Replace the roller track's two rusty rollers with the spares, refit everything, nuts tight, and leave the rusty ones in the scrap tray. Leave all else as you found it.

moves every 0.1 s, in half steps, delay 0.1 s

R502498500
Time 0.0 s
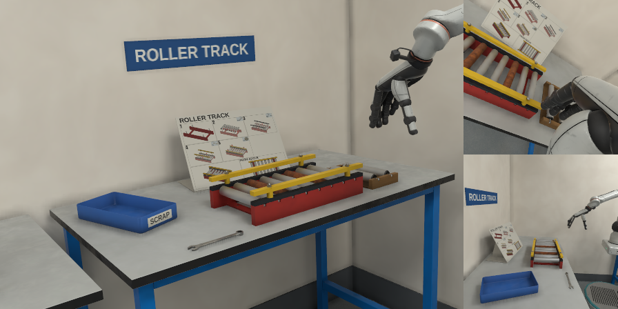C512 R613560604500600500463500593136t521485675i530648677m506649678r482650673l460647646e706469510

Ri499500500m500497500
Ri497500500m500473498r500485502l500497502
Ri494500500m501437479r501441491l502469509
Ri493500499m502423446r502416458l509424494
Rm503444439r503429424l511413454
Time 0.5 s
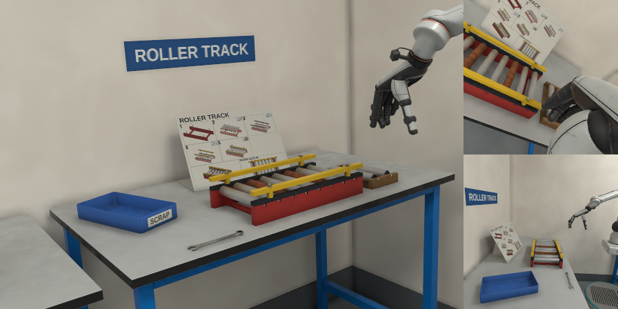C512 R613560604500600500463500593127t521485675i527648677m506618674r482627674l460639650e706469510

Rm502477456r501467433l506445432
Rm501495483r501494465l502484451
Rm500498491r501500492l499502479
Ri499501500m500500493r501500498l501501494
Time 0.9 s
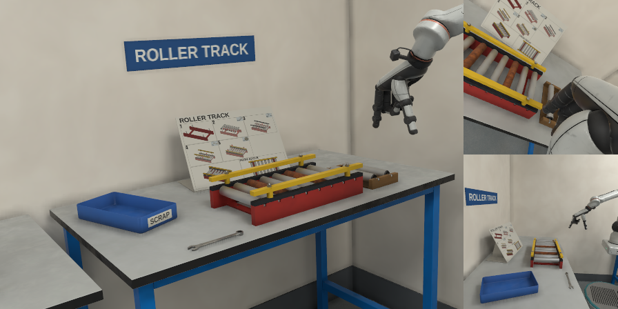C512 R613560604500600500463500593097t521484675i522643678m509562612r485557596l469554590e706469510

R501500504t500506501i499496500m500500495l501501495
R498500511t500511501i500490500
R495500515t500513501i500488500
R495498517t500513500i500489500
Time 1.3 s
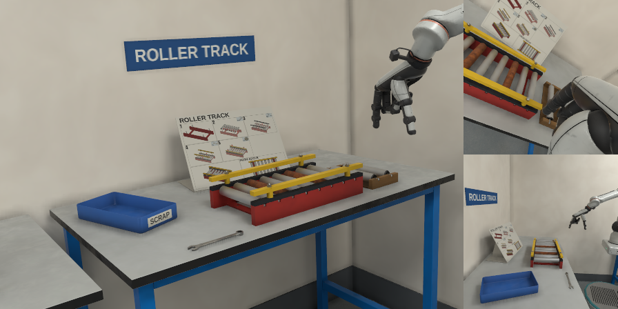C512 R612560605500600500463500593085t522493676i521635678m509562606r486557594l470555585e704469512

R498498513t500512500i500488500
Rt500513500i500488500
Rt500513500i500489500
Rt500512500i500488495
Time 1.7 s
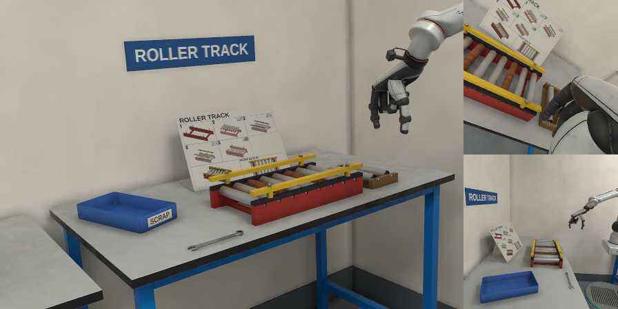C512 R611560607500600500463500593061t522509677i521620678m509562606r486557594l470555584e703469512

Rt500510499i500488489
Rt500509494i501488482
Rt500510486i502489483
Rt500509484i502490490
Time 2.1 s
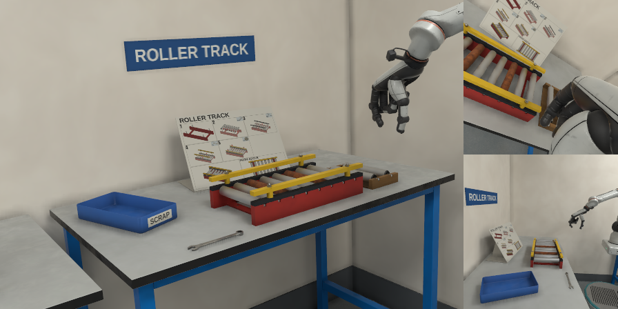C512 R611560607500600500463500593041t522521675i522605667m509562606r486557594l470555584e703469512

R504498499t500503491i502490496
Rt501505491i501490500
Rt502510494i501495500
Rt502511495i500495500
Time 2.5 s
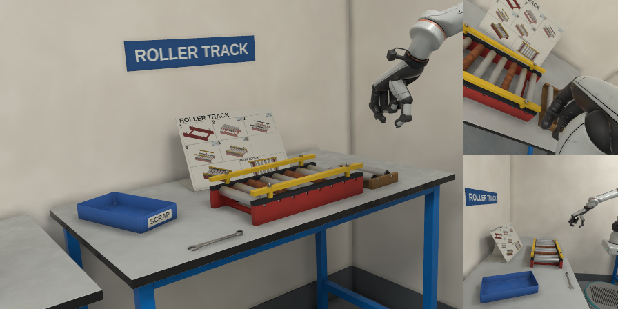C512 R612560607500600500463500593024t522531658i525591657m509562605r486557594l470555584e704469512

Rt501509498
Ri500497500 B502503502
B508510506
Rt500502500 B516520511
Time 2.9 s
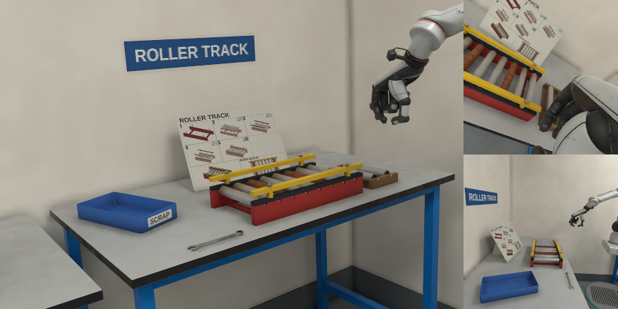C512 R611560607500600500463500593013t524541655i525589657m509562605r486557594l470555584e703469512

Rt500503500 B522529516
B528537521
Rt501501499i501497498m500500499r500501499 B532542525
R498500500t501500500i500499499m500500501 B536547528
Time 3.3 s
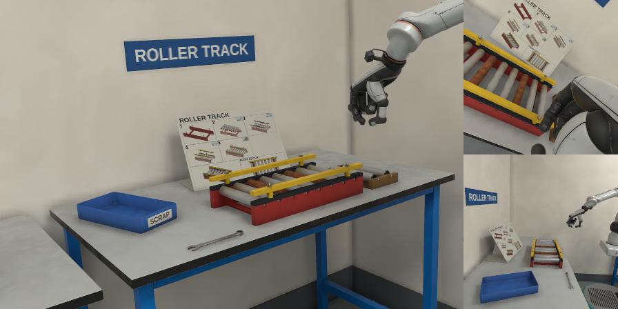C512 R592560606500600500458500591009t524544655i525588657m509562605r486557594l470555584e688469516

Rt500501500i500498499m500501500 B538550529
Rt500504499i500496499m500500497r500500497l500501498 B538551529
Rt500501500i500501500m500500499r500500499l501500499 B538550529
Ri500501501m500500501r500500501l500500501 B536547528
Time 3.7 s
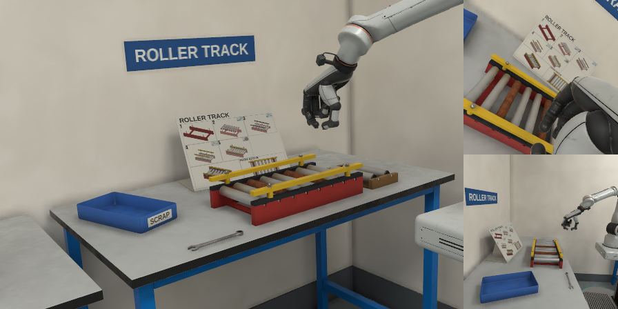C512 R557560603500600500450500587007t524546654i525586656m509562604r486557593l470556584e661469522

B533544526
Rl500500501 B528538522
B522529517
B516520512
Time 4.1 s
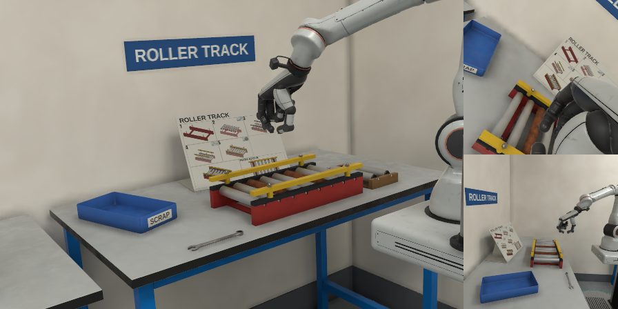C512 R526560597501600500444501583008t524546654i525588657m509562605r486557594l469556585e636469525

B509511507
hold
hold
hold
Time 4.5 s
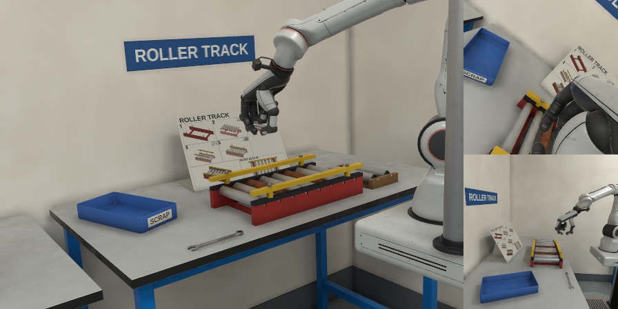C512 R517560595501600500442500581008t524546654i525588657m509562605r486557594l469556585e629469525

hold
hold
hold
hold
R502508500e500508500
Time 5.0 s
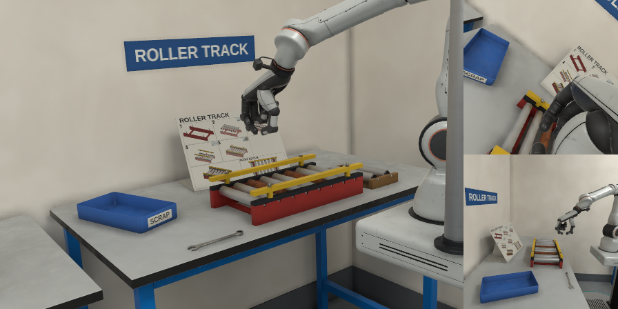C512 R517560595500600500442500581008t524546654i525588657m509562605r486557594l469556585e629469525

R502524500e500524500
R502540500e500538500
R502548502e498542500
R502548502e498542500
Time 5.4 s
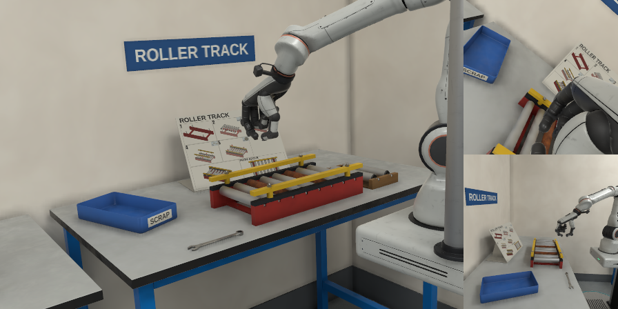C512 R517565595500600500442500581008t524546654i525588657m509562605r486557594l469556585e629474525

R502544500e500542500
R502536500e502542500
R502520500e504536497
hold
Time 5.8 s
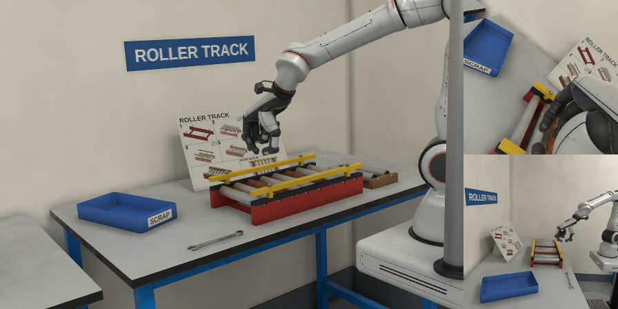C512 R517575595500600500442500581008t524546654i525588657m509562605r486557594l469556585e628483525

hold
hold
hold
hold
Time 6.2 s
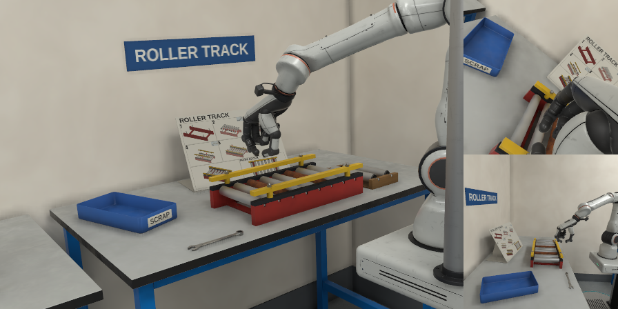C512 R517576595500600500442500581008t524546654i525588657m509562605r486557594l469556585e629485525

R512498508
R525498516
R544498531
R563500541
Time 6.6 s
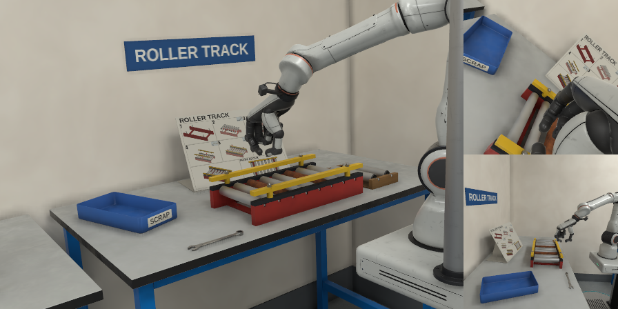C512 R520576598500600500442500581008t525546654i525588657m509562605r486557594l469556585e630485524

R576500551502500502500
R583498556
R586498557502502500500
R586500557502502500500
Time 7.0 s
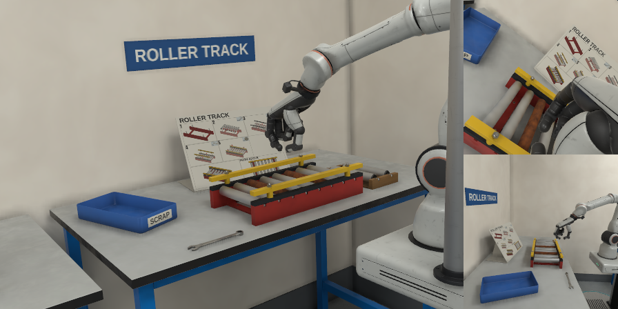C512 R537576609499600500441499581008t525546654i525588657m509562605r486557594l469556585e634486518

R586500557
R586500557502502500500
R586500559
R586500559504500499500
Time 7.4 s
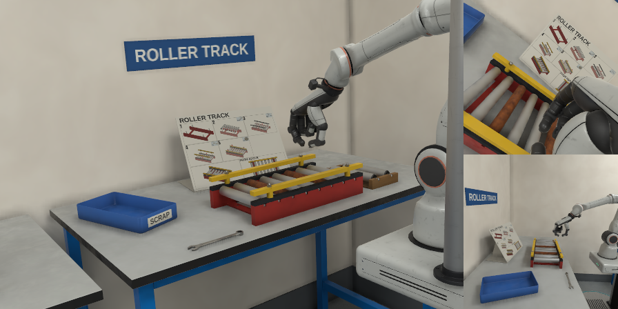C512 R558576623498600501442498582008t525546654i525588657m509562605r486557594l469556585e631487511

R586500557
R586500557
R586500557502502498500
R584502558
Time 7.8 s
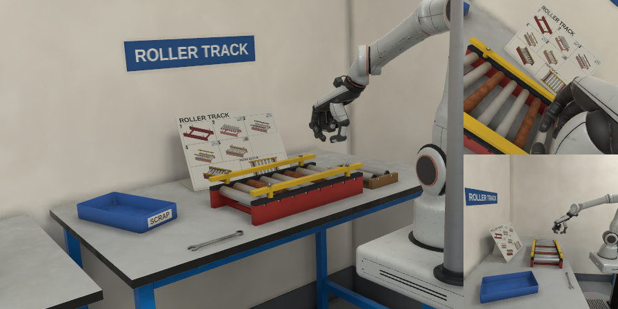C512 R574576635497600502442496581008t525546654i525588657m509562605r486557594l469556585e626486513

R581510554502500500500
R574522549502500500500
R560538540
R546552530504502497500
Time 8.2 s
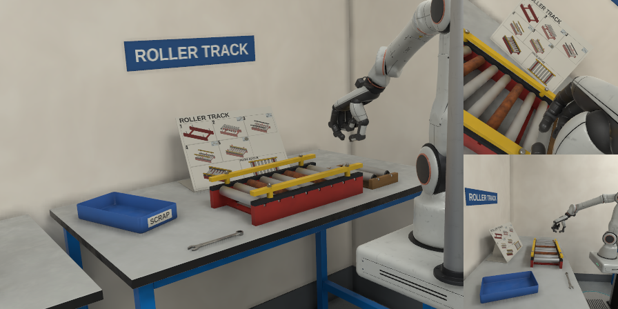C512 R591579646496600503442495582008t524546654i525588657m509562605r486557594l469556585e622485521

R530560519
R514560510
R505548503
R502532500
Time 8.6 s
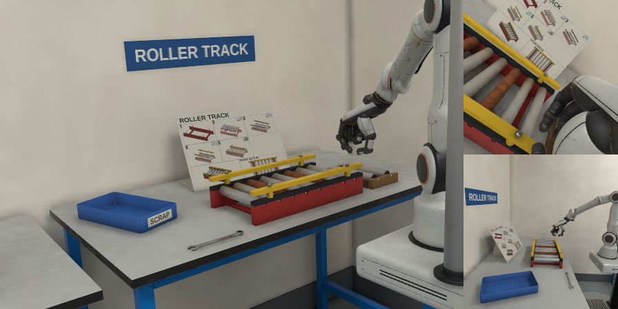C512 R597593651497600504443495582008t524546654i525588657m509562605r486557594l469556585e622485532

R499516496
hold
hold
hold
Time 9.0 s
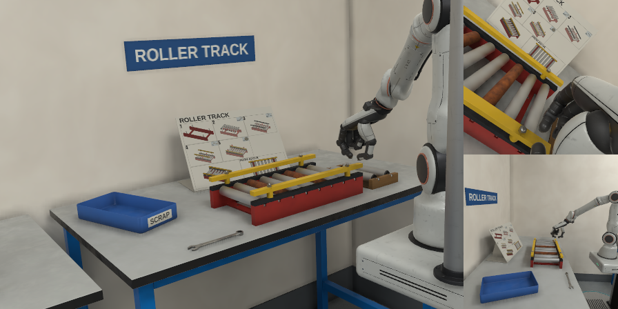C512 R597595650497600504443495582008t525546654i525588657m509562605r486557594l469556585e622485532

hold
hold
hold
R498500500
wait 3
R499508496
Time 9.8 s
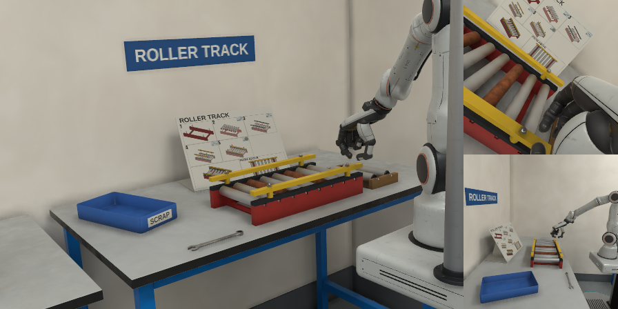C512 R596595650497600504443495582008t525546654i525588657m509562605r486557594l469556585e621485532

R499518494
R499524494
R499522496
R500518498
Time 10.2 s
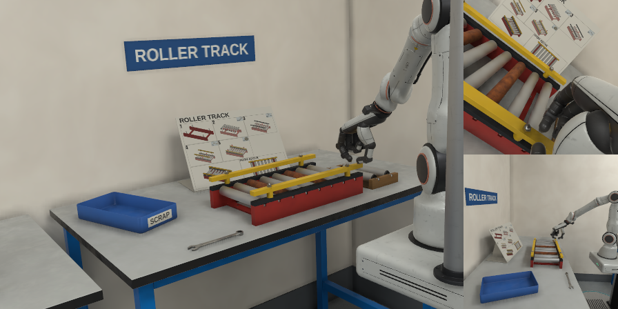C512 R596599650497600504443495582008t524546654i525588657m509562605r486557594l469556585e621485533

R500512500
hold
R500506498
Ri499501501
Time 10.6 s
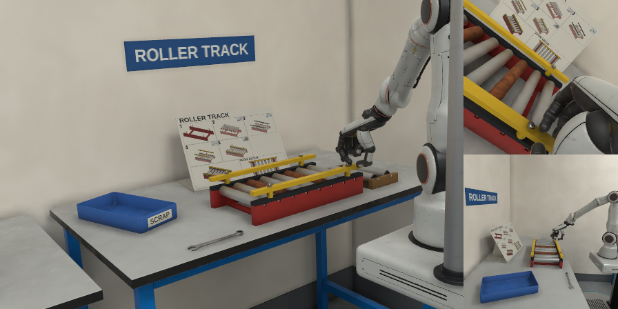C512 R596601650497600505443495582007t525546654i525587656m509562605r486557594l469556585e621485535

R502506498498498500500
hold
Ri499502502
R500504498
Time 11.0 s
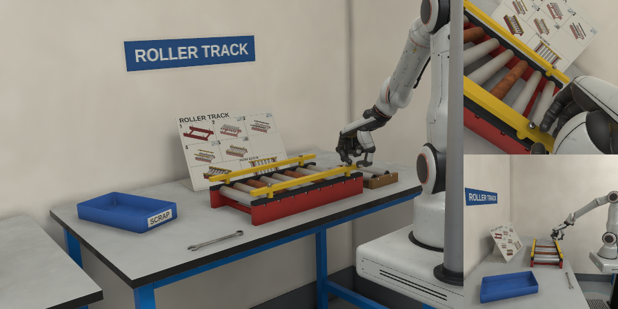C512 R596601650496600504442495581007t525546654i525587655m509562605r486557594l469556585e622485535

R495498497
R491494496
R486496490i499502502
R483500483
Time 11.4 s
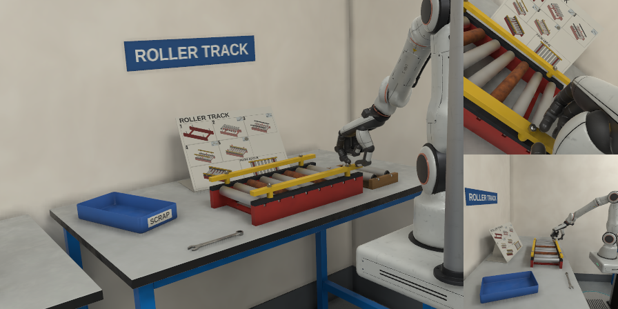C512 R594600649497600504442495582008t525546654i525589657m509562605r486557594l469556585e621485534

R480502477i500499499
R481502475i500499499
R489504474
R497504474i501495498
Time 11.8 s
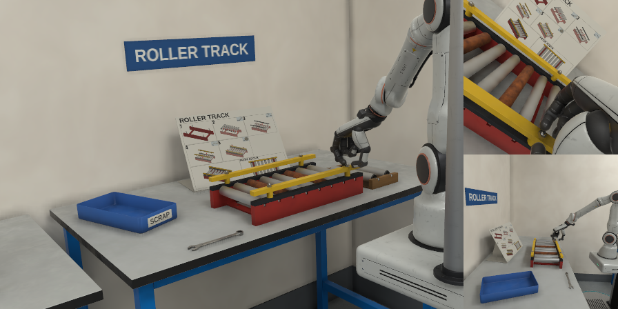C512 R590600645497600504442495582011t524545654i524593658m509562605r486557594l469556585e621485530

R496500478i501492497
R489500486i502489496
R481496516i501494498
R473496544i500500501
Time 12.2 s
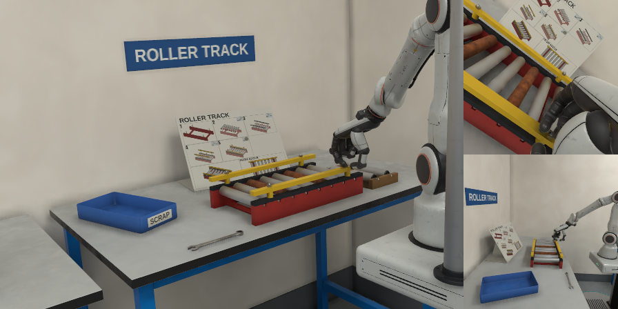C512 R588600642497600504442495582007t524545654i525586656m509562605r486557594l469556585e622485527

R490502543
R510504531
R520500523i500501500
R520498523
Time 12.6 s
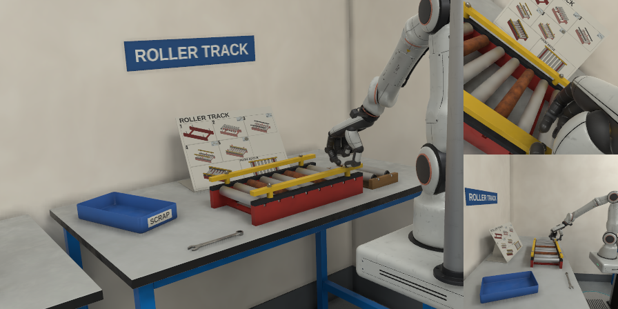C512 R587600650497600503442496581009t528544655i525587657m509562605r486557594l469556585e621485536

R517500525t494502500
R509500527t493505499
R509500525t494508499
R512498512t498509498
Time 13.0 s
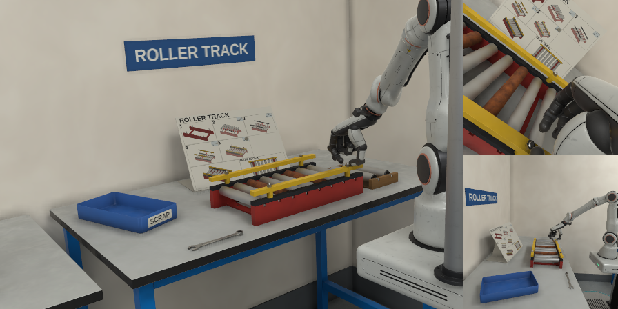C512 R590600654497600504442495581011t523542655i525588657m509562605r486557594l469556585e621485539

R523498482t500503499
R526498455t502499500
R510500455
R490504469
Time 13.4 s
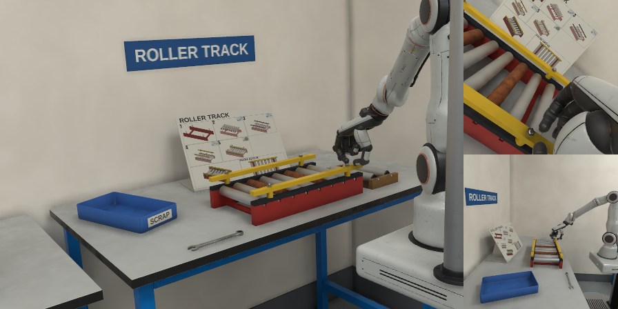C512 R594600649496600504442494582007t523547654i525588657m509562605r486557594l469556585e621485534

R482504477t501499500
R483502475
R489502474i500497499
R495504474i500494498
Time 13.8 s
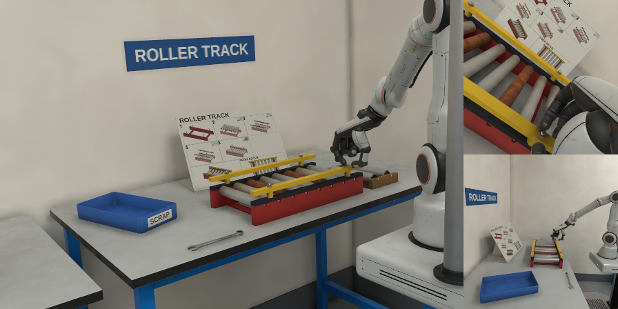C512 R590600645497600504442495582011t524546654i524594658m509562605r486557594l469556585e621485529

R496500478i501492497
R491498485i501490497
R481496516i501494498
R473498544i500499500
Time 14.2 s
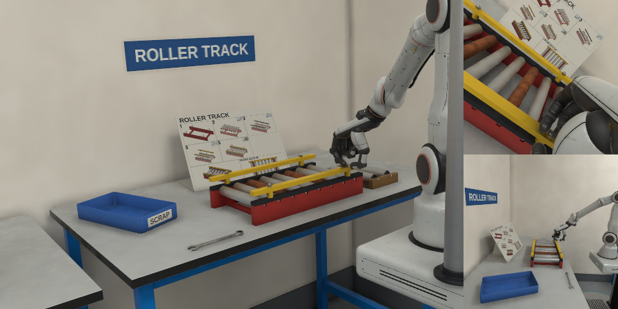C512 R588600643497600504442495582007t524546654i525585656m509562605r486557594l469556585e621485529

R490502545i500502501
R510502531
R520500521
R520500523
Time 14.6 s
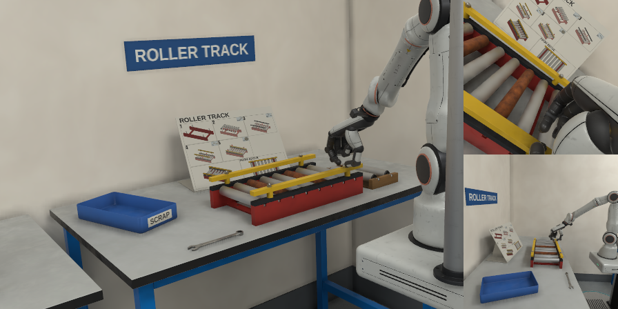C512 R587600650497600503442496581009t527545655i525587657m509562605r486557594l469556585e621485535

R513500526t496502500
R505500526t497505499
R506500519t499507499
R510496512
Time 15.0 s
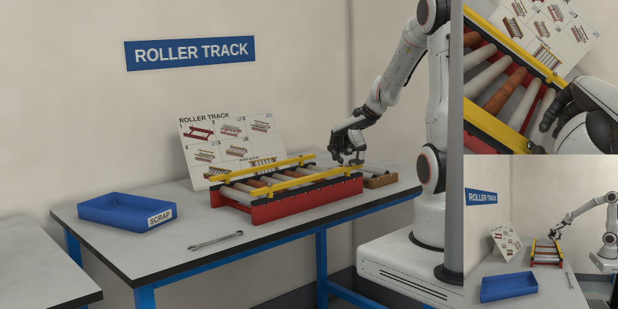C512 R590600655497600503442495581010t523544655i525587657m509562605r486557594l469556585e621485539

R509496506
Rt501499500
hold
hold
R513500473
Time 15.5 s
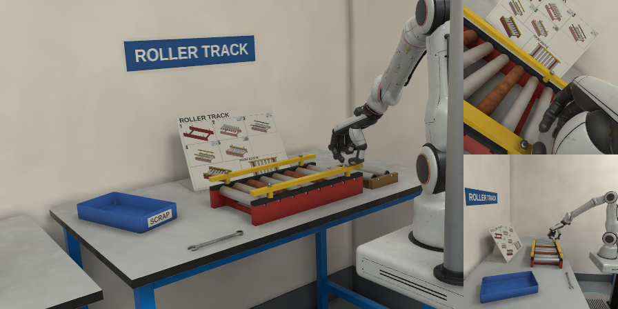C512 R591600656497600504442495581007t524546654i525587657m509562605r486557594l469556585e621485541

R523500449502502500500
R511500451502502500500
R492502469
R482504479
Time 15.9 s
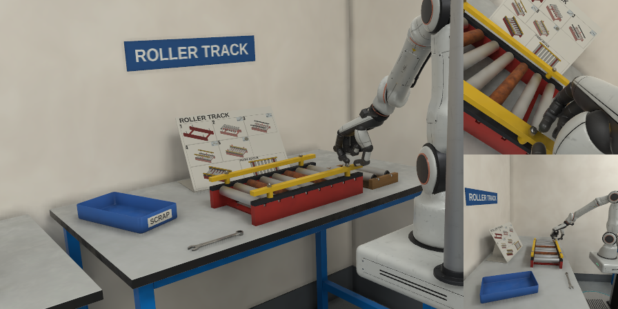C512 R594600649497600505443494582007t524546654i525587657m509562605r486557594l469556585e621485533

R481504475
R489504474i500497499
R497504474i500495498
R496502478i501492497
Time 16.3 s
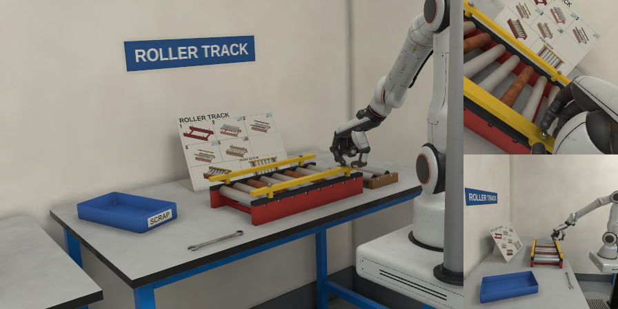C512 R590600644497600505443494582011t524546654i524594659m509562605r486557594l469556585e622485528

R491500485i501490496
R481496516i501493498
R473496544i500499500
R490502545i499502501
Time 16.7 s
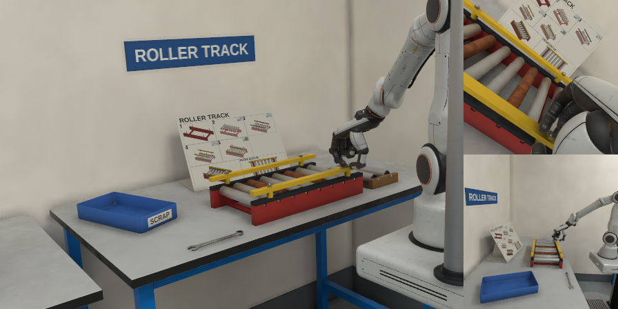C512 R588600643497600505443494582006t524546654i525585655m509562605r486557594l469556585e622485528

R510502531
R518500521i500502501
R520498523
R513500526
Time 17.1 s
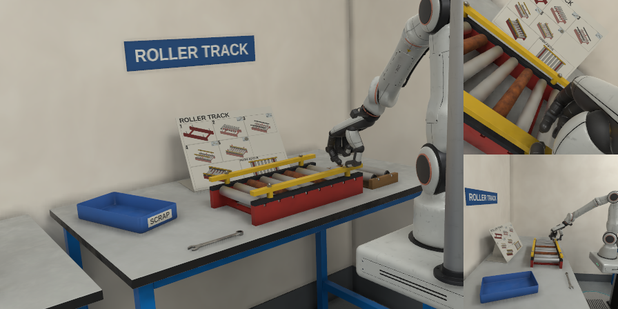C512 R588600650497600504443495582010t527544655i525587656m509562605r486557594l469556585e621485536

R505500526t498505499
R506500519t500506499
R512498508
R521496480t501503499
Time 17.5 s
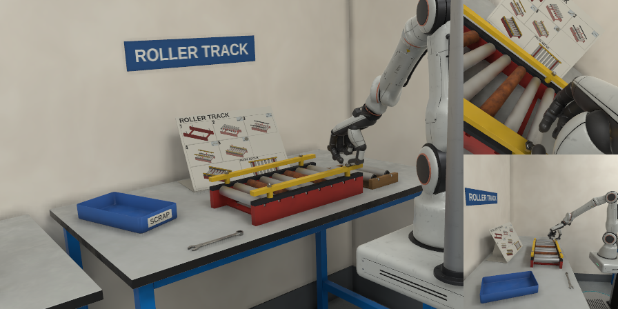C512 R590600655497600504443495582008t523545655i525588657m509562605r486557594l469556585e621485540

R526498455t501500500
R512500455t501498500
R492504469
R482504477
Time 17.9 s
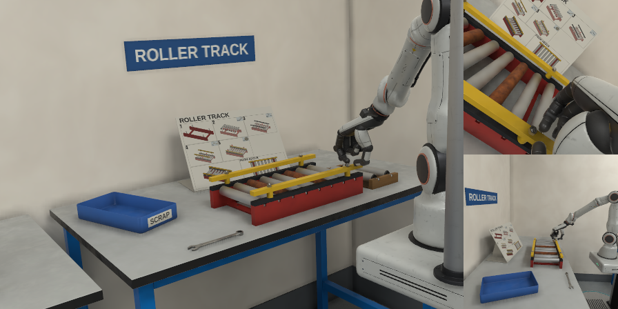C512 R594600649497600505443494582007t524547654i525588657m509562605r486557594l469556585e621485533

R481502475
R487504474i500497499
R495506472i501494498
R496502478i501492497
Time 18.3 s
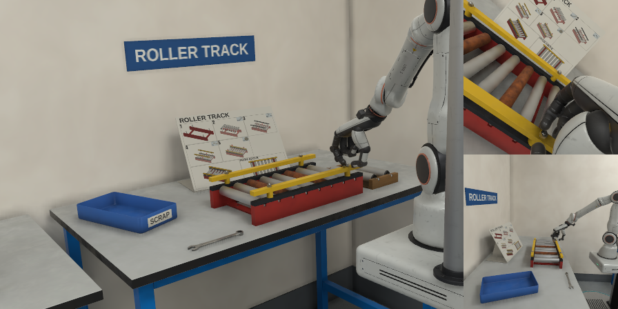C512 R590600644497600505443494582011t525545654i524593658m509562605r486557594l469556585e622485528

R492498489i501492497
R479496518i500496499
R473496544i500500501
R490500543i500502501
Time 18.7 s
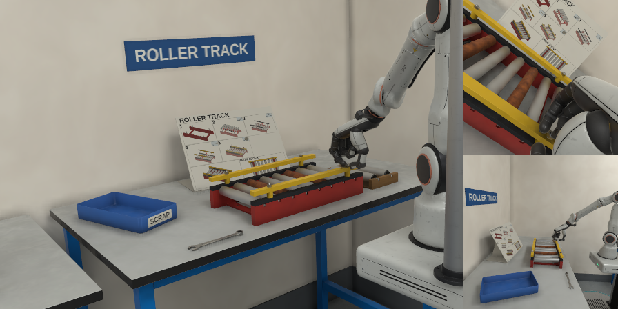C512 R588600643497600505443495582007t525545654i525586655m509562605r486557594l469556585e622485528

R510502531
R520502523
R520500523
R513500524t497503500
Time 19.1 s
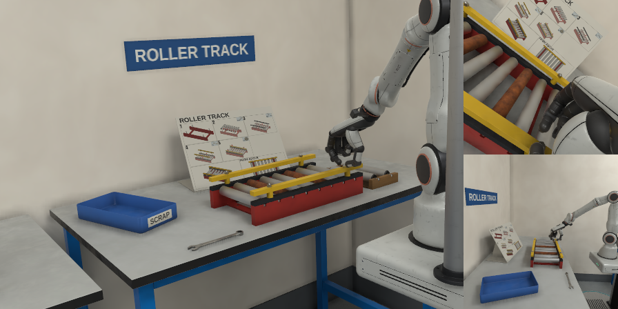C512 R588600650497600504443495582010t527543655i525587656m509562605r486557594l469556585e621485536

R502500524t497506499
R504498520t499507499
R510496512t501507499
Rt501504499
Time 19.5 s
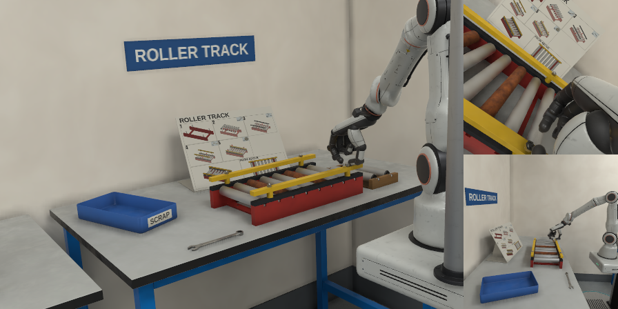C512 R590600655497600504443495582009t523545655i525587656m509562605r486557594l469556585e621485540

R504498501t501500500
Rt501498500
hold
R503500493
R513500473t500499500
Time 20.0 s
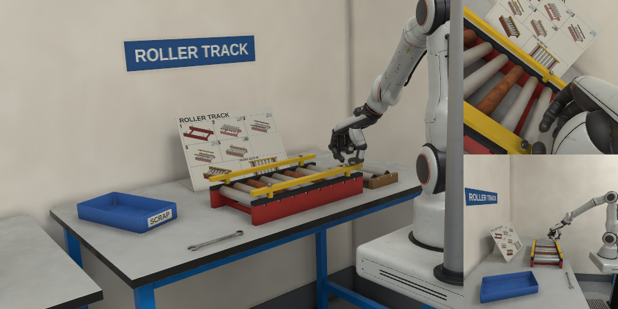C512 R591600656497600504443495582007t524547654i525587656m509562605r486557594l469556585e621485540

R522500453
R510500455
R492504469
R482504477
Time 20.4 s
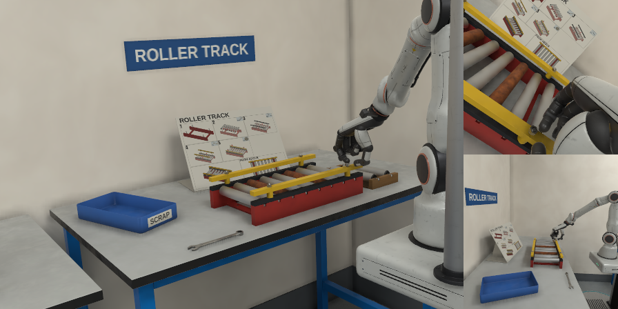C512 R593600648497600505443494582008t524546654i525588657m509562605r486557594l469556585e621485532

R481504475i500499500
R489504472i500496499
R497504474
R496500480i500493498
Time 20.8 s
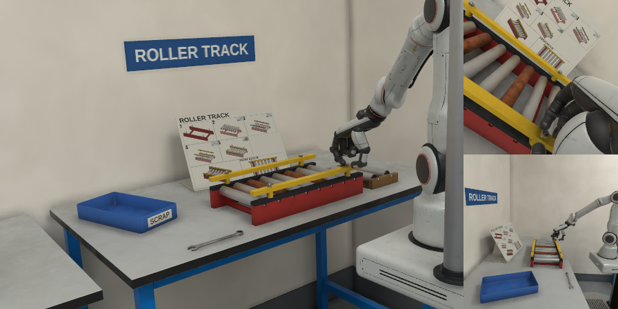C512 R590600644497600505443495582010t524546654i525592658m509562605r486557594l469556585e622485528

R490496490i500493498
R479494518
R474498545i499500500
R490502545i500502500
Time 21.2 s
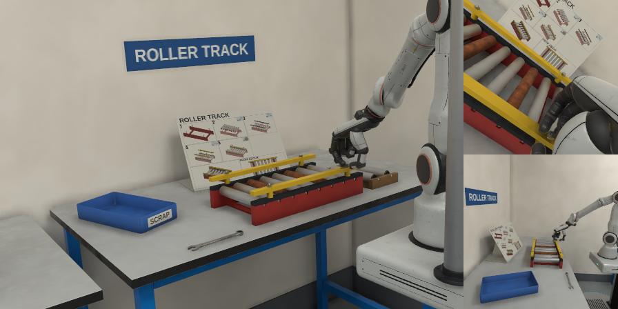C512 R587600645497600505443495582007t524546654i525585656m509562605r486557594l469556585e621485531

R509502529
R520500521i500501500
R520500523
R513500526
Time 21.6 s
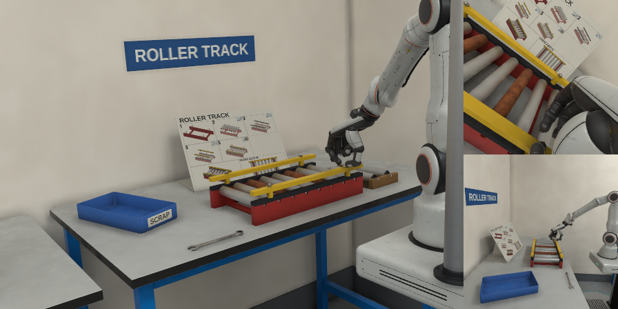C512 R588600650497600504443495582010t527543655i525587656m509562605r486557594l469556585e621485536

R505500526t497506499
R506498519t499507499
R512496508t501507498
R523496482t501504499
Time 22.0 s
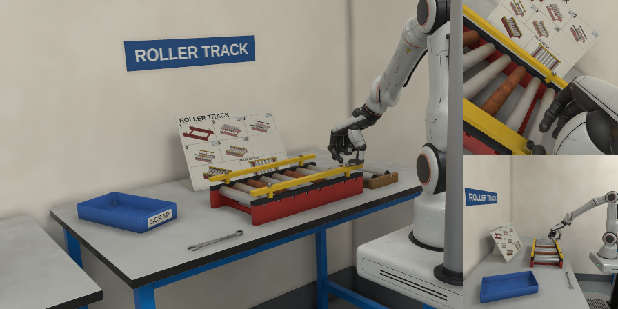C512 R590600655497600504443495582007t523546655i525587656m509562605r486557594l469556585e621485540

R527500456t501500500
R510502455t501498501
R490504467
R481504475
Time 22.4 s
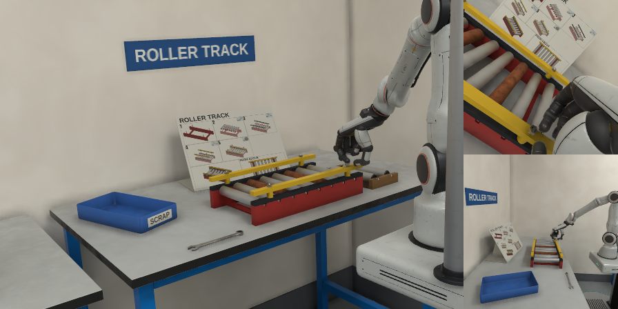C512 R594600649497600505443494582006t524547654i525587656m509562605r486557594l469556585e621485533

R481502475t500499500
R489504474
R497502474i501494499
R496500478i501492498
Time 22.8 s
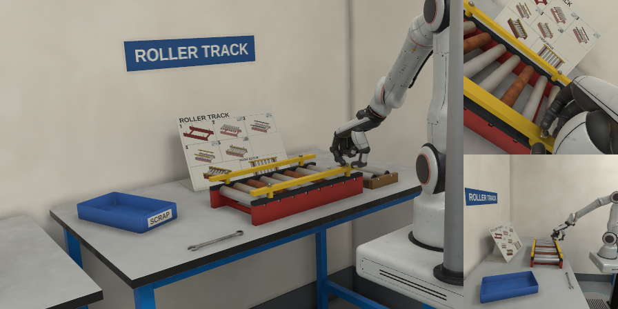C512 R590600644497600505443495582010t524546655i524593658m509562605r486557594l469556585e621485529

R490496490
R479494518i500496499
R473498544i499501500
R490504543
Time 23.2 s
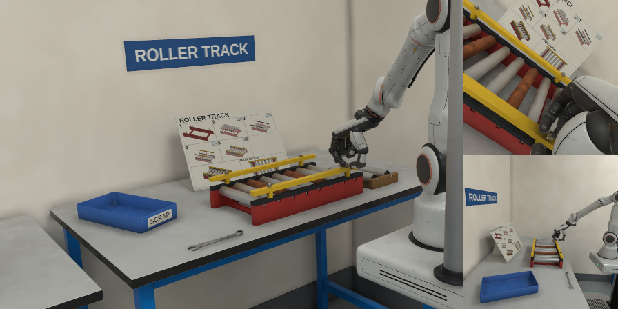C512 R587600645497600505443495582007t524546655i525585656m509562605r486557594l469556585e621485531

R510502531i500502500
R520500521
R520498523
R513500526t497503499
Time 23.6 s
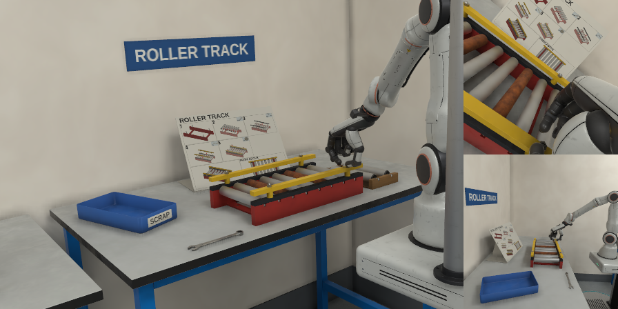C512 R588600651497600504443495582011t527542655i525587656m509562605r486557594l469556585e621485536

R505500526t497506499
R506498521t499508498
R510496512t501507498
R509496504t501504499
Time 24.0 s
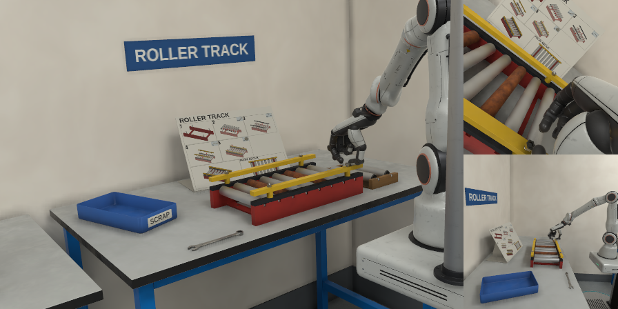C512 R590600656497600504443495582007t523546654i525587656m509562605r486557594l469556585e621485540

Rt501500500
Rt501498501
hold
R501498496
R514500475t500499500
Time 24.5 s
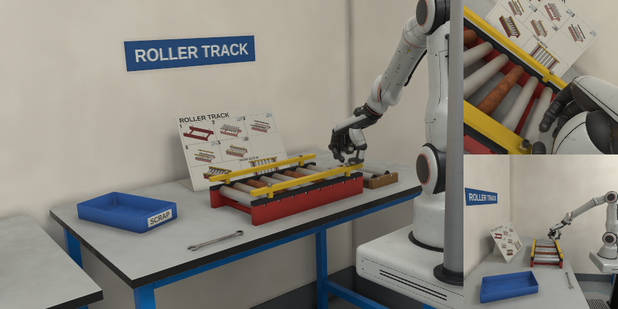C512 R591600656497600504443495582007t524547655i525587656m509562605r486557594l469556585e621485540

R524502455500498500500
R512502455
R492502469
R482502477
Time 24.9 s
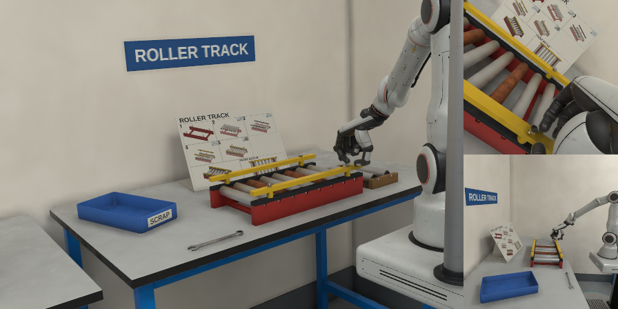C512 R594600649497600505442494581007t524546655i525587656m509562605r486557594l469556585e621485533

R479502475
R489504474i500495499
R497502474i501493498
R496498478i501493498
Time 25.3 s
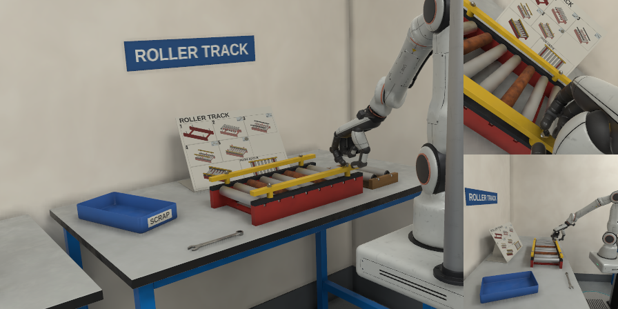C512 R590600644497600504442495581010t524546655i524592658m509562605r486557594l469556585e621485529

R490496492i500494498
R479496520i500498500
R473498544i500501500
R490502543
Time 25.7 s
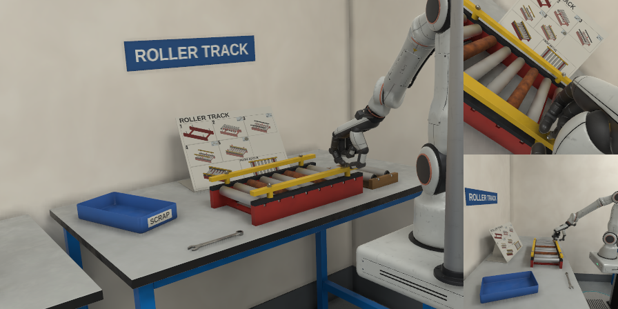C512 R588600643497600505442495581007t524546655i525585656m509562605r486557594l469556585e622485529

R510502531i500502500
R520500521
R520498523
R511500526
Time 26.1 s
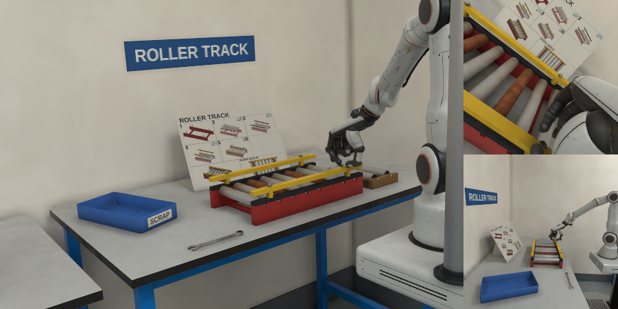C512 R588600650497600504442495581011t526543655i525587656m509562605r486557594l469556585e621485536

R502500524t498505499
R505498517t500506498
R510496510t502506499
R509496504t502503499
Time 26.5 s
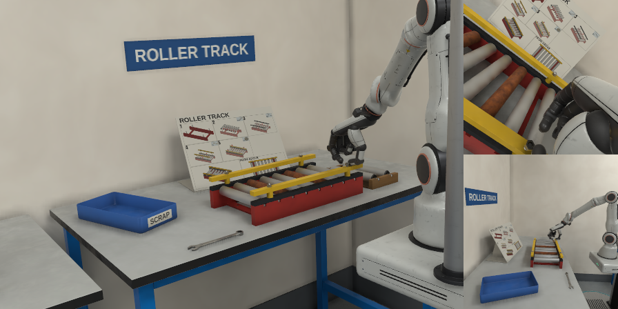C512 R590600655497600504442495581008t523545655i525588656m509562605r486557594l469556585e621485540

Rt501499500
hold
Rt500498501
R500496500500502500500
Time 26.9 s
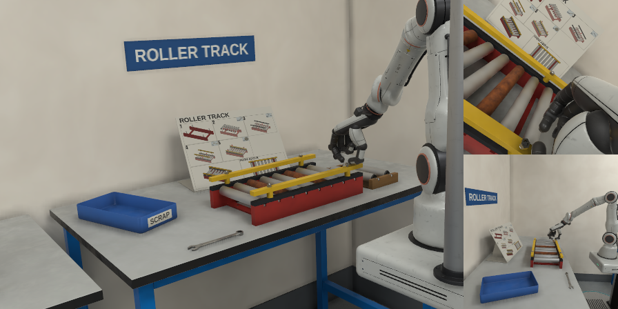C512 R591600656497600504442495581007t524547654i525588656m509562605r486557594l469556585e621485540

R500488498500504500500
R499480492500508500500
R497486482498520498500
R496494476498530498500
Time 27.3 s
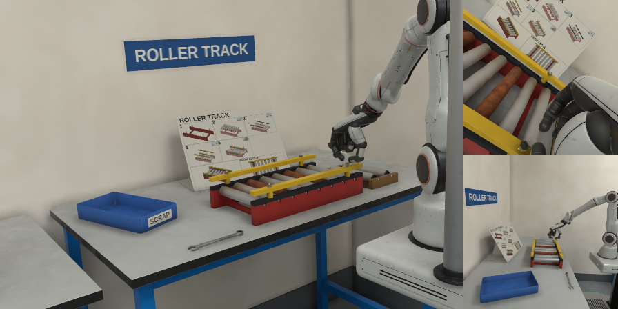C512 R591598655497600504445495583008t524546655i525588656m509562605r486557594l469556585e621485538

R496498476500530498500
R498498478500528498500
R497502482500524498500
R496508489500516500500
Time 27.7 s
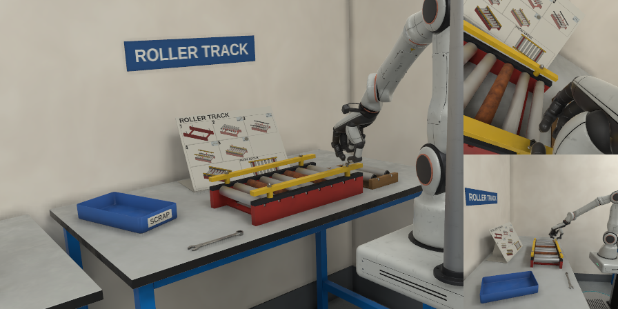C512 R590597651499600503465497593008t524546655i525588656m509562605r486557594l469556585e621485530

R499514494500508500500
R499510496
hold
hold
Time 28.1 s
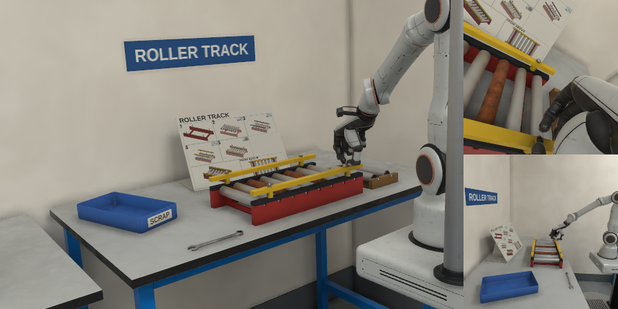C512 R589599649499600503473496596008t524546655i525588656m509562605r486557594l469556585e622485528

hold
hold
R502500500
R504500499
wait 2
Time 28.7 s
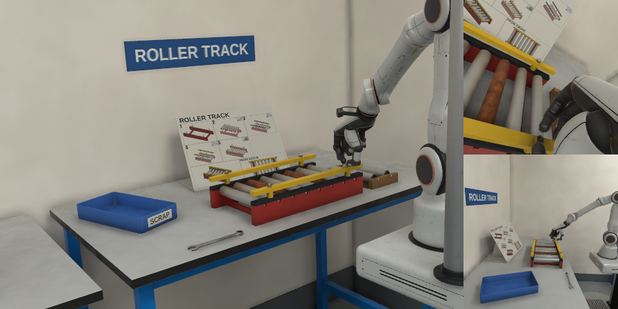C512 R590599649499600503472497596008t524546655i525588656m509562605r486557594l469556585e622485528

Rt500502500i500499500
Rt500505500i500496500
Rt500505500
Rt500504500i500495500
Rt500499500i500495500
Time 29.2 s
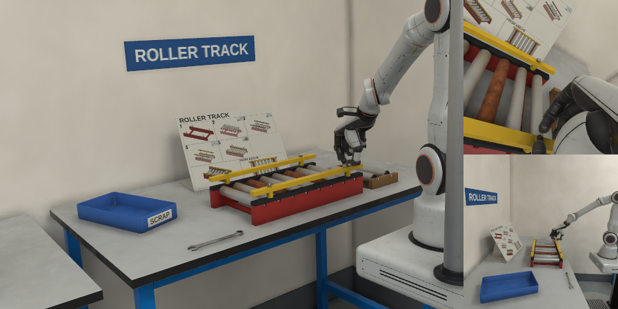C512 R590599649499600503472497596002t524550655i525585656m509562605r486557594l469556585e622485528

Rt500498500i500495500
Ri501495500
Ri501495500
Rt500501500i500499500
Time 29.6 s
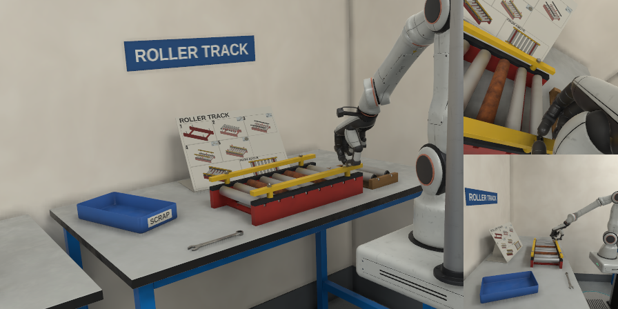C512 R590599649499600503472496596001t524549655i526580657m509562605r486557594l469556585e622485528

Rt500503499i500498499m500500498r500500498l501500498
Ri500499498m500500496r500500496l501500496
Rt500504499i500497499m500500495r500500496
Rm500500495r500500496l500501496
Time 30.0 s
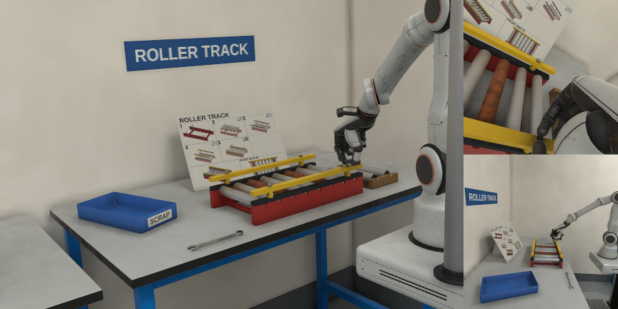C512 R590599649499600503472497596000t524550655i526579657m509562603r486557592l470556583e622485528

Rm500500496r500501496
Rl500501498
Rm500500498r500501498
R502500500498492498500
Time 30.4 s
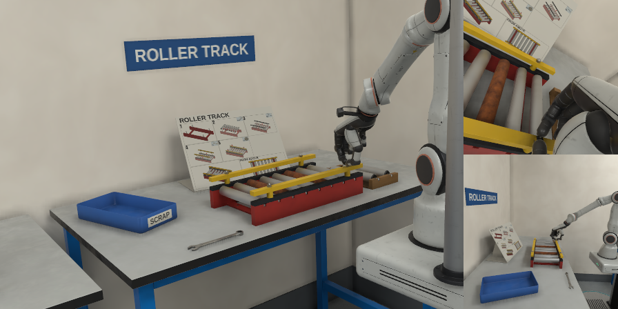C512 R590599649499600503472496596000t524550655i526579657m509562597r486558587l469557579e622485528

R502498500498482498500
R500498500500480500500
R500494500500482502500
R500490500500490502500
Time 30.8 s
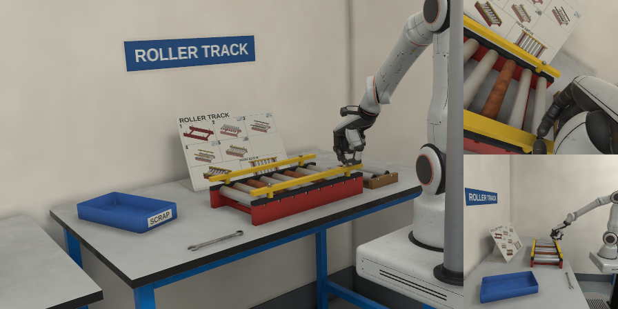C512 R590599649500600503463498593000t524551655i526579657m509562597r486558586l469557578e621485530

R500486500
R500484498
R502482498500500500500t501503499i501497498r499501499l501500499
R502486500
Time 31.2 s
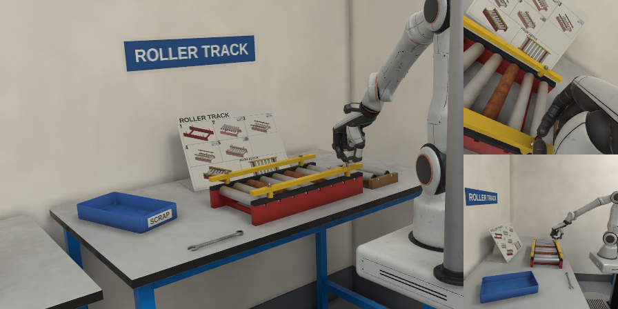C512 R590596649499600503459497591000t524551655i526579657m509562596r486558586l469557578e622485528

hold
R500498500
hold
hold
hold
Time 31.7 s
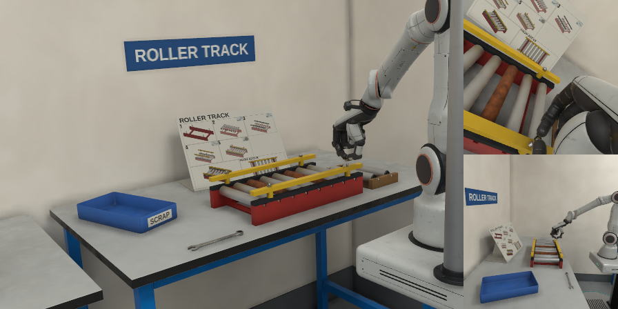C512 R590595649499600503458497591000t524551655i526578657m509562596r486559586l470557578e622485528

hold
R498500500
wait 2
R511496504
R525496514
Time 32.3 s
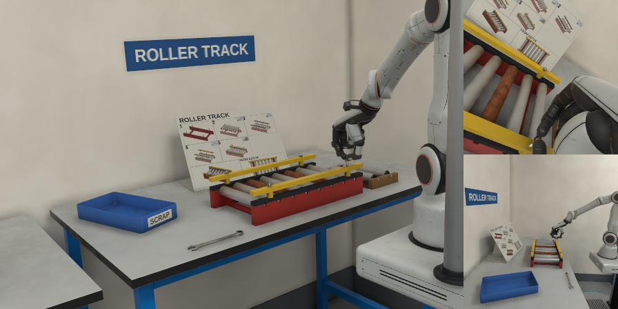C512 R590595649499600503458497591000t524551655i526578657m509562596r486559586l470557578e622485528

R548498528500502500500
R566500539500504500500
R578500551500504500500
R584500558500504500500
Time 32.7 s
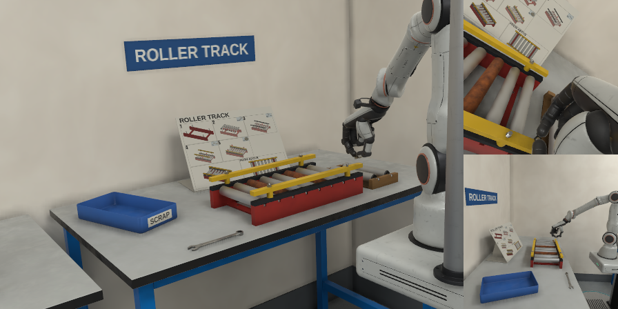C512 R601594656499600503460497592000t524551655i526578657m509562596r486559586l470557578e621485533

R583500566500504500500
R576498571502504500500
R571498576502506498500
R565498579502506498500
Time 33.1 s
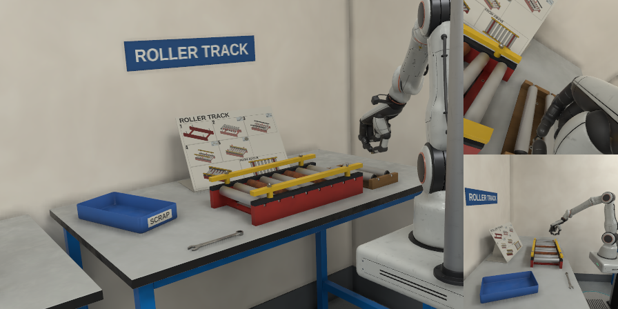C512 R619594671498600502463497593000t524551655i526578657m509562596r486559586l470557578e624487547

R562498580502504498500
R564498582502504498500
R564498582502506500500
R562500580504506499500
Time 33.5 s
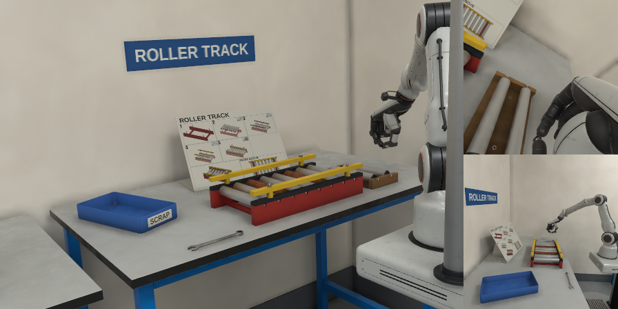C512 R633595690499600501465499594000t524551655i526578657m509562596r486559586l470557578e629492563

R558512575
R551524566504504499500
R535542548
R522556531
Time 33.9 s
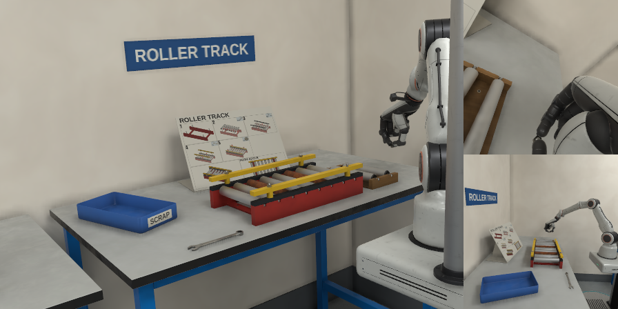C512 R646600707499600501468498595000t524551655i526578657m509562596r486559586l470557578e636503581

R508562513504502497500
R503560504
R496558499
R497556496
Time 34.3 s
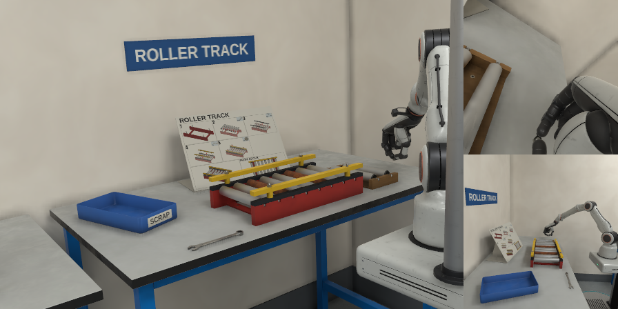C512 R648614709499600502469498595000t524551655i526578657m509562596r486559586l470557578e638508587

R497550496
R500542498
R498532498t501504498i500498499
R499520496
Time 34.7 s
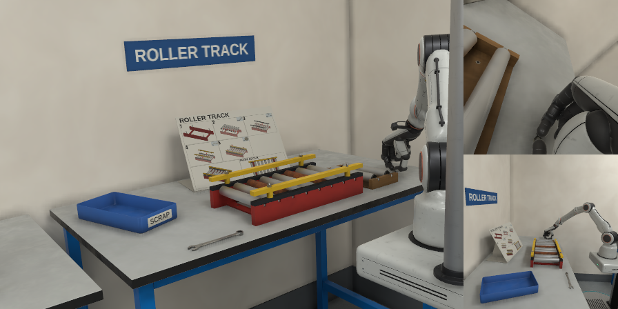C512 R647624709500600502469498595000t524551655i526578657m509562596r486559586l470557578e639511589

R499508496
hold
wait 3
R497498496
hold
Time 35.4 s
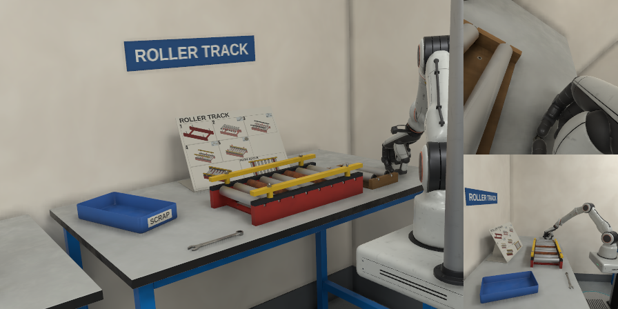C512 R647626709500600503469497595000t525551655i526579657m509562596r486559586l470557578e639511590

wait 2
Rt500502500i500499500
Rt500501500i500499500l500500501
Rt500499500i500501500l500500501
R500498498t500498500i500502500l501500500
Rt500497500i500503500l501500499
Rt500496500i499504500l501500500
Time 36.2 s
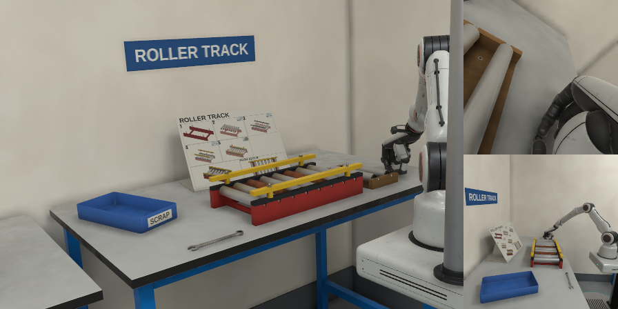C512 R647626709500600503469497595000t524550655i526580657m509562596r485559586l469557578e639511590

Rt500495500i499507500m500500503r500500503l500500502
Rt500497500m500498505r501498505
Rt500499500m500498505r501497505l500500504
Rm500500503r500498504
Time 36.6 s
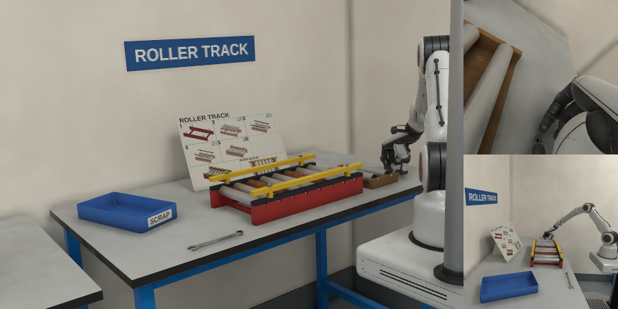C512 R647626709500600503469497595007t524545655i525587657m509561600r486558589l469557580e639511590

Rm500501503r500500503
Rl500499502
Rm500501503r500501502
R500494498l501499501
Rl501499501
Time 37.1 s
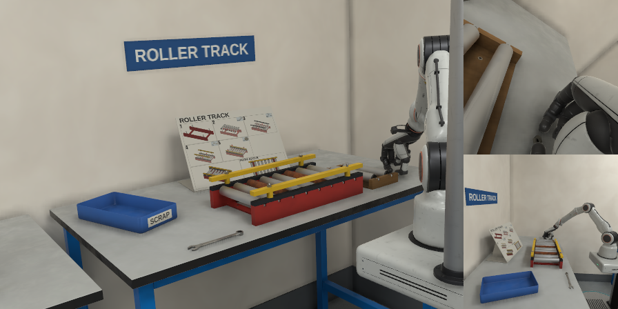C512 R647626709500600503469497595008t524545655i525588657m509561604r486557593l469556583e639511590

hold
hold
R499484496
R499468496
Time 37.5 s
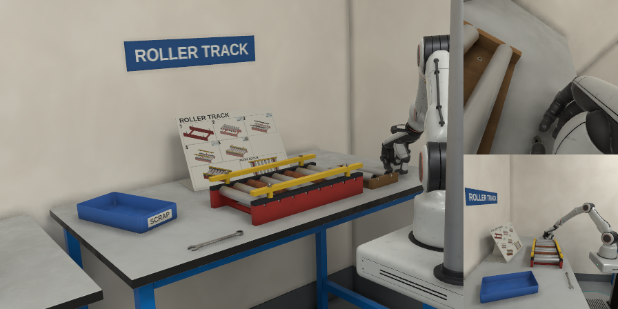C512 R647625709500600503469497595008t524545655i525588657m509562605r486557594l470555584e639511590

R500448498
R498436498
R493424497
R487422494
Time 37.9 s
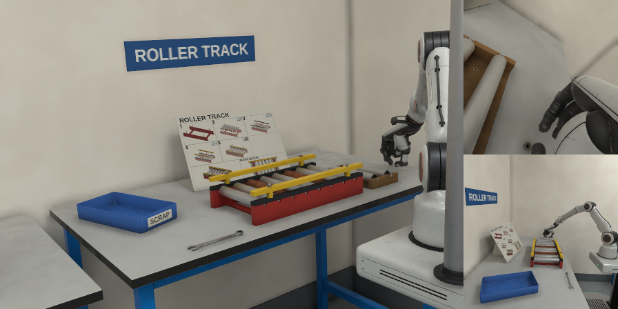C512 R647616709500600503469497595008t524545655i525588657m509562605r486557594l470555584e638508587

R475424494498498500500
R460428493500496500500
R441438490500492500500
R424452485500492500500
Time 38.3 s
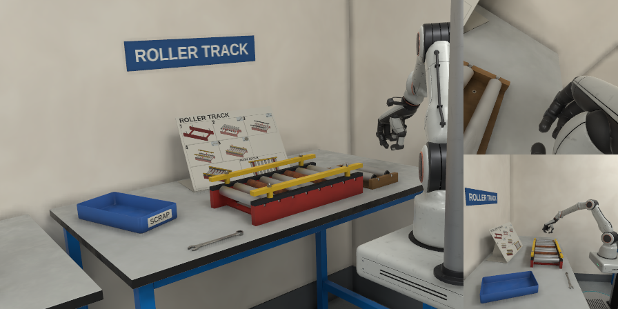C512 R642599708500600503468497595008t524546655i525588657m509562605r486557594l470555584e635503581

R408470484500490502500
R399484484500490502500
R395494483498488500500
R395498483500488500500
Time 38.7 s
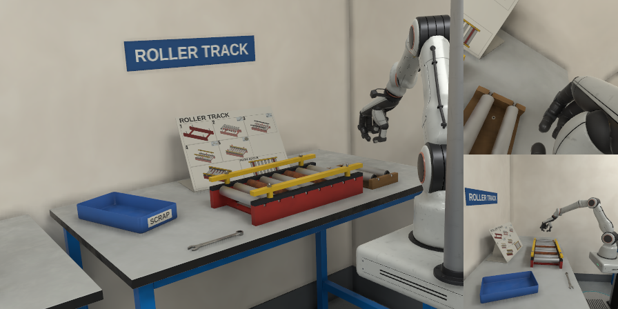C512 R620592705499600504460496592008t524546655i525588657m509562605r486557594l470555584e626498576

R395500483500490502500
R393496483500490502500
R395498483500488502500
R393498483500488502500
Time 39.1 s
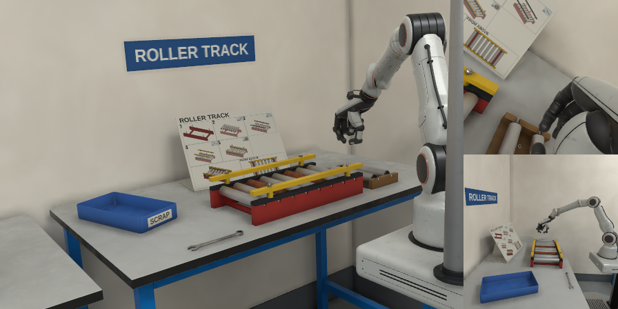C512 R596592701499600504453496588008t524546655i525588657m509562605r486557594l470555584e620497574

R395498483500488502500
R395498483502488502500
R402500486502490502500
R414502485500492502500
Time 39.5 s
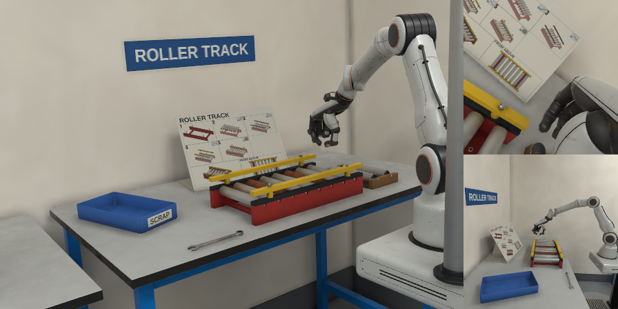C512 R573593698499600504445496584008t524545655i525588657m509562605r486557594l470555584e613497574

R447510489500494502500
R479518496
R498514498
hold
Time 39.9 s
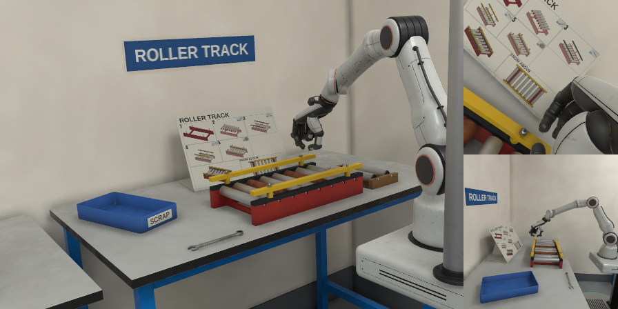C512 R563596697498600504442496582008t524546655i525588657m509562605r486557594l470555584e611498575

R502498498500500502500
hold
hold
R502506500
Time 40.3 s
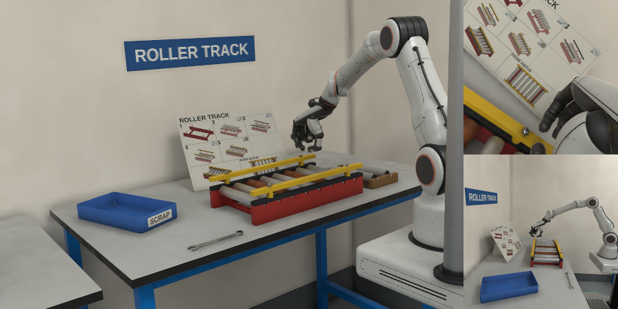C512 R563596696498600504442495582008t524546655i525588657m509562605r486557594l470555584e611498575

R502514498
R497518496
R493516493
R487510484
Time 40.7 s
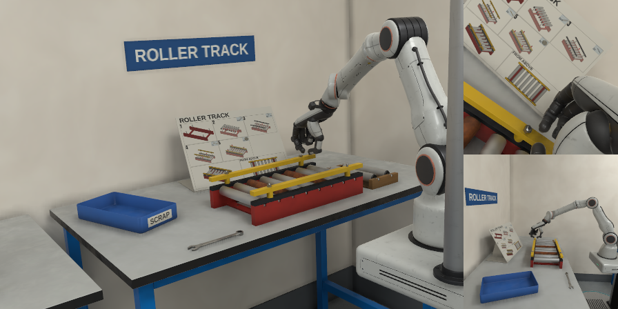C512 R563599696497600504442495582008t524546655i525588657m509562605r486557594l470555584e610499576

R484504479
R481500475
R483500475i500499499
R489502474
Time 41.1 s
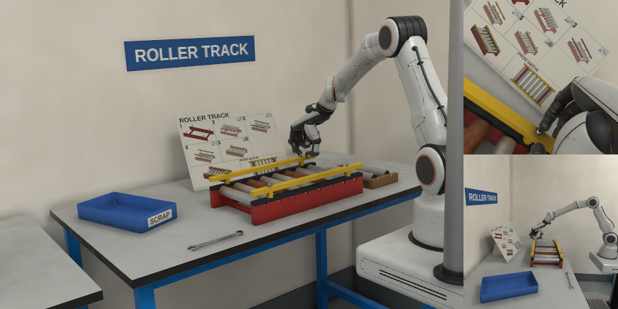C512 R559600693497600505443495582010t524546655i524591658m509562605r486557594l470555584e609497573

R497504472i501494498
R496502476498500500500i501492497
R491498485i501489496
R481494516i500496499
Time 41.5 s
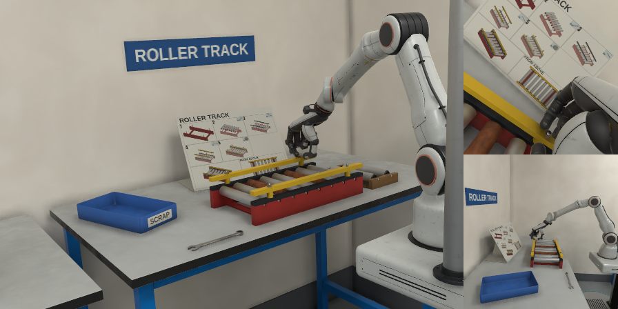C512 R557600689497600504443495582009t524545655i525589657m509562605r486557594l470555584e609496571

R473496542i500501501
R490502543
R511502528
R522498520
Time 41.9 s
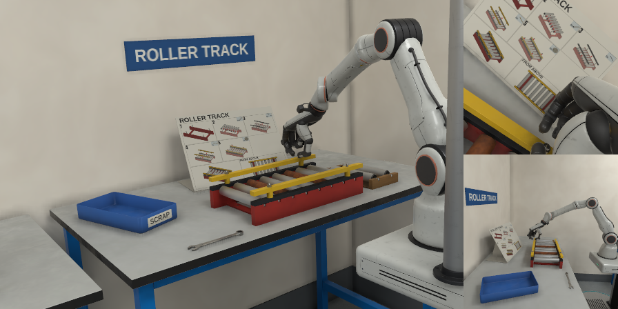C512 R554600696498600503443496582008t525546655i525587657m509562605r486557594l470555584e607500577

R522498522
R517500527t495502499
R509500525t495505499
R505500517t498507498
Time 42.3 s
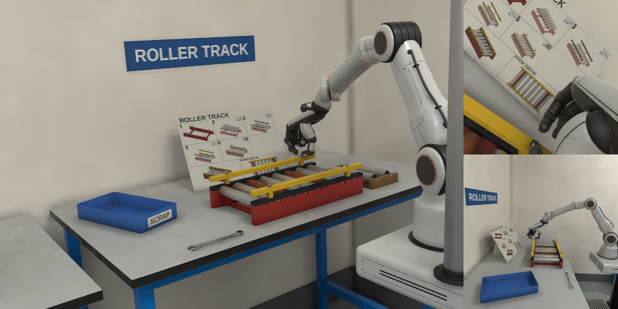C512 R557600700497600504443496582013t524540656i525587657m509562605r486557594l470555584e608502580

R512494508t500506498
R525494479t501502499
R528496454t501499500
R510500453
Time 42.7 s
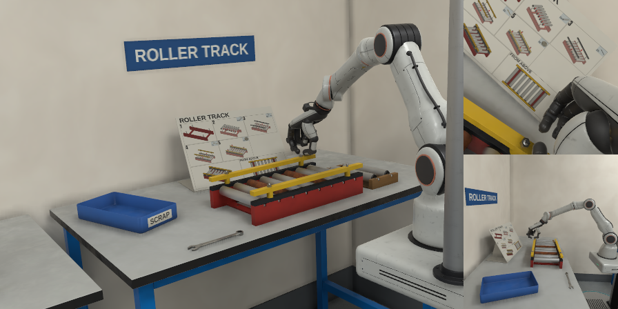C512 R561600699497600504443495582006t523548654i525587657m509562605r486557594l470555584e610500577

R490504467
R481504475
R483502475
R489502472
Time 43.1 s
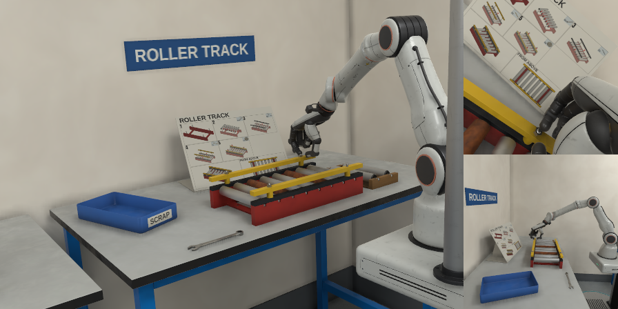C512 R559600693497600505443494582009t524546654i524591658m509562605r486557594l470555584e610497573

R495506472i501495498
R496504476i501492497
R491498485i501489496
R481494516
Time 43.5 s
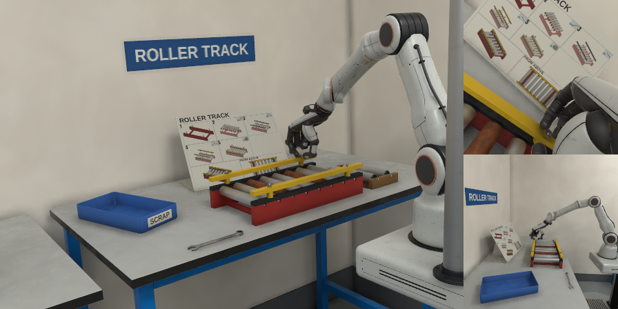C512 R557600688497600504443495582009t524546654i525589657m509562605r486557594l470555584e609496571

R473496544i500501500
R490502543
R511502526
R520498521
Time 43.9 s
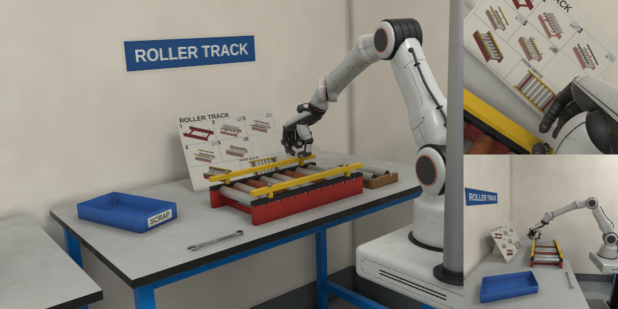C512 R554600695498600503443496582008t525546654i525587656m509562605r486557594l470555584e607500577

R520498523
R517500527
R511500526t495505499
R508502519t497508499
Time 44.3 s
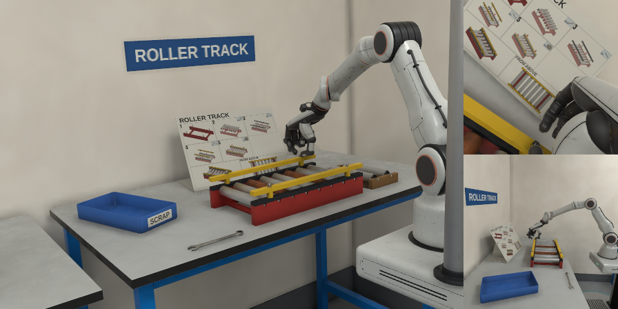C512 R557599699497600504443496582014t525539656i525587656m509562605r486557594l470555584e608502579

R508496513t499508498
R509494504t501503499
Rt502499500
R502498498
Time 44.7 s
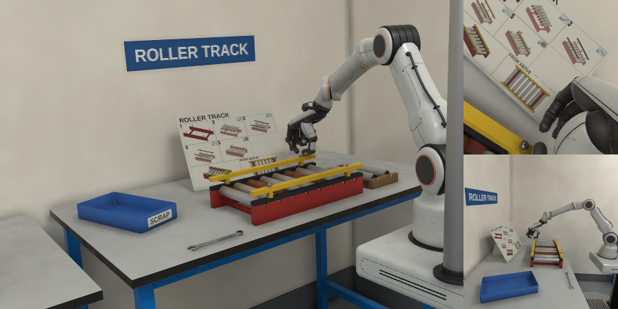C512 R558600703497600504443495582005t523548654i525587656m509562605r486557594l470555584e608503581

hold
hold
hold
R502498498
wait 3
R515498473
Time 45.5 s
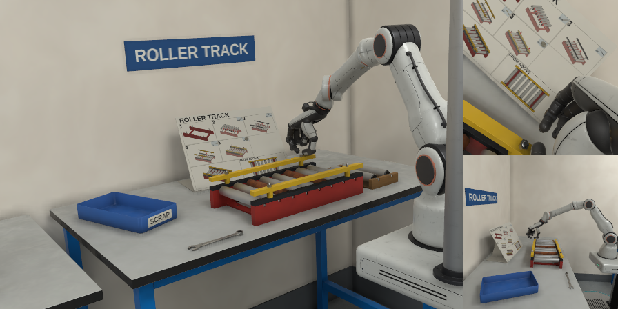C512 R559600702497600504443495582007t524546654i525587656m509562605r486557594l470555584e608503581

R527500450
R514500453
R490504467500500500500
R479504475
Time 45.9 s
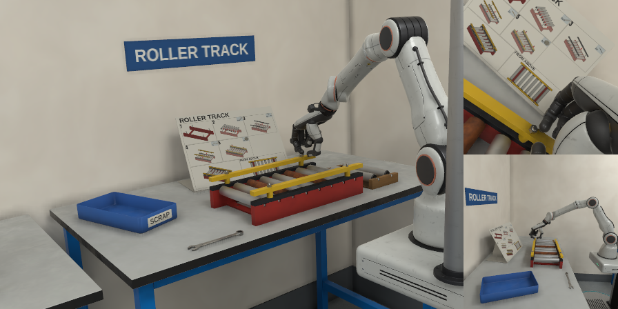C512 R561600694497600505443494582007t524546654i525588656m509562605r486557594l470555584e610499575

R483502475i500499500
R491500471i501497499
R497504472i501495499
R493504475i501491498
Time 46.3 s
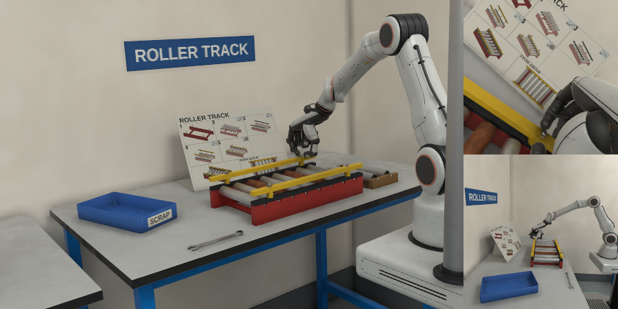C512 R558599691497600505443494582012t524546654i524596659m509562605r486557594l470555584e610497572

R489502484i501488496
R482496513i501490497
R475494543i500499500
R490502543i500502501
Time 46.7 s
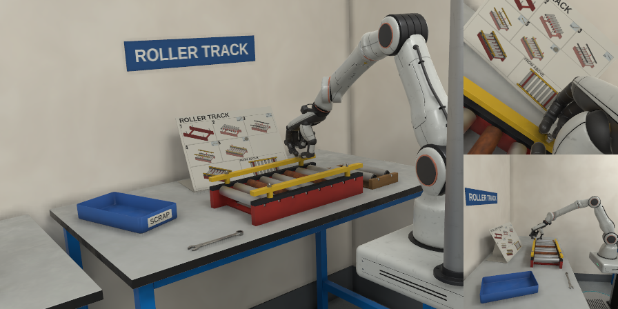C512 R555599691497600504443495582006t525546654i526584655m509562605r486557594l470555584e609497572

R509504529i500504501
R520498521i500502500
R522498522
R515500526t496503499
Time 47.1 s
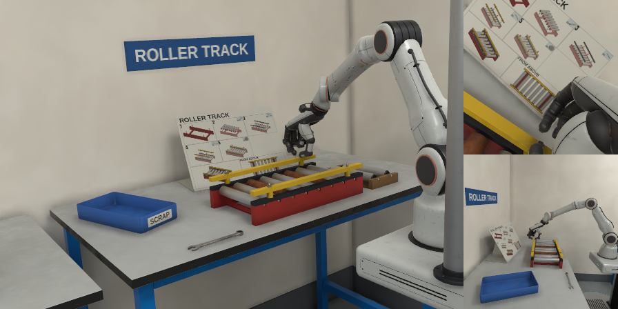C512 R557600698497600504443495582012t527541655i525587656m509562605r486557594l470555584e608501578

R507500525t496505499
R505500517t498507498
R511496506t501505499
R525494479t501501500
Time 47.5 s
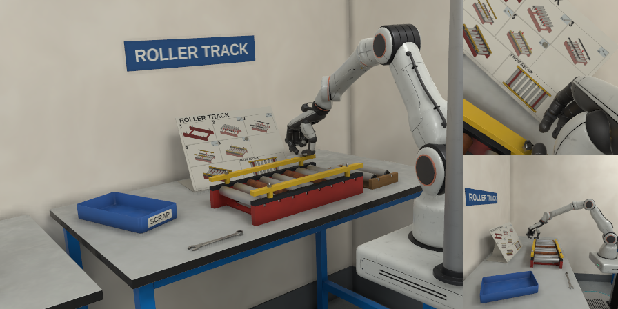C512 R558600702497600503443496582007t523547654i525587656m509562605r486557594l470555584e608503581

R528496454t501499500
R510500453
R490504467t501499500
R481504475
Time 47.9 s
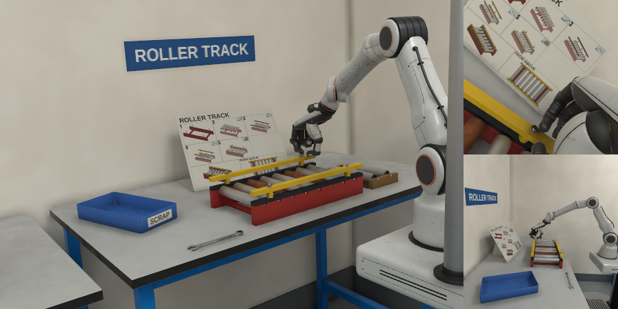C512 R561600694497600505443494582008t524546654i525589657m509562605r486557594l470555584e610498574

R481504473i500499500
R489502472
R497504472i501495499
R493504475i501491497
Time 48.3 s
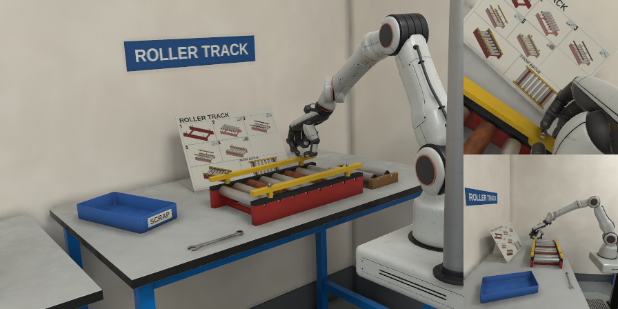C512 R558599690497600505443494582012t524546654i524596659m509562605r486557594l470555584e610496571

R489502484i502488496
R480498514i501490496
R473496544i500499500
R490502543i500502501
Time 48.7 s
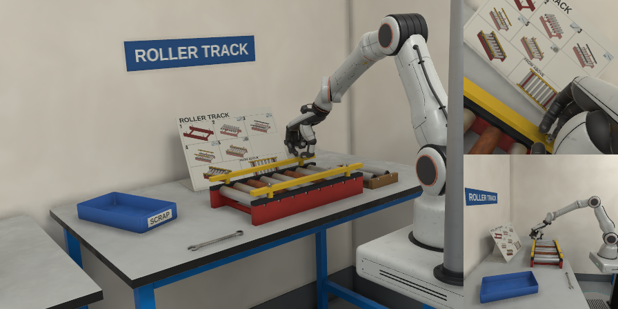C512 R555600691497600504443495582006t524546654i526584655m509562605r486557594l470555584e609497572

R511502526
R522498520i500502501
R522498522
R513500524t496502500
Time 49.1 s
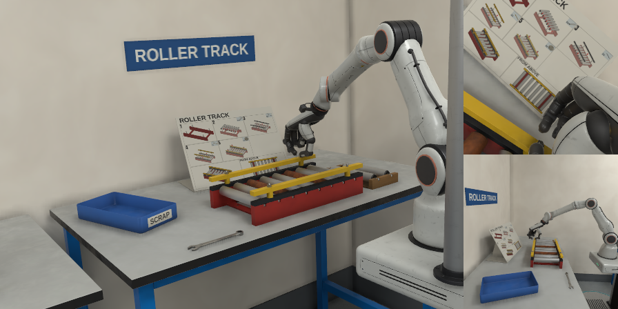C512 R557600698497600504443495582011t526542655i525587657m509562605r486557594l470555584e608501578

R504502524t497505500
R505500517t499507499
R510496510
R509494504
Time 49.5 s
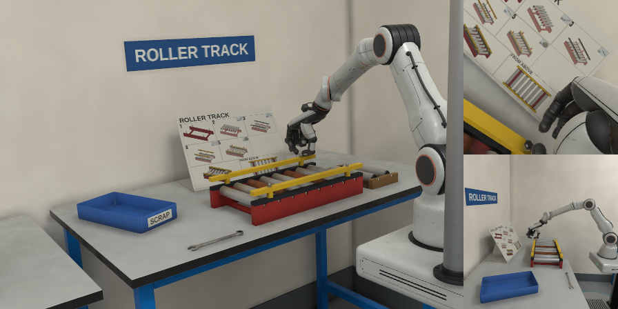C512 R558600702497600504443495582006t523547655i525587657m509562605r486557594l470555584e608503581

Rt501499500
R502498498
Rt501498500
R503496495
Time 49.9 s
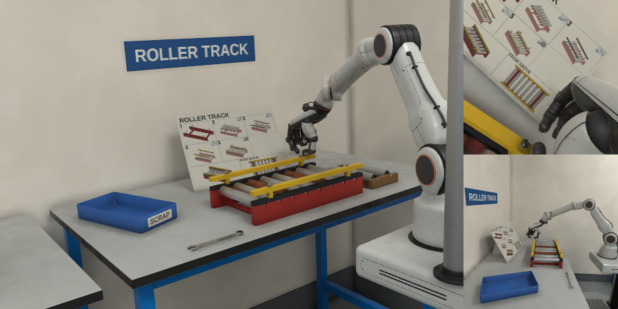C512 R559600702497600504443495582007t524546655i525587657m509562605r486557594l470555584e608503581

R513498473
R524500453
R512502455
R490504467
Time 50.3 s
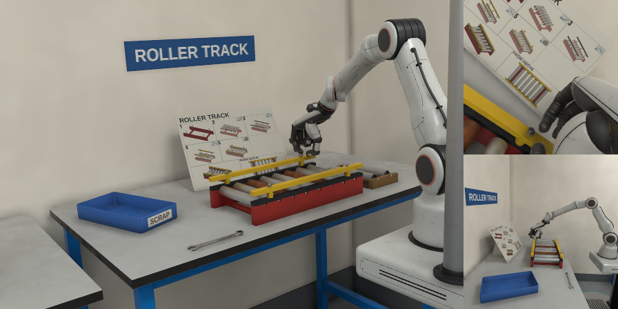C512 R562600696497600505443494582008t524546655i525587657m509562605r486557594l470555584e610500577

R479504475
R483502473
R491502471i500497499
R497504472i500494498
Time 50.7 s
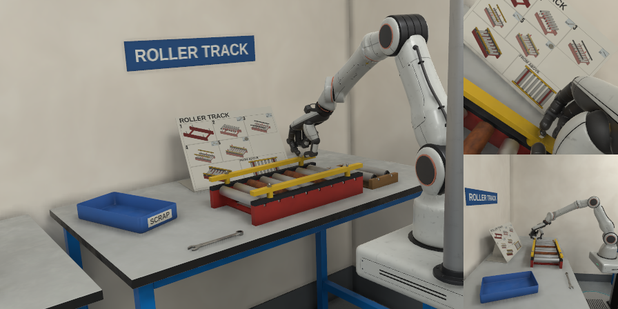C512 R558599692497600505443494582011t524546655i524594659m509562605r486557594l470555584e610497573

R496502476i501491496
R490498488i501490496
R481496518i501495498
R473498544i500500501
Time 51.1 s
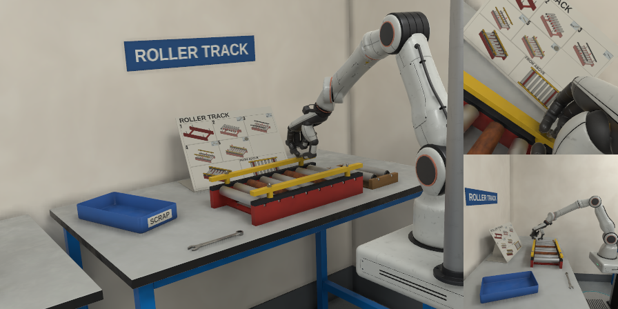C512 R556600688497600504443495582007t524545654i525586655m509562605r486557594l470555584e609496570

R490500543i500502501
R511500526
R522498520
R520500521
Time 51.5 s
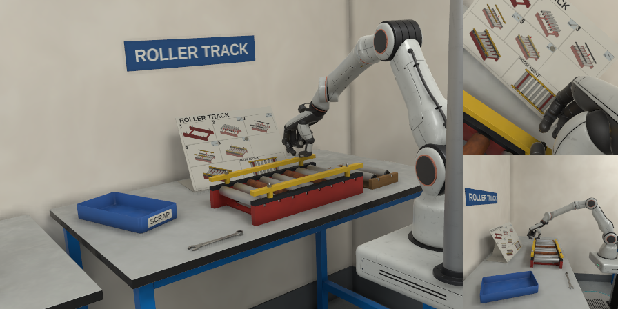C512 R555600696497600503443496582009t526544655i525587656m509562605r486557594l470555584e607500577

R513500524
R504500524t498505499
R505498517t499507499
R511494506t500506499
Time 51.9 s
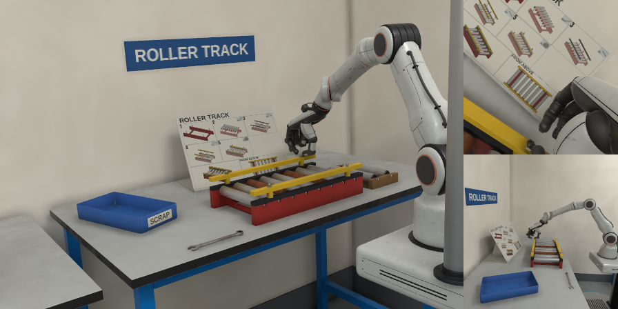C512 R558600702497600504443495582008t523545655i525587656m509562605r486557594l470555584e608503581

R522494478t501504499
R528496454t501499500
R512500455
R490504469
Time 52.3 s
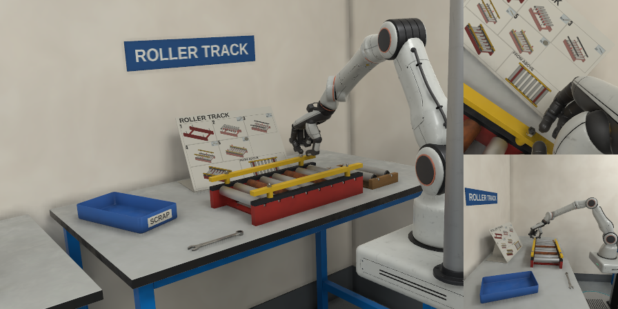C512 R562600696497600505443494582006t524548654i525587656m509562605r486557594l470555584e610499577

R481504475t500499500
R481502473
R489504472i500497500
R497506472i500495499
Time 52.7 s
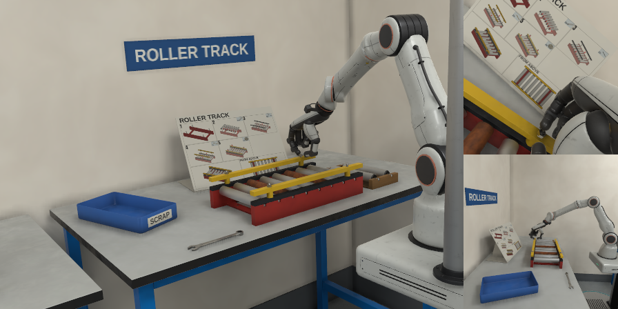C512 R558599692497600505443494582010t524546654i524593658m509562605r486557594l470555584e610497573

R495504474i501491498
R491500485i501490497
R481496518i501494498
R473496544i500501500
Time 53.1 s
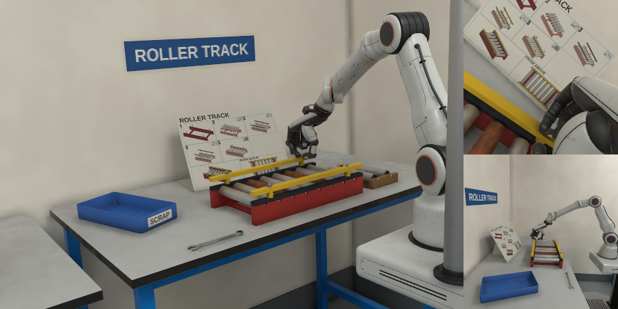C512 R556600688497600504443495582007t524546654i525585656m509562605r486557594l470555584e609496570

R490500543
R511502526
R520498521
R520498523
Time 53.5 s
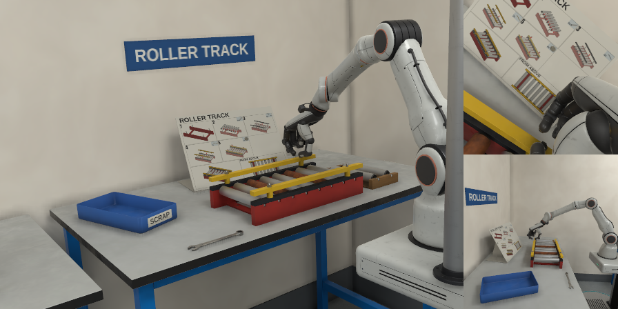C512 R555600697497600503443496582010t526543655i525587656m509562605r486557594l470555584e608500578

R515500524
R506498523t498506499
R505496517
R510494510t501506498
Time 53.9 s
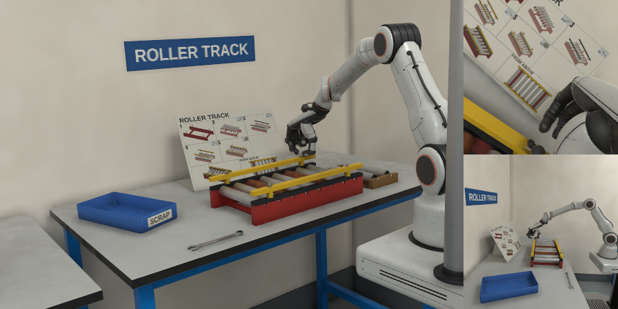C512 R558600701497600504443495582009t523544655i525587656m509562605r486557594l470555584e608502580

R509494504
Rt501500500
Rt501498501
hold
R503498493
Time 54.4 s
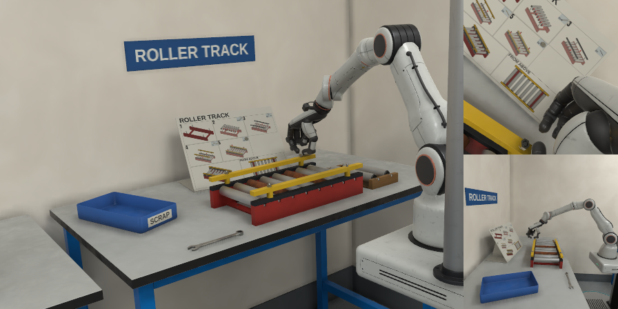C512 R559600702497600504443495582007t524546655i525587656m509562605r486557594l470555584e608503581

R515500473
R524500453
R510500455
R490502469
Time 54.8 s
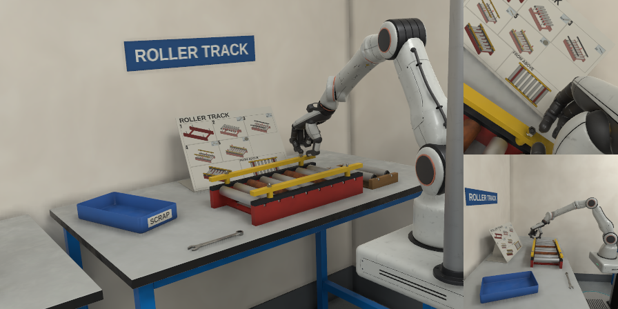C512 R562600695497600505443494582007t524546655i525587656m509562605r486557594l470555584e610498575

R481504475
R481504473
R488504470
R497504472i501494498
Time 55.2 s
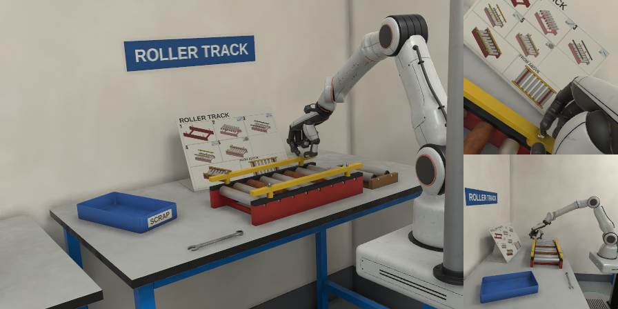C512 R558600691497600505443494582010t524546655i524593658m509562605r486557594l470555584e609497572

R498500478i501492498
R492496489i501493498
R479494518i500496499
R473496544500500500500i500501500
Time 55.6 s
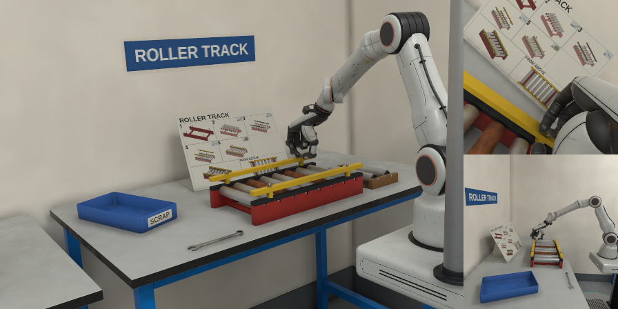C512 R556600688497600504443495582007t525546655i525586656m509562605r486557594l470555584e609496570

R489502541
R511502526
R522498520
R520498523
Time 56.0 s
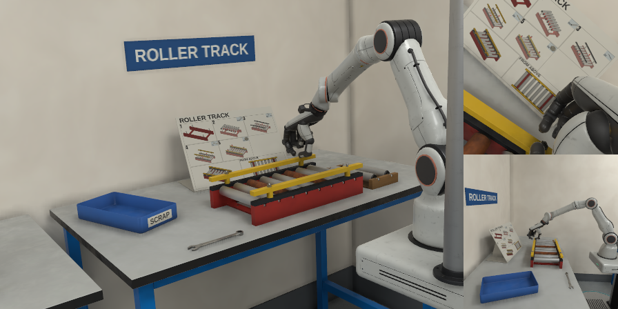C512 R555600697497600504443495582010t527543656i525587656m509562605r486557594l470555584e608500577

R513500524t497503499
R504500524t497505498
R506498519t498507498
R510494510t501506498
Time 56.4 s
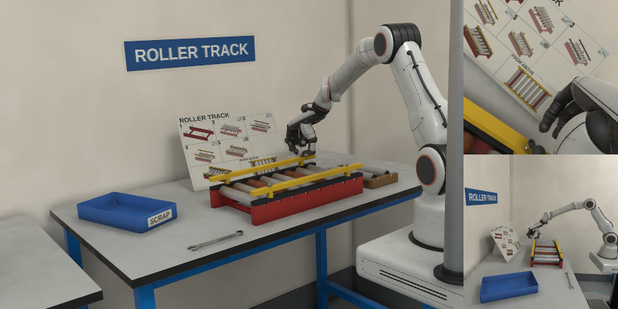C512 R558600702497600504443495582008t523545654i525587656m509562605r486557594l470555584e608503581

R511494504t501503499
Rt501499500
Rt501498501
R500498498
R499496496
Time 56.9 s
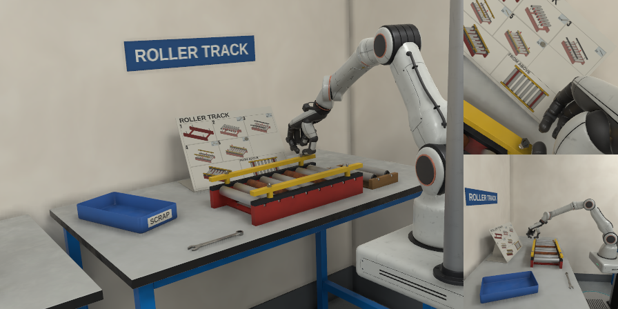C512 R559600703497600504443495582006t524547654i525587656m509562605r486557594l470555584e608503581

R499488496
R501480494500506500500
R499482484500518500500
R495492472498526498500
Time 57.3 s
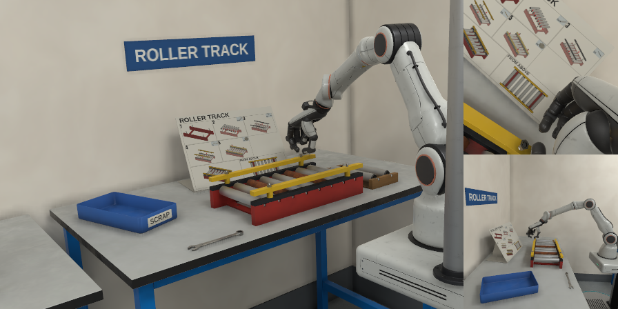C512 R559598702497600504444495583007t524546654i525587656m509562605r486557594l470555584e608502580

R492500467498530498500
R493502471498530498500
R496508480500520498500
R498514490
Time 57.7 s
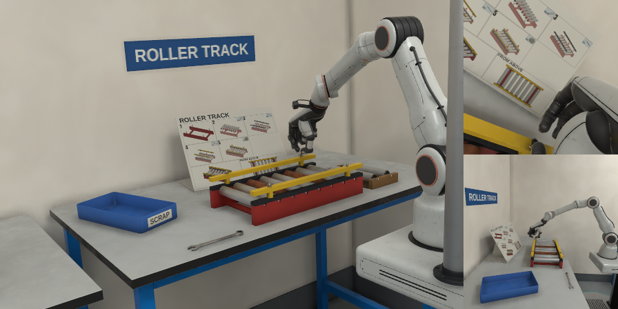C512 R557597696498600503465496594007t524546654i525587656m509562605r486557594l470555584e607498573

R499510496500502498500
hold
hold
hold
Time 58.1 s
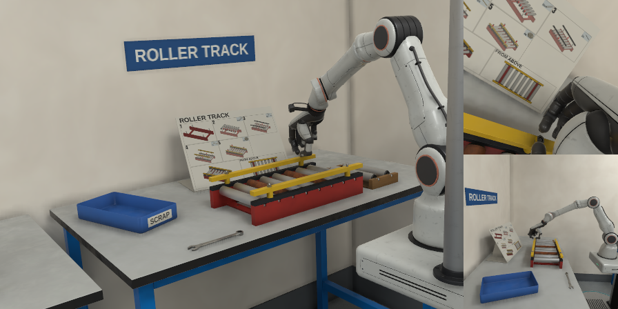C512 R557599695499600503467496594007t524546654i525587656m509562605r486557594l470555584e606498573

Rt500505500i500496500
hold
Rt500505500i500495500
Rt500503500i500495500
Rt500498500
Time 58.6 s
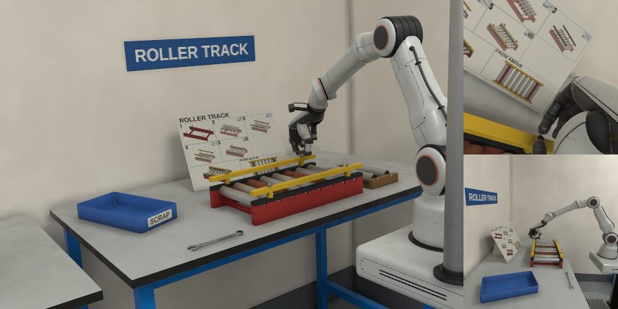C512 R557599695499600503467497594001t524550655i525583656m509562605r486557594l470555584e606498573

Ri501495500
Rt500501499i500499499r500500499
Rt500503499i500499499m500500497r500500496l500501497
Rt500504499i500498499m500499495l501500496
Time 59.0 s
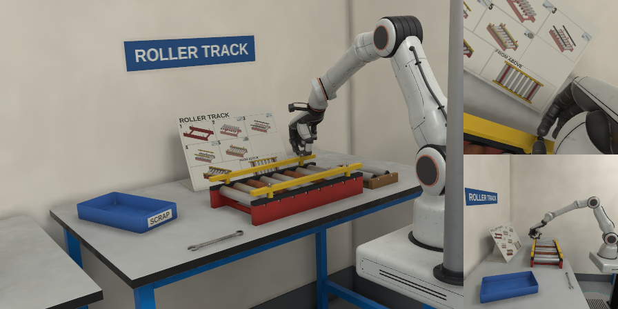C512 R557599695499600503467497594000t524549655i526579657m509562605r486557594l470555584e606498573

Rr500500496l501501496
Rm500500496r500500496l500501497
Rm500501497
Rm500501497r499501497l500501498
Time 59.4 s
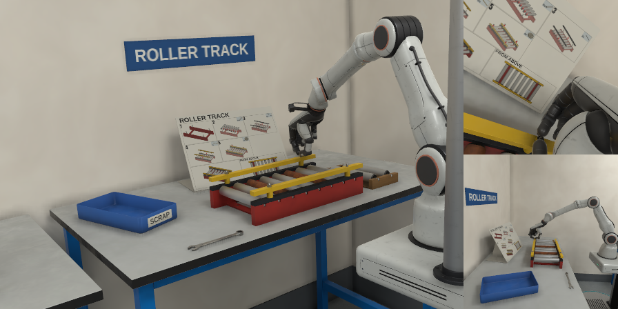C512 R557599695499600503467497594000t524550655i526579657m509561599r486557588l470557579e606498573

R502498498500494500500r499502498
R502498498500484500500
R502496498500480500500
R500494500500482500500
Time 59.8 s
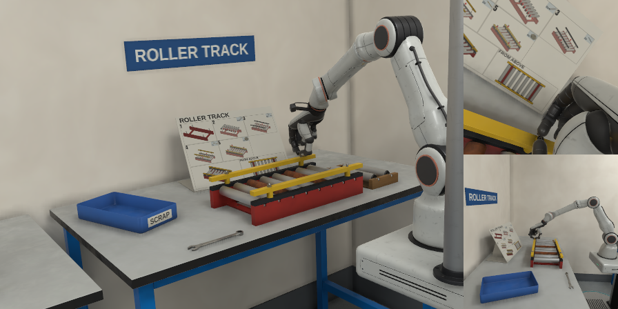C512 R557599695499600503460497592000t524551654i526579657m510562597r486559586l469558578e607498574

R502490500500488500500
R502486498
R502482498
R500482498
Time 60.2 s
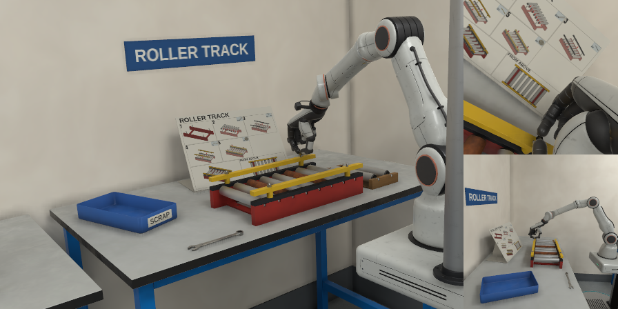C512 R557597695499600503453497588000t524551654i526579657m510562597r486559586l469558578e608498573

R500484498
hold
hold
hold
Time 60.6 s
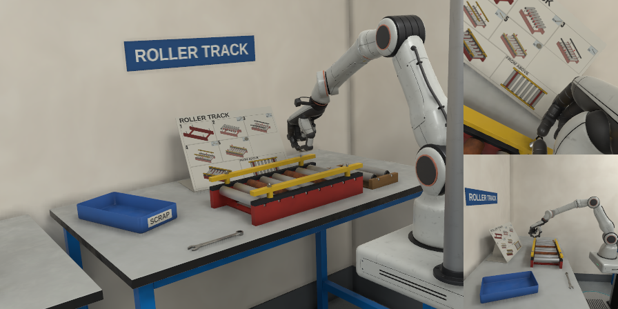C512 R557595695499600503454497589000t524551654i526579657m510562597r486559586l469558578e608498573

R511498506
R525496516500502502500
R547496532500504502500
R567498545500504500500
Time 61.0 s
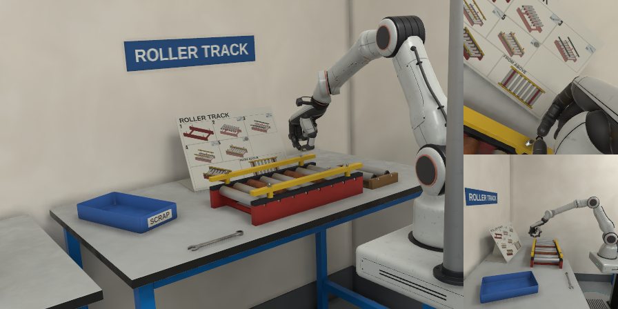C512 R559595697499600503454497589000t524551654i526579657m510562597r486559586l469558578e608498574

R583500552500504500500
R590498548500506500500
R597498541500508500500
R601496532502508500500
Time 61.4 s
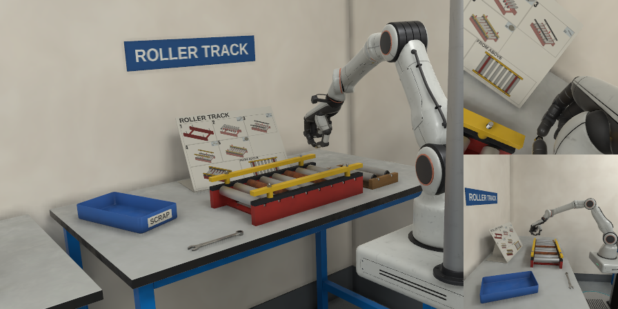C512 R579595709499600503458497591000t524551654i526579657m510562597r486559586l469558578e615502582

R604498524502506500500
R603496518502506500500
R606498515502506500500
R606500515500506500500
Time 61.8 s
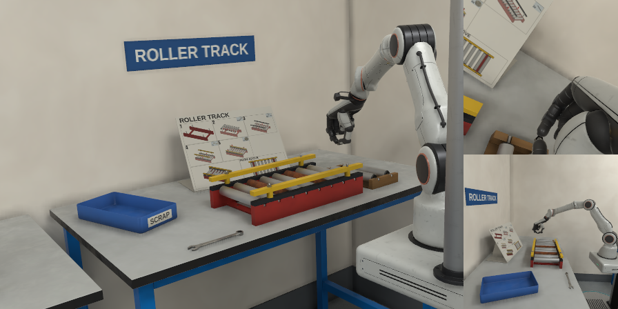C512 R599594714498600503462496592000t524551654i526579657m510562597r486559586l469558578e620503584

R604500515500506498500
R604500515500506498500
R598508514500506498500
R592520514502506500500
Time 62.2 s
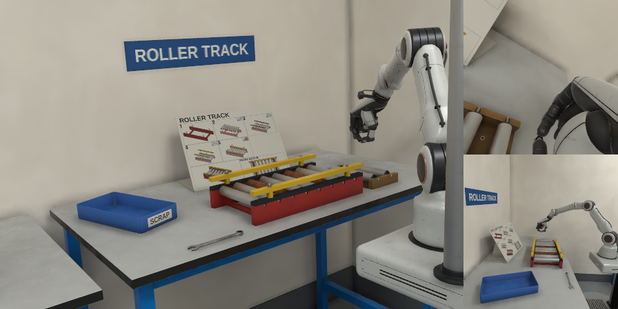C512 R625595718499600503466497594000t524551654i526579657m510562597r486559586l469558578e630508588

R567540508502506500500
R543556504
R520564500
R508564499
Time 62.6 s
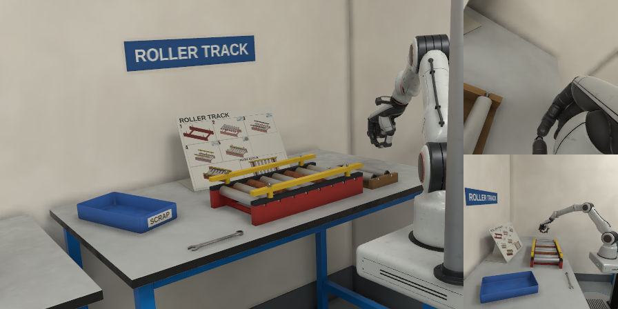C512 R637603721499600503469496595000t524551654i526579657m510562597r486559586l469558578e634511591

R500558498
R500558498
R500550498
R499544496
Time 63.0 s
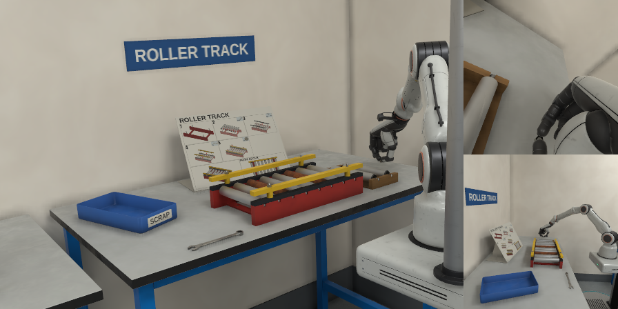C512 R639617721499600503469497595000t524551654i526579657m510562597r486559586l469558578e635516595

R499530496
R499522496
R500508498
hold
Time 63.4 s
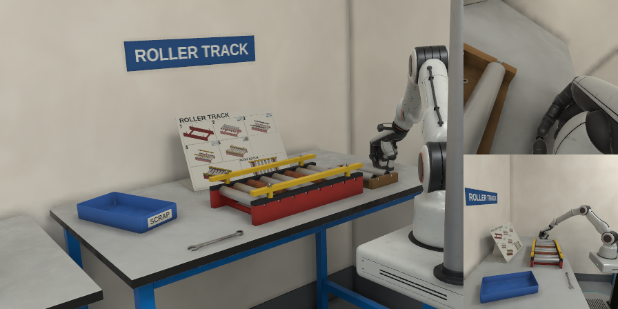C512 R639626721499600503469496595000t524551654i526579657m510562597r486559586l469558578e636518597

hold
hold
hold
hold
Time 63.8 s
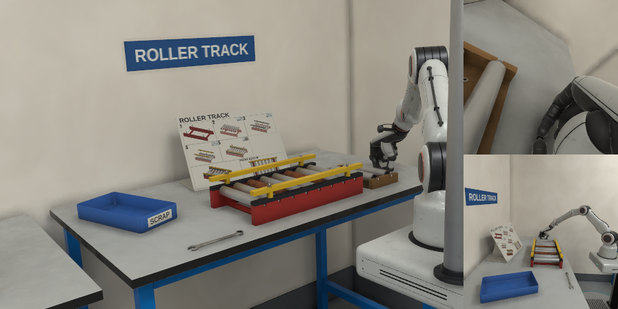C512 R639626721499600504469496595000t524551654i526579657m510562597r486559586l469558578e636518597

R497496496
hold
hold
hold
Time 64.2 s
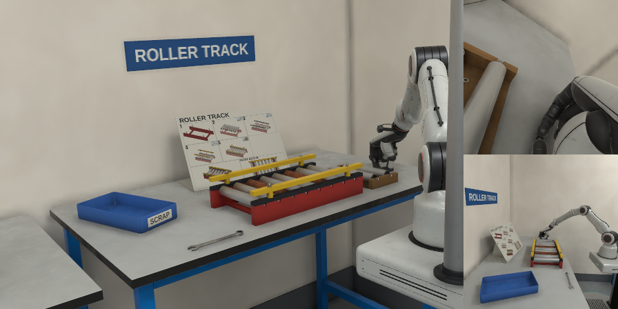C512 R639626721499600504469496595000t524551654i526579657m510562597r486559586l469558578e636518597

Rt500501500i500499500
Rt500499500i500500501
Ri500501500
Rt500498500i500502500
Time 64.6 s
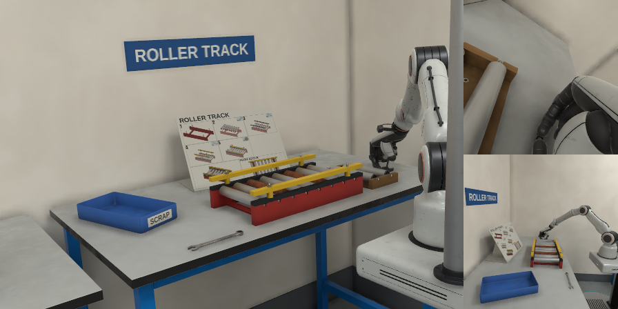C512 R639626721499600504469496595000t524550655i526579657m510562597r486559586l469558578e636518597

Rt500495500i499506499m500500502r500499502l500499502
Ri499508500m500500503r500500503
Rr500500503l500500502
Rm499500503r500500503l501500502
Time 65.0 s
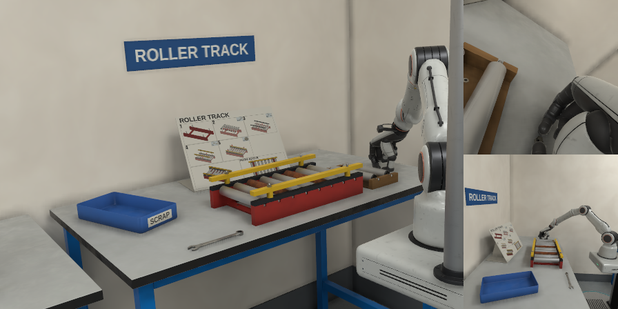C512 R639626721499600504469496595007t524546655i525586657m510562599r486558588l469557580e636518597

Rt501500500m499500503r500500503l501500502
Rm499500503r500500503l500500502
Rm500500503r500500503l500500502
R500496498m500500503r500499502
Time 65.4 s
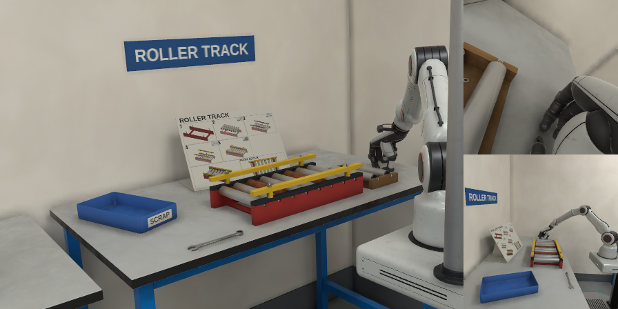C512 R639626721499600504469496595008t525546655i525588657m509562603r486558593l469557583e636518597

R500494498r500499502l501499501
Rl501499501
Rl501499501
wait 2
R499486496
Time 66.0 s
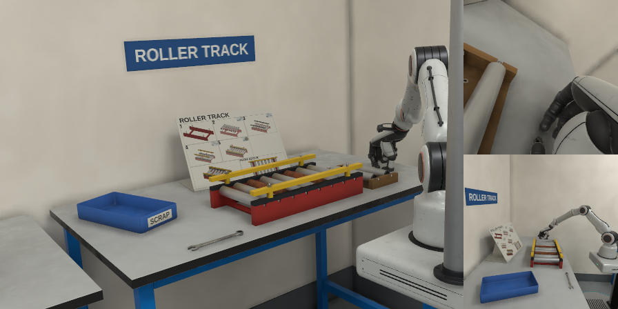C512 R639625721499600504469496595008t525546655i525588657m509561605r486557594l470556584e636518597

R499470496
R500450498500500500500
R499436496
R497426494
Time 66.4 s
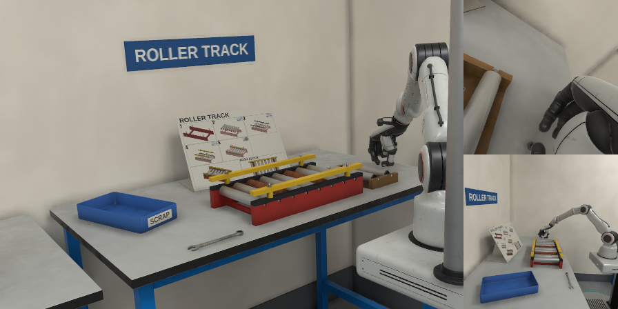C512 R638616721499600504469496595008t525546655i525588657m509561605r486557594l470556584e635515594

R491426494
R480426489
R468428481498498500500
R454436472498496500500
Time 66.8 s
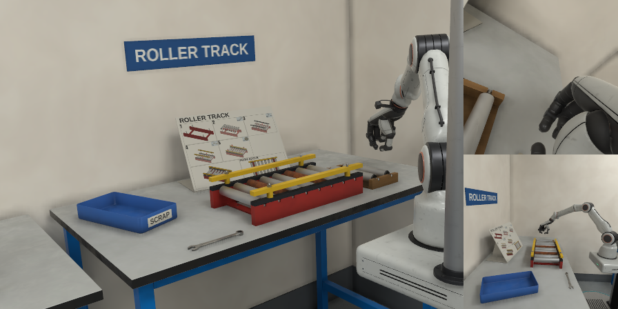C512 R634600719499600504469496595008t525546655i525588657m509561605r486557594l470556584e633509589

R439448466500496500500
R424466461500494500500
R415480457500494500500
R412492453498494500500
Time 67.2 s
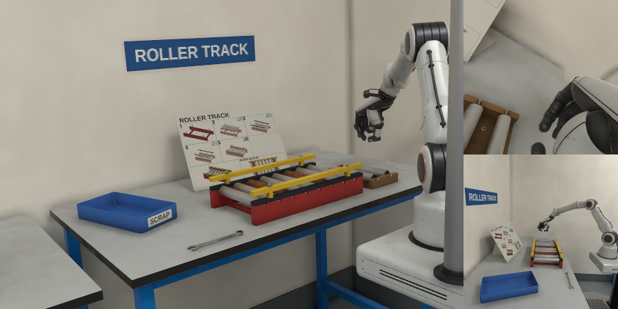C512 R619593711499600504466496594008t525546655i525588657m509561605r486557594l470556584e627501580

R407496450498494500500
R408498452500494500500
R408498454500494500500
R408498452498494502500
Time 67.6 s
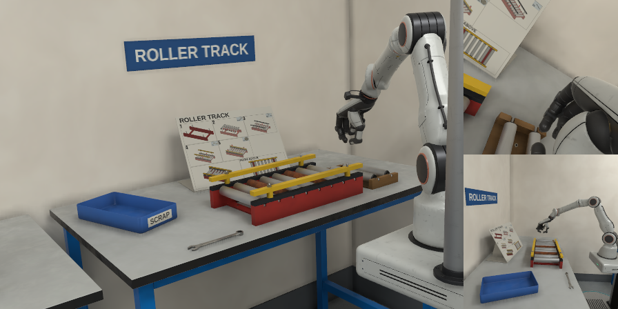C512 R601592702499600504462496592008t525546655i525588657m509561605r486557594l470556584e622497573

R410498452498494502500
R408498452500494502500
R408498452500494500500
R408498452500494500500
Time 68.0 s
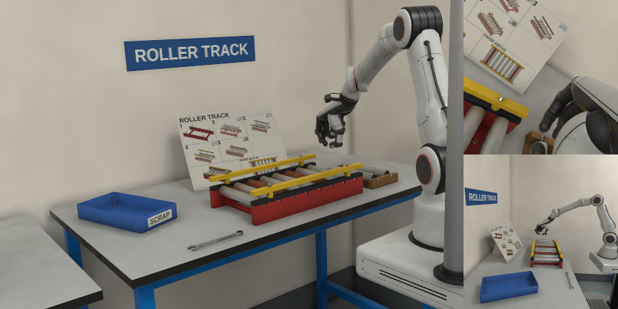C512 R580592692499600504458495591008t525546655i525588657m509561605r486557594l470556584e616493566

R408498452500494502500
R408498452498494502500
R408498452498494500500
R410498453500494500500
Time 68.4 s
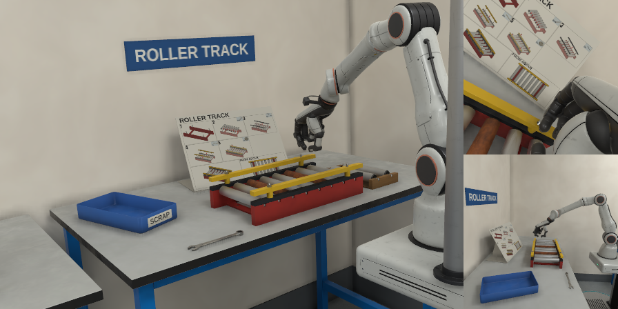C512 R560592681498600504455496589008t525546655i525588657m509561605r486557594l470556584e612491561

R410498452500494502500
R408498452500494502500
R408498452500492502500
R408498452
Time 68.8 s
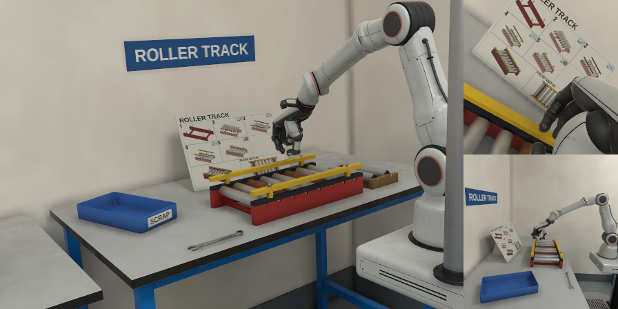C512 R539592671498600505451495587008t525546655i525588657m509561605r486557594l470556584e607491558

R408498452498494502500
R410498453498494502500
R412498453500494502500
R410498452500494502500
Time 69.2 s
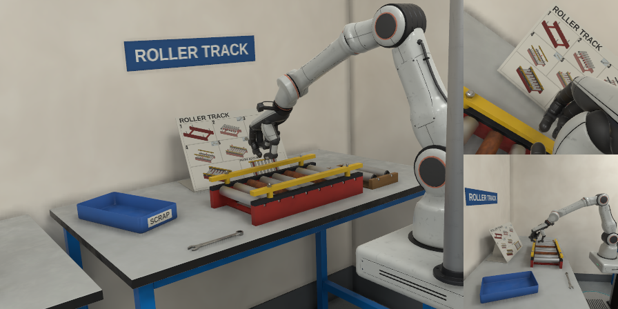C512 R516592660498600504447495584008t525546655i525588657m509561605r486557594l470556584e600492556

R410498453500494502500
R417500456500494502500
R430502462500494502500
R457512475
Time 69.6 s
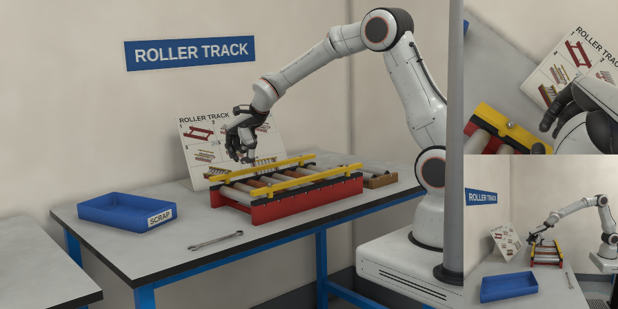C512 R500593651498600505443495582008t525546655i525588657m509561605r486557594l470556584e595493556

R484518491
R500514498
hold
hold
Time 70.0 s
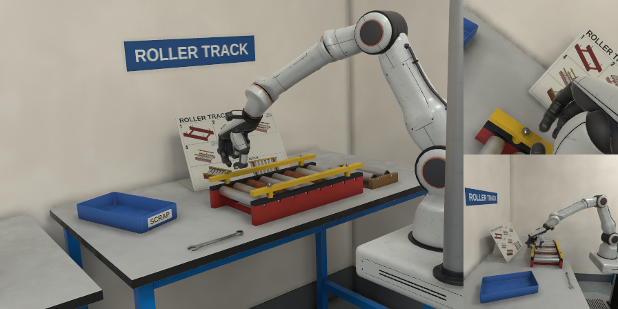C512 R495596649497600505443495582008t525546655i525588657m509561605r486557594l470556584e591495557

hold
hold
R504498501
R506498501
R506498501
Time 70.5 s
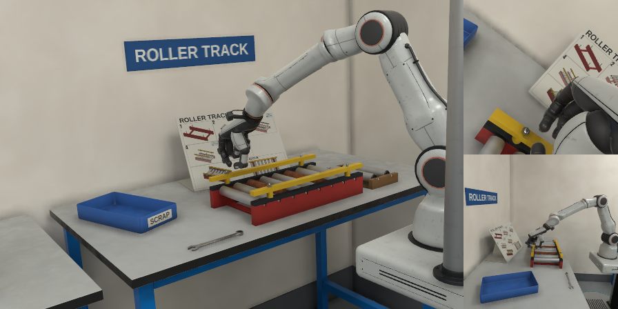C512 R496596649497600505443494582008t525546655i525588657m509561605r486557594l470556584e592495557

hold
hold
R500508500
R498516498
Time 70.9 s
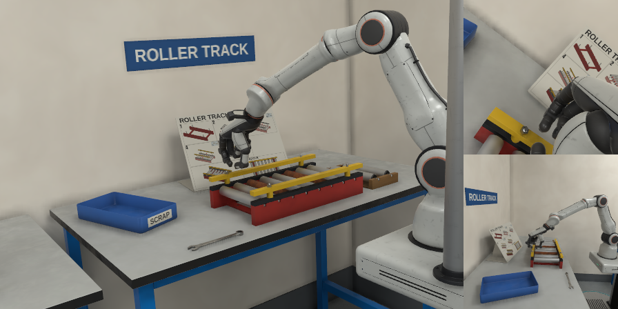C512 R496596649497600505443494582008t525546655i525588657m509561605r486557594l470556584e592495557

R497518496
R495514493500500500500
R489510486
R484506481
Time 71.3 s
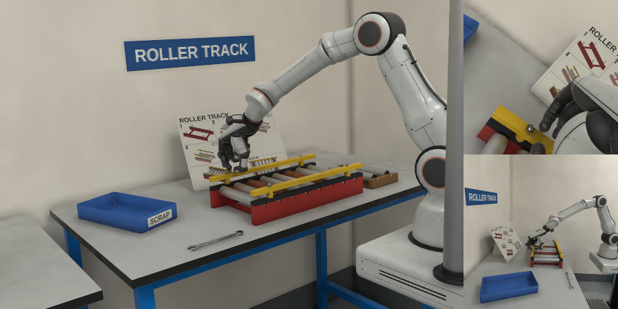C512 R495600648497600504443495582008t525546655i525588657m509561605r486557594l470556584e590496558

R484500477
R485500476
R491502473i501496498
R499504474i501494498
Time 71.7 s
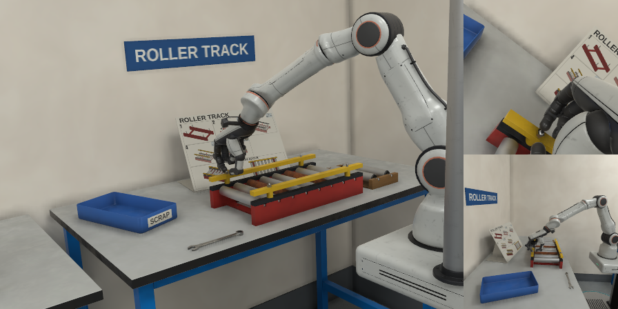C512 R491600645497600505443494582010t525546655i524592658m509562605r486557594l470556584e589496557

R500502478
R494500487i501489496
R481494518i500495498
R475496543i499500500
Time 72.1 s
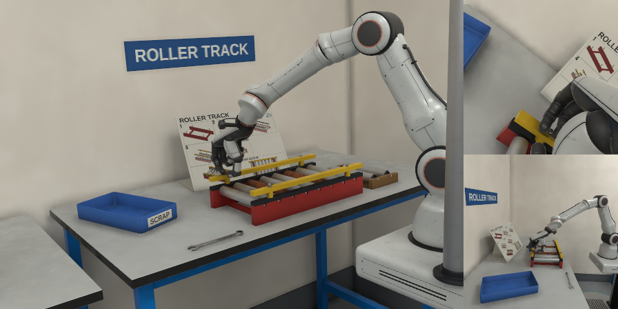C512 R489600641497600505443494582007t525545655i525585656m509562605r486557594l470556584e587496556

R491502542i500502501
R514502530
R522498522
R522498522
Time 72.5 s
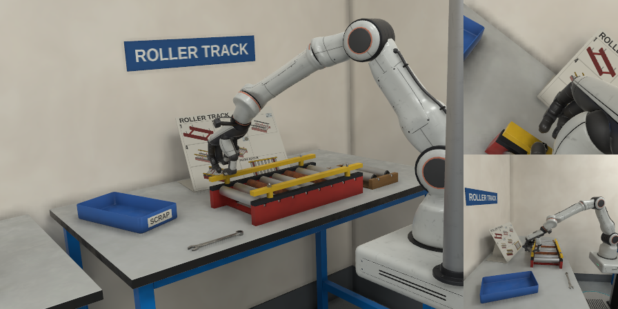C512 R487600649498600504443495582008t526545655i525587656m509562605r486557594l470556584e585499560

R515498526t496502499i499501500
R509500527t496505499
R508500521t497508498
R514496510t500508498
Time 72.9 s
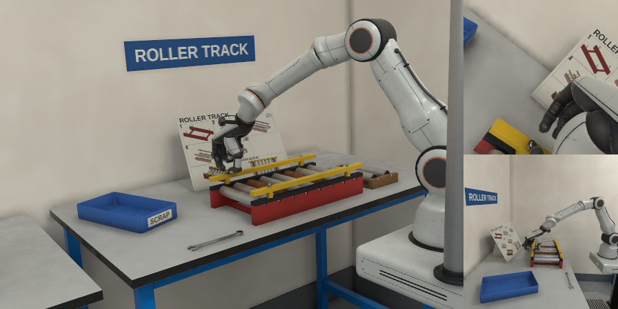C512 R490600654497600504442495582010t522543655i525587656m509562605r486557594l470556584e586499562

R527494481t501503499
R530496454t502499500
R514500455
R492504469t501498501
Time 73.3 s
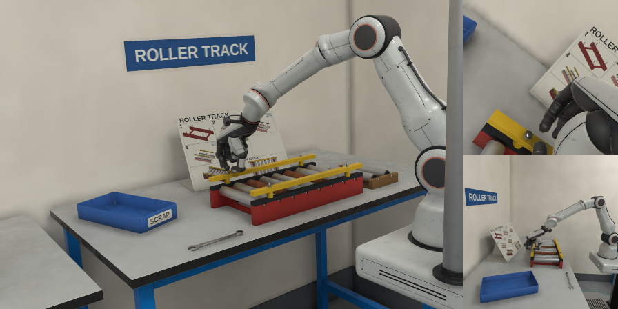C512 R494600650497600505443494582006t524548654i525588656m509562605r486557594l470556584e589496559

R482504477
R483502475i500499500
R491500473i501497499
R499504474i501494499
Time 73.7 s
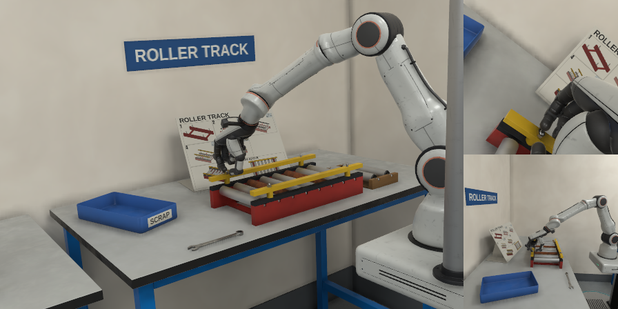C512 R491600645497600505443494582010t524546655i524592658m509562605r486557594l470556584e589496557

R500502478
R494498487i501489497
R481494518i501494498
R475496543i500500499
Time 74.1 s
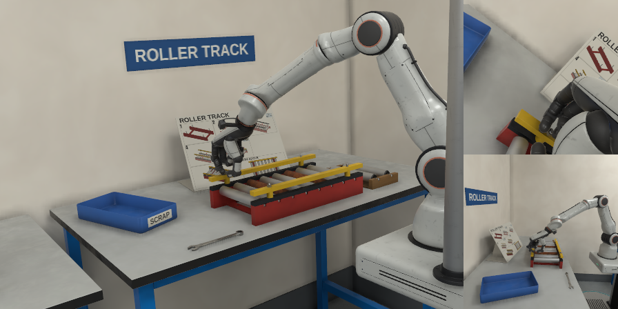C512 R489600641497600505443494582007t524546655i525587657m509562605r486557594l470556584e589495555

R492502544
R512502530i499503501
R522498522
R522498522
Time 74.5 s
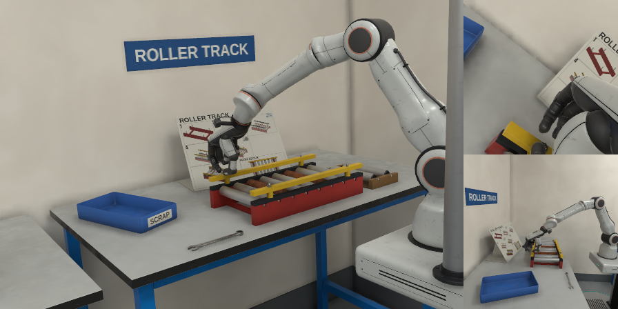C512 R487600649498600504443495582007t526546655i525586656m509562605r486557594l470556584e585499560

R515500526t497502499
R509502525t497504499
R508500519t499506499
R512494512t500506499
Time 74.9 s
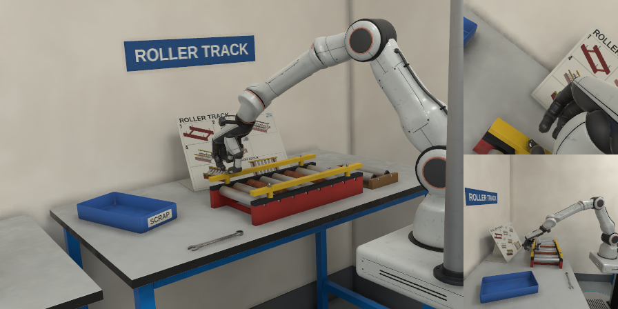C512 R490600653497600504443495582011t523543655i525587657m509562605r486557594l470556584e586499562

R511494506
Rt501500500
Rt501498500
hold
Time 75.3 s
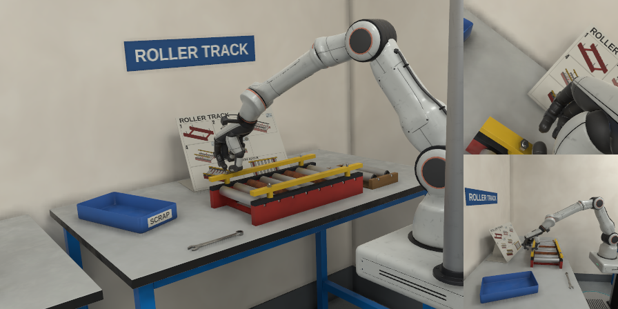C512 R491600655497600504443495582006t524548654i525587657m509562605r486557594l470556584e586499562

hold
hold
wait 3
R515498473
R527498450
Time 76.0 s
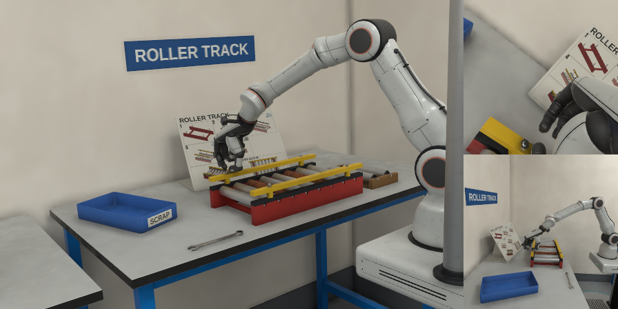C512 R491600655497600504443495582007t524546654i525587657m509562605r486557594l470556584e586499562

R514498455
R493502471
R482504477498500498500
R481502475
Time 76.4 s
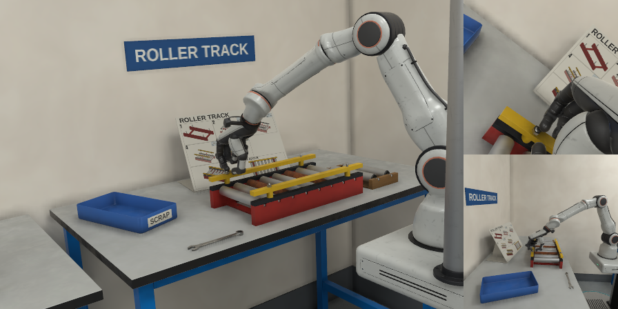C512 R493600647497600505443494582009t524546654i524590657m509562605r486557594l470556584e590496557

R491504473
R499506474i501495498
R498502476i501491497
R494500487i502489496
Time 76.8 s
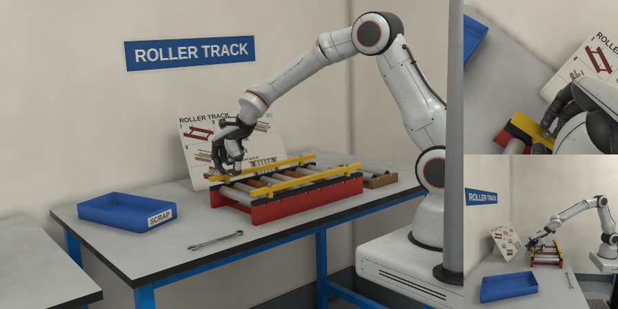C512 R490600642497600504443495582010t524546654i524593658m509562605r486557594l470556584e589495556

R481494518
R475496543i500501500
R492502544
R514502530i499502501
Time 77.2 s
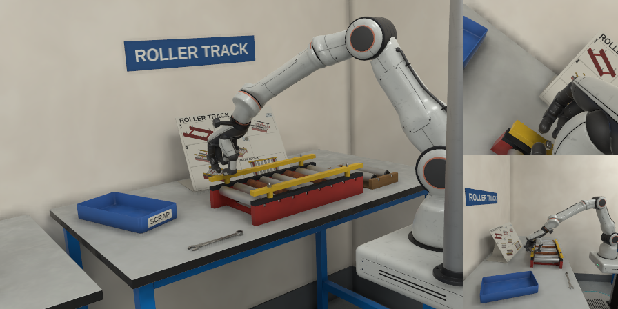C512 R486600647498600504442496582007t524546654i525587656m509562605r486557594l470556584e585499560

R522498522
R520498523
R515500526t498502500
R509500525
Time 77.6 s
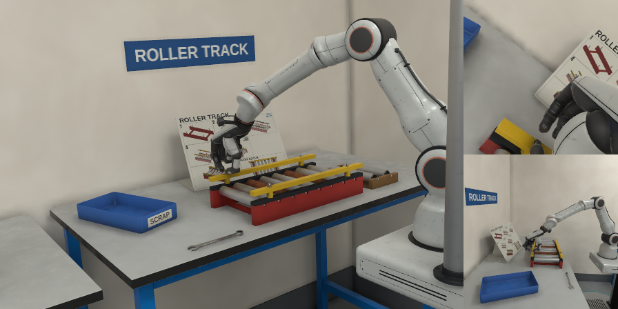C512 R490600652498600504443495582012t524541655i525587657m509562605r486557594l470556584e586499561

R508498519t500506499
R514494508
R525494481t501504499
R529498456t501500500
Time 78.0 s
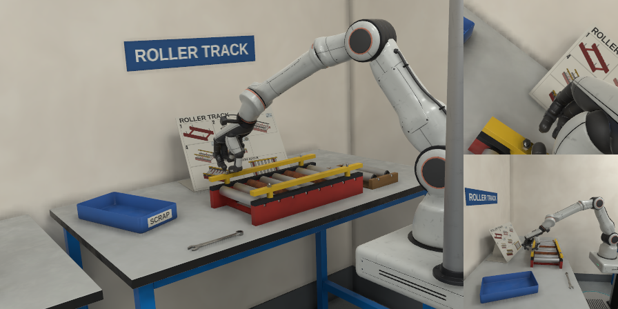C512 R492600653497600504443495582006t524547654i525587657m509562605r486557594l470556584e588498561

R512500455
R492502469t500498500
R482504477t500499500
R483504475
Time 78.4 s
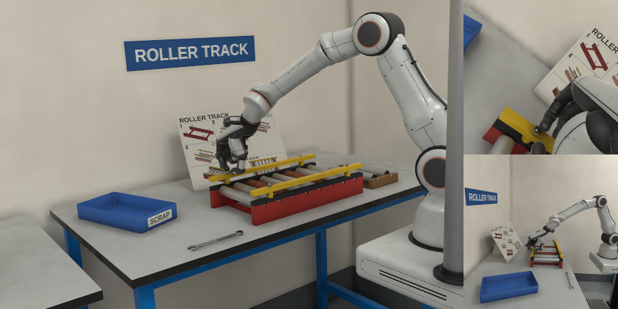C512 R493600647497600505443494582008t524546654i524590657m509562605r486557594l470556584e590496557

R491504473
R499504474i501494498
R498502476i502491497
R494498487i502491496
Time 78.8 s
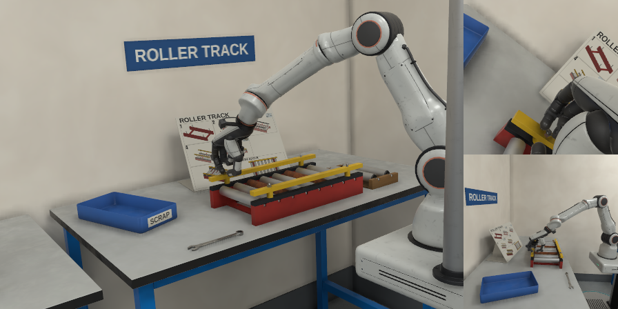C512 R490600642497600504443495582009t524546654i524591658m509562605r486557594l470556584e589495556

R481494518i500496499
R476496545i499501500
R492502544i499502501
R514500530
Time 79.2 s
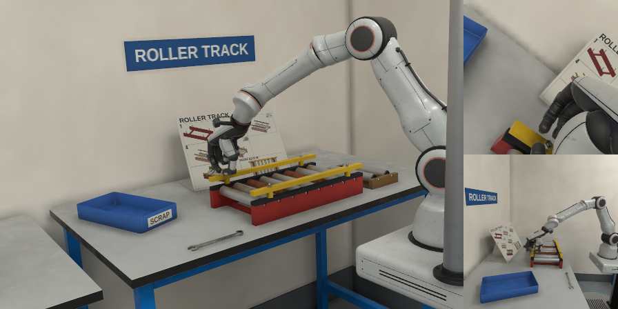C512 R486600647498600504443496582006t524546654i525586656m509562605r486557594l470556584e585498558

R522498522
R520498523t499500500
R515500524
R507500525t498504499
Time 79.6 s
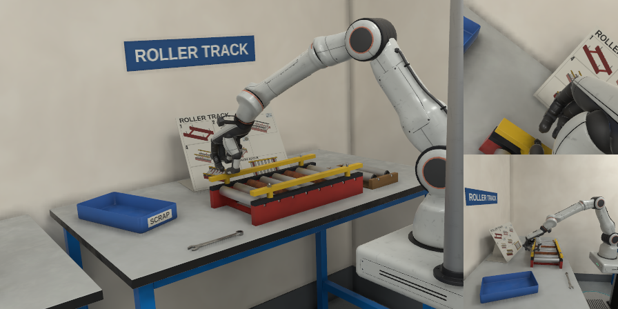C512 R490600652498600504443495582012t524541656i525587656m509562605r486557594l470556584e586499561

R508498519t499506499
R512494512t501507499
hold
R506496501t501500500
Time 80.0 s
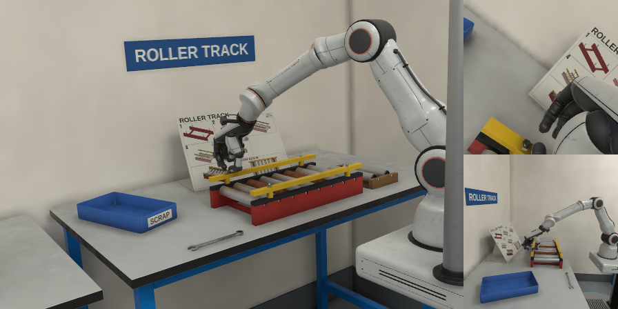C512 R491600655497600504443495582005t524548654i525587656m509562605r486557594l470556584e586499562

hold
R502498500t500498500
R503498495
R516498475t500499500
R526500453
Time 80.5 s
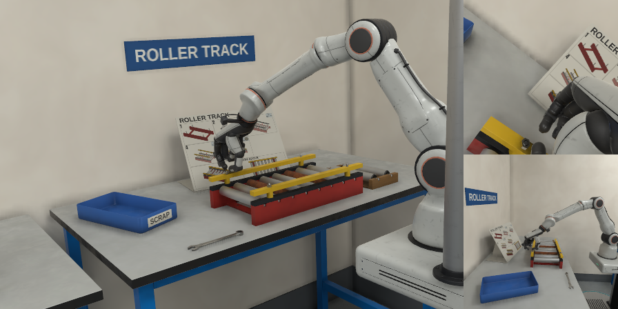C512 R492600654497600504443495582007t524546654i525587656m509562605r486557594l470556584e587499562

R512500455
R493502471
R482504479
R481504475i500499500
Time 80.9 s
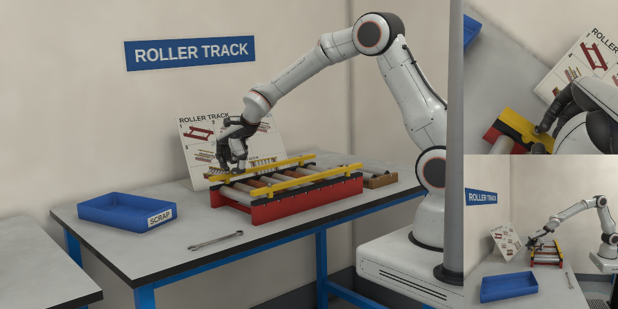C512 R492600646497600505443494582009t524546654i524590657m509562605r486557594l470556584e589496557

R491504471
R499504474i501495499
R498502478i501492498
R494498491i501493498
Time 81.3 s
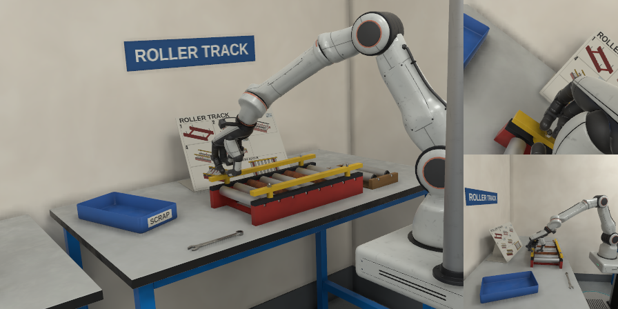C512 R490600641497600504443495582009t524546654i525590657m509562605r486557594l470556584e589495556

R481494520
R475496543i500501500
R491500542
R512500530
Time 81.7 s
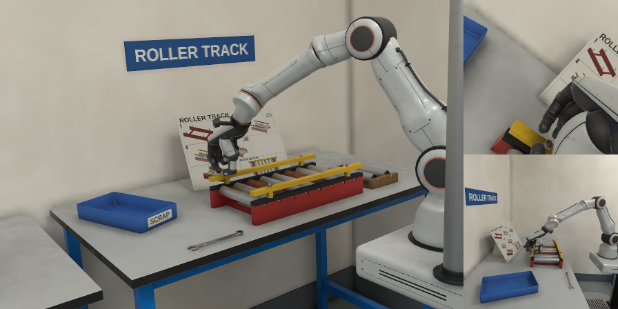C512 R486600647498600504442496582007t524546655i525587656m509562605r486557594l470556584e585499560

R522498522
R522498522
R515500526
R507500525t498505499
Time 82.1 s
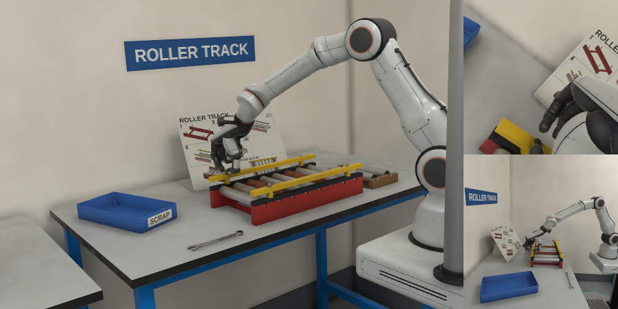C512 R489600651498600504443495582012t525541656i525587657m509562605r486557594l470556584e586499561

R506496519t499507499
R514496512t499510498
R524498485t500509498
R529498456t501501499
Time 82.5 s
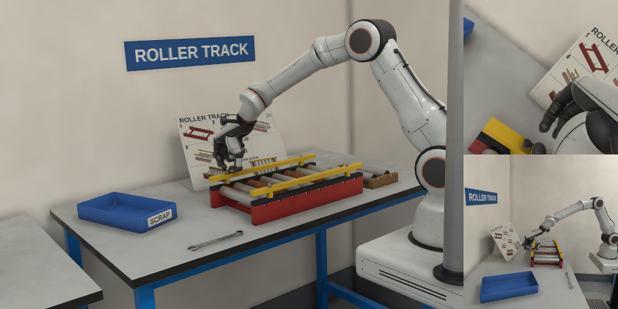C512 R491600654497600504443495582006t524548655i525587657m509562605r486557594l470556584e586499562

R514498455t501498500
R494502469
R482504477t500498501
R481504475
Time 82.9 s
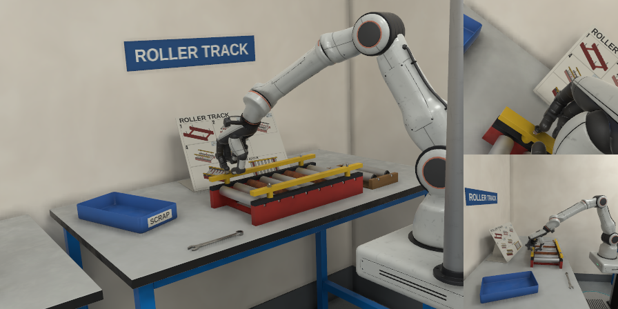C512 R493600647497600505443494582008t524547654i525590657m509562605r486557594l470556584e590496557

R491504473t500499500
R499502474i500494498
R500500480i500493498
R494498491i500494498
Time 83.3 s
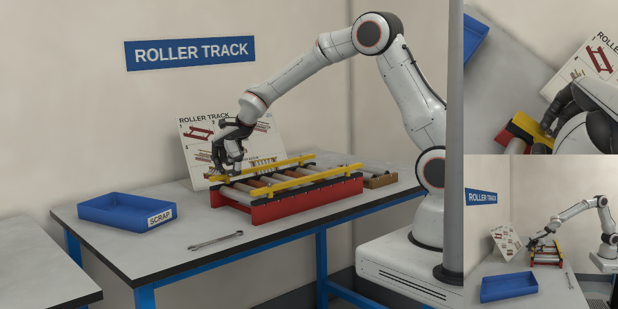C512 R490600641497600504443495582009t524546654i525590657m509562605r486557594l470556584e589495556

R481496518
R475496543i500501500
R491500542
R512500530
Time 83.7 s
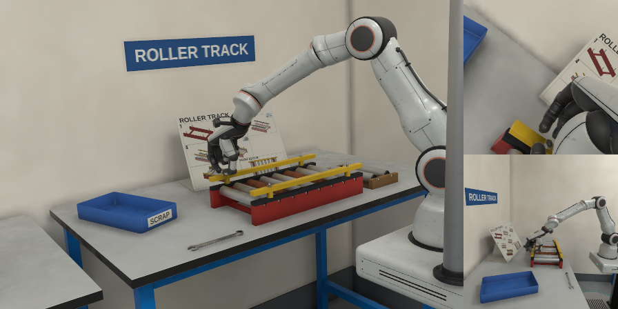C512 R486600647498600504443496582007t524546654i525587656m509562605r486557594l470556584e586498558

R522498522
R520498523
R515500526
R507498525t498505499
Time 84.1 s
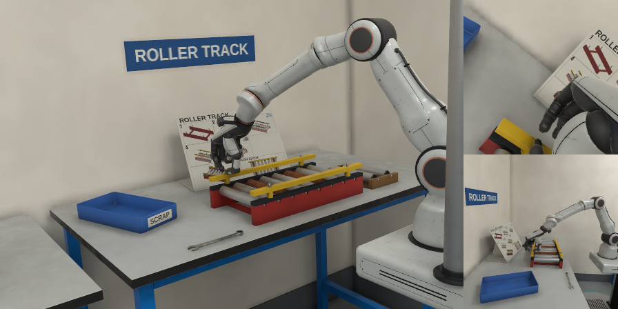C512 R489600651498600504443495582013t525541656i525588656m509562605r486557594l470556584e586499561

R508498519t499507498
R510494512t501507498
R511494506t501505499
Rt501500500
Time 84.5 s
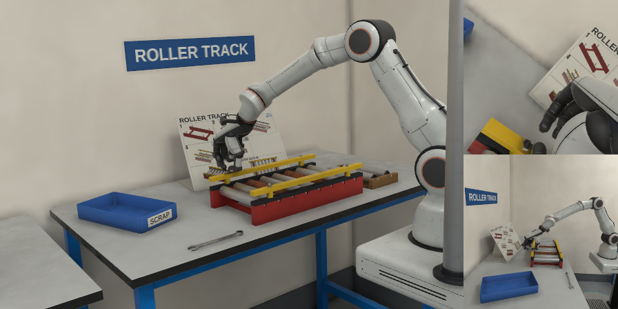C512 R491600655497600504443495582006t524548654i525588656m509562605r486557594l470556584e586499563

hold
Rt501498501
R503498495
R515498473t500499500
R526500453
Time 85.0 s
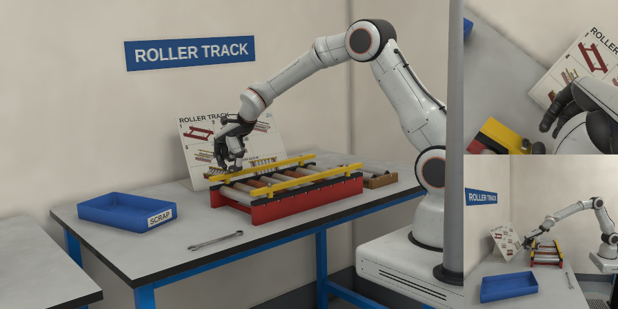C512 R491600655497600504443495582007t525547655i525588656m509562605r486557594l470556584e586499562

R512500457
R493502471
R482504477
R483502475
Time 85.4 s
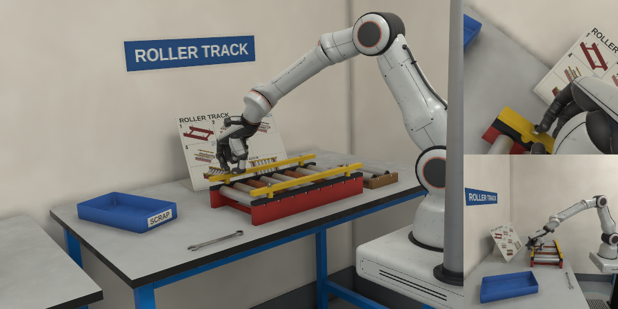C512 R493600647497600505443494582009t525546654i525590657m509562605r486557594l470556584e589496557

R491502473i501496499
R499502474i501493498
R498498480i501492498
R492496491i501492498
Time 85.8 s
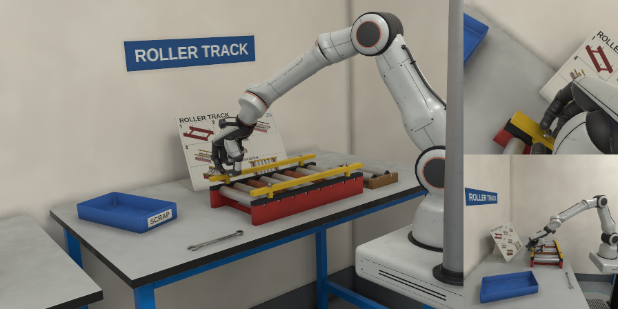C512 R490600641497600504443495582009t525546654i525590657m509562605r486557594l470556584e589495555

R481494520i500497499
R475498543i500501500
R491500542
R512500530
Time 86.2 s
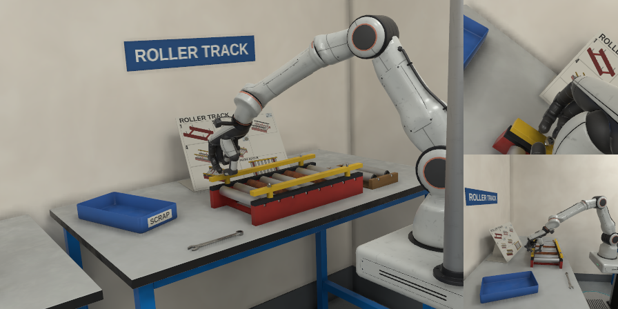C512 R486600645498600504443495582006t525546654i525585656m509562605r486557594l470556584e585498558

R522498522
R522498522i499501500
R515498526
R507498525t498505499
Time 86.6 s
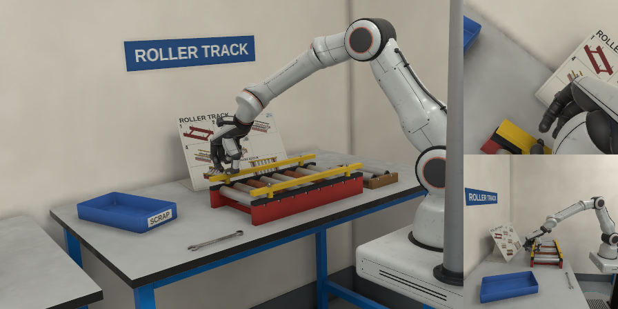C512 R489600650498600504443495582011t526542655i525587656m509562605r486557594l470556584e586499561

R505496517t500506499
R510494510
R511494506t501503499
Rt501500500
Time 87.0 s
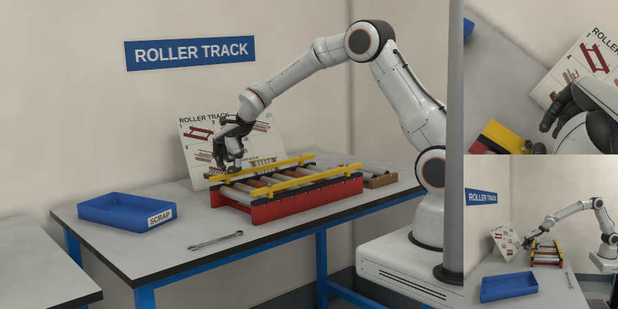C512 R490600655497600504443495582007t524547654i525588656m509562605r486557594l470556584e586499563

Rt501498500
hold
R502496498
R501488496500502500500
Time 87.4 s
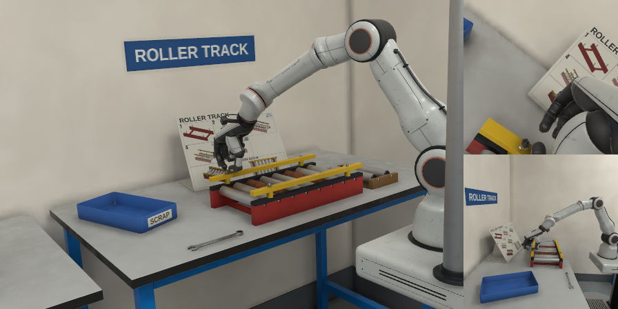C512 R491600655497600504443495582008t525546654i525588656m509562605r486557594l470556584e586499562

R501480494500506500500
R499482484500516500500
R497492474498528500500
R497500470498532498500
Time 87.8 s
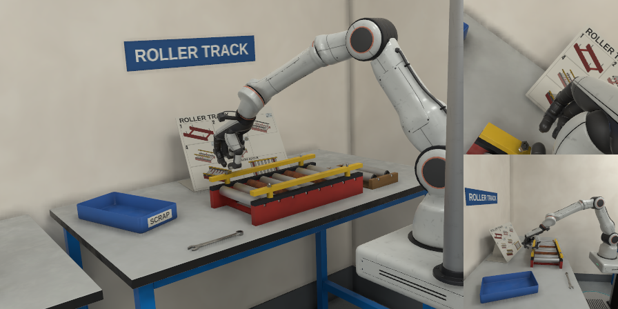C512 R491597654497600504448495585008t525546654i525588656m509562605r486557594l470556584e587498561

R497502472498532498500
R499508482500520498500
R501514492500508498500
hold
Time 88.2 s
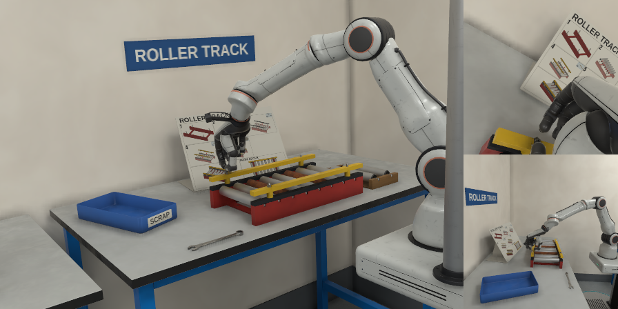C512 R490598648498600503467496594008t525546654i525588656m509562605r486557594l470556584e584498558

hold
hold
hold
Rt500503500i500498500
Rt500505500i501495500
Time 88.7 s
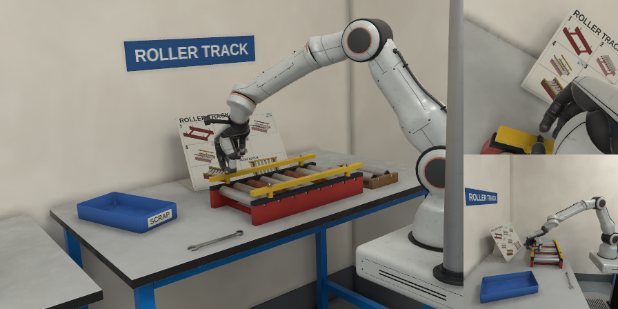C512 R490599648499600503468497595007t525546654i525587656m509562605r486557594l470556584e583499558

hold
Rt500503500i501495500
Rt500502500i500495500
Rt500502500i500495500
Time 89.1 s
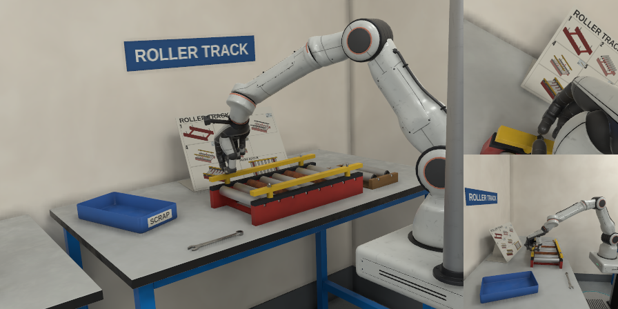C512 R490599648499600503468497595000t525550654i526582657m509562605r486557594l470556584e583499558

Rt500498500i500498500
Rt500500499i500498498m500500499r500500498l500500499
Rt500501499m500500496r500500496l500501497
Rt500503499i500497499m500500495r500500496l501501496
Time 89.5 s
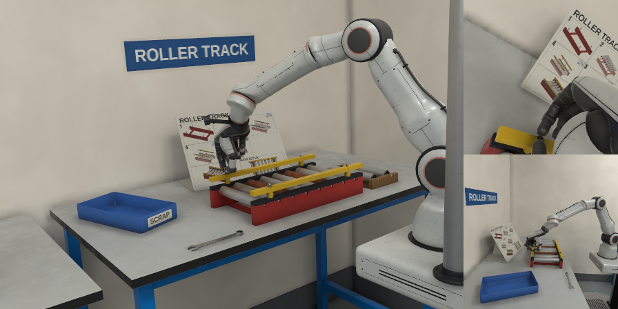C512 R490599648499600503468497595000t524550654i526580656m509562604r486557592l469556583e583499558

Ri500498500m500500495r500500496l501501496
Rm500500496r500501496l501501497
Rm500501497
Rr500501497
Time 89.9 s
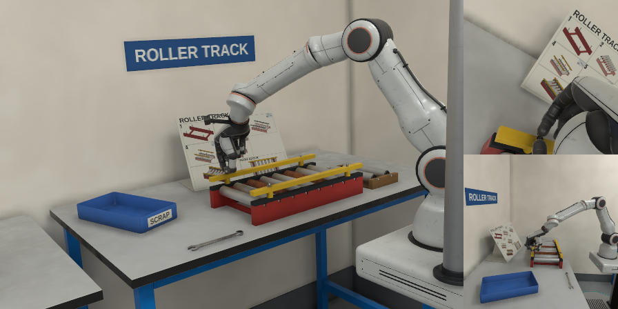C512 R490599648499600503468497595000t524550654i526579656m509562598r486558588l470557579e583499558

Rm500500499l500500499
R502500500500496500500
R502498500500484500500
R502496500500480500500
R502494500500482502500
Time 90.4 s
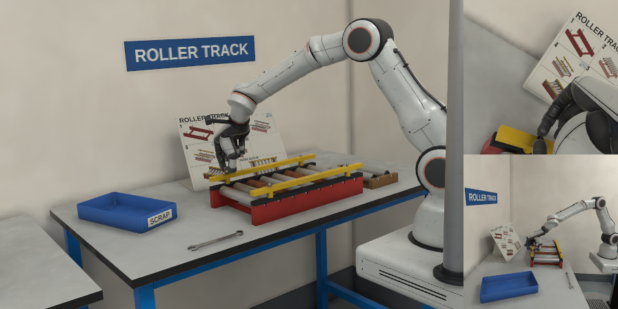C512 R490599648499600503461497592000t524550654i526579656m509562597r486558586l469557578e585498558

R502490500500488502500
R502484500
R502482500
R504480499
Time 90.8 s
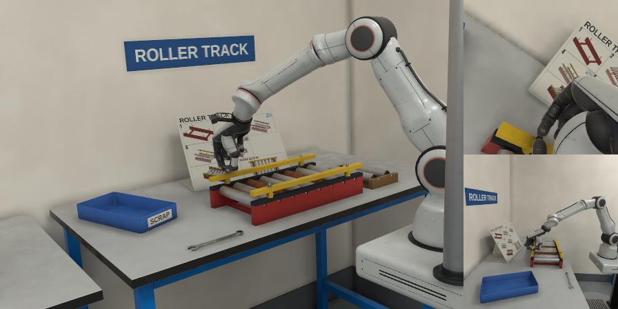C512 R489598648498600503454497589000t524551654i526579657m509562597r486558586l469557578e586498558

R504484499
hold
hold
hold
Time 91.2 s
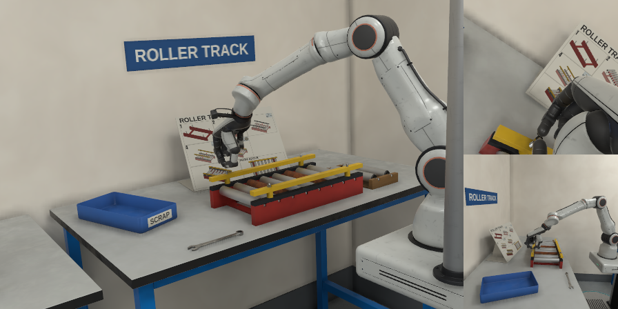C512 R490595648498600503454497589000t524551654i526579657m509562597r486558586l469557578e587497558

hold
R493496493
R481496485500498500500
R460496471500496500500
R443498458500494500500
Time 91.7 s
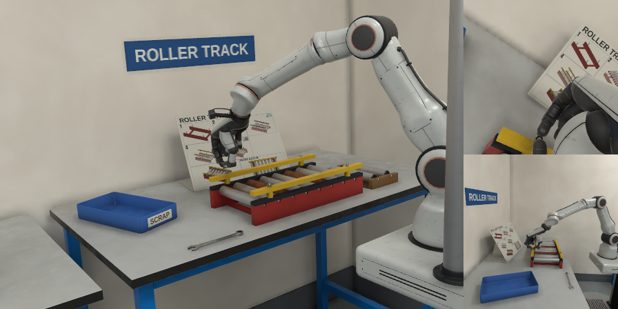C512 R487595647498600503454497589000t524551654i526579657m509562597r486558586l469557578e586497557

R433496443502494500500
R434498431500494500500
R456498417500492500500
R485498407500492502500
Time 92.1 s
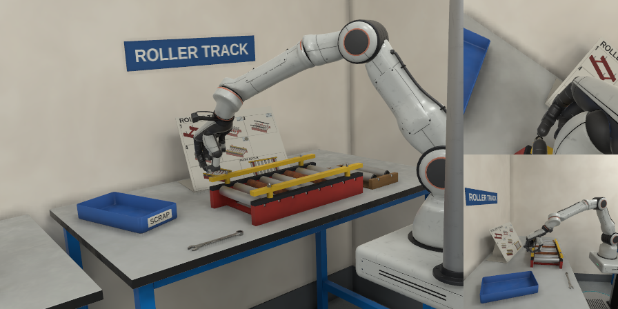C512 R472595632499600503450497586000t524551654i526579657m509562597r486558586l469557578e579499553

R511496404500492502500
R526502408498492500500
R529518415498494500500
R525534428498494500500
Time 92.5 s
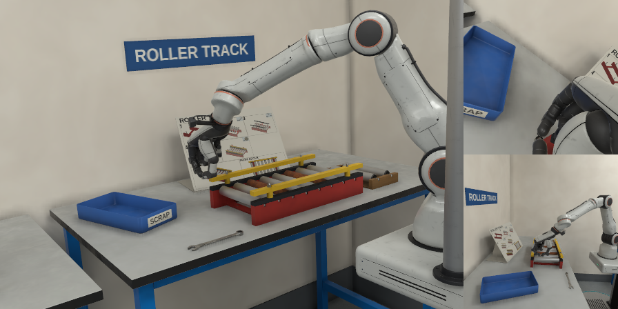C512 R474595612498600504445496583000t524551654i526579657m509562597r486558586l469557578e587493544

R519548450
R513558471498498498500
R508562488
R506562497
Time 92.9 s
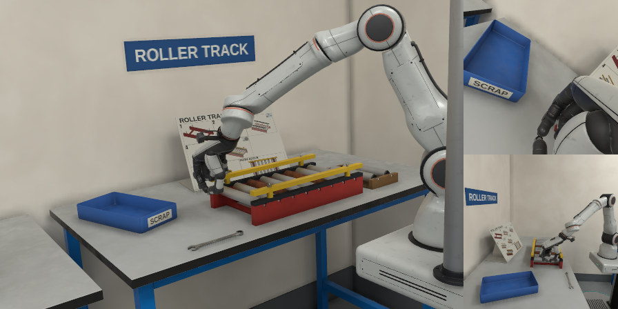C512 R477607602498600503442496582000t524551654i526579657m509562597r486558586l469557578e585494543

R504558499
R504554499
R502548500
R502538500
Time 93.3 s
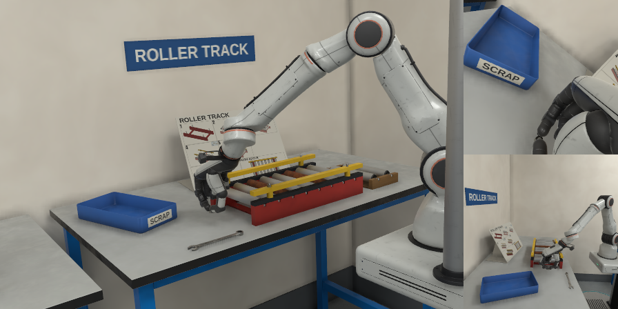C512 R478620602498600502442497582000t524551654i526579657m509562597r486558586l469557578e580497546

R502526500
R504518499
R502508500
hold
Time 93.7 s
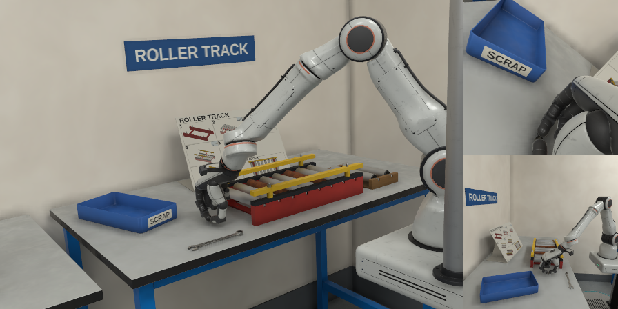C512 R477625602498600503442497582000t524551654i526579657m509562597r486558586l469557578e578498546

hold
hold
hold
Rt500499500i500499500
Ri500501500
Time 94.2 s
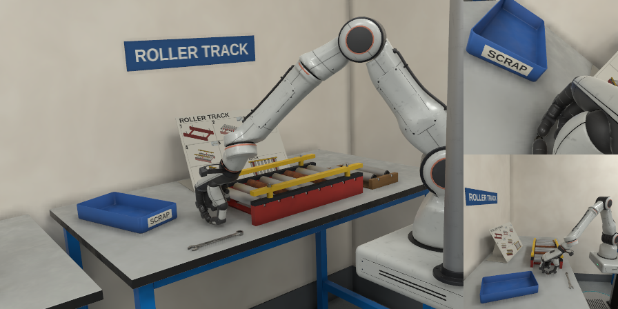C512 R477626602498600503443497582000t524551654i526579656m509562597r486558586l469557578e577498547

Rt500498500i500502500
Rt500497500i500504500
Rt500495500i499508500m500500503r500500503l500500502
Rt500497500m500499505r500499506l501498504
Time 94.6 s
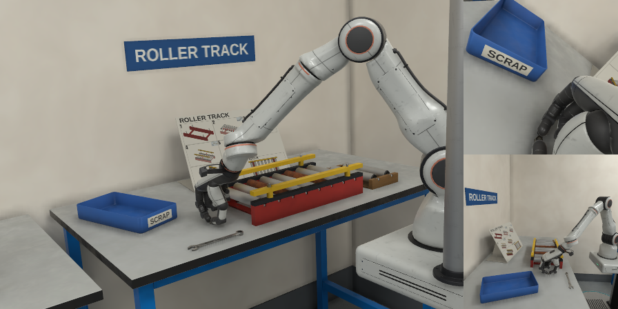C512 R477626602498600503443497582002t524549654i526581656m509562597r486558586l469557578e577498547

Rm500500507r500499506l501498505
Rm500500503r500500503
Rm500500503r500500503l500500503
R504496499m500500502
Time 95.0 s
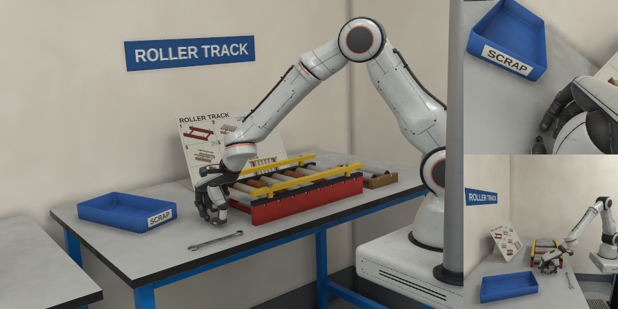C512 R477626602498600503443497582008t524546654i525588657m509561603r486557592l470555583e577498547

hold
R502496500
R502496500
hold
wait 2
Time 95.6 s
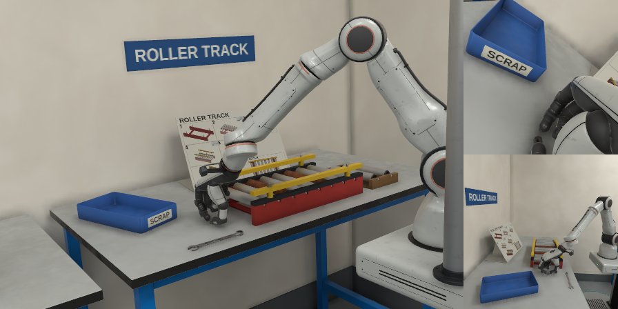C512 R477625602498600503443497582008t524546654i525588657m509561605r486557594l470556584e578498546

R502486500
R502472500
R502454500
R504442499
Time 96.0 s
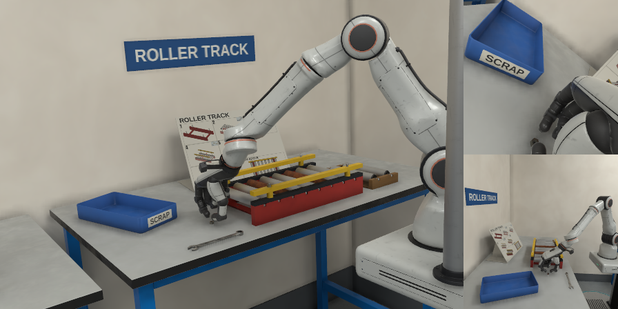C512 R477620602498600503443497582008t524546654i525588657m509561605r486557594l470556584e580497545

R506432501
R508432501
R516430501
R528432499
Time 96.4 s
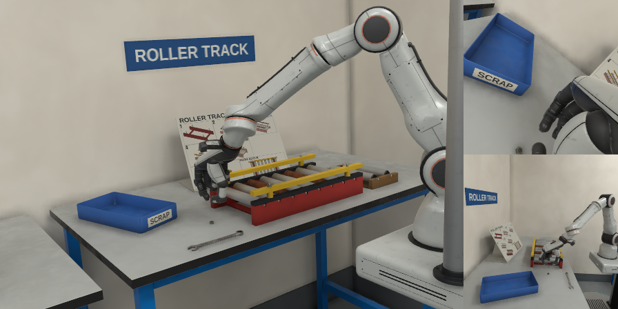C512 R478607602498600503443496582008t524546654i525588657m509561605r486557594l470556584e586493543

R547438500
R561446501
R575458500500500500500
R588472502
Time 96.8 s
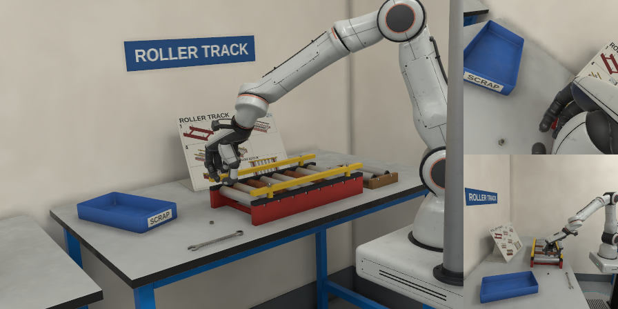C512 R491594602497600503443496582008t524546654i525588657m509561605r486557594l470556584e602487538

R596488501
R600496502
R600500502500500500500
R600500502
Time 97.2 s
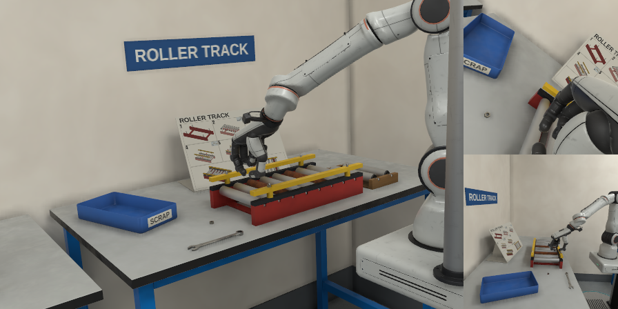C512 R512592603496600504442495582008t524546654i525588657m509561605r486557594l470556584e619485530

R590502502
R578506502
R547514502
R518520501
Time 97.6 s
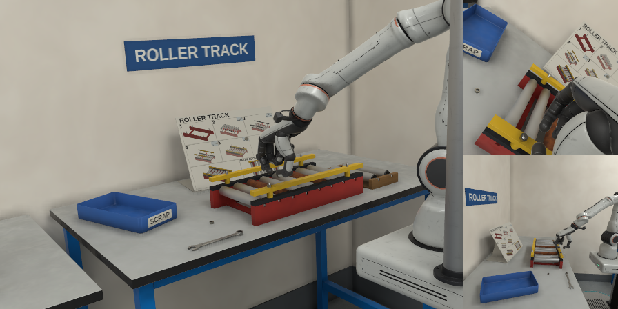C512 R528594603496600504442495582008t524546654i525588657m509561605r486557594l470556584e630485523

R502514502502500498500
hold
hold
hold
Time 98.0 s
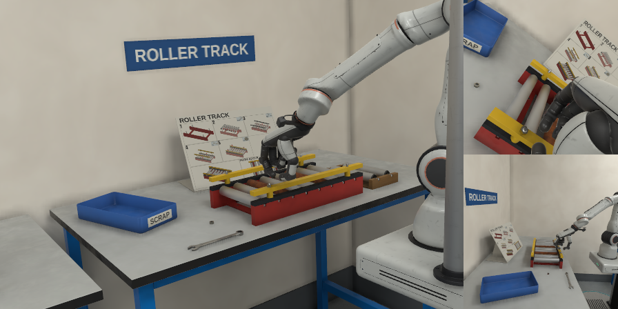C512 R529596603497600504442494582008t524546654i525588657m509561605r486557594l470556584e629485524

hold
R500500500
R500502502
hold
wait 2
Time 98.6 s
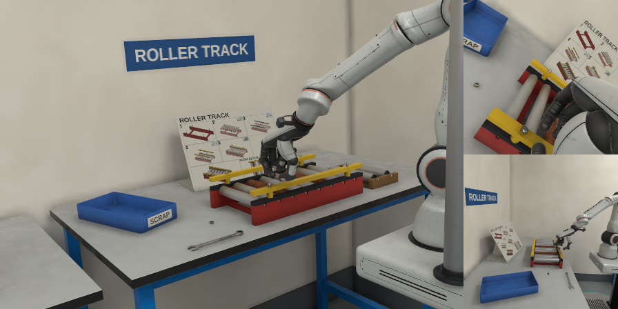C512 R528596603497600504442495582008t524546654i525588657m509561605r486557594l470556584e628485524

R500506498
R498514498
R495520497
R493516493
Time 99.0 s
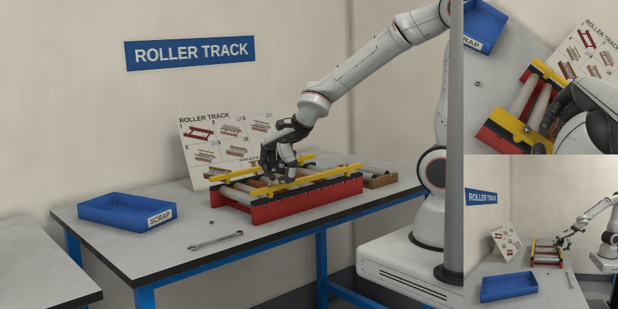C512 R528598603497600504442495582008t524546654i525588657m509561605r486557594l470556584e628485525

R488510488500500500500
R485506482
R482502479
R484500477
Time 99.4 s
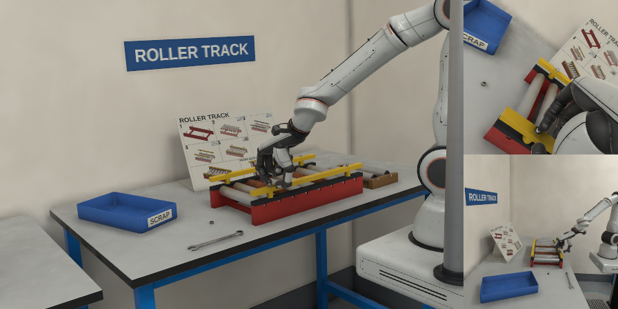C512 R525600600497600504443495582009t524546654i525590657m509561605r486557594l470556584e625485526

R491502475i500496499
R500502476
R500500480i501492498
R494498489i502490497
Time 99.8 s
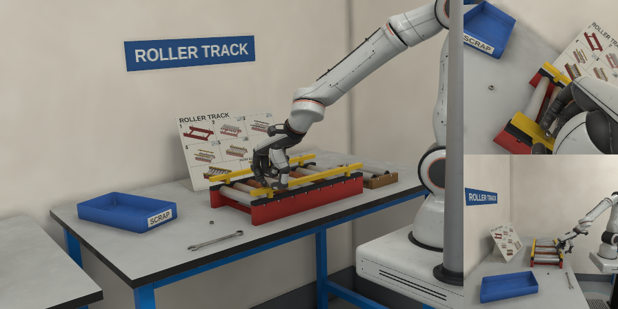C512 R522600595497600504442495582008t524546654i525589657m509561605r486557594l470556584e626485527

R481496518i501495498
R473498544i500501500
R490502545
R512502532
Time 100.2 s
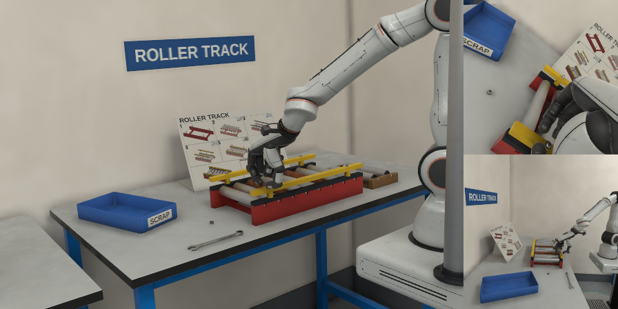C512 R518600600497600504442495582006t524546654i525586656m509561605r486557594l470556584e621485529

R522498522
R523498524t498501500
R515500526t497503500
R507500525t497506499
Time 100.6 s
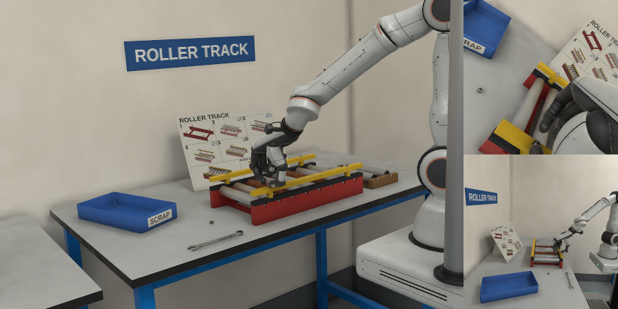C512 R522600605497600504442495582014t525539656i525587656m509562605r486557594l470556584e620485530

R508500523t498509498
R515500516t498511497
R524498485t500508497
R529498456t501500500
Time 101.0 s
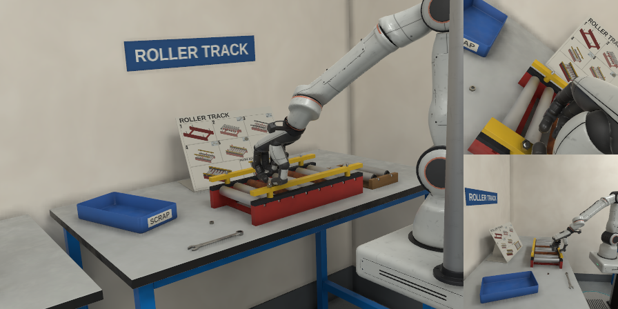C512 R524600608497600504442495582005t523548654i525587656m509562605r486557594l470556584e620485530

R512500457t501497501
R492502469
R484504477
R482502477
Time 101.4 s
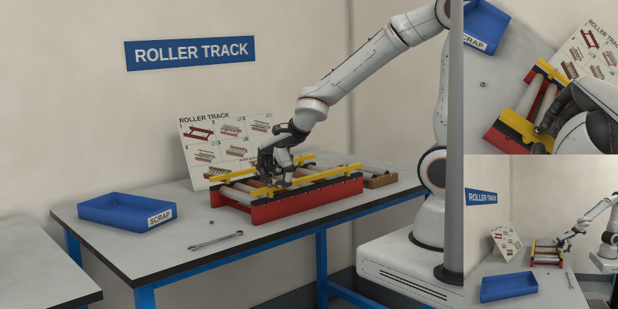C512 R524600600497600505443494582009t524546655i524590657m509562605r486557594l470556584e626485526

R491504475
R500506476
R498502478i501493498
R492498487i501490497
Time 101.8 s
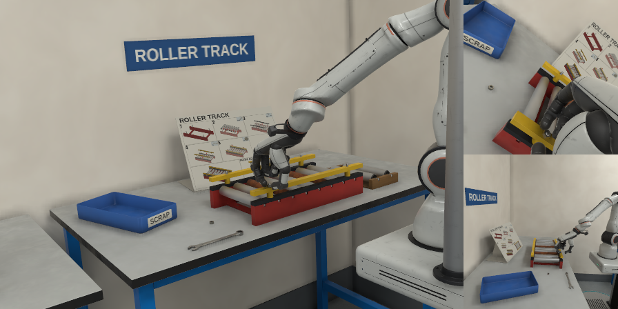C512 R522600596497600505442494582010t524546655i524593659m509562605r486557594l470556584e626485527

R481496518i500494498
R475498543i500500499
R492502544i500502500
R512502530
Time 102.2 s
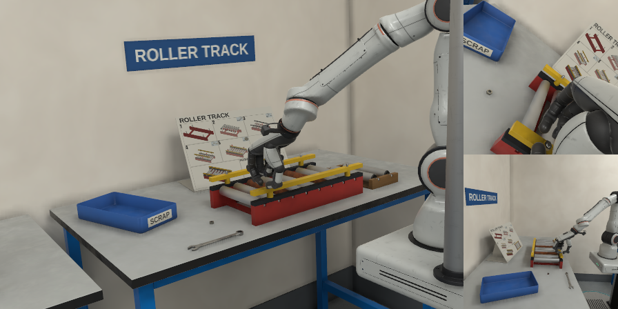C512 R518600601498600504442496582007t524546655i525586656m509562605r486557594l470556584e620485530

R520500523
R520498523
R515500526
R507502525t497505499
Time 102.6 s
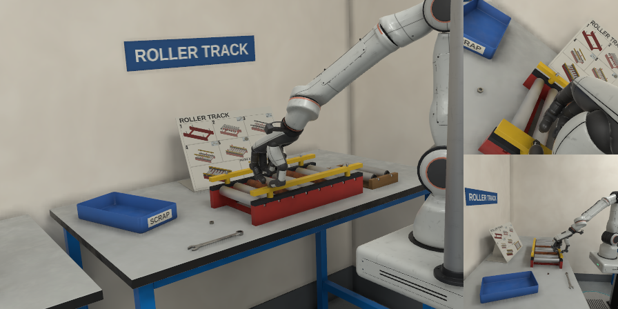C512 R522600605497600504442495582012t525541656i525587656m509562605r486557594l470556584e621485529

R506500521t499507498
R511496514t501506498
Rt501504499
R506496501t501500500
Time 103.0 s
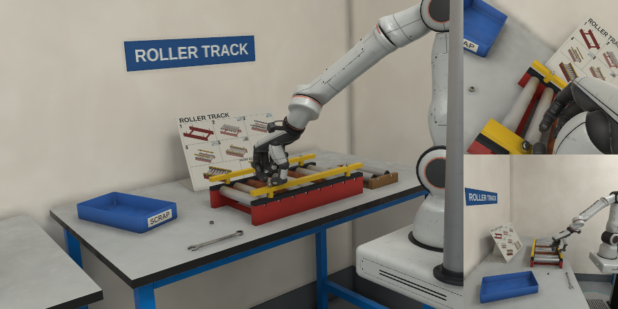C512 R523600609497600504442495582005t523548654i525587656m509562605r486557594l470556584e620485530

Rt501498501
hold
R504500497
R516500475
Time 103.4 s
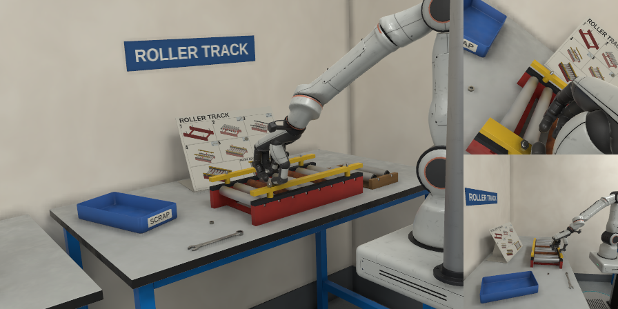C512 R523600609497600504442495582007t524546655i525587656m509562605r486557594l470556584e621485530

R524500455
R512500457
R492504469
R482504477
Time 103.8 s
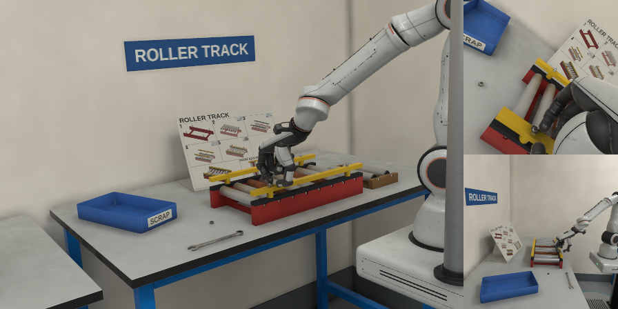C512 R526600601497600505443494582007t524546655i525587656m509562605r486557594l470556584e626485526

R482504477
R491504475
R500504476i501495499
R498502480i501492498
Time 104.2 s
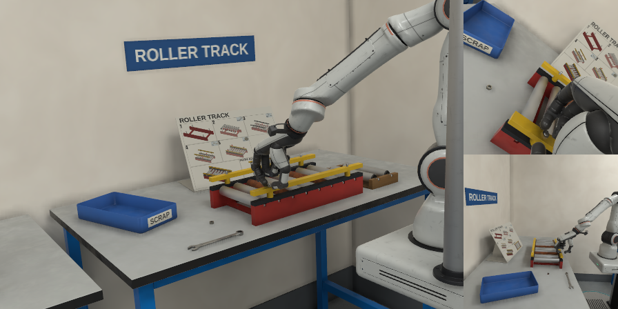C512 R522600596497600505442494582011t524546655i524594659m509562605r486557594l470556584e626485527

R492500489i501490497
R481496518
R475496543i499500500
R490500545i499502501
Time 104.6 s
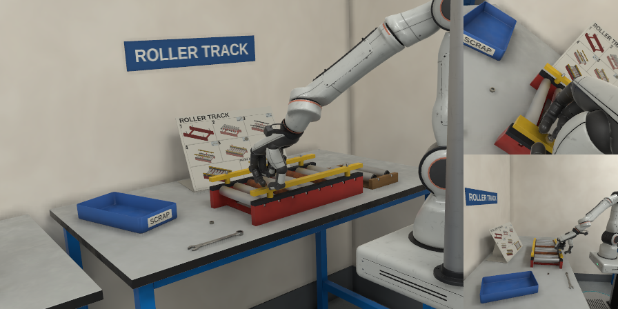C512 R519600598497600504442495582006t524546655i525585656m509561605r486557594l470556584e624485528

R512502532i500503501
R523500524
R520500523i500501500
R515502526t497503499
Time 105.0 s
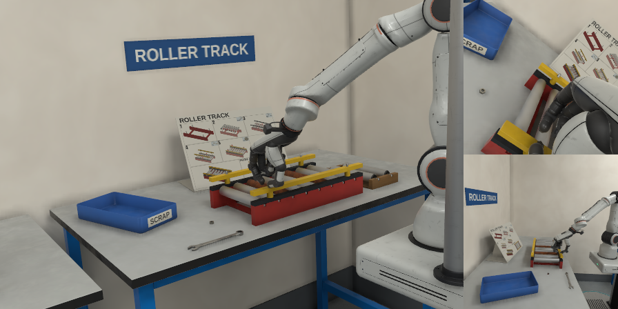C512 R521600604497600504442495582011t527542655i525588657m509562605r486557594l470556584e620485530

R507502525t497506499
R506498521
R512496510t501506499
R523496482
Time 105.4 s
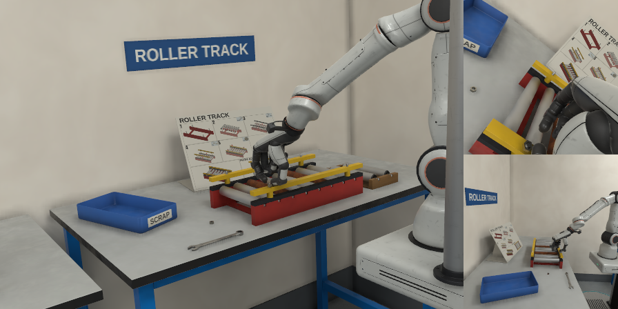C512 R523600609497600504442495582007t523546655i525588657m509562605r486557594l470556584e620485530

R529498456t501500500
R512500457t501498500
R492504469
R482504477
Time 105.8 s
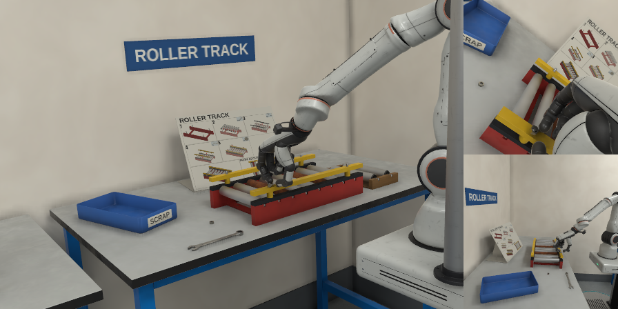C512 R525600601497600505443494582007t524546654i525589657m509562605r486557594l470556584e626485526

R482502477
R491504475
R500504476i501495498
R498502480i501492497
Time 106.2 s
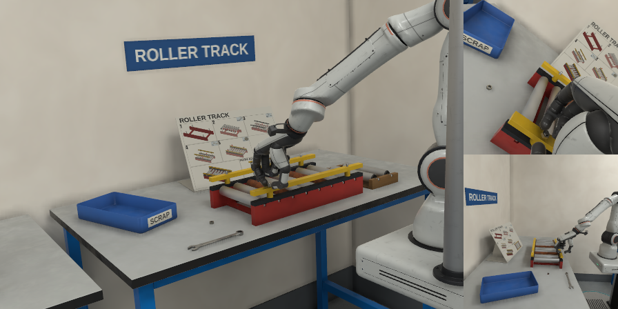C512 R522600597497600505443494582010t524546654i524593658m509562605r486557594l470556584e625485527

R492498489i501492497
R481496518i500495499
R475496543i500500501
R490502545i500502501
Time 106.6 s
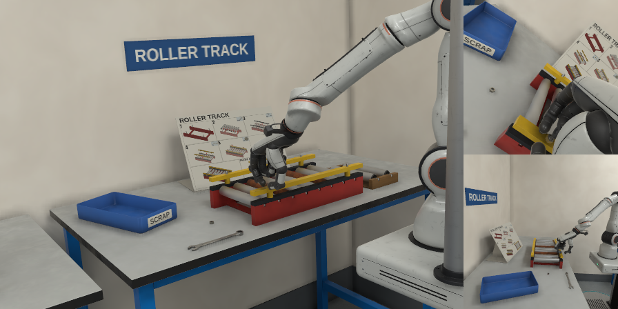C512 R519600598497600504442495582006t525546654i525585656m509561605r486557594l470556584e624485528

R512502530
R522500522
R522498522
R515500526t496503500
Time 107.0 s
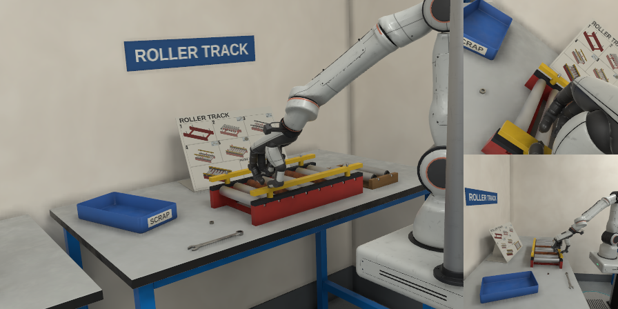C512 R521600604497600504442495582011t527542655i525587657m509562605r486557594l470556584e620485530

R505500526
R506498521t499506499
R511496514t501506499
hold
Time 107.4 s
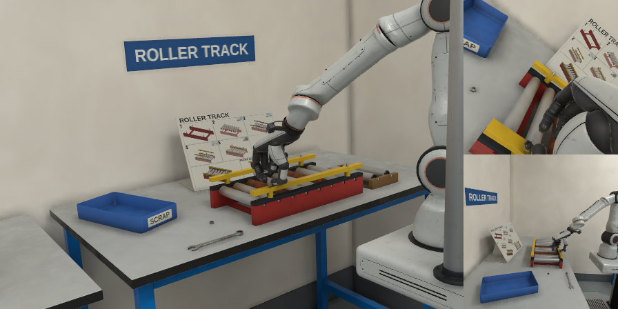C512 R523600609497600504442495582007t523546655i525587657m509562605r486557594l470556584e620485530

R504496501t501500500
Rt501498500
hold
R505500495
R518500474
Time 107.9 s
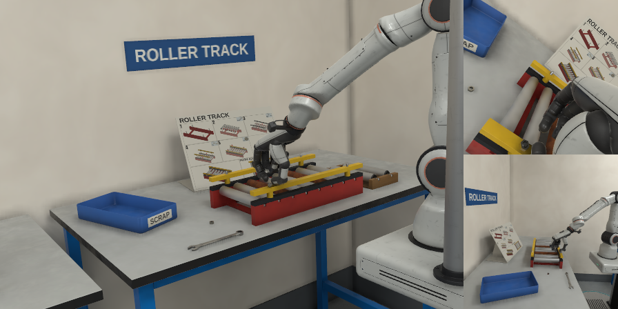C512 R523600609497600504442495582007t524546655i525587657m509562605r486557594l470556584e620485530

R526500455500502500500
R510502457
R490504469
R482504477
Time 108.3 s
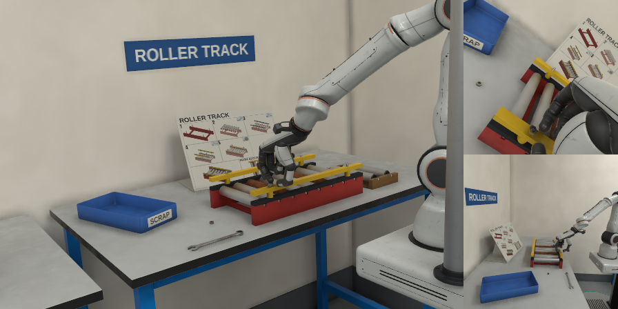C512 R526600602497600505443494582007t524546655i525587657m509562605r486557594l470556584e626485526

R484504477i500499500
R491506475
R500504476i500495498
R498500480i500493498
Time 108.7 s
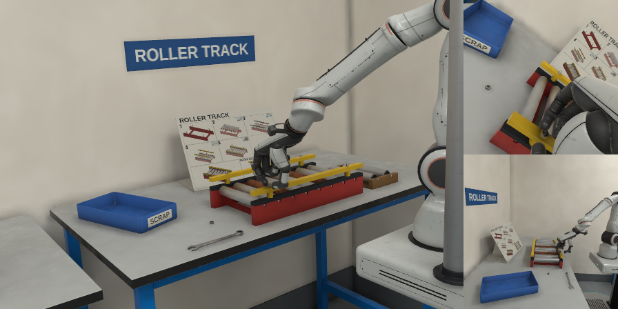C512 R522600597497600505443494582010t524546655i525592658m509562605r486557594l470556584e626485527

R492498491
R481498520i500496499
R476498545i500501500
R490500545
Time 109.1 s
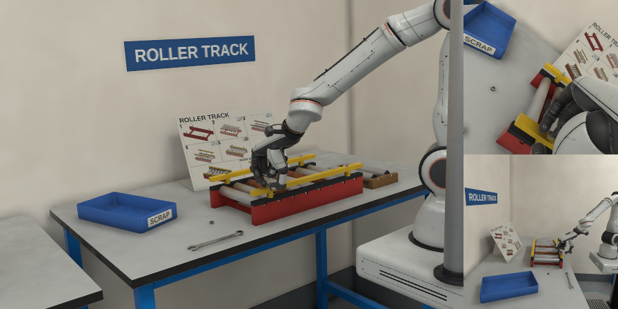C512 R520600596497600504443495582007t524546655i525586656m509561605r486557594l470556584e624485528

R512502530
R522500522
R520498523
R515500526t497503499
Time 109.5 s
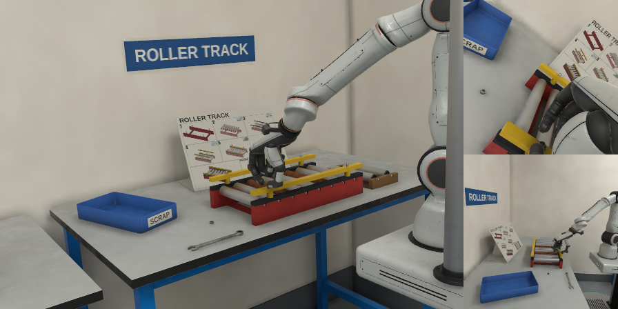C512 R520600603497600504443495582010t527543655i525587656m509562605r486557594l470556584e620485530

R507500527t497506498
R506498521t499508498
R512496510
R525496481t501504499
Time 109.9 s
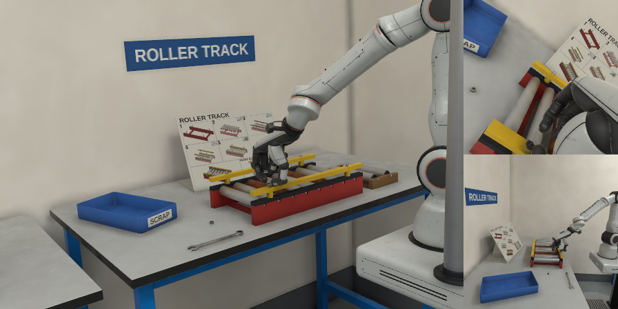C512 R523600608497600504443495582007t523546654i525587656m509562605r486557594l470556584e620485530

R529498456t501500500
R512502457t501498501
R492504469
R482504477
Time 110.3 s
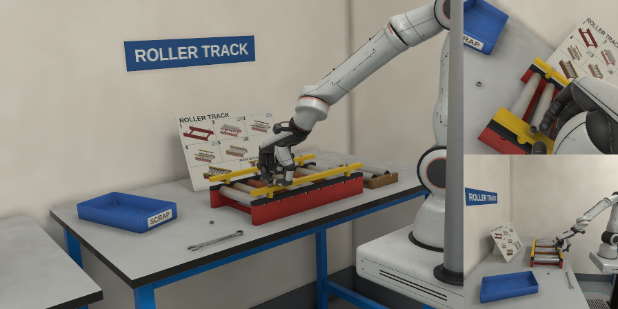C512 R526600602497600505443494582006t524548654i525587656m509562605r486557594l470556584e626485526

R482502477t500499500i500499500
R489504474
R500502476i501494498
R498498480i501493498
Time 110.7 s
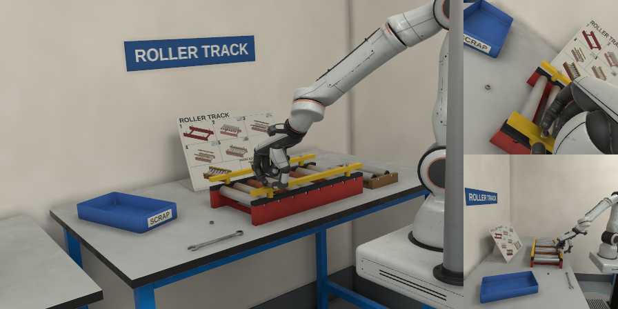C512 R522600597497600504443495582010t524546654i524593658m509562605r486557594l470556584e625485527

R492496489i501492498
R481496518
R476498545i500501500
R492502544
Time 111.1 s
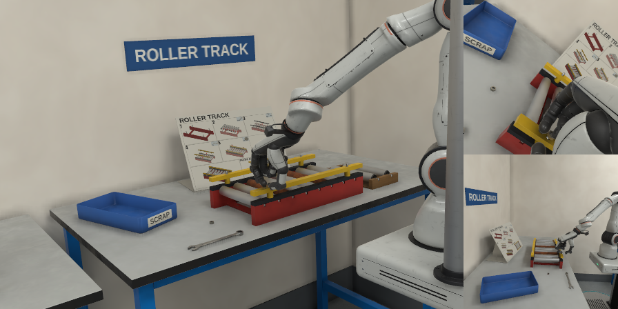C512 R519600598497600504443495582006t524546654i525585656m509561605r486557594l470556584e621485529

R512502532
R520500523
R520498523
R515500526
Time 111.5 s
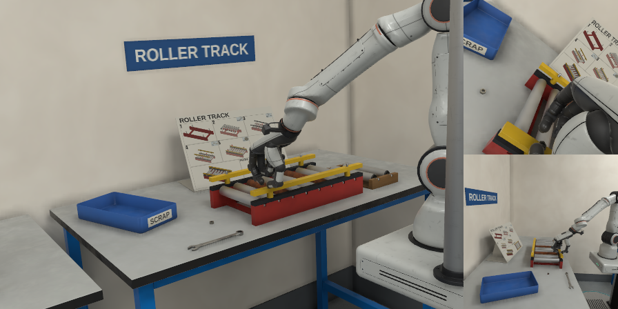C512 R521600604497600504443495582012t527542655i525587656m509562605r486557594l470556584e621485529

R507500527t497506499
R506498521t499507498
R511496514t500507498
R509494506t501505499
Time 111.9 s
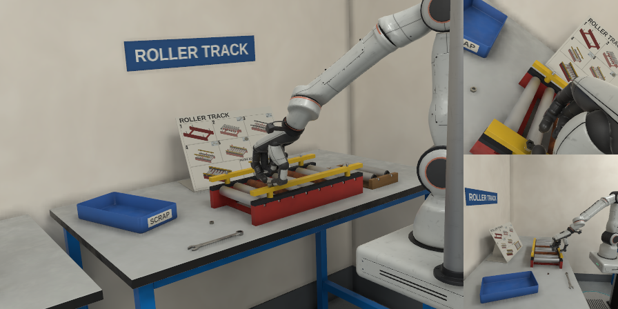C512 R522600608497600504443495582008t523545655i525587656m509562605r486557594l470556584e620485530

Rt501500500
Rt501498501
hold
R503500495
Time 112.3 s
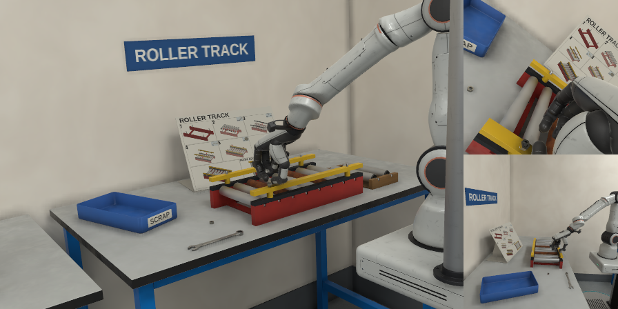C512 R523600609497600504443495582006t524547654i525587656m509562605r486557594l470556584e620485530

R516500475t500499500
R526502455500498500500
R512502457
R492504469
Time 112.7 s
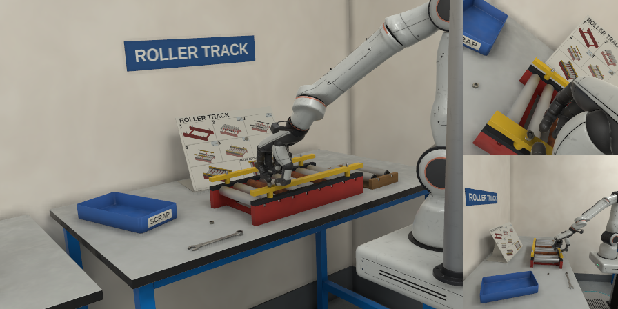C512 R526600604497600504443495582007t524546654i525587656m509562605r486557594l470556584e625485527

R482504477
R482502477i500499500
R491502475i500496499
R500502478i500494498
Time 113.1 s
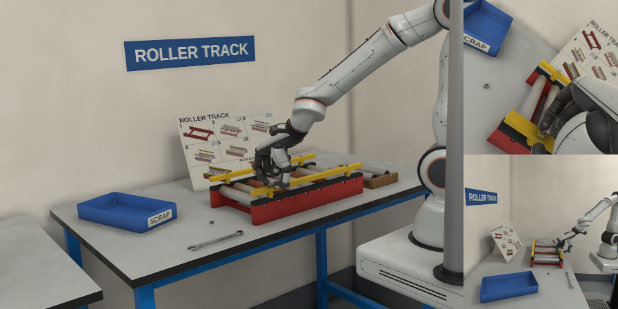C512 R523600598497600504443495582010t524546654i524592658m509562605r486557594l470556584e625485527

R499500482
R492496491i500495498
R481494520i500498499
R475498543i500501500
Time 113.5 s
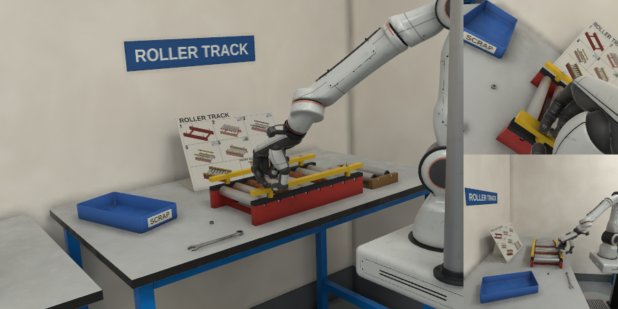C512 R522600595497600504442495582007t524545654i525587656m509561605r486557594l470556584e625485527

R490502543
R510502531
R523500524
R520498523
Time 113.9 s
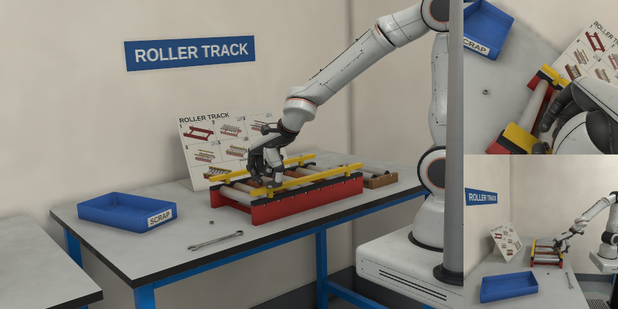C512 R520600603497600504442496581010t526544655i525587656m509562605r486557594l470556584e620485530

R513500526t498504499
R505500526
R506498521t501506499
R510496512t502506499
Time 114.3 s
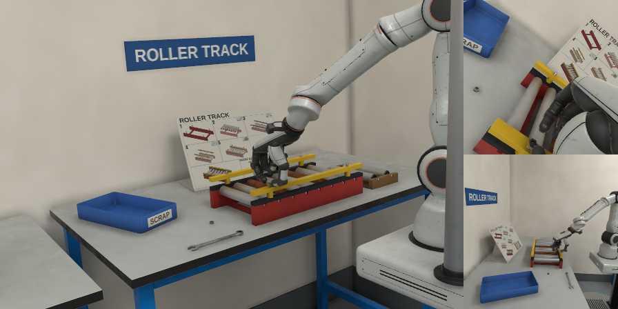C512 R522600607497600504442495581010t523543655i525587656m509562605r486557594l470556584e620485530

R509494506t501503500
Rt501499500
R502498500t500498500
hold
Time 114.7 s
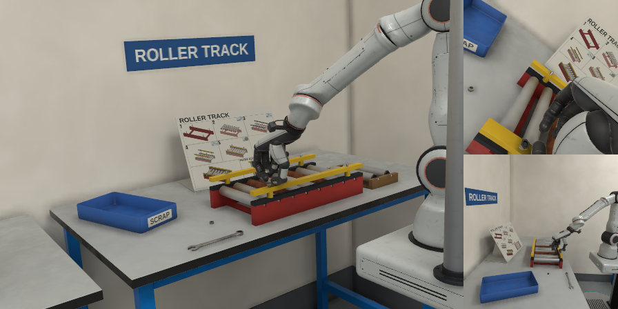C512 R523600609497600504442495582006t525547654i525587656m509562605r486557594l470556584e620485530

Rt500499500
hold
R502494500
R502486498500502500500
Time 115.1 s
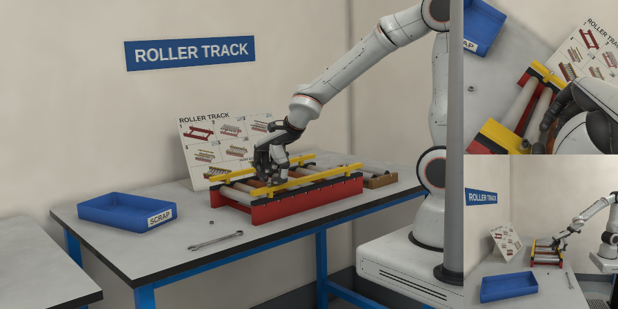C512 R523599609497600504442495582007t524546654i525587656m509562605r486557594l470556584e621485530

R500484490500508500500
R498490478498520498500
R495496472498528498500
R493500471498528498500
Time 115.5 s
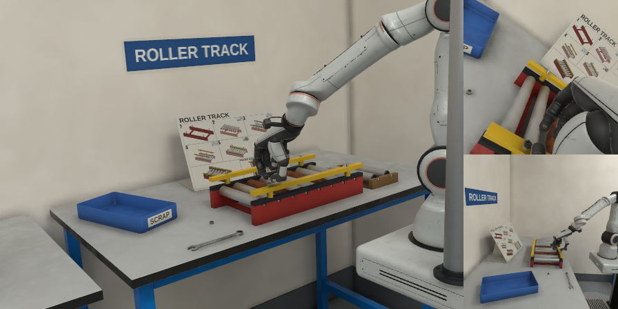C512 R523597605498600503454496589007t525546654i525587656m509562605r486557594l470556584e622485529

R496506476500522498500
R500512488500512498500
R502512498
hold
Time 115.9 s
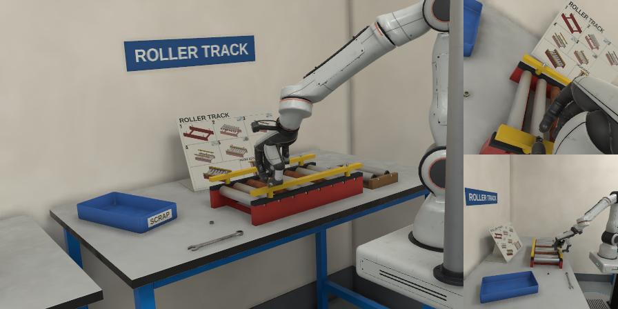C512 R522599602499600503464496593007t525546654i525587656m509562605r486557594l470556584e620485530

R502502500
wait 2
Rt500505500i500496500
hold
Ri500496500
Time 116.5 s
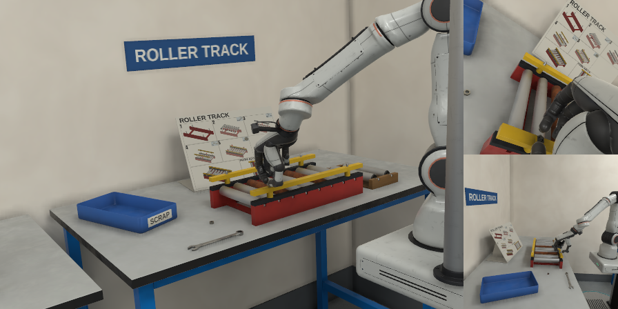C512 R522599602499600503463497593004t525548654i525586656m509561605r486557594l470556584e619485530

Rt500499500i501496500
Rt500498500i501496500
Ri501496500
Ri500496500
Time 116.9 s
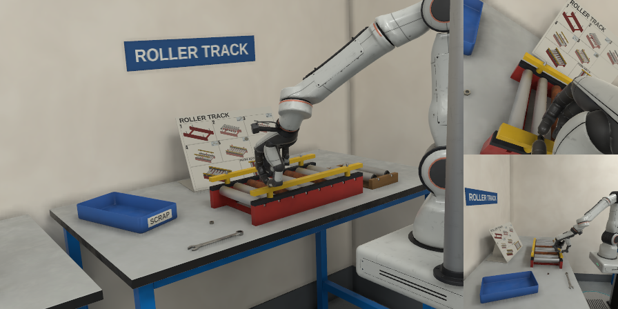C512 R522599602499600503463497593001t524549654i526581656m509561605r486557594l470556584e619485530

Rt500499500i500496500
Rt500502499i500499499r500500499
Rt500503499m500500496r500501496l501500497
Rt500504499i500498499r500500496
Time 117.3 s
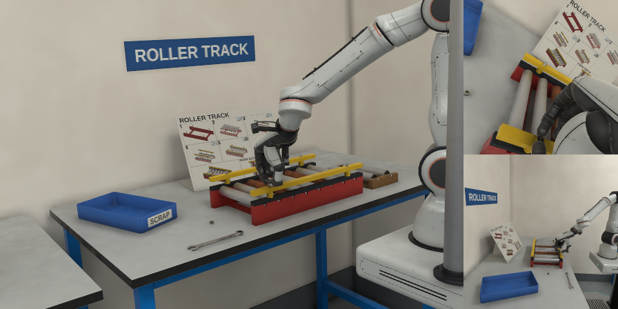C512 R522599602499600503463497593000t524548654i526579656m509561605r486557593l470556584e619485530

Rm500500495r500500496l501501496
Rm500500496r499500496l500501497
Rm500500496l500501497
Rm500501497r499501497
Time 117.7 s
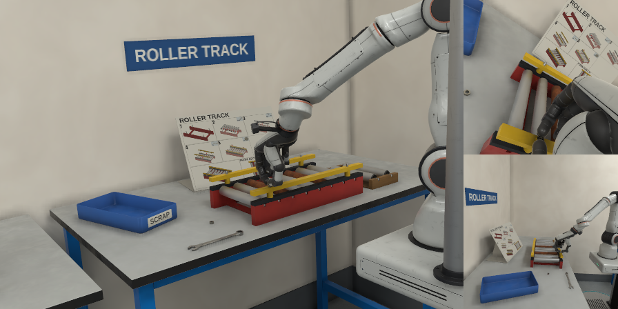C512 R522599602499600503463497593000t524550654i526579657m509562599r486557588l470557580e619485530

R502498502500494500500
R502498502500484500500
R502496500500478500500
R502494500500482500500
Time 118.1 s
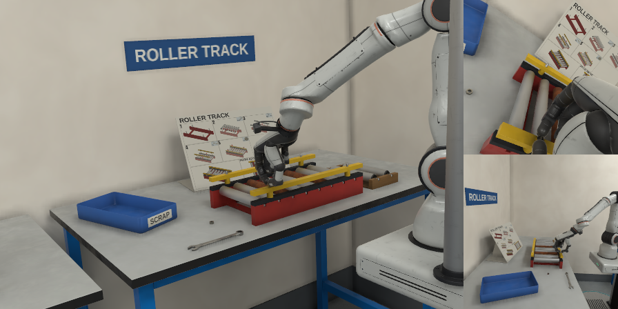C512 R522599602499600503458497591000t524550654i526579657m509563596r486558586l470557578e620485530

R502490500500488502500
R502486500
R502484500
R500482500t500502500r500501499l501500499
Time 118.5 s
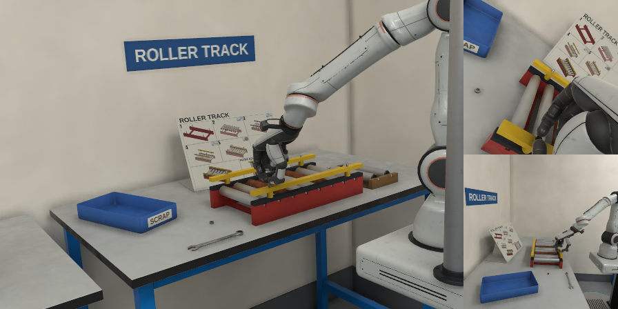C512 R522598602499600503449497586000t524550654i526579657m509563596r486558586l470557578e623485528

R500484500
Rr500501500
R502498502i501497499
hold
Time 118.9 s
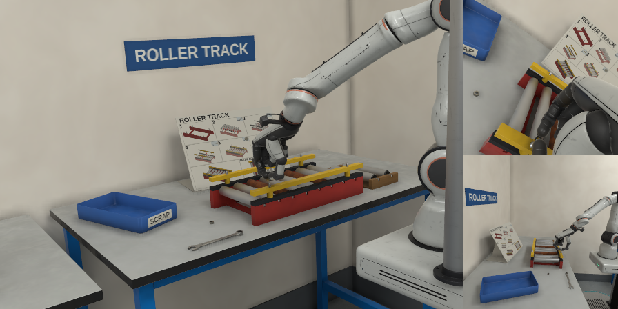C512 R522595602498600503450497586000t524551655i526579657m509563596r486558585l470557577e624485528

hold
R493498493
R481496483
R462498468500498500500
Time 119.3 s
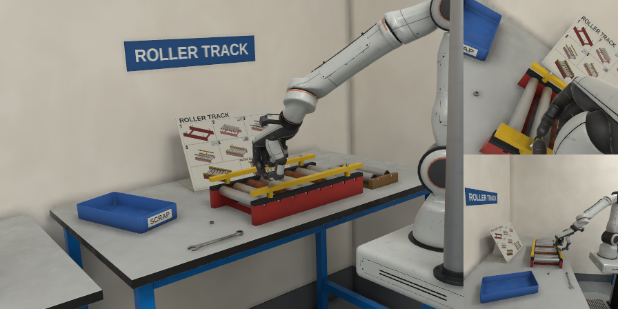C512 R521595601498600503450497586000t524550655i527578657m509563596r486559586l470557577e623485528

R445500453500496498500
R429498446500494500500
R421498447498492500500
R413500469498492500500
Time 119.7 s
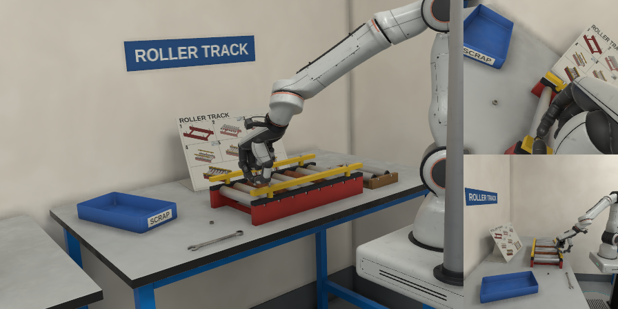C512 R509595592499600503448496585000t524550655i527578657m509563596r486559586l470557577e618485530

R408504497498494500500
R418518517498494502500t501503499
R436534526
R463548521
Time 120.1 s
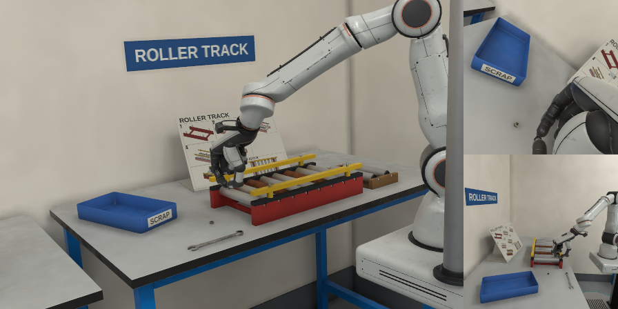C512 R488598590500600502443498582000t524550655i527578657m509563596r486559586l470557577e598488537

R488554510
R501558504501498504500
R504558501
R504558501
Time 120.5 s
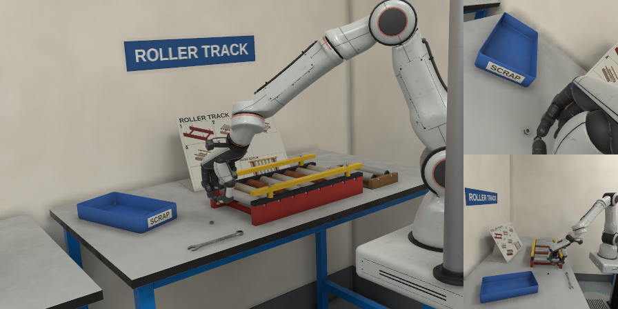C512 R484610592499600502442498582000t525550655i527578657m509563596r486559586l470557577e590491539

R504556501
R504550501
R502540500
R502530500
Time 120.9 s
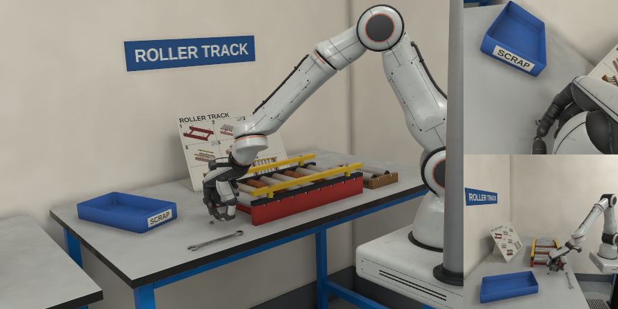C512 R485621592499600502442498582000t525550655i527578657m509563596r486559586l470557577e586493541

R504520499
R504508499
hold
hold
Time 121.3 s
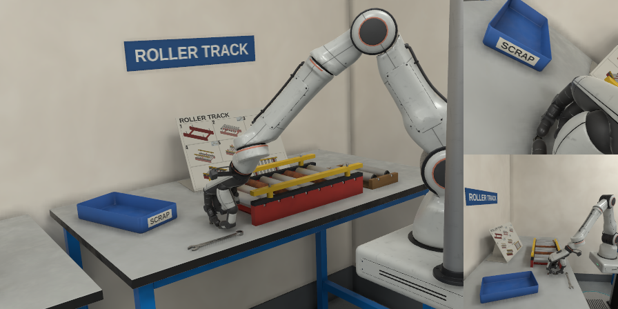C512 R485626592498600502442497582000t525551655i527578657m509563596r486559586l470557577e583494542

Rt500502499i500499499
Rt501500500i500499500
Rt500499500i500501500
R502500502t500498500i500502500
Rt500497500i500503500
Rt500496500i500503500
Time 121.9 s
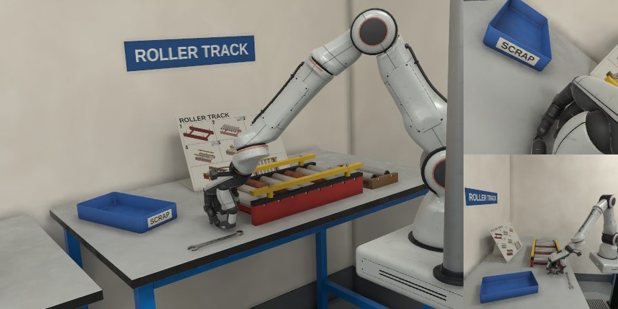C512 R485626592498600502442497582000t525550655i527579657m509563596r486559586l470557577e583495542

Rt500495500i499507500m500500503r500500503l500499502
Rt500498500m500499506l500498504
Rm499499507l500499505
Rm499500505r500500503l501499503
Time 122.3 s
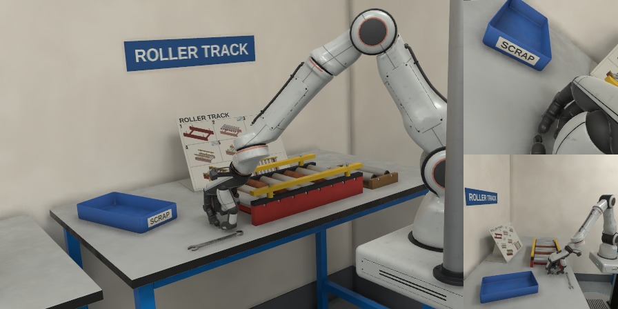C512 R485626592498600502442497582008t524545655i526586657m509562599r486558588l469556580e583495542

Rm500500503r500500503l501500503
R502496500i499500500m500500502r500500503
Rr500499502
R502496500r500499502l500500501
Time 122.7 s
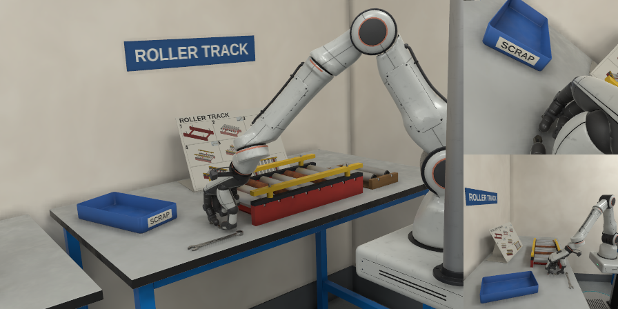C512 R485626592498600502442497582008t524545655i525588657m509562605r486558591l470555584e583495542

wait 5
R504498499
hold
hold
hold
R502488500
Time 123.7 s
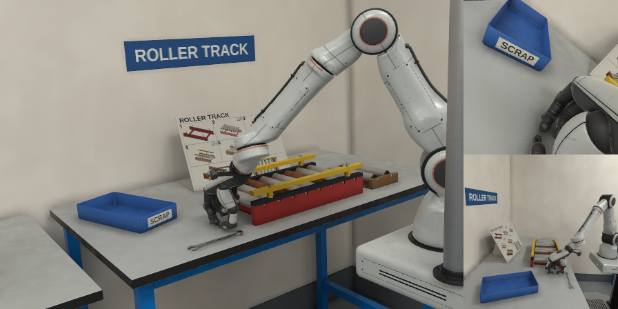C512 R485626592498600502442497582008t524545655i525588657m509561605r486557593l469555585e583494542

R502476500
R502462498
R504450499
R504442499
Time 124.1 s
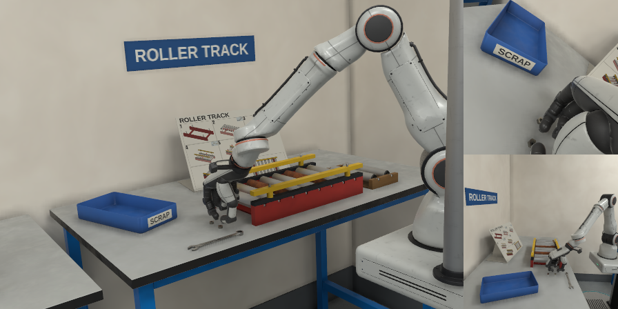C512 R485620592498600503442497582008t525546655i525588657m509561605r486557593l469555585e586493541

R502440500
R502442500
R502446500
R502458500
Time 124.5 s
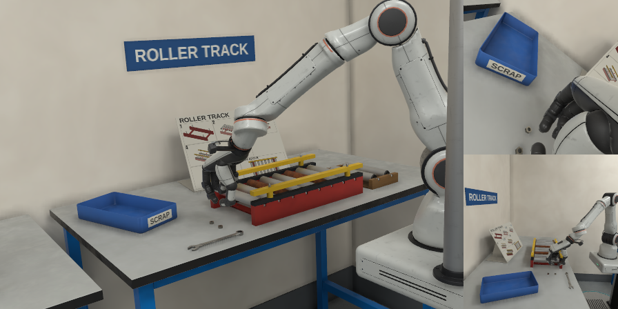C512 R485607592498600503442497582008t525546655i525588657m509561605r486557593l469555585e592490539

R502474500
R500486500
hold
hold
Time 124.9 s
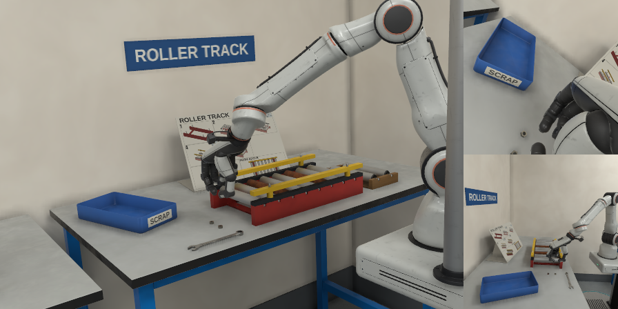C512 R484602592498600502442497582008t525546655i525588657m509561605r486557593l469555585e595489538

hold
R504498501
Rt500496505i499507507m500500506
Rt500480518i498524519m498507531
Rt498457522i501544521m497538561
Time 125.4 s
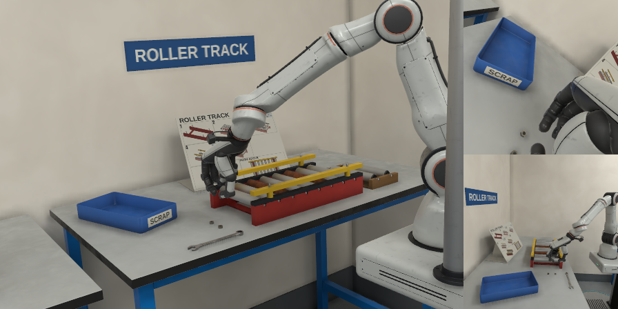C512 R485603592498600502442497582018t525540662i523597667m508561615r486557593l469555585e595489538

Rt499451515i508546512m498567562
Rt499462504i505531501m502579539
Rt499481499i508515498m502548513
Rt498491498i504507498m502525501
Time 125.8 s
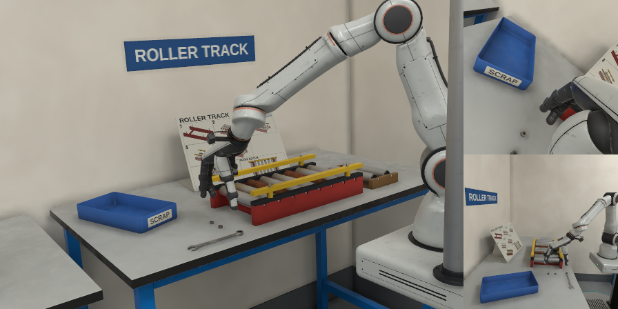C512 R485603592498600502442497582128t523490677i529644678m507635679r486557593l469555585e595489538

hold
Rt499501500i501499500m500502499
R502490500t500510501i500492501m500493499
R502478502t500513501i500486501m500489500
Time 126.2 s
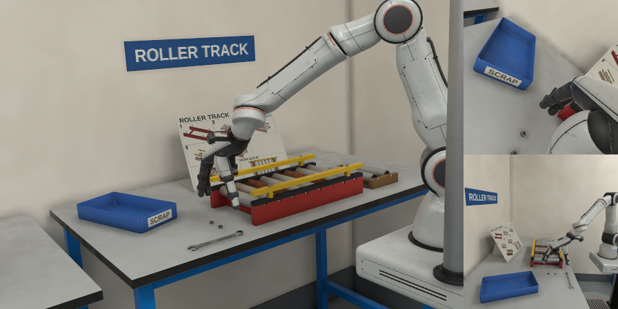C512 R485602592499600502442497582136t521487676i534647677m509647678r486557593l469555585e595489538

R505458507t500514500i500487500m500488500
R511440514t500512500i500489500m500488500
R518436531t500513500i500488500m500488500
R528446552t500514500i500487500m501488500
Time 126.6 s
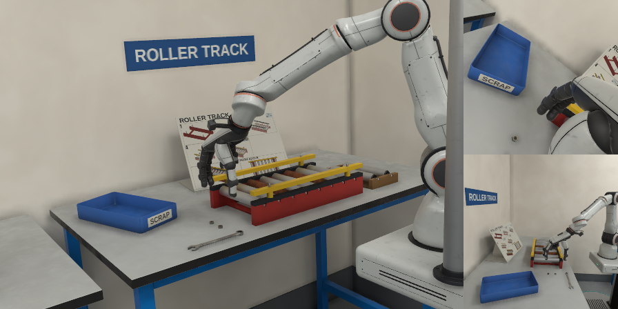C512 R486591595498600503442497582102t522506677i533628678m508629678r486557593l470555585e600488537

R538464572t500513500i500488500m501488500
R544482585t500511500i500488500m500488500
R547492591t500510500i500488500m500488500
R548496595t500509500i500488500m500488500
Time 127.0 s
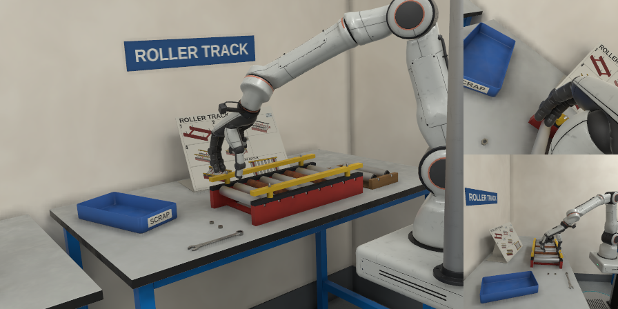C512 R494586610498600502442498581074t522519677i533614678m509616678r486557593l470555585e603487538

R548498595502502502500t500509500i500488500m500488500
R547498591t500509500i500488500m500488500
R549498591t500509500i500495500m500489500
R550498593t500509500i500495500m500495500
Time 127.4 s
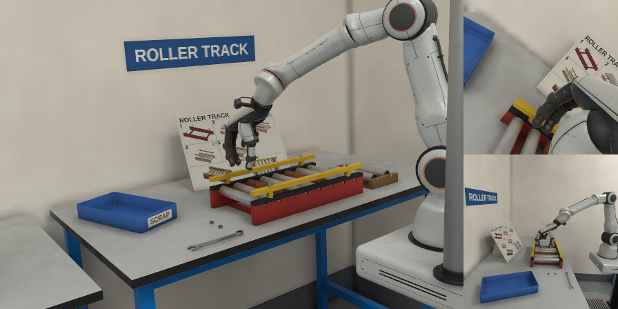C512 R505586634498600502442497582045t522532677i533598678m509599678r486557593l470555585e603488545

R548498593t500503500m500496500
R548498593t500503500
R548498593t500502499i500498499m500497499r500500499l501500499
R549498591t500503499i500498499r500500496l501501497
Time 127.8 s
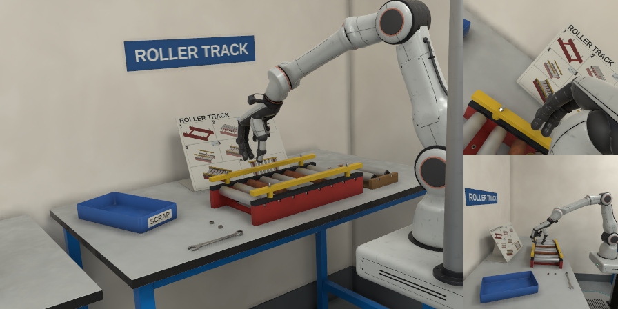C512 R515586654498600502442497582037t522537677i533595678m509595678r486557593l470555585e602490553

R546502587t500501500i501500500m500501500r500500501l501500500
R540508576i500501501m500501501l500500501
R528516552
R512522520504500501500
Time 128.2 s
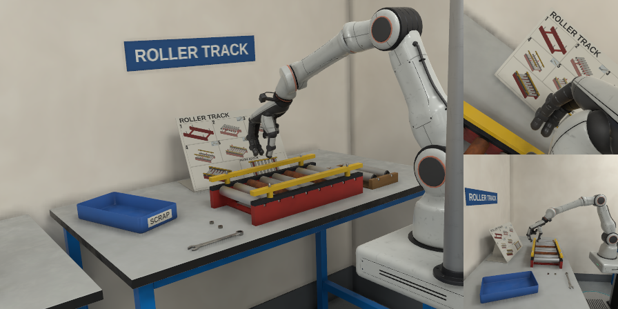C512 R522588670498600502443497582036t522538676i534595678m509596678r486557594l470555584e601493561

R502516502
R501508496
hold
hold
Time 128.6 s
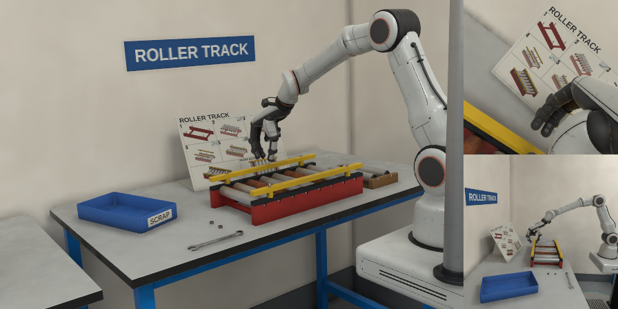C512 R523591671497600503442496582036t522538676i533595678m509595678r486557594l470555585e600494563

hold
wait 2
R500496498
hold
R502498498
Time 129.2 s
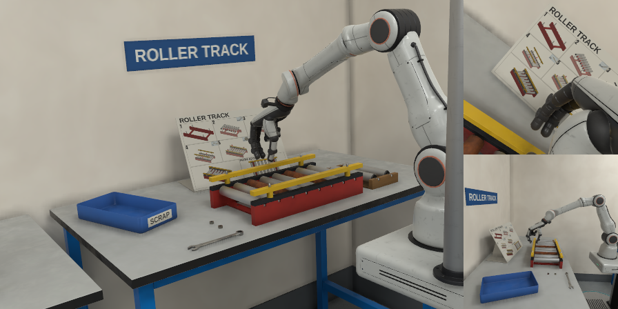C512 R523591671497600504442496582036t522538676i533595678m509595678r486557594l470555585e600494563

hold
hold
R502508498
R502518498
R502528498
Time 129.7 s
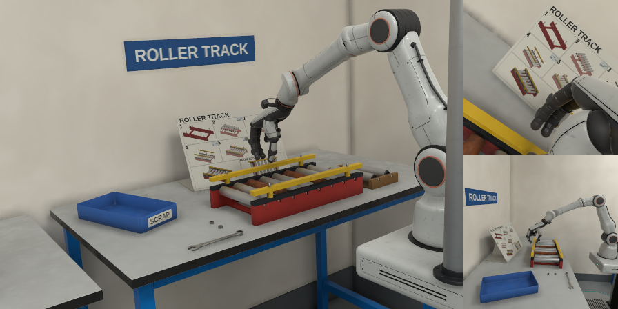C512 R523593671497600503442496582036t522538676i533595678m509595678r486557594l470555585e600494563

R502532498
R502528498
R502520500
R502508500
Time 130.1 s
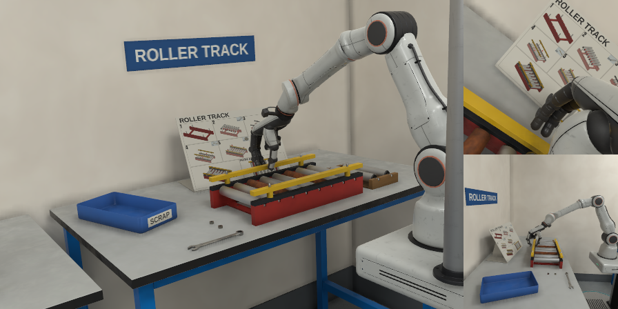C512 R523599671498600503442496582036t522538676i533595678m509595678r486557594l470555585e599495565

hold
hold
Rt500502500i500496500m500497500
Rt500505500i500494500m500494500
Ri500494500
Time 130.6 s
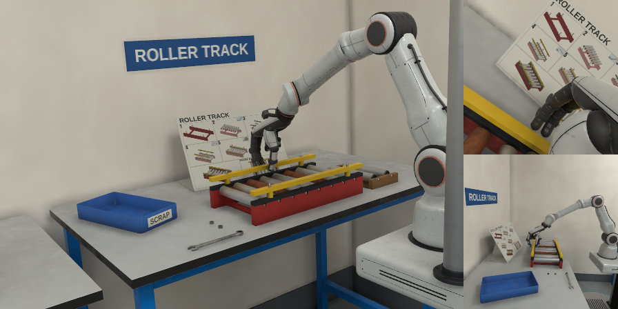C512 R523600671497600503442496582035t522538676i533594678m509595678r486557594l470555585e599495565

Rt499504500i500494500m500494500
Rt499503500i500494500m500494500
Rt500503500i500494500m500494500
Rt500504500i500494499m500494499
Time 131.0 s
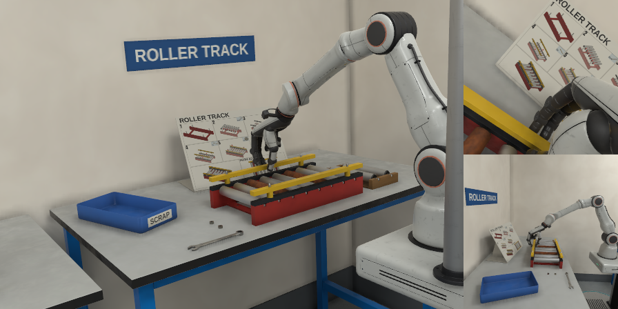C512 R523600671497600503442496582022t521544676i533586678m509587678r486557594l470555585e599495565

Rt500504500i500499499m500494499
Rt500504499i500496499m500497499r500500499
Rt501513496i499492498m499494497r500500496l501501497
Rt502522493i498487496m499490495l501501496
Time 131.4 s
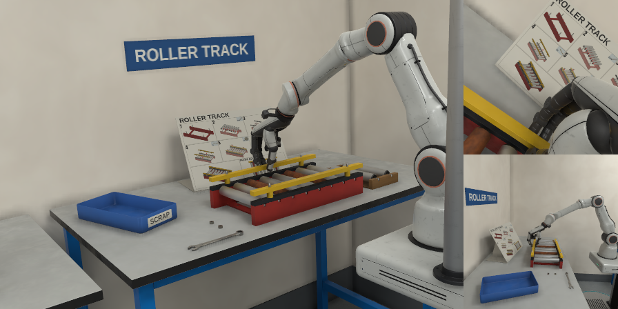C512 R523600671497600504442496582016t521546677i534583678m509583678r486557593l470556584e599495565

Rt502524492i497487495m499488494r500500496
Rt503524492i497486495m499487494r500500496l501501496
Rr500500496
Rr500501496l501501497
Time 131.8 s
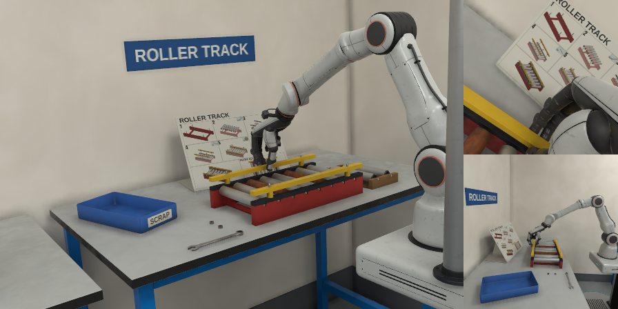C512 R523600671497600503443496582014t521547676i533582678m509583678r486557588l470557579e599495565

Rr500501496l500501497
hold
Rr499501496l500501497
R502494498
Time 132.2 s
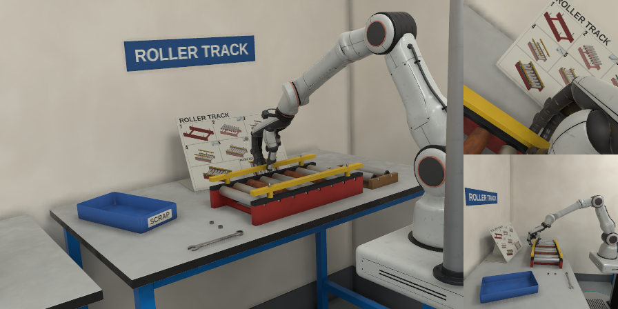C512 R523600671497600503442496582014t521547676i533582678m509583678r486558584l470558576e599495565

R502488500r499501497l500501497
R502482500
R502480500r500502498l500501498
R502480500
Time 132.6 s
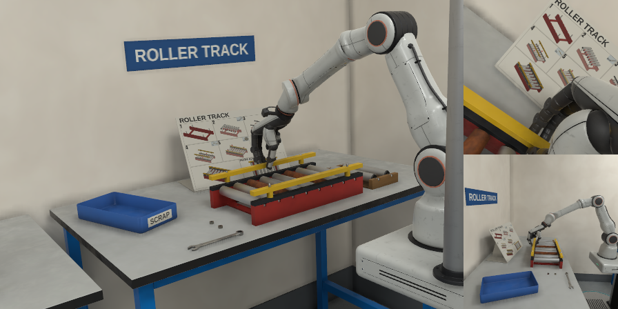C512 R523597671497600503442496582014t521547676i533582678m509582678r486559580l469559573e599495564

R502480500
R502480498
R500482498
R500482500
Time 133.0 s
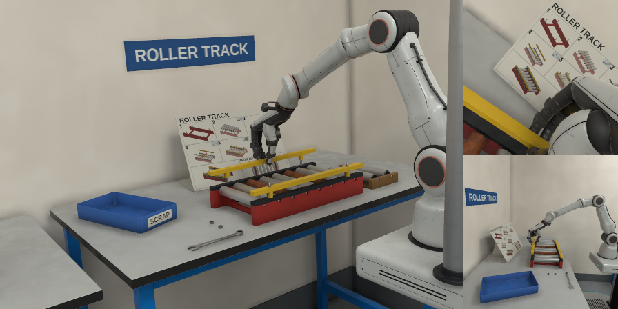C512 R523594671497600504443496582014t521547676i533582678m509582678r486560580l469560572e600494563

R502482500
R502480500
R502480500
R502480500
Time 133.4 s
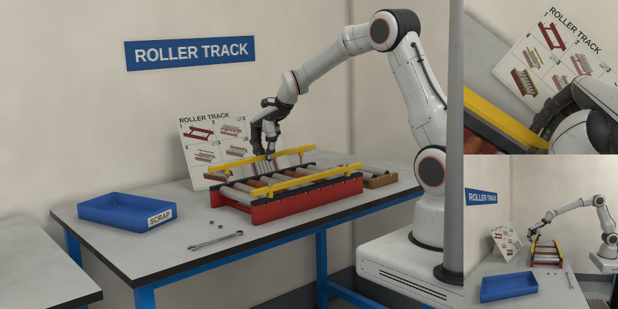C512 R523590671497600504442496582014t521547676i533582678m509582678r486560580l469560572e600494562

R502480498
R502478498
R502478498
R502486500
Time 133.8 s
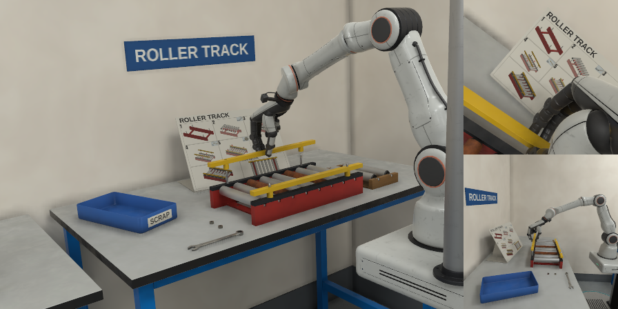C512 R523586671497600504443496582014t521547676i533582678m508582678r486560580l469560572e601493561

hold
hold
hold
R498486502
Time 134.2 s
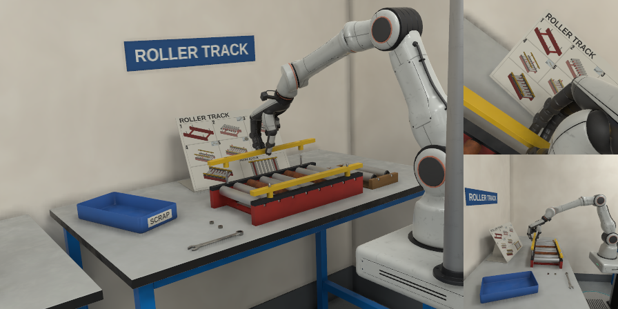C512 R523585671497600503443496582014t521547676i533582678m508582678r486560580l469560572e601493561

R494478509
R481482528
R466494549
R456510561
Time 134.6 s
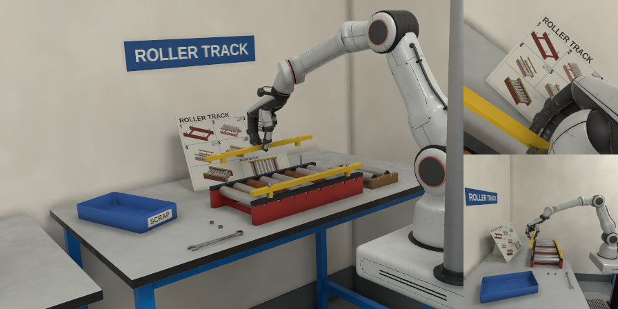C512 R519582676498600503442496582014t521547676i533582678m508582678r486560580l469560572e600495564

R458524561
R473540540500500502500
R488552521
R499556506
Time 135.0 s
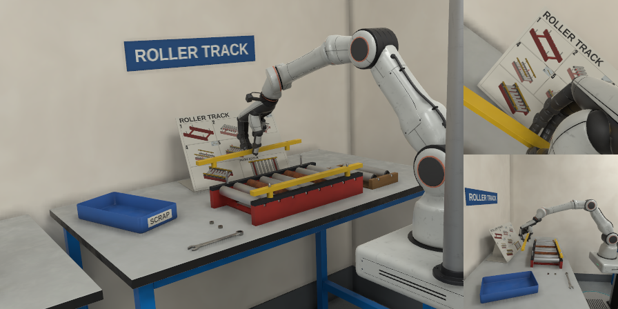C512 R511591687498600502442497582014t521547676i533582678m508582678r486560580l469560572e591505577

R502556500
R502554498
R502554498
R504556499
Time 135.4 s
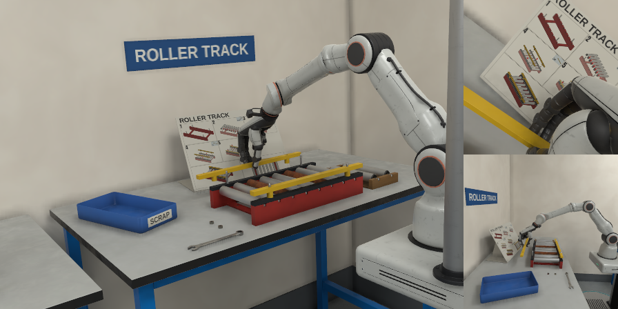C512 R511604687498600503442496582014t521547676i533582678m508582678r486560580l469560572e589508579

R504554499
R502546500
R502540498
R502526498
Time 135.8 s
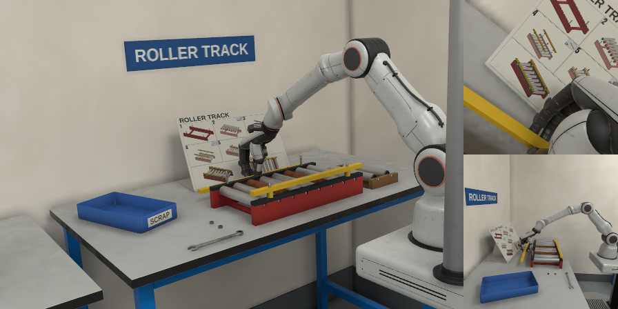C512 R511614687497600503442496582014t521547676i533582678m508582678r486560580l469560572e588510581

R502516498
R502506500
hold
hold
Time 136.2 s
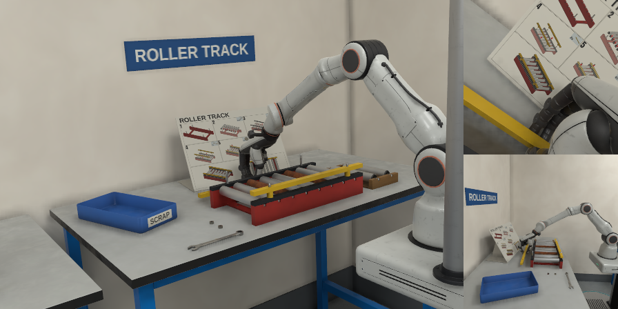C512 R511618687497600503442496582015t521546676i534583678m509583678r486560580l469560572e588511583

hold
R502500498t501512497i499493498m500494498
Rt500499500i500499500m500499500
Ri500501500m500501500
R502500498t500499500i500502500m500502500
Rt500499500i500502500m500502500
Rt500498500i500503500m500503500
Rt500491500i500510500m500510500r500500504l501498504
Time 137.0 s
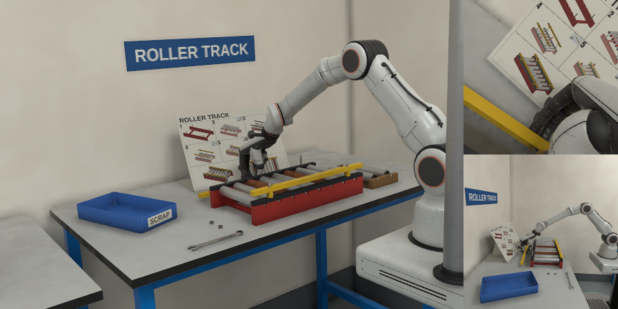C512 R511618687497600503442496582019t521544677i534585678m509585678r486560580l469560572e588511583

Ri500511500m500511500r500498505l500498504
Rt500495500r500497510l501497508
Rl500499505
Rr500500505l500500505
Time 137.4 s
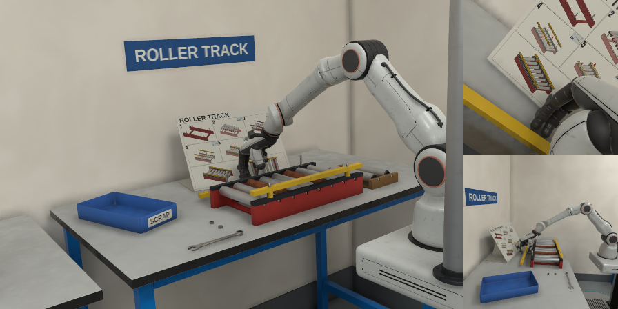C512 R511618687497600503442496582038t521536677i534596678m509596678r486558587l469557578e587511583

Rr500500503l500500502
R502496500r500500503l501500502
Rl501500502
R502496500r500500502l501500502
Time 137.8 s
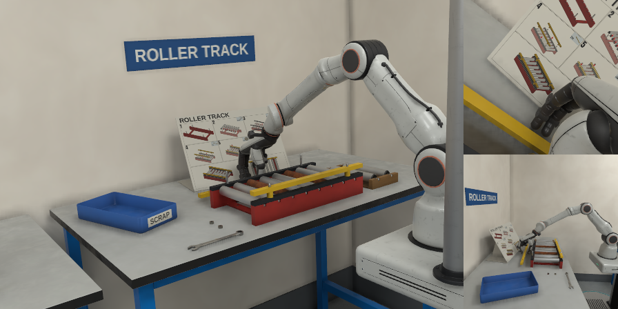C512 R511618687497600503442496582038t521537677i534596678m509596678r486557592l469557582e588511582

Rl500499502
hold
Rl500499501
hold
R502490498t500501500i500499500m500499500
R502480498
R502462498
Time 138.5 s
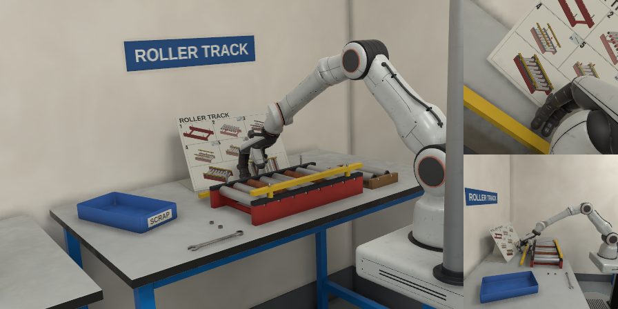C512 R511616687497600503442496582038t521537677i534596678m509596678r486557594l469556584e588510582

R502446500
R502432500
R502428500
R502428498
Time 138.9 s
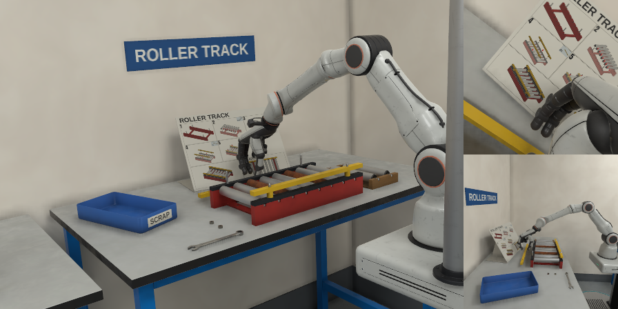C512 R511606687497600503442496582037t521538677i534595678m509595678r486557594l469556585e589508579

R503430495
R511434482
R526442463
R541464444
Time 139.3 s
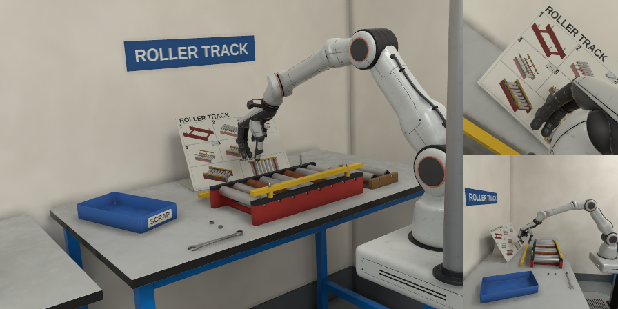C512 R513590685497600503442496582036t521538677i534595678m509595678r486557594l469556585e594501572

R549494434500502498500
R544526439
R527550460
R513554481
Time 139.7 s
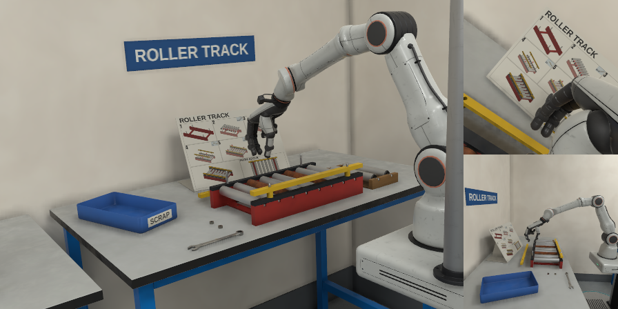C512 R521589673497600504443495582036t521538677i534595678m509595678r486557594l469556585e600495564

R507544493
R504524497
hold
hold
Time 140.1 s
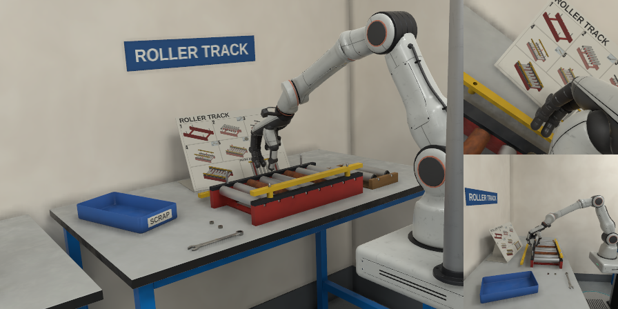C512 R523599671498600503443496582036t521538677i534595678m509595678r486557594l469556585e599495564

hold
hold
R502508498
R502520500
R500530500
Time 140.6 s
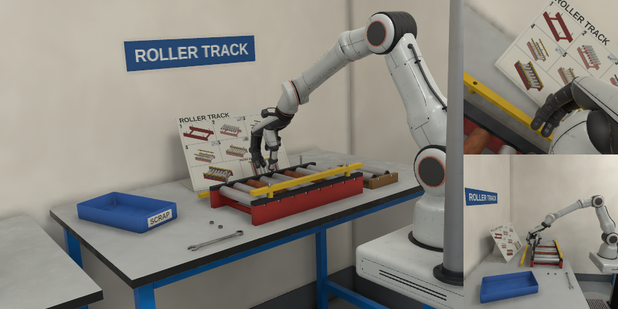C512 R523600671498600503443496582036t521538677i534595678m509595678r486557594l469556585e599496565

R502532500
R502526498
R502518498
R502510498
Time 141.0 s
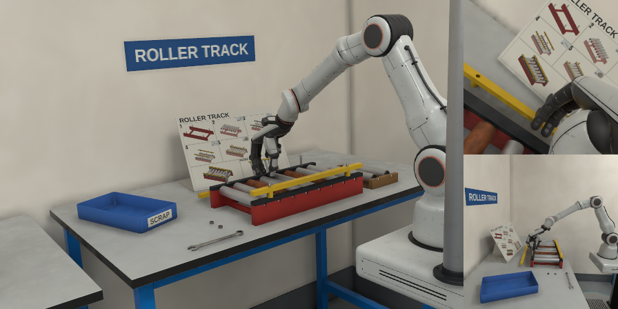C512 R523606671498600503443497582036t521538677i534595678m509595678r486557594l469556585e598497567

hold
R502498500
hold
hold
hold
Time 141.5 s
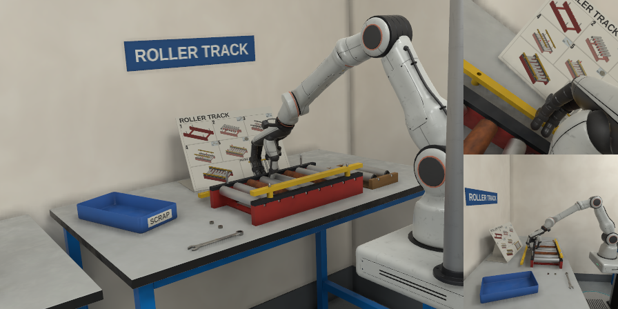C512 R523608671498600503443496582036t521538677i534595678m509595678r486557594l469556585e597497567

Rt500505500i500493500m500494500
hold
Rt500505500i500493500m500494500
Rt500504500i500493500m500494500
Rt500504500i500493500m500494500
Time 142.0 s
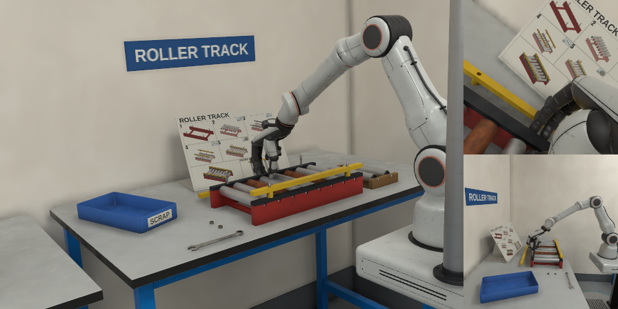C512 R523608671498600503443496582024t521543677i534588679m509589678r486557594l469556585e597497567

Rt500504500i500493499m500494499
Rt500505500i500498499m500494499
Rt500504499i499495499m500497499
R502498498500498500500t501514496i498491497m500494497r500500497l501500497
Rt502522492i497486495m499490494r500500496l501501496
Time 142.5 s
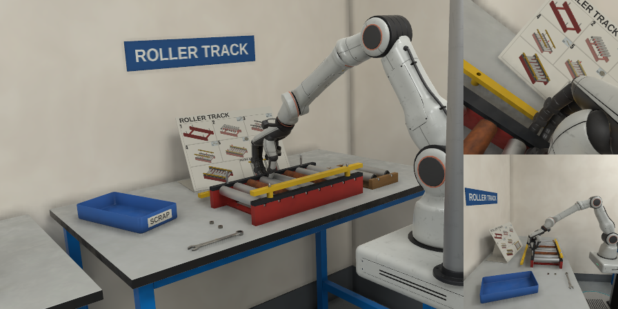C512 R523608671498600503443496582017t521546677i534584679m509584679r486557594l469556585e597497567

Rt503524491i497486494m499489494r500500496
Rt502525492i498485495m499488495r500500496l501501496
Ri498485495r500500496
Rr500500496l501501497
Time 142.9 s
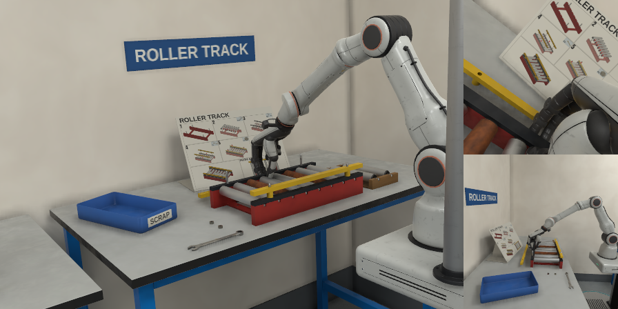C512 R523608671498600503442496582014t521547676i534583678m508583678r486557588l470557579e597497567

Rr500501496l500501497
R502496498
R502490498r499501496l500501497
R502484500
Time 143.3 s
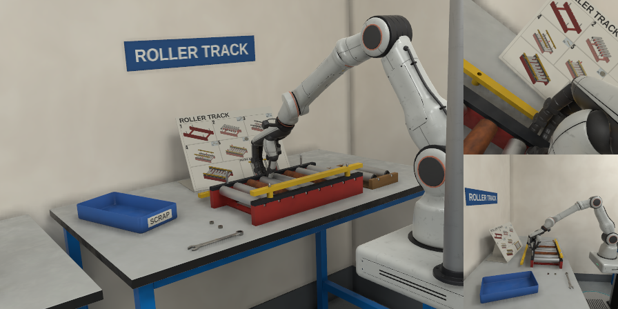C512 R523607671498600503443496582014t521547676i534583679m509583678r486558584l470558576e597497567

R502480500r499501497l500501497
R502480500
R502480498r500502498
R502480498
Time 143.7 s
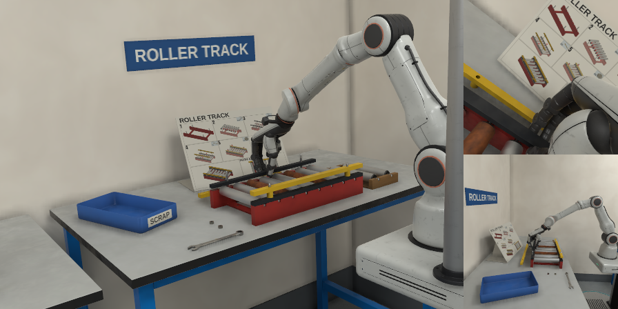C512 R523605671498600503443496582014t521547676i534582679m508583678r486559581l469559573e598496566

R500478500
R502480500
R502480498
R502480498
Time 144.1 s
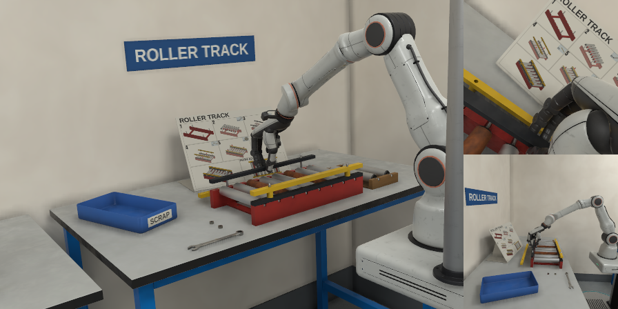C512 R523600671498600503443496582014t521547677i534582679m508583678r486560580l469559572e599495565

R500478500
R502478500
R502480500
R502480500
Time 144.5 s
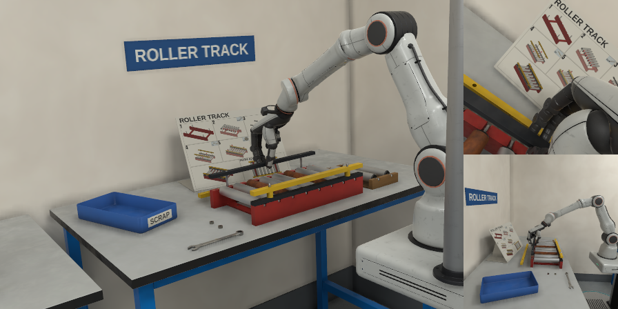C512 R523596671498600503443496582014t521547677i534582679m508583678r486560580l469559572e599495564

R502478498
R502476498
R500476500
R500482500
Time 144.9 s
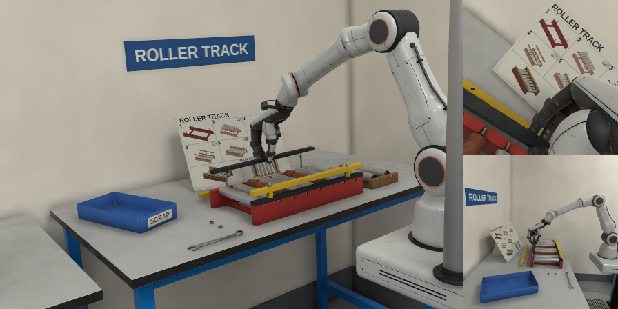C512 R523592671498600503442496582014t521547677i534582678m509583678r486560580l469559572e600494563

R502490498
hold
hold
hold
R498486502
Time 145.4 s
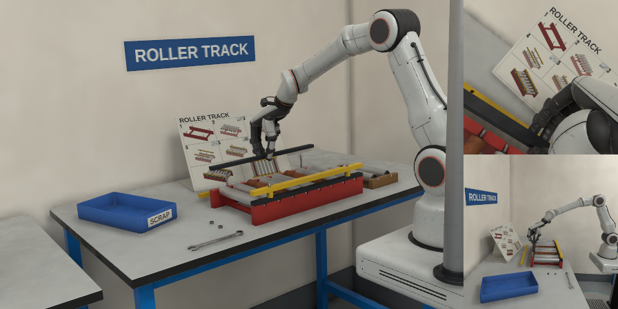C512 R523590671498600503442496582014t521547677i534582678m509583678r486560580l469559572e600494562

R494478511502502500500
R478480535
R461492556500502500500
R455514565500504500500
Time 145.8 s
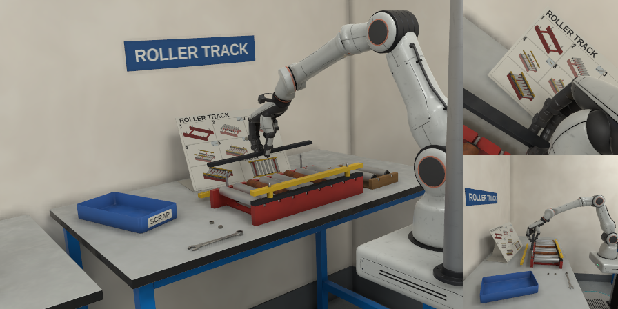C512 R520587675498600504443496582014t521547677i534582678m509583678r486560580l469559572e599495565

R460530558500504500500
R474546537
R489556518504502501500
R499558504
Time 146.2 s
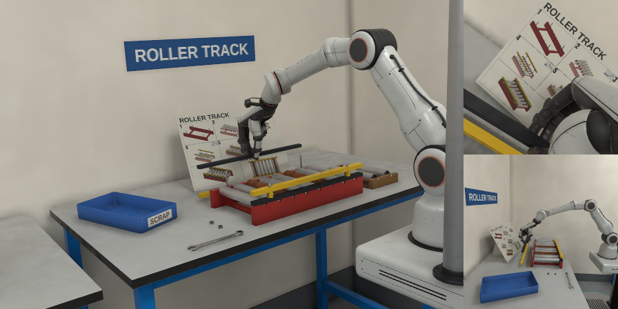C512 R512594687499600502445498583014t521547677i534582678m509583678r486560580l469559572e590505577

R502556498502500502500
R502544498
R502532498
R502512498
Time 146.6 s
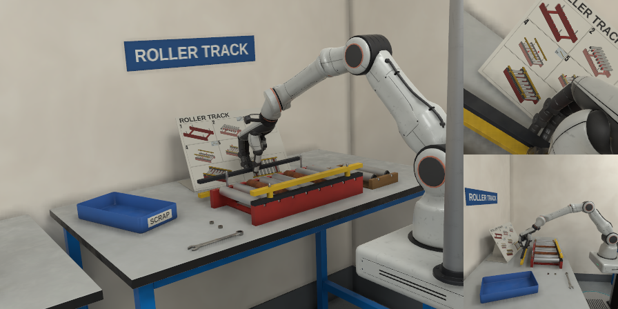C512 R511606688499600503445497584014t521547677i534582678m509583678r486560580l469559572e589508579

R502502498
hold
hold
R502504498
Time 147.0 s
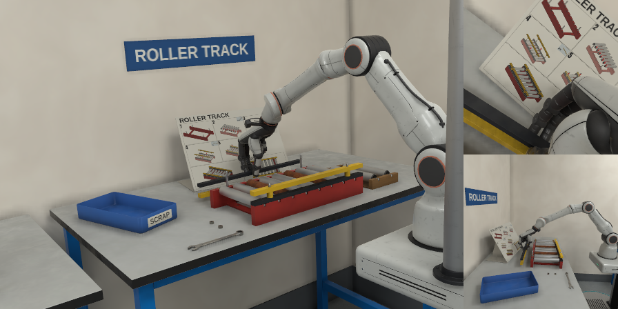C512 R511608688499600504445496584014t521547677i534582678m509583678r486560580l469559572e588509580

R502512498
R502520498
R502522500498502500500
R502518500
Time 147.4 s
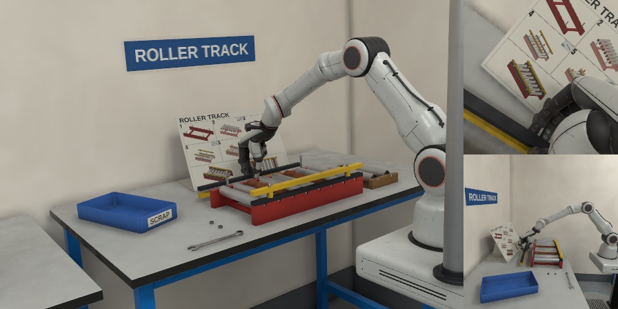C512 R511613687499600503446497584014t521547677i534582678m509583678r486560580l469559572e587510581

R502510500
R502504498
hold
hold
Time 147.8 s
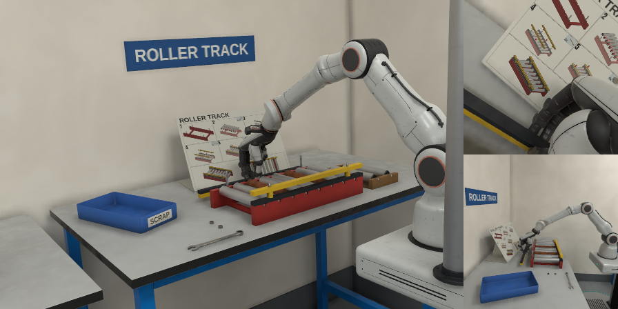C512 R511615687499600503446497584014t521547677i534582678m509583678r486560580l469559572e587511581

R502500500t502513497i498493498m500494498
Rt501500500i500499500m500499500
Rt500499500i500501500m500501500
Rt500499500i500502500m500502500
Rt500499500i500502500m500502500
Rt500498500i500503500m500503500
Rt500492499i500510499m500508499r500499502l500500503
Rt500490499i500512499m500510499r500498509l500498505
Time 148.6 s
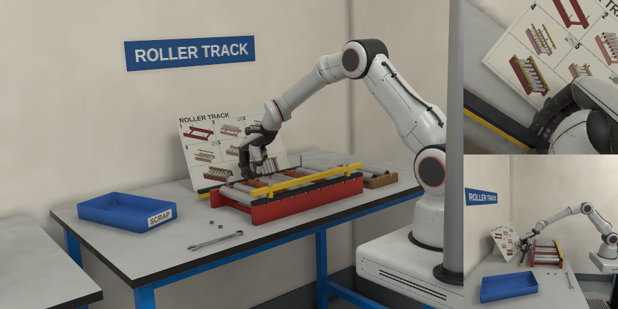C512 R511615688499600503446497584021t521543677i534585679m509586678r486560580l469559572e587511582

R502496498t501494500m500508500l501496506
Rt501499500i500504500r500499504l501498507
Rr500500503
Rr500500503l500501504
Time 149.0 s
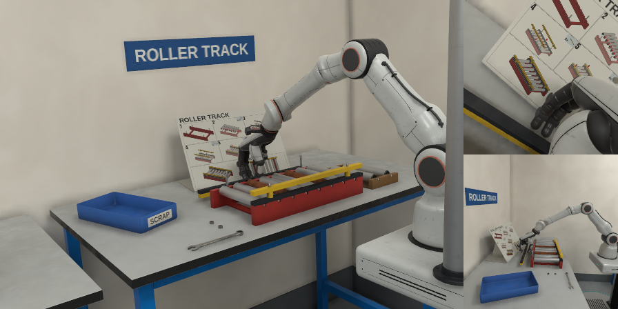C512 R511615687499600503446497584039t521536676i534596678m509595678r486558588l469556580e587510581

Rl500500503
R502496500r500500503
Rr500500503l501499501
Rr500499502l501499501
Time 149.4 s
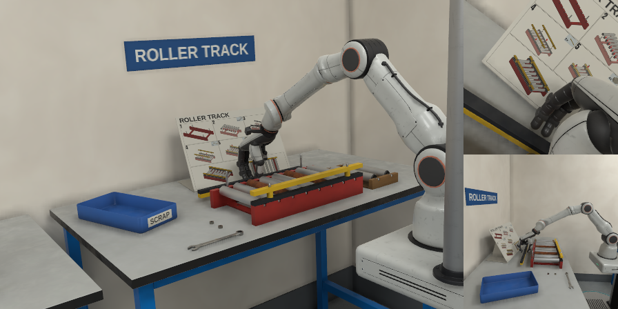C512 R511615687499600503446497584038t521537676i534596678m509595678r486558592l469556584e587510581

hold
hold
R502484498t500501500i499500500m500499500
R502468498t500506499i499497500m500497499r500500498l500501498
R502448498t500501500i499500500m500499500r499500500l500501500
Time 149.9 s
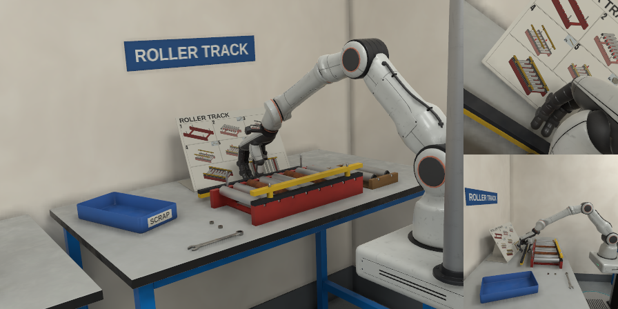C512 R511613687499600503446497584037t521537676i534596678m509595678r486557593l470555585e588509580

R503436495t500506499i500497499m500497499r500500498l500500498
R508426488t500498501i500501501m500502501r500500501l500500501
R515424481i500500501r500500501
R524430465
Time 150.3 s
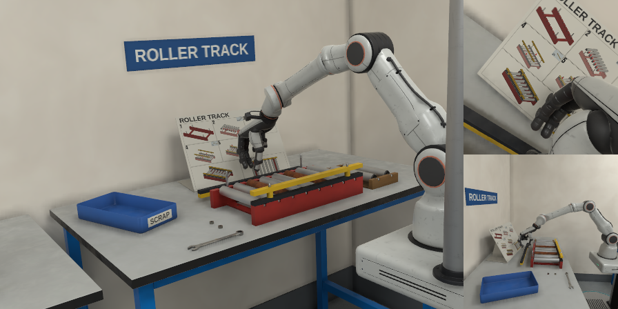C512 R512598686498600503446497584033t521540676i533595678m509594678r486557592l469556584e591504575

R536442451500498498500
R547456434t500499500
R555470425498498500500
R560486416498498500500
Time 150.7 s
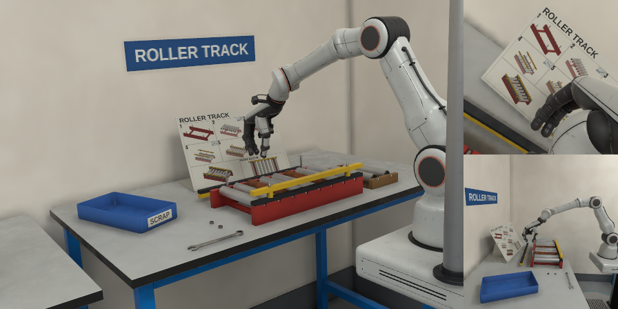C512 R519588676499600504445496584035t521538677i533595679m509595678r486557593l469556585e597496566

R561496413
R563502411498498498500
R563500413
R563500413
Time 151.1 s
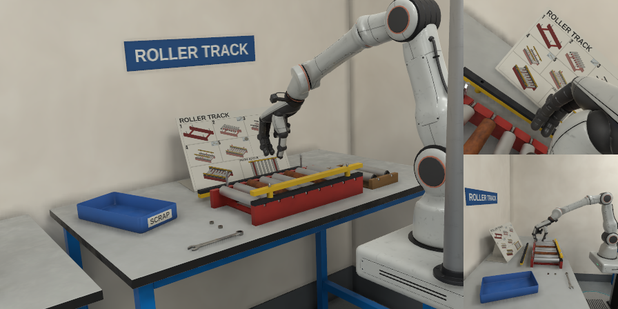C512 R534586655498600505444495583036t521538677i533595679m509595678r486557593l469556585e612487544

R565500411496498499500
R565502411
R563502411498498498500
R555506421
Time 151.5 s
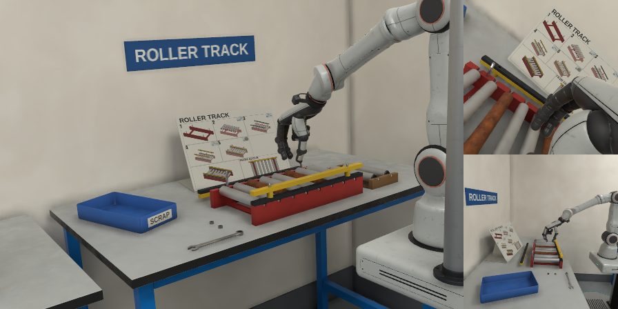C512 R546586639497600505444495583036t521538677i533595679m509595678r486557593l469556585e621485530

R549514432496498499500
R530522462
R510526488
R502518500
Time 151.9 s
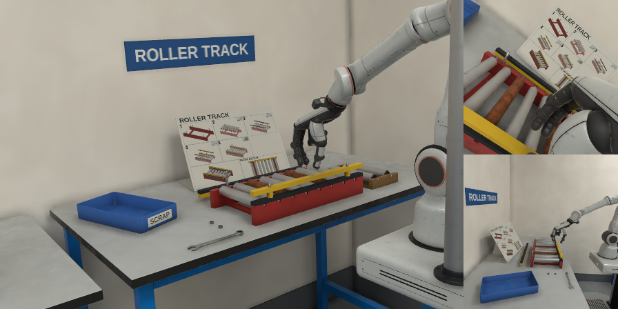C512 R556589625497600505443494582036t521538677i533595679m509595678r486557593l469556585e629486517

hold
R502500500
hold
hold
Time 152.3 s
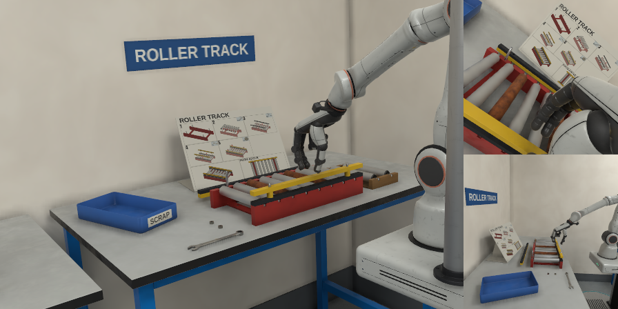C512 R556591625497600503443496582036t521538677i533595679m509595678r486557593l469556585e628486517

hold
R500500500
R500500502
hold
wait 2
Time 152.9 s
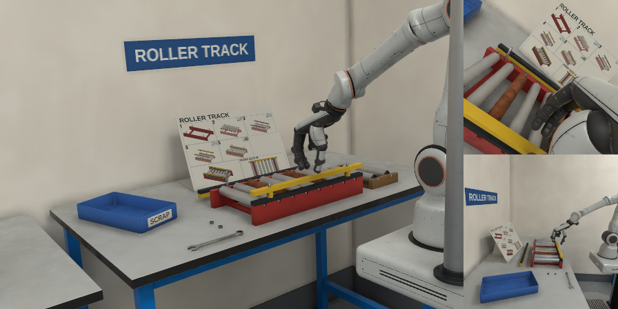C512 R556591625498600503443496582036t521538677i533595679m509595678r486557593l469556585e628486518

R500510500
R500520498
R500528498
R500532498
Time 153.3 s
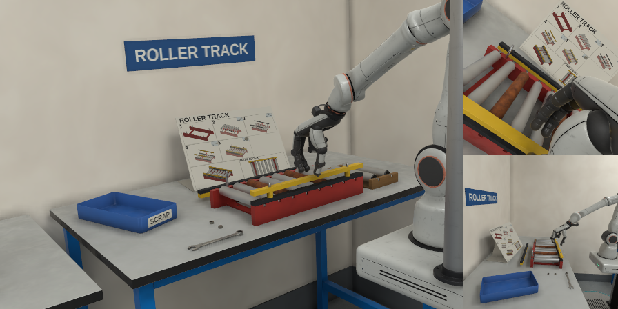C512 R555595625498600503443496582036t521538677i533595679m509595678r486557593l469556585e627485519

R500530500
R500520500502500500500
R502510500
hold
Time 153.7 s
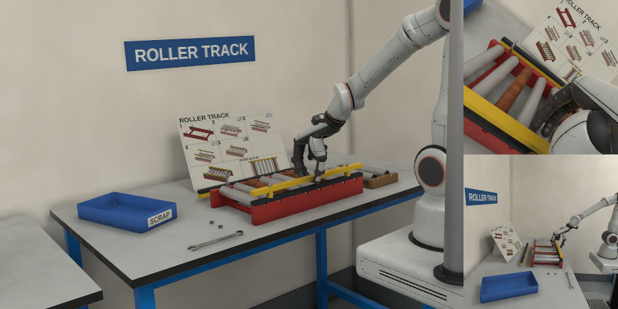C512 R555600625498600504443496582036t521538677i533595679m509595678r486557593l469556585e626485522

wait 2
Rt500505500i500493500m500494500
hold
Rt500505500i500493500m500494500
Rt500505500i500493500m500494500
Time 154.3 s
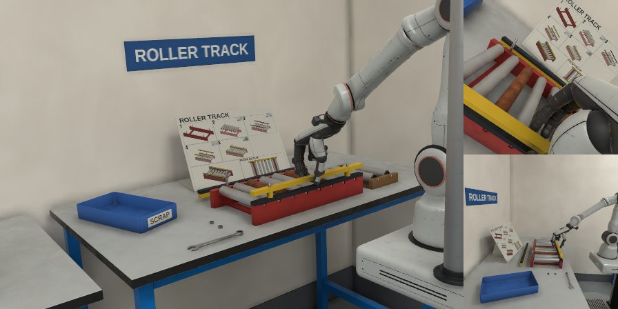C512 R555600625498600504443496582026t521542677i533589679m509590678r486557593l469556585e626485522

Rt500504500i500493500m500494500
Rt500504500i500493499m500494499
Rt499500500i500498499m500494500
Rt500501500i500497499m500499500
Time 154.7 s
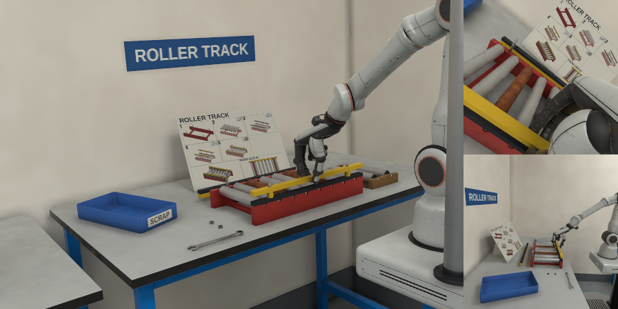C512 R555600625498600504443496582018t522545677i534583679m509584678r486557593l469556585e626485522

Rt501511497i499493498m500496498r500500499l501500499
Rt502520494i498488497m500492496r500500496l501501496
Rt502527491i497485495m499488494
Rr500500496l501501496
Ri497485494r500500496l501501497
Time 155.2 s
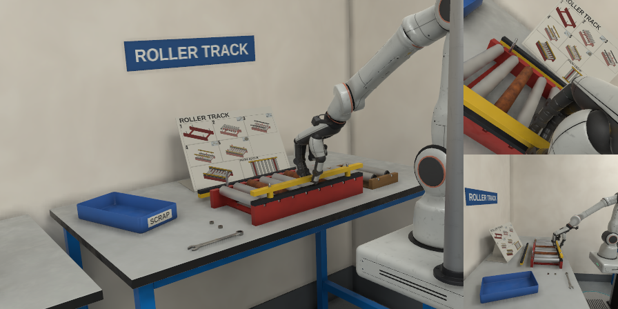C512 R555600625498600504443496582015t522547677i534582679m509583678r486557590l470557581e626485522

Rr500501496l501501497
Rr500501496l500501497
Rr500501496l500501497
hold
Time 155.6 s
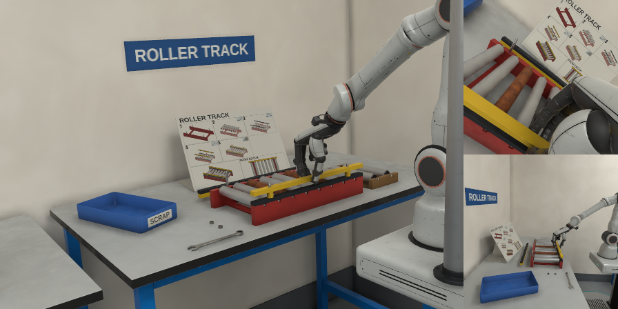C512 R555600625498600504443496582014t521547677i534582679m508582678r486558585l470558577e626485522

R502496500r500501496l500501497
R502492500
R502486500r500501497l500501497
R500482500r499502498
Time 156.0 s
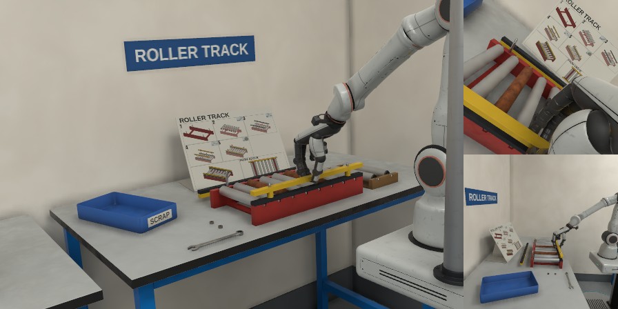C512 R555599625498600504443496582014t521547677i534582679m508582678r486559581l469559574e626485521

R500482500
R500482500
R502482500
R502480500
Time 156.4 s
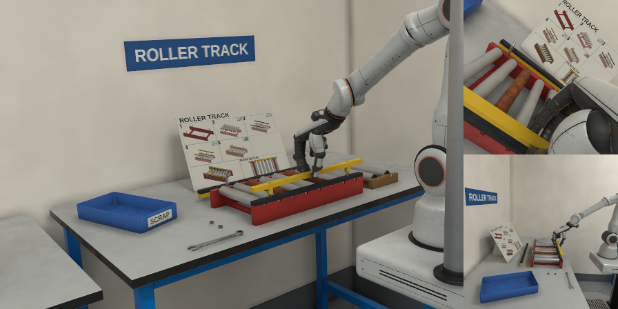C512 R555596625498600504443496582014t521547677i534582678m508582678r485560579l469560572e627485519

R500480500
R500482500
R502484500
R502482500
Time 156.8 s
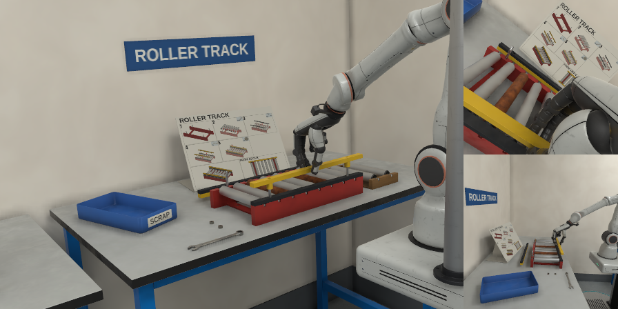C512 R555592625498600504443496582014t521547677i534582678m508582678r485560579l469560572e628486518

R500480500
R500480500
R500482500
R500480500
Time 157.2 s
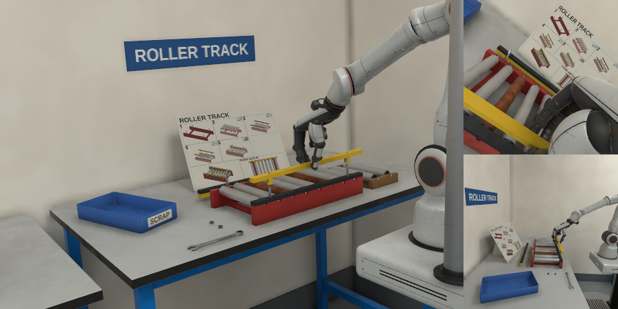C512 R555588625498600504443496582014t521546677i533581678m508582678r485560579l469560572e629486516

R502484500
R502490500
hold
hold
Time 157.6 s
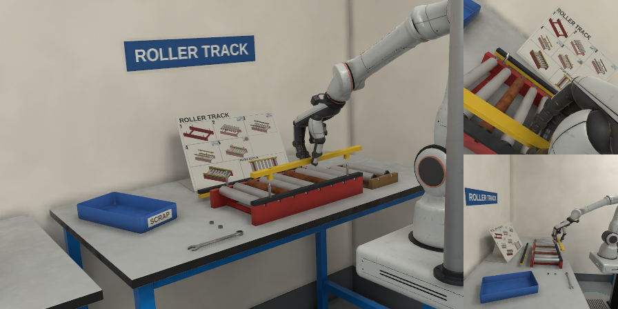C512 R555586625498600504443496582014t521546677i533581678m508582678r485560579l469560572e629486516

hold
R497488496
R490480490
R470482471
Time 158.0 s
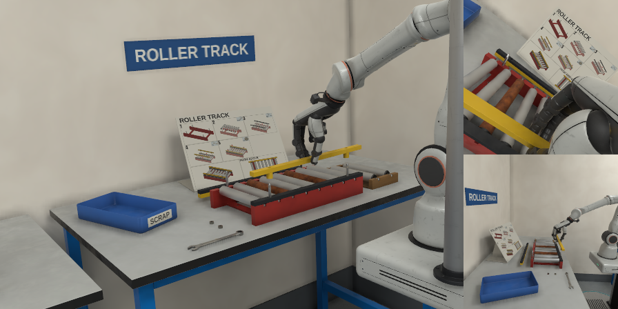C512 R554584624498600504443496582014t521546677i533581678m508582678r485560579l469560572e630486515

R450492450
R435496437
R429498432500502500500
R424500429
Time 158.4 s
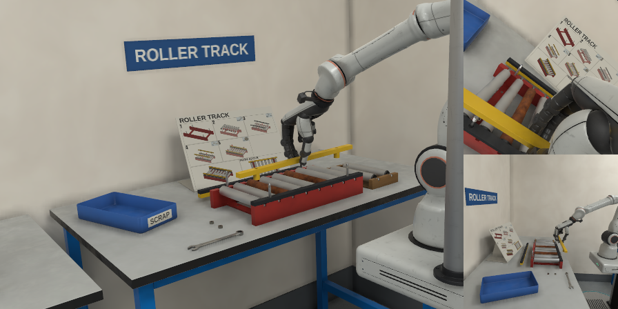C512 R543582613498600504443495582014t521546677i533581678m508582678r485560579l469560572e634487515

R423500427
R426498430
R426498428
R428500428
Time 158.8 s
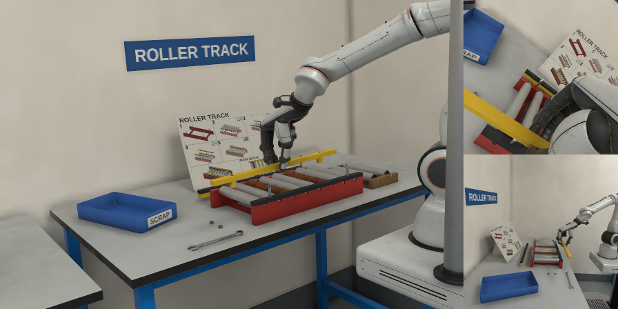C512 R524582595499600505444495583014t521546677i533581678m508582678r485560579l469560572e634486522

R426500428496500503500
R428502430
R429502432
R430506431
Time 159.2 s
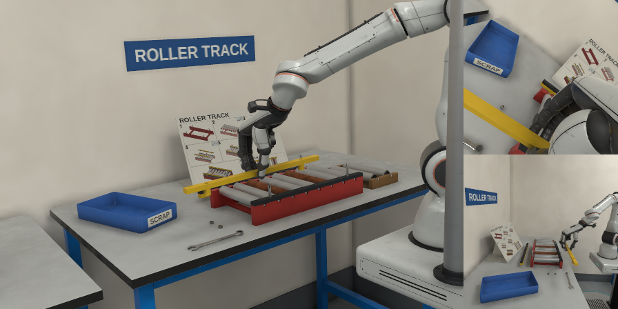C512 R510583582498600505444495583014t521546677i533581678m508582678r485560579l469560572e629485527

R435516437
R448534449
R463552464
R480560479
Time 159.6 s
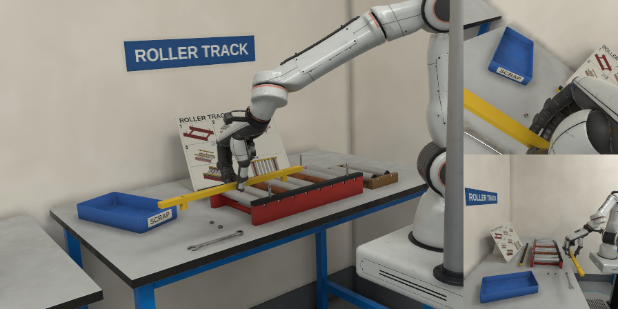C512 R495590568498600505444495583014t521546677i533581678m508582678r485560579l469560572e613485530

R492562489498502502500
R499562496
R502560500
R503558504
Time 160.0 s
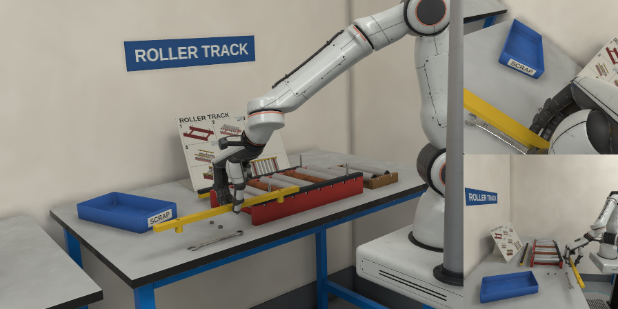C512 R494604566498600504445496583014t521546677i533581678m508582678r485560579l469560572e605486531

R505556503
R504552501
R504544499
R502530500
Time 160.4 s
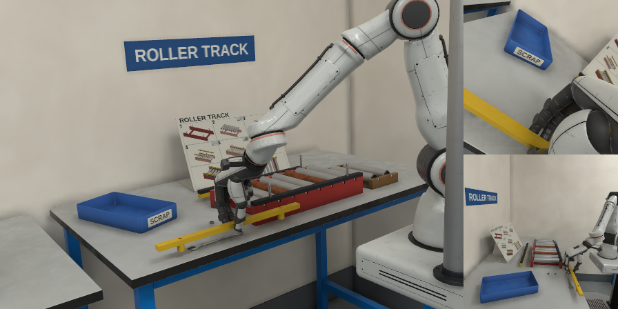C512 R494615566498600504445496583014t521546677i533581678m508582678r485560579l469560572e600487531

R502516500
R502506500
hold
hold
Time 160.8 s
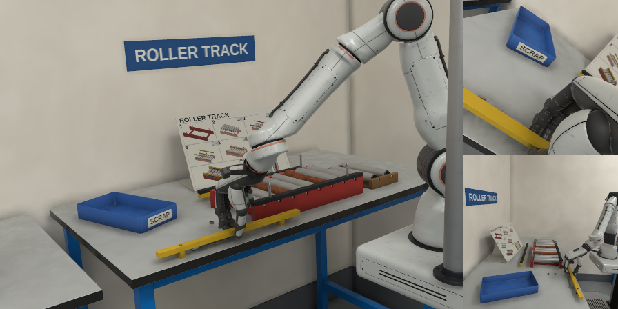C512 R494618566498600504445495583016t521546677i534582679m509583678r485560579l469560572e597488532

Rt502513497i499493498m500494498
Rt500499500i500499500m500499500
Ri500501500m500501500
Rt500499500i500502500m500502500
Rt500499500i500502500m500502500
Rt500498500i500503500m500503500
Rt500492499i500510499m500509499r500500504l501497503
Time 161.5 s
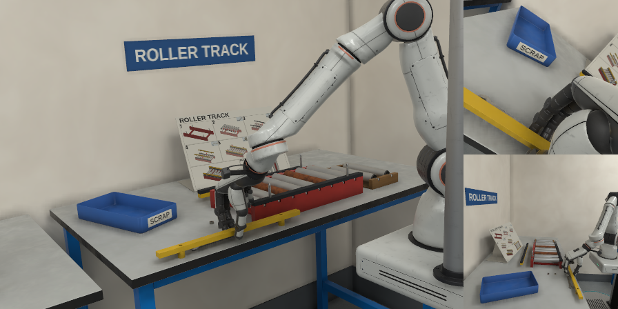C512 R494618566498600504445495583020t520544677i534585679m509585678r485560579l469560572e596488532

Rt501491500i500512500m500510500r500498505l500498504
R502498502t501495500i500509500m500508500r500498510l501497508
Rl501499505
hold
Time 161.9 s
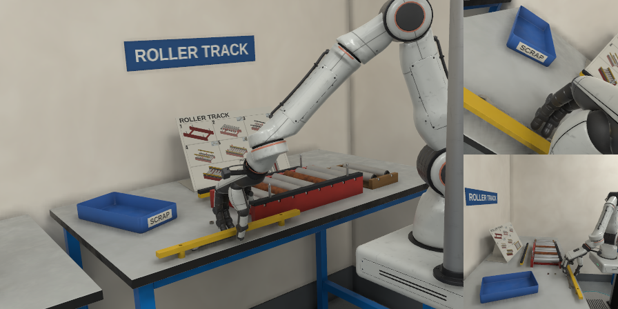C512 R494618566498600504445495583038t521536677i534596678m509595678r486558587l469557578e596488532

Rr500500503l500500502
Rr500500503l500500502
Rl500500502
R502496500r500499502l501500502
Rl501500502
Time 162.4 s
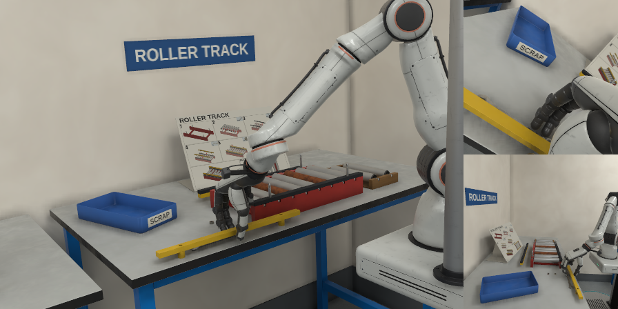C512 R494618566498600504445495583038t521537677i534596678m509596678r486558592l469556582e596488532

hold
Rl501499501
hold
R502492502t500501500i500499500l500499501
R502480502
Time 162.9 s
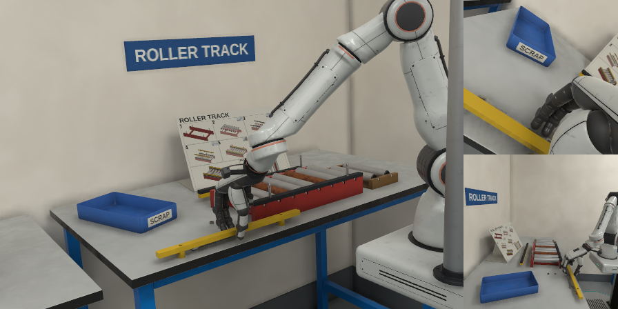C512 R494618566498600504445495583038t521537677i534596678m509596678r486557594l470555584e597488531

R502460502
R502440500
R505428503500504500500
R509424506500512498500
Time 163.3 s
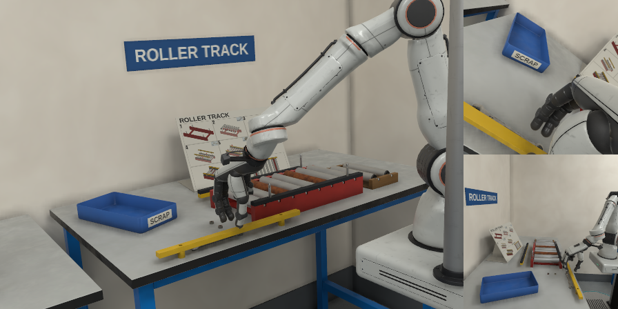C512 R494606567497600504446495584036t521538677i534595678m509596678r486557594l469555585e604486531

R514426512498520498500
R520434519500528500500
R525448524500534500500
R527462524500536498500
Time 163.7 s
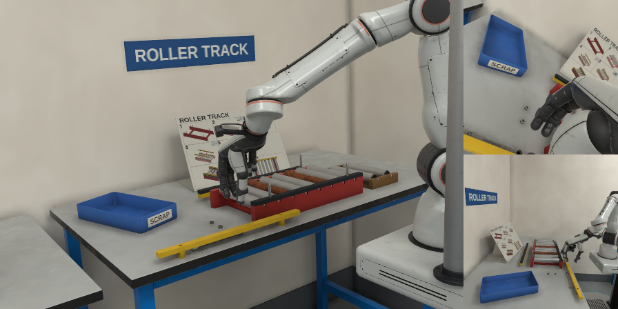C512 R498593570497600504461495592036t521538677i534595678m509596678r486557594l469555585e610485530

R527474524500536498500
R527482526500538498500
R527488526502538498500
R527492526502538498500
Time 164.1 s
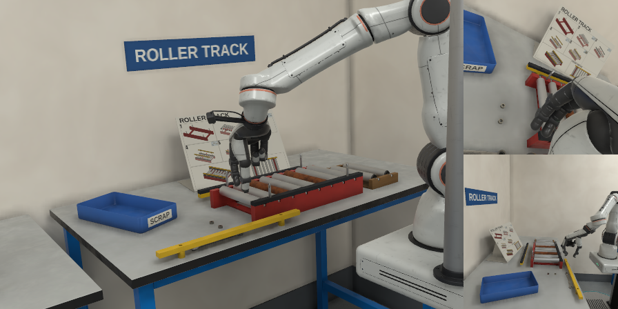C512 R503587575498600504488496599036t521538677i534595678m509596678r486557594l469555585e609486530

R527496526500538498500
R527500526500538498500
R527500526502536498500
R527500526502538498500
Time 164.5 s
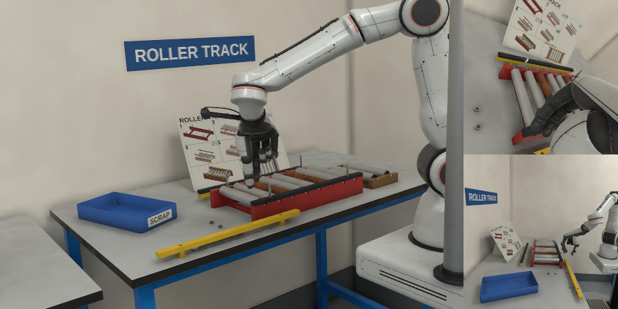C512 R509586581500600504519496598036t521538677i534595678m509596678r486557594l469555585e604487531

R527500526500538498500
R527502526500538498500
R527502526502538500500
R527500526502536498500
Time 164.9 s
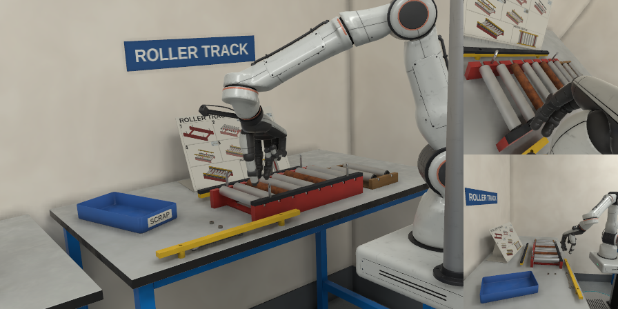C512 R514586585501600504543496590036t521538677i534595678m509596678r486557594l469555585e600487533

R529500525500536498500
R527500526500536500500
R527500526500538498500
R527500524500538498500
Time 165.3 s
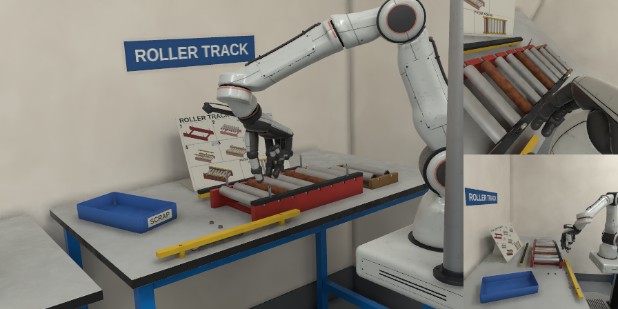C512 R520586590502600503567496574036t521538677i534595678m509596678r486557594l469555585e595489536

R522500518500528498500
hold
hold
hold
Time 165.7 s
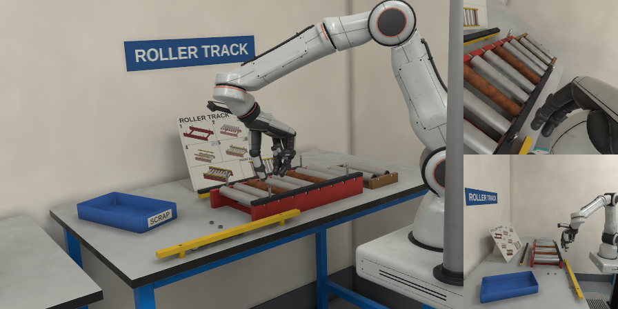C512 R523587593503600502578496562036t521538677i534595678m509596678r486557594l469555585e592490538

R514498512502516500500
R524498522500532500500
R529500525500536500500
R527500524500536500500
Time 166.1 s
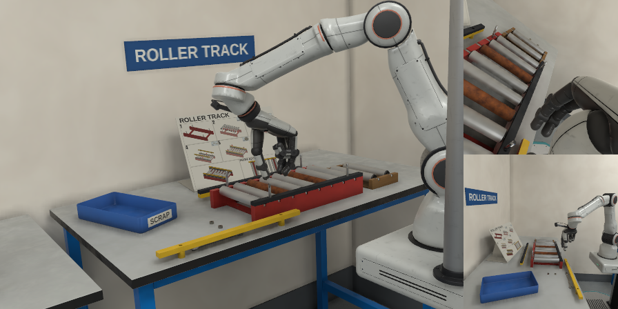C512 R527586597504600502588496547036t521538677i534595678m509596678r486557594l469555585e589492541

R527500524500538500500
R529498525500538500500
R529498525500536500500
R529500523500536500500
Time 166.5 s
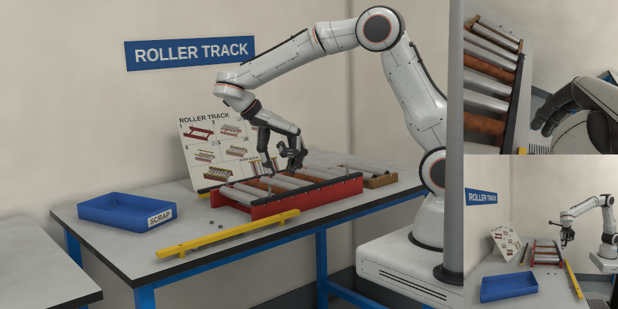C512 R532586602504600501598496520036t521538677i534595678m509596678r486557594l469555585e587493546

R527500524500536500500
R527498524500536500500
R529498525500536500500
R529500525500536500500
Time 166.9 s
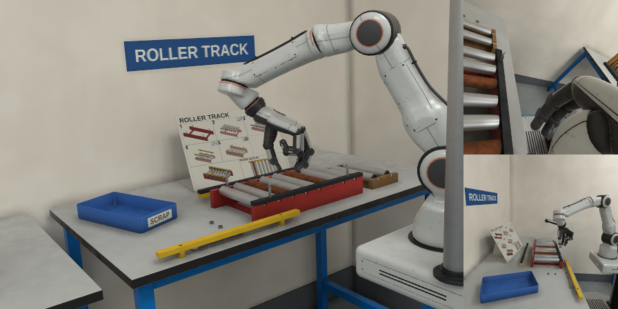C512 R538586608504600500600496491036t521538677i534595678m509596678r486557594l469555585e586495552

R527500524500536500500
R528500521500536500500
R529498523500536500500
R529498523500536500500
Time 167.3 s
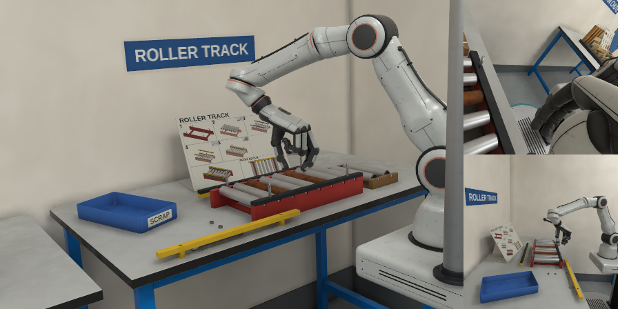C512 R543587612504600499594496467036t521538677i534595678m509596678r486557594l469555585e586497556

R527498524500536500500
R529498523498536500500
R529500523500536500500
R529502523500536500500
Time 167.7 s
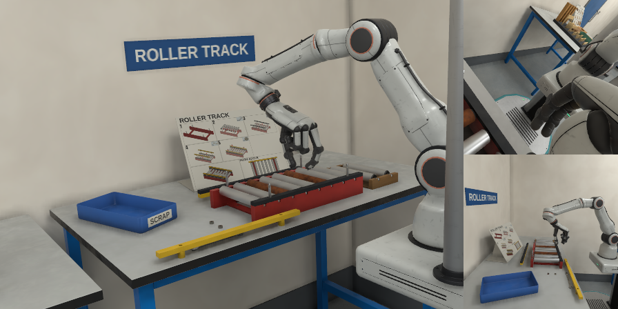C512 R549587618504600498579496439036t521538677i534595678m509596678r486557594l469555585e588499564

R528506521500536500500
R528518521500534500500
R524538518500528502500
R517550513500522502500
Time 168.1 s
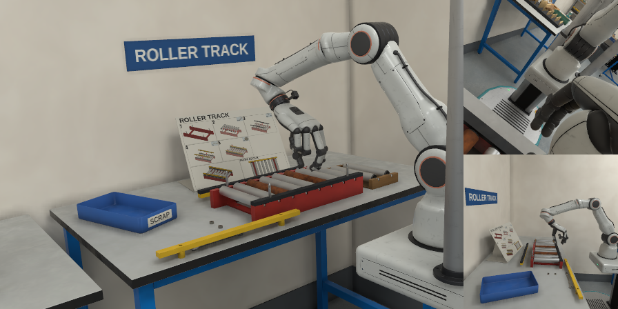C512 R554591623503600497561496421036t521538677i534595678m509596678r486557594l469555585e590501570

R509546506
R504532501
R504514497502500502500
hold
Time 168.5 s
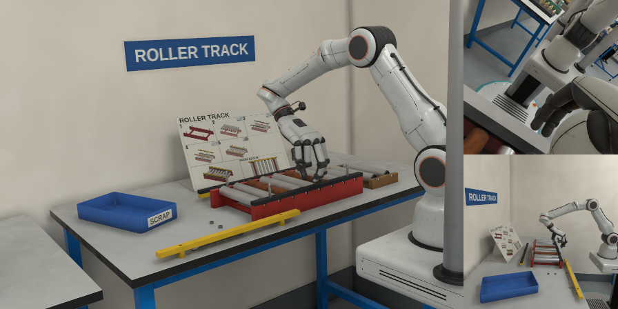C512 R555599624503600496557496418036t521538677i534595678m509596678r486557594l469555585e589503572

R502498500
hold
R502500500
R500508500
R500518500500498500500
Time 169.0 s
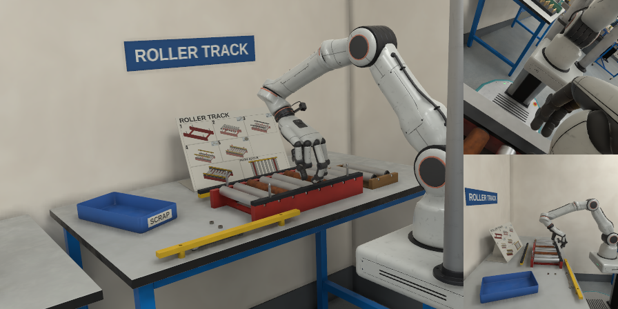C512 R555599624502600497557496418036t521538677i534595678m509596678r486557594l469555585e589503572

R500528502
R500530500
R500526500
R502518500
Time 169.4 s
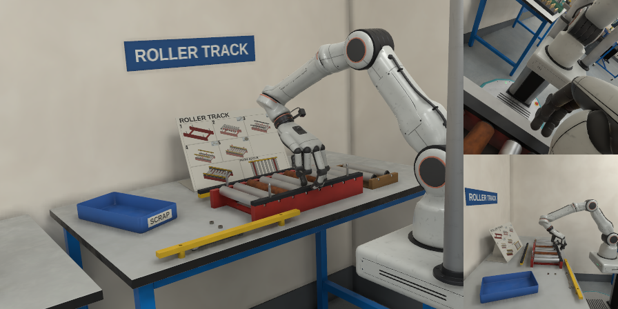C512 R555605624503600497557496418036t521538677i534595678m509596678r486557594l469555585e588505574

R502508500
hold
hold
hold
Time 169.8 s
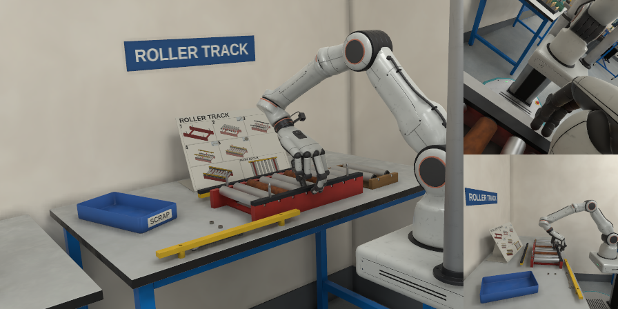C512 R555608625503600497557496418036t521538677i534595678m509596678r486557594l469555585e587505575

hold
Rt500505500i500494500m500495500
hold
Rt500505500i500493500m500495500
Rt500504500i500493500m500495500
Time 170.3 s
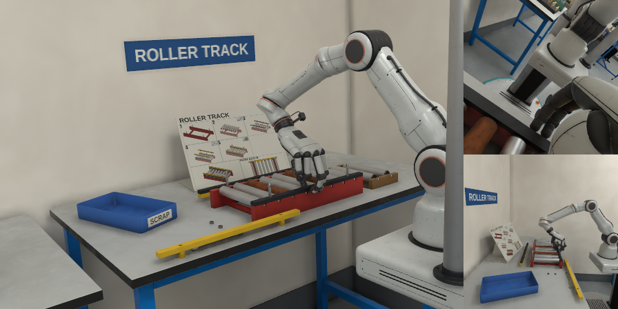C512 R555608625502600497557496418029t522541677i534590678m509592678r486557594l469555585e587505574

Rt500504500i500494500m500495500
Rt499504500m500495500
R502500500t499505500i500499499m500495500
Rt499505500m500495500
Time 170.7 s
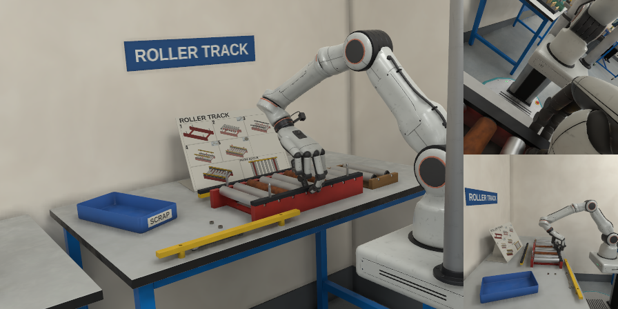C512 R555608624502600497557496418018t522546677i534585679m509586678r486557594l469555585e587505574

Rt500504499i499494499m500498499
Rt501513495i498489497m500494496r500501497l501501497
Rt502522492i497485495m500490494r500500496l501501496
Rt502524492i497485495m499489495r500500496
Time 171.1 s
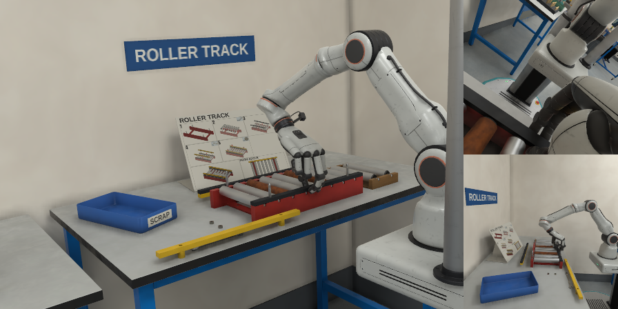C512 R555608624503600497557496418015t522548676i534584679m509585678r486557592l470556583e587505575

Rr500500496l501501496
Rr500500496
Rr500501496l501501497
Rr500501496l500501497
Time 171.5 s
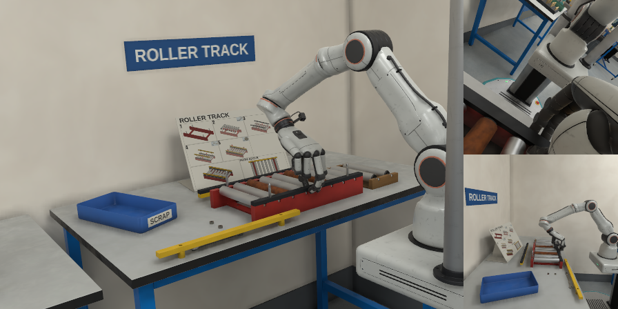C512 R555608624503600497557496418014t521549676i533584679m508585677r486557588l470557579e587505575

hold
R502496500r500501496l500501497
R502492500
R502486498r500501497l500501497
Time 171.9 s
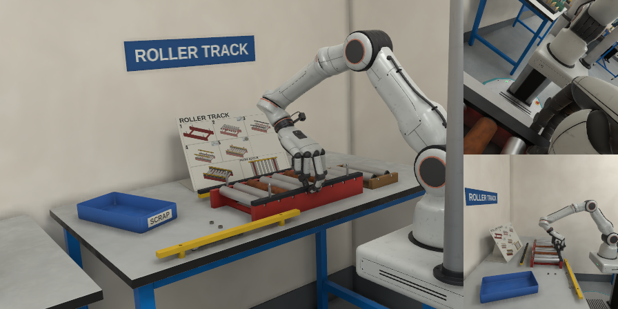C512 R555608624503600497557496418014t521549676i533584679m508584677r486558583l469558575e588505574

R502482498r499502498
R502480500
R502478500
R502480500r500502499
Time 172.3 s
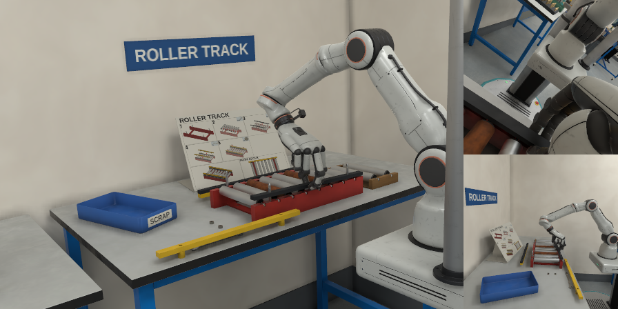C512 R555605624502600497557496418014t521549676i533584679m508584677r486560580l469559573e588504574

R502480498
R502480500
R502482500
R502482498
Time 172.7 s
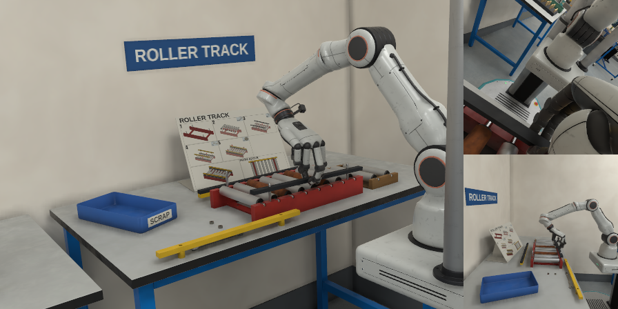C512 R555600624502600497557496418014t521549676i533584679m508584677r486561580l469559572e589503573

R502482498
R502480500500500502500
R502480500
R502480500
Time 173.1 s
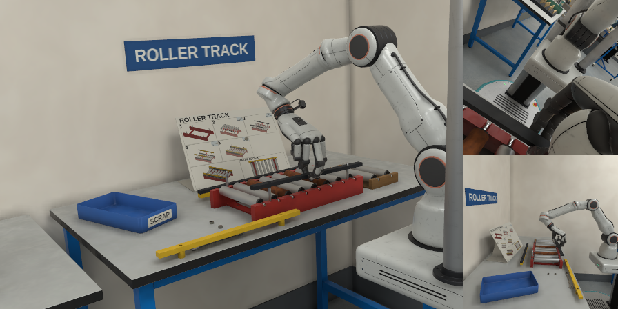C512 R555597624502600497557497418014t521549676i533584679m508584677r486561580l469559572e590502572

R502480498
R502480500
R502478500
R502482500
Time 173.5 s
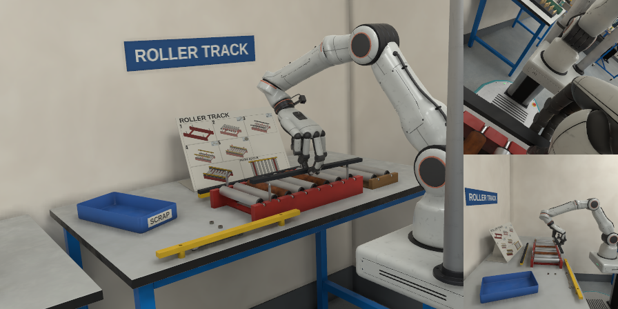C512 R555592625501600497557497418014t521548676i533584679m508584677r486561580l469559572e591501571

R502490498
hold
hold
hold
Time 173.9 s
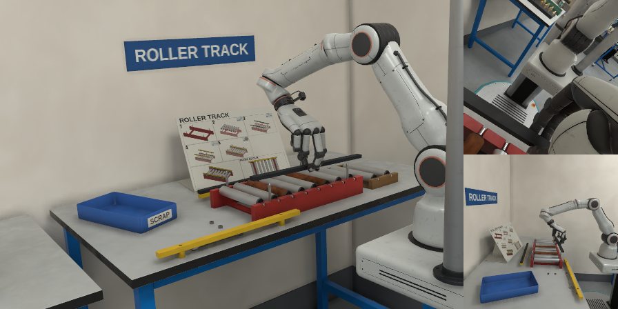C512 R555591624501600497557497418014t521548676i533584679m508584677r486561580l469559572e591501570

R499488496
R492478491
R475480472
R455490453500500498500
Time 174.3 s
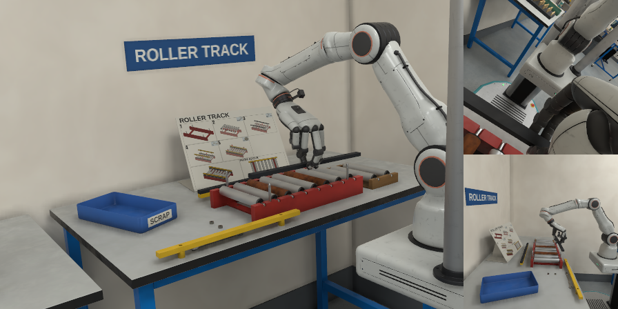C512 R553588623501600497557497418014t521548676i533584679m508584677r486561580l469559572e591501570

R438496438
R430498431
R430496429500502500500
R430496429
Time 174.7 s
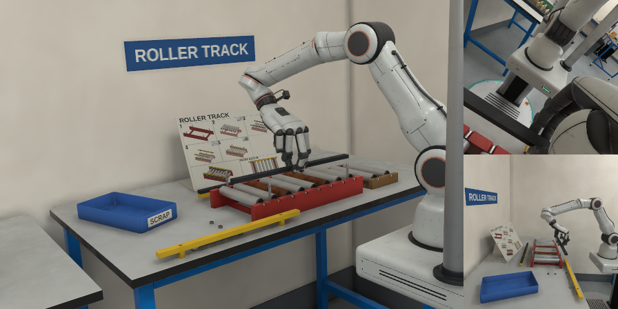C512 R539587610503600497557496418014t521548676i533584679m508584677r486561580l469559572e586501565

R430498429
R430498429500500502500
R430496429
R430496431
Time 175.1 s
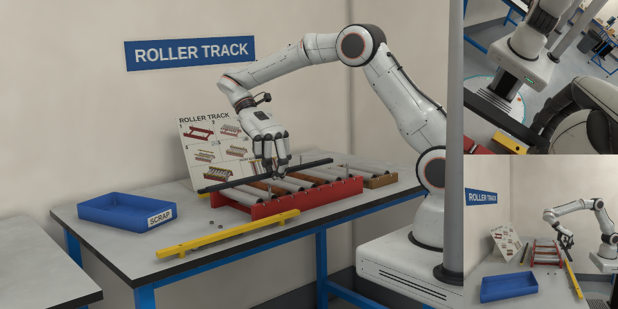C512 R523587594504600498557496418014t521548676i533584679m508584677r486561580l469559572e580502561

R430498431498500500500
R430498431
R432498431500500502500
R433500433
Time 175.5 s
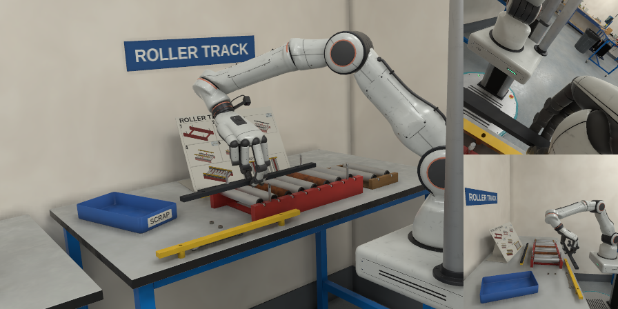C512 R508587579505600498557496418014t521548676i533584679m508584677r486561580l469559572e572505557

R441516442
R453536454
R472550471
R490554488
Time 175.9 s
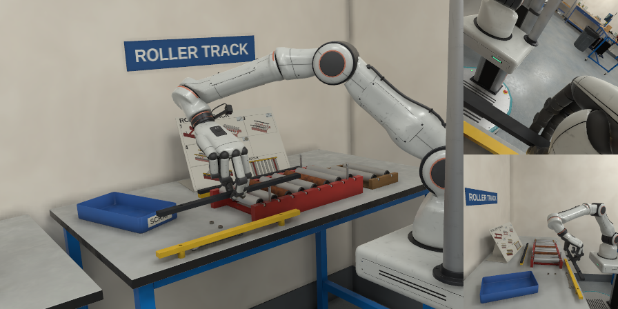C512 R495595566506600499557496418014t521548676i533584679m508584677r486561580l469559572e562512553

R499556496
R502554500
R502542502
R502528502
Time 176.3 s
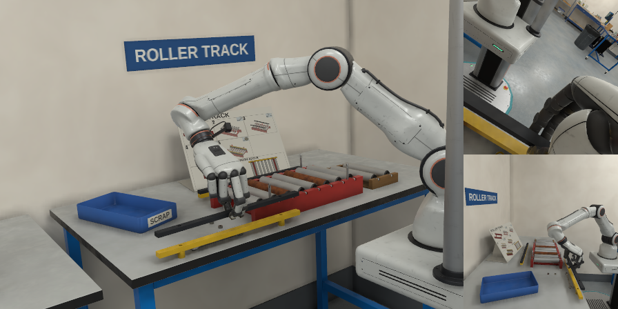C512 R494607566505600498557496418014t521548676i533584679m508584677r486561580l469559572e560514554

R502510502500500502500
R504502499
hold
hold
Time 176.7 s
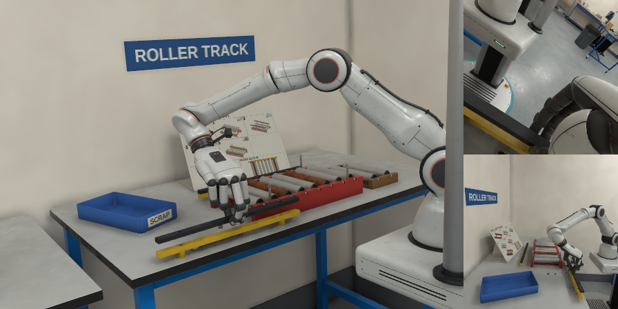C512 R494609566504600499557496418014t521548676i533584679m508584677r486561580l469559572e560515554

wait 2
R504496501
hold
R504496499
hold
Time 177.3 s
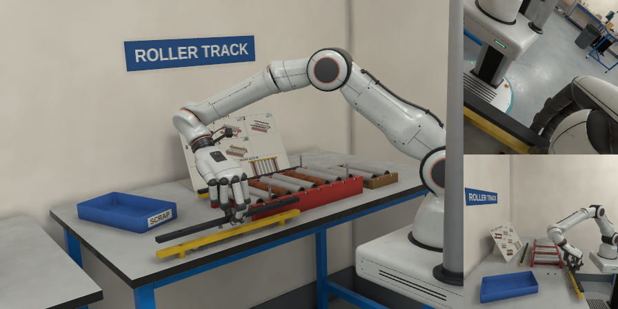C512 R495608566504600498557496418014t521548676i533583679m508584677r486561580l469559572e560514554

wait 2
R502504500
R502512498500502500500
R502520498
R502522500
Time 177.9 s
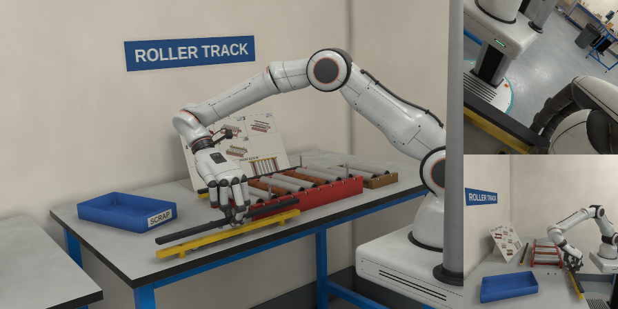C512 R494611566505600498556496417014t521548676i533584679m508584677r486561580l469559572e559515555

R502518500
R502512500
R502504500
hold
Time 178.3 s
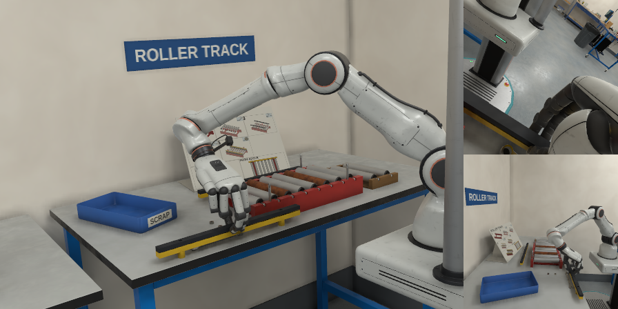C512 R494615566505600498556496417014t521548676i533583679m508584677r486561580l469559572e558516555

hold
Rt502518494i499489496m500492496
Rt501506498i500496499m500497499
Rt500499500i500501500m500501500
R502498500t500499500i499502500
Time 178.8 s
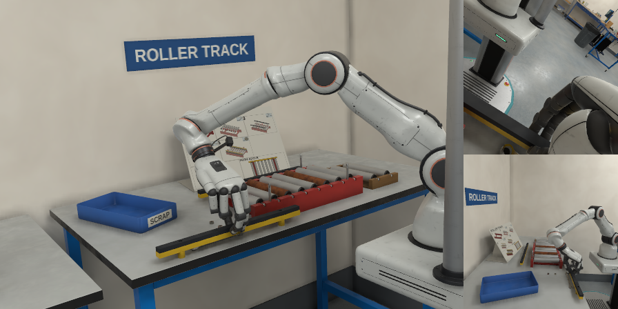C512 R494615566504600498556496417015t521548676i534583679m508584677r486561580l469559572e559516555

Rt500499500i499502500m500502500
Rt500498500i500502500m500502500
Rt500495500i500507500m500506500r500499502l500499502
Rt500490500i500511500m500510500r500500505
Rt501493500i500509499m500508500r500499506l501497507
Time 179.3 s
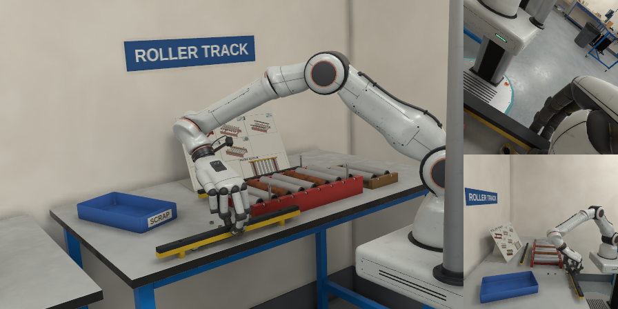C512 R494615566504600498556496417023t521544677i533588679m508588678r486561580l469559573e558516555

Rr500499504l501499504
Rr500495506l502497505
Rr500497507l501498504
Ri500499500l501498504
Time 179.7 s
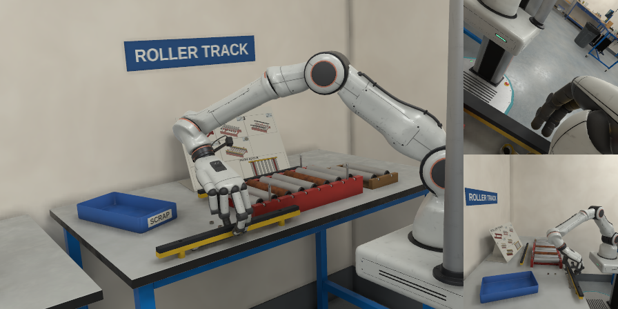C512 R494615566504600498556496417038t521537677i533596678m508596678r486557588l470555579e559516555

Rr500500503
R504496499r500500502l500501502
hold
R502496500l500501502
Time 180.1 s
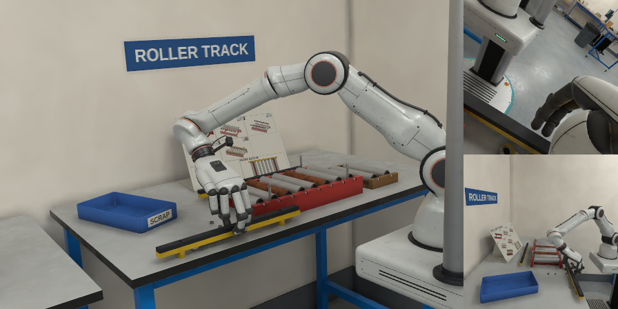C512 R494615566504600498556496417038t521537677i533595678m508596678r486557593l470554583e559516555

hold
hold
R504486499
R504470499
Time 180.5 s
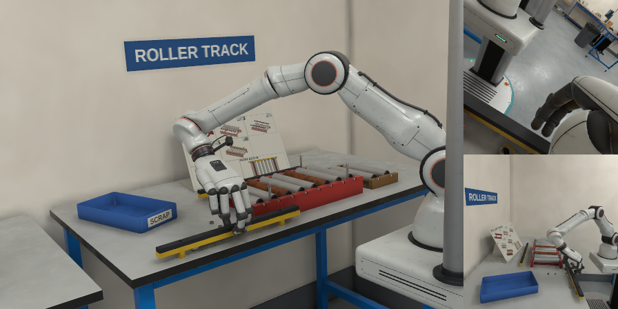C512 R494614566504600498556496417038t521537677i533595678m508596678r486557594l470555585e559516555

R502448500
R502436500
R502446500
R502464500
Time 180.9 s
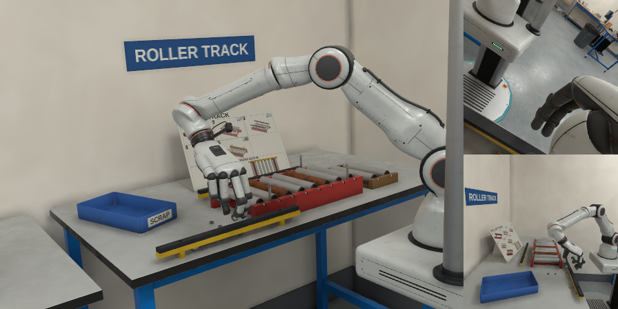C512 R494603566504600498556497417038t521537677i533595678m508596678r486557594l470555585e561513554

R502482500
hold
hold
hold
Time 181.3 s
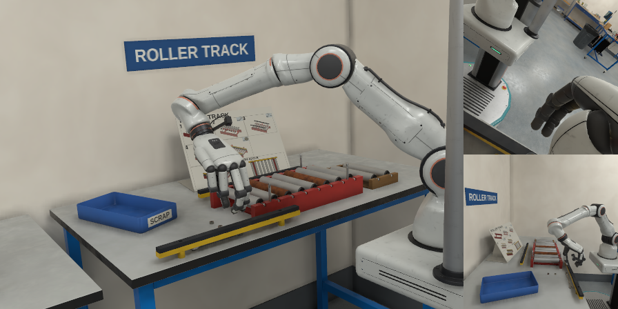C512 R494600566504600498556496417038t521537677i533595678m508596678r486557594l470555585e562513554

Ri500501500
Rt500495501i500508502m500495497
Rt500479503i497525504m499477480
Rt500465502i494536502m499467455
Rt500455498i493540497m500474441
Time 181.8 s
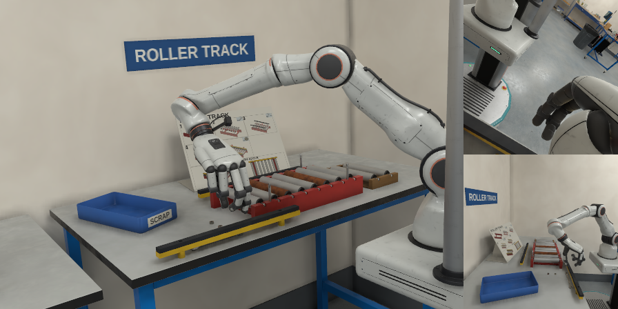C512 R494600566504600498556496417051t521524679i532613681m508580665r486557594l470555585e562513554

Rt500467496i492529495m501489452
Rt500481496i493516496m501497478
Ri496505498m501499492
Rm501501496
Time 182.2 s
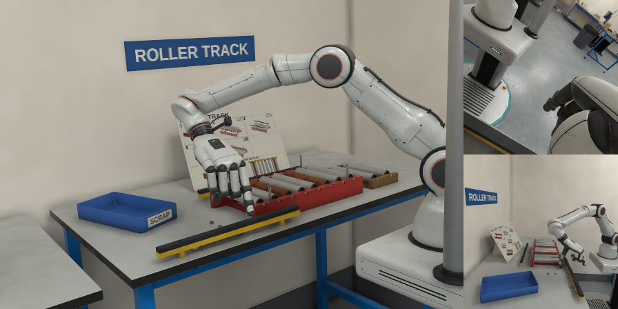C512 R494600566504600498556496417098t521485675i522648676m508561610r486557594l470555585e562513554

Rt500503501i500497501
R504490499t500511502i500487502m500501498
R504478499t500516502i500482502
R511462506498496500500t500513500
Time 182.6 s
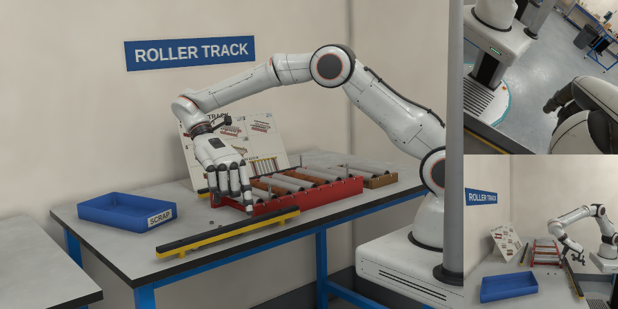C512 R494599566504600499556496417088t521491677i522639678m509562606r486557594l470555585e562512554

R524448518498490500500t500509500i500489500
R539452534500480500500t500509500i500489500
R556470549502472500500t500512500i500489500
R567488557502468498500t500510500i500489500
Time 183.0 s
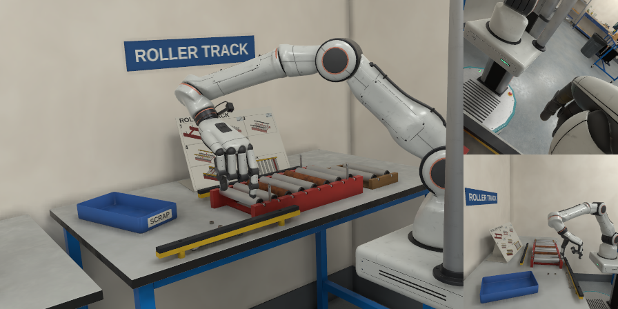C512 R502589573503600499567497426062t521508677i522621678m509562606r486557594l470555585e567508554

R572496560500466498500t500509500i500489500
R570500560500464498500t500509500i500489500
R572500560502464498500t500509500i500488500
R572500558502464498500t500510500i500487500
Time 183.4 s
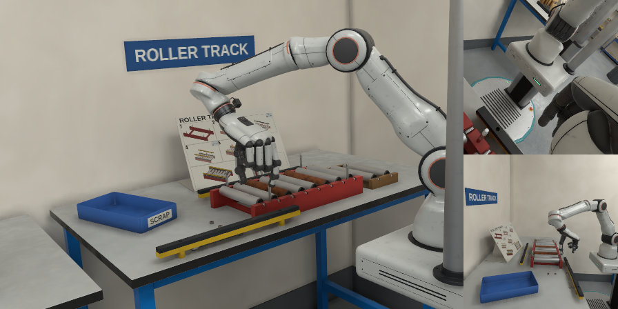C512 R515589584502600498583497444046t521518677i522609678m509562606r486557594l470555585e572504554

R570498558502464498500t500510500i500487500
R566498561502466498500t500510500i500494500
R565498565502466498500t500511500i499496500
R559500568502464498500t500501499i500497499
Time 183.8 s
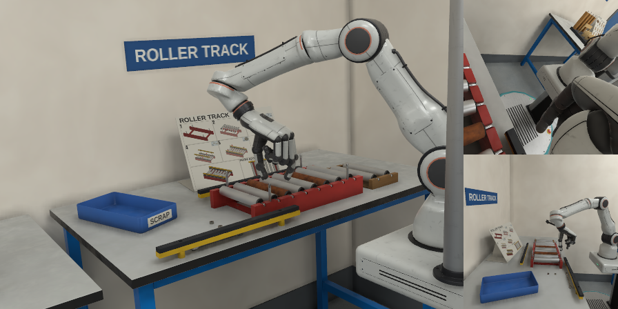C512 R529589598502600499595498467028t521530677i522596679m509562605r486557594l470555585e580499553

R556500571502464498500t500506499i500490498m500500498r500501498l501500498
R550498574502464498500t500503500i500499500m499500500r500501500l501500500
R545498577502464498500m500500501
R539498580504464499500t500499500i500503500m500500501r500500501l500500501
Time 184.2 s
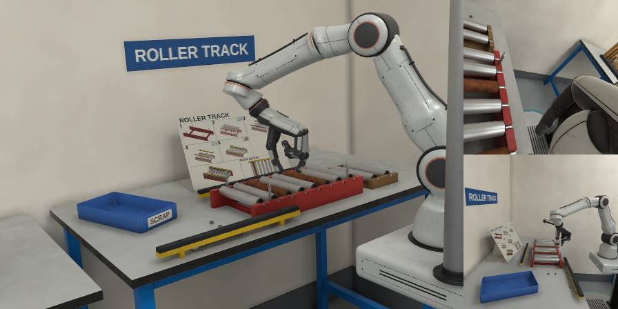C512 R541589616502600499600498498020t522536677i522593678m509562605r486558593l470555584e587496554

R534498583504466499500t499502500i499501500
R532498584502466500500
R532498586502464500500t500503500
R532498586502464502500
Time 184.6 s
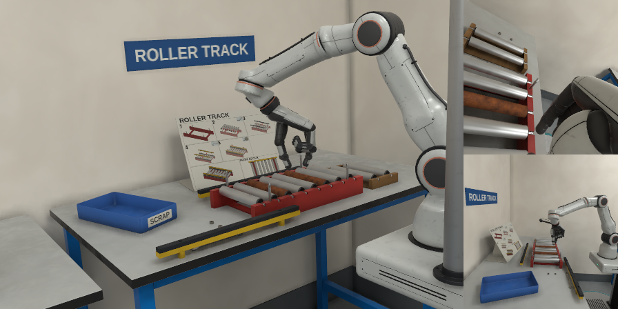C512 R547589632502600499598498521019t521538677i521594678m509562605r486557594l470555585e589495556

R532498586502464502500
R532500584502466502500
R530504584502466502500
R525522569504470501500
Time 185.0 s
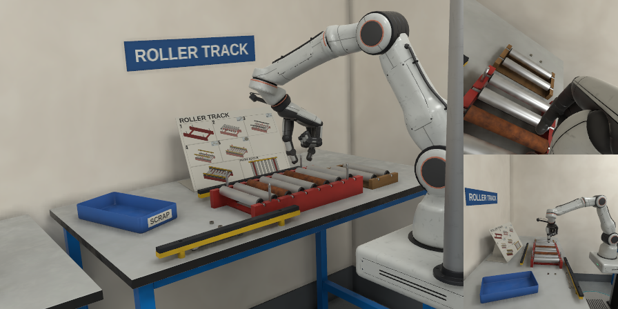C512 R554590653501600498587500549018t521539677i521594678m509562605r486557594l470555585e593495560

R519544547504480501500
R511548524504490499500
R503536508504496499500i501500500m499500500
R502520500
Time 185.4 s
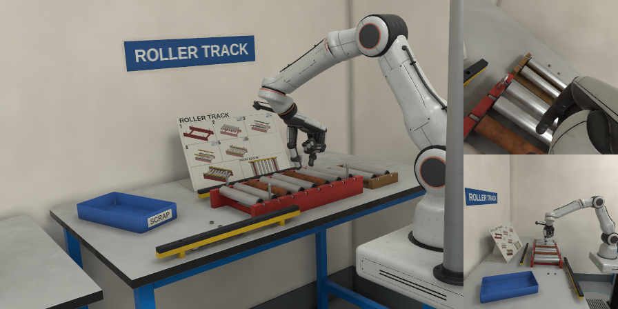C512 R556599660502600499582499557018t521539677i522594678m509562605r486557594l470555585e593497563

hold
hold
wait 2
R502500500
R502500498
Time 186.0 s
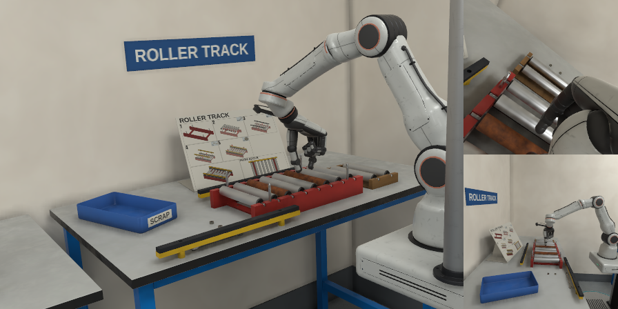C512 R556600660502600500582499557018t521539677i523594678m508562605r486557594l470555585e593497563

hold
hold
R500500500
R502510500m499500500
R502522498
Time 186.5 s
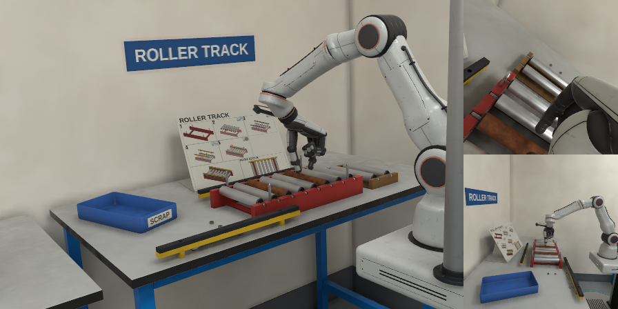C512 R556600660501600500582499557018t521539677i523594678m508562605r486557594l470555585e593497563

R503532495
R503538495i500501500m499500500
R502532498500500502500
R502522498i501501500m499500500
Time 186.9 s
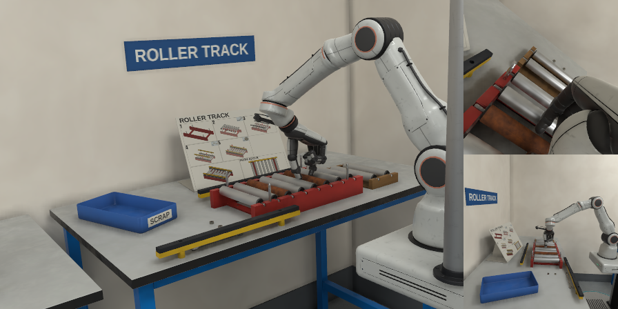C512 R556608659502600500582499557017t521540676i523594678m507562606r486557594l470555585e591498565

R502510498
Rt500496501
Ri501501500m499500500
Rt499494501
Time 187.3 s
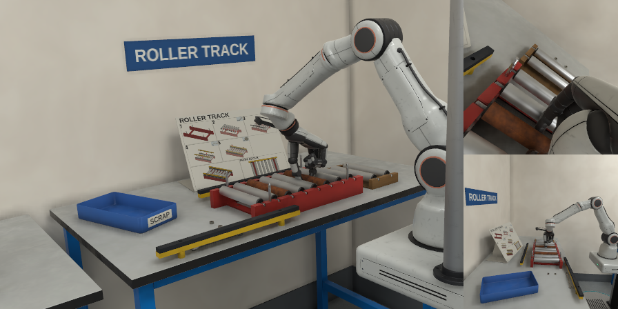C512 R556610659501600500582499557015t522542676i524594678m507562606r486557594l470555585e591499566

Rt499495501i499502500
Rt500497501i499498500
Rt500498500i498498500m501500500
hold
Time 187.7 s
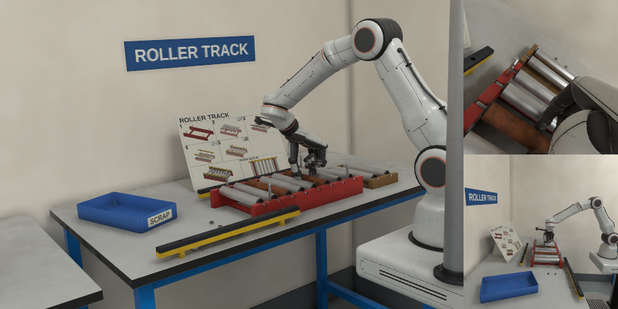C512 R556610659501600500582499557014t521542676i524593678m506562606r486557594l470555585e591499566

Rt500503500i499498499m501500499
Rt501508499i500492498m501500496r500500496l500501497
Rt501513497i501487496m501500495l501501496
R502500498m501500495r500500496
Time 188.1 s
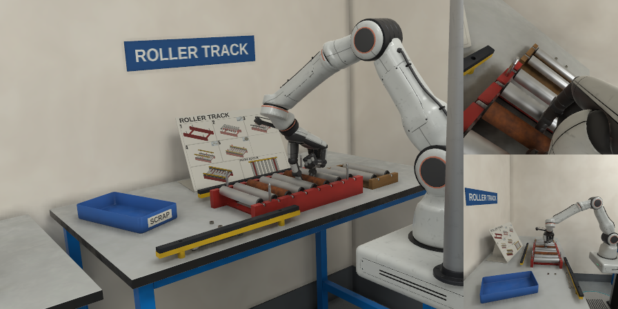C512 R556610659501600500582499557012t522544676i524592678m508562602r486557591l470556582e591499566

Rt501513496i501487496m501500496r500500496l501501496
Ri500487497m501500496r500500496
Rt500513497m501500496r499500496l500501497
Rm500500496r499501496l500501497
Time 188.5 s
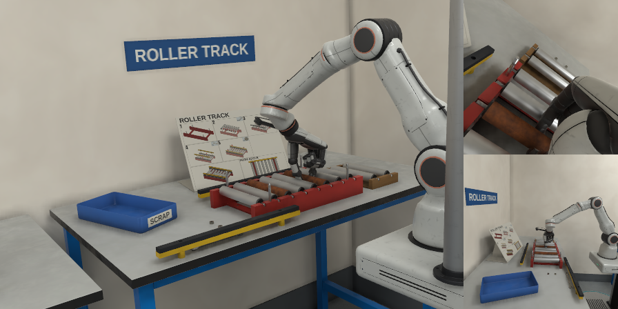C512 R556610659501600500582499557011t521544676i522592678m509562597r486557586l470557578e591499566

R502494498m500500496r500501496l500501497
R502484498m500500496r500501496l500501497
R502464500m500500496r500501497l500501497
R502442500
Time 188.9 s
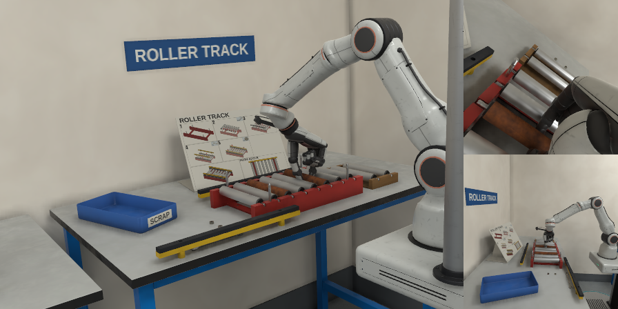C512 R556608659501600500582499557011t521544676i522592678m509562592r486558582l469559574e591498565

R502428500m500501497r499502498l500501498
R502424500
R502434500
R502454500
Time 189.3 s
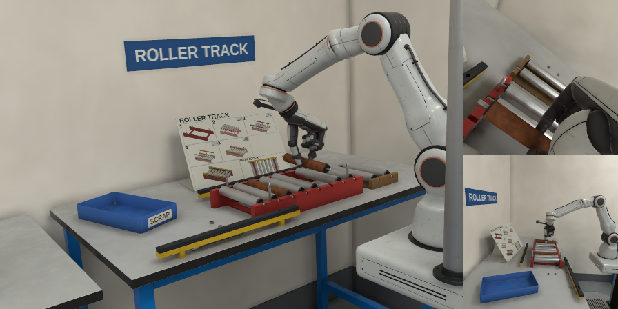C512 R556593659501600501582499557012t520544676i522592678m509563589r485560580l469560572e594496561

R502474500
hold
hold
hold
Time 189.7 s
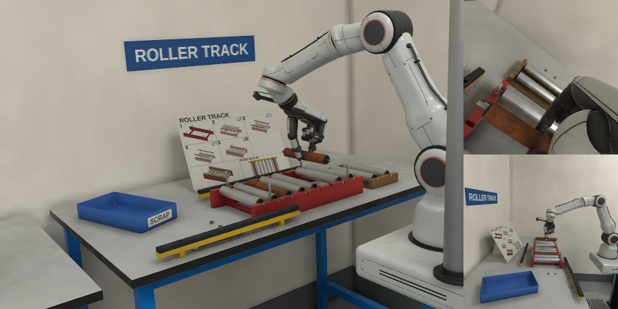C512 R556589659501600500582499557012t520544676i522592678m509563589r485560580l469560572e595495560

B501503500
Rt500512496i502486496m500501500r500501499 B502509500
R500496498 B504518500
B505528499
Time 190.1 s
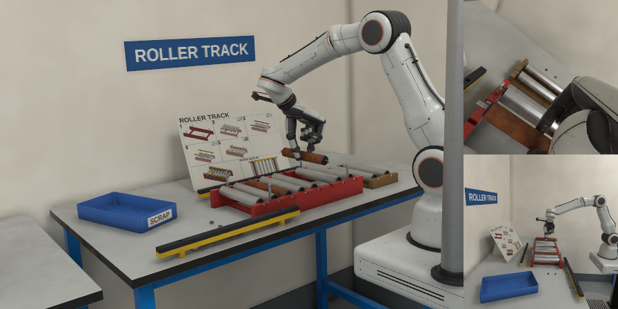C512 R554589658501600500582499557012t520544676i522592678m509564589r486560579l469560572e593495560

B507537499
B509545499
B511551499
B511556498
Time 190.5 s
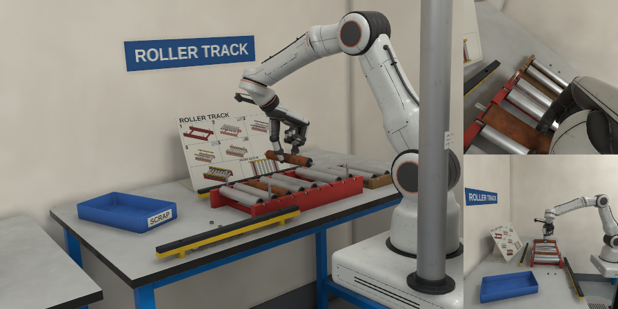C512 R538589651501600500582499557013t519544676i522591678m509564589r486561579l469560572e579495553

B512561498
B513563499
B514566499
B514566498
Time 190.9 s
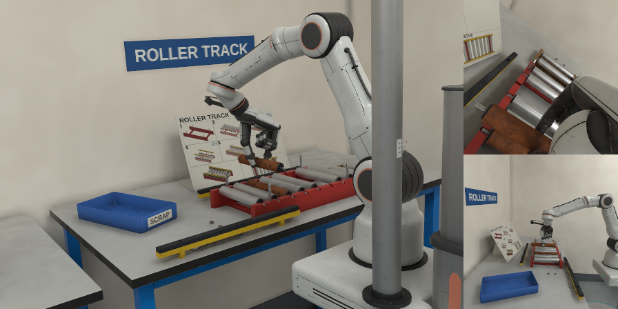C512 R513589640501600500583499556013t519544676i522591678m509564589r486561579l469560572e555495543

B514567498
B513565499
B512561499
B511556498
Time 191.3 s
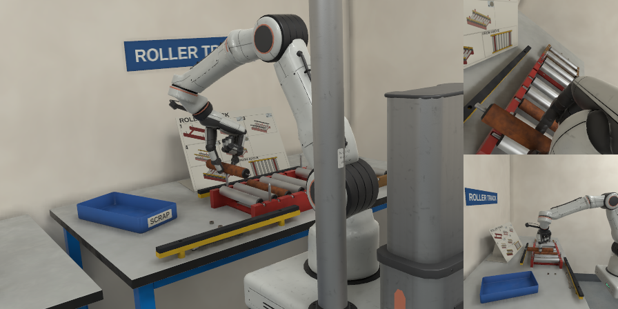C512 R487589629501600500583499556013t519544676i522591678m509564589r486561579l469560572e528495531

B510550498
B509542499
B507535500
B505527500
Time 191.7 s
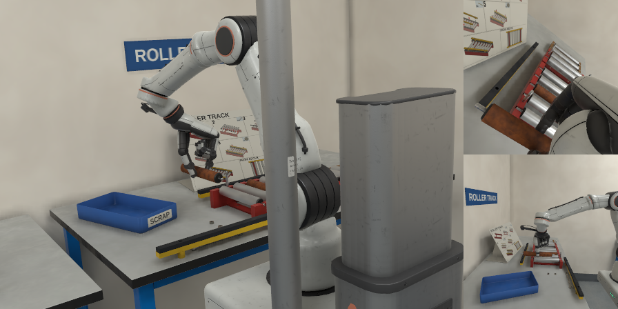C512 R466589620501600500583499556013t519544676i522591678m509564589r486561579l469560572e504495521

B504518499
B502509499
hold
hold
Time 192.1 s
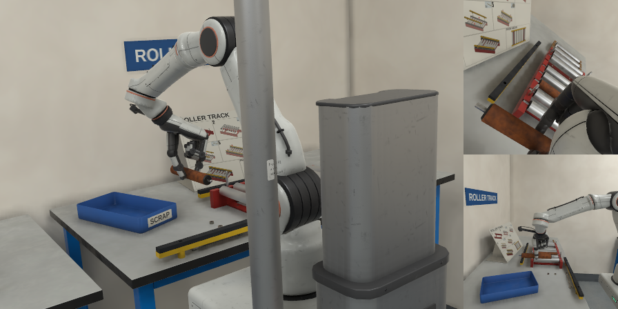C512 R462589618501600500583499555013t519544676i522591678m509564589r486561579l469560572e499495519

hold
hold
R490496500500498500500
R474496503502494500500
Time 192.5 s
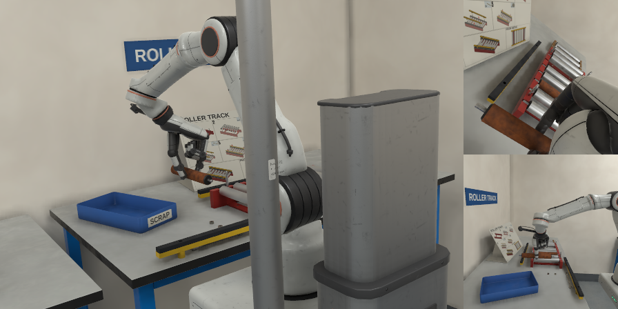C512 R462589618501600500583499556013t519544676i522591678m509564589r486561579l469560572e499495519

R446496506502490498500
R423498510504484497500
R407498513504480497500
R402498510504480497500
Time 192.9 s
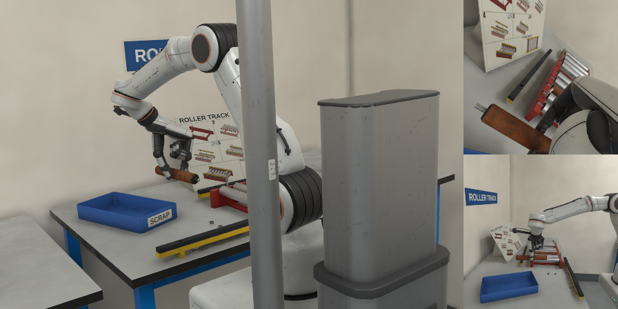C512 R445589621503600502576496565013t519544676i522591678m509564589r486561579l469560572e491499522

R398496511504480497500
R397498513504480499500
R403504514506480499500
R413516512506480499500
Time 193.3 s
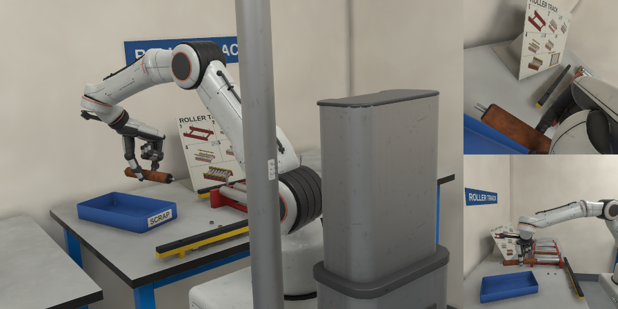C512 R425589624506600505567493574013t519544676i522591678m509564589r486561579l469560572e482506526

R438536507504486501500
R466550504502492502500
R488546502
R498530502
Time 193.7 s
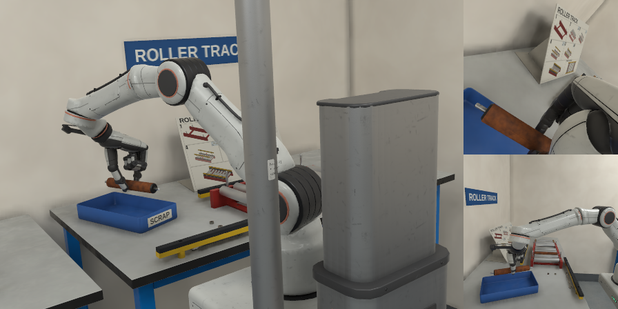C512 R413599625507600507560490580013t519544676i522591678m509564589r486561579l469560572e472515529

R504514499
hold
hold
hold
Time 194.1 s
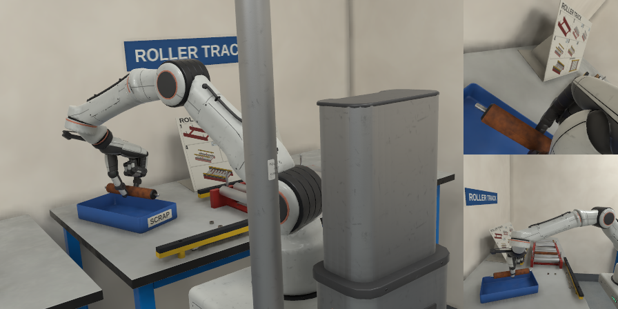C512 R413601625506600507560490580013t519544676i522591678m509564589r486561579l469560572e472516529

hold
hold
hold
R504496501
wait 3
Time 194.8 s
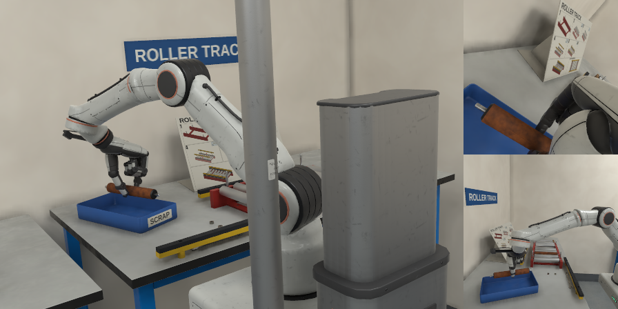C512 R413601626506600507560491580013t519544676i522591678m509564589r486561579l469560572e472515529

R500506498
R498518498500502500500
R496534501500504500500
R496546501500504502500
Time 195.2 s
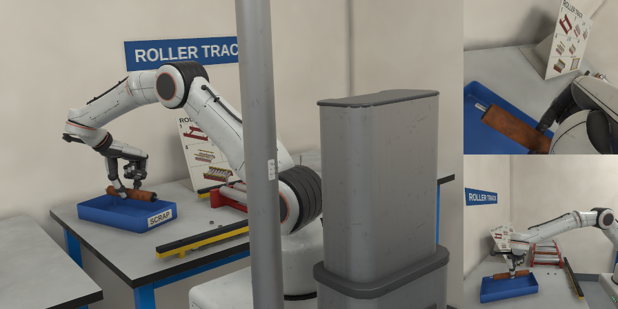C512 R412605626506600507561491579013t519544676i522591678m509564589r486561579l469560572e472517529

R498552498t500513497
R500548498
R502536500
R502524500
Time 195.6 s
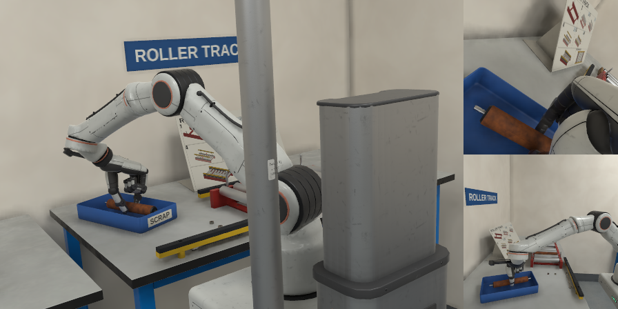C512 R411616626506600507562491578013t518544676i522591677m509564589r486561579l469560572e469521531

R504510499
R504500499500500500500
hold
hold
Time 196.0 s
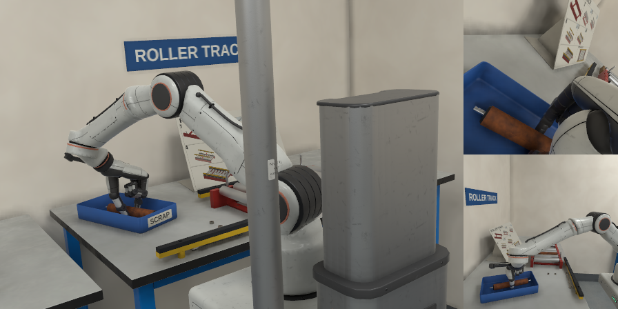C512 R412619626506600507562491578013t518544676i522591677m509564589r486561579l469560572e468522532

R502498500t502510498i501491498
Rt501503499i501497499
Rt500499500i500501500
Rt500499500i500501500
Rt500498500i500502500
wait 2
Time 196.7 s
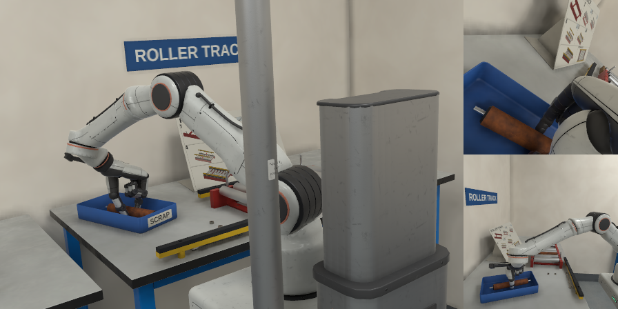C512 R411619626506600507562491578017t517541676i522594678m509564589r486561579l469560572e468522532

Rt500499500m500500501r500500501l500500501
Rt502497500i499500500m500499507r500496504l500499502
R502496500t503497500m500499508r500497509l501498504
Ri499501500m500500508r500498506l501497508
Rt502499500m499501506r500500504l501498504
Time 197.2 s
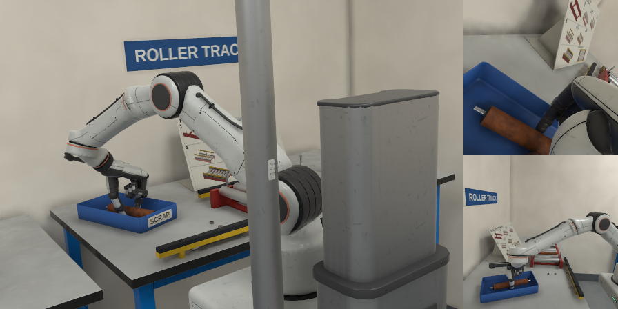C512 R411618626506600507562491578019t519539676i522594678m509563594r486557583l468559574e468522532

Rm499502505r500500503l501497505
Rm500500503l501498504
Rm500500503r500500503
R504494497t501501500i500499500m500498505r500500505l501501503
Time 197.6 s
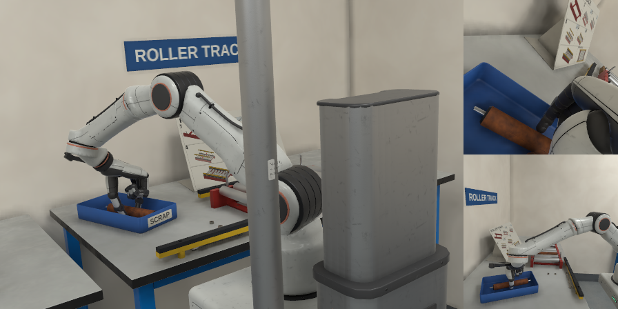C512 R411618626506600507562491578021t521538676i521596678m509564601r486557589l469555581e468522532

R504484497t501503500i501498500m500498504r500500503
R502470500t500501500i500499500m500499503r500500503
R502452500t500503500i500497500m499500500r500500501
R504438499t500508498i500492498m500500496r500501497l500500497
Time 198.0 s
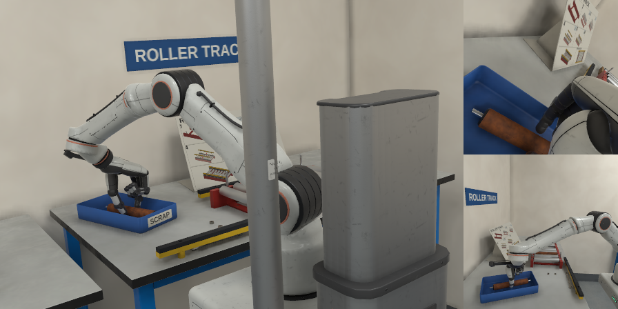C512 R411614626506600507562491578017t521540676i522595678m509562605r486557594l470556584e469520531

R506426501t500501500i500499500m500501500r499500500l500499500
R512426500500502500500t500497501i499502501m500500502r500500501l500500501
R527428501i499504501m500500503
R545434504498504500500
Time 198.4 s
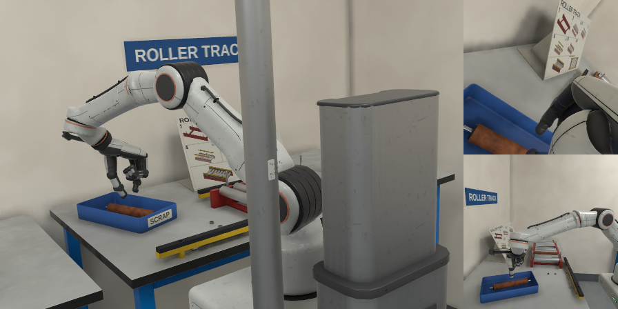C512 R412601626505600508562491578014t521542676i522593678m509562604r486557593l470555584e472516529

R569448508498506500500
R585466509498506500500t500499500
R599482508498506500500
R605492507498508500500
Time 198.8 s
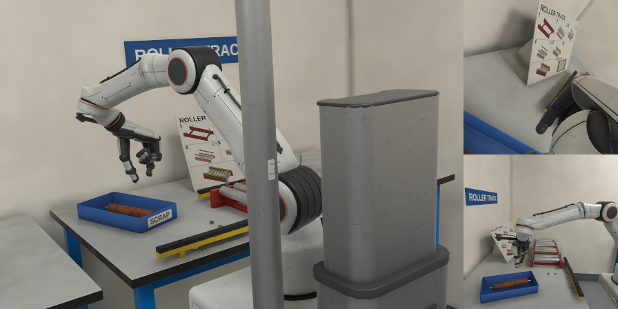C512 R428589627505600506565492575018t521539677i522594678m509562605r486557594l470556585e484505526

R607496509498508500500
R605498509498508500500
R605498507498510500500
R607498509500510500500
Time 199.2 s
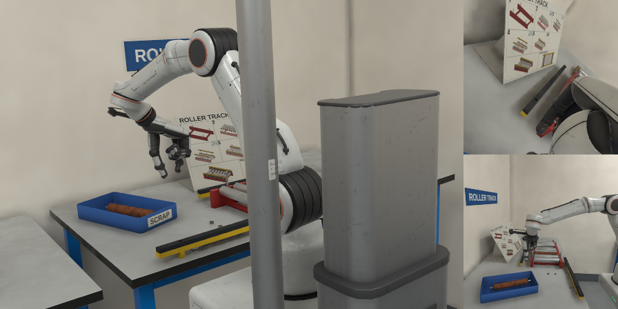C512 R449589629504600505569494572018t521539677i522594678m509562605r486557594l470556585e493499524

R605498509500508500500
R605498507498508500500
R605498507498508500500
R605498509498508500500
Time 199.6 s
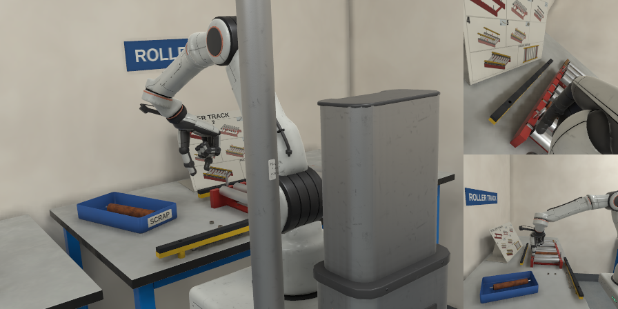C512 R472589631503600503573496568018t521539677i522594678m509562605r486557594l470556585e503494521

R605498509500508500500
R607498509500508498500
R605498507500508500500
R603498508500510500500
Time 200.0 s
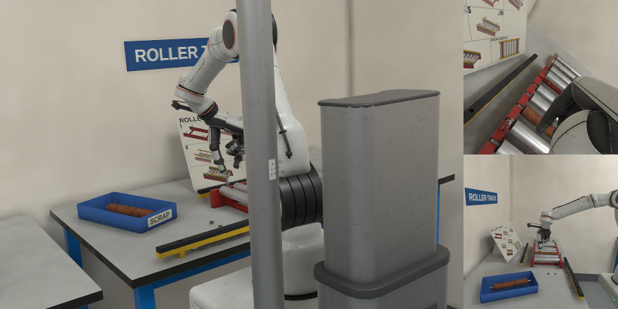C512 R495589634502600502577497564018t521539677i522594678m509562605r486557594l470556585e511491518

R603500508498508500500
R597508509500508500500
R572530505500506498500
R545548502500504498500
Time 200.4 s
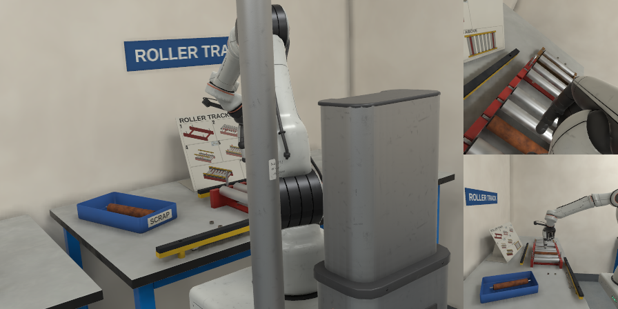C512 R519591636500600501581500558018t521539677i522594678m509562605r486557594l470556585e518491518

R520546500
R506532499
R500516498
hold
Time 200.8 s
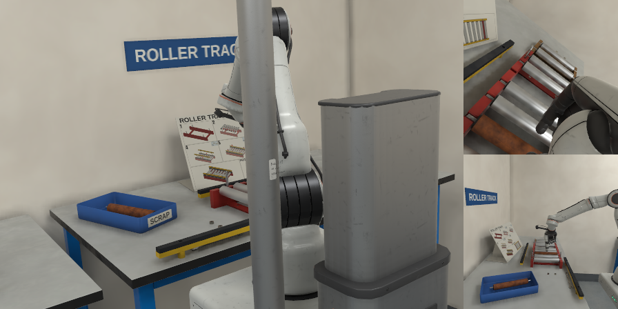C512 R524599636500600500582500557018t521539677i522594678m509562605r486557594l470556585e518492521

hold
hold
hold
R498498498
hold
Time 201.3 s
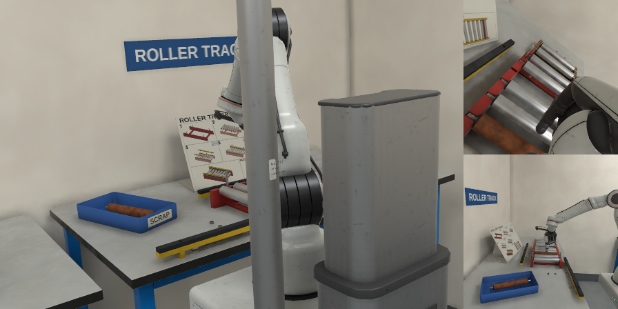C512 R523600636501600501582499557018t521539677i522594678m509562605r486557594l470556585e518492521

hold
R500498498
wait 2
R500510498
R498522498
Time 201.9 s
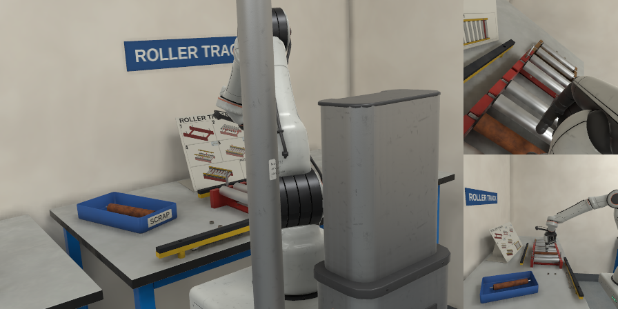C512 R523600636501600501582499557018t521539677i522594678m509562605r486557594l470556585e518492521

R493532497
R493538497
R496532499
R500522498
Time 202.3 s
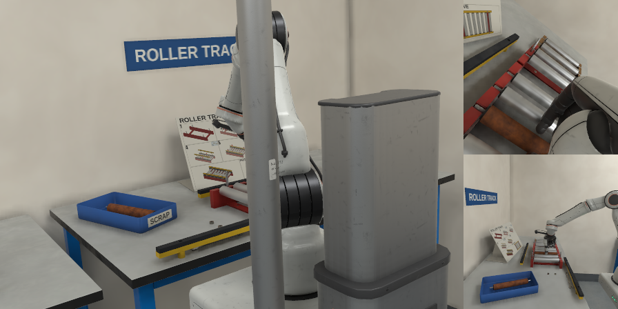C512 R522608636501600500582499557017t521539677i522594678m509562605r486557594l470556585e517493524

R500512498
hold
Rt500496500
R499500496t500495501
Rt500497501i500499501
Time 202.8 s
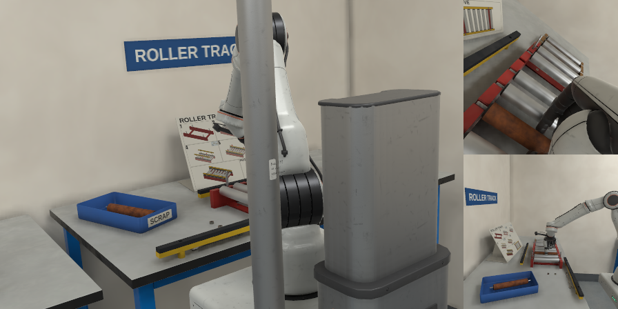C512 R522610636501600501582499557015t521542676i522594678m509562605r486557594l470556585e517494525

Ri500496500
Ri500495500
Rt500499500i500498499
Rt500505499i500493498m500500498r500500498l501500499
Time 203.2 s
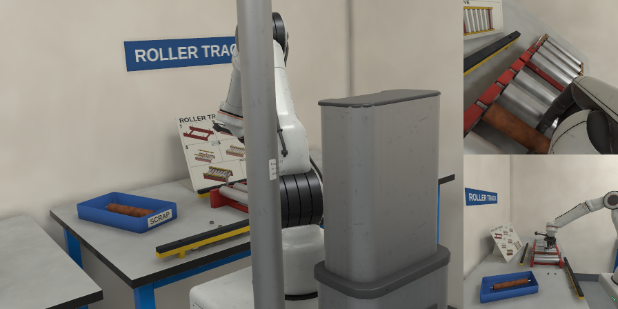C512 R522610636501600501582499557014t521542676i522592678m509562605r486557594l470556585e517494525

Rt501511497i502488497m500499495r500500496l501500496
Rt501514496i502485496r500500496
Rm500500495r500500496l501501496
Ri502485496m500500495r500500496l501501496
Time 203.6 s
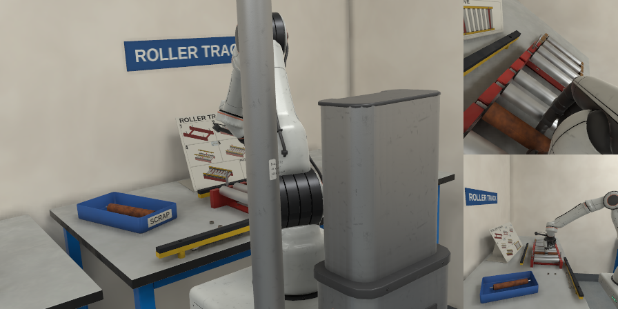C512 R522610636501600501582499557011t522544676i522591678m509561601r486557590l470556581e517494525

Rt501512497r500500496
Rm500500496r500501496l500501497
R500496498m500500496r500501496l500501497
R500488498
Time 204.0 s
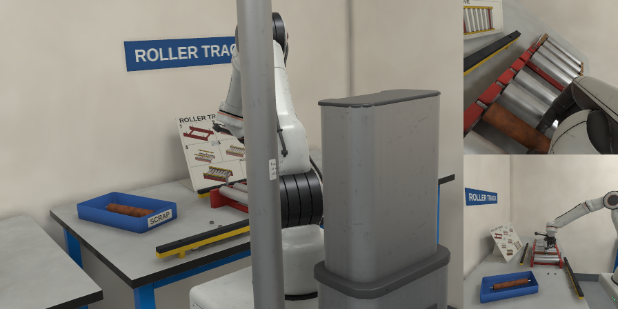C512 R522610636501600501582499557011t522544676i522591678m509561596r486557586l470557577e517494525

R500476498m500500496r499501496l500501497
R500454498
R500434498t501513497m500501497r499501497l500501498
R500424498
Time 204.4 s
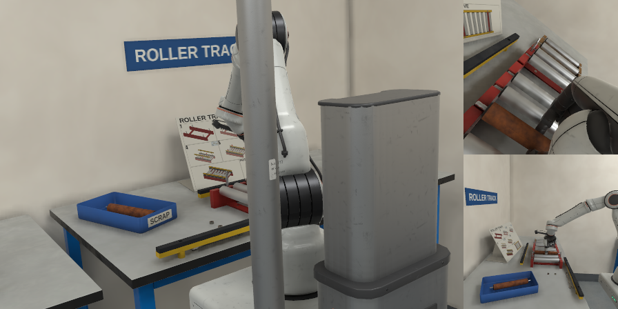C512 R522605636501600501582499557012t522543676i522591678m510561591r486558581l469559574e517493523

R502426498m500502498r500502499l500501499
R502442500
R502462500
R500480500t501514496r500502499
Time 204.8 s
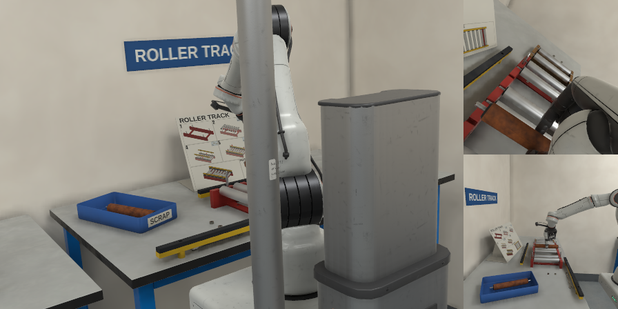C512 R522590636501600501582499557013t522543676i522590678m510564589r486560580l469560573e518490517

R500492498
hold
hold
R489496496500498500500
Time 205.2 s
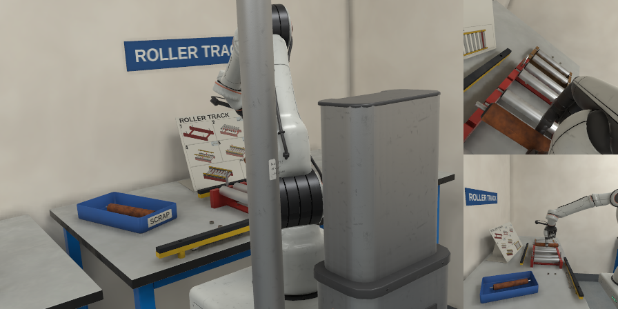C512 R521589636501600501582499557013t522543676i522590678m510564589r486561579l469560572e518490517

R472496493500496500500
R447496489502496500500
R426498487502494500500
R408498484500492500500
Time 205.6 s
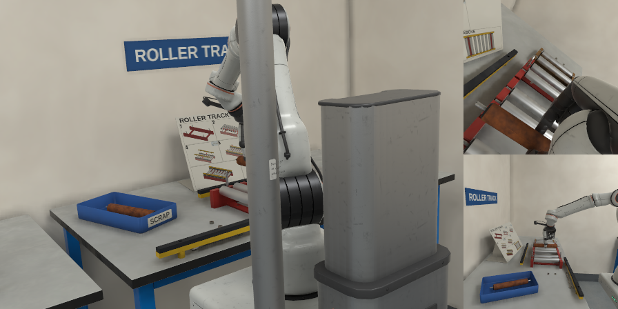C512 R513588635501600501580498559013t521543676i522590678m510564589r486561579l469560572e517490517

R401498484498492500500
R401496482498492500500
R399496482500492502500
R397498482500490502500
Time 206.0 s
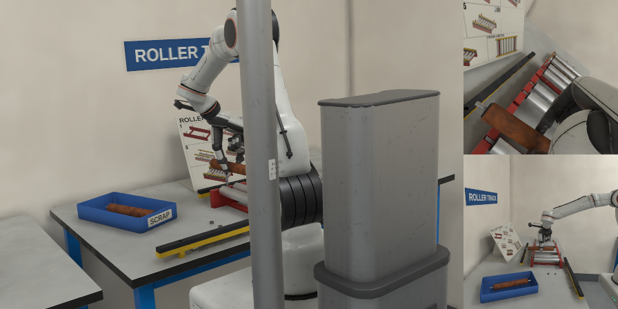C512 R488588631502600501576498565013t521543676i522590678m510564589r486561579l469560572e510491517

R399498484498490502500
R399498484498492502500
R401498484498492502500
R399496482500490502500
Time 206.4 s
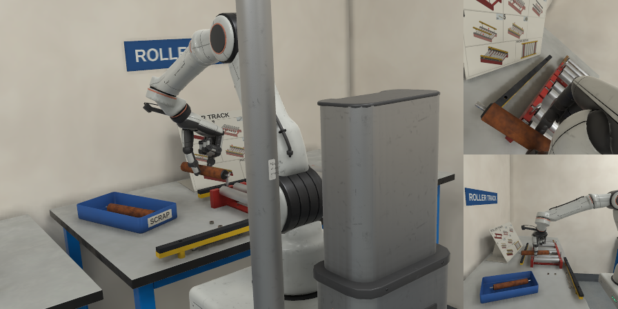C512 R469589628502600501573498569013t522543676i522590678m510564589r486561579l469560572e504493519

R399496482500490502500
R401498484498492502500
R401498484498492502500
R399498484500492502500
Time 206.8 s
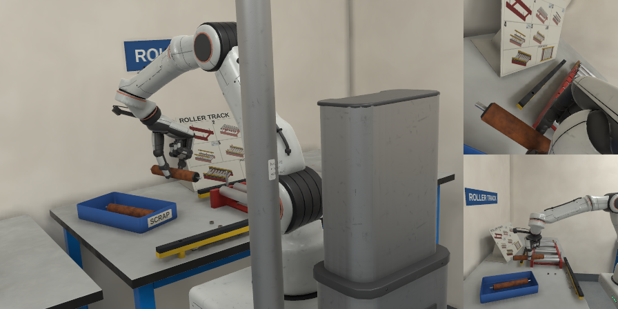C512 R446589624502600501568498573013t521543676i522590678m510564589r486561579l469560572e495497521

R401496484500490502500
R399496484498490502500
R401498484500492502500
R406508485500492502500
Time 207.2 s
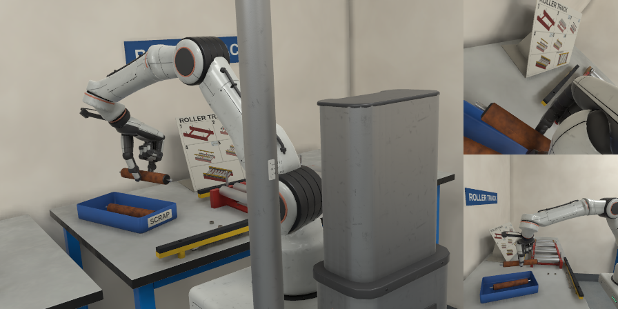C512 R423589620502600501563498578013t521543676i522590678m510564589r486561579l469560572e484504524

R416518487500492502500
R441536490500494502500
R469550496
R490546500
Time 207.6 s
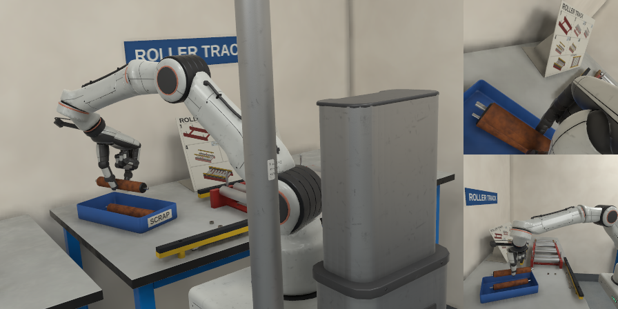C512 R406597618502600501559498580013t521543676i522590678m510564589r486561579l469560572e472514527

R500530500
R504512499
hold
hold
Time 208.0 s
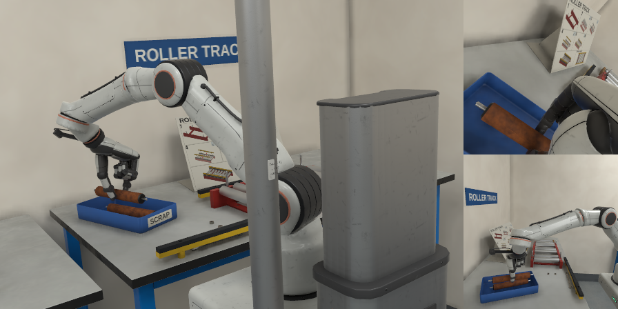C512 R406601618501600501559498581013t521543676i522590678m510564589r486561579l469560572e471515527

hold
hold
R504496501
R506496501
hold
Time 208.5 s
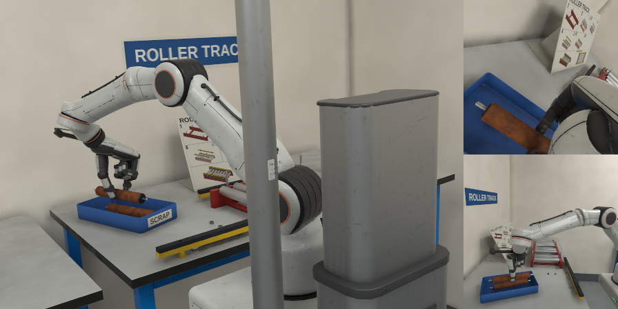C512 R406601618501600501559498581013t521543676i522590678m510564589r486561579l469560572e471515527

hold
hold
R502506502
R502518502498500500500
R502536502
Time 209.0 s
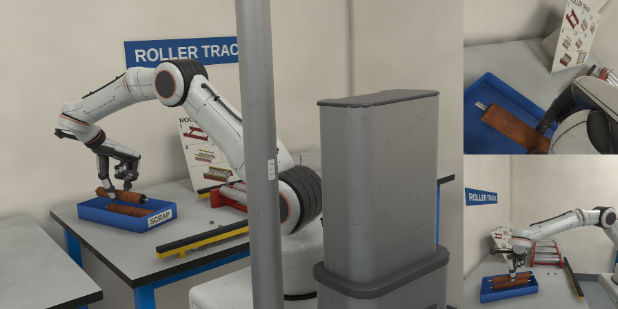C512 R406603618501600501559498581013t521543676i522590678m510564589r486561579l469560572e471515527

R502546502500502500500
R504550501
R504548499
R502534500500500500500
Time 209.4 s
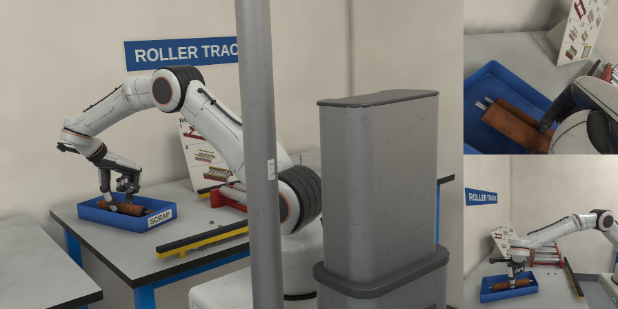C512 R406615619502600501560499580013t521543676i522590678m510564589r486561579l469560572e469519529

R502524500t502515496i502488497
R502508500
hold
hold
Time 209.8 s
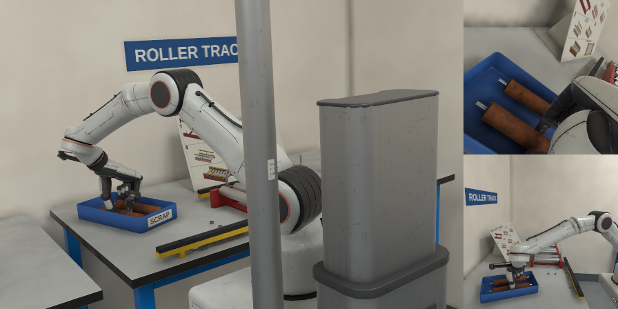C512 R406618619502600500560499580013t522543676i522591678m510564589r486561579l469560572e468521530

R502498500t501510498i501491498
Rt500503499i500497499
Rt500499500i500501500
Rt500499500i500501500
Rt500498500i500502500
Rt500498500i500502500
Rt500498500i500502500
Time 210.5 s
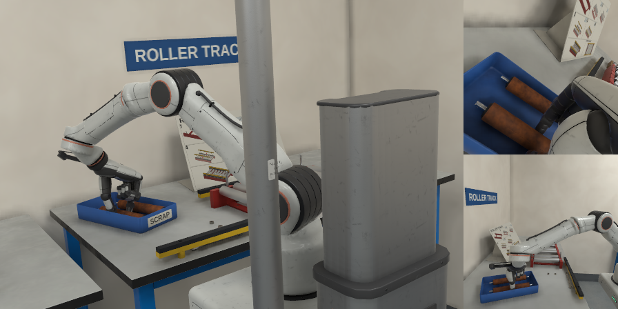C512 R406618619502600500560499580016t521541676i522593678m510564589r486561579l469560572e468521530

Rt500497500
hold
R502496500
Rt500497500
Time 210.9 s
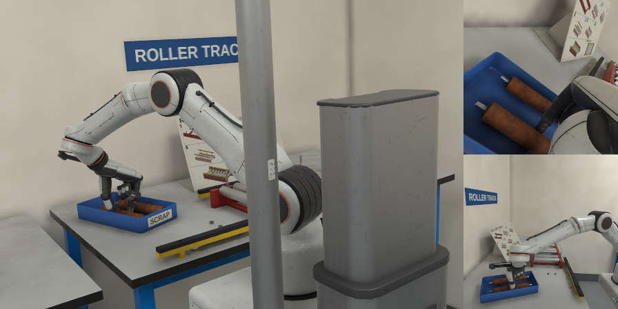C512 R407618619502600500560499580018t522540676i522595678m510564589r486561579l469560572e468521530

R502496498
hold
Rt500497501
hold
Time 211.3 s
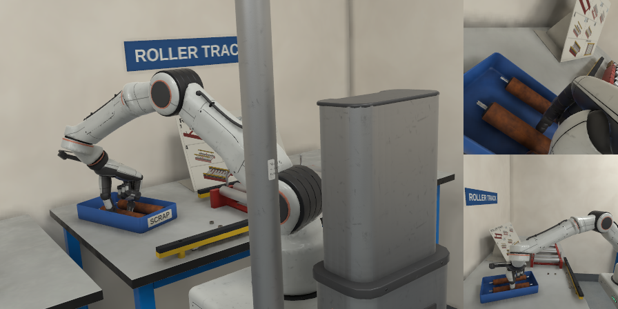C512 R406618619502600500560499580019t522539676i522595678m510564589r486561579l469560572e468521530

R502496498
R502486498t500497500
R502472498
R502452500t501497500
R504438499t500501500m500499505r500499502l500499502
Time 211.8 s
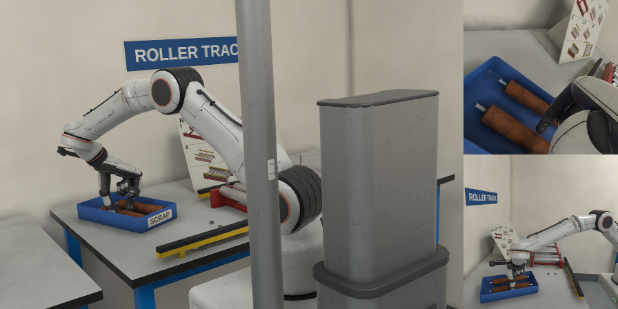C512 R406614618502600500560499580021t521537676i522595678m510564589r486561579l469560572e469520530

R508432499500502500500m500498510r500500506l501497507
R511430496500504498500m499498512r500498506l500498505
R525432491502508498500m499500507r500497510l501498507
R542438484505514495500m499502505l500500504
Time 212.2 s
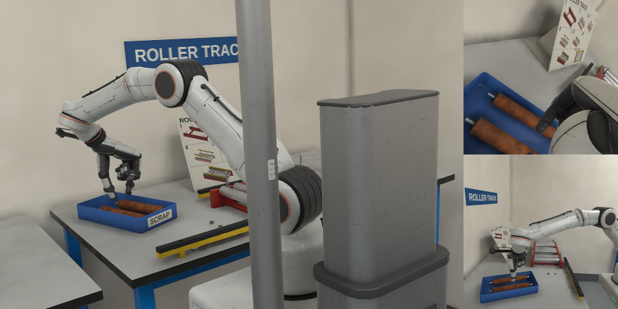C512 R408600618502600501562498579019t522538676i522595678m509561600r486560585l469557578e471516528

R563452476507522493500m500500503r500498506l501500502
R574468470507526493500m500500503l501500502
R576480470508528490500m500500503r500500502
R570488471508526490500
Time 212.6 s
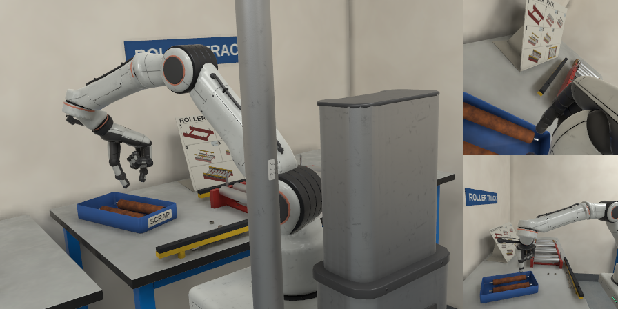C512 R424590612507600507575490565019t522538676i522595678m509562604r486557593l470557582e479506522

R551494478505518493500l500499502
R532496488501512494500m500500501
R517498495
hold
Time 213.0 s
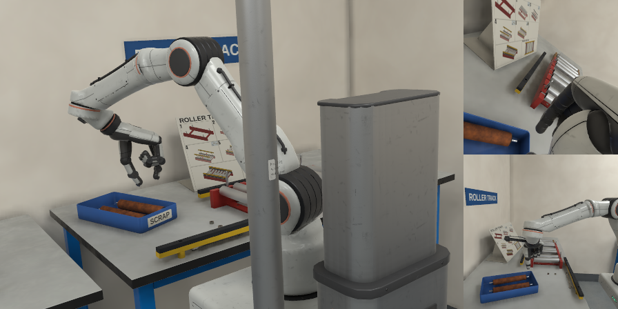C512 R431589609511599508581486557020t522538676i522595678m509562605r486557594l469556584e481504520

hold
hold
hold
B499495500
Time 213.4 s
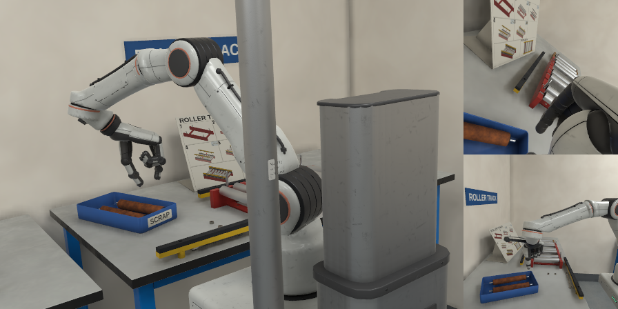C512 R431589609512599508581486557020t522538676i522595678m509562605r486557594l469556584e480504521

B498486500
B496476500
B494468500
B493460500
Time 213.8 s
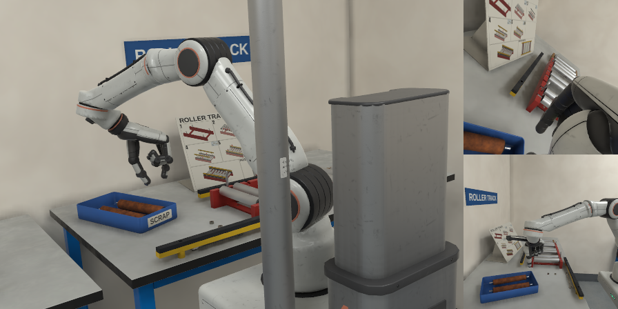C512 R438589612512599508581486557020t522538676i522595678m509562605r486557594l469556584e486504523

B492453500
B491446500
B490441500
B489437500
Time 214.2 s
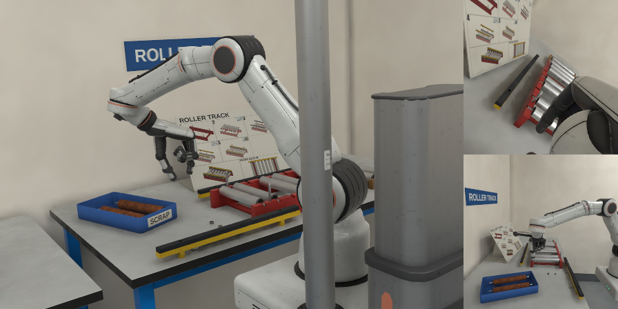C512 R458589621512599508581486557020t522538676i522595678m509562605r486557594l469556584e504504532

B489435500
B489433500
B489433500
B488433500
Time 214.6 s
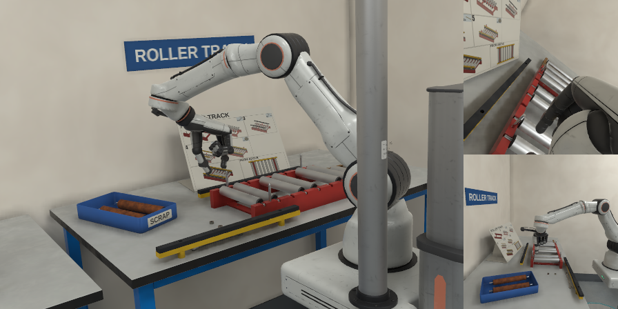C512 R485589634512599508581486557020t522538676i522595678m509562605r486557594l469556584e530504544

B489436500
B490441500
B491446500
B492452500
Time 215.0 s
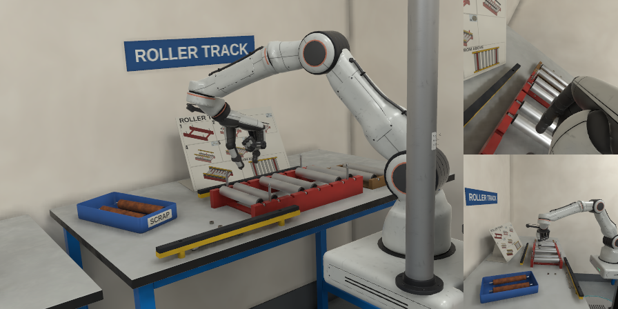C512 R513589647512599508581486557020t522538676i522595678m509562605r486557594l469556584e562504558

R502498498502500500500 B493458500
B494466500
R500498498 B495475500
B497484500
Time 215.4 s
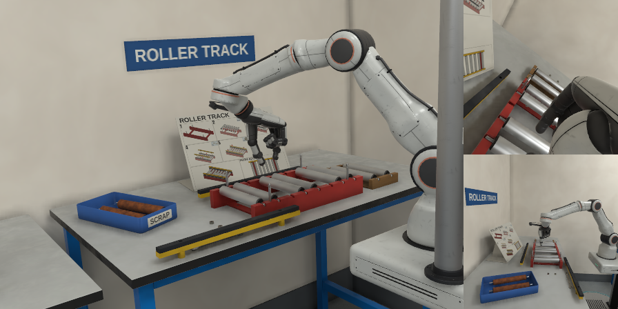C512 R526589653512599508581486557020t522538676i522595678m509562605r486557594l469556584e574504563

hold
hold
hold
hold
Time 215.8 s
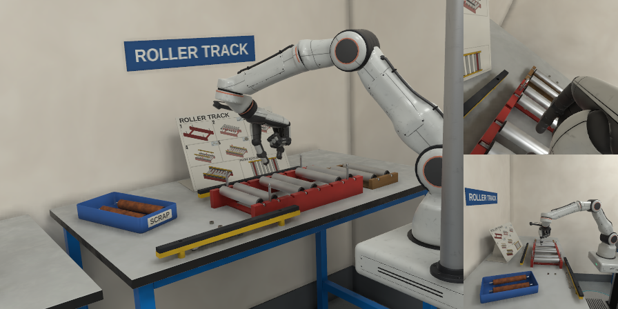C512 R528589654512599508581486557020t522538676i522595678m509562605r486557594l469556584e577504565

hold
Rt500499500i499502500
Rt499489503i500514503m499502509
Rt499471503i504530503m498513542
Rt500456500i509542500m497549566
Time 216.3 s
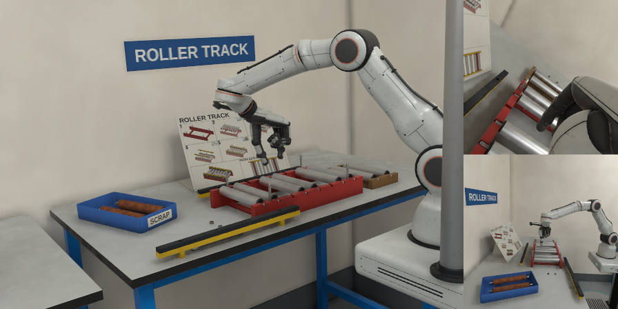C512 R528589654512599509581485557031t521531678i522605681m508562611r486557594l469556584e577504565

Rt501462497i508535496m500580558
Rt501474496i508523496m502572529
Rt500488497m503537504
Rm502514500
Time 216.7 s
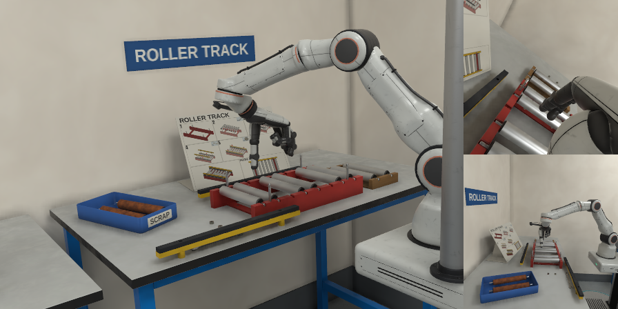C512 R528589654512599509581485557136t521486676i533646678m509644678r486557594l469556584e577504565

hold
R506498501t500504501i500492501m500494500
R518498507t500510501i500486501m500489499
R533498516t500515501i500485501m500489500
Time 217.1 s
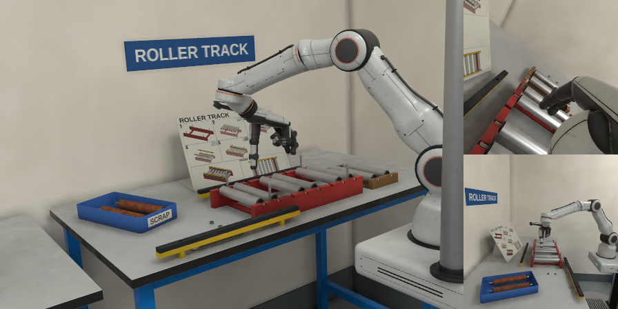C512 R529589654512599509581485557135t521487676i534643678m509643678r486557594l469556584e577504565

R556498526t500514500i500488500m500489500
R574498535t500512500i500488500m500487500
R587498541t500513500i500489500m500488500
R590498545t500514500i500488500m500488500
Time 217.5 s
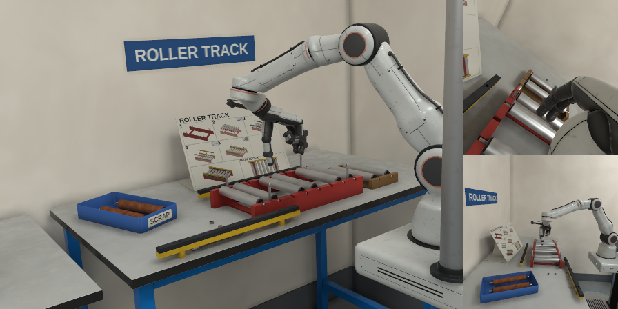C512 R544589662512599508581486557097t522506676i533623678m509626678r486557594l469556584e585500566

R592498546t500512500i500488500m500488500
R591498544t500511500i500488500m500488500
R591498544t500510500i500488500m500488500
R591496544t500510500i500488500m500488500
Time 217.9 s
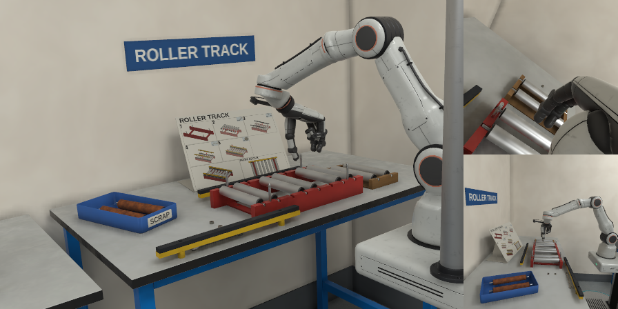C512 R561589671511599508581486557071t522520676i533610678m509613678r486557594l469556584e592498567

R590498545t500509500i500490500m500488500
R590498545t500509500i500495500m500495500
R590498545t500508500i500497500m500495500
R590500545t500501500i500497500m500499500
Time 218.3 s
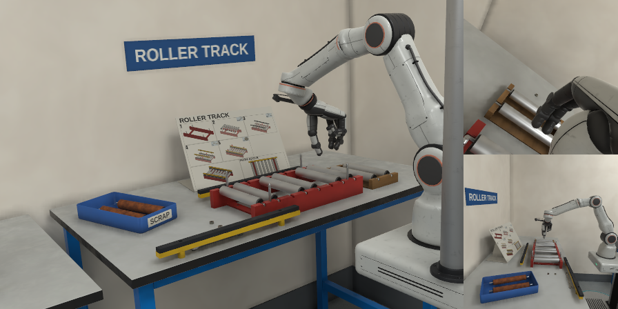C512 R581589681511599508581486557048t522531677i533599678m509601678r486557594l469556584e599496569

R589506543t500499500i500499500
R578518539502502500500t500501500i500499500m500499500
R565536531t500508499i500497499m500497499r500500498l501500499
R542550521t500503500i500501500m500498500r499500500l501500500
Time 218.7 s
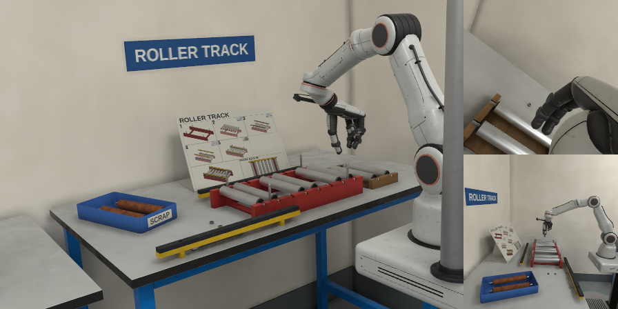C512 R600593691511599507581487557042t522534676i533597678m509599678r486557593l470556584e605497574

R526558511t500504500i500499500m500498500r500500499
R511552504t500498501i500502501m500501501r500500501l500500501
R504540499502500498500i500501500
R499524496m500501500
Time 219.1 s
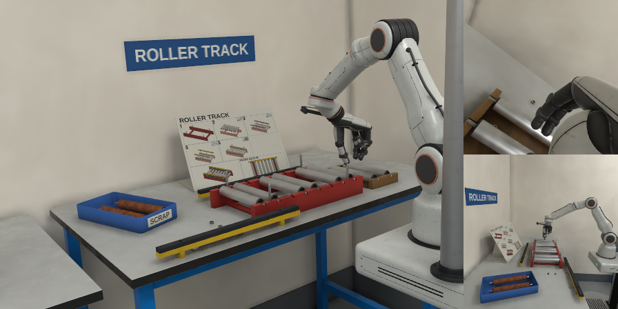C512 R604605693512599508581486557041t521536677i534597678m509598678r486557594l470556584e605500578

R500510498t500499500
hold
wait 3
R500498498
R497498496
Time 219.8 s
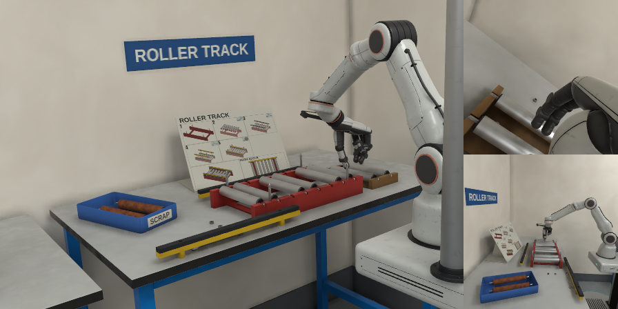C512 R604606693512599508581486557042t521535677i534598678m509598678r486557594l470556585e605500579

hold
hold
hold
R502508498
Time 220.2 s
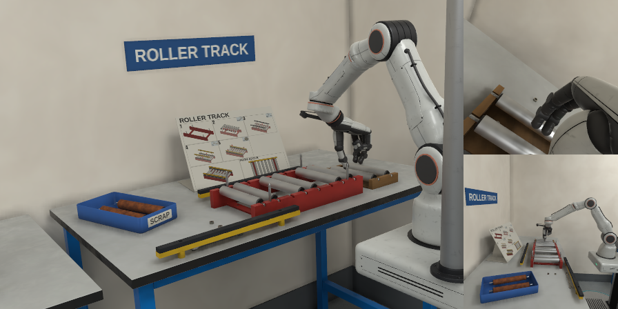C512 R603606693512599508581486557042t521535677i534598678m509598678r486557594l470556585e604500578

R500520498
R499532496
R499536496
R501532496
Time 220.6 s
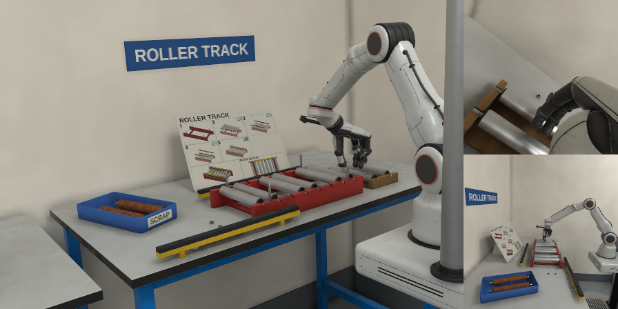C512 R603613693512599508581486557042t521535677i534598678m509598678r486557594l470556585e603502581

R501522496
R502510498
hold
hold
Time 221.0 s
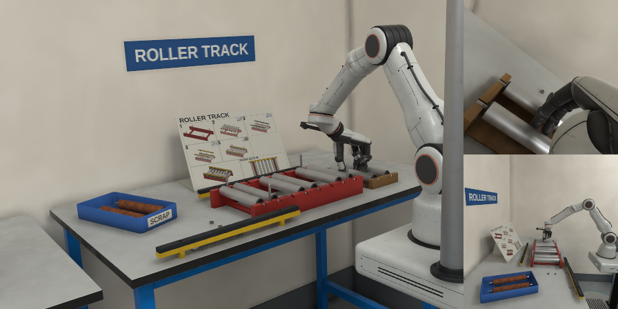C512 R603616692512599508581486557042t521535677i534598678m509598678r486557594l470556585e603503582

hold
Rt500506500i500495500m500495500
hold
Rt500506500i500495500m500495500
Rt500505500i500495500m500495500
Rt500505500i500499500m500495500
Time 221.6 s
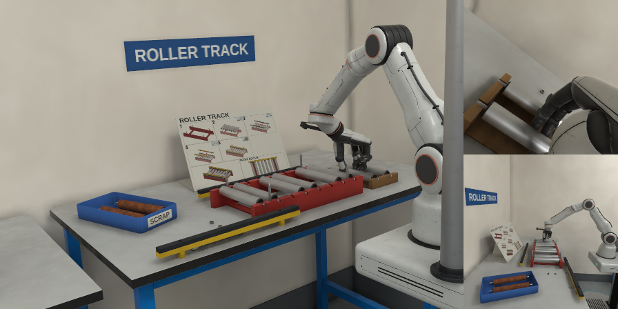C512 R603616692512599508581486557031t522541677i534593678m509593678r486557594l470556585e603503582

Rt500500499i500499500m500499500
Rt500505498i500497499m500498499r500500499l500500499
Rt501511497i499494499m500496498r500500496l501500496
Rt501515496i499492498m499493497
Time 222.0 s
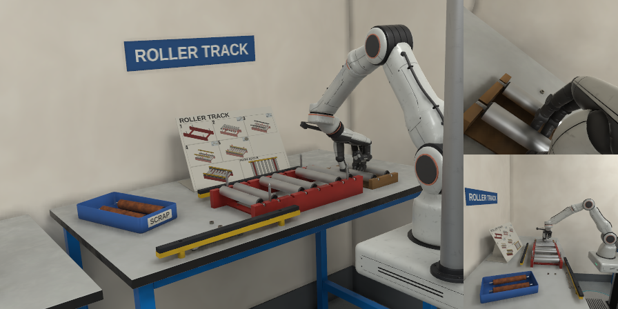C512 R603616692512599508581486557029t522542676i534592678m509592678r486557593l469556584e603503582

Rr500500496l501501496
Rt501514496m499492497r500500496l501501496
Ri499492498r500500496
Rr500501496l501501497
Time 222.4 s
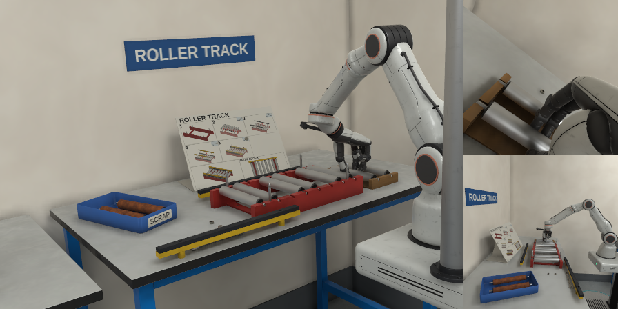C512 R603616692512599508581486557027t522544676i534592678m509592678r486557588l470556579e603503582

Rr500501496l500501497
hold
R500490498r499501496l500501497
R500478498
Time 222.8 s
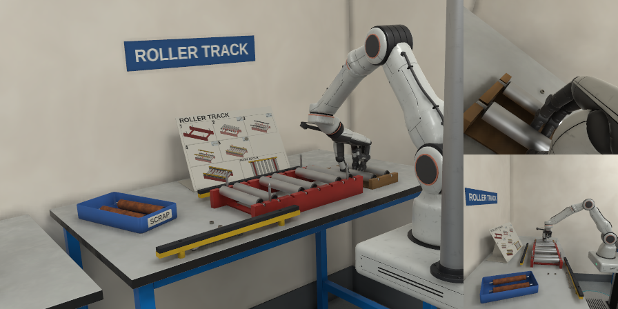C512 R603616692512599508581486557027t521543676i534591678m509592678r486558583l470558575e603503582

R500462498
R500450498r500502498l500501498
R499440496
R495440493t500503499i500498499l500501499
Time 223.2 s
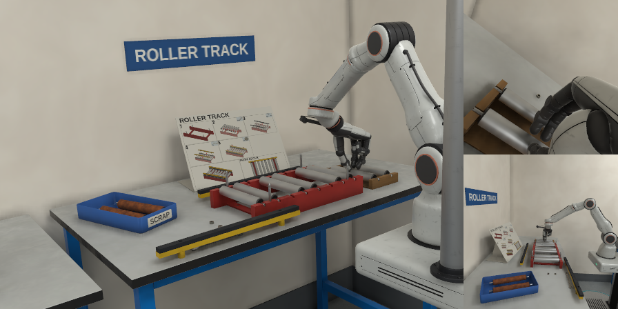C512 R603608692512599508581486557007t523556673i533584676m508584675r486559580l469559573e604500578

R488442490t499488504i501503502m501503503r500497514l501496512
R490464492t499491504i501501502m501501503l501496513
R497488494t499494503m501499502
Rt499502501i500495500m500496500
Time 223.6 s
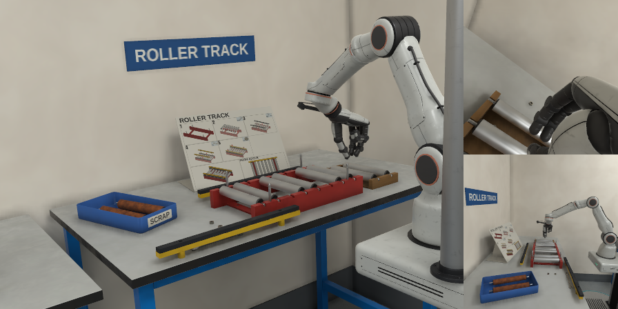C512 R601598691512599508581485557017t522548676i534586678m509586678r486557593l470555583e605498575

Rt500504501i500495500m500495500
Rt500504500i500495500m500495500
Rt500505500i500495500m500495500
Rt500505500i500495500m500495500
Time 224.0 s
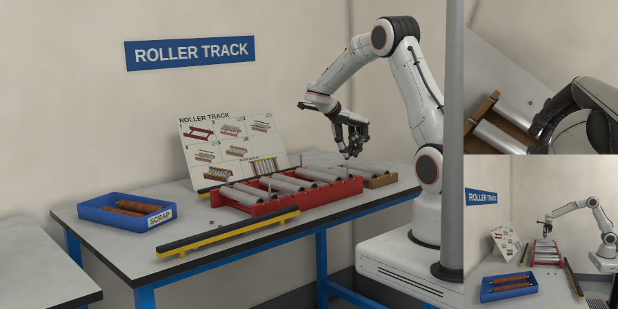C512 R601598691512599508581486557007t522552677i534580678m509580678r486557594l470555585e605498575

Ri500494500m500495500
R502500500t500495500i500506500m500505500
R504508501t500488500i500515501m500513500
R506518501t500483500i500523501m500518500
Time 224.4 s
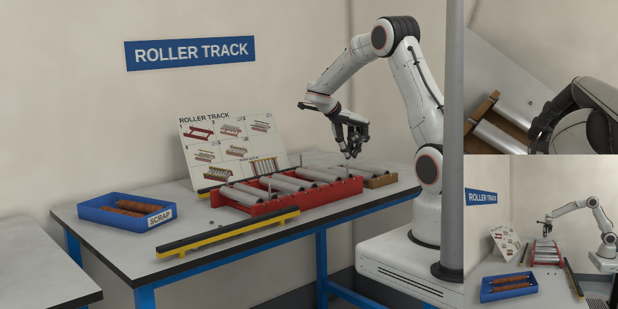C512 R601598691512599508581486557004t521553677i534578678m509579678r486557594l470555585e605498575

R509524502t500484500i500516500m500516500
R509526502i500508499
R507524503
R507518503
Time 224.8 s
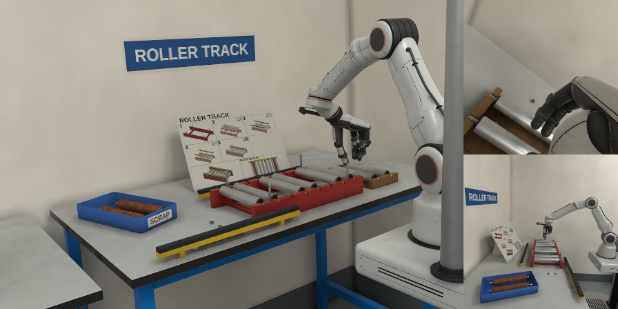C512 R603604692512599508581486557040t521536677i534598678m509597678r486557594l470555585e604500578

R504508501
hold
hold
R500508498
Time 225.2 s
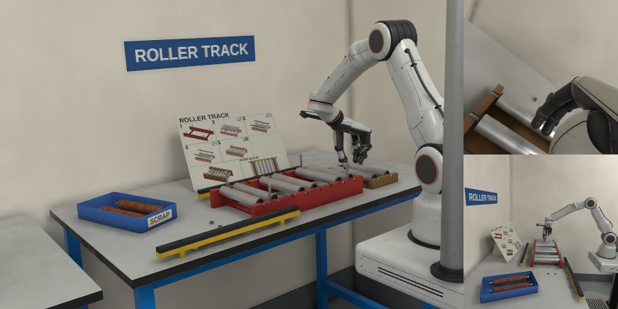C512 R603606692512599508581486557042t521535677i534598678m509598678r486557594l470555585e604500578

R502520498
R502532500
R502538500
R502532498
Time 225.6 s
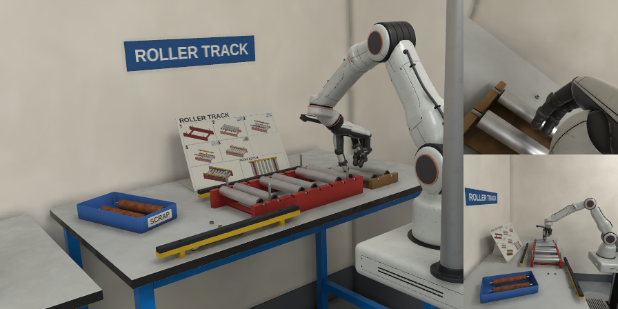C512 R603610692512599508581486557042t521535677i534598678m509598678r486557594l470555585e604501580

R501522496
R500508498
hold
hold
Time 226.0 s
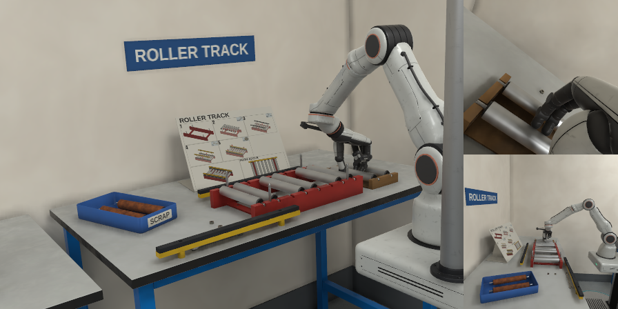C512 R603616692512599508581486557042t521535677i534598678m509598678r486557594l470555585e603503582

hold
Rt500506500i500494500m500495500
hold
Rt500506500i500494500m500495500
Rt500505500i500499500m499500500
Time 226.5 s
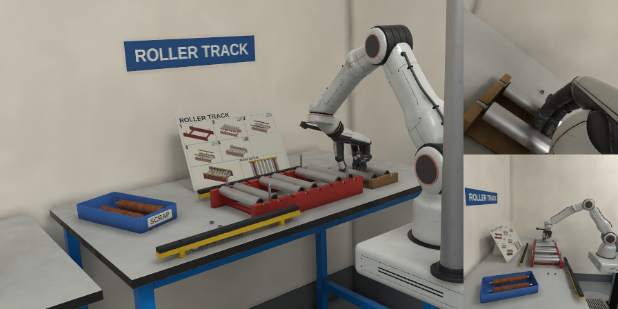C512 R603616693512599508581486557031t522541677i534593678m509593678r486557594l470555585e603503582

Rt500504500m500501500
Rt500500499i500498500m500499500
Rt500505498i499494499m500496499r500500498l500500498
Rt501510497i499491498m500493498r500500496l501500496
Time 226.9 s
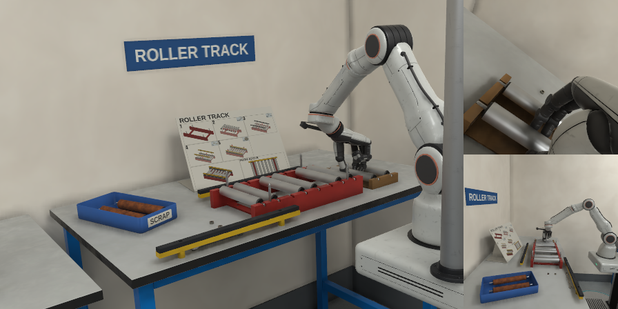C512 R603616692512599508581486557030t522542677i534593679m509593678r486557594l470555585e603503582

Rt501514496i499491497m500493497r500500496
R502498498m500494498r500500496l501501496
Rt501514497r500500496l501501496
Rr500500496
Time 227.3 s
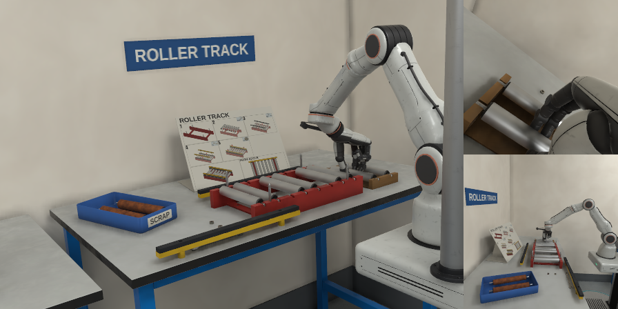C512 R603616692512599508581486557027t522543676i534591678m509591677r486557589l470556580e603503582

Rr500501496l500501497
Rr500501496l500501497
hold
R502492498t501514496r499501496l500501497
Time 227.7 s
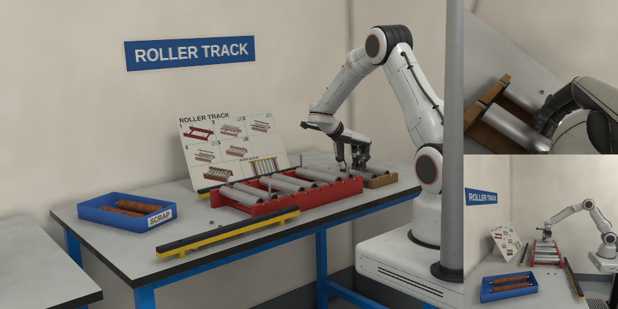C512 R603616692512599508581486557027t522543676i534591678m509591677r486557583l470558575e603503582

R502480498
R500462500
R500448498r500502499l500501498
R497440494
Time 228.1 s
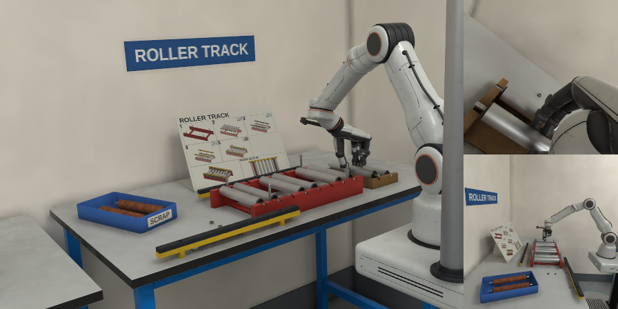C512 R603611693512599508581486557027t521543676i534591678m509591677r486558581l469558573e604502580

R493436493
R486436490r499502499
R479436484
R464440472
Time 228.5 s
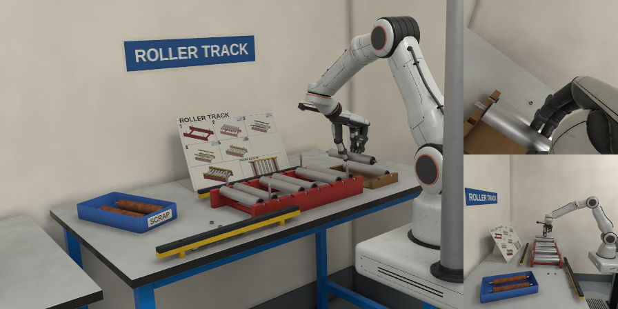C512 R600596690512599508581486557027t521543676i534591678m509591677r485561580l469559572e605497574

R448448463
R434464453500500500500
R425478445
R416488440
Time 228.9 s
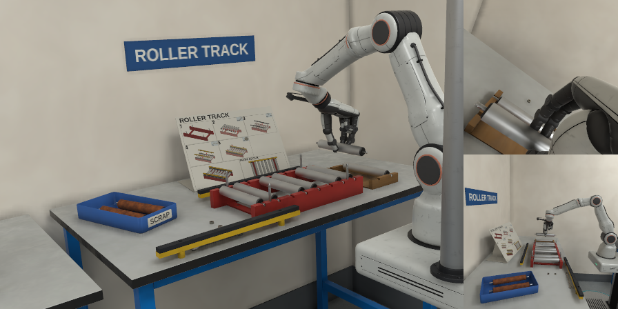C512 R586588681512599509581485557027t521543676i534591678m509591677r485561580l469559572e602494567

R413496439
R413500439
R411500437
R411498437
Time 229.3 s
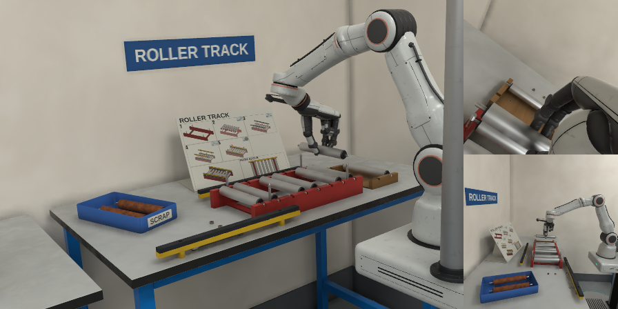C512 R570587669512599509581484556027t521543676i534591678m509591677r485561580l469559572e598494563

R413498437
R413500437
R412500439
R412498439
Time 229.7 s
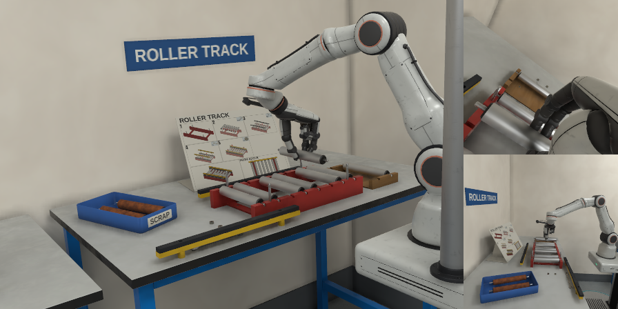C512 R550587655512599509581484556027t521543676i534591678m509591677r485561580l469559572e592495561

R413500439
R413504439
R415508438
R432524449
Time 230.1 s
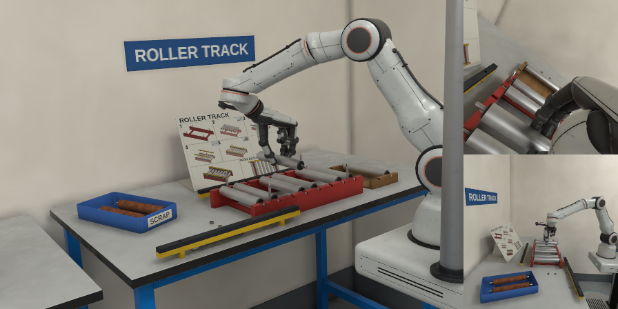C512 R531588642513599509581484556027t521543676i534591678m509591677r485561580l469559572e583499559

R453546468
R477554484
R493544495t503514496
R502524500
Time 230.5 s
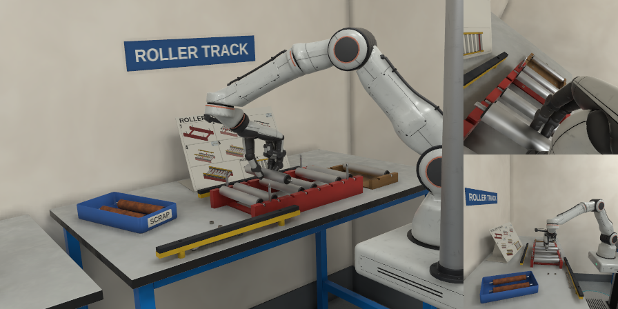C512 R521598635513599509581485556027t521543676i534591678m509591677r485561580l469559572e574504559

hold
hold
R504496499
hold
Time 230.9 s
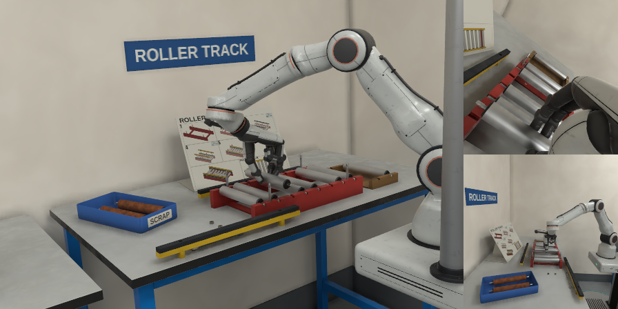C512 R521600635512599509581485557027t522543676i534591678m509591677r485561580l469559572e574504559

R504502499498500500500
R506512497493500497500
R504520497
R500520502498500498500
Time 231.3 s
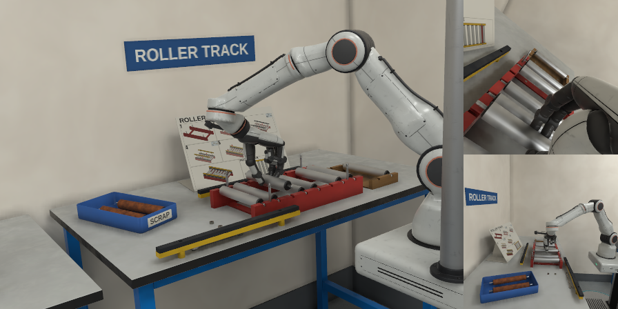C512 R522602635513599506581486557027t522543676i534591678m509591677r485561580l469559572e573505560

R502520502500500500500
R502518502505500503500
R504516497
R504514497505498503500
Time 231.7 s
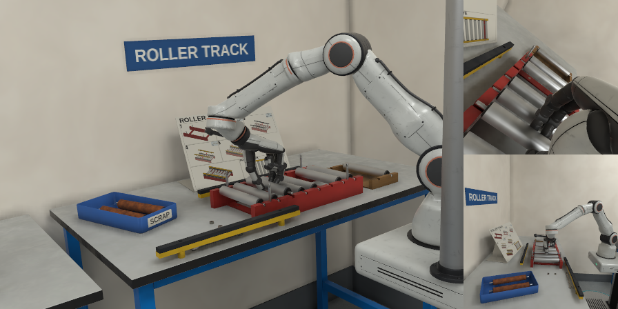C512 R522607635513599507581486557027t522543676i534591678m509591677r485561580l469559572e572506561

R504510499
R502502498
hold
hold
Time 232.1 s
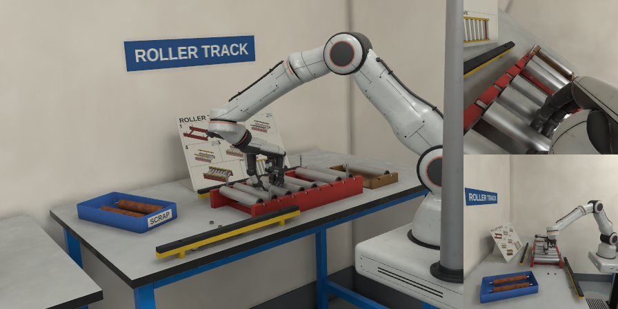C512 R522609635512599509581486557027t522544676i534591678m509592678r485561580l469559572e572506560

R502496500t501512497i498491498m499494498
hold
hold
hold
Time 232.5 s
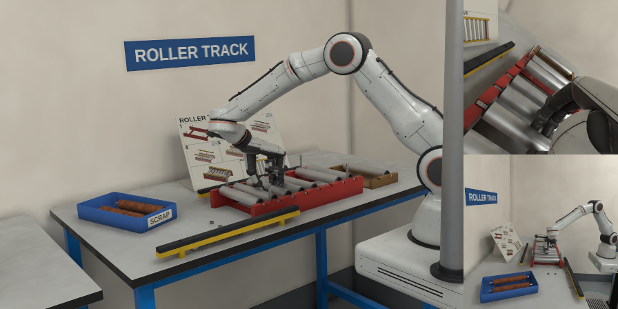C512 R522609636512599508581486557027t522543676i534591678m509591678r485561580l469559572e572506560

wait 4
Rt501512497i499492498
R502500500t500506499i500496499m500497499r501500500l499500500
R502500498t500499500i500501500m500501500
R502500498
Rt500498500i500501500m500502500
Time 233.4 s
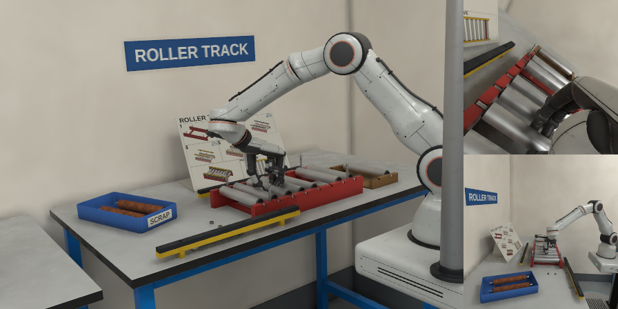C512 R522609636512599509581486557028t522543676i534592678m509592678r486561580l468559572e572506560

Rt500496500i500502500m500502500
hold
Rr499500500l501500500
R502502498t500495501
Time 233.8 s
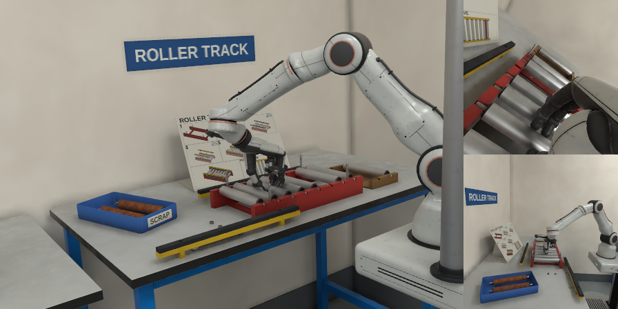C512 R522609636511599508581486557030t522544675i534595678m509595678r486561580l468559572e572506560

Rt500494501
R502500498t500493501
R502498498
R502496498t500492502m500499500
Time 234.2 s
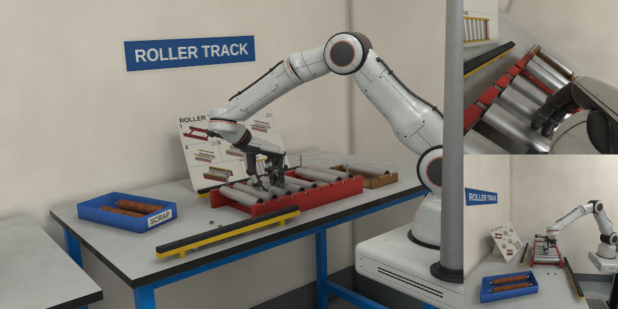C512 R522609636511599508581486557030t522543675i534595678m509595678r486561580l468559572e572506560

R502492498t500492502
R502486498t500492502
R502480498t500493501
R502474498
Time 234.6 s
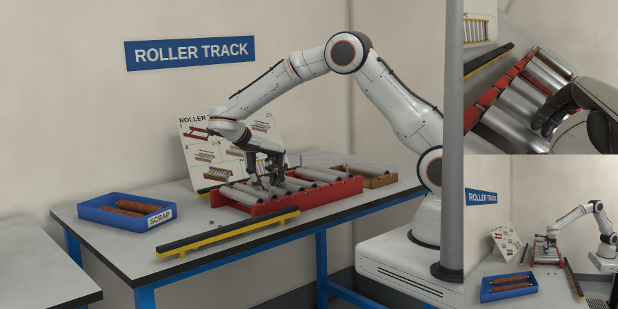C512 R522607635511599508581486557034t522540677i534595678m509594678r486561580l468559572e573505560

R502474500
R502478502t500501500r500499502l500500502
R504484501t500503500l500500504
Rt500504500r501497509l500498505
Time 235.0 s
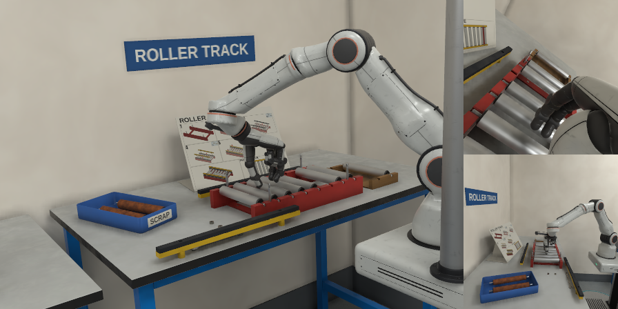C512 R522602635512599509581486557038t522535677i534595678m509594678r486560580l468559572e574504559

Rm500501500r501498506l501497508
Rr500499504l501498505
Rr499500503
Rl501500502
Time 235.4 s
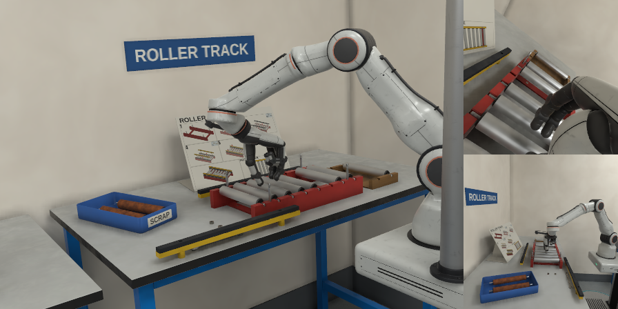C512 R522601635512599509581485557035t522539677i534595678m509594678r487558587l468556580e574504559

Rr500500503l501500502
R504498499r500500503l501500502
Rr500500503l501500502
Rr500500503
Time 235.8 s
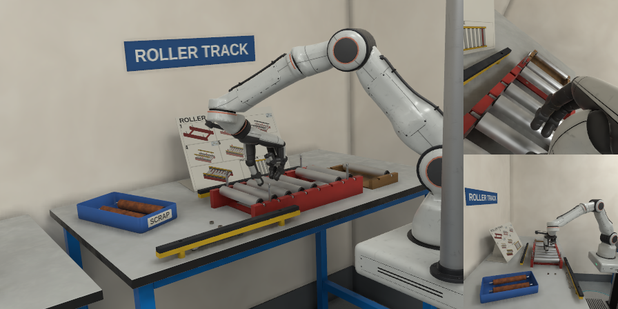C512 R522601635512599509581485557035t522539677i534595678m509595678r486558591l469556583e574504559

Rr500499502l501499501
Rl500499501
R504496499t499497500i500502500m500502500
R504484499t499496500i500503500m500503500
R507468503
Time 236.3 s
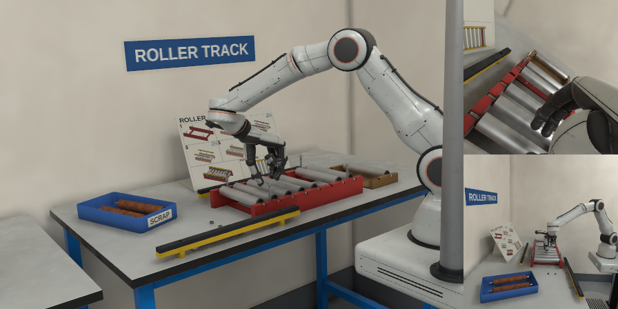C512 R522600635512599509581485557039t521536677i534597678m509596678r486557594l469555584e575503559

R516450509
R534444520
R557456536
R576476551
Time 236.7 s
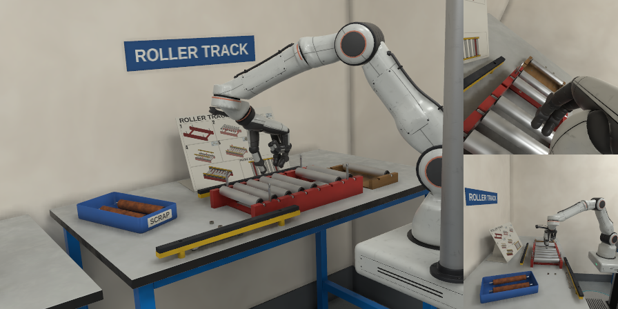C512 R527591639511599509581486557042t521535677i534598678m509598678r486557594l469555584e579501558

R586490559
R588496559
R590498559
R588498559
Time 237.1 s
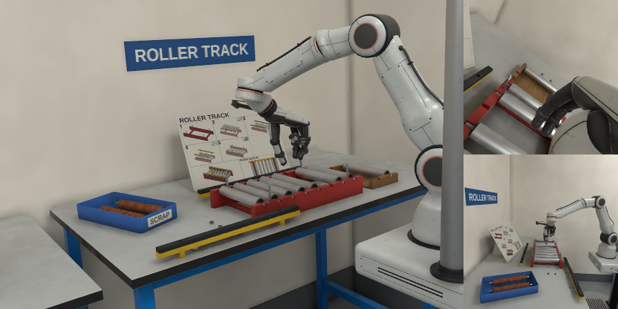C512 R545589652511599508581486557042t521535677i534598678m509598678r486557594l469555585e588496560

R588498559
R590498559l501500500
R588498559
R590498559
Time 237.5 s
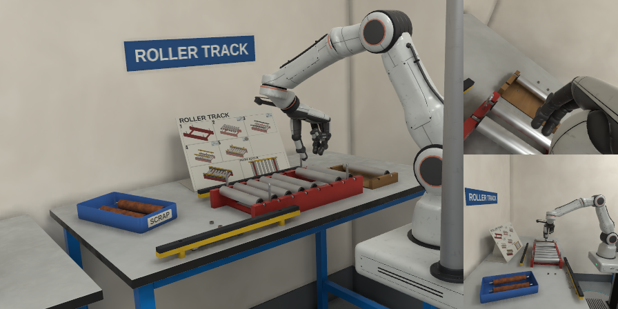C512 R567589667511599508581487557042t521535677i534598678m509598678r486557594l470555585e597494563

R588498559
R590498561
R588498561
R586498559
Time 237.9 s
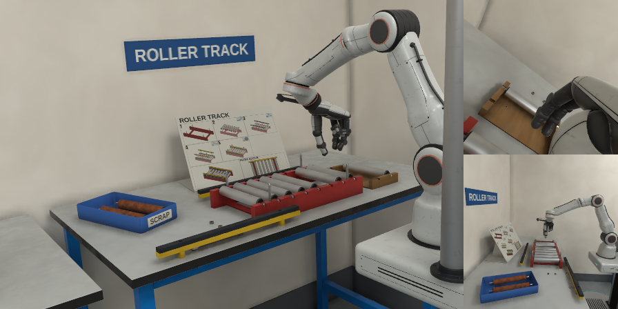C512 R584589679511599507581487557042t521535677i534598678m509598678r486557594l470555585e601494566

R588498559
R588500559
R586502557
R583510554
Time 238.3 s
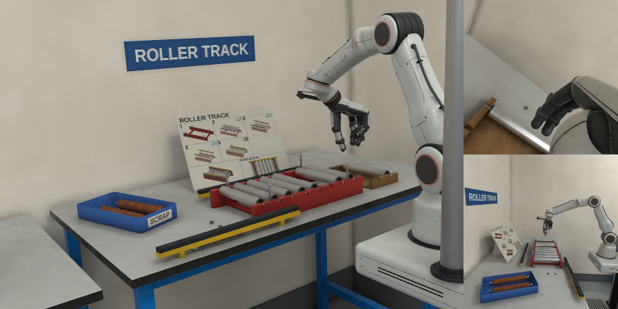C512 R603589692511599507581487557042t521535677i534598678m509598678r486557594l470555585e606496572

R570526548504502499500
R556544537
R533558522
R516562511
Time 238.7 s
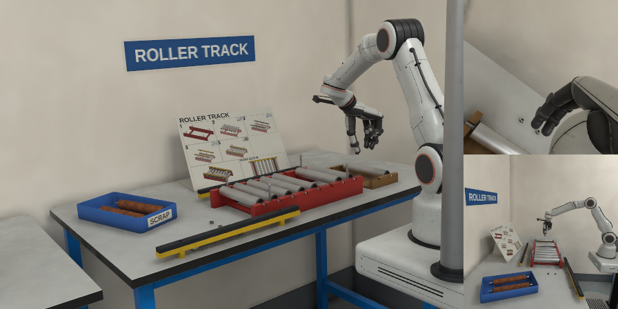C512 R617596702511599508581487557042t521535677i534598678m509598678r486557594l470555585e610500579

R505550503
R502532500
R500514498
hold
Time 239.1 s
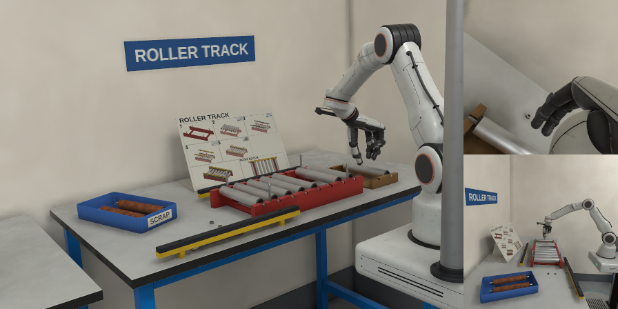C512 R618606703511599508581486557042t521535677i534598678m509598678r486557594l470555585e609503584

hold
hold
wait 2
R497498496
hold
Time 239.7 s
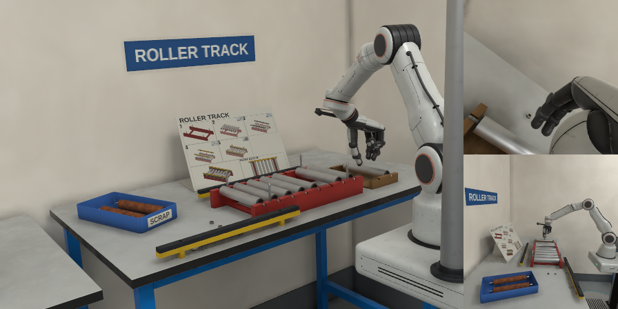C512 R618606703511599509581486557042t521535677i534598678m509598678r486557594l470555585e609503584

hold
R502500498
R502510498
R500520498
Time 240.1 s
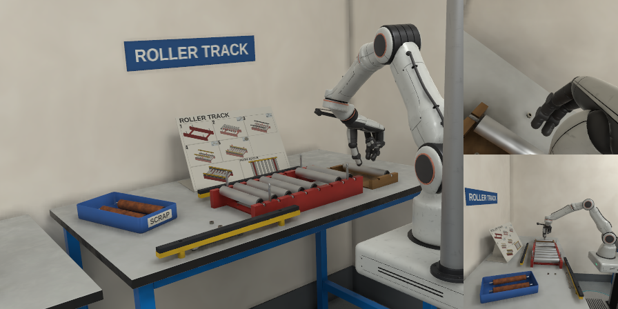C512 R618607703511599509581486557042t521535677i534598678m509598678r486557594l470555585e609503584

R500532498
R499538496
R499532496
R500518498500498500500
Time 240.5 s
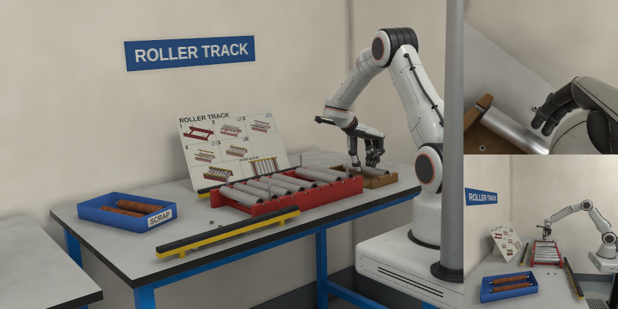C512 R618615703511599509581486557042t521535677i534598678m509598678r486557594l470555585e608505587

R502510498
hold
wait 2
Rt500507500i500493500m500495500
hold
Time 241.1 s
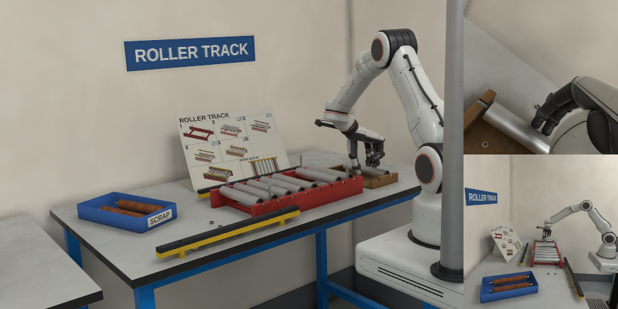C512 R618616702511599508581486557042t521535677i534598678m509598678r486557594l470555585e608505587

Rt500506500i500493500m500495500
Rt500506499i500498499m500495500
R500498498m500495500
Rt500502499i499497499m500500499
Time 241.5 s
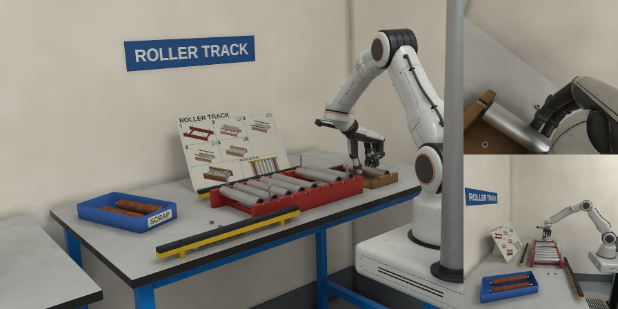C512 R618616702511599508581486557029t521542677i534592678m509592678r486557594l470555585e608505587

Rt501507498i499493499m500498498r500501498l500500499
Rt501512497i499491498m500495497r500500496l501500496
Rt501516496i499490498m500493498r500500496
Rr500500496l501501496
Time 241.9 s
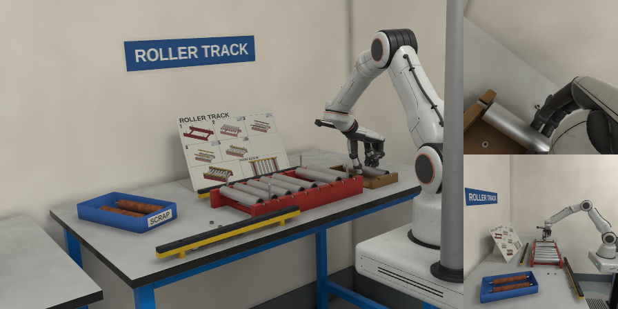C512 R618616702511599508581486557027t521543676i534591678m509591677r486557591l470555582e608505587

Rr500500496l501501496
Rr500500496
Rr500501496l500501497
Rr500501496l500501497
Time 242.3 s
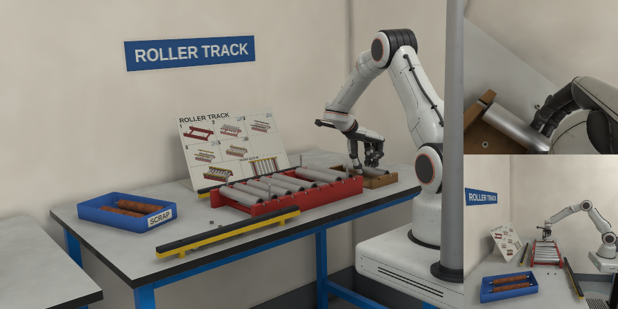C512 R618616702511599508581486557027t521543677i534591679m509591678r486557587l470556578e608505587

hold
R500490498r499501496l500501497
R500478498
R500462498
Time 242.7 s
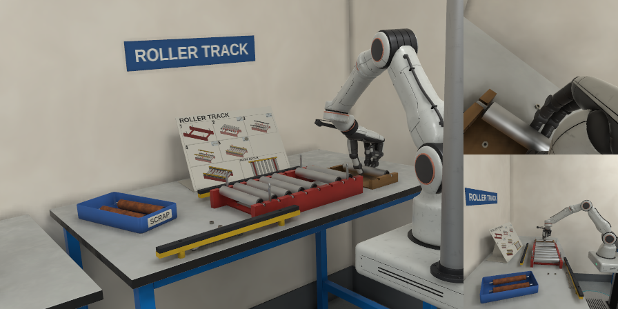C512 R618616702511599508581486557027t521543677i534591679m509591678r486558583l470558575e608505587

R500448498r500502498l500501499
R497438496
R495436495
R486436488t502515496r499502499
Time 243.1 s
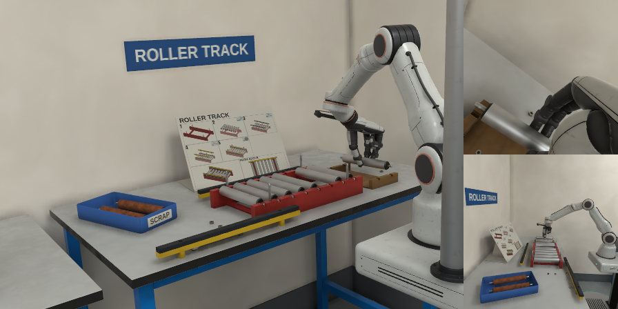C512 R617606702511599508581486557027t521543677i534590679m509591678r486559580l469559573e609502583

R476436482
R462438472
R450448462
R434462453
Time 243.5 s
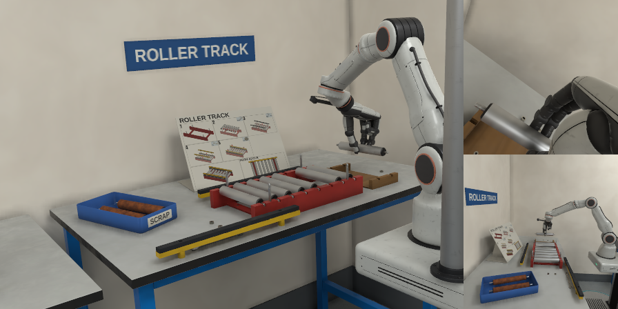C512 R611592698511599509581486557027t521543677i534590679m509591678r485561579l469559573e608497575

R425476447
R416488442
R413496439
R411500437
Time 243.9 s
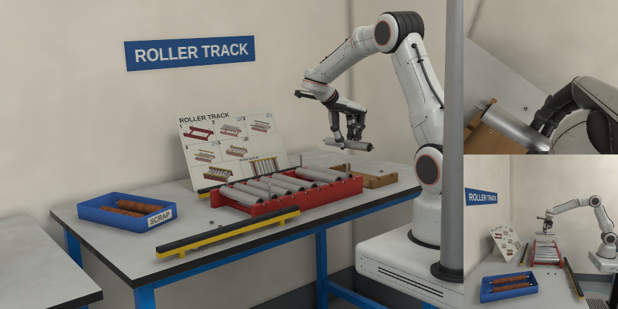C512 R596587688512599509581485557027t521543677i534590679m509591678r485561579l469559573e605495569

R413498437
R411498435
R411498437
R413502439
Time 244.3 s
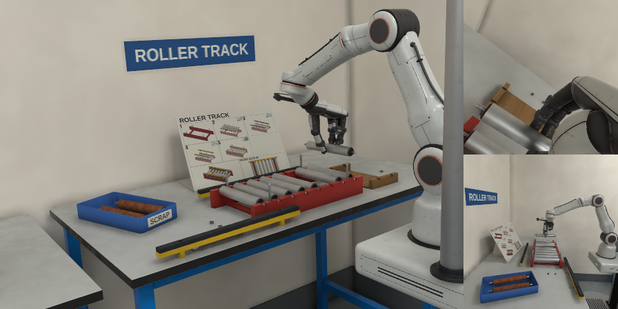C512 R577587674512599509581485557027t521543677i534590679m509591678r485561579l469559573e600494564

R413508439
R430524450t503515496
R453546468
R477554484
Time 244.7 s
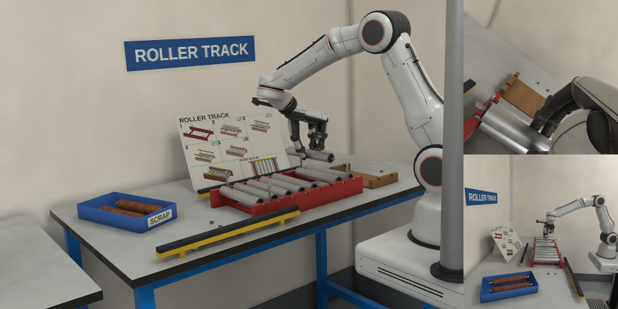C512 R559590661512599509581485557027t521543677i534590679m509591678r485561579l469559573e594495562

R493544493
R501526496
hold
hold
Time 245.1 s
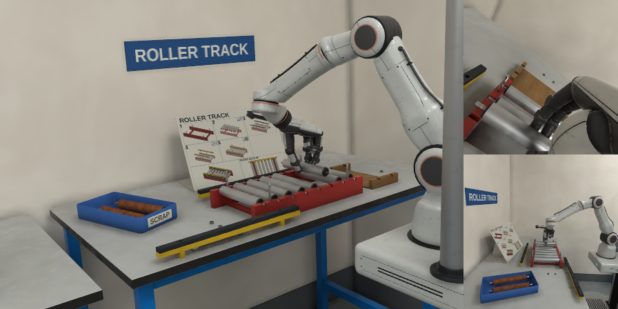C512 R555600659512599509581485557027t521543677i534590679m509591678r485561579l469559573e590497564

hold
R502498500
hold
R504498501
hold
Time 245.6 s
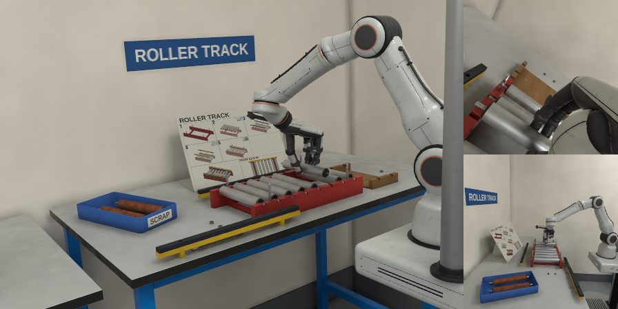C512 R555600659512599508581486557027t521543677i534590679m509591678r485561579l469559573e590497564

hold
hold
R504508497497502496500
R503518495493502495500
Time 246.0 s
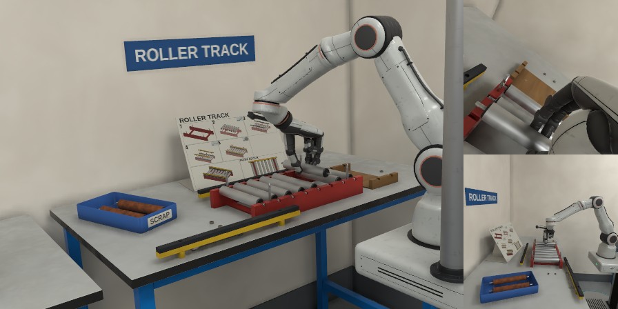C512 R556600659512599508581486557027t521543677i534590679m509591678r485561579l469559573e590498565

R502522498
R500518502
R500518502502500502500
R502516500505500503500
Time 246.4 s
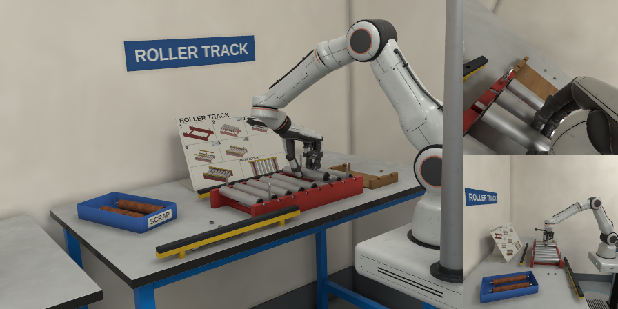C512 R556605659514599505581486557027t521543677i534590679m509591678r485561579l469559573e588499567

R504516497505500503500
R504512497
R502506498502500502500
hold
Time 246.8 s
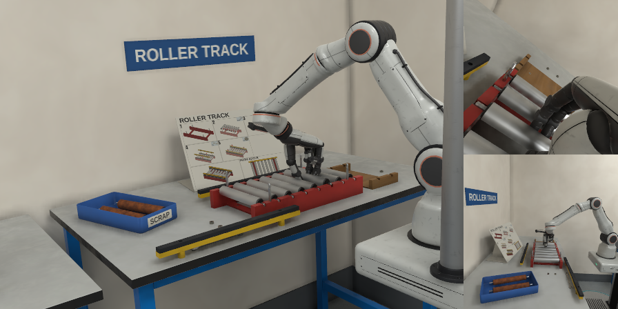C512 R556609659512599508581485557027t521543677i534590679m509591678r485561579l469559573e587500567

hold
R502496500
hold
hold
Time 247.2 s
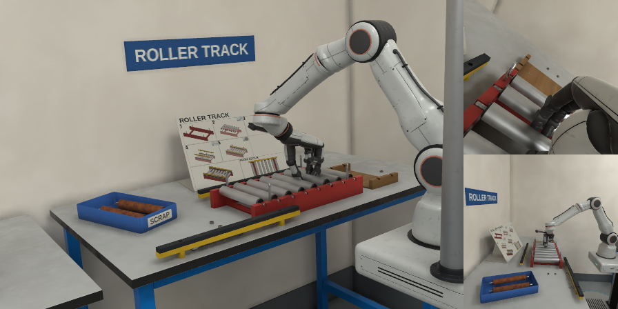C512 R556609659512599508581485556027t521543677i534590679m509591678r485561579l469559573e587500567

hold
R502500498t502512497i499492498
Rt501505499i499497499m500498499
Rt500499500i500501500m500501500
Ri500501500
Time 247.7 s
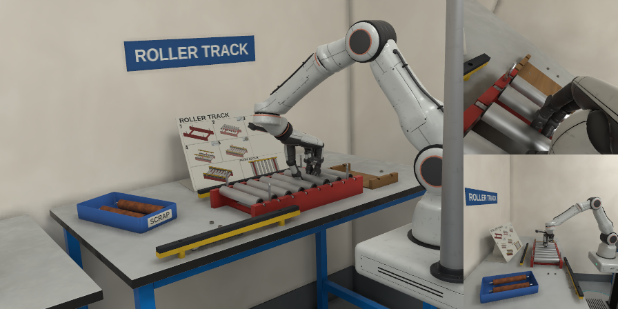C512 R556609659512599508581485556027t522543677i534591679m509591678r485561579l469559573e588500567

Rt500498500i500501500m500502500
Rt500497500i500502500m500502500
Rt500495500i500503500m500503500
Rt500494500m500503500r501500500l499500500
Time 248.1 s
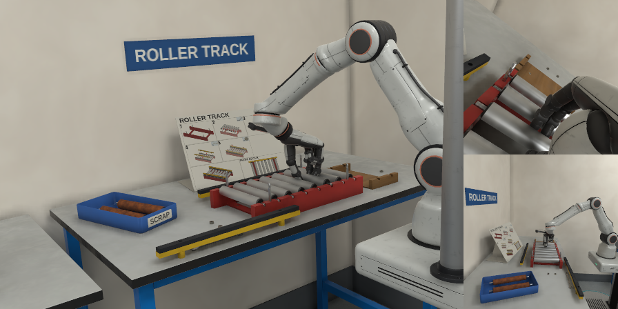C512 R556609659512599508581485556029t522543676i534593679m509593678r485561579l469559573e587500567

Ri500501500m500503500
R502502498t500493501m500503500
Rt500492501
Rt500491502m500504501r499500500l501500500
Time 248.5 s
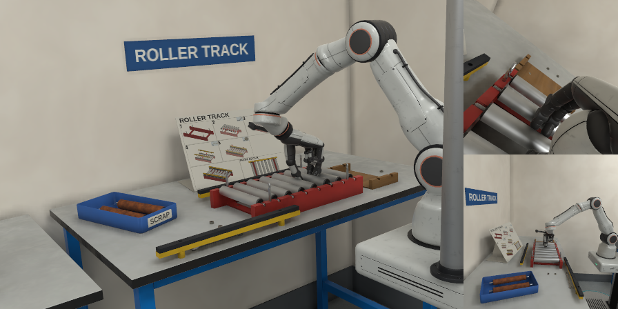C512 R556609659512599508581486556031t522542675i534595679m509594677r486561579l467559572e588500567

R502500498t500490502
R500498498
R500496498t499490501
R500492498t500490501m500503501
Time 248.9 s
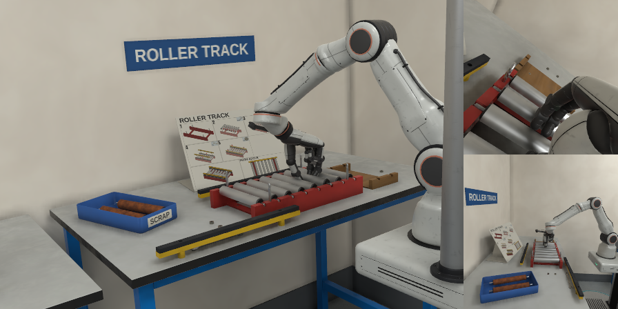C512 R556608660512599508581486556034t522541676i534595679m509596677r486561579l468559572e588499567

R502486498t500490501
R499478496m500499500
R500474498m500497500
R500474498t499495501
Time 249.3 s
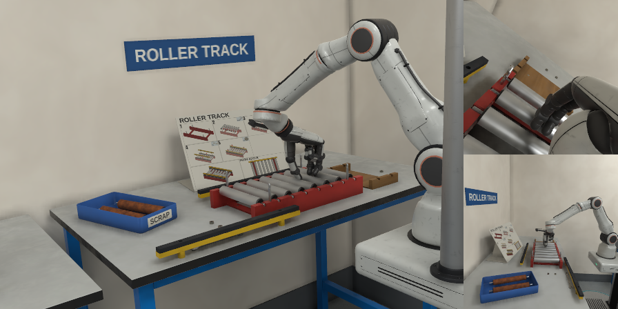C512 R556605659512599508581486556041t522534677i534595679m509597678r486561579l468559572e589498565

R502478500t500499501m500498500
R502484500t500506500r500500504l501499502
Rt500507499i499500499r500498505l502496505
Rt500506499i499499499r500497510l502497508
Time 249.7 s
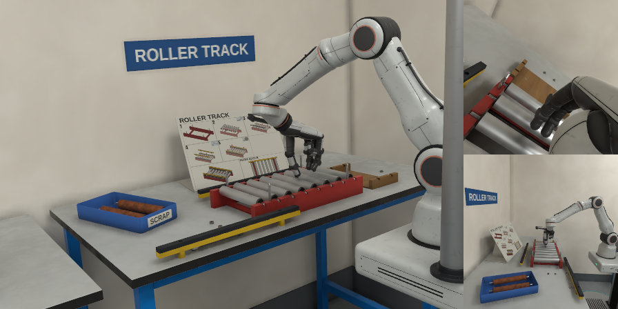C512 R556601659512599508581486556042t521532678i534595679m509595678r486561580l468559573e590498565

Rr500499506l501499505
Rt500500499i500501500m500501500r500500505l501500503
R502488498t500499500r500500503l500500502
R502476498r500500503l500500502
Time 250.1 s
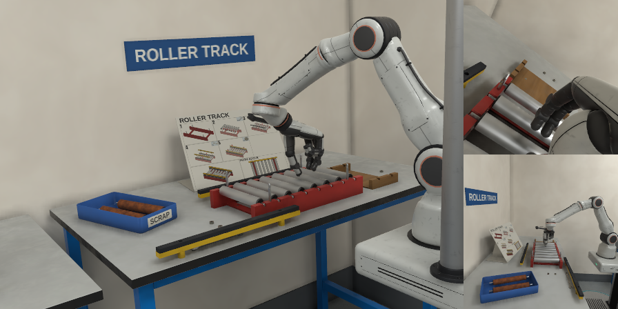C512 R556601659512599508581485556036t522538677i533595678m509595678r486559589l469556580e590498565

R498458488500506500500r500500503l500500502
R493444473500512500500r500499502l501500503
R484452448500520502500
R478472425498530502500r500499501
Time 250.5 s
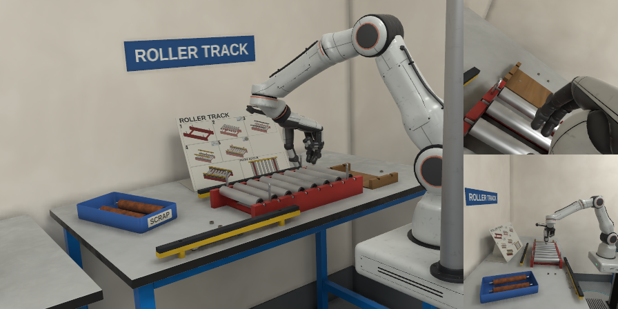C512 R554591655512599508585486551038t521537677i533596678m509596678r486558593l470556584e591496561

R474490413498534502500
R472498412496536503500
R474500411496536501500
R474502413496536501500
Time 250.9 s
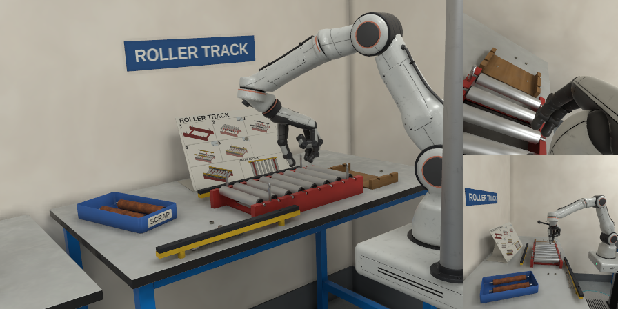C512 R548589637511599505595488528038t521537677i533596678m509596678r486557593l470556584e587496558

R474500411496536503500
R474500413496536503500
R470500416496536503500
R465502419496536503500
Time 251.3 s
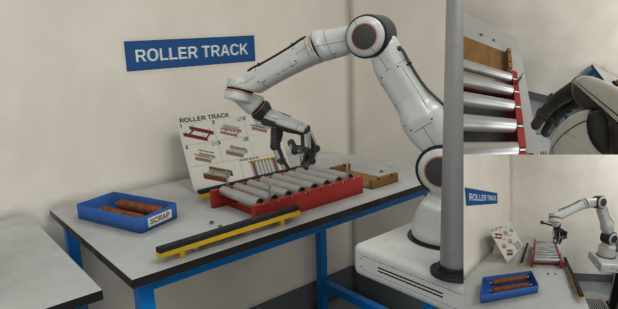C512 R542589618511599502599489501038t521537677i533596678m509596678r486557593l470556584e584497556

R457502420496538503500
R453500423496538503500
R448500428499536504500
R445500431499534504500
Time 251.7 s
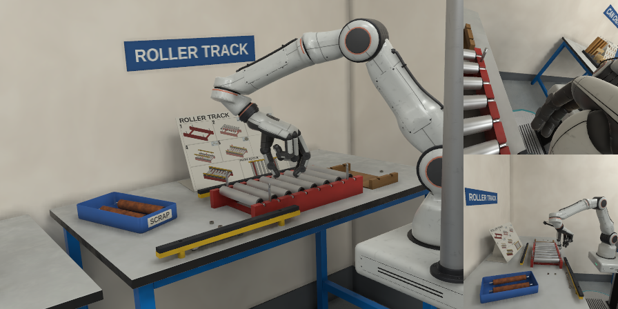C512 R532589601509600499596491474038t521537677i533596678m509596678r486557594l470556584e579500556

R441500434499536504500
R435500435499536504500
R436500439499536504500
R434498437499536504500
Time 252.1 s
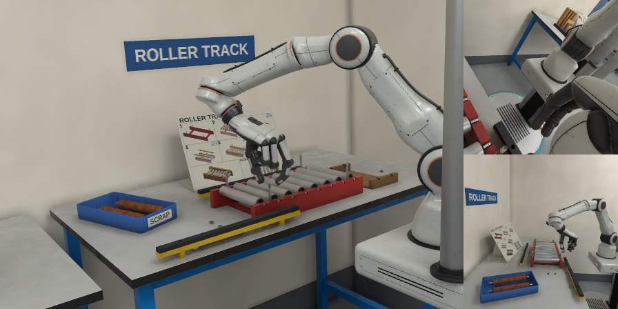C512 R518589586508600498586493449038t521537677i533596678m509596678r486557594l470556584e572504556

R434498437499536506500
R436500439499536506500
R438510440499534506500
R443524445499530506500
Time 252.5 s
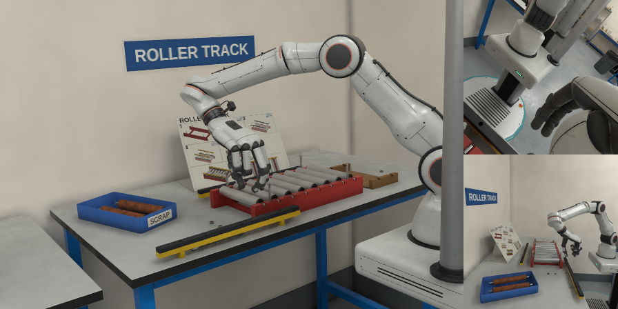C512 R503590573506600498569494428038t521537677i533596678m509596678r486557594l470556584e566509555

R458542459499524506500
R478556478499514506500
R492550489
R499534496
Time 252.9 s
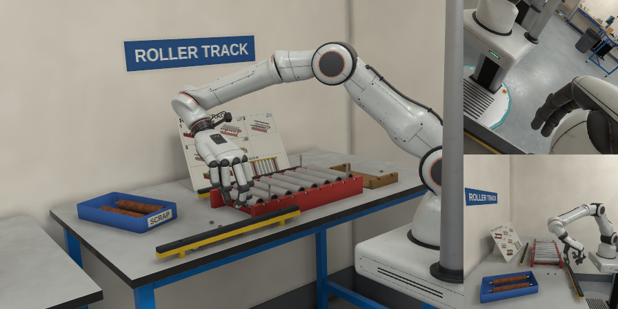C512 R495600565504600497558495418038t521537677i533596678m509596678r486557594l470556584e562512555

R502518500
R502506502498502502500
hold
hold
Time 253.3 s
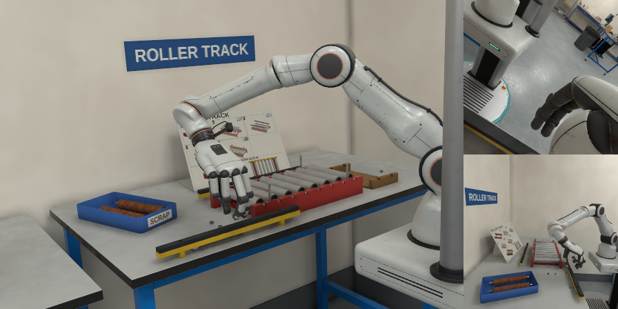C512 R495604565503600497557495418038t521537677i533596678m509596678r486557594l470556584e562512555

R502506500500498502500
R502516502
R500526502
R501532504500498500500
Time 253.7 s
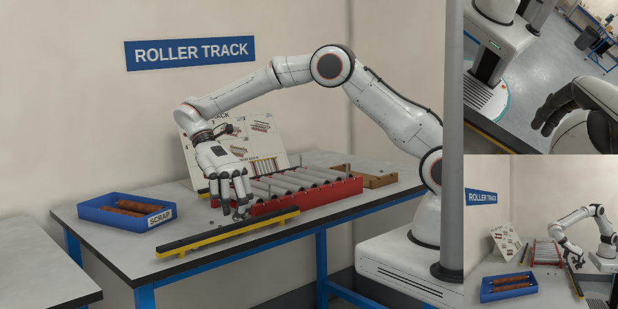C512 R494606565502600497558496418038t521537677i533596678m509596678r486557594l470556584e561513556

R500532502
R502526500
R502520500
R502514500
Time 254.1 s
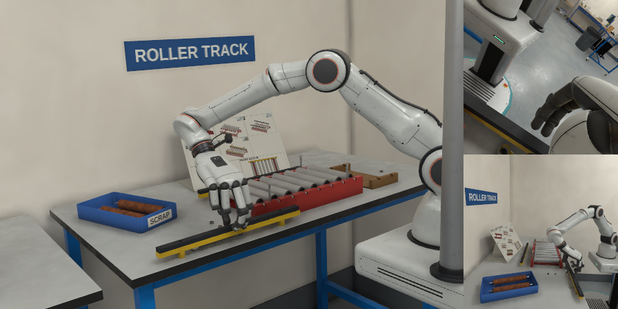C512 R494613566503600497558496419038t521537677i533596678m509596678r486557594l470556584e560515556

R502506500
R504500499
hold
hold
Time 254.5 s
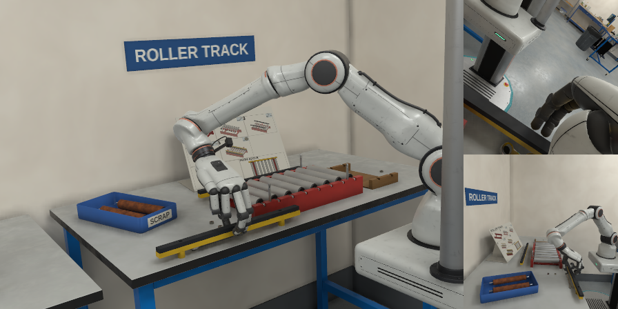C512 R494615566503600497558496419038t521537677i533596678m509596678r486557594l470556584e559516557

hold
hold
hold
R502496500
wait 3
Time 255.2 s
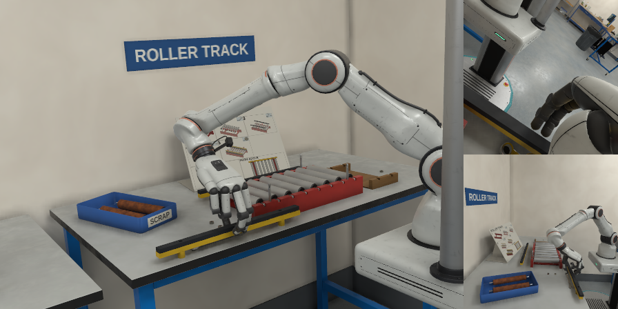C512 R494615566502600497558496419038t521537677i533596678m509596678r486557594l470556584e559516557

Rt500505500i500495500m500495500
hold
Rt500505500i500494500m500495500
Rt500505500i500494500m500494500
Ri500494500
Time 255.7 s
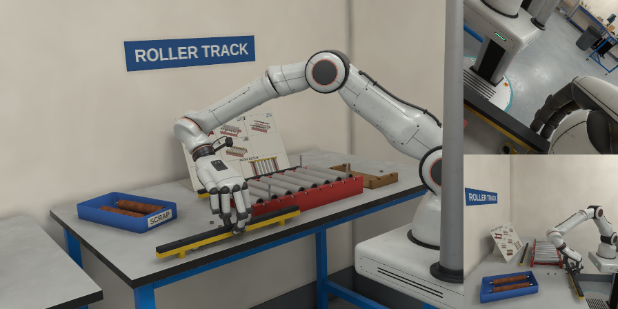C512 R494615566503600497558496419027t522542677i534590678m509590678r486557594l470556584e559516557

Rt500504500i500494500m500494500
Rt500504500i500494500m500494500
Rt500505500i500499500m500494500
Rt500504499i500497499m500498499
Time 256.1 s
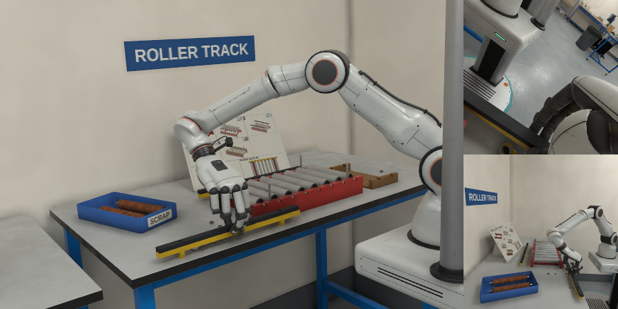C512 R494615566503600497558496419017t522545677i534584679m509584679r486557594l470556584e559516557

Rt501514495i499493497m499494496r500500497l500500497
Rt502522492i498488496m499490494r500500496l501500496
Rt502524491i497487495m499488494r500500496
Rt502524492r500500496l501501496
Rr500500496
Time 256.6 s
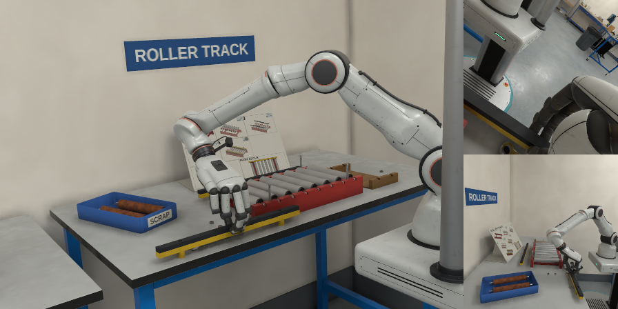C512 R494615566503600497558496419014t522548676i533583678m509583678r486557589l470556581e559516557

Rr500501496l501501497
Rr500501496l500501497
hold
Rr500500497l502497500
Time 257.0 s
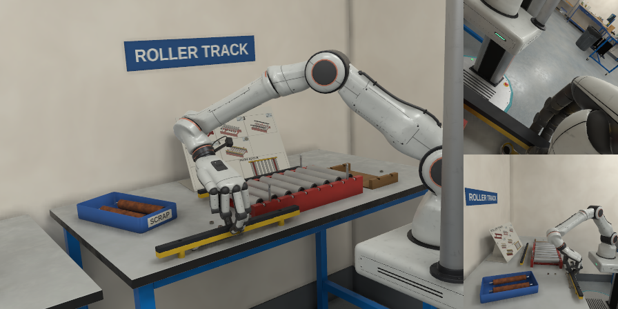C512 R494615566503600497558496419014t522548676i533583678m509583678r486558585l470557577e559516557

Rl502498500
Rl502498501
Rl501499501
hold
Rl501499501
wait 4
R502484500
R502468500
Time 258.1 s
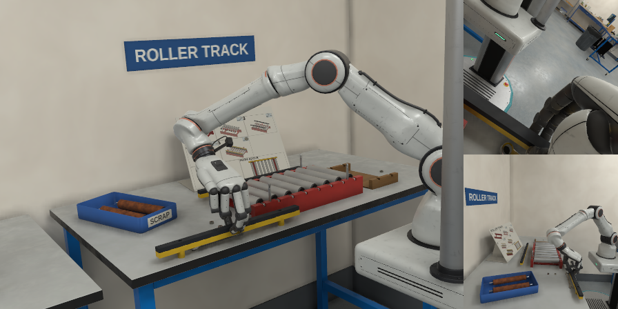C512 R494615566503600497558496419014t522548676i533583678m509583678r487557583l471554577e559516557

R504452499
R504442501
R504434501
R507432505
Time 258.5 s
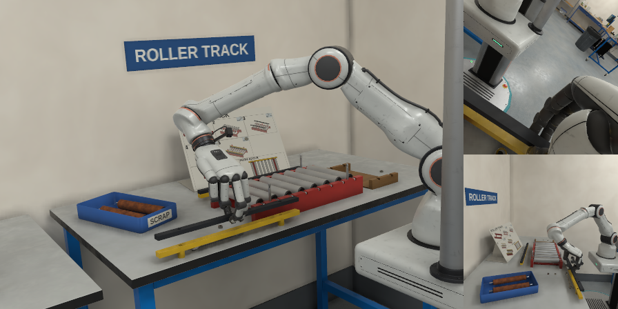C512 R494606566502600497558496419014t522548676i533583678m509583677r487557583l471554577e561513556

R519434515
R531438527
R549454544
R563470557
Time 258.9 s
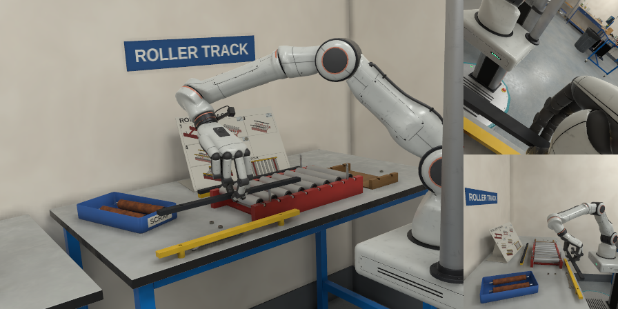C512 R499590570501600497558496419014t521548676i533583678m509583677r487557583l471554577e569507556

R575486567
R580496571
R581500575
R581500575
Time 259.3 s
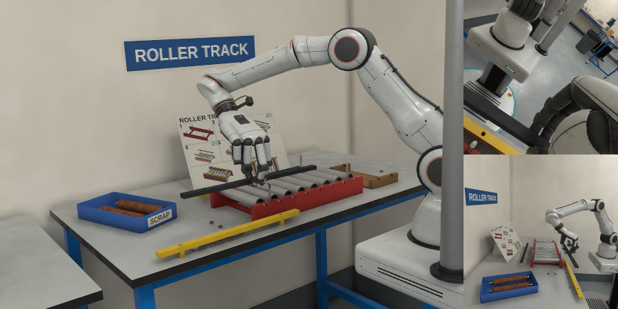C512 R512587583501600496558497419014t521548676i533583678m509583677r487557583l471554577e576503559

R582500572
R582500572
R580500573502500498500
R581500575
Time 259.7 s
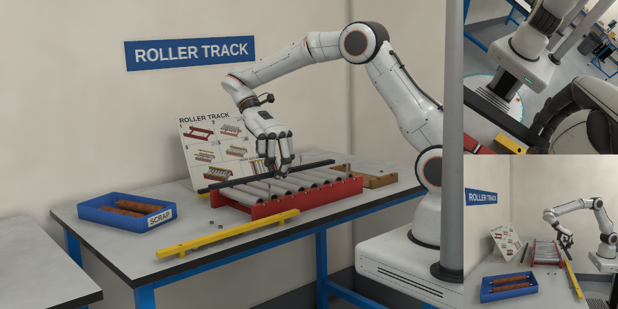C512 R529587599501600496558496419014t521548676i533583678m509583677r487557583l471554577e583500563

R583500574
R580500573
R575504567
R563512557
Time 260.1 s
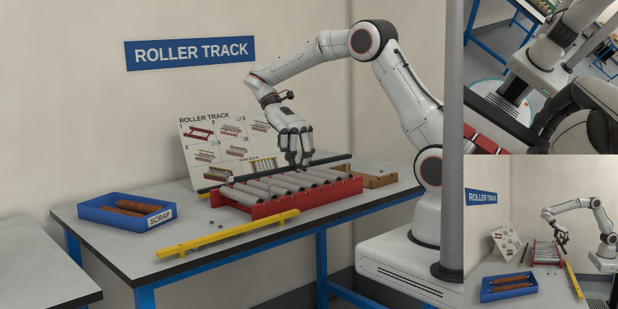C512 R548588618501600496558496419014t521548676i533583678m509583677r487557583l471554577e590499569

R541520535
R517524513
R504516501502500498500
hold
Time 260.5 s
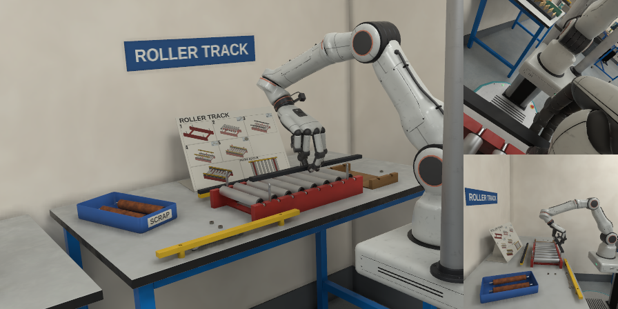C512 R555592624501600496558496419014t521548676i533583678m509583677r487557583l471554577e591500572

hold
R502500500502500500500
R500504502502500498500
hold
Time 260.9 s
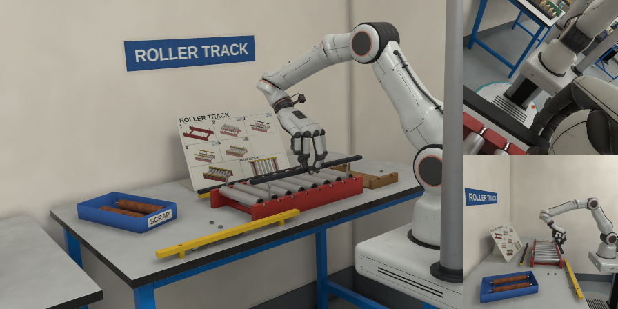C512 R555593624503600497558496418014t521548676i533583678m509583677r487557583l471554577e591501572

R502500500
hold
hold
R502500500
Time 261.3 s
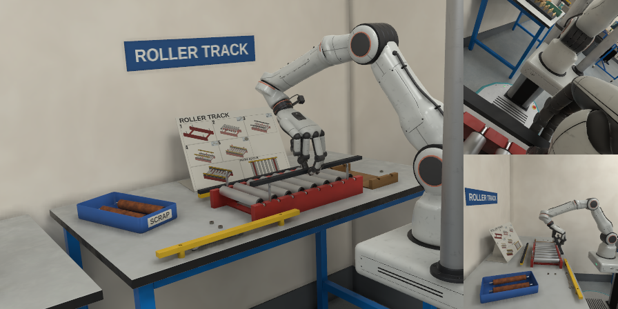C512 R555593624503600497558496419014t521548676i533583678m509583677r487557583l471554577e590501572

R502502500498502498500
R502504498
R502506500500500500500
R504506497
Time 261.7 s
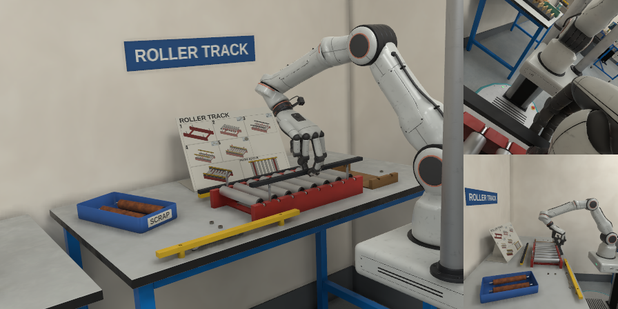C512 R555594624504600496557494418014t521548676i533583678m509583677r487557583l471554577e590502573

R504506499
R502502500
hold
hold
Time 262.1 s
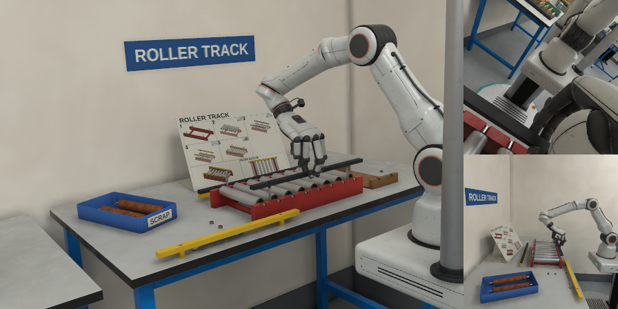C512 R555596624504600496557495418014t521548676i533583678m509583677r487557583l471554577e590502573

R502500498
R502506498
R502512500
R502516500
R502518500
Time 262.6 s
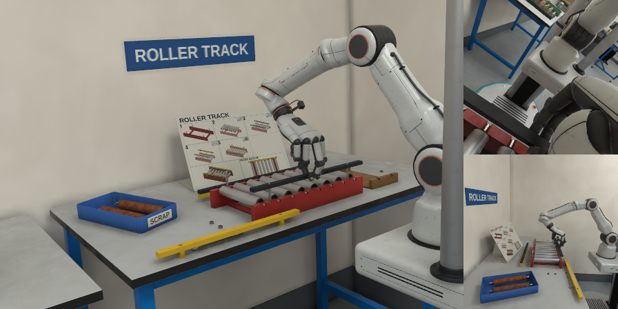C512 R555599624504600496557494418014t521548676i533583678m509583677r487557583l471554577e589503574

R502518500
R502516500
R502516500
R502518500
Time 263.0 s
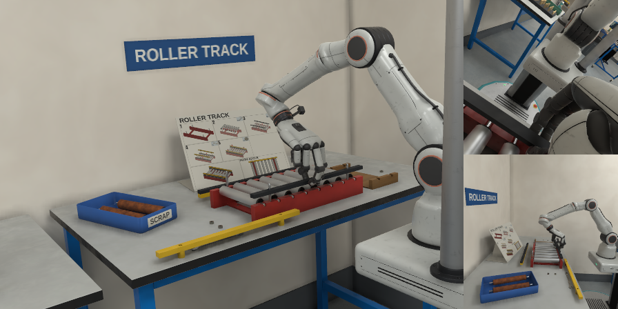C512 R555603624504600496557494418014t521548676i533583678m509583677r487557583l471554577e589504575

R502518500
R502516498
R502512498
R502508500
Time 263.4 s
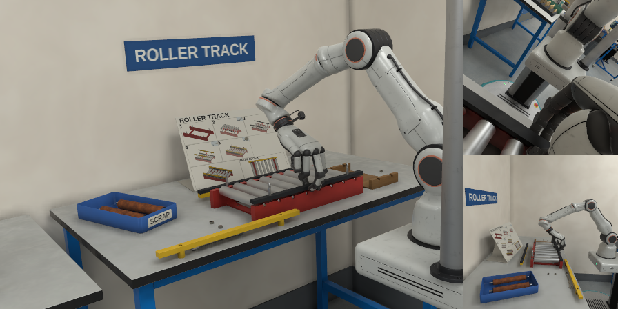C512 R555607624504600496557494418014t521548676i533583678m509583677r487557583l471554577e588504576

hold
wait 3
Rt501512497i499494498m500494498l500499500
Rt500499500i500499500m500499500l500500501
Ri500501500m500501500l500501500
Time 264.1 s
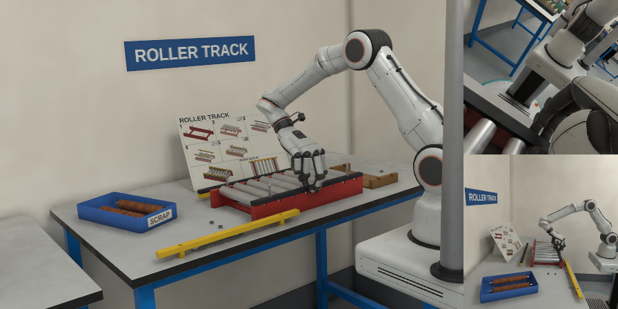C512 R555608624504600496557495418015t521547676i533583678m509583678r487557583l470554577e588505576

Rt500499500i500502500m500502500l501501500
Rt500499500i500502500m500502500l501500500
Rt500498500i500502500m500502500
Rt500492500i500508500m500509500r500499503l500500502
Rt500493500r500499506l500500503
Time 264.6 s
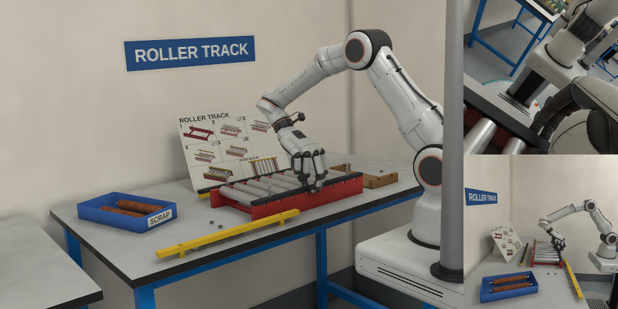C512 R555608625504600496557495418020t521545676i533586678m509586678r486558583l470554577e588505576

Rt500496500m500506500l500501506
Rt500499500
Rr500500503l500501504
Rr500500503
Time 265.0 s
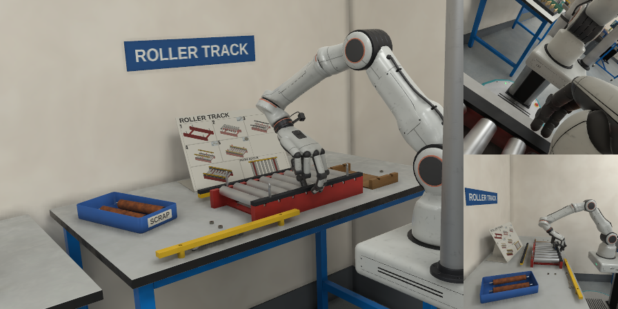C512 R555608624504600496557495418034t521539676i533594678m509594678r487557589l470555582e588505576

hold
Rr499500503
R502496498
Rr499501502
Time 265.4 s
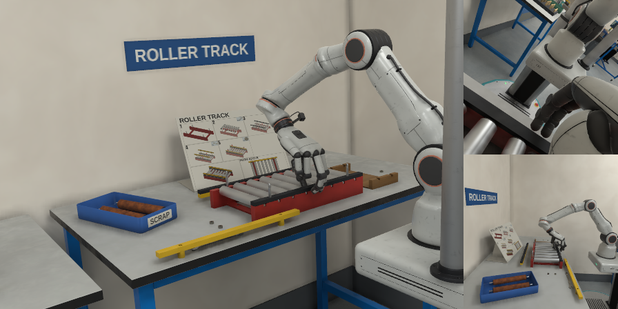C512 R555608624504600496557495418034t521538676i533594678m509594678r486556592l469555584e588505576

Rr500501501
hold
hold
R502486500t500499500i500502500m500502500
R502470500
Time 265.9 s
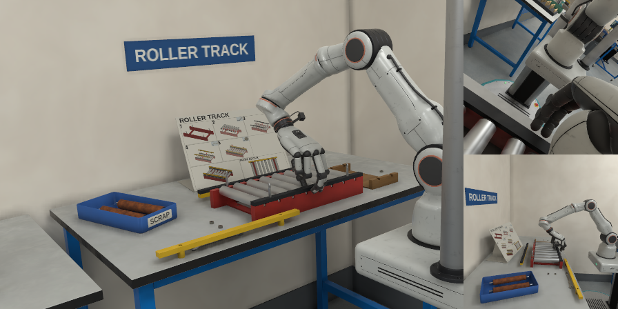C512 R555607624504600496557495418035t521538676i533594678m509594678r486557594l469555584e588505576

R502448498500498500500m500501500
R499434494500494500500
R492432487500484500500
R482440481500474500500
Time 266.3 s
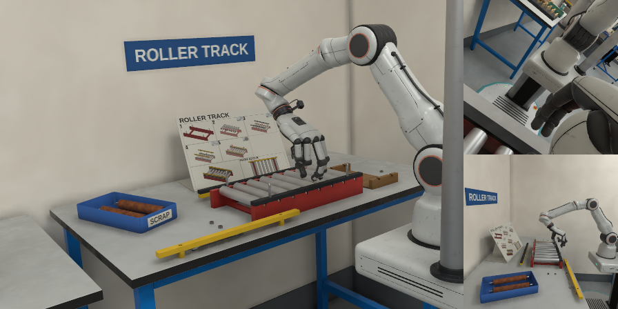C512 R555595624503600497560495420037t521538676i533596678m509596678r486557594l469555584e590502573

R477458476500468498500
R475474474500464498500
R475486474500462498500
R477490474500462498500
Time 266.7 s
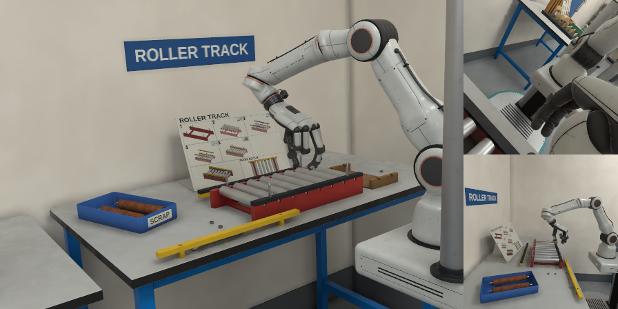C512 R549587619504600498578495438037t521537676i533596678m509596678r486557594l469555584e589499567

R477496474500464500500
R477498476500464500500
R477498476500464500500
R477498476500464500500
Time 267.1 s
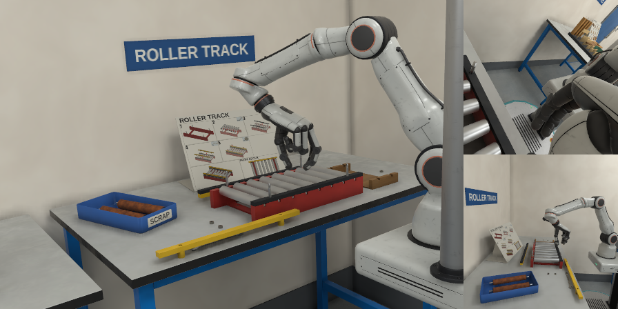C512 R544586614505600499593495463037t521537676i533596678m509596678r486557594l469555584e587497561

R477498476500464500500
R477498474500464500500
R477498474500464502500
R477498476500462502500
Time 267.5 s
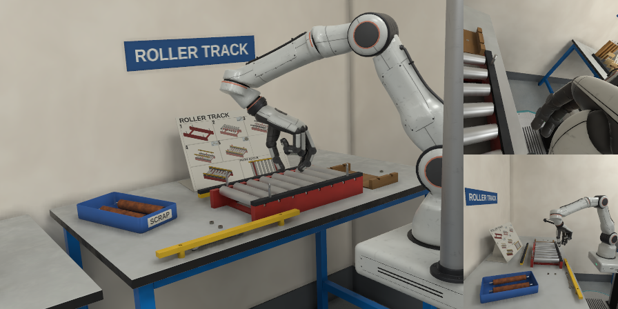C512 R537586608505600500600495494037t521537676i533596678m509596678r486557594l469555584e586495553

R479498475500464500500
R479498475500464500500
R477498476500464502500
R477496476500464502500
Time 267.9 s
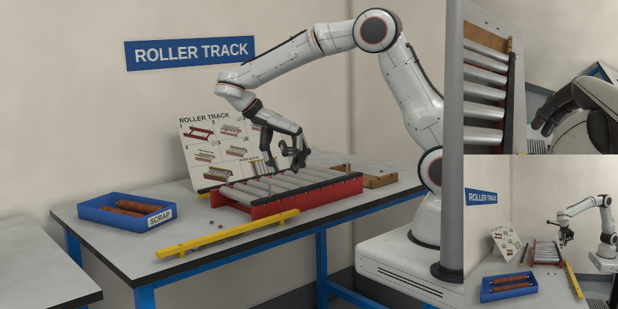C512 R533586603505600501598495519037t521537676i533596678m509596678r486557594l469555584e587494549

R477496476500464502500
R479498475500464500500
R479498475500464500500
R480498477500468502500
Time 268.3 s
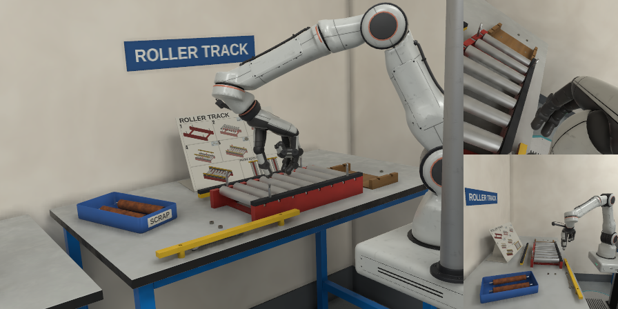C512 R527586597504600503587495548037t521537676i533596678m509596678r486557594l469555584e590491543

R487498486500480502500
hold
hold
hold
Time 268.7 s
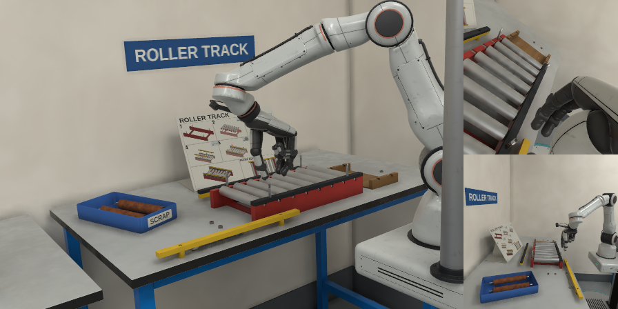C512 R525586595504600503583495556037t521537676i533596678m509596678r486557594l469555584e591491541

R492498489500484500500
R482498479500468500500
R479496473500462502500
R477496476500462502500
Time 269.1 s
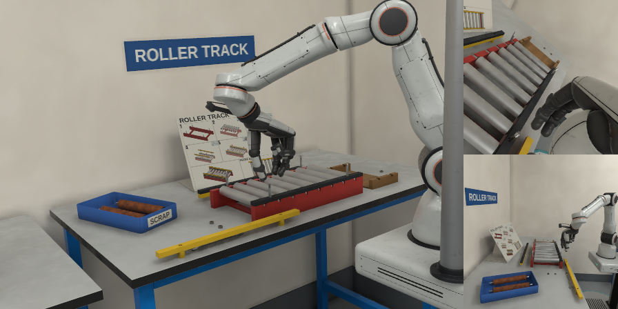C512 R521586592503600504571495571037t521537676i533596678m509596678r486557594l469555584e594489539

R477498476500464500500
R477498476500464500500
R478498478500464502500
R480498477500464502500
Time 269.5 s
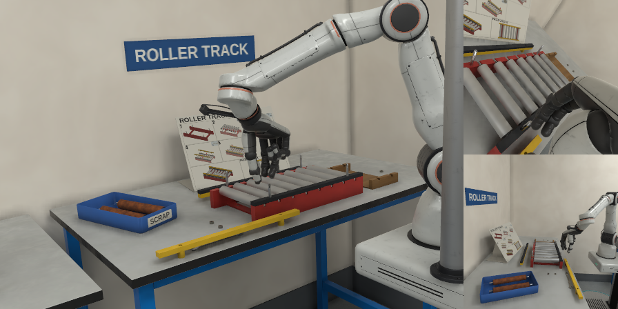C512 R516586587503600504551495586037t521537676i533596678m509596678r486557594l469555584e597488536

R477498476498464502500
R477498476498462502500
R480498477500462502500
R478496478500464502500
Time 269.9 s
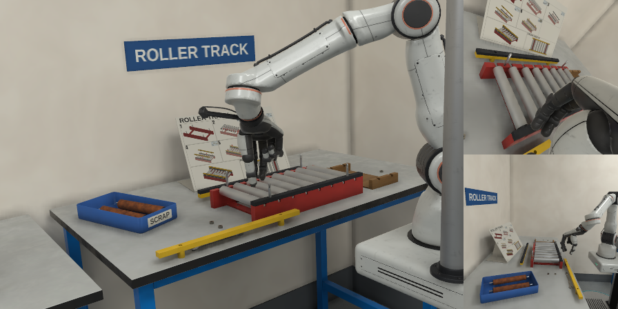C512 R510586582501600505521495598037t521537676i533596678m509596678r486557594l469555584e603487534

R477496476500464500500
R478498478498464502500
R480500477498464502500
R478498478500464502500
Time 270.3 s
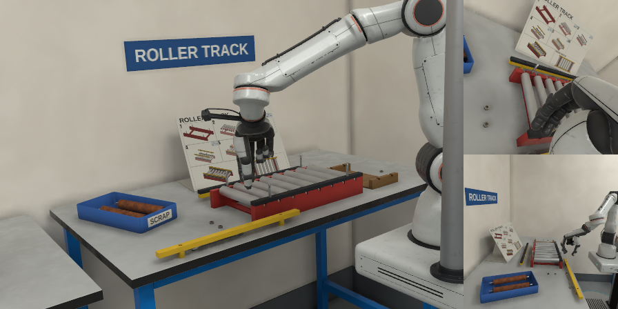C512 R505586577500600504497496600037t521537676i533596678m509596678r486557594l469555584e607486533

R477500476500464502500
R480504477498464502500
R480510477498464502500
R478518478498464502500
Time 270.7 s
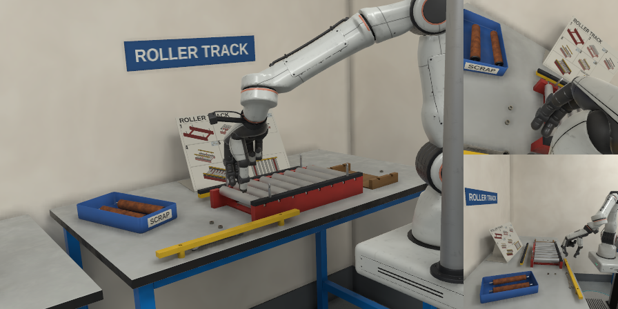C512 R499587572499600504469495595037t521537676i533596678m509596678r486557594l469555584e611485532

R478536480498466500500
R481550483498468502500
R488562488498476502500
R495562493498488502500
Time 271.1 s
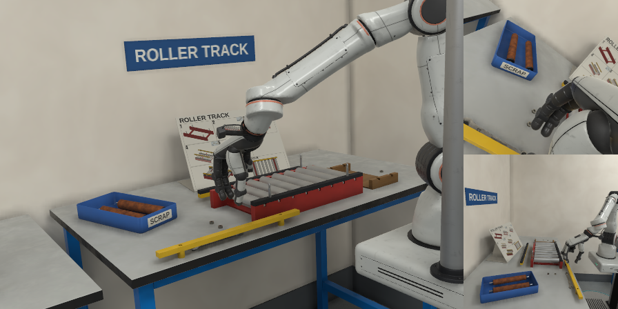C512 R494596567498600504446496584037t521537676i533596678m509596678r486557594l469555584e610486533

R500552498500496502500
R502534502
R504516501
hold
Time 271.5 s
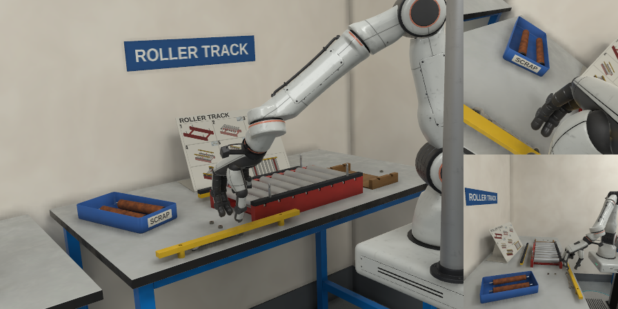C512 R494606566498600504443496582037t521537676i533596678m509596678r486557594l469555584e604486533

hold
hold
R502506502
R502516502
R502528502
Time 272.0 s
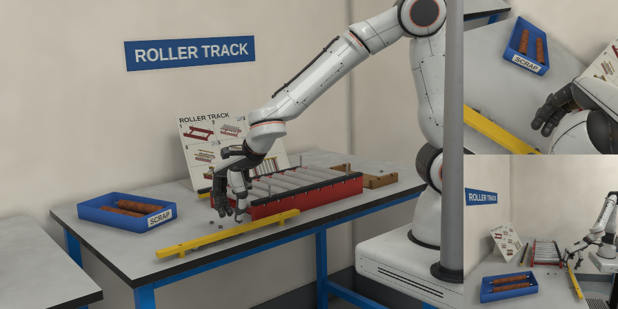C512 R494608566498600504443496582037t521537676i533596678m509596678r486557594l469555584e603487533

R502534502
R504534501
R502528500
R502520500
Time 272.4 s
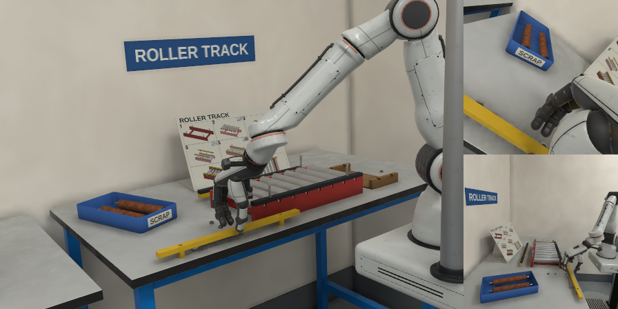C512 R494614567498600504443496582037t521537676i533596678m509596678r486557594l469555584e600488533

R502514500
R502506500
R502502500
hold
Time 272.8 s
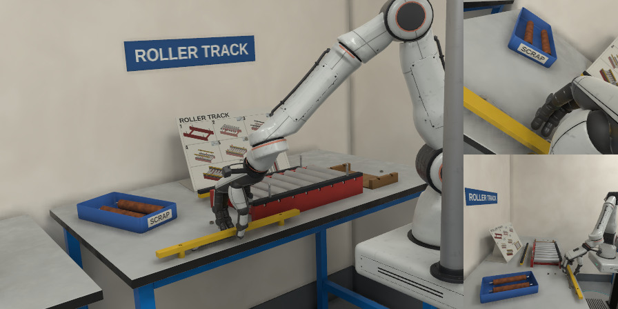C512 R494618566498600504443496582037t521537676i533596678m509596678r486557594l469555584e597488534

hold
Rt500502500i500497500m500497500
R502498502t500505500i500494500m500495500
Rm500495500
Rt500504500i500494500m500494500
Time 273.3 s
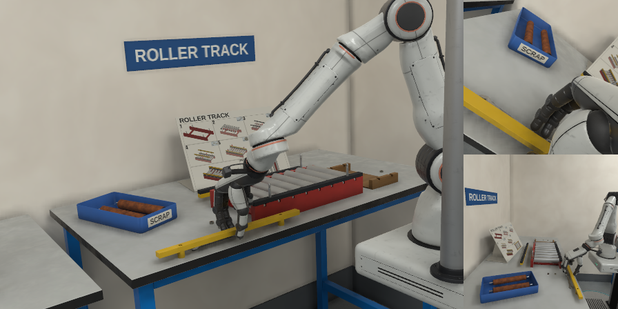C512 R494618566498600504443496582030t521540676i533592678m509592678r486557594l469555584e597488534

Rt500503500i500494500m500495500
Rt500503500i500494500m500494500
Rt500504500i500494500m500494500
Rt500504500i500494500m500494500
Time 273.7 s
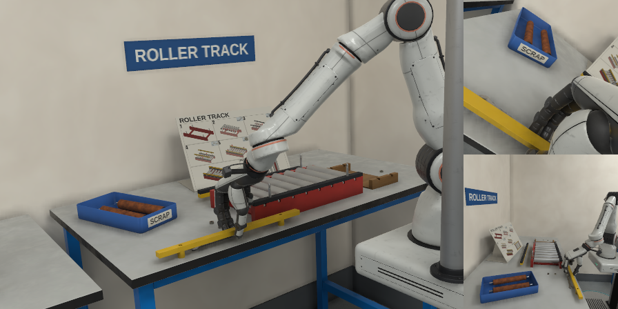C512 R494618566498600504443496582020t521544676i533585678m509585678r486557594l469555584e597488534

Rt500499500i500498499m500499499
Rt501509498i499495498m500496498r500500498l501500499
Rt502519494i498492497m499493496r500500496l501501496
Rt503526491i498489496m499489495r500500496
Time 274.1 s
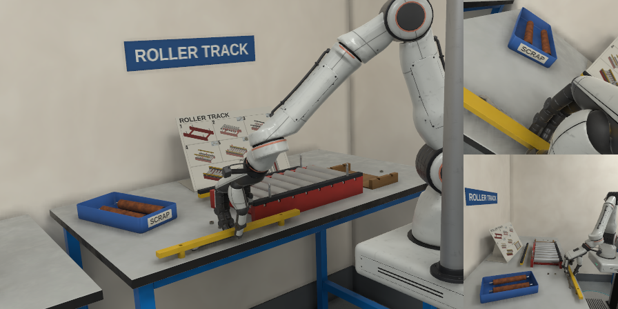C512 R494618566498600504443496582016t521546676i533582678m509583678r486557592l470556583e597488534

Ri498488496r500500496l501501496
Rt502524492i498487495m499488495r500500496l501501497
Rr500500496l501501497
Rr500501496l500501497
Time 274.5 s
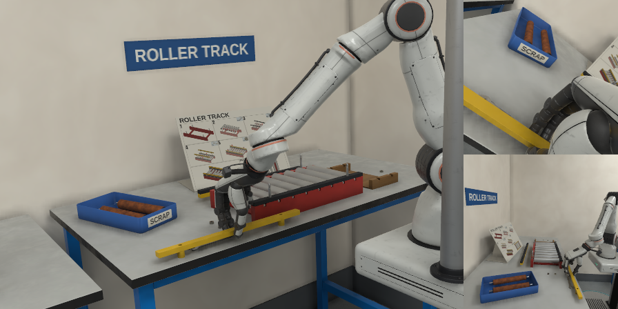C512 R494618566498600504443496582014t521547676i533582678m508583678r486557587l470557578e597488534

Rr500501496l500501497
Rl502497500
Rl502497500
hold
Rl501499501
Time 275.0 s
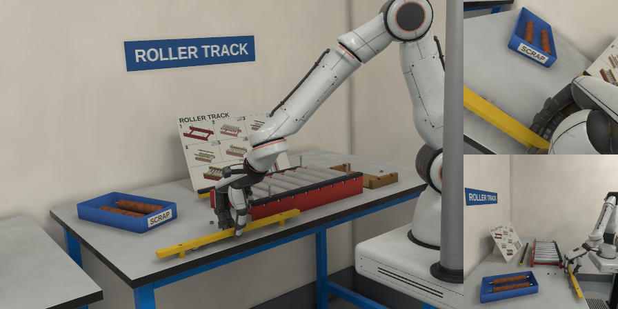C512 R494618566498600504443496582014t521547676i533582678m508583678r486558583l471554577e597488534

Rl501499501
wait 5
R502486500
R502472500
R502454502
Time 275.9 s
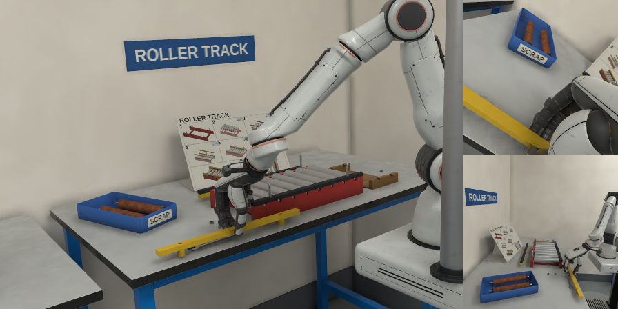C512 R494615566498600504443496582014t521547676i533582678m508583678r486558584l471554577e599488533

R504442501
R507436505
R510434508
R515434514
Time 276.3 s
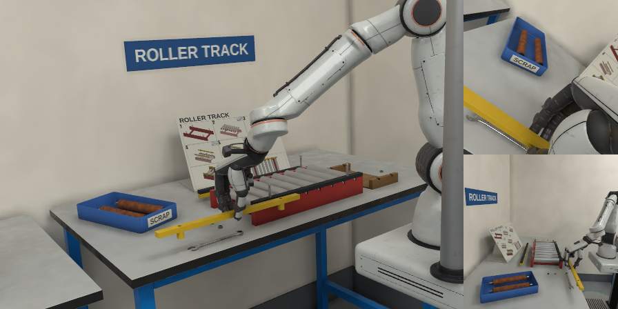C512 R495604567497600504443495582014t521547676i533582678m508583678r486558584l471554577e606486533

R522434518
R532436529
R539442537
R549452546
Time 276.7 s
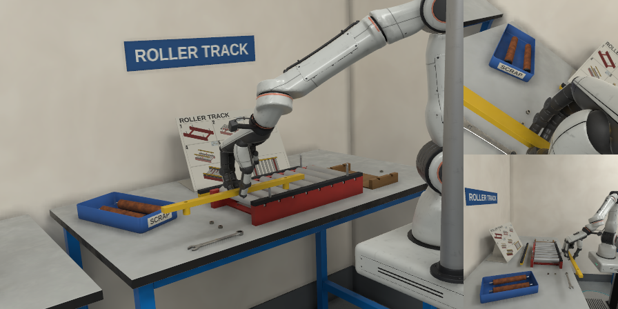C512 R500590572497600504443495582014t521547676i533582678m508583678r486558584l471554577e617485532

R559462554
R566474563
R569486567500500500500
R573494568
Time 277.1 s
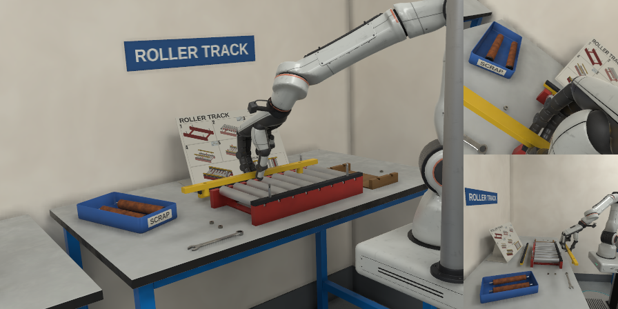C512 R513583585497600503443496582014t521547676i533582678m508583678r486558584l471554577e629485529

R576496569
R576498569
R576500571
R574498570
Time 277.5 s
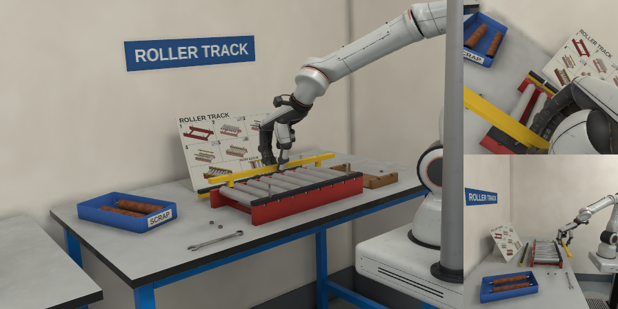C512 R531583602497600502443496582014t521547676i533582678m508583678r486558584l471554577e637487521

R574498570
R576498571
R574500570502500498500
R569506565
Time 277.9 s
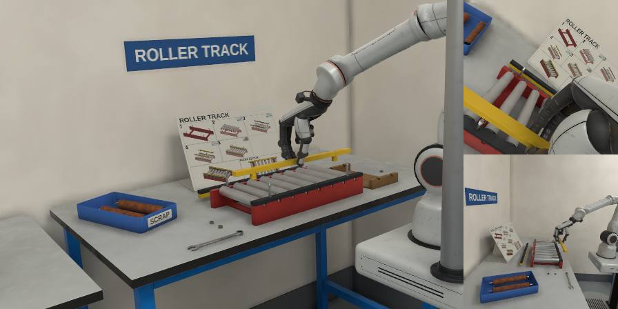C512 R545583615496600502443496582014t521547676i533582678m508583678r486558584l471554577e636487517

R556514553
R536520532
R514522512
R504516501
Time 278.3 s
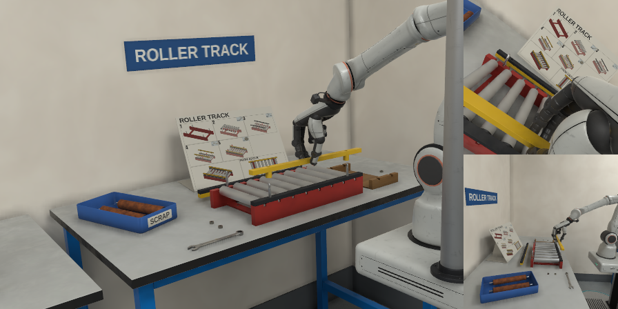C512 R555586625497600502443496582014t521547676i533582678m508583678r486558584l471554577e631486517

hold
hold
R500498498504502499500
R499498496
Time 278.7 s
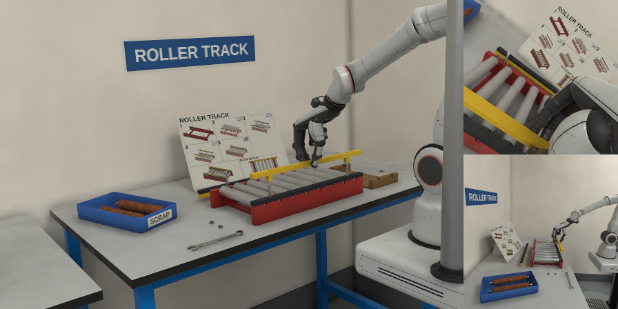C512 R555588625497600504443495582014t521547676i533582678m508583678r486558584l471554577e631486517

R501500496504502499500
R502504498
hold
hold
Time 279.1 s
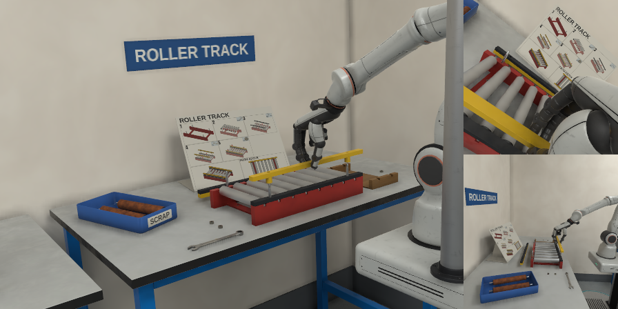C512 R555588624498600506444494583014t521547676i533582678m508583678r486558584l471554577e632486517

hold
R500500502
R500504502498498498500
R500506502
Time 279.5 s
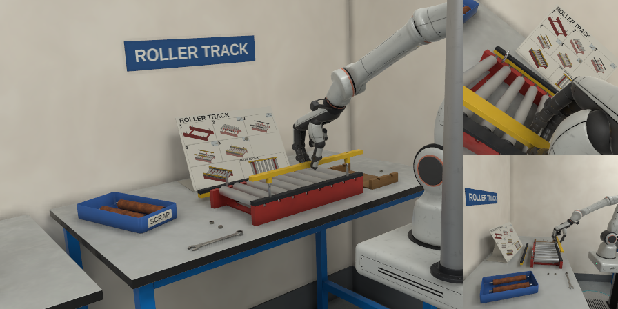C512 R555589625498600505443495582014t521547676i533582678m508583678r486558584l471554577e631486518

R500508500
R502508500
R502506500
hold
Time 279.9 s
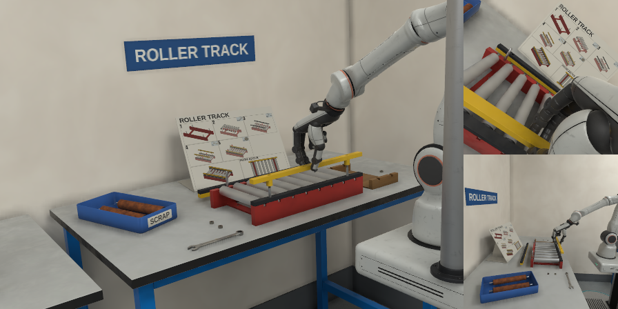C512 R555591625499600505443495582014t521547676i533582678m508583678r486558583l471554577e630486519

hold
hold
R500500500
R500506500
R502512500
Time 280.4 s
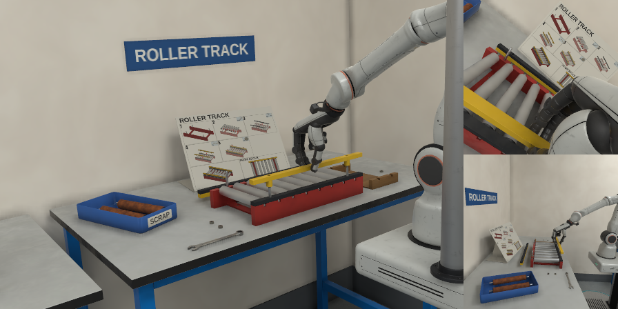C512 R555592625499600505443495582014t521547676i533582678m508583678r486558584l471554577e630486519

R502516500
R502516500
R500516500
R500518500
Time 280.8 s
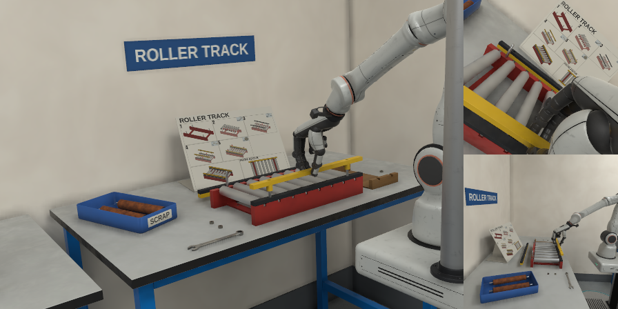C512 R555595625499600505443495582014t521547676i533582678m508582678r486558584l471554577e629486521

R502518500
R502514500
R500512500
R500508500
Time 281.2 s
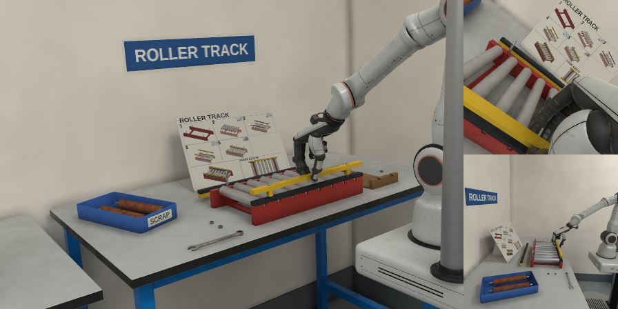C512 R555599625499600505443495582014t521547676i533582678m508582678r486558584l471554577e628485522

R502504500
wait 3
Rt501512497i499494498m500494498l500499500
Rt500499500i500499500m500499500l500500501
Ri500501500m500501500l500501500
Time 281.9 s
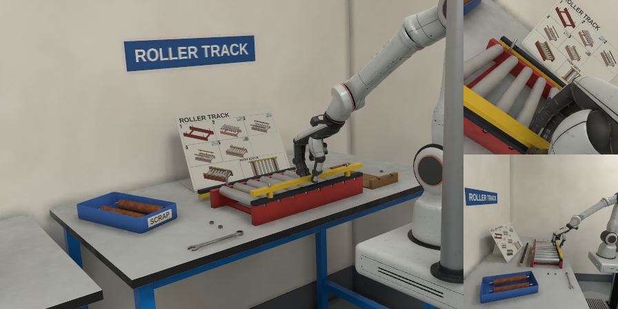C512 R555600625498600505443495582016t521546676i533582678m509583678r486558583l470554577e628485523

Rt500499500i500502500m500502500l501501500
Rt500499500i500502500m500503500l501500500
Rt500498500i500503500m500503500
Rt500492500i500510500m500509500r500499503l500500502
Rr500499506l500500503
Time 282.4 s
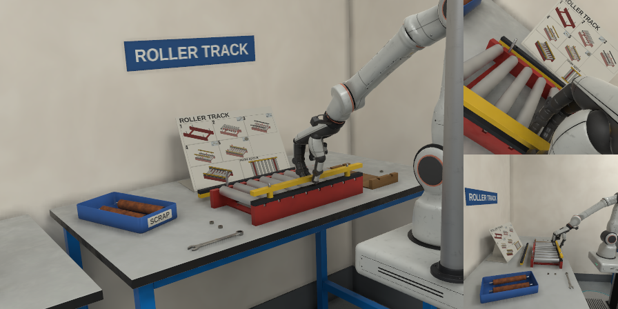C512 R555600625498600505443495582022t521543676i533586678m509586678r486558583l470554577e628485523

Rt500497500l500501505
Rm500502500r499500506l500501504
Rr499501504l500501504
R500498500r500500503
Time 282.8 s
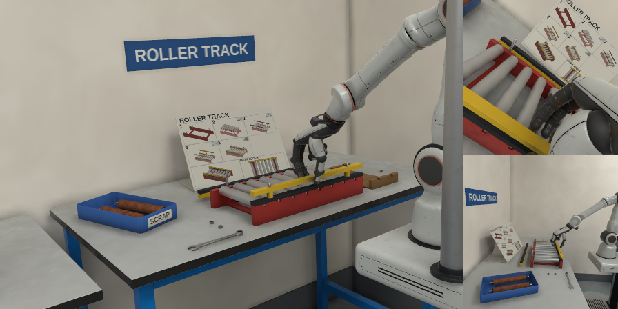C512 R555600625498600505443495582035t521538676i533594678m509594678r486557590l470555582e628485523

Rr500500502l501500502
hold
R502498500r500500501
hold
hold
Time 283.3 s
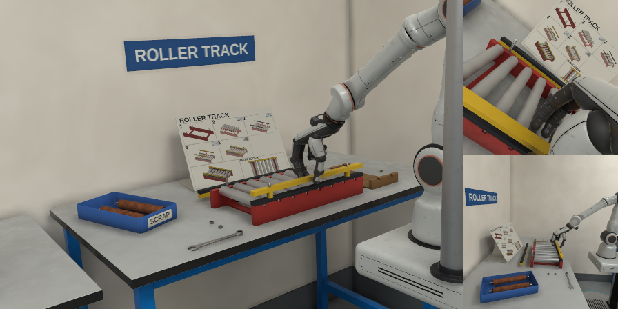C512 R555599625499600505443495582034t521538676i533594678m509594678r486557593l470555585e628485523

R500486500t500499500i500501500m500502500
R500472500
R497452505i500501500
R490440514
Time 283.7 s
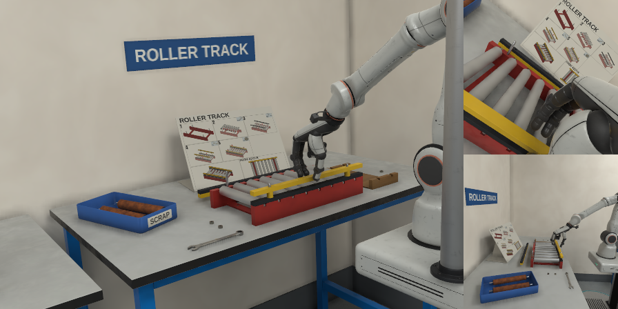C512 R555597625498600505443495582036t521538677i534595678m509595678r486557594l470555585e629486521

R475450539
R459470564
R447488579498500500500
R444496583
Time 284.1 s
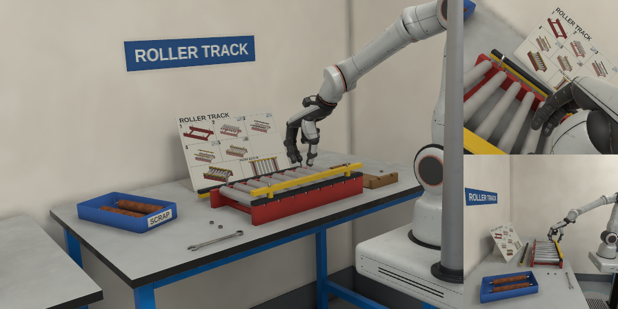C512 R548586635499600504443496582037t521538677i534595678m509596678r486557594l470555585e623485530

R443500586
R442500584
R442500584
R443498586
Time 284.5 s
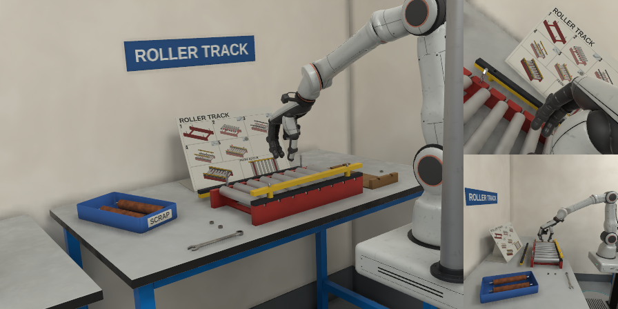C512 R535586654499600503443497582037t521538677i534595678m509596678r486557594l470555585e610487549

R445498585
R443500586503502504500
R444502581
R447508579503500504500
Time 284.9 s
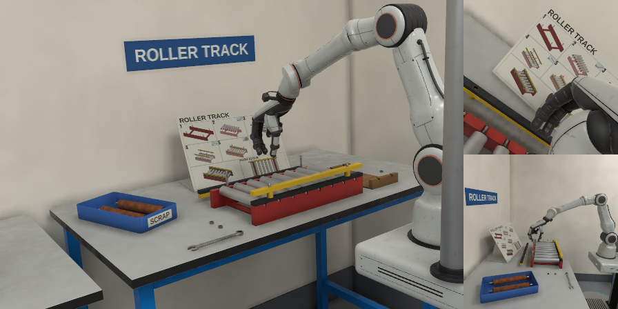C512 R522587673499600502444497583037t521538677i534595678m509596678r486557594l470555585e599495566

R455526567
R465544553
R479556532
R491558516
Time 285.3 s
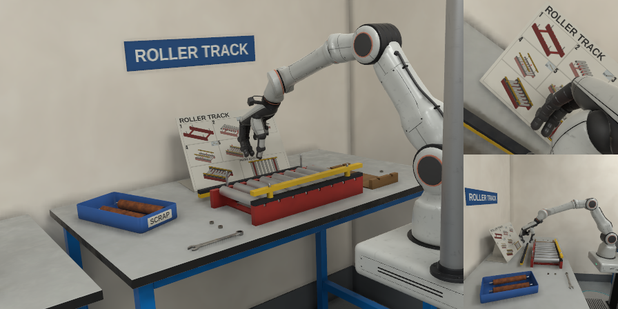C512 R512594686499600502443498582037t521538677i534595678m509596678r486557594l470555585e591504578

R499548506
R500532502
R502514498
R502504498
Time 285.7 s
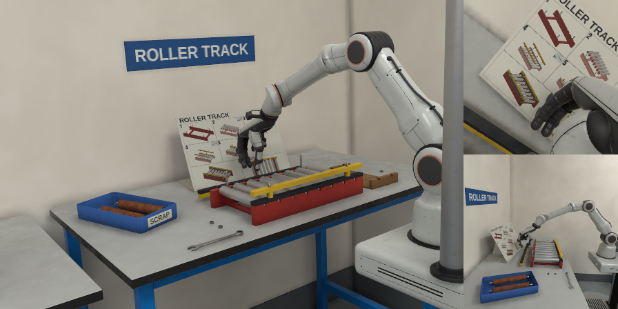C512 R511603688498600503443496582037t521538677i534595678m509596678r486557594l470555585e590506580

R502498500500500500500
hold
hold
R504506497
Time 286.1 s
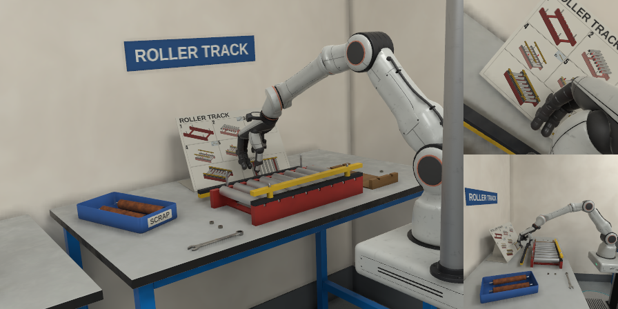C512 R511604688498600503443496582037t521538677i534595678m509596678r486557594l470555585e590506580

R504514497
R502524498
R502532498
R504534497
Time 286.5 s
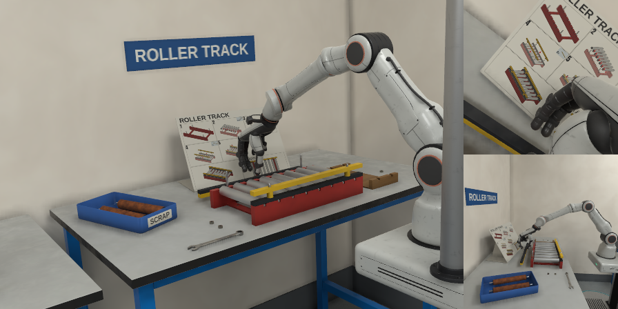C512 R511608687498600503443496582037t521538677i534595678m509596678r486557594l470555585e589507581

R504528497
R502520500
R500514500
R502508498
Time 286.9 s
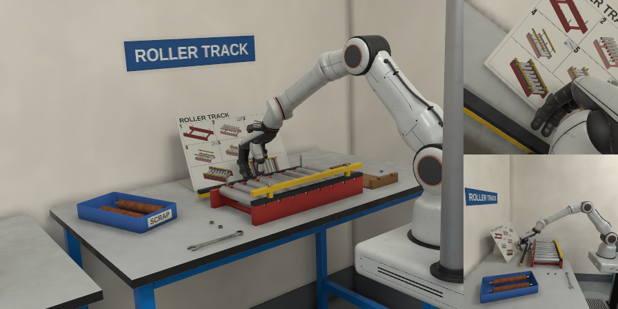C512 R512613687498600503443496582037t521538677i534595678m509596678r486557594l470555585e589509582

hold
hold
hold
R502498500t500503500i500497500m500497500
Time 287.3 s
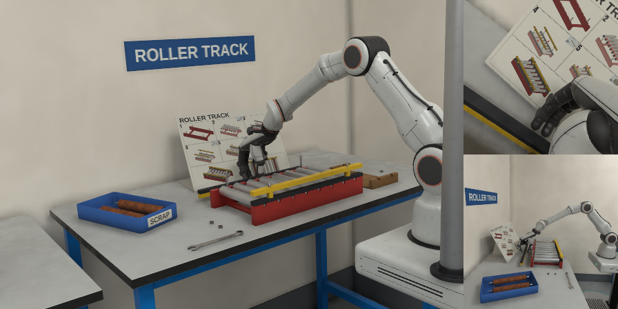C512 R512615687498600503443496582037t521538677i534595678m509596678r486557594l470555585e588509582

Rt500505500i500494500m500494500
hold
Rt500504500i500494500m500494500
Rt500504500i500494500m500494500
Ri500494500m500494500
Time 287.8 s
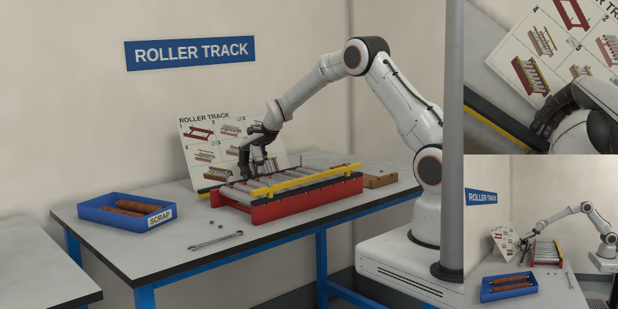C512 R512615687498600503443496582024t521543677i534588678m509589678r486557594l470555585e588509583

Rt500504500i500494500m500494500
Rt500504500i500497500m500494500
Rt501504499i500497499m500498499
Rt501513496i499493497m500494496r500500497l500501497
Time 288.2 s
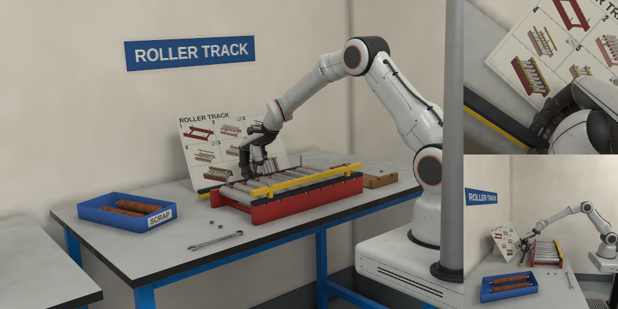C512 R512615687498600503443496582017t521545677i534583679m509583679r486557594l470555585e588509583

Rt502522492i498489495m500490494r500500496l501500496
Rt502524492i498488496m499489495r500500496l501501496
Rt502524492i497488496m499488495r500500496l501501496
Rr500500496l501501496
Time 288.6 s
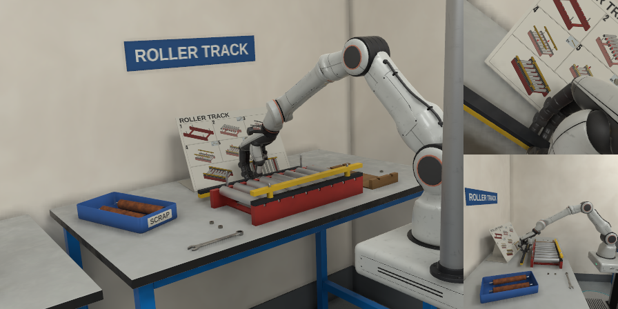C512 R512615687498600503443496582014t521547676i534583678m509583678r486557589l470556580e588509583

Rr500501496
Rr500501496l500501497
Rr499501496l500501497
Rl501497500
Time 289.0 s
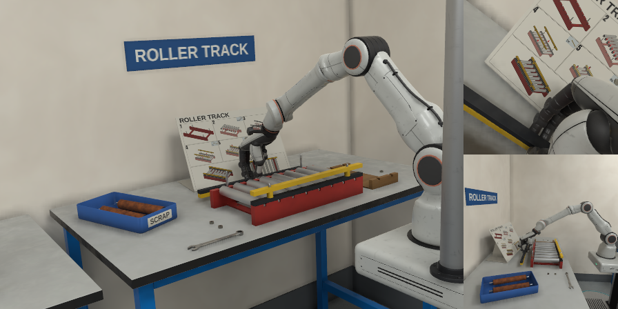C512 R512615687498600503443496582014t521547676i533583678m509583678r486558584l470557576e588509583

Rl501498500
Rl502498501
Rl502499501
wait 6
R502484500
R502470500
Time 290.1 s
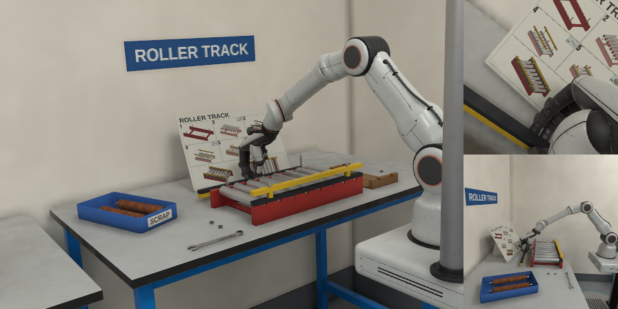C512 R512614687498600503443496582014t521547676i533583678m509583678r486558583l471554576e589509582

R502452498
R502442498
R500434500
R502436500
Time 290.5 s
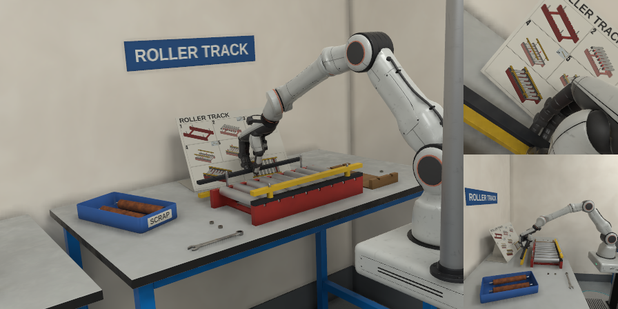C512 R512604687498600503443496582014t521547676i533583678m509583678r486558583l471554576e590506580

R505436493
R512436486
R526446465
R541464444
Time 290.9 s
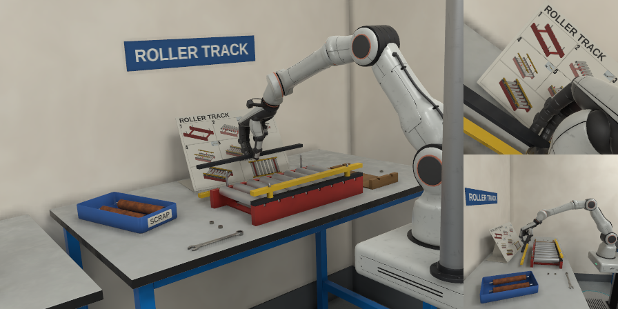C512 R513591685498600503444496582014t521547676i533583678m509583678r486558583l471554576e593502576

R547486432500498500500
R545506437
R529520460
R511524484
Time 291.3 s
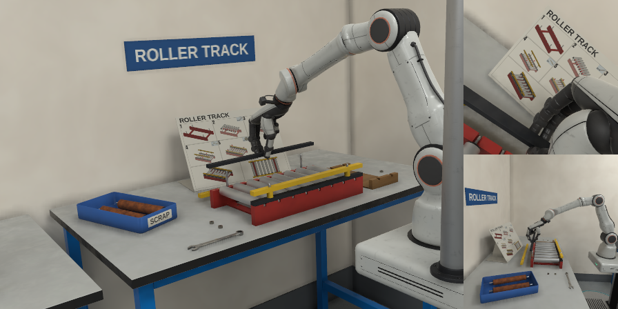C512 R522589672497600504443495582014t521547676i533583678m509583678r486558583l471554576e601494564

hold
R502504498
hold
hold
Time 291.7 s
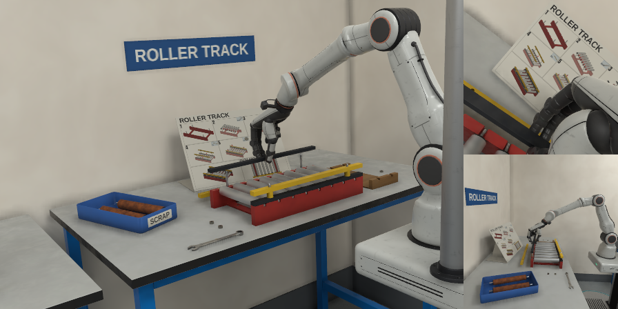C512 R523592671498600503443496582014t521547676i533583678m509583678r486558583l471554576e601493564

R504502499498498500500
R504504499496498501500
hold
R502498500
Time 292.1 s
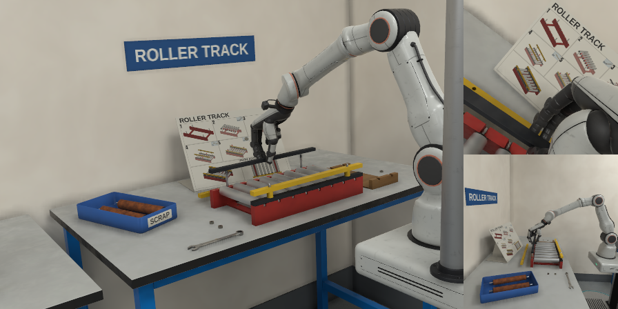C512 R523593671497600501442497582014t521547676i533583678m509583678r486558583l471554576e601494565

hold
hold
R502498498
R502502498502500502500
R502504498
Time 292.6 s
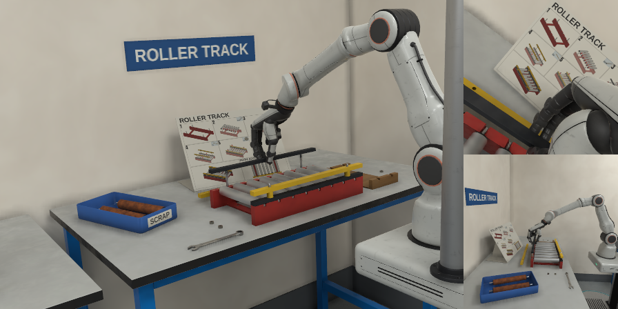C512 R523594671497600502442497581014t521547676i533583678m509583678r486558583l471554576e601494565

R502506498
R500506500
R502504500
R502500498
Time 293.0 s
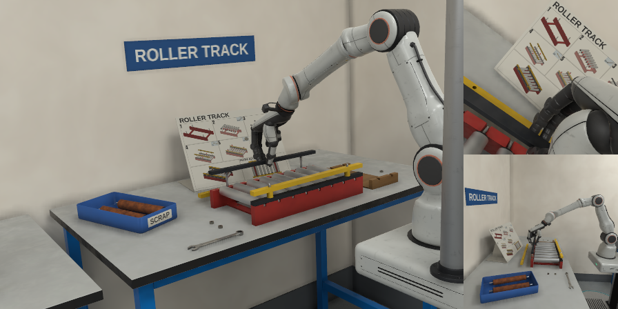C512 R523596671497600502442496581014t521547676i533583678m509583678r486558583l471554576e601494565

hold
hold
hold
R502500500
R502506500
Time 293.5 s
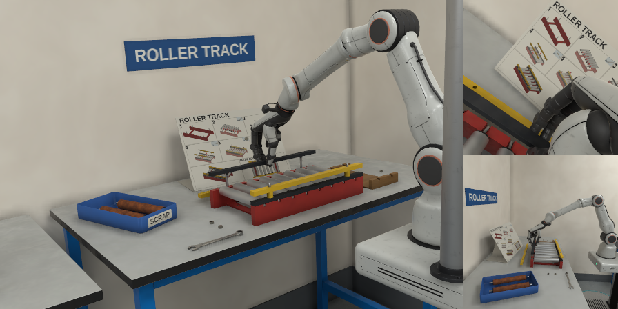C512 R523596671497600502442496581014t521547676i533583678m509583678r486558583l471554576e601494565

R502512500
R502516500
R502518500
R502518498
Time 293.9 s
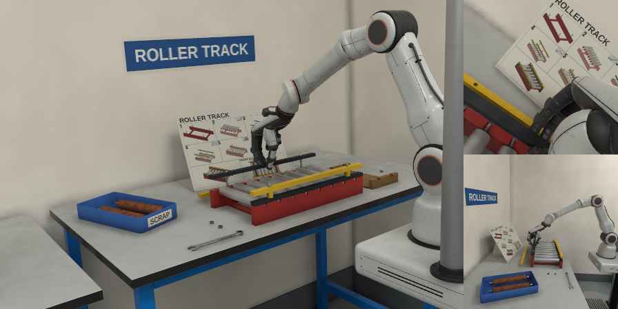C512 R523599671497600502442496581014t521547676i533583678m509583678r486558583l471554576e600495566

R502516498
R502516498
R502518500
R502518500
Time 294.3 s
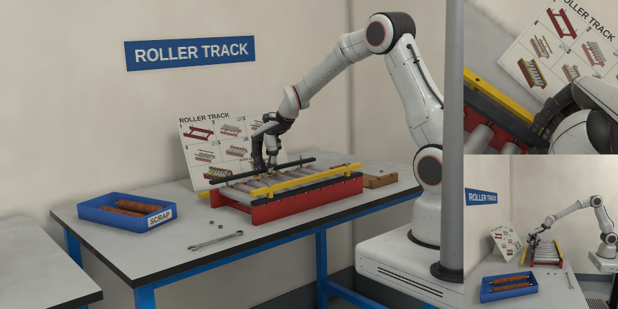C512 R523604671497600502442496581014t521547676i533583678m509583678r486558583l471554576e599496568

R502516500
R502514498
R502508498
R502502498500500500500
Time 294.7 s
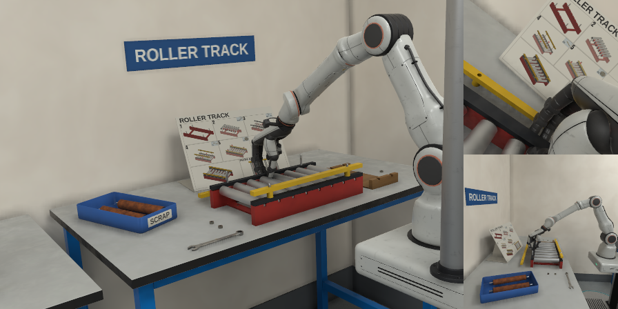C512 R523608671497600502442496581014t521547676i533583678m509583678r486558583l471554576e598496569

hold
R502498500
hold
Rt501512497i499494498m500494498l500500501
Rt500501500i500500501m500499500l500500501
Rt500499500i500501500m500501500l501500500
Rt500499500i500502500m500502500l501500500
Rt500498499i500502499m500502499
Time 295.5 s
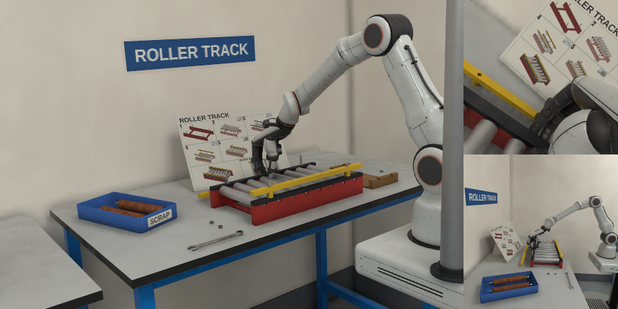C512 R523608671497600502442496581018t521545677i533585678m509584678r486558583l470554577e598496569

Rt500498500i500503500m500503500
Rt500492500i500509500m500509500r500499503l501500502
Rt500494500r500500505
Rt500496500r500499505l500501505
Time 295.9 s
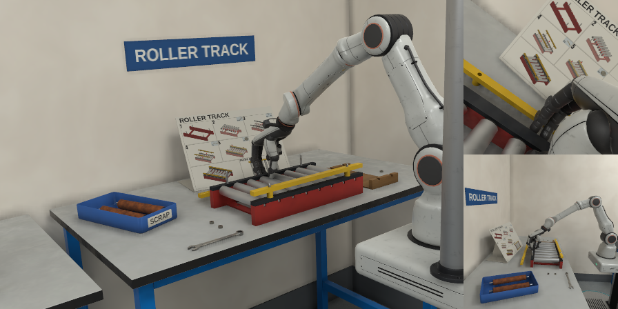C512 R523608671497600502442496581029t521540676i533591678m509590678r486557584l470554578e598496569

Rm500502500l500501505
Rr500500503
R502496498r500500503
Rr500500503l501500502
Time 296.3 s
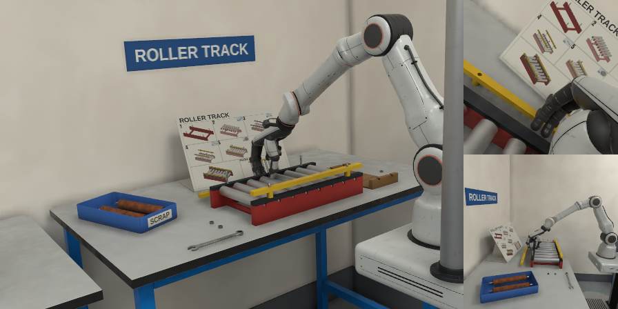C512 R523608671497600502442496581035t521538676i533594678m509594678r486557589l470555583e598496569

Rr500500503
Rr500500503
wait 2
R502486500t501499500i501502500m500502500
R502472500
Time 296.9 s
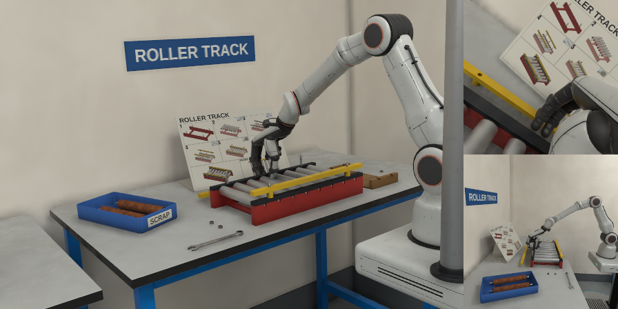C512 R523607671497600502442497581035t521538676i533594678m509594678r486557594l470555585e598496568

R502452500
R500440500
R497432505
R492434512
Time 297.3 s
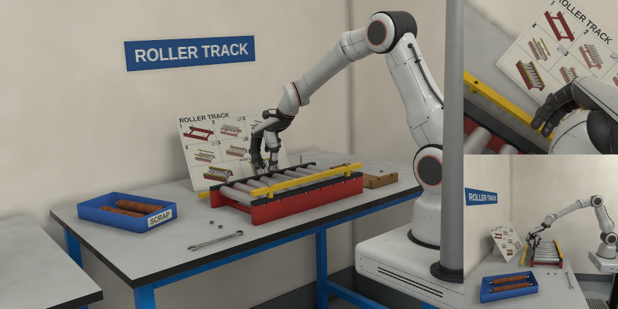C512 R523598671497600503442496582038t522537676i534596678m509596678r486557594l470555585e600495566

R478448533
R463466554500502498500
R456498561
R461524556502502500500
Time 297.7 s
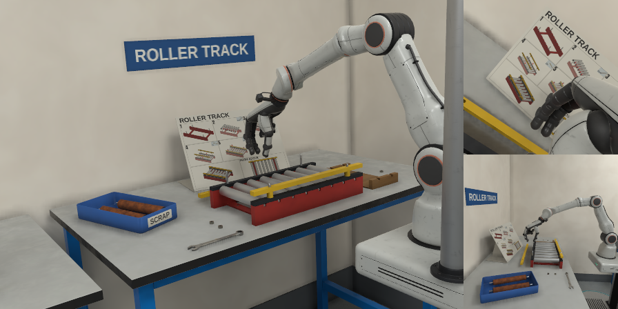C512 R518587678498600502443497582038t522537676i534596678m509596678r486557594l470555585e597497570

R476546537
R489556518
R499558504
R502556500
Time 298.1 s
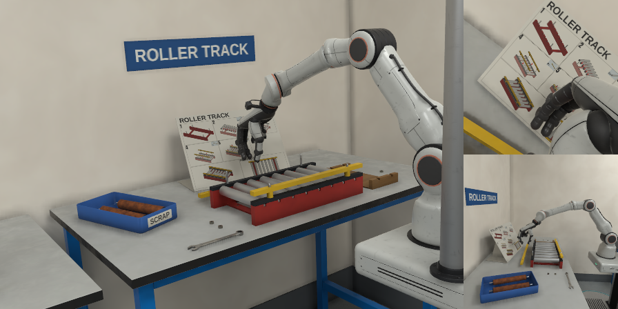C512 R511596687499600502443498582038t522537676i534596678m509596678r486557594l470555585e591505579

R504544497
R504530497
R502514500
R502504500
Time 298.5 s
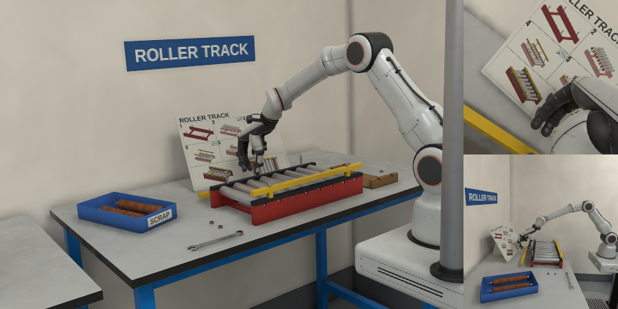C512 R511606687498600503443497582038t522537676i534596678m509596678r486557594l470555585e590507581

hold
hold
R502506498
R502516498
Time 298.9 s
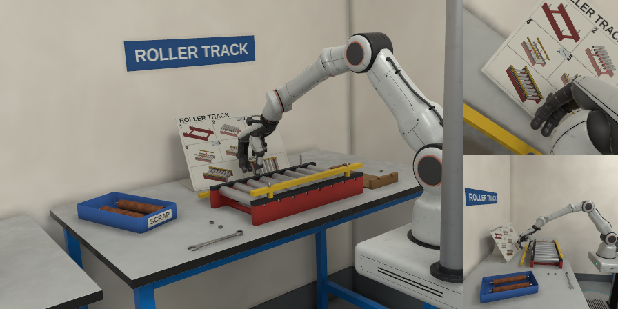C512 R511607687498600503443496582038t522537676i534596678m509596678r486557594l470555585e590507581

R502526498
R502532498
R502532498
R502526500
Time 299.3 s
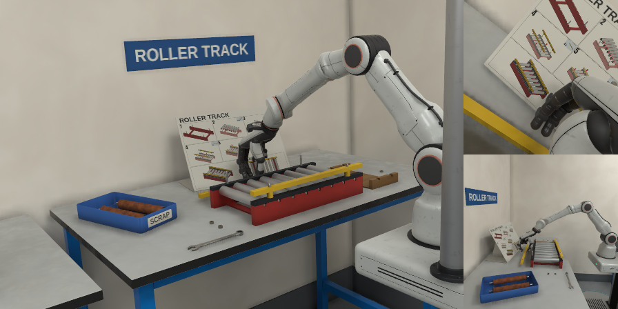C512 R511613687498600503443497582038t522537676i534596678m509596678r486557594l470555585e589508582

R502520500
R502516498
R502506498
hold
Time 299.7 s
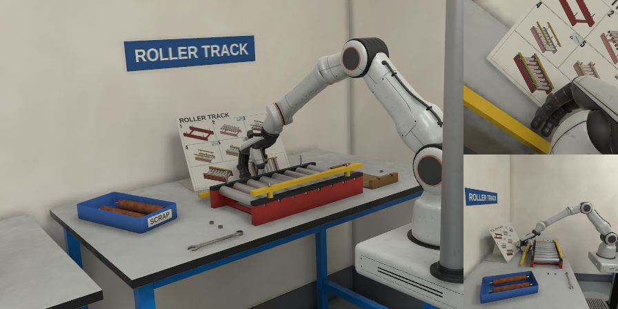C512 R511618687498600503443497582038t522537676i534596678m509596678r486557594l470555585e588510583

hold
Rt500504500i500494500m500494500
hold
Rt500504501i500494500m500494500
Rt500503501i500494500m500494500
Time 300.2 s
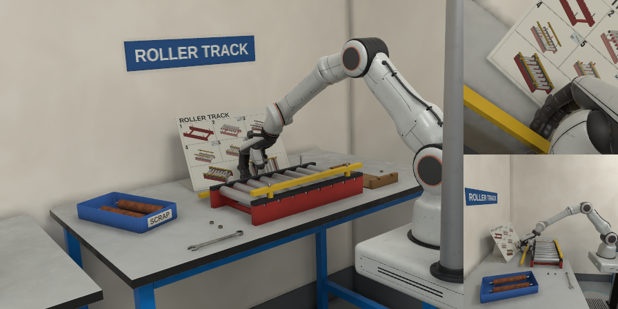C512 R511618687498600503443497582029t522541676i534591678m509591678r486557594l470555585e588510583

Rt500504500i500494500m500494500
Rt500506500i500494500m500494500
Rt499506500i499494500m500494500
Rt499505500i499494500m500494500
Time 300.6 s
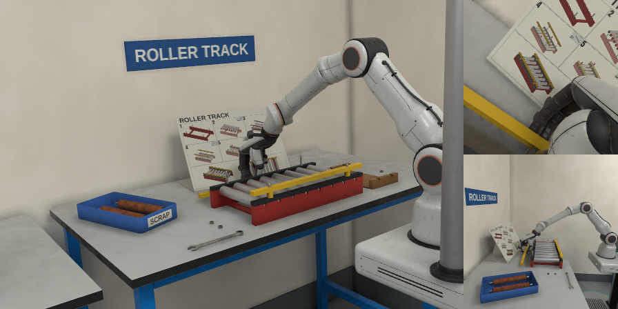C512 R511618687498600503443496582018t522545677i534584679m509584679r486557594l470555585e588510583

Rt500505498i499496498m500497498
Rt501515495i499493497m499494496r500501497l500501497
Rt502525491i498490495m499490494r500500496l501500496
Rt503526491i498489496m499489495r500500496l501501496
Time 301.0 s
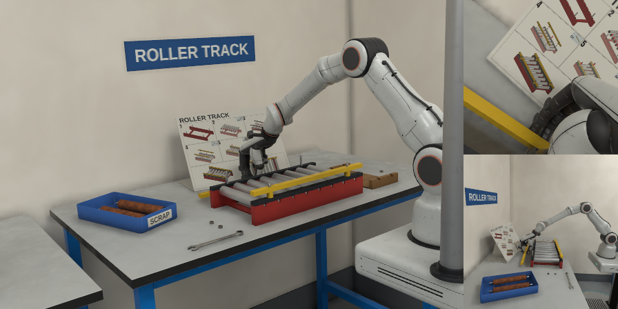C512 R511618687498600503443497582015t521547677i534582678m509583678r486557591l470556582e588510583

Ri498487496m500488495r500500496l501501496
Rr500500496l501501496
Rr500501496
Rt502525492r500501496l500501497
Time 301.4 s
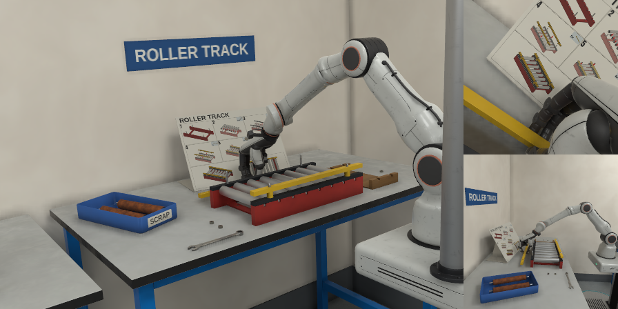C512 R511618687498600503443497582014t522547676i534582678m510583678r486557587l470556578e588510583

Rr500501496l500501497
Rl502498500
Rl502498501
hold
Rr499500499l501499501
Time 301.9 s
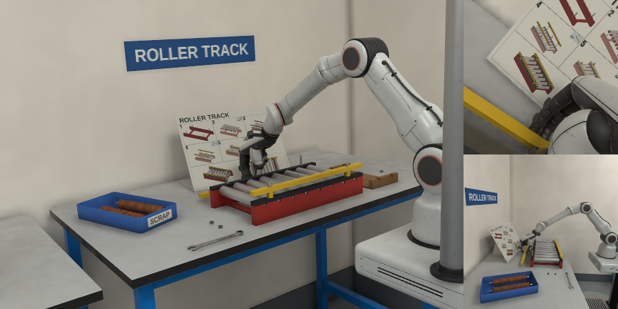C512 R511618687498600503443497582014t522547677i534582678m510583678r486558583l471555576e588510583

hold
Rl501499501
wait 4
R502484500
R502470500
R502452500
R502442498
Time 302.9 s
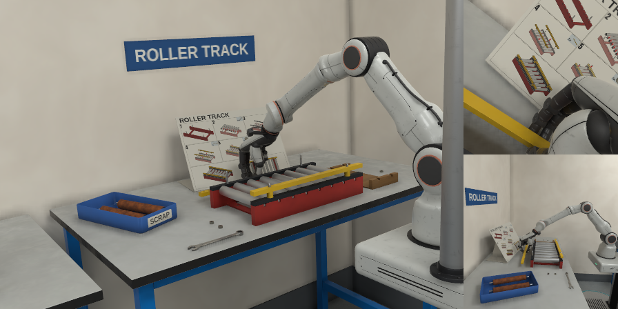C512 R511614687498600503443496582014t522547677i534582678m510583678r486558583l471554577e589508582

R502434498
R502434500
R502436500
R502436498
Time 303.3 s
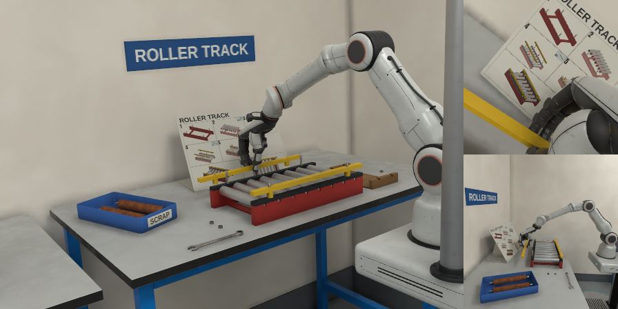C512 R511602687498600503443496582014t522547677i535582678m510583678r486558583l471554577e591505579

R503434495
R510436488
R526444467
R541458444500498500500
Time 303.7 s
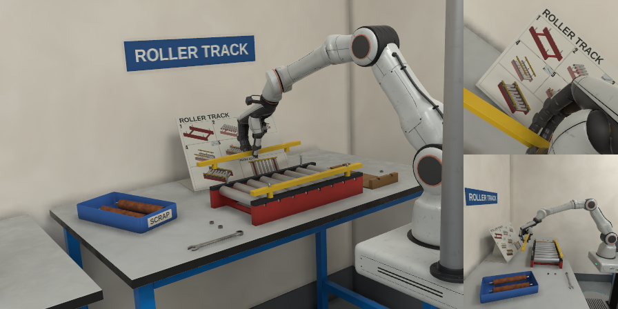C512 R512588686498600503443496582014t522547677i534582678m510583678r486558583l471554577e593502576

R549482432
R547504434
R531520460
R513526483
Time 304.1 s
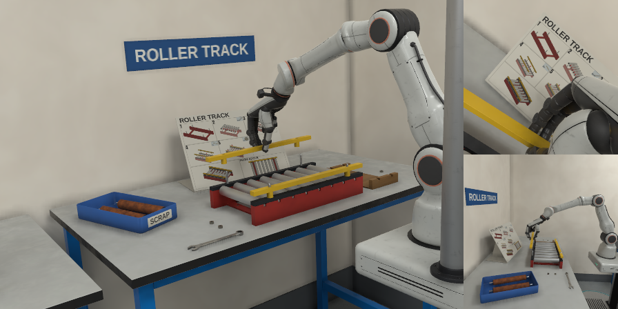C512 R521584673497600504443495582014t522547677i535582678m510583678r486558583l471554577e601493563

R503518495
hold
hold
hold
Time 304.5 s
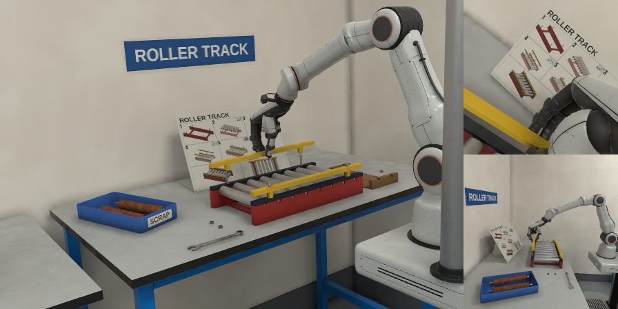C512 R523588671498600503443496582014t522547677i535582678m510583678r486558583l471554577e602493562

R502498500500502502500
R502500500500504502500
R502502498
R502502498
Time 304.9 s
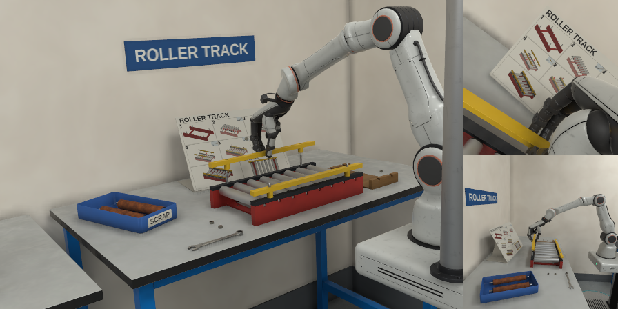C512 R523588671497600503444496583014t522547677i534582678m510583678r486558583l471554577e602493562

hold
hold
hold
R502500498502502502500
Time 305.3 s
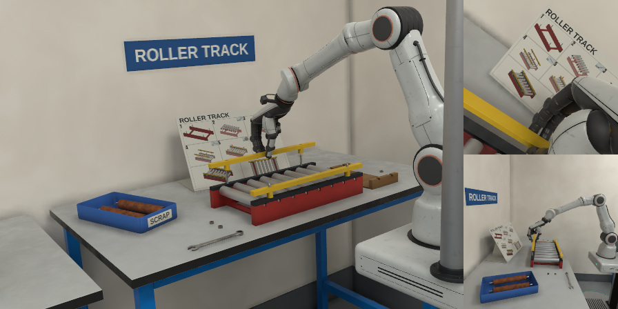C512 R523588671497600503444496583014t522547677i534582678m510583678r486558583l471554577e602493562

R502502498
R502504498
R502506500
R502508498
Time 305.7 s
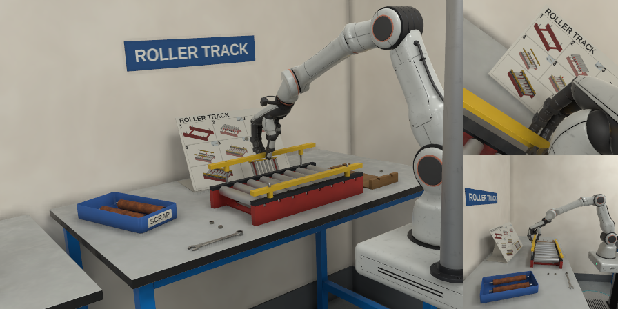C512 R523590671496600504445494583014t522547677i534582678m510583678r486558583l471554577e602493562

R502506498
hold
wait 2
R502500500
R502506500
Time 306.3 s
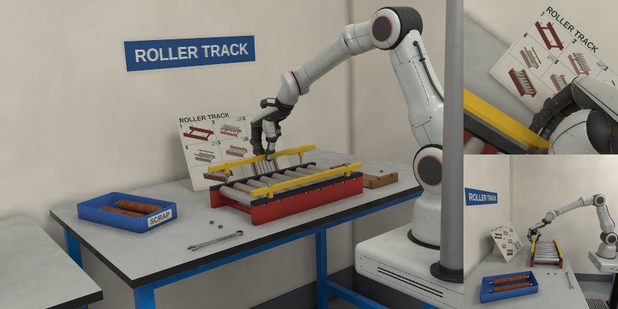C512 R523591671496600504445494583014t522547677i535582678m510583678r486558583l471554577e602493563

R502512500
R502514498
R502514498
R502516498
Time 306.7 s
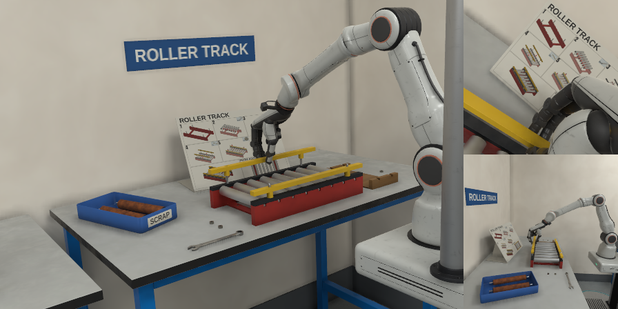C512 R523594671497600504445495583014t522547677i535582678m510583678r486558583l471554577e601493563

R502518500
R502516500
R502514498
R502512498
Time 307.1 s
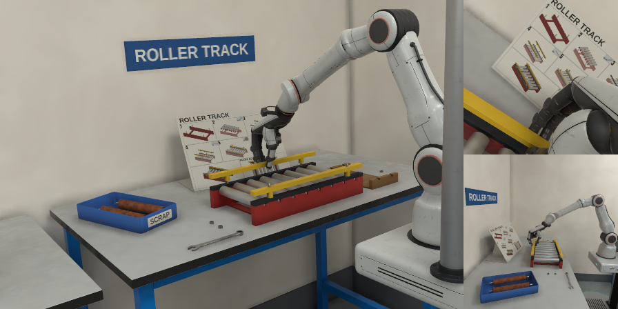C512 R523598671497600504445495583014t522547677i535582678m510583678r486558583l471554577e600494565

R502508498
hold
hold
R502498500t502519494i498490497m499491496l500499500
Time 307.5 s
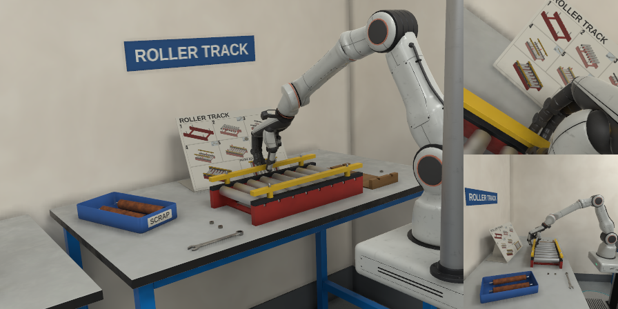C512 R523600671496600504445494583015t522547677i535582679m510583678r486557583l470554577e600494565

Rt501506499i499497499m500497499l500500501
Rt500499500i500501500m500501500r500500499l500501500
Rt500499500i500501500m500501500r501500500l501501500
Rt500499500i500502500m500502500r500500501l501500500
Rt500498500i500502500m500502500r499500500
Rt500495499i500507499m500507499r499500502l501500502
Rt500491499i500510499m500509499r500501505l500501504
Rt500494500i499508500m499508500r500500506
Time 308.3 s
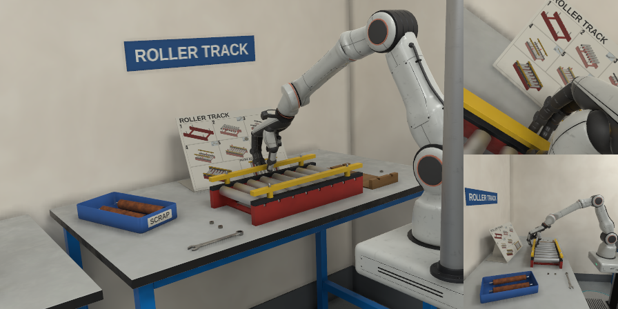C512 R523600671496600504445494583025t521542676i535588678m510589678r486557584l470555578e600494565

Rt500498500m499504500r500499506l500501504
Rr500498504l501500503
R502496498r500500503
Rr500500503l500500502
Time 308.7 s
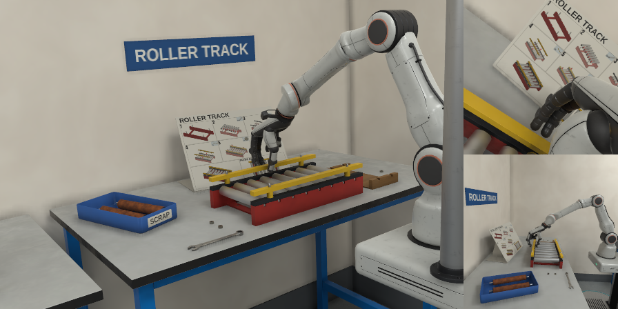C512 R523600671496600504445494583035t521538676i534594678m509595678r486556591l470555583e600494565

Rr500501502
Rl500500501
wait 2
R502488500
R502476500
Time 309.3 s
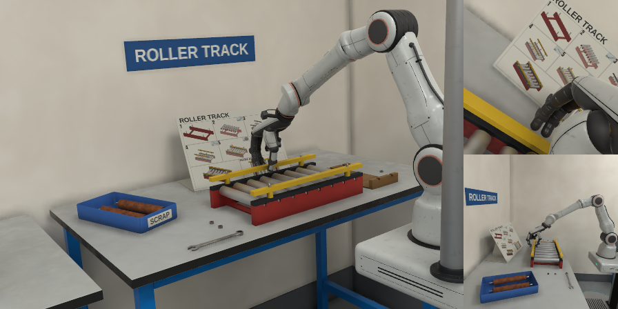C512 R523600671497600504445495583035t521538676i534594678m509595678r486557593l470555584e600494565

R502460500
R502452498
R502456498
R502472500
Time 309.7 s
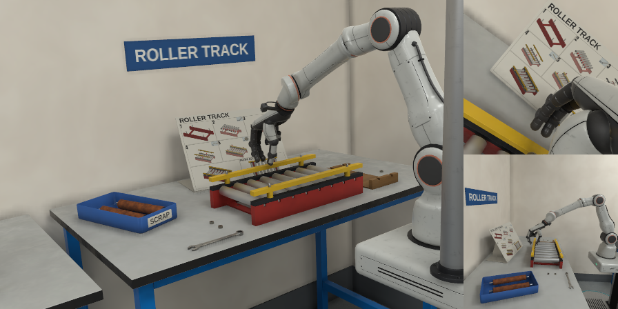C512 R523592671496600504445494583035t521538676i534594678m509595678r486557593l470555584e601493563

R502486500
hold
hold
hold
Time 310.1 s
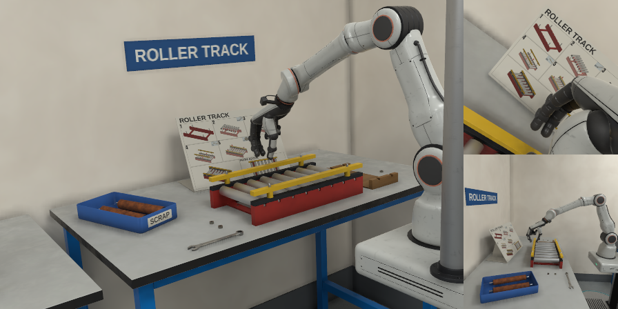C512 R523589671497600504445495583035t521538676i534594678m509595678r486557593l470555584e602492562

hold
Rt500495502i500508502m500495497
Rt499479503i496526503m498477480
Rt500462502i494541501m498470457
Rt500458499i489543496m500475442
Rt501467496i492528495m502490452
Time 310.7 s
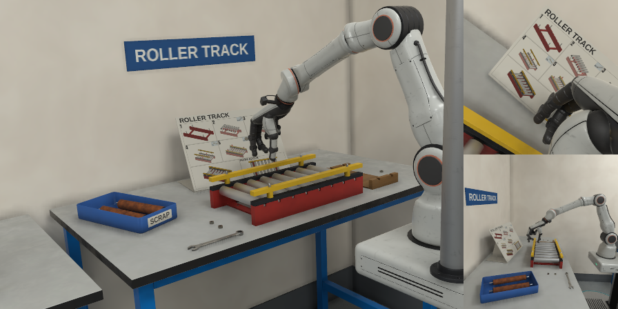C512 R523589671496600504445494583057t521518679i530620682m507572656r486557593l470555584e602492562

Rt500482496i494513496m502497476
Rm501499492
Rt500497499m500500496
hold
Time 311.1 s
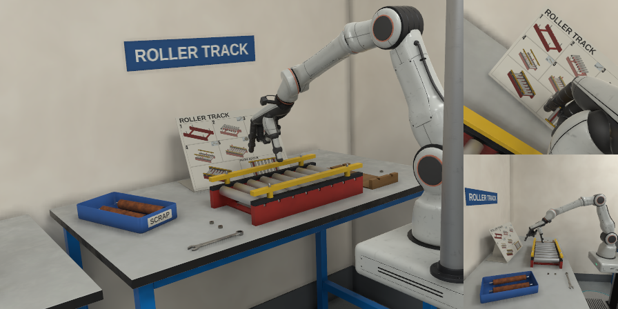C512 R523589671496600504445494583098t521485675i522648676m509561609r486557593l470555584e602492562

R499498494t500510502i500495502
R493498483t500516502i500490502
R481498465t500516501i500489501
R467498441t500510499i500489500
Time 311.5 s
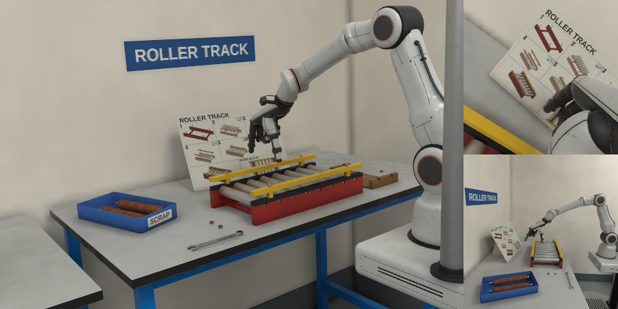C512 R521589669496600504445494583083t521497677i521640678m509562606r486557593l470555584e602492560

R457500420t500509500i500489500
R451498409498498498500t500512500i500487500
R448498408t500514500i500488500
R447498408498498498500i500488500
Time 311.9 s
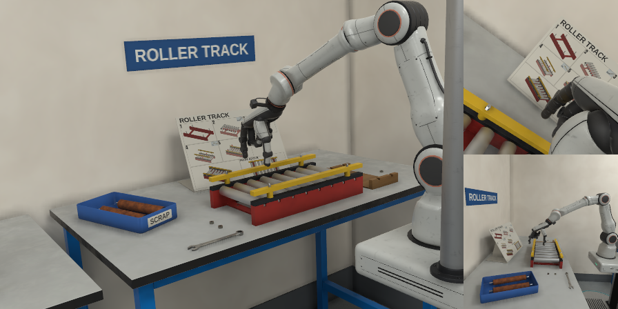C512 R513589654497600504445495583065t521508677i521627678m509562606r486557593l470555584e602490554

R448500406498498498500t500508498i500488496
R448500406496498499500t500508492i500488490
R448498406496498499500t500509485i501488482
R448498408t500507487i502489483
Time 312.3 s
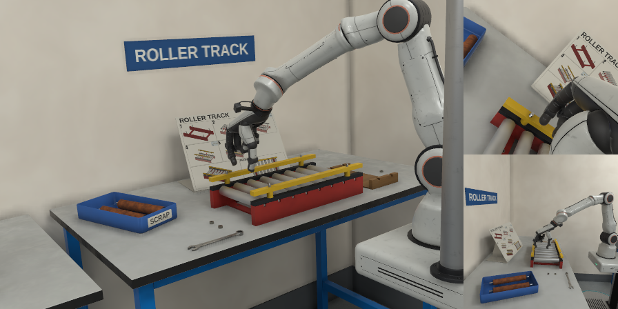C512 R500589631498600503444496583040t522524672i522608671m509562606r486557593l470555584e601488546

R451506409496498499500i502490489
R454516413t502506491i502490496
R458530424t502511493i501490499
R466546437498498498500t502511495i500495500
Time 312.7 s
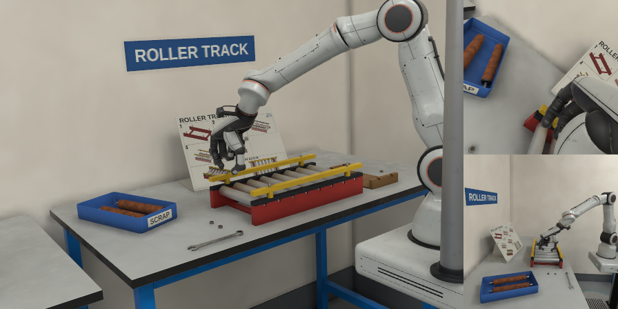C512 R490590613499600502443498582028t522530660i524596657m509561606r486557593l470555584e599489544

R475558454t501508499i500495500
R484566470t501505500
R492566481t500502500
R498564490t500502500i500498500
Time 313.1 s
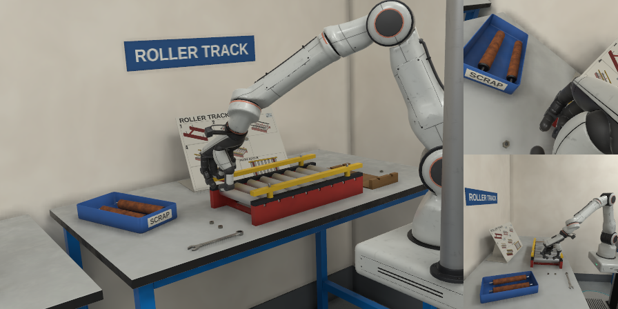C512 R484603603500600501443499582013t524541655i525589657m509561606r486557593l470555584e592491544

R499556496t500503500
R500542500t500500499i500498499
R502524500t501504498i501494498m500501497r500500498l501501498
R504510499t500500499i500499499m500501500r499500500l501500500
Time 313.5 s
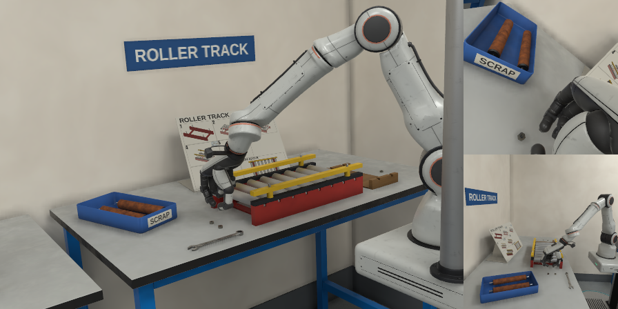C512 R483615601500600501443499582009t524544655i525588657m509561606r486557593l470555584e586493546

Rt501504499i501496499m500500498r500500499l500500499
Rt500500501i500503501m500500502r500500501l500500501
Rr500500501l500500501
R498500500
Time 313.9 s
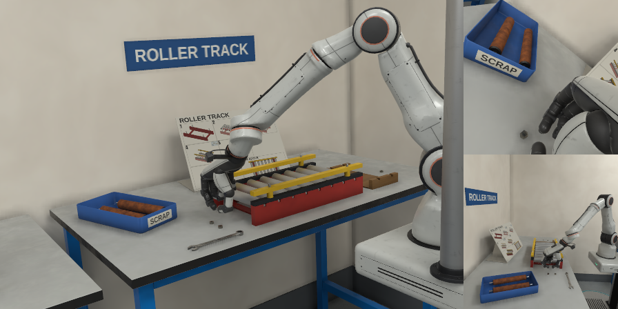C512 R483617601500600501442499582006t525546654i526585656m509562604r486557593l470555584e586494546

R492510501
R484522501500498502500
R478532502502496502500
R480532502503496504500
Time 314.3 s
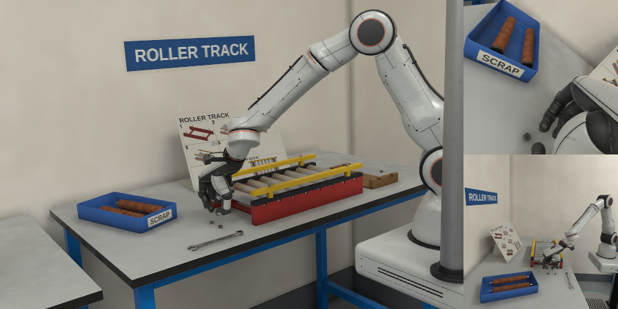C512 R480620601499600501442499581008t525546655i525588657m509562606r486557594l470555585e583495547

R490528502
R500518500
hold
hold
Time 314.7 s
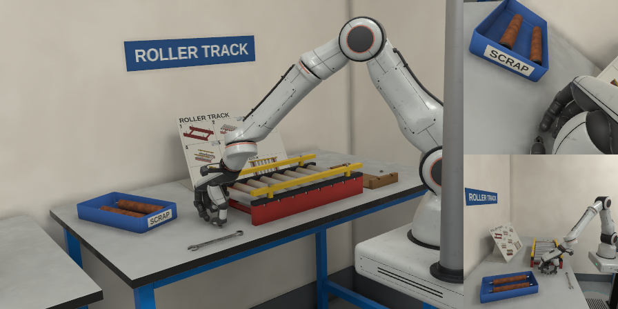C512 R477626602498600502441498580008t525546655i525588657m509562606r486557594l470555585e578498549

hold
hold
Rt500505500i500495500
hold
Ri500495500
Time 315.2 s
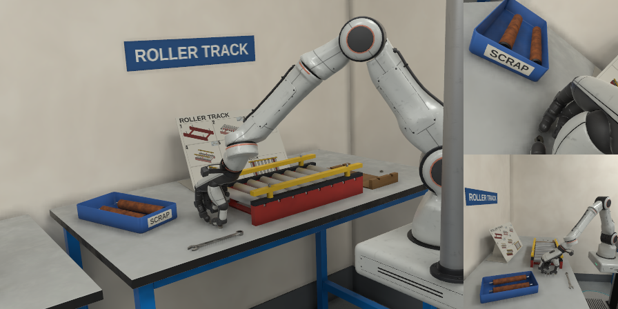C512 R477626602498600502441497580005t525548655i525586657m509562606r486557594l470555585e578498548

Rt499503500i500495500
Ri501495500
Rt500503500i501495500
Rt500499500i500499500
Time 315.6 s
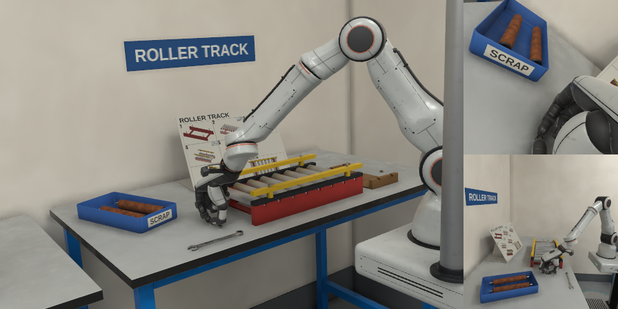C512 R477626602498600502441497580000t524551655i526580657m509562605r486557594l470555585e578498548

Rt501501499i500498498m500500498r500500498l501500498
Rm500500495r500500496l501500496
Rt500503499i500497499r500500496
Rt500503499m500500495r500500496l500501496
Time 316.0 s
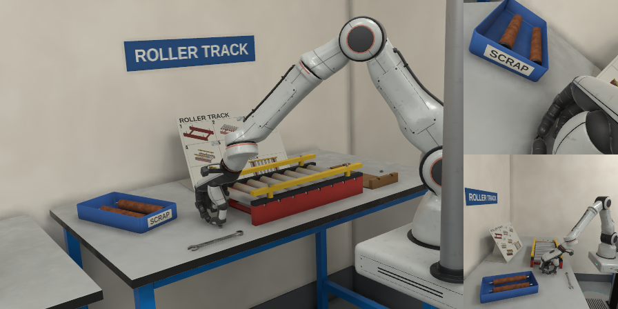C512 R477626602498600502441497580000t525551655i526580656m509562601r486557590l470556581e578498548

Rm500500496r500501497
Rm500500496r500501497l500501497
R502496500
R502490500r500501498
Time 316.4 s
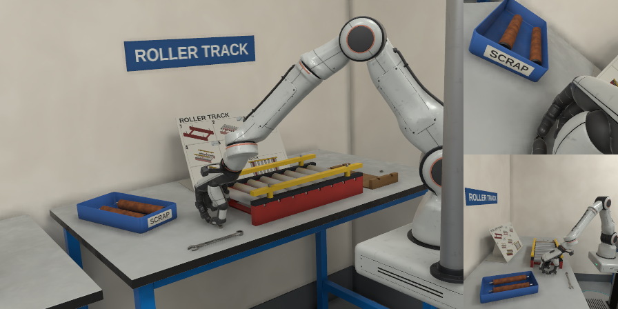C512 R477626602498600502441497580000t524551655i526579657m509562597r486557587l469557578e578498548

R502476500
R502460502
R502444502
R504436499
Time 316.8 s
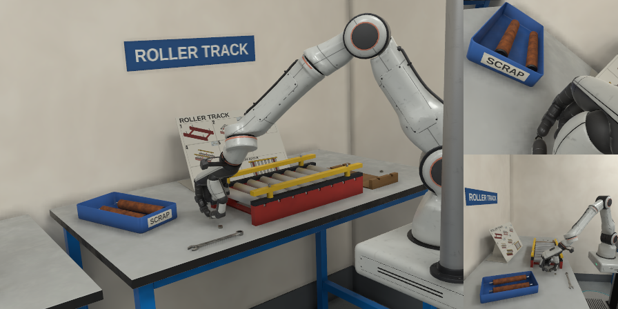C512 R477620602498600502441497580000t524551655i526579657m509562596r486558586l469557578e581497548

R502428500
R500426502
R498426511
R494428525498500500500
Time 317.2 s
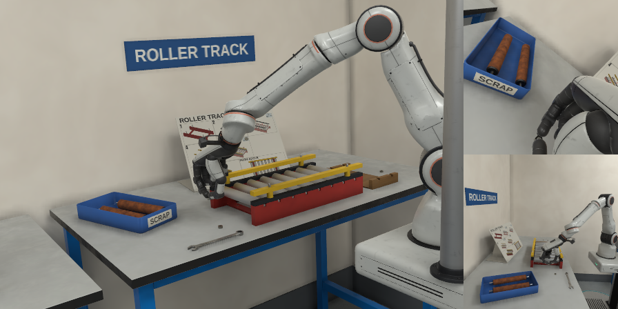C512 R477605602498600502441497580000t524551655i526579657m509562596r486558586l469557578e587493545

R488436547496500503500
R482454570495500505500
R480474589495500507500
R486488598495502507500
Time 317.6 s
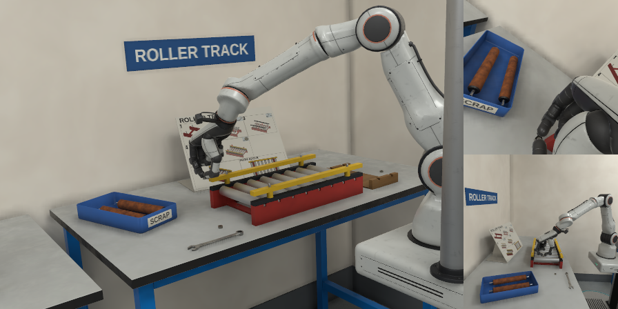C512 R473593614495600499441498580000t524551655i526579657m509562596r486558586l469557578e588493548

R500496602496502509500
R527498601496502511500
R553498592496502511500
R575498578496502511500
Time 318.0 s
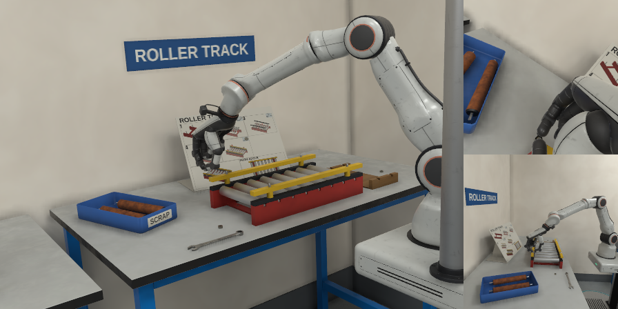C512 R477592638489599494442498581000t524551655i526579657m509562596r486558586l469557578e586497559

R585500566496502509500
R583500556498502509500
R566504541497502507500
R537516522498502502500
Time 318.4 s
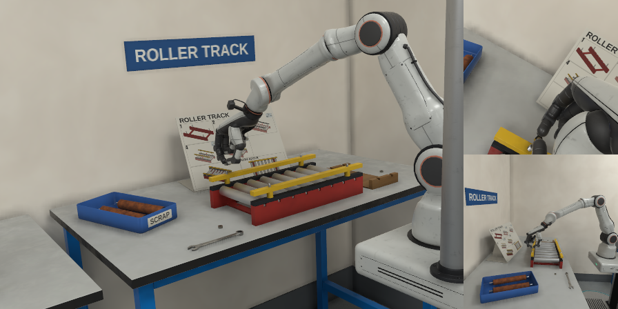C512 R493593651483598491442497582000t524551655i526579657m509562596r486558586l469557578e594495562

R514518508
hold
hold
hold
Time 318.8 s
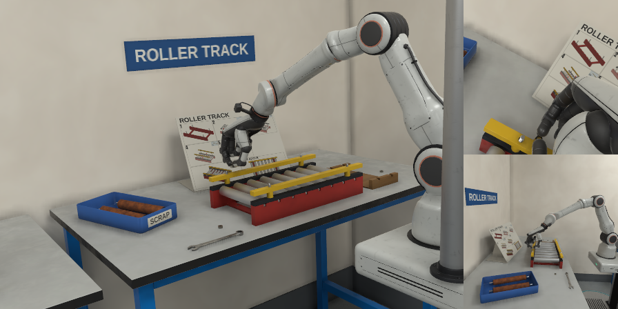C512 R494595652483598491443497582000t524551655i526579657m509562596r486558586l469557578e594495563

hold
R497500494
R492500489
R485498486
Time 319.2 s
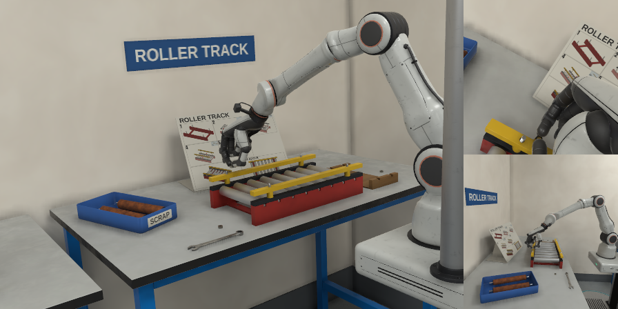C512 R494596651483598491443497582000t524551655i526579657m509562596r486558586l469557578e593495563

R481498483
R485502486
R492504491
R497502496
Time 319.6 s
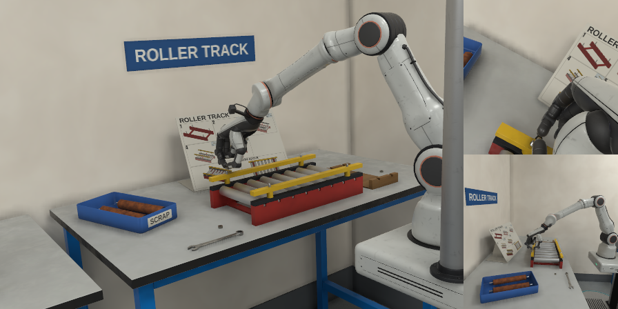C512 R490596648483598491443497582000t524551655i526579657m509562596r486558586l469557578e592496562

hold
hold
R502500498500500502500
R504504497
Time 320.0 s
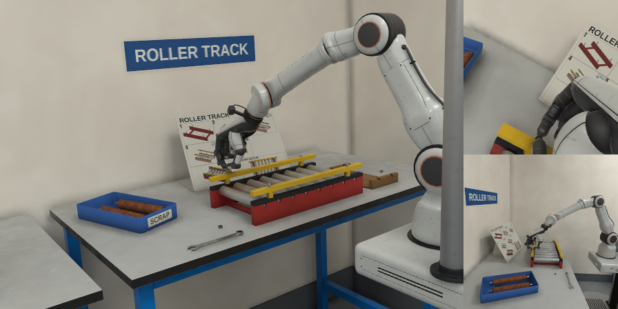C512 R489597648483598491443497582000t524551655i526579657m509562596r486558586l469557578e592496562

R504504497
R502504498
hold
hold
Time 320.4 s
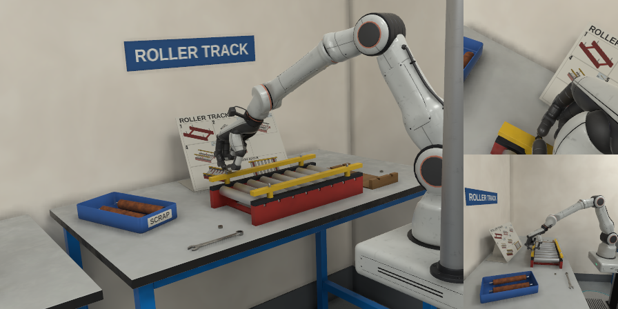C512 R490598648482598492443497582000t524551655i526579657m509562596r486558586l469557578e592496562

hold
R504496499
R504494499
R504492499
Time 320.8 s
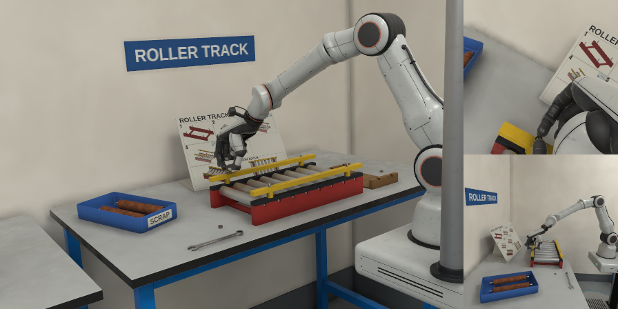C512 R490597648482598491443497582000t524551655i526579657m509562596r486558586l469557578e592496562

R504490501
hold
hold
hold
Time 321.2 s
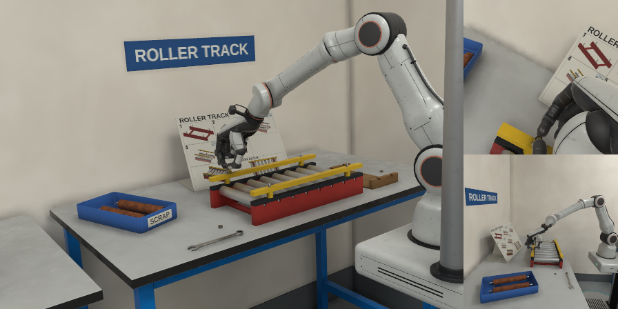C512 R490596648482598491443497582000t524551655i526579657m509562596r486558586l469557578e592495562

R502502500
R502504500502498500500
R502506500
R502506500500500500500
hold
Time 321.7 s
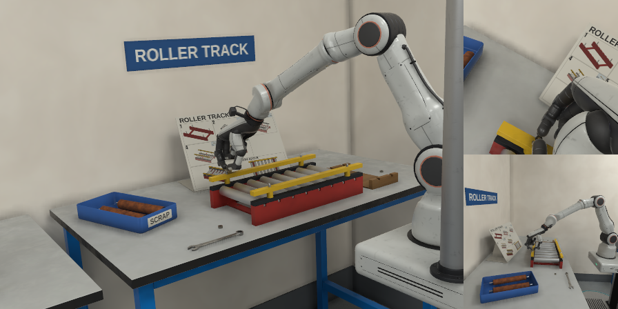C512 R490597648483598492442496582000t524551655i526579657m509562596r486558586l469557578e592496562

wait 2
R502500500t500501499i500499499
Rt500500499i500499500
R502502500t500499500i500501500
Rt500498500i500502500
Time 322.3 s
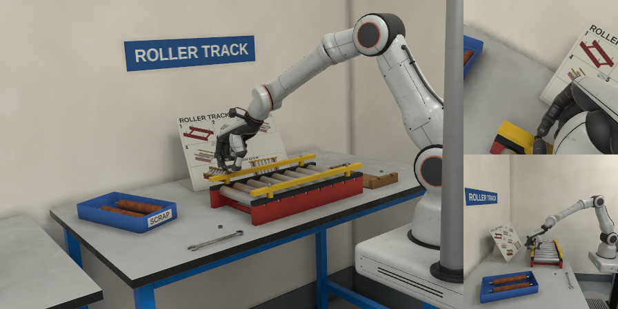C512 R490598648483598492442497582000t524551654i526579657m509562596r486558586l469557578e591496562

Rt500497500i499503500
Rt500497500i499504500
Rt500495500i499507500m500500503r500500503l500500502
Rt500497500r500498504l501498504
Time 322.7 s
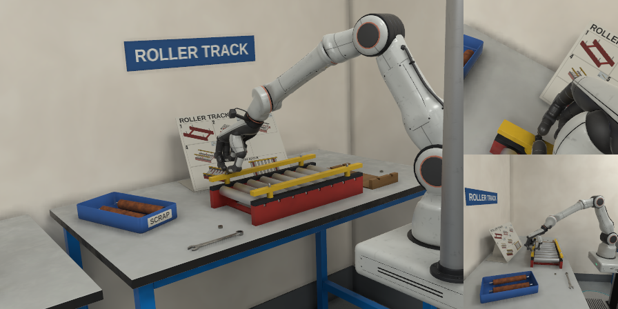C512 R490599648483598492442497582002t524548654i525582657m509562596r486558586l469557578e591496562

Rm499501505r500498504l501499505
R502490498m500500503r500500503l501499504
R504478497m500500503r500500503
R502468479502500500500m500500503l500500502
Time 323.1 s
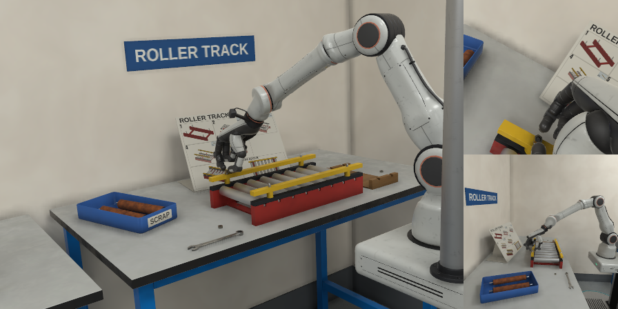C512 R490598648483598492442497582009t524545654i525588657m509562601r486557591l470555583e592496562

R503470449501500496500m500500503r499500503
R501478416503500493500m500500503
R500490398504500491500
R501498392504500489500
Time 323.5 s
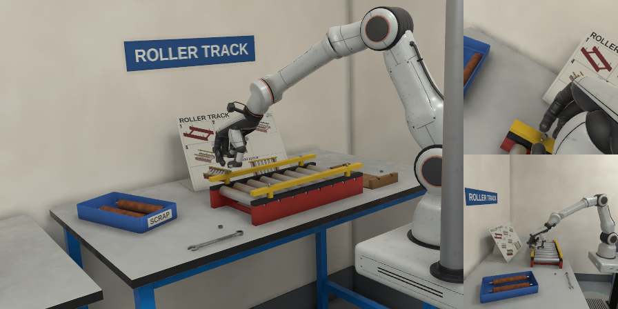C512 R490593638485599493442497582008t524545654i525588657m509562604r486557594l470555584e595492555

R500500390504500489500
R500500390504500489500
R500502390502500489500
R502514398502500489500
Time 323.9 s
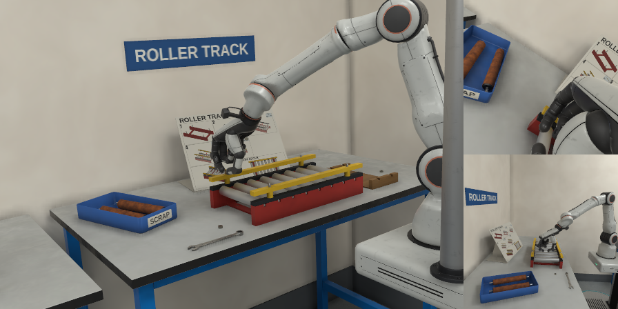C512 R490593614492600498443497582008t524545654i525588657m509562605r486557594l470555585e601488544

R501532408502500489500
R501550427501498492500
R501562451499498494500
R503570473
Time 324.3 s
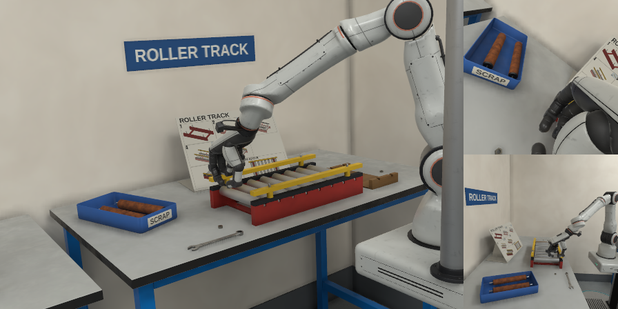C512 R490599595498600501443498582008t524545654i525588657m509562605r486557594l470555585e601488539

R504568487
R503556493
R502542498500500500500
R502526500
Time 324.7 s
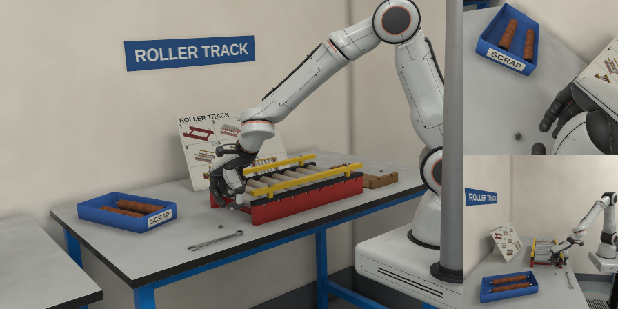C512 R490613591500600500442500582008t524545654i525588657m509562605r486557594l470555585e594490541

hold
hold
hold
hold
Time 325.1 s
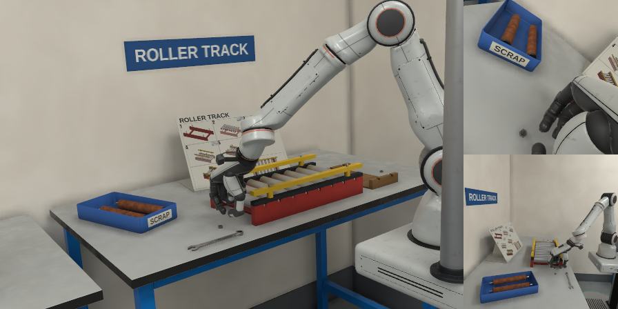C512 R490617591500600501442500582008t524545654i525588657m509562605r486557594l470555585e592490541

R492508501500498502500
R484518501500496502500
R476530502502496502500
R474536503503494504500
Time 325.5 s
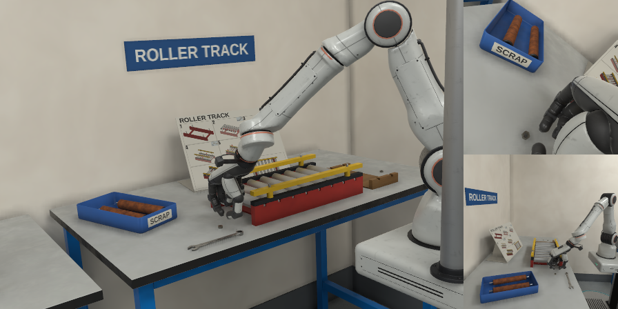C512 R487620591499600501441499581008t524545654i525588657m509562605r486557594l470555585e588492543

R484532501
R496522501
R502508500
R502502500502500502500
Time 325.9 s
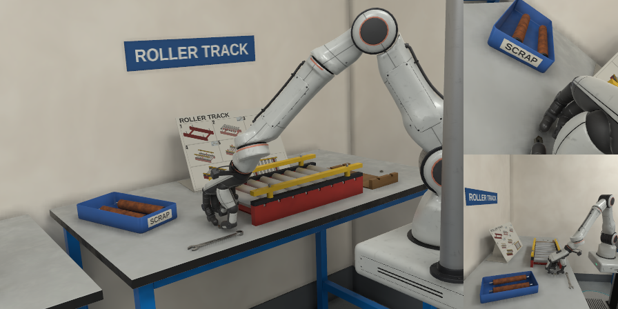C512 R484626592498600502439498579008t524545654i525588657m509562605r486557594l470555585e584494544

hold
hold
Rt500502501i500497500
Rt500505500i500495500
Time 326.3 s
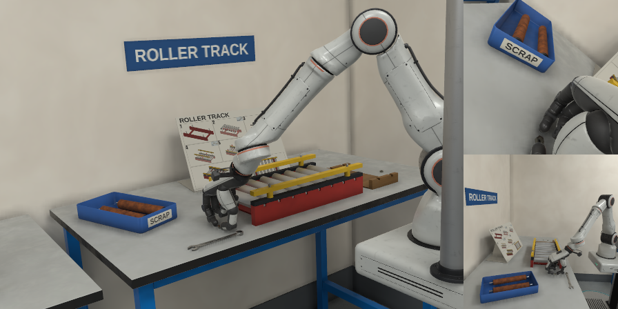C512 R484626592498600503439497579008t524546654i525588657m509562605r486557594l470555585e583494544

hold
Rt500504500i500495500
Ri500495500
Rt500502500i500495500
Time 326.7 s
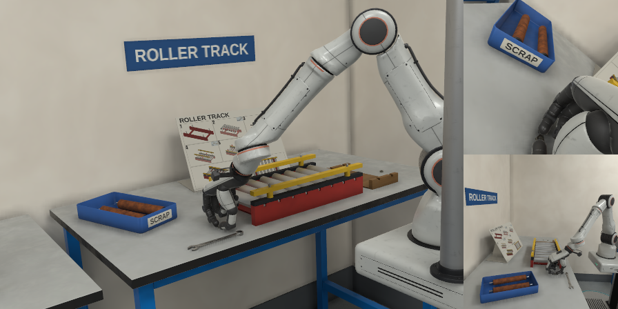C512 R484626592498600503439497579000t524551655i526582657m509562605r486557594l470555585e583494544

Rt500503500i500495500
R504500499t500500499i500499499r500500499
Rt500501498i500499498m500500496r500501496l501501497
Rm500499495r500500496
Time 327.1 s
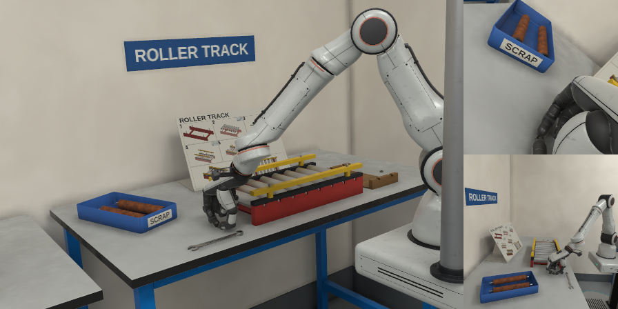C512 R484626592498600503439497579000t524551654i526580656m509562604r486557593l470556584e584494544

Rt501503499i501497499r500500496l501501496
Rm500500496r500501496l500500497
Ri500497500l500501497
R502498500m500501497r500501497
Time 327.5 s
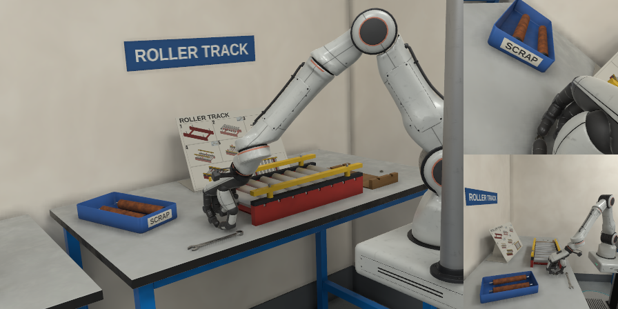C512 R484626592498600503439497579000t524551654i526580656m509561599r486557588l470557580e583494544

R502492500
R502484500
R502470500
R502458500
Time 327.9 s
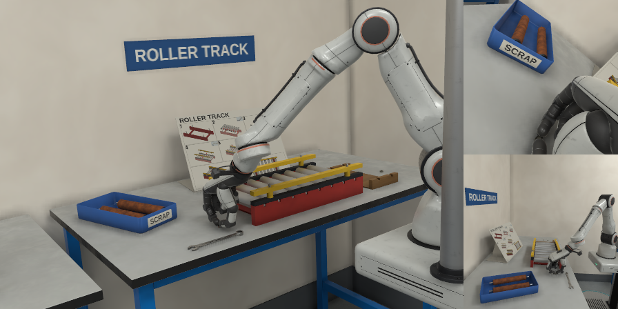C512 R484623592498600503439497579000t525551654i526579657m509562597r486558586l469557578e585493543

R502444500
R502436500
R502432502
R502432500
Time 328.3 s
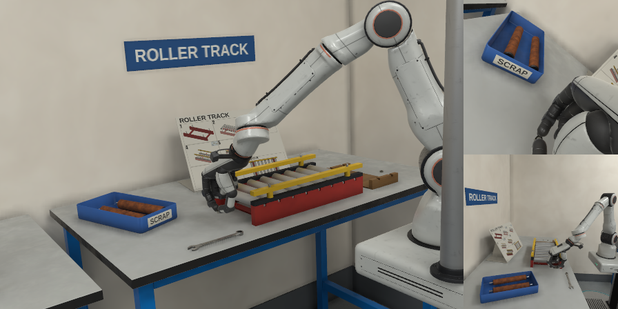C512 R484610592498600503439496579000t525551654i526579657m509562597r486558586l469557578e593490541

R504432499
R510432498
R529440491496500501500
R552450482495502505500
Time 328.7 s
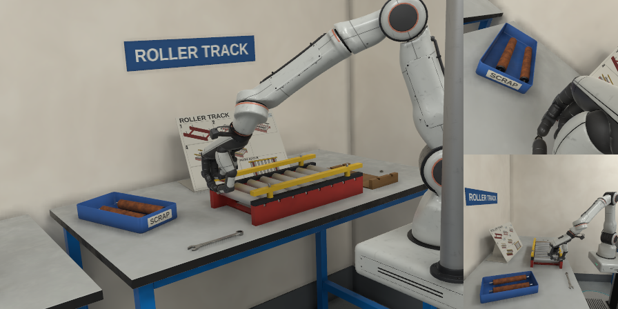C512 R485598591497600502439496579000t525551654i526579657m509562597r486558586l469557578e598488539

R576470480495502507500
R593488485493502507500
R596500511491502508500
R590502538491502508500
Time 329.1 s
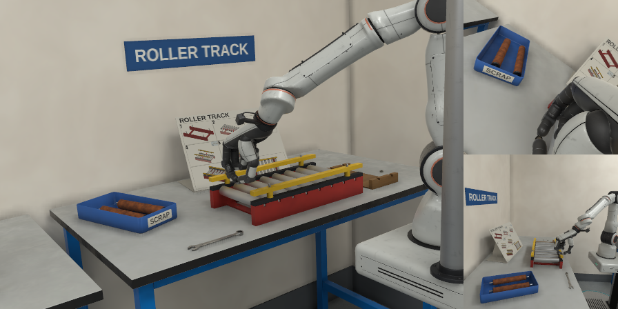C512 R502592588491600498440496580000t525551654i526579657m509562597r486558586l469557578e616485534

R588502557493504507500
R583500562493504507500
R574500558493502507500
R564504549495502505500
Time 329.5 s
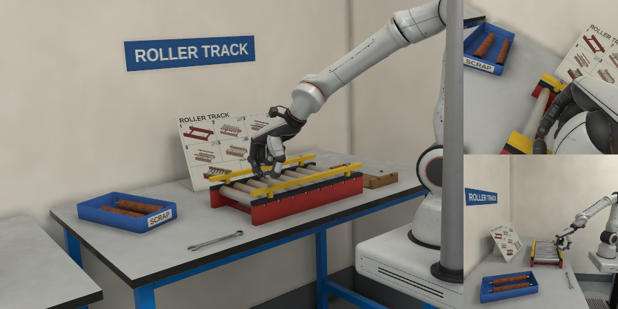C512 R520593599484599493442497582000t525551654i526579657m509562597r486558586l469557578e628485527

R540512529
R519518513
R507516503
hold
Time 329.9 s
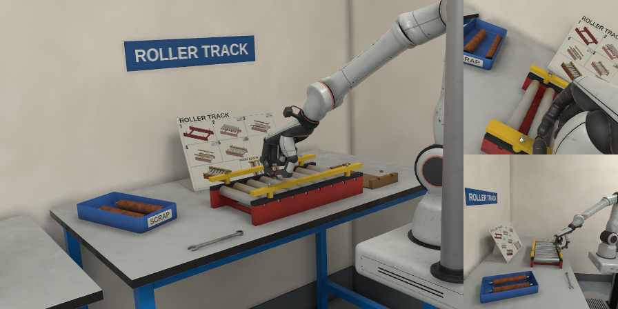C512 R527596605483598491443497582000t525551654i526579657m509562597r486558586l469557578e629485525

hold
hold
R491498494
R479498488
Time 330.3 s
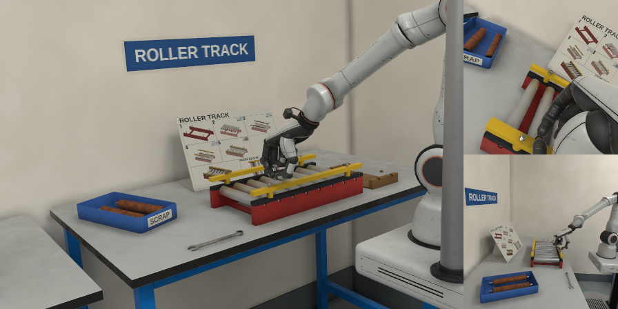C512 R527596605483598492443497582000t525551654i526579657m509562597r486558586l469557578e629485526

R477502484
R481504485
R490502492
R498500498500500502500
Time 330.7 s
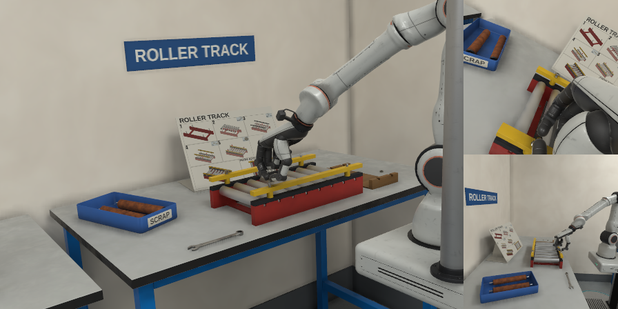C512 R522596602483598492443497582000t525551654i526579657m509562597r486558586l469557578e627485527

hold
hold
R502502500
R502506500498498500500
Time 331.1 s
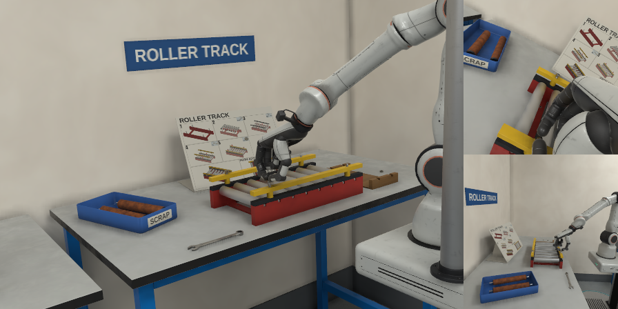C512 R522596602483598492443497582000t525551654i526579657m509562597r486558586l469557578e627485527

R502508500
R502506500
hold
hold
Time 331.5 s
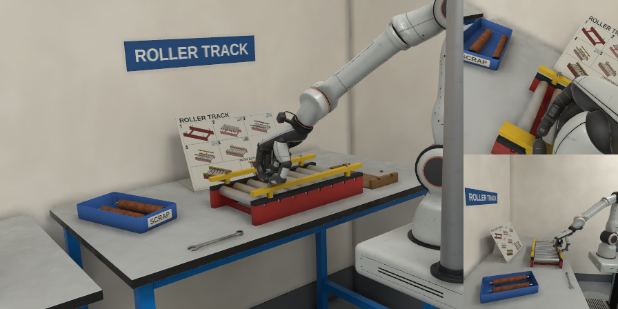C512 R522598601483598491442497582000t525551654i526579657m509562597r486558586l469557578e626485528

hold
R502502500t500501500i500498499
R502504500t499500500i500499500
Rt500499500i500501500
R502500500t500498500i500502500
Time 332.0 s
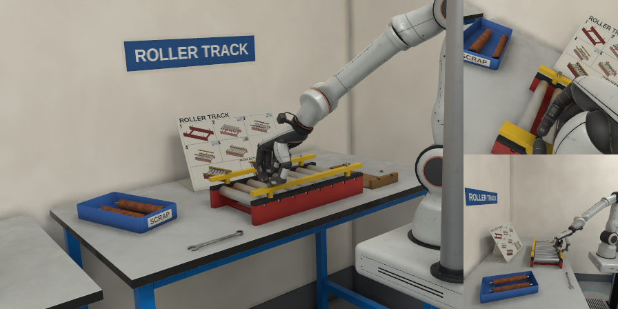C512 R522599602483598491442497582000t524551654i526580657m509562597r486558586l469557578e626485528

Rt501497500i500503500
Rt500496500i499503500
Rt500495500i499506499m500500503r500500503l500499502
Rt500497500r500498504l501498504
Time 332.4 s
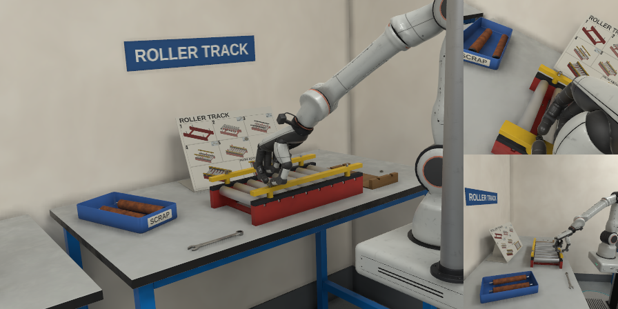C512 R522599601483598491442497582004t525548654i525583657m509562597r486558586l469557578e626485528

Rr500498504l501498504
R502494502i500501500m499500503r500500503l501499503
R502482502m499500503r500500503l500500503
R512472510m500500503
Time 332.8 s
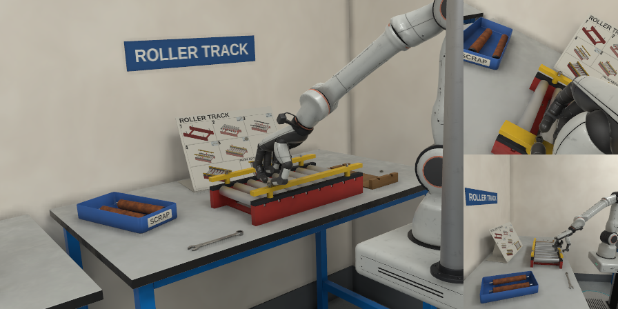C512 R522598602483598491442497582008t525545654i525587656m509562600r486556591l470555582e626485528

R532470529502502498500m500500503r500500502
R552476549502504498500m500500503r500501501
R566490563502506498500
R574498572501506496500
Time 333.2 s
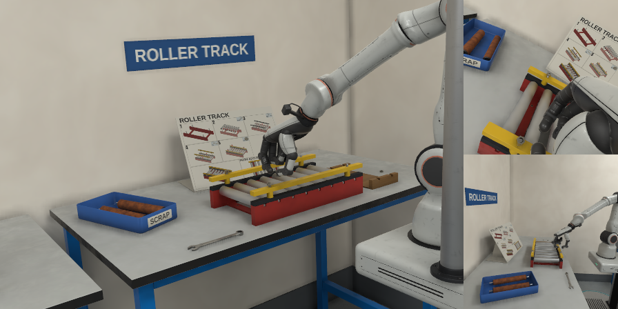C512 R528593608483598492443497582008t525545654i525588656m509561604r486557593l469555585e629485525

R578500573501506496500
R577500573501506496500
R578500573501506496500
R578502573503506493500
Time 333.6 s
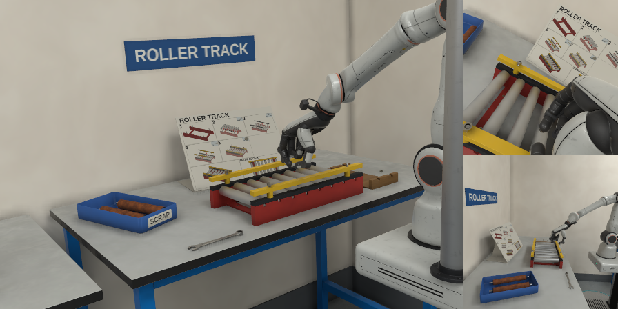C512 R544592623484599493447498585008t525545654i525588656m509561605r486557594l469556585e626485525

R578500573503506493500
R577502573503506493500
R577502573503506495500
R576502571501506496500
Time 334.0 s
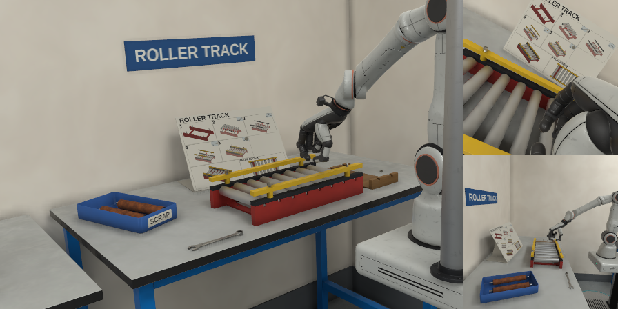C512 R563593642487599494451499587008t525545654i525588656m509561605r486557594l469556585e622485532

R576500571501506494500
R576500571503506493500
R578500571503506495500
R578500571503506495500
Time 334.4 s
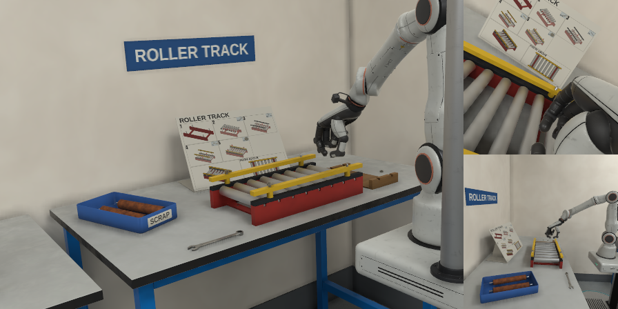C512 R580593658490599495454500589008t525545654i525588656m509561605r486557594l469556585e620485543

R576500571503506495500
R575500574503506495500
R574500572503506495500
R576500571503506493500
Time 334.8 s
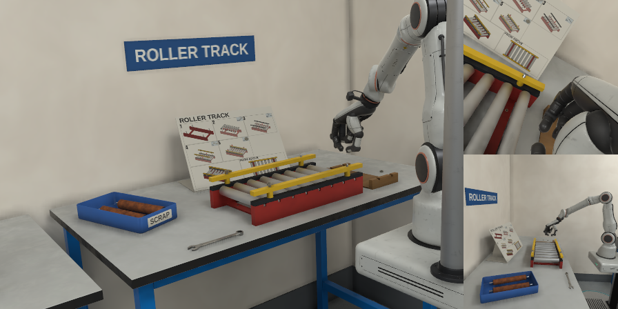C512 R596593674492600496458500591008t525545654i525588656m509561605r486557594l469556585e622488555

R576498569503506495500
R574498570503506495500
R574500570503506495500
R574500570503506495500
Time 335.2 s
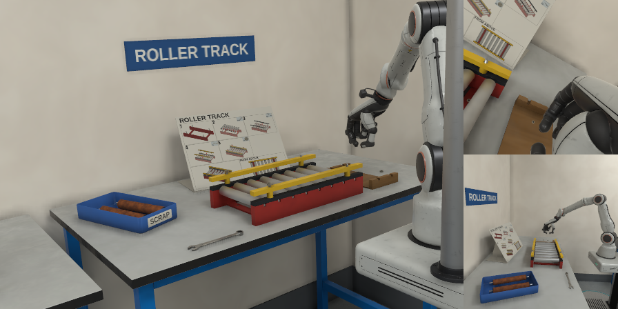C512 R613593690495600497461500592008t525545654i525588656m509561605r486557594l469556585e626493569

R574498570503506495500
R572498570503506495500
R572504570503506495500
R566516563503506495500
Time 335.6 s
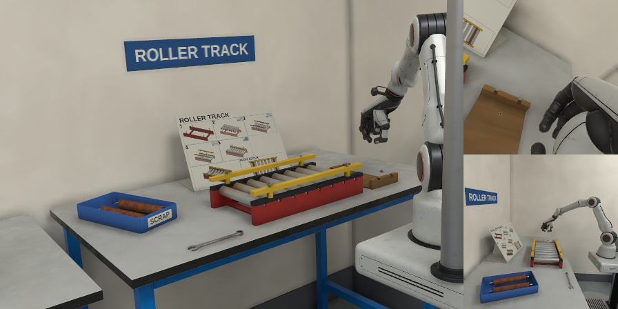C512 R628593704497600498465501594008t525545654i525588656m509561605r486557594l469556585e630499579

R556532553504506497500
R544546541504504497500
R529556527
R515562516504502497500
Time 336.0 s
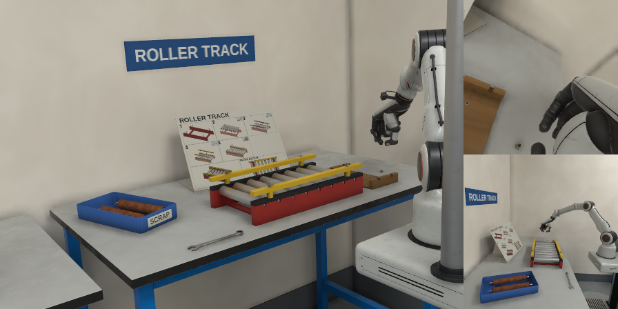C512 R641600716499600498468502595008t525545654i525588656m509561605r486557594l469556585e636508590

R505564507
R500556500
R498540498
R497522496
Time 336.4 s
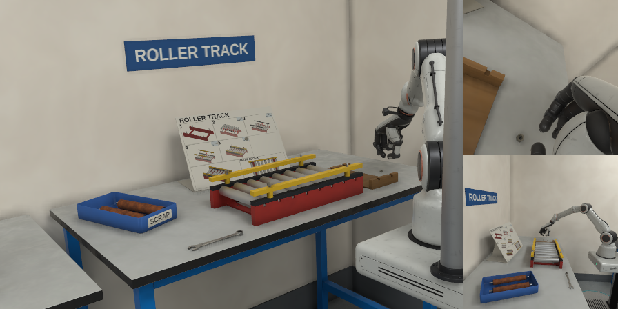C512 R644614719500600499469501595008t525545654i525588656m509561605r486557594l469556585e637514596

R497508496
hold
hold
hold
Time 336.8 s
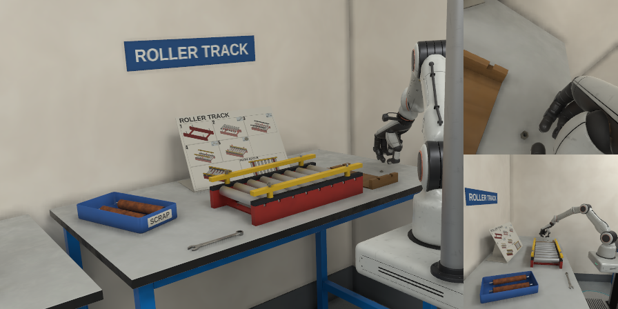C512 R643617719500600499469501595008t525545654i525588656m509561605r486557594l469556585e637514596

hold
hold
R497496496
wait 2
R499498496
hold
R498500498502500500500
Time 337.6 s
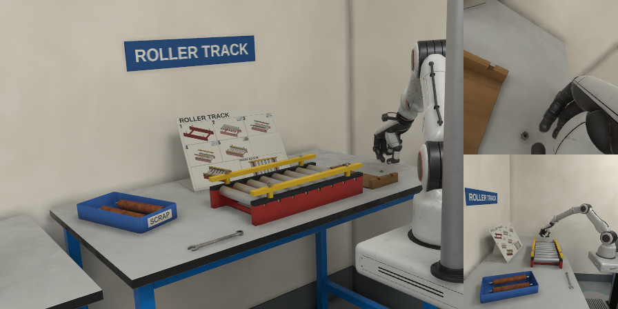C512 R643617719500600499469501595008t525545654i525588656m509561605r486557594l469556585e637514596

R490508502504500501500
R482520503504498501500
R478532504504498501500
R480534504504498501500
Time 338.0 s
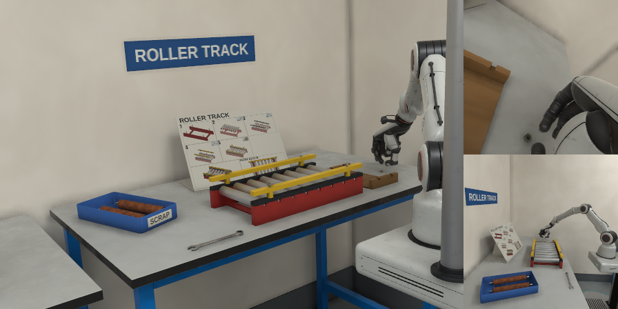C512 R641620720499600501468499595008t525545654i525588656m509561605r486557594l469556585e637515597

R488528502
R496514499
hold
R501498496
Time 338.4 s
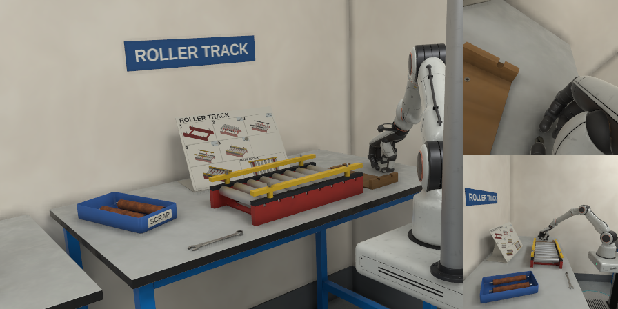C512 R638626721499600503467497595008t525545654i525588656m509561605r486557594l469556585e636517599

hold
R500498498
Rt500505500i501495500
hold
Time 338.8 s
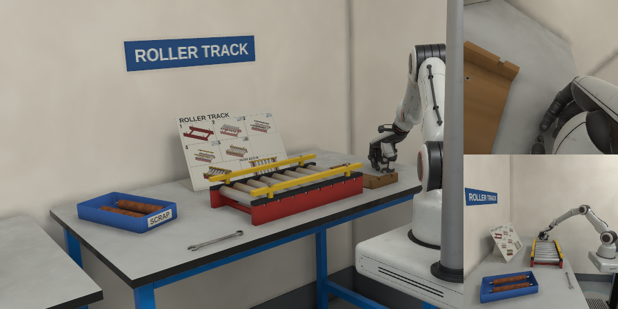C512 R639626721499600503468497595008t525545654i525588656m509561605r486557594l469556585e636517599

Ri500495500
Rt500503500i500495500
Ri500495500
Rt500503500i501495500
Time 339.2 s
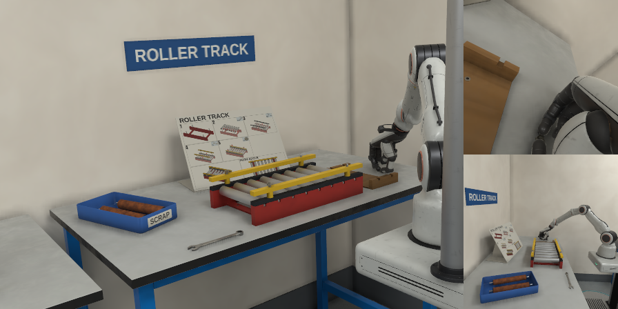C512 R638626721499600503468497595000t525551655i526581657m509561605r486557594l469556585e636517599

Rt500499499i500499499
Rt500501499i500499499m500500497r500500497l501500497
Rm500500496r500500496
Rt500503499i500497499m500500495r500500496l501501496
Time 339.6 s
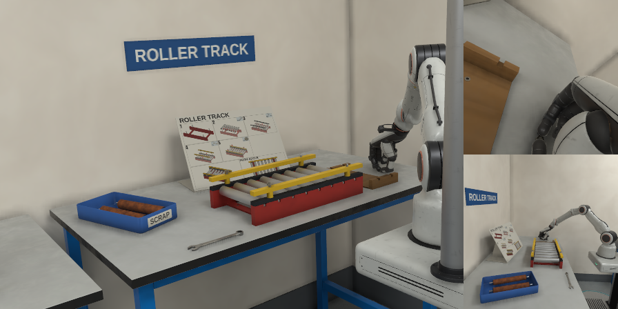C512 R638626721499600503468497595000t525551654i526580656m509562603r486557592l470556583e636517599

Rm500500496r500500496l500501497
Rm500500496r500501497l500501497
Rr499501497l500501497
R499494496m500501498
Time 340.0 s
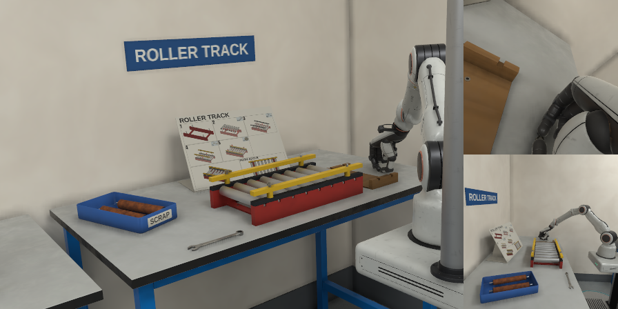C512 R638626721499600503468497595000t524551654i526580657m509562598r486557587l470557579e636517599

R499488496
R500476498
R500460498
R502446498
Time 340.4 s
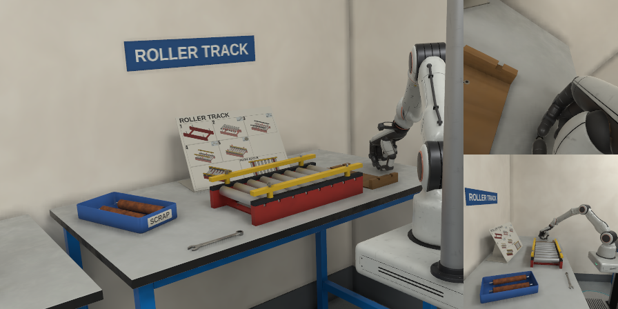C512 R638623721499600503468497595000t524551654i526579657m509563597r486558586l469557578e636516598

R500436498
R499430496
R497426496
R491428496
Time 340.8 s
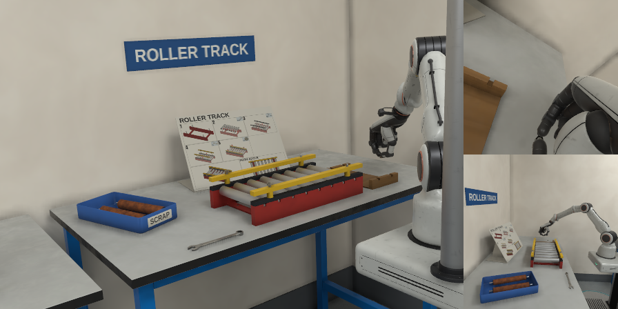C512 R638609721499600503468496595000t524551654i526579657m509563597r486558586l469557578e635512594

R477428494498498502500
R456434492498494502500
R435450488498492502500
R416468485497492505500
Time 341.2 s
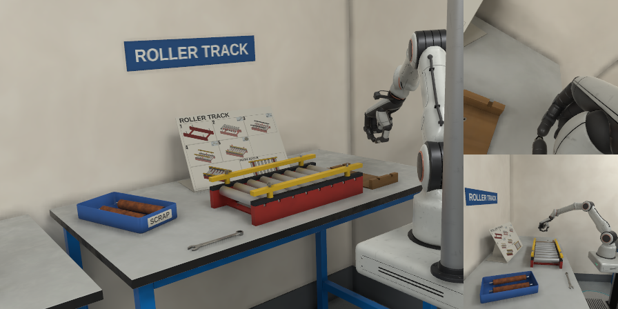C512 R629594719497600503464496593000t524551654i526579657m509563597r486558586l469557578e632507589

R405486481495490507500
R399494482497488507500
R399498482497490507500
R399498482497490507500
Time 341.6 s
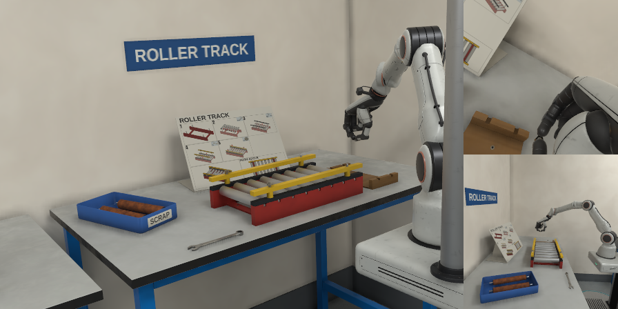C512 R607592716493600500458497591000t524551654i526579657m509563597r486558586l469557578e625505588

R399498482498490509500
R401496480498490509500
R400498478498488509500
R403498471497488507500
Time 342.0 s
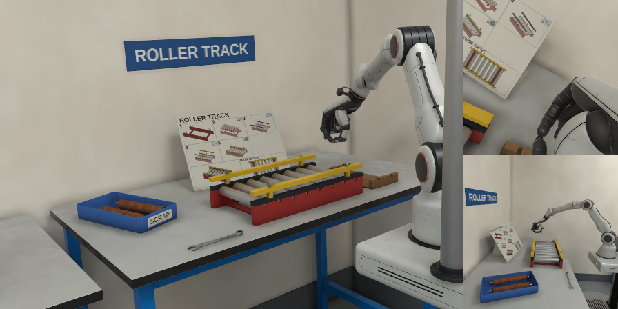C512 R585592711488599497450497587000t524551654i526579657m509563597r486558586l469557578e619504587

R407498460495490507500
R414496453496490509500
R425498449497490507500
R443506458497492505500
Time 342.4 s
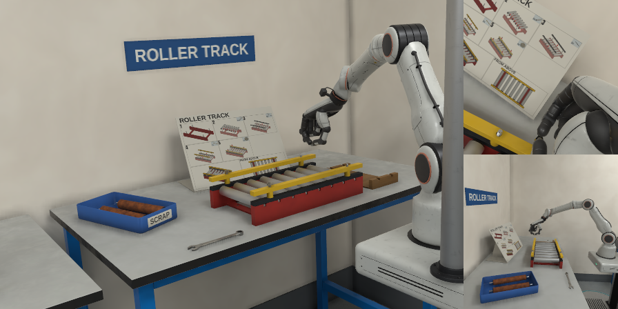C512 R568592703485599493445497583000t524551654i526579657m509563597r486558586l469557578e615503585

R471514477499496504500
R492518491
R501510496
hold
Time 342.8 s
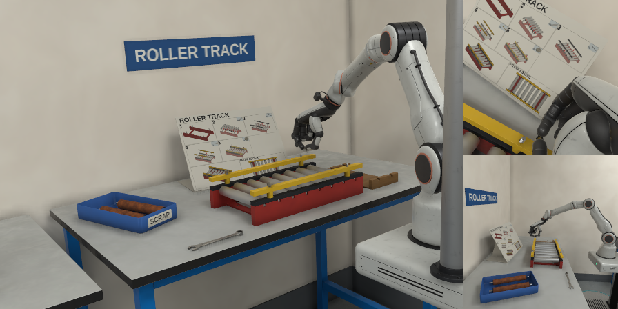C512 R561595699483598492442497582000t524551654i526579657m509563597r486558586l469557578e613502583

hold
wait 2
R502500500
hold
hold
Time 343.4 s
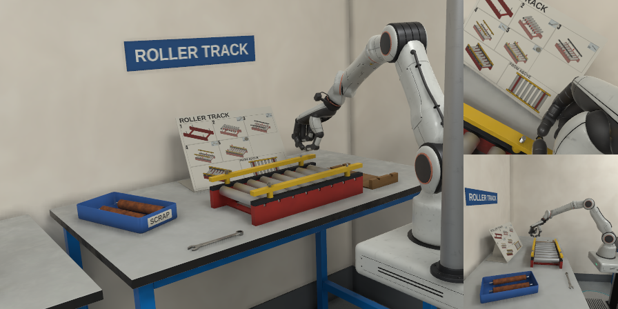C512 R562596699483598492442497582000t524551654i526579657m509563597r486558586l469557578e613502583

hold
R492498491
R483498483
R480500481
R483502483
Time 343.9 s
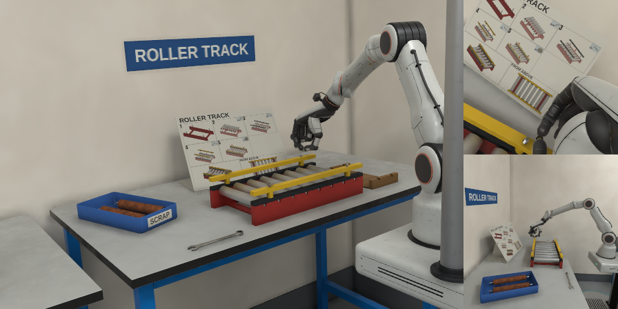C512 R560596697483598492442496582000t524551654i526579657m509563597r486558586l469557578e613501582

R490500490
R497500494
hold
hold
R500500498498500500500
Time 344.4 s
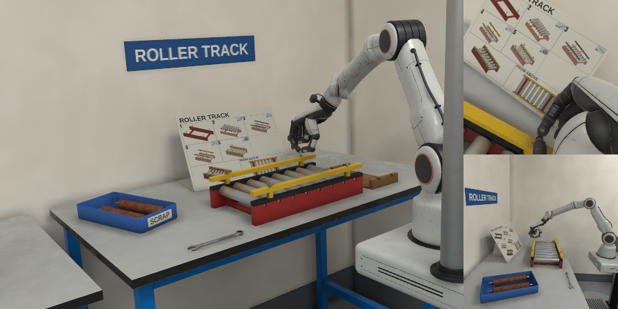C512 R557596695483598492442496582000t524551654i526579657m509563597r486558586l469557578e612500581

R500504500
R502506500
R502504498
R502502498
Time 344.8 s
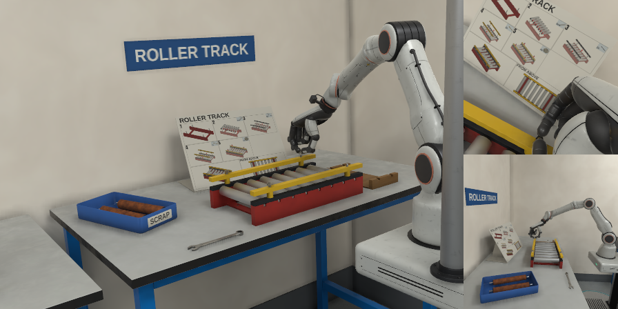C512 R557598695483598491442497582000t524551654i526579657m509563597r486558586l469557578e612501582

hold
hold
hold
R500498498t501502500i500499500
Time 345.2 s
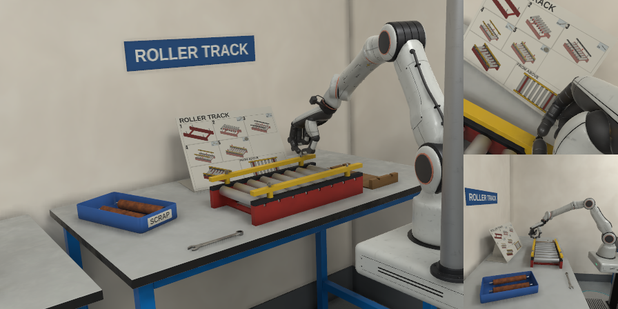C512 R557598695483598491442497582000t524551654i526579657m509563597r486558586l469557578e612501582

R500500498t500501500
R500502498t500499500i500501500
Rt500498500
Rt500497500i500503500
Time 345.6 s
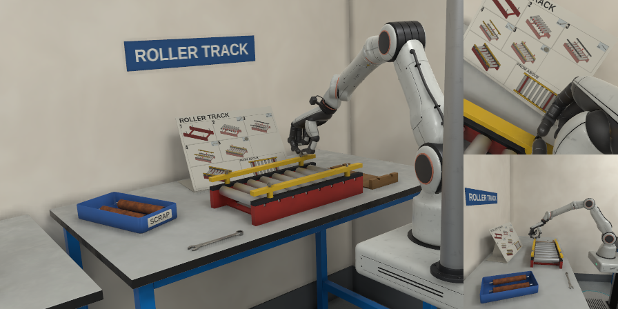C512 R557599695483598491442497582000t524551654i526580657m509563597r486558586l469557578e612501582

Rt500496500i499506500m500500501r500500501l500500501
Rt500496500i499507500m500499504r500500503l500499502
Rm500498505r500498504
Rm500499505r500499504l500500502
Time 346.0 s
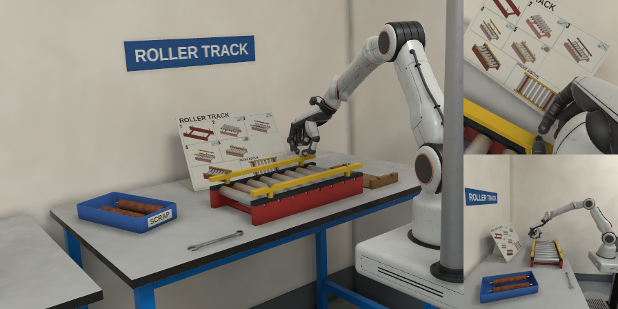C512 R557599695483598491442497582006t524546654i525586657m509562599r486557588l469557579e612501582

R502492498r500500503l501500502
R502480498m500501503r500500503l501500502
R516470501500502498500m500501503r500500503l501500502
R543468504502504498500r500500502l500500502
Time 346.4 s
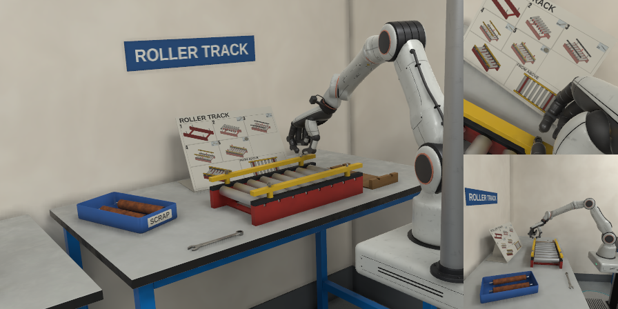C512 R557597695482598491443497582008t524545654i525588657m509561603r486557592l469557581e612501581

R570478505502506498500
R591490506501508496500l500499501
R599496508501510494500l501499501
R601498510501510494500
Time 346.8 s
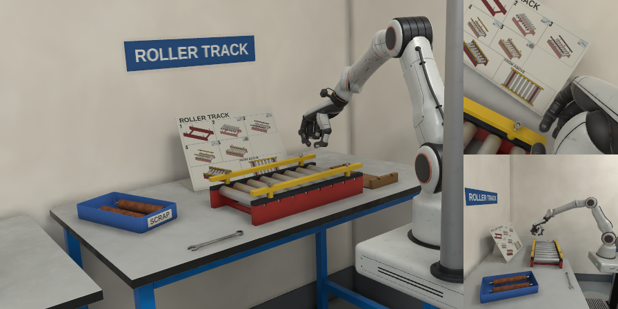C512 R574593697485599493447498585008t524545654i525588657m509562605r486557594l469556583e618498578

R601498508501508492500
R601498508501508492500
R601498508501510494500l500500501
R601498508503510493500
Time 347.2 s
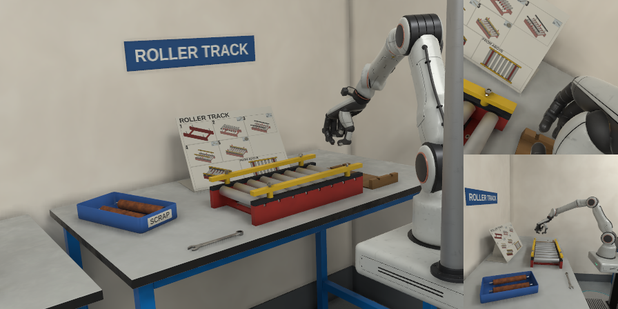C512 R597592700489599495453499588008t524545654i525588657m509562605r486557594l470556584e624497577

R599498508502508491500
R599498508501508492500
R601500508501510494500
R601498510503510493500
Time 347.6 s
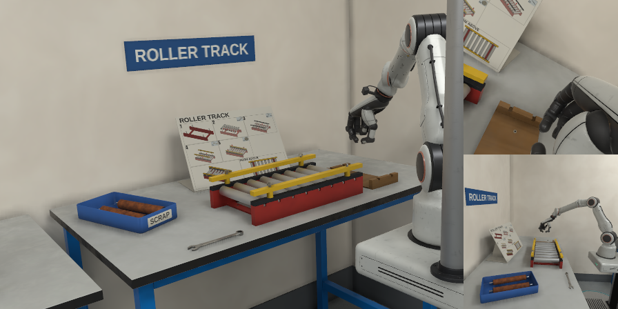C512 R616593702493600497459500591008t524545654i525588657m509562605r486557594l469556585e628498578

R599500508502508491500
R595506507501508492500
R587518506501508494500
R572534505503508495500
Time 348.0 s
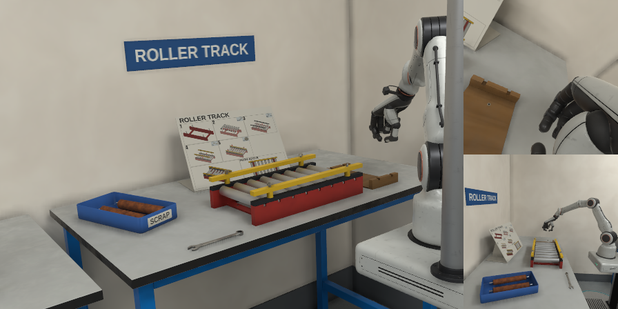C512 R638593704497600498465501594008t524545654i525588657m509562605r486557594l469556585e634500580

R556550504503506495500
R535560502501504496500
R518562501
R508560499
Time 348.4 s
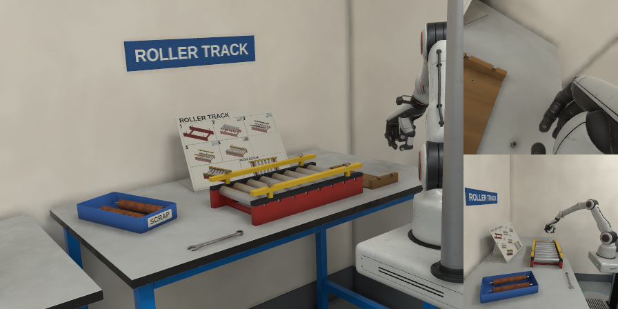C512 R652606706499600499469501595008t524545654i525588657m509562605r486557594l469556585e639504585

R502552498
R499538496
R498520498
R500506498
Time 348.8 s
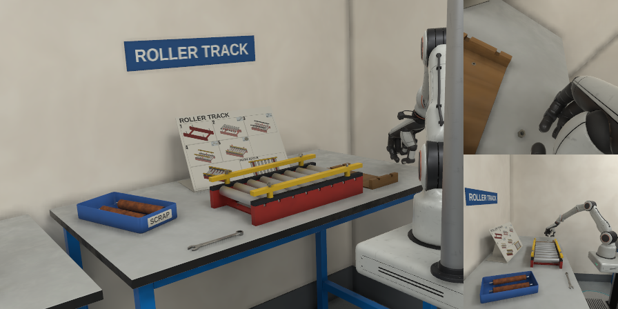C512 R653616706499600499469501595008t524545654i525588657m509562605r486557594l469556585e640507587

hold
hold
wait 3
R497496496
hold
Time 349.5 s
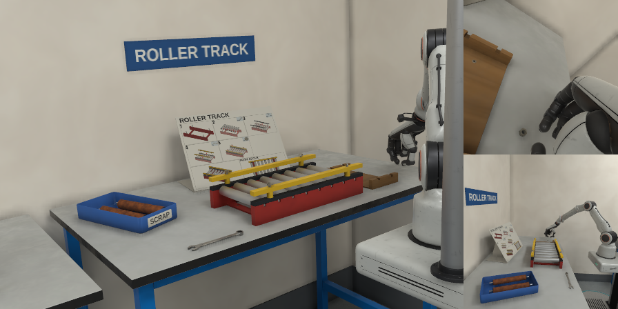C512 R653617706500600499469500595008t524545654i525588657m509562605r486557594l469556585e640507587

R498498498
hold
hold
R490506500502498500500
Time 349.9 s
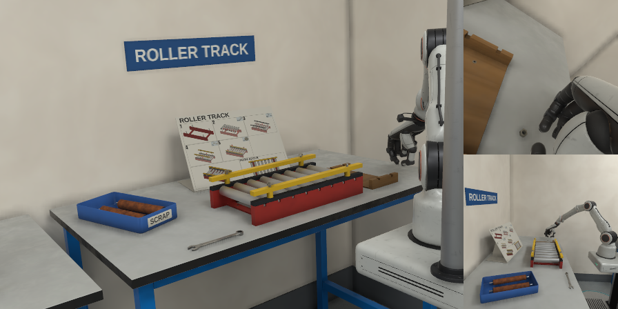C512 R652617706500600499469500595008t524545654i525588657m509562605r486557594l469556585e640507587

R480518504504494499500
R475532509504490501500
R475536509504490501500
R483532505
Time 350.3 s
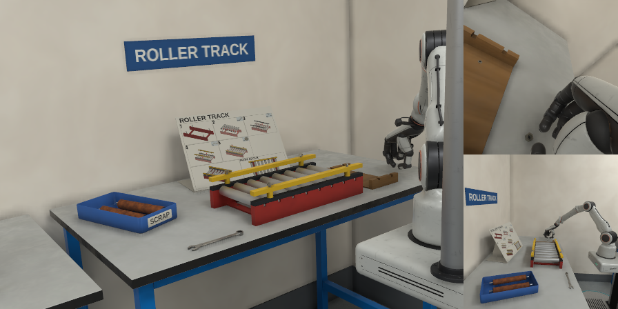C512 R649621707499600501465499594008t524545654i525588657m509562605r486557594l469556585e640509590

R492522499502498500500
R498510498
hold
hold
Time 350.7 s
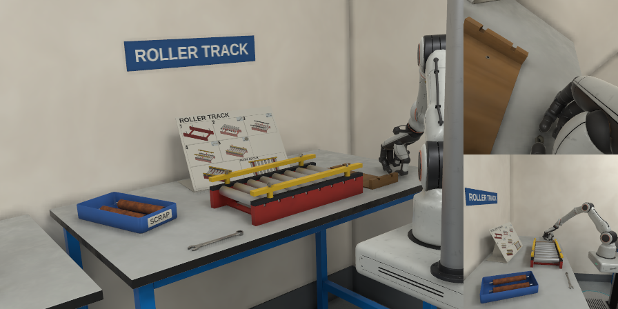C512 R647626708500600502463498593008t524545654i525588656m509562605r486557594l469556585e640511592

Rt500503500i500497500
Rt500505500i500495500
hold
Rt500503500i501495500
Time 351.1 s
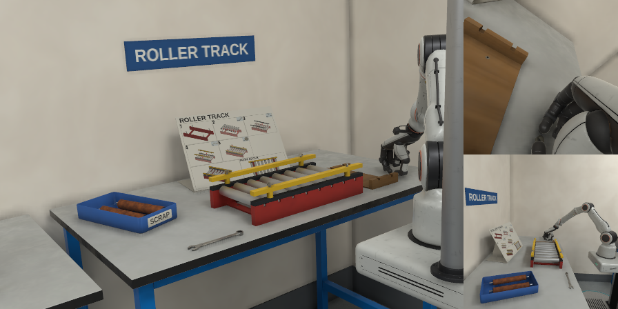C512 R647626708499600503463497593003t524549654i525584656m509562605r486557594l469556585e640511592

Rt500502500i501495500
Rt500502500
Rt500498500i499500500
Rt500501499i500499499m500500498r500501498l501500498
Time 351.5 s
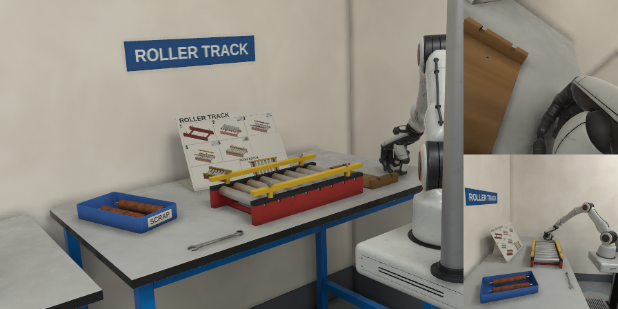C512 R647626708499600503463497593000t524551655i526580657m509562605r486557594l469556585e640511592

Rm500500496r500500496l501500496
Ri500497499m500499495r500500496
Rm500500495r500500496l501500496
Rm500500496r500501497l500501497
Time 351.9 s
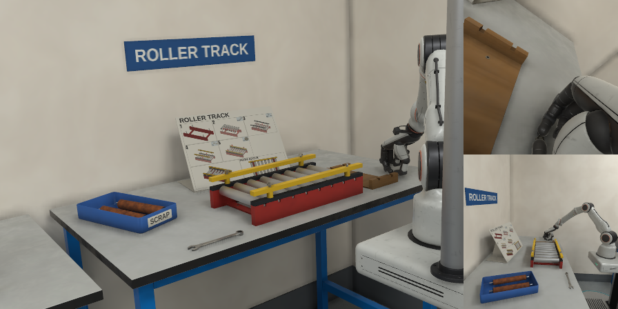C512 R647626708499600503463497593000t524550654i526580656m509562600r486557589l470556581e640511592

Rt500502499m500501497r500501497
Rr500502498l500501498
R500492498m500500499r500501498
R500482498
R500468498
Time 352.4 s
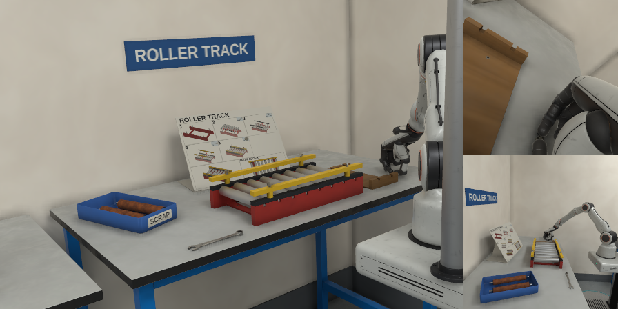C512 R647626708499600502463498593000t524551654i526580656m510562597r486558586l469557578e640511592

R500454498
R500440498
R499434496
R497430496
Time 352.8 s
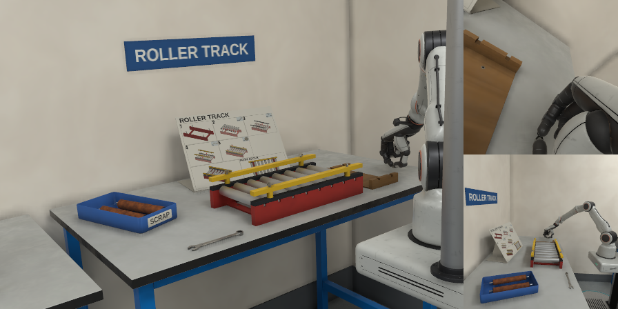C512 R647615708500600503463497593000t524551654i526579656m510562597r486558586l469557577e638506587

R497428494
R492428487500498502500
R484432477498496502500
R470442459496496503500
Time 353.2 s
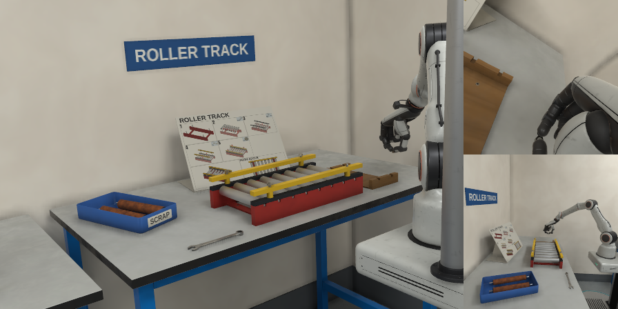C512 R646602707499600503462497593000t524551654i526579656m510562597r486558586l469557577e637503583

R455456441497494505500
R446476429497492507500
R443490423495492507500
R440498419493492507500
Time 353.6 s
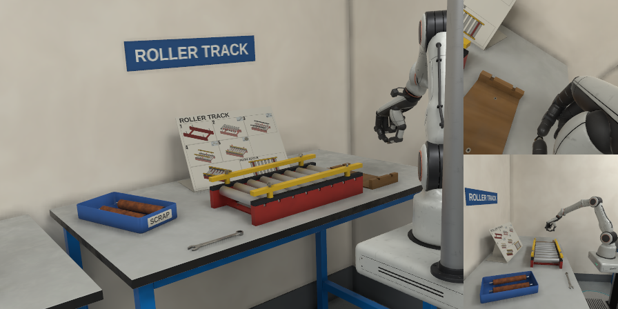C512 R635592693495600502458496591000t524551654i526579656m510562597r486558586l469557577e632493569

R438500418495490507500
R438500416495490507500
R440500419493490507500
R437500420493490507500
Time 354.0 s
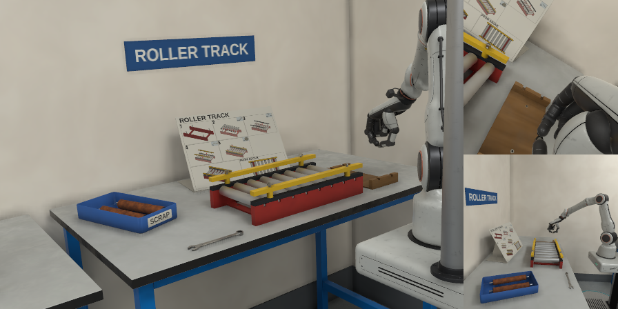C512 R624592678492600500453496588000t524551654i526579656m510562597r486558586l469557577e628489559

R433500425494490509500
R426502430493490507500
R422502439493490507500
R424502449495492507500
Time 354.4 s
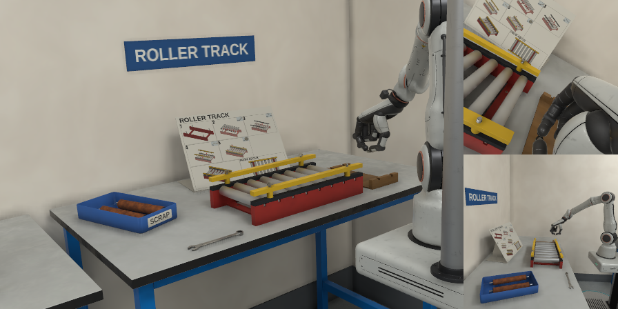C512 R609592661487599496447497585000t524551654i526579656m510562597r486558586l469557577e624486547

R432504460495492507500
R457512475
R482520489
R495514497
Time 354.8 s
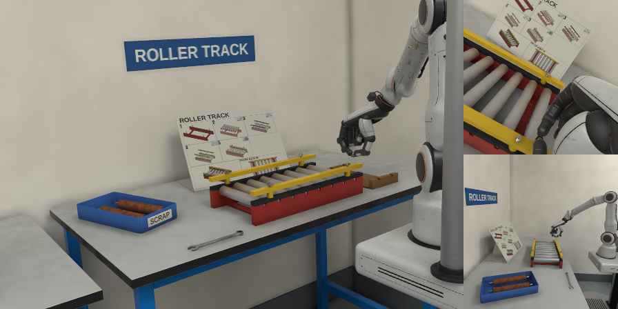C512 R594594652484598492443497582000t524551654i526579656m510562597r486558586l469557577e623485542

hold
hold
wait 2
R502500500
R502500502
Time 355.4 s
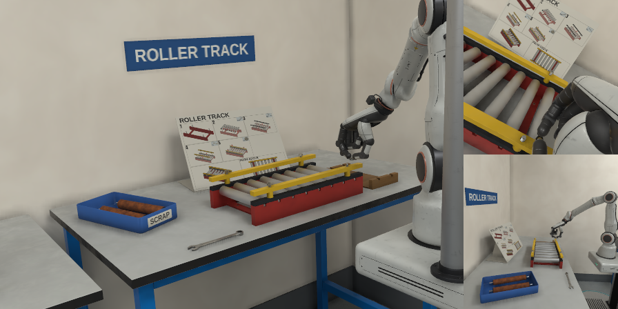C512 R594596652483598492443497582000t524551654i526579656m510562597r486558586l469557577e623485542

hold
R500500500
hold
hold
R490500492
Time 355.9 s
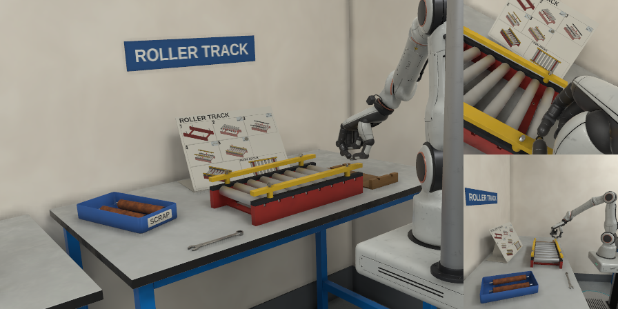C512 R594596652483598492443497582000t524551654i526579656m510562597r486558586l469557577e623485543

R481500483
R478500482t501502500
R483502485
R490502490
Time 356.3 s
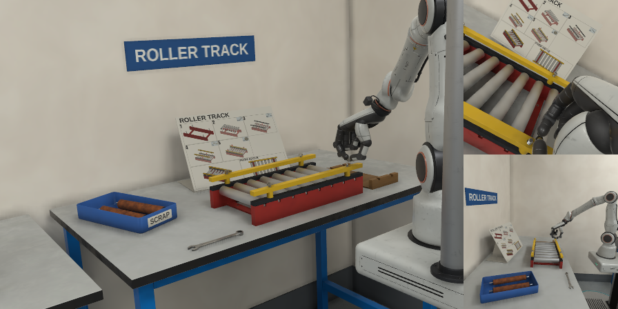C512 R591596650483598492443497582000t524551654i526579656m510562597r486558586l469557577e622485541

R495500497
hold
hold
R502502500498498502500
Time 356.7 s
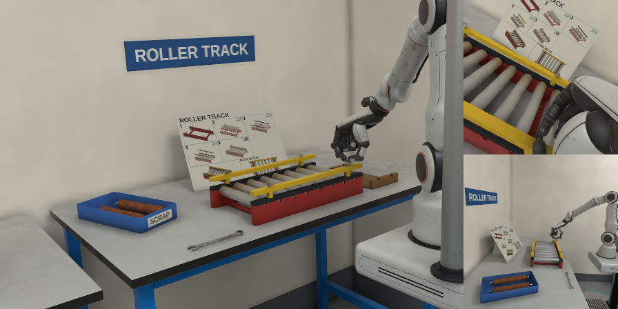C512 R589597649483598492443497582000t525551655i526579656m510562597r486558586l469557577e622485540

R502506500
R502508500
hold
R500502500
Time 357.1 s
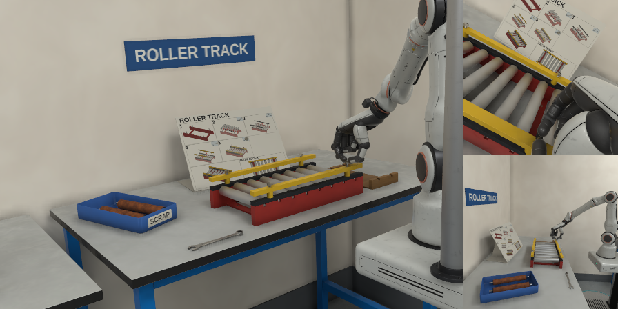C512 R589598649482598491442497582000t525551655i526579656m510562597r486558586l469557577e622485541

hold
hold
Rt500502499
hold
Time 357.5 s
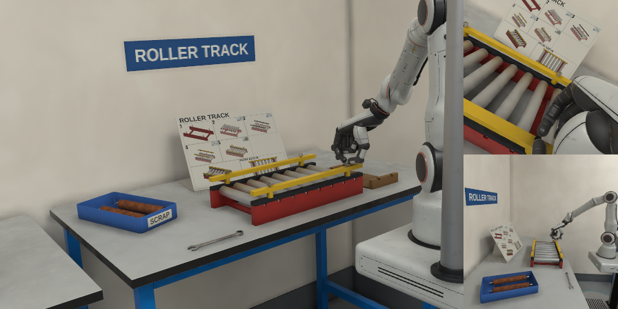C512 R589598649483598491442497582000t525551655i526579656m510562597r486558586l469557577e622485542

R502500498t500501500i500499500
R502502498t500499500i500501500
Rt500498500
R500502498t500497500i500502500
R498500498507500493500t500497500i499503500
R498498498513500483500t500495500i499507500m500500503r500500503l500499502
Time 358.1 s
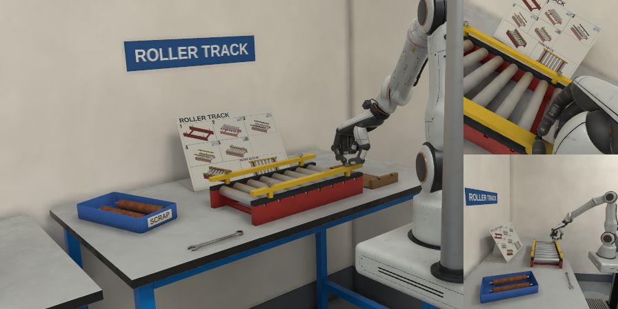C512 R590599649483598492442497582001t525549655i526581656m510562597r486558586l469557577e622485542

R507500505517502481500t500497500m500499505r500498504l501498504
R513504514517502483500r500499506l501499505
R498506511510500490500m499500503r500500503l501499503
R478506500m499500503r500500503l500500503
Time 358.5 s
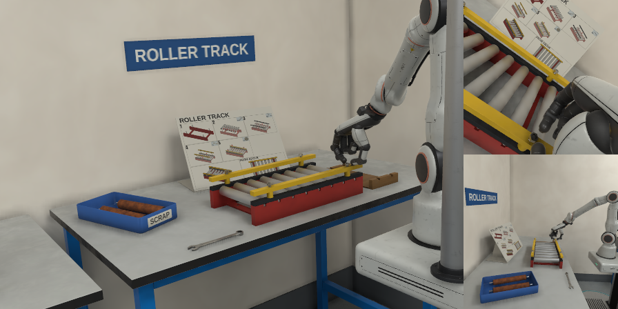C512 R591600651496600503442495582008t525545655i525587656m510561602r486557591l470556582e622485537

R467504496m499500503r500500502
R465500496m500500503
R467498496t503506499m500501502
R475498494t503509498
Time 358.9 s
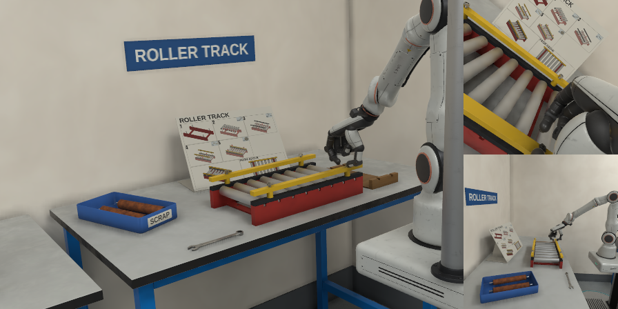C512 R585600650497600503442495581014t523539656i525588656m509561605r486557593l470555584e621485536

R504498479t501509498
R532500462t500504499
R542502474t500499500
R538504497t499497501
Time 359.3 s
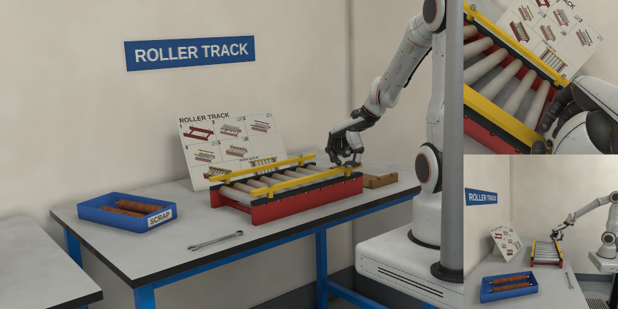C512 R587600645496600504442495581005t525549654i525588656m509562605r486557593l470555584e622485532

R534504508
R538502507
R535500502
R523498502i501493498
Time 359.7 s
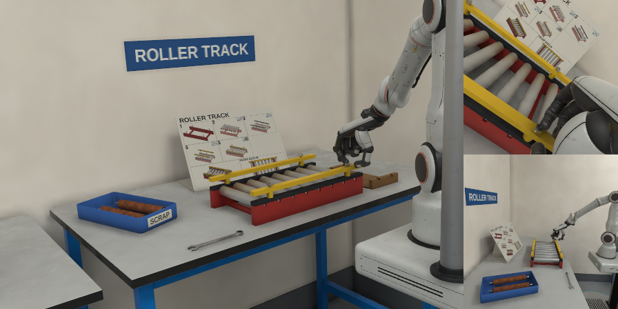C512 R595600647496600504442495581009t524546655i524591657m509562606r486557593l470555584e622485532

R496496521i501494499
R471498540i500498500
R460502524i499500500
R463502499i499501500
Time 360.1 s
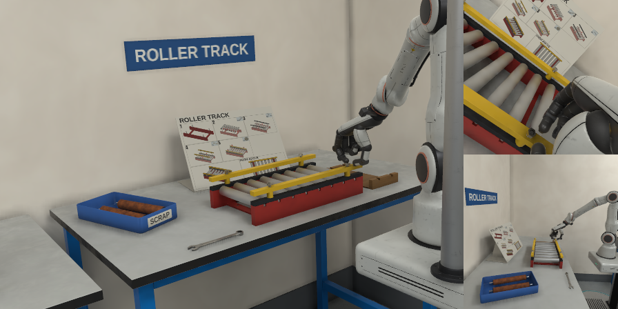C512 R591600652497600503442496581007t524546655i525586657m509562606r486557593l470555584e622485538

R466500490i500501500
R466500492t503502499
R466498494t505506499
R473498495t506509498
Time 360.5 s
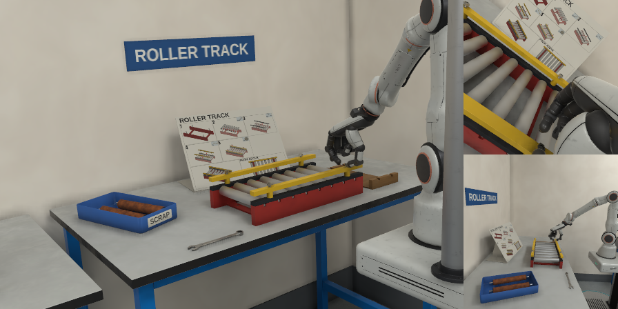C512 R586600650496600503442495581015t522538656i525587657m509562606r486557593l470555584e622485537

R502498479t503509498
R531500460t501504499
R542502472t499499500
R538504499
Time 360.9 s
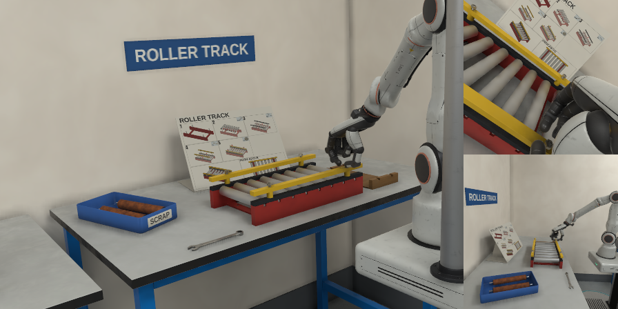C512 R588600645496600504442494581005t526548654i525587657m509562606r486557593l470555584e622485531

R536504510
R538502507t499499500
R535502502
R526498497i500493498
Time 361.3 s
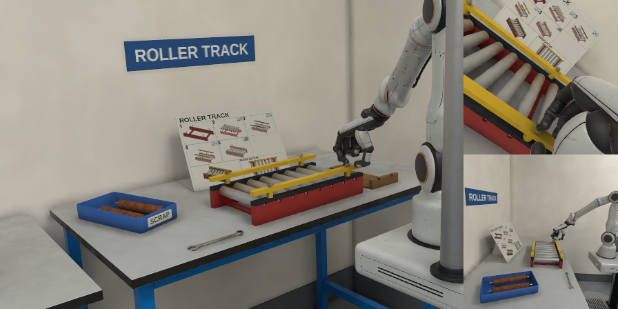C512 R595600647496600504442495581009t525546654i525591658m509562606r486557593l470555584e622485532

R514498497
Ri500498499
Ri500500499
Ri500501500
R499498504
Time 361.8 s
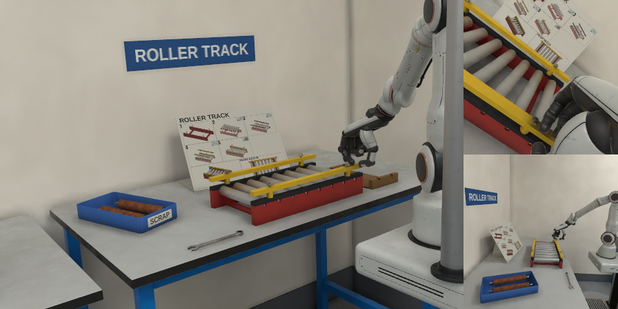C512 R597600647496600504442495581007t524546654i525587656m509562605r486557593l470555584e622485532

R482498524
R464498539502500498500
R460500524
R463502499
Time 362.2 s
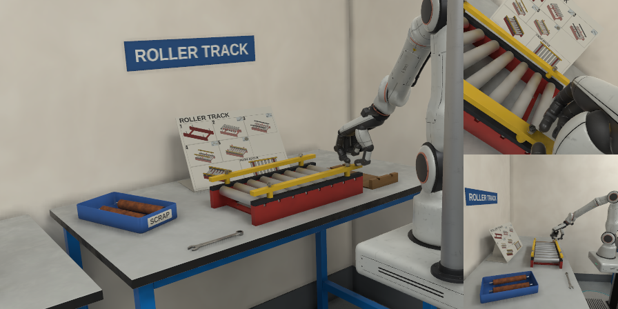C512 R593600651497600503442495581008t524546654i525588657m509562606r486557593l470555584e622485537

R466500490
R464500490
R466498494500502502500t505506499
R475496494t505509499
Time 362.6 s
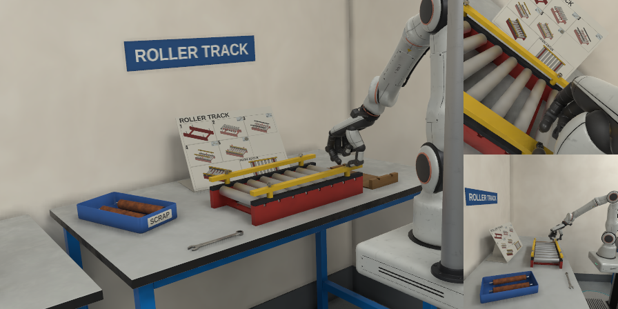C512 R586600651498600504442495581015t521538656i525588657m509562606r486557593l470555584e621485536

R504498479t502508499
R532500462t500502500
R542502474t499499500
R538504497
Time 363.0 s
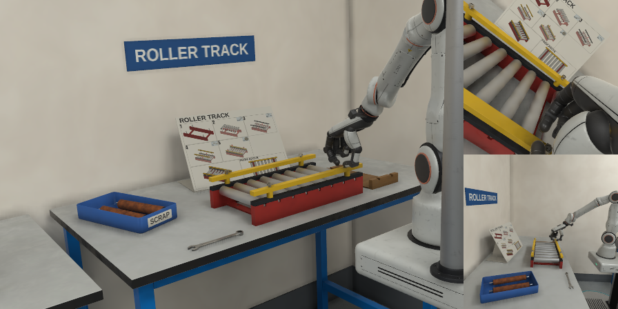C512 R587600645497600505443495582006t526548655i525588657m509562606r486557593l470555584e622485530

R536504508t499498500
R538504507
R533502502i500495499
R523498502i501494498
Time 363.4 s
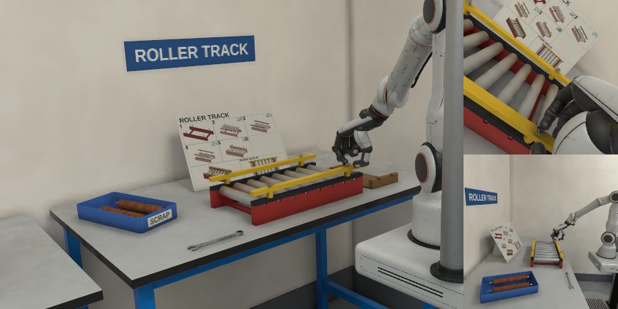C512 R595600647497600504443495582010t525546655i525591658m509562606r486557593l470555584e622485532

R496496521i501495498
R468498538i500498499
R460502524i500501500
R464502501
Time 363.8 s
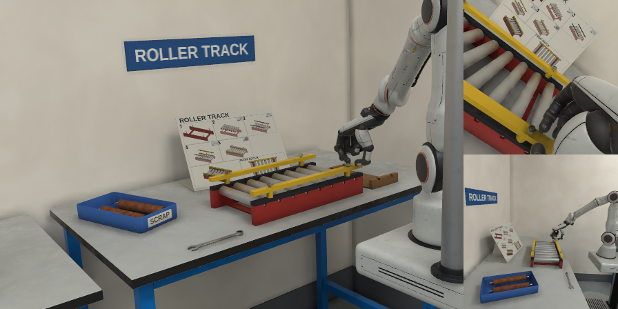C512 R592600652497600504443495582007t525545655i525586656m509562605r486557593l470555584e622485537

R466500490i500501501
R464498490t502502500
R467498496t504506499
R475498496
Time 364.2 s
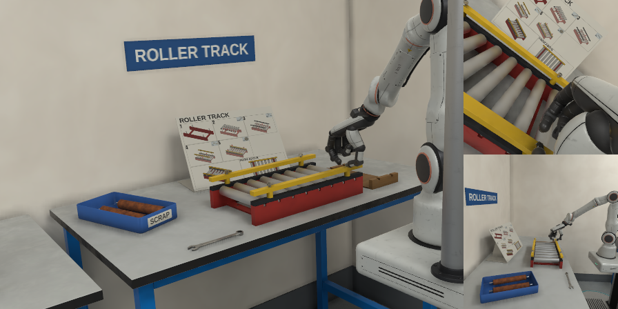C512 R585600650497600504442495582014t523540656i525588657m509562606r486557593l470555584e621485536

R504498479t502507498
R531498460t500503500
R542500474t499500500
R538504497t499498501
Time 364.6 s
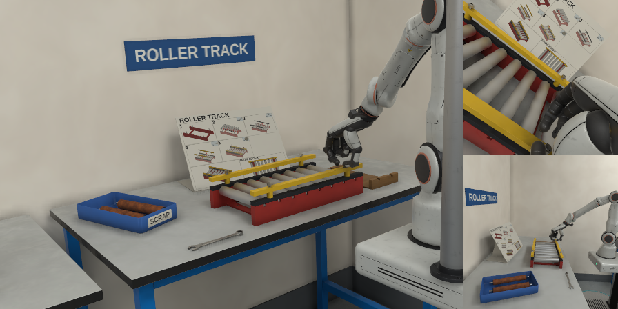C512 R586600646497600504443495582006t526548654i525588657m509562606r486557593l470555584e622485531

R534504508t499498500
R538504507
R535502502i500495499
R526500497i500494498
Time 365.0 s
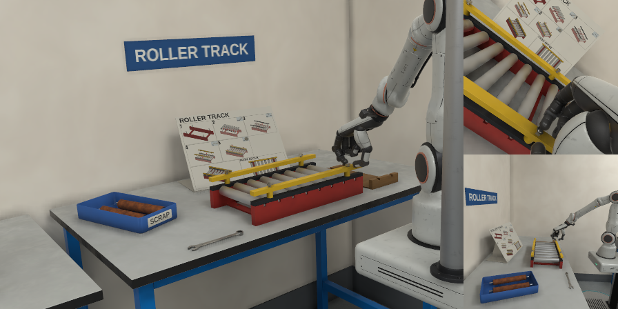C512 R594600647497600505443494582010t524546655i525592658m509562606r486557593l470555584e622485531

R514498497
Ri500499499
hold
Ri500501500
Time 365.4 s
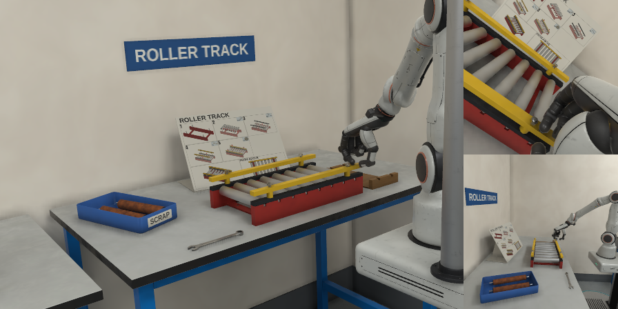C512 R597600647497600504443495582007t524546655i525587656m509562605r486557593l470555584e622485531

R497498505
R480498524
R464498539
R460502524
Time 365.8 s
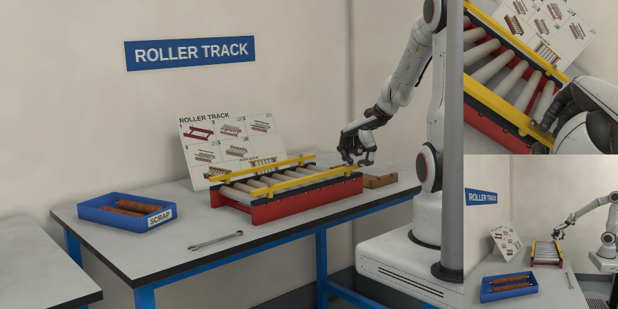C512 R594600650497600504443495582008t524546655i525588656m509562606r486557593l470555584e622485536

R463502499
R468500490
R466500490
R467498496t505505499
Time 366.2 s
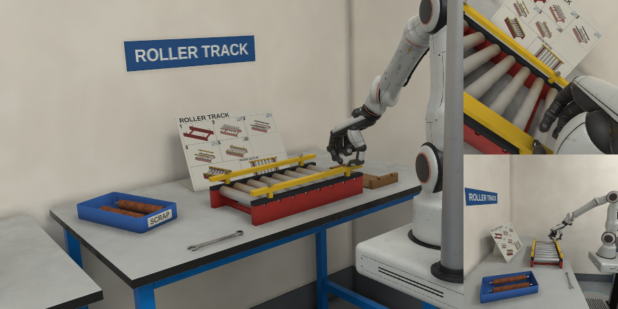C512 R587600651497600504442495582014t521540656i525588656m509562606r486557593l470555584e621485536

R475498496t505508498
R504498477t502508498
R531500460t500502499
R542500474t499499500
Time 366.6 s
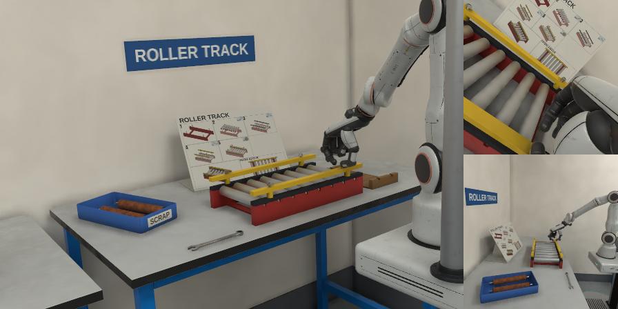C512 R585600647497600504443495582006t526548654i525588656m509562606r486557593l470555584e622485531

R538504499t498498501
R534504508
R538504505
R533500500i500496499
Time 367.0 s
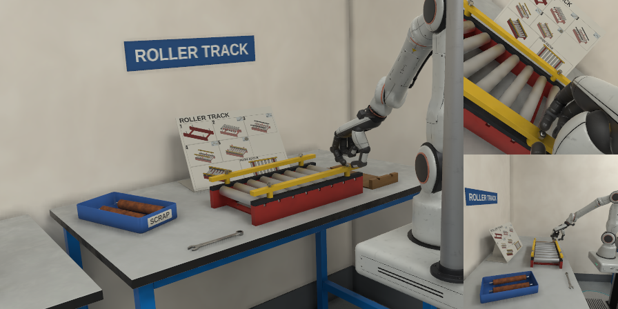C512 R592600647497600505443494582009t525546654i525591657m509562606r486557593l470555584e622485531

R523500502i500495499
R496498523i500495499
R469498540i500499500
R460502526
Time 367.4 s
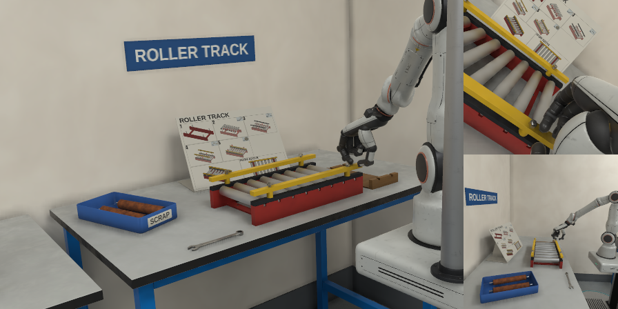C512 R594600650497600504443495582007t524546655i525587656m509562605r486557593l470555584e622485536

R463502499
R465500488
R464500490
R464498494t506505499
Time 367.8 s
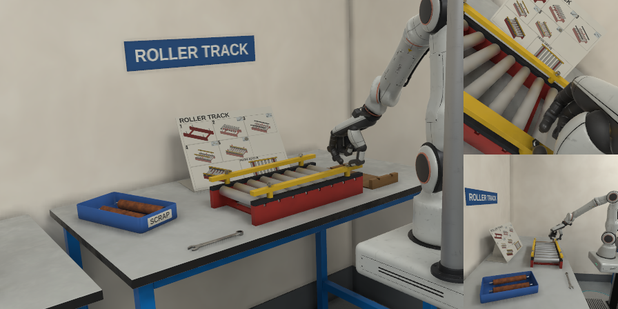C512 R588600651498600504442495582012t520542655i525587657m509562605r486557593l470555584e622485537

R475498496t505508498
R504498479t503508498
R531500460t500502499
R540500472t499499500
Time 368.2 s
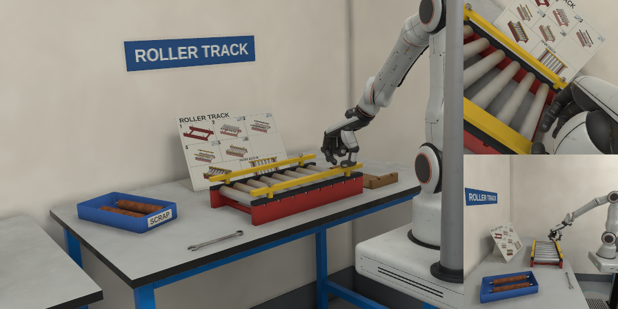C512 R585600648497600504443495582006t526548654i525587657m509562605r486557593l470555584e622485531

R536502499
R536504510
R540504507
R533502500
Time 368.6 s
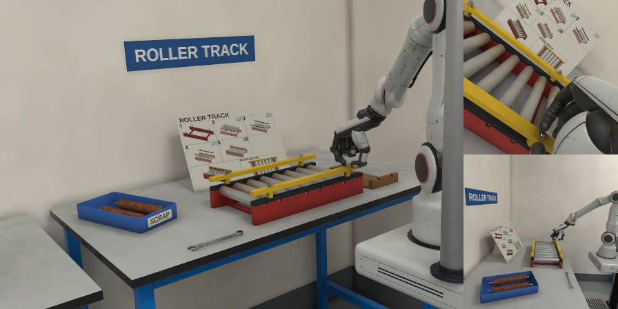C512 R592600647497600505443494582009t525546654i525591657m509562606r486557593l470555584e622485531

R524500498i500495498
Ri500496499
R504498501i500499500
hold
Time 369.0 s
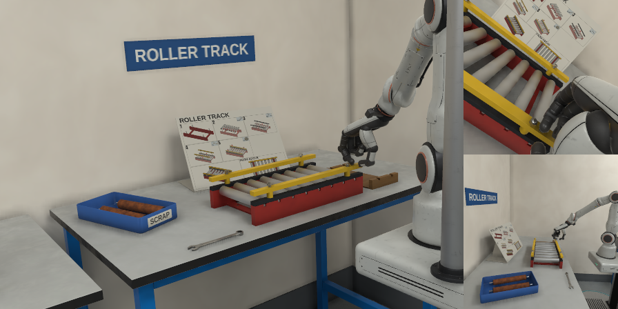C512 R597600647497600504443495582007t525546654i525587656m509562605r486557593l470555584e622485531

Ri500501500
R496498503t499500500
R480498522
R464498539
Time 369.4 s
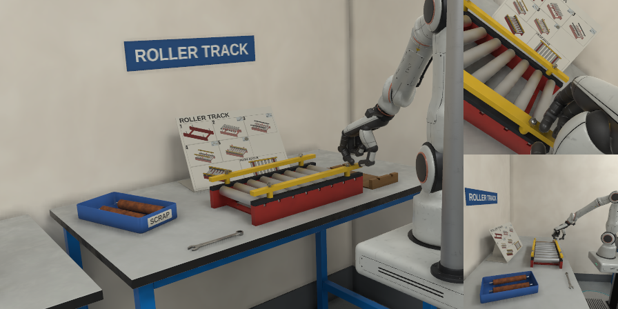C512 R596600648497600504443495582008t525546654i525588657m509562606r486557593l470555584e622485534

R460502524
R463504499
R467500488
R466498492t503503500
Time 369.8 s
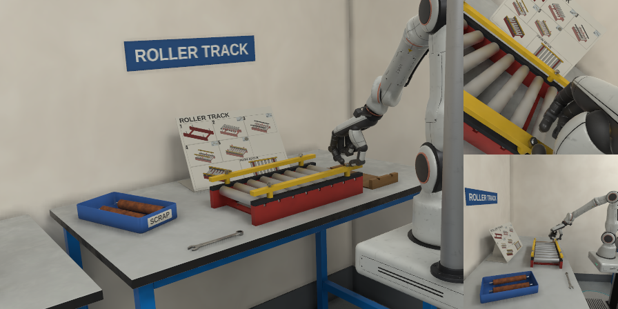C512 R589600652498600503442496582010t522543655i525588657m509562606r486557593l470555584e622485537

R466498494t506505499
R473498495t507509499
R500498478500500500500t505511497
R525500459t506513496
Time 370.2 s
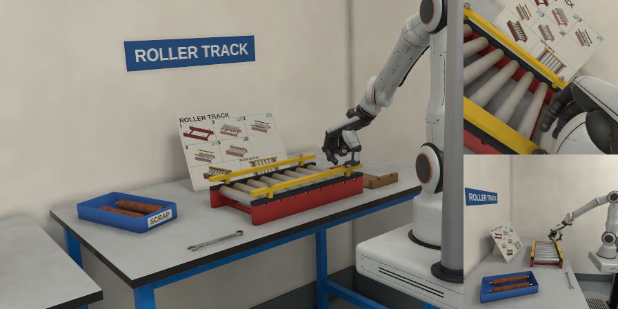C512 R584600650498600504442495581015t521539657i525588657m509562606r486557593l470555584e622485534

R533500470t506509496
R538502497t499500500
R536504510t498496501
R536502506
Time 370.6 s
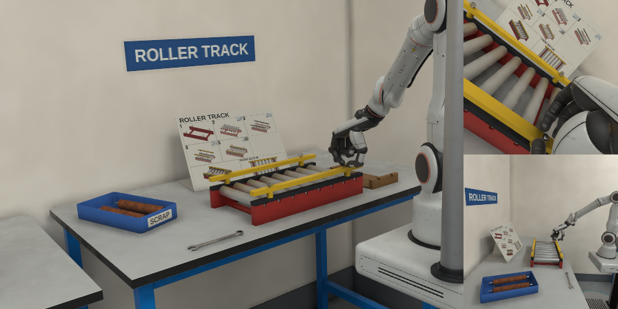C512 R590600646497600504442495581004t527551653i525590657m509562606r486557593l470555584e622485531

R533500500t499497501i500496499
R525500502i500494499
R496498523
R469498540i500499500
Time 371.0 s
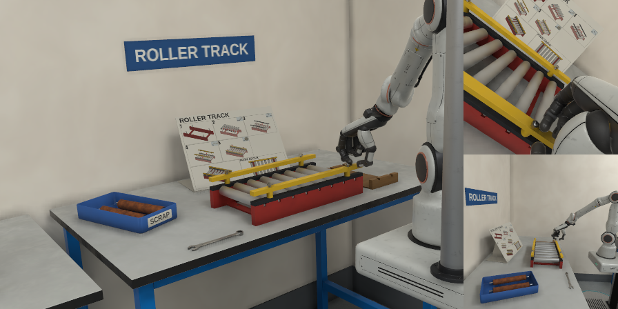C512 R596600647497600504442495582008t525546655i525588657m509562605r486557593l470555584e622485532

R462502523
R465502498i500501500
R466500490
R464500490
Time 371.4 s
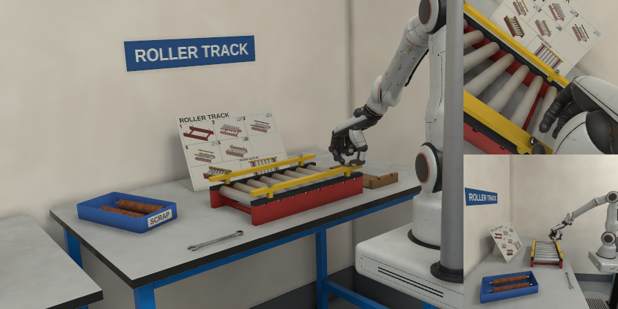C512 R590600652498600503442496582010t522543655i525587657m509562605r486557593l470555584e622485537

R464498494t505506499
R473498495t506510498
R496500476t508513497
R525502461t505512496
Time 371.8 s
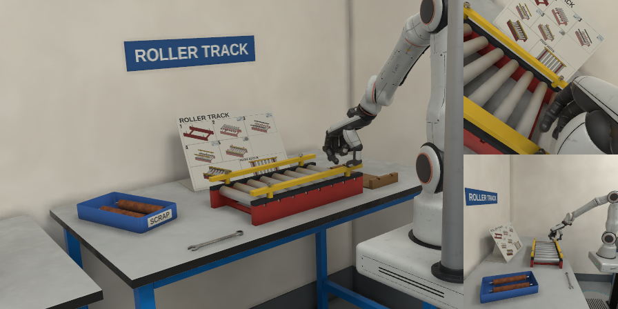C512 R584600650497600503442496582015t522539657i525588657m509562606r486557593l470555584e621485536

R542502472t500501500
R538502499t498497501
R534504510
R538502507i500497499
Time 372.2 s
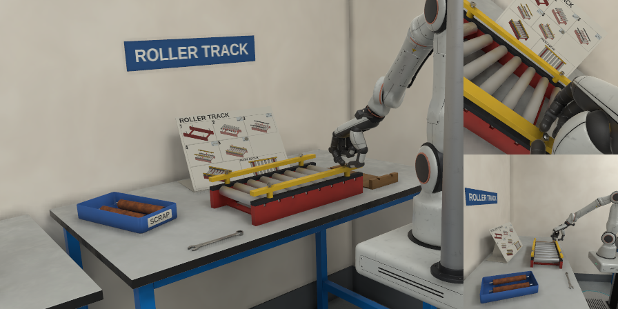C512 R591600646497600504442495582008t526547655i525591658m509562606r486557593l470555584e622485531

R535500500t499499500
R521500502i500494498
R494498523
R469498540i500499500
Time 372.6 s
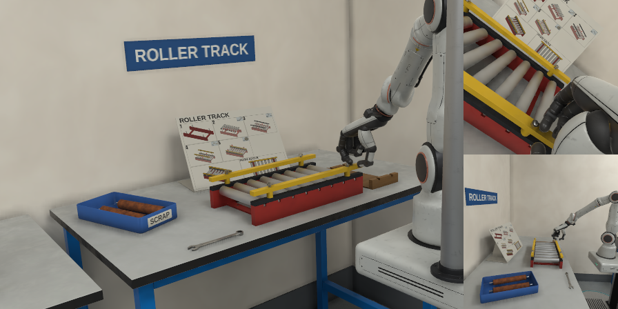C512 R596600647497600504442495582008t524545655i525588657m509562605r486557593l470555584e622485532

R462500523
R463502499
R468500490
R464500492
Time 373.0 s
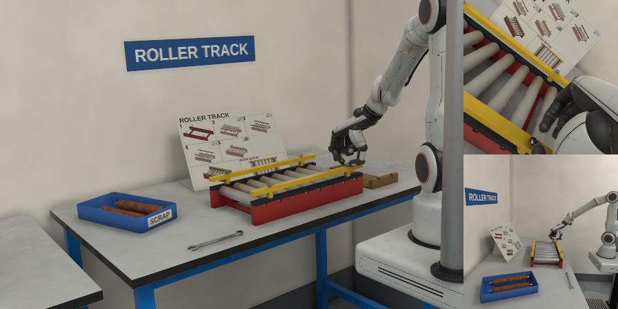C512 R589600651498600504442496582012t521542656i525587657m509562605r486557593l470555584e622485537

R467498496t505506499
R475498494t506510498
R498500476t507514497
R525502461t504511497
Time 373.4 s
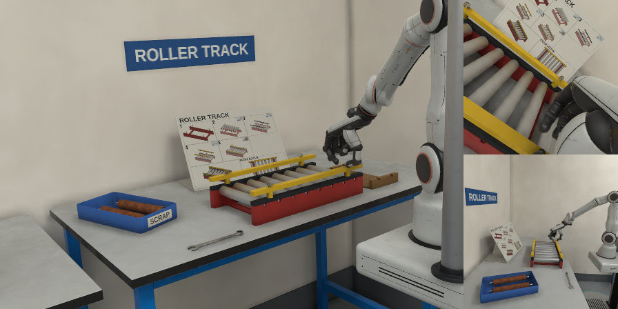C512 R584600650497600504442496582013t523540656i525587657m509562605r486557593l470555584e621485536

R540502472t500501500
R538502499t498497501
R536504510t498496501
R536502506
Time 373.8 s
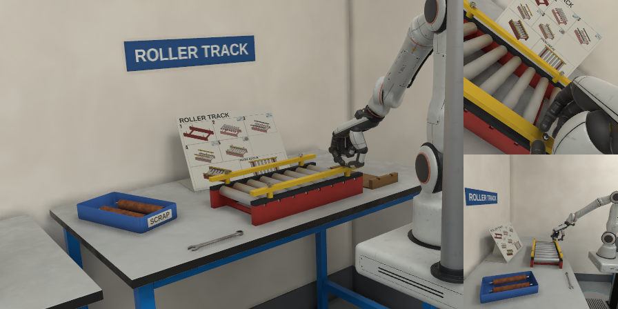C512 R591600646497600504442495582008t525547655i525590658m509562606r486557593l470555584e622485531

R535502500
R526500497i501495498
R514498499i501496498
Ri500499499
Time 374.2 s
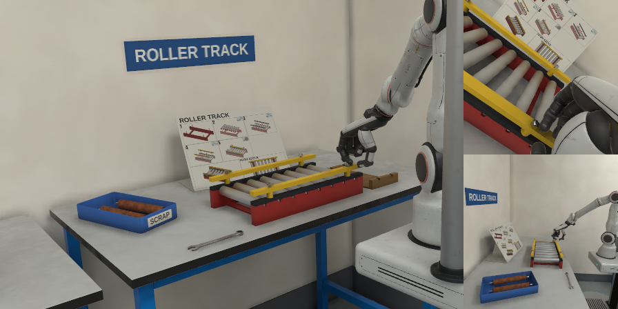C512 R596600647497600504442495582008t525546655i525588657m509562605r486557593l470555584e622485532

hold
hold
R500486498
R498472502
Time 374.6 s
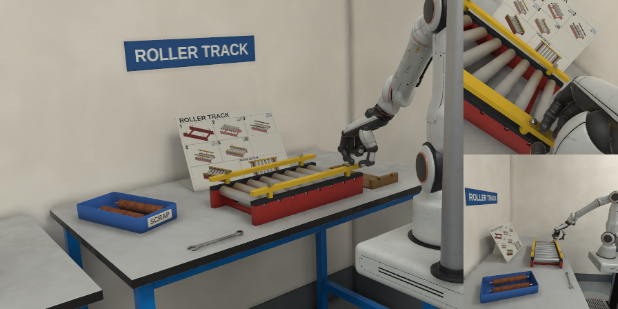C512 R597600647497600504442495582007t525546655i525587656m509562606r486557593l470555584e622485532

R484464523
R468466547
R453480568
R445494579
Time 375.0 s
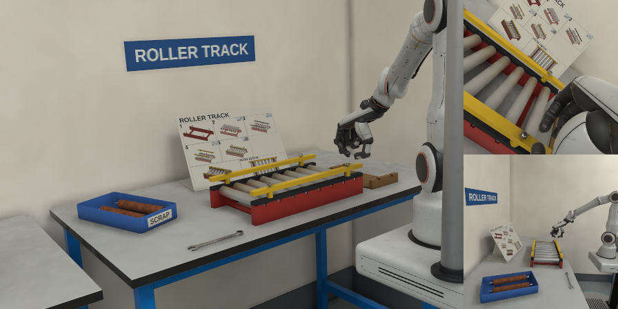C512 R593593652497600504442495582007t525546655i525587656m509562606r486557593l470555584e622485533

R441498586
R439498588
R439498587
R439498587
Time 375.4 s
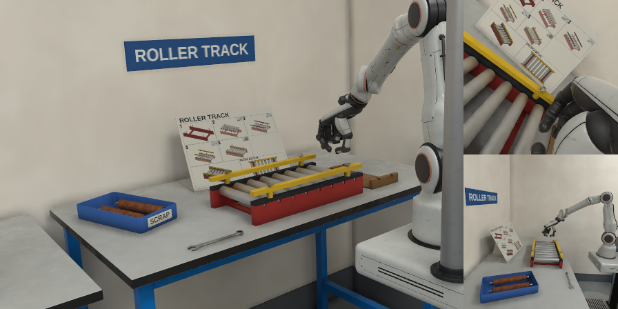C512 R581593670498600502442497582007t525546655i525587656m509562606r486557593l470555584e619487552

R441498586
R441500586
R443502580
R453506566
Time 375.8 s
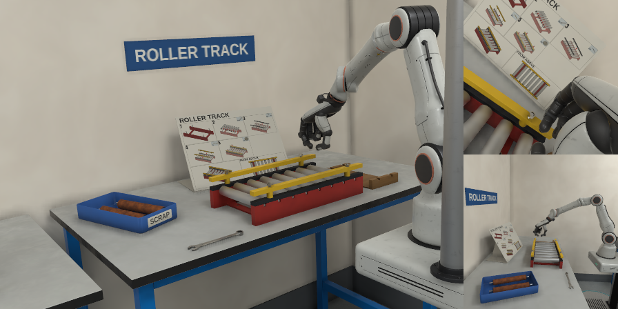C512 R566593692498600502442497582007t525546655i525587656m509562606r486557593l470555584e612496574

R471514540
R489520516
R498514502
hold
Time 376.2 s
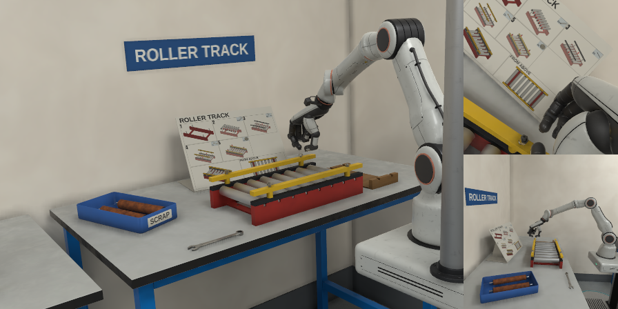C512 R560596700498600502442497582007t525546655i525587656m509562606r486557593l470555584e610499579

hold
hold
hold
hold
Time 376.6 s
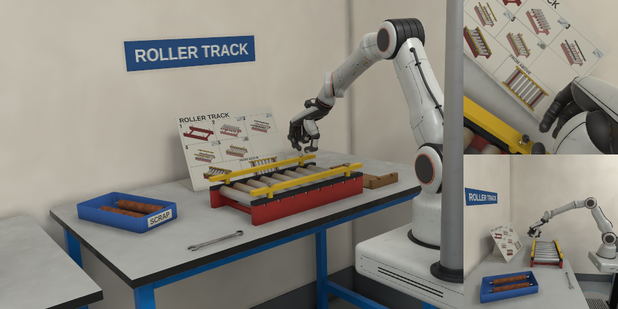C512 R560597700497600504442495582007t525546655i525587656m509562606r486557593l470555584e610499579

R502498498
R502496498
hold
R502498498
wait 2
R501508496
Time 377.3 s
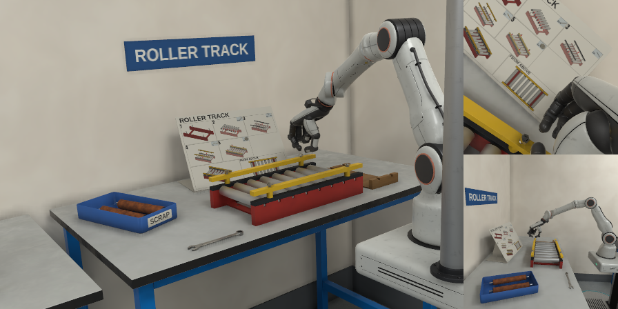C512 R560597700497600504442495582007t525546655i525587656m509562606r486557593l470555584e610499579

R497518494
R484518489
R471510485
R467502488
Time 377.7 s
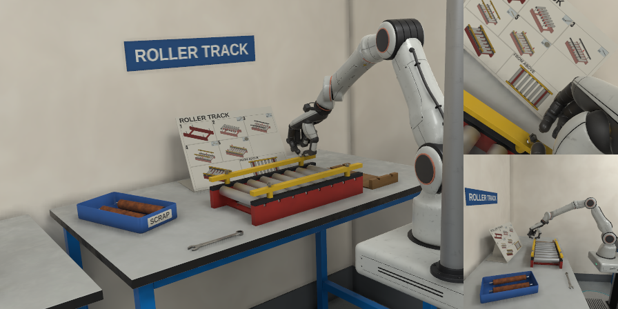C512 R557600698497600504442495582009t523544655i525587656m509562606r486557593l470555584e609499579

R464500492t502502499
R467498496t503505499
R477496494t504508498
R506496477t502507498
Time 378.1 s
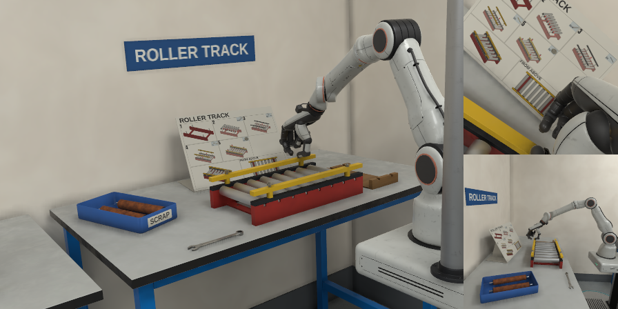C512 R551600696498600504442496582008t525545655i525587656m509562606r486557593l470555584e607500578

R533498459t500503499
R542500472t499499500
R538502499
R536504510
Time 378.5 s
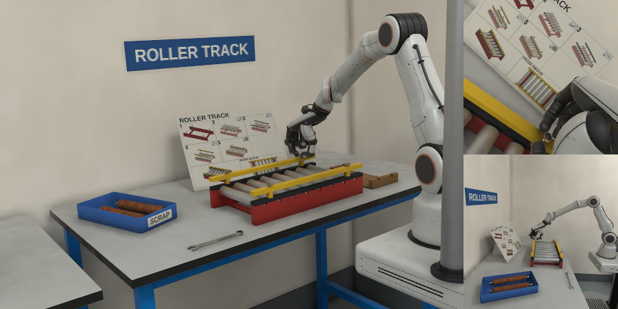C512 R557600691497600504442495582007t525547654i525588656m509562606r486557593l470555584e609496574

R540502507i500499500
R539500501500502500500i500495499
R524498500i501493498
R493496520i501495499
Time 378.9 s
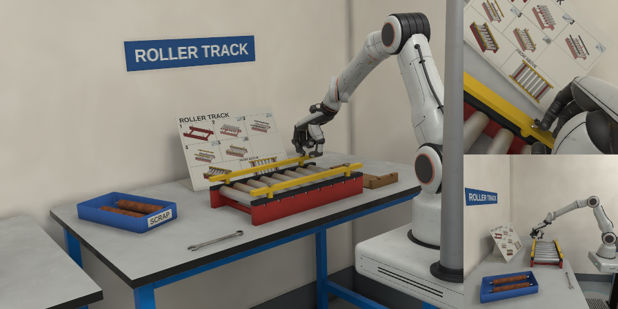C512 R564600693497600505443494582008t525546654i525588657m509562605r486557593l470555584e612496574

R468498538i500499500
R462502525
R465500498500500500500
R465498488
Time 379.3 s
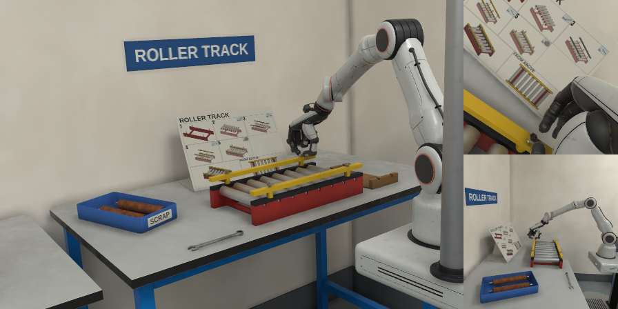C512 R558601698498600504443496582008t524545654i525587657m509562605r486557593l470555584e609499579

R464498490
R467496496
R477496494t503508499
R506496477t501507499
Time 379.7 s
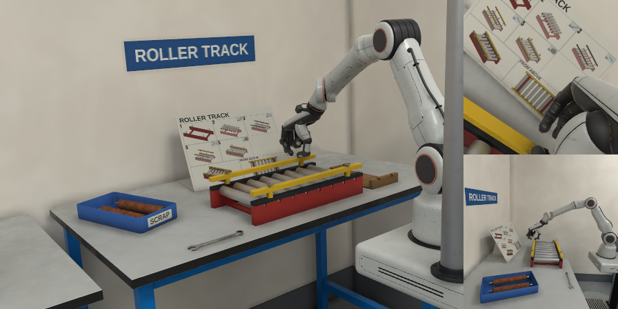C512 R551600697497600504443495582010t525543655i525587657m509562606r486557593l470555584e607500579

R531498460t500503500
R542500472t500499500
R538502497t499498500
R536504508
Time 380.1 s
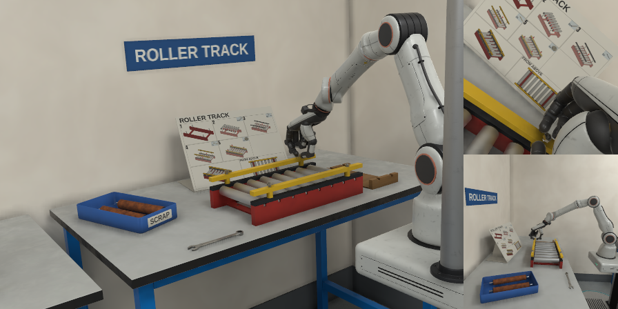C512 R557600691496600504443494582007t525547655i525588657m509562606r486557593l470555584e610496574

R542502509
R541500503
R527500501i501493498
R496498521i501495498
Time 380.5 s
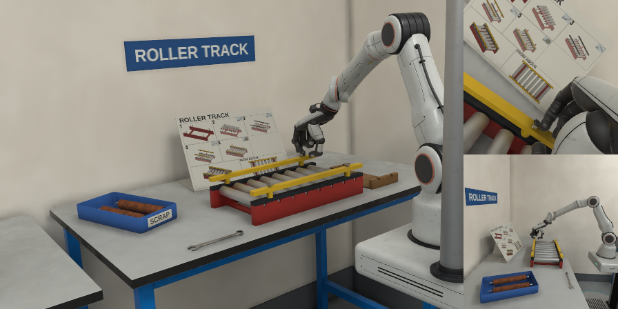C512 R564600693497600504443495582008t524546655i525589657m509562605r486557593l470555584e612496574

R471498540i500498499
R462500523i499500500
R463500497i500501500
R465498488
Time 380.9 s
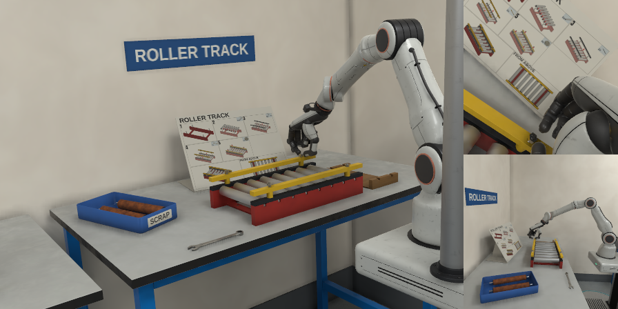C512 R558600698497600503443496582008t524546655i525587656m509562605r486557593l470555584e609500579

R466498492
R467498496t504504499
R477496494t504508498
R506496477t502507498
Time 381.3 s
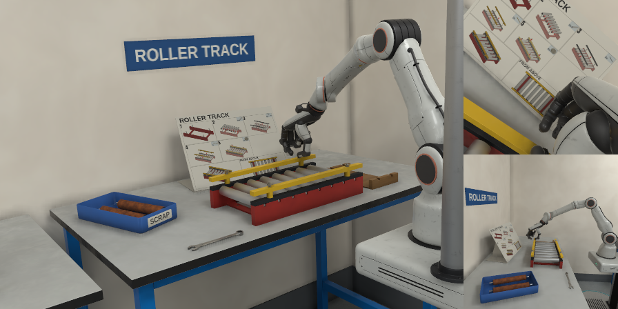C512 R551600696497600504443495582009t525545655i525588656m509562606r486557593l470555584e607500578

R531498458t500503499
R542500472t499499500
R538502499t499498501
R536504508t499498501
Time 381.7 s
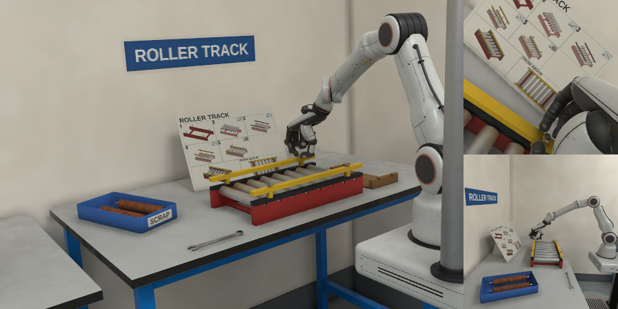C512 R557600691497600505443494582007t525547654i526589656m509562606r486557593l470555584e609496574

R542504507i499498500
R537500501i500495499
R528500497i500493499
R514498497i501495499
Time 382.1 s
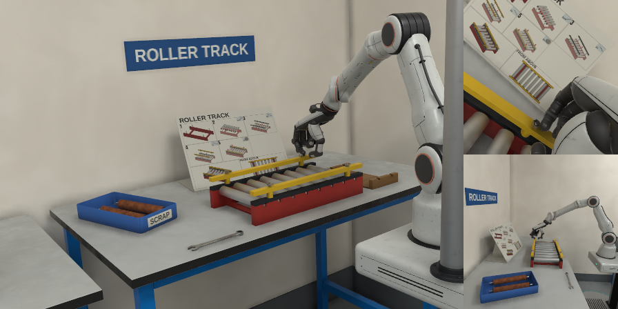C512 R565600693497600504443495582008t524545655i525588657m509562605r486557593l470555584e612496574

Ri500498500
R500498500i500501500
Ri500501500
R498498502
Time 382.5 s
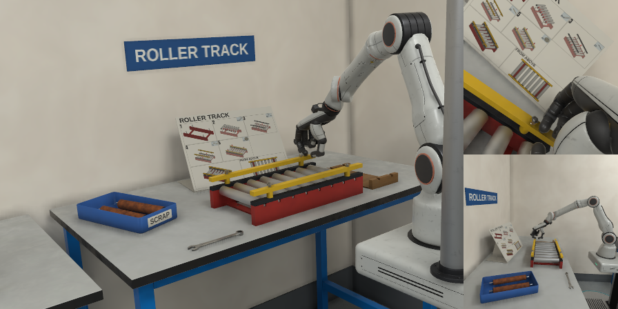C512 R565600693497600504443495582008t524546655i525587657m509562606r486557593l470555584e612496574

R482496522
R466496537
R462500523
R465502498
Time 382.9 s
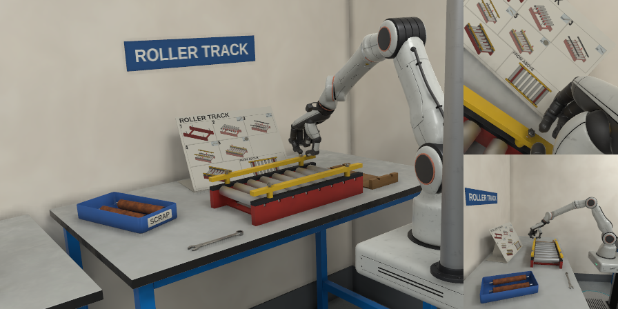C512 R559600698497600503443496582008t524546655i525587657m509562606r486557593l470555584e609500579

R465498488
R466498490
R466498494t503505499
R477496496t503508498
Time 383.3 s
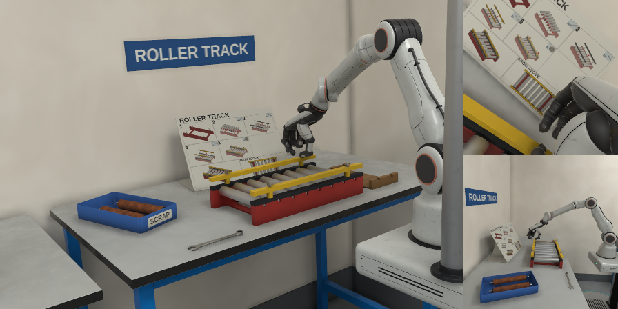C512 R552600697497600504443495582014t523539656i525587657m509562606r486557593l470555584e607500578

R504498477t503510497
R531500460
R542498472t500499500
R538500497t499498501
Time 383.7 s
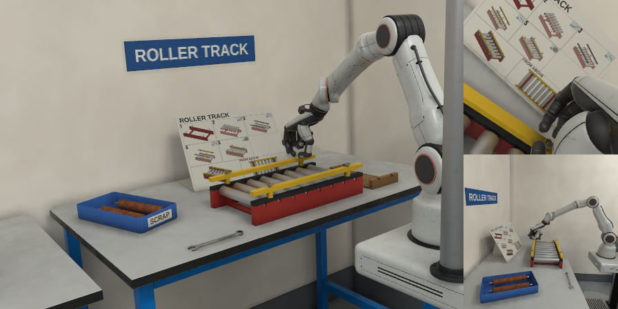C512 R555600692497600505443495582005t525549654i525587657m509562606r486557593l470555584e608497575

R536504508
R542504507
R537500501t500499500
R524500500i500494498
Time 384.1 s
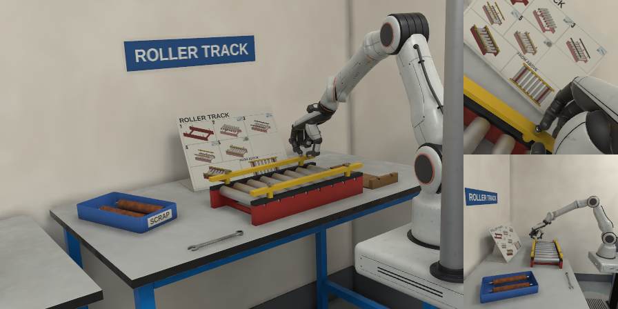C512 R562600693497600505443495582009t525546655i525591658m509562606r486557593l470555584e611496574

R496498521i500495499
R471498540i500499500
R462502523
R463502497i500501500
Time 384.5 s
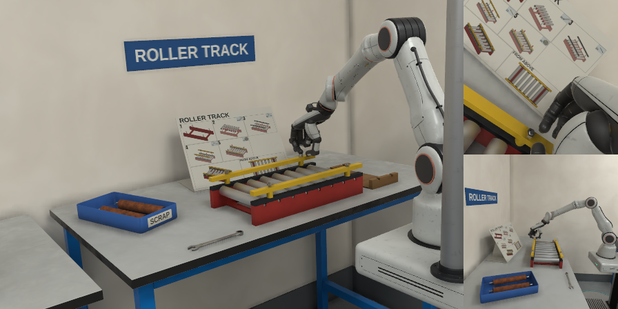C512 R559600699497600503443496582008t525546655i525587657m509562605r486557593l470555584e609500579

R465498488
R466498490
R466496494t503505499
R477496494t503507499
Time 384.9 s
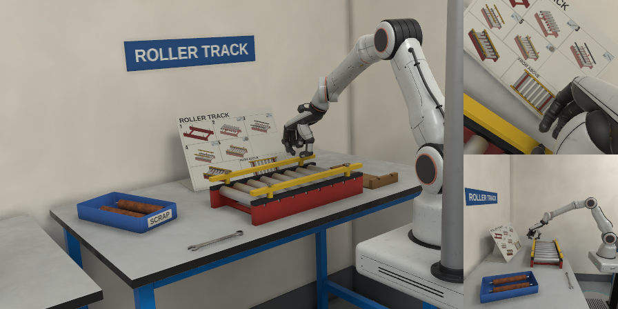C512 R553600697497600504443495582013t524541656i525588657m509562606r486557593l470555584e608499579

R506498477t501506499
R533498459t500501500
R542498472t499499500
R538502499
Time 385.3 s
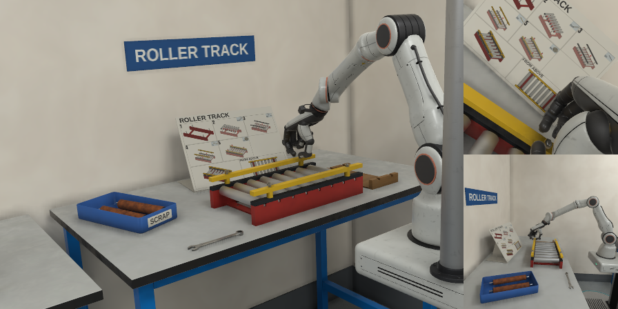C512 R555600691497600505443495582006t525547655i525588657m509562606r486557593l470555584e608497575

R536504508
R542502507
R537500501i500495499
R524502500i500494498
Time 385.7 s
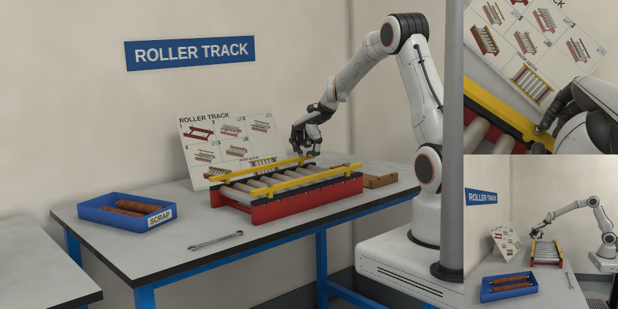C512 R562600693497600505443495582009t524546655i524592658m509562606r486557593l470555584e611496574

R496498521i500495499
R471496540i500499500
R460500524
R463500497i500501500
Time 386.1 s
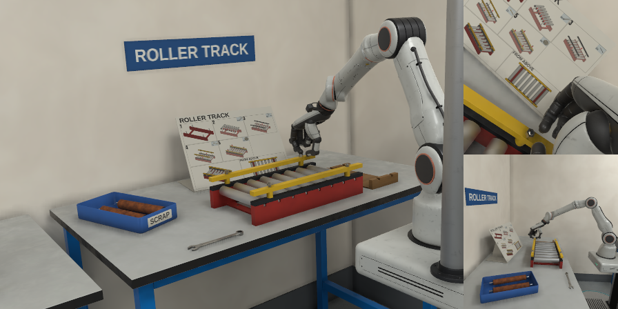C512 R560600699497600504443496582007t524546655i525587657m509562605r486557593l470555584e610499578

R465498488
R466498492
R467498496t503504499
R477498494t503507499
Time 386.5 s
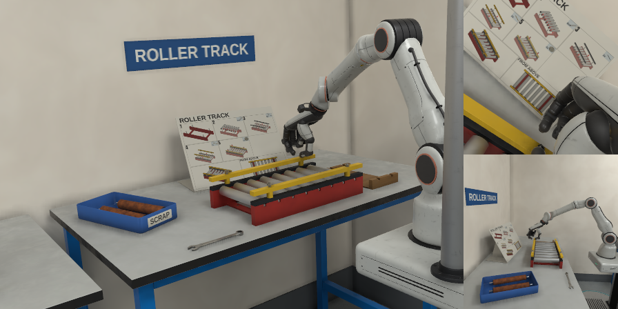C512 R553600697497600504443495582013t523541656i525587657m509562606r486557593l470555584e608499579

R506496477t502506499
R533498457t500502500
R542498472t499499500
R536502499
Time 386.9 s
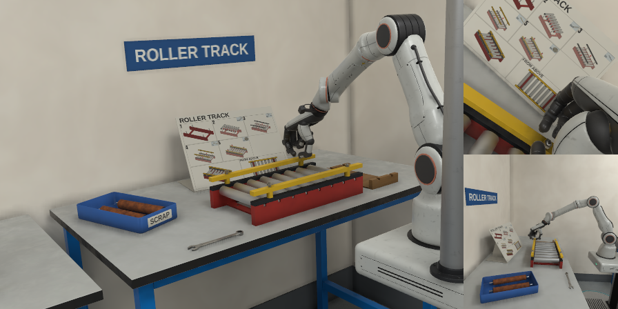C512 R556600691497600505443494582006t525547655i525588657m509562606r486557593l470555584e609496574

R534504508
R542504507
R539500501i500495499
R528502497i500494498
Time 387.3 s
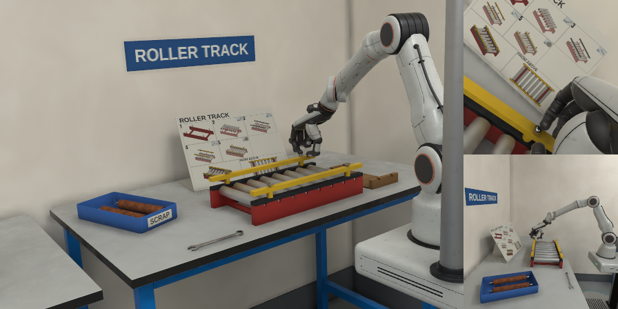C512 R563600693497600504443495582009t524546655i525590657m509562606r486557593l470555584e612496574

R512496498i500496499
R504496499i500499500
hold
Ri500501500
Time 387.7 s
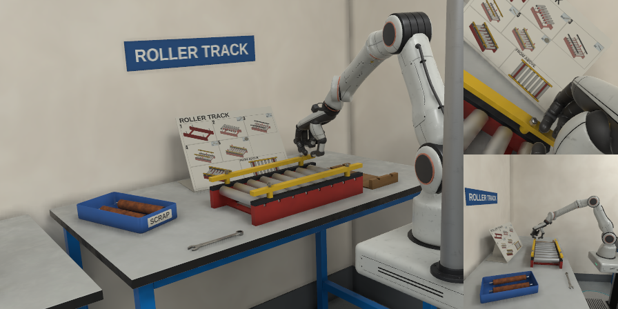C512 R565600693497600504443495582007t524546655i525587657m509562605r486557593l470555584e612496574

R498498502
R482498522
R466498539
R462500523
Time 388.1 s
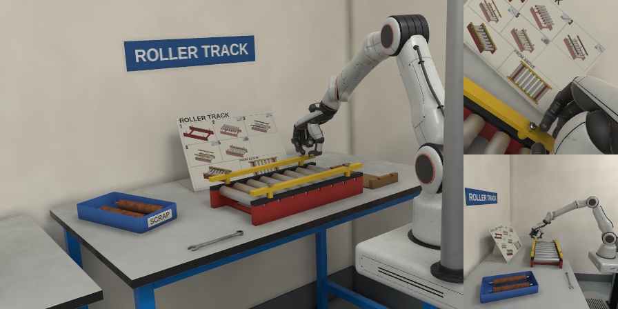C512 R561600698497600504443495582008t524546655i525588657m509562606r486557593l470555584e610499578

R465502498
R467498488
R466498490
R466498494t504504499
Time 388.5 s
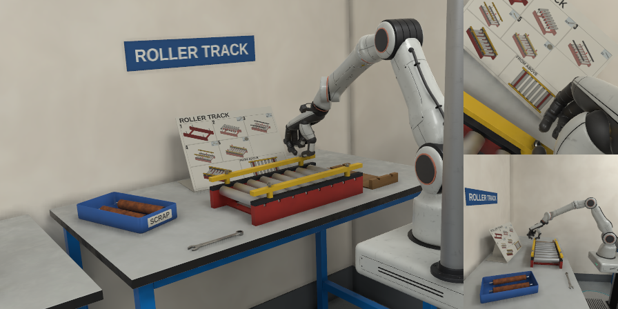C512 R554600697497600504443495582014t521539656i525588657m509562606r486557593l470555584e608499579

R475498494t505508498
R504496477t503508498
R531498458
R542498472t499500500
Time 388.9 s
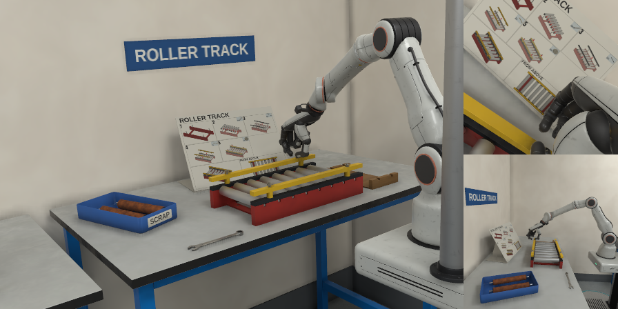C512 R553600694497600504443495582007t526547654i525588657m509562606r486557593l470555584e607499577

R538502499t499498501
R536504508
R540504505i500497499
R535500500
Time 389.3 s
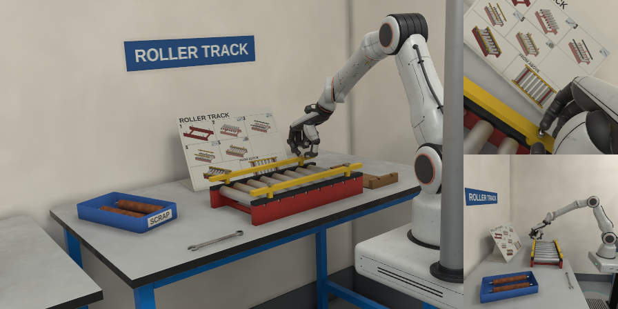C512 R561600693497600505443494582010t525546655i524592658m509562606r486557593l470555584e611496574

R525502502i500494498
R496496521i500496499
R470496538i500499500
R460500524
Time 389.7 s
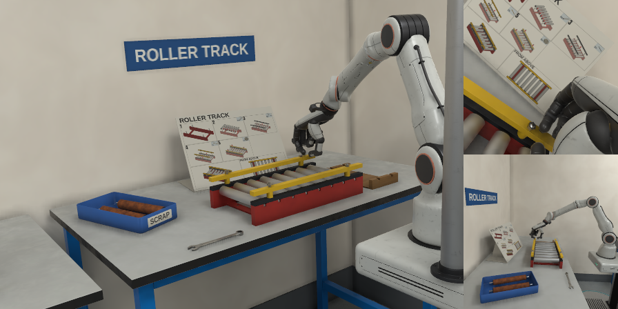C512 R562600696497600504443495582008t525545655i525587656m509562605r486557593l470555584e611497576

R463502499i500501500
R468498490
R466498490t502502499
R466498494t504505498
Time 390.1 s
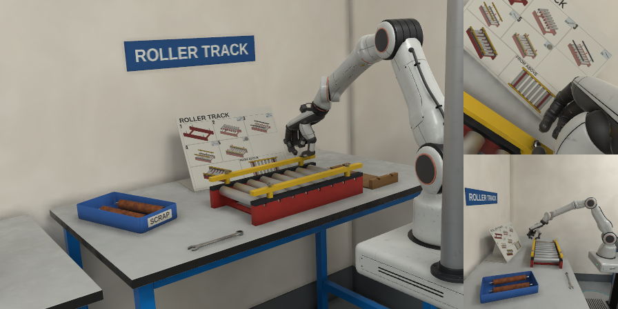C512 R555600697497600504443495582014t521539656i525588656m509562606r486557593l470555584e608499579

R474498493t505508497
R502498477t503510497
R531498460t501502499
R542498474t499499501
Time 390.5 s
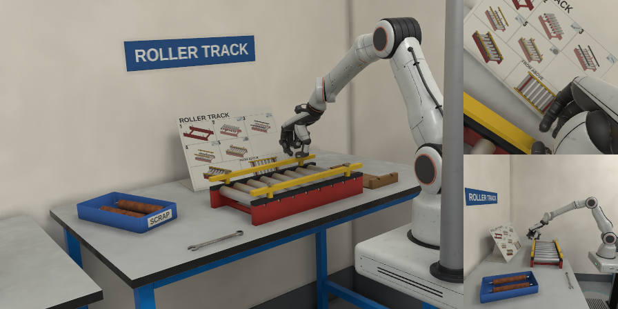C512 R553600694497600504443495582006t526548654i525588656m509562606r486557593l470555584e607499577

R538502497
R536504508
R540502505
R536500499i500495499
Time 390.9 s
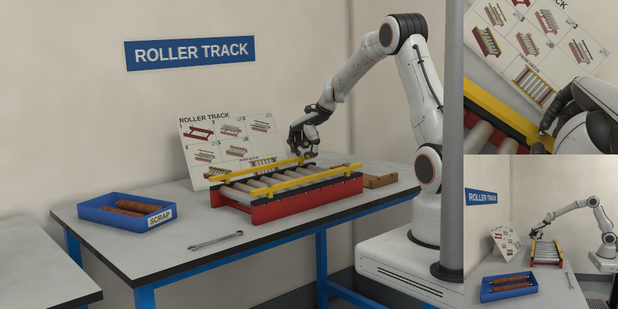C512 R560600693497600505443494582010t525546655i525592657m509562606r486557593l470555584e610496574

R523500502i500493498
R494496521i500495499
R470496538i500499500
R460500524i500501500
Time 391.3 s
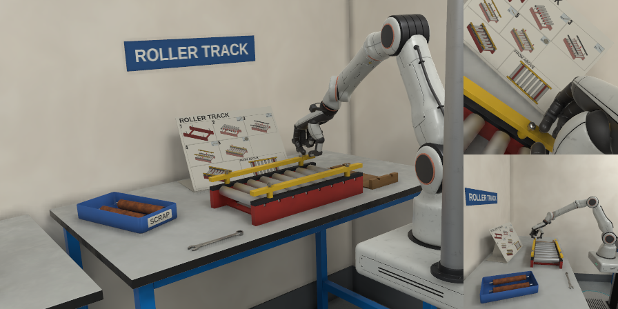C512 R561600698497600504443495582007t525546655i525586656m509562605r486557593l470555584e610499578

R463502499
R465498488
R466498492
R467498496t503505499
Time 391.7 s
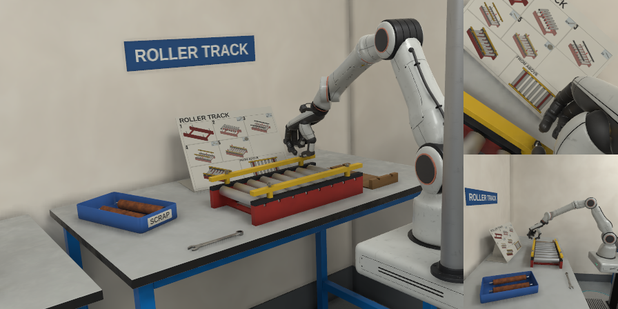C512 R554600697497600504443495582014t521539656i525588656m509562606r486557593l470555584e608499579

R477500494t504508498
R500498478t505512497
R525500459t504511497
R542500472t500501500
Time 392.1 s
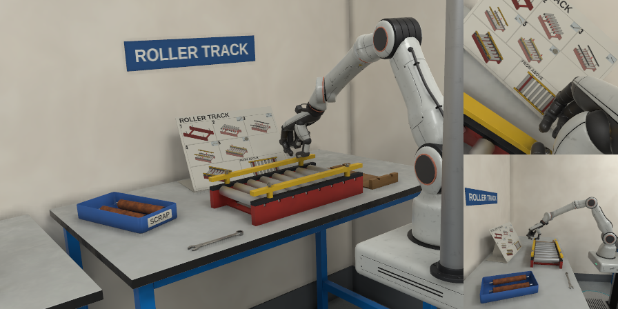C512 R554600692497600504443495582005t526548654i525588656m509562606r486557593l470555584e608497575

R540502497t499498501
R536504508
R542502509t499498500
R548500509
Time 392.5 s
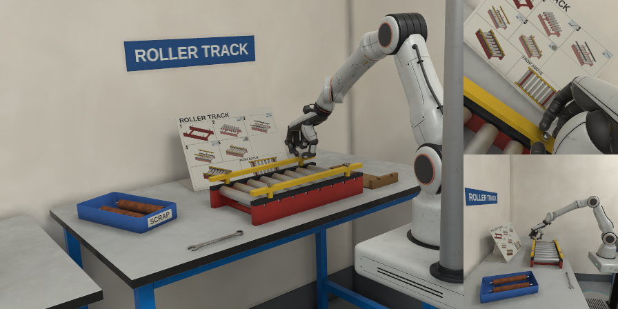C512 R557600691497600504442495581008t525547655i526590656m509562606r486557593l470555584e610496574

R551500511i499495500
R529502501i500491498
R506498499i500497499
hold
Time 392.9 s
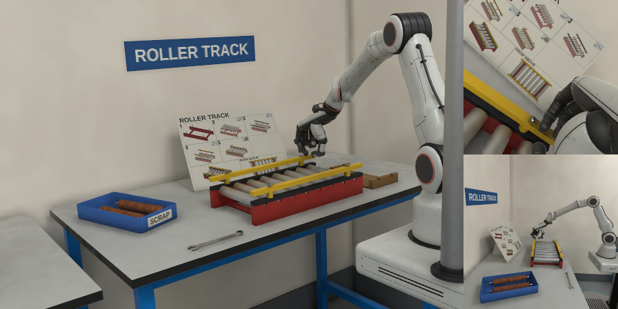C512 R565600693497600504443495582007t524546654i525587657m509562606r486557593l470555584e612496574

Ri500501500
hold
hold
R502486498
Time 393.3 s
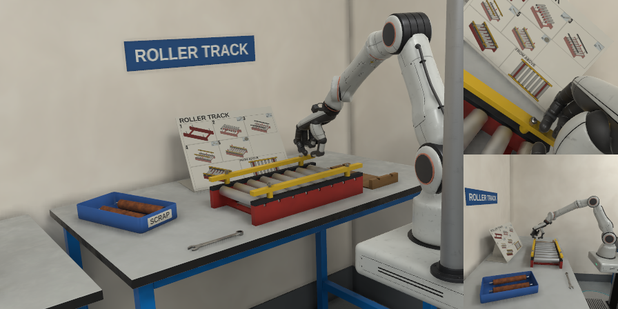C512 R565600693497600504443495582008t524546654i525588657m509562606r486557593l470555584e612496574

R497474496
R479462486
R458464473
R436476461
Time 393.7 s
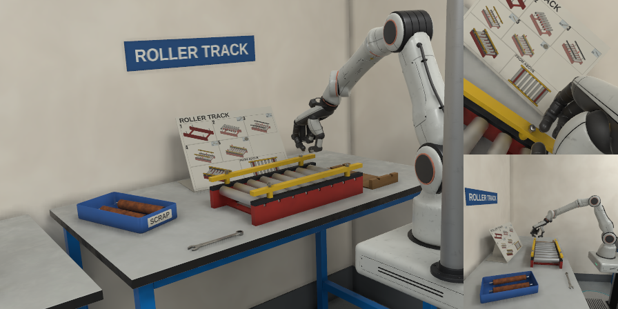C512 R562594691497600504443495582008t524546654i525588657m509562606r486557593l470555584e612495572

R418492452
R411498447
R413496449
R413498449
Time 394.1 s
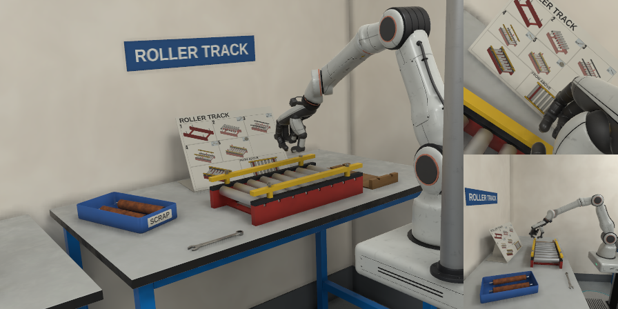C512 R542593680498600504443495582008t524546654i525588657m509562606r486557593l470555584e607493565

R413498449
R413498449
R413498449
R413498449
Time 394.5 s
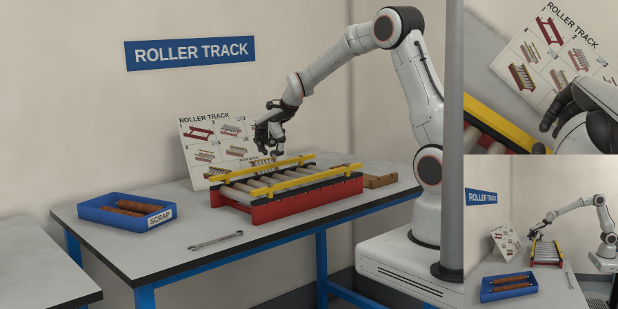C512 R522593669498600504443495582008t524546654i525588657m509562606r486557593l470555584e601493562

R413498449
R413498449
R415500448
R422504453
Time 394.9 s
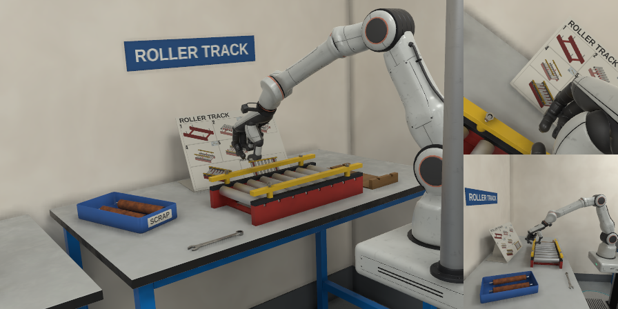C512 R503593658498600504443495582008t524546654i525588657m509562606r486557593l470555584e595494561

R436508461
R461516477
R488520490
R502514498
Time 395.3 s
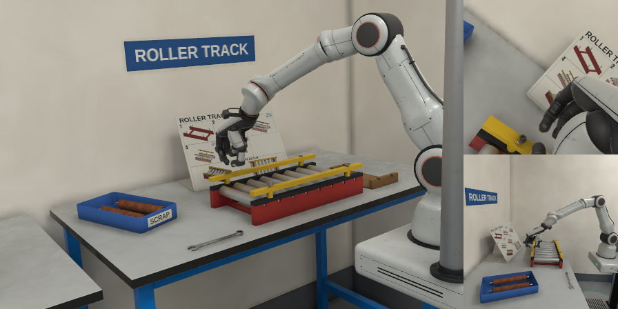C512 R493595652498600504443495582008t524546654i525588657m509562606r486557593l470555584e590496561

hold
hold
hold
hold
R504498501
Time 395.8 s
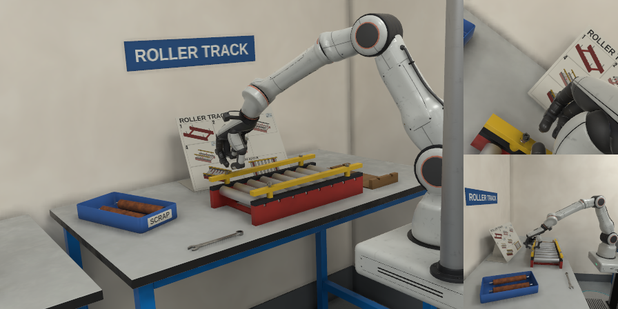C512 R493597652497600504443495582008t524546654i525588657m509562606r486557593l470555584e590496561

hold
hold
hold
R500508498
R495518497
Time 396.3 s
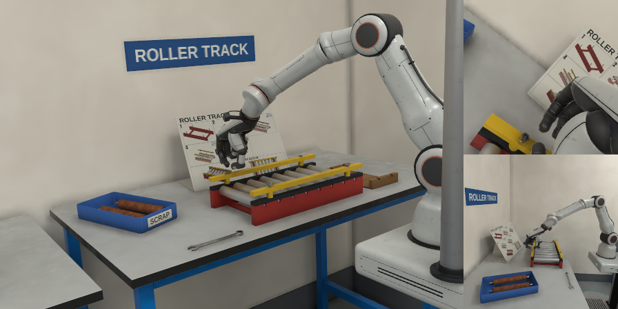C512 R493597652497600504443495582008t524546654i525588657m509562606r486557593l470555584e590496561

R484518491
R471508487
R468502490
R466498492
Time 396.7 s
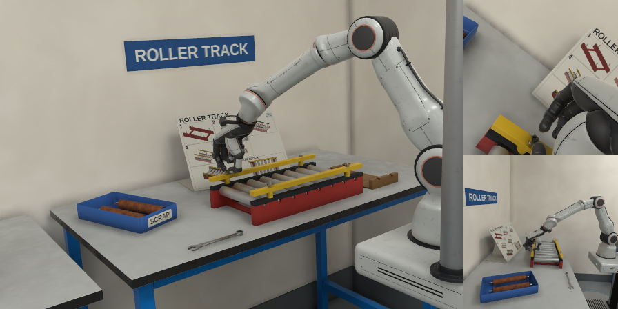C512 R490600651497600504443495582009t522545655i525588657m509562606r486557593l470555584e587498562

R469496496t504505500
R477496496t505508499
R506496479t502508499
R534498461t501503499
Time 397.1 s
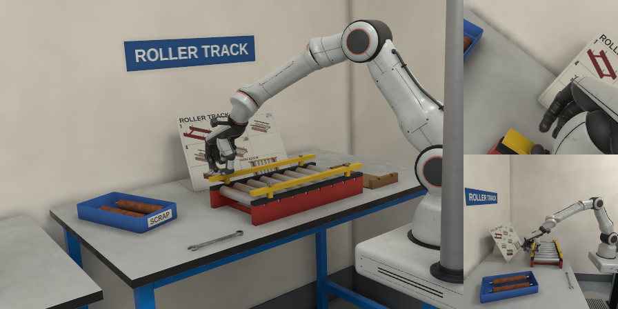C512 R483600649498600504443495582008t526546655i525588657m509562606r486557593l470555584e585499561

R544498474t499499500
R540502499500498500500
R536502510
R540504507t499499500
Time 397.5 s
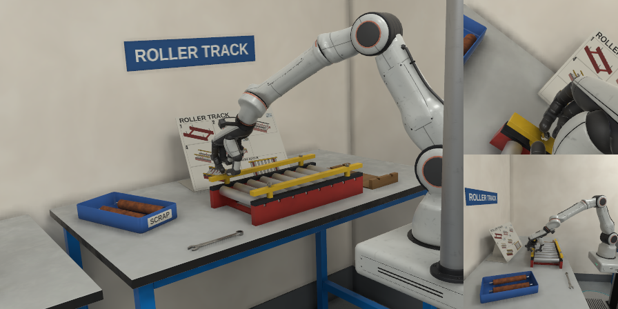C512 R490600645497600505442494581008t525547655i525590657m509562606r486557593l470555584e589495558

R539500501i500494499
R527498501i501492498
R496496521i501494498
R469496540i500499499
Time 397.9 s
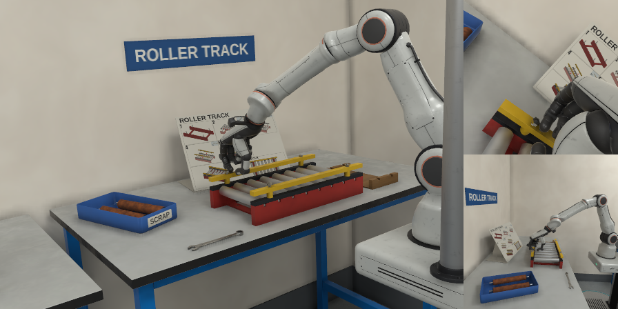C512 R497600646497600504442495581008t524545655i525588657m509562605r486557593l470555584e593494558

R462500527i500501500
R467502500
R468498490
R466498492
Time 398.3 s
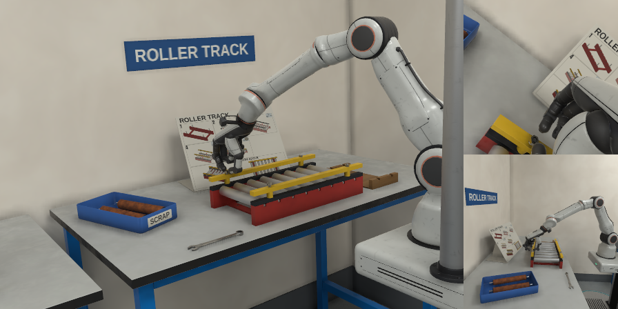C512 R490600651498600504442496581009t522544655i525587656m509562606r486557593l470555584e587498562

R469498496t504505499
R479496496t505509498
R506498477t502509498
R533498459t501504499
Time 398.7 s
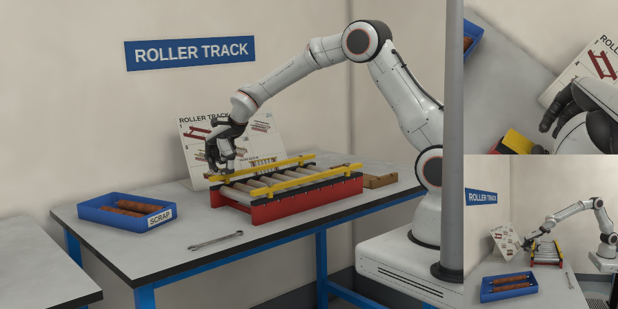C512 R483600649498600504442495581009t525545655i525587656m509562606r486557593l470555584e584499562

R544498474t499499500
R541500501
R536504510
R544504508
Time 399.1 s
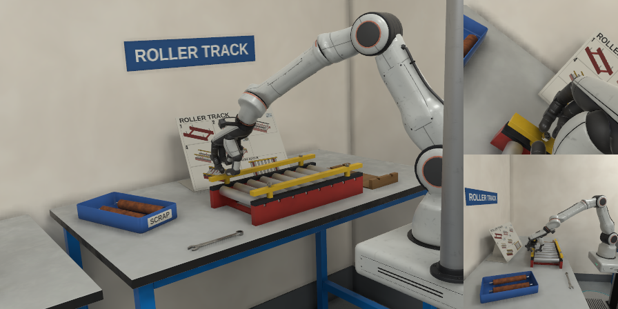C512 R490600644496600505442494581007t525547654i526589657m509562606r486557593l470555584e589495558

R539500501
R525498502i500493498
R496496523i500495498
R471496540i500498499
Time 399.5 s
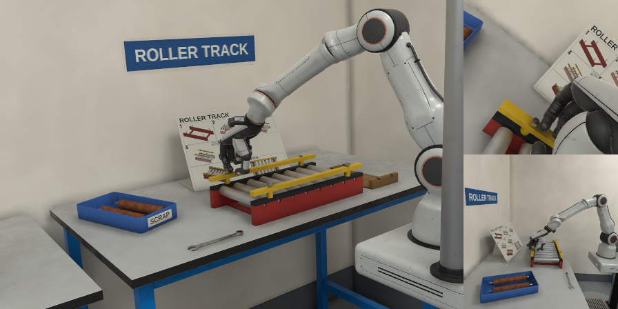C512 R497600646497600504442495581008t525546654i525588657m509562606r486557593l470555584e593494558

R462500525i500501500
R465502500i500501500
R470500489
R466498492t502501500
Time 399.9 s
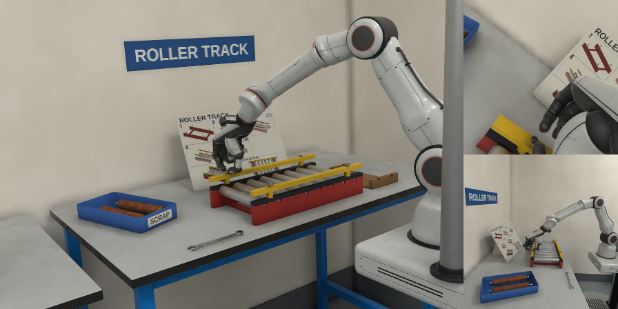C512 R489600651498600504442496581010t522543654i525588656m509562606r486557593l470555584e586498562

R469496496t504505500
R477496496
R508496478t502507499
R535498459t500502499
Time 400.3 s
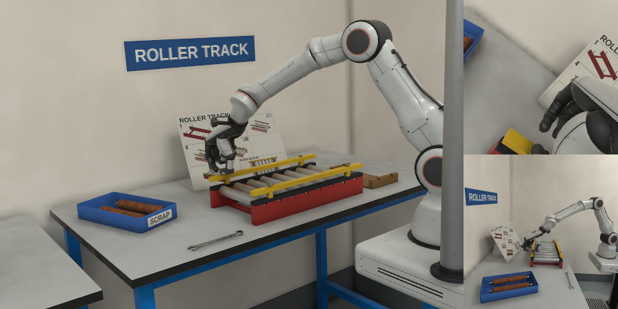C512 R483600649498600504442495581008t526546655i525588656m509562606r486557593l470555584e585499561

R544498474t499499500
R538502499
R536504510
R542504509
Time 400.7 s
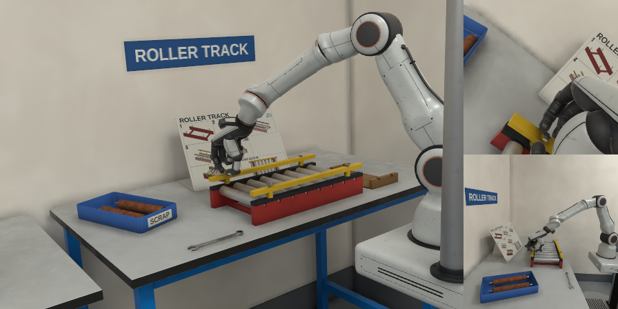C512 R490600645497600505442494581009t525546655i525591657m509562606r486557593l470555584e590495558

R537500501i500495499
R528498499i500493499
R516496499i500495499
Ri500498500
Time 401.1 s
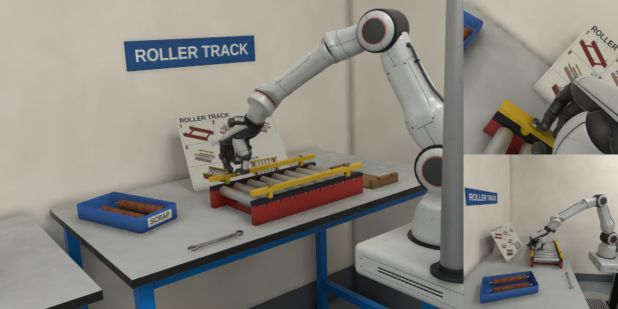C512 R497600646497600504442495581008t525546655i525587657m509562605r486557593l470555584e593494557

Ri500501500
hold
R498498502
R484496521
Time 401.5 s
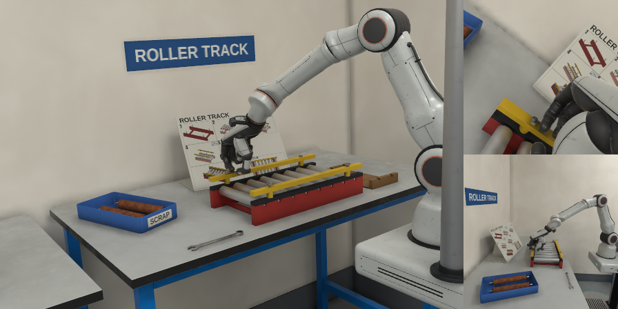C512 R497600646497600504442495582008t525546655i525588657m509562606r486557593l470555584e593494557

R466496539
R462500525
R465502500
R470500489
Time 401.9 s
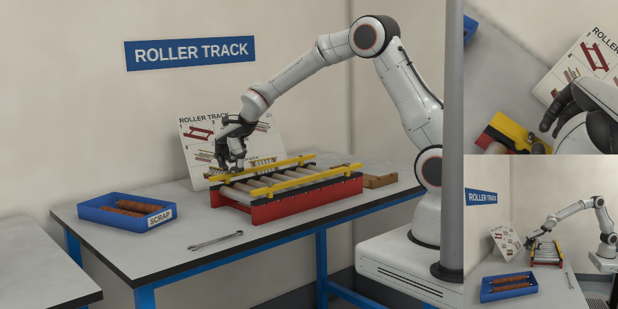C512 R491600651498600503442496581008t525546655i525588657m509562606r486557593l470555584e588497562

R466498490
R469498496t504505499
R479498496t503508498
R508498476t501507498
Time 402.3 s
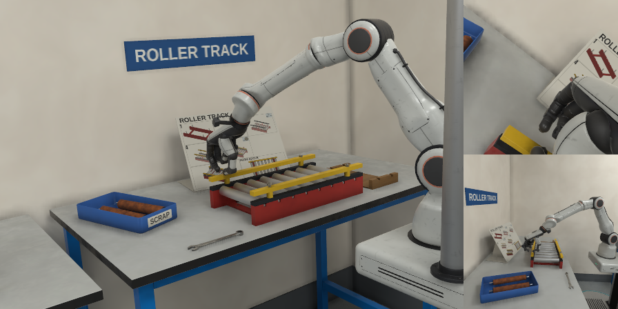C512 R484600650498600504442495581010t525544655i525588657m509562606r486557593l470555584e584500563

R535496459t500502499
R544496474t499499500
R539502501
R536504510
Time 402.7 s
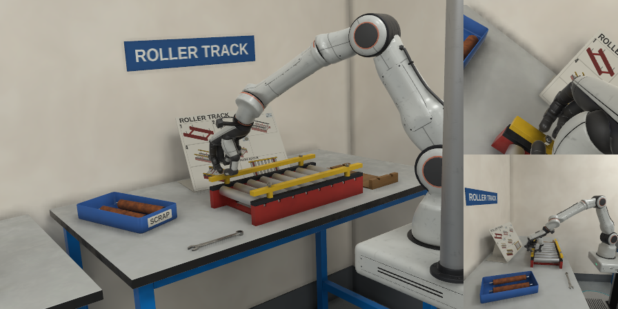C512 R489600644497600505442494581007t525547654i525588657m509562606r486557593l470555584e589495558

R542504509498502498500
R537500501i500495499
R527500501i501494498
R496496521i501495498
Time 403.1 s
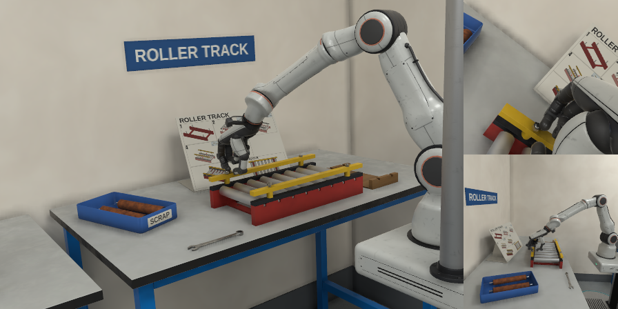C512 R496600646497600504443495582009t525546654i525590657m509562606r486557593l470555584e592494558

R471494540i500499499
R462500525i500501500
R467502500
R468500490
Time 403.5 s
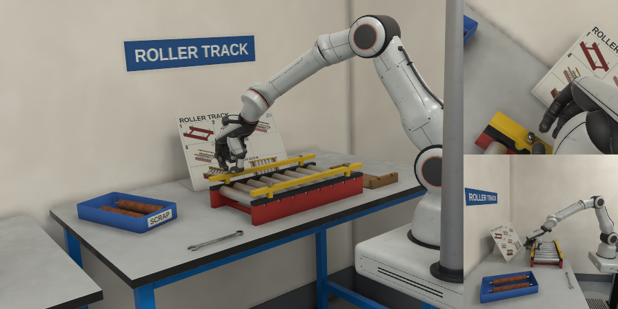C512 R491600651498600503443496582007t524546654i525587656m509562606r486557593l470555584e588497562

R466498492
R469498496t504504500
R479498496t503507499
R508498476t502506499
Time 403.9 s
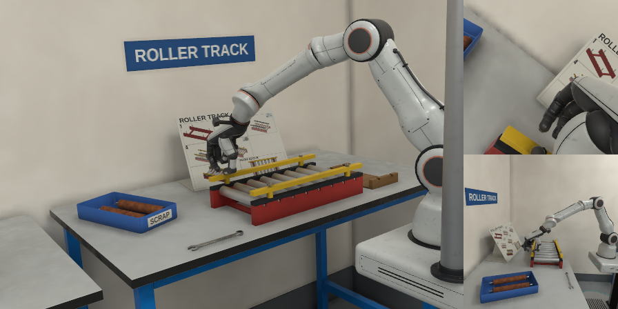C512 R484600649498600504442495582012t524542655i525588656m509562606r486557593l470555584e584499562

R533496459t500502500
R544498474t499499500
R541502501
R536504510
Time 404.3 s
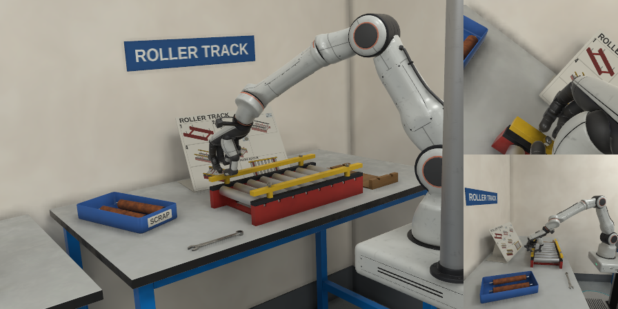C512 R489600644497600505443494582007t525547655i525588656m509562606r486557593l470555584e588496559

R542502509i499498500
R537498501i500495499
R527502501i500494499
R496496523i500496499
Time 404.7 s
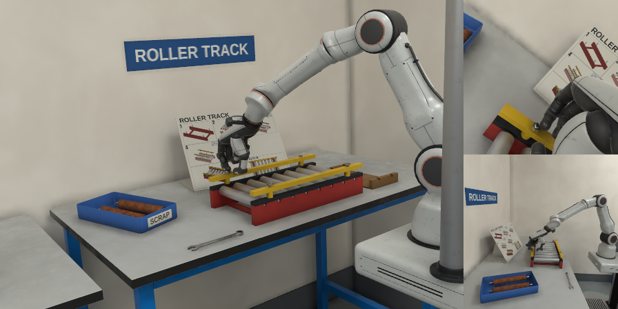C512 R496600646497600504443495582009t525546654i525590657m509562606r486557593l470555584e592494558

R471496540i500499500
R462500525
R467502498i500501500
R470498489
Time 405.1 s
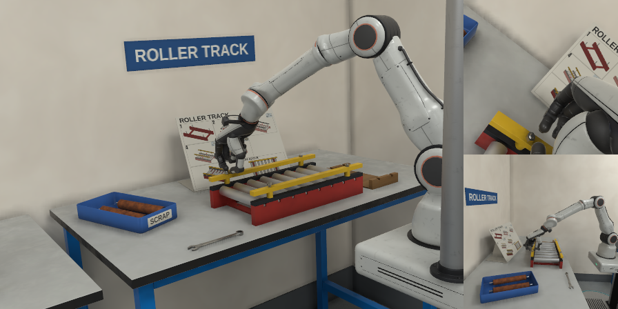C512 R491600651498600503443496582007t525546654i525587657m509562605r486557593l470555584e588497562

R466498494
R469498498t503504499
R479498496t503508498
R508496476
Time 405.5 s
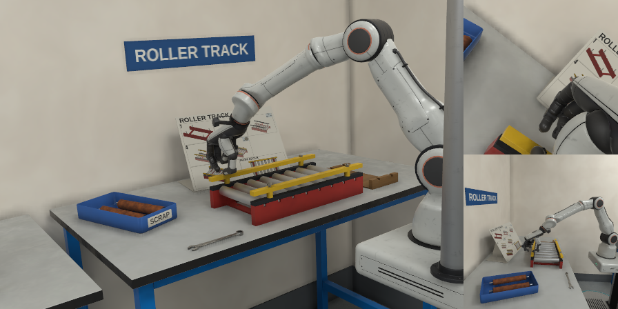C512 R484600650498600504443495582012t524542655i525588656m509562606r486557593l470555584e584499563

R535496459t500502500
R544498474t499499501
R539502501
R536504510
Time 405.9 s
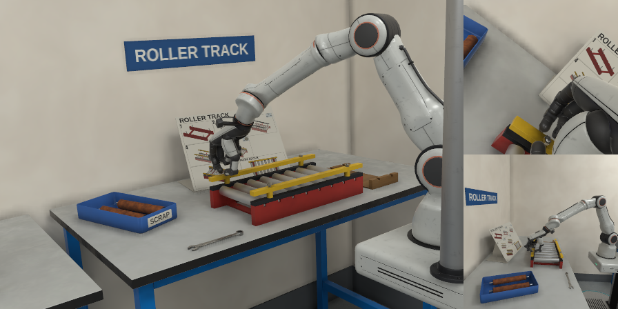C512 R489600644497600505443494582007t525547654i525588656m509562606r486557593l470555584e588496558

R542504507
R537500501i500495499
R528502499
R514496499i500495499
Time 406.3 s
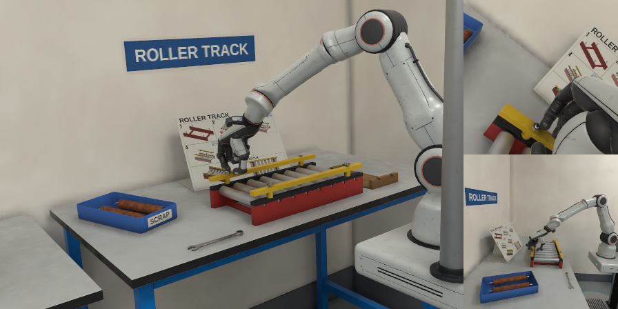C512 R496600646497600504443495582008t524546655i525589657m509562606r486557593l470555584e593494557

Ri500499500
hold
Ri500501500
R500498502
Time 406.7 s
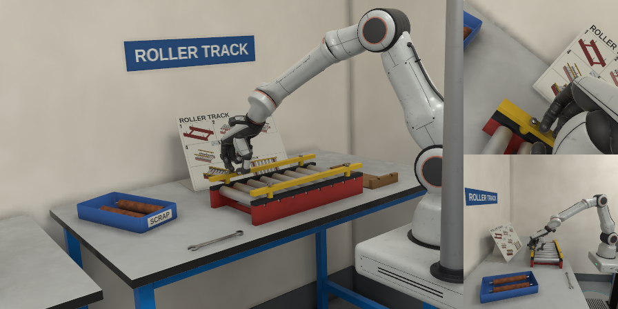C512 R497600646497600504443495582007t524546655i525587657m509562605r486557593l470555584e593494557

R486498523
R469498540
R462500525
R465502498
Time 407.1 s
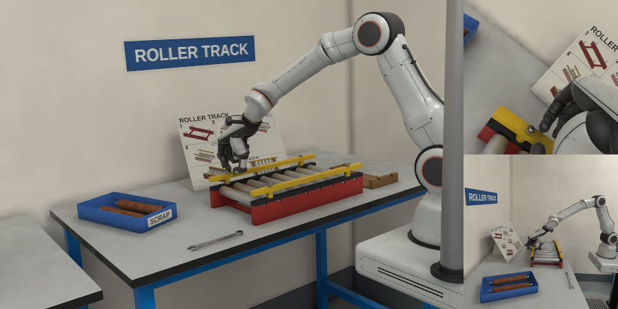C512 R492600651498600504443496582007t524546655i525588657m509562606r486557593l470555584e588497562

R469498487
R468498492
R469498496t505504499
R477498494t505508498
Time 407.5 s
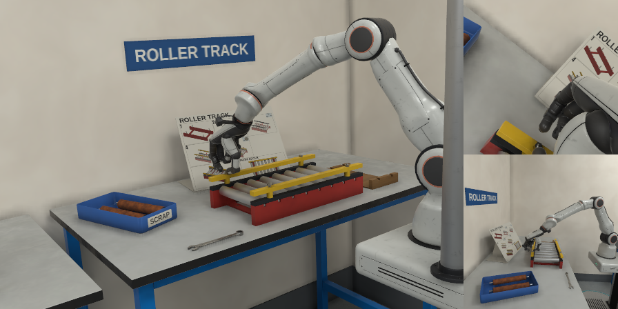C512 R486600650498600504442496582015t522539656i525588657m509562606r486557593l470555584e585499562

R504498477t505510497
R529500460t503507498
R544500474t499500500
R540500499
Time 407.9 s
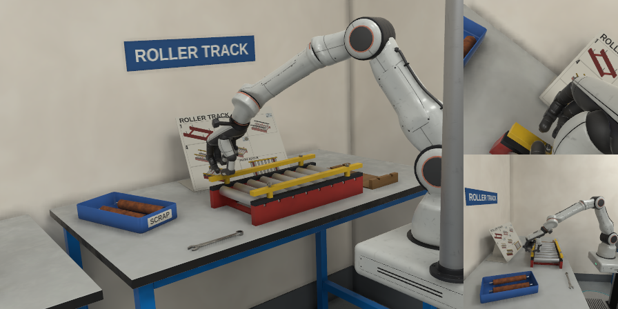C512 R486600645497600504443495582006t526548654i525588657m509562606r486557593l470555584e587497560

R536502510
R542502509t499499500
R539500501i500495499
R527502503
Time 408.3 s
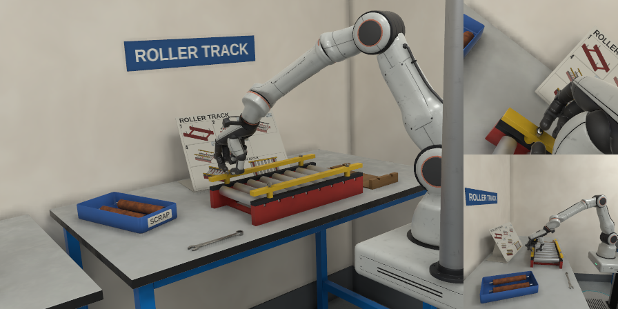C512 R493600646497600505442494582010t524546654i524593658m509562606r486557593l470555584e591494558

R496496523i500495498
R471494540i500499499
R464500525
R465502500
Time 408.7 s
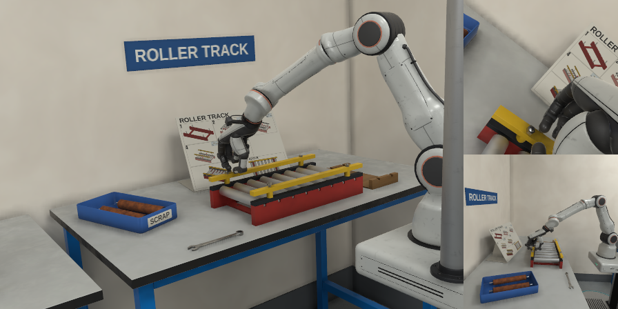C512 R492600651497600504443496582007t524546654i525587656m509562605r486557593l470555584e588497562

R467500488i500501500
R466498490t504502500
R466496492t509504500
R471496487t513507499
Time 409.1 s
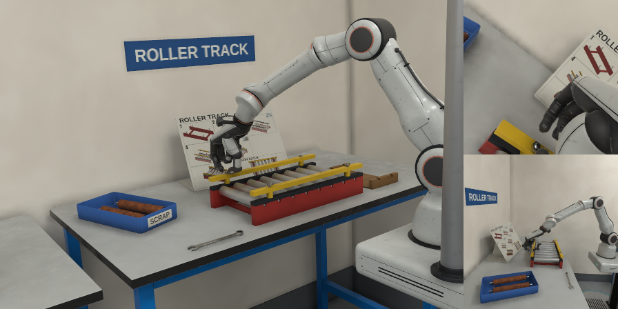C512 R488600651498600504442496582013t514540655i525588656m509562606r486557593l470555584e586499563

R492498467t516511498
R515500450t518513497
R533504470t510509497
R540502499t500499500
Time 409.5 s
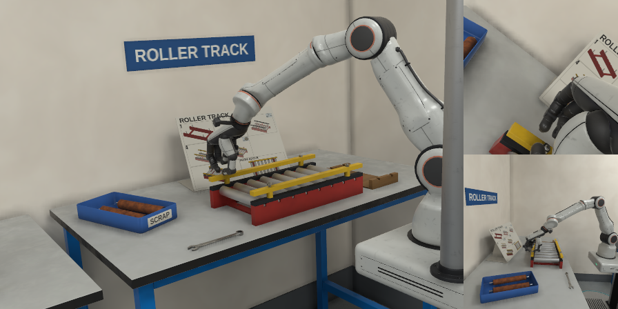C512 R486600645497600504442495581006t526547654i525588656m509562606r486557593l470555584e587497560

R540502509t497497501
R542500509t495496501
R544500506i499494499
R529500503i500493499
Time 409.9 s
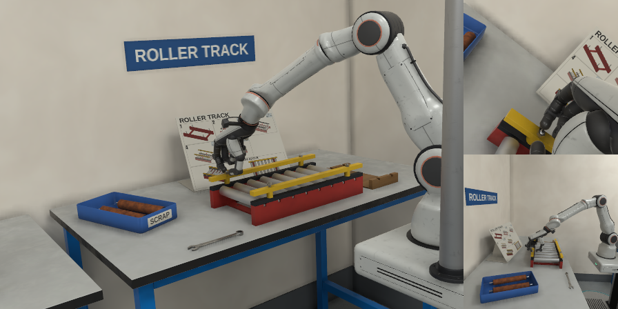C512 R494600646497600505442495582010t525546654i524593658m509562606r486557593l470555584e592494558

R498496521
R471494540i500499499
R462500525
R465502500i500501500
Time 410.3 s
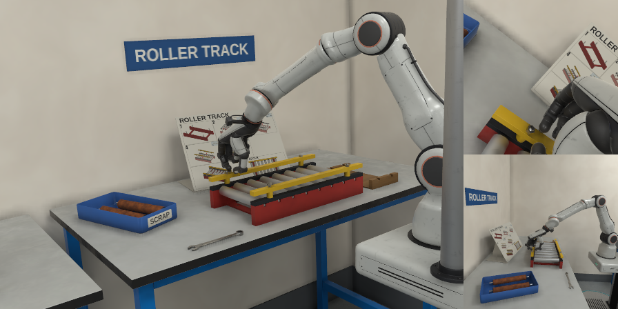C512 R493600650497600504442495582008t524545654i525587657m509562605r486557593l470555584e590496561

R470500489
R468496492
R468496494t506505499
R477498494t506509499
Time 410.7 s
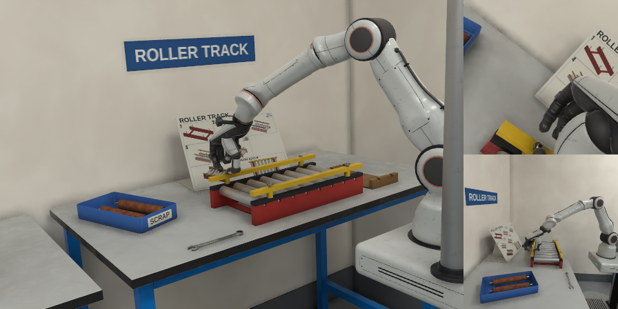C512 R486600650498600504442496582016t521538656i525588657m509562606r486557593l470555584e584499562

R506498479t504511498
R534498461t500502500
R544496474t498499500
R540502497
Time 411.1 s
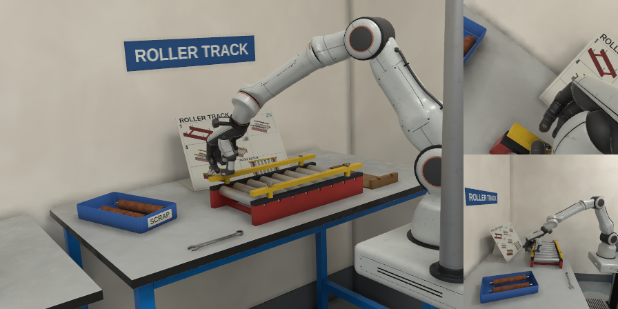C512 R488600644497600504443495582006t526548655i525588657m509562606r486557593l470555584e588496559

R536504510t499498500
R540504507i500496499
R537500501i500495499
R528500499i501493498
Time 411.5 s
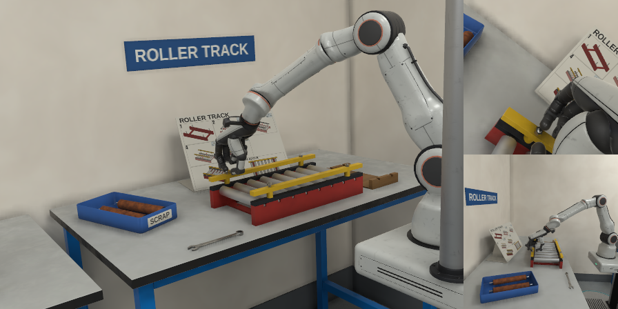C512 R494600646497600505443494582010t525546655i524592658m509562606r486557593l470555584e591494558

R516496499
R506496499i500499500
Ri500501500
hold
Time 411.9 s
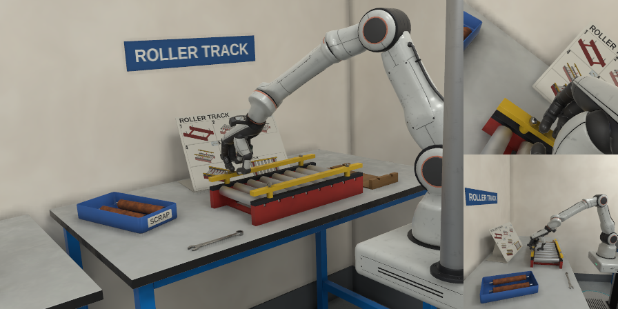C512 R497600646497600504443495582008t525545655i525586656m509562605r486557593l470555584e593494557

R502496500
R502486500
R503474495
R516464479
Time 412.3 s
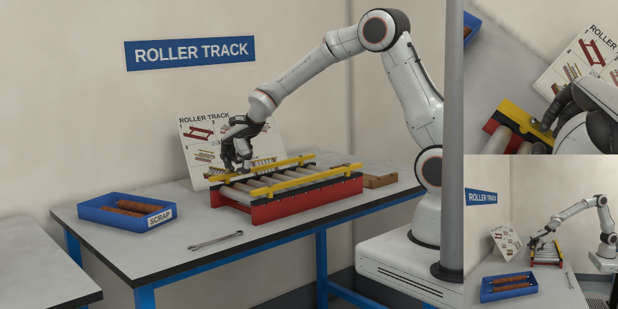C512 R497599646497600504443495582008t525545655i525587656m509562606r486557593l470555584e593493557

R531462460
R546472439
R555490425
R560500418
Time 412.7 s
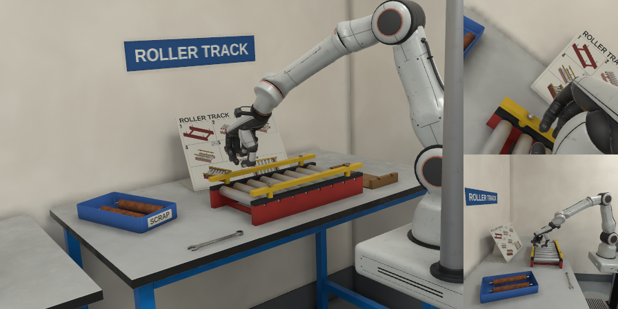C512 R505592636497600505443494582008t525545655i525587656m509562606r486557593l470555584e605488546

R562502415
R562500415
R560500418
R555506423
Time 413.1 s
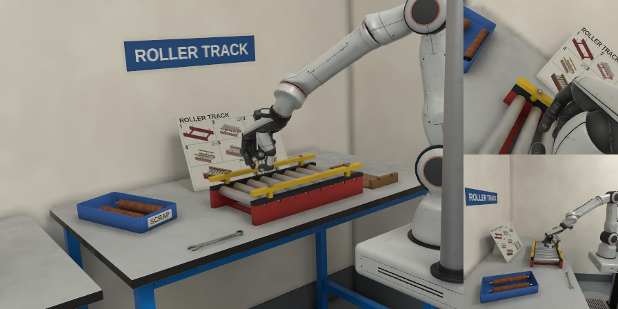C512 R518592618496600505443493582008t525545655i525587656m509562606r486557593l470555584e620485533

R545512437
R528520462
R512522486
R501516496
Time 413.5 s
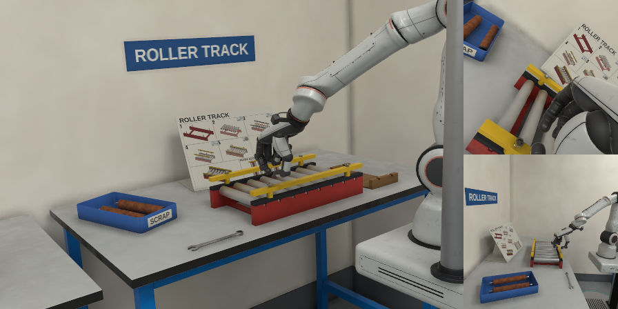C512 R526595606496600505443494582008t525545655i525587656m509562606r486557593l470555584e627485528

hold
hold
hold
hold
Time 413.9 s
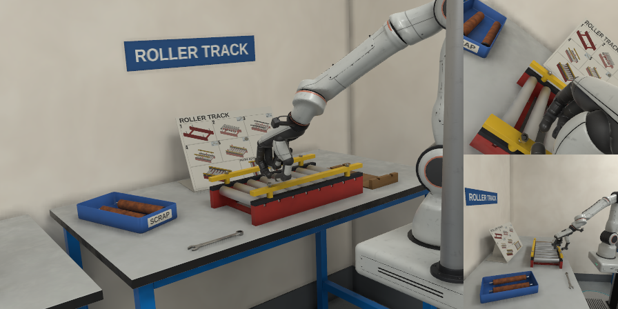C512 R526596606497600504443495582008t525545655i525587656m509562606r486557593l470555584e626485529

R502500502
R500500502
R500500502
hold
hold
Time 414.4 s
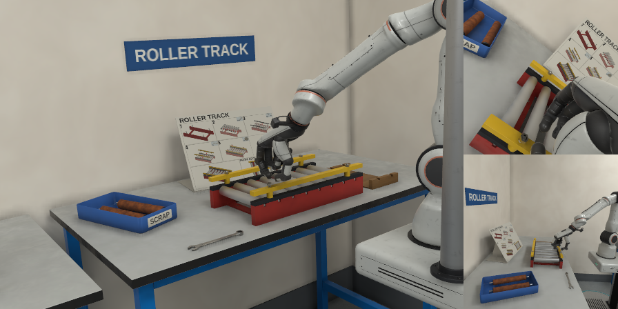C512 R526597606497600504443495582008t525545655i525587656m509562606r486557593l470555584e626485529

R499510496
R493520493
R482518491
R472510489
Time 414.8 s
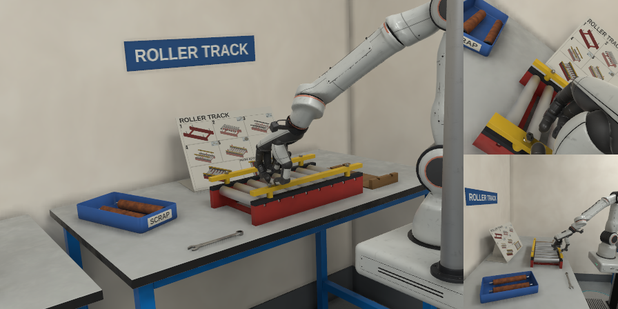C512 R524600605497600504443495582008t525545655i525587656m509562606r486557593l470555584e625485530

R468504490
R464500494
R467498498t503505499
R477496498t504508499
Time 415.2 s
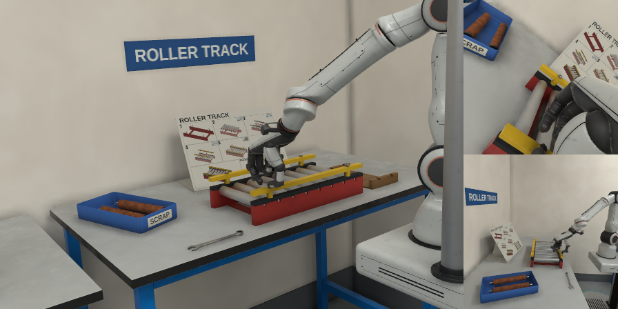C512 R518600603497600504442495582013t523540656i525587656m509562606r486557593l470555584e620485533

R506498479t502507499
R534500461t500502500
R542500476t499499500
R539502501
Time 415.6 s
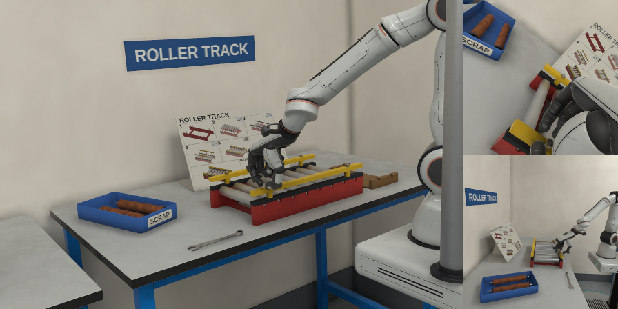C512 R520600598497600505443495582006t526548654i525587656m509562606r486557593l470555584e623485531

R536504510
R540504507
R537500501
R525498502i500493498
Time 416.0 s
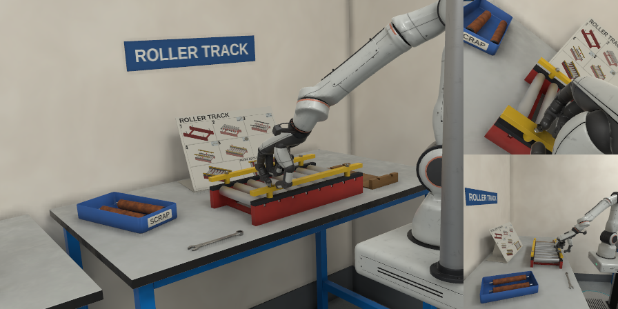C512 R528600600497600504443495582009t525546654i525591658m509562606r486557593l470555584e629485527

R496496523i500493498
R471496540i500496499
R462502525i500499500
R465504500i500501500
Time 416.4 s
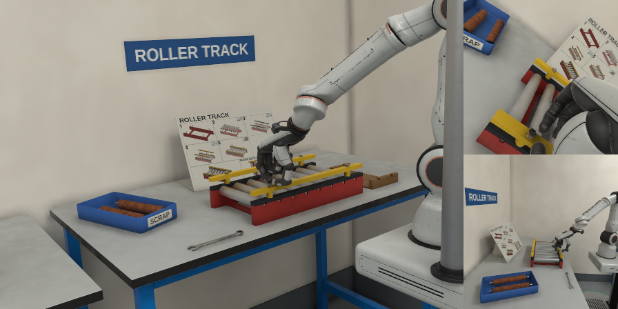C512 R524600605497600504442496582006t525546654i525586656m509562605r486557593l470555584e625485529

R468500492502500502500
R466498494i500501500
R467498498
R475496496t504508499
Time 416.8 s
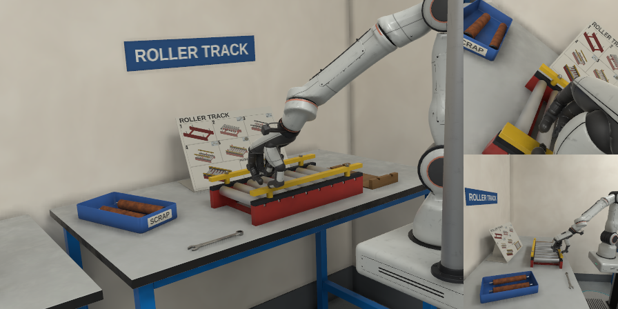C512 R517600603497600504442495582012t524542655i525587656m509562606r486557593l470555584e619485533

R506498479t502507499
R534500461t500502499
R542500476t499499500
R538502499
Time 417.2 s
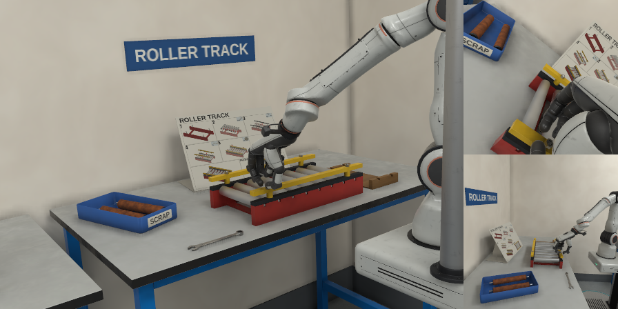C512 R520600598497600505443494582006t526548654i525587656m509562606r486557593l470555584e623485531

R536504510
R540504507
R537502501i500495499
R527498503i501493498
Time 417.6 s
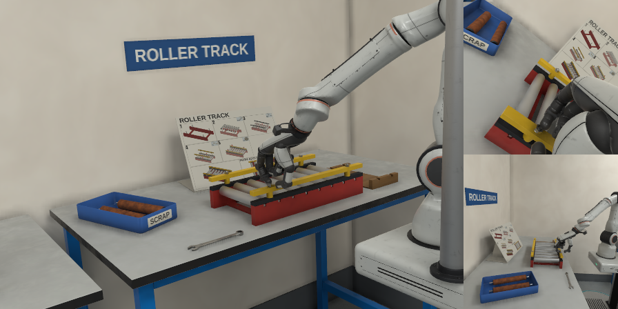C512 R528600600497600504443494582009t525546654i524592658m509562606r486557593l470555584e629485527

R498496523i501493498
R471498540i500497499
R460502526i499500500
R464502501i500502500
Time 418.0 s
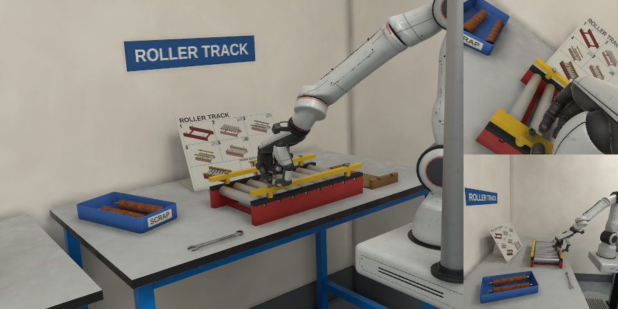C512 R525600605497600504442495582006t525546654i525586656m509562606r486557593l470555584e626485529

R468500492t500499500
R466498494i500501500
R467498498t504505500
R477498496t504508499
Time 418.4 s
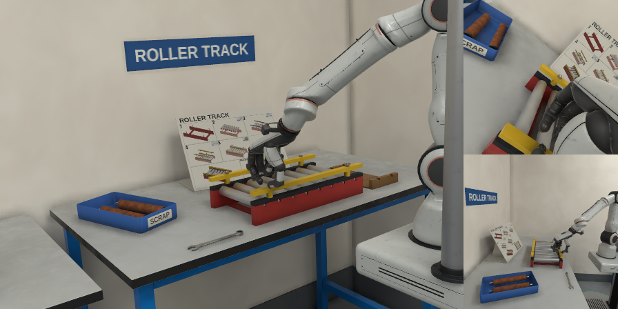C512 R518600603497600504442495582014t524540656i525588656m509562606r486557593l470555584e620485532

R506498479t501507499
R534498461t500502499
R542500474t499499500
R538504499
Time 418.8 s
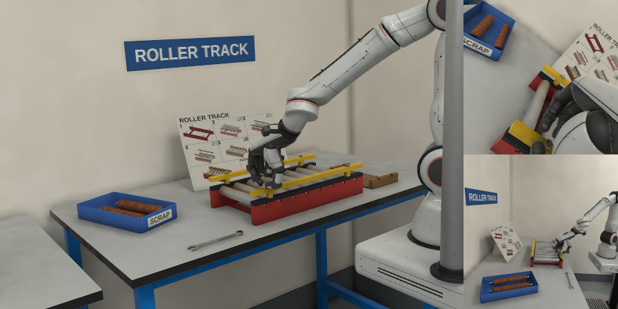C512 R520600598497600505443494582006t526548654i525588656m509562606r486557593l470555584e623485531

R534504510
R540504507
R537500501i500495499
R528500499i500493499
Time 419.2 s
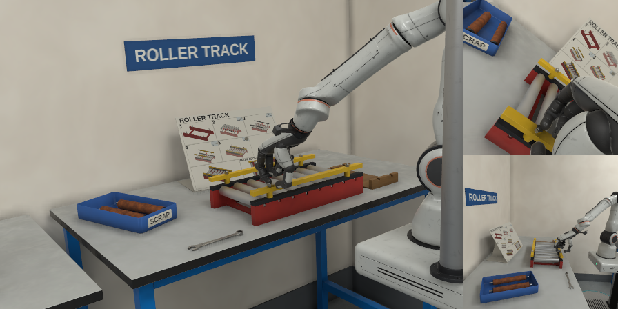C512 R527600600497600505442494582010t525546655i524593657m509562606r486557593l470555584e628485528

R514498499i501493499
Ri500497499
Ri500500499
Ri500502500
R499498504
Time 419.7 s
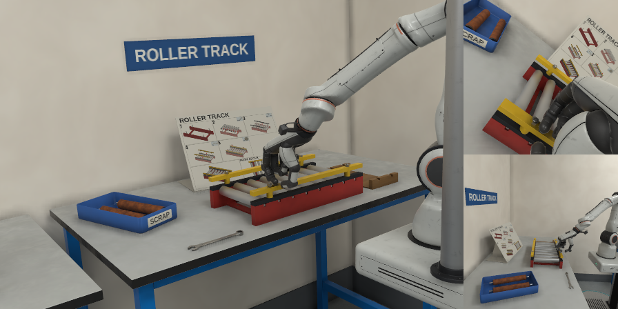C512 R529600599497600504442495582007t525546655i525586656m509562605r486557593l470555584e631485526

R484498525
R467498541
R462500525
R465502500500500500500
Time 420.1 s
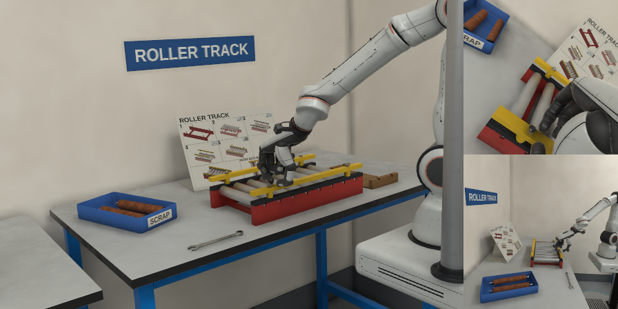C512 R524600605497600504443495582007t525546655i525588656m509562606r486557593l470555584e623485531

R468500492
R466498494
R467498498
R477498496t504508498
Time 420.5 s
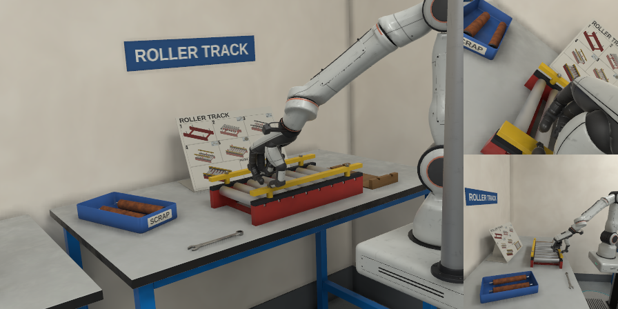C512 R518600603497600504442495582014t524540656i525588656m509562606r486557593l470555584e619485533

R506498479t502507498
R533498459t500502499
R540500474t499499500
R538504499
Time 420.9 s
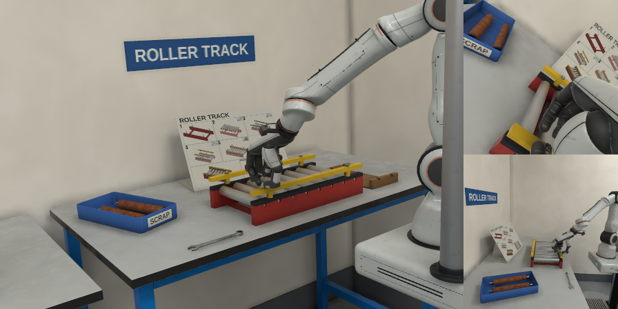C512 R519600599497600504443495582006t526548654i525588656m509562606r486557593l470555584e623485531

R534504510t499499501
R542504509t499499501
R537500503i500495499
R525500502i500494498
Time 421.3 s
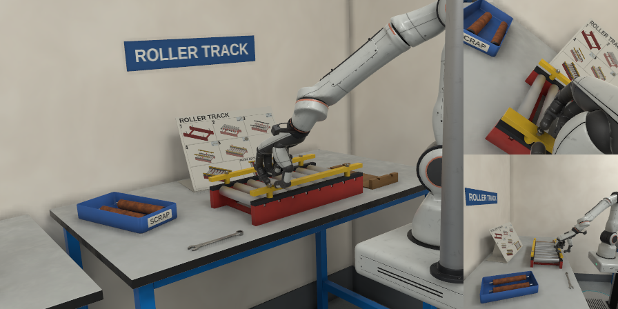C512 R527600600497600504442495582010t524546655i525591657m509562606r486557593l470555584e629485527

R496496523i500495499
R471496542i500499500
R460502526
R464504501i500501500
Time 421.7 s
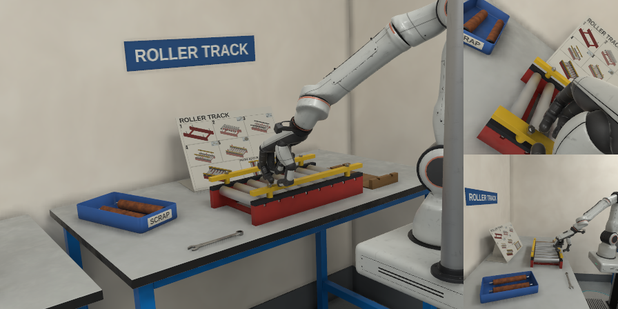C512 R526600604497600504442495582008t524545655i525587657m509562605r486557593l470555584e626485529

R468500490
R466498492t503502500
R469498498t505505499
R477498498t504508498
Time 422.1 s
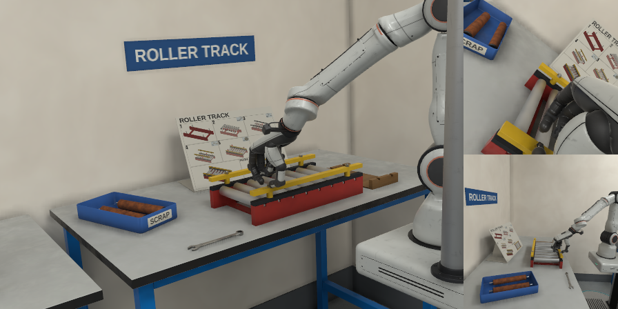C512 R519600603497600504442495582014t522540656i525588657m509562606r486557593l470555584e620485532

R506498479t502506498
R533498459t500501500
R542500474t499499501
R539504501
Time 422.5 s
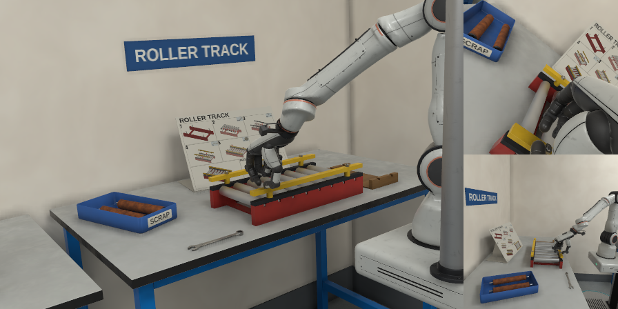C512 R520600598497600505442495582006t526547654i525588657m509562606r486557593l470555584e625485530

R534504510t499499500
R542504507
R537500501i500495499
R527500503
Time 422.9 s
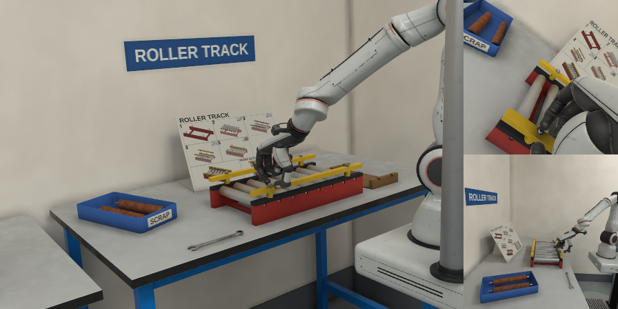C512 R527600600497600504442495582010t525546655i524592658m509562606r486557593l470555584e629485527

R496496523i501495498
R469498540i500499499
R460502526
R464502503i500501501
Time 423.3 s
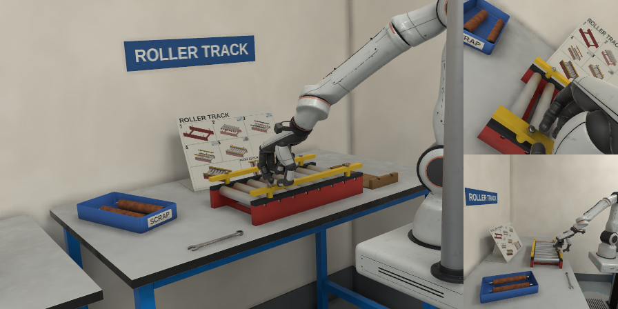C512 R526600604497600504442495582007t525546655i525587656m509562605r486557593l470555584e626485529

R468500492
R466498494
R467498498t504506499
R477498498t503508499
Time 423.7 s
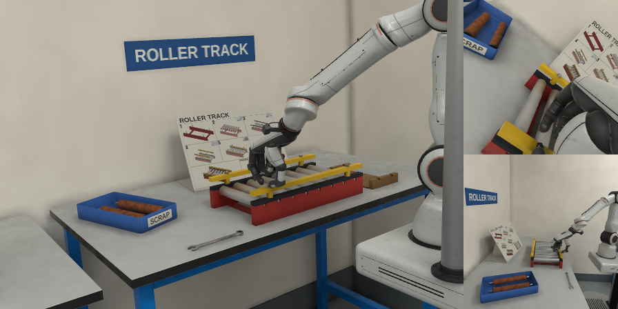C512 R518600603497600504442495582014t524540656i525588657m509562606r486557593l470555584e619485533

R506498479t501507499
R533498459t500501500
R542500474t499499500
R539504501t499498500
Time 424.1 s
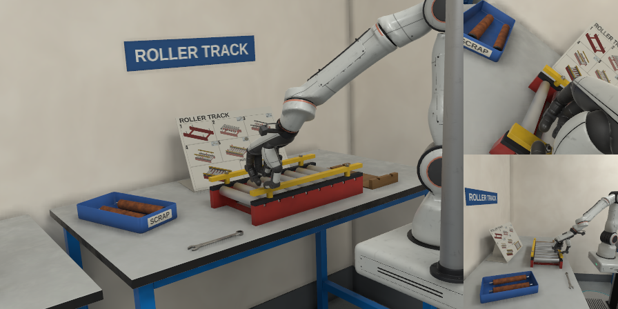C512 R519600599497600504443495582006t525548655i525588657m509562606r486557593l470555584e623485531

R536504510
R538502505
R535500502i500495498
R528502499
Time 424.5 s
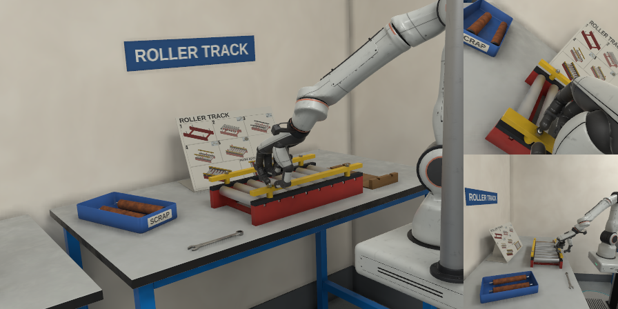C512 R527600600497600504442495582010t525546655i525592658m509562606r486557593l470555584e629485527

R516498499i500495498
Ri500499500
hold
Ri500501500
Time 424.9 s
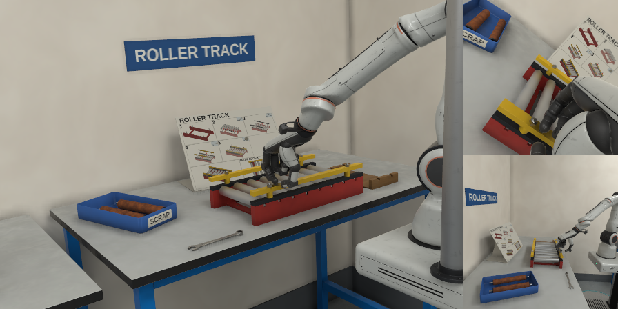C512 R530600600497600504442495582007t525546655i525587656m509562605r486557593l470555584e631485526

R497500505
R482500524
R467498541
R462500525
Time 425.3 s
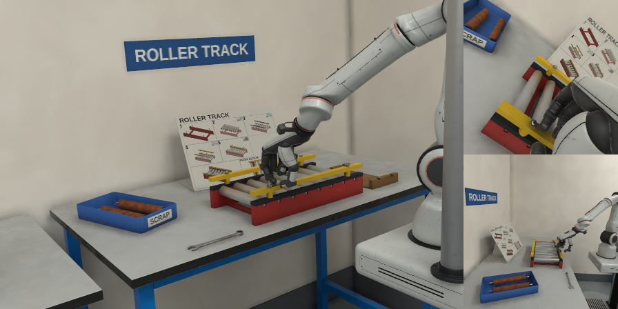C512 R527600603497600504442495582008t525546655i525588656m509562606r486557593l470555584e625485529

R466502502
R468502492
R466498494
R469498498t504505499
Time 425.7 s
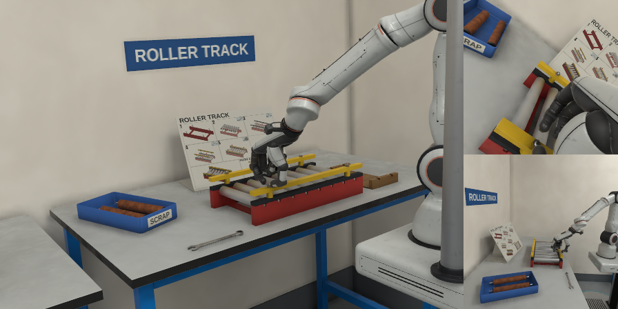C512 R520600604498600504443496582012t521541655i525588656m509562606r486557593l470555584e621485532

R477498496t504508498
R502498479t504510498
R532500462t501504499
R542500474t499500500
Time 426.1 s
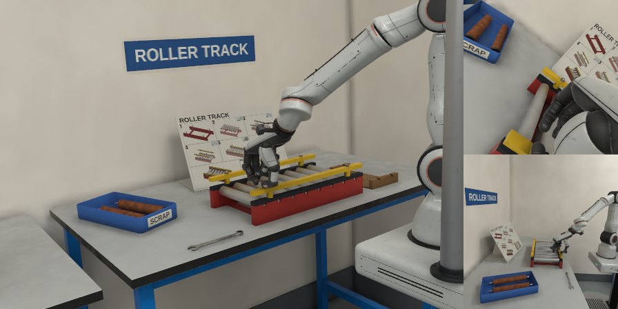C512 R517600600498600504443495582006t526548654i525588656m509562606r486557593l470555584e623485531

R540502499t499498500
R536504510
R538504505i500497499
R535500502
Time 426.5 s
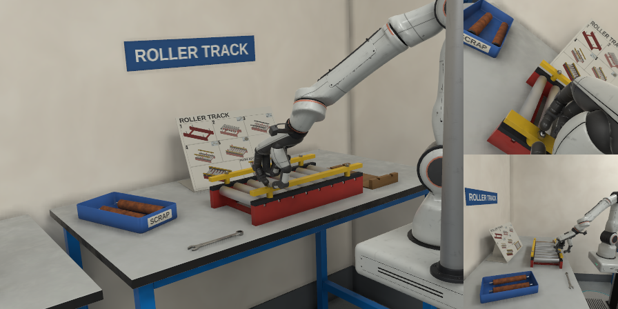C512 R524600599497600505442494581009t525546654i525591657m509562606r486557593l470555584e627485529

R525500504i500494499
R496496523i500495499
R469498540i500499500
R460502526t500500501
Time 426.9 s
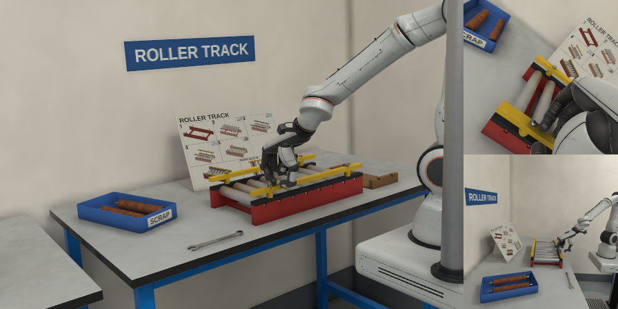C512 R528600602497600504442495582007t525546654i525587656m509562605r486557593l470555584e628485527

R464502501i500501500
R468500490
R466500494
R469498500t503505499
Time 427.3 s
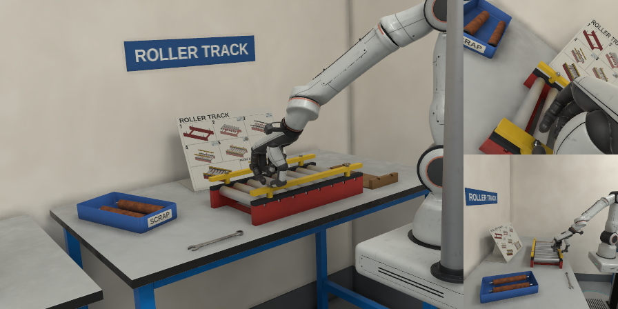C512 R520600604498600504442496582012t522541656i525587657m509562606r486557593l470555584e621485532

R477498496t505509498
R500500480t505512497
R532502462t501504499
R542500474t499499500
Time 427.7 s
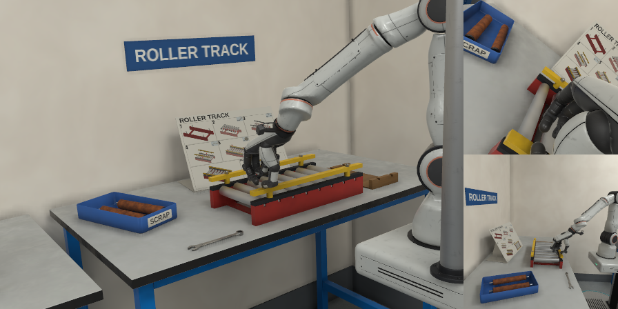C512 R516600602498600504443496582006t526547654i525588656m509562606r486557593l470555584e620485533

R540502499
R534504510
R540504507
R537500501i500495499
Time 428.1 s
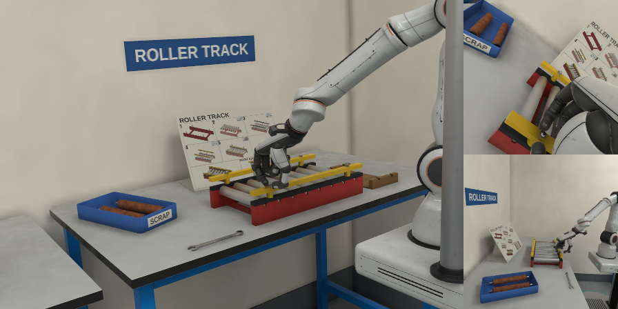C512 R524600599497600505442494581009t525546654i525591657m509562606r486557593l470555584e627485529

R527500503
R496496523i501495498
R469498542i500499499
R460502528
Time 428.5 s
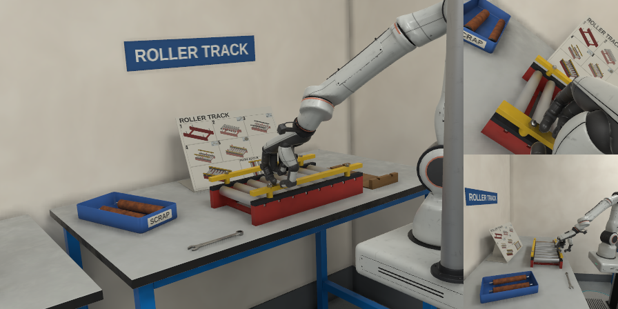C512 R528600602497600504442495582007t525546654i525587656m509562605r486557593l470555584e629485527

R464502501
R468500490
R466498494i500501501
R469498498
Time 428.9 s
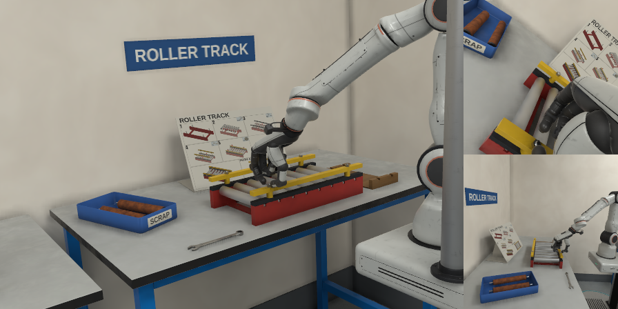C512 R520600604498600504442496582012t522541655i525587656m509562605r486557593l470555584e621485532

R477498496t504509499
R498498480t507512498
R524502463t506511498
R540502474t501501500
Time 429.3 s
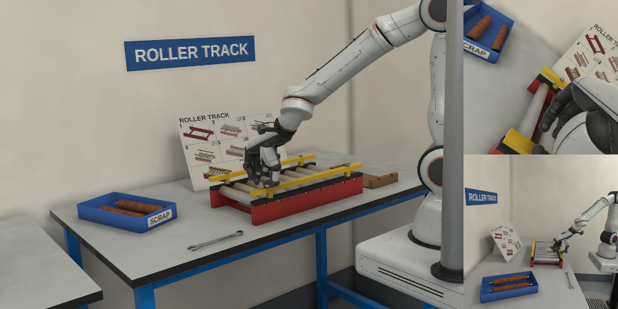C512 R517600600498600504442495582006t526547655i525588657m509562606r486557593l470555584e623485531

R540502499t499498500
R536504510t498497500
R543504510i499499499
R542500507i499496498
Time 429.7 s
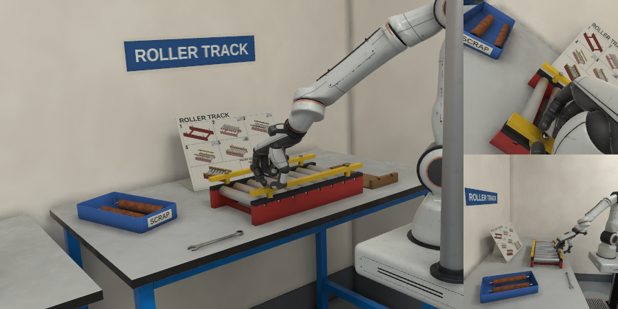C512 R524600599497600505442494581009t525546654i525592658m509562606r486557593l470555584e628485528

R531500500i500494498
R514498499i500496499
Ri500499500
hold
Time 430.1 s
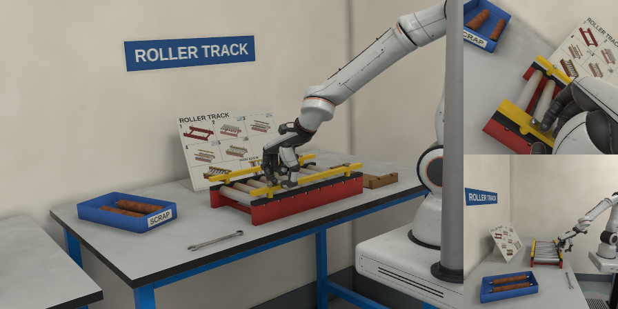C512 R529600600497600504442495582007t525546654i525587656m509562605r486557593l470555584e631485526

hold
R502488500t500496500i500503500
R502476500t499491500i499509500
R502460500500502500500t498486502i498514501
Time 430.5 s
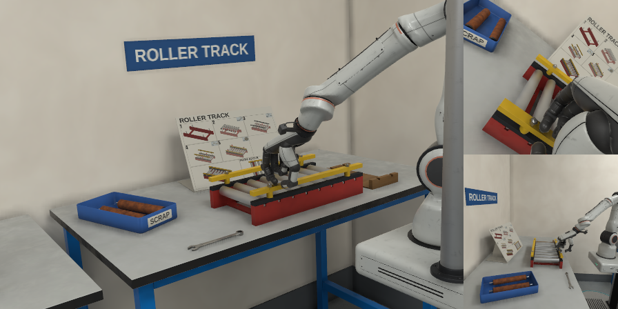C512 R530599600497600504442495582008t524545654i525588656m509562605r486557593l470555584e631485526

R502446498t495484511i497516511
R499436492498506498500t496485518i497517521
R499432486498512498500t500489518i499508517
R498428476496520499500t503495511
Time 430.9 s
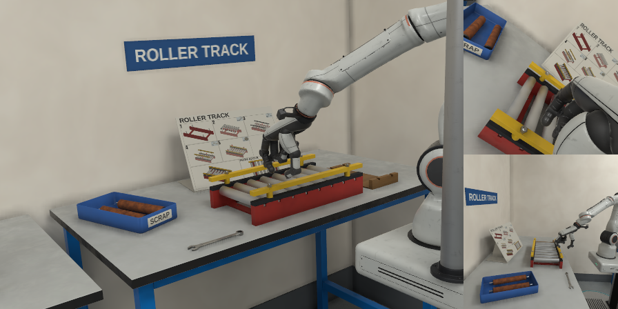C512 R530588599497600504445495583037t520527665i522608669m509562606r486557593l470555584e636486523

R498430468495524497500t501499504i500501502
R496436466495526497500t501500501
R496446468495526497500t499498501
R498460476495520497500
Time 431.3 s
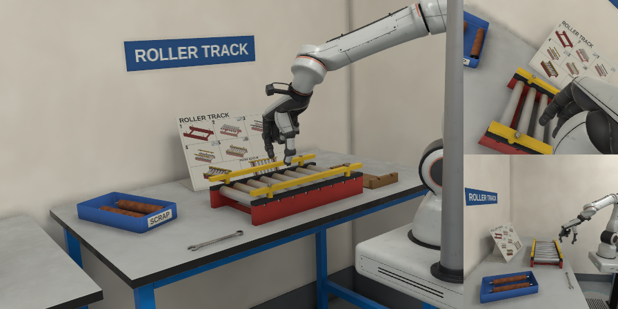C512 R529573592498600502460497592044t522522676i521613678m509562606r486557593l470555584e641487523

R499476484495512497500
R499490494
hold
hold
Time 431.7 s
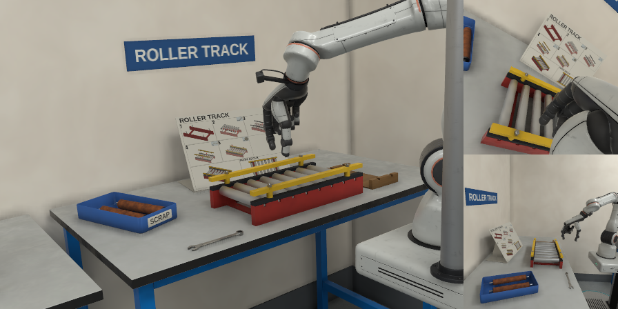C512 R528567588500600500470500595047t521520677i521613678m509562606r486557593l470555584e640487525

hold
hold
hold
hold
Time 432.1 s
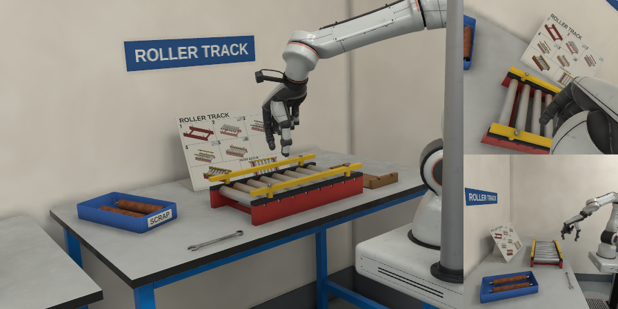C512 R528567588500600500469500595047t521520677i521613678m509562606r486557593l470555584e640487525

hold
hold
hold
hold
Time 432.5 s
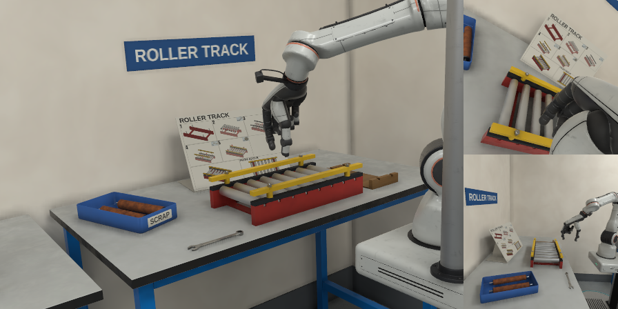C512 R528568588500600500469500595047t521520677i521613678m509562606r486557593l470555584e640487525

hold
hold
hold
hold
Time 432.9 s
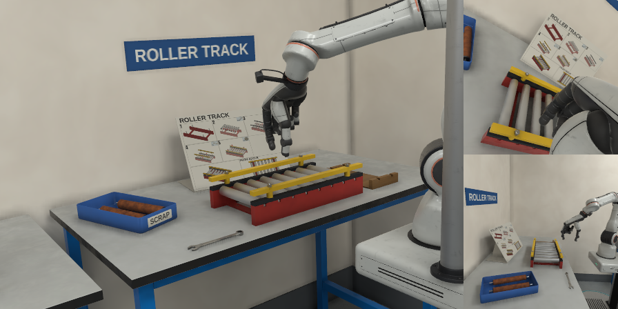C512 R528568588500600500469500595047t521520677i521613678m509562606r486557593l470555584e640487525

done
